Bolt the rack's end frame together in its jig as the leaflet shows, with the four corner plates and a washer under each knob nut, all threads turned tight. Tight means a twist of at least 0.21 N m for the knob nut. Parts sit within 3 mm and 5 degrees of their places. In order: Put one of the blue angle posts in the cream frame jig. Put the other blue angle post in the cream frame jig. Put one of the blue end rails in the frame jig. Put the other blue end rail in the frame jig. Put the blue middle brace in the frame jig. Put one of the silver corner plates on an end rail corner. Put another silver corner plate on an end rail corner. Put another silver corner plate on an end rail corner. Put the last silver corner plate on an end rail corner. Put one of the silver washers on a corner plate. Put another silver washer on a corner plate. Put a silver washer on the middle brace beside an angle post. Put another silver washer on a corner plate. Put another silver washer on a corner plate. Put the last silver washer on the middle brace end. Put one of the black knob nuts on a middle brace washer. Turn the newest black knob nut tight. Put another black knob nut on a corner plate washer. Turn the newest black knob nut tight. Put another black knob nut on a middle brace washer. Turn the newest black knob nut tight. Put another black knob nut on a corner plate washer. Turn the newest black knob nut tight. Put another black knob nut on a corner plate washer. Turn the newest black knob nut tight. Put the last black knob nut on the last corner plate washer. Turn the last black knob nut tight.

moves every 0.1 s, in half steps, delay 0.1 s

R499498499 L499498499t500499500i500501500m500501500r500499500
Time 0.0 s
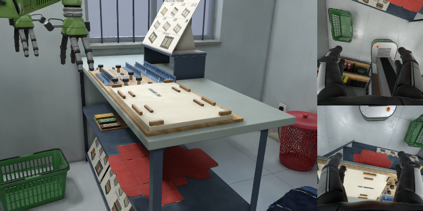C520 R430553488500600500440500580126t518426647i518574647m482574647r482426647e383505429 L362553550500600500560500420126t518574647i518426647m482426647r482574647e312506494

R501498496500494500500t500506500i500494500m500494500r500506500 L503512497500508500500t500494500i500506500m500506500r500494500
R507498493500484500500t500512500i500489500m500489500r500511500 L510530498500520500500t500488500i500512500m500512500r500488500
R514498488500472500500t500511500i500489500m500489500r500511500 L513562498500532500500t500489500i500512500m500512500r500488500
R519498485500462500500t500509499i500489499m500489499r500511499 L511594499501540499500t500491500i500511500m500511500r500489500
R523498480500454500500t500506500i500489500m500489500r500511500 L494624497501534499500t500494500i500511500m500511500r500489500
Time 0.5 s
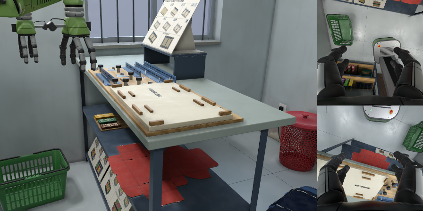C520 R432553487500600500429500571109t518438647i518562647m482562647r482438647e383505429 L364562550499600500547500411108t518562647i518438647m482438647r482562647e313509495

R525496482501450499500t500505500i500489500m500489500r500511500 L473642494501522499500t500495500i500511500m500511500r500489500
R523496480500450500500t500505500i500488500m500488500r500512500 L447648490501504499500t500495500i500511500m500511500r500489500
R522496479500452500500t500507500i500489500m500489500r500511500 L428644484504486498500t500493500i500511500m500511500r500489500
R523496478500452500500t500508500i500489500m500489500r500511500 L412636474510472501500t500492500i500511500m500511500r500489500
R523496480501450499500t500509500i500488500m500488500r500512500 L405624468514466502500t500492500i500512500m500512500r500488500
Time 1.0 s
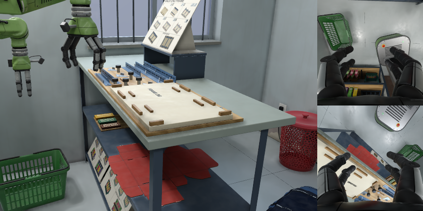C520 R438552482500600500406500534082t518447647i518546647m482546647r482454647e385502428 L354598548499600500541500409082t518553647i518454647m482454647r482546647e309518490

R526496480500450497500t500509500i500488500m500488500r500512500 L399614460520460505500t500491500i500512500m500512500r500488500
R526496480499450499500t500509500i500488500m500488500r500512500 L397604453523454507500t500491500i500512500m500512500r500488500
R526496480500452500500t500509500i500488500m500488500r500512500 L394594450523450510500t500491500i500505500m500505500r500495500
R525496482500452500500t500510500i500488500m500488500r500512500 L391590447523448513500t500490500i500505500m500505500r500495500
R523496480501450499500t500512500i500487500m500487500r500512500 L391588447523448516500t500488500i500503500m500504500r500497500
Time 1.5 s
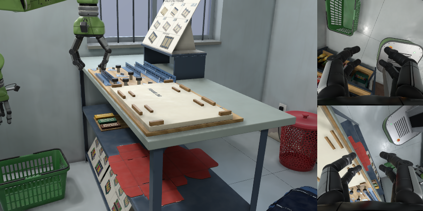C520 R445551478500600500400500490051t518461647i518529647m482529647r482471647e387500428 L328625538490599514571517432054t518539647i518469647m482469647r482531647e301520477

R523496480499450499500t500512500i500494500m500494500r500506500 L394590447522448517500t500496499i500509498m500509498r500491498
R523496480499452499500t500512500i500495500m500495500r500505500 L400584450519450517500t500485496i500526492m500526492r500474492
R523496483500452500500t500509500r500501500 L409576455516454518500t500498500i500502500m500502500r500498500
R519498485500458500500t500509497i500484494m500484494r500516494 L425560464513462515500t500488498i500510497m500510497r500490497
R515498489501470499500t500502500i500499500m500499500r500502500 L445544474509472511500t500504502i500486504m500486504r500514504
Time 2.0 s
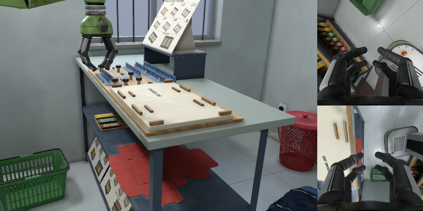C520 R451551473500600500414500449024t518478647i518519647m482519647r482481647e389497428 L303646526468593520588537471026t518525645i518483644m482483644r482517644e302523477

R508498491501482499500t500505499i500494498m500494498r500506498 L468524485505484507500t500503501i500490502m500490502r500510502
Rt500513496i500486494m500486494r500514494 L485510492502492504500
Rt500501500i500504501m500504501r500496501
Rt500497502
Rt500493503r500489504
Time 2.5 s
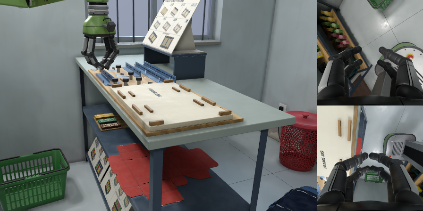C520 R453551472500600501420500440005t518487644i518508643m482509644r482491644e390496428 L297651523462591519589541481039t518528647i518472646m482473646r482528646e305525482

Ri500506502m500506502
hold
hold
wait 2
R499510499e500504500 L499512499e499512499
R499528499e500522500 L500528500e499530499
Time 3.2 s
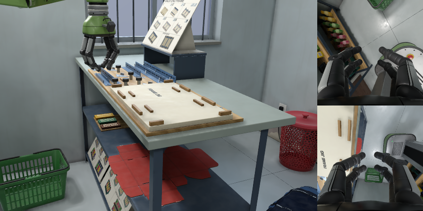C520 R453551472500600501420500440019t518482647i518517647m482518647r482482646e390496428 L297651523462590519589541481040t518528647i518472646m482472646r482528647e305525482

R497544497e500540500 L500544500e500544500
R499548499e500548500 L500548500e500548500
R499544499e501546501 L499546499e498548496
R499532499e501536501 L499534499e497536494
R497514500 Le498518496
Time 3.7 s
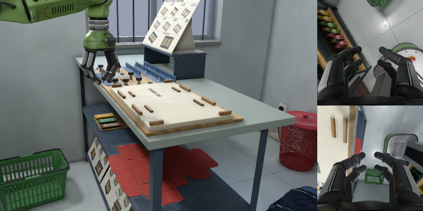C520 R453562472500600500420500440019t518482647i518517647m482518647r482482646e390507428 L297663523462591519589541481040t518528647i518472646m482472646r482528647e305537481

hold
R499498499
hold
hold
hold
B504503499
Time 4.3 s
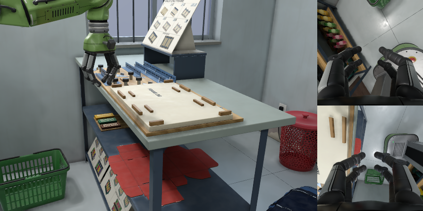C520 R453563472500600500420500440019t518482647i518517647m482518647r482482646e390508428 L297663523462591519589541481040t518528647i518472646m482472646r482528647e305537481

B510508496
B517514493
B524520490
B532526488
B538531485
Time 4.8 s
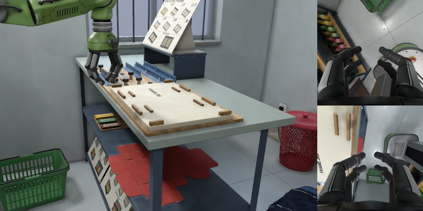C520 R455562478500600501419501442019t518482647i518517647m482518647r482482646e391508434 L301663533462590520589541479040t518528647i518472646m482472646r482528647e308537489

B543535483
B548538481
B552541480
B555543479
B557545478
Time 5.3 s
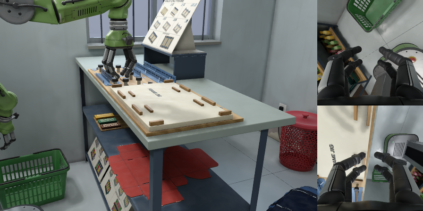C520 R466563499500600501415501447019t518482647i518517647m482518647r482482646e398508458 L315663564464591522587541473040t518528647i518472646m482472646r482528647e318537518

B558546478
B558546478
B557545478
B555544478
B551542480
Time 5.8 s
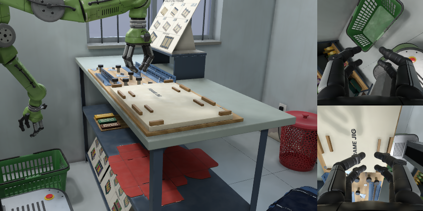C520 R480563525500600500411500454019t518482647i518517647m482518647r482482646e410508488 L335663601465591525585541466040t518528647i518472646m482472646r482528647e334537555

B547538482
R498498496500500500500 B543534483
B538530485
B531525488
B524520491
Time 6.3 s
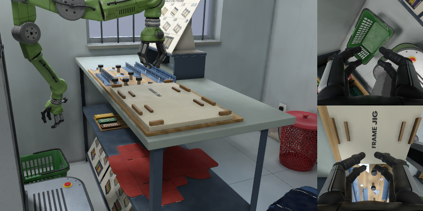C520 R494563544500600500408500460019t518482647i518517647m482518647r482482646e422507515 L354663630467591527582541461040t518528647i518472646m482472646r482528647e352537587

B517514493
B510508496
hold
hold
hold
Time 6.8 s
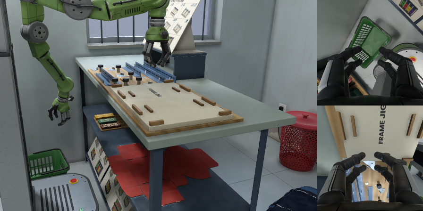C520 R496563548500600500408500461019t518482647i518517647m482518647r482482646e424507520 L357663636467591527582541460040t518528647i518472646m482472646r482528647e355537592

hold
hold
hold
hold
hold
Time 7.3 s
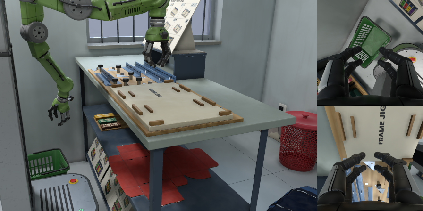C520 R496563548500600500408500461019t518482647i518517647m482518647r482482646e425507520 L358663635467591527582541460040t518528647i518472646m482472646r482528647e355537593

hold
R494502520
R490504544
R485510578
R482512601
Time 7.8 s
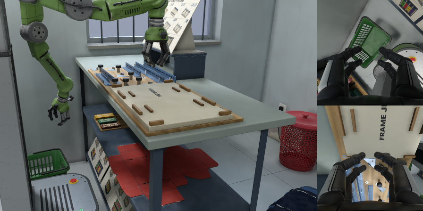C520 R495563554500600500408500461019t518482647i518517647m482518647r482482646e425508521 L357663635468590528582541460040t518528647i518472646m482472646r482528647e355537593

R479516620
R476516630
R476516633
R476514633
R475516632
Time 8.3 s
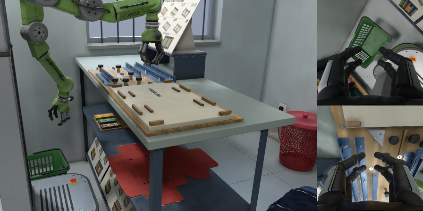C520 R490568585500600499408500461019t518482647i518517647m482518647r482482646e431509534 L357663635467590527582541460040t518528647i518472646m482472646r482528647e355537593

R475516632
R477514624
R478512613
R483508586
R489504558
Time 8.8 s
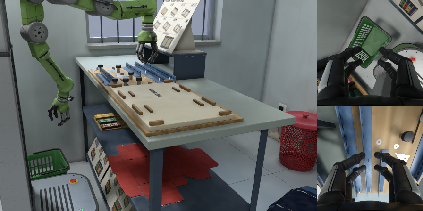C520 R484572617500600499408499461019t518482647i518518647m482518647r482482647e437505555 L357663635467591527582541460040t518528647i518472646m482472646r482528647e355537592

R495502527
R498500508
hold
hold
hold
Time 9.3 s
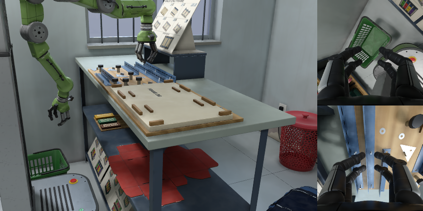C520 R483573622500600500408500461019t518482647i518518647m482518647r482482647e438502560 L357663635468591527582541460040t518528647i518472646m482472646r482528647e355537592

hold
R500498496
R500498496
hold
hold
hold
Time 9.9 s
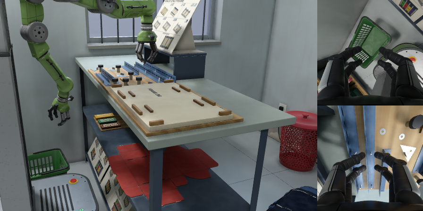C520 R483573622500600500408500461019t518482647i518518647m482518647r482482647e438503560 L357663635468591527582541460040t518528647i518472646m482472646r482528647e355537592

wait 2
R506514501
R512530502500502500500
R514544503
R512546504
R506542501
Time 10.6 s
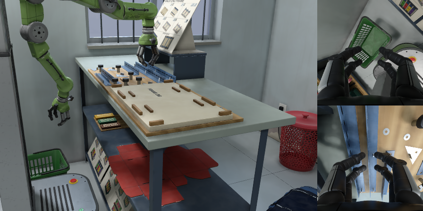C520 R486580623500600500408500462019t518482647i518518647m482518647r482482647e441502563 L357663635468591527582541460040t518528647i518472646m482472646r482528647e355537592

R501534498
R497520496
hold
hold
hold
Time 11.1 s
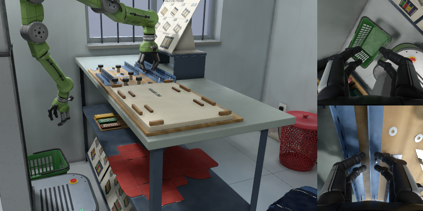C520 R486586623500600500408500462019t518482647i518518647m482518647r482482647e442503564 L357663635468591527582541460040t518528647i518472646m482472646r482528647e355537592

hold
Re502506501
Re501514498
Le501500503
Re502504501
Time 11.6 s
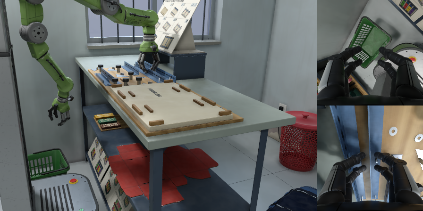C520 R486586623500600500408500462019t518482647i518518647m482518647r482482647e441504563 L357663636468591527582541460040t518528647i518472646m482472646r482528647e354538592

hold
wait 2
Rt500501500i500499500m500499500r500501500
Rt500505500i500495500m500495500r500505500
hold
Rt500505500i500495500m500495500r500505500
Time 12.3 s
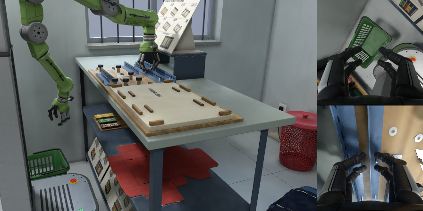C520 R486586623500600500408500462017t518483647i518516647m482517647r482483647e441505563 L357663635468591527582541460040t518528647i518472646m482472646r482528647e355538592

Rt500505500i500495500m500495500r500505500
Rt500505500i500495500m500495500r500505500
Rt500505500i500495500m500494500r500505500
Rt500505500i500495500m500494500r500505500
Rt500502500i500495500m500495500r500505500
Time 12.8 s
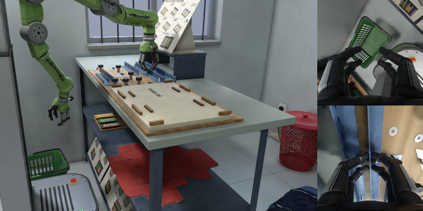C520 R486586623500600500408500462001t518492647i518509647m482509647r482491647e441505563 L357663635468591527582541460040t518528647i518472646m482472646r482528647e355538592

Rt500509495i500486493m500486493r500513493
R499498497t500521487i500469480m500469480r500530481
R499484497t500531477i500458464m500457464r500542465
R501460498t500532478i500458465m500458464r500542465
R501434498t500530478
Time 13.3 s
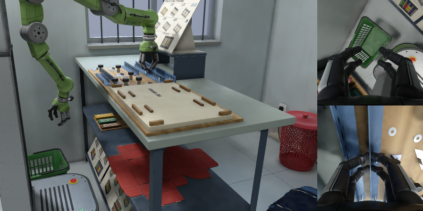C520 R486584623500600500408500462000t518494645i518506646m482506646r482494645e441505563 L357663635467591527582541460040t518528647i518472646m482472646r482528647e355538592

R498416495499502502500t500530479m500458465
R494426465499508502500i500458465r500541467
R489448424500518500500
R483478389499526502500
R483488375499530502500e461548413
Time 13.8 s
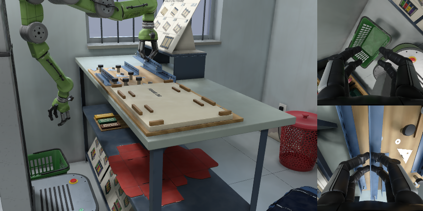C520 R485569614500600501405501470000t518495645i518506646m482506646r482494645e437507555 L357663636468591527582541460040t518528647i518472646m482472646r482528647e355538592

R484496369499530502500
R484498369497532501500
R487498373497538501500
R491498373497544501500
R497498371499554502500
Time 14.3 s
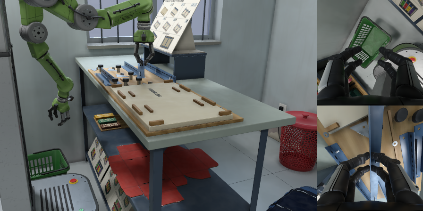C520 R481569578500600501400500503000t518495645i518506646m482506646r482494645e423519529 L357663635468591527582541460040t518528647i518472646m482472646r482528647e355538592

R502500369499566502500
R509500369496576503500
R516498370496586503500
R516498373497592501500
R514498378497596501500
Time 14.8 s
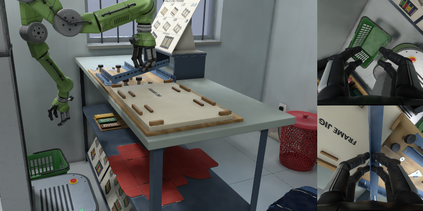C520 R484569545500600501424499565000t518495645i518506646m482506646r482494645e414522516 L357663635468591527582541460040t518528647i518472646m482472646r482528647e355538592

R506498383499598502500
R500498391499600502500
R490498399499600502500
R484498407499600502500
R477498413500600500500
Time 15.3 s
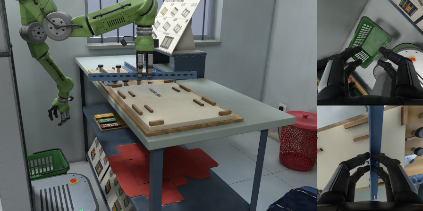C520 R484569521500600502492498600000t518495645i518506646m482506646r482494645e410524513 L357663635468590527582541460040t518528647i518472646m482472646r482528647e355538592

R472498417500598500500
R467498421500598500500
R466498425500600500500
R466504427500596500500e475506505
R468512433500588500500
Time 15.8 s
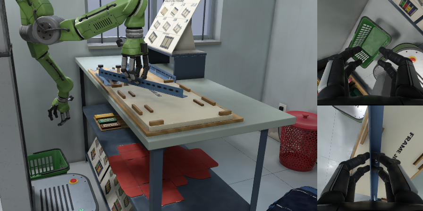C520 R477569501502600503572497570000t518495645i518506646m482506646r482494645e403528511 L357663635468590527582541460040t518528647i518472646m482472646r482528647e355538592

R476524451500562500500
R488534475498532499500
R497528494498510499500
R500512500
R499498502500500500500
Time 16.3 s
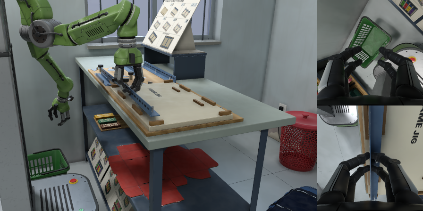C520 R473576492503600502592497538000t518495645i518506646m482506646r482494645e399531513 L357663635468590528582541460040t518528647i518472646m482472646r482528647e355538592

R497496501
hold
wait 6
R496496503
hold
Rt500529480i500458464
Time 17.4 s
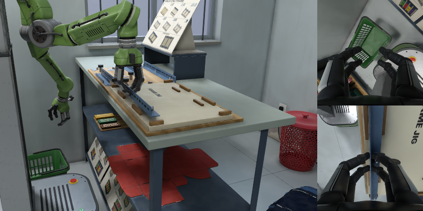C520 R473576492503600502592497538000t518495645i518506646m482506646r482494645e399531513 L357663635468590528582541460040t518528647i518472646m482472646r482528647e355538592

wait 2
R500498500501500498500
R500502500501498494500
R500508500501498494500
R500512500503498495500
R500514500
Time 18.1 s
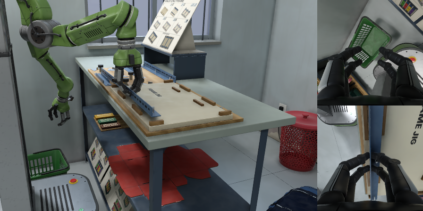C520 R473578492506600503592494539000t518495645i518506646m482506646r482494645e398532513 L357663635468590527582541460040t518528647i518472646m482472646r482528647e355538592

R498518499
R498516499498500499500
R497512501
R499508502
hold
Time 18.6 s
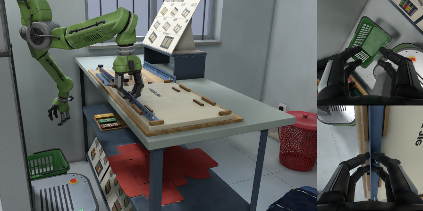C520 R473582492506600503592493539000t518495645i518506646m482506646r482494645e397533513 L357663635468590528582541460040t518528647i518472646m482472646r482528647e355538592

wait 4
R500496500
hold
hold
hold
R500500500t500519489i500471481m500471481r500527483
Rt500503499i500494498m500494498r500505498
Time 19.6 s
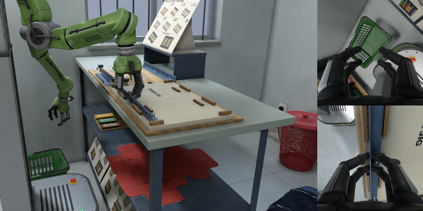C520 R473582492506600503592493539000t518494645i518506646m482506646r482494645e397533513 L357663635468590527582541460040t518528647i518472646m482472646r482528647e355538592

Rt500499500i500501500m500501500r500499500
Rt500499500i500501500m500501500r500499500
Rt500499499i500501499m500501499r500499499
Rt500498499i500502499m500502499r500499499
Rt500492500i500508500m500509500r500493500
Rt500490501i500509501m500510501r500491501
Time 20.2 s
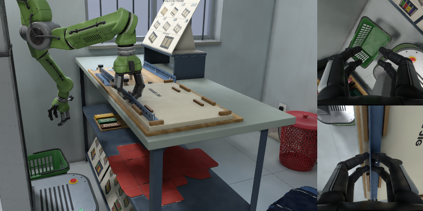C520 R473582492507600503592493539002t518491645i518509646m482509646r482491645e397533513 L357663635468591527582541460040t518528647i518472646m482472646r482528647e355538592

Rt500494501i500507501m500507501
Rr500496501
R497492501
R497476501
R497460501
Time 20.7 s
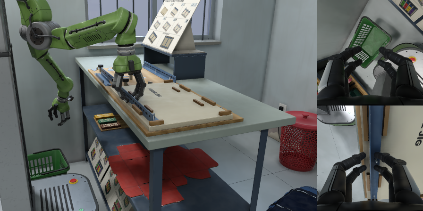C520 R473581492507600503592493539017t518483646i518517647m482517647r482483647e397533513 L357663635468590527582541460040t518528647i518472646m482472646r482528647e355538592

R500452500
R500458500
R500476500
R500492500
hold
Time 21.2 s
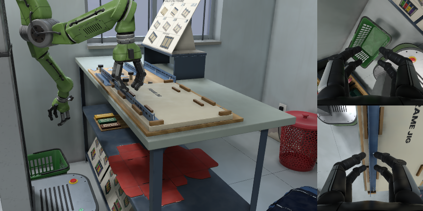C520 R473572492507600503592493539018t518483646i518517647m482517647r482482647e398531513 L357663635468591527582541460040t518528647i518472646m482472646r482528647e355538592

hold
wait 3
R502500522498492499500t500499500i500501500m500501500
R506500548496484498500
R510500583494474499500
R513498607492466498500
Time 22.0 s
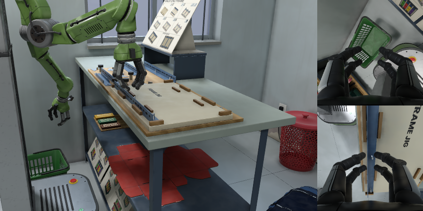C520 R474573497507600502589493544019t518483646i518517647m482517647r482482647e398531513 L357663635468590528582541460040t518528647i518472646m482472646r482528647e355538592

R516498627491458495500
R517498634492454494500
R516500638494454494500
R518500639495454493500
R518498639495454493500
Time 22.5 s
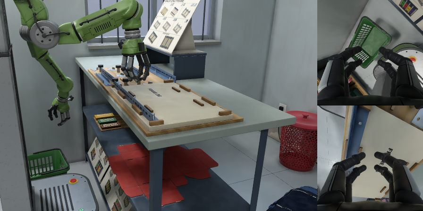C520 R478572528511599496568496573019t518482646i518518647m482518647r482482647e400532511 L357663635468590527582541460040t518528647i518472646m482472646r482528647e355538592

R519498637494454490500
R518498639496454491500
R516498638497454489500
R517498637499454490500
R517498637499452490500
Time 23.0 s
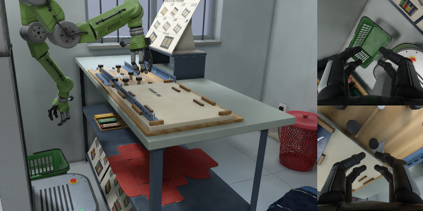C520 R483573566521598495530498595019t518482646i518518647m482518647r482482647e415531523 L357663635467590527582541460040t518528647i518472646m482472646r482528647e355538592

R517498637499452488500
R517498637499454488500
R517498637501454489500
R518496635502454488500
R517496625504456488500
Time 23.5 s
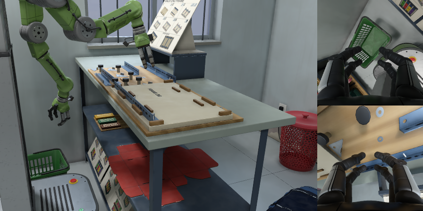C520 R488573598529596502494500600019t518482646i518518647m482518647r482483647e423528538 L357663635467591527582541460040t518528647i518472646m482472646r482528647e355538592

R515496615504460488500
R512496588505468491500
R509496559504478493500
R505496528504488497500
hold
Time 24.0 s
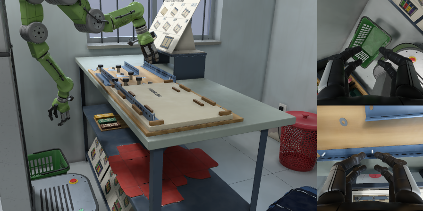C520 R491573625534593513464501593019t518482646i518518647m482518647r482483647e428521552 L357663635468591527582541460040t518528647i518472646m482472646r482528647e355538592

R501498498
hold
hold
hold
hold
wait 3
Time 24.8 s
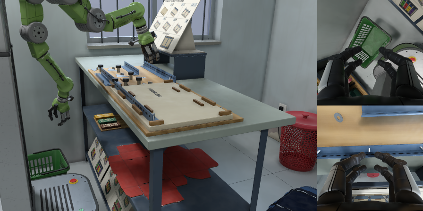C520 R492572626534593514462500593019t518482646i518518647m482518647r482483647e429521552 L357663635468591527582541460040t518528647i518472646m482472646r482528647e355538592

R500498496
hold
R500498496
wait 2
R508516502
R518532505499498497500
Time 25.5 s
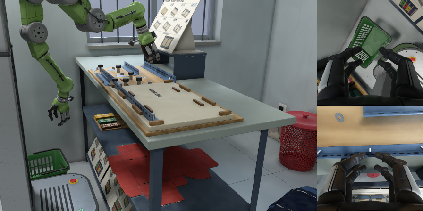C520 R492573626534593514462499593019t518482646i518518647m482518647r482483647e429521552 L357663635468591527582541460040t518528647i518472646m482472646r482528647e355538592

R524544506
R521544507
R516538504
R509528500
R500516496
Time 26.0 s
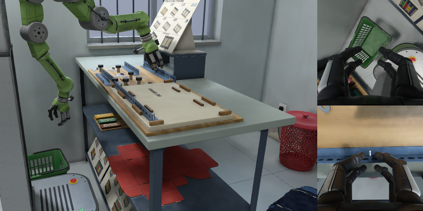C520 R497583628535593514461501592019t518482646i518518647m482518647r482483647e432519555 L357663635467591527582541460040t518528647i518472646m482472646r482528647e355538592

R488508493
R473502488
R462500482r500499500
R452502479
R451502478
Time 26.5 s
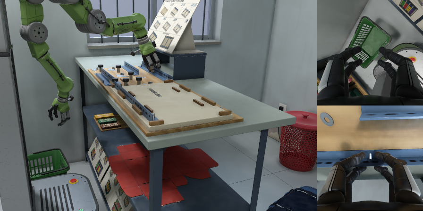C520 R491585625535592515461500592019t518482646i518518647m482518647r482482647e427523551 L357663635467591527582541460040t518528647i518472646m482472646r482528647e355538592

R459500483
R472500485m500501500
R484494491
R489488494
R489474494499496502500
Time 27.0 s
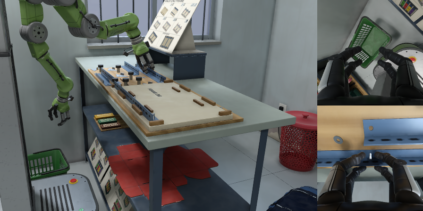C520 R485584623535592515461500592019t518482646i518518647m482518647r482482647e423526547 L357663635467591527582541460040t518528647i518472646m482472646r482528647e355538592

R488464493498488504500
R491464495497472505500
R496476495495458509500
R499484497493450510500
R504486497492448511500
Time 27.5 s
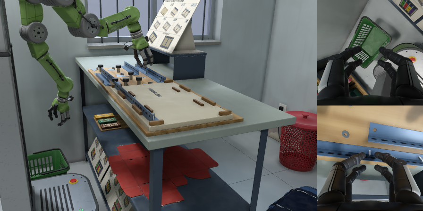C520 R483578622527594519442500581019t518482646i518518647m482518647r482482647e424526546 L357663635468591527582541460040t518528647i518472646m482472646r482528647e355538592

R503488499490448510500
R503488499491446509500
R501490498489444508500
R501490498487444507500
R501492498486444504500
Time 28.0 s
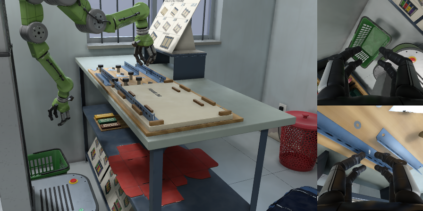C520 R483575622510598519411500545019t518482646i518518647m482518647r482482647e430521548 L357663635468591527582541460040t518528647i518472646m482472646r482528647e355538592

R503490499486444504500
R502490501486442504500
R502490501486442501500
R500492500485440499500
R500492500486442497500
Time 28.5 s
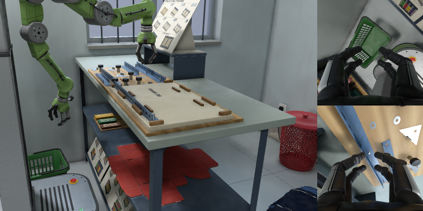C520 R483573622500600507401500490019t518482646i518518647m482518647r482482647e437513556 L357663635467591527582541460040t518528647i518472646m482472646r482528647e355538592

R500494500488450498500
R500494500490460497500
R498496499495476497500
hold
hold
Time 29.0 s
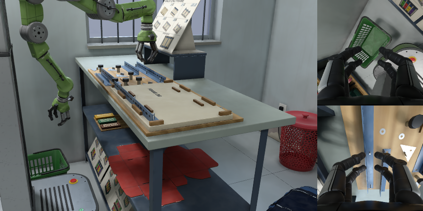C520 R484573622500600500408500461019t518482646i518518647m482518647r482482647e438509560 L357663635468591527582541460040t518528647i518472646m482472646r482528647e355538592

hold
R499498497
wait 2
R509514500
R516530504502502501500
R520542506
R516546504502502501500
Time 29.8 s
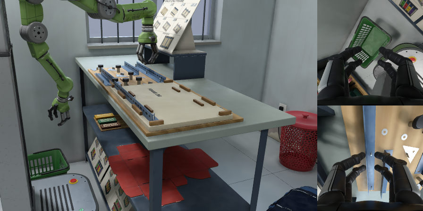C520 R485576623500600500408500462019t518482646i518518647m482518647r482482647e439508561 L357663635468591527582541460040t518528647i518472646m482472646r482528647e355538592

R511544501
R503536499
R499520497
hold
hold
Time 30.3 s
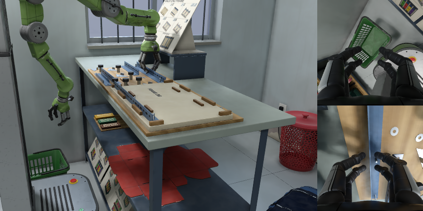C520 R488586624500600500407500463019t518482646i518518647m482518647r482482647e442507563 L357663635468591527582541460040t518528647i518472646m482472646r482528647e355538592

hold
Rt500502501i500497500m500497500r500503500
Rt500504501i500495500m500495500r500505500
Rt500504500i500495500m500495500r500505500
Rt500506500i500495500m500495500r500505500
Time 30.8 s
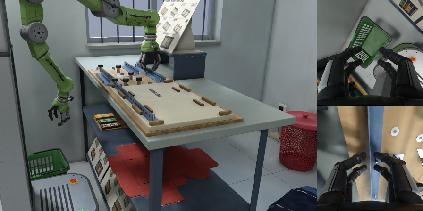C520 R488586624500600500407500463014t518485647i518515647m482516647r482485647e442507563 L357663635468591527582541460040t518528647i518472646m482472646r482528647e355538592

Rt500506500i500495500m500495500r500505500
Rt500505500i500495500m500495500r500505500
Rt500506500i500495500m500495500r500505500
Rt500505500i500494500m500494500r500505500
Rt500501500i500497500m500497500
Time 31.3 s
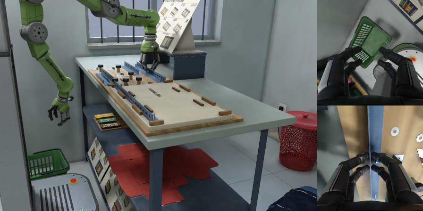C520 R488585624500600500407500463000t518492647i518509647m482509647r482491647e442507563 L357663635468591527582541460040t518528647i518472646m482472646r482528647e355538592

Rt500513493i500481490m500481490r500518491
R499496497t500525483i500465475m500465475r500533476
R499476497t500533475i500456462m500456463r500543463
R499452497t500532477i500457464m500458465r500542465
R501428498t500530478r500541467
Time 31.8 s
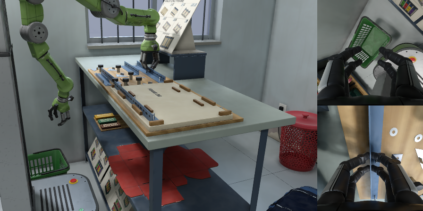C520 R488582624500600500407500463000t518495645i518506646m482506646r482495645e441507562 L358663636467591527582541460040t518528647i518472646m482472646r482528647e355538592

R501418489r500540467
R517430457
R533456418499500502500
R545482390
R551492380
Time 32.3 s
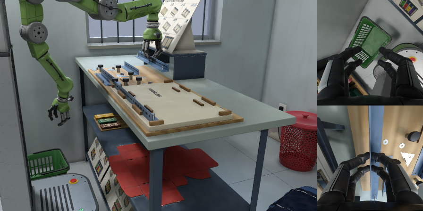C520 R492569613500600501407500463000t518495645i518506646m482506646r482495645e441509556 L357663635468591527582541460040t518528647i518472646m482472646r482528647e355538592

R550496377e508512438
R549496379497500501500e508504443 Le502500501
R548496381
R547498378498500504500
R551494380499498502500
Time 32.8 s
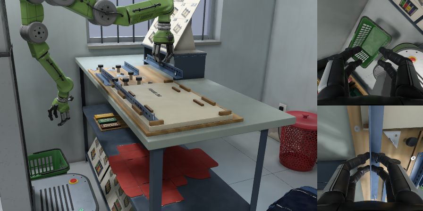C520 R506569579498600500407499463000t518495645i518506646m482506646r482495645e442513537 L357663635468591527582541460040t518528647i518472646m482472646r482528647e355538592

R551496380
R549496379
R548496381497500501500
R548496381
R548496381
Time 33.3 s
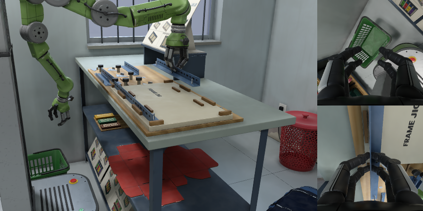C520 R518569552497600500408497462000t518495645i518506646m482506646r482495645e446513528 L357663635467591527582541460040t518528647i518472646m482472646r482528647e355538592

R548496381
R545498383
R544502389497500501500
R539510403
R524522438
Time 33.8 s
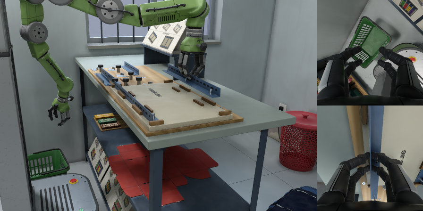C520 R530570522496600499408496462000t518495645i518506646m482506646r482495645e454510517 L358663635468590527582541460040t518528647i518472646m482472646r482528647e355538592

R510532473
R499524497
Rt500530479i500457463r500540468
hold
hold
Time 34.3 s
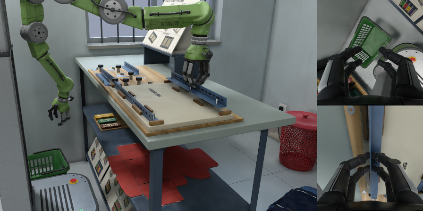C520 R533576516496600499408496462000t519495645i518506646m482506646r482495645e458510514 L358663635467590527582542460040t518528647i518472646m482472646r482528647e355538592

hold
hold
hold
R496494503
hold
R496494503
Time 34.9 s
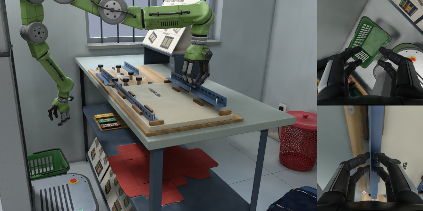C520 R533576516496600499408496462000t519495645i518506646m482506646r482495645e458510514 L358663635467590528582542460040t518528647i518472646m482472646r482528647e355538592

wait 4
R497496501
hold
hold
hold
R499502502501498503500
R503510504500496504500
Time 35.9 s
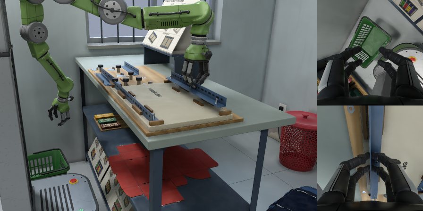C520 R533576517496600499408496462000t519495645i518506646m482506646r482495645e457510514 L358663635467590528582542460040t518528647i518472646m482472646r482528647e355538592

R501516503
R499518502
R497516501
R497510501
R496506503
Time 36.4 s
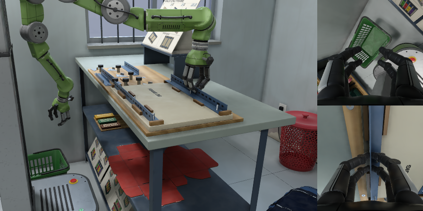C520 R533581517494600499408494460000t519495645i518506646m482506645r482495645e460509514 L358663635467590528582542460040t518528647i518472646m482472646r482528647e355538592

hold
Ri500456462r500540469
hold
hold
hold
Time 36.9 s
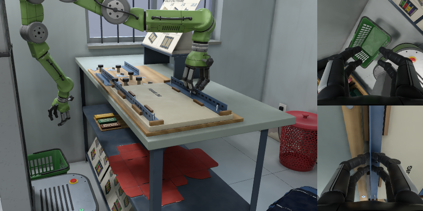C520 R533582517494600498408494461000t519495645i518506646m482506646r482495645e460510514 L358663635467590528582542460040t518528647i518472646m482472646r482528647e355538592

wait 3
R496498503t500516491i500474484m500476486r500523487
Rt500499500i500499500m500499500r500501500
Ri500501500m500501500r500499500
Rt500499500i500501500m500501500r500499500
Rt500499499i500501499m500501499r500499499
Rt500498499i500501499m500502499r500498499
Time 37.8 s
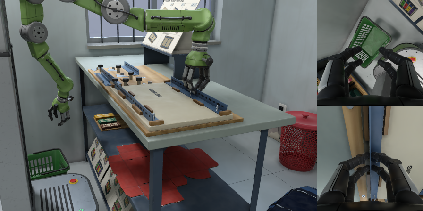C520 R533582517495600498408495460000t519493646i518509647m482509646r482492646e460510515 L357663635467590528582542460040t518528647i518472646m482472646r482528647e355538592

Rt500491500i500508500m500508500r500491500
Ri500509500m500508500
Ri500507500m500506501r500493501
Rt500498501i500503500
R498488499t500499501
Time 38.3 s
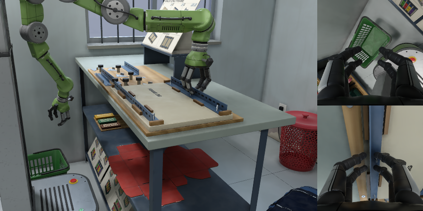C520 R533582518494600498408494460017t519484646i518517646m482516646r482484646e460510515 L357663635467590527582541460040t518528647i518472646m482472646r482528647e355538592

R498470499
R498454499
R497448501
R497458501
R497478501
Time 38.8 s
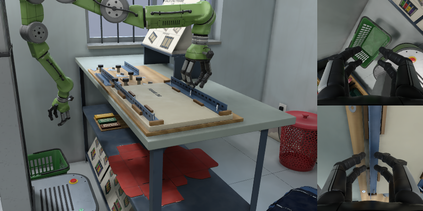C520 R533573517495600499408495460018t519483647i518517646m482517647r482483646e459508514 L357663635467590527582542460040t518528647i518472646m482472646r482528647e355538592

hold
hold
hold
hold
hold
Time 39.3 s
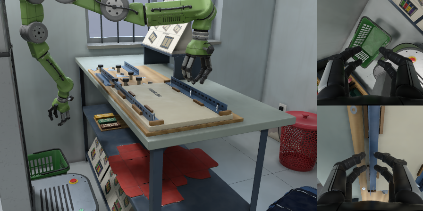C520 R533572517494600498408494460018t519483647i518517646m482517647r482483646e459507514 L358663635467590527582542460040t518528647i518472646m482472646r482528647e355538592

hold
R486498517t500499500m500501500r500499500
R474500540
R458500570
R445498593
R436498611501500498500
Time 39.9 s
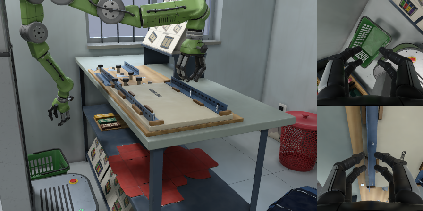C520 R526572530495600498408495460019t519482647i518517646m482518647r482482646e452511519 L358663635467590528582542460040t518528647i518472646m482472646r482528647e355538592

R430500617
R429500619501502498500
R429500619
R432500618
R432500618503500499500
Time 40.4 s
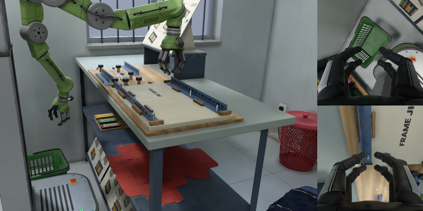C520 R510572557497600498408496461019t519482647i518517646m482518647r482482646e442516527 L357663635467590527582542460040t518528647i518472646m482472646r482528647e355538592

R430500617
R430500617
R430500617501500498500
R431500620
R430500617
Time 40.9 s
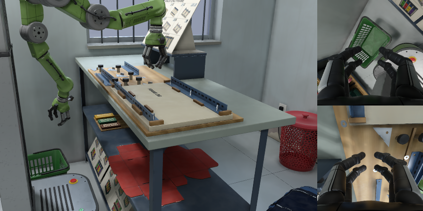C520 R492572588498600498408498461019t519482647i518517646m482518647r482482646e435517538 L357663635467590527582542460040t518528647i518472646m482472646r482528647e355538592

R430498617503500499500
R430498617
R432498618503502499500
R436498611503502499500
R442498599
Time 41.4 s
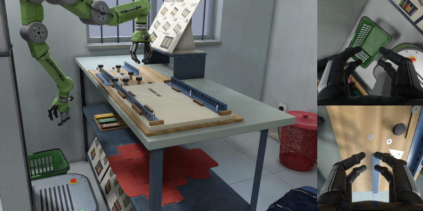C520 R475573619499600498408499462019t519482647i518517646m482518647r482482646e432514554 L357663635467590527582541460040t518528647i518472646m482472646r482528647e355538592

R455498576
R469498549503500499500
R485498524
hold
hold
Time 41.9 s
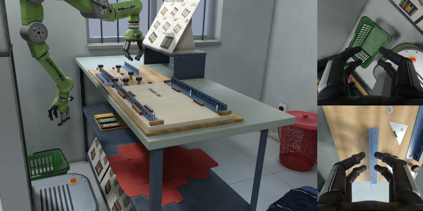C520 R466572634500600499407500462019t519482647i518517646m482518647r482482646e431508565 L357663635468591527582541460040t518528647i518472646m482472646r482528647e355538592

hold
hold
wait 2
R500500496
hold
hold
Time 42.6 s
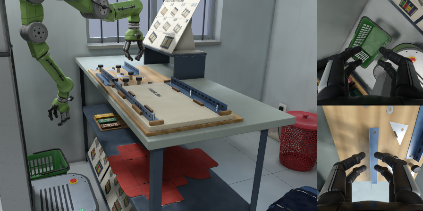C520 R467573633500600500407500462019t519482647i518517646m482518647r482482646e431508565 L357663635468591527582541460040t518528647i518472646m482472646r482528647e355538592

hold
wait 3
R497514496
R498532495
R498544495
R501544498503500499500
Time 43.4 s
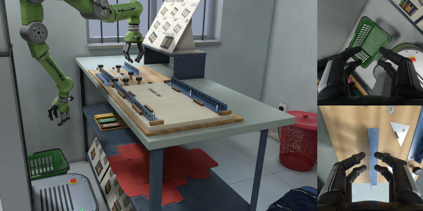C520 R466577633500600499408499462019t519482647i518517646m482518647r482482646e431510565 L357663635468591527582541460040t518528647i518472646m482472646r482528647e355538592

R500540500
R499534497
R499518497501500498500
hold
hold
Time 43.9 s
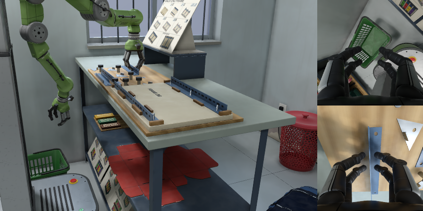C520 R467585633500600500408500462019t519482647i518517646m482518647r482482646e431511565 L357663635468591527582541460040t518528647i518472646m482472646r482528647e355538592

hold
Rt500506500i500496500m500495500r500504500
hold
Rt500506500i500496500m500495500r500504500
Rt500506500i500496500m500495500r500504500
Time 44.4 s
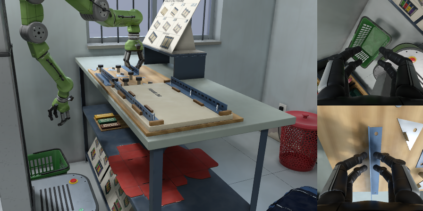C520 R467585633500600500408500462010t519488647i518514646m482514647r482486646e431511565 L357663635468591527582541460040t518528647i518472646m482472646r482528647e355538592

Rt500506500i500496500m500495500r500504500
Rt500506500i500496500m500495500r500504500
Rt500505500i500495500m500494500r500505500
Rt500500499i500495500m500494500r500505500
Ri500495500m500499499r500505500
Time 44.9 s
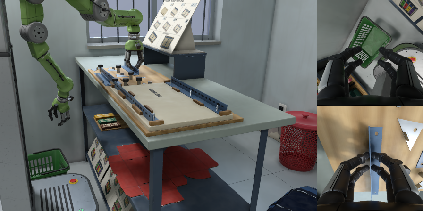C520 R467585633500600500408500462000t519493648i518509647m482508648r482492647e431511565 L357663635468591527582541460040t518528647i518472646m482472646r482528647e355538592

Rt500504498i500499499m500496498r500501499
R499488497t500518492i500482490m500479489r500518490
R499468497t500529483i500466476m500463475r500534476
R501442498t500535476i500457464m500454462r500543465
R500424496i500456464m500456463
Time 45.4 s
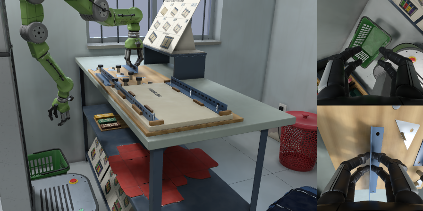C520 R467582633501600500408501462000t519496646i518507646m482506646r482494645e431511565 L357663635467591527582541460040t518528647i518472646m482472646r482528647e355538592

R505426473500506500500t500532477
R514446432499516502500
R523472399501524503500
R528488381501530503500
R532496374499532502500
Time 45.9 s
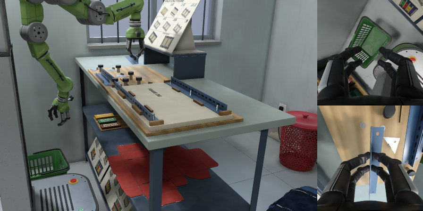C520 R470569619500600501404501473000t519496646i518507646m482506646r482494645e429514555 L357663635468591527582541460040t518528647i518472646m482472646r482528647e355538592

R531500371499532502500
R530500373499532502500e484516423 Le500500500
R529500375499532502500
R531500376499532502500
R532500374499530502500
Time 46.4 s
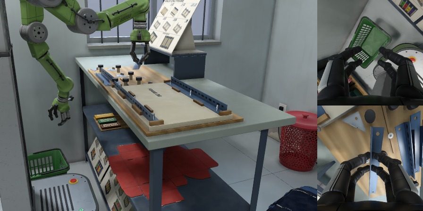C520 R479569584500600502400500504000t519496646i518507646m482506646r482494645e424522531 L358663635468591527582541460040t518528647i518472646m482472646r482528647e355538592

R530500373499530502500
R530500373499532502500
R530500373500532500500
R530500373500532500500
R530500373500532500500
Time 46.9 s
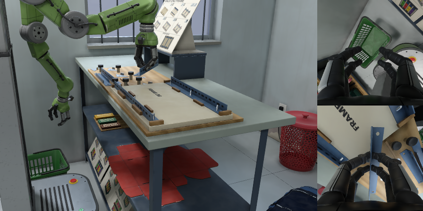C520 R486569555499600503404498528000t519496646i518507646m482506646r482494645e420523521 L358663635468591527582541460040t518528647i518472646m482472646r482528647e355538592

R530498373499532502500t499531478i500456464
R529498375497532501500
R529500375498532499500
R530500373500532500500
R530498373500532500500
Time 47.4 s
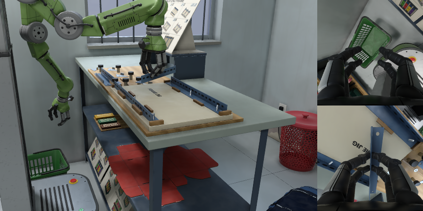C520 R494569524499600503416498553000t518496646i518507646m482506646r482494645e419524514 L357663635468591527582541460040t518528647i518472646m482472646r482528647e355538592

R530498373500532500500
R529498375498532499500
R529498375498532499500
R529498375498532499500
R530498373500532500500
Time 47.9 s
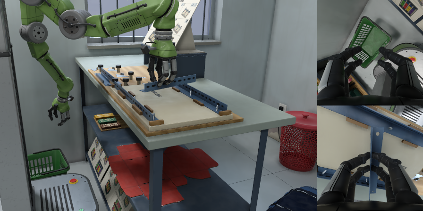C520 R502569492499600504434497575000t518496646i518507646m482506646r482494645e427522507 L357663635468591527582541460040t518528647i518472646m482472646r482528647e355538592

R529498375501532498500
R528496376499530497500
R525496382499528497500
R521500402499524497500
R515508431498518499500
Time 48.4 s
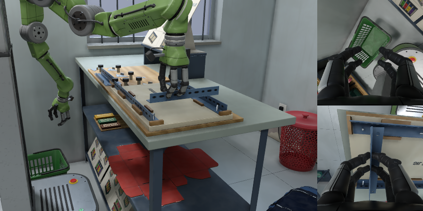C520 R509570461500600505455496589000t518496646i518507646m482506646r482494645e440518494 L358663635467590528582542460040t518528647i518472646m482472646r482528647e355538592

R507510461498512499500
hold
hold
hold
hold
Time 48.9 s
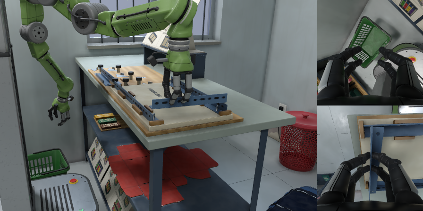C520 R511572454500600504462496592000t518496646i518507646m482506646r482494645e444516489 L358663635467590528582542460040t518528647i518472646m482472646r482528647e355538592

Rt500531479i500456463
R497496501
hold
hold
R496496503
R496496503501500498500
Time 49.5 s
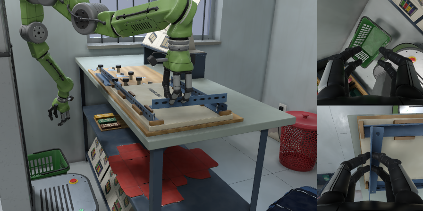C520 R511572454500600504462496592000t519496646i518507646m482506646r482494645e443516489 L358663635467590528582542460040t518528647i518472646m482472646r482528647e355538592

hold
hold
R497496501501494498500
R496498503503488499500
hold
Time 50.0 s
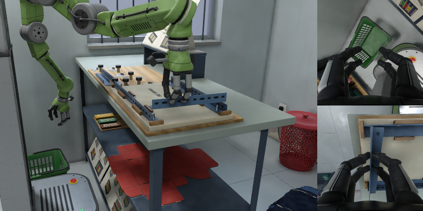C520 R511572454501600505459496591000t519496646i518507646m482506646r482494645e443517489 L358663635467590528582542460040t518528647i518472646m482472646r482528647e355538592

hold
R497496501501500498500
hold
hold
hold
R496500503
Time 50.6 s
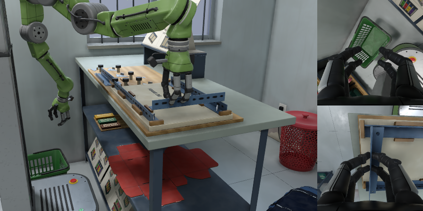C520 R511572455501600506457495590000t519496646i518507646m482506646r482494645e443516489 L358663635467590528582542460040t518528647i518472646m482472646r482528647e355538592

R496504503
R496508503
R497508501
R497508501
R497506501t500530480i500455462
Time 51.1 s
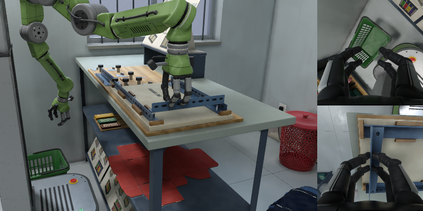C520 R511574455501600506457495590000t519496646i518507646m482506646r482494645e443517489 L358663635467590528582542460040t518528647i518472646m482472646r482528647e355538592

R497506501
R499506502
R499508502
R497508501
R497506501
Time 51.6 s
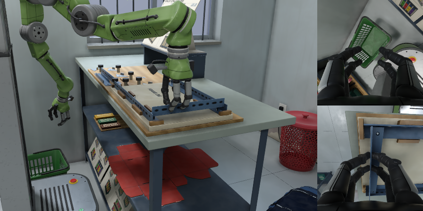C520 R511577455501600506457495590000t519496646i518507646m482506646r482494645e443518489 L358663635467590528582542460040t518528647i518472646m482472646r482528647e355538592

R497506501
R497506501
R496508503
R497508501
R497506501
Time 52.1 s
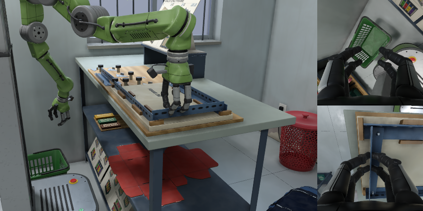C520 R511580455501600506457495590000t519496646i518507646m482506646r482494645e443518489 L358663635467590528582542460040t518528647i518472646m482472646r482528647e355538592

R497502501
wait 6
R496498503
hold
hold
hold
R497500501500500500500t500516492i500473484m500474485r500524486
Rt500500501i500499500m500499500r500501500
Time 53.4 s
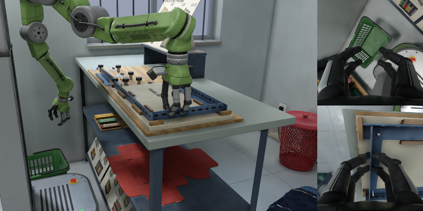C520 R511581455501600506457495590000t519496646i518507646m482506646r482494645e443519489 L358663635467590528582542460040t518528647i518472646m482472646r482528647e355538592

Rt500499500i500501500m500501500r500499500
Rt500499500i500501500m500501500r500499500
Rt500499499i500501499m500501499r500499499
Rt500498499i500502499m500502499r500498499
Rt500490499i500509500m500509499r500491500
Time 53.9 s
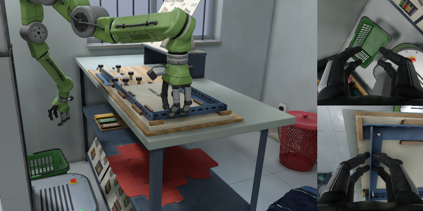C520 R511581455500600506457495590001t519493647i518510646m482508647r482491646e443519489 L357663635467590528582542460040t518528647i518472646m482472646r482528647e355538592

Rt500489500i500510501m500510500r500490501
Rt500492500i500506501m500507500r500493501
Ri500501501r500498501
R499488502i500499500
R499472502
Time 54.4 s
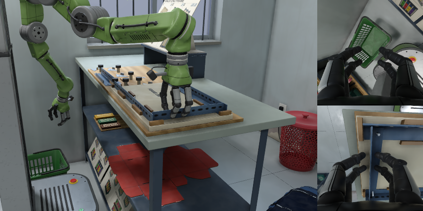C520 R510581455500600506457495590019t519483646i518518647m482517646r482483646e443519489 L357663635467590528582542460040t518528647i518472646m482472646r482528647e355538592

R497458501
R497452501
R497462501
R497480501
hold
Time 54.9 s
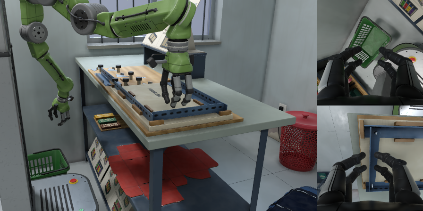C520 R510572455501600506457495590019t519483646i518517647m482517646r482483647e443517489 L357663635467590528582542460040t518528647i518472646m482472646r482528647e355538592

hold
hold
hold
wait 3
R496498520500494500500t500504501i500495500m500496501r500504500
R493498546500488500500
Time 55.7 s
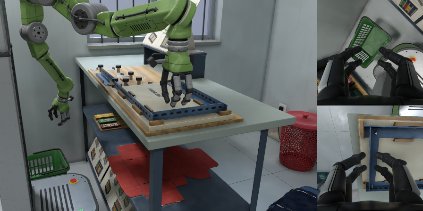C520 R510572455501600506457495590018t519483646i518517647m482517646r482483647e443517489 L357663635467590528582542460040t518528647i518472646m482472646r482528647e355538592

R491498577498482499500t500504500m500496500r500504500
R486498602498476499500t500507497i500490496m500490496r500511496
R484498619500470500500t500501500i500499500m500499500r500501500
R484498627500466500500
R483498629500466500500i500504502
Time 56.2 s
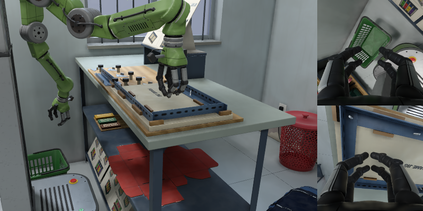C520 R508572478500600505439496579004t519489646i518509645m482510645r482491645e437521499 L357663635467590528582542460040t518528647i518472646m482472646r482528647e355538592

R479500632500466500500
R474500629500466500500
R468500628500464500500
R460500626500462500500
R453500625502462501500e462500528
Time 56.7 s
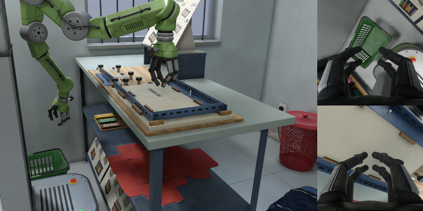C520 R501572514499600502416498554009t519488647i518512647m482512647r482488647e425524512 L357663635467590528582542460040t518528647i518472646m482472646r482528647e355538592

R448500622502462501500e463500523
R443500619500460500500e465500520
R436500615500460500500 Le494506494
R430500610500460500500
R423500606502460501500
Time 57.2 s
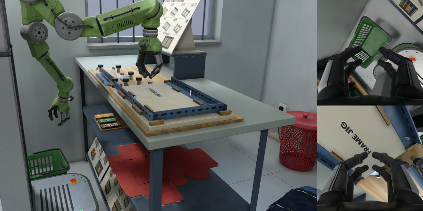C520 R485572544499600500402499522009t519488647i518512647m482512647r482488647e416525517 L357663635467590527582542460040t518528647i518472646m482472646r482528647e354538592

R417498603502460501500
R413500599503458499500
R409502594501458498500
R402502590502460501500
R400500585502460501500
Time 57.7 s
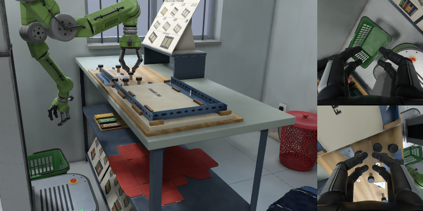C520 R466572567500600499401500489009t519488647i518512647m482512647r482488647e410526517 L357663635467590527582541460040t518528647i518472646m482472646r482528647e354538592

R405500576502462501500
R412500566502466501500
R431500552502476501500
R454500534502484501500e499496506
R477500517e500494504
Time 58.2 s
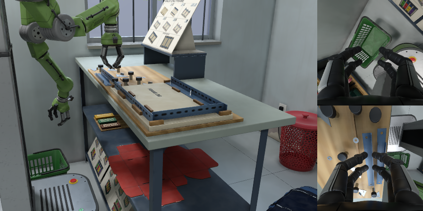C520 R443572585501600499408501461009t519488647i518512647m482513647r482488647e407526519 L357663635468591527582541460040t518528647i518472646m482472646r482528647e355538592

R492500507501496503500
hold
hold
hold
hold
R502500496
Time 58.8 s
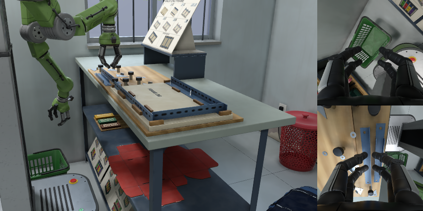C520 R442573586500600500409500459009t519488647i518512647m482513647r482488647e407525519 L357663635468591527582541460040t518528647i518472646m482472646r482528647e355538592

hold
R502500496
hold
hold
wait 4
R498516499
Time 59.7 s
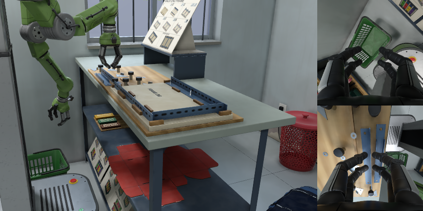C520 R443573585500600500409500459009t519488647i518512647m482513647r482488647e407525519 L357663635468591527582541460040t518528647i518472646m482472646r482528647e355538592

R497534496
R497546496
R499546497
R498538499
R498526499
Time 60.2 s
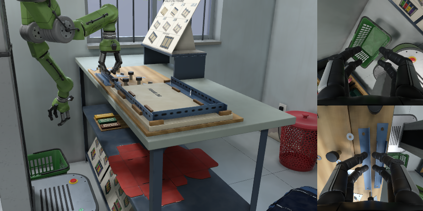C520 R443581585500600499409499459009t519487647i518512647m482513647r482488647e406528518 L357663635468591527582541460040t518528647i518472646m482472646r482528647e355538592

R498514499
hold
R501500498501500498500
hold
hold
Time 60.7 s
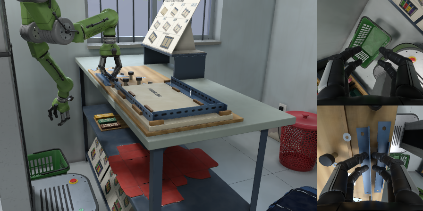C520 R443585585500600500409500459009t519487647i518512647m482512647r482488647e406529518 L357663635468591527582541460040t518528647i518472646m482472646r482528647e355538592

R498498499t500503500i500497500m500497500r500503500
Rt500506500i500495500m500495500r500505500
Ri500495500m500494500r500505500
Rt500506500i500495500m500494500r500505500
Rt500506497i500491496m500491496r500509496
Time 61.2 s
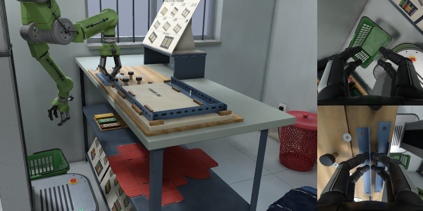C520 R443585585500600500409500459001t519492647i518509647m482508647r482492647e406529518 L357663635468591527582541460040t518528647i518472646m482472646r482528647e355538592

Rt500519489i500474484m500473484r500526484
Rt500529479i500460469m500460468r500539469
Rt500532477i500457465m500457464r500542465
R500494500
R500478500i500458466r500541467
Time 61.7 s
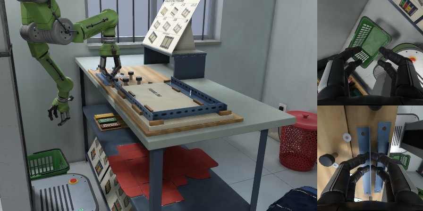C520 R443585585500600500409500459000t519495645i518506646m482506646r482494645e406529518 L357663635468591527582541460040t518528647i518472646m482472646r482528647e355538592

R500460500
R498446499t499530479
R499440497
R498442499
R500452500
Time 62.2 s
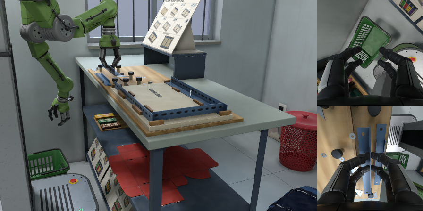C520 R443573585501600500409501459000t518495645i518506646m482506646r482494645e406526518 L357663635468591527582541460040t518528647i518472646m482472646r482528647e355538592

R500472500
hold
R498498499
hold
R502498496502504501500
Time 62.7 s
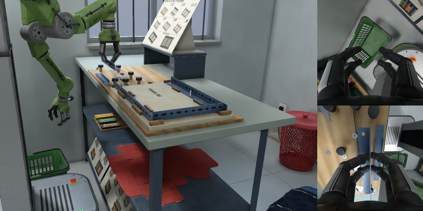C520 R442569585501600499409500459000t518495645i518506645m482506646r482494645e407524519 L357663635468591527582541460040t518528647i518472646m482472646r482528647e355538592

R511498483502516501500
R522498468503534499500
R537498447503558499500
R550498429503580499500
R558498418501592498500
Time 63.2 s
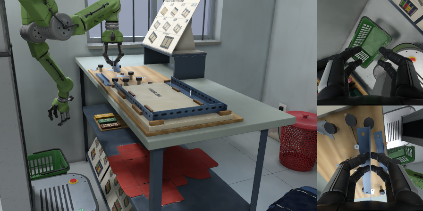C520 R450569575501600501400501497000t518495645i518506645m482506646r482494645e405526515 L357663635468591527582541460040t518528647i518472646m482472646r482528647e355538592

R562498415501596498500
R564498414501598498500
R562498415499598497500
R560498419498594499500
R556498426499586497500
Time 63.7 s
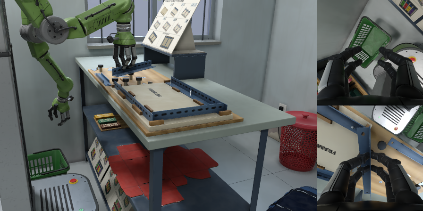C520 R466569554502600500432501573000t518495645i518506645m482506646r482494645e403528512 L357663635468591527582541460040t518528647i518472646m482472646r482528647e355538592

R543504441497566496500
R528512461496544498500
R513508480498522499500
R504502493
hold
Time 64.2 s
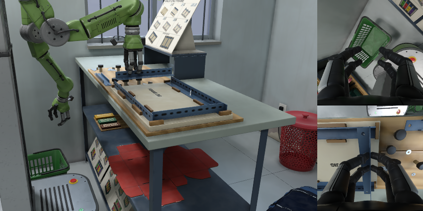C520 R473571545502600499462502592000t518495645i518506645m482506646r482494645e405529513 L357663635468590527582541460040t518528647i518472646m482472646r482528647e355538592

R497498501499500497500
hold
hold
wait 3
R500498500
R502500501502498501500
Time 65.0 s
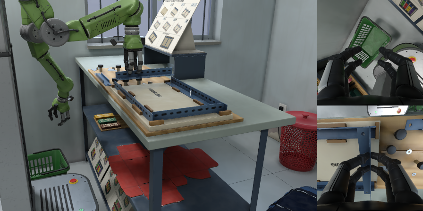C520 R472571545503600498462503592000t518495645i518506645m482506646r482494645e405530513 L357663635468591527582541460040t518528647i518472646m482472646r482528647e355538592

R503500499504498502500
R503500499504498502500
R500502500502498501500
R498506499
R498508499
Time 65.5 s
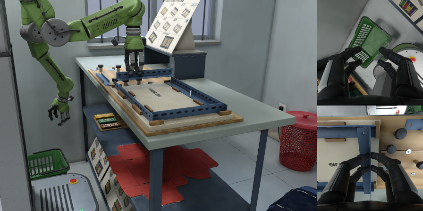C520 R473571545501600500460500592000t518495645i518506645m482506646r482494645e406530513 L357663635468591527582541460040t518528647i518472646m482472646r482528647e355538592

R500508500
R500508500
R498508499
R498508499
R498508499
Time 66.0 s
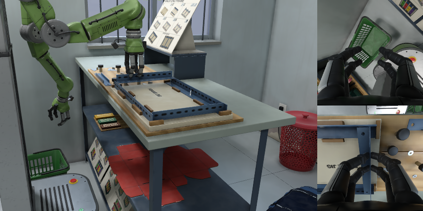C520 R473575545501600500460501592000t518495645i518506645m482506646r482494645e405531513 L357663635468591527582541460040t518528647i518472646m482472646r482528647e355538592

R498508499
R498508499
R498508499
R500510500
R500508500
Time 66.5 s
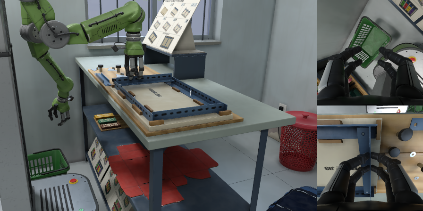C520 R473577545501600500460501592000t518495645i518506645m482506646r482494645e405531513 L357663635468591527582541460040t518528647i518472646m482472646r482528647e355538592

R498508499
R498508499
R498510499
R500506500
hold
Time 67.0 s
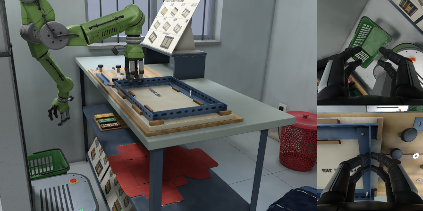C520 R473580545501600500460501592000t518495645i518506645m482506646r482494645e404532512 L357663635468591527582541460040t518528647i518472646m482472646r482528647e355538592

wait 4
R498502499500500500500t500516491i500475486m500475485r500523487
Rt500499500i500499500m500499500r500501500
Ri500501500m500501500r500499500
R498502499t500499500i500501500m500501500r500499500
Rt500499499i500501499m500501499r500499499
Rt500498499i500502499m500502499r500498499
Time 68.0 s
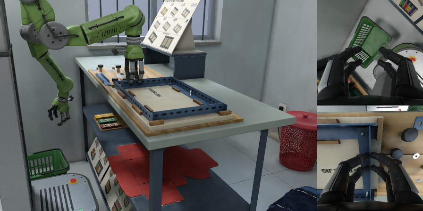C520 R473580545501600500460501592000t519492646i518509646m482508646r482492646e404532513 L357663635468591527582541460040t518528647i518472646m482472646r482528647e355538592

Rt500498500m500502500
Ri500502500m500502500
R498490499t500499501r500499501
R498474499t500498500i500501501m500502500r500498501
R500462500t500498500i500501501
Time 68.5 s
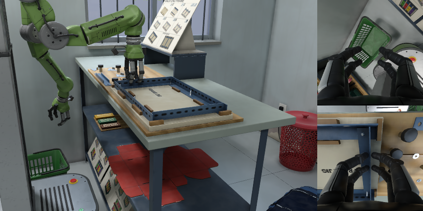C520 R473579545501600500460500592005t519490646i518511645m482510646r482490646e404532512 L357663635468591527582541460040t518528647i518472646m482472646r482528647e355538592

R500458500i500501501m500502501
R500466500t500499501r500499501
hold
hold
hold
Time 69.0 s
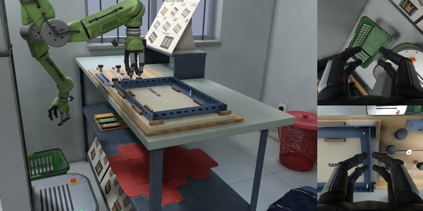C520 R473572545501600500460500592008t519488647i518512647m482513647r482488647e406530513 L357663635468591527582541460040t518528647i518472646m482472646r482528647e355538592

hold
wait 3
R487498511500484500500t500495500i500505500m500505500r500495500
R472498523500466500500t500489500i500511500m500510500r500489500
R452500542500444500500t500486500i500514500m500514500r500486500
R437500557502428501500i500511500
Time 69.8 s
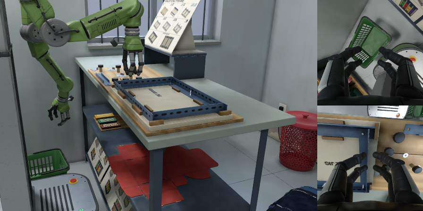C520 R470572548501600500446501584021t519481647i518518647m482518647r482482647e403529512 L357663635467590527582541460040t518528647i518472646m482472646r482528647e355538592

R425500568502412501500
R420500573500404500500
R416500575500402500500
R418500576501402503500
R424500570501408503500
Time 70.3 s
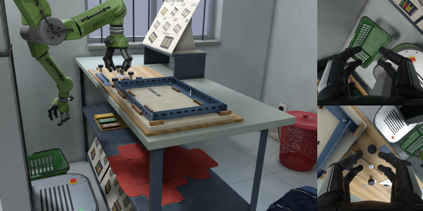C520 R450572566501600500402501520037t519473647i518527647m482527647r482473647e401528510 L357663635468591527582541460040t518528647i518472646m482472646r482528647e355538592

R432500563501418503500
R448500547502436501500
R464498533502456501500
R482498517502478501500
hold
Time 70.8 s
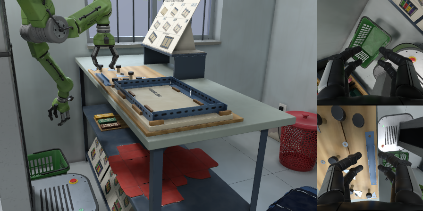C520 R436572579501600500407501463038t519473647i518527647m482527647r482473647e403527512 L357663635468591527582541460040t518528647i518472646m482472646r482528647e355538592

R498500499
R499500497502500501500
hold
hold
hold
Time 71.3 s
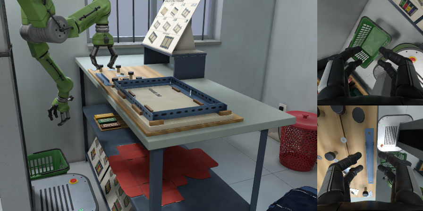C520 R436572579500600501408500462038t519473647i518527647m482527647r482473647e403527512 L357663635468591527582541460040t518528647i518472646m482472646r482528647e355538592

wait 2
R500518500
R500538500
R500552500499500502500
R500554500
R501550498
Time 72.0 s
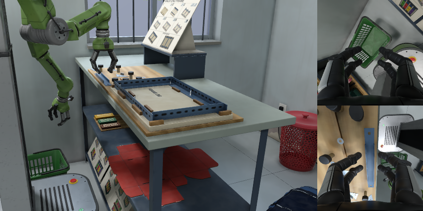C520 R436579579500600500408500462038t519473647i518527647m482527647r482473647e403529512 L357663635468591527582541460040t518528647i518472646m482472646r482528647e355538592

R500540500
R500522500
hold
hold
hold
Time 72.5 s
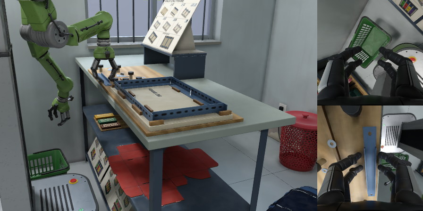C520 R436587580499600500408499462038t519473647i518527647m482527647r482473647e402531511 L357663635468591527582541460040t518528647i518472646m482472646r482528647e355537592

Rt500506500i500495500m500495500r500506500
hold
Rt500506500i500495500m500495500r500506500
Rt500506500i500495500m500494500r500506500
Rt500506500i500495500m500495500r500506500
Rt500501500i500499500m500499500r500503500
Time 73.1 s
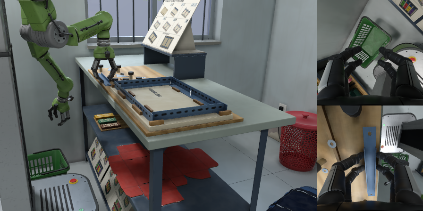C520 R436587580499600500408500462026t519480647i518522647m482522647r482479647e402531511 L357663635468591527582541460040t518528647i518472646m482472646r482528647e355538592

Rt500513494i500481493m500481492r500519492
Rt500526486i500463480m500463480r500536479
Rt500535479i500452468m500452468r500547467
Ri500453469m500453469r500545469
Rt500532481
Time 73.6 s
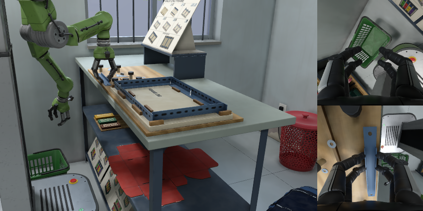C520 R436587580499600500408499462021t519483646i518520646m482520646r482483646e402531511 L357663635468591527582541460040t518528647i518472646m482472646r482528647e355538592

Rr500544470
R498488499
R498468499
R500446500
R500430500e503474506 Le498500499
R509428484500508500500
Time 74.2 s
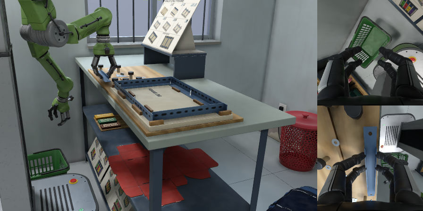C520 R436580580500600500408500462021t519483645i518520646m482520646r482483646e403528512 L357663635468591527582541460040t518528647i518472646m482472646r482528647e355538592

R524436460500522500500
R544456435500536500500
R560480414500548500500
R567496400500554500500
R570500395500558500500
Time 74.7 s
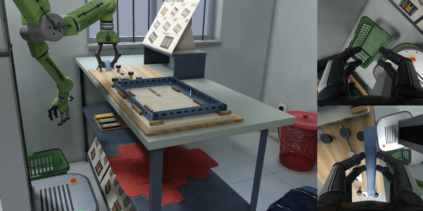C520 R444568568500600501401500483021t519483645i518520646m482520646r482483646e400525508 L357663635468591527582541460040t518528647i518472646m482472646r482528647e355538592

R571500397500558500500
R569500396500558500500
R569500396498558499500
R569500396499558497500
R571500397499558497500
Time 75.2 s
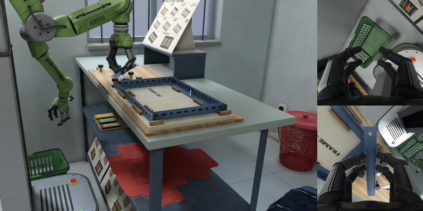C520 R462569542500600502406499533021t519483645i518520646m482520646r482483646e396525508 L357663635468591527582541460040t518528647i518472646m482472646r482528647e355538592

R572500396499558497500
R570498395498558499500
R570498395498558499500
R568500398499556497500
R565502405499554497500
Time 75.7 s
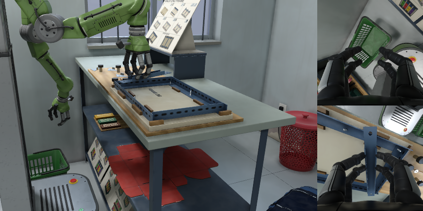C520 R482569513501600502438499578021t519483645i518520646m482520646r482483646e409526511 L357663635468591527582541460040t518528647i518472646m482472646r482528647e355538592

R552506421499544497500
R532518449498528499500
R514520474498514499500
R505512491499506497500
hold
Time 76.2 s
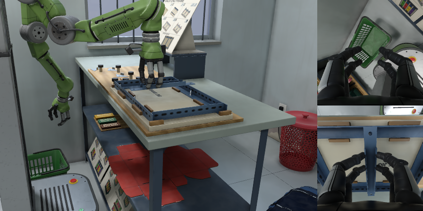C520 R492572499501600502461499592021t519483645i518520646m482520646r482483646e417528510 L358663635467590527582542460040t518528647i518472646m482472646r482528647e355538592

hold
hold
hold
Rt500531483i500453469r500544471
hold
R497496501
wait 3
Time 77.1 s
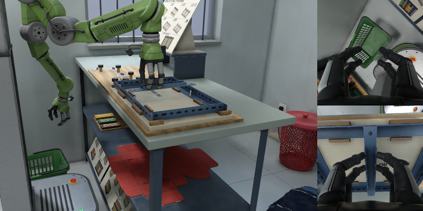C520 R492573499503600502461500592021t519483646i518520646m482520646r482483646e416528510 L357663635467590527582542460040t518528647i518472646m482472646r482528647e355538592

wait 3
R497500501
R497502501502500501500
R500502500501498503500
R502502501501498503500
R500504500
R500508500
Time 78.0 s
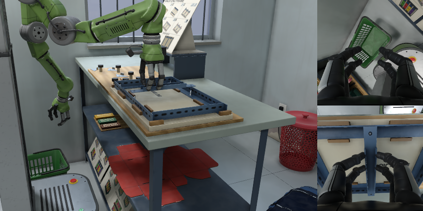C520 R492574500501600502461498592021t519483646i518520646m482520646r482483646e417528509 L357663635467590527582541460040t518528647i518472646m482472646r482528647e355538592

R498508499500500500500
R497508501
R497508501i500453468m500453469
R497508501
R498508499
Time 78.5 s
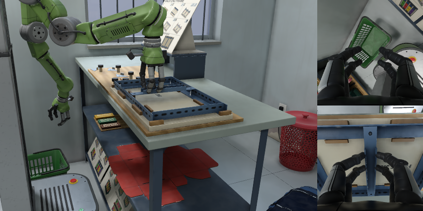C520 R492576499500600502461498592021t519483646i518520646m482520646r482483646e417528509 L357663635467590527582541460040t518528647i518472646m482472646r482528647e355538592

R498510499
R498510499
R499508502
R499508502
R497508501
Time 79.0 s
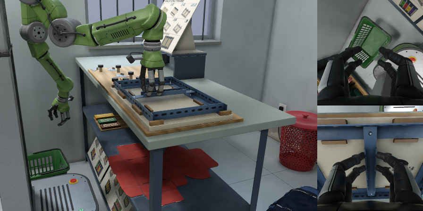C520 R492579499500600502461498592021t519483646i518520646m482520646r482483646e417529509 L357663635467590527582542460040t518528647i518472646m482472646r482528647e355538592

R497508501
R498508499
R498508499
R498508499
R497506501
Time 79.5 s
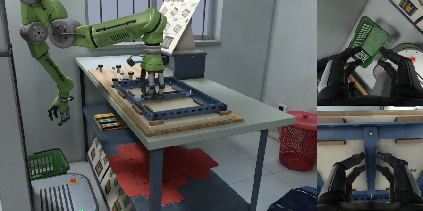C520 R492582499500600502461498592021t519483646i518520646m482520646r482483646e417530509 L357663635467590527582541460040t518528647i518472646m482472646r482528647e355538592

hold
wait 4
R498502499t500517493i500473488m500473488r500525489
Rt501500500i500499500m500499500r500501500
Rt500499500i500501500m500501500r500499500
Rt500499500i500501500m500501500r500499500
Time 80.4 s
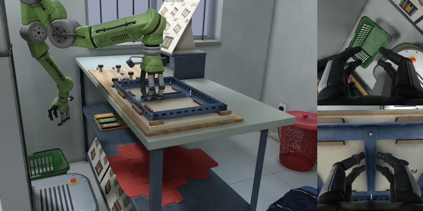C520 R492583499500600502461498592024t519482646i518521646m482521646r482481646e417530509 L357663635468591527582541460040t518528647i518472646m482472646r482528647e355538592

Rt500499500i500501500m500501500r500499500
Rt500498500i500502500m500502500r500498500
Rt500494500i500504500m500504500r500494500
R499498502i500505500m500504500r500494500
Ri500502500m500502500
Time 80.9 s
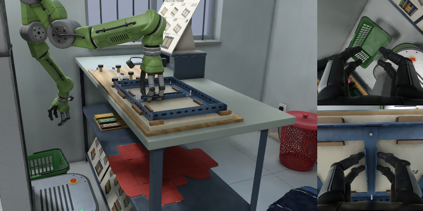C520 R492583499500600502461498592032t519477646i518525646m482525647r482477646e416530510 L357663635467590527582541460040t518528647i518472646m482472646r482528647e355538592

hold
R498488499i500499500
R498468499
R498452499
R498446499
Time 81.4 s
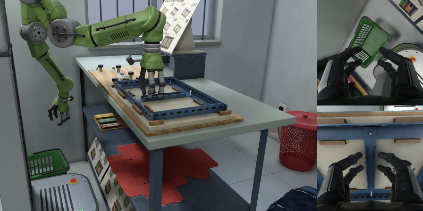C520 R492578499501600502461498592036t519475646i518526646m482526647r482474647e417529509 L357663635467590527582542460040t518528647i518472646m482472646r482528647e355538592

R500456500t499499501
R499476502
hold
hold
hold
R498500499
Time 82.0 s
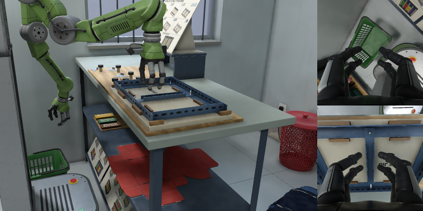C520 R492572500500600502461498592037t518474647i518526646m482526647r482474647e418527509 L357663635467590527582541460040t518528647i518472646m482472646r482528647e355538592

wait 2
R491500518500496500500t500507500i500495500m500494500r500505500
R479500539500492500500t500512500i500489500m500489500r500511500
R464498567500488500500t500505499i500494499m500493499r500507499
R453498588500484500500t500516493i500477491m500477491r500523491
R445498607500482500500t500503500i500498500m500497500r500502500
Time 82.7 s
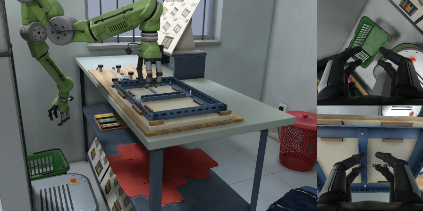C520 R488572507500600502456498590020t518483647i518519646m482519647r482481647e414528511 L357663635467590528582542460040t518528647i518472646m482472646r482528647e355538592

R440500615500480500500t500505499i500495499m500494499r500505499
R439500617502478501500t500513495i500483493m500483492r500517493
R439500617502478501500t500501500i500499500m500499500r500501500
R439500617501478503500t500494503i500506504m500507504r500494504
R441500618502478501500m500509504r500492504
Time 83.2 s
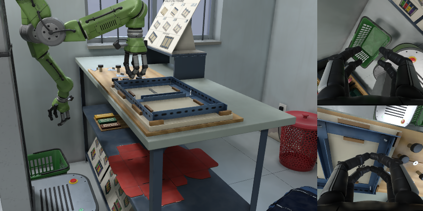C520 R474572535500600501441500581000t518493643i518505642m482506642r482494643e403529512 L357663635468590527582541460040t518528647i518472646m482472646r482528647e355538592

R441500618504478502500i500506503
R441500618502480501500
R439500617502480501500
R440500620502478501500
R440500620504478502500
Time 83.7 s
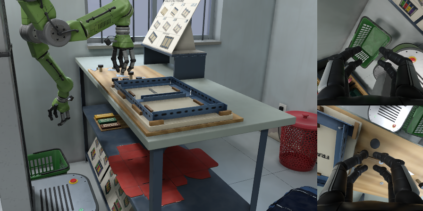C520 R459572565500600500427500568013t518485647i518514647m482514646r482486647e405530514 L357663635468590527582541460040t518528647i518472646m482472646r482528647e355538592

R439498617504478502500
R439498617502478501500
R439498617502478501500
R440498620502480501500
R441498618502480501500
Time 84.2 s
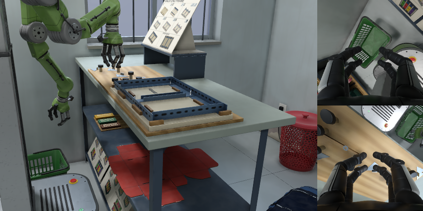C520 R443573595500600499415501553013t518485647i518514647m482514646r482486647e411529529 L357663635467590527582541460040t518528647i518472646m482472646r482528647e355538592

R441498618502478501500
R439496617504478502500
R439496617504478502500
R440496615504480502500
R446496609502480501500
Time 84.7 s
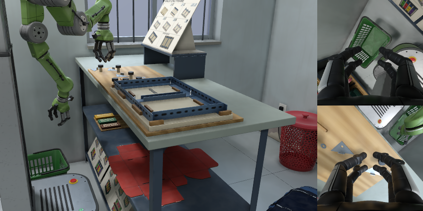C520 R428573625500600499407500536013t518485647i518514647m482514646r482486647e412523552 L357663635468591527582541460040t518528647i518472646m482472646r482528647e355538592

R450496598502482501500
R462496575504486500500
R473496549504490500500
R488496523
R496496507
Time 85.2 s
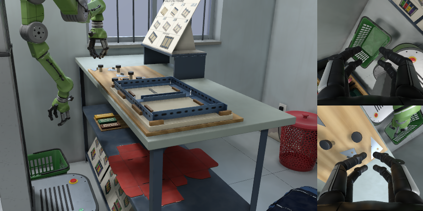C520 R417573648500600499403500523013t518485647i518514647m482514646r482486647e409511571 L357663636468591527582541460040t518528647i518472646m482472646r482528647e355538592

hold
hold
hold
hold
hold
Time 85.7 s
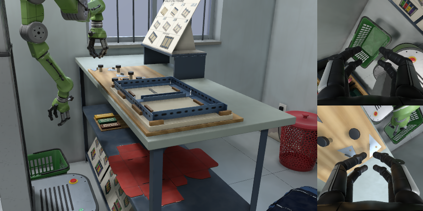C520 R417572649500600500402500522013t518485647i518514647m482514646r482486647e409511572 L357663635468591527582541460040t518528647i518472646m482472646r482528647e355538592

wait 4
R500498496
hold
hold
hold
R499520497
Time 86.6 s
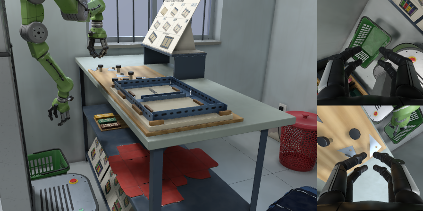C520 R417572649500600500402500522013t518485647i518514647m482514646r482486647e409511572 L357663635468591527582541460040t518528647i518472646m482472646r482528647e355538592

R499542497
R498556495500502500500
R499554497
R499548497
R499534497
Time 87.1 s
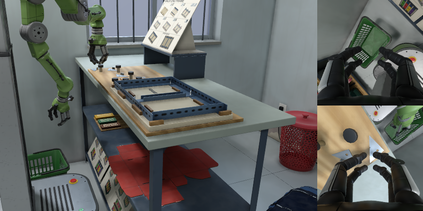C520 R417584648500600499403500523013t518485647i518514647m482514646r482486647e409511573 L357663635468591527582541460040t518528647i518472646m482472646r482528647e355538592

R499518497
R499504497
hold
hold
Rt500509499i500497500m500504500r500496500
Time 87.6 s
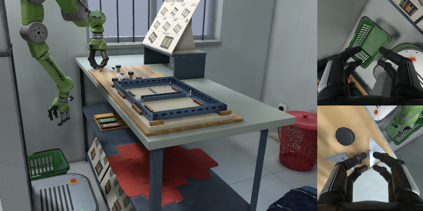C520 R417587648500600500403500523013t518485647i518514647m482514646r482486647e409512573 L357663635468591527582541460040t518528647i518472646m482472646r482528647e355538592

Rt500509498i500494498r500496499
Rt500509498i500493498
Ri500493498m500505500r500495500
Ri500494499m500505500r500494501
Rt501504499i500494498m500505500r500494501
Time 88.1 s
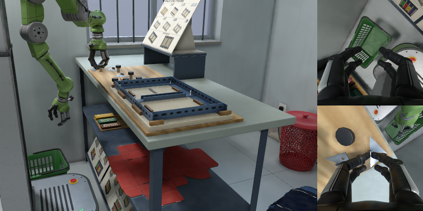C520 R417587648500600500403500523000t518494645i518509646m482519646r482482646e409512573 L357663635468591527582541460040t518528647i518472646m482472646r482528647e355538592

Rt501505498i500493497m500504500
Rt502507498i500492497
Rt501507497
hold
Rt499507497
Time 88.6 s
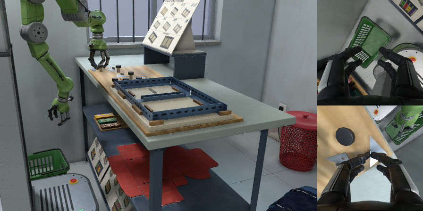C520 R417587648500600500403500523000t519495646i518509646m482524647r482476647e409512573 L357663635468591527582541460040t518528647i518472646m482472646r482528647e355538592

hold
hold
R498502499
R498504499
R499504497
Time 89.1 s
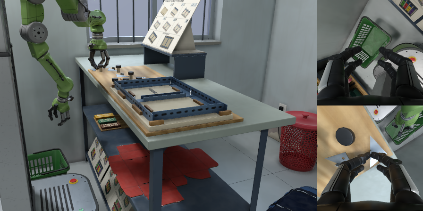C520 R417588648500600500403500523000t519495646i518509646m482524647r482476647e409512573 L357663635468591527582541460040t518528647i518472646m482472646r482528647e355538592

R499500497
R499480497
R499454497
R500428496
R503420486
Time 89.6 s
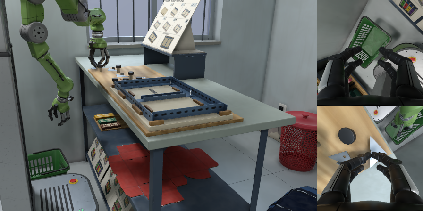C520 R417583649500600500403500523000t518496646i518509646m482524647r482476647e409512572 L357663636468591527582541460040t518528647i518472646m482472646r482528647e355538592

R521436452500502500500
R539460414
R554484386498504499500
R559494377498506499500
R561502374
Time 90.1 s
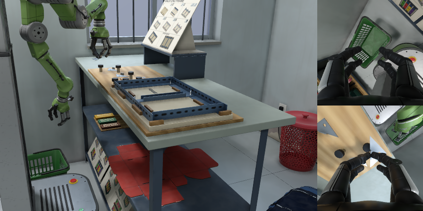C520 R424570634500600501403500525000t518496646i518509646m482524647r482476647e411520558 L357663635468591527582541460040t518528647i518472646m482472646r482528647e355538592

R560502376497504501500
R560502376496506500500
R560502376
R561502374498504499500
R561502374498506499500e483500418 Le498500499
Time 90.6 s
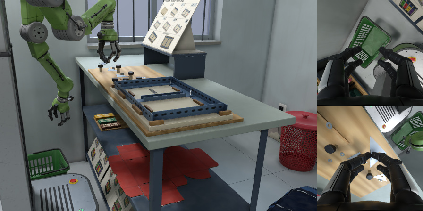C520 R439570603500600501404500529000t518496646i518509646m482524647r482476647e411528533 L357663635468591527582541460040t518528647i518472646m482472646r482528647e355538592

R561502374
R561502374496506498500
R561502374
R560502376498506499500
R560502376
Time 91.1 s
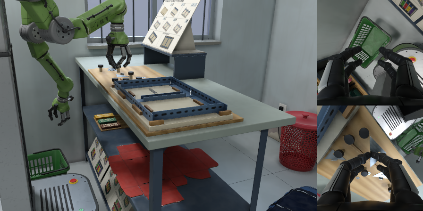C520 R455570571500600501406500533000t518496646i518509646m482524647r482476647e406528515 L357663635468591527582541460040t518528647i518472646m482472646r482528647e355538592

R560502376496506498500
R556502383
R551502393496504498500
R538510421
R526514448498502499500
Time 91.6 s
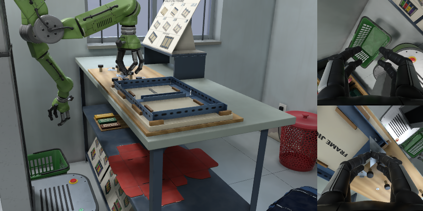C520 R470571539500600501407500537000t518496646i518509646m482524647r482476647e401527511 L357663635468591527582541460040t518528647i518472646m482472646r482528647e355538592

R512512474
R503506490
hold
hold
hold
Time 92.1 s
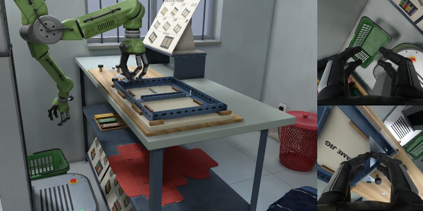C520 R473573535500600501407500538000t518496646i518509646m482524647r482476647e401527511 L357663635468591527582541460040t518528647i518472646m482472646r482528647e355538592

hold
hold
R499500502
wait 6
R486506504499500502500
R475516509
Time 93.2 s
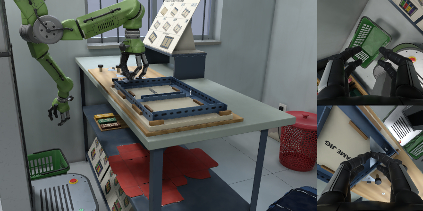C520 R473573535500600501407500538000t518496646i518509646m482524647r482476647e401527511 L357663635468591527582541460040t518528647i518472646m482472646r482528647e355538592

R469520511
R472516510
R484514505
R492518502
R499518502
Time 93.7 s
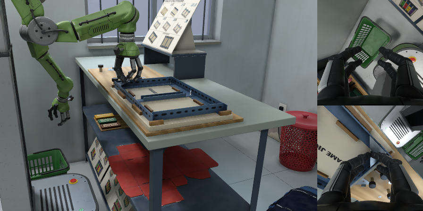C520 R467577537500600500407500538000t518496646i518509646m482524647r482476647e397528509 L357663635468591527582541460040t518528647i518472646m482472646r482528647e355538592

R500516500
R500510500
hold
hold
hold
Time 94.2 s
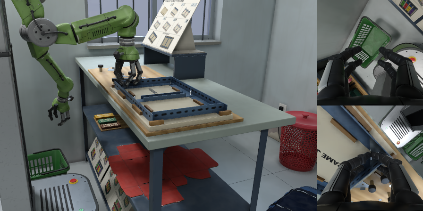C520 R467581537500600500407500538000t518496646i518509646m482524647r482476647e396529509 L357663635468591527582541460040t518528647i518472646m482472646r482528647e355538592

hold
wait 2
Rt500494500i500503500
Rt500495499
Ri500504500
Rt500496500i500504499
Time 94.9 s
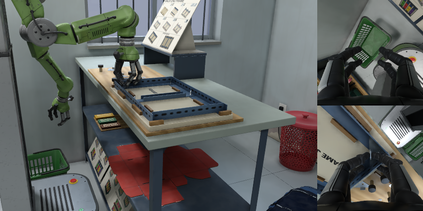C520 R467581537500600500407500538002t518492645i518510646m482524647r482476647e396529509 L357663635468591527582541460040t518528647i518472646m482472646r482528647e355538592

Rt500499501
Rt500500501i500505500
Ri500506502
Rt500501500
Ri500504502
hold
Ri500503502
Ri500502502
R498498499t500495501i500502501m500497500r500503500
R498482499i500502501m500492500r500505500
R497464505498498499500m500495500r500505500
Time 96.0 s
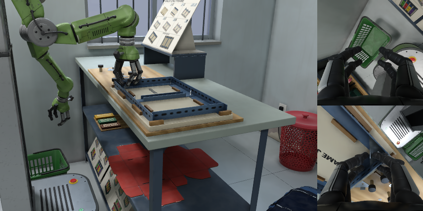C520 R467580537499600500407499538008t518488646i518513646m482523647r482477647e396529509 L357663635468591527582541460040t518528647i518472646m482472646r482528647e355538592

R490454535498490499500m500495500r500505500
R479460568500480500500m500495500r500505500
R470478598502470501500t500503499i500496499m500496499r500504499
R466492614502464501500t500499500i500501500m500497500r500503500
R465500624500462500500t500499500i500501500
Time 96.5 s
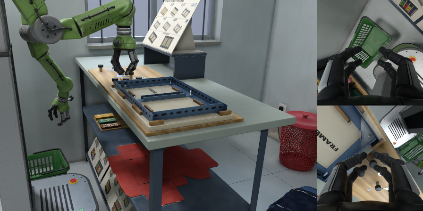C520 R462572552500600499403500522010t518487646i518513646m482515646r482484646e400527510 L357663635468590528582541460040t518528647i518472646m482472646r482528647e355538592

R464502626502462501500t500499500
R462502625502462501500
R463500623502460501500
R463500623502460501500
R463500623504462502500
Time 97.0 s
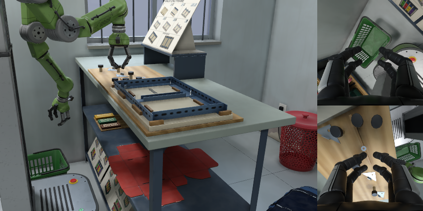C520 R453572584501600498401500488013t518486646i518515647m482515647r482485647e410527521 L357663635467590527582541460040t518528647i518472646m482472646r482528647e355538592

R463500623504462502500
R462500625504462502500
R464500626503462499500
R465500624503462499500
R463498623504462500500
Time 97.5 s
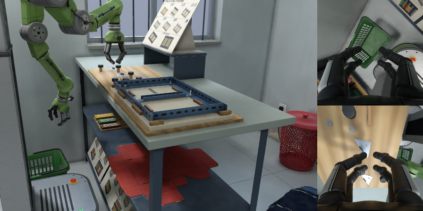C520 R444573616500600498410499456013t518486646i518515647m482515647r482485647e416523544 L357663635467591527582541460040t518528647i518472646m482472646r482528647e355538592

R464498622504462502500
R466498614504464502500
R470498602504468500500
R477498576504476500500
R486498551504484500500
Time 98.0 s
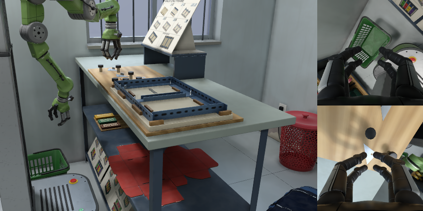C520 R435573645500600498428498431013t518486646i518515647m482515647r482485647e417510569 L357663636467591527582541460040t518528647i518472646m482472646r482528647e355538592

R493498526504492500500
hold
hold
hold
hold
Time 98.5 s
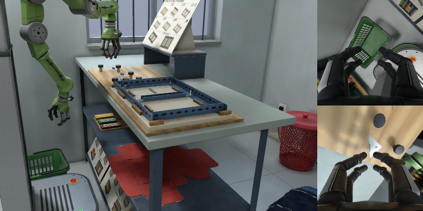C520 R434573650500600500432500427013t518486646i518515647m482515647r482485647e417505575 L357663635468591527582541460040t518528647i518472646m482472646r482528647e355538592

hold
hold
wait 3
R500498496
hold
hold
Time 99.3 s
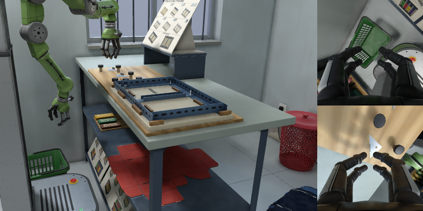C520 R434573650500600500432500427013t518486646i518515647m482515647r482485647e417505575 L357663635468591527582541460040t518528647i518472646m482472646r482528647e355538592

hold
R497518496500498500500
R497538496
R498552495
R499550497501500498500
R499544497
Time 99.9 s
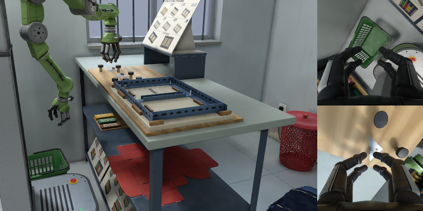C520 R434580649500600499432499426013t518486646i518515647m482515647r482485647e417505575 L357663635468591527582541460040t518528647i518472646m482472646r482528647e355538592

R499532497
R499516497
hold
R500498500
hold
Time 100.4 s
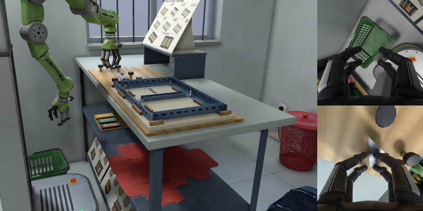C520 R434587649500600499432500426013t518486646i518515647m482515647r482485647e417505577 L357663635468591527582541460040t518528647i518472646m482472646r482528647e355538592

hold
Rt500508499i500495500m500504499r500496499
Ri500494499
Rt500508499i500494499m500504500
Rt500504499i500493498m500506501r500494501
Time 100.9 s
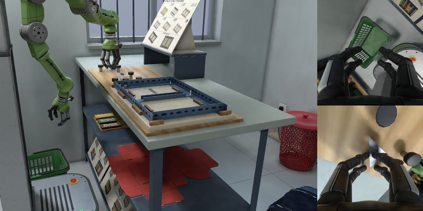C520 R434587649500600499432500426001t518493645i518510646m482518646r482482646e417505577 L357663635468591527582541460040t518528647i518472646m482472646r482528647e355538592

Rt500503499i500494498m500506501r500494501
Rt500504498i500493497
Rt500506498i500492497m500503500r500497500
Rt500507498
Rt500507498
Rt500507498
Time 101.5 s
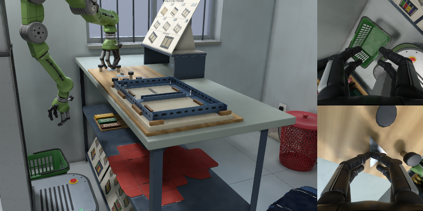C520 R434587649500600499432500426000t518495646i518509646m482524647r482476647e417505577 L357663635468591527582541460040t518528647i518472646m482472646r482528647e355538592

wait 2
R497500496
R497504496
hold
R499500497
R497482496
R497458496
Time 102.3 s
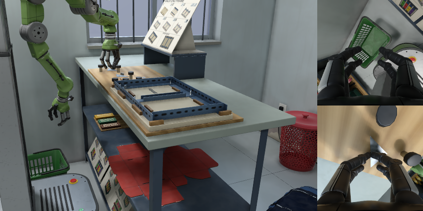C520 R434587649501600499432500426000t518496646i518509646m482524647r482476647e417505577 L357663635468591527582541460040t518528647i518472646m482472646r482528647e355538592

R499432497
R505422491500504500500
R524434463500524500500
R547456434499548502500
R565480408499566502500
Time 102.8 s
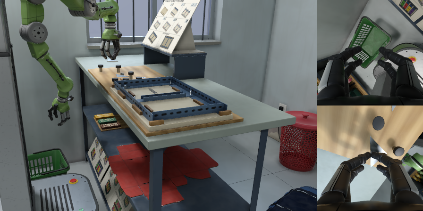C520 R436573647501600500428501431000t518496646i518509646m482524647r482476647e417508572 L357663635468591527582541460040t518528647i518472646m482472646r482528647e355538592

R575492399499574502500
R578500392497578501500
R577500394497580501500
R577502394497582501500
R577502394497582501500
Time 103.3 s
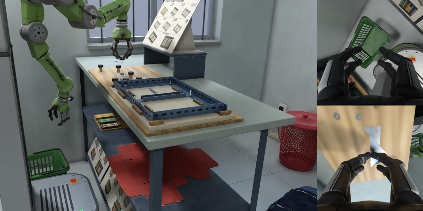C520 R454570623500600501401500487000t518496646i518509646m482524647r482476647e422519553 L357663635468591527582541460040t518528647i518472646m482472646r482528647e355538592

R578502392497580501500
R578502392497580501500
R577502391496580498500
R577502391496580498500
R578502392497580501500
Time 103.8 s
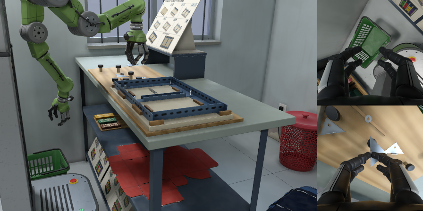C520 R476570593500600501421499561000t518496646i518509646m482524647r482476647e426525536 L357663635468591527582541460040t518528647i518472646m482472646r482528647e355538592

R578500392499580502500
R577500394498580499500
R576502393498580499500
R576500393498580499500
R575500395498578499500
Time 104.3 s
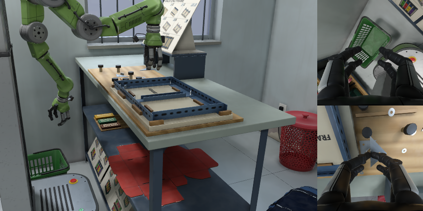C520 R496571566499600501479499598000t518496646i518509646m482524647r482476647e432526527 L357663635468591527582541460040t518528647i518472646m482472646r482528647e355538592

R571500402498574499500
R563500413498566499500
R546506436498548499500
R528512461498530499500
R512508482498514499500
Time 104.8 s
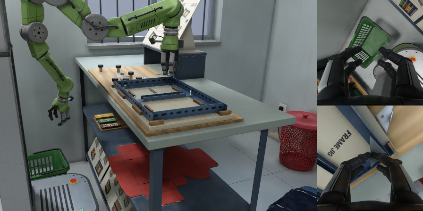C520 R511572546499600501532499595000t518496646i518509646m482524647r482476647e439525523 L358663635468591527582541460040t518528647i518472646m482472646r482528647e355538592

hold
hold
hold
hold
R497500501
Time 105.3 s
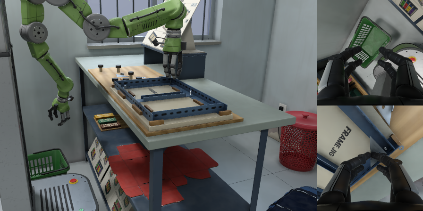C520 R512573544500600500538500593000t518496646i518509646m482524647r482476647e440525523 L357663635468591527582541460040t518528647i518472646m482472646r482528647e355538592

hold
R496500503
hold
hold
hold
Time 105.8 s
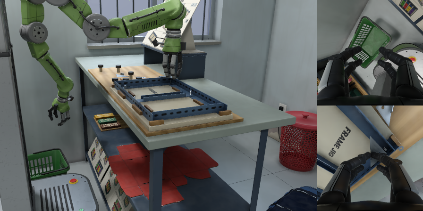C520 R512573544500600500538500593000t518496646i518509646m482524647r482476647e440525523 L357663635467590527582541460040t518528647i518472646m482472646r482528647e355538592

hold
hold
R498498499
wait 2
R501506512
R504516522
R506518526
R507516522
R502514513
R498516504
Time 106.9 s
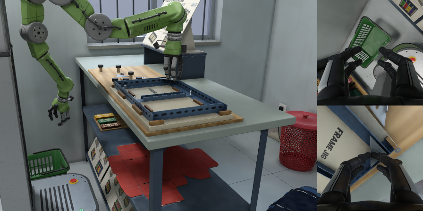C520 R514577549500600500538500593000t518496646i518509646m482524647r482476647e442525525 L357663635467590527582541460040t518528647i518472646m482472646r482528647e355538592

R497516501
R498514499
R498508499
hold
hold
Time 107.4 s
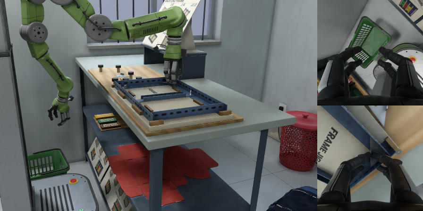C520 R514581550500600500538500593000t518496646i518509646m482524647r482476647e441526525 L357663635468591527582541460040t518528647i518472646m482472646r482528647e355538592

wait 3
Rt500494500i500504500
Rt500495499
hold
Rt500496500i500503500
Rt500497501i500501500
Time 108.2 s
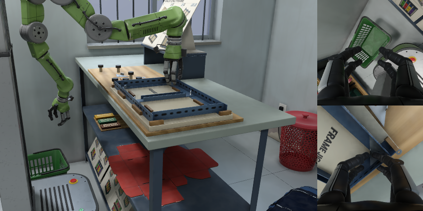C520 R514580550500600500538500593007t518490645i518513646m482524647r482476647e441526525 L357663635467590527582541460040t518528647i518472646m482472646r482528647e355538592

Rt500497501
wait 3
R497480501t500490500i500509500m500499500r500501500
R495462504t500488500i500511500m500501500r500499500
R479454527
R456460551m500501500r500499500
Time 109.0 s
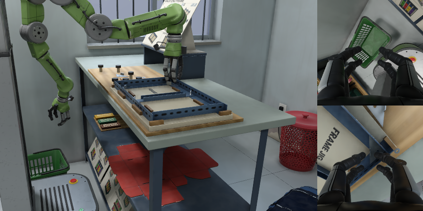C520 R514577550500600500538500593023t518480646i518519646m482524647r482476647e441525525 L357663635467590527582542460040t518528647i518472646m482472646r482528647e355538592

R434476576
R422492590
R418500597
R420500598
R418502597
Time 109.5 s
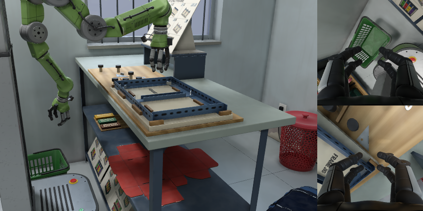C520 R498572569501600500538500593033t518476646i518524646m482525647r482475647e434527530 L357663635467590527582541460040t518528647i518472646m482472646r482528647e355538592

R418502597
R418500597500500500500
R418500597
R418500597
R421500596
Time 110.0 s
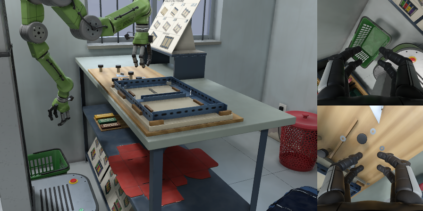C520 R475572597501600499538501593033t518476646i518524646m482525647r482475647e426527541 L357663635467590527582541460040t518528647i518472646m482472646r482528647e355538592

R419500595
R420500593
R425500589
R433500578
R450500559
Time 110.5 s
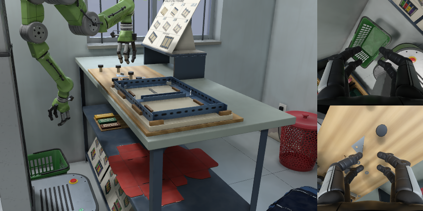C520 R457573619501600499538501593033t518476646i518524646m482525647r482475647e423524552 L357663635467591527582541460040t518528647i518472646m482472646r482528647e355538592

R466498538
R483498518
hold
hold
hold
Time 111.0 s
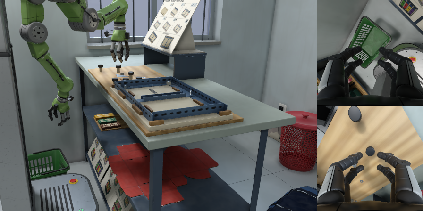C520 R449573629501600499538500593033t518476646i518524646m482525647r482475647e421521558 L357663635468591527582541460040t518528647i518472646m482472646r482528647e355538592

hold
hold
R500498496
hold
hold
hold
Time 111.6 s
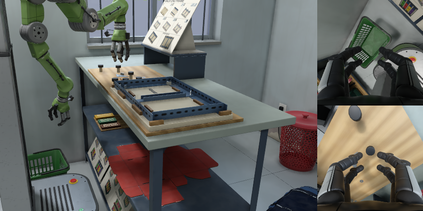C520 R450573628500600500538500593033t518476646i518524646m482525647r482475647e421521558 L357663635468591527582541460040t518528647i518472646m482472646r482528647e355538592

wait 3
R499518497
R501536498502502501500
R501544498
R501536498
R499522497
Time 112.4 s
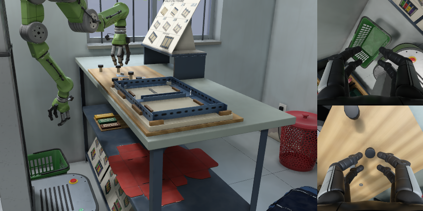C520 R450579628500600500539500592033t518476646i518524646m482525647r482475647e421522557 L357663635468591527582541460040t518528647i518472646m482472646r482528647e355538592

hold
hold
hold
Rt500502500i500498500m500497500r500503500
Rt500508500i500492500m500492500r500508500
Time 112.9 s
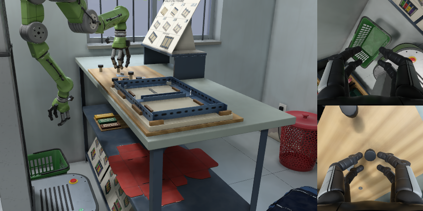C520 R450582628500600500539500592033t518476646i518524646m482525647r482475647e421522557 L357663635468591527582541460040t518528647i518472646m482472646r482528647e355538592

Rt500503500i500495499m500495499r500505499
Rt500514495i500479492m500479492r500521492
Rt500499500i500501500m500497500r500503500
Rm500499502r500501502
Rt500508498i500489497m500496500r500504500
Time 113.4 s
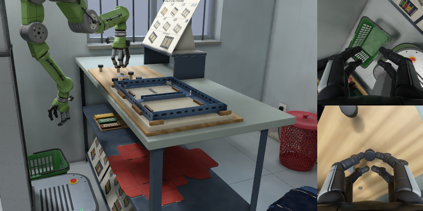C520 R450582628500600500539500592024t518480646i518520646m482511644r482489644e421522557 L357663635468591527582541460040t518528647i518472646m482472646r482528647e355538592

Rt500522490i500468485m500475486r500525486
Rt500533481i500455471m500460471r500540471
Ri500456471m500468476r500532476
Rt500532482m500469478r500531478
Rt500532482i500455470m500469478r500531478
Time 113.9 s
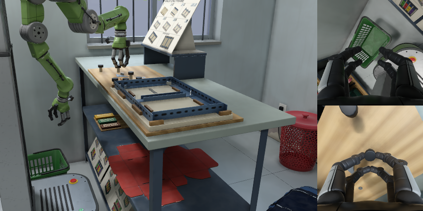C520 R450582628500600500539500592019t518483645i518518646m482505641r482495641e421522557 L357663635468591527582541460040t518528647i518472646m482472646r482528647e355538592

R499494497m500468477r500532477
R499478497i500454469
R498456499
R500434500
R502426505
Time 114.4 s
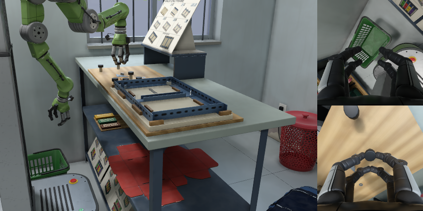C520 R450576629500600501539499592019t518483645i518518646m482505641r482495641e421522557 L357663635468591527582541460040t518528647i518472646m482472646r482528647e355538592

R514452528
R525490547
R520526538
R509546516
R500550500500500500500
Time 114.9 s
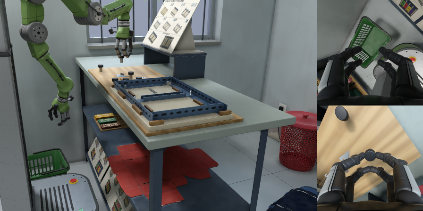C520 R454572636500600500538501592019t518483645i518518646m482505641r482495641e425515565 L357663636467591527582541460040t518528647i518472646m482472646r482528647e355538592

R498542495
R497524496
R499510497
hold
hold
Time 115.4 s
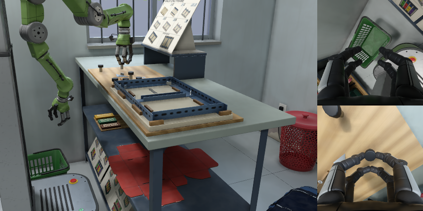C520 R454579636500600500538500592019t518483645i518518646m482505641r482495641e425515565 L357663635468591527582541460040t518528647i518472646m482472646r482528647e355538592

hold
R497502496
R497506496
R499508497
R499506497
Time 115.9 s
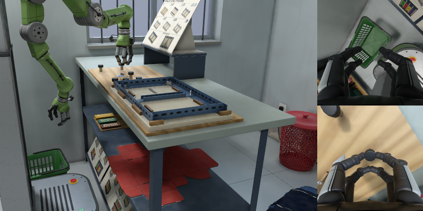C520 R454580636500600500539500592019t518483645i518518646m482505641r482495641e424516565 L357663635468591527582541460040t518528647i518472646m482472646r482528647e355538592

R499506497503500499500
R499508497
hold
hold
hold
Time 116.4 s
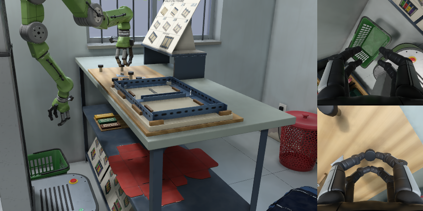C520 R454582636500600501538499592019t518483645i518518646m482505641r482495641e424516564 L357663635468591527582541460040t518528647i518472646m482472646r482528647e355538592

Rt500517493i500474488m500483490r500517490
Rt500500501i500499500m500499500r500501500
Rt500499500i500501500m500501500r500499500
Rt500499500i500501500m500501500r500499500
Rt500499499i500501500m500501500r500499500
Rt500498500i500502500m500502500r500498500
Rt500496500i500503500m500503500r500497500
Rt500497500
Ri500501500m500506501r500494501
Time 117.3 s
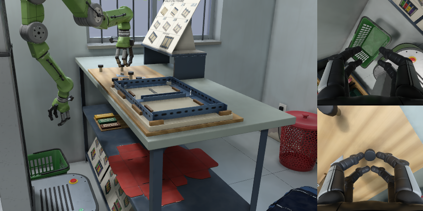C520 R454582636500600501539499592030t518477646i518523646m482509642r482491642e424516564 L357663635468591527582541460040t518528647i518472646m482472646r482528647e355538592

Ri500501500m500510503r500489503
R499494497m500511503r500488503
R499488497t500500501m500510503r500490503
R499480497t500499501
R498472499m500504501r500497501
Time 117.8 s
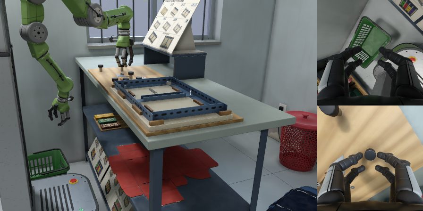C520 R454580636500600501539499592032t518476646i518524646m482522646r482478646e424516564 L357663635468591527582541460040t518528647i518472646m482472646r482528647e355538592

R498470499m500502501r500498501
R499472497
R499478497
hold
hold
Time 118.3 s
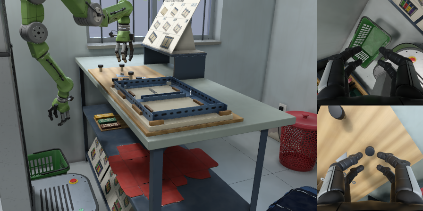C520 R454574636500600501539499592032t518476646i518524646m482524647r482476647e424516564 L357663635468591527582541460040t518528647i518472646m482472646r482528647e355538592

hold
R500488487500502500500t500505500i500495500m500495500r500505500
R503478470500504500500t500510500i500491500
R504482441500512500500t500505500i500496500m500495500r500505500
R507494415497518501500t500505500i500496500m500495500r500505500
R509502403497520501500i500497500m500495500r500505500
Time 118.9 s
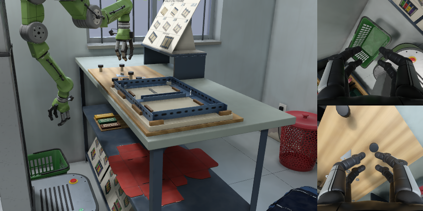C520 R455572628500600501544499590019t518483647i518518646m482519647r482480647e423521556 L357663636468591527582541460040t518528647i518472646m482472646r482528647e355538592

R509504407497518501500t500504498i500495498m500495498r500505498
R508504427497516501500t500513495i500482493m500483493r500517493
R505502448497512501500t500501500i500499500m500498500r500502500
R504500472t500506498i500491497m500490497r500510497
Rt500494503i500508504m500507504r500493504
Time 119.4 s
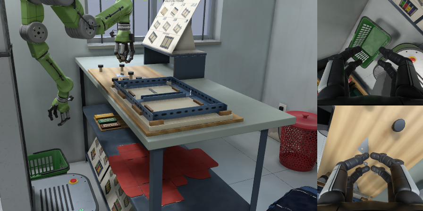C520 R457572611500600500555500584000t518492644i518507643m482507643r482492643e421527545 L357663635468591527582541460040t518528647i518472646m482472646r482528647e355538592

hold
Ri500507503
R496500498r500497501
Rt500499500
hold
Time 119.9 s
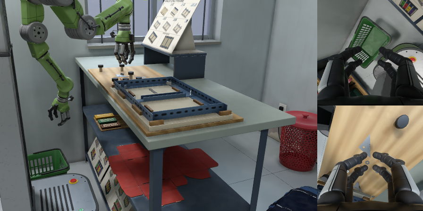C520 R457572610500600499555501583012t518486647i518514646m482514647r482486647e421527544 L357663635468591527582541460040t518528647i518472646m482472646r482528647e355538592

R499498497
hold
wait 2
R499520497
R499542497503500499500
R499556497
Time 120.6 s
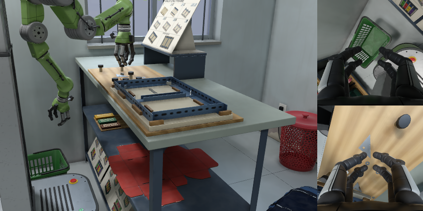C520 R457577610500600500555501583013t518486646i518514646m482514647r482486647e420528544 L357663635468591527582541460040t518528647i518472646m482472646r482528647e355538592

R499554497
R498546499501502498500
R498534499
R498520499
hold
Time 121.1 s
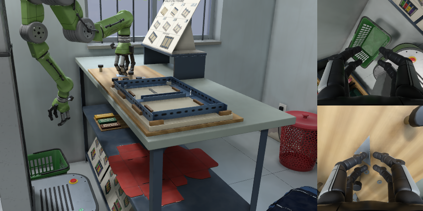C520 R457587610500600500556500583013t518486646i518514646m482514647r482486647e420530543 L357663635468591527582541460040t518528647i518472646m482472646r482528647e355538592

hold
hold
R499498497t500508499i500494499m500503499r500497499
hold
Rt500508499m500503499r500496499
Rt500504499i500494498m500505500r500495500
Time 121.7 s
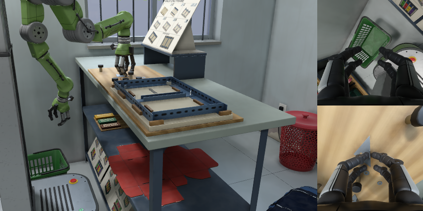C520 R457587610500600500556500583001t518493646i518510646m482517646r482483646e419530542 L357663635468591527582541460040t518528647i518472646m482472646r482528647e355538592

Rt500504499i500494499m500505501r500494501
Rt500505498i500494498m500506501r500494501
Rt500507498i500493498m500505501
Rt500507497i500492497m500504500r500497500
Rt500508497
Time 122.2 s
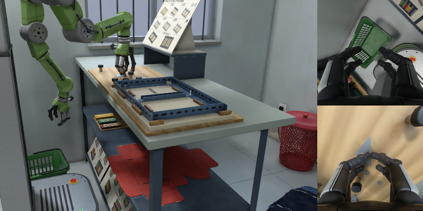C520 R457587610500600500556500583000t518495646i518509646m482524647r482476647e419530542 L357663635468591527582541460040t518528647i518472646m482472646r482528647e355538592

hold
Rt500507496
hold
hold
R499502497
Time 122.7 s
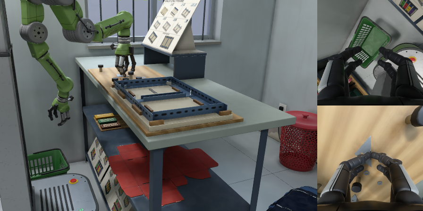C520 R457587610500600500556500583000t518495645i518509646m482525647r482476647e419530542 L357663635468591527582541460040t518528647i518472646m482472646r482528647e355538592

hold
R499504497
R499500497
R499482497
R499458497
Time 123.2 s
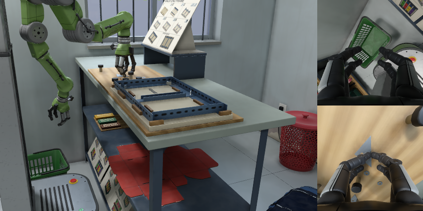C520 R457587609500600500556500583000t518496645i518509646m482525647r482476647e419530542 L357663635468591527582541460040t518528647i518472646m482472646r482528647e355538592

R500438500
R500430500
R498436499
R498450499
R498472499
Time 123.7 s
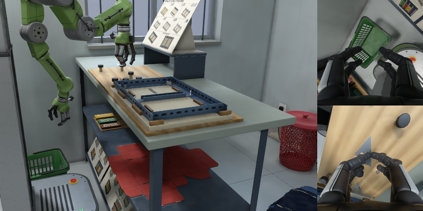C520 R457572609501600501556499583000t518496645i518509646m482525647r482476647e420528544 L357663635468591527582541460040t518528647i518472646m482472646r482528647e355538592

hold
hold
hold
B500496500
B500483500
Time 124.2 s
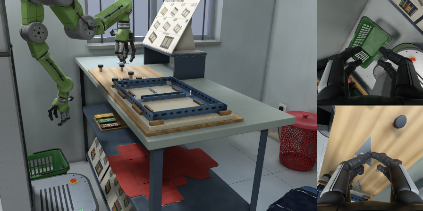C520 R457571610500600500556500583000t518496645i518509646m482525647r482476647e421527544 L357663635468591527582541460040t518528647i518472646m482472646r482528647e355538592

B500468500
B500459500
B499462500
B499474500
hold
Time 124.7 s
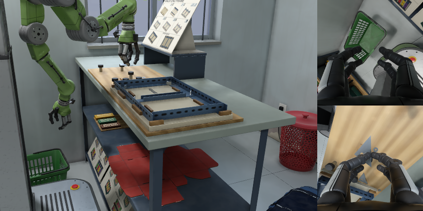C520 R464571591500600501556499583000t518496645i518509646m482525647r482476647e427527528 L364662618467590528581542460040t518528647i518472646m482472646r482528647e361538576

hold
hold
hold
hold
R504498484502500501500
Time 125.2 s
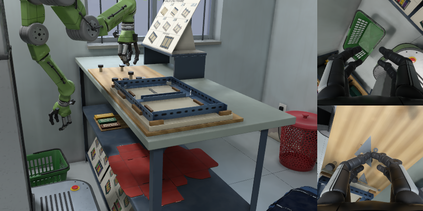C520 R463571596501600500556500583000t518496645i518509646m482525647r482476647e427527529 L363664621468591527582541460040t518528647i518472646m482472646r482528647e361538577

hold
hold
hold
hold
R509498482500492500500
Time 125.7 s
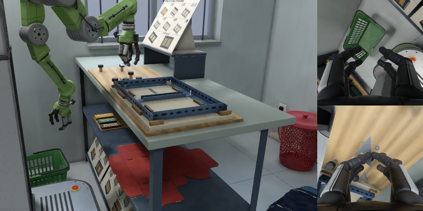C520 R464571594500600500556500583000t518496645i518509646m482525647r482476647e427527528 L364663619467590527582541460040t518528647i518472646m482472646r482528647e361538576

R525498457500482500500
R546498427500470500500
R560498405500460500500
R569500392500452500500
R574500388500448500500
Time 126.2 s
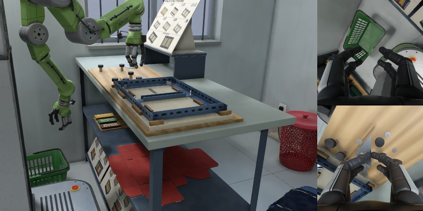C520 R474570578500600501535499594000t518496645i518509646m482525647r482476647e428529521 L364663620468591527582541460040t518528647i518472646m482472646r482528647e361538576

R577500387498446499500
R576498384498446499500
R576498384498448499500
R577500382498448499500
R577500382496446498500
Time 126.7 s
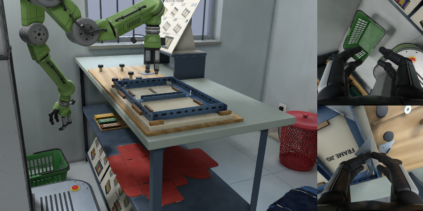C520 R493570549499600501489499599000t518496645i518509646m482525647r482476647e430528510 L364663620468591527582541460040t518528647i518472646m482472646r482528647e361538576

R577500382497446496500
R576498384499448497500
R576498384498448499500
R577498382498446499500
R579496383499446497500
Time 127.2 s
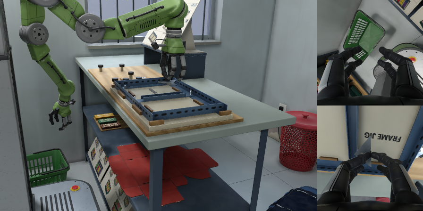C520 R513571520499600501445499583000t518496645i518509646m482525647r482476647e439525504 L364663620468591527582541460040t518528647i518472646m482472646r482528647e361538576

R578496385499448497500
R575496386497448496500
R571498389497450496500
R565498401497454496500
R548506428498466499500
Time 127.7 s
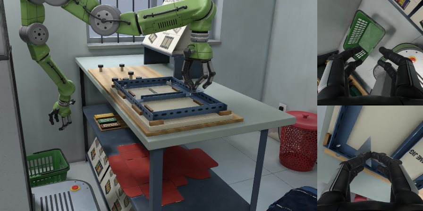C520 R532571491499600501414499550000t518496645i518509646m482525647r482476647e455517495 L364663619468591527582541460040t518528647i518472646m482472646r482528647e361538576

R531512455498480499500
R513510480499490497500
hold
hold
hold
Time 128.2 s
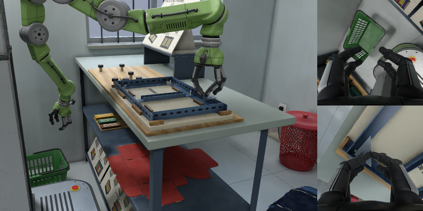C520 R538573482500600500407500538000t518496645i518509646m482525647r482476647e462514490 L364663619467590528582542460040t518528647i518472646m482472646r482528647e361538576

hold
hold
R499500502
R498498504
hold
hold
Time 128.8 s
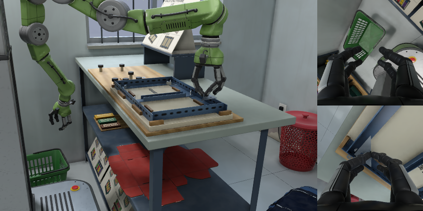C520 R538573483500600500407500538000t518496645i518509646m482525647r482476647e461514491 L364663619467590528582542460040t518528647i518472646m482472646r482528647e361538576

hold
hold
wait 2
R510508494
R520518488
R525522486
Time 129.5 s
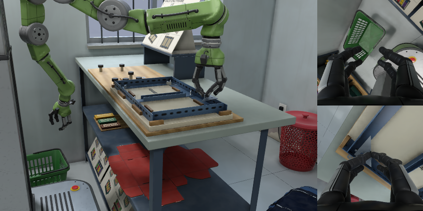C520 R540574482500600500407500538000t518496645i518509646m482525647r482476647e462513490 L364663619468590527582541460040t518528647i518472646m482472646r482528647e361538576

R522520489
R513518493
R502516496
R496516500
R498514499498500499500
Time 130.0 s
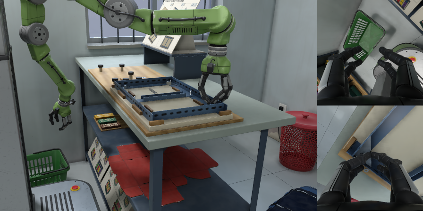C520 R544580480500600500407500538000t518496645i518509646m482525647r482476647e467511489 L364663619467590528582542460040t518528647i518472646m482472646r482528647e361538576

R497510501
hold
hold
hold
hold
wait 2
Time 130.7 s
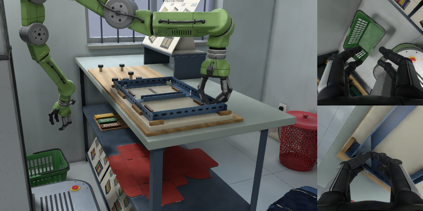C520 R544582480500600500407500538000t518496645i518509646m482525647r482476647e467511489 L364663619467590528582542460040t518528647i518472646m482472646r482528647e361538576

R497496501
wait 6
Rt500492502i500503499
Rt500490503
Rt500489503
R498498499t500490503i500504500
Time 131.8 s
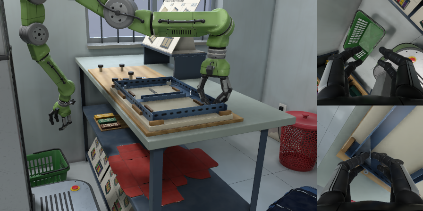C520 R543581480500600500408500538005t518490646i518511645m482525647r482476647e467511489 L364663619467590527582541460040t518528647i518472646m482472646r482528647e361538576

Ri500506501
Rt500494502
Rt500496502
Rt500498502
Rt500500501
Rt500500501
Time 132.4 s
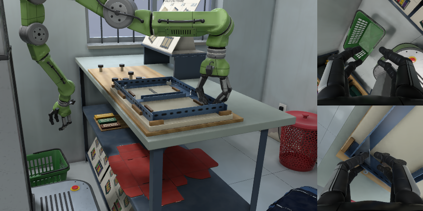C520 R543581480500600500408500538010t518490647i518517646m482525647r482476647e467511489 L364663620467590527582541460040t518528647i518472646m482472646r482528647e361538576

Rt500501500
Rt500500499
R497496501t500494500i500498500m500497500r500503500
R497480501t500493500m500491500r500508500
R495460504500502500500t500496500m500497499r500503499
R482450525504514497500t500503498i500493497m500493497r500507497
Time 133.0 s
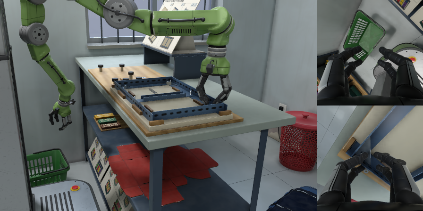C520 R544579480500600499408500538012t518487646i518515646m482520647r482480647e467511489 L364663619467590528582542460040t518528647i518472646m482472646r482528647e361538576

R464452554508528498500t500510496i500486494m500489495r500512495
R448470583512542495500t500498501i500500501m500499501r500500501
R438488603513552493500m500500503r500500503
R430502612511556492500m500502503r500498503
R432502613512558491500m500499501
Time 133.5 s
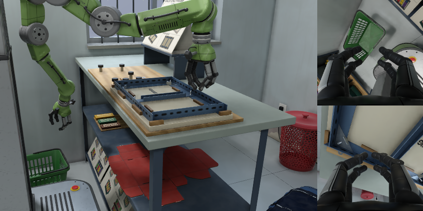C520 R531571501508600506428501569010t518487646i518513646m482516647r482484647e451521496 L364663619467590528582542460040t518528647i518472646m482472646r482528647e361538576

R432502613513558489500
R432502613511558488500i500501500
R430502612508558489500
R431502611507558488500
R433502612506558485500
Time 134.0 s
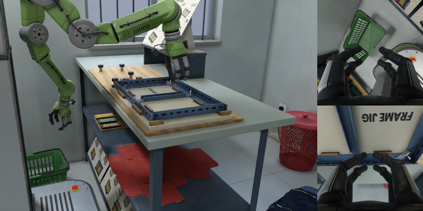C520 R515572530523597506472501596012t518486647i518514647m482515647r482485646e430530503 L364663620467590528582542460040t518528647i518472646m482472646r482528647e361538576

R433502612506558485500
R433502612503558486500
R433502612501556485500
R440500604500552487500
R445500593499548488500
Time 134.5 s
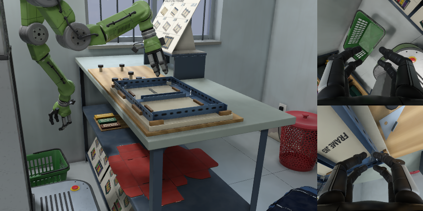C520 R500572555535593493517501599012t518486647i518514647m482515647r482485646e423532508 L364663620467590527582542460040t518528647i518472646m482472646r482528647e361538576

R458500570500538491500
R472500548498524495500
R486500522499512497500
hold
hold
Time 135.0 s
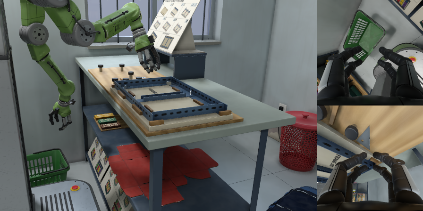C520 R493572569538591483541500591012t518486647i518514647m482515647r482485646e425530518 L364663620468591527582541460040t518528647i518472646m482472646r482528647e361538576

R499498497
R498498499502500501500
R498498499
hold
hold
hold
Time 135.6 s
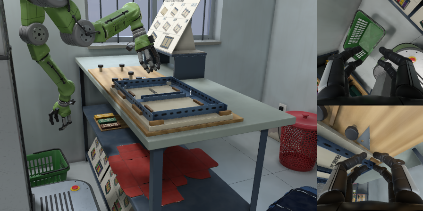C520 R492572569538591483540500591012t518486647i518514647m482515647r482485646e425530518 L364663620468591527582541460040t518528647i518472646m482472646r482528647e361538576

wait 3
R500500496
hold
hold
R501500498
hold
R498502499
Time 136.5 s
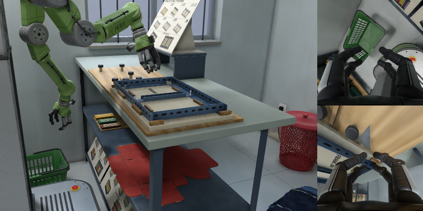C520 R493572568538591483540500591012t518486647i518514647m482515647r482485646e425530517 L364663620468591527582541460040t518528647i518472646m482472646r482528647e361538576

R498516499
R499534497500502500500
R499548497
R499550497
R498544499500500500500
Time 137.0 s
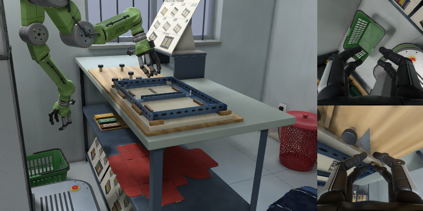C520 R493580568537591483542500591012t518486647i518514647m482515647r482485646e424532517 L364663620468591527582541460040t518528647i518472646m482472646r482528647e361538576

R498532499
R498516499
hold
R499502497
hold
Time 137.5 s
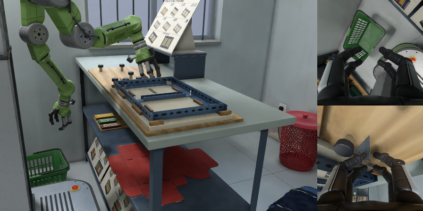C520 R493585568538591483541500591012t518486646i518514647m482515647r482485646e424532517 L364663620468591527582541460040t518528647i518472646m482472646r482528647e361538576

Ri500494498m500504499r500496499
Rt500508499
Ri500494499m500504500r500495500
Ri500495499m500506500r500494500
Ri500495499m500506501r500494501
Ri500495499
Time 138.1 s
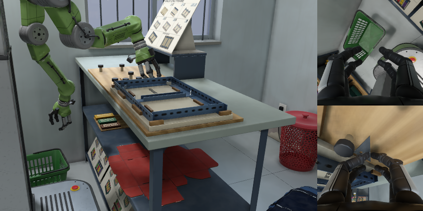C520 R493586568537591483541500591000t518492646i518509645m482519646r482480646e424532517 L364663620468591527582541460040t518528647i518472646m482472646r482528647e361538576

Ri500494499
Ri500494498m500502500
Ri500493497
Ri500492497
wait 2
R499504497
R499506497
hold
R499504497i500498498
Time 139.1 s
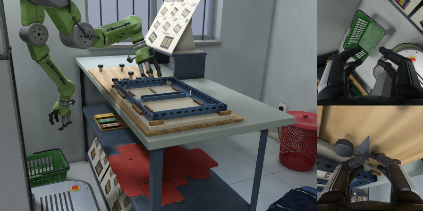C520 R493586568538591483541500591000t518492646i518506646m482525647r482476647e424532517 L364663620468591527582541460040t518528647i518472646m482472646r482528647e361538576

R499484497
R500460496i500497498
R500434496t500503499i500494497
R499426486t500504499i500493497
R502440449t500505499
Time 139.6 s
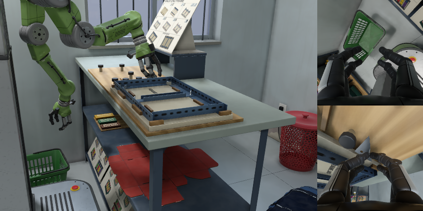C520 R493579568538591483541500591000t518492646i518507645m482525647r482476647e424532517 L364663620467591527582541460040t518528647i518472646m482472646r482528647e361538576

R507466406
R509488378498500499500
R509496369498498499500
R509500369
R511500370
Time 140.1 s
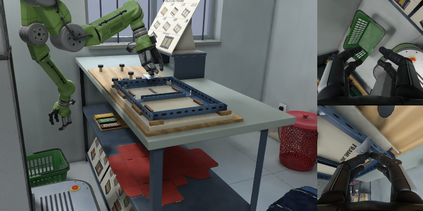C520 R495571546538591484540500592000t518493647i518507645m482525647r482476647e418533504 L364663620468591527582541460040t518528647i518472646m482472646r482528647e361538576

R510500371498500499500
R508500371
R508500371
R509500369498500499500
R509502369
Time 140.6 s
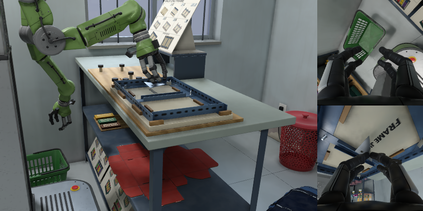C520 R498571513538591484540499592000t518493647i518507645m482525647r482476647e405534494 L364663620468591527582541460040t518528647i518472646m482472646r482528647e361538576

R511502370498498499500
R511500370
R510500371
R508500379
R509500391
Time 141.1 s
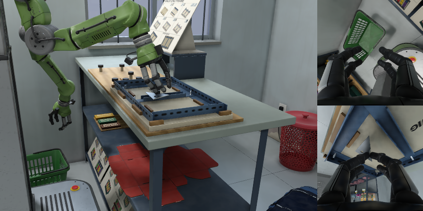C520 R500571480538591485538499592000t518493647i518507645m482525647r482476647e403534497 L364663620468591527582541460040t518528647i518472646m482472646r482528647e361538576

R506500417
R505498444
R502498471497500501500
hold
R498500499498500499500
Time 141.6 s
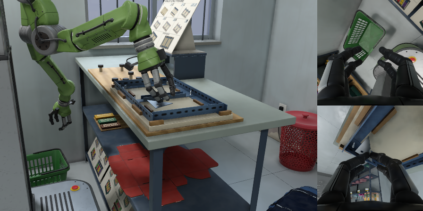C520 R502571461538591485538499592000t518493647i518507645m482525647r482476647e408534496 L364663619468590528582541460040t518528647i518472646m482472646r482528647e361538576

hold
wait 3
R499498502
hold
R499500502
R499500502
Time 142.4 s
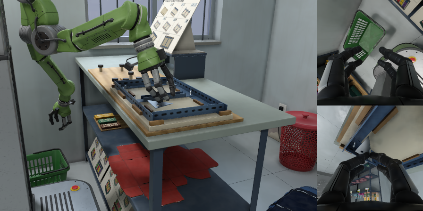C520 R502571461539591484538500592000t518493647i518507645m482525647r482476647e408534496 L364663619468590527582541460040t518528647i518472646m482472646r482528647e361538576

hold
hold
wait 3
R493508487500504500500
R486516475500508500500
R486520472500508500500
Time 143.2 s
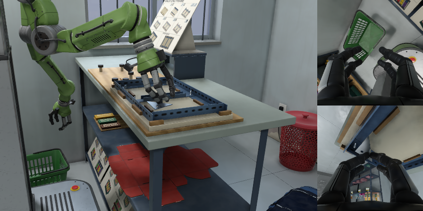C520 R501572460538591484540500592000t518493647i518507645m482525647r482476647e408534496 L364663620468591527582541460040t518528647i518472646m482472646r482528647e361538576

R488518475500506500500
R494516486
R497518494
R498518499
R497516501
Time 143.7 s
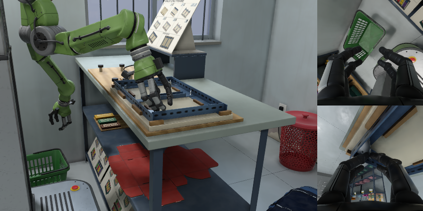C520 R500577455538591482543500590000t518493647i518507645m482525647r482476647e407535497 L364663619468590527582541460040t518528647i518472646m482472646r482528647e361538576

R499510502
hold
hold
hold
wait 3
Rt500495499i500504499
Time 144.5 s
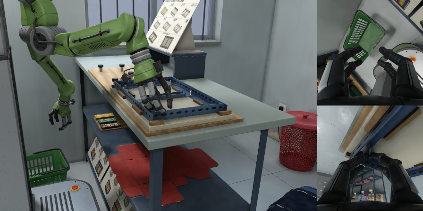C520 R500579456538591482543500590000t518493647i518507645m482525647r482476647e407535497 L364663619468590527582541460040t518528647i518472646m482472646r482528647e361538576

hold
hold
Rt500493500i500505500
R498500499t500492502i500504501
Rt500492503
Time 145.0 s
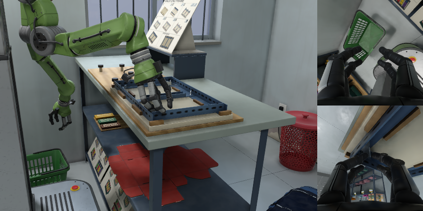C520 R500579456538591482543500590007t518489645i518511644m482525647r482476647e407535497 L364663620468591527582541460040t518528647i518472646m482472646r482528647e361538576

Rt500495503i500501501
Rt500498503
Rt500500502
Rt500501502
hold
Rt500497502
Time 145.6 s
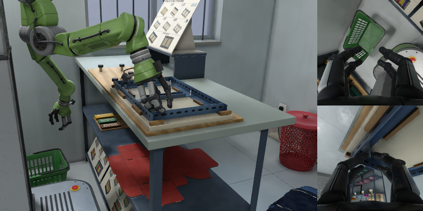C520 R499579456538591482543500590007t518490647i518513645m482525647r482476647e406535497 L364663620468591527582541460040t518528647i518472646m482472646r482528647e361538576

R500498500t500494501
R500486500t500492501
R499474497t500495499
R499468497t500495499
R498470499t500500499
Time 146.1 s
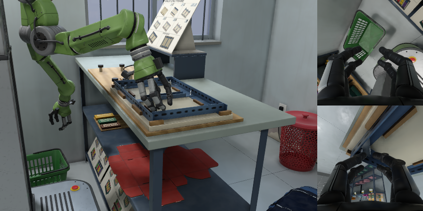C520 R499576455538591482543500590012t518485647i518513645m482525647r482476647e407535497 L364663620468590527582541460040t518528647i518472646m482472646r482528647e361538576

R499480502t500502500i500501501
hold
hold
hold
B500499500
B500492500
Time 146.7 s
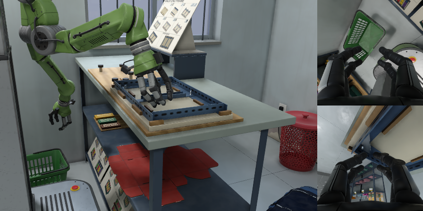C520 R499573456538591482543500590012t518487647i518514646m482525647r482476647e408535497 L364663619468590527582541460040t518528647i518472646m482472646r482528647e361538576

B500479500
B499465500
B499454500
B499447499
B499445499
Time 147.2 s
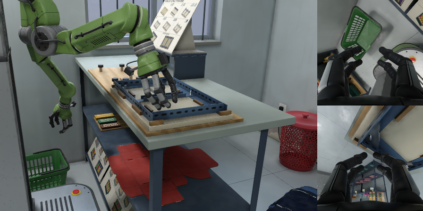C520 R505572442538591482543500590012t518487647i518514646m482525647r482476647e415535480 L369663606468591527582541460040t518528647i518472646m482472646r482528647e368538560

B499449500
B500458500
B500470500
B500485500
hold
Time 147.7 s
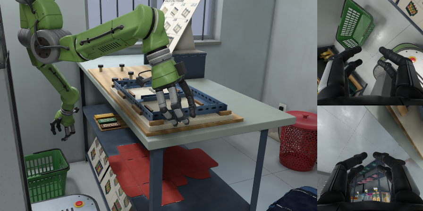C520 R514573420537591483543499590012t518487647i518514646m482525647r482476647e421534462 L378663585467590528582542460040t518528647i518472646m482472646r482528647e376538542

hold
hold
hold
hold
hold
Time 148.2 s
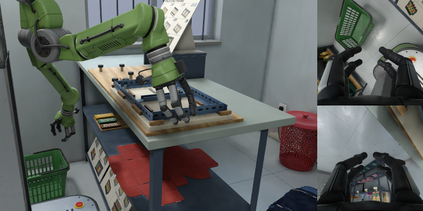C520 R513572422538591482543500590012t518487647i518514646m482525647r482476647e422535462 L378663586468591527582541460040t518528647i518472646m482472646r482528647e375538542

hold
hold
hold
R512498520501492503500i500499501m500496500r500504500
R530498537503480506500m500490500r500510500
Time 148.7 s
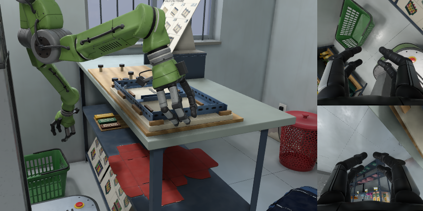C520 R513573421538591482543500590012t518487647i518514646m482525647r482476647e422535462 L378663585468590528582541460040t518528647i518472646m482472646r482528647e375538542

R552498560503466511500t500502499i500498499m500497499r500503499
R568498580505456516500t500507497i500490496m500492497r500508497
R580498597503448520500t501500500i500499500m500497500r500503500
R586496605503446520500t500498501i500502501
R587498608502444522500m500499502r500501502
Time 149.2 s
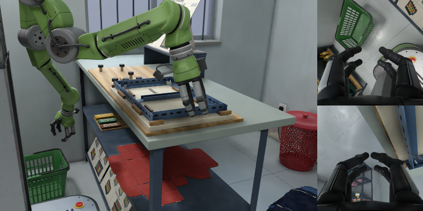C520 R527573438530595495514501599002t518491645i518509645m482516645r482485645e436533459 L378663585468590528582541460040t518528647i518472646m482472646r482528647e375538542

R587496608500442521500t500499500i500501500m500499500r500501500
R587496608499442520500t500499500i500501500m500497500r500502500
R586496607497444519500
R581496603493448517500
R574494594492452514500
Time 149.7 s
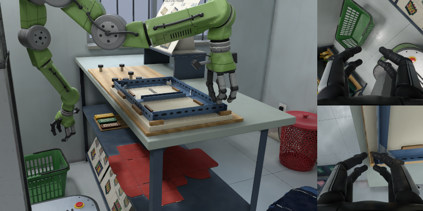C520 R551573468509599504461500592010t518487646i518513646m482514646r482486646e472518464 L378663585467590528582542460040t518528647i518472646m482472646r482528647e375538542

R556494573494462511500
R537494549496474507500
R516498525499486502500
hold
hold
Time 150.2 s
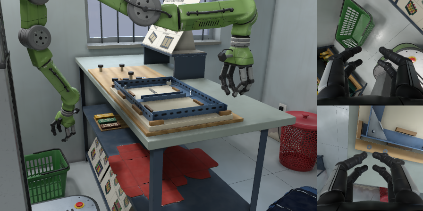C520 R562572482501600501439500579010t518487646i518513646m482513646r482487647e485508471 L378663585467590527582542460040t518528647i518472646m482472646r482528647e375538542

R498498499
hold
hold
hold
hold
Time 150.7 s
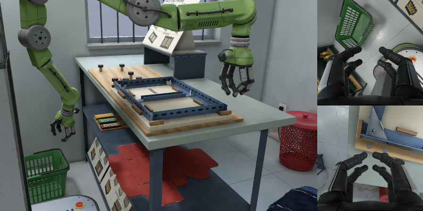C520 R562573482501600501439500579010t518487646i518513646m482513646r482487646e485508471 L378663585468590528582542460040t518528647i518472646m482472646r482528647e375538542

hold
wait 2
R496496498
hold
hold
R497498501
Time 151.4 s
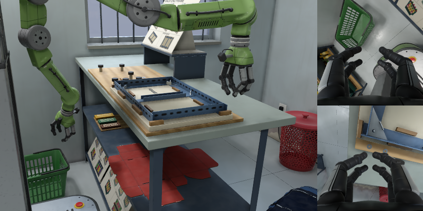C520 R562572482502600501439500579010t518487646i518513646m482513646r482487646e485508470 L378663585468590528582542460040t518528647i518472646m482472646r482528647e375538542

hold
R497500501
R498516499
R498534499
R499550497
R499554497
R499550497
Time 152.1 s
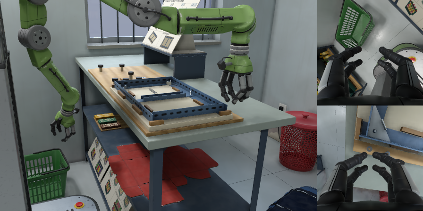C520 R562580482501600501439500579010t518487646i518513646m482513646r482487646e485508471 L378663585468590528582541460040t518528647i518472646m482472646r482528647e375538542

R498538499
R498524499
R496514500
R497504501
R497500501
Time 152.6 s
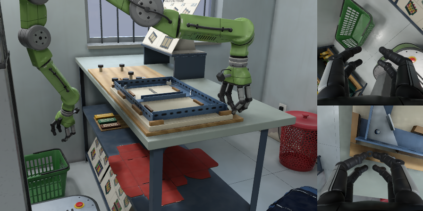C520 R562588482501600501439500579010t518487646i518513646m482513646r482487646e487508471 L378663585468590528582541460040t518528647i518472646m482472646r482528647e375538542

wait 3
R497502501
hold
hold
R498502499500500500500t500502500i500498500m500498500r500503500
Rt500504500i500496500m500495500r500505500
Rt500504500
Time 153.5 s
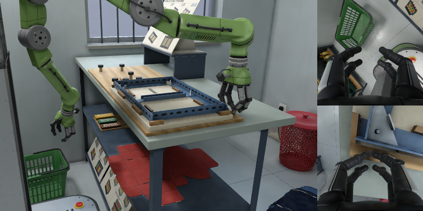C520 R562588482501600501439500579010t519487646i518513646m482512646r482488647e487508471 L378663585468590528582541460040t518528647i518472646m482472646r482528647e375538542

Rt500505500i500495500m500495500r500505500
Rt500505500i500496500m500495500r500505500
Rt500506500i500496500r500505500
Rt500506499i500495500m500497500
Rt500504498i500495498m500495498r500505498
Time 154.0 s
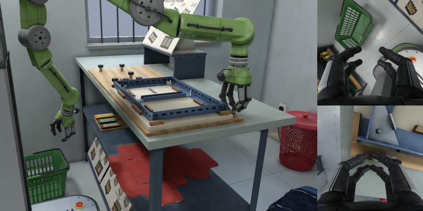C520 R563588482502600501439501579001t519492647i518508647m482507647r482493647e487508471 L378663585468590528582541460040t518528647i518472646m482472646r482528647e375538542

R495504502t500506496i500491495m500490495r500509495
Rt500507496i500490495m500489495r500510495
Rm500490495
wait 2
R496498500
R496492500
R497482501
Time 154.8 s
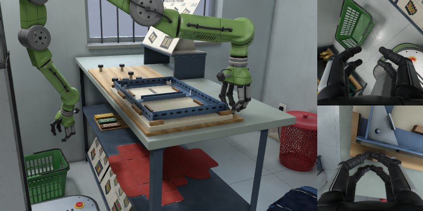C520 R562588482501600501439500579001t519491647i518508647m482506646r482494647e487508471 L378663585468590528582541460040t518528647i518472646m482472646r482528647e375538542

R497474501
R497480501
hold
hold
hold
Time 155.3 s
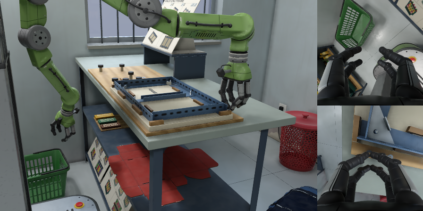C520 R562584482502600501439500579001t519491647i518508647m482506646r482494647e486509471 L378663585468590528582541460040t518528647i518472646m482472646r482528647e375538542

hold
hold
R498478499
R496454498500498500500
R489436499496484498500
R478436499492464494500
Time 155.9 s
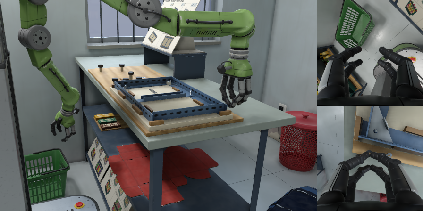C520 R562580482502600501439500579001t519491647i518508647m482506646r482494647e485509470 L378663585467590528582542460040t518528647i518472646m482472646r482528647e375538542

R462456500489436487500
R448480499486414483500
R440498497486400479500
R441500496490398476500
R445504493494402477500
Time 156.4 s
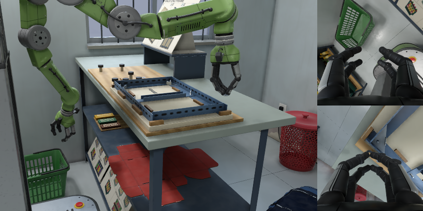C520 R552571481518598497404518523001t519491647i518508647m482506646r482494647e463522469 L378663585468590528582541460040t518528647i518472646m482472646r482528647e375538542

R452504492498412478500
R462510495501432485500
R474512497501454489500
R488508498501476494500
hold
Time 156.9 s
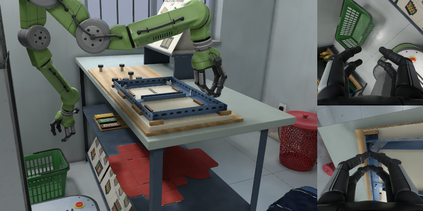C520 R543573481529595511411531466001t519491647i518508647m482506646r482494647e449527465 L378663585468590528582541460040t518528647i518472646m482472646r482528647e375538542

hold
hold
hold
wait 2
R497506489
R497514480
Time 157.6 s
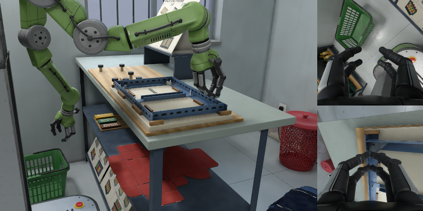C520 R542573480530595512413532463001t519491647i518508647m482506646r482494647e448528464 L378663585468590527582541460040t518528647i518472646m482472646r482528647e375538542

R498522483503500499500
R500522491
R502518496
R502510501
R502506501
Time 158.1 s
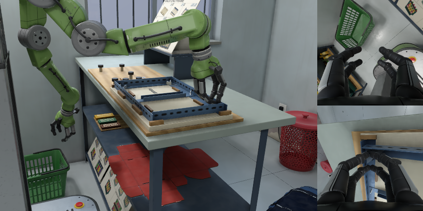C520 R543578478530594513413533464001t519491647i518508647m482506646r482494647e448529463 L378663585468590528582541460040t518528647i518472646m482472646r482528647e375538542

R499504502
R500504500
R497506501
hold
hold
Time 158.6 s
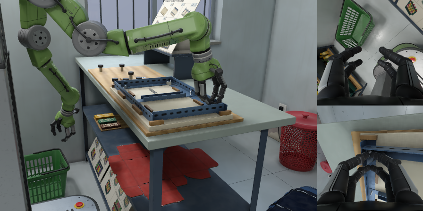C520 R543580478530594513413533464001t519491647i518508647m482506646r482494647e448529464 L378663585468590528582541460040t518528647i518472646m482472646r482528647e375538542

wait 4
Rt500506497i500492496m500492496r500508496
Rt500503499i500497498m500498498r500502498
Rt500498500i500502500m500504500r500496500
Rt500497500i500504500m500506500r500494500
Rt500496500i500505500
R498498499t500498500i500503500
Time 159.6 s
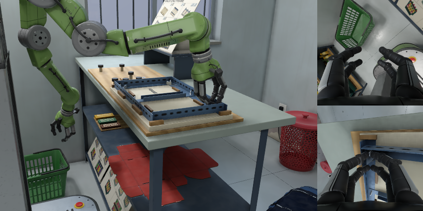C520 R543580478530594513413533464005t519489647i518510646m482510646r482490646e448529464 L378663585468590527582541460040t518528647i518472646m482472646r482528647e375538542

hold
hold
hold
R496498498
R496496498
R496492500
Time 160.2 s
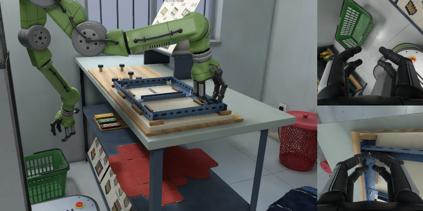C520 R543580478530594513413533464008t519488647i518512646m482512646r482488646e448529464 L378663585468590527582541460040t518528647i518472646m482472646r482528647e375538542

R496484500
R494476499
R496470498
R498468499
R498476499
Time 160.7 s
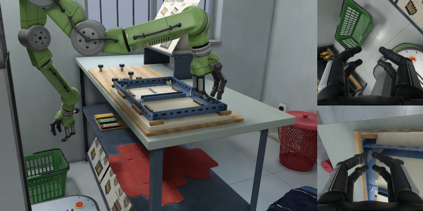C520 R542575478530594513413533464008t519488647i518512646m482512646r482488646e447528463 L378663585468590528582541460040t518528647i518472646m482472646r482528647e375538542

hold
hold
hold
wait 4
R504498509498516504500t500499500i500501500m500501500r500498500
R512498520497536510500
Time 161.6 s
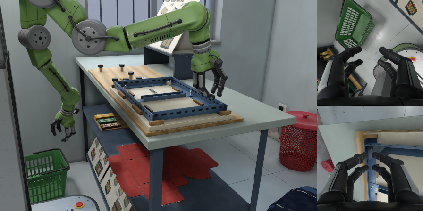C520 R542573477530594513413533464008t519488647i518512646m482512646r482488646e448528463 L378663585468590527582541460040t518528647i518472646m482472646r482528647e375538542

R523496533498560517500r500499500
R532496542498580521500i500501500
R539496550501596523500
R541496551506602523500
R540496549511598522500
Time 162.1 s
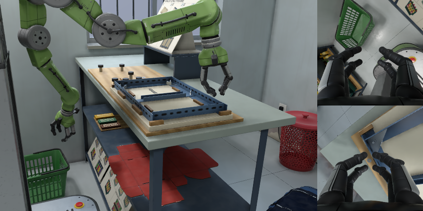C520 R549573486519598498403519517010t519487647i518513646m482513646r482487646e463522470 L378663585468590527582541460040t518528647i518472646m482472646r482528647e375538542

R534494543513590518500
R524494531513570514500
R515494522510548507500
R506496510505524503500
R501498503
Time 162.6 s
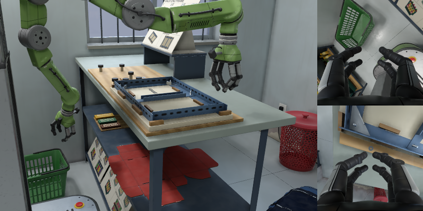C520 R557572495502600500436501577010t519487647i518513646m482513646r482487646e480511476 L378663585467590527582542460040t518528647i518472646m482472646r482528647e375538542

hold
R498498499500500500500
hold
hold
hold
hold
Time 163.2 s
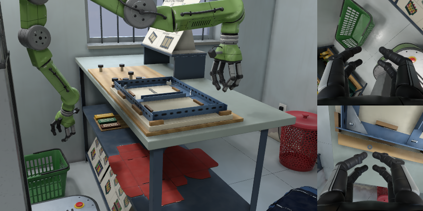C520 R557572496501600500439500579010t519487647i518513646m482513646r482487646e481510477 L378663585468590527582542460040t518528647i518472646m482472646r482528647e375538542

hold
R498518499
R500536500503500499500
R498552499
R501554498
R498550499
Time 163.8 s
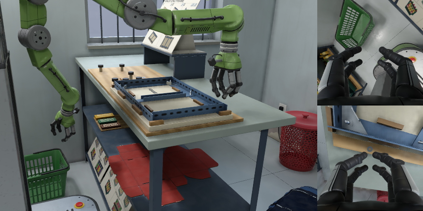C520 R557582496501600501439499579010t519487647i518513646m482513646r482487646e482511476 L378663585468590527582541460040t518528647i518472646m482472646r482528647e375538542

R497538501
R497524501
R497514501
hold
R498500499
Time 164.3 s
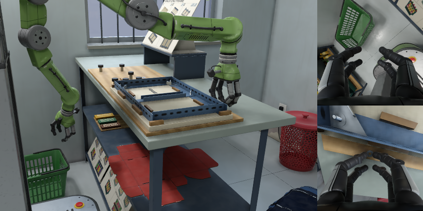C520 R557588496501600501439500579010t519487646i518513646m482513646r482487646e483511477 L378663585468591527582541460040t518528647i518472646m482472646r482528647e375538542

hold
hold
R498502499
Rt499499500
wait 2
Rt500504500i500496500m500496500r500504500
hold
Rm500495500r500505500
Rt500504500i500495500m500495500r500505500
Rt500504500i500495500m500495500r500505500
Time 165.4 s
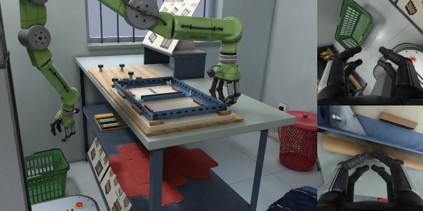C520 R557588496501600501439500579005t518490646i518512647m482510646r482490646e483511477 L378663585468591527582541460040t518528647i518472646m482472646r482528647e375538542

Rt500504500i500495500m500496500r500504500
Rt500503501i500494500
Rt500499500i500493499
R499502497t500502499i500494498m500495498r500505498
R499498497t500506496i500490495m500490495r500510495
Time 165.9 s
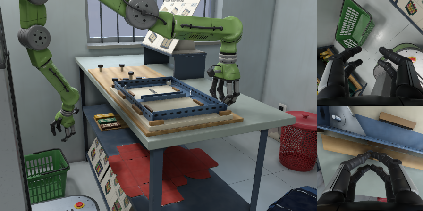C520 R557588496501600502439499579001t518494647i518510648m482507647r482493647e483511477 L378663585468591527582541460040t518528647i518472646m482472646r482528647e375538542

R499490497t500508496i500489494m500488494r500512494
R499478497r500511495
R498476499
hold
R496496500
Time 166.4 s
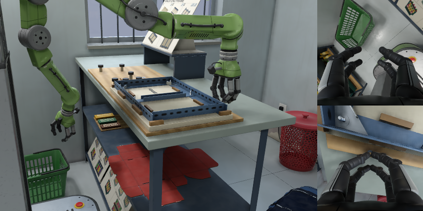C520 R557585496502600502439500579001t518493647i518510647m482506647r482494647e482511476 L378663585467590528582542460040t518528647i518472646m482472646r482528647e375538542

hold
hold
hold
R498476499
R496454498500502500500
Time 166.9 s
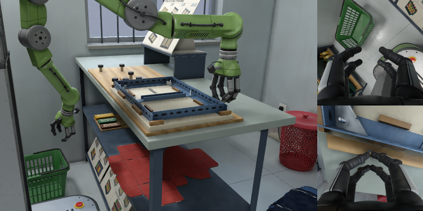C520 R557584496501600502439500579001t518493647i518510647m482506647r482494647e482511476 L378663585467590527582542460040t518528647i518472646m482472646r482528647e375538542

R485434490498512499500
R468432476495526497500
R438454451490554497500
R412486428488578498500
R396504415485592499500
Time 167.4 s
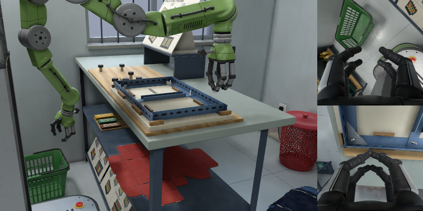C520 R546571487504600495469506595001t518493647i518510647m482506647r482494647e469519472 L378663585468590527582541460040t518528647i518472646m482472646r482528647e375538542

R393504411481594501500
R393506411481596506500
R397506413482596508500
R398506411484596509500
R398506411484594512500e448482474 Le498500499
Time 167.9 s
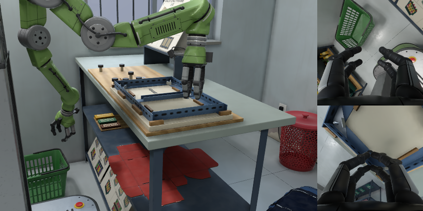C520 R522572466494598483542518589001t518493647i518510647m482506647r482494647e453526467 L378663585468590528582541460040t518528647i518472646m482472646r482528647e375538542

R403506414488590514500e454464475 Le499500497
R410504422490582515500e461456479 Le499500497
R428504439493564512500e475468484
R450502457494544511500e485476490
R476502478496524507500e494484494 Le500500500
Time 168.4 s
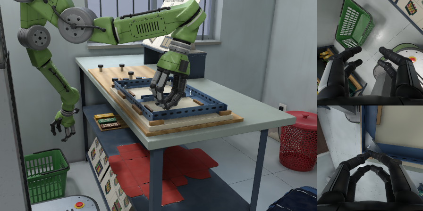C520 R499573447472595487587531539001t518493647i518510647m482506647r482494647e441519460 L378663585468591528582541460040t518528647i518472646m482472646r482528647e376537543

hold
hold
hold
hold
hold
hold
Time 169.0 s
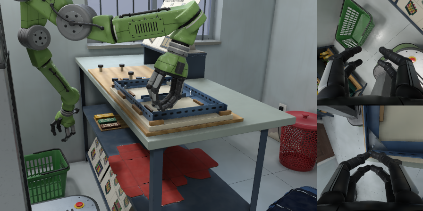C520 R498573446470595487588533536001t518493647i518510647m482506647r482494647e441518460 L378663585468590528582541460040t518528647i518472646m482472646r482528647e375538542

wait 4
R500508509
R498516517e498504504
R496522516e496506503
R495522509e495506502
R496518503503500499500e496506500
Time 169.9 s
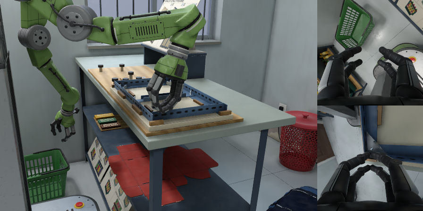C520 R498576448470594487587533536001t518493647i518510647m482506647r482494647e440518461 L378663585468590528582541460040t518528647i518472646m482472646r482528647e375538542

R496510500e496502500
R495506497e496502500
R495506497e496502500
R496506498e497500501
R497506501
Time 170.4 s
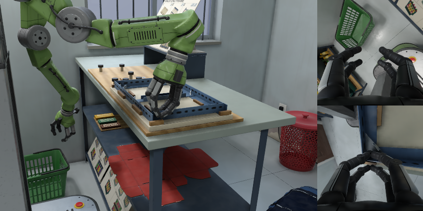C520 R498579448470595488587532536001t518493647i518510647m482506647r482494647e440519461 L378663585468590528582541460040t518528647i518472646m482472646r482528647e375538542

hold
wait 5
Rt500506497i500490496m500491496r500509496
Rt500502499i500495498m500497498r500503498
Rt500497499i500500499m500504499r500496499
Rt500495500i500502500m500506500r500494500
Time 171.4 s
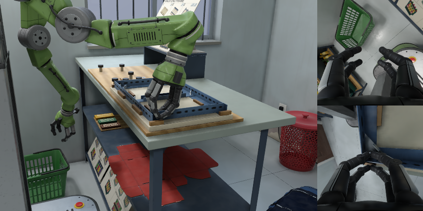C520 R497580448470595488587532536001t518493647i518510647m482506647r482494647e439519461 L378663585468590528582541460040t518528647i518472646m482472646r482528647e375538542

Rt500495500i500503500
hold
hold
R500498500t500498501
R500496500
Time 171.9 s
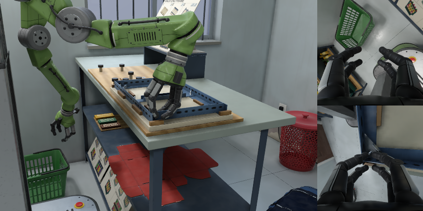C520 R498580448470595488587532536007t518489646i518512647m482511646r482488646e439519461 L378663585468590528582541460040t518528647i518472646m482472646r482528647e375538542

R502492501
R502486501
R502478501
R501472503
R499470502t500501500
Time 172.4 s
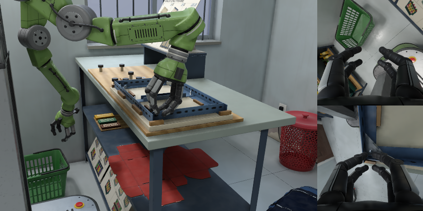C520 R498577449470595488587532536009t518487647i518512647m482512646r482488647e440518461 L378663585468590528582541460040t518528647i518472646m482472646r482528647e375538542

R498476499
R498488499
hold
hold
hold
hold
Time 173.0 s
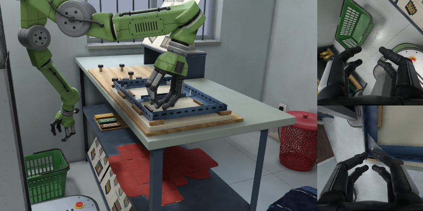C520 R498573449470595488587532536008t518488647i518512647m482512646r482488647e440515461 L378663585468590528582541460040t518528647i518472646m482472646r482528647e375538542

hold
R499498515500482500500t500498500i500501500m500502500r500498500e493488505
R501498537499462497500e485486510 Le498502499
R503498563502438496500r500499500e476492515
R502500581503418495500e471502516
R504498595506404494500
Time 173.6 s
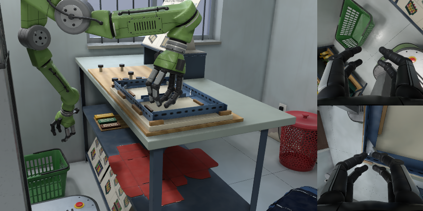C520 R499573455475595482576531557010t518486647i518513647m482513647r482487647e438514462 L378663585467590528582542460040t518528647i518472646m482472646r482528647e375538542

R502498598506398497500
R499498599508396498500
R496500600510394498500
R493500598509394500500
R488498598509394500500
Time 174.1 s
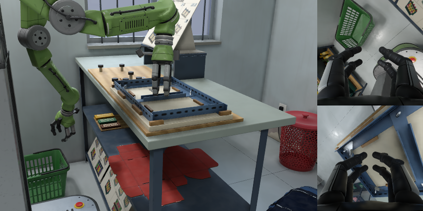C520 R500573483501597475494525597011t518486647i518513647m482514647r482487647e430515465 L378663585468590528582541460040t518528647i518472646m482472646r482528647e375538542

R484498598510396503500
R480500596509396505500
R478500595508394506500
R474500595508394506500
R469498597506394506500
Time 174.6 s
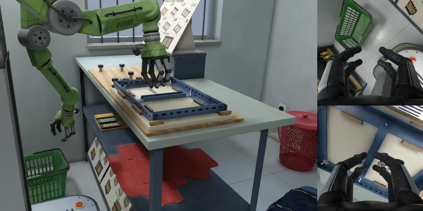C520 R496573506514598488422519560011t518486647i518513647m482514647r482487647e428515465 L378663585468591527582541460040t518528647i518472646m482472646r482528647e375538542

R465498595505394507500
R461498595502394508500e515488524
R456498594502394510500e518486530
R451500596500394509500e519486537
R444500595500394509500e519484544 Le500500500
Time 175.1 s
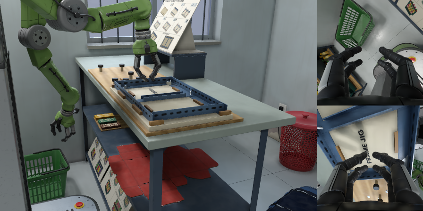C520 R487572531511599503405512472011t518486647i518513647m482514647r482487647e431513470 L378663585468591527582541460040t518528647i518472646m482472646r482528647e376537543

R437500596498394508500
R433498596497394505500
R428498595495394504500
R427498595495394504500
R427498590494400503500
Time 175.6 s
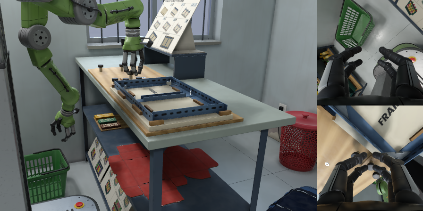C520 R471573556501600504466504406011t518486647i518513647m482513647r482487647e435509485 L378663585468591527582541460040t518528647i518472646m482472646r482528647e376537543

R434498580495410502500
R448498563497430501500
R467498541499452502500
R483498518500476500500
R495496504502492501500
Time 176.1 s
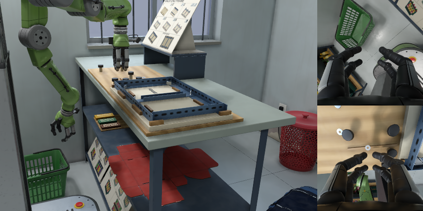C520 R455573575499600498538499407011t518486647i518513647m482513647r482487647e435503502 L378663586468591527582541460040t518528647i518472646m482472646r482528647e376537543

R499498497
hold
hold
hold
hold
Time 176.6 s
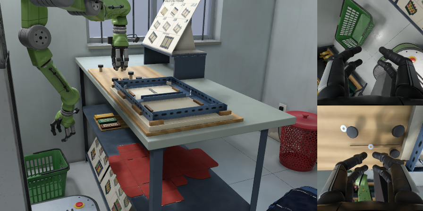C520 R455573575498600499539500408011t518486647i518513647m482514647r482487647e435503502 L378663585468591527582541460040t518528647i518472646m482472646r482528647e376537543

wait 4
R500498496
hold
hold
hold
R502516496
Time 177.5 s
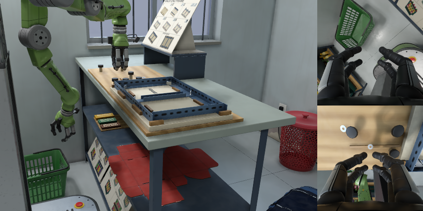C520 R455573575498600499539500408011t518486647i518513647m482513647r482487647e435503502 L378663585468591527582541460040t518528647i518472646m482472646r482528647e376537543

R505532496
R505544496
R504544497
R501540498
R499530497
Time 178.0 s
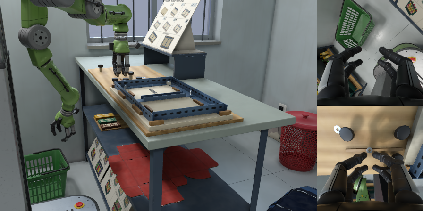C520 R456581575498600499539499408011t518486647i518513647m482514647r482487647e435506503 L378663585468591527582541460040t518528647i518472646m482472646r482528647e376537543

R499520497
R499512497
R499506497
hold
hold
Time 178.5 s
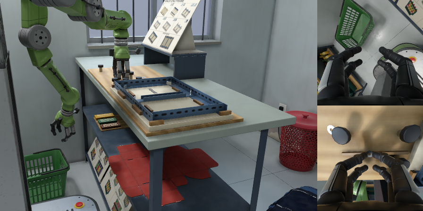C520 R456586575498600499539500408010t518486647i518513647m482514647r482487647e435508503 L378663585468591527582541460040t518528647i518472646m482472646r482528647e376537543

Rt500505500i500495500m500495500r500505500
hold
Rt500505500i500495500m500495500r500505500
Rt500505500i500495500m500495500r500505500
Rt500505500i500499500m500495500r500505500
Rt500503498i500495498m500497498r500503498
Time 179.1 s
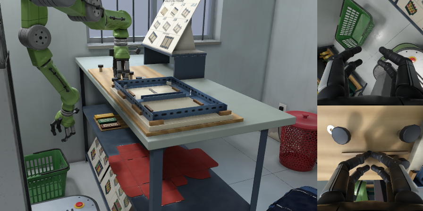C520 R456586575499600499539500408002t518491647i518509647m482508647r482492647e435508503 L378663585468591527582541460040t518528647i518472646m482472646r482528647e376537543

Rt500506496i500490495m500493496r500507496
Rt500506496i500488495m500491495r500509495
R499502497m500492496r500508496
Ri500489495
R499498497
R499494497
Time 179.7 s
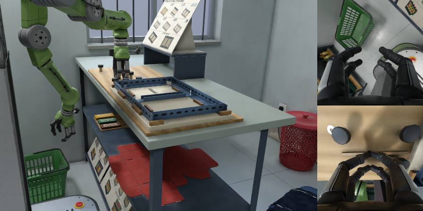C520 R456586575499600499539500408002t518491647i518509647m482506645r482494646e435508503 L378663585468591527582541460040t518528647i518472646m482472646r482528647e376537543

R498486499
R498478499
R499480497
R499488497
hold
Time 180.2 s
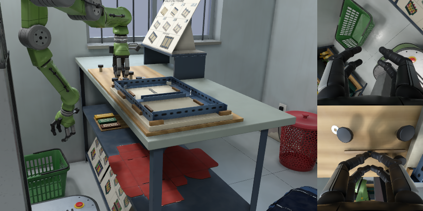C520 R456582575498600499539500408002t518491647i518509647m482506645r482494646e435507502 L378663585468591527582541460040t518528647i518472646m482472646r482528647e376537543

hold
hold
R499480497
R503458495500502500500
R518444483503512499500e503478481 Le498500499
R540444464506526501500
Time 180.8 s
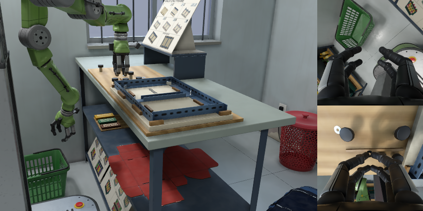C520 R456577575498600499538500407002t518491647i518509647m482506645r482494646e435504501 L378663585468591527582541460040t518528647i518472646m482472646r482528647e376537543

R570464442508544502500
R592486427512558502500
R601500418513566500500
R602500416513568498500
R601500418513568498500
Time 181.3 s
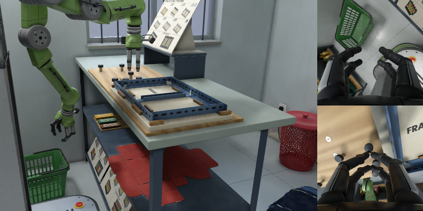C520 R474571561499600509499509400002t518491647i518509647m482506645r482494646e437507488 L378663585468591527582541460040t518528647i518472646m482472646r482528647e375538542

R600502420512568495500
R600502420511568492500
R600500420512568491500
R601500418510566490500
R600500420508566489500
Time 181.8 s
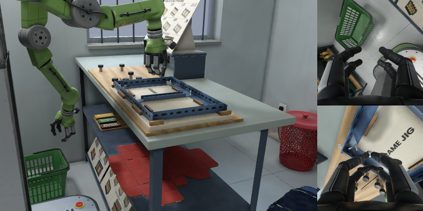C520 R503571539513597519440523424002t518491647i518509647m482506645r482494646e438512475 L378663585468591527582541460040t518528647i518472646m482472646r482528647e375538542

R593502425507564488500e511508488
R582502435504556488500e513504493
R562506452503542490500e513506498
R539510469501528494500e509506500
R517508484500514496500
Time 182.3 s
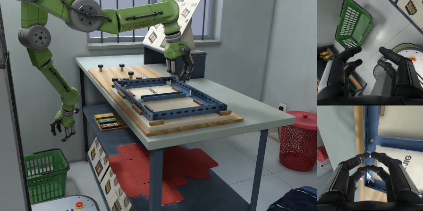C520 R523572523528595514415531458002t518491647i518509647m482506645r482494646e441513473 L378663585468591527582541460040t518528647i518472646m482472646r482528647e375538542

hold
hold
hold
hold
hold
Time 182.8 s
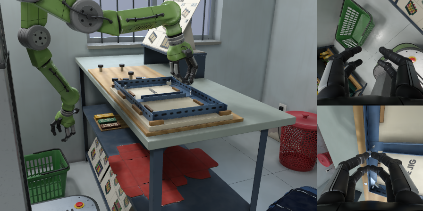C520 R526573521530595513413533463002t518491647i518509647m482506645r482494646e441514473 L378663585468591527582541460040t518528647i518472646m482472646r482528647e375538542

R499500502
hold
hold
R498498499
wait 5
R497506489
R497514480
R498522483
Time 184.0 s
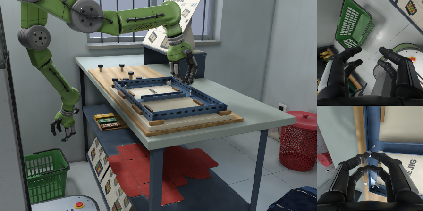C520 R525574520530595512413533463002t518491647i518509647m482506645r482494646e441515472 L378663585468591527582541460040t518528647i518472646m482472646r482528647e375538542

R500522491
R502518496
R503512499
R504506502
R502506501
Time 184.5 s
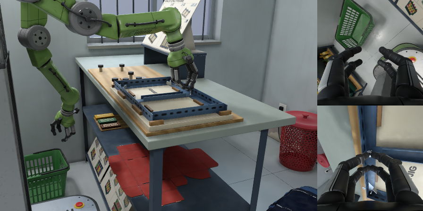C520 R526578519530595513413533463002t518491647i518509647m482506645r482494646e441516472 L378663585468591527582541460040t518528647i518472646m482472646r482528647e375538542

R500506500
R498506499
R498502499
hold
hold
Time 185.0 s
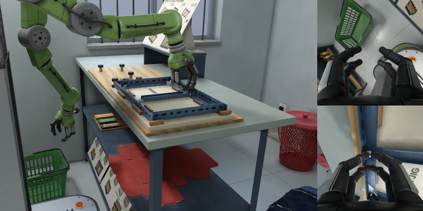C520 R526580519530595513413533463001t518492647i518509647m482506645r482494646e441516472 L378663585468591527582541460040t518528647i518472646m482472646r482528647e375538542

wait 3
Rt500506497i500491496m500494497r500506497
Rt500502499i500496498m500499499r500501499
Rt500498500i500501500m500504501r500496501
Rt500496500i500503500m500506501r500494501
Ri500504500
hold
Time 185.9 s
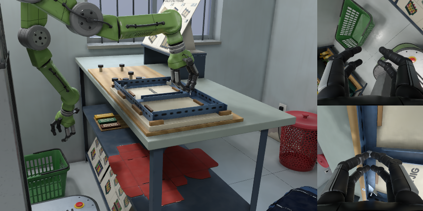C520 R526580519530595513413533463003t518490646i518509646m482509646r482491646e441516472 L378663585468591527582541460040t518528647i518472646m482472646r482528647e375538542

Ri500501500
R496498498
R496496498
R496492498
R496484498
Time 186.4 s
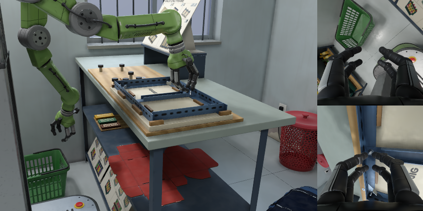C520 R526579519530594513413533463008t518488646i518512646m482512646r482488646e441516472 L378663585468591527582541460040t518528647i518472646m482472646r482528647e375538542

R495476497
R495472497
R496470498
R498478499
R500488500
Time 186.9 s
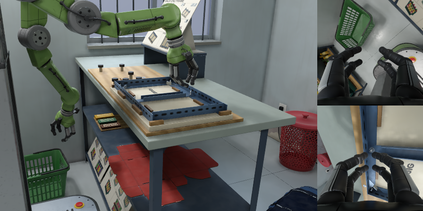C520 R525574519530594513413533463008t518488646i518512646m482512646r482488646e440515472 L378663585468591527582541460040t518528647i518472646m482472646r482528647e375538542

hold
hold
R498498499
hold
hold
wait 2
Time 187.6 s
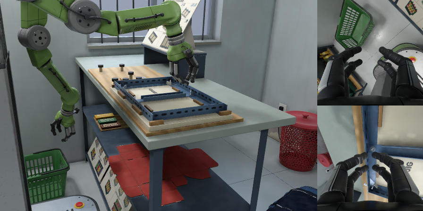C520 R525572519530595513413533463008t518488646i518512646m482512646r482488646e440514472 L378663585468591527582541460040t518528647i518472646m482472646r482528647e375538542

B500503500
B500513500
B500527500
B501541500
B501551501
B501556501
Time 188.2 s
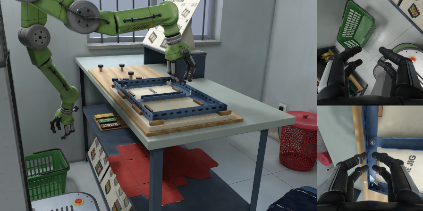C520 R522573526530595513413533464008t518488646i518512646m482512646r482488646e437514481 L375663593467590528582542460040t518528647i518472646m482472646r482528647e372538551

B500556500
B501552500
B501544500
B501531501
B500516500
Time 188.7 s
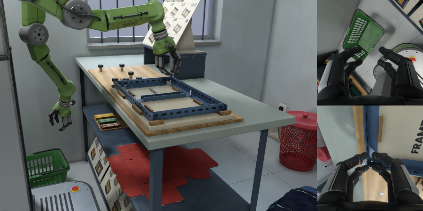C520 R511572554530594512413533463008t518488646i518512646m482512646r482488646e426514506 L364664620468591527582541460040t518528647i518472646m482472646r482528647e361538576

hold
hold
hold
hold
hold
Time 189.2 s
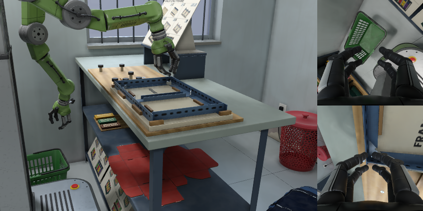C520 R510573556530595513413533463008t518488646i518512646m482512646r482488646e425514509 L363663622467590528582542460040t518528647i518472646m482472646r482528647e360538579

hold
hold
hold
hold
R504498505500512504500t500499500i500501500m500501500r500498500
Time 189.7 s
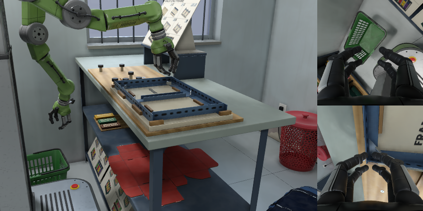C520 R510572557530595512413533463008t518488646i518512646m482512646r482488646e425514509 L362663623468591527582541460040t518528647i518472646m482472646r482528647e360538580

R511498517498528508500
R521498532497548514500r500499500
R527498542498564521500i500501500
R535496549500578525500
R539496550504584527500
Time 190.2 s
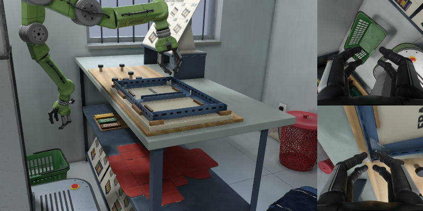C520 R514572562523597503403523492010t518487646i518513646m482513647r482487646e435511517 L362663623468591527582541460040t518528647i518472646m482472646r482528647e360538580

R536496547507582524500
R530494541509572521500
R522494530510554515500
R515494519509536509500
R507496508505520503500
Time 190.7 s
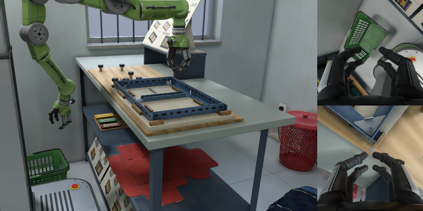C520 R522572573503600499416503554010t518487646i518513646m482513647r482487646e456502531 L363663623467591527582541460040t518528647i518472646m482472646r482528647e360538579

hold
hold
hold
hold
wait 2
R498518499
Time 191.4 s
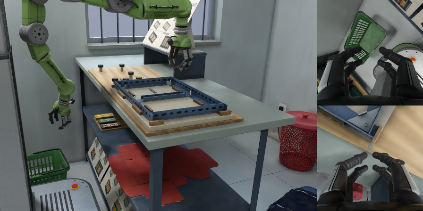C520 R523572575501600501421500561010t518487646i518513646m482513647r482487646e458501532 L363663623467591527582541460040t518528647i518472646m482472646r482528647e360538579

R498538499
R496552500
R497554501502498501500
R498550499
R499536497501500498500
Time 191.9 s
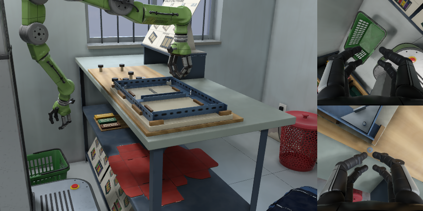C520 R522582575500600501420499560010t518487646i518513646m482513647r482487646e459503533 L363663623467591527582541460040t518528647i518472646m482472646r482528647e360538579

R498524499
R496516498
R498506499
hold
hold
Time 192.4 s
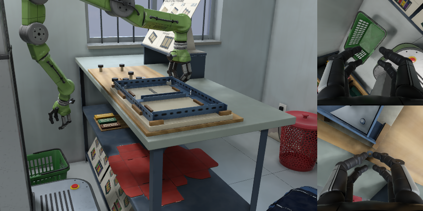C520 R523588575501600502420500560010t518487646i518513646m482513647r482487646e460505533 L362663623468591527582541460040t518528647i518472646m482472646r482528647e360538579

Rt500502500i500498500m500497500r500502500
Rt500504500i500496500m500495500r500504500
Rr500504500
Rt500505500i500495500m500495500r500505500
Rt500505500i500495500m500495500r500505500
Rt500504500i500495500r500505500
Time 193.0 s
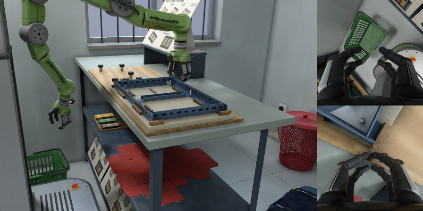C520 R523588575501600502420500561005t518491646i518511647m482509647r482491646e460505533 L362663623468591527582541460040t518528647i518472646m482472646r482528647e360538580

Rt500504500i500494500m500497500
Rt500499500
Rt500504498i500494497m500494497r500505497
R499500497t500507497i500489495m500489495r500510495
R500494496t500508496i500488494m500488494r500511494
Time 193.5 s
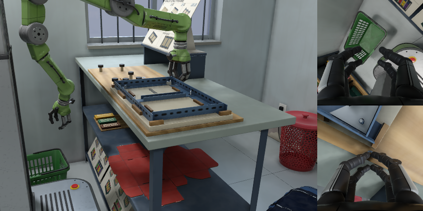C520 R522588575501600502420500561001t518493647i518510647m482506647r482494647e460504533 L362663623468591527582541460040t518528647i518472646m482472646r482528647e360538580

R499482497r500510495
R499476497
R498482499
hold
R498498499
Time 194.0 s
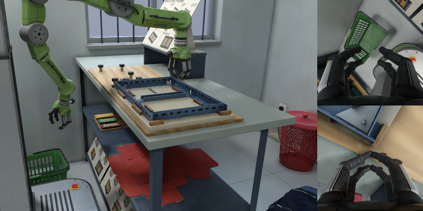C520 R523585575501600502420500561001t519493647i518510647m482505647r482494646e459504532 L363663623467591527582541460040t518528647i518472646m482472646r482528647e360538579

hold
R498494499
R498474499
R496452498500496500500
R489436492496480495500e480486491 Le499500502
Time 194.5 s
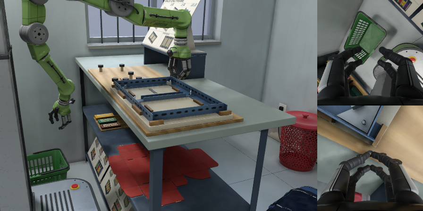C520 R523581575501600502420500560001t519493647i518510647m482505647r482494646e458504532 L363663623467590527582541460040t518528647i518472646m482472646r482528647e360538579

R477436483492458489500e458496484
R461458472491430479500e428516468 Le502500501
R449484464490406472500
R443502458492398468500
R448502461496404470500
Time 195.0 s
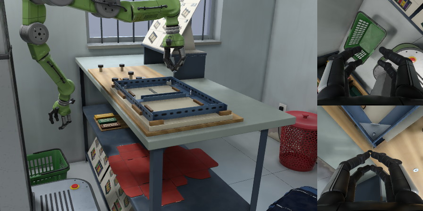C520 R515571569517598501402517510001t518493647i518510647m482505647r482494646e439509521 L362663623468591527582541460040t518528647i518472646m482472646r482528647e360538579

R461508467499426477500
R477512479502450483500
R490510490502474492500
hold
hold
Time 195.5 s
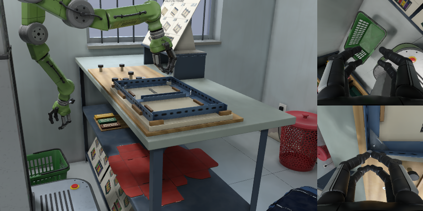C520 R508573563530595512412532464001t518493647i518510647m482505647r482494646e426514512 L362663623468591527582541460040t518528647i518472646m482472646r482528647e360538580

hold
hold
hold
hold
hold
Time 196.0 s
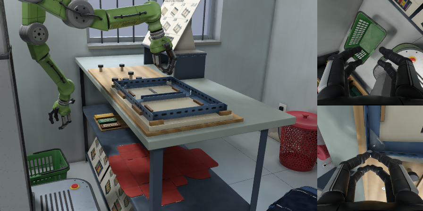C520 R508573563529595512412532464001t518493647i518510647m482505647r482494646e426514512 L363663623467591527582541460040t518528647i518472646m482472646r482528647e360538580

R497508489
R497516480499498497500
R496522482
R499522490501500498500
R502516496
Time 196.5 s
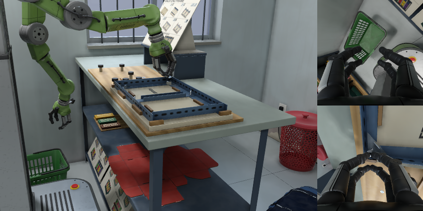C520 R508576561530595512413533463001t518493647i518510647m482505647r482494646e425515511 L363663623467591527582541460040t518528647i518472646m482472646r482528647e360538580

R503512499
R504508502
R502506501
R500504500
R498504499
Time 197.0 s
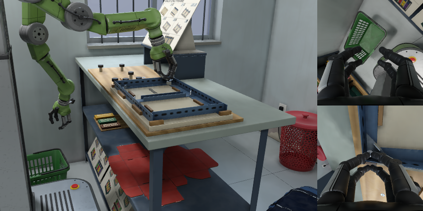C520 R509579561530594513413533463001t518493647i518510647m482505647r482494646e426516511 L363663623467591527582541460040t518528647i518472646m482472646r482528647e360538580

hold
R498500499
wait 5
Rt500506497i500490495m500491496r500509496
Rt500502498i500495497m500497498r500503498
Rt500497500i500500499m500504500r500496500
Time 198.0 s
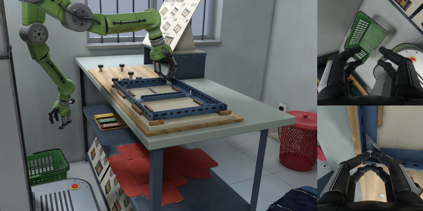C520 R509580561530594513413533463001t518493647i518509647m482505647r482494646e426516511 L363663623467591527582541460040t518528647i518472646m482472646r482528647e360538580

Rt500495500i500503500m500506500r500494500
hold
Rm500504500
R498498499
R496498498
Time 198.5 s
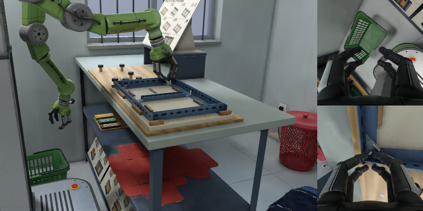C520 R509580561530594513413533463007t518489646i518512647m482511646r482488646e426516511 L363663623467591527582541460040t518528647i518472646m482472646r482528647e360538580

R496496498
R496492498
R496484498
R495478497
R495472497
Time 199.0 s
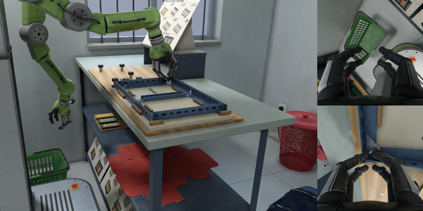C520 R508578561531594513413533463008t518488646i518512647m482512646r482488646e425516510 L363663623467591527582541460040t518528647i518472646m482472646r482528647e360538580

R496470498
R498476499
R498488499
hold
R500498500
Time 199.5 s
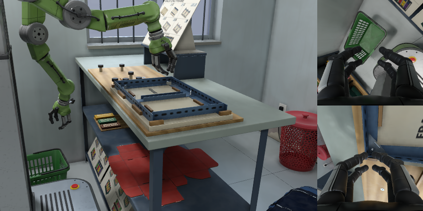C520 R508573560531594513413533463008t518488646i518512647m482512646r482488646e424515510 L363663623467591527582541460040t518528647i518472646m482472646r482528647e360538580

hold
hold
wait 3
R488498518498516504500t500499500i500501500m500501500r500499500
R476498544497536510500
R460498578498562517500
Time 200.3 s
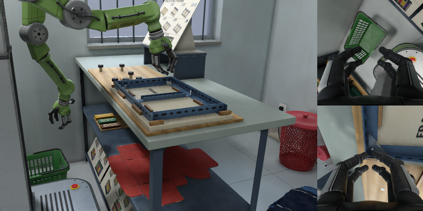C520 R507572561530595511411532467009t518488646i518512647m482512646r482488646e425514511 L363663623468591527582541460040t518528647i518472646m482472646r482528647e360538580

R448500601499582522500
R441498618503594524500
R438496623507600524500
R439496617512598525500
R441496605514590521500
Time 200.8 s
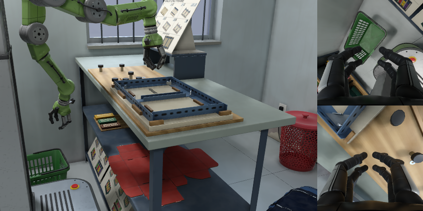C520 R494573587514599496407515534010t518487646i518513647m482513646r482487646e435509531 L363663623467590527582542460040t518528647i518472646m482472646r482528647e360538580

R454496577513570514500
R469496554511550508500
R484498525509526505500
hold
hold
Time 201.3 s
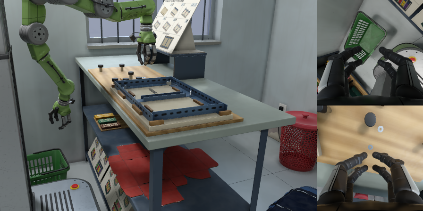C520 R484572606502600500439501579010t518487646i518513647m482513646r482487646e438507543 L362663623468591527582541460040t518528647i518472646m482472646r482528647e360538580

hold
hold
hold
hold
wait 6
R499518497
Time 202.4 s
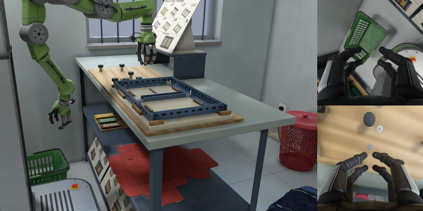C520 R484572606501600501439500579010t518487646i518513647m482513646r482487646e438507542 L363663623468591527582541460040t518528647i518472646m482472646r482528647e360538580

R499536497
R500552496
R499554497
R499550497
R499536497
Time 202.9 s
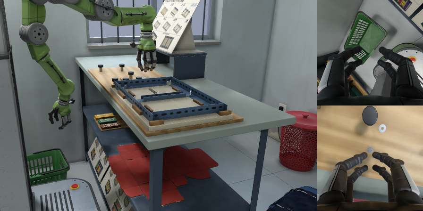C520 R484582605501600500439500579010t518487646i518513647m482513646r482487646e439510543 L363663623468591527582541460040t518528647i518472646m482472646r482528647e360538580

R499524497
R499514497
R498506499
hold
hold
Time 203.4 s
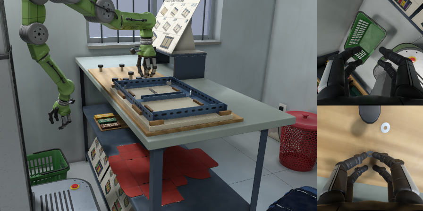C520 R484588606501600501439500579010t518487646i518513646m482513646r482487646e439511543 L362663623468591527582541460040t518528647i518472646m482472646r482528647e360538580

Rt500502500i500498500m500498500r500502500
Rt500505500i500496500m500495500r500504500
hold
Rt500505500i500495500m500495500r500505500
Rt500505500i500495500m500495500r500505500
Rt500505500i500494500r500505500
Rt500501500i500494500m500497500
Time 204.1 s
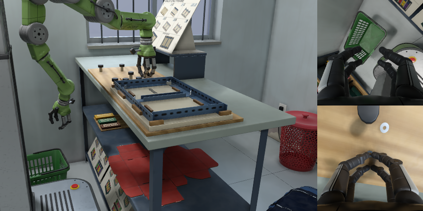C520 R484588606501600501439500579002t518492647i518510647m482507647r482492647e439511543 L362663623468591527582541460040t518528647i518472646m482472646r482528647e360538580

Rt500504498i500493497m500495498r500505498
Rt500507496i500489494m500490495r500509495
R500500496500500500500i500488494r500510495
R500492496r500509495e501494498
R500482496e499492497
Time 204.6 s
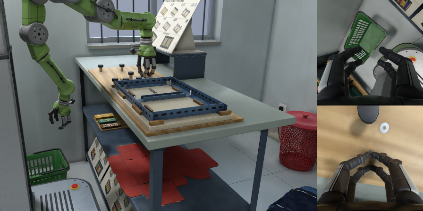C520 R484588606501600501439500579001t519493647i518510647m482506646r482494646e439511543 L362663623468591527582541460040t518528647i518472646m482472646r482528647e360538580

R499476497e499490497 Le498502499
R498482499
hold
R499496497
hold
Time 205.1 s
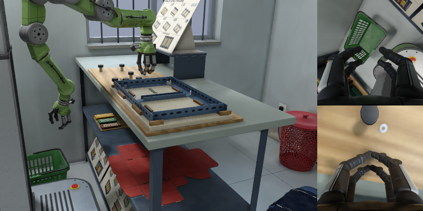C520 R484584606501600501439500579001t519493647i518510647m482505646r482494646e439509543 L362663623468591527582541460040t518528647i518472646m482472646r482528647e360538579

hold
R498476499
R498450499
R498426499
R499418497
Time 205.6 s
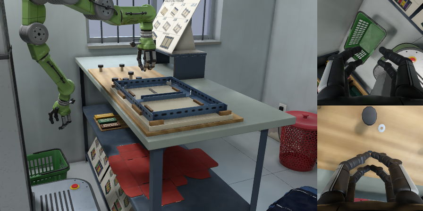C520 R484578606501600501439500579001t519493647i518510647m482505646r482494646e439508542 L363663623467591527582541460040t518528647i518472646m482472646r482528647e360538579

R499422497
R499440497
R499466497
hold
hold
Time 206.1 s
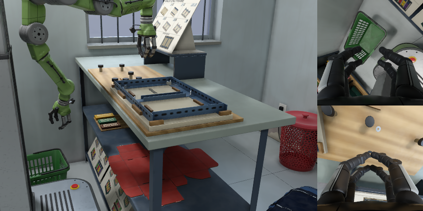C520 R484563605501600501439500579001t518493647i518509647m482505646r482494646e438504542 L362663623467591527582541460040t518528647i518472646m482472646r482528647e360538580

hold
hold
R499500493500504500500
R501504482498510499500
R503510465496518498500
R504516446495528497500
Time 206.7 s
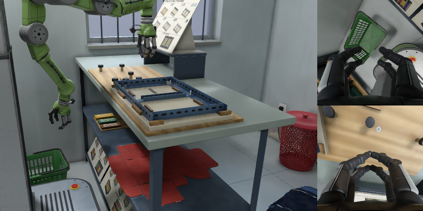C520 R484564604501600501441500581001t518493647i518509647m482505646r482494646e438504541 L362663623468591527582541460040t518528647i518472646m482472646r482528647e360538579

R503522427495538497500
R502526408493550496500
R496528389488562496500e473526440
R491526373485572499500e471520436
R482524361484582500500e466516432 Le498502499
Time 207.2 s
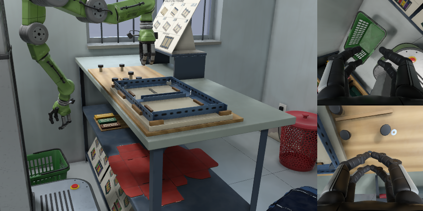C520 R485569584503600494475507597001t518493647i518509647m482505646r482494646e433511529 L362663623468591527582541460040t518528647i518472646m482472646r482528647e360538580

R469522356482592504500e463514430
R457516356481596506500e461508433
R450506366482594508500e462498441 Le500500500
R447500383483590511500e462494448
R447494401486582513500e464492458
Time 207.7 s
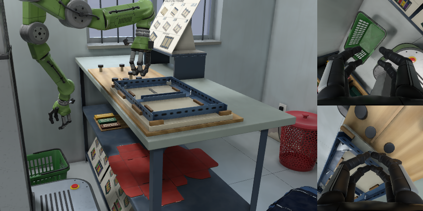C520 R477574549490598483550520584001t518493647i518509647m482505646r482494646e423514511 L363663623468591528582541460040t518528647i518472646m482472646r482528647e360537580

R451490422489570512500e468486467 Le498500499
R459490441492556511500e473486474
R468492458493542508500e480490482
R479492475497528505500e487492491
R489498487498514504500e496496495
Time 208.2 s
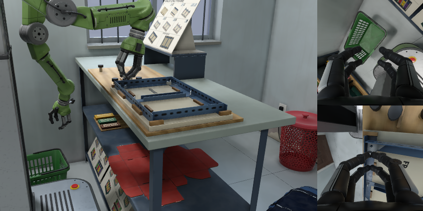C520 R465572530472595486585531542001t518493647i518509647m482505646r482494646e414512503 L362663623468591527582541460040t518528647i518472646m482472646r482528647e360537580

R497498496e500496500
hold
hold
hold
hold
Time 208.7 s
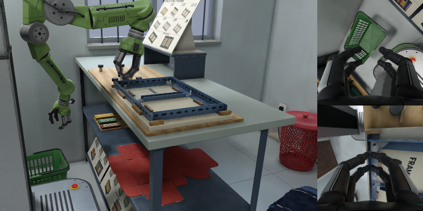C520 R464571528470595487587532537001t518493647i518509647m482505646r482494646e414511502 L362663623468591527582541460040t518528647i518472646m482472646r482528647e360537580

hold
R499500502
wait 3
R498506499
R498510499
R498508499
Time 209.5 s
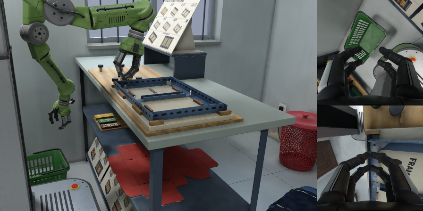C520 R464572529470595487587533537001t518493647i518509647m482505646r482494646e414512502 L362663623468591527582541460040t518528647i518472646m482472646r482528647e360537580

R500502500500502500500
hold
hold
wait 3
R497506510
R496514520500498500500e504506505
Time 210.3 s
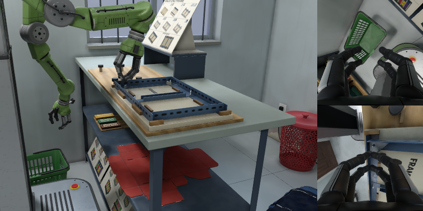C520 R464573529470595487587533536001t518493647i518509647m482505646r482494646e414512502 L362663623468591527582541460040t518528647i518472646m482472646r482528647e360537580

R495520518e503508504 Le496504495
R495522509e500510500
R495518502
R496512498
R496508495
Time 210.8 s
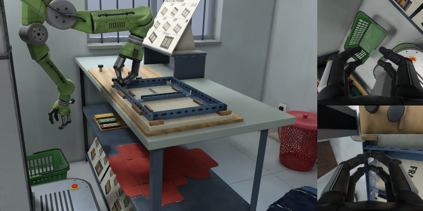C520 R463577532470594487587533537001t518493647i518509647m482505646r482494646e415514503 L362663623467591527582541460040t518528647i518472646m482472646r482528647e359538579

R496506498
R498506499
R498508499
hold
hold
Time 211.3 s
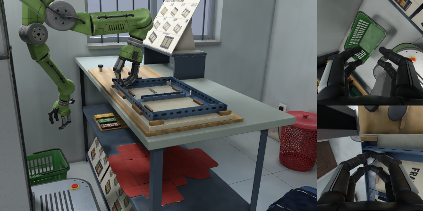C520 R463579532470594487587533537001t518493647i518509647m482505646r482494646e414515503 L362663623467591527582541460040t518528647i518472646m482472646r482528647e360538579

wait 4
Rt500506497i500490495m500493496r500507496
Rt500502498i500495497m500498498r500502498
Rt500497500i500500499m500504500r500496500
Rt500495500i500502500m500506501r500495501
Rt500495501i500503500
Rr500497501
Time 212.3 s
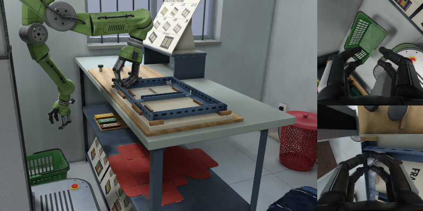C520 R462580532470595487587533537003t518491646i518510647m482508646r482491646e414516503 L362663623467591527582541460040t518528647i518472646m482472646r482528647e360538579

Ri500501500m500502500r500497501
Rr500497501
R500496500t500497501r500496501
R500492500
R502486501
R502478501r500500501
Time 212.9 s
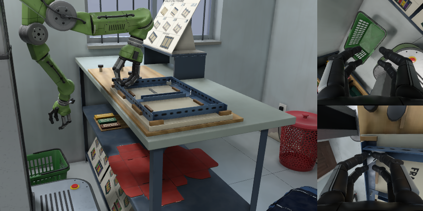C520 R463579532470595487587533537008t518488647i518512647m482512647r482488647e414515503 L363663623467591527582541460040t518528647i518472646m482472646r482528647e360538579

R502472501t500501500r500501500
R500470500
R500476500
hold
hold
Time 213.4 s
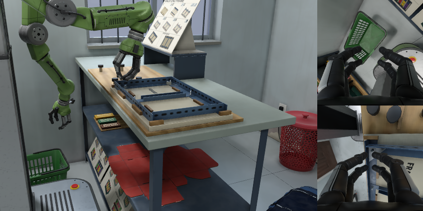C520 R463573532470595487587532537008t518488647i518512647m482512647r482488647e415512503 L362663623467591527582541460040t518528647i518472646m482472646r482528647e360538579

R498500499
hold
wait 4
R500500521502484496500t500499500i500501500m500501500r500499500
R501498544503462495500
R502498576505436491500
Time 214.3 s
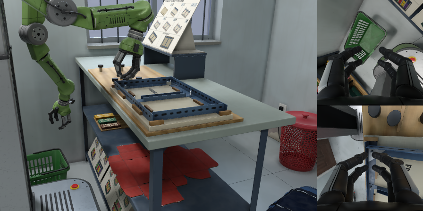C520 R463572535472595486585531543009t518487647i518512647m482512647r482487647e415512503 L362663623468591527582541460040t518528647i518472646m482472646r482528647e360538579

R503498599508418489500
R503498617513404489500
R503496624516396491500e516496547
R504496627518394492500e515494549
R504498627521394495500e515492551
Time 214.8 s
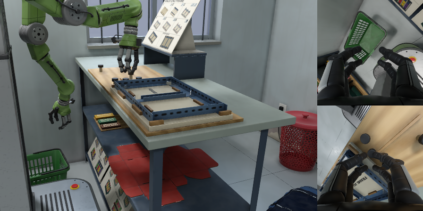C520 R465572562495598481530520593010t518487647i518513647m482513647r482487647e420512513 L363663623467591527582541460040t518528647i518472646m482472646r482528647e360538579

R505498625521392500500e516494554
R506496624520394501500
R507496617519398503500
R506496608517408507500
R505498584512428507500
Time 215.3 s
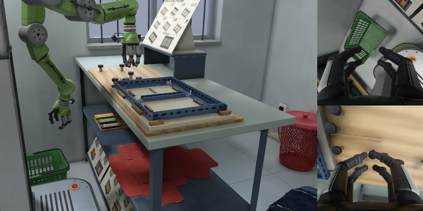C520 R467572596503600497437505577010t518487647i518513647m482513647r482487647e426508531 L362663623467591527582541460040t518528647i518472646m482472646r482528647e359538579

R504498556509450505500
R504498527508474502500
hold
hold
R497498496500500500500
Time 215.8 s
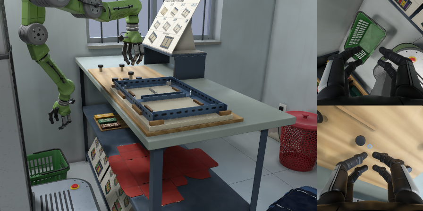C520 R468572604501600502421500561010t518487647i518513647m482513647r482487647e429507536 L362663623467591527582541460040t518528647i518472646m482472646r482528647e359538579

hold
hold
hold
hold
hold
R499498497
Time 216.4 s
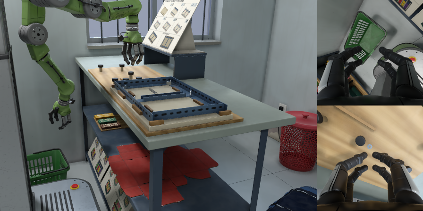C520 R467572604501600501421500561010t518487647i518513647m482513647r482487647e429507536 L363663623467591527582541460040t518528647i518472646m482472646r482528647e359538579

hold
R499498497
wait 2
R500518496
R500538496
R499554497
R501556498
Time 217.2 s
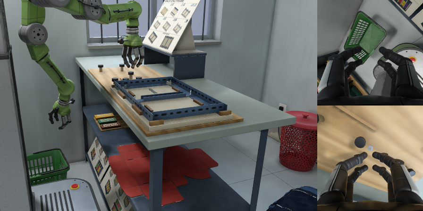C520 R468579604501600501421500561010t518487647i518513647m482513647r482487647e429509537 L362663623468591527582541460040t518528647i518472646m482472646r482528647e359538579

R499550497
R499538497
R498524499
R498514499
hold
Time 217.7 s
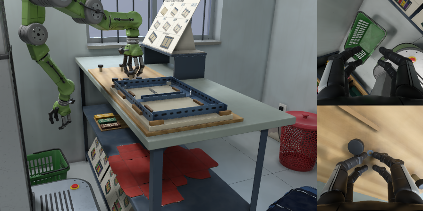C520 R468588604501600501421500561010t518487647i518513647m482513647r482487647e429512537 L363663623468591527582541460040t518528647i518472646m482472646r482528647e359538579

hold
R499502497
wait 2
Rt500506500i500495500m500495500r500506500
hold
Ri500495500m500495500r500506500
R496504498t500507499i500494500m500495500r500506500
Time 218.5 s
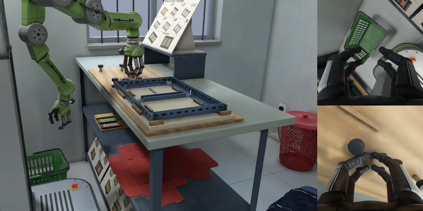C520 R468588604501600501421500561004t519490648i518509647m482509647r482492647e430512537 L363663623468591527582541460040t518528647i518472646m482472646r482528647e359538579

Rt500504498i500497499m500498499r500503499
Rt500506497i500493496m500494497r500507496
R496502498t500508496i500490495m500491495r500510495
R497496496r500509495
R496488498
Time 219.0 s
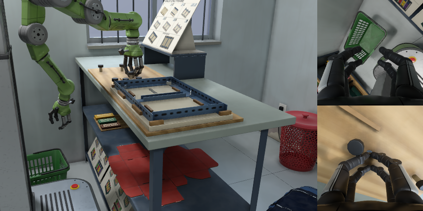C520 R468588604501600501421500561001t518492647i518508647m482507646r482495646e429512537 L362663623468591527582541460040t518528647i518472646m482472646r482528647e359538579

R498478499
R499478497
hold
R499496497
hold
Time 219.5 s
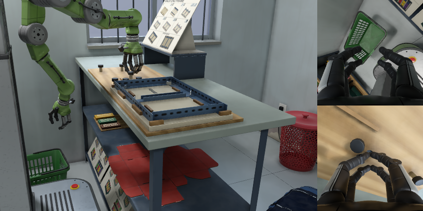C520 R468584604501600502421500561001t519492647i518509647m482506646r482495646e429511536 L362663623467591527582541460040t518528647i518472646m482472646r482528647e359538579

hold
hold
hold
Re500514500 Le502500501
hold
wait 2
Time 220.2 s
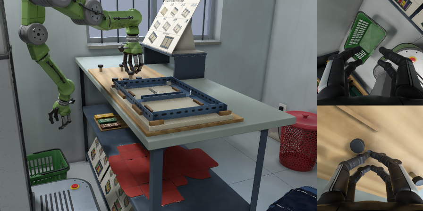C520 R468584604501600501421500561001t519492647i518509647m482506646r482495646e429513536 L362663623467591527582541460040t518528647i518472646m482472646r482528647e359538579

R498478499
R500454496
R501434482500508500500
R502432462498518499500
R508452422495538497500
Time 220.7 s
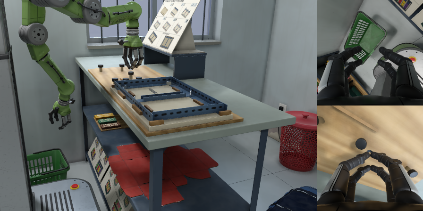C520 R468575602502600502423500563001t519492647i518509647m482506646r482495646e428511535 L363663623468591527582541460040t518528647i518472646m482472646r482528647e359538579

R512482386491558495500
R514500364489568494500
R515502363488570496500
R515502363488572498500
R514502364485572499500
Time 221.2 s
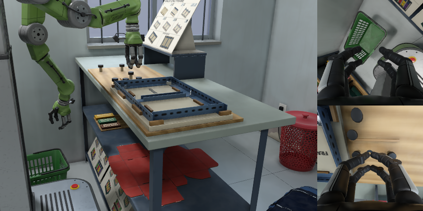C520 R471571573504600494464507593001t519492647i518509647m482506646r482495646e422514518 L362663623468591527582541460040t518528647i518472646m482472646r482528647e359538579

R517502364484572500500
R517502364486572501500
R517502364487572502500
R517502364486570504500
R518502362486570506500
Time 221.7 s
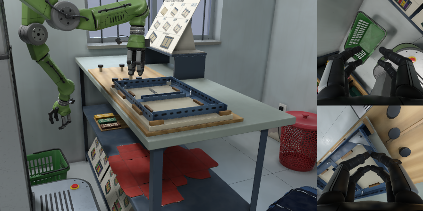C520 R476571538496599484526517595001t519492647i518509647m482506646r482495646e416515505 L362663623468591527582541460040t518528647i518472646m482472646r482528647e359538579

R518502362487570507500e501486485
R516502361489572508500
R517502364489570508500
R516504370491566509500
R514502381491560509500
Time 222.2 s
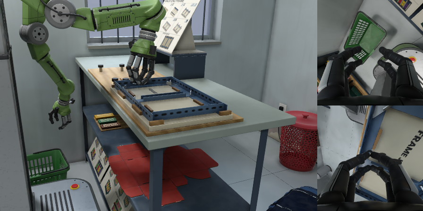C520 R480571504479596483574527562001t519492647i518509647m482506646r482495646e417513501 L363663623468591527582541460040t518528647i518472646m482472646r482528647e360538580

R510506410493546508500
R505510439495530504500
R502510471
hold
R498500499498500499500
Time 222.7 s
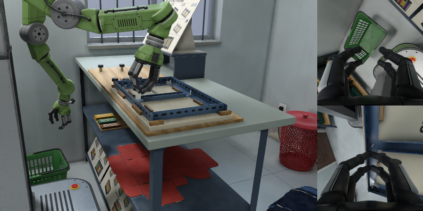C520 R482573487470595488587532537001t519492647i518509647m482506646r482495646e424513498 L363663623467590527582541460040t518528647i518472646m482472646r482528647e360538580

hold
hold
hold
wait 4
R498498504
hold
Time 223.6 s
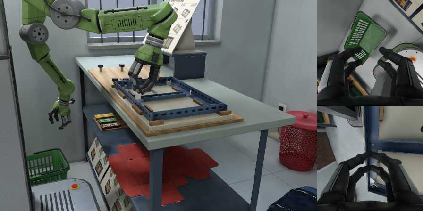C520 R482573487470595488587532537001t519492647i518509647m482506646r482495646e424513498 L363663623467590527582541460040t518528647i518472646m482472646r482528647e360538580

hold
hold
R496506512500502500500
R493514521
R494520520
R494522511
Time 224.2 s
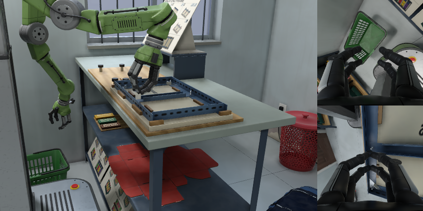C520 R481574489470595488587532536001t519492647i518509647m482506646r482495646e423514499 L363663623467590527582541460040t518528647i518472646m482472646r482528647e360538580

R495518504
R496512500
R495506497
R495504497
R496506498
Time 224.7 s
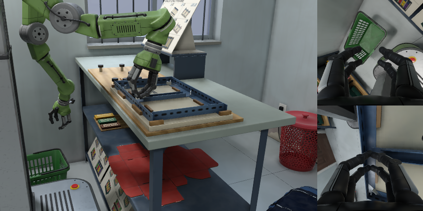C520 R480579491470595488587532536001t519492647i518509647m482506646r482495646e422517499 L363663623467590527582541460040t518528647i518472646m482472646r482528647e360538580

R498506499
R497506501
hold
hold
hold
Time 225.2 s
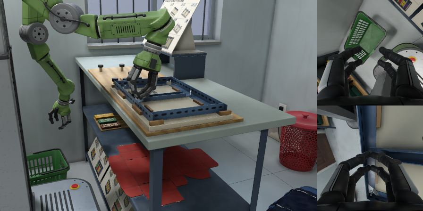C520 R480579491470595488588532536001t519492647i518508647m482506646r482495646e422517499 L362663623468591527582541460040t518528647i518472646m482472646r482528647e360538580

hold
hold
R499500497499500502500
R501496498
R499498497
R496502498
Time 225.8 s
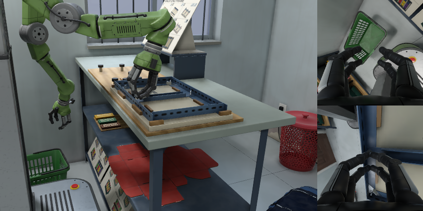C520 R480579490469594488587533536001t519492647i518509647m482506646r482495646e423517499 L362663623468591527582541460040t518528647i518472646m482472646r482528647e360538580

R495506497498500499500
R496506498
R496506500
R497506501
hold
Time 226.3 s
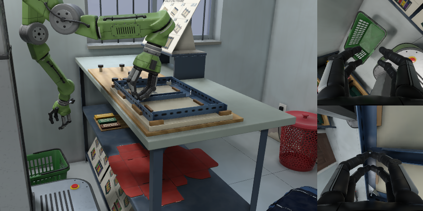C520 R480580490470594487587533536001t519492647i518509647m482506646r482495646e422518499 L362663623467591527582541460040t518528647i518472646m482472646r482528647e360538580

hold
hold
hold
hold
hold
R500500500
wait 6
Rr500508496
Rt500507497m500493497r500507497
Rt500504498i500493497m500497498r500503498
R497502501t500499499i500499498m500503500r500496500
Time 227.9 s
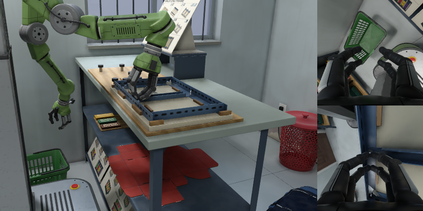C520 R480580490470594487587533536001t518492647i518509647m482507646r482494646e422518499 L362663623468591527582541460040t518528647i518472646m482472646r482528647e360538580

Rt500496500i500503500m500507501r500492501
Rt500496500i500504500
Rt500496501m500504501
Ri500502500
Rt500497501r500495502
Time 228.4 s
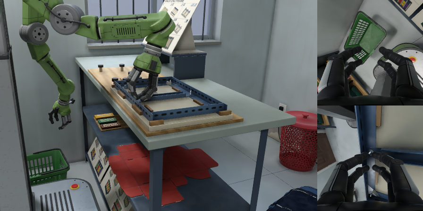C520 R480580490470594487587533536008t518489646i518512647m482513646r482490646e422518499 L363663623467590527582542460040t518528647i518472646m482472646r482528647e360538580

R498498499
R500494500m500499500
R500490500r500495502
R500480500
R500474500
R500470500t500501499r500501499
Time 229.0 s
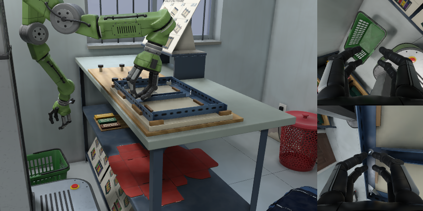C520 R481578490470594487587533536010t518486647i518512646m482512646r482486647e423517499 L363663623467590527582541460040t518528647i518472646m482472646r482528647e360538580

R500472500t500502499r500502499
R499482502
Rt500501500
Rr500501500
hold
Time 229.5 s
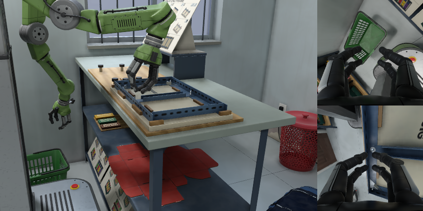C520 R481573491470594487587533536008t518488646i518512646m482512646r482487647e423514499 L363663623467590527582541460040t518528647i518472646m482472646r482528647e360538580

hold
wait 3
R496492516500498500500t500496500i500503500m500504500r500497500
R491484538501494498500t500491500i500509500m500509500r500491500e488486505
R483486575503492495500t500488500i500512500m500512500r500488500e478484511
R478496604504490493500e474488511 Le498502499
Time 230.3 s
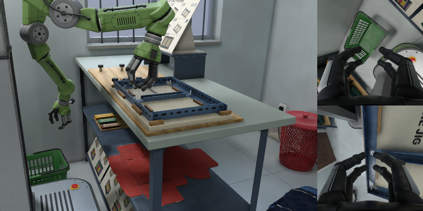C520 R479571498472595487587531539023t518480647i518519646m482519646r482481647e420512500 L363663623467590528582542460040t518528647i518472646m482472646r482528647e361537581

R474500624504488493500
R472500632506486494500
R471500634507486492500
R473500635507486492500
R473500635508486493500
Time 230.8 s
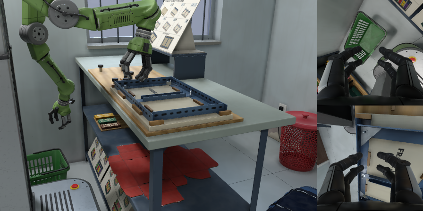C520 R473571531480597486583524550033t518475646i518525647m482524647r482476647e418515504 L362663623468591527582541460040t518528647i518472646m482472646r482528647e360538580

R473500635508486493500
R473500635508486493500e521510541
R472500637508486493500
R472500637508488493500
R473498635508488493500
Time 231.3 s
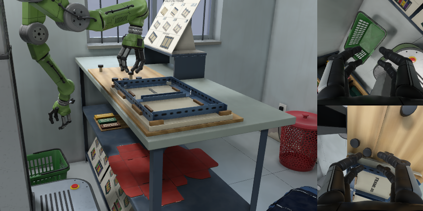C520 R467572563487598488578518560033t518475646i518525647m482524647r482476647e422517513 L363663623467590527582541460040t518528647i518472646m482472646r482528647e360538580

R473498635510486494500
R473498635510486494500
R473498635510486494500
R473498635510486494500
R474498633510486494500
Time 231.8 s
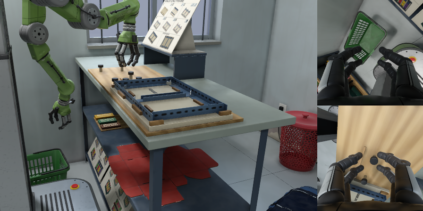C520 R460572598493599492570510570033t518475646i518525647m482524647r482475647e427517533 L363663623467591527582541460040t518528647i518472646m482472646r482528647e360538580

R474498633511486492500
R475498627511486492500
R477496615510488494500
R482496588509492496500
R489496558508494498500
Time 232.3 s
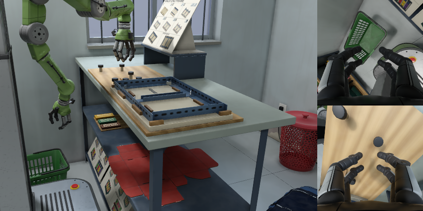C520 R454572632499600498562502579033t518475646i518525647m482524647r482475647e429504560 L362663623467591527582541460040t518528647i518472646m482472646r482528647e360538580

R496498528
R500496509
hold
hold
hold
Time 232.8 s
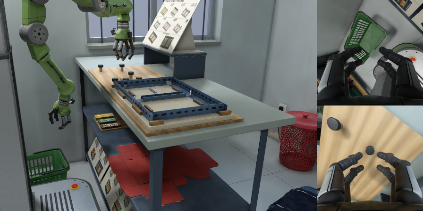C520 R453572636500600500561500580033t518475646i518525647m482524647r482475647e429502563 L362663623468591527582541460040t518528647i518472646m482472646r482528647e360538580

hold
R500500496
hold
hold
hold
hold
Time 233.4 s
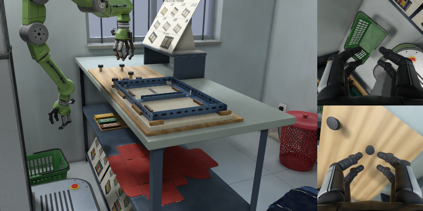C520 R453572635500600500561500580033t518475646i518525647m482524647r482475647e429502562 L362663623468591527582541460040t518528647i518472646m482472646r482528647e360538580

R499498497
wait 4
R497498496
hold
hold
hold
R499518497
R499538497
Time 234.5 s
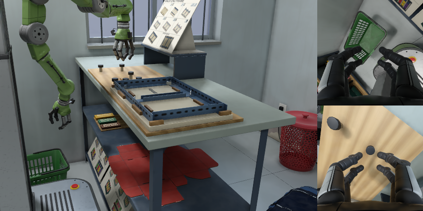C520 R453572635500600500561500580033t518475646i518525647m482524647r482475647e429502562 L362663623468591527582541460040t518528647i518472646m482472646r482528647e360538580

R500546496
R501538498501500498500
R499524497
hold
hold
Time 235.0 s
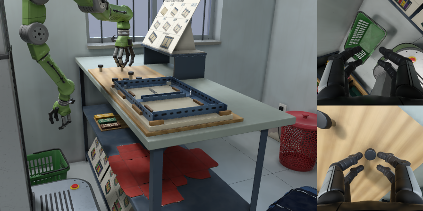C520 R453582635500600500561500580033t518475646i518525647m482524647r482475647e429502564 L363663623467591527582541460040t518528647i518472646m482472646r482528647e360538580

hold
Rt500505500i500495500m500495500r500506500
Rt500510500i500490500
R499500497t500505500i500495500m500495500
Rt500502500i500499500m500495500r500506500
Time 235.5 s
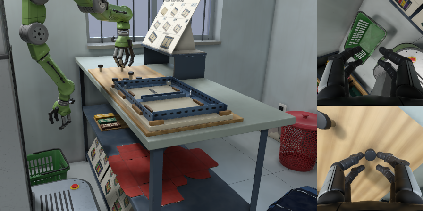C520 R453581635500600500561500580025t518480647i518521647m482521647r482479647e429503563 L362663623468591527582541460040t518528647i518472646m482472646r482528647e360538580

Rt500499499i500500499m500495500
Rt500502499i500497499m500499499r500502499
Rt500515494i500478491m500482492r500518491
Rt500527487i500462480m500467481r500534480
Rt500535480i500453468m500459471r500541470
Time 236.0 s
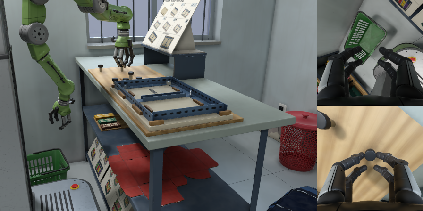C520 R453582635500600500561500580021t518482646i518519646m482509643r482492643e429503563 L362663623468591527582541460040t518528647i518472646m482472646r482528647e360538580

Ri500454470m500469478r500531478
Rt500532482i500455471m500470479r500529479
R499496497t500531483i500456473m500471481r500528481
R499488497t500530484m500472482r500527482
R499472497i500457474m500473482
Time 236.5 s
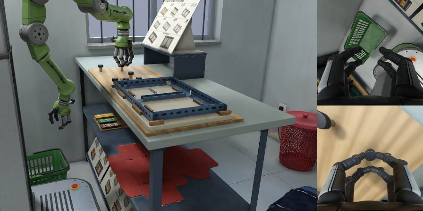C520 R453581635500600500561500580019t518483646i518519646m482505641r482496641e429503563 L362663623468591527582541460040t518528647i518472646m482472646r482528647e360538580

R499454497t500529485i500458475m500473483r500526483
R499438497m500474483
R497438496i500459476r500525484
R499446497
R499466497t500528485m500475484
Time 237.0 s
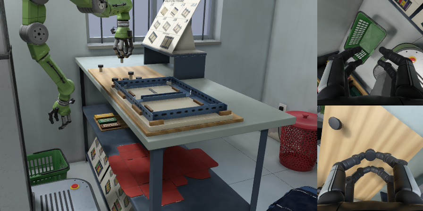C520 R453569635500600501561499579020t518483646i518519646m482506641r482496641e429503562 L362663623468591527582541460040t518528647i518472646m482472646r482528647e360538580

R499482497
hold
R498498499
hold
hold
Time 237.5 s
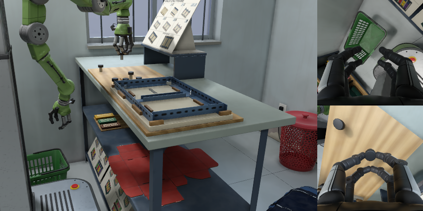C520 R453566635500600500561500579020t518483646i518519646m482506641r482496641e429502562 L362663623468591527582541460040t518528647i518472646m482472646r482528647e360538580

B500497500
B500489500
B500476500
B499463500
B499452500
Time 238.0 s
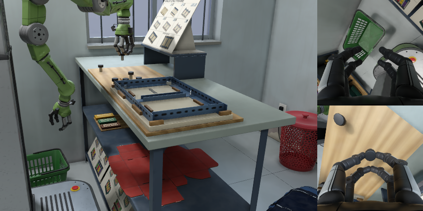C520 R456566629500600499561500580020t518483646i518519646m482506641r482496641e432502554 L365664616468591527582541460040t518528647i518472646m482472646r482528647e363538572

B499444499
B499437499
B499433499
B499432500
B499434500
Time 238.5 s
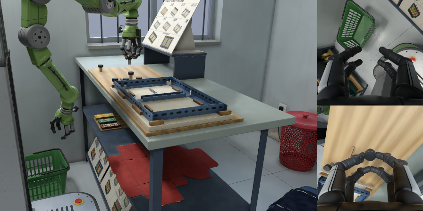C520 R469566597500600500561500579020t518483646i518519646m482506641r482496641e444502524 L378663585468591528582541460040t518528647i518472646m482472646r482528647e375538542

B499438500
B499444499
B499453499
B499464500
B499476500
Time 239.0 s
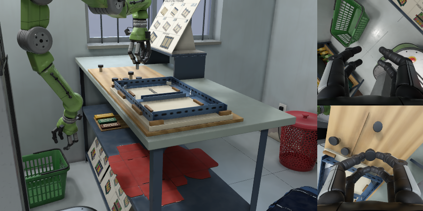C520 R479566573500600500561500579020t518483646i518519646m482506641r482496641e453502503 L388663562467590528582542460040t518528647i518472646m482472646r482528647e384538521

B500489500
hold
hold
hold
hold
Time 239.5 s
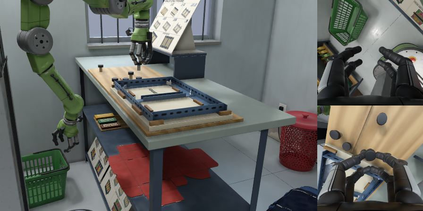C520 R480566570500600500561500579020t518483646i518519646m482506641r482496641e455502497 L389663558468591527582541460040t518528647i518472646m482472646r482528647e386538515

hold
hold
hold
hold
hold
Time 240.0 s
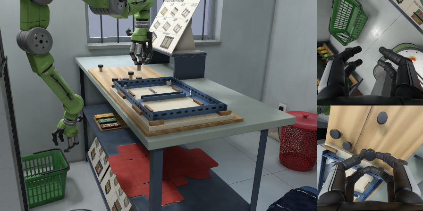C520 R480566570500600500561500579020t518483646i518519646m482506641r482496641e455502497 L389663558468591528582541460040t518528647i518472646m482472646r482528647e386538515

R498498487500486500500
R495498470500468500500
R494498452500446500500
R491498441500428500500
R488500430500414500500
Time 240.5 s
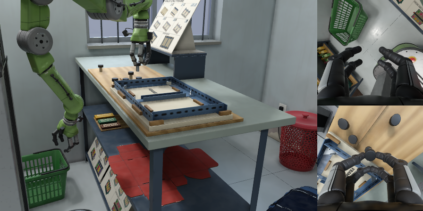C520 R479566564500600500537500593020t518483646i518519646m482506641r482496641e454505492 L389663558468591527582541460040t518528647i518472646m482472646r482528647e386538515

R488500425500406500500
R489500424498402499500
R489498424498400499500
R487500423497400501500
R487500423497402501500
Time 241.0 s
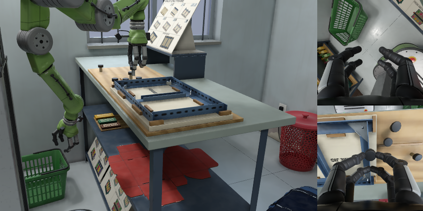C520 R476566543500600501448499585020t518483646i518519646m482506641r482496641e448514471 L389663558468591527582541460040t518528647i518472646m482472646r482528647e386538515

R489500424498402499500e480496435 Le500500500
R489500424498402499500
R487500423498402499500
R487500423498402499500
R489500424498400499500
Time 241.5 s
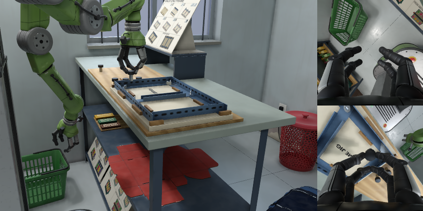C520 R473566526500600501403500524020t518483646i518519646m482506641r482496641e444514457 L389663558468591528582541460040t518528647i518472646m482472646r482528647e386538515

R489500424498400499500
R489500424498402499500
R489500424498404499500
R488502430497410501500
R488504437498418499500e476496451
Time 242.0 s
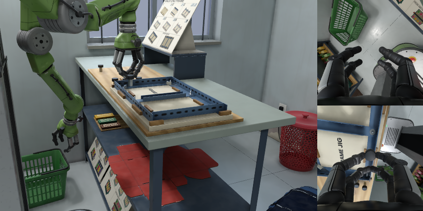C520 R470565507500600501419501441020t518483646i518519646m482506641r482496641e437511440 L389663558468591528582541460040t518528647i518472646m482472646r482528647e386538515

R493510453498438499500e480510465
R495514470498460499500e487512477 Le500500500
R499510486498482499500
R498504495497494501500
hold
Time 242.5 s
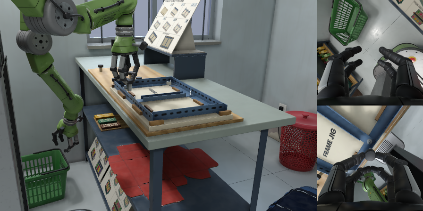C520 R469568498500600500448500414020t518483646i518519646m482506641r482496641e432512431 L389663558468591528582541460040t518528647i518472646m482472646r482528647e386538515

R500500500500500500500
hold
hold
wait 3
R499500502
hold
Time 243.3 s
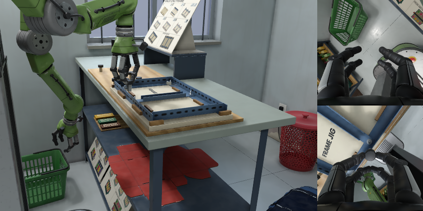C520 R469568498500600500449500414020t518483646i518519646m482506641r482496641e432512431 L389663558468591528582541460040t518528647i518472646m482472646r482528647e386538515

R500500500
hold
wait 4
R502500496500492500500
R506500494500482500500
R506502492500478500500
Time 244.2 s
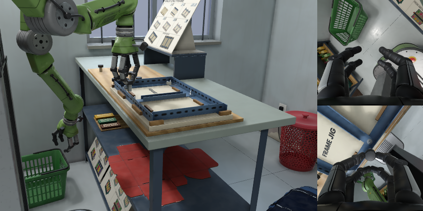C520 R469568498500600500450500413020t518483646i518519646m482506641r482496641e432512431 L389663558468591528582541460040t518528647i518472646m482472646r482528647e386538515

R506502492500478500500
R506500492500478500500
R506500492500478500500
R506502492500476500500
R506502492500476500500
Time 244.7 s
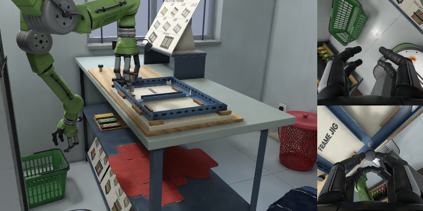C520 R471568496500600500468500405020t518483646i518519646m482506641r482496641e432511431 L389663558468591528582541460040t518528647i518472646m482472646r482528647e386538515

R506502492501478498500e497508496
R505502491501480498500e497510496
R504508493500484500500e498510499 Le501498503
R503512495500488500500
R503510499
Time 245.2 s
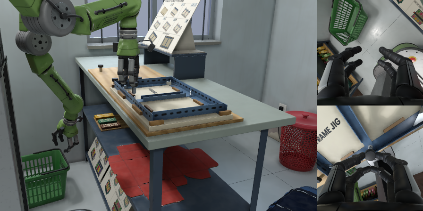C520 R473570494500600500487500401020t518483646i518519646m482506641r482496641e431513430 L389663558468591528582541460040t518528647i518472646m482472646r482528647e386538515

R500504500500498500500
hold
hold
hold
R501502498
R501506498
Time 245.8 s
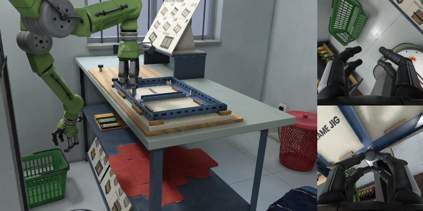C520 R473571494500600500489500401020t518483646i518519646m482506641r482496641e431513430 L389663558468591528582541460040t518528647i518472646m482472646r482528647e386538515

R501508498
R498510499
R498512499
R498512499
R500512500
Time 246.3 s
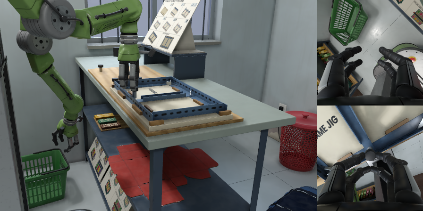C520 R473574494500600500489500401020t518483646i518519646m482506641r482496641e431514430 L389663558468591528582541460040t518528647i518472646m482472646r482528647e386538515

R501510498
R499506497
R499502497
hold
hold
R502502505500546500500
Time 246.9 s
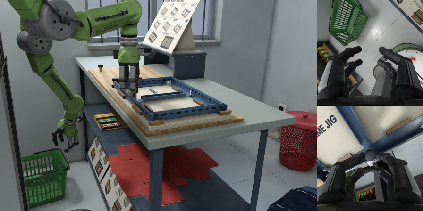C520 R473575494500600500489500401020t518483646i518519646m482506641r482496641e431515430 L389663558468591528582541460040t518528647i518472646m482472646r482528647e386538515

R505502512500592500500
R509502514500616500500
R511502513500618500500
R513502509502618501500
R515502506502618501500
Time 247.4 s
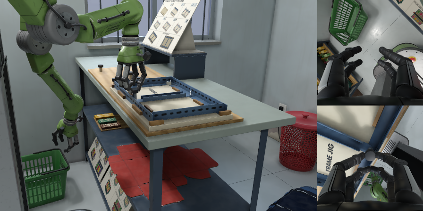C520 R475575497501600500420500440020t518483646i518519646m482506641r482496641e433519433 L389663558468591528582541460040t518528647i518472646m482472646r482528647e386538515

R516502504501618503500
R518502500499618502500
R518502496500616500500
R517502493500616500500e503508504
R515502490500618500500
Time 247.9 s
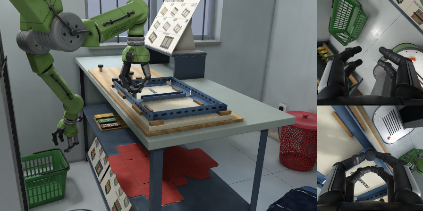C520 R479575498500600500404500528020t518483646i518519646m482506641r482496641e435522435 L389663558468591528582541460040t518528647i518472646m482472646r482528647e386538515

R513502489500618500500
R510502485500618500500
R507502483500618500500
R505502482500618500500
R500502482500618500500
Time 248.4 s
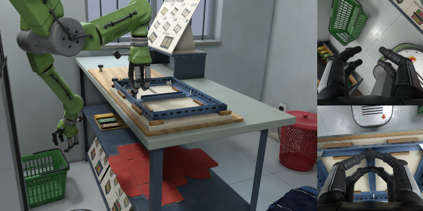C520 R482575494500600500486500599019t518483646i518519646m482506641r482496641e434526435 L389663558468591528582541460040t518528647i518472646m482472646r482528647e387538515

R498502483500618500500
R493502483500618500500
R490502485500618500500
R490502488500610500500
R493502492500572500500
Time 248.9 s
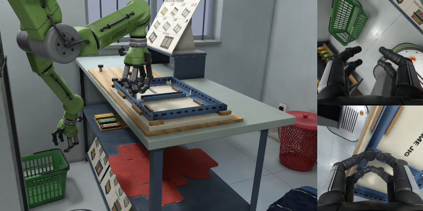C520 R480575490500600500571500570019t518483646i518519646m482506641r482496641e433529432 L389663558468591528582541460040t518528647i518472646m482472646r482528647e387538515

hold
hold
hold
R503500499t500515494i500477491m500486493r500514493
R503498499t500501500i500499500m500499500r500501500
R503498499500496500500t500499500i500501500m500501500r500499500
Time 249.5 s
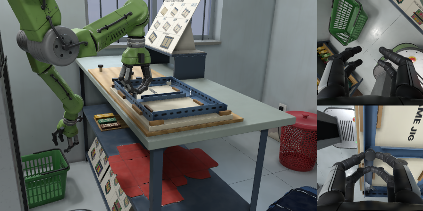C520 R479575490500600500589500545020t518482646i518519646m482506642r482495642e432530432 L389663558468591528582541460040t518528647i518472646m482472646r482528647e387538515

R504498500500484500500t500499500i500502500m500501500r500499500
R507500504500448500500t500499499m500501499r500499499
R511500508501410498500t500499500i500502500m500502500r500498500e507484508 Le498500499
R511500513501388498500t500497499i500503500m500503500r500497500
R508498515501384498500i500502500
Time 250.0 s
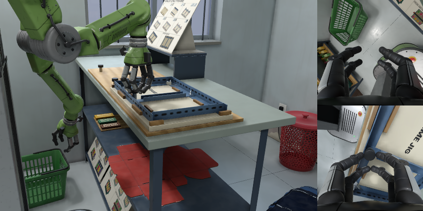C520 R481575491500600500561500579027t518479646i518522646m482509642r482493642e433529433 L389663558468591528582541460040t518528647i518472646m482472646r482528647e386538515

R502498517500384500500
R500500516500384500500m500508502r500491502
R498500517501384498500t500500501m500510503r500489503
R494500515501384498500i500501500m500510503r500488503
R490498515501384498500t500500501m500507502r500492503
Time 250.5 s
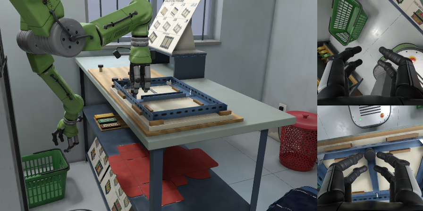C520 R482575495500600500464500593031t518476646i518523646m482518644r482483644e435525435 L389663558468591528582541460040t518528647i518472646m482472646r482528647e386538515

R487498511500384500500r500495502
R484500509500384500500m500503501e498482499
R483500507500384500500e496480495 Le500500500
R483500502501384498500r500499500e493482492
R482500500501384498500e492486489
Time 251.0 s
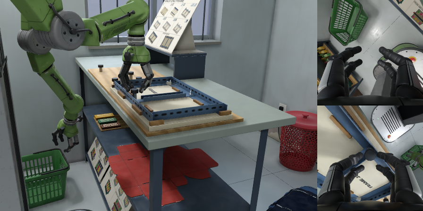C520 R478575498500600500400500506031t518476646i518524646m482523646r482477646e435521435 L389663558468591527582541460040t518528647i518472646m482472646r482528647e387538515

R482498495500384500500e492484489 Le498500499
R484500492500384500500e491486486
R485500490500384500500e491486484
R487498486501384498500e489482483 Le498500499
R491500484500384500500e489482483
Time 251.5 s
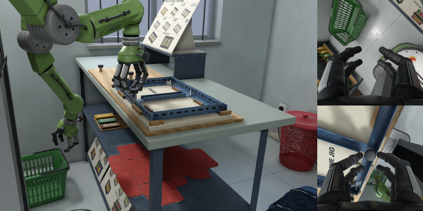C520 R474575497500600500436500423031t518476646i518524646m482523646r482476646e433518432 L389663558468590528582541460040t518528647i518472646m482472646r482528647e387537515

R493500483500384500500e490484485
R496500482500384500500e491480486 Le498500499
R500500482500384500500e490488488
R505500482500384500500e491498491
R508498484501384498500e494504494
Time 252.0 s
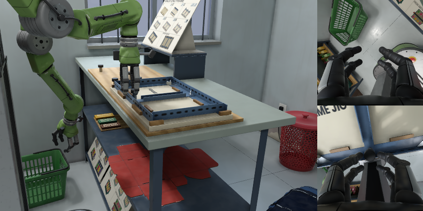C520 R473575492500600500533500405031t518476646i518524646m482523646r482476646e430513429 L389663558468591528582541460040t518528647i518472646m482472646r482528647e386538515

R510500485500384500500e495500497
R513498489500384500500
R515500492500384500500
R516500495501390498500
R511500497501430498500
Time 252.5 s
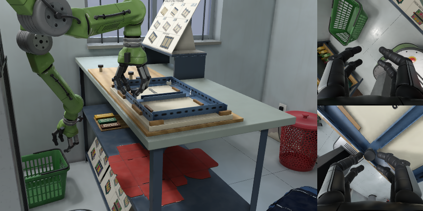C520 R477575490500600500598500479031t518476646i518524646m482523646r482476646e430512428 L389663558468591528582541460040t518528647i518472646m482472646r482528647e386538515

R504500497500472500500
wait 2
Rt500502500i500498500m500498500r500502500
Rt500505500i500495500m500496500r500505500
hold
Rt500505500i500495500m500496500r500505500
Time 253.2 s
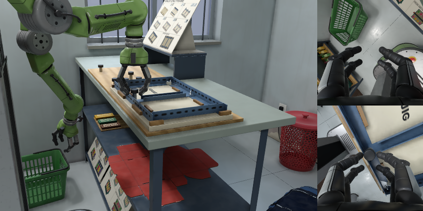C520 R477575489500600500600500501028t518478646i518522646m482522646r482478646e430511429 L389663558468591528582541460040t518528647i518472646m482472646r482528647e386538515

Rt500499500i500495500m500496500r500505500
Ri500501500m500496500
Rt500508497i500490496m500491497r500509497
Rt500523491i500472487m500474488r500525487
Rt500533483i500458474m500462475r500538475
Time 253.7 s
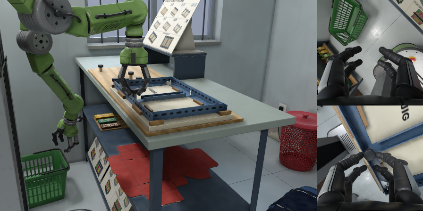C520 R478575489500600500600500500024t518479647i518519646m482516646r482485646e430511429 L389663558468591528582541460040t518528647i518472646m482472646r482528647e386538515

R500498500t500533482i500456472m500467477r500533477
R500498500500508500500t500531483i500458474m500473482r500527482
R493498501500546500500t500529485i500461477m500476485r500524485
R486498504500588500500t500528487i500462480m500477487r500523487
R483498507500612500500t500527488i500464481m500479488r500521488
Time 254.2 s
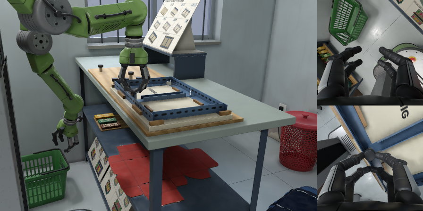C520 R477575489500600500599500488020t518482646i518518646m482505641r482496641e430511429 L389663558468591528582541460040t518528647i518472646m482472646r482528647e386538515

R485498510500618500500t500526488i500465481e501526498
R489500512500618500500t500524488i500466482m500481489r500519489e504528502 Le500500500
R491500513500618500500t500522490i500469485m500483491r500516491
R494500515500618500500t500521490i500471486m500485492r500515492
R498500517500618500500t500520491i500472487m500486493r500514493
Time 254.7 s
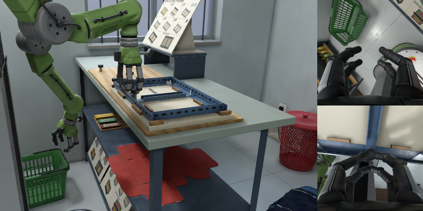C520 R473575492500600500542500409020t518482646i518518646m482506642r482495641e430517428 L389663558468591528582541460040t518528647i518472646m482472646r482528647e386538515

R502498517500618500500t500520492i500472488m500487494r500513494
R505498516502618501500t501519492i500473488
R509500514502618501500m500488494r500512494
R511500513500618500500t501518492i500474489r500511494
R515500510499616502500t500518493i500475490m500489495r500510495
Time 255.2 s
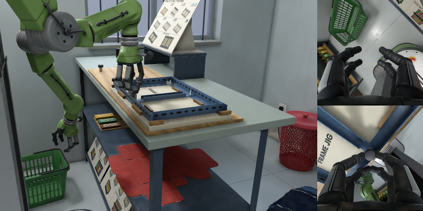C520 R474575496500600501443501418020t518482647i518518646m482506642r482495642e432522432 L389663558468591528582541460040t518528647i518472646m482472646r482528647e386538515

R517500507499618502500t500517493i500476490m500490495e510506515
R517500502500618500500
R516500500500618500500i500476490m500491495r500509495
R516500495500616500500t500516494i500477491r500509496
R515500492500616500500m500491496r500508496
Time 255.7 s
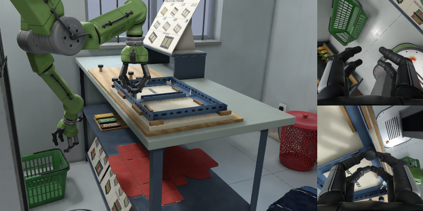C520 R478575498500600500400500508021t518482646i518519647m482506642r482495642e435525435 L389663558468591527582541460040t518528647i518472646m482472646r482528647e387537515

R515500490500618500500
R512500486500618500500
R508500484500618500500
R505500482500616500500
R503500481500616500500t500515494i499479491m500492496r500507496
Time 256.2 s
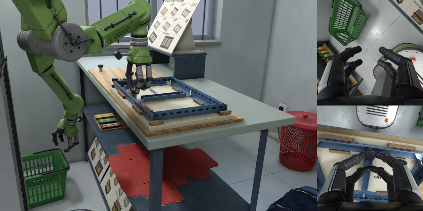C520 R481575496500600500456500590021t518482647i518519647m482506643r482495642e435529436 L389663558468591528582541460040t518528647i518472646m482472646r482528647e387537515

R499500481500618500500r500507497
R494500481500618500500i499480492m500493497r500506497
R491500484500616500500i499479492
R490500485499616502500i499479492r500507497
R488500489499610502500
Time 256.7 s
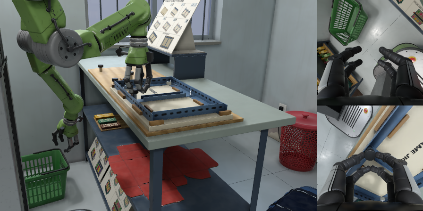C520 R481575491501600500555500583021t518482647i518519647m482506643r482495642e433532434 L389663558468591528582541460040t518528647i518472646m482472646r482528647e387538515

R490500493500572500500
hold
hold
R500500500500500500500
hold
hold
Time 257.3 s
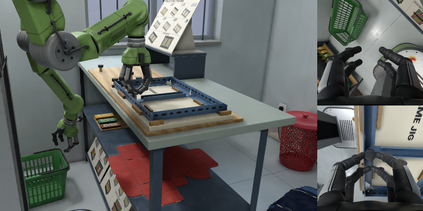C520 R479575490500600500590500544021t518482647i518519647m482506643r482495642e432533432 L389663558468591528582541460040t518528647i518472646m482472646r482528647e387537515

R500500500500496500500t500511496i499485495m500495498r500505498
R502500501500484500500t500504498i500495498m500498499r500502499
R507500504500446500500t500499500i500501500m500501500r500499500
R511500508500408500500t500499500i500501500m500501500r500499500
R511500513500388500500t500498500i500501500m500502500r500498500
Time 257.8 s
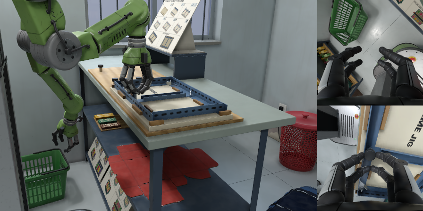C520 R480575490500600500576500565024t518480647i518520647m482508643r482493643e433533433 L389663558468591528582541460040t518528647i518472646m482472646r482528647e387538515

R508500515500384500500t500498500i500502500m500502500r500498500
R505498516500384500500t500495500i500505500m500508501r500492501
R500498516501384498500m500511503r500488503e505482507 Le498500499
R496498516501384498500t500498500i500502500m500512503r500487503
R492500516500384500500m500509502r500490502
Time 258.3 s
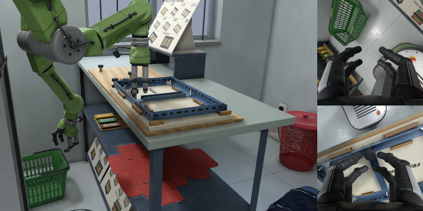C520 R482575495500600500473500596034t518475647i518525647m482518645r482483645e435529436 L389663558468591528582541460040t518528647i518472646m482472646r482528647e386538515

R490500515500384500500r500494501
R489500512500384500500t500501500
R486498509501384498500m500502501r500498501
R483498507502384501500
R481500501500384500500
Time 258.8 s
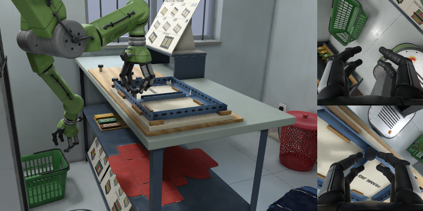C520 R479575498500600500407500536032t518476647i518524647m482523646r482477646e435526436 L389663558468591528582541460040t518528647i518472646m482472646r482528647e386538515

R482500500500384500500
R482500495501384498500
R483500493500384500500
R485500490500384500500
R487498486500384500500
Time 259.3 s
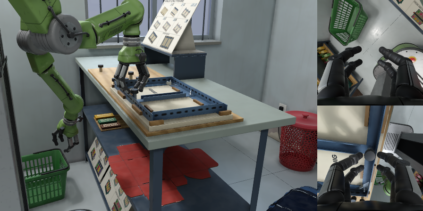C520 R475575497500600500421500438032t518476647i518524647m482524647r482476647e434523434 L389663558468591528582541460040t518528647i518472646m482472646r482528647e386538515

R491500484500384500500
R493500483500384500500
R497500480500384500500e489478483
R501498480500384500500e490474485 Le498500499
R505500482500384500500
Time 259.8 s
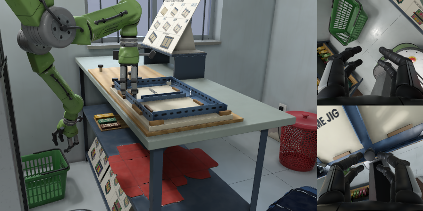C520 R473575493500600500513500401032t518476647i518524647m482524647r482476647e431519430 L389663558468590528582542460040t518528647i518472646m482472646r482528647e387537515

R508500484500384500500
R509498487502384501500
R513500489500384500500
R516500491501384498500
R516500495501392498500
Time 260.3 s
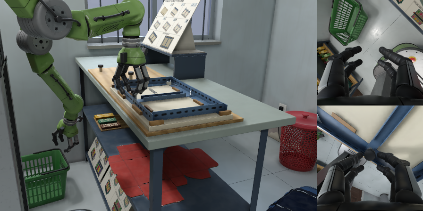C520 R476575490500600500592500460032t518476647i518524647m482524647r482476647e430514428 L389663558468591528582541460040t518528647i518472646m482472646r482528647e386538515

R510498498500430500500
R503500499500472500500
hold
R499500497500500500500
hold
hold
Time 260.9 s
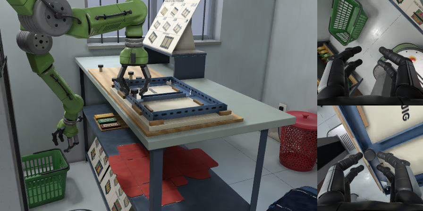C520 R477575489500600500600500501032t518476647i518524647m482524647r482476647e430512429 L389663558468591528582541460040t518528647i518472646m482472646r482528647e386538515

Rt500504500i500496500m500496500r500503500
Rt500506500i500494500m500494500r500505500
Rt500506500r500505500
Rt500503500i500494500m500494500r500505500
R500500500t500502499i500498499m500498499r500501499
Rt500514494i500481492m500483492r500517493
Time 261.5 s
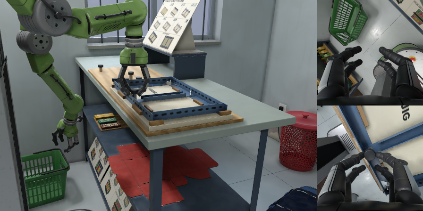C520 R477575489500600500600500500024t518480647i518520647m482518647r482481647e430512429 L389663558468591528582541460040t518528647i518472646m482472646r482528647e386538515

Rt500525488i500467482m500469483r500530484
Rt500529485i500461478m500466480r500534480
R498498499500508500500i500463479m500478487r500523487
R493498501500546500500t500527487i500463480m500479488r500522488
R487498502500588500500i500464481m500480489r500521489
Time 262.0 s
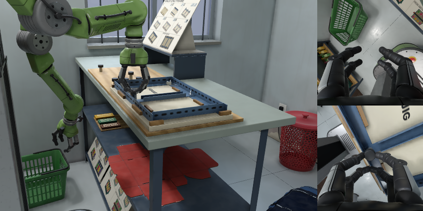C520 R477575489500600500600500496020t518482646i518518646m482504641r482494641e430513428 L389663558468591528582541460040t518528647i518472646m482472646r482528647e386538515

R486498506500612500500t501526488i500465482m500481489r500520489
R485498510500618500500t501525488i500466482m500481489r500519489
R489498512500618500500t500524489i500467483m500483490r500518490
R492498514500618500500t500523490i500468484m500484491r500517491
R494498515500618500500i500469485
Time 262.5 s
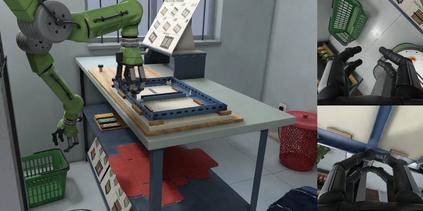C520 R474575491500600500560500420020t518482646i518518646m482504641r482494642e430516428 L389663558468591528582541460040t518528647i518472646m482472646r482528647e386538515

R498498517500618500500t500523490i500470485m500485492r500516491
R502500517500618500500t500522490i500470486r500515492
R505498516500618500500i500471486
R509498514500618500500t501521491i500471487m500486493r500514493
R511500513500618500500i500472487m500487493e510510515
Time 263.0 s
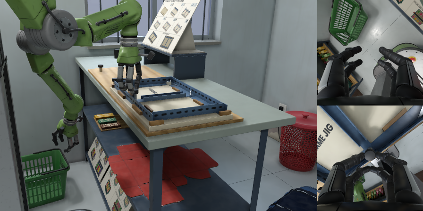C520 R473575495500600500461500408020t518482646i518518646m482504641r482494642e432521431 L389663558468591528582541460040t518528647i518472646m482472646r482528647e386538515

R515500510500618500500
R517498507500618500500t500520491r500513493
R517498502500616500500t500520492i500473488m500488494
R519500499500616500500
R518500496500618500500
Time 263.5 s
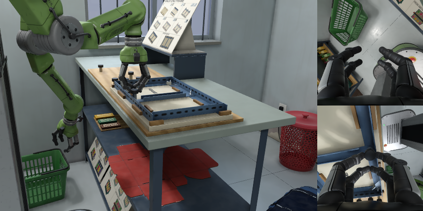C520 R477575498500600500401500487020t518482646i518518646m482505642r482494642e434524435 L389663558468591527582541460040t518528647i518472646m482472646r482528647e386538515

R516500491500618500500t500519492i500473488r500512494
R513500489500616500500t500518493i500474489m500489495r500511495
R512500486500616500500t500517493i500475489m500491495r500510495
R508500484500618500500i500476490m500491496r500509496
R505500482499618502500t501516493i500477490m500492496
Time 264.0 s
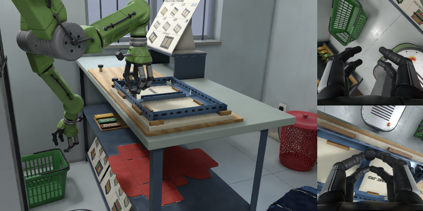C520 R481575496500600500438500579020t518482647i518519646m482505642r482494642e435528436 L389663558468591528582541460040t518528647i518472646m482472646r482528647e386538515

R501500480499618502500r500508496
R499500481500616500500t501515494i500478491
R494500481500616500500
R491500484500616500500
R487500486500618500500
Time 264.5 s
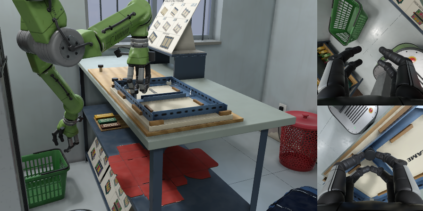C520 R481576491500600500546500589021t519482647i518519647m482505642r482493642e434532434 L389663558468591528582541460040t518528647i518472646m482472646r482528647e386538515

R486500488500610500500
R490500493500572500500
hold
hold
hold
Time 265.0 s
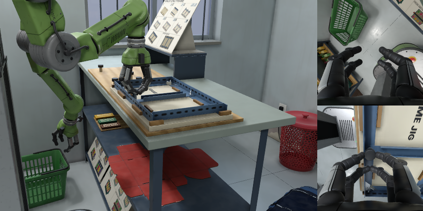C520 R479576489500600500590500544021t519482647i518519646m482505642r482493642e432534432 L389663558468591528582541460040t518528647i518472646m482472646r482528647e386538515

R500500500500496500500t500508497i500488496m500496498r500504498
R502500501500484500500t499500500i500499500m500499500r500501500
R506500506500446500500t500499500i500501500m500501500r500499500
R510500510500408500500t500499500i500502500m500502500r500499500e507484508 Le500500500
R511500513500388500500t500498500i500502500m500502500r500498500
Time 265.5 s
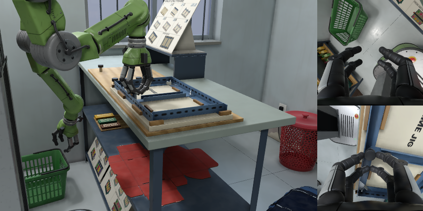C520 R480576490500600500576500565024t518480647i518521647m482506642r482492643e433533433 L389663558468591528582541460040t518528647i518472646m482472646r482528647e386538515

R509498514500384500500t500498500i500502500m500503500r500497500
R505498516501384498500t500495500i500504500m500511502r500490502
R500498516501384498500t500497500i500503500m500513503r500488503
R496500516500384500500i500501500m500512504r500489503
R493500517500384500500m500508503r500493502
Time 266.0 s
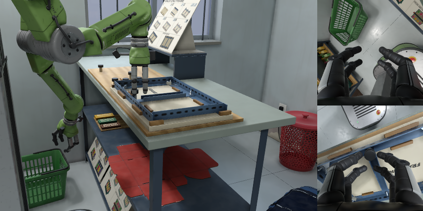C520 R482576494500600500483500599033t519475647i518524647m482517645r482482645e435530435 L389663558468591528582541460040t518528647i518472646m482472646r482528647e386538515

R490500515500384500500m500505501r500496501
R487498511500384500500
R485498508500384500500
R484498505501384498500m500501500r500499500
R483500502501384498500
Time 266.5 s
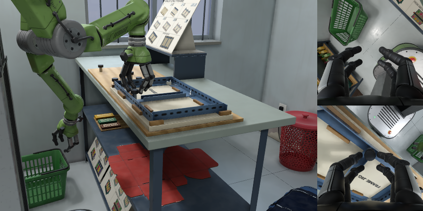C520 R479576498500600500407500536032t519475647i518524647m482523646r482477646e435526436 L389663558468591528582541460040t518528647i518472646m482472646r482528647e386538515

R482500500500384500500
R481500497500384500500
R483500493500384500500
R485500490500384500500
R487498486500384500500
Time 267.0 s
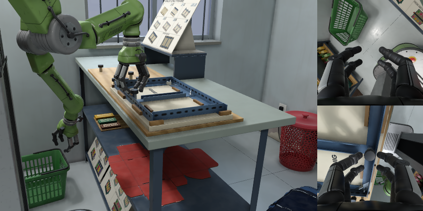C520 R475576497500600500421500438032t519475647i518524647m482524646r482476646e434523433 L389663558468591528582541460040t518528647i518472646m482472646r482528647e386538515

R491500484500384500500
R494500481500384500500e489478483
R497500480500384500500e488476484 Le500500500
R500500482500384500500
R505500482500384500500
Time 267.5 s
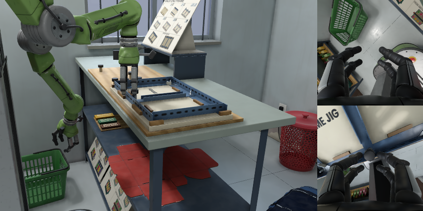C520 R473576493500600500513500401032t519475647i518524647m482524646r482476646e431518429 L389663558468591528582541460040t518528647i518472646m482472646r482528647e387537515

R508498484500384500500
R510500485500384500500
R513500489501384498500
R515500492500384500500
R516498495500392500500
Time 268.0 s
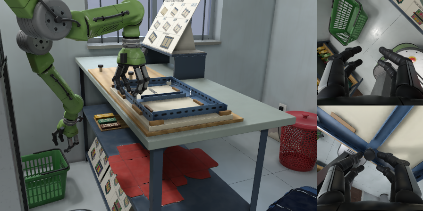C520 R476576489500600500592500460032t519475647i518524647m482524646r482476646e429514428 L389663558468591528582541460040t518528647i518472646m482472646r482528647e386538515

R511498497500430500500
R504500497500472500500
R500500500
R498500499500500500500
Rt500504499i500496499m500498500r500502500
Rt500506499i500494499m500496500r500505500
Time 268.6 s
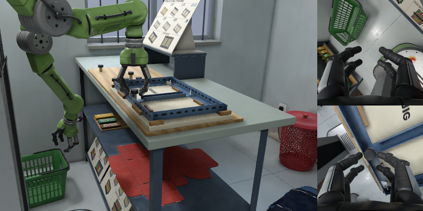C520 R477576489500600500600500501032t519475647i518524647m482524646r482476646e430512429 L389663558468591528582541460040t518528647i518472646m482472646r482528647e386538515

Rt500506500i500495500
Rt500504500i500496500m500496500r500505500
Rt500499500i500501500m500496500r500505500
R500500500m500496500
Rt500507498i500490497m500493498r500508498
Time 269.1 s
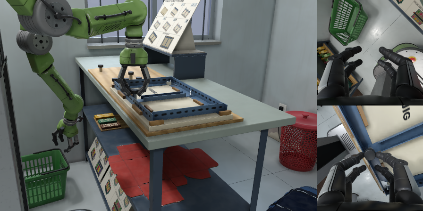C520 R477575489500600500600500500025t519479647i518521647m482518646r482483646e430512429 L389663558468591528582541460040t518528647i518472646m482472646r482528647e386538515

Rt500521492i500471488m500475489r500525488
Rt500532484i500457475m500462476r500538475
Rt500533481i500455471m500465476r500534475
R498498499500508500500t500531484i500459476m500473483r500526483
R493498501500546500500t500528486i500462479m500477486r500522486
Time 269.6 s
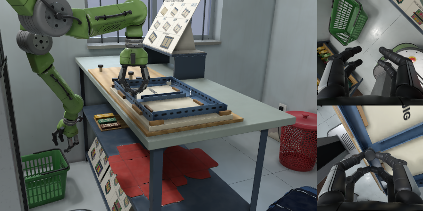C520 R477576489500600500600500499019t519482646i518518646m482506641r482496641e430512429 L389663558468591528582541460040t518528647i518472646m482472646r482528647e386538515

R486498504500588500500t500526488i500464481m500479488r500520488
R485498508501612498500t500525488i500465482m500481489r500519489
R485498510500616500500t500524489i500467483m500482490r500518490
R488500514502618501500t500523490i500468484m500483491r500517491
R492500516502618501500i500468485r500516491
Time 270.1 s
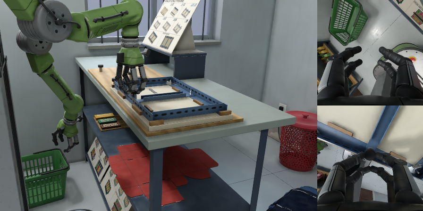C520 R474576491500600500568500427020t518482646i518518646m482506642r482496641e430516428 L389663558468591528582541460040t518528647i518472646m482472646r482528647e386538515

R495498518500618500500t500522490i500469485m500484491
R498500517500616500500m500484492r500516492
R502500517500618500500t500521491i500470486m500485492r500515492e509510514
R505500516500618500500
R509500514500618500500i500471487m500486493r500514493
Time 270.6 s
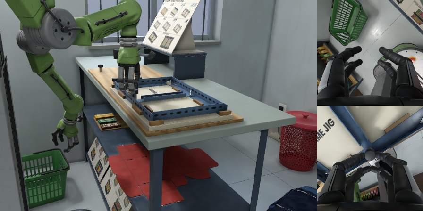C520 R473576495500600500471500404020t518482646i518518646m482506642r482495642e431520430 L389663558468591528582541460040t518528647i518472646m482472646r482528647e386538515

R511500513502616501500t500520491i500472487r500513493
R515500510502616501500m500487493
R517500507500618500500t501520492i500473488
R517500502499618502500
R518500500500618500500
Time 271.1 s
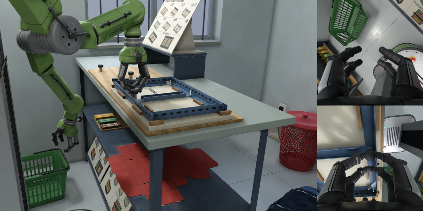C520 R476576498500600500403500477020t518482646i518518646m482506642r482495642e434524434 L389663558468591528582541460040t518528647i518472646m482472646r482528647e386538515

R518500496500616500500t500519492m500488494r500512494
R515500492500616500500r500511494
R513500489500618500500t500518493i500474489m500489495r500511495
R512500486500618500500i499475489r500510495
R508500484500616500500t500517493i499475490m500490495
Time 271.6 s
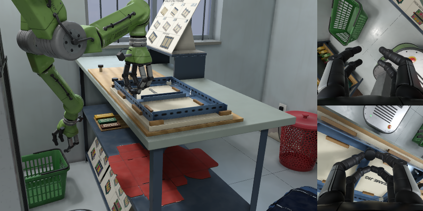C520 R481576497500600500439500579020t518482647i518519646m482506642r482495642e435528436 L389663558468591528582541460040t518528647i518472646m482472646r482528647e386538515

R505500482500616500500i499476490r500509495
R501500480500618500500i499477491m500491496r500509496
R499500481502618501500t501516494i499477491r500508496
R496500482502616501500i499477491m500492496
R491500484499616502500
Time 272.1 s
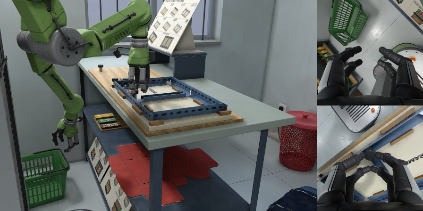C520 R482576492500600501537499593021t518482647i518519647m482506643r482495642e434531434 L389663558468591528582541460040t518528647i518472646m482472646r482528647e386538515

R487500486499618502500i499478491
R486500488500610500500t500515494i499478491r500507496
R489500494500570500500i499479492m500493497r500507497
R496500498500528500500i499479492
hold
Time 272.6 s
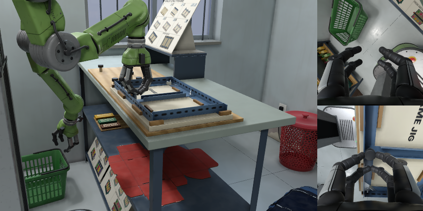C520 R479576490500600500589500545021t518482647i518519647m482507643r482495642e432533432 L389663558468591528582541460040t518528647i518472646m482472646r482528647e386538515

R500500500500500500500
Rt500512496i499484494m500494497r500506497
R500500500500496500500t500504499i500494498m500498499r500502499
R502500501500484500500t500499500i500501500m500501500r500499500
R506500506500446500500t500499500i500501500m500501500
R510500510500408500500t500498500i500502500m500502500r500498500
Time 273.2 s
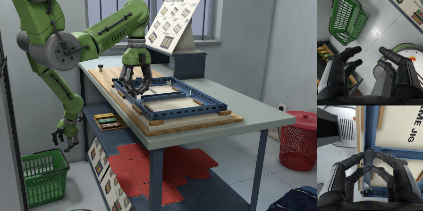C520 R480576490500600500586500552024t518480647i518520647m482508643r482494643e432533432 L389663558468591528582541460040t518528647i518472646m482472646r482528647e386538515

R511500513501388498500t500498500i500502500m500502500r500498500e509482509 Le500502500
R508500515501384498500t500495499i500505500m500508501r500492501
R503498515501384498500t500495499i500503499m500511502r500487502
R500498516500384500500t500498500i500502500m500511503r500487503
R498498517500384500500m500509503r500490503
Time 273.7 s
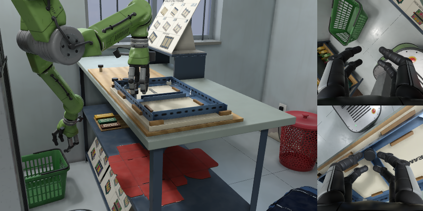C520 R482576494500600500504500600033t518475646i518524646m482516644r482485644e434530435 L389663558468591528582541460040t518528647i518472646m482472646r482528647e386538515

R493500517501384498500
R490500515501384498500t500501500r500497501
R487500511500384500500i500499500m500502500
R486498509500384500500
R484498505501384498500r500499500
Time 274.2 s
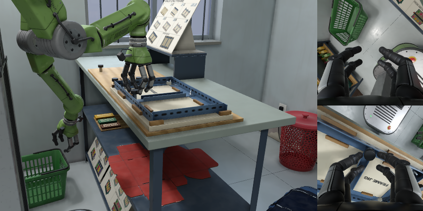C520 R480576498500600500416500554032t518476647i518524647m482523647r482477646e436527436 L389663558468591528582541460040t518528647i518472646m482472646r482528647e386538515

R481500501501384498500
R482500500500384500500
R482500495500384500500
R483500493500384500500
R483500489500384500500
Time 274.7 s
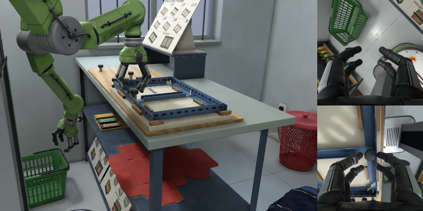C520 R475576498500600500410500456032t518476647i518524647m482524647r482476646e434524434 L389663558468591528582541460040t518528647i518472646m482472646r482528647e386538515

R487498486500384500500
R491500484500384500500
R493500483500384500500e489478483
R498500483500384500500e488476484 Le500500500
R500500482500384500500
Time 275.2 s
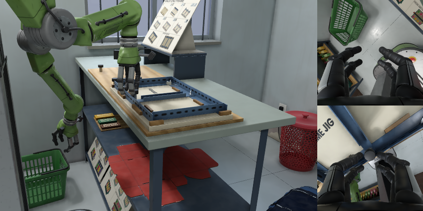C520 R473576494500600500492500400032t518476647i518524647m482524647r482476646e432520430 L389663558468590528582541460040t518528647i518472646m482472646r482528647e387537515

R505500482500384500500
R508498484503384499500
R510500485502384501500
R513498489500384500500
R515498492499384497500
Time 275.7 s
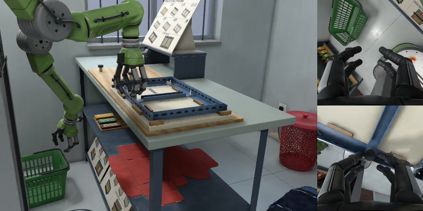C520 R475576490500600500581501442032t518476647i518524647m482524647r482476646e429515428 L389663558468591528582541460040t518528647i518472646m482472646r482528647e386538515

R516500495501392498500
R511500497500430500500
R504500497500472500500
R500498500500494500500
R498500499
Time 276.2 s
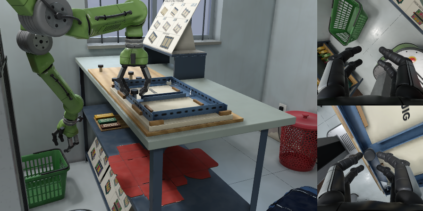C520 R477576489500600500600500500032t518476647i518524647m482524647r482476646e430512429 L389663558468591528582541460040t518528647i518472646m482472646r482528647e386538515

hold
Rt500503500i500497500m500497500r500503500
Rt500509500i500491500m500492500r500508500
Rt500507500i500494500m500494500r500506500
Rt500510497i500486496m500486496r500514496
Rt500521489i500469484m500471485r500528485
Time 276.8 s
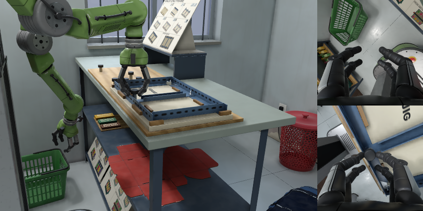C520 R477576489500600500600500501023t518481647i518520647m482519647r482481647e430512429 L389663558468591528582541460040t518528647i518472646m482472646r482528647e386538515

Rt500532481i500455470m500460473r500540473
R500500500500508500500t500533480i500454468m500467476r500533476
R493498501500548500500t500534480i500453468m500469479r500531479
R486498504500592500500
R485498508500616500500
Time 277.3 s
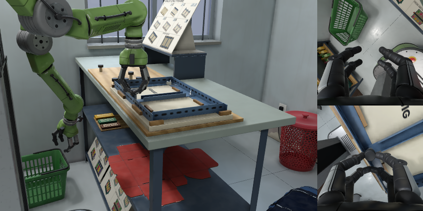C520 R477576489500600500599500488019t518483646i518518646m482505640r482495640e430513429 L389663558468591528582541460040t518528647i518472646m482472646r482528647e386538515

R485498510500622500500
R488498514500622500500
R490498515500622500500
R494498515500622500500
R498498517500622500500
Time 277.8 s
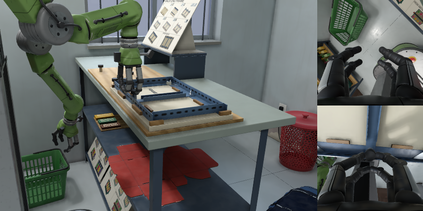C520 R473576492500600500539500408019t518483646i518518646m482505641r482495641e430518429 L389663558468591528582541460040t518528647i518472646m482472646r482528647e386538515

R502498517500622500500
R505498516500622500500e510510515
R509498514500622500500
R512498511500622500500
R514498508500620500500
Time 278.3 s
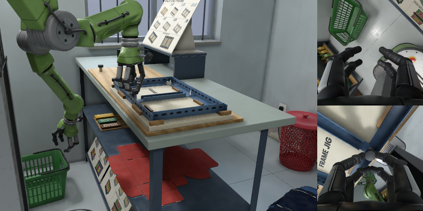C520 R474576497500600500437500422019t518483646i518518646m482505641r482495641e433521432 L389663558468591528582541460040t518528647i518472646m482472646r482528647e386538515

R515498506500622500500
R517498502500622500500
R517498498500622500500
R516498495500620500500
R514498491500620500500
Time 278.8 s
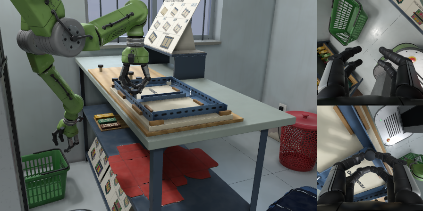C520 R478576498500600500402500519019t518483646i518518646m482505641r482495641e435526436 L389663558468591528582541460040t518528647i518472646m482472646r482528647e386538515

R513498489500622500500
R510498485500622500500
R507498483499622502500
R503498481499622502500
R499498481500622500500
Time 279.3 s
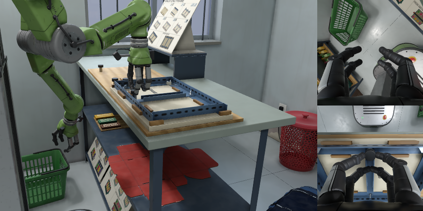C520 R482576495500600500470500595019t518483646i518518646m482505641r482495641e435529436 L389663558468591528582541460040t518528647i518472646m482472646r482528647e386538515

R496498482500618500500
R494498486500596500500
R496498491500570500500
R498498495500540500500
hold
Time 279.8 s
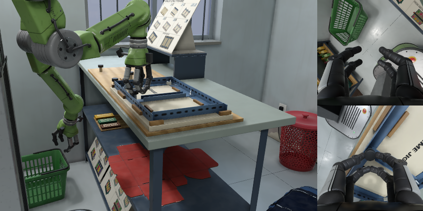C520 R481576491500600500556500583019t517483646i518518646m482505641r482495641e433532433 L389663558468591528582541460040t518528647i518472646m482472646r482528647e386538515

hold
hold
R496498498500524500500
R496498495500544500500
R496498495500536500500
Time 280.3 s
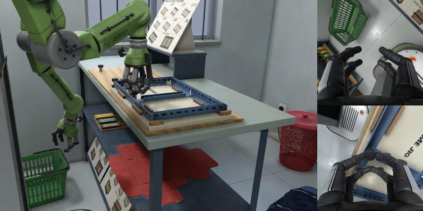C520 R481576491500600500565500576019t517483646i518518646m482505641r482495641e433532433 L389663558468591528582541460040t518528647i518472646m482472646r482528647e386538515

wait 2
Rt502533481i499453468
Rt501526487i499462479m500476485r500524485
R500498500t501509497i500486495m500491496r500509496
R500496500t500499500i500500501m500500501r500500501
Rt500499500i500501500m500501500r500499500
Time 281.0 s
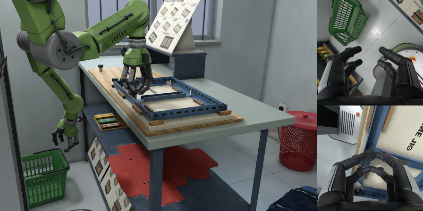C520 R480576490501600500576500565021t517482646i518518646m482505642r482495642e433533433 L389663558468591528582541460040t518528647i518472646m482472646r482528647e386538515

R498496499t500499499i500502499m500501499r500499499
R498494499t500499499i500502499m500501499r500499499
R500492500t500496500i500505500m500507501r500493501
R500486500t501494500m500512503r500488503
R498480499t501496501i500503501m500513504r500487504
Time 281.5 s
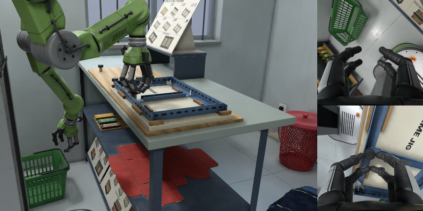C520 R480575490501600500576499565027t517479646i518522646m482508642r482491642e433532433 L389663558468591528582541460040t518528647i518472646m482472646r482528647e386538515

R498476499t501499500i500501500m500511503r500489503
R498476499m500507502r500493502
R501484498
hold
Rm500501500
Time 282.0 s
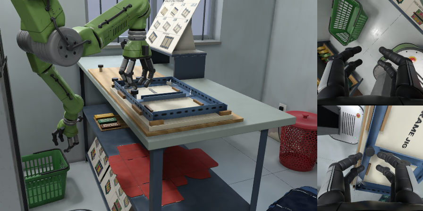C520 R480570490501600500576499565033t518475646i518524646m482523646r482477646e434531434 L389663558468591528582541460040t518528647i518472646m482472646r482528647e386538515

hold
R499498502m500501500
R499490515500492500500
R499482531500480500500e515480519 Le500502500
R499486561500458500500e528476537
R498494589500440500500e535482557
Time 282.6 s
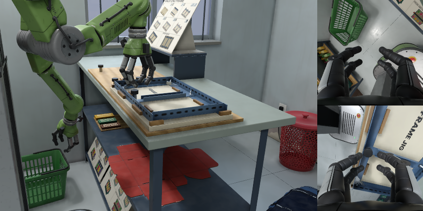C520 R480568493500600500572500569033t518475646i518524646m482524646r482476646e435529436 L389663558468591528582541460040t518528647i518472646m482472646r482528647e386538515

R499498613502428501500e543486577
R500500623502420501500e541484588
R501500625502416501500e539478593
R500498627503416499500e535474596
R498496626503418499500e531468598
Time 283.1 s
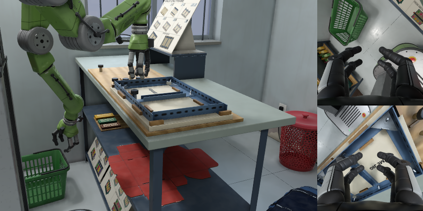C520 R480568521499600499517501599033t518475646i518525646m482524646r482476646e445524456 L389663558468591528582541460040t518528647i518472646m482472646r482528647e387537515

R498498626503418499500e528460601
R499498624504416500500e525452602
R499498624504416500500e523448601
R500500615504424500500 Le500500500
R499504599504434500500
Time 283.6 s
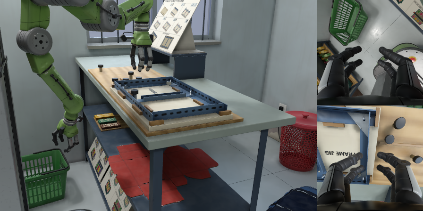C520 R480568557499600498441501581033t518475646i518525646m482524646r482476646e454509488 L389663558468591528582541460040t518528647i518472646m482472646r482528647e386538514

R499516565504456500500
R499528531504476500500
R500522509
hold
hold
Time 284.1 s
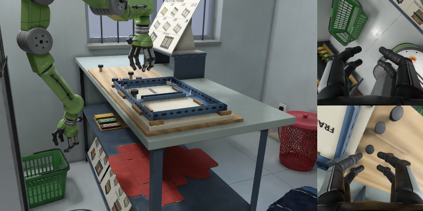C520 R480572569499600499421500561033t518475646i518525646m482524646r482476646e455502496 L389663558468591527582541460040t518528647i518472646m482472646r482528647e386538515

R499498497501500498500
hold
hold
hold
hold
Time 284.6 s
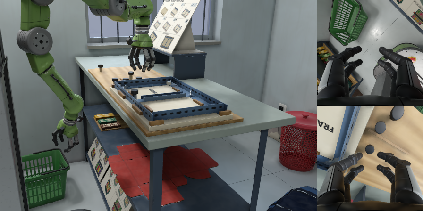C520 R480572569500600500421500561033t518475646i518525646m482524646r482476646e455503496 L389663558468591527582541460040t518528647i518472646m482472646r482528647e386538515

hold
hold
hold
R500498496
hold
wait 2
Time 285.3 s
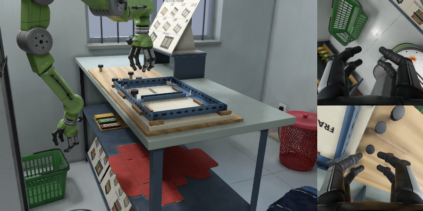C520 R480572569500600500421500561033t518475646i518525646m482524646r482476646e455503496 L389663558468591527582541460040t518528647i518472646m482472646r482528647e386538515

R497518496
R496538495
R497546494
R497538496
R499524497
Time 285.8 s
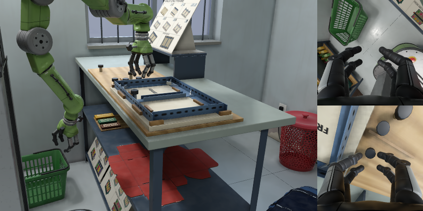C520 R480580568500600500421500561033t518475646i518525646m482524646r482476646e455504497 L389663558468591527582541460040t518528647i518472646m482472646r482528647e386538515

hold
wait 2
Rt500501500i500498500m500498500r500502500
Rt500507500i500492500m500492500r500507500
Rt500503500i500498500m500499500r500501500
Rt500509498i500487496m500487496r500513496
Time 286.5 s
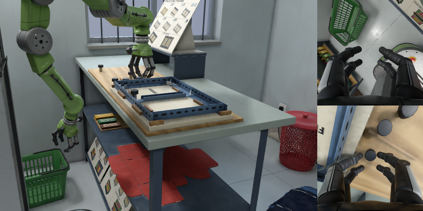C520 R480582568500600500421500561029t518477646i518523646m482522646r482478646e455504497 L389663558468591527582541460040t518528647i518472646m482472646r482528647e386538515

Rt500520491i500470485m500471486r500529486
Rt500531483i500456472m500457473r500543473
Rt500532482i500456472
Rt500533482i500456472m500470480r500530480
R499494497
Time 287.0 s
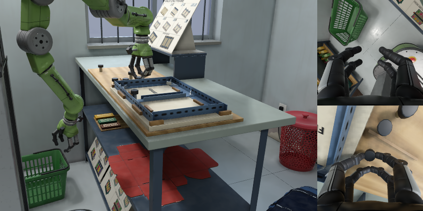C520 R480582568500600500421500561020t518482645i518517645m482505640r482496640e455504497 L389663558468591527582541460040t518528647i518472646m482472646r482528647e386538515

R499478497
R499460497i500455471
R499438497
R503426490500494500500
R521436461500470500500
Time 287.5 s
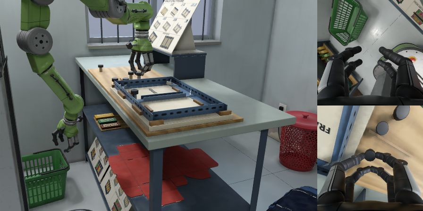C520 R480575568500600500421500561019t518482645i518518645m482505641r482496641e455504495 L389663558468591527582541460040t518528647i518472646m482472646r482528647e386538515

R540460429500442500500
R557482401498422499500
R563494391498412499500
R567500386498410499500
R567502386498408499500
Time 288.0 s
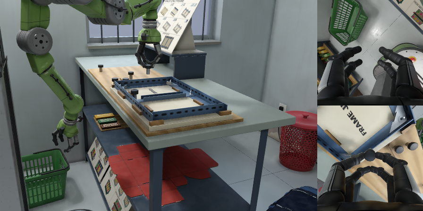C520 R492565548500600501400500507019t518482645i518518645m482505641r482496641e457511477 L389663558468591527582541460040t518528647i518472646m482472646r482528647e386538515

R567502388498408499500
R567502388498408499500
R567502388496408498500
R567502386496408498500
R567502386498408499500
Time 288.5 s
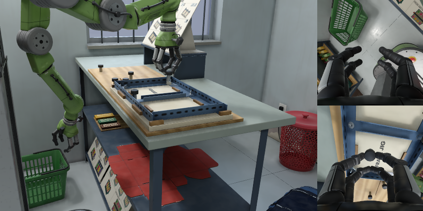C520 R508565523500600501421501439019t518482645i518518645m482505641r482496641e458512463 L389663558468591527582541460040t518528647i518472646m482472646r482528647e386538515

R566500385498408499500
R565500387499408497500
R567500388499408497500
R567502388498408499500
R566500390498410499500
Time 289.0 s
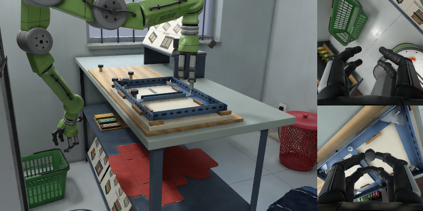C520 R525566495500600501490501401019t518482645i518518645m482505641r482496641e461509452 L389663558468591527582541460040t518528647i518472646m482472646r482528647e386538515

R559500398499416497500
R553500410499424497500
R538510434499444497500
R522514459498466499500
R508512481498484499500
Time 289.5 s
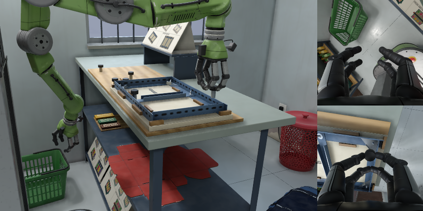C520 R539567471500600501555501417019t518482645i518518645m482505641r482496641e467505445 L389663558468590528582541460040t518528647i518472646m482472646r482528647e386538515

hold
R498500499
hold
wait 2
R497500501
hold
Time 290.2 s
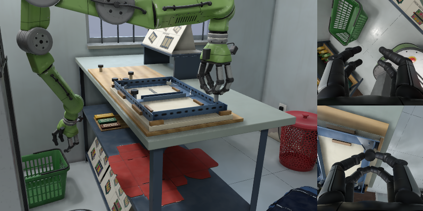C520 R541568468500600501561501421019t518482645i518518645m482505641r482496641e467505445 L389663558468590528582541460040t518528647i518472646m482472646r482528647e386538515

hold
R497498501
hold
hold
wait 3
R504498502500492500500
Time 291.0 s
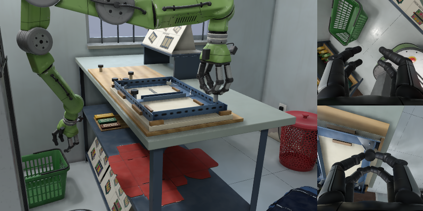C520 R541569469500600501561501421019t518482645i518518645m482505641r482496641e467506445 L389663558468590528582541460040t518528647i518472646m482472646r482528647e386538515

R507500504498484499500
R509500505498478499500
R509500505501478498500
R508500506501478498500
R506502506500478500500
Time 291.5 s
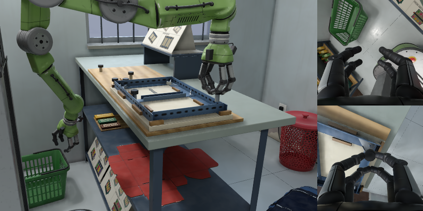C520 R543569470500600500571500429019t518482645i518518645m482505641r482496641e469505446 L389663558468590528582541460040t518528647i518472646m482472646r482528647e386538515

R505508503500482500500
R502512501500490500500
R500510500
R500502500501498498500
hold
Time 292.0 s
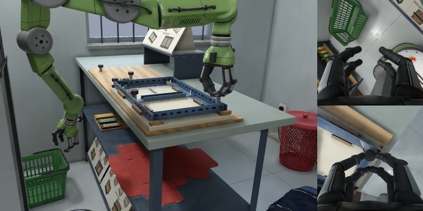C520 R544571471500600500579500439019t518482645i518518645m482505641r482496641e471505447 L389663558468590528582541460040t518528647i518472646m482472646r482528647e386538515

hold
hold
R498500499
R498502499
R498506499t501532482i499455471m500470479
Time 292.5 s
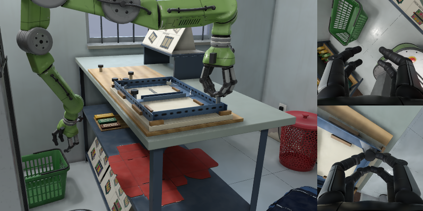C520 R544571471500600500579500439019t518482645i518518645m482505641r482496641e471505446 L389663558468591528582541460040t518528647i518472646m482472646r482528647e386538515

R497508501499500502500i499455471
R497508501i499455471
R498508499i499455471
R496510498
R498508499
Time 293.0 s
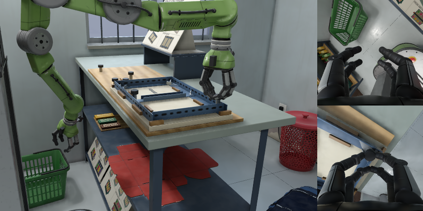C520 R544574471499600500579500439019t519483645i518518645m482505641r482496641e471506447 L389663558468590528582541460040t518528647i518472646m482472646r482528647e386538515

R498506499
hold
hold
R493500505498546499500
R490500510498592499500
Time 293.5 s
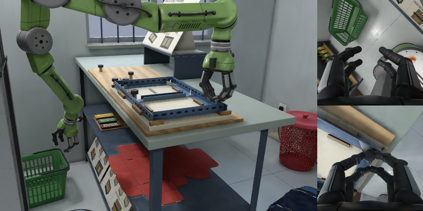C520 R544575471500600500578500437019t519483645i518518645m482505641r482496641e471506447 L389663558468591528582541460040t518528647i518472646m482472646r482528647e386538515

R490500515501614498500
R492500516501616498500
R496500516500616500500
R500500516500618500500
R503500515500616500500
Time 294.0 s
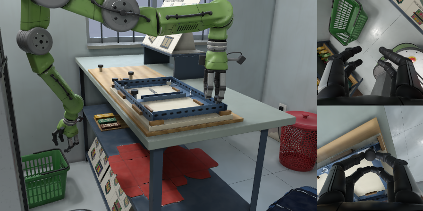C520 R542575475500600500489500401019t519483645i518518645m482505641r482496641e470510448 L389663558468591528582541460040t518528647i518472646m482472646r482528647e386538515

R506500514500616500500
R510500512500616500500
R510500510500616500500e514500508
R512500507500616500500
R514500503500616500500
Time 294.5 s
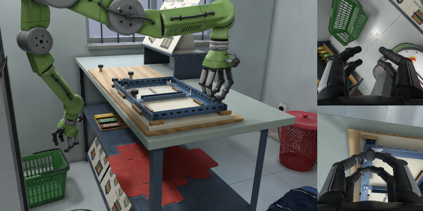C520 R545575478500600500409500458019t519483645i518518645m482505641r482496641e473512450 L389663558468591528582541460040t518528647i518472646m482472646r482528647e386538515

R513500500500616500500
R514500496500616500500
R513500493500616500500
R512500490500616500500
R509500487501618498500
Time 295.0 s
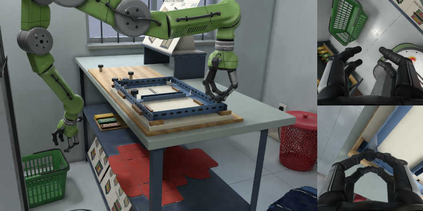C520 R549575478500600499417500556019t519483645i518518645m482505641r482496641e477513451 L389663558468591528582541460040t518528647i518472646m482472646r482528647e386538515

R506500485501618498500
R502500483502616501500
R500500484502616501500
R495500484500616500500
R492500485500616500500
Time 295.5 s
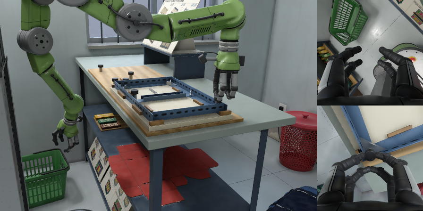C520 R551575474500600500506500600019t519483645i518518645m482505641r482496641e478516449 L389663558468590528582541460040t518528647i518472646m482472646r482528647e386538515

R490500485500616500500
R487500486500616500500
R485500490500616500500
R481500492500616500500
R482500495500616500500
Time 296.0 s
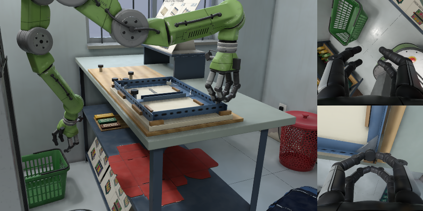C520 R549575470500600500589500547019t519483645i518518645m482505641r482496641e476520448 L389663558468590528582541460040t518528647i518472646m482472646r482528647e386538515

R482500500500608500500
R487498500500570500500
R493500501500528500500
hold
hold
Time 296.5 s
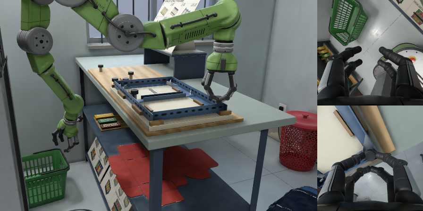C520 R546575470500600500599500486019t519483645i518518646m482505641r482496641e473523447 L389663558468590528582541460040t518528647i518472646m482472646r482528647e386538515

R498496499t500524488i501463480m500476485r500523485
R498494499500498500500t500508497i500486495m500491496r500509496
R500496500500494500500t500499500i500500501m500500501r500500501
R500496500501484498500t500499500i500501500m500501500r500499500
R506496501501448498500t500499500i500501500m500501500r500499500
R512498502500410500500t500499499i500501499m500501499r500499499
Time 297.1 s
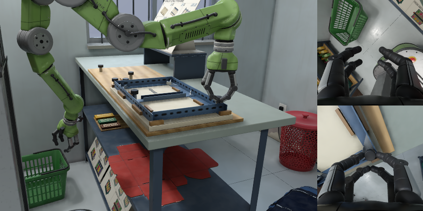C520 R546575470500600500600500495024t519481645i518521647m482507642r482493642e473522447 L389663558468590528582541460040t518528647i518472646m482472646r482528647e386538515

R516498504498388499500t500497499i500502499m500502499r500498499
R515498506500384500500
R510498510500384500500t500498500i500501500m500501500r500499500e512480507
R510498512500384500500t500499501m500508503r500491503e512478507 Le500500500
R506498514501384498500t500500502i500501501m500511504r500488504e510482507
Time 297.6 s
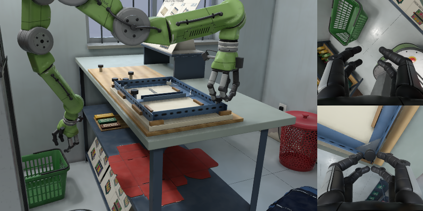C520 R550575472500600500560501580029t519478644i518523646m482509641r482491641e477519448 L389663558468590528582542460040t518528647i518472646m482472646r482528647e387537515

R502500517500384500500t500499502m500512504r500488504e507488508
R500498518500384500500m500509503r500491503e504488509
R498498517500384500500e501486507 Le496502498
R493498517500384500500m500503501r500497501
R488498514500384500500
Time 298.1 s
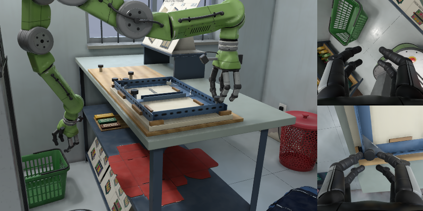C520 R551575476500600500462500592031t519476647i518524647m482523646r482478646e478515450 L389663558468591528582541460040t518528647i518472646m482472646r482528647e387537515

R485498510500384500500
R484498509500384500500
R481500506500384500500
R480498503500384500500
R480500499502384501500
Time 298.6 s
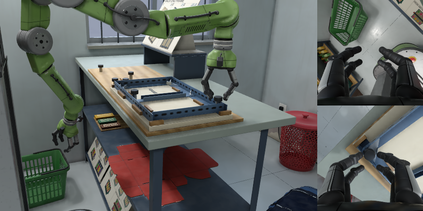C520 R547575479500600499400500504031t519476647i518524647m482523646r482477646e475513451 L389663558468590528582541460040t518528647i518472646m482472646r482528647e386538515

R482498495502384501500
R482498491500384500500
R483500489500384500500
R487500486500384500500r500499500
R491498484500384500500
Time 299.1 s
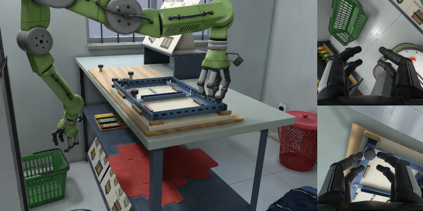C520 R543575477500600500437500422031t519476647i518524647m482523646r482477646e472512449 L389663558468590528582541460040t518528647i518472646m482472646r482528647e386538515

R493498483500384500500e493484492
R496498482500384500500e495480493 Le504496505
R500500482500384500500
R503500481500384500500
R507498483500384500500
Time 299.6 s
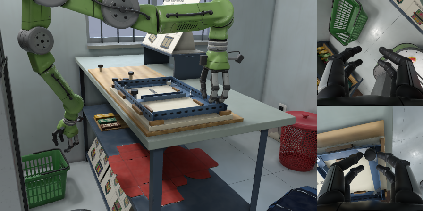C520 R543575473500600500534500406031t519476647i518524647m482523646r482476646e470508447 L389663558468590528582541460040t518528647i518472646m482472646r482528647e387537516

R508498486500390500500
R506498492500428500500
hold
R498498499500496500500
hold
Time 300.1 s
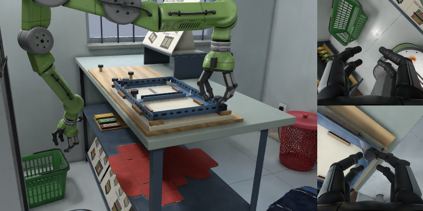C520 R544575470500600500583500444031t519476647i518524647m482523646r482476646e471505447 L389663558468590528582541460040t518528647i518472646m482472646r482528647e387537515

Rt500503500i500497500m500497500r500502500
Rt500505500i500495500m500495500r500504500
Ri500495500r500504500
Rt500505500i500495500m500495500r500504500
Rt499500500i500500499m500496500r500504500
Rr500504500
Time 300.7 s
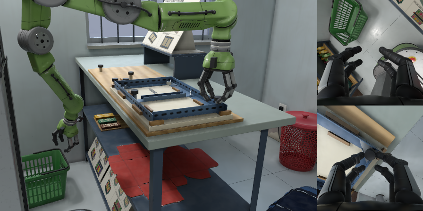C520 R544574470500600500583500444024t519481647i518521647m482518647r482480646e471505446 L389663558468590528582541460040t518528647i518472646m482472646r482528647e387537515

Rt500502499i500497499m500499500r500501500
Rt500515494i500478492m500482492r500517493
Rt500527487i500463481m500467481r500532482
Rt500533482i500455472m500461473r500539474
R497498501500508500500t500530484i500458475m500474483r500527483
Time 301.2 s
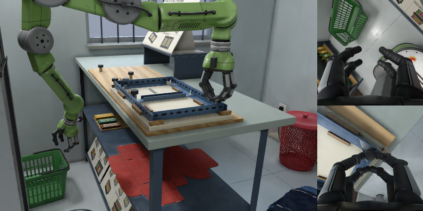C520 R544575470500600500583500444020t518483646i518519646m482504641r482494641e471505446 L389663558468590528582541460040t518528647i518472646m482472646r482528647e387537515

R495498504500546500500t500528486i500460478m500477486r500524486
R490498510500588500500t500526487i500463480m500479488r500522488
R490498515501612498500t500525488i500465482m500480489r500520489
R492498516501616498500t501524489i500466483m500482490r500519490
R496498516500618500500t501523490i500467484m500483491r500517491
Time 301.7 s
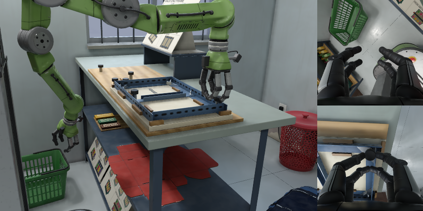C520 R542575473500600500535500406020t518483646i518519646m482504641r482494642e470508447 L389663558468591528582541460040t518528647i518472646m482472646r482528647e387537515

R500498518500618500500t500522490i500468485m500484491r500516491
R503498515500618500500t500521491i500470486m500485492r500516492
R506498514500618500500m500486492r500514492
R509498514500618500500t500520491i500471487m500487493r500514493
R512498511500618500500t500520492i500472488r500513494
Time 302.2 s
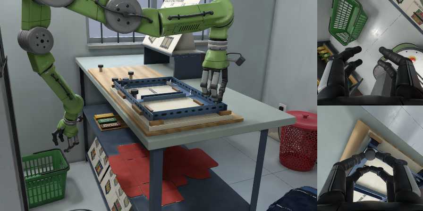C520 R543575477500600500437500423020t518482646i518519646m482504642r482494642e471511449 L389663558468591528582541460040t518528647i518472646m482472646r482528647e387537515

R514498508500618500500t500519492m500488494
R514500503500618500500i500473488r500512494
R515500501500616500500t500518492m500489494
R515498497500616500500t500518493i500475489m500490495r500511495
R513498493498616499500t500517493r500510495
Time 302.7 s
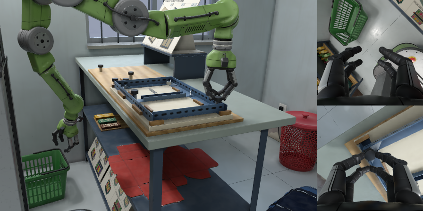C520 R548575479499600500401499515020t518482646i518519646m482504642r482493642e476513451 L389663558468591528582541460040t518528647i518472646m482472646r482528647e387537515

R512500490498618499500
R511500488500618500500m500491495
R508498486501618498500i500476490r500509495
R504498484501618498500
R500500482500618500500m500491496r500509496
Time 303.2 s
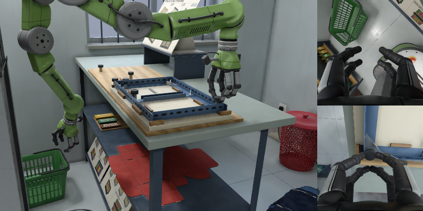C520 R551575476500600500463500593021t518482647i518519646m482504642r482493642e478515450 L389663558468590528582541460040t518528647i518472646m482472646r482528647e387537515

R498500483500618500500
R493498483500616500500i500475489m500490495r500510495
R491498484500616500500
R487500486500618500500
R485498490500618500500
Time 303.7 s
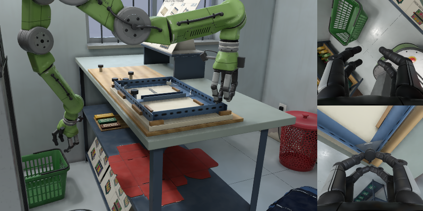C520 R550575471500600500561500579020t518482647i518519646m482504642r482493642e477518448 L389663558468590528582542460040t518528647i518472646m482472646r482528647e387537515

R482498491500618500500
R482498495500618500500
R482500500500610500500
R488498501500570500500i500476490m500491496
R496498500500528500500
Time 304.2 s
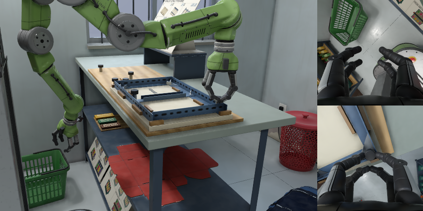C520 R546575470500600500600500491020t518482646i518519646m482504642r482493642e474522447 L389663558468590528582541460040t518528647i518472646m482472646r482528647e387537515

hold
hold
R500498500500494500500t501513496i500482493m500493497r500507497
R502498501500484500500t500504499i500494498m500498499r500503499
R506500501500448500500t500499500i500501500m500501500r500499500
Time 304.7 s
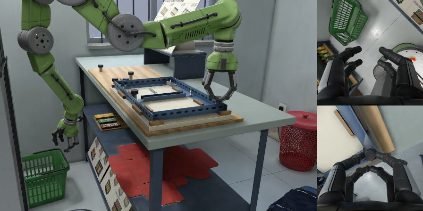C520 R546575470500600500599500489021t518482647i518519646m482505642r482493642e474523447 L389663558468591528582541460040t518528647i518472646m482472646r482528647e387537515

R512500502500408500500m500501500r500499500
R516500504501388498500t500498500i500502500m500502500r500498500e513480505 Le498500499
R514498508501384498500i500502500m500502500r500498500
R510498510500384500500t500495499i500505500m500508501r500492501
R510498512500384500500i500503500m500513503r500489502
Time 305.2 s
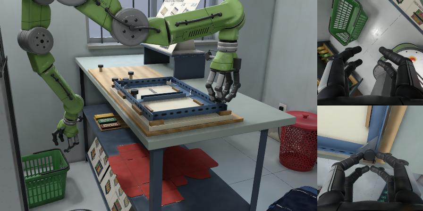C520 R550575471500600500575500566027t518478647i518522647m482507643r482490643e476519448 L389663558468591528582541460040t518528647i518472646m482472646r482528647e387537515

R508498515500384500500m500513503r500489503
R505498516501384498500t501500500m500510503r500492503
R498498517501384498500m500506502r500495502
R493498517500384500500t500501500r500497501
R492498516500384500500m500502500
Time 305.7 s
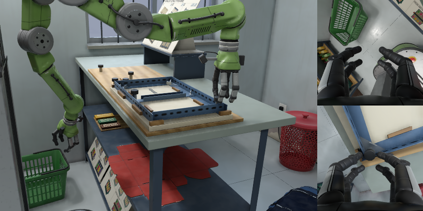C520 R551575476500600500471500596033t519476646i518524647m482522647r482477646e478515450 L389663558468590528582541460040t518528647i518472646m482472646r482528647e387537515

R490498515500384500500
R487500511500384500500m500501500r500499500
R484500509500384500500
R481498506500384500500e487488500 Le498500499
R480498503500382500500
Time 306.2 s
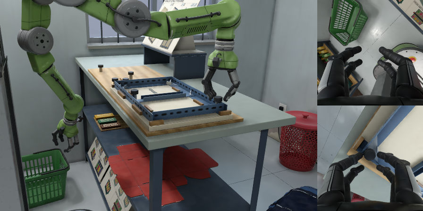C520 R548575478500600500406500535032t518476646i518524647m482524647r482476647e477514451 L389663558468590528582541460040t518528647i518472646m482472646r482528647e387537515

R480498499500384500500
R480498494500384500500
R482500491500384500500
R485500490500384500500
R487498486500384500500
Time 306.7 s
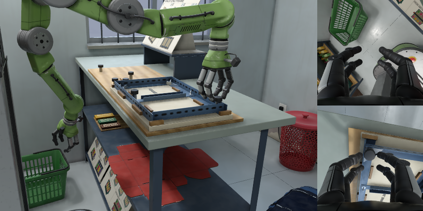C520 R544575478500600499422500437032t518476646i518524647m482524647r482476647e472512450 L389663558468591528582541460040t518528647i518472646m482472646r482528647e387537515

R489498483500384500500
R493500483500384500500
R496500482500384500500
R500500482500384500500
R505498482500384500500e505480496
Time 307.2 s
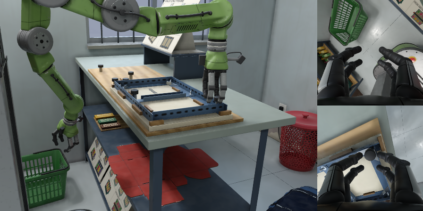C520 R542575473500600500524500403032t518476646i518524647m482524647r482476647e470509447 L389663558468591528582541460040t518528647i518472646m482472646r482528647e387537515

R507498483500384500500e509476496 Le498502499
R508498486500390500500
R505500491500428500500
hold
R498498499500496500500
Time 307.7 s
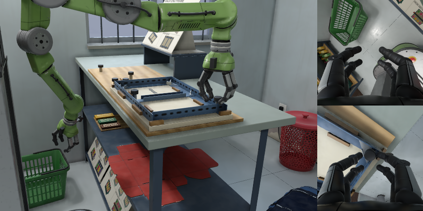C520 R544575470500600500583500444032t518476646i518524647m482524647r482476647e471505446 L389663558468590528582541460040t518528647i518472646m482472646r482528647e386538515

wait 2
Rt500502500i500497500m500497500r500503500
Rt500504500i500495500m500495500r500505500
Ri500495500m500495500
Rt500504500i500495500m500495500r500505500
Rt500504500i500499500m500495500r500505500
Rt500504500
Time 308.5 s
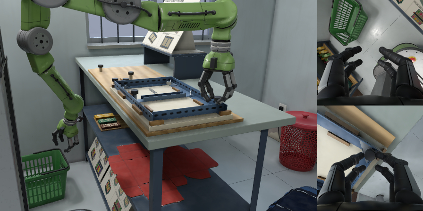C520 R544575470500600500583500444025t518480646i518520647m482519647r482481647e471505446 L389663558468590528582541460040t518528647i518472646m482472646r482528647e386538515

Rt500511496i500481493m500483493r500517493
Rt500523489i500463481m500468482r500532482
R498500499500508500500t500528485i500456474m500464476r500536476
R494498503500546500500t500525487i500461478m500476485r500523485
R488498510500588500500t500525488i500463480m500478487r500522487
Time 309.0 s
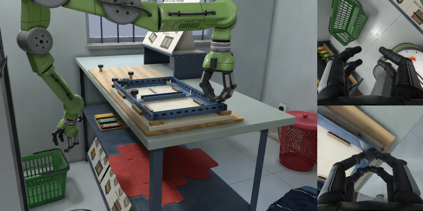C520 R544575470500600500582500442020t518482646i518518646m482505641r482495641e471505446 L389663558468590528582541460040t518528647i518472646m482472646r482528647e386538515

R488498514500612500500t500523489i500465482m500480489r500520489
R492498516500616500500t500522490i500467483m500481490r500519490
R495498518500618500500t500521491i500468484m500482491r500518491
R498498517500618500500t500520491i500469485m500483491r500517491
R502498517500618500500i500470486m500484492r500516492
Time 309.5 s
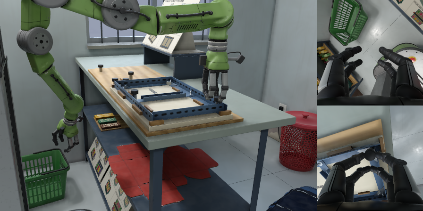C520 R542575474500600500505500400020t518482646i518518647m482505642r482495642e470509447 L389663558468591528582541460040t518528647i518472646m482472646r482528647e386538515

R505500516500618500500t501519492i500471487m500485492r500515492
R509498514500618500500t501518492i500472487m500486493r500514493
R510498510500616500500t501517493i500473488r500513494
R514500508500616500500t500517493m500487494
R515498506500618500500i500474489m500488494r500512494
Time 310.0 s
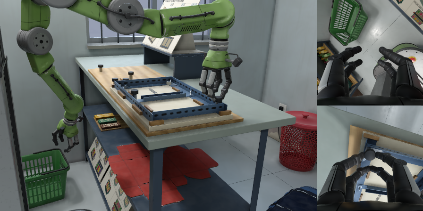C520 R544575478500600500416499446020t519482646i518518647m482505642r482494642e473512450 L389663558468591528582541460040t518528647i518472646m482472646r482528647e386538515

R515498501501618498500
R515500497501618498500t500516493i500475489r500511494
R514500494500618500500t500516494i500476490m500489495r500511495
R514498491500618500500
R511498488500616500500r500510495
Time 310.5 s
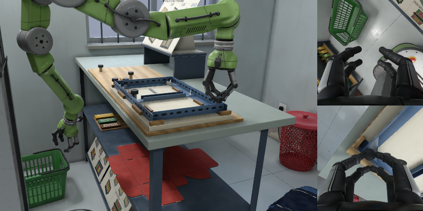C520 R549575478500600500416500554020t518482646i518518647m482505643r482494643e477514451 L389663558468591528582541460040t518528647i518472646m482472646r482528647e386538515

R508500486500616500500t500515494i500477490m500490495
R505500482500618500500i500478491m500491495r500509495
R500500482500618500500m500491496r500509496
R498498483500618500500t500514495i500479492r500508496
R493498483500618500500
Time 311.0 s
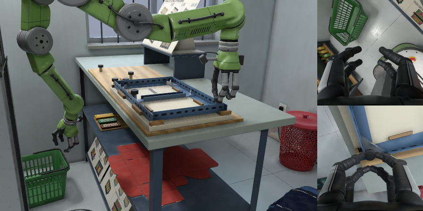C520 R551575474500600500493500600021t518482646i518518647m482506643r482494643e478516449 L389663558468591528582541460040t518528647i518472646m482472646r482528647e386538515

R491500484500618500500
R488500484500618500500e489510492
R484500487500616500500i500480492m500492496e488508493
R482500491500616500500
R480500494500618500500t500513495m500493497r500507497
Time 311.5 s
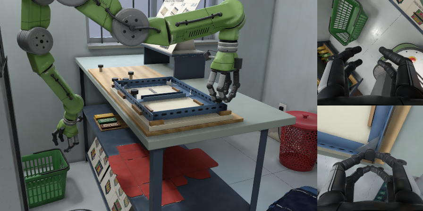C520 R549575470500600500583500556021t518482647i518518647m482506643r482494643e476519447 L389663558468590528582541460040t518528647i518472646m482472646r482528647e387537515

R481500497500610500500i500481493r500506497
R487500500500570500500m500494497
R493500501500528500500
hold
hold
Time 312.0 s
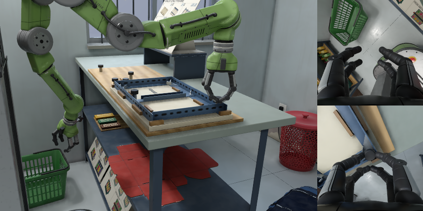C520 R546575470500600500599500486021t518482647i518519647m482506643r482494643e473522447 L389663558468591528582541460040t518528647i518472646m482472646r482528647e387537515

Rt501512495i500482493
R498498499500496500500t500506498i500491497m500497499r500503499
R500498500500484500500t500499500i500500501m500500501r500499500
R506500501500446500500i500501500m500501500
R512500502500408500500t500498500i500501500m500502500r500498500
R516498504498388499500t500498500i500501499m500502499r500498500
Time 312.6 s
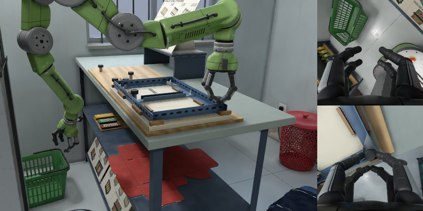C520 R547575470500600500600500502024t518480647i518521648m482507644r482492643e474522447 L389663558468590528582541460040t518528647i518472646m482472646r482528647e387537515

R515496506498384499500t500497500i500502499m500503500r500497500
R512496511500384500500t500495500i500504499m500512502r500489502
R510498512500384500500t500496500i500503500m500513503r500488503
R506498514500384500500t500499500m500512503r500489503
R505498516500384500500r500493502
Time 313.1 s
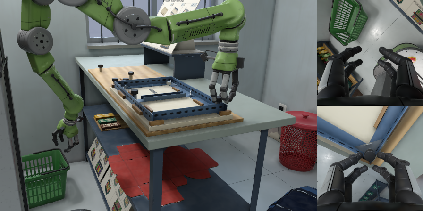C520 R550575472500600499551501586033t518475647i518524647m482516645r482484645e477518448 L389663558468590528582541460040t518528647i518472646m482472646r482528647e386537515

R500498518500384500500m500504501
R496498516501384498500
R492500516500384500500r500498500
R490498515500384500500m500501500r500499500e495484504 Le498500499
R486498513500384500500
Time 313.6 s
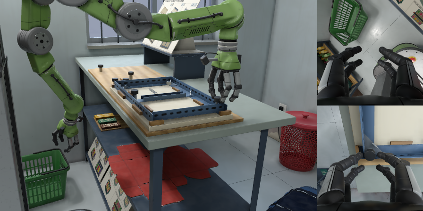C520 R550575477500600499444501583033t518476647i518525647m482523647r482477647e478514451 L389663558468590528582541460040t518528647i518472646m482472646r482528647e386538515

R482500508500384500500
R481500506500384500500
R480498503500384500500
R480498499500384500500
R480500494500382500500
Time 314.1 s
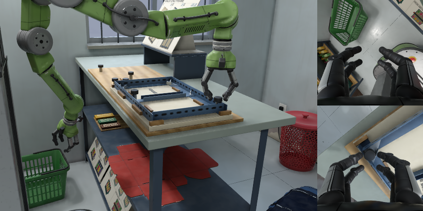C520 R547575479500600500400500504033t518476647i518525647m482524647r482476647e475513450 L389663558468590528582541460040t518528647i518472646m482472646r482528647e386538515

R482500491500384500500
R485498490499384502500
R487498486500384500500
R491498484500384500500
R493500483500384500500
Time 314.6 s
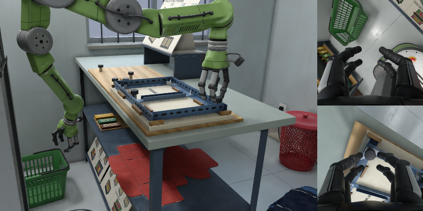C520 R543575477500600500446500416033t518476647i518525647m482524647r482476647e471512449 L389663558468590528582541460040t518528647i518472646m482472646r482528647e386538515

R496498482500384500500
R499500481500384500500e499482493
R505498482500384500500e505476496 Le500500500
R508498484500384500500
R508500486500390500500
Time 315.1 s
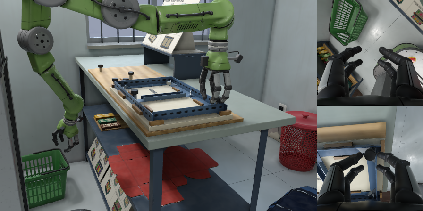C520 R543575472500600500544500410033t518476647i518525647m482524647r482476647e470508447 L389663558468590528582541460040t518528647i518472646m482472646r482528647e387537515

R505498491500430500500
R500498496500472500500
hold
hold
Rt500503500i500496500m500497500r500503500
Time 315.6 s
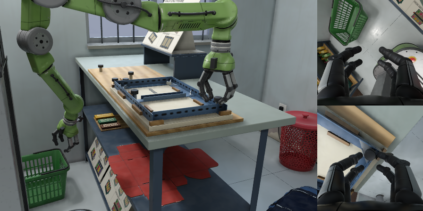C520 R544575470500600500583500444033t518476647i518525647m482524647r482476647e471505446 L389663558468591528582541460040t518528647i518472646m482472646r482528647e386538515

Rt500505500i500494500m500495500r500505500
Rt500505500i500494500m500495500r500505500
Rt500505500i500494500m500495500r500505500
Rt500506498i500490497m500492497r500508497
Rt500519492i500472487m500474488r500526488
R497500501500508500500t500530484i500458474m500462476r500538476
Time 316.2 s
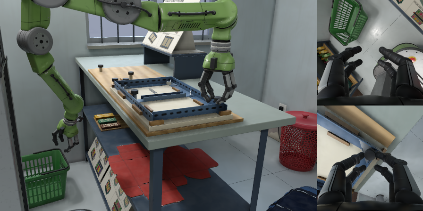C520 R544575470500600500583500444023t518481647i518520647m482515645r482485645e471506446 L389663558468590528582541460040t518528647i518472646m482472646r482528647e386538515

R493500505500546500500m500469481r500531481
R490498510500588500500t500528486i500460477m500477486r500523486
R488498514500612500500t501526487i500462479m500479488r500521488
R492498516500616500500t501525488i500463480m500480489r500520489
R495498518500616500500i500464481
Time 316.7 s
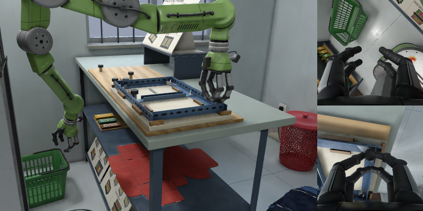C520 R543575472500600500544500410020t518482646i518518646m482505641r482495641e470508447 L389663558468591528582541460040t518528647i518472646m482472646r482528647e386538515

R500498518500618500500t500524489i500465482m500481490r500519490
R503498515500618500500t500523489i500466482m500482490r500518490
R506498514500618500500t500522490i500467484m500483491r500517491
R509498514500618500500i500468484
R510498510500618500500t500521491i500468485m500484492r500516492
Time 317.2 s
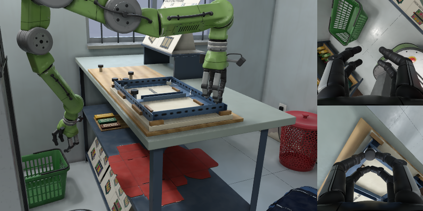C520 R543575477500600500445500416020t518482646i518518646m482505642r482495642e471511449 L389663558468591527582541460040t518528647i518472646m482472646r482528647e386538515

R512498507498616499500i500469485
R514498503498616499500m500485492r500515492
R515498501500618500500t500520491i500470486
R515498497501618498500t500520492i500471487m500486493r500514493
R514498491500618500500t500519492i500472487m500487493r500513493
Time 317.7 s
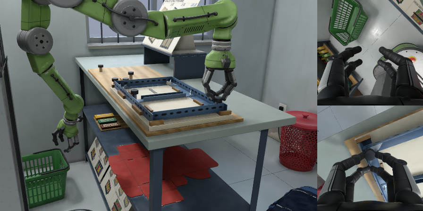C520 R547575479500600500400500505020t518482646i518518647m482505642r482495642e475513451 L389663558468591527582541460040t518528647i518472646m482472646r482528647e386538515

R512498490500618500500
R511498488500618500500t501519492i500473488m500488494r500512494
R508498486500618500500
R505498482500618500500
R500498482500618500500
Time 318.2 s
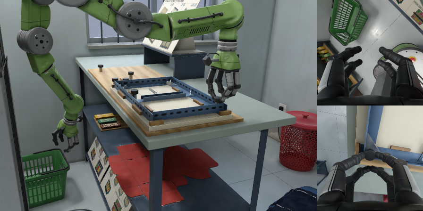C520 R551575476500600500463500593020t518482646i518518647m482506642r482495642e478516450 L389663558468590528582541460040t518528647i518472646m482472646r482528647e386538515

R496498482500618500500
R493498483500616500500t500518493i500474489m500489495r500511495e495508493
R491498484500616500500e492506494
R487498486500618500500
R483498489500618500500t500517493
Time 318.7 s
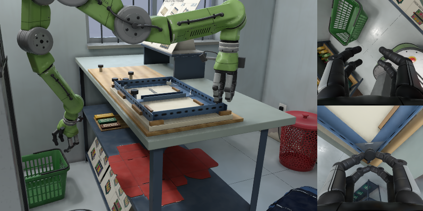C520 R551575472500600500553500585021t518482646i518519647m482506642r482495642e477518448 L389663558468590528582542460040t518528647i518472646m482472646r482528647e386538515

R482500491500618500500i500475489m500490495r500510495
R482500495500616500500t501516494i500476490m500491496r500509496
R481498497500610500500
R487498500500572500500i500477491m500492496r500508496
Rt500515494
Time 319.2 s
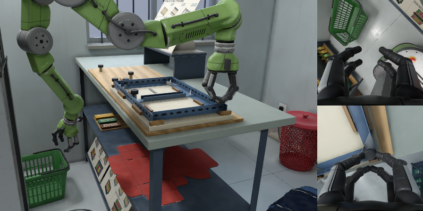C520 R547575470500600500600500499021t518482647i518519647m482506643r482494643e474522447 L389663558468591528582541460040t518528647i518472646m482472646r482528647e386538515

Ri500478491m500493496r500507496
Rt500514495m500493497r500507497
Rt500511496i500484494m500495498r500505498
R500498500500496500500t500504499i500494499m500498500r500502500
R500500500500484500500t500499500i500501500m500501500r500499500
R506500501500446500500t500499500i500501500
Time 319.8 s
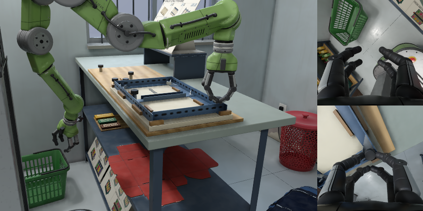C520 R546575470500600500599500487022t518481647i518519647m482506643r482494643e473522447 L389663558468590528582541460040t518528647i518472646m482472646r482528647e386538515

R512500502500408500500t500498500i500502500m500502500r500498500
R516498504500388500500t500498500i500501500m500502500r500498500
R515498506500384500500t500494500i500505500m500508501r500492501
R512498511500384500500i500503499m500512502r500488502
R510498512501384498500t500498499m500512502r500488502
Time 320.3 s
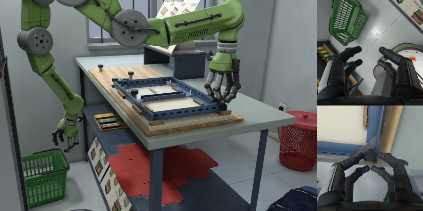C520 R549575471499600500581501558029t518478647i518522648m482510643r482490643e476519448 L389663558468590528582541460040t518528647i518472646m482472646r482528647e386538515

R506498514501384498500i500500499m500509502r500491502
R503498515500384500500t500501500r500494502
R500498518500384500500m500503501
R495498518500384500500m500502501
R492498516500384500500r500499500e496484507
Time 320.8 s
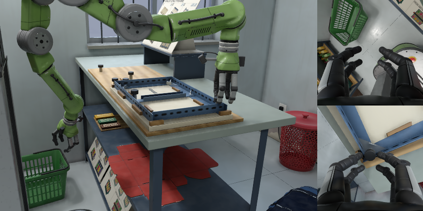C520 R551575475500600500481500598033t518476647i518524646m482523646r482477647e478516450 L389663558468590528582541460040t518528647i518472646m482472646r482528647e386538515

R488498514500384500500 Le500500500
R487498511500384500500
R482500508500384500500
R483496507500382500500e487490500
R480500503500382500500e485488499 Le500500500
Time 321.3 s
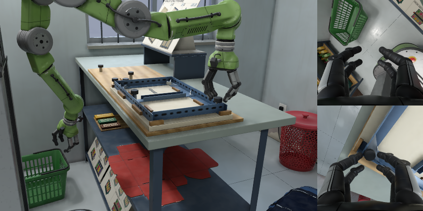C520 R549575478500600499410500544033t518476647i518524646m482524647r482476646e477514451 L389663558468591527582541460040t518528647i518472646m482472646r482528647e386538515

R482500500500384500500
R480500496502384501500
R482498491500384500500
R484498487500384500500
R487498486500384500500
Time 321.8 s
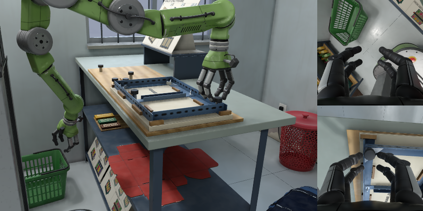C520 R544575478500600500417500445033t518476647i518524646m482524647r482476646e472512449 L389663558468591528582541460040t518528647i518472646m482472646r482528647e386538515

R490500485500384500500
R493500483500384500500
R496498482500384500500
R500498482500384500500
R502498483500392500500
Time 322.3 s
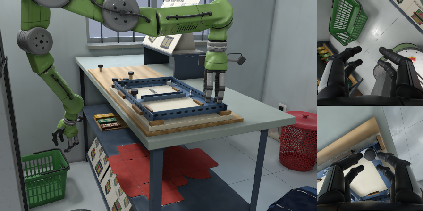C520 R542575474500600500505500400033t518476647i518524646m482524647r482476646e470510447 L389663558468590528582541460040t518528647i518472646m482472646r482528647e386538515

R502500488500430500500
R500498496500472500500
R498498499500494500500
hold
hold
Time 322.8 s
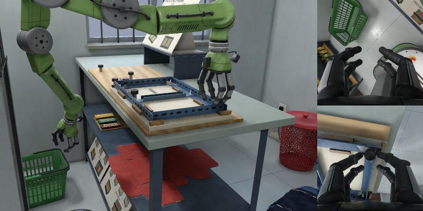C520 R543575472500600500554500416033t518476647i518524646m482524647r482476646e470508447 L389663558468590528582541460040t518528647i518472646m482472646r482528647e386538515

Rt500503500i500498500m500497500r500502500
Rt500509500i500492500m500492500r500508500
Rt500512500i500488500m500489500r500511500
Rt500504499i500495499m500495499r500505499
Rt500514493i500480491m500481491r500518491
Rt500526485i500463478m500468479r500532480
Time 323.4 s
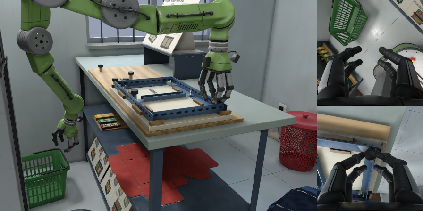C520 R543575472500600500554500416023t518481647i518520647m482515646r482485646e470508447 L389663558468591528582541460040t518528647i518472646m482472646r482528647e386538515

R499500502500508500500t500533480i500455469m500462472r500538473
R496498507500548500500i500456471m500471479r500529480
R495498513500590500500t501534481i500454470m500469480r500531480
R496498516500612500500e502506505
R500498516500618500500m500469479
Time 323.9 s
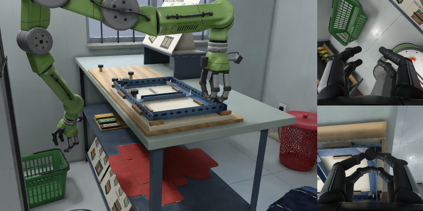C520 R542575473500600500525500403019t518483646i518519646m482505640r482495640e470509447 L389663558468591528582541460040t518528647i518472646m482472646r482528647e386538515

R505498516500618500500
R508498515498618499500
R510498512499618497500t500533481m500469477r500531478
R511498508501620498500
R515498506501620498500
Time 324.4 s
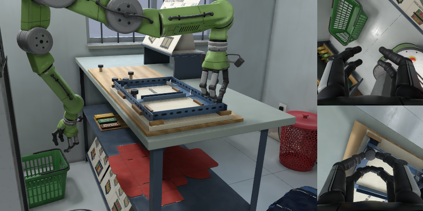C520 R543576478500600499429499429019t518483646i518519646m482504641r482495641e472512449 L389663558468591527582541460040t518528647i518472646m482472646r482528647e386538515

R514498503500620500500
R514498499500618500500
R514498494500618500500
R514498491500618500500
R513498489500618500500
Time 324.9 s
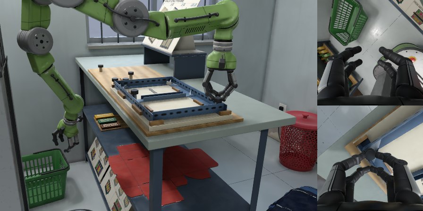C520 R548576479500600500404500526019t518483646i518519646m482504641r482495641e476514451 L389663558468591527582541460040t518528647i518472646m482472646r482528647e386538515

R509498487500618500500
R506498485500620500500
R504498484500620500500
R500498482500620500500
R495498484500618500500
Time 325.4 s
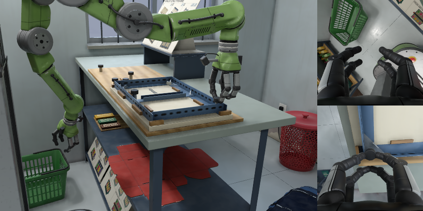C520 R551576475500600500475500597019t518483646i518518646m482504641r482495641e478516450 L389663558468590528582542460040t518528647i518472646m482472646r482528647e386538515

R492498485500614500500
R492498489500596500500
R493498492500572500500
R496498495500540500500
hold
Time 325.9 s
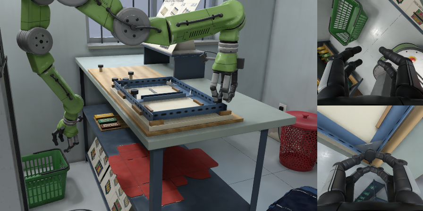C520 R550576471500600500559500581019t517483646i518518646m482504641r482495641e477519448 L389663558468590528582541460040t518528647i518472646m482472646r482528647e386538515

hold
hold
R496498498500524500500
R495498497500544500500
R495498497500538500500
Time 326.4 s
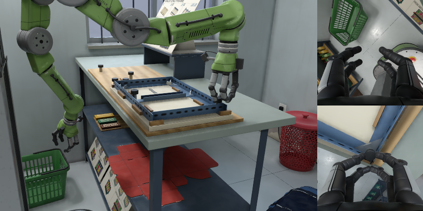C520 R550576471500600500567500574019t517483646i518518646m482504641r482495641e477519448 L389663558468590528582541460040t518528647i518472646m482472646r482528647e386538515

hold
hold
hold
R499496502t501518492i499474488m500483490r500517490
Rt500501500i500499500m500499500r500501500
R500494500t500499500i500501500m500501500r500499500
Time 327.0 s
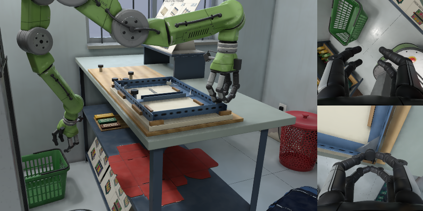C520 R549575471500600500578500562020t517482646i518518646m482505642r482495642e476520448 L389663558468590528582541460040t518528647i518472646m482472646r482528647e386538515

Rt500499500i500502500m500501500r500499500
R498494499t500499499m500501499r500499499
R497490501t500499499i500502500m500502500r500498500
R497484501t501495500i500505500m500511502r500489502
R497480501t502494500i500504500m500514503r500487503
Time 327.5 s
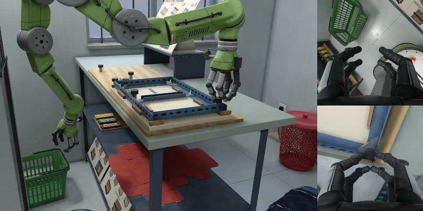C520 R549574471500600500579500562026t517479646i518521646m482508642r482492642e476519448 L389663558468590528582541460040t518528647i518472646m482472646r482528647e386538515

R498476499t501497501m500513504r500487504
R498474499m500509503r500492503
R498482499r500495502
Rt500501500m500503501
Rr500498500
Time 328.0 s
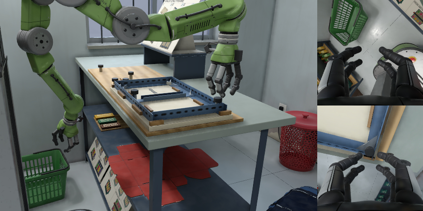C520 R549569471500600500579500562033t518475647i518524646m482523646r482477646e477518448 L389663558468590528582541460040t518528647i518472646m482472646r482528647e386538515

Ri500500501
R496498500500498500500
R483498511500488500500
R467498528500472500500
R444498549500452500500e462504512
R426498567500436500500e450502514 Le500500500
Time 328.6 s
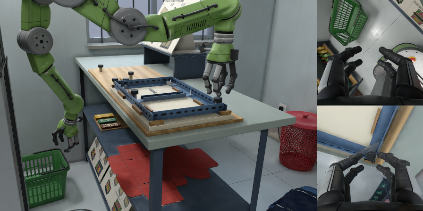C520 R545569474500600500570500572033t518475647i518525647m482524647r482476646e475519448 L389663558468590528582542460040t518528647i518472646m482472646r482528647e386538515

R411500577500424500500
R405500585500416500500
R404496587500414500500
R404498587499414502500
R402500586501414503500
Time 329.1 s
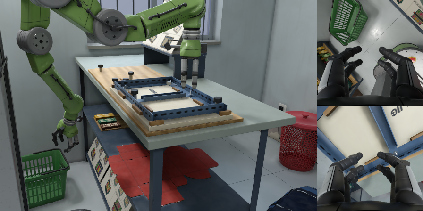C520 R522569495501600499507501600033t518475647i518525647m482524647r482476646e461520452 L389663558468591528582541460040t518528647i518472646m482472646r482528647e386538515

R402500586501414503500
R402498586502414501500
R404496587502416501500
R402498586501416503500
R402498586501414503500
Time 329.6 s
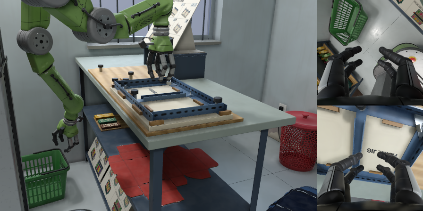C520 R498568518501600499436501576033t518475647i518525647m482524647r482476646e452519457 L389663558468590528582541460040t518528647i518472646m482472646r482528647e386538515

R404498587502414501500
R405498585502414501500
R403498584501414503500
R404496587502414501500
R404496587502414501500
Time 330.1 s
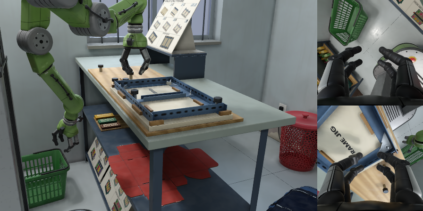C520 R473568540500600499400500510033t518475647i518525647m482524647r482476646e447516467 L389663558468591528582541460040t518528647i518472646m482472646r482528647e386538515

R405498585502416501500
R412500580502422501500
R422504569504432502500
R449516545504454502500
R474526523502476501500
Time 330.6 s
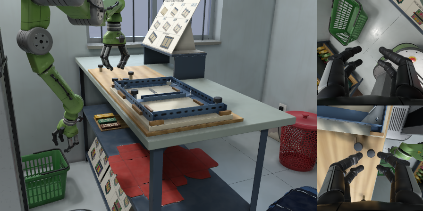C520 R449570561500600499418500442033t518475647i518525647m482524647r482476646e440509485 L389663558468591527582541460040t518528647i518472646m482472646r482528647e386538515

R493522505502492501500
hold
hold
hold
hold
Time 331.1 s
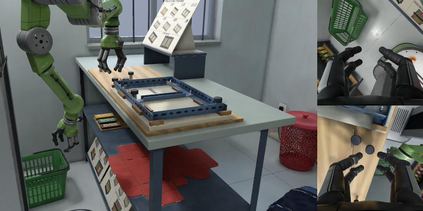C520 R448573562500600500421500439033t518475647i518525647m482524647r482476646e440510486 L389663558468591527582541460040t518528647i518472646m482472646r482528647e386538515

hold
R501498498
hold
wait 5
R500518496500498500500
R501536494
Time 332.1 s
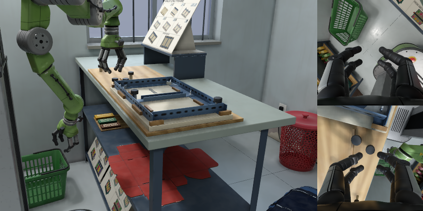C520 R449573562500600500420500439033t518475647i518525647m482524647r482476646e440510486 L389663558468591527582541460040t518528647i518472646m482472646r482528647e386538515

R499544493
R499536497
R499522497
hold
hold
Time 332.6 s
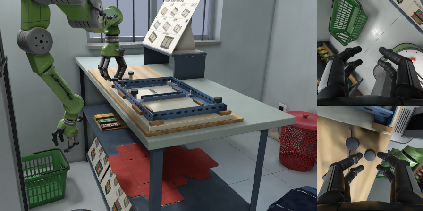C520 R449582562500600499421500439033t518475647i518525647m482524647r482476646e440512486 L389663558468591527582541460040t518528647i518472646m482472646r482528647e386538515

Rt501503500i500496500m500497500r500502500
Rt501508500i500494500m500495500r500508500
Rt500505500m500495500r500510500
Rt500505500i500494500m500495500r500505500
Rt500499500i500499499m500495500r500504500
Rt500508498i500489496m500490497r500508497
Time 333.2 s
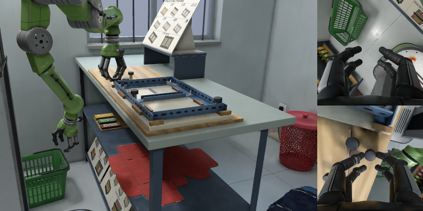C520 R449581562500600500421500439024t518481647i518520648m482519647r482483646e440512486 L389663558468591527582541460040t518528647i518472646m482472646r482528647e386538515

Rt500521491i500471486m500474487r500526487
Rt500532483i500457474m500462475r500539475
Rt500531483i500457474m500469479r500531479
Rt500529485i500459477m500474484r500526484
R499496497t500527486i500461478m500476486r500524486
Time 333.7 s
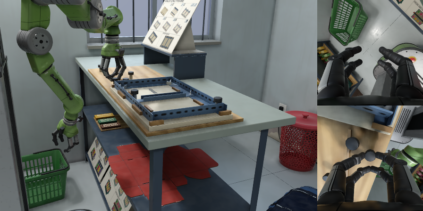C520 R449582562500600500421500439019t519483646i518519646m482506641r482496641e440512486 L389663558468591527582541460040t518528647i518472646m482472646r482528647e386538515

R499478497t500526487i500462480m500477487r500523487e499490497
R499458497i500463480m500478487r500522487e499484497
R501436498500498500500t500525488i500464481m500479487r500521487e499478497 Le498502499
R506428492500494500500t500524489i500465483m500480489r500519489e503480495
R536438471500472500500t500523489i500466483e513484480 Le497502496
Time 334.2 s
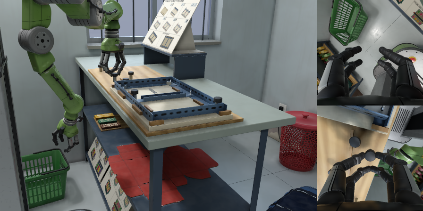C520 R449574562500600500421500438020t519483646i518519646m482506642r482496642e440510485 L389663558468591527582541460040t518528647i518472646m482472646r482528647e387537516

R570460449500448500500i500467484m500481490r500518490
R596484431498432499500t500522490m500482490
R604494424498426499500r500517490
R608500421498422499500
R608502421499420497500i500468485m500482491
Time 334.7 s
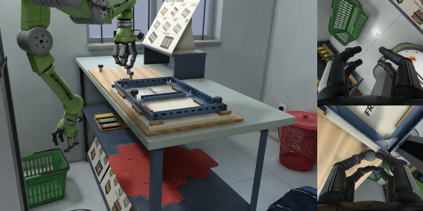C520 R467565549500600501455501411020t519483646i518519646m482506642r482496642e446508475 L389663558468591527582541460040t518528647i518472646m482472646r482528647e387537515

R608502421499420497500t500521491m500483491r500516491
R607500423498422499500
R607500423498422499500i500469485
R607500423501422498500i500469486
R605502422501422498500
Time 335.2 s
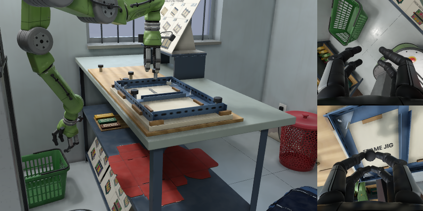C520 R494565530500600501523501403020t519483646i518519646m482506643r482496642e453506465 L389663558468591527582541460040t518528647i518472646m482472646r482528647e387537515

R604500424499424497500t500521491i500470487m500484492r500515492
R599500428499428497500
R588500438499434497500
R563508454499452497500t500519492i500471487m500485493r500514493
R536514471499470497500i500472487m500486493r500513493
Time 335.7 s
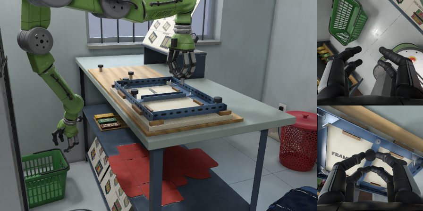C520 R520566512499600501577501436020t519483646i518519647m482506643r482496642e463503460 L389663558468591527582541460040t518528647i518472646m482472646r482528647e387537515

R515512485t500518492i500472488
R503504495500496500500i500473488m500487493r500512493
hold
Rt500518493r500512494
R498498499499500497500
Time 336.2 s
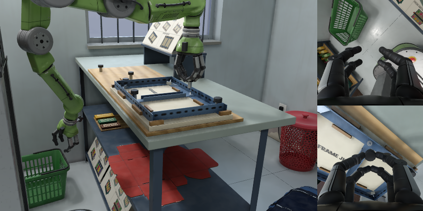C520 R525568508499600501585501448020t519483646i518519647m482506643r482495642e466502460 L389663558468591528582541460040t518528647i518472646m482472646r482528647e387537515

hold
hold
Rt500517493i500474489m500488494r500511494
Ri500475490m500489495
Rt500516493i500476490m500490495r500510495
hold
Rr500509495
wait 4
Rt500517493i500475490m500489495r500511495
hold
hold
R501500503502490501500
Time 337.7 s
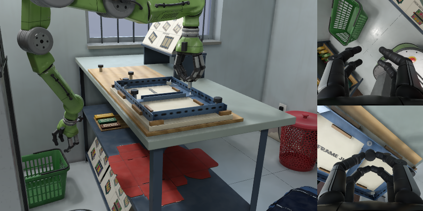C520 R525568508501600500585500448020t519483647i518519647m482506643r482495643e465502459 L389663558468591528582541460040t518528647i518472646m482472646r482528647e387537515

R503500506500482500500
R505500507500476500500t500516493i500476490m500490495r500510495
R507498508500476500500e512486511
R507500508500476500500
R507500508500476500500
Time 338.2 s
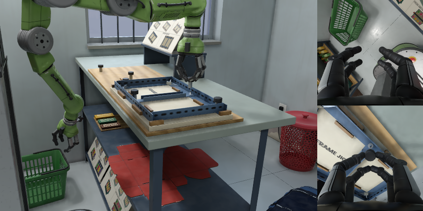C520 R527568510500600500593500463020t519483647i518519647m482506643r482495643e467501461 L389663558468590528582541460040t518528647i518472646m482472646r482528647e387537515

R503508506500480500500
R503512504500486500500
hold
hold
hold
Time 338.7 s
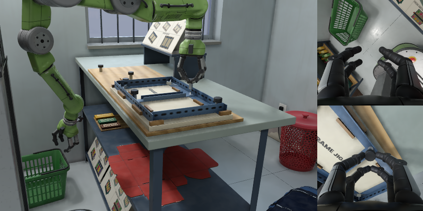C520 R528571512500600500597500475020t519483647i518519647m482506643r482495643e469500463 L389663558468591528582541460040t518528647i518472646m482472646r482528647e387537515

R499502497
R499504497
R499506497
R499508497
R499510497
R498510499
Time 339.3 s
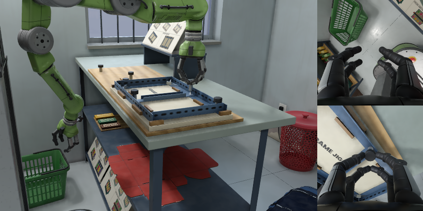C520 R528572511500600500597500475020t519483647i518519647m482506643r482495643e469501463 L389663558468591527582541460040t518528647i518472646m482472646r482528647e387537515

R498510499
R498510499
R499508497
hold
hold
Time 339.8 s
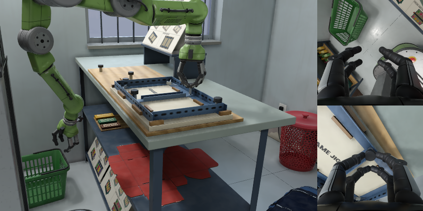C520 R528575512500600500597500475020t519483647i518519647m482506643r482495643e469502463 L389663558468591527582541460040t518528647i518472646m482472646r482528647e387537515

R493500501500548500500
R486500506500598500500
R484500509500624500500
R487500511500624500500
R491500513500624500500
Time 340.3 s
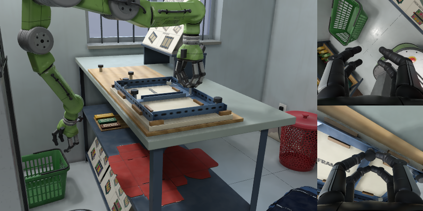C520 R526575513500600500570500428020t518482647i518519647m482506643r482495643e468504463 L389663558468591528582541460040t518528647i518472646m482472646r482528647e387537515

R494500515502626501500
R499500515502626501500
R501500514501624503500
R506500514499624502500
R509500514499626502500
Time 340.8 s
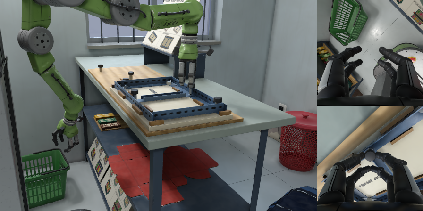C520 R526575517500600501467500406020t518482647i518519647m482506643r482495643e468508465 L389663558468591528582541460040t518528647i518472646m482472646r482528647e387537515

R511500508500626500500t500518492i500475489m500489494r500511494
R513500505500626500500
R515500501500624500500
R516500500500624500500
R516500495500626500500i500474489m500488494r500512494
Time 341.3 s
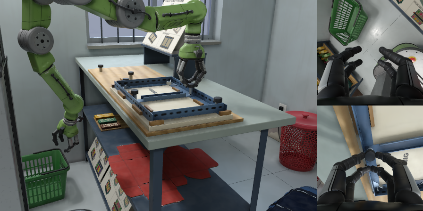C520 R529575520500600500401500487020t518483646i518519647m482506643r482495642e472510468 L389663558468591527582541460040t518528647i518472646m482472646r482528647e387537515

R514500491500626500500t500519492m500487494
R513500489500624500500
R510500485500624500500
R507500483500626500500
R503500481500626500500
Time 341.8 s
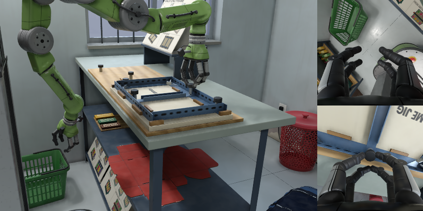C520 R533575517500600500454500589020t518483646i518519647m482506643r482495642e474513468 L389663558468591527582541460040t518528647i518472646m482472646r482528647e387537515

R499500481500626500500
R496500482500624500500
R492500482500624500500
R489500483500624500500t500518492i499475489m500488494
R485500485500624500500
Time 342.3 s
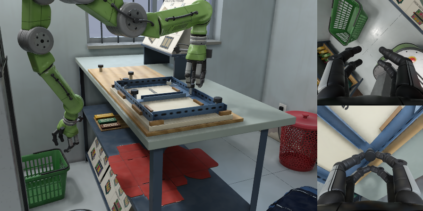C520 R533575513500600500549500587020t518483646i518519647m482506643r482495642e473516465 L389663558468591528582541460040t518528647i518472646m482472646r482528647e387537515

R485500490500616500500
R489500494500576500500
R495500497500532500500
Ri499474489
R499500497
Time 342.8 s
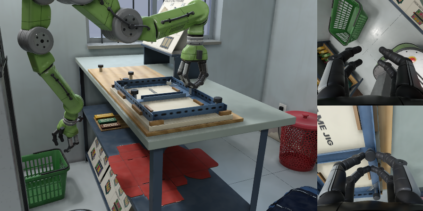C520 R530575512500600501596500527020t518483646i518519647m482506643r482495642e470519463 L389663558468591527582541460040t518528647i518472646m482472646r482528647e387537515

Rt500514494i499480492m500490495r500509495
R500500496500498500500t500505498i500493498m500497498r500503498
R500500496500496500500t500499500i500501500m500501500r500499500
R502500496500494500500t500499500i500501500r500499500
R502500496500486500500t500498500i500502500m500502500r500498500
R506498501500448500500t500498500i500502500m500502500r500498500e509484505 Le498500499
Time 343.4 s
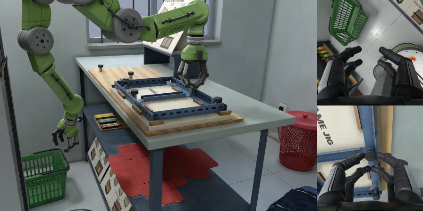C520 R530575511500600501596500529024t518481647i518521647m482508643r482494643e470519463 L389663558468591527582541460040t518528647i518472646m482472646r482528647e387537515

R511498506500410500500t500495500i500505500m500508501r500492501
R513498509500388500500m500512503r500487503
R511498513501384498500t500497500i500501500m500512503r500487503
R508496515501384498500m500509502r500490502
R503498515501384498500t500501500m500505501r500494501
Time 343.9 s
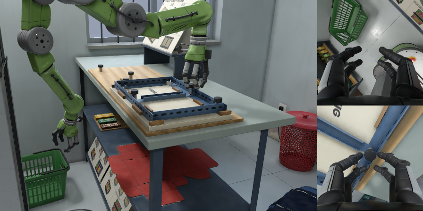C520 R533575513500600500551500586034t518476647i518526647m482518645r482482645e473515465 L389663558468591528582541460040t518528647i518472646m482472646r482528647e387537515

R499498515500384500500r500497501
R496498516501384498500r500498501
R493498517501384498500
R488500514500384500500m500501500
R487498511500384500500
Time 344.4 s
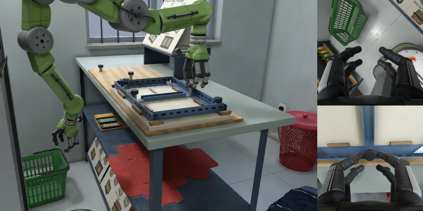C520 R533575518500600500452500588032t518476647i518524647m482523646r482476647e474512468 L389663558468591528582541460040t518528647i518472646m482472646r482528647e387537515

R485498508501384498500e492486502 Le498500499
R482498504501384498500
R479498500500384500500
R480498499500384500500
R482500495500384500500
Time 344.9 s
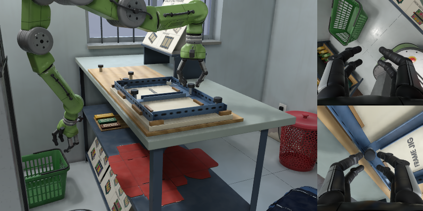C520 R529575520500600500400500504032t518476647i518524647m482524646r482476647e472509468 L389663558468591527582541460040t518528647i518472646m482472646r482528647e387537515

R482500491501384498500
R486498488501384498500
R487498486500384500500
R489498483500384500500
R492500482500384500500
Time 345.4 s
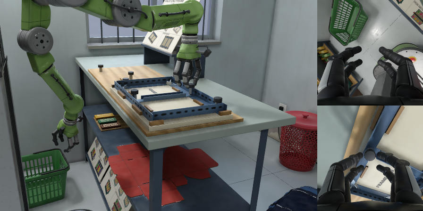C520 R526575518500600500445500416032t518476647i518524647m482524646r482476647e469508466 L389663558468591528582541460040t518528647i518472646m482472646r482528647e387537515

R497500480500384500500
R501498480500384500500e500484491
R503500481500382500500e502480492 Le498502499
R508498484501384498500
R510500485500384500500
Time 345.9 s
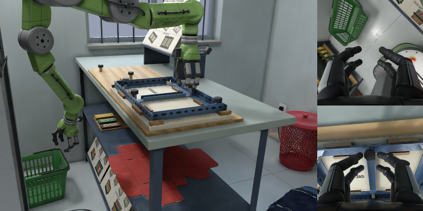C520 R525575514500600500544500410032t518476647i518524647m482524646r482476647e467505463 L389663558468590528582541460040t518528647i518472646m482472646r482528647e387537515

R513496489500384500500
R514498491500390500500
R508500493500430500500
R504500497501472498500
hold
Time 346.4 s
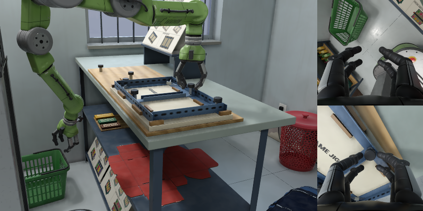C520 R528575511500600500598500482032t518476647i518524647m482524646r482476647e469502463 L389663558468591527582541460040t518528647i518472646m482472646r482528647e386538515

R498498499500500500500
hold
hold
Rt500503500i500496499m500498500r500503500
Rt500505500i500494499m500496500r500505500
Rt500505500r500505500
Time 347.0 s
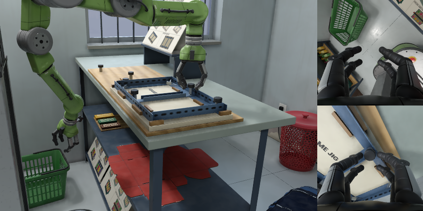C520 R529575511500600500598500482031t518477647i518524647m482524646r482476647e469502463 L389663558468591527582541460040t518528647i518472646m482472646r482528647e386538515

Rt500505500i500495500m500496500r500505500
Rt500500499i500501500m500496500r500505500
Rm500496500
Rt500508497i500491497m500493498r500508497
Rt500521492i500472488m500476489r500524488
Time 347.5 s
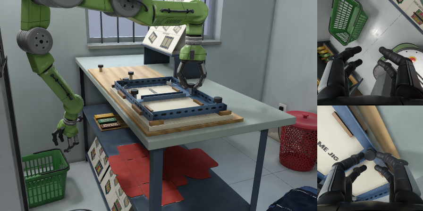C520 R529575511500600500598500482025t518479646i518521647m482517646r482484647e469502463 L389663558468591527582541460040t518528647i518472646m482472646r482528647e386538515

Rt500532484i500458475m500463476r500538475
Rt500534481i500455471m500465475r500535475
R498498499500508500500t500532483i500458474m500473482r500527482
R493498501500546500500t500529485i500461477m500476485r500524485
R486498504500588500500t501527487i500463480m500478488r500521488
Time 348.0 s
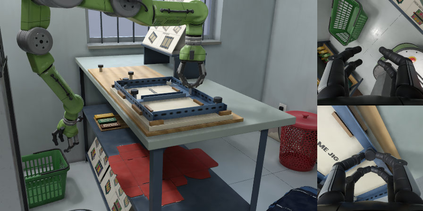C520 R528575511500600500598500480019t518483646i518518646m482506641r482496641e469502463 L389663558468591527582541460040t518528647i518472646m482472646r482528647e386538515

R485498508500612500500t501526488i500465482m500480489r500520489
R485498510500618500500t501525489i500466483m500481490r500519490
R489498512500618500500t500524489i500467484m500482490r500518490
R492498514500616500500t500523490i500468485m500483491r500516491
R496498516500618500500t500522490i500470486m500485492r500514492
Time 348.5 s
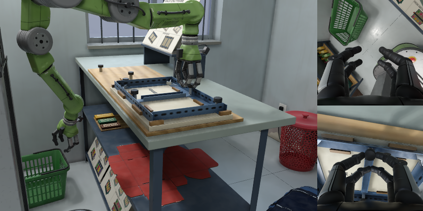C520 R525575514500600500544500410020t519483646i518519646m482506642r482496642e467506463 L389663558468591527582541460040t518528647i518472646m482472646r482528647e386538515

R499498515500618500500t500520491i500472487m500486493r500513493
R503498515500618500500t500519492i500473488m500487494r500512494e508502511
R506498514500618500500m500488494r500511494
R508498511500618500500i500474488
R511498508500618500500t500518492i500475489m500489494
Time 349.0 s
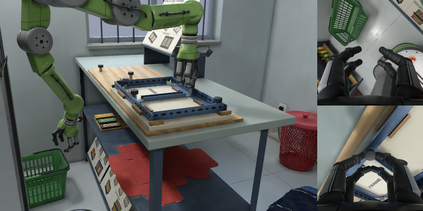C520 R526575519500600500437500423020t518482646i518519646m482507642r482496642e469508467 L389663558468591527582541460040t518528647i518472646m482472646r482528647e386538515

R513498505500616500500m500489495r500510495
R514498503500616500500
R514498499500618500500
R516498495500618500500
R514498491500618500500
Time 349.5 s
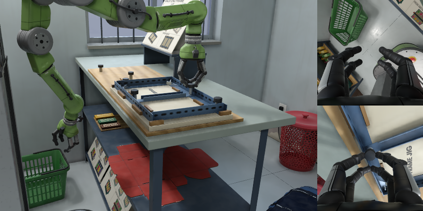C520 R530575520500600500401500515020t518482646i518519646m482507642r482496642e473510469 L389663558468591527582541460040t518528647i518472646m482472646r482528647e386538515

R513498489500618500500t500518493i500476490m500490495
R510498485500618500500
R507498483502618501500
R505498482502618501500t501517493r500509495
R500500482499616502500i500477491r500508496
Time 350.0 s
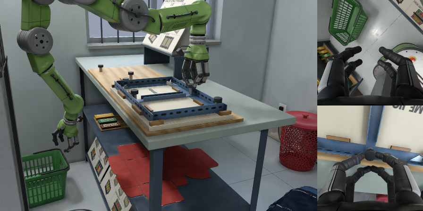C520 R534575517500600501464499593021t518482647i518519646m482507642r482496642e474513467 L389663558468591527582541460040t518528647i518472646m482472646r482528647e386538515

R497500480499616502500m500491496
R494498481500618500500t500516493
R491498484500618500500
R488500484500618500500i500478491m500492496r500507496
R484500487500616500500
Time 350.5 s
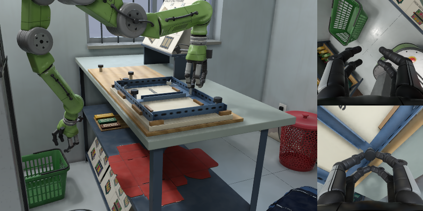C520 R533575513500600500553500584021t518482646i518519647m482507643r482496642e473516465 L389663558468591528582541460040t518528647i518472646m482472646r482528647e386538515

R485498490500610500500t501516494
R489498494499572502500i500477491m500491496r500508496
Rt501517493i500476490r500509496
hold
Rt500516493i500477491r500508496
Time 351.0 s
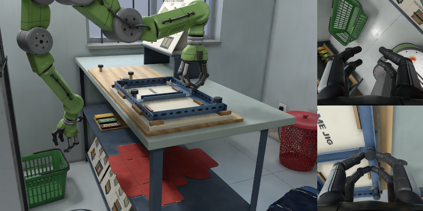C520 R530575511500600500596500527021t519482647i518519647m482507642r482495642e471519463 L389663558468591528582541460040t518528647i518472646m482472646r482528647e386538515

Rt500512495i500483494m500494497r500506497
R498498499501496498500t500504498i500494498m500498499r500502499
R500498500501484498500t500499500i500501500m500501500r500499500
R505500503500446500500t500499500i500501500m500501500r500499500e507486504
R511500506500408500500t500498500i500501500m500502500r500498500 Le500500500
R513500509500388500500t500498500i500502500m500502500r500498500
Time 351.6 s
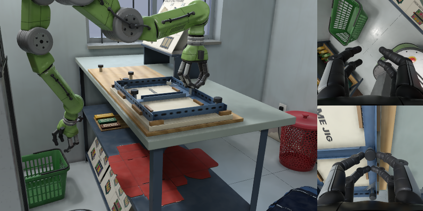C520 R531575512500600500591500542025t519480647i518521647m482508643r482494642e471518464 L389663558468591528582541460040t518528647i518472646m482472646r482528647e387537515

R510498512500386500500t500495500i500505500m500508501r500492501
R508496515503384499500t500496500m500511503r500487503e511478513
R503500515501384498500t500498500i500502500m500511503r500487504e508476511 Le502500501
R500498516501384498500i500499500m500508503r500490503
R494498515500384500500r500494502
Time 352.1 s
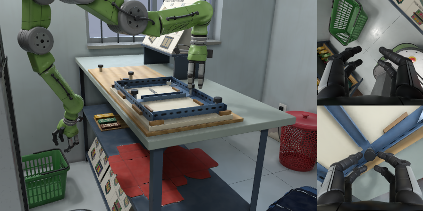C520 R534576515500600500512500599034t519476647i518525647m482518645r482483645e474513466 L389663558468591528582541460040t518528647i518472646m482472646r482528647e387537515

R492496514500384500500m500503501
R489498512501384498500m500502500r500498500
R487498511501384498500
R484500509500384500500r500499500
R481500506500384500500
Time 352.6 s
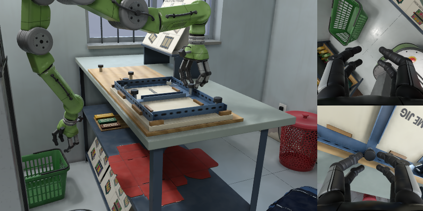C520 R532575519500600500415500553032t519476647i518524647m482524647r482477646e473510469 L389663558468591527582541460040t518528647i518472646m482472646r482528647e386538515

R481498501501384498500
R481498497501384498500
R482498495500384500500
R482500491500382500500
R484500487500384500500
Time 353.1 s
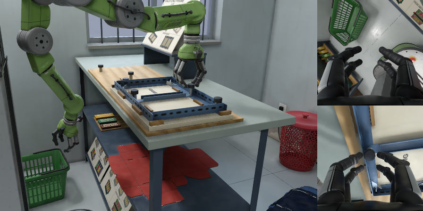C520 R527575520500600500411500454032t519476647i518524647m482524647r482476647e470509467 L389663558468591528582541460040t518528647i518472646m482472646r482528647e386538515

R488500484500384500500
R491498484500384500500e490488488
R492498482501384498500e490484488 Le500500500
R496498482501384498500
R500500479500384500500
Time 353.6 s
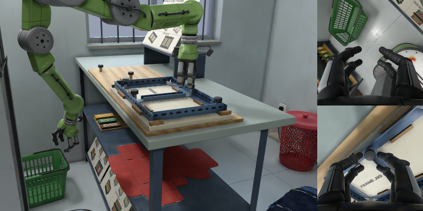C520 R525576516500600500494500400032t519476647i518524647m482524647r482476647e467507464 L389663558468591528582541460040t518528647i518472646m482472646r482528647e386538515

R506498480500384500500
R508500481500384500500
R509500487500384500500
R513498489500382500500
R514498491501390498500
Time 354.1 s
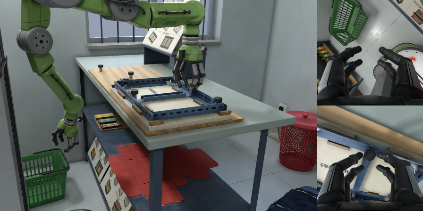C520 R526576512500600500576500435032t519476647i518524647m482524647r482476647e468504463 L389663558468591528582541460040t518528647i518472646m482472646r482528647e386538515

R508498493501430498500
R502498496500472500500
hold
hold
R498500499t500503500i500496500m500497500r500503500
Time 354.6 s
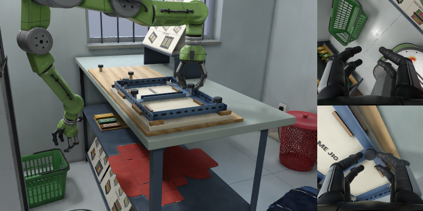C520 R528575511500600500598500482032t519476647i518524647m482524647r482476647e469502463 L389663558468591527582541460040t518528647i518472646m482472646r482528647e386538515

Rt500506500i500494500m500495500r500505500
hold
Rt500505500i500497500m500495500r500505500
Rt500500499i500499499m500495500r500505500
Rt500514495i500480492m500483493r500517493
Rt500525488i500463481m500468483r500532483
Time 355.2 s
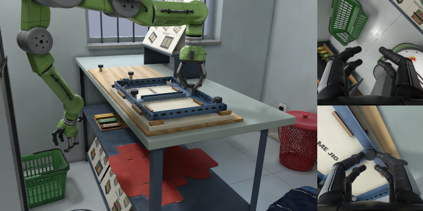C520 R528576511500600500598500482024t519480647i518521647m482518647r482482647e469502463 L389663558468591528582541460040t518528647i518472646m482472646r482528647e386538515

Rt500530484i500457474m500465477r500535477
R498498499500508500500t500528485i500460477m500477485r500523485
R492498502500546500500t500527487i500462480m500479488r500521488
R486498504500588500500t500525489i500464482m500481490r500519490
R485498508500612500500t500524489i500465482m500482490r500518490
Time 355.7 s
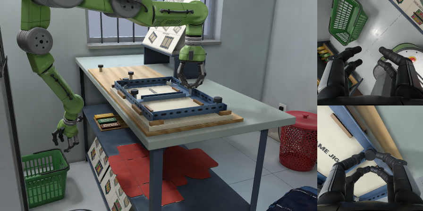C520 R528576511500600500596500470020t519483646i518519646m482505641r482495641e469503463 L389663558468591528582541460040t518528647i518472646m482472646r482528647e386538515

R485498510500618500500t500523490i500466483m500483491r500517491
R489498512500618500500t500522490i500468484m500485492r500516492
R492498514500618500500t500521491i500470486m500486493r500514493
R496498516500618500500t500520492i500471487m500487494r500513494
R499498515500618500500i500472487m500488494r500512494e507504513
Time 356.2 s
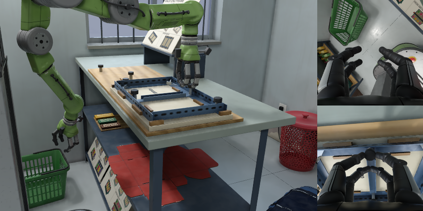C520 R525576514500600500525500403020t518482646i518519647m482505642r482495642e467507463 L389663558468591527582541460040t518528647i518472646m482472646r482528647e386538515

R503498515500618500500t500519492i500473488m500489494e510500512
R507498513500618500500t500518493i500474489m500490495r500510495
R510498512500618500500i500475490m500491496r500509496
R511498508500618500500t500517493i500476490
R513498505500616500500i500477490m500492496r500508496
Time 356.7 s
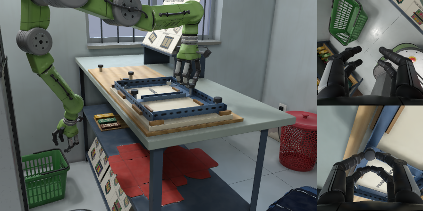C520 R527576519500600500422500437021t518482647i518519647m482506642r482494642e470509467 L389663558468591527582541460040t518528647i518472646m482472646r482528647e386538514

R515498501500618500500t500516494i500478491m500493497r500507497
R516498500500618500500
R516498495500618500500t501515494m500494497r500506497
R514498491500618500500i500479492
R513498489500618500500i499480492m500495497r500505497
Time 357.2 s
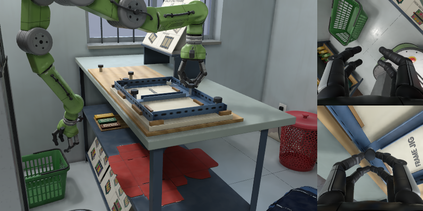C520 R531576520500600500407500536021t518482647i518519647m482506642r482494642e473511469 L389663558468591527582541460040t518528647i518472646m482472646r482528647e386538514

R510498485502616501500
R508500481502616501500
R503500481499618502500t500515494i499478491m500494497r500506497
R500498479499618502500t500516494i499477491m500492497r500508497
R497498480500618500500t500517493i499476490m500491496r500509496
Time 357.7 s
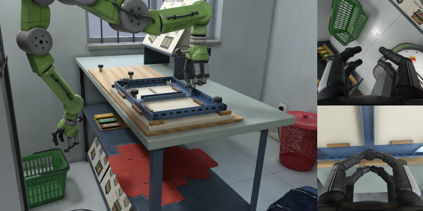C520 R534576517500600500473500596021t519482647i518519647m482506642r482494642e474513467 L389663558468591528582541460040t518528647i518472646m482472646r482528647e386538514

R492498480500618500500
R489498483500616500500i499477490m500492496r500508496
R488500484499616502500t500515494i499477491m500493497r500507497e491508491
R484498487501618503500i499478491m500494497r500506497e490508490
R482498491502610501500
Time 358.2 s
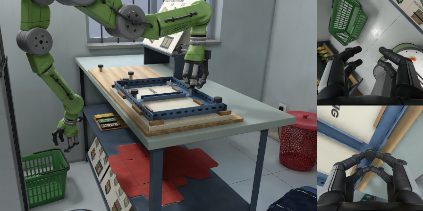C520 R533576512500600500569500572021t518482647i518519647m482506642r482494642e472517464 L389663558468591528582541460040t518528647i518472646m482472646r482528647e386538515

R489498494500570500500t500514495i499479492
R495498497500528500500i499479492m500494498
hold
R498498499500500500500
Rt500511496i499484494m500496498r500504498
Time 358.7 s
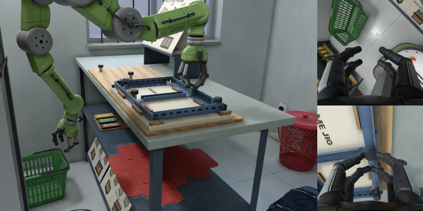C520 R530576511500600501596500527021t518482647i518519647m482506643r482494642e470519463 L389663558468591527582541460040t518528647i518472646m482472646r482528647e386538515

R500498500500494500500t500504499i500495499m500499500r500501500
R500498500500484500500t500499500i500501500m500501500r500499500
R505498503500448500500t500499500i500501500m500501500r500499500
R511500506500410500500t500498500i500502500m500502500r500498500
R513500509501388498500t500498500i500502500m500503500r500498500
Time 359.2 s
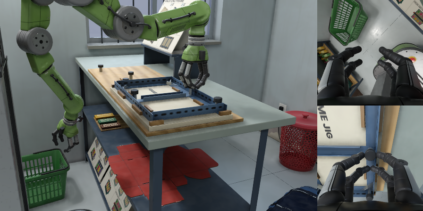C520 R531576512499600500587500550025t518480647i518522648m482507643r482492643e471518463 L389663558468591528582541460040t518528647i518472646m482472646r482528647e386538515

R511500513501384498500t500494500i500505500m500509501r500492501
R506498514501384498500t500495499i500503499m500512502r500488502
R503496515500382500500t500498499i500501499m500512503r500488503
R499498515500382500500r500491502
R496498516501384498500t500501500m500505502r500495502
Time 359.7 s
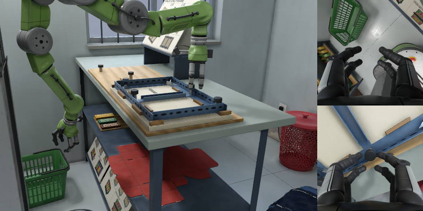C520 R534576515500600500501500600033t518475646i518525647m482520645r482481645e474514466 L389663558468591528582541460040t518528647i518472646m482472646r482528647e386538515

R492498514501384498500m500503501r500497501
R491498513501384498500
R487498511500384500500
R484500509500384500500r500499500e494486503
R481498506500384500500e491486500 Le502500501
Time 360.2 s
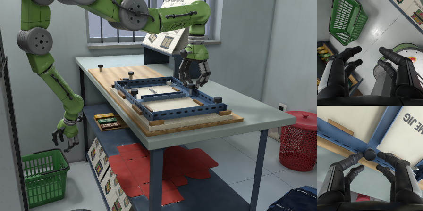C520 R531576520500600500410500544032t518476646i518524647m482523647r482477646e473510469 L389663558468591527582541460040t518528647i518472646m482472646r482528647e387537515

R481498501501384498500e488492496
R481500497501384498500e488498493
R480498494500384500500e488494493 Le498500499
R482500491500384500500e489496492
R483498489500384500500e488496489
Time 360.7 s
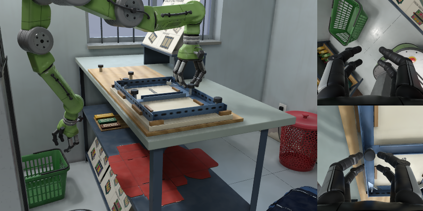C520 R527576519500600500411500454032t518476646i518524647m482523647r482476646e471509468 L389663558468591527582541460040t518528647i518472646m482472646r482528647e387537515

R487498486500384500500e490492490 Le500500500
R489500483500384500500e490492488
R494500481500384500500e493494487
R499498481501384498500e495488488 Le498500499
R501500480500384500500
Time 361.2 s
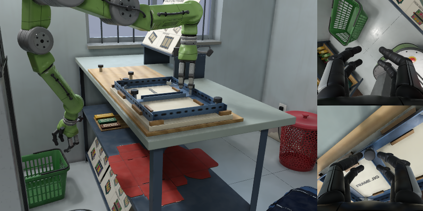C520 R525576516500600500494500400032t518476646i518524647m482523647r482476646e468508465 L389663558468591528582541460040t518528647i518472646m482472646r482528647e387537515

R503500481500384500500
R507496483500384500500
R508500484500384500500
R513498489501382498500
R514498491501390498500
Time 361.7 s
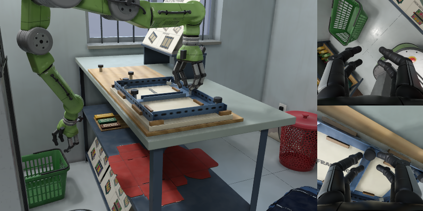C520 R527576512500600500588500453032t518476646i518524647m482523647r482476646e468504463 L389663558468591527582541460040t518528647i518472646m482472646r482528647e386538515

R510498494500430500500
R504498497500472500500
hold
hold
Rt500503500i500497500m500497500r500502500
Rt500505500i500495500m500495500r500504500
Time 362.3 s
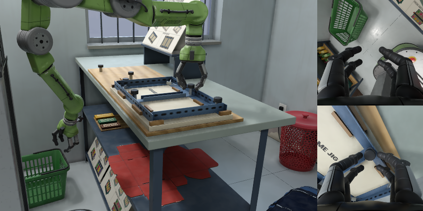C520 R529576511500600500598500482032t518476646i518524647m482523647r482476646e469502463 L389663558468591528582541460040t518528647i518472646m482472646r482528647e386538515

Ri500495500m500495500r500504500
Rt500505500i500495500m500495500r500504500
Rt501500500i500499500m500496500r500504500
Rt500499500r500504500
Rt500507498i500490497m500491497r500508498
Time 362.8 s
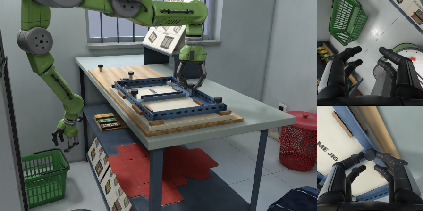C520 R528576511500600500598500482025t519480647i518521647m482517647r482482646e469502463 L389663558468591528582541460040t518528647i518472646m482472646r482528647e386538515

Rt500521491i500471487m500474487r500525488
Rt500531483i500458474m500462475r500537476
Rt500531483i500458474m500469479r500531479
R498498499500508500500t500528486i500460477m500476485r500525485
R493498501500546500500t500527487i500462479m500478487r500523487
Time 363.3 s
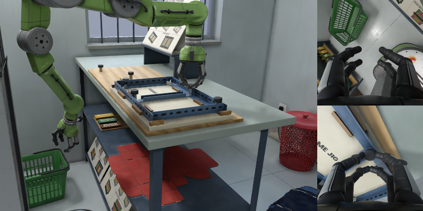C520 R528576511500600500598500482020t519483646i518518646m482504641r482494641e469502463 L389663558468591527582541460040t518528647i518472646m482472646r482528647e386538515

R486498504500588500500t500526488i500463480m500479488r500522488
R485498508500612500500t500525488i500464481r500521488
R487498511500618500500t500524489i500465482m500480489r500520489
R491498513500618500500i500466482m500481489r500519489
R492498514502616501500t500523490i500467484m500482490r500518490
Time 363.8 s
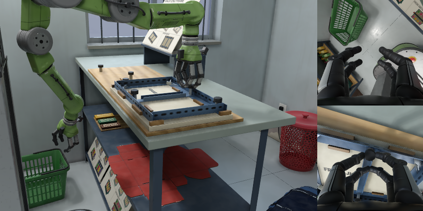C520 R525576513500600500553500415020t519482646i518518646m482504642r482494642e467506463 L389663558468591527582541460040t518528647i518472646m482472646r482528647e386538515

R496498516502618501500i500468484m500483490
R499498515500618500500t500522491i500469485m500484491r500517491
R503498515500618500500r500516491e509500514
R506498514500618500500t500521491i500470486m500485492r500516492
R510500512500618500500t500520491i500471486m500486492r500515492
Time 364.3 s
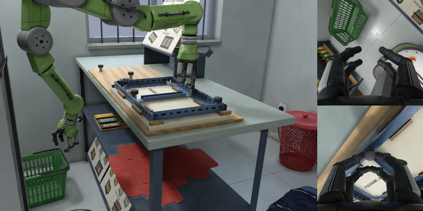C520 R525576518500600500454500411020t518482646i518518646m482504642r482494642e468508465 L389663558468591527582541460040t518528647i518472646m482472646r482528647e386538515

R513500509500616500500t500519492i500472488m500487494r500513494
R515498506500616500500i500473488m500488494
R514498503500618500500t500518492i500474488r500512494
R516500500500618500500t500517493i500474489m500489494r500511494
R516500495502618501500i500475489m500490495r500511495
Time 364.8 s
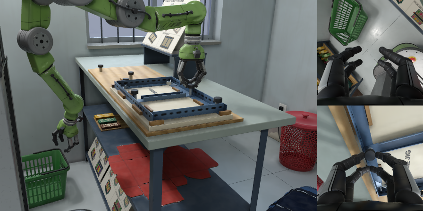C520 R529576520500600500400500495020t518482646i518519646m482504642r482493642e472509468 L389663558468591527582541460040t518528647i518472646m482472646r482528647e386538515

R515498492502618501500
R513500489500618500500i500476490r500510495
R512500486499616502500
R508500484499616502500t501516493m500491495
R505500482500618500500
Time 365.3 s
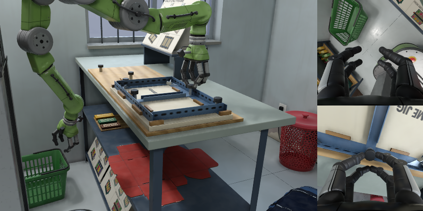C520 R533576518499600500445500583020t518482646i518519647m482504642r482493643e474511468 L389663558468591527582541460040t518528647i518472646m482472646r482528647e386538515

R501498480500618500500
R497500480500618500500
R494500481500618500500
R491498484500618500500t500517493i499474489m500489495r500511495
R488500484500616500500
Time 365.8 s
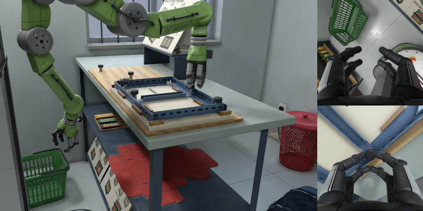C520 R533576513500600500545500590020t519482646i518519647m482505642r482493643e473515466 L389663558468591528582541460040t518528647i518472646m482472646r482528647e386538515

R486500488500616500500
R485498490499610502500
R489498494499572502500
Ri499476490m500490495
hold
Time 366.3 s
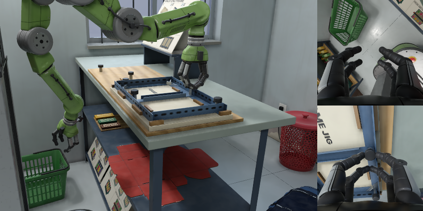C520 R531576511499600500596501527020t519482646i518519647m482504642r482493643e471519463 L389663558468591527582541460040t518528647i518472646m482472646r482528647e386538515

R498500499501500498500
Rt500516494m500491495r500510495
hold
Rt500512496i500482494m500493497r500507497
R501498498500494500500t500504499i500494498m500498499r500503499
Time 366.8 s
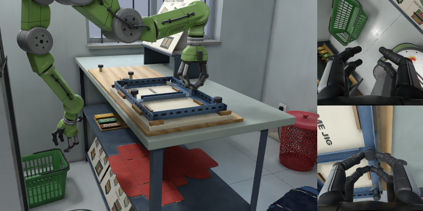C520 R531576511500600500596500527021t519482646i518519647m482504642r482493643e470519463 L389663558468591528582541460040t518528647i518472646m482472646r482528647e386538515

R503498499500484500500t500499500i500501500m500501500r500499500
R505500503500446500500i500501500m500501500r500499500
R511500506500406500500t500499500i500502500m500501500r500498500
R513500509500384500500t500498500i500502500m500502500r500498500
R511498513501378498500t500495500i500505500m500508501r500492501e514474512 Le498500499
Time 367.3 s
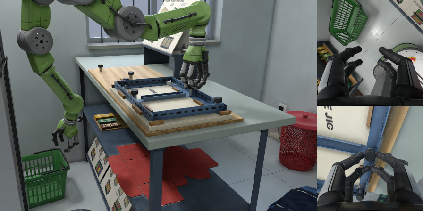C520 R533576513500600500566500575026t519479647i518521647m482507643r482491643e473517465 L389663558468591527582541460040t518528647i518472646m482472646r482528647e386538515

R505498516501378498500t500494499i500504499m500513502r500489502
R500498516501378498500t500497500i500502500m500514503r500489503
R498498517500380500500t500501500m500510503r500492502
R496498516500380500500t500502500i500499500m500506502r500495501
R492498516501378498500m500503501r500497501
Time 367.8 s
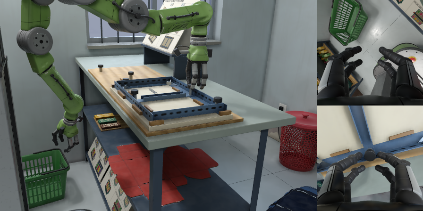C520 R534576517500600500475500597033t519475647i518525647m482521646r482479646e474513467 L389663558468591528582541460040t518528647i518472646m482472646r482528647e386538515

R488498514501378498500
R485498510501380498500
R483498507500380500500m500501500
R480500503500378500500
R481498501500378500500
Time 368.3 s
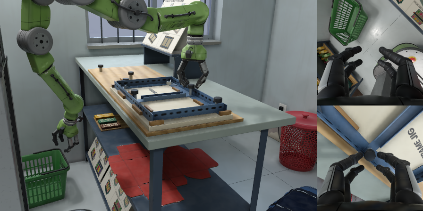C520 R530576520500600500403500524032t519476646i518524647m482523646r482476647e473510469 L389663558468591528582541460040t518528647i518472646m482472646r482528647e386538515

R480498494500380500500
R481498492501380498500
R482500488501378498500e486492488
R485500485500378500500e488486489 Le500500500
R489498483500378500500
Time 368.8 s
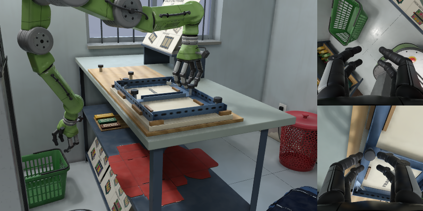C520 R526576518500600500441500419032t519476646i518524647m482524646r482476647e469508466 L389663558468590528582541460040t518528647i518472646m482472646r482528647e387537515

R492500480500380500500
R497496480500380500500
R499500481500386500500
R500500487500426500500
R501498494500470500500
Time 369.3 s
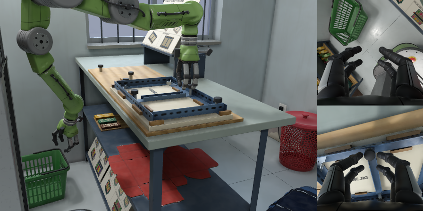C520 R525576514500600500532500405032t519476646i518524647m482524646r482476647e467506463 L389663558468591528582541460040t518528647i518472646m482472646r482528647e386538515

hold
hold
R498500499t500502500i500497500m500498500r500503500
Rt500508500i500492500m500492500r500509500
Rt500507500i500494500m500494500r500506500
R498498499t500509497i500487496m500487496r500514495
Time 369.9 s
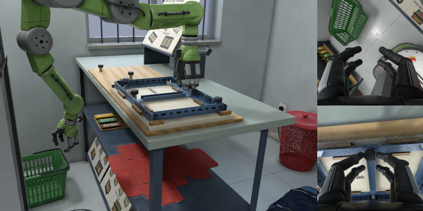C520 R525576514500600500534500406024t519480647i518520647m482520647r482481647e467506463 L389663558468591527582541460040t518528647i518472646m482472646r482528647e386538515

Rt500520491i500471486m500473487r500527486
Rt500531482i500457472m500461474r500539473
R498498499500508500500t500532481i500455470m500467477r500532477
R497498505500544500500t500534480i500454469m500468478r500531478
R499498511500584500500m500469479r500530480
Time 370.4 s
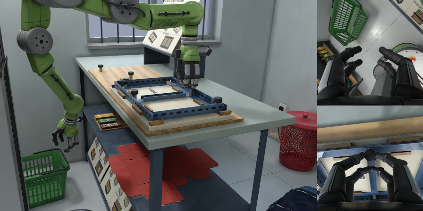C520 R525576515499600500523500403019t519483645i518518646m482505641r482496640e468507464 L389663558468591527582541460040t518528647i518472646m482472646r482528647e386538515

R500496513501606498500t500533481
R504496514500612500500m500469478r500531479
R507498513500612500500
R510498512500612500500
R511496508500612500500
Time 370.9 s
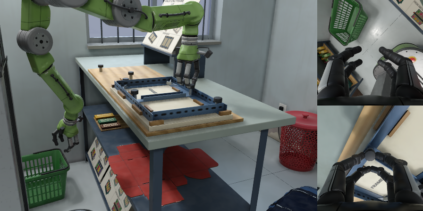C520 R526576518499600500440500420019t519483646i518518646m482505641r482496641e469509466 L389663558468591527582541460040t518528647i518472646m482472646r482528647e386538515

R512496507500612500500
R514498503500612500500
R516498500500612500500
R515496497500612500500
R514496494500612500500e512498504
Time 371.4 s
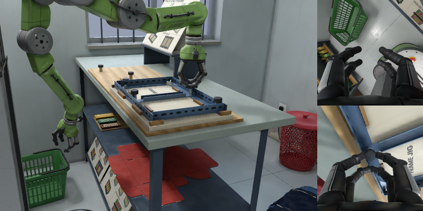C520 R530576520499600500400499506019t519483645i518518646m482505641r482496641e472510468 L389663558468591527582541460040t518528647i518472646m482472646r482528647e386538515

R514498491500610500500
R513496489500612500500
R510496485500612500500
R507498483499612502500
R505498482499612502500
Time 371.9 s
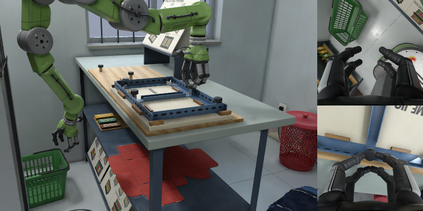C520 R533576518500600501450499587019t519483645i518518646m482505641r482496641e474512468 L389663558468591527582541460040t518528647i518472646m482472646r482528647e386538515

R502496483500608500500
R499496486500592500500
R498496487500568500500
R499498493500538500500
R499498497500516500500
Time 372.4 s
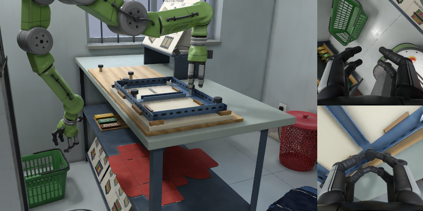C520 R534576514500600500526500597019t518483646i518518646m482505641r482496641e473515466 L389663558468591527582541460040t518528647i518472646m482472646r482528647e386538515

hold
hold
R497498496500524500500
R495498493500544500500
R497498494500536500500
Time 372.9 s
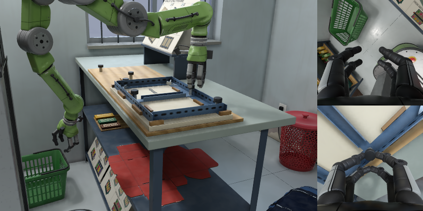C520 R534576514500600500537500593019t518483646i518518646m482505641r482496641e473515466 L389663558468591528582541460040t518528647i518472646m482472646r482528647e386538515

hold
R498498499500506500500
hold
hold
R498496499t501526487i499463479m500475484r500524484
Rt500509497i500486495m500491496r500509496
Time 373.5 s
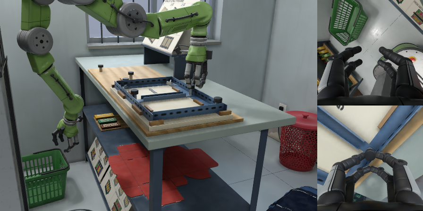C520 R533576513500600500547500588020t517482646i518518646m482506641r482496641e473516465 L389663558468591528582541460040t518528647i518472646m482472646r482528647e386538515

R498494499t500499500i500500501m500500501r500500501
R498492499t500499500i500501500m500501500r500499500
R499492497t501499499i500502499m500501499r500499499
R499492497t500499499i500502499m500501499r500498499
R499486497t500496500i500504500m500507501r500493501
R498480499t501495501i500504501m500511503r500487504
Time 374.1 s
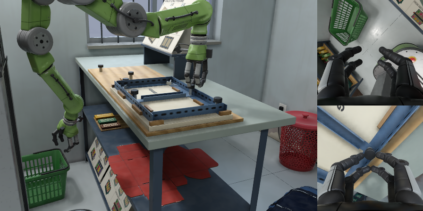C520 R533575513500600500548500588025t518479646i518521646m482508642r482494642e473515465 L389663558468591528582541460040t518528647i518472646m482472646r482528647e386538515

R498474499t501497501i500503501m500513504r500486504
R498474499m500510503r500489503
R498482499m500506502r500493502
Rm500504501r500496501
hold
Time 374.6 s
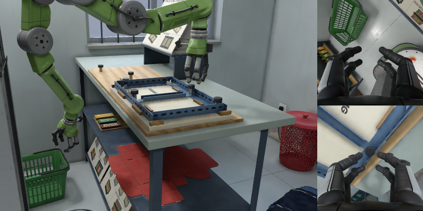C520 R533570513500600500548500588033t518476646i518524647m482522646r482478646e473514465 L389663558468591528582541460040t518528647i518472646m482472646r482528647e386538515

hold
R499492497r500499500
R499486497
hold
hold
hold
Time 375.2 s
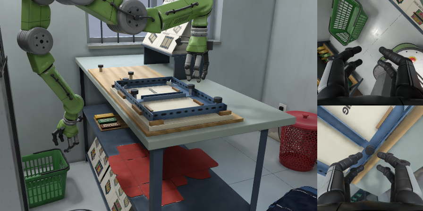C520 R533568513500600500548500588033t518475647i518524647m482524647r482476646e473514465 L389663558468591528582541460040t518528647i518472646m482472646r482528647e386538515

R498498499 B500502500
B500509500
B500520500
B500531500
B500541500
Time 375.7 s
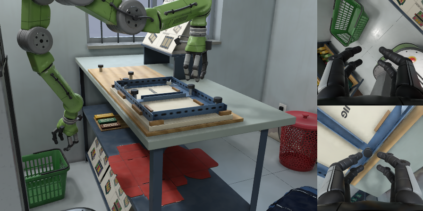C520 R531568518500600501548499588033t518475647i518524647m482524647r482476646e470513472 L387663564467590528581542460040t518528647i518472646m482472646r482528647e384538521

B501549500
B501556500
B500560500
B500563500
B500563500
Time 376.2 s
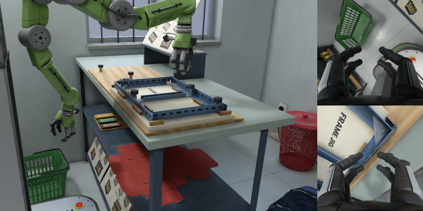C520 R520568546500600500548500588033t518475647i518524647m482524647r482476646e460513498 L376663591468590528582542460040t518528647i518472646m482472646r482528647e373538548

B501562500
B501559500
B501554500
B500547500
B500539500
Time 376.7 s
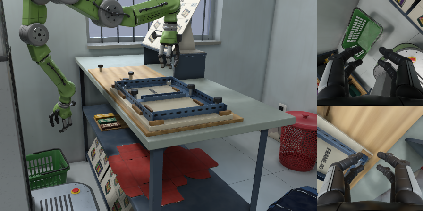C520 R509568574500600500548500588033t518475647i518524647m482524647r482476646e449513525 L364664618468591527582541460040t518528647i518472646m482472646r482528647e362538575

B500530500
B500519500
hold
hold
hold
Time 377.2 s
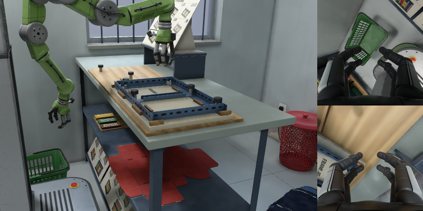C520 R505568582500600500548500588033t518475647i518524647m482524647r482476646e445514533 L361663626468591527582541460040t518528647i518472646m482472646r482528647e358537583

hold
hold
hold
hold
hold
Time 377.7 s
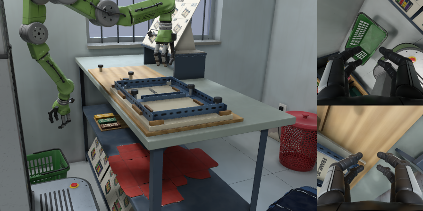C520 R505568581500600500548500588033t518475647i518524647m482524647r482476646e445513533 L361663626468591527582541460040t518528647i518472646m482472646r482528647e358538582

hold
hold
R490500493500484500500
R478500490500466500500
R463502485500442500500
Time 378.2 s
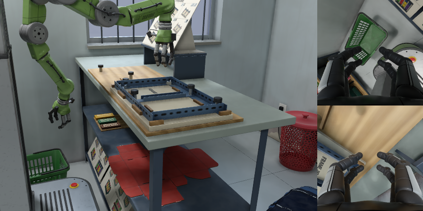C520 R504568580500600500541500591033t518475647i518524647m482524647r482476646e445514533 L361663626468590528582542460040t518528647i518472646m482472646r482528647e358538583

R452504479500422500500
R445504475500408500500
R442504473500400500500
R442506473500398500500
R440506472500396500500
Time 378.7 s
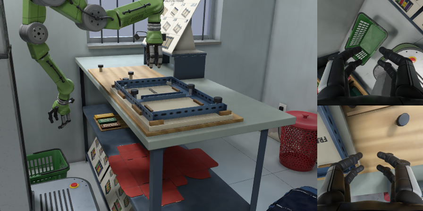C520 R492569575500600501468499595033t518476647i518524647m482524647r482476646e435517526 L361663626468591528582541460040t518528647i518472646m482472646r482528647e358538583

R440506472498396499500
R442506473498398499500
R442506473497398501500
R439504474499398502500
R439504474500398500500e454490462
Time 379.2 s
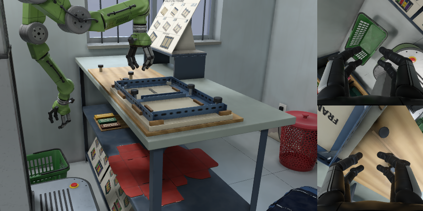C520 R477571568500600500405500533033t518476647i518524647m482524647r482476646e422519517 L361663626468591528582541460040t518528647i518472646m482472646r482528647e358538583

R442506473500398500500e455486460 Le500500500
R445506475500404500500
R449506477499414502500
R462502482500432500500
R473502488500454500500
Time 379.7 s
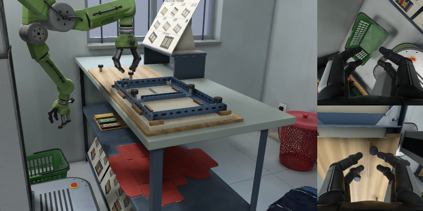C520 R463572562500600501412500452033t518476647i518524647m482524647r482476646e411517507 L361663625468591528582541460040t518528647i518472646m482472646r482528647e358538583

R485502494500476500500
hold
R500500500
hold
hold
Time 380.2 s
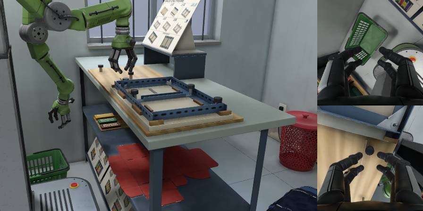C520 R460572561500600501421500439033t518476647i518524647m482524647r482476646e408516504 L361663626468591528582541460040t518528647i518472646m482472646r482528647e358538583

hold
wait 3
R500518500
R499538502498500499500
R497546501
R497540501500500500500
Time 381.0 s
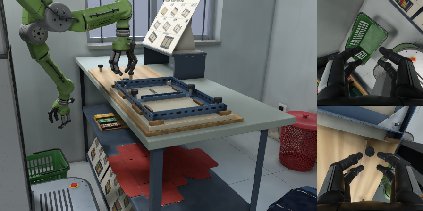C520 R460576561500600500421500439033t518476647i518524647m482524647r482476646e409517505 L361663626468591528582541460040t518528647i518472646m482472646r482528647e358538583

R498524499
R500508500
hold
hold
Rt500505500i500495500m500495500r500505500
Rt500510500r500510500
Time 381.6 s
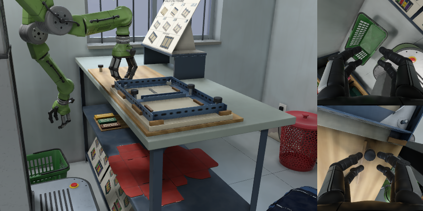C520 R460581562500600500421500439033t518476647i518524647m482524647r482476646e409519505 L361663626468591528582541460040t518528647i518472646m482472646r482528647e358538583

Rt500505500i500495500m500495500r500505500
Rt500502500i500495500m500495500r500505500
Rt500499500i500499500m500495500r500503500
Rt500508497i500490496m500491497r500509497
Rt500522490i500472487m500475487r500526487
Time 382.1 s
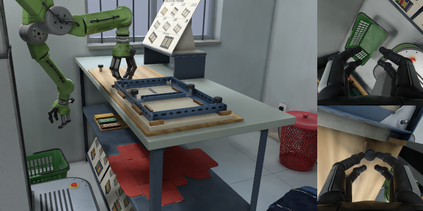C520 R460581562500600500421500439024t518480647i518521647m482516647r482484646e409519505 L361663626468591528582541460040t518528647i518472646m482472646r482528647e358538583

Rt500533483i500458475m500462476r500538475
Rt500532482i500457473m500468478
Rt500530484i500458475m500473483r500527482
R498488499t500528485i500459477m500475485r500525484
R498472499t500527486i500461478m500477486r500524485
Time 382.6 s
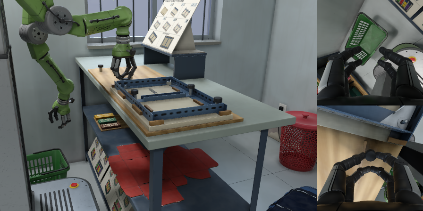C520 R460581562500600500421500439019t518484646i518519646m482505641r482496641e409519505 L361663626468591528582541460040t518528647i518472646m482472646r482528647e358538583

R500450500t500526487i500462479r500523486
R501432498i500463480m500478487r500522487
R516432495500482500500t500525488i500463481m500479488r500521488
R545448488500450500500i500464481
R571470481497424501500
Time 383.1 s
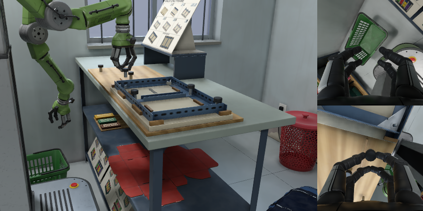C520 R461569561500600500423501436020t518484646i518520646m482505642r482495642e409515505 L361663626468591528582541460040t518528647i518472646m482472646r482528647e358538583

R586486480498410499500t500524489i500465482m500480489r500520488
R590496480500404500500
R591500478500402500500t500523489i500466483m500481489r500519489
R589500477501402498500
R589500477501404498500
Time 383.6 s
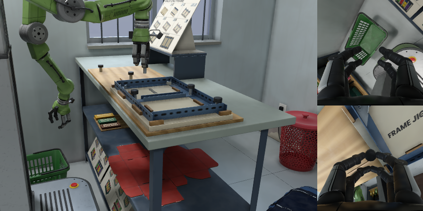C520 R482565557499600500490500401020t518484646i518519646m482506642r482495642e420509512 L361663626468591527582541460040t518528647i518472646m482472646r482528647e358538583

R585500477501406498500t500523490i500467484m500482490r500518490
R578500481502414496500
R563504484502430496500
R542512489501452498500t500522490i500468485m500483491
R523514492499472497500t500521490i500469485m500484491r500516491
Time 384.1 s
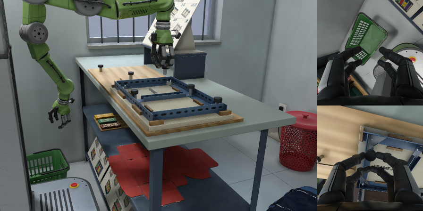C520 R503566552499600500562501421020t518484646i518519646m482506642r482495642e435503516 L361663626468591528582541460040t518528647i518472646m482472646r482528647e358538583

R508508498t500520491i500470486m500485492r500515492
R500500500i500471487m500486493
hold
Rr500514493
Rt500519491i500472487
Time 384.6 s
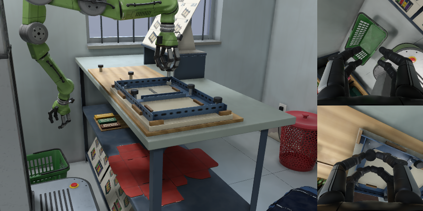C520 R506568551500600500571500430020t518483646i518520646m482506642r482495642e437503517 L361663626468591528582541460040t518528647i518472646m482472646r482528647e358538583

hold
hold
R497498501
hold
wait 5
R504500502500490500500
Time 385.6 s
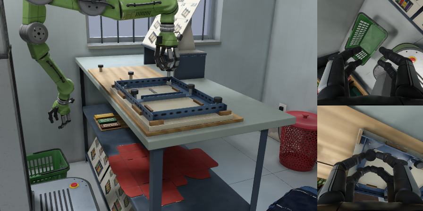C520 R506568551500600500571500430020t518483646i518520646m482506642r482495642e437503517 L361663626468591528582541460040t518528647i518472646m482472646r482528647e358538583

R507500504500480500500
R508502506502476501500
R508502506502476501500
R509500505500476500500
R507502504500478500500
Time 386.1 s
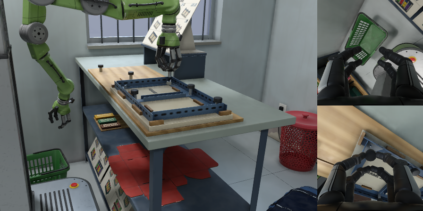C520 R508569552500600500581501441020t518483646i518520646m482506642r482495642e439503518 L361663626468591528582541460040t518528647i518472646m482472646r482528647e358538583

R504508505501482498500
R503512504501488498500
R499510502
R500504500500498500500
hold
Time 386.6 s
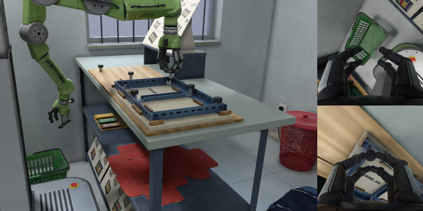C520 R510571554500600500588500453020t518483646i518520646m482506642r482495642e441503519 L361663626468591528582541460040t518528647i518472646m482472646r482528647e358538583

hold
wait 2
R499502497
R499506497
R498508499
R498508499
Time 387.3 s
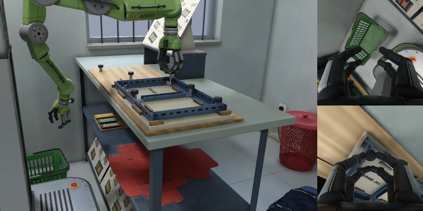C520 R510572553500600500588500453020t518483646i518520646m482506642r482495642e441503519 L361663626468591528582541460040t518528647i518472646m482472646r482528647e358538583

R498508499e500498500
R498510499e500498500
R498508499
hold
R498500499
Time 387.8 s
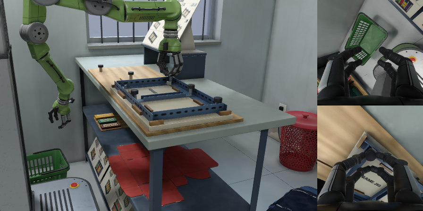C520 R510574553499600500588501453020t518483646i518519646m482506642r482495642e441503519 L361663626468591528582541460040t518528647i518472646m482472646r482528647e359537583

hold
hold
R494500503500546500500
R489500508500592500500
R487498511500614500500
R491500513500616500500
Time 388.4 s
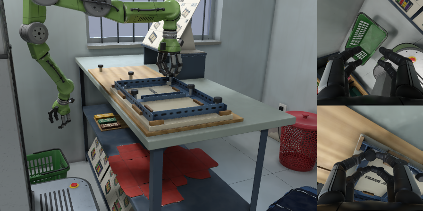C520 R509575554500600500570500429020t518483646i518519646m482506642r482495642e440505519 L361663626468591528582541460040t518528647i518472646m482472646r482528647e359537583

R494500515500616500500
R496498516500616500500
R500498516500616500500
R505500516502618501500
R507498513502616501500
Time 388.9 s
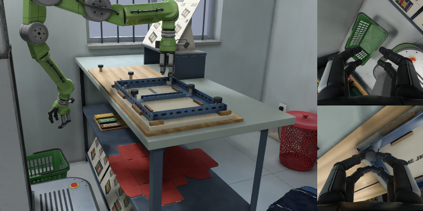C520 R508575558500600500475500403020t518483646i518519646m482506642r482495642e441509521 L361663626468591528582541460040t518528647i518472646m482472646r482528647e359537583

R510498512500616500500
R513500509500616500500t500521491i499471487m500485492r500515492
R515498506500616500500
R514498503500616500500e515502506
R516500500500616500500e513500505
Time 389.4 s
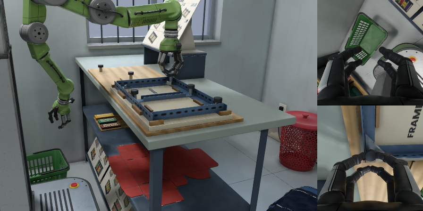C520 R512575561500600500402500481020t518483646i518519646m482506642r482495642e445511524 L361663626468591528582541460040t518528647i518472646m482472646r482528647e359537583

R515498497500616500500
R513498493500616500500
R513500489501616498500
R511498488501616498500t501520491i499472488m500486493
R508498486500616500500
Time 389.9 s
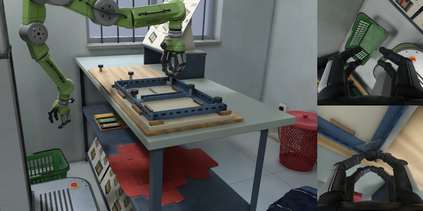C520 R515575560500600500426500567020t518483646i518520646m482506642r482495642e447513524 L361663625468590528582541460040t518528647i518472646m482472646r482528647e358538582

R504500484500616500500
R500500482500616500500i499473488m500487493r500514493
R498498483500616500500
R493498483500616500500
R491500484500616500500
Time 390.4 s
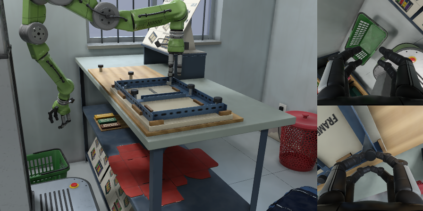C520 R516575556500600500529500596020t519483646i518519646m482506642r482495642e447517522 L361663626468591528582541460040t518528647i518472646m482472646r482528647e358538582

R489500487500618500500
R485500490500618500500
R484500492500616500500
R485500494500608500500
R488500496500570500500
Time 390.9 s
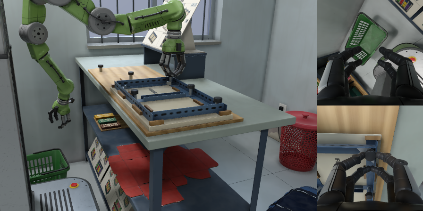C520 R513575553500600500594500533020t519483646i518519646m482506642r482495642e444520520 L361663626468591528582541460040t518528647i518472646m482472646r482528647e358538582

R494498499500528500500
R498498499500506500500
hold
hold
R501498498500498500500t500515494i500480492m500490495r500510495
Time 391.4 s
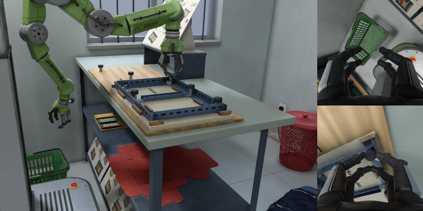C520 R512575553500600500600500502020t519483646i518519646m482506642r482495642e443522520 L361663626468591528582541460040t518528647i518472646m482472646r482528647e358538582

R501498498500496500500t500505498i500493498m500497498r500504498
R502496496500494500500t500499500i500501500m500501500r500499500
R504498497500486500500t500499500i500501500m500501500
R509498500500450500500t500499500i500502500m500501500r500498500e508488502
R512498502501410498500t500499500i500502500m500502500r500498500e512482504
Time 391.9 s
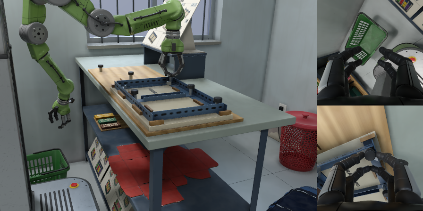C520 R513575553500600500599500511025t519480647i518521647m482508643r482494643e444520520 L361663626468591528582541460040t518528647i518472646m482472646r482528647e359537583

R514498508501388498500t500496499i500506500m500508501r500492501e512478507 Le500500500
R513500509500384500500t499495499i500504500m500511503r500487503
R510500512500384500500t499495499i500501500m500512503r500487503
R506496514501384498500t499499500m500509503r500490503
R502498517501384498500t500501500
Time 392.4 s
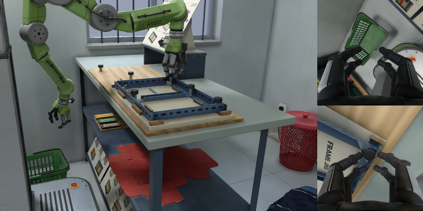C520 R516575555500600500554500584034t518475646i518525647m482518645r482483645e447516521 L361663626468591527582541460040t518528647i518472646m482472646r482528647e358537583

R500498518500384500500m500503501r500497501
R498498517500384500500r500498500
R494498515500384500500
R488500514500384500500m500501500r500499500
R486498513501384498500
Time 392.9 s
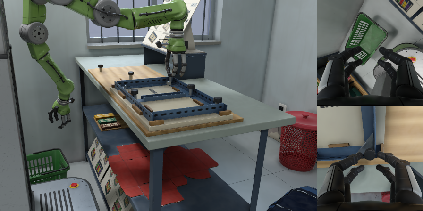C520 R516575559500600500447500585032t518476646i518524647m482523647r482477646e448513524 L361663626468591528582541460040t518528647i518472646m482472646r482528647e358537583

R484498509501384498500
R481500506500384500500
R481498501500384500500
R480500499500382500500e487488495
R481498497501382498500e485486494 Le500500500
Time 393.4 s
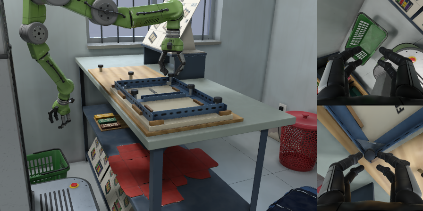C520 R512575561500600500400500508032t518476646i518524647m482524647r482476646e445512524 L361663626468591528582541460040t518528647i518472646m482472646r482528647e358537583

R483498493500384500500
R483500489500384500500
R487498486500384500500
R489500483500384500500
R493498483500384500500
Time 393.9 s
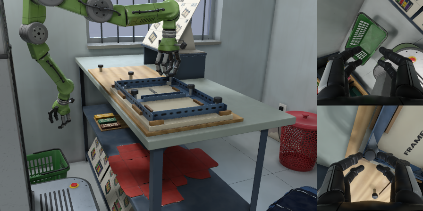C520 R508574559500600500451500413032t518476646i518524647m482524647r482476646e441509521 L361663626468591528582541460040t518528647i518472646m482472646r482528647e358537583

R496498482500384500500
R499500481500384500500
R503500481501384498500
R507500483501384498500
R510498485500384500500
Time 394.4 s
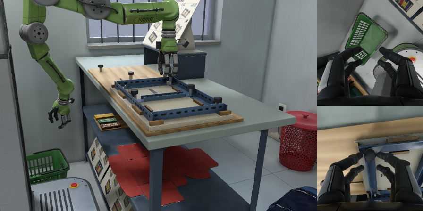C520 R508575555500600500540500409032t518476646i518524647m482524647r482476646e440506520 L361663626468591528582541460040t518528647i518472646m482472646r482528647e358538583

R511498488500392500500
R508498493500430500500
R501500498500470500500
R498498499
hold
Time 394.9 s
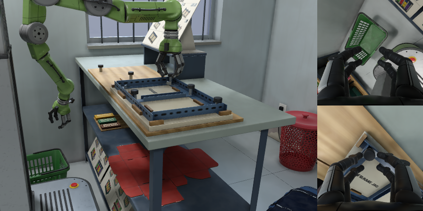C520 R510575553500600500591500459032t518476646i518524647m482524647r482476646e442504519 L361663626468590528582541460040t518528647i518472646m482472646r482528647e358538583

Rt500502500i500497500m500497500r500502500
Rt500504500i500495500m500495500r500505500
Rt500504500i500495500m500495500
Rt500504500i500495500m500495500r500505500
Rt500504500i500495500m500495500r500505500
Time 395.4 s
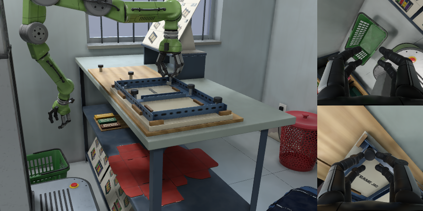C520 R510575553500600500591500459025t518479646i518520647m482519647r482480646e441504519 L361663626468591528582541460040t518528647i518472646m482472646r482528647e358537583

Rt500506498i500490497m500491497r500509497
Rt500519492i500472486m500474487r500526487
Rt500530484i500458473m500462475r500538475
R497498501500508500500i500458473m500469479r500531479
R493498505500546500500t500530485i500459475m500473483r500527484e497500501
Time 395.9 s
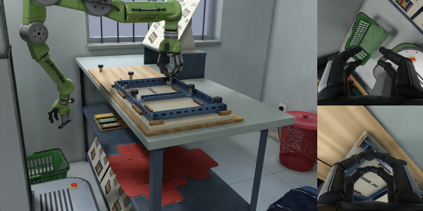C520 R510575553500600500591500458020t518482646i518518646m482505641r482495641e441504519 L361663626468590528582541460040t518528647i518472646m482472646r482528647e358538583

R486498509500588500500t500529486i500460476m500474484r500525485e493506501
R486498513500612500500t500528486
R490498515500618500500t500527487i500461478m500475485r500524485
R493498517500618500500t500525488i500462479m500477486r500522487
R495498518500618500500t500524489i500464481m500478487r500521488
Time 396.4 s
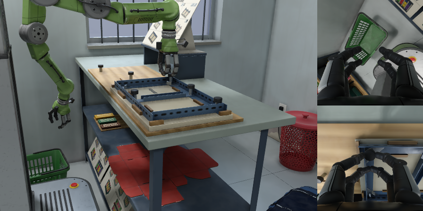C520 R508575556500600500521500402020t518482646i518518646m482505642r482495641e440507520 L361663626468591528582541460040t518528647i518472646m482472646r482528647e358538582

R500498518500618500500i500465481m500479488r500520488
R502498517500618500500t501523490i500465482m500480489r500520489
R508498515500616500500t501522490i500466483r500519490
R510498515500616500500m500481489r500518490
R512498511500618500500i500467484
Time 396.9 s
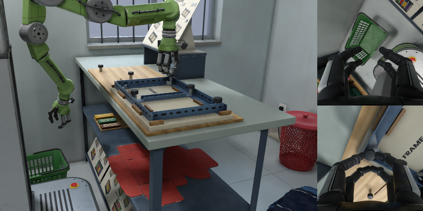C520 R509575560500600500434500425020t519482646i518518646m482505642r482495642e442510522 L361663626468591528582541460040t518528647i518472646m482472646r482528647e358538582

R514498508500618500500t500521491m500482490r500518490
R516498504500618500500i500468484r500517490
R516498500500616500500t500520491m500483490r500517491e513500505
R515498497501616498500i500469485m500483491
R514498494500618500500r500516491
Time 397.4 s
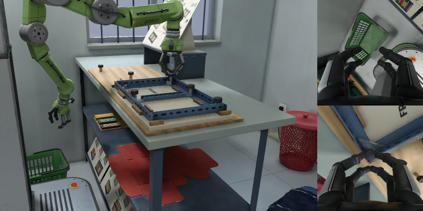C520 R513575561499600500402499519020t519482646i518518646m482505642r482495642e446511524 L361663626468591528582541460040t518528647i518472646m482472646r482528647e358538582

R515498490500618500500
R511498488500618500500
R508498484500618500500
R505498482500618500500
R500498482500616500500
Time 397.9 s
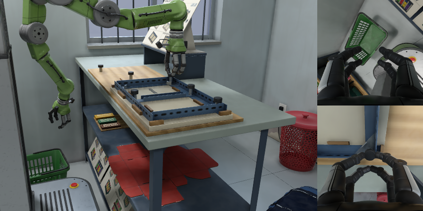C520 R516575559500600500467500595020t519482646i518518646m482505642r482495642e448514523 L361663626468591528582541460040t518528647i518472646m482472646r482528647e358538583

R498498483500616500500
R495498484500618500500
R491498484499618502500
R487498486500618500500
R485498490500616500500
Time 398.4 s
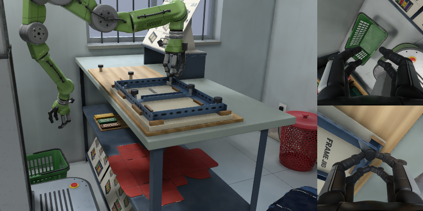C520 R515575554500600500565500576020t519482646i518518646m482505642r482495642e446517521 L361663625468590528582541460040t518528647i518472646m482472646r482528647e358538583

R482498491500616500500
R482498495502610501500
R488498498500572500500
R494498499500530500500
hold
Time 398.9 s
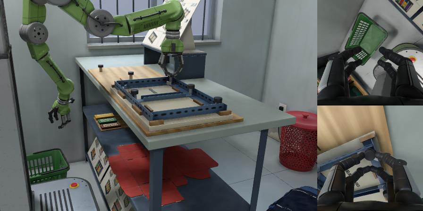C520 R512575553500600500600500502020t519482646i518518646m482505642r482495642e443521520 L361663626468590528582541460040t518528647i518472646m482472646r482528647e358538583

hold
R500498500500494500500t500515494i500477490m500488494r500512494
R502498501500482500500t500505498i500492497m500496498r500504498
R506498501500446500500t500499500i500501500m500501500r500499500
R512498504500410500500t500499500i500501500m500501500r500499500
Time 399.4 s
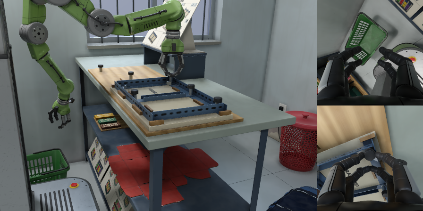C520 R513575553500600500599500511022t519481646i518519647m482506643r482494642e443521520 L361663626468591528582541460040t518528647i518472646m482472646r482528647e358538583

R514498508500388500500t500499500i500501500m500501500r500499500e515478506
R513498509500384500500t500498500i500502500m500502500r500498500e514476508 Le500500500
R510498512500384500500t500496500i500505500m500507501r500493501e513480509
R506500514500384500500t500495500i500504500m500512502r500488502e511486508
R505498516501384498500t500497500m500513503r500487503e509486509
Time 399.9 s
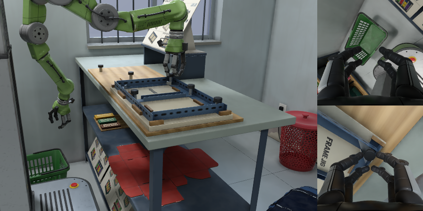C520 R516575555500600500546500589030t519477646i518523647m482511643r482489643e447517521 L361663626468591527582541460040t518528647i518472646m482472646r482528647e359538583

R500498516501384498500t499500500m500510502r500490503e505484507 Le498502499
R496498516500384500500t500502500m500506502r500494502
R492500516500384500500r500497501
R490498515501384498500m500502501
R486498513500384500500r500499500
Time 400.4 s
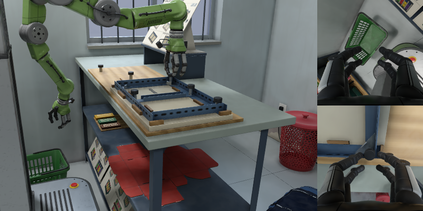C520 R516575560500600500447500585032t519476646i518524647m482523647r482477646e448513524 L361663625468591527582541460040t518528647i518472646m482472646r482528647e358538582

R484498509500384500500
R483498507500384500500r500499500
R481500501500384500500
R480500499500384500500
R482498495501384498500
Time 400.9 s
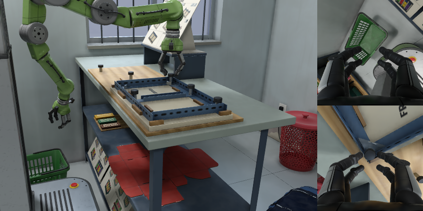C520 R512575562500600500400500498032t519476646i518524647m482524647r482476646e445511524 L361663626468591528582541460040t518528647i518472646m482472646r482528647e358538582

R483498493501384498500
R483500489500384500500
R484500487500382500500e489486492
R489498483500384500500e490482490 Le502500501
R493498483500384500500
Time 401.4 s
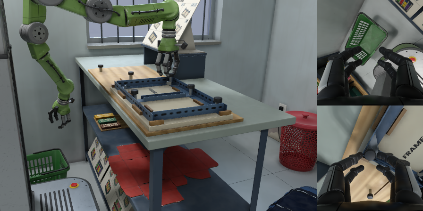C520 R508575560500600500451500413032t519476646i518524647m482524647r482476646e441510522 L361663626468590528582542460040t518528647i518472646m482472646r482528647e359537583

R496500482500384500500
R499498481500384500500
R503500481500384500500
R507500483500384500500
R510498485501384498500
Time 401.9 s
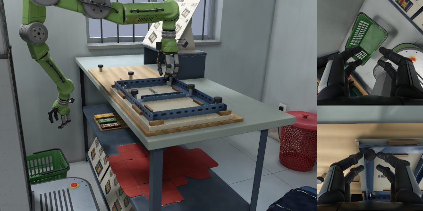C520 R508575555500600500550500413032t519476646i518524647m482524647r482476646e440506520 L361663626468591528582541460040t518528647i518472646m482472646r482528647e358538583

R511498488501392498500
R506498492500428500500
hold
hold
hold
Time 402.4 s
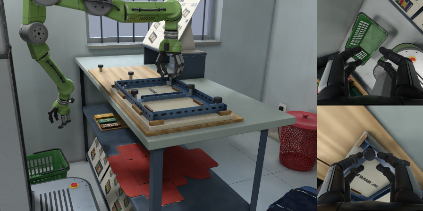C520 R510575553500600500591500459032t519476646i518524647m482524647r482476646e442503519 L361663626468591528582541460040t518528647i518472646m482472646r482528647e358538583

Rt500504500i500495500m500495500r500504500
hold
Rt500504500i500495500m500495500r500504500
Rt500504500i500495500m500495500r500504500
Rt500499500i500499500r500504500
Rt500501500i500498499m500499500r500502500
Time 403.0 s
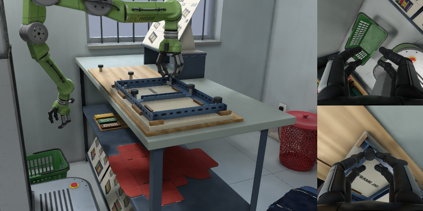C520 R510575553500600500591500458024t519480647i518520647m482518647r482481646e442503519 L361663626468591528582541460040t518528647i518472646m482472646r482528647e358538583

Rt500513495i500480492m500482492r500517493
Rt500526488i500464481m500467481r500532483
Rt500532483i500456472m500460473r500539475
Rt500529485i500459475m500473483r500527483
R495498502500524500500t500528486i500460477m500475485r500525485
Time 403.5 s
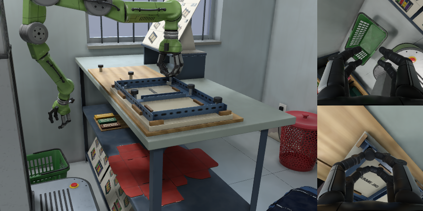C520 R510575553500600500591500458019t519482646i518518646m482504641r482494641e442503519 L361663626468591528582541460040t518528647i518472646m482472646r482528647e358538583

R490498506500568500500t500526487i500462479m500478487r500523487
R486498509500602500500t500525488i500464481m500479488r500521488
R486498513500616500500t500524489i500466482m500481489r500520489
R490498515500618500500t500523490i500467484m500482490r500518490
R493498517500618500500t500522490i500468484m500483490
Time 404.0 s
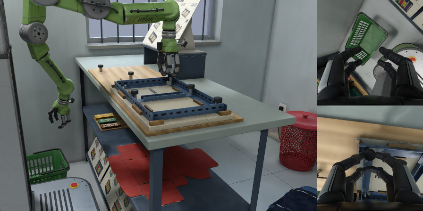C520 R508575555500600500541500409020t519482646i518518646m482504642r482494642e440506519 L361663626468590528582541460040t518528647i518472646m482472646r482528647e358538583

R498498517500618500500t500521491i500469485m500484491r500517491e504506509
R502498517500618500500i500470485r500516491
R505498516500616500500i500470486m500485492r500515492
R509498514500616500500t500520492
R511498513500618500500i500471486
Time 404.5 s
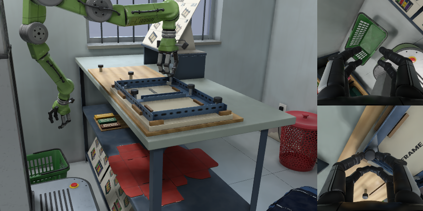C520 R509575560500600500434500425020t519482646i518518646m482504642r482494642e442509522 L361663626468591528582541460040t518528647i518472646m482472646r482528647e358537583

R513498509500618500500
R515498506500618500500t500519492i500472487m500486493r500514493
R515500501500618500500t500518493i500473488m500487494r500513494
R515500497500616500500m500488494r500512494
R516498495500616500500t500517493i500474489
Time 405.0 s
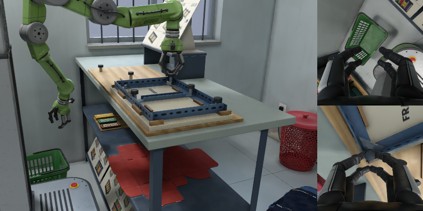C520 R513575561500600500400500509020t519482646i518518646m482504642r482493642e445511524 L361663626468591528582541460040t518528647i518472646m482472646r482528647e358537583

R514498491500618500500i500475489m500489494r500511494
R513500489500618500500t500516493i500476490m500490495r500510495
R510500485500618500500i500477490m500491495
R507498483500616500500t500515494r500509496
R503498481500616500500
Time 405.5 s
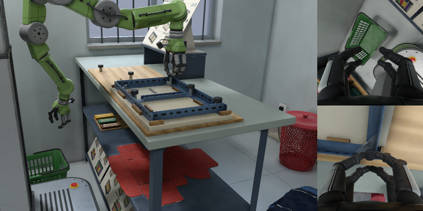C520 R516575559500600500467500594020t519482646i518518647m482505642r482493643e448514523 L361663626468591528582541460040t518528647i518472646m482472646r482528647e358537583

R500500482500618500500t500516494i500476490m500490495r500510495
R496500482500618500500e495508493
R492498482500618500500
R490500485500616500500
R487500486500616500500
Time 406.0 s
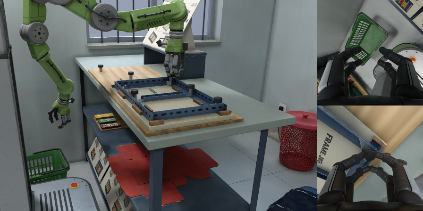C520 R515575554500600500565500576020t519482647i518518647m482504642r482493643e446517521 L361663626468590528582541460040t518528647i518472646m482472646r482528647e359537583

R483498489500618500500t500516494i500478491m500491496r500509496
R481500492500618500500
R485500494500592500500
R492500498500548500500t500514494i500479491m500492496r500508496
Ri500479492m500493497r500507497
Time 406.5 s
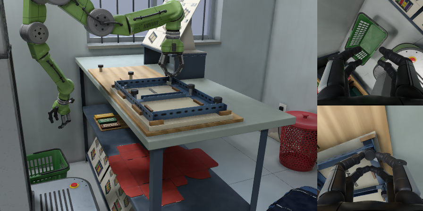C520 R512575553500600500600500503020t519482647i518518647m482505643r482493643e443521520 L361663626468591528582541460040t518528647i518472646m482472646r482528647e359537583

Ri500480492
Rm500493496
R499498497500498500500t500507497i500489496m500496498r500504498
R499498497500494500500t500501500i500499500m500499500r500501500
R503500499500468500500t500499500i500501500m500501500r500499500
R511500501500426500500t500499500i500501500m500502500r500498500
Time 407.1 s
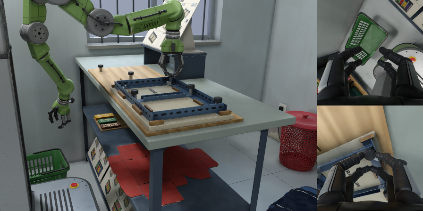C520 R512575553500600500600500505022t519481646i518519647m482505643r482493643e443521520 L361663626468591528582541460040t518528647i518472646m482472646r482528647e359537583

R513498505500396500500t500498500i500502500m500502500r500498500
R514498508500384500500t500497500i500502500m500503500r500497500
R512498511500382500500t500494500i500505500m500512502r500490502
R509498514500384500500t500496500i500503500m500514503r500488503
R505496516501384498500t500499500m500513503r500489503
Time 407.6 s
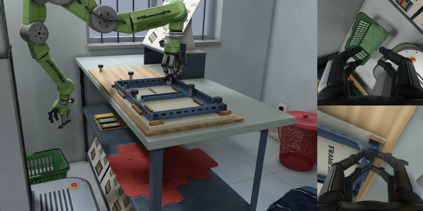C520 R516575554499600500562500578030t519477647i518522647m482510643r482488644e446518521 L361663626468590528582541460040t518528647i518472646m482472646r482528647e359537583

R500500516501384498500t500502500e504480509 Le498500499
R498500517501384498500m500504501r500496501
R494498515500384500500i500500499
R492498516500384500500
R490498515500384500500m500501500
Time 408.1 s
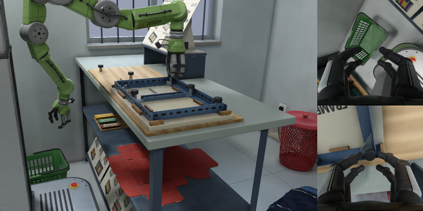C520 R516575559500600500465500594032t519476647i518524647m482523646r482477647e448513523 L361663625468591528582541460040t518528647i518472646m482472646r482528647e359537583

R484500512500384500500
R483498507501384498500
R480498503501384498500
R481498501500384500500
R481498497500384500500
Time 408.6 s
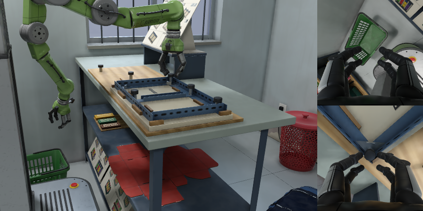C520 R513575561500600500402500518032t519476647i518524646m482524646r482476647e445512524 L361663626468591528582541460040t518528647i518472646m482472646r482528647e359537583

R482500495500384500500
R482500491500384500500
R486498488500384500500e487488491
R488498484500384500500e487484491 Le498502499
R491498484500384500500
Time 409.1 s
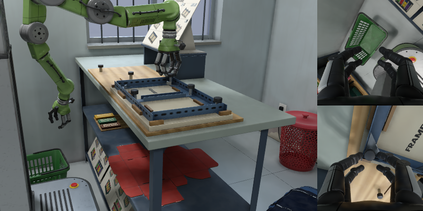C520 R509575560500600500434500425032t519476647i518524646m482524646r482476647e442510522 L361663626468590528582542460040t518528647i518472646m482472646r482528647e359537583

R492500480500382500500
R499498481501382498500
R502500483500384500500
R504500484500384500500
R508498484500384500500
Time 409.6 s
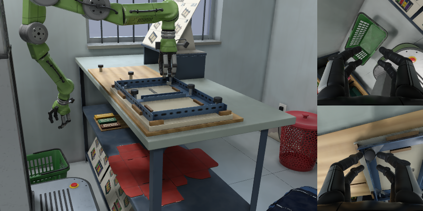C520 R508575556500600500531500405032t519476647i518524646m482524646r482476647e440507520 L361663626468591528582541460040t518528647i518472646m482472646r482528647e358538583

R510498485500384500500
R510498490500408500500
R505498496500452500500
hold
R498498499
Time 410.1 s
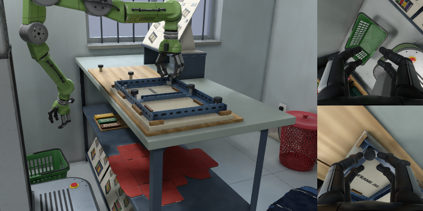C520 R510575553500600500591500458032t519476647i518524646m482524646r482476647e442504519 L361663626468591528582541460040t518528647i518472646m482472646r482528647e358538583

hold
Rt500505500i500496500m500495500r500505500
hold
Rt500506500i500496500r500505500
Rt500501500i500496500m500495500r500505500
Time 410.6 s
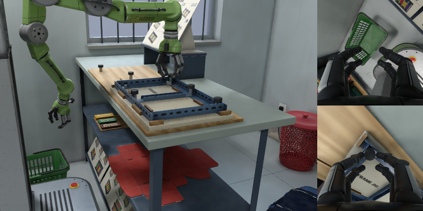C520 R510575553500600500591500459025t519480647i518521646m482519646r482481647e441504519 L361663626468591528582541460040t518528647i518472646m482472646r482528647e358538583

Ri500496500m500496500
Rt500508497i500491497m500491497r500509497
Rt500522491i500474488m500475488r500525487
Rt500532483i500461477m500464477r500537476
R496498503500524500500t500529485i500463479m500472483r500528482
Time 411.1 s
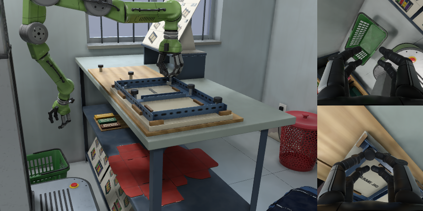C520 R510575553500600500591500459020t519482646i518519646m482505641r482495641e441504519 L361663626468591528582541460040t518528647i518472646m482472646r482528647e358538583

R491498504500568500500t500527486i500465481m500478487r500522487
R488498510501604498500t500523489i500469485m500483491r500518491
R489498512501618498500r500517491e492510502
R492498514500618500500t500523490r500518491
R496498516500618500500i500470486m500483491r500517491
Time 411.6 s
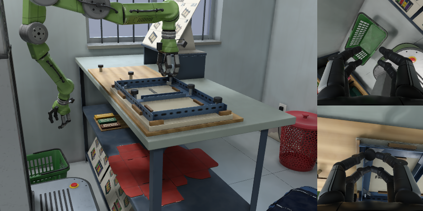C520 R508575556500600500531500405020t519483646i518519646m482506642r482495642e440506520 L361663626468591528582541460040t518528647i518472646m482472646r482528647e359537583

R498498517500618500500t500522491i500471487m500484492r500516492
R500498516500618500500t500521491i500472487m500485492r500515492
R506498514500618500500t500520492i500473488m500486493r500514493
R509498514500618500500t500518492i500475489m500488494r500512494
R510498510500616500500t500517493i500476490m500489495r500511495
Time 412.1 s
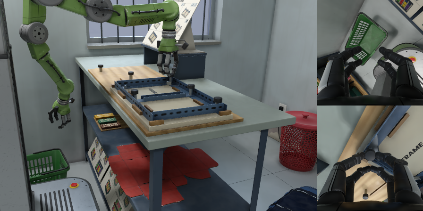C520 R509575560500600500442500419020t518483647i518519646m482506642r482495642e441509522 L361663626468591528582541460040t518528647i518472646m482472646r482528647e359537583

R511498508500616500500i500478491m500490496r500509496
R513498505500618500500t500516494m500491496
R515498501500618500500i500479492m500492496r500508496
R515498497500618500500t500515494i500480492
R514498494500618500500t500514494i500481493m500493497r500506497
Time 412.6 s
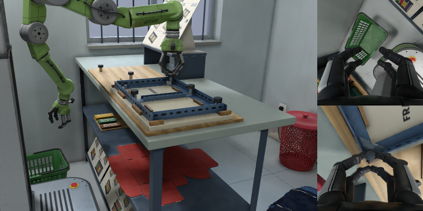C520 R513575561500600500400500509021t518482647i518519646m482506643r482495642e445511524 L361663626468591528582541460040t518528647i518472646m482472646r482528647e359537583

R514498491501618498500i500482493m500494497
R513498489500618500500t500513495m500495498r500505498
R509498487500618500500
R506500485500616500500
R502498483500616500500
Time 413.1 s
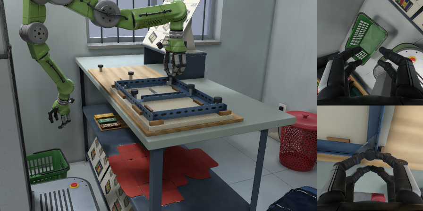C520 R516575559500600500458500591021t518482647i518519646m482506643r482494643e448514524 L361663625468591528582541460040t518528647i518472646m482472646r482528647e358537583

R500498482500618500500e498508492
R496500482500618500500e496506491
R493498483500618500500
R490498485500618500500
R486500488500618500500
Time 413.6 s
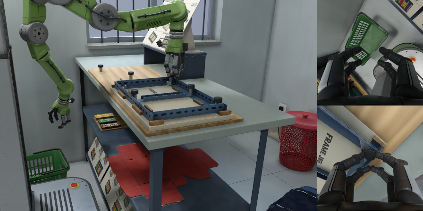C520 R515575554500600500565500576021t518482647i518519646m482507643r482494643e446517521 L361663626468591528582541460040t518528647i518472646m482472646r482528647e359537583

R485500490500616500500
R483498493500616500500
R487498495500592500500
R492498498500550500500
hold
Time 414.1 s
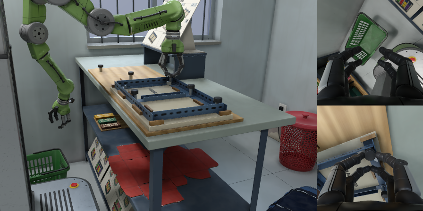C520 R512575553500600500600500505021t518482647i518519646m482507643r482494643e443521520 L361663626468591528582541460040t518528647i518472646m482472646r482528647e359537583

hold
Rt500512495i499484494m500496498r500504498
R501498498500496500500t500506498i500492498m500498499r500502499
R501498498500492500500t500501500i500499500m500499500r500501500
R504498500500468500500t500499500i500501500m500501500r500499500
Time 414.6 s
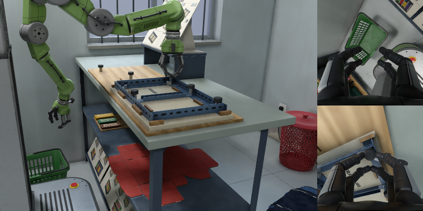C520 R512575553500600500600500504022t518481647i518519646m482507643r482494643e443521520 L361663626468591528582541460040t518528647i518472646m482472646r482528647e359537583

R510500503501428498500t500499500i500502500m500502500r500498500
R513500505501396498500t500498500i500502500m500502500r500498500
R514500508500384500500i500503500m500503500r500497500
R512498511500384500500t500495499i500505500m500511502r500489502
R509498514500384500500t500496499i500503500m500512503r500487503
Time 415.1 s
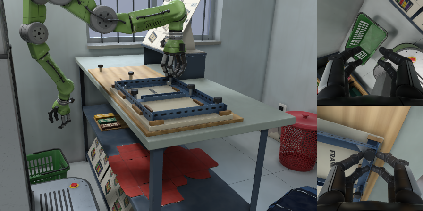C520 R515575554500600500570500571028t518478648i518522647m482510643r482491643e446518521 L361663626468591528582541460040t518528647i518472646m482472646r482528647e359537583

R504498514501384498500t500498499i500501500m500511502r500488502
R500498516501384498500t500501500m500507502r500492502
R498498517500384500500m500504501e504482509
R495500518500384500500e502480508 Le498502499
R492498516501384498500
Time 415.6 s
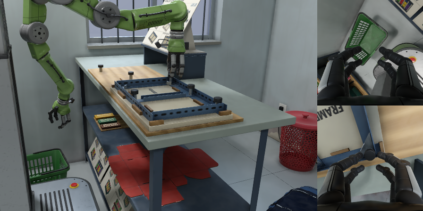C520 R517575558500600500475500597032t518476647i518524647m482523646r482477646e448515523 L361663626468590528582542460040t518528647i518472646m482472646r482528647e359537583

R486500513500384500500m500501500r500499500
R485496510500382500500
R483500507500382500500
R482500504501384498500
R481498501501384498500
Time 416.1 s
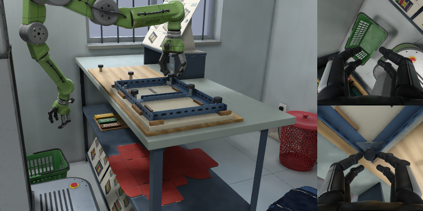C520 R513575562500600500402500518032t518476647i518524647m482524647r482476647e446512524 L361663626468591528582541460040t518528647i518472646m482472646r482528647e358538582

R481498497500384500500
R482498495500384500500
R482500491500384500500
R484500487500384500500e487488491
R488498484500384500500e489484492 Le502500501
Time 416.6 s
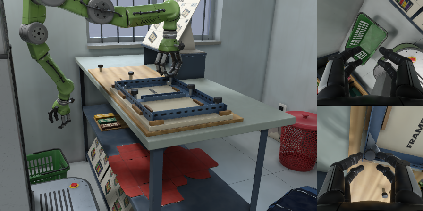C520 R509575560500600500427500432032t518476647i518524647m482524647r482476647e442511523 L361663626468591528582541460040t518528647i518472646m482472646r482528647e358538583

R491498484500384500500e490486490
R494500481500384500500e491492491
R499498481501384498500e496486491 Le501498503
R501500480500384500500
R505498482500384500500
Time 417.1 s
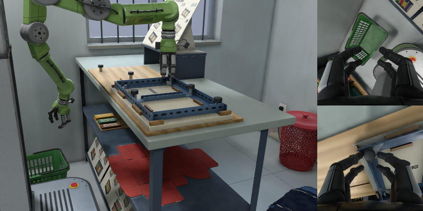C520 R508575556500600500521500402032t518476647i518524647m482524647r482476647e440507520 L361663626468590528582542460040t518528647i518472646m482472646r482528647e359537583

R505498487500408500500
R503498495500452500500
R501500498500486500500
R498498499
hold
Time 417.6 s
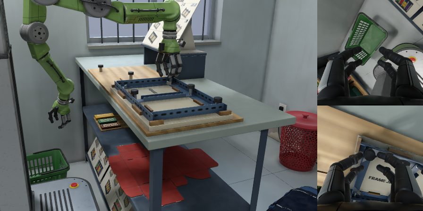C520 R509575554500600500567500426032t518476647i518524647m482524647r482476647e441505519 L361663626468591528582541460040t518528647i518472646m482472646r482528647e359537583

hold
Rt500506500i500495500m500495500r500505500
Rt500512500i500489500m500489500r500511500
Rt500504500i500497500m500497500r500503500
Rt500508496i500488495m500488495r500512495
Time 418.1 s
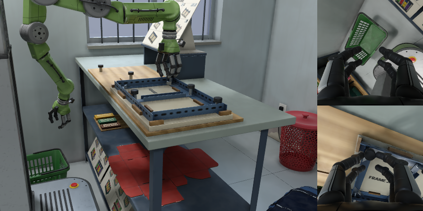C520 R509575554500600500567500426023t518481648i518520647m482517647r482483647e440505519 L361663626468591528582541460040t518528647i518472646m482472646r482528647e359537583

Rt500521489i500470484m500473485r500527485
Rt500532481i500456471m500460473r500540473
R498498504500524500500t500532481i500456471m500468478r500532478
R495498509501570498500t500534481i500455471m500470480r500530480
R493496512501604498500
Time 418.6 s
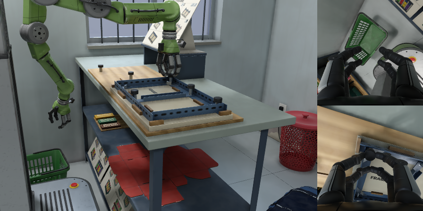C520 R508575555499600500558500419019t518483645i518518645m482505640r482495640e441505519 L361663626468591528582541460040t518528647i518472646m482472646r482528647e359537583

R496496516500618500500
R500498518500620500500
R502498517500620500500
R506496514500618500500
R509498514500618500500
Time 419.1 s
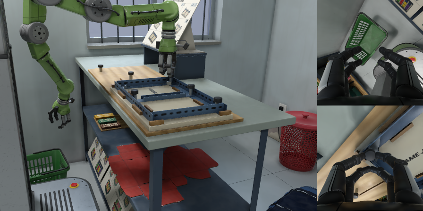C520 R508575559500600500460500408019t518483646i518518645m482505641r482495641e441509521 L361663626468591528582541460040t518528647i518472646m482472646r482528647e359537583

R512498511500618500500
R514496508500618500500
R516496504500618500500t501533481i500454470m500470479r500530479
R515498501500620500500
R515498497500620500500
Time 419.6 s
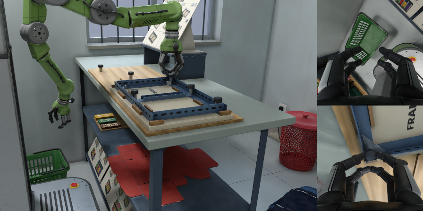C520 R512575562499600500401499489019t518483645i518519646m482505641r482495641e444511523 L361663626468591528582541460040t518528647i518472646m482472646r482528647e359537583

R514496494498618499500
R514498491498618499500
R511496488500618500500
R508496484500618500500
R507498483500620500500e505504496
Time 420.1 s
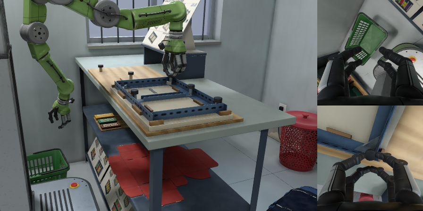C520 R516576560500600500441500581019t518483646i518519646m482505641r482495641e447514524 L361663626468591528582541460040t518528647i518472646m482472646r482528647e359537583

R502496483500620500500e501506494
R500496482500620500500e498508492
R497498485500606500500
R495498488500584500500
R495498493500556500500
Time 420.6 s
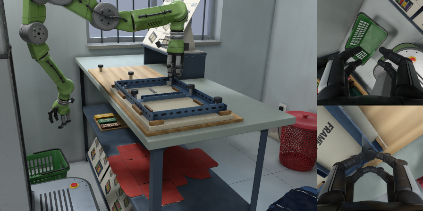C520 R516575555500600500534500594019t517483646i518518645m482505641r482495641e447516522 L361663625468591528582541460040t518528647i518472646m482472646r482528647e358538583

hold
hold
R494498503499502502500
hold
hold
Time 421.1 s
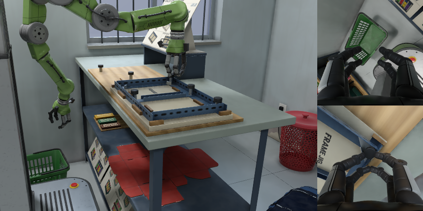C520 R517575554500600500551500586018t518483645i518517645m482505641r482495641e447517521 L361663625468590528582542460040t518528647i518472646m482472646r482528647e358537583

R488498498502542501500
R485500494502578501500
R485500499502564501500
R486498506499526502500i499458472
Ri499460473
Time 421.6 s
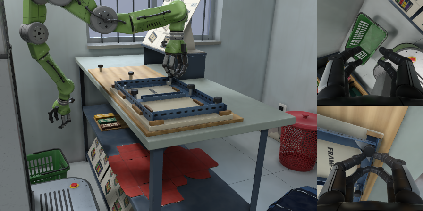C520 R516575552501600500579499561013t517485645i518514644m482505641r482495641e446518520 L361663625467590528582542460040t518528647i518472646m482472646r482528647e358537583

R487498511501500503500
Ri499460473
Ri499460473
Rt501524487i499468481m500476485r500524485
Rt500509497i500488496m500491496r500509496
R488496514t500499500i500500501m500500501r500500501
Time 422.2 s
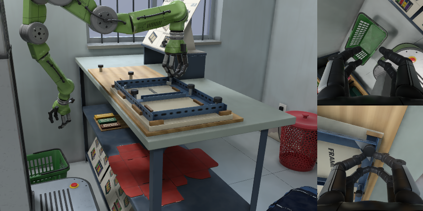C520 R516575552501600500580500560013t517485645i518514645m482505641r482495641e446518520 L361663625467590528582542460040t518528647i518472646m482472646r482528647e358537583

Ri500501500m500501500r500499500
R487496511t501499499i500501499m500501499r500499499
R492496507t501501499i500500499m500501499r500499499
R496494503t501497499i500503499m500508501r500492501
R498486499t501496500i500505500m500512503r500488503
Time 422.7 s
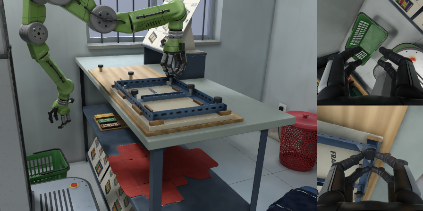C520 R515574554500600500579500561023t517479646i518518645m482507641r482492641e446518521 L361663626468591527582541460040t518528647i518472646m482472646r482528647e358537583

R499478497t501495500i500507501m500513504r500487504
R499474497t501498500i500504501m500510503r500490503
R498476499t501500500i500502501m500507502r500494502
R498482499r500496501
Rt500500501
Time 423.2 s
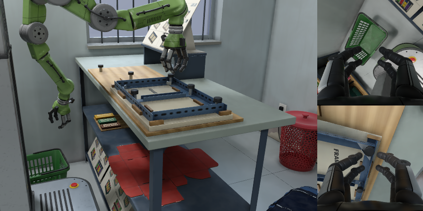C520 R515569554500600500579500561033t519475646i518524646m482522646r482478646e446517521 L361663626468590528582541460040t518528647i518472646m482472646r482528647e358537583

hold
Rm500501501
R496500503
R482498513500492500500
R464498529500482500500
R440496549500470500500
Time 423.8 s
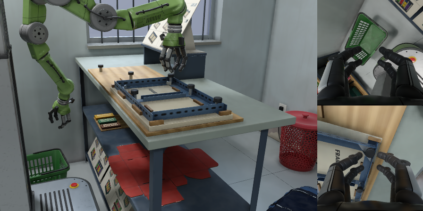C520 R513569555500600500577500564033t518475647i518524646m482524647r482476646e445517521 L361663626468590528582542460040t518528647i518472646m482472646r482528647e358537583

R419496566500460500500
R404496578500454500500
R398496584500450500500
R396496585500448500500
R398498584500448500500
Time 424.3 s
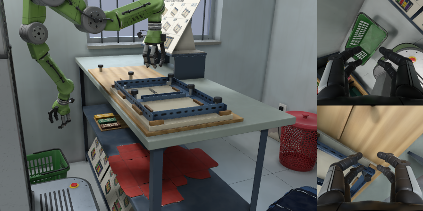C520 R491568574501600500548500588033t518475647i518524646m482524647r482476646e434519524 L361663626468591528582541460040t518528647i518472646m482472646r482528647e358537583

R403500580501452503500
R415502570501458503500e474494520
R441516548502470501500e482500513
R467528523502484501500e489506503
R488524505
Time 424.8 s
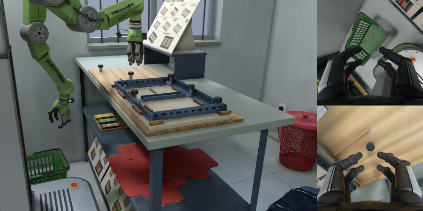C520 R471570591501600499514501599033t518475647i518524646m482524647r482476646e426519529 L361663626468591528582541460040t518528647i518472646m482472646r482528647e359537583

R498508499
hold
hold
hold
hold
hold
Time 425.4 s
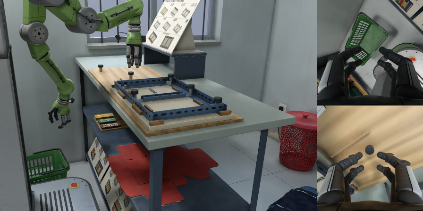C520 R470572591500600500513500599033t518475647i518524646m482524647r482476646e426520529 L361663626468591527582541460040t518528647i518472646m482472646r482528647e359537583

R499498497
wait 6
R497518496
R497538496
R497546496
R498538499
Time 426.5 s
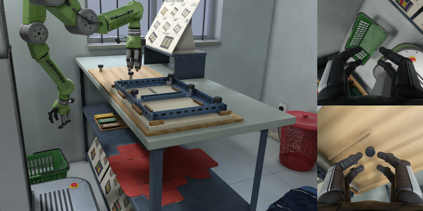C520 R470577591500600500513500599033t518475647i518524646m482524647r482476646e425521529 L361663626468591527582541460040t518528647i518472646m482472646r482528647e359537583

R498524499
hold
hold
hold
Rt500503500i500498500m500497500r500501501
Rt500505500i500492500m500494500r500507501
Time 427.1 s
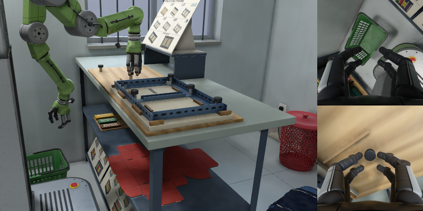C520 R470582591500600500513500599033t518475647i518524646m482524647r482476646e425523529 L361663626468591527582541460040t518528647i518472646m482472646r482528647e359537583

Rt500505500i500490500r500510500
Rt500505500i500495500m500494500r500505500
Rt500501500i500501500m500494500r500505500
Rt500514495i500481493m500482493r500517493
Rt500526487i500463480m500467481r500534481
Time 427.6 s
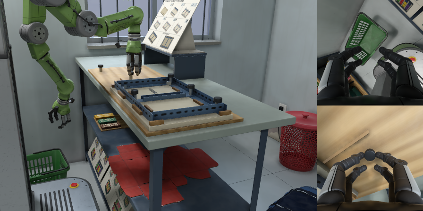C520 R470582591500600500513500599024t518480647i518520647m482516647r482484647e425523529 L361663626468591527582541460040t518528647i518472646m482472646r482528647e359537583

Rt500532482i500455471m500462473r500538473
Rt500529485i500459475m500474483r500526482
Ri500459476r500526484
R498494499t500527487i500460477m500475485r500525485
R498474499
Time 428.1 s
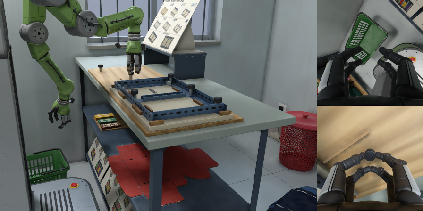C520 R470582591500600500513500599020t518482646i518518646m482505641r482496642e425523529 L361663626468591527582541460040t518528647i518472646m482472646r482528647e359537583

R498452499
R499428497t500526487i500461478m500476485r500524485
R499418497t500526488i500462479m500477486r500523486
R499422497t500525488r500522486
R498440499i500463480m500478487
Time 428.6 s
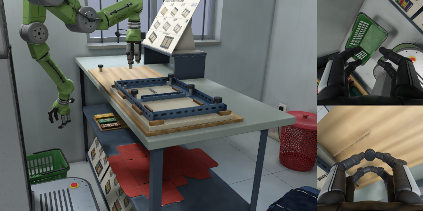C520 R470565591500600501513499599020t518482646i518518646m482505642r482496642e426518529 L361663626468591528582541460040t518528647i518472646m482472646r482528647e359537583

R498466499
hold
R498498499
hold
R499498497500498500500
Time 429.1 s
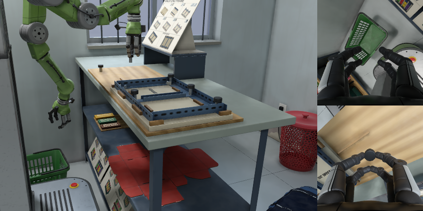C520 R470561591500600500513500599020t518482646i518518646m482506642r482496642e426516530 L361663626468591527582541460040t518528647i518472646m482472646r482528647e359537583

R500498496t500524489r500521487
R504498493500496500500
R510498490500494500500
R516500483500488500500
R518500478500484500500
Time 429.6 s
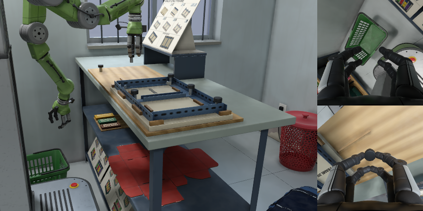C520 R472561590500600500509500600020t518482646i518518646m482505642r482496642e427516530 L361663626468591527582541460040t518528647i518472646m482472646r482528647e359537583

R524500472500480500500
R530500466500478500500
R534498462501472498500
R537498456501468498500
R540500451498466499500i500464480m500479488e509504482
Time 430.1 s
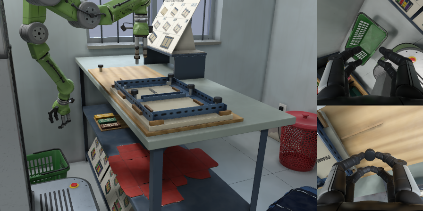C520 R479561582500600500489500599020t518482646i518518646m482505642r482496642e428515527 L361663626468591527582541460040t518528647i518472646m482472646r482528647e359537583

R542500443498462499500e511506483
R543500437500460500500e511504479
R543500432500456500500e510500476
R544500426498452499500e509500475
R542500421498450499500e507500474
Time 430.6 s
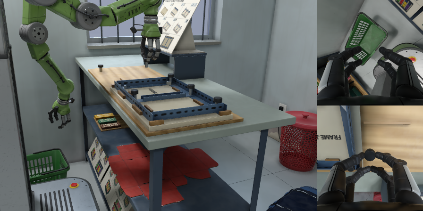C520 R490561567500600500454500589020t518482646i518518646m482506642r482496642e431516522 L361663626468591527582541460040t518528647i518472646m482472646r482528647e358538583

R540500417500448500500e506502472
R538500412500446500500e504502471
R536500408498444499500e503502472
R531498403499444497500
R526500400498442499500
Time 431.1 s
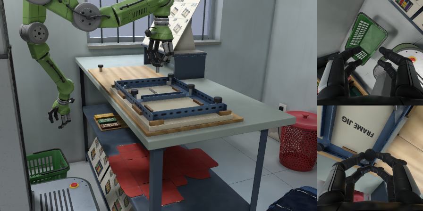C520 R501562545500600500419500558020t518482646i518518646m482506642r482496642e433516515 L361663626468591528582541460040t518528647i518472646m482472646r482528647e359537583

R521500398498440499500e498500470
R516498398498440499500e499502472
R512498397498440499500e496502473
R505498396498438499500e494500472
R500500398498438499500e492502473
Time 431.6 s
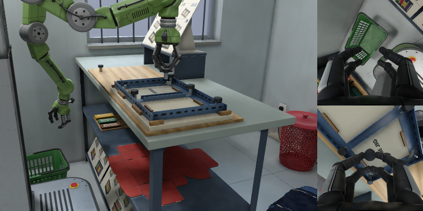C520 R506562518500600500400500509020t518482646i518518646m482506642r482496642e432516507 L361663626468591528582541460040t518528647i518472646m482472646r482528647e359537583

R495500400498440499500e491500475
R489498401498442499500e490500476
R483498405498442499500e489500478
R481498408498444499500e488500480
R478498414498446499500e488498480
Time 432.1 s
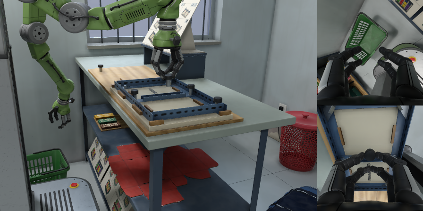C520 R504562493500600501409500458020t518482646i518518646m482506642r482496642e429516500 L361663626468590528582541460040t518528647i518472646m482472646r482528647e359537583

R475498419497448501500e489496483 Le497502496
R472498421497448501500e488496484
R471498428498452499500e487498486
R470498434500454500500e489500487
R468498440500458500500e490502490
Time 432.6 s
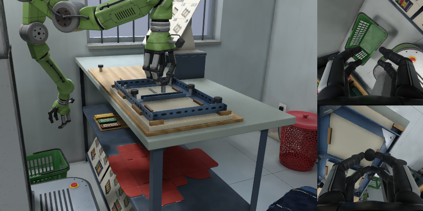C520 R498561473501600500437501423020t518482646i518518646m482506642r482496642e426516496 L361663625468590528582541460040t518528647i518472646m482472646r482528647e359537583

R470498446497462501500
R471498453497464501500
R472498458498468499500
R474498464500472500500e492500494
R477498467500476500500e495502493
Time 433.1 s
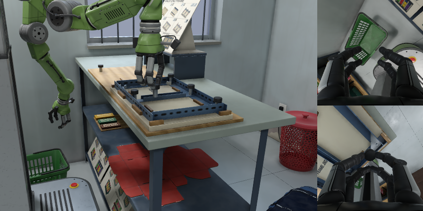C520 R490561460501600500465500406020t518482646i518518646m482506642r482496642e423515493 L361663625468590528582541460040t518528647i518472646m482472646r482528647e359537583

R480498474499480502500e496502495
R484498480497484501500
R488498484500488500500
R491498491500492500500
R496498495
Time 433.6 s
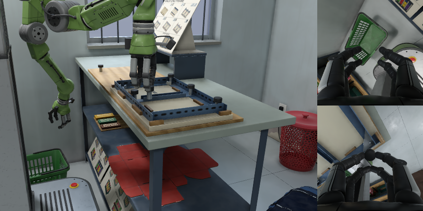C520 R486561454500600500479500402020t518482646i518518646m482506642r482496642e422515492 L361663625468590528582541460040t518528647i518472646m482472646r482528647e358538583

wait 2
R497500501
hold
R497506501
R499518502
R498528504e494506503
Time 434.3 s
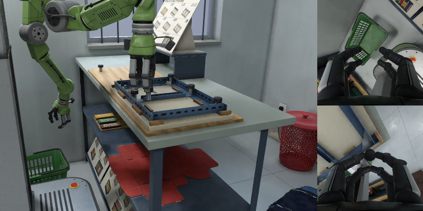C520 R486562453500600500480500402020t518482646i518518646m482506642r482496642e422515492 L361663625468590528582541460040t518528647i518472646m482472646r482528647e358538583

R498530504e493504505
R498524504
R497512501
R498502499499498497500
hold
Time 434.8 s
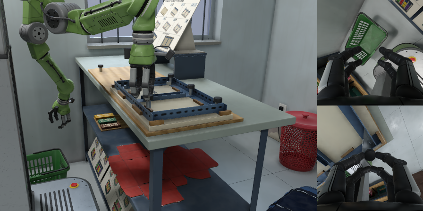C520 R486568454500600500480500402020t518482646i518518646m482506642r482496642e421517493 L361663625468590528582541460040t518528647i518472646m482472646r482528647e359537583

hold
Rt500523490i500463480r500521488
hold
hold
Ri500464480
R499498502m500480489r500520488
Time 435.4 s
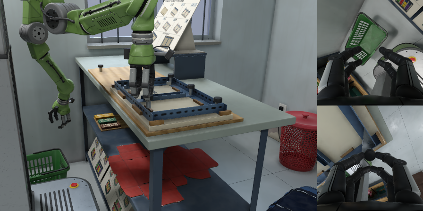C520 R486568454501600500481500402020t518482646i518518646m482506642r482495642e420517493 L361663625468590528582541460040t518528647i518472646m482472646r482528647e359537583

R498498504t500523490i500465481
Ri500466481m500481489r500519489
hold
hold
R510502498500492500500
R521506495501484503500
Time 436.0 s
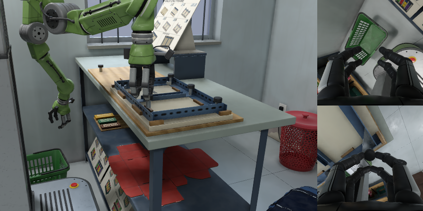C520 R486568454501600500481500402020t518482646i518518646m482506642r482495642e420517493 L361663625468590528582541460040t518528647i518472646m482472646r482528647e359537583

R521510495501484503500
R514514496500490500500
R505510498
R500502500
hold
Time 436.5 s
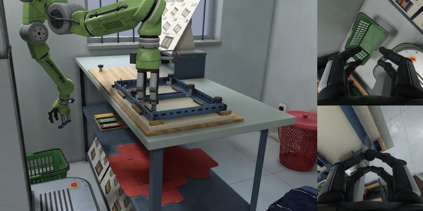C520 R490571453499600500491500400020t518482646i518518646m482506642r482495642e424517491 L361663625468590528582542460040t518528647i518472646m482472646r482528647e359537583

hold
hold
R500502500
R499504502498498499500
R497506501
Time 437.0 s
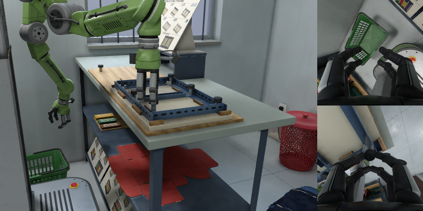C520 R490571453500600500491500400020t518482646i518518646m482506642r482495642e424517491 L361663625468590528582541460040t518528647i518472646m482472646r482528647e359537583

R497508501
R497508501
R499508502
R497512501
R498498499
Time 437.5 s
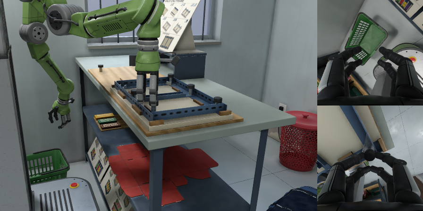C520 R490573453501600499492499400020t518481646i518517646m482506642r482495642e423518492 L361663626468591528582541460040t518528647i518472646m482472646r482528647e359537583

hold
R500500500
hold
hold
hold
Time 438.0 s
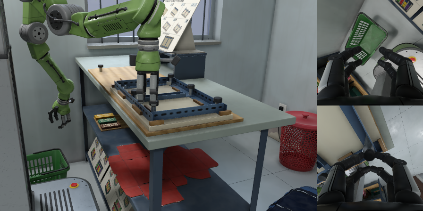C520 R490572453500600499492499400020t518481647i518517646m482506642r482495642e423518492 L361663625468590528582542460040t518528647i518472646m482472646r482528647e359537583

hold
R497502501
Ri500467483
R498504499
R500504500
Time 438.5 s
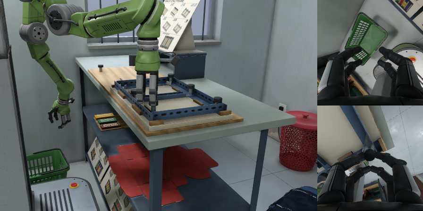C520 R490573453500600499492499400020t518481647i518517646m482506642r482495642e423518492 L361663625468591528582541460040t518528647i518472646m482472646r482528647e359537583

hold
R497502501
R496500500
hold
R499498502
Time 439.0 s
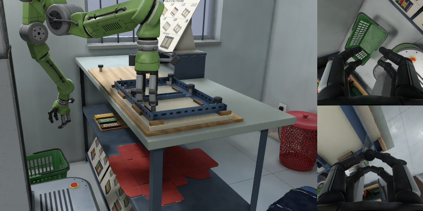C520 R489573453500600499492499400020t518481647i518517646m482506642r482495642e423518492 L361663625468590528582541460040t518528647i518472646m482472646r482528647e359537583

R503498504
R502500501
R500502500
R498504499
hold
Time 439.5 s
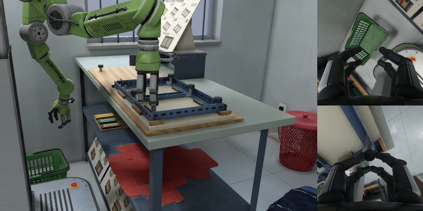C520 R490573453500600499492499400020t518481647i518517646m482506642r482495642e423518492 L361663625468591528582541460040t518528647i518472646m482472646r482528647e359537583

hold
R498502499
R497500496
hold
R497498496
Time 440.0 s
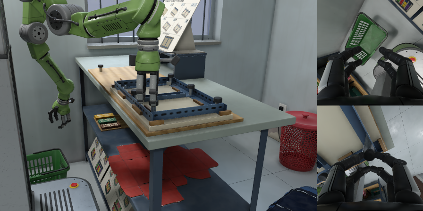C520 R490573453500600499492499400020t518481647i518517646m482506642r482495642e423518492 L361663625468590528582541460040t518528647i518472646m482472646r482528647e359537583

hold
R497498501
R496502503t500523490i500468484m500482490r500518490
R499504502
R499504502
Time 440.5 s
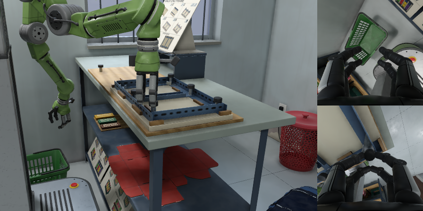C520 R490573453500600499492499400020t518481647i518517646m482506642r482495642e423518492 L361663625468590528582541460040t518528647i518472646m482472646r482528647e359537583

R497504501
R497506501
hold
R500504500
R497504501
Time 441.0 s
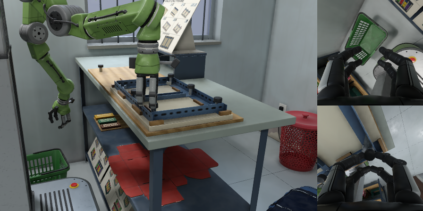C520 R490574453500600499492499400020t518481647i518517646m482506642r482495642e423518492 L361663625468590528582542460040t518528647i518472646m482472646r482528647e359537583

R497506501
R496506503502500501500
R497508501t500521491i500468484m500483491r500517491
R497508501502500501500
R497506501503500499500
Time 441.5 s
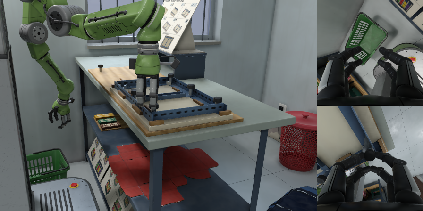C520 R490575453500600500491500400020t519481646i518518646m482506642r482495642e424519491 L361663626468591528582541460040t518528647i518472646m482472646r482528647e359537583

hold
R496506503501500498500
R496506503501500498500
R496506503501500498500
R500498500499500502500
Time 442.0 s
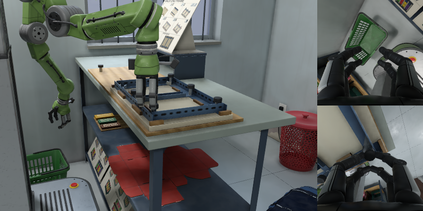C520 R490575453503600501491501400020t519481647i518518646m482506642r482495642e423519492 L361663625468591528582541460040t518528647i518472646m482472646r482528647e359537583

hold
hold
hold
hold
R501500507500548500500
R503500515500598500500
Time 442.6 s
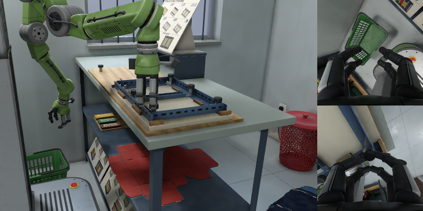C520 R490575453502600501489501401020t519481647i518518646m482506642r482495642e423519491 L361663625468590528582541460040t518528647i518472646m482472646r482528647e359537583

R508500518500624500500
R511500517500624500500
R515500515500624500500
R517500511503626499500
R520500506503626499500
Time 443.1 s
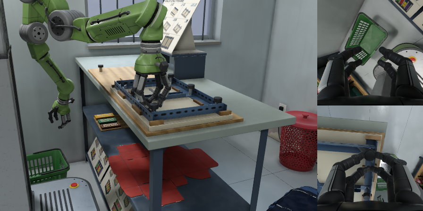C520 R493575457501600499404501473020t519481647i518518646m482506642r482495642e425523492 L361663625468591528582541460040t518528647i518472646m482472646r482528647e359537583

R519500503500624500500
R519500499500624500500
R519500494500624500500
R516500491502626501500
R514500487502624501500
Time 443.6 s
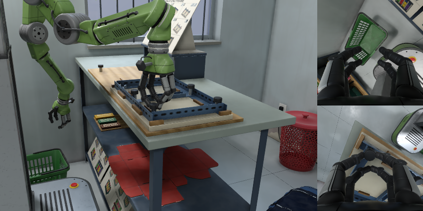C520 R497575456500600498425501566020t519481647i518518646m482506642r482495642e429525491 L361663625468591528582541460040t518528647i518472646m482472646r482528647e359537583

R508500484500624500500
R505500482500624500500
R502500483500626500500
R498500483500626500500
R493500483501624498500
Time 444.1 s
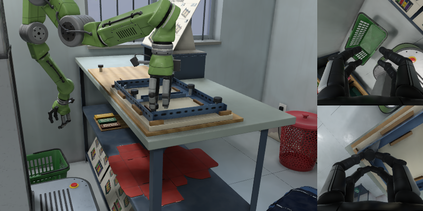C520 R499575451498600500536501593020t519481647i518517646m482506642r482495642e433526487 L361663625468591528582541460040t518528647i518472646m482472646r482528647e359537583

R490500485501624498500
R486500488500626500500
R484500492500626500500i501470485
R482500495500624500500
R480500499502624501500
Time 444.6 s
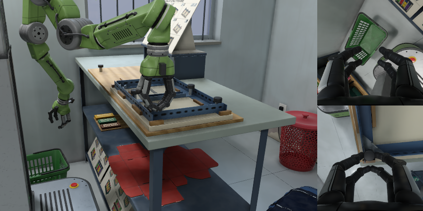C520 R496575448499600501598501521020t519481647i518517646m482506642r482495642e432528486 L361663625468590528582541460040t518528647i518472646m482472646r482528647e359537583

R480500503502626501500
R480500508500626500500
R483500511500626500500
R486500513500616500500
R493500510500576500500
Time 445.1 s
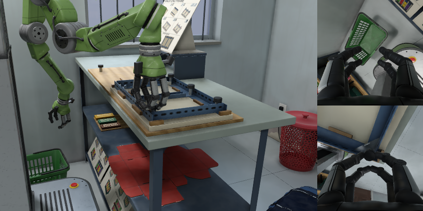C520 R491575449501600502563501422020t518481647i518517646m482506642r482495642e428531488 L361663625468590528582541460040t518528647i518472646m482472646r482528647e359537583

R497500505
R499500502500506500500
hold
hold
R499498502497498501500t500517494i501476490m500487494r500513494
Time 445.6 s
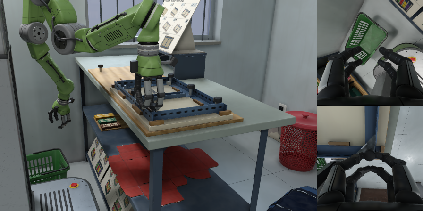C520 R491575450501600502543501410020t518481647i518517646m482506642r482495642e427532489 L361663625468590528582541460040t518528647i518472646m482472646r482528647e359537583

R499498502496496503500t500506498i500492497m500495498r500505498
R501498503497494501500t500499500i500501500m500501500r500499500
R500498500500486500500t500499500
R505500496500448500500t500498500i500501500m500501500r500498500
R507500490500410500500t500497500i500501500m500502500r500498500
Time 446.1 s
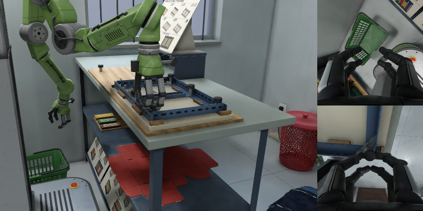C520 R491575450500600500557500418025t518479647i518520647m482508643r482493643e428532488 L361663625468590528582541460040t518528647i518472646m482472646r482528647e359537583

R512500490500388500500t500494500i500504500m500508501r500492501
R514498491498384499500i500505499m500512502r500487502
R514498494498384499500t500499500i500503500m500512503r500487503
R514498499498384499500m500509502r500490502
R516498504500384500500
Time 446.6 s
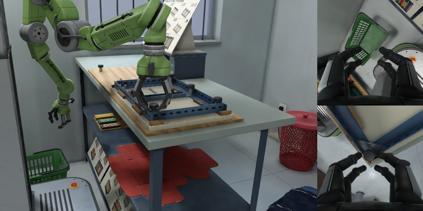C520 R495575448500600500600500505033t518475647i518524647m482520646r482480646e431529487 L361663625468590528582542460040t518528647i518472646m482472646r482528647e359537583

R514498508500384500500t500501500m500503501r500497501
R513498509501384498500m500502501
R511498513501384498500
R508498515498384499500r500499500
R505498516498384499500
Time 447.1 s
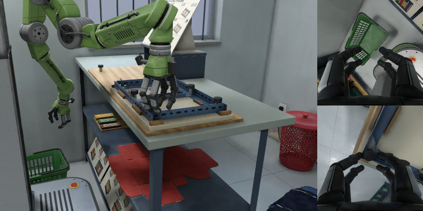C520 R498575450500600501556499583032t518475647i518524647m482523647r482477647e433528487 L361663625468590528582542460040t518528647i518472646m482472646r482528647e359537583

R502498517500384500500
R500498518501384498500
R495498518501384498500
R491498518498384499500
R487498516498384499500
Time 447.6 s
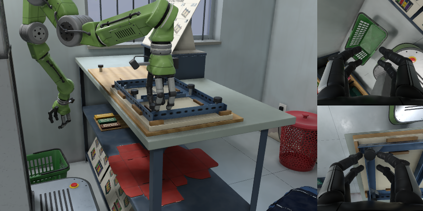C520 R498575455500600500448500585032t518476647i518524647m482524647r482476647e431526489 L361663625468590528582542460040t518528647i518472646m482472646r482528647e359537583

R486498513500384500500
R484498509500384500500
R483498507500384500500
R480500503501384498500
R480500499501384498500
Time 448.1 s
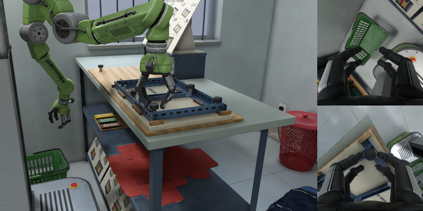C520 R495575457500600500400500509032t518476647i518524647m482524647r482476647e428524491 L361663625468590528582542460040t518528647i518472646m482472646r482528647e359537583

R480500494498384499500
R483498493498384499500
R485498490500384500500
R487498486500384500500
R490500485500384500500
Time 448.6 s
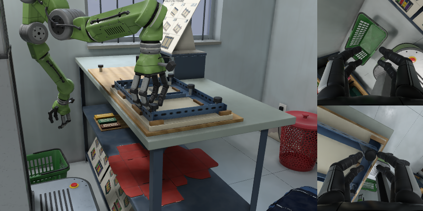C520 R491575455500600500441500419032t518476647i518524647m482524647r482476647e424521492 L361663625468590528582541460040t518528647i518472646m482472646r482528647e359537583

R494500486498390499500
R496500491500430500500
R497498496500472500500
hold
hold
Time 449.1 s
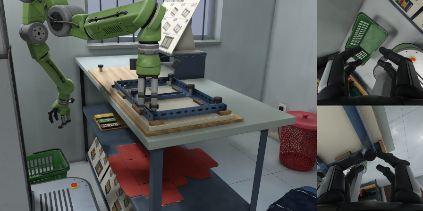C520 R490575453500600500499500400032t518476647i518524647m482524647r482476647e424519491 L361663625468590528582541460040t518528647i518472646m482472646r482528647e359537583

Rt500504500i500496500m500497500r500503500
Rt500506500i500494500m500495500r500505500
Rt500506500m500495500
Rt500506500i500494500m500495500r500505500
Rt500501499i500499499m500495500r500505500
Rt500508497i500488496m500491497r500509497
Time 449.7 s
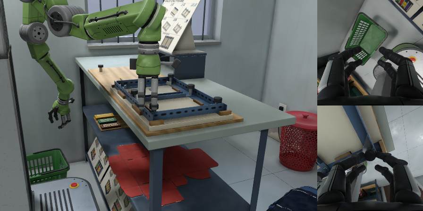C520 R490575453500600500499500400024t518481647i518521648m482519647r482481647e424519491 L361663625468590528582541460040t518528647i518472646m482472646r482528647e359537583

Rt500520491i500472487m500476488r500524489
Rt500529485i500460477m500466479r500534479
R499498502500506500500t500526487i500463479m500475485r500525485
R499498506500546500500t500525489i500465482m500481490r500519490
R500498513500588500500t500523490i500467484m500483492r500517492
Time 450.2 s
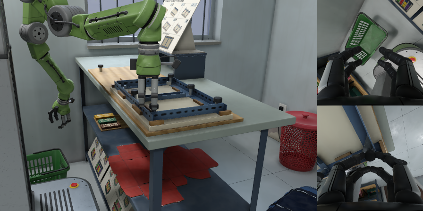C520 R490575453500600500498500400020t518483646i518519646m482505641r482495641e424519491 L361663625468590528582542460040t518528647i518472646m482472646r482528647e359537583

R505498516500612500500t500522490m500484492r500516492
R508498515500616500500t500521491i500469486m500485493r500515493
R510498515500618500500t500519492i500471488m500488494r500513494
R512498511500618500500t500518493i500473489m500489495r500511495
R514498508500618500500t500517493i500475489m500491495r500509495
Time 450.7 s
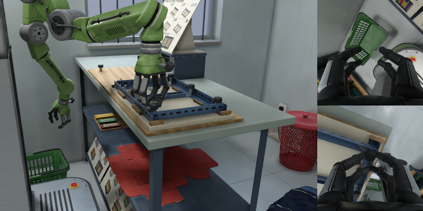C520 R492575456500600500419500441020t518483646i518519647m482505642r482494642e425522492 L361663625468590528582542460040t518528647i518472646m482472646r482528647e359537583

R515498506500618500500t500516494i500476490m500492496r500508496
R515498501500618500500t500515494i500478491m500494497r500506497
R515498497500618500500t500514495i500479492
R514498494500616500500i500480492m500495498r500505498
R514498491501616498500
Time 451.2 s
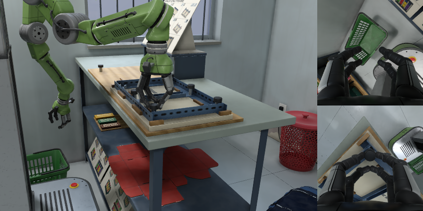C520 R496575456500600500408500540021t518482647i518519647m482505642r482494643e428525490 L361663625468590528582541460040t518528647i518472646m482472646r482528647e359537583

R511498488501618498500t500514495m500496498
R508498486500618500500t500513495i500481493r500504498
R506500485502618501500
R501500485500616500500i500482493m500497498r500503498
R497498485500616500500
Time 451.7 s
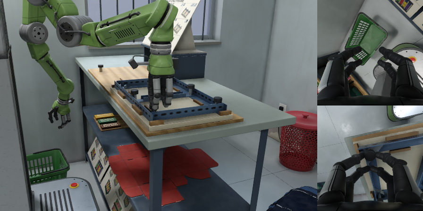C520 R499575453500600500488500599021t519482647i518519647m482506643r482493643e432526488 L361663625468590528582541460040t518528647i518472646m482472646r482528647e359537583

R495498484500618500500m500496498r500504498
R491498486500618500500t500514495i500480493m500495498r500505498
R489498487500618500500t500515494i500479491m500494497r500506497
R487500491500618500500m500493497r500507497
R483500493500618500500m500494497
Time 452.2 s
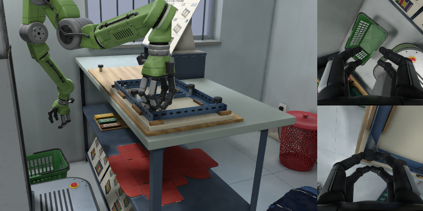C520 R497575449500600500580500561021t519482647i518519647m482506642r482493642e432528487 L361663625468590528582541460040t518528647i518472646m482472646r482528647e359537583

R481498497500616500500i500480492
R482498500500618500500t500516494i500479492m500493497
R482498504500618500500
R483498507500618500500
R485500510500618500500
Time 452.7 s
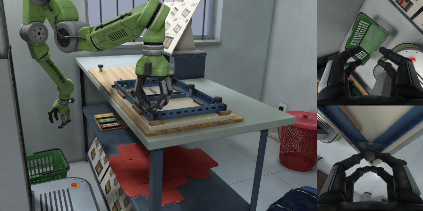C520 R493575449500600500592500462021t518482647i518518647m482505642r482493642e429531487 L361663625468590528582542460040t518528647i518472646m482472646r482528647e359537583

R487500511500610500500
R491498509500570500500t500515494i500480492m500494498r500506498
R495498504500528500500
hold
Rt500514495i500481493m500495498r500505498
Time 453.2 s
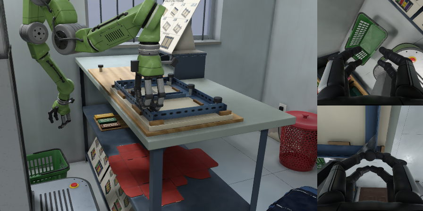C520 R491575451500600500543500410021t518482647i518519647m482505643r482493643e427533489 L361663625468590528582542460040t518528647i518472646m482472646r482528647e359537583

Rm500496498r500504498
Rt500513495i500482493m500497498
R498500499500498500500t500507498i500491497m500498499r500502499
R498500499500494500500t500500499i500499500m500499500r500501500
R500498496500468500500t500499500i500501500m500501500r500499500
R505500491500426500500t500499500i500501500m500501500r500498500
R510500490500396500500t500498500i500502500m500502500r500498500
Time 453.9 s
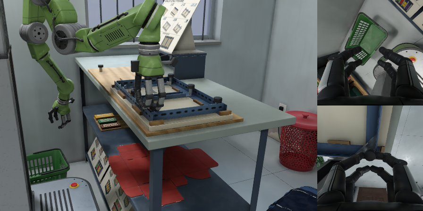C520 R491575450500600500557500418025t519480647i518521647m482507643r482492643e428532488 L361663625468590528582541460040t518528647i518472646m482472646r482528647e359537583

R515498490501384498500t500497500i500502500m500503500r500497500
R515498492501384498500t500494500i500505500m500512502r500490502
R515498497498384499500t500496500i500503500m500513503r500488503
R515498501498384499500t500499500i500501499m500512503r500489503
R515498506498384499500m500508502r500493502
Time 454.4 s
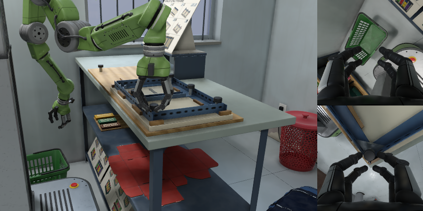C520 R494575448500600500600500495034t519475647i518524648m482516644r482484645e431530487 L361663625468590528582542460040t518528647i518472646m482472646r482528647e359537583

R514498508501384498500r500496501
R512498511501384498500
R509498514500384500500
R507498517498384499500r500499500
R504498518498384499500
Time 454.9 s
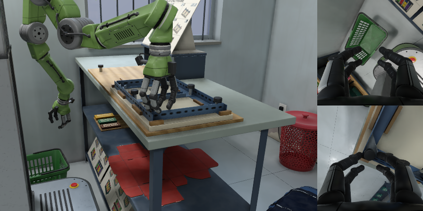C520 R498575450500600501556500583032t519475647i518524647m482523646r482477647e433528487 L361663625468590528582542460040t518528647i518472646m482472646r482528647e359537583

R500498518499384497500
R497498519501384498500
R493498517500384500500
R490498515498384499500
R485500515498384499500
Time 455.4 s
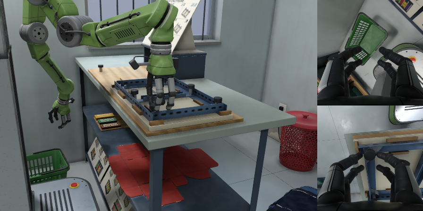C520 R498575455500600500448500585032t519475647i518524647m482523646r482476647e430526489 L361663625468590528582542460040t518528647i518472646m482472646r482528647e359537583

R484500512500384500500
R482498508500382500500
R482498504500384500500
R481498501500384500500
R481498497500384500500
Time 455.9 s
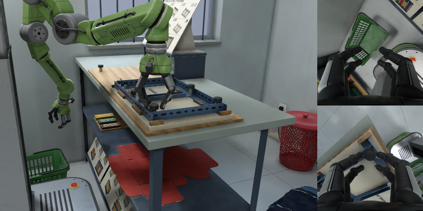C520 R495575457500600500400500509032t519475647i518524647m482523646r482476647e427524491 L361663625468590528582542460040t518528647i518472646m482472646r482528647e359537583

R480500494500384500500
R484500492499384497500
R486498488501384498500
R488498484500384500500
R492498485498384499500
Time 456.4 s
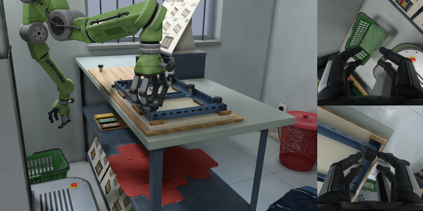C520 R491575455500600501450501414032t519475647i518524647m482523646r482476647e424521491 L361663625468590528582541460040t518528647i518472646m482472646r482528647e359537583

R495500488498408499500
R497500494500452500500
hold
hold
hold
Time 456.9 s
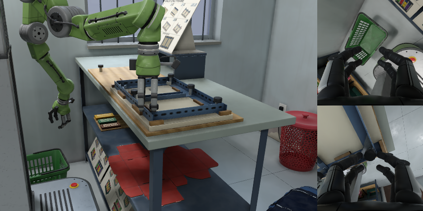C520 R490575452500600500500500400032t519475647i518524647m482523646r482476647e424519491 L361663625468590528582541460040t518528647i518472646m482472646r482528647e359537583

Rt500506499i500495500m500495500r500505500
hold
Rt500506500i500495500r500505500
Rt500502500i500495500m500495500r500505500
Rt500506498i500490497m500491497r500509497
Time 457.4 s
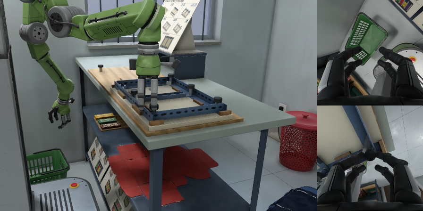C520 R490575452500600500499500400024t519480647i518520647m482519646r482481647e424519491 L361663625468590528582541460040t518528647i518472646m482472646r482528647e359537583

Rt500520491i500472486m500474487r500527487
Rt500530483i500458473m500462475r500538475
Rt500529484i500459475m500470480r500530480
R500498504500524500500t500529485i500460477m500475485r500525485
R501496512500568500500t500528486i500461478m500476486r500524486
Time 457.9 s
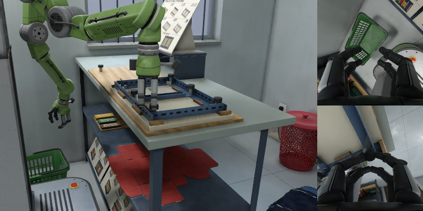C520 R490575453500600501498501400020t519482646i518518646m482505640r482495641e424519491 L361663625468590528582542460040t518528647i518472646m482472646r482528647e359537583

R503496515500604500500
R508498515500616500500m500477486
R510498515500618500500t500526487i500462479m500478487r500523486
R512496511500618500500t500525488i500463480m500479488r500522487
R514498508500618500500i500464481r500521488
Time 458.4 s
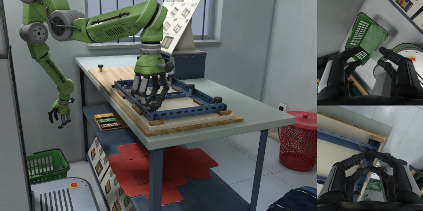C520 R492575456500600500414500450020t518482646i518518646m482505641r482495642e425523492 L361663625468590528582541460040t518528647i518472646m482472646r482528647e359537583

R515498506500616500500m500480488
R517498502500616500500t500524489i500465482m500480489r500520488
R517498498500618500500
R514498494500618500500
R514498491500618500500t500523490i500466483m500481490r500519490
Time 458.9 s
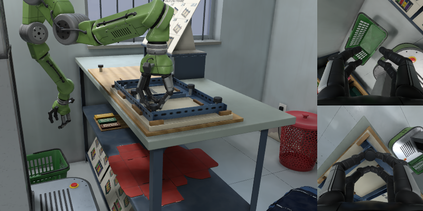C520 R496575456500600500408500540020t518482646i518519646m482505642r482495642e428525491 L361663625468590528582541460040t518528647i518472646m482472646r482528647e359537583

R511498488500618500500i500467483m500482490
R509498487500616500500t500522490i500467484r500518490
R506498485500616500500i500468484m500483490r500517490
R502498483500618500500t500521491i500469485m500484491r500516491
R500498484500618500500t500520491i500470486m500485492
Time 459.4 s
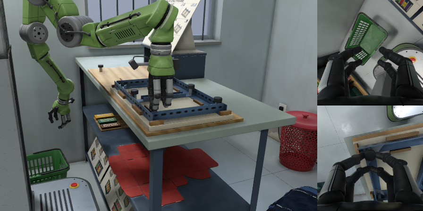C520 R499575453500600500488500599020t518482646i518519646m482505642r482495642e432526488 L361663625468590528582541460040t518528647i518472646m482472646r482528647e359537583

R495498484500618500500
R492498485500618500500t500520492m500486493r500515492
R489498487500616500500i500471487
R487498491500616500500
R484498492500618500500
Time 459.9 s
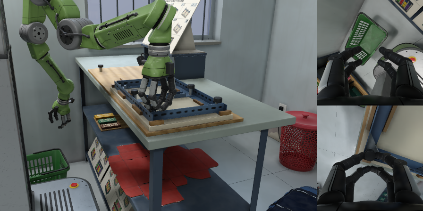C520 R497575449500600500579500561020t518482646i518518646m482505642r482495642e432528487 L361663625468590528582541460040t518528647i518472646m482472646r482528647e359537583

R482498495500618500500t500519492i500473488m500487493r500513493
R482498500500618500500i500474488m500488494r500512494
R482498504500618500500t500518492i500475489m500489494
R483498507500618500500r500511494
R484498509500616500500
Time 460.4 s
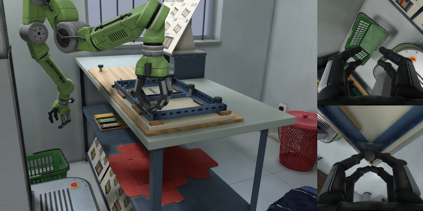C520 R492575449500600500588500453020t518482646i518518646m482505642r482494642e429531488 L361663625468590528582541460040t518528647i518472646m482472646r482528647e359537583

R486498513502618501500t500518493m500489495
R490498510500592500500i499475489
R494498506500548500500i499475489
R496498503500514500500i499475489
hold
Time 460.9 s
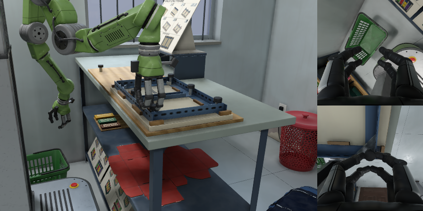C520 R491575451500600500543500410021t518482647i518518646m482506642r482494642e427533489 L361663625468590528582542460040t518528647i518472646m482472646r482528647e359537583

Rt501517493i499476490m500490495r500511495
R498498499501496498500t500509497i500487496m500495498r500505498
R498498499501492498500t499500500i500499500m500499500r500501500
R502498496500468500500t500499500i500501500m500501500r500499500
R506500492498428499500t500499500i500501500m500502500r500499500
R510500490498396499500t500498500i500502500m500502500r500498500
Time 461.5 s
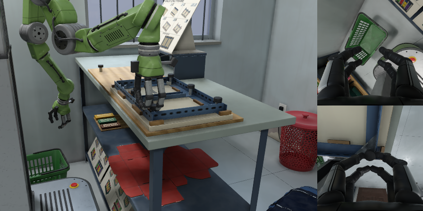C520 R491575450500600501551501414024t518480647i518520647m482507643r482493643e427532489 L361663625468590528582541460040t518528647i518472646m482472646r482528647e359537583

R512500490500384500500t500498500i500503500m500503500r500498500
R514498491500384500500t500495500i500505500m500511502r500489502
R515498497498384499500i500503500m500513503r500487503
R515498501498384499500t500499500m500512503r500488503
R515498506500384500500r500492502
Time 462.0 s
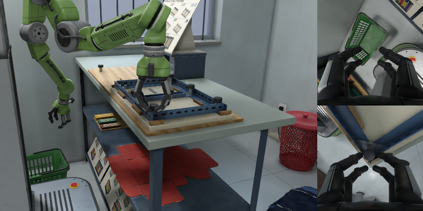C520 R494575448500600500600500495033t518475647i518524647m482516644r482485645e430530487 L361663625468590528582542460040t518528647i518472646m482472646r482528647e359537583

R514498508500384500500m500504501
R512498511501384498500
R510498515501384498500
R507498517499384497500m500501500r500499500
R504498518498382499500
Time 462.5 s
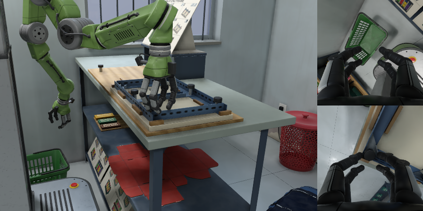C520 R499575450500600501547499588032t518476647i518524647m482523646r482477647e432528487 L361663625468590528582542460040t518528647i518472646m482472646r482528647e359537583

R500498518498384499500
R495498518500384500500
R493498517500384500500
R491498518500384500500
R488498514498384499500
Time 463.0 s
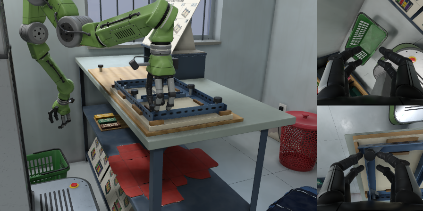C520 R498575455500600500448500585032t518476647i518524647m482524646r482476647e431526489 L361663625468590528582542460040t518528647i518472646m482472646r482528647e359537583

R483498511501384498500e481486510 Le500500500
R482498508501384498500
R481498506500384500500
R481500501498384499500
R481500497498384499500
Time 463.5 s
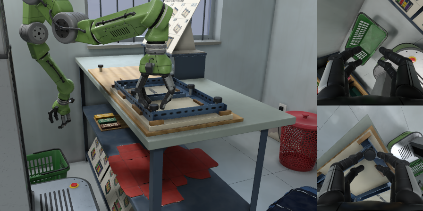C520 R495575457500600500400500499032t518476647i518524647m482524646r482476647e426523491 L361663625468590528582542460040t518528647i518472646m482472646r482528647e359537583

R481500492500384500500
R485498490500384500500
R486498488500384500500
R489498487500384500500
R492498485500384500500
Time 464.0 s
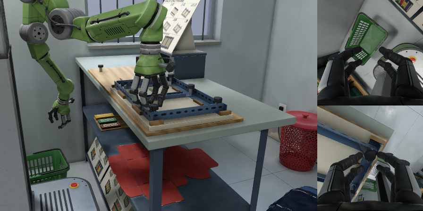C520 R491575454500600500450500414032t518476647i518524647m482524646r482476647e424520492 L361663625468590528582542460040t518528647i518472646m482472646r482528647e359537583

R493500487500408500500
R497500494499452497500
hold
hold
hold
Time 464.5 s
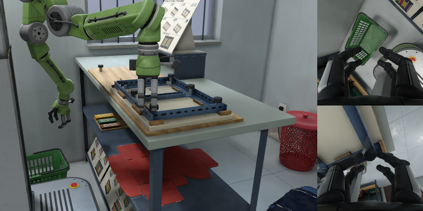C520 R490575452501600500500500400032t518476647i518524647m482524646r482476647e424519491 L361663625468590528582542460040t518528647i518472646m482472646r482528647e359537583

Rt500506499i500494499m500496500r500505500
hold
Rt500506500i500494500m500496500r500505500
Rt501500500i500499500m500496500r500505500
Rm500496500r500504500
Rt500502499i500497499m500499500r500501499
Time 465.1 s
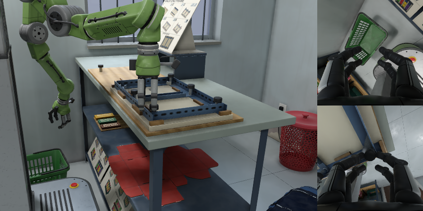C520 R490575452501600500499500400025t519480647i518521647m482519646r482482647e424519491 L361663625468590528582541460040t518528647i518472646m482472646r482528647e359537583

Rt500516494i500479492m500483493r500518492
Rt500528487i500463480m500467482r500533481
Rt500534481i500454470m500460473r500540473
Rt500531483i500457473m500472482r500527482
R498498504500524500500t500529485i500459477m500475485r500524485
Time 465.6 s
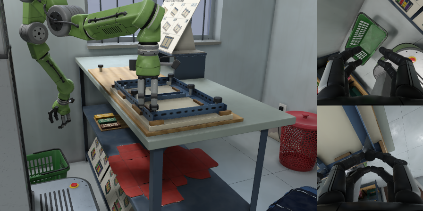C520 R490575453501600500499500400020t519483646i518518646m482506641r482496641e424519491 L361663625468590528582542460040t518528647i518472646m482472646r482528647e359537583

R502498510502568501500t500527487i500462479m500478487r500521487
R503498515502604501500t500525488i500464481m500479488r500520489
R507498517500616500500t500524489i500465482m500480489r500519490
R510498515500616500500t500523489i500466483m500482490r500518490
R511498513500618500500t500523490i500467484r500517491
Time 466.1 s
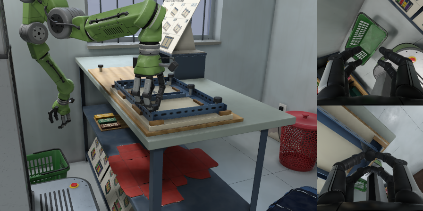C520 R491575455500600500441500419020t519483646i518519646m482506642r482496641e424521492 L361663625468590528582541460040t518528647i518472646m482472646r482528647e359537583

R515498510502618501500t499522490i500468484m500483491r500516491
R517498507502618501500t499522491i500469485
R517498502500618500500t500521491m500484492r500515492
R516498500500618500500t500520491i500470486m500485492r500514492
R515498497500616500500t500520492i500471487m500486493r500513493
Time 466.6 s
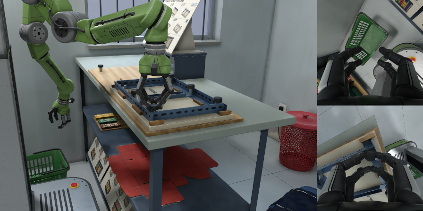C520 R495575457500600500401500510020t518483646i518519646m482506642r482496642e427524491 L361663625468590528582541460040t518528647i518472646m482472646r482528647e359537583

R514498491500616500500t500519492i500472487m500487493r500512494
R512498490500618500500i500472488m500487494
R509498487500618500500t500518492i500473488m500488494r500511494
R508498486500618500500t500518493i500474489m500489495r500510495
R504498484500618500500t500517493i500475489
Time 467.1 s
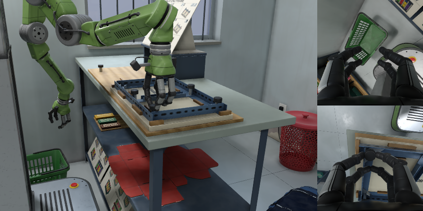C520 R499575454500600500468500595020t519482646i518519646m482507642r482496642e432526488 L361663625468590528582541460040t518528647i518472646m482472646r482528647e359537583

R500498484501618498500m500490495r500509495
R497498485501616498500i500476490r500509496
R492498485500616500500t500516493m500491495r500508496
R489500487500618500500
R487500491500618500500m500491496
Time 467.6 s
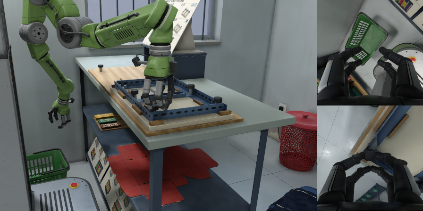C520 R498575450500600500557500582021t519482646i518519647m482507642r482495642e432527487 L361663625468590528582541460040t518528647i518472646m482472646r482528647e359537583

R486498492500618500500
R482498495502618501500t500519492i500475489m500489494r500510494
R482500500500618500500m500488494r500511494
R483500502500618500500i500474489
R483498507500618500500m500488494
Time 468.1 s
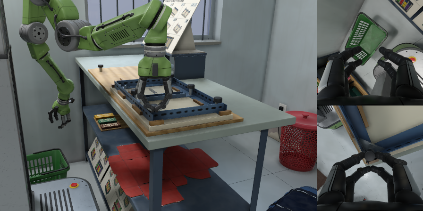C520 R494576448500600500600500492020t519481647i518518646m482507642r482496642e430530487 L361663625468590528582541460040t518528647i518472646m482472646r482528647e359537583

R484498509500618500500t500520492
R486500513500618500500
R490500510500592500500
R494498506500548500500
Rt500518493i500475489m500489495r500510495
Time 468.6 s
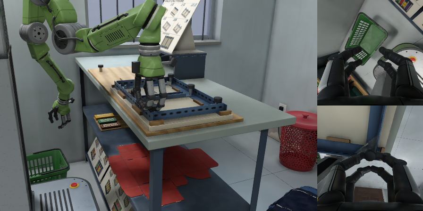C520 R491575450500600500549500413020t519482647i518518647m482507642r482496642e427532489 L361663625468590528582541460040t518528647i518472646m482472646r482528647e359537583

hold
hold
R498500499500494500500t500509497i500487496m500495498r500505498
R499500497500484500500t500501500i500500501m500499500r500501500
R504500493500446500500t500499500i500501500m500501500r500499500
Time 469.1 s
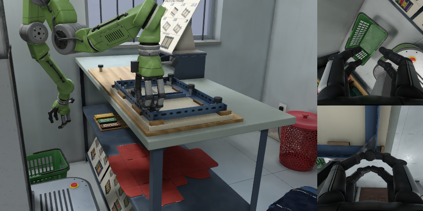C520 R491575450500600500544500410021t519482647i518518647m482507643r482495642e427532489 L361663625468590528582541460040t518528647i518472646m482472646r482528647e359537583

R507500490500406500500t500499500i500502500m500501500r500498500
R513500489500384500500t500498499i500502499m500502499
R514498491500380500500t500498500i500502500m500502500r500498500
R516498495501380498500t500495499i500504499m500510501r500489502
R516498500499380497500i500503500m500512503r500486503
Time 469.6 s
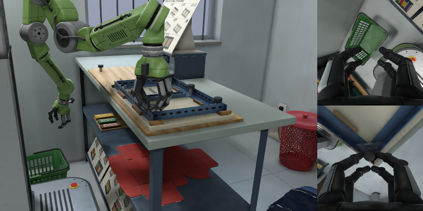C520 R493576448500600500594500467027t519478647i518521647m482509643r482493642e430530487 L361663625468590528582542460040t518528647i518472646m482472646r482528647e359537583

R516498504498380499500t499498500m500511503r500487503
R514498508498380499500t499501500m500507502r500491502
R514498512500380500500m500504502r500495502
R511498513500380500500t500501500
R508498515500380500500
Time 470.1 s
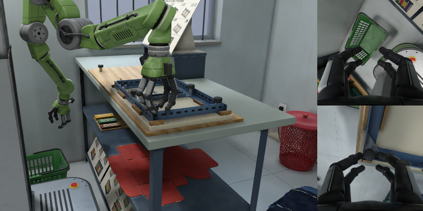C520 R498576449500600500575500567032t518476646i518524647m482522646r482478646e432528487 L361663625468590528582542460040t518528647i518472646m482472646r482528647e359537583

R504498518501380498500m500501500
R501498519499380497500
R497498519499380497500
R492498519498380499500
R489498517500380500500
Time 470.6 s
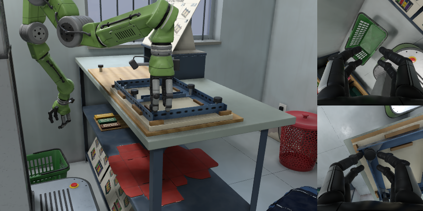C520 R499575453500600500478500597032t518476646i518524647m482524647r482476647e432526488 L361663625468590528582542460040t518528647i518472646m482472646r482528647e359537583

R485498515500380500500
R484498512500380500500
R482500508500380500500
R482498504501380498500
R479498500499380497500
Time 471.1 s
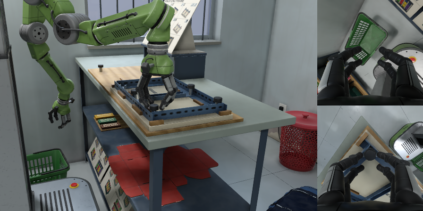C520 R496575457500600500404500527032t518476646i518524647m482524647r482476647e428525491 L361663625468590528582542460040t518528647i518472646m482472646r482528647e359537583

R480498496498380499500
R481500492500380500500
R485500490500380500500
R486500488498380499500
R490498485498388499500
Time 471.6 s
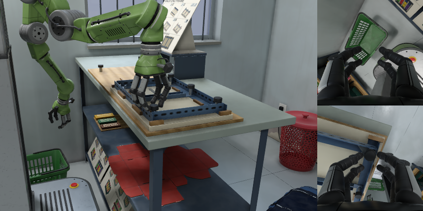C520 R491576456500600501429500429032t518476646i518524647m482524647r482476647e424522492 L361663625468590528582541460040t518528647i518472646m482472646r482528647e359537583

R494498490500426500500
R497498496
hold
hold
Rt500505500i500494500m500494500r500506500
Rt500511500i500488500m500489500r500512500
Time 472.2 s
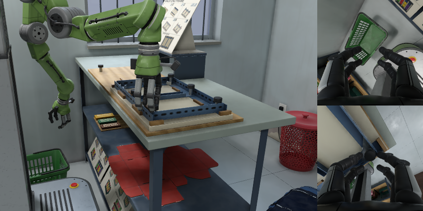C520 R490575453500600500476500403032t518476646i518524647m482524647r482476647e424520491 L361663625468590528582542460040t518528647i518472646m482472646r482528647e359537583

Rt500504500i500495499m500495499r500505499
Rt500513494i500479491m500480491r500520491
Rt500525487i500462478m500467480r500533480
Rt500533480i500454468m500460472r500540471
R500498504500526500500t500532481i500455469m500470479r500530478
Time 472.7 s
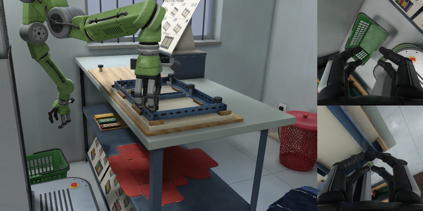C520 R490576453500600500476500403020t518482646i518519646m482506641r482495641e424520491 L361663625468590528582541460040t518528647i518472646m482472646r482528647e359537583

R503498511500572500500t500534481i500453469m500469479r500531479
R508498515500608500500t500533481
R510498515500620500500
R514498512500622500500
R516498508500624500500
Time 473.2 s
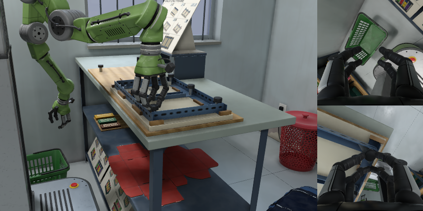C520 R492576456500600500422500437019t518483645i518518646m482505641r482496641e425522492 L361663625468590528582541460040t518528647i518472646m482472646r482528647e359537583

R516498504500624500500
R517498502501624498500
R515498497500622500500
R514498494500624500500
R512498490500624500500
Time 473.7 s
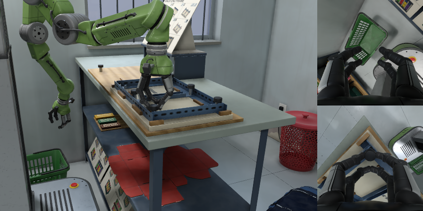C520 R496576456500600500408500540019t518483645i518518646m482505641r482496641e428525490 L361663625468590528582541460040t518528647i518472646m482472646r482528647e359537583

R511496488500624500500
R508498486500624500500
R504498484500624500500
R500498484500624500500
R495498484500622500500
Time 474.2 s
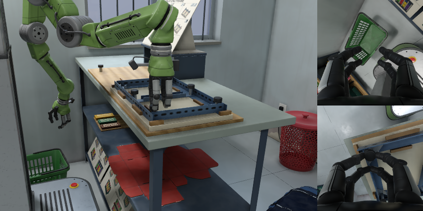C520 R499576453500600500494500600019t518483645i518518646m482505641r482496641e432527488 L361663625468590528582541460040t518528647i518472646m482472646r482528647e359537583

R492498485500622500500
R489498487500624500500
R486498488500624500500
R484498492500624500500
R487498495500602500500
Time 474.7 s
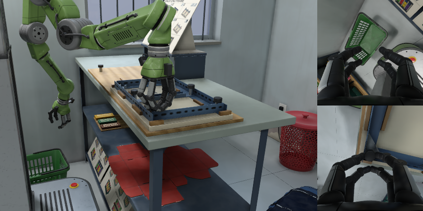C520 R497576449500600500585500552019t517483645i518518646m482505641r482496641e432529487 L361663625468590528582541460040t518528647i518472646m482472646r482528647e359537583

R490498497500564500500
R495498497498534499500
R497498496498524499500
R497498496500522500500
R497498496500520500500
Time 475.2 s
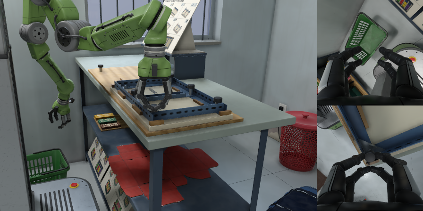C520 R494576449500600500600500498019t517483645i518517646m482505641r482496641e430530487 L361663626468591528582541460040t518528647i518472646m482472646r482528647e359537583

R497498494498516499500
hold
hold
Ri499455469m500469478r500531477
hold
R496496491500514500500
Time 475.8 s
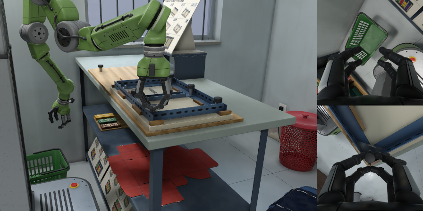C520 R494576449500600501599500489017t518483645i518517646m482505641r482496641e430530487 L361663626468591527582541460040t518528647i518472646m482472646r482528647e359537583

R493496492500536500500i499455469
R493498492498540499500i499455469
R494496490497524501500t500531482i499455469
Rt500530483i499456470
Ri499457470
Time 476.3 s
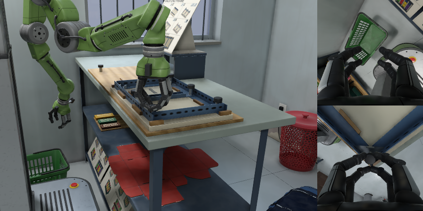C520 R494576450500600501595500469012t519486644i518515645m482505641r482496641e429531488 L361663626467591527582541460040t518528647i518472646m482472646r482528647e359537583

hold
Rt500515493i499475488m500483491r500517490
Rt499500500i500499500m500499500r500501500
R494494486t500499500i500501500m500501500r500499500
R493494487t499499500i500501500m500501500r500499500
R494494490t500500499i500500499m500501499r500499499
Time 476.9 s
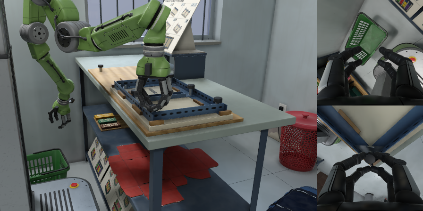C520 R494575450500600501595500468018t520484645i518518647m482507642r482494642e429531487 L361663626468591527582541460040t518528647i518472646m482472646r482528647e359537583

R497494494t500500499i500499499m500502500r500498500
R499490497t499495500i500503499m500510502r500489502
R500482500t499493501i500504500m500513504r500486504
R499476502t499492501i500505500m500513504r500487504
R496472503t500497501i500503500r500491502
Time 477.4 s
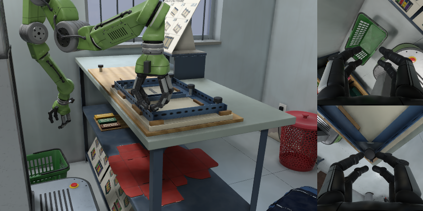C520 R493573448500600500595500468028t519478645i518522646m482515644r482485644e430530487 L361663625468590528582542460040t518528647i518472646m482472646r482528647e359537583

R496478503t500501500i500501500m500505501r500495501
R497488501
Rt500501500
hold
hold
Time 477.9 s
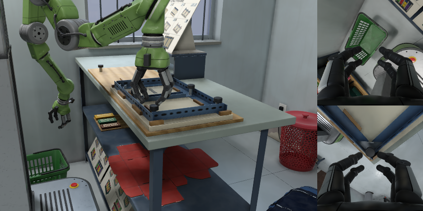C520 R493569448500600500595500468033t519476646i518525646m482524646r482477646e431529487 L361663625468590528582542460040t518528647i518472646m482472646r482528647e359537583

R493490517500494500500
R485482537500486500500
R472486569498476499500
R464494597500466500500e440496549 Le500500500
R457498618500460500500e426492553
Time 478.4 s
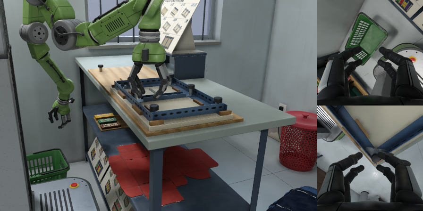C520 R490567458500600499598500480033t519475646i518525646m482524646r482476646e427529490 L361663625467590528582542460040t518528647i518472646m482472646r482528647e359537583

R453500627502456501500e423494547
R452500628502454501500e423492538 Le499502497
R453502627502454501500e425492526
R453502627502456501500
R453502627502456501500
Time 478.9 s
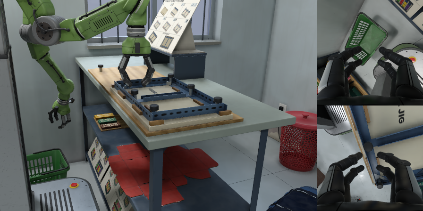C520 R477567493500600499597500523033t519475646i518525646m482524646r482476646e404527502 L361663626468590528582541460040t518528647i518472646m482472646r482528647e359537583

R452502628502454501500
R454502629502454501500
R455502628504454502500
R455502628504454502500
R453502627504454502500
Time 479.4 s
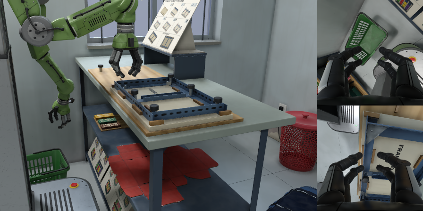C520 R466567522500600499583500556033t519475646i518525646m482524646r482476646e397528499 L361663626468591528582541460040t518528647i518472646m482472646r482528647e359537583

R452500628502456501500
R454500629502456501500
R454500629504454502500
R454500629504454502500
R454500629504454502500
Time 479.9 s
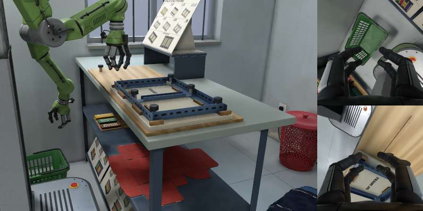C520 R453567558501600498551501586033t519475646i518525646m482524646r482476646e407529503 L361663626468590528582541460040t518528647i518472646m482472646r482528647e359537583

R454500629504454502500e536496564
R454500629504454502500e530492575
R454498629504456502500e525488584
R454498629502456501500
R455498628503454499500
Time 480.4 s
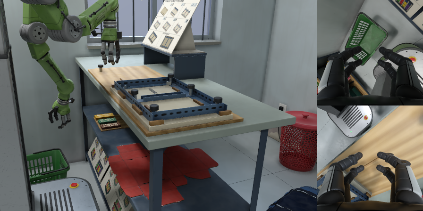C520 R443568588500600499517501599033t519475646i518525646m482524646r482476646e413527518 L361663626468590528582541460040t518528647i518472646m482472646r482528647e359537583

R455498628504454500500
R454498629504454502500
R453496627504454502500
R457498620504458500500r500499500
R461504606504462500500
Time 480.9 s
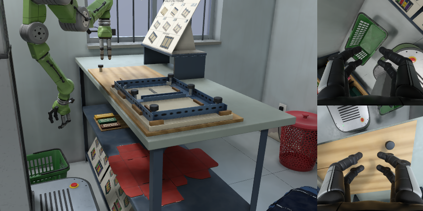C520 R431568620500600498477502597033t519475646i518525646m482524646r482476646e415520544 L361663626468591527582541460040t518528647i518472646m482472646r482528647e359537583

R473516572504474500500
R485526537504486502500
R496522512
hold
R501500498503500499500
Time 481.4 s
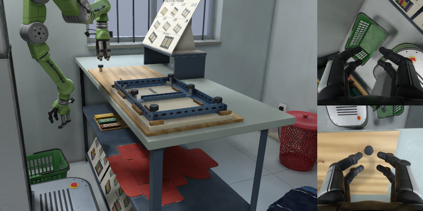C520 R426573634500600499461501592033t519475646i518525646m482524646r482476646e414513558 L361663626468591527582541460040t518528647i518472646m482472646r482528647e359537583

hold
hold
R499498497
R499498497
hold
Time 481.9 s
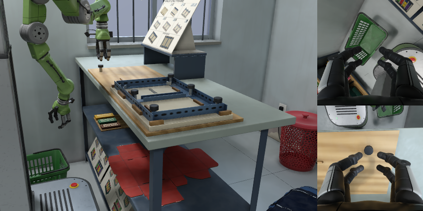C520 R426573634501600500461500592033t519475646i518525646m482524646r482476646e414513558 L361663626468591527582541460040t518528647i518472646m482472646r482528647e359537583

hold
hold
R499498497
R500498496
hold
R500498496
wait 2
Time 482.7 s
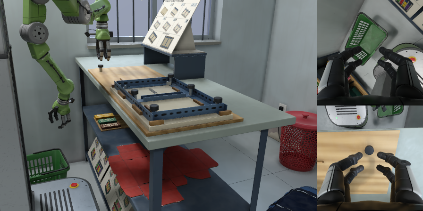C520 R426573633501600500461500592033t519475646i518525646m482524646r482476646e414513557 L361663626468591527582541460040t518528647i518472646m482472646r482528647e359537583

R500518496
R501536494
R501544494
R500538496
R499524497
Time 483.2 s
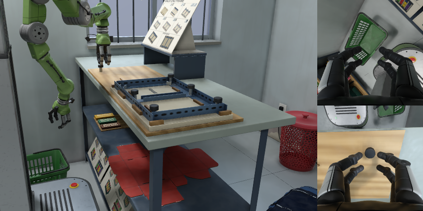C520 R427579633500600500461501592033t519475646i518525646m482524646r482475646e414515557 L361663626468591527582541460040t518528647i518472646m482472646r482528647e359537583

hold
R499498497502500501500
hold
hold
Rt500502500i500498500m500498500r500502500
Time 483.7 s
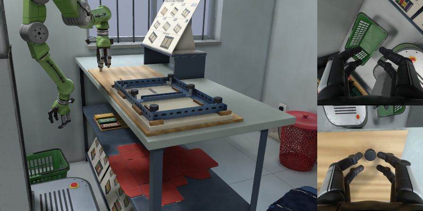C520 R427582633500600500461500592033t519475646i518525646m482524646r482476646e415515556 L361663626468591527582541460040t518528647i518472646m482472646r482528647e359537583

Rt500507500i500492500m500493500r500507500
Rt500502499i500496499m500496499r500504499
Rt500513496i500480493m500480493r500520493
Rt500525489i500465482m500466482r500535482
Rt500534482i500456472m500458473r500542473
Rm500471480r500529480
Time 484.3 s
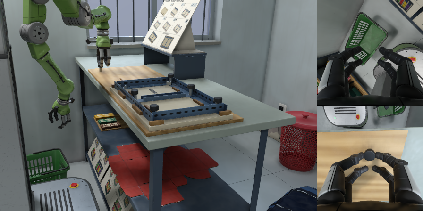C520 R427582633500600500461500592021t519481645i518518645m482506640r482494641e415515556 L361663626468591527582541460040t518528647i518472646m482472646r482528647e359537583

Rt500533481i500456471m500470480r500530480
R498494499
R498478499t500532482
R501456498
R503432495
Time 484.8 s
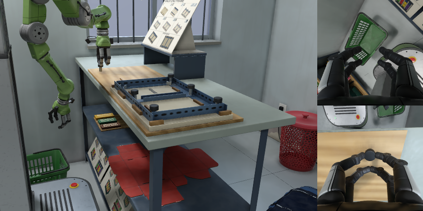C520 R427580633500600500461500592019t519482645i518518645m482504641r482495641e415515556 L361663626468591527582541460040t518528647i518472646m482472646r482528647e359537583

R506422485498492499500
R526438451498466499500
R547466412498438499500
R561488385497422501500
R563496377497416501500
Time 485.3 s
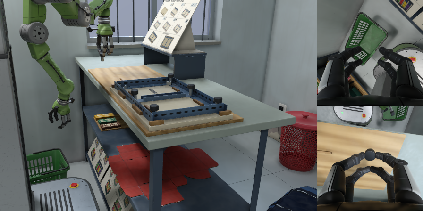C520 R432566624500600501442500582019t519482645i518518645m482504641r482495641e416517549 L361663626468591527582541460040t518528647i518472646m482472646r482528647e359537583

R562500375497412501500
R557502372498408499500
R551502371498406499500
R544502367496404498500
R536502365496402498500
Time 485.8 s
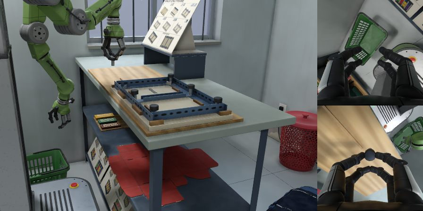C520 R448565589499600501400499509019t519482645i518518645m482504641r482495641e415521519 L361663626468591527582541460040t518528647i518472646m482472646r482528647e359537583

R526502362498400499500
R514502360498398499500
R502502360496398498500
R495502368496402498500
R495504382498412499500
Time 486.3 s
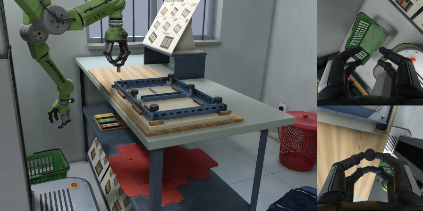C520 R453565558500600501424500435019t519482645i518518645m482504641r482495641e404518500 L361663626468591528582541460040t518528647i518472646m482472646r482528647e359537583

R494512413498434499500e446490465
R495518445496458498500e465504481
R498516474496480498500e484506492
R500506491498492499500e496502498
hold
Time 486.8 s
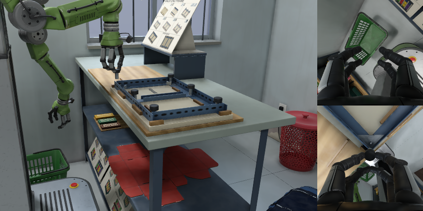C520 R452568539500600500465500406019t519482645i518518645m482504641r482495641e392516491 L361663625468591528582541460040t518528647i518472646m482472646r482528647e358538582

hold
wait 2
R500500500
R500502500
hold
hold
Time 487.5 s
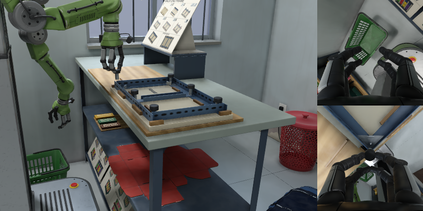C520 R452568538500600500466500406019t519482645i518518645m482504641r482495641e392516491 L361663626468591528582541460040t518528647i518472646m482472646r482528647e358538582

hold
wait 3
R501500498500492500500
R505500496500484500500e503510504 Le502500501
R506500494500478500500
R506500492500478500500
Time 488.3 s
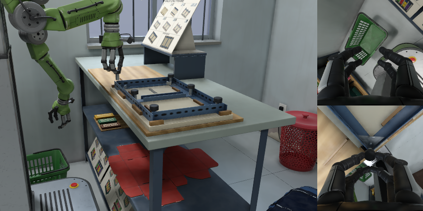C520 R453568538500600500475500403019t519482645i518518645m482504641r482495641e393517491 L361663625468591528582541460040t518528647i518472646m482472646r482528647e358538582

R505500491499478502500
R504500493500476500500
R504502493500476500500t499533481i501456472
R506502492500478500500
R506502492500478500500e500502504
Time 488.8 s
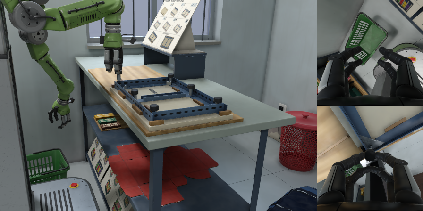C520 R454569536500600500493500400019t518483645i518518645m482504641r482495641e392516492 L361663626468591528582541460040t518528647i518472646m482472646r482528647e358538582

R506502494500478500500e501510503 Le504498505
R505508496500482500500e501512503
R502512496500488500500
R499512497
hold
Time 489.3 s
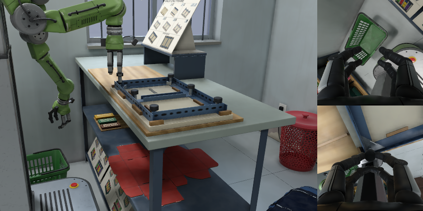C520 R455571535499600500508500400019t518483645i518518645m482504641r482495641e392518493 L361663626468591528582541460040t518528647i518472646m482472646r482528647e359537583

R500500500
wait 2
R500502500
R500504500
R501508498
R501510498
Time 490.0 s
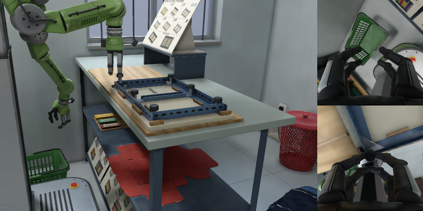C520 R455571535500600500508500400019t518483645i518518645m482504641r482495641e392518493 L361663626468591528582541460040t518528647i518472646m482472646r482528647e359537583

R498510499501500498500
R498508499
R498510499
R500510500
hold
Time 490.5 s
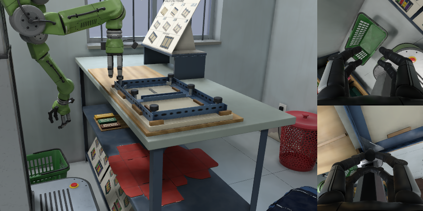C520 R455574535500600500508500400019t518483645i518518645m482504641r482495641e392519492 L361663626468591528582541460040t518528647i518472646m482472646r482528647e359537583

hold
hold
R500500509500548500500
R500500516500596500500
R504500518500620500500
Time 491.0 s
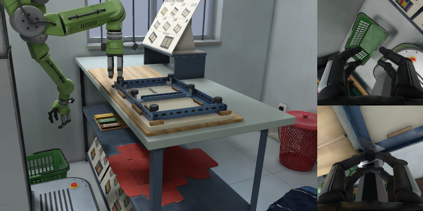C520 R456575535500600500497500400019t518483645i518518645m482504641r482495641e392520492 L361663626468591528582541460040t518528647i518472646m482472646r482528647e359537583

R508500518500622500500t501532482i499455471
R512500516499624502500
R515500515502624501500i499455471
R518500509502624501500i499455471
R520500506500624500500i499455472
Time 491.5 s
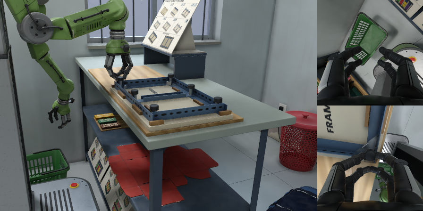C520 R458575539500600500410500456019t518483645i518518645m482504641r482495641e397525495 L361663625468591528582541460040t518528647i518472646m482472646r482528647e359537583

R520500501500624500500i499455471
R519500499500622500500i499455471
R519500494500622500500i499455471
R516500491500624500500i499455471
R513500489500624500500i499455471
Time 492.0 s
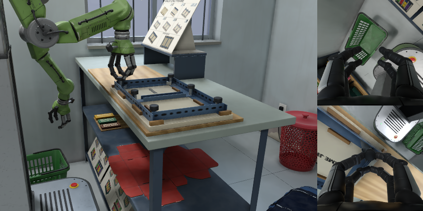C520 R463575538500600500426500568019t519483645i518518645m482504641r482495641e400530498 L361663625468591528582541460040t518528647i518472646m482472646r482528647e359537583

R510500485500624500500i499455472
R507500483500624500500i499455472
R504500484500624500500i499455472
R500500484500624500500i499455471
R495500484500624500500i499455471
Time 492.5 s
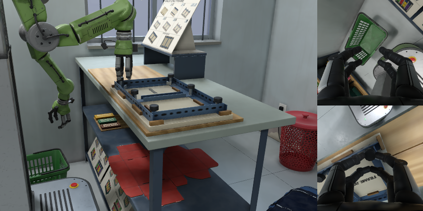C520 R464575534500600500516500599019t519483645i518518645m482504641r482495641e400532498 L361663625468591528582541460040t518528647i518472646m482472646r482528647e359537583

R491500486500624500500i499455471
R489500487498624499500i499455471
R487500491498624499500i499455471
R485500494500616500500i499455471
R490500497500574500500t500533481i499456472
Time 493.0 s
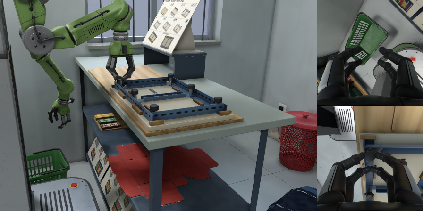C520 R461575531500600500598500521019t518483645i518518645m482504641r482495641e396535496 L361663626468591528582541460040t518528647i518472646m482472646r482528647e359537583

R498500499500530500500i499455471
Ri499455471
Ri499455471
Rt500525487i499464481m500476485r500524485
Rt500509497i500486496m500491496r500509496
R502498501500498500500t500499500i500500501m500500501r500500501
R502498501500494500500t500499500i500501500m500501500r500499500
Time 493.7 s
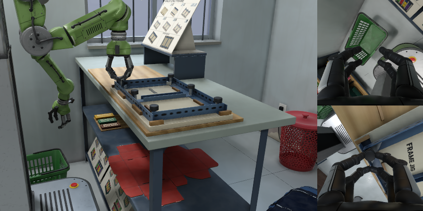C520 R460575531500600500600500498020t518482645i518518646m482505641r482495641e395535496 L361663626468591528582541460040t518528647i518472646m482472646r482528647e359537583

R504500500500484500500t500499499i500502499m500501499r500499499
R508500502500448500500t500499499i500502499m500501499r500499499
R514498503501410498500t500498500i500503500m500502500r500498500
R515498506501388498500t500499500i500502500m500502500r500498500
R514500508500384500500t500499500i500501500
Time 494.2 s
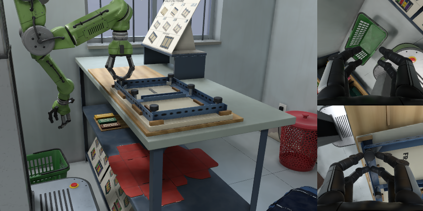C520 R462575531500600500595500533027t518478645i518521646m482508641r482492642e397535497 L361663626468591528582541460040t518528647i518472646m482472646r482528647e359537583

R511500513498384499500
R510500515500384500500m500505501r500495501
R505500516500384500500t500500501i500501500m500510503r500490503
R500500516500384500500i500501501
R498498517501384498500i500502501m500509503r500492503
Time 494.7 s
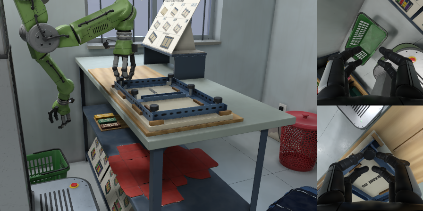C520 R465575534500600500521500598029t518477645i518522646m482513642r482487643e400533499 L361663626468591528582541460040t518528647i518472646m482472646r482528647e359537583

R495498518501384498500m500506502r500494502
R491500513500384500500t500499500m500505502e497484496
R489500512500384500500r500497501e496480495 Le502500501
R485500510500384500500m500502501r500498501
R482500508500384500500
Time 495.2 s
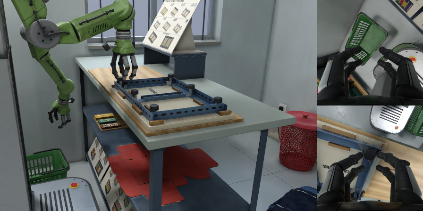C520 R463575538500600500426500568031t518476646i518524646m482523646r482478646e400529498 L361663626468590528582542460040t518528647i518472646m482472646r482528647e359537583

R482498504500384500500
R481500501500384500500
R481500497500384500500
R483498493502384501500
R485498490502384501500
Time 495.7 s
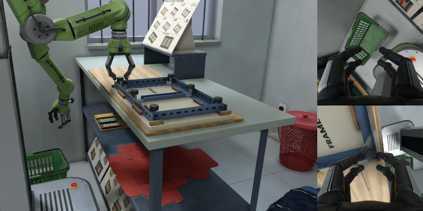C520 R459575540500600499404500471031t518476646i518524647m482523646r482477646e397525496 L361663626468591528582541460040t518528647i518472646m482472646r482528647e359537583

R487500486501384498500
R490500485501384498500
R492500485500384500500
R496500482500384500500
R500500482500384500500
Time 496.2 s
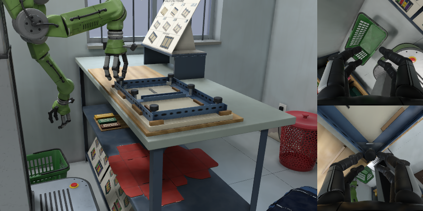C520 R456575536500600500486500401031t518476646i518524647m482523646r482476646e392520493 L361663626468591528582541460040t518528647i518472646m482472646r482528647e359537583

R505500482500384500500
R507500483500384500500e495494502
R508500484500384500500
R511498488501392498500
R508498493500430500500
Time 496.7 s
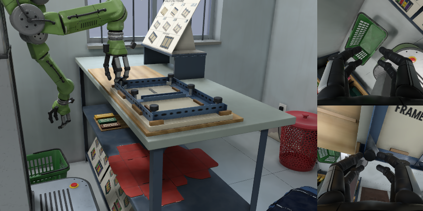C520 R457575532500600500571500429031t518476646i518524647m482523646r482476646e391518493 L361663625468591528582541460040t518528647i518472646m482472646r482528647e358538583

R504500497500470500500
hold
hold
Rt500502500i500497500m500497500r500503500
Rt500504500i500495500m500495500r500505500
Rt500504500
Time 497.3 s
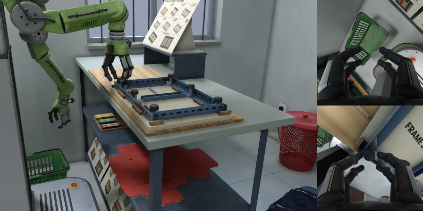C520 R458575531500600500589500455028t518478646i518522647m482521647r482479647e391517494 L361663626468591528582541460040t518528647i518472646m482472646r482528647e358538583

Rt500504500i500495500m500495500r500505500
Rt500499500i500498500m500498500r500502500
Rt500512495i500482493m500483493r500517493
Rt500523490i500468483m500469484r500531484
Rt500531484i500458474m500462475r500538475
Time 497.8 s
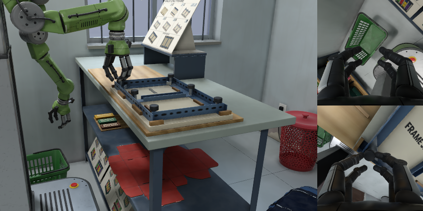C520 R458575531500600500589500455021t518480646i518518646m482510644r482490644e391517494 L361663626468591528582541460040t518528647i518472646m482472646r482528647e358538583

R497498501500508500500i500459474m500472481r500528481
R494498503500546500500t500531484i500458474m500472482r500528482
R489498508500588500500t500530485m500473483r500527483
R486498513500612500500t500531484m500472482r500528482
R490498515500618500500t500529485i500459475m500473482r500527482
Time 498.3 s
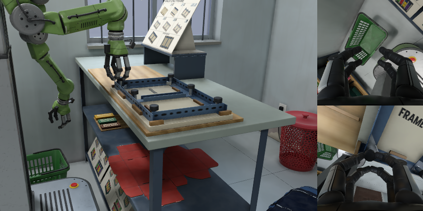C520 R457575532500600500564500423019t518482645i518517646m482505641r482495641e391518493 L361663626468591528582541460040t518528647i518472646m482472646r482528647e358538583

R493498517500618500500t500528486i500460476m500475483r500526483
R497498519500618500500t500526487i500461478m500476485r500524485
R500500518500618500500t500525488i500463479m500477486r500523486
R504498518500618500500t500524489i500463480m500478487r500522487
R507498517500616500500i500464481m500479488r500521488
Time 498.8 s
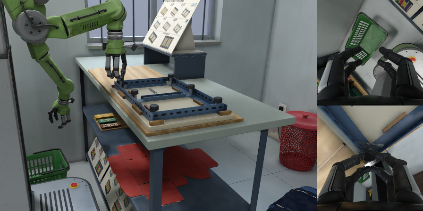C520 R456575536500600500465500406019t518482645i518518646m482505641r482495641e393523493 L361663625468591528582541460040t518528647i518472646m482472646r482528647e358538583

R510498515502616501500t500523489
R513500514502618501500i500465481m500480488r500520488
R515500510500618500500t500522490i500466482m500481489r500519489
R517498507500616500500
R519500503500616500500
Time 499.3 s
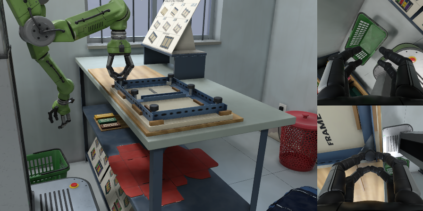C520 R459575539500600500402500483020t518482646i518518646m482505642r482495642e397527496 L361663625468591528582541460040t518528647i518472646m482472646r482528647e358538583

R518500500500618500500
R518498496500618500500t500521491i500467483m500482490r500518490
R517498493500618500500
R515500490500616500500
R511500488500616500500
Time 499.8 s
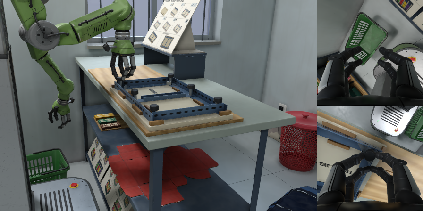C520 R463575538500600500435500576020t518482646i518518646m482505642r482495642e400531498 L361663625468591528582541460040t518528647i518472646m482472646r482528647e358538583

R510500485500618500500i500468484
R507500483500618500500m500483490r500517490
R502498483498618499500
R498500483498616499500
R495500484500618500500t500521491i500470485m500484491r500517491
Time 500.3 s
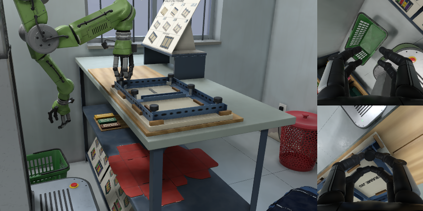C520 R464575534500600500533500595020t518481646i518517646m482505642r482495642e400534498 L361663626468591528582541460040t518528647i518472646m482472646r482528647e358538583

R491500486500618500500
R489500487500618500500
R487500491500618500500
R485500494500610500500
R490500497500572500500
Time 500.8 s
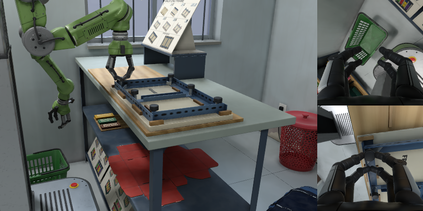C520 R460575531500600500599500511020t518481646i518517646m482505642r482495642e396536496 L361663626468591528582541460040t518528647i518472646m482472646r482528647e358538583

Rr500516491
hold
hold
R501500498500496500500t500511496i500484494m500492496r500508496
R503500499500484500500t500499500i500499500m500499500r500501500
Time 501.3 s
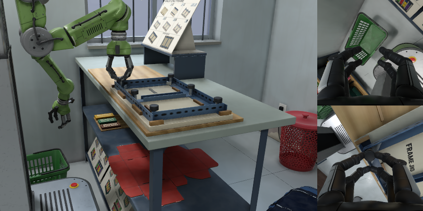C520 R460575531500600500600500499020t518481646i518517646m482505642r482494642e396536496 L361663626468591528582541460040t518528647i518472646m482472646r482528647e358538583

R509500500500446500500i500501500m500501500r500499500
R513500500500408500500t500499500i500502500m500501500r500499500
R515500506500388500500t500499500i500502500m500502500r500498500
R513498509500386500500t500498500i500502500m500502500r500498500
R511498513501384498500t500495500i500504500m500511502r500489502
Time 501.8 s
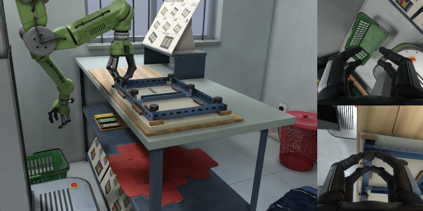C520 R463575532500600500580500560026t518478647i518520647m482508643r482492643e398535497 L361663626468591528582541460040t518528647i518472646m482472646r482528647e358538583

R509500514501384498500m500513503r500487503
R505500516500384500500t500498500m500512503r500488503
R502500517500384500500t500502500m500508502r500492502
R498498517501384498500
R496498516501384498500m500503501
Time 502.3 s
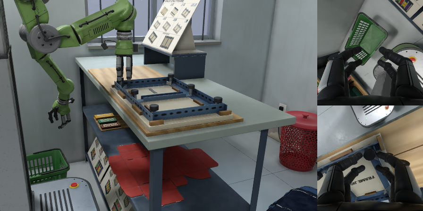C520 R464575536500600500490500599032t518475647i518524647m482522646r482478646e401533499 L361663626468591528582541460040t518528647i518472646m482472646r482528647e358538583

R490500515500384500500
R488500514500384500500r500499501
R485500510500384500500
R485498508500384500500
R482500504500384500500
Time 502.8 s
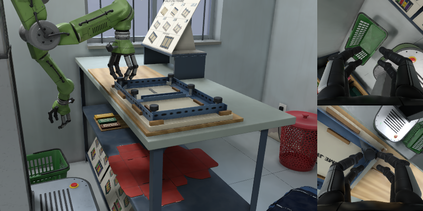C520 R462575539500600500409500542031t518476647i518524647m482523647r482476647e400531498 L361663626468591528582541460040t518528647i518472646m482472646r482528647e358538583

R482500500501384498500
R481500497501384498500
R483498493500384500500
R485500490500384500500e483478489
R487500486500384500500e482476488 Le503496506
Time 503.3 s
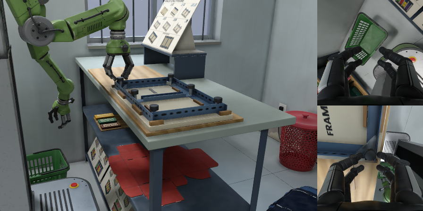C520 R458575539500600500418500443031t518476647i518524647m482524647r482476647e397527495 L361663626468591528582541460040t518528647i518472646m482472646r482528647e358538583

R490500485500384500500
R491500484500384500500
R496498482500384500500
R499498481500384500500
R505500482500384500500
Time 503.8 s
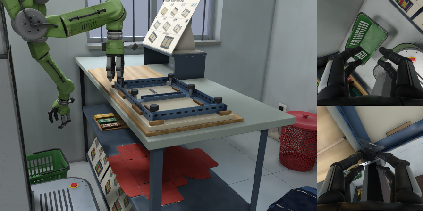C520 R456575534500600500517500401031t518476647i518524647m482524647r482476647e392521493 L361663626468591528582541460040t518528647i518472646m482472646r482528647e359537583

R507500483500384500500
R509500487500384500500
R511500488500392500500
R508500493500430500500
R504498497500472500500
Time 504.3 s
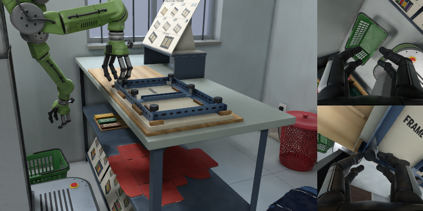C520 R458575531500600500586500450031t518476647i518524647m482524647r482476647e391518493 L361663626468591528582541460040t518528647i518472646m482472646r482528647e359537583

R500500500500494500500
hold
hold
Rt500503500i500497500m500497500r500504500
Rt500505500i500495500m500495500r500506500
Rt500505500i500495500
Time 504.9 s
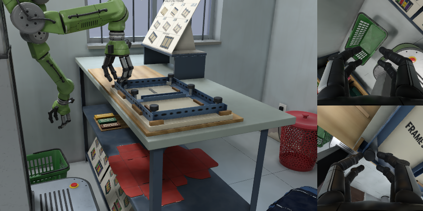C520 R458575531500600500589500455027t518479647i518522647m482522647r482479647e391517494 L361663626468591528582541460040t518528647i518472646m482472646r482528647e359537583

Rt500505500i500495500m500495500r500506500
Rt500502499i500498499m500499499r500502499
Rt500514495i500480492m500482493r500519492
Rt500526488i500464481m500467482r500533481
Rt500530484i500459475m500463477r500537476
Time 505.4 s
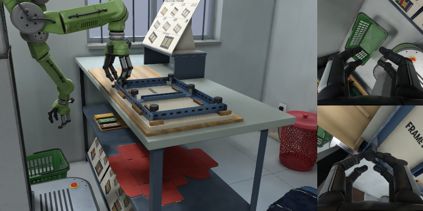C520 R458575531500600500589500455021t518481647i518519646m482510643r482491643e391517493 L361663626468591528582541460040t518528647i518472646m482472646r482528647e359537583

R500498500500508500500t500528485i500462478m500475485r500524485
R494498503500546500500t500527486i500463480m500477487r500522487
R489498508501588498500t501525488i500465482m500479489r500520489
R489498512501612498500t501524489i500466483m500481490r500519490
R490498515500618500500t500523490i500468484m500482490r500518490
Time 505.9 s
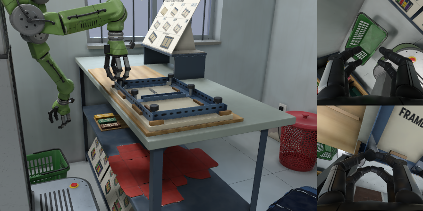C520 R457575532500600500564500423020t518482646i518518646m482506642r482495642e391518493 L361663626468591528582541460040t518528647i518472646m482472646r482528647e359537583

R493498517500618500500t500522490i500469485m500483491r500517491
R498498517500618500500t500521491i500470486m500485492r500515492
R501498519502618501500t500520492i500472487m500486493r500514493
R504498518502618501500t500519492i500473488m500487493
R508498515500616500500m500487494r500513494
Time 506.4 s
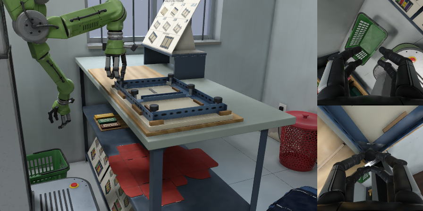C520 R456575537500600500465500406020t518482646i518519646m482506642r482495642e393523493 L361663626468591528582541460040t518528647i518472646m482472646r482528647e359537583

R510500515500616500500t500517493i500474489m500489495r500512495
R514498512500618500500i500476490m500490495r500511495
R516498508500618500500t500516494m500490495r500510495
R518500505500618500500t500515494i500478491m500491496r500508496
R517500502500616500500t500514494i500479491m500492496
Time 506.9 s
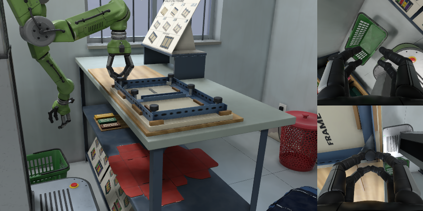C520 R460575539500600500400500493021t518482647i518519647m482506643r482495643e398528496 L361663625468591528582541460040t518528647i518472646m482472646r482528647e359537583

R517498498500616500500t500514495i500480492m500493497r500507497
R516498495500618500500t500513495m500494497r500506497
R515500492500618500500
R513500489500616500500i500481493
R510498485500618500500
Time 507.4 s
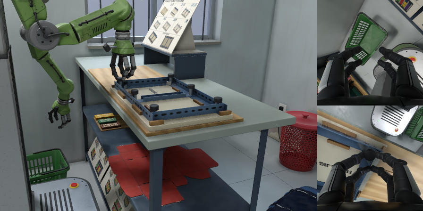C520 R463575538500600500435500576021t518482647i518519647m482507643r482495643e400531498 L361663625468591528582541460040t518528647i518472646m482472646r482528647e359537583

R508500484500618500500
R504500484500618500500
R500498484500618500500
R497498485500618500500
R492500485500618500500
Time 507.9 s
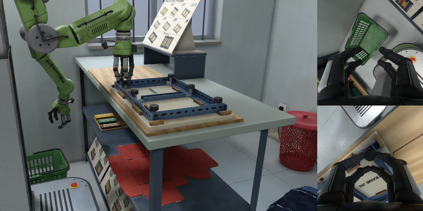C520 R464575533500600500543500591021t518481647i518518647m482507643r482495643e399534498 L361663625468591528582541460040t518528647i518472646m482472646r482528647e359537583

R490500485500616500500
R488500489500616500500
R484500492500618500500
R485500494500610500500
R490500497499572502500t500515494i501481492m500493496
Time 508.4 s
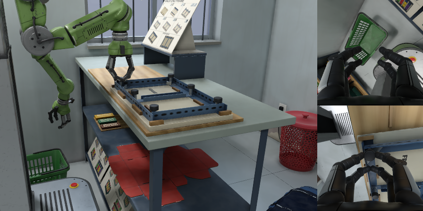C520 R461575531501600500598499520021t518481647i518518647m482507643r482495643e396535497 L361663626468591528582541460040t518528647i518472646m482472646r482528647e359537583

hold
R498500499500506500500
Rt500516494m500492497r500508496
Rt500517494i501479492
R501498498500498500500t500513495i500484494m500493497r500507497
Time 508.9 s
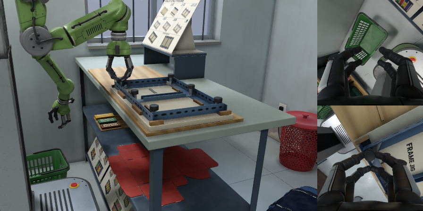C520 R460575531500600500600500498021t518481647i518518647m482507643r482495643e395535496 L361663626468591528582541460040t518528647i518472646m482472646r482528647e359537583

R501498498500494500500t500504499i500494498m500498499r500502499
R503500499500484500500t500499500i500501500m500501500r500499500
R509500500500448500500t500499500i500501500m500501500r500499500
R514500503500410500500t500498500i500502500m500502500r500498500
R515500506500388500500t500498500i500502500m500502500r500498500
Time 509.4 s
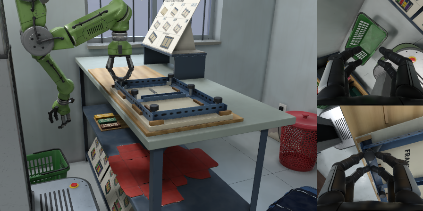C520 R462575531500600500594500533025t518478647i518520647m482509643r482493643e397535497 L361663626468591528582541460040t518528647i518472646m482472646r482528647e359537583

R513500509500384500500t500495500i500505500m500508501r500492501
R511498513500384500500t500496499i500504500m500511502r500487503
R509498514500384500500t500498500m500511503r500487503
R505498516501384498500t500501499m500508502r500490502
R502500517501384498500t500502500m500505502
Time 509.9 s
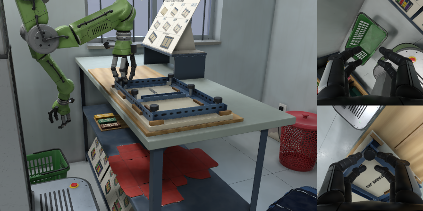C520 R464575534500600499531501595034t518474647i518524647m482519646r482481646e400534498 L361663626468591528582541460040t518528647i518472646m482472646r482528647e359537583

R498500517500384500500m500503501r500497501
R495500518500384500500r500498501
R492498516500384500500
R489498512500384500500m500501500
R485498510500384500500
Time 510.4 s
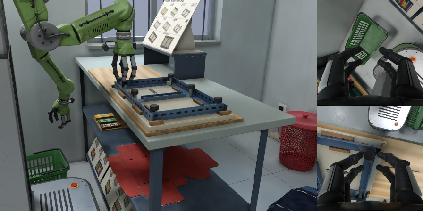C520 R463575538500600500434500575032t518476647i518524647m482523647r482476647e401532498 L361663626468591528582541460040t518528647i518472646m482472646r482528647e359537583

R483500507500384500500
R482500504500384500500
R482500500500384500500
R481498497502384501500
R483500493502384501500
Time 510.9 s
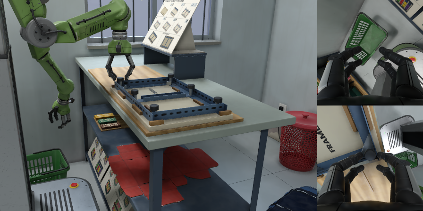C520 R459575539500600499402500482032t518476647i518524647m482524647r482476647e398529496 L361663626468591528582541460040t518528647i518472646m482472646r482528647e359537583

R484500492501384498500
R486500488501384498500
R490498485500384500500
R493500483500384500500
R496500482500384500500
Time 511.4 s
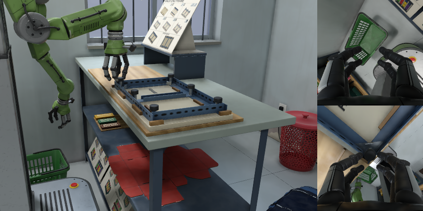C520 R456575537500600500465500406032t518476647i518524647m482524647r482476647e394525493 L361663626468591528582541460040t518528647i518472646m482472646r482528647e359537583

R500500482500384500500
R505498482500384500500e489474499 Le498500499
R507500483500384500500
R510500485500384500500
R511500488501390498500
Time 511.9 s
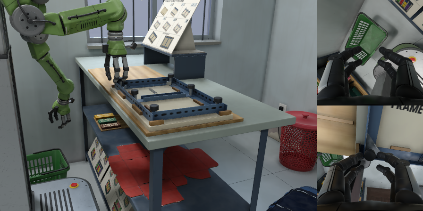C520 R457575532500600500563500422032t518476647i518524647m482524647r482476647e391519493 L361663626468591528582541460040t518528647i518472646m482472646r482528647e359537583

R506500492501428498500
hold
R500500500500496500500
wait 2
R500498500t500503500i500496500m500497500r500503500
Rt500505500i500494500m500495500r500505500
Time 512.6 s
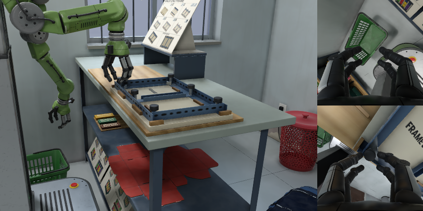C520 R458575531500600500589500455032t518476647i518524647m482524647r482476647e391517493 L361663626468591528582541460040t518528647i518472646m482472646r482528647e359537583

Rt500505500m500495500r500506500
Rt500505500i500494500m500495500r500506500
Rt500506498i500491497m500492497r500508497
Rt500519492i500472487m500474488r500525488
R500500500500508500500t500530484i500459475m500462477r500537477
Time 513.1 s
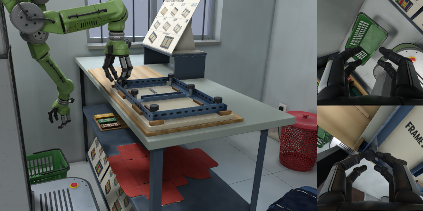C520 R458575531500600500589500455021t518481647i518519647m482511644r482490644e391517493 L361663626468591528582541460040t518528647i518472646m482472646r482528647e359537583

R494500503500546500500t500528485i500461477m500471482r500529482
R489500508500588500500t500527486i500462479m500478487r500522487
R489500512500612500500t500525488i500465481m500480489r500520489
R490498515500618500500t500524489i500466482m500482490r500519490
R493498517500618500500t501523490i500467484m500482491r500518491
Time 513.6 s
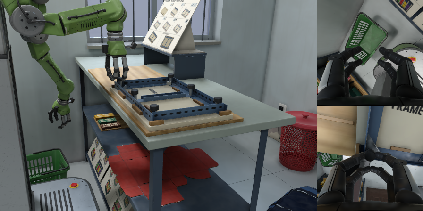C520 R456575533500600500546500411020t518483646i518518646m482505641r482495641e391519493 L361663626468591528582541460040t518528647i518472646m482472646r482528647e359537583

R498500517500618500500t501522490i500467484m500483491r500517491
R500500518502618501500t500522491i500469485m500484492r500516492
R504500518502616501500t500520491i500470486m500485492r500515492
R508500515500616500500t500519492i500471487m500486493r500514493
R510500515500618500500i500472488m500487494r500512494
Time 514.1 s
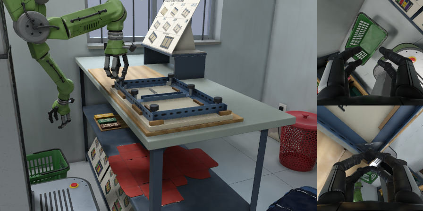C520 R456575537500600500447500415020t518482646i518519647m482505642r482495642e394524493 L361663625468591528582541460040t518528647i518472646m482472646r482528647e359537583

R514500512500618500500t500518492i500473488m500488494
R516500508502618501500t500517493i500474489m500489495r500511495
R518500505502616501500r500510495
R517500502500616500500i500475489m500490495
R517500498500616500500
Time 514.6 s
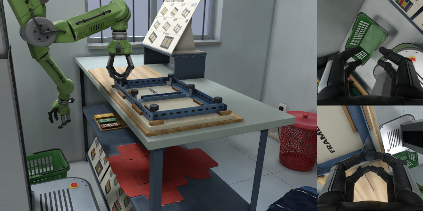C520 R460575539500600500400500503020t519482646i518519647m482506642r482495642e398528496 L361663625468591528582541460040t518528647i518472646m482472646r482528647e359537583

R516500495500618500500t500516494i500476490
R515500492500618500500m500491496r500509496
R513500489500618500500
R510500485500618500500
R507500483500618500500t500516494i500478491m500492496r500508496
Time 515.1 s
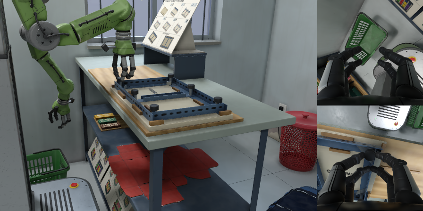C520 R464575537500600500452500588021t519482647i518518647m482506643r482494643e400531498 L361663625468591528582541460040t518528647i518472646m482472646r482528647e359537583

R504500484500616500500t500515494
R500500484500616500500m500493496r500507496
R495500484500618500500i501479492m500493497r500507497
R492500485500618500500
R490500485500618500500
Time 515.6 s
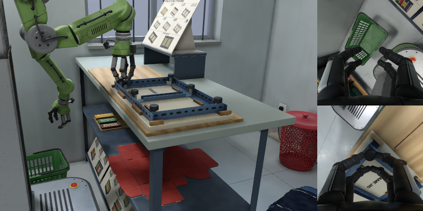C520 R464575533500600500551500586021t519481647i518518647m482506642r482494642e399534498 L361663625468591528582541460040t518528647i518472646m482472646r482528647e359537583

R488500489500618500500
R486500492500618500500
R485500494500610500500
R490500497500572500500
R496500500
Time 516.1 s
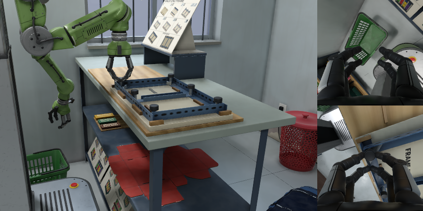C520 R460575531500600500600500504021t519481647i518518647m482506643r482494643e396535496 L361663626468591528582541460040t518528647i518472646m482472646r482528647e359537583

Rt500515494i501480492m500494497r500506497
R500500500500500500500
hold
Rt500511496i501485495m500495498r500505498
R501500498500496500500t500504499i500495499m500498500r500502500
R503500499500484500500t500499500i500501500m500501500r500499500
R508500502500446500500t500499500i500501500m500501500r500499500
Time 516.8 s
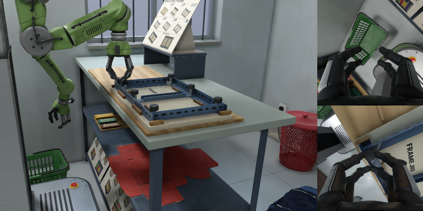C520 R460575531500600500600500499021t518481647i518518647m482506643r482494643e395535496 L361663626468591528582541460040t518528647i518472646m482472646r482528647e359537583

R512500502500408500500t500498500i500502500m500502500r500498500
R516500504500388500500t500498500i500502500m500502500r500498500
R514500508500384500500t500495500i500505500m500508501r500492501
R511500513500384500500t500496499i500504499m500512502r500488502
R508500515501384498500t500498499i500502499m500512502r500488502
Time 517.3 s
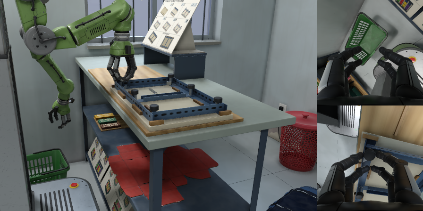C520 R463575532500600500573500568029t519477647i518522647m482510643r482490643e398534498 L361663626468591528582541460040t518528647i518472646m482472646r482528647e359537583

R505498516501384498500t500501499m500509502r500491502
R502498517500384500500t500501500r500494502
R498500517500384500500m500503501
R496500516500384500500
R491500513501384498500r500499500
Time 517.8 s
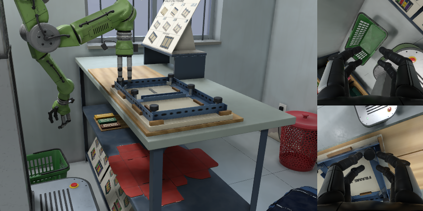C520 R464575536500600500479500598032t519476646i518524646m482522646r482477647e401532499 L361663626468591528582541460040t518528647i518472646m482472646r482528647e359537583

R488498514501384498500
R484500512500384500500
R485498508500384500500m500501500
R483500502500384500500
R482500500500384500500
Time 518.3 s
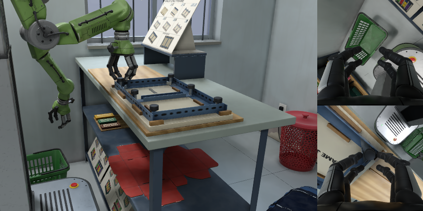C520 R461575540500600500405500532032t519476646i518524646m482523646r482476647e400530497 L361663626468591528582541460040t518528647i518472646m482472646r482528647e359537583

R481500497500384500500
R482498495500384500500
R485498490501384498500
R486500488502384501500
R490500485500386500500
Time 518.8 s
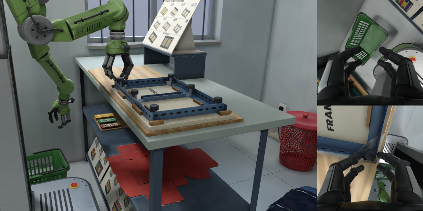C520 R457575538500600500431500427032t519476646i518524646m482524646r482476647e395525494 L361663626468591528582541460040t518528647i518472646m482472646r482528647e359537583

R493500483500384500500
R496500482500384500500
R500500482500384500500
R504498484501384498500
R507500483500384500500
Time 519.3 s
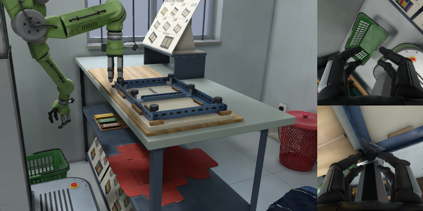C520 R456575534500600500527500404032t519476646i518524646m482524646r482476647e392521493 L361663626468591528582541460040t518528647i518472646m482472646r482528647e359537583

R510500485500384500500
R511500488500392500500
R508498493500430500500
R504498497500470500500
hold
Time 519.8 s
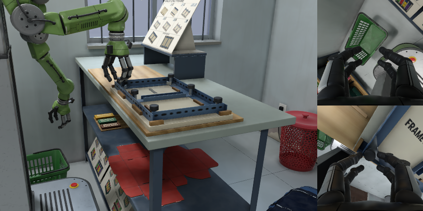C520 R458575531500600500588500453032t519476646i518524646m482524646r482476647e391518493 L361663626468591528582541460040t518528647i518472646m482472646r482528647e359537583

hold
Rt500502500i500498500m500498500r500503500
Rt500505500i500496500m500496500r500505500
Ri500496500
Rt500505500i500496500m500496500r500505500
Rt500500501i500496500m500496500r500505500
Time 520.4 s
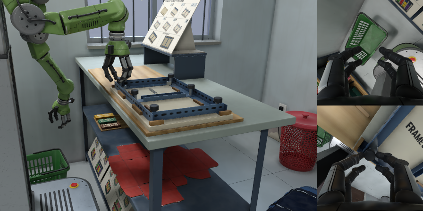C520 R458575531500600500589500455025t519480647i518521646m482521646r482481647e391518494 L361663626468591528582541460040t518528647i518472646m482472646r482528647e359537583

Rt500499500i500501500m500496500
Rt500502499i500498499m500499500r500501499
Rt500516494i500481492m500483493r500518492
Rt500527487i500464481m500468482r500533481
Rt500533482i500456472m500460473r500540473
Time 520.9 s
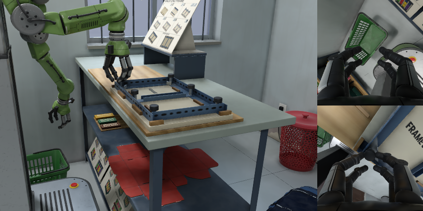C520 R458575531500600500589500455020t519482646i518518646m482507642r482496641e391518494 L361663626468591528582541460040t518528647i518472646m482472646r482528647e359537583

R498500499500508500500t500531483i500458474m500472481r500527481
R494500503500548500500t500529485i500460477m500474484r500525484
R489500508500590500500t500528486i500462479m500475486r500523486
R489500512500612500500t500527487i500463480m500477487r500522487
R490500515500618500500t500526488i500464481r500521487
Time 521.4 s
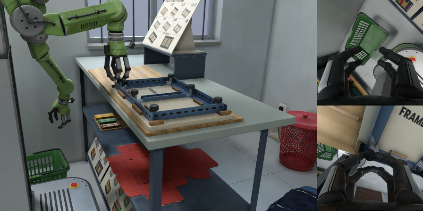C520 R456575533500600500555500417020t518483646i518518646m482506642r482496641e391520493 L361663626468591528582541460040t518528647i518472646m482472646r482528647e359537583

R493500517500618500500t500525488i500465482m500479488r500521488
R498500517500618500500t500524489i500466483m500480489r500519489
R502500517500618500500t500523490i500467484m500481490
R505500516500618500500t500522490i500468485m500482490r500518490
R508500515500620500500i500469485r500517490
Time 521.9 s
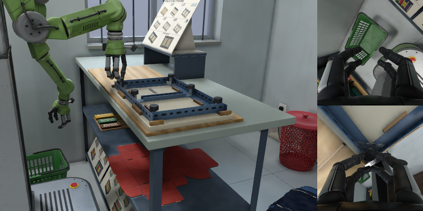C520 R456575537500600500465500406020t518483646i518518646m482506642r482496642e393524493 L361663626468591528582541460040t518528647i518472646m482472646r482528647e359537583

R510500515500618500500t500521491i500470486m500483491r500516491
R514500512502618501500m500484491
R516500508502618501500t500520492i500471487m500484492r500515492
R516500504500618500500m500485492
R515500501500610500500
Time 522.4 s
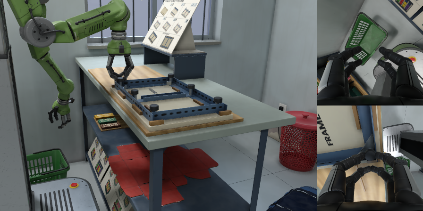C520 R459575539500600500401500484020t518482646i518519646m482507642r482496642e398528496 L361663625468591528582541460040t518528647i518472646m482472646r482528647e359537583

R511500501500572500500t500519492i500472488m500486493r500513493
Rt500518492i500474489m500487494r500512494
Ri500475489m500488494
R499500502500500500500t500517493r500511495
Ri500476490m500489495
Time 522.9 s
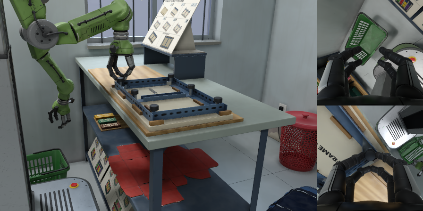C520 R461575539500600500404500526020t519482646i518519646m482507643r482496642e399530497 L361663625468591528582541460040t518528647i518472646m482472646r482528647e359537583

Rr500510495
Rt500513495i500482493m500492496r500508496
R499500502502494501500t500504499i500494498m500497499r500503499
R497500501502484501500t500499500i500501500m500501500r500499500
R493500501500454500500t500499500i500501500m500501500
R487500502500426500500t500498500i500501500m500501500r500498500
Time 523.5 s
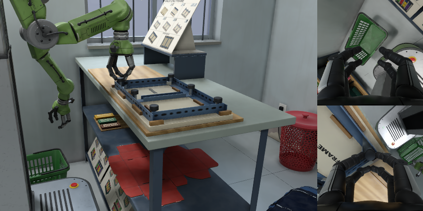C520 R461575539500600500403500523023t519481647i518520646m482508643r482495643e399530497 L361663625468591528582541460040t518528647i518472646m482472646r482528647e359537583

R487500500500410500500t500498500i500502500m500502500r500498500
R486500497501414498500t500495500i500505500m500508501r500492501
R490500497501444498500i500506500m500511502r500487503
R496500498500478500500t500498500i500503500m500511503r500486503
Ri500499500m500508502
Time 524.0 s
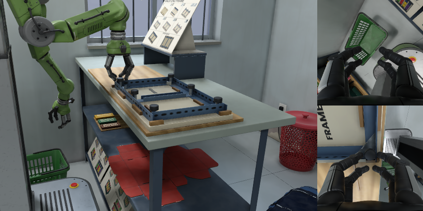C520 R458575539500600500409500458034t519475647i518526647m482516644r482485644e397527495 L361663626468591528582541460040t518528647i518472646m482472646r482528647e359537583

Ri500498500m500505502r500494502
R500498500m500503501
Rr500498501
Rt500506500i500495500m500495500r500505500
Rt500512500i500489500m500489500r500511500
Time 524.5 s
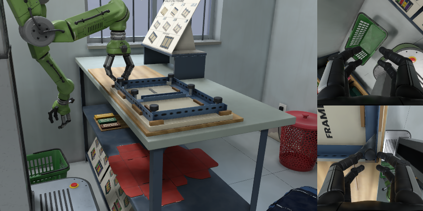C520 R458575539500600500409500458032t519476647i518524647m482523647r482477647e397527495 L361663626468591528582541460040t518528647i518472646m482472646r482528647e359537583

Rt500504500i500497500m500498500r500502500
Rt500511495i500484494m500485494r500516494
Rt500523488i500467482m500470483r500530483
Rt500534480i500454469m500457470r500543470
R503498499500524500500m500468477r500532477
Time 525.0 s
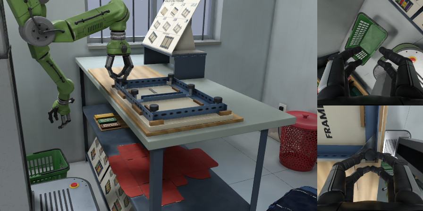C520 R458575539500600500409500458020t519482646i518519646m482505641r482495641e397527495 L361663626468591528582541460040t518528647i518472646m482472646r482528647e359537583

R511498501500566500500t499534480i500454469m500468477r500532477
R515498501500598500500
R517498498500610500500
R516498495500610500500
R514498494500610500500
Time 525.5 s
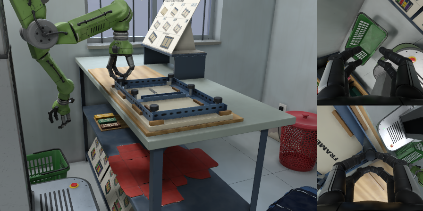C520 R461576539500600500403500525019t518483646i518519646m482505641r482495641e399530497 L361663626468591528582541460040t518528647i518472646m482472646r482528647e359537583

R514498491498612499500
R511498488500612500500
R509498487500612500500
R506498485500612500500
R503498486500612500500
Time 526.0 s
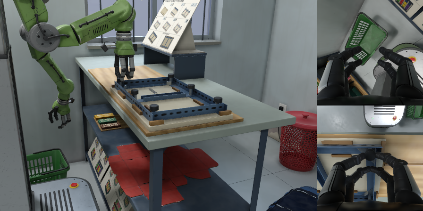C520 R464576536500600500468500595019t517483646i518519646m482505641r482495641e400532498 L361663625468591528582541460040t518528647i518472646m482472646r482528647e359537583

R500498484500612500500
R499498486499600502500
R497498489499582502500
R499498493500554500500t502533480i499454469
R499498497500526500500i499454469
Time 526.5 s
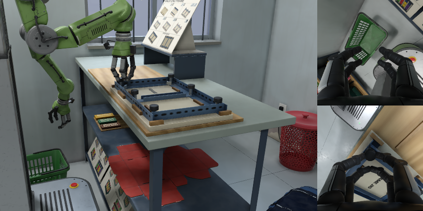C520 R464576533500600500549500587019t516483646i518518646m482505641r482495641e399534498 L361663626468591528582541460040t518528647i518472646m482472646r482528647e359537583

Ri498454469
R499498502500502500500t502533481i498454470
Ri498454470
Ri498454470
R497498501500512500500i498454469
R494498499500534500500i498454469
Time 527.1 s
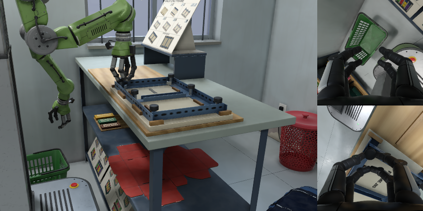C520 R464576532500600500554500584019t518483646i518518646m482505641r482495641e399534498 L361663625468590528582541460040t518528647i518472646m482472646r482528647e359537583

R492498498500540500500i498454470
R494500499502526501500i498455470
R494500503i497455470
Ri497456470
R494498506499500502500i497456470
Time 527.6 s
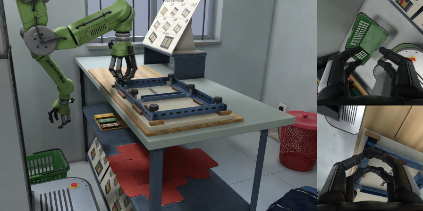C520 R464576531501600500571499571018t518483646i518517645m482505641r482495641e398535498 L361663625468590528582542460040t518528647i518472646m482472646r482528647e359537583

Ri497456470
Ri497456470
Ri497456470
R491498504500512500500i497456470
R490498502500534500500i497456470
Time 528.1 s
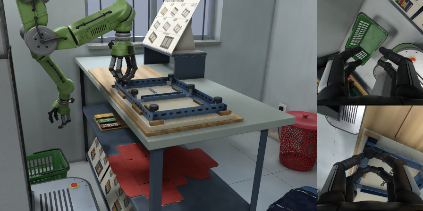C520 R464575531500600500571500571018t518483646i518517645m482505641r482495641e398535498 L361663625468590528582542460040t518528647i518472646m482472646r482528647e359537583

R490500502502540501500i497456470
R490500506t502534480i496457471
R491498509501508503500i496458472
Ri496458472
Rt502533481i496458472
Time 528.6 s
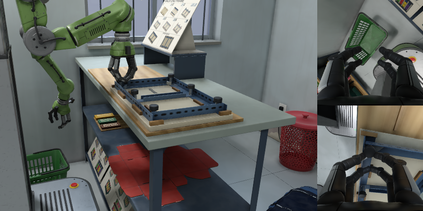C520 R464576530501600500584500555015t517484646i518515645m482505641r482495641e397535497 L361663625468590528582542460040t518528647i518472646m482472646r482528647e359537583

Ri496458472
Rt501518492i497477489m500482490r500518490
Rt499500500i500500501m500499500r500501500
R491496513502498501500t500499500i500501500m500501500r500499500
R492494511t500499500i500501500m500501500r500499500
Rt501500499i500501499m500501499r500499499
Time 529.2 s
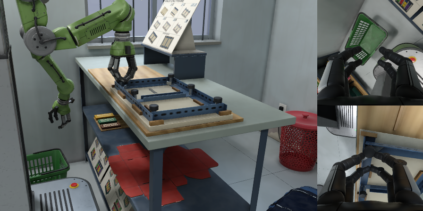C520 R463575531500600500584500554021t517481647i518517646m482506642r482494642e398535497 L361663625468590528582542460040t518528647i518472646m482472646r482528647e359537583

R496494503t500500499i500501499m500502499r500498499
R498490499t501496499i500505500m500510502r500489502
R498484499t501495500i500507501m500513504r500487504
R498478499i500505501m500513504r500487504
R500474500t500499501i500502501m500509503r500491503
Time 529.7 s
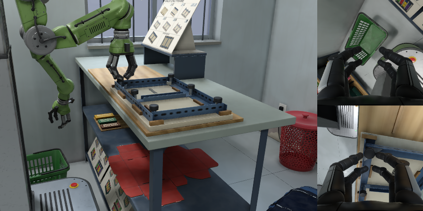C520 R463573531500600500584500555030t518476646i518522646m482514643r482485644e398534498 L361663626468591528582541460040t518528647i518472646m482472646r482528647e359537583

R500480500
R498490499t500501500m500503501r500497501
hold
hold
Rm500501500
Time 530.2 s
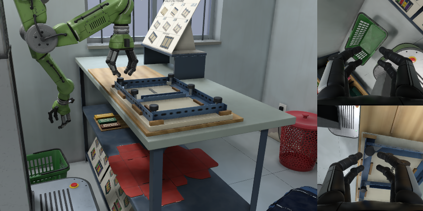C520 R462569531500600500584500555033t519475646i518524647m482524646r482476647e399533498 L361663626468591528582541460040t518528647i518472646m482472646r482528647e359537583

R510500503500496500500e507492504 Le498500499
R527498512500488500500e523490512
R552498526500476500500e548484525 Le501498503
R580496538500464500500e573484537
R601498545500454500500e591484546 Le496504495
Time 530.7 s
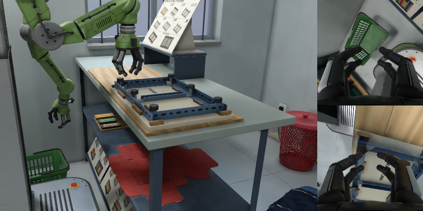C520 R472569536499600499574501567033t519475646i518524647m482524646r482476647e408530503 L361663625468591528582541460040t518528647i518472646m482472646r482528647e359537584

R613496551501448498500
R618496554501446498500
R620492555502446496500
R616494551502448496500
R606494548502450496500
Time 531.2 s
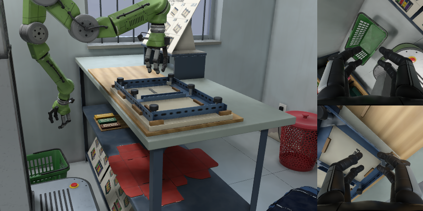C520 R499569548499600499540501591033t519475646i518524647m482524646r482476647e430526514 L361663626468591527582541460040t518528647i518472646m482472646r482528647e359537583

R588494540503458499500
R564494529503470499500
R536496517502482496500
R512498507
R500498500
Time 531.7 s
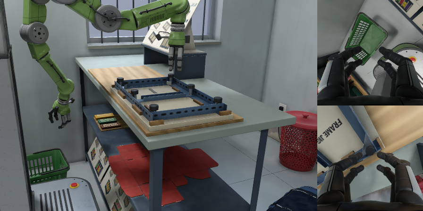C520 R517568556499600500514500599033t519475646i518524647m482524646r482476647e449517523 L361663626468590527582542460040t518528647i518472646m482472646r482528647e359537583

hold
hold
hold
hold
hold
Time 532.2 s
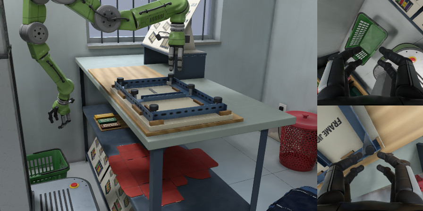C520 R517568556500600500514500599033t519475646i518524647m482524646r482476647e449518523 L361663626468591528582541460040t518528647i518472646m482472646r482528647e359537583

hold
hold
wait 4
R496508498500498500500
R496518498
R496524500
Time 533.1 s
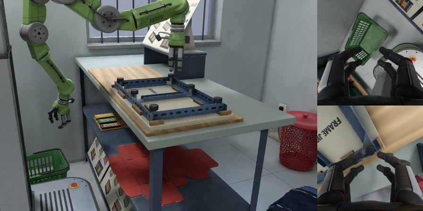C520 R517569556500600500513500599033t519475646i518524647m482524646r482476647e448518523 L361663626468591528582541460040t518528647i518472646m482472646r482528647e359537583

R497524501
R497524501
R496520498
R496512498500500500500
hold
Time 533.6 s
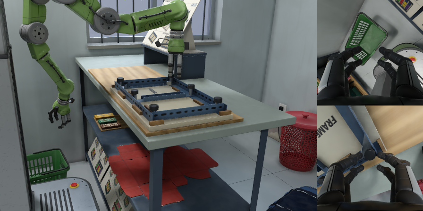C520 R516575556500600500513500599033t519475646i518524647m482524646r482476647e448520522 L361663626468591528582541460040t518528647i518472646m482472646r482528647e359537583

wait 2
Rt500505500i500495500m500495500r500506500
Rt500511500i500489500m500489500r500511500
R500498500t500512500i500488500m500488500r500511500
Rt500503499i500494498m500495498r500506498
Rt500515492i500476488m500481490r500520489
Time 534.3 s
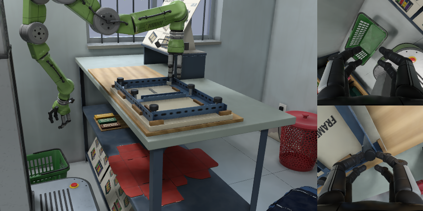C520 R516575556500600500513500599022t519481648i518519648m482515647r482485647e448520523 L361663626468591528582541460040t518528647i518472646m482472646r482528647e359537583

Rt500527484i500461475m500467478r500533477
Rt500532481i500456470m500465475r500535475
Rt500534480i500454469m500468478r500531478
R499496497501508498500m500469479r500530480
R498496495501522498500t500533481
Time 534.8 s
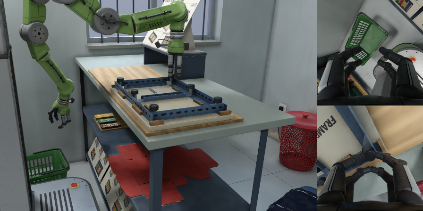C520 R516576557500600500513500599019t519483645i518518646m482505640r482496640e448520523 L361663626468591528582541460040t518528647i518472646m482472646r482528647e359537583

R498496495500532500500r500530479
R498496495500534500500
R498496495500528500500
hold
hold
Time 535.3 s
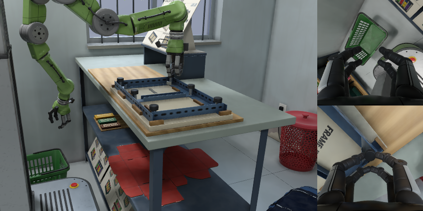C520 R516575556500600500534500594019t518483645i518518646m482505641r482496641e447521522 L361663626468591528582541460040t518528647i518472646m482472646r482528647e359537583

hold
R500498496500516500500
R499498493500532500500
R498496492500540500500
R500496491500538500500
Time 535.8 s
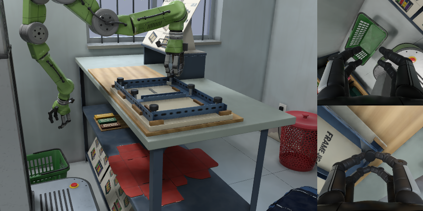C520 R515575555500600500545500589018t518483645i518518646m482505641r482496641e447521522 L361663626468591528582541460040t518528647i518472646m482472646r482528647e359537583

R504498493501526498500
hold
hold
hold
R507496490t499516493i500475488m500483491r500517491
R507494490t499500500i500499500m500499500r500501500
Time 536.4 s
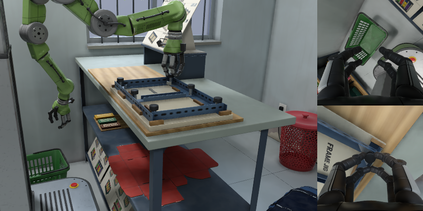C520 R514575555500600500561500580015t519485645i518516646m482505641r482496641e446522521 L361663626468591527582541460040t518528647i518472646m482472646r482528647e359537583

Rt500499500i500501500m500501500r500499500
R506492492t500499500i500501500r500499500
Rt500500499i500500499m500501499r500499499
R500492496t500499499i500500499m500502499r500498499
R498486499t500495500i500504499m500510502r500489502
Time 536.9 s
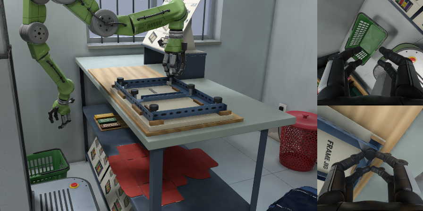C520 R516574554500600500561500579023t519481645i518520646m482508642r482493641e446521521 L361663626468590528582542460040t518528647i518472646m482472646r482528647e359537583

R497478501t499493501i500504500m500513504r500486504
R496474500t499495501m500512504r500487504
R496474498t499499501m500508503r500491503
R498484499m500505502r500495502
Rr500497501
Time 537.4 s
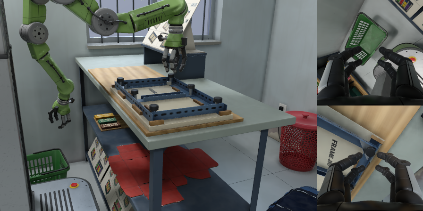C520 R515569554501600500561499579033t518475646i518524646m482522646r482478646e447520521 L361663626468591528582541460040t518528647i518472646m482472646r482528647e359537583

hold
Rm500501500r500499500
R497496496t500497500i500503500m500504500r500496500
R496478491500502500500t500491500i500509500m500509500r500491500
R495462479500504500500t500486500i500513500m500514500r500486500
R491464441500512500500t500489500i500511500m500511500
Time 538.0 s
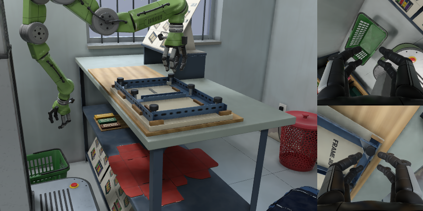C520 R515567554500600500561500579038t518473646i518527646m482527647r482473646e447520521 L361663626468591528582541460040t518528647i518472646m482472646r482528647e359537583

R485480401499520502500
R481490374499526502500
R480494363500528500500
R480496360500528500500
R480496360497528501500
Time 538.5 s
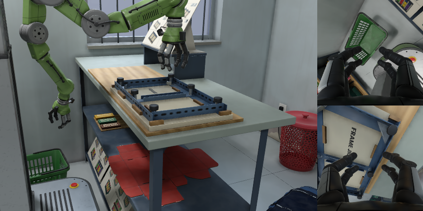C520 R512562530501600501574499567059t518462646i518537646m482537647r482462646e440522511 L361663626468591528582541460040t518528647i518472646m482472646r482528647e359537583

R480496360497528501500
R479496362497528501500
R480496360497528501500e484484462 Le499500502
R480494360497528501500e490480463
R480494360499528502500
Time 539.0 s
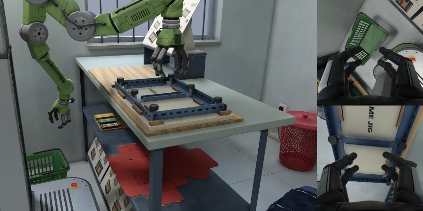C520 R507561494501600501588499547059t518462646i518538646m482538647r482462646e434522500 L361663626468591528582541460040t518528647i518472646m482472646r482528647e359537583

R480494360497528501500
R480496360497528501500
R480494360497528501500
R480494360497528501500
R479494362497528501500
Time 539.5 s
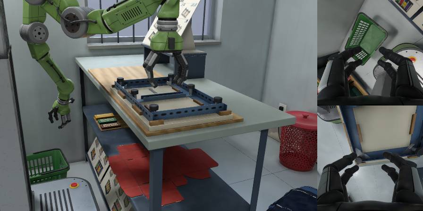C520 R503560459500600501597500524059t518462646i518538646m482538647r482462646e435519488 L361663625468591528582541460040t518528647i518472646m482472646r482528647e359537583

R479494369498528499500
R480494380498524499500
R484496407498518499500
R488496437497514501500
R494496469
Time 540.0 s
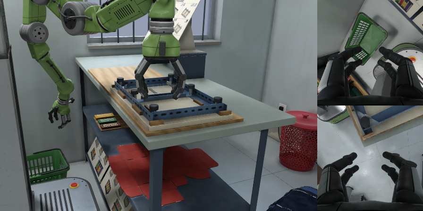C520 R498559428500600501600500503059t518462646i518538646m482538647r482462646e440515474 L361663625468590528582541460040t518528647i518472646m482472646r482528647e359537583

hold
hold
hold
hold
R498498499
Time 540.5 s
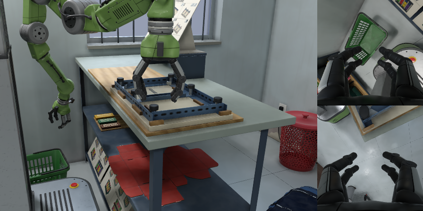C520 R498559424499600500600501500059t518462646i518538646m482538647r482462646e441515472 L361663625468590528582542460040t518528647i518472646m482472646r482528647e359537583

hold
hold
hold
hold
hold
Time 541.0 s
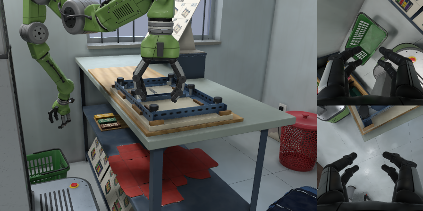C520 R498558423499600500600501500059t518462646i518538646m482538647r482462646e441515472 L361663625468590528582542460040t518528647i518472646m482472646r482528647e359537583

hold
hold
hold
hold
hold
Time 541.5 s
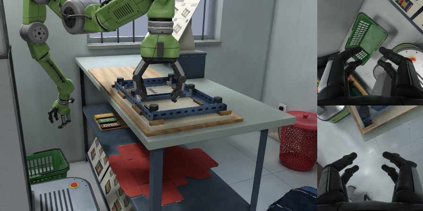C520 R498558423499600500600501500059t518462646i518538646m482538647r482462646e441515472 L361663625468590528582542460040t518528647i518472646m482472646r482528647e359537583

done
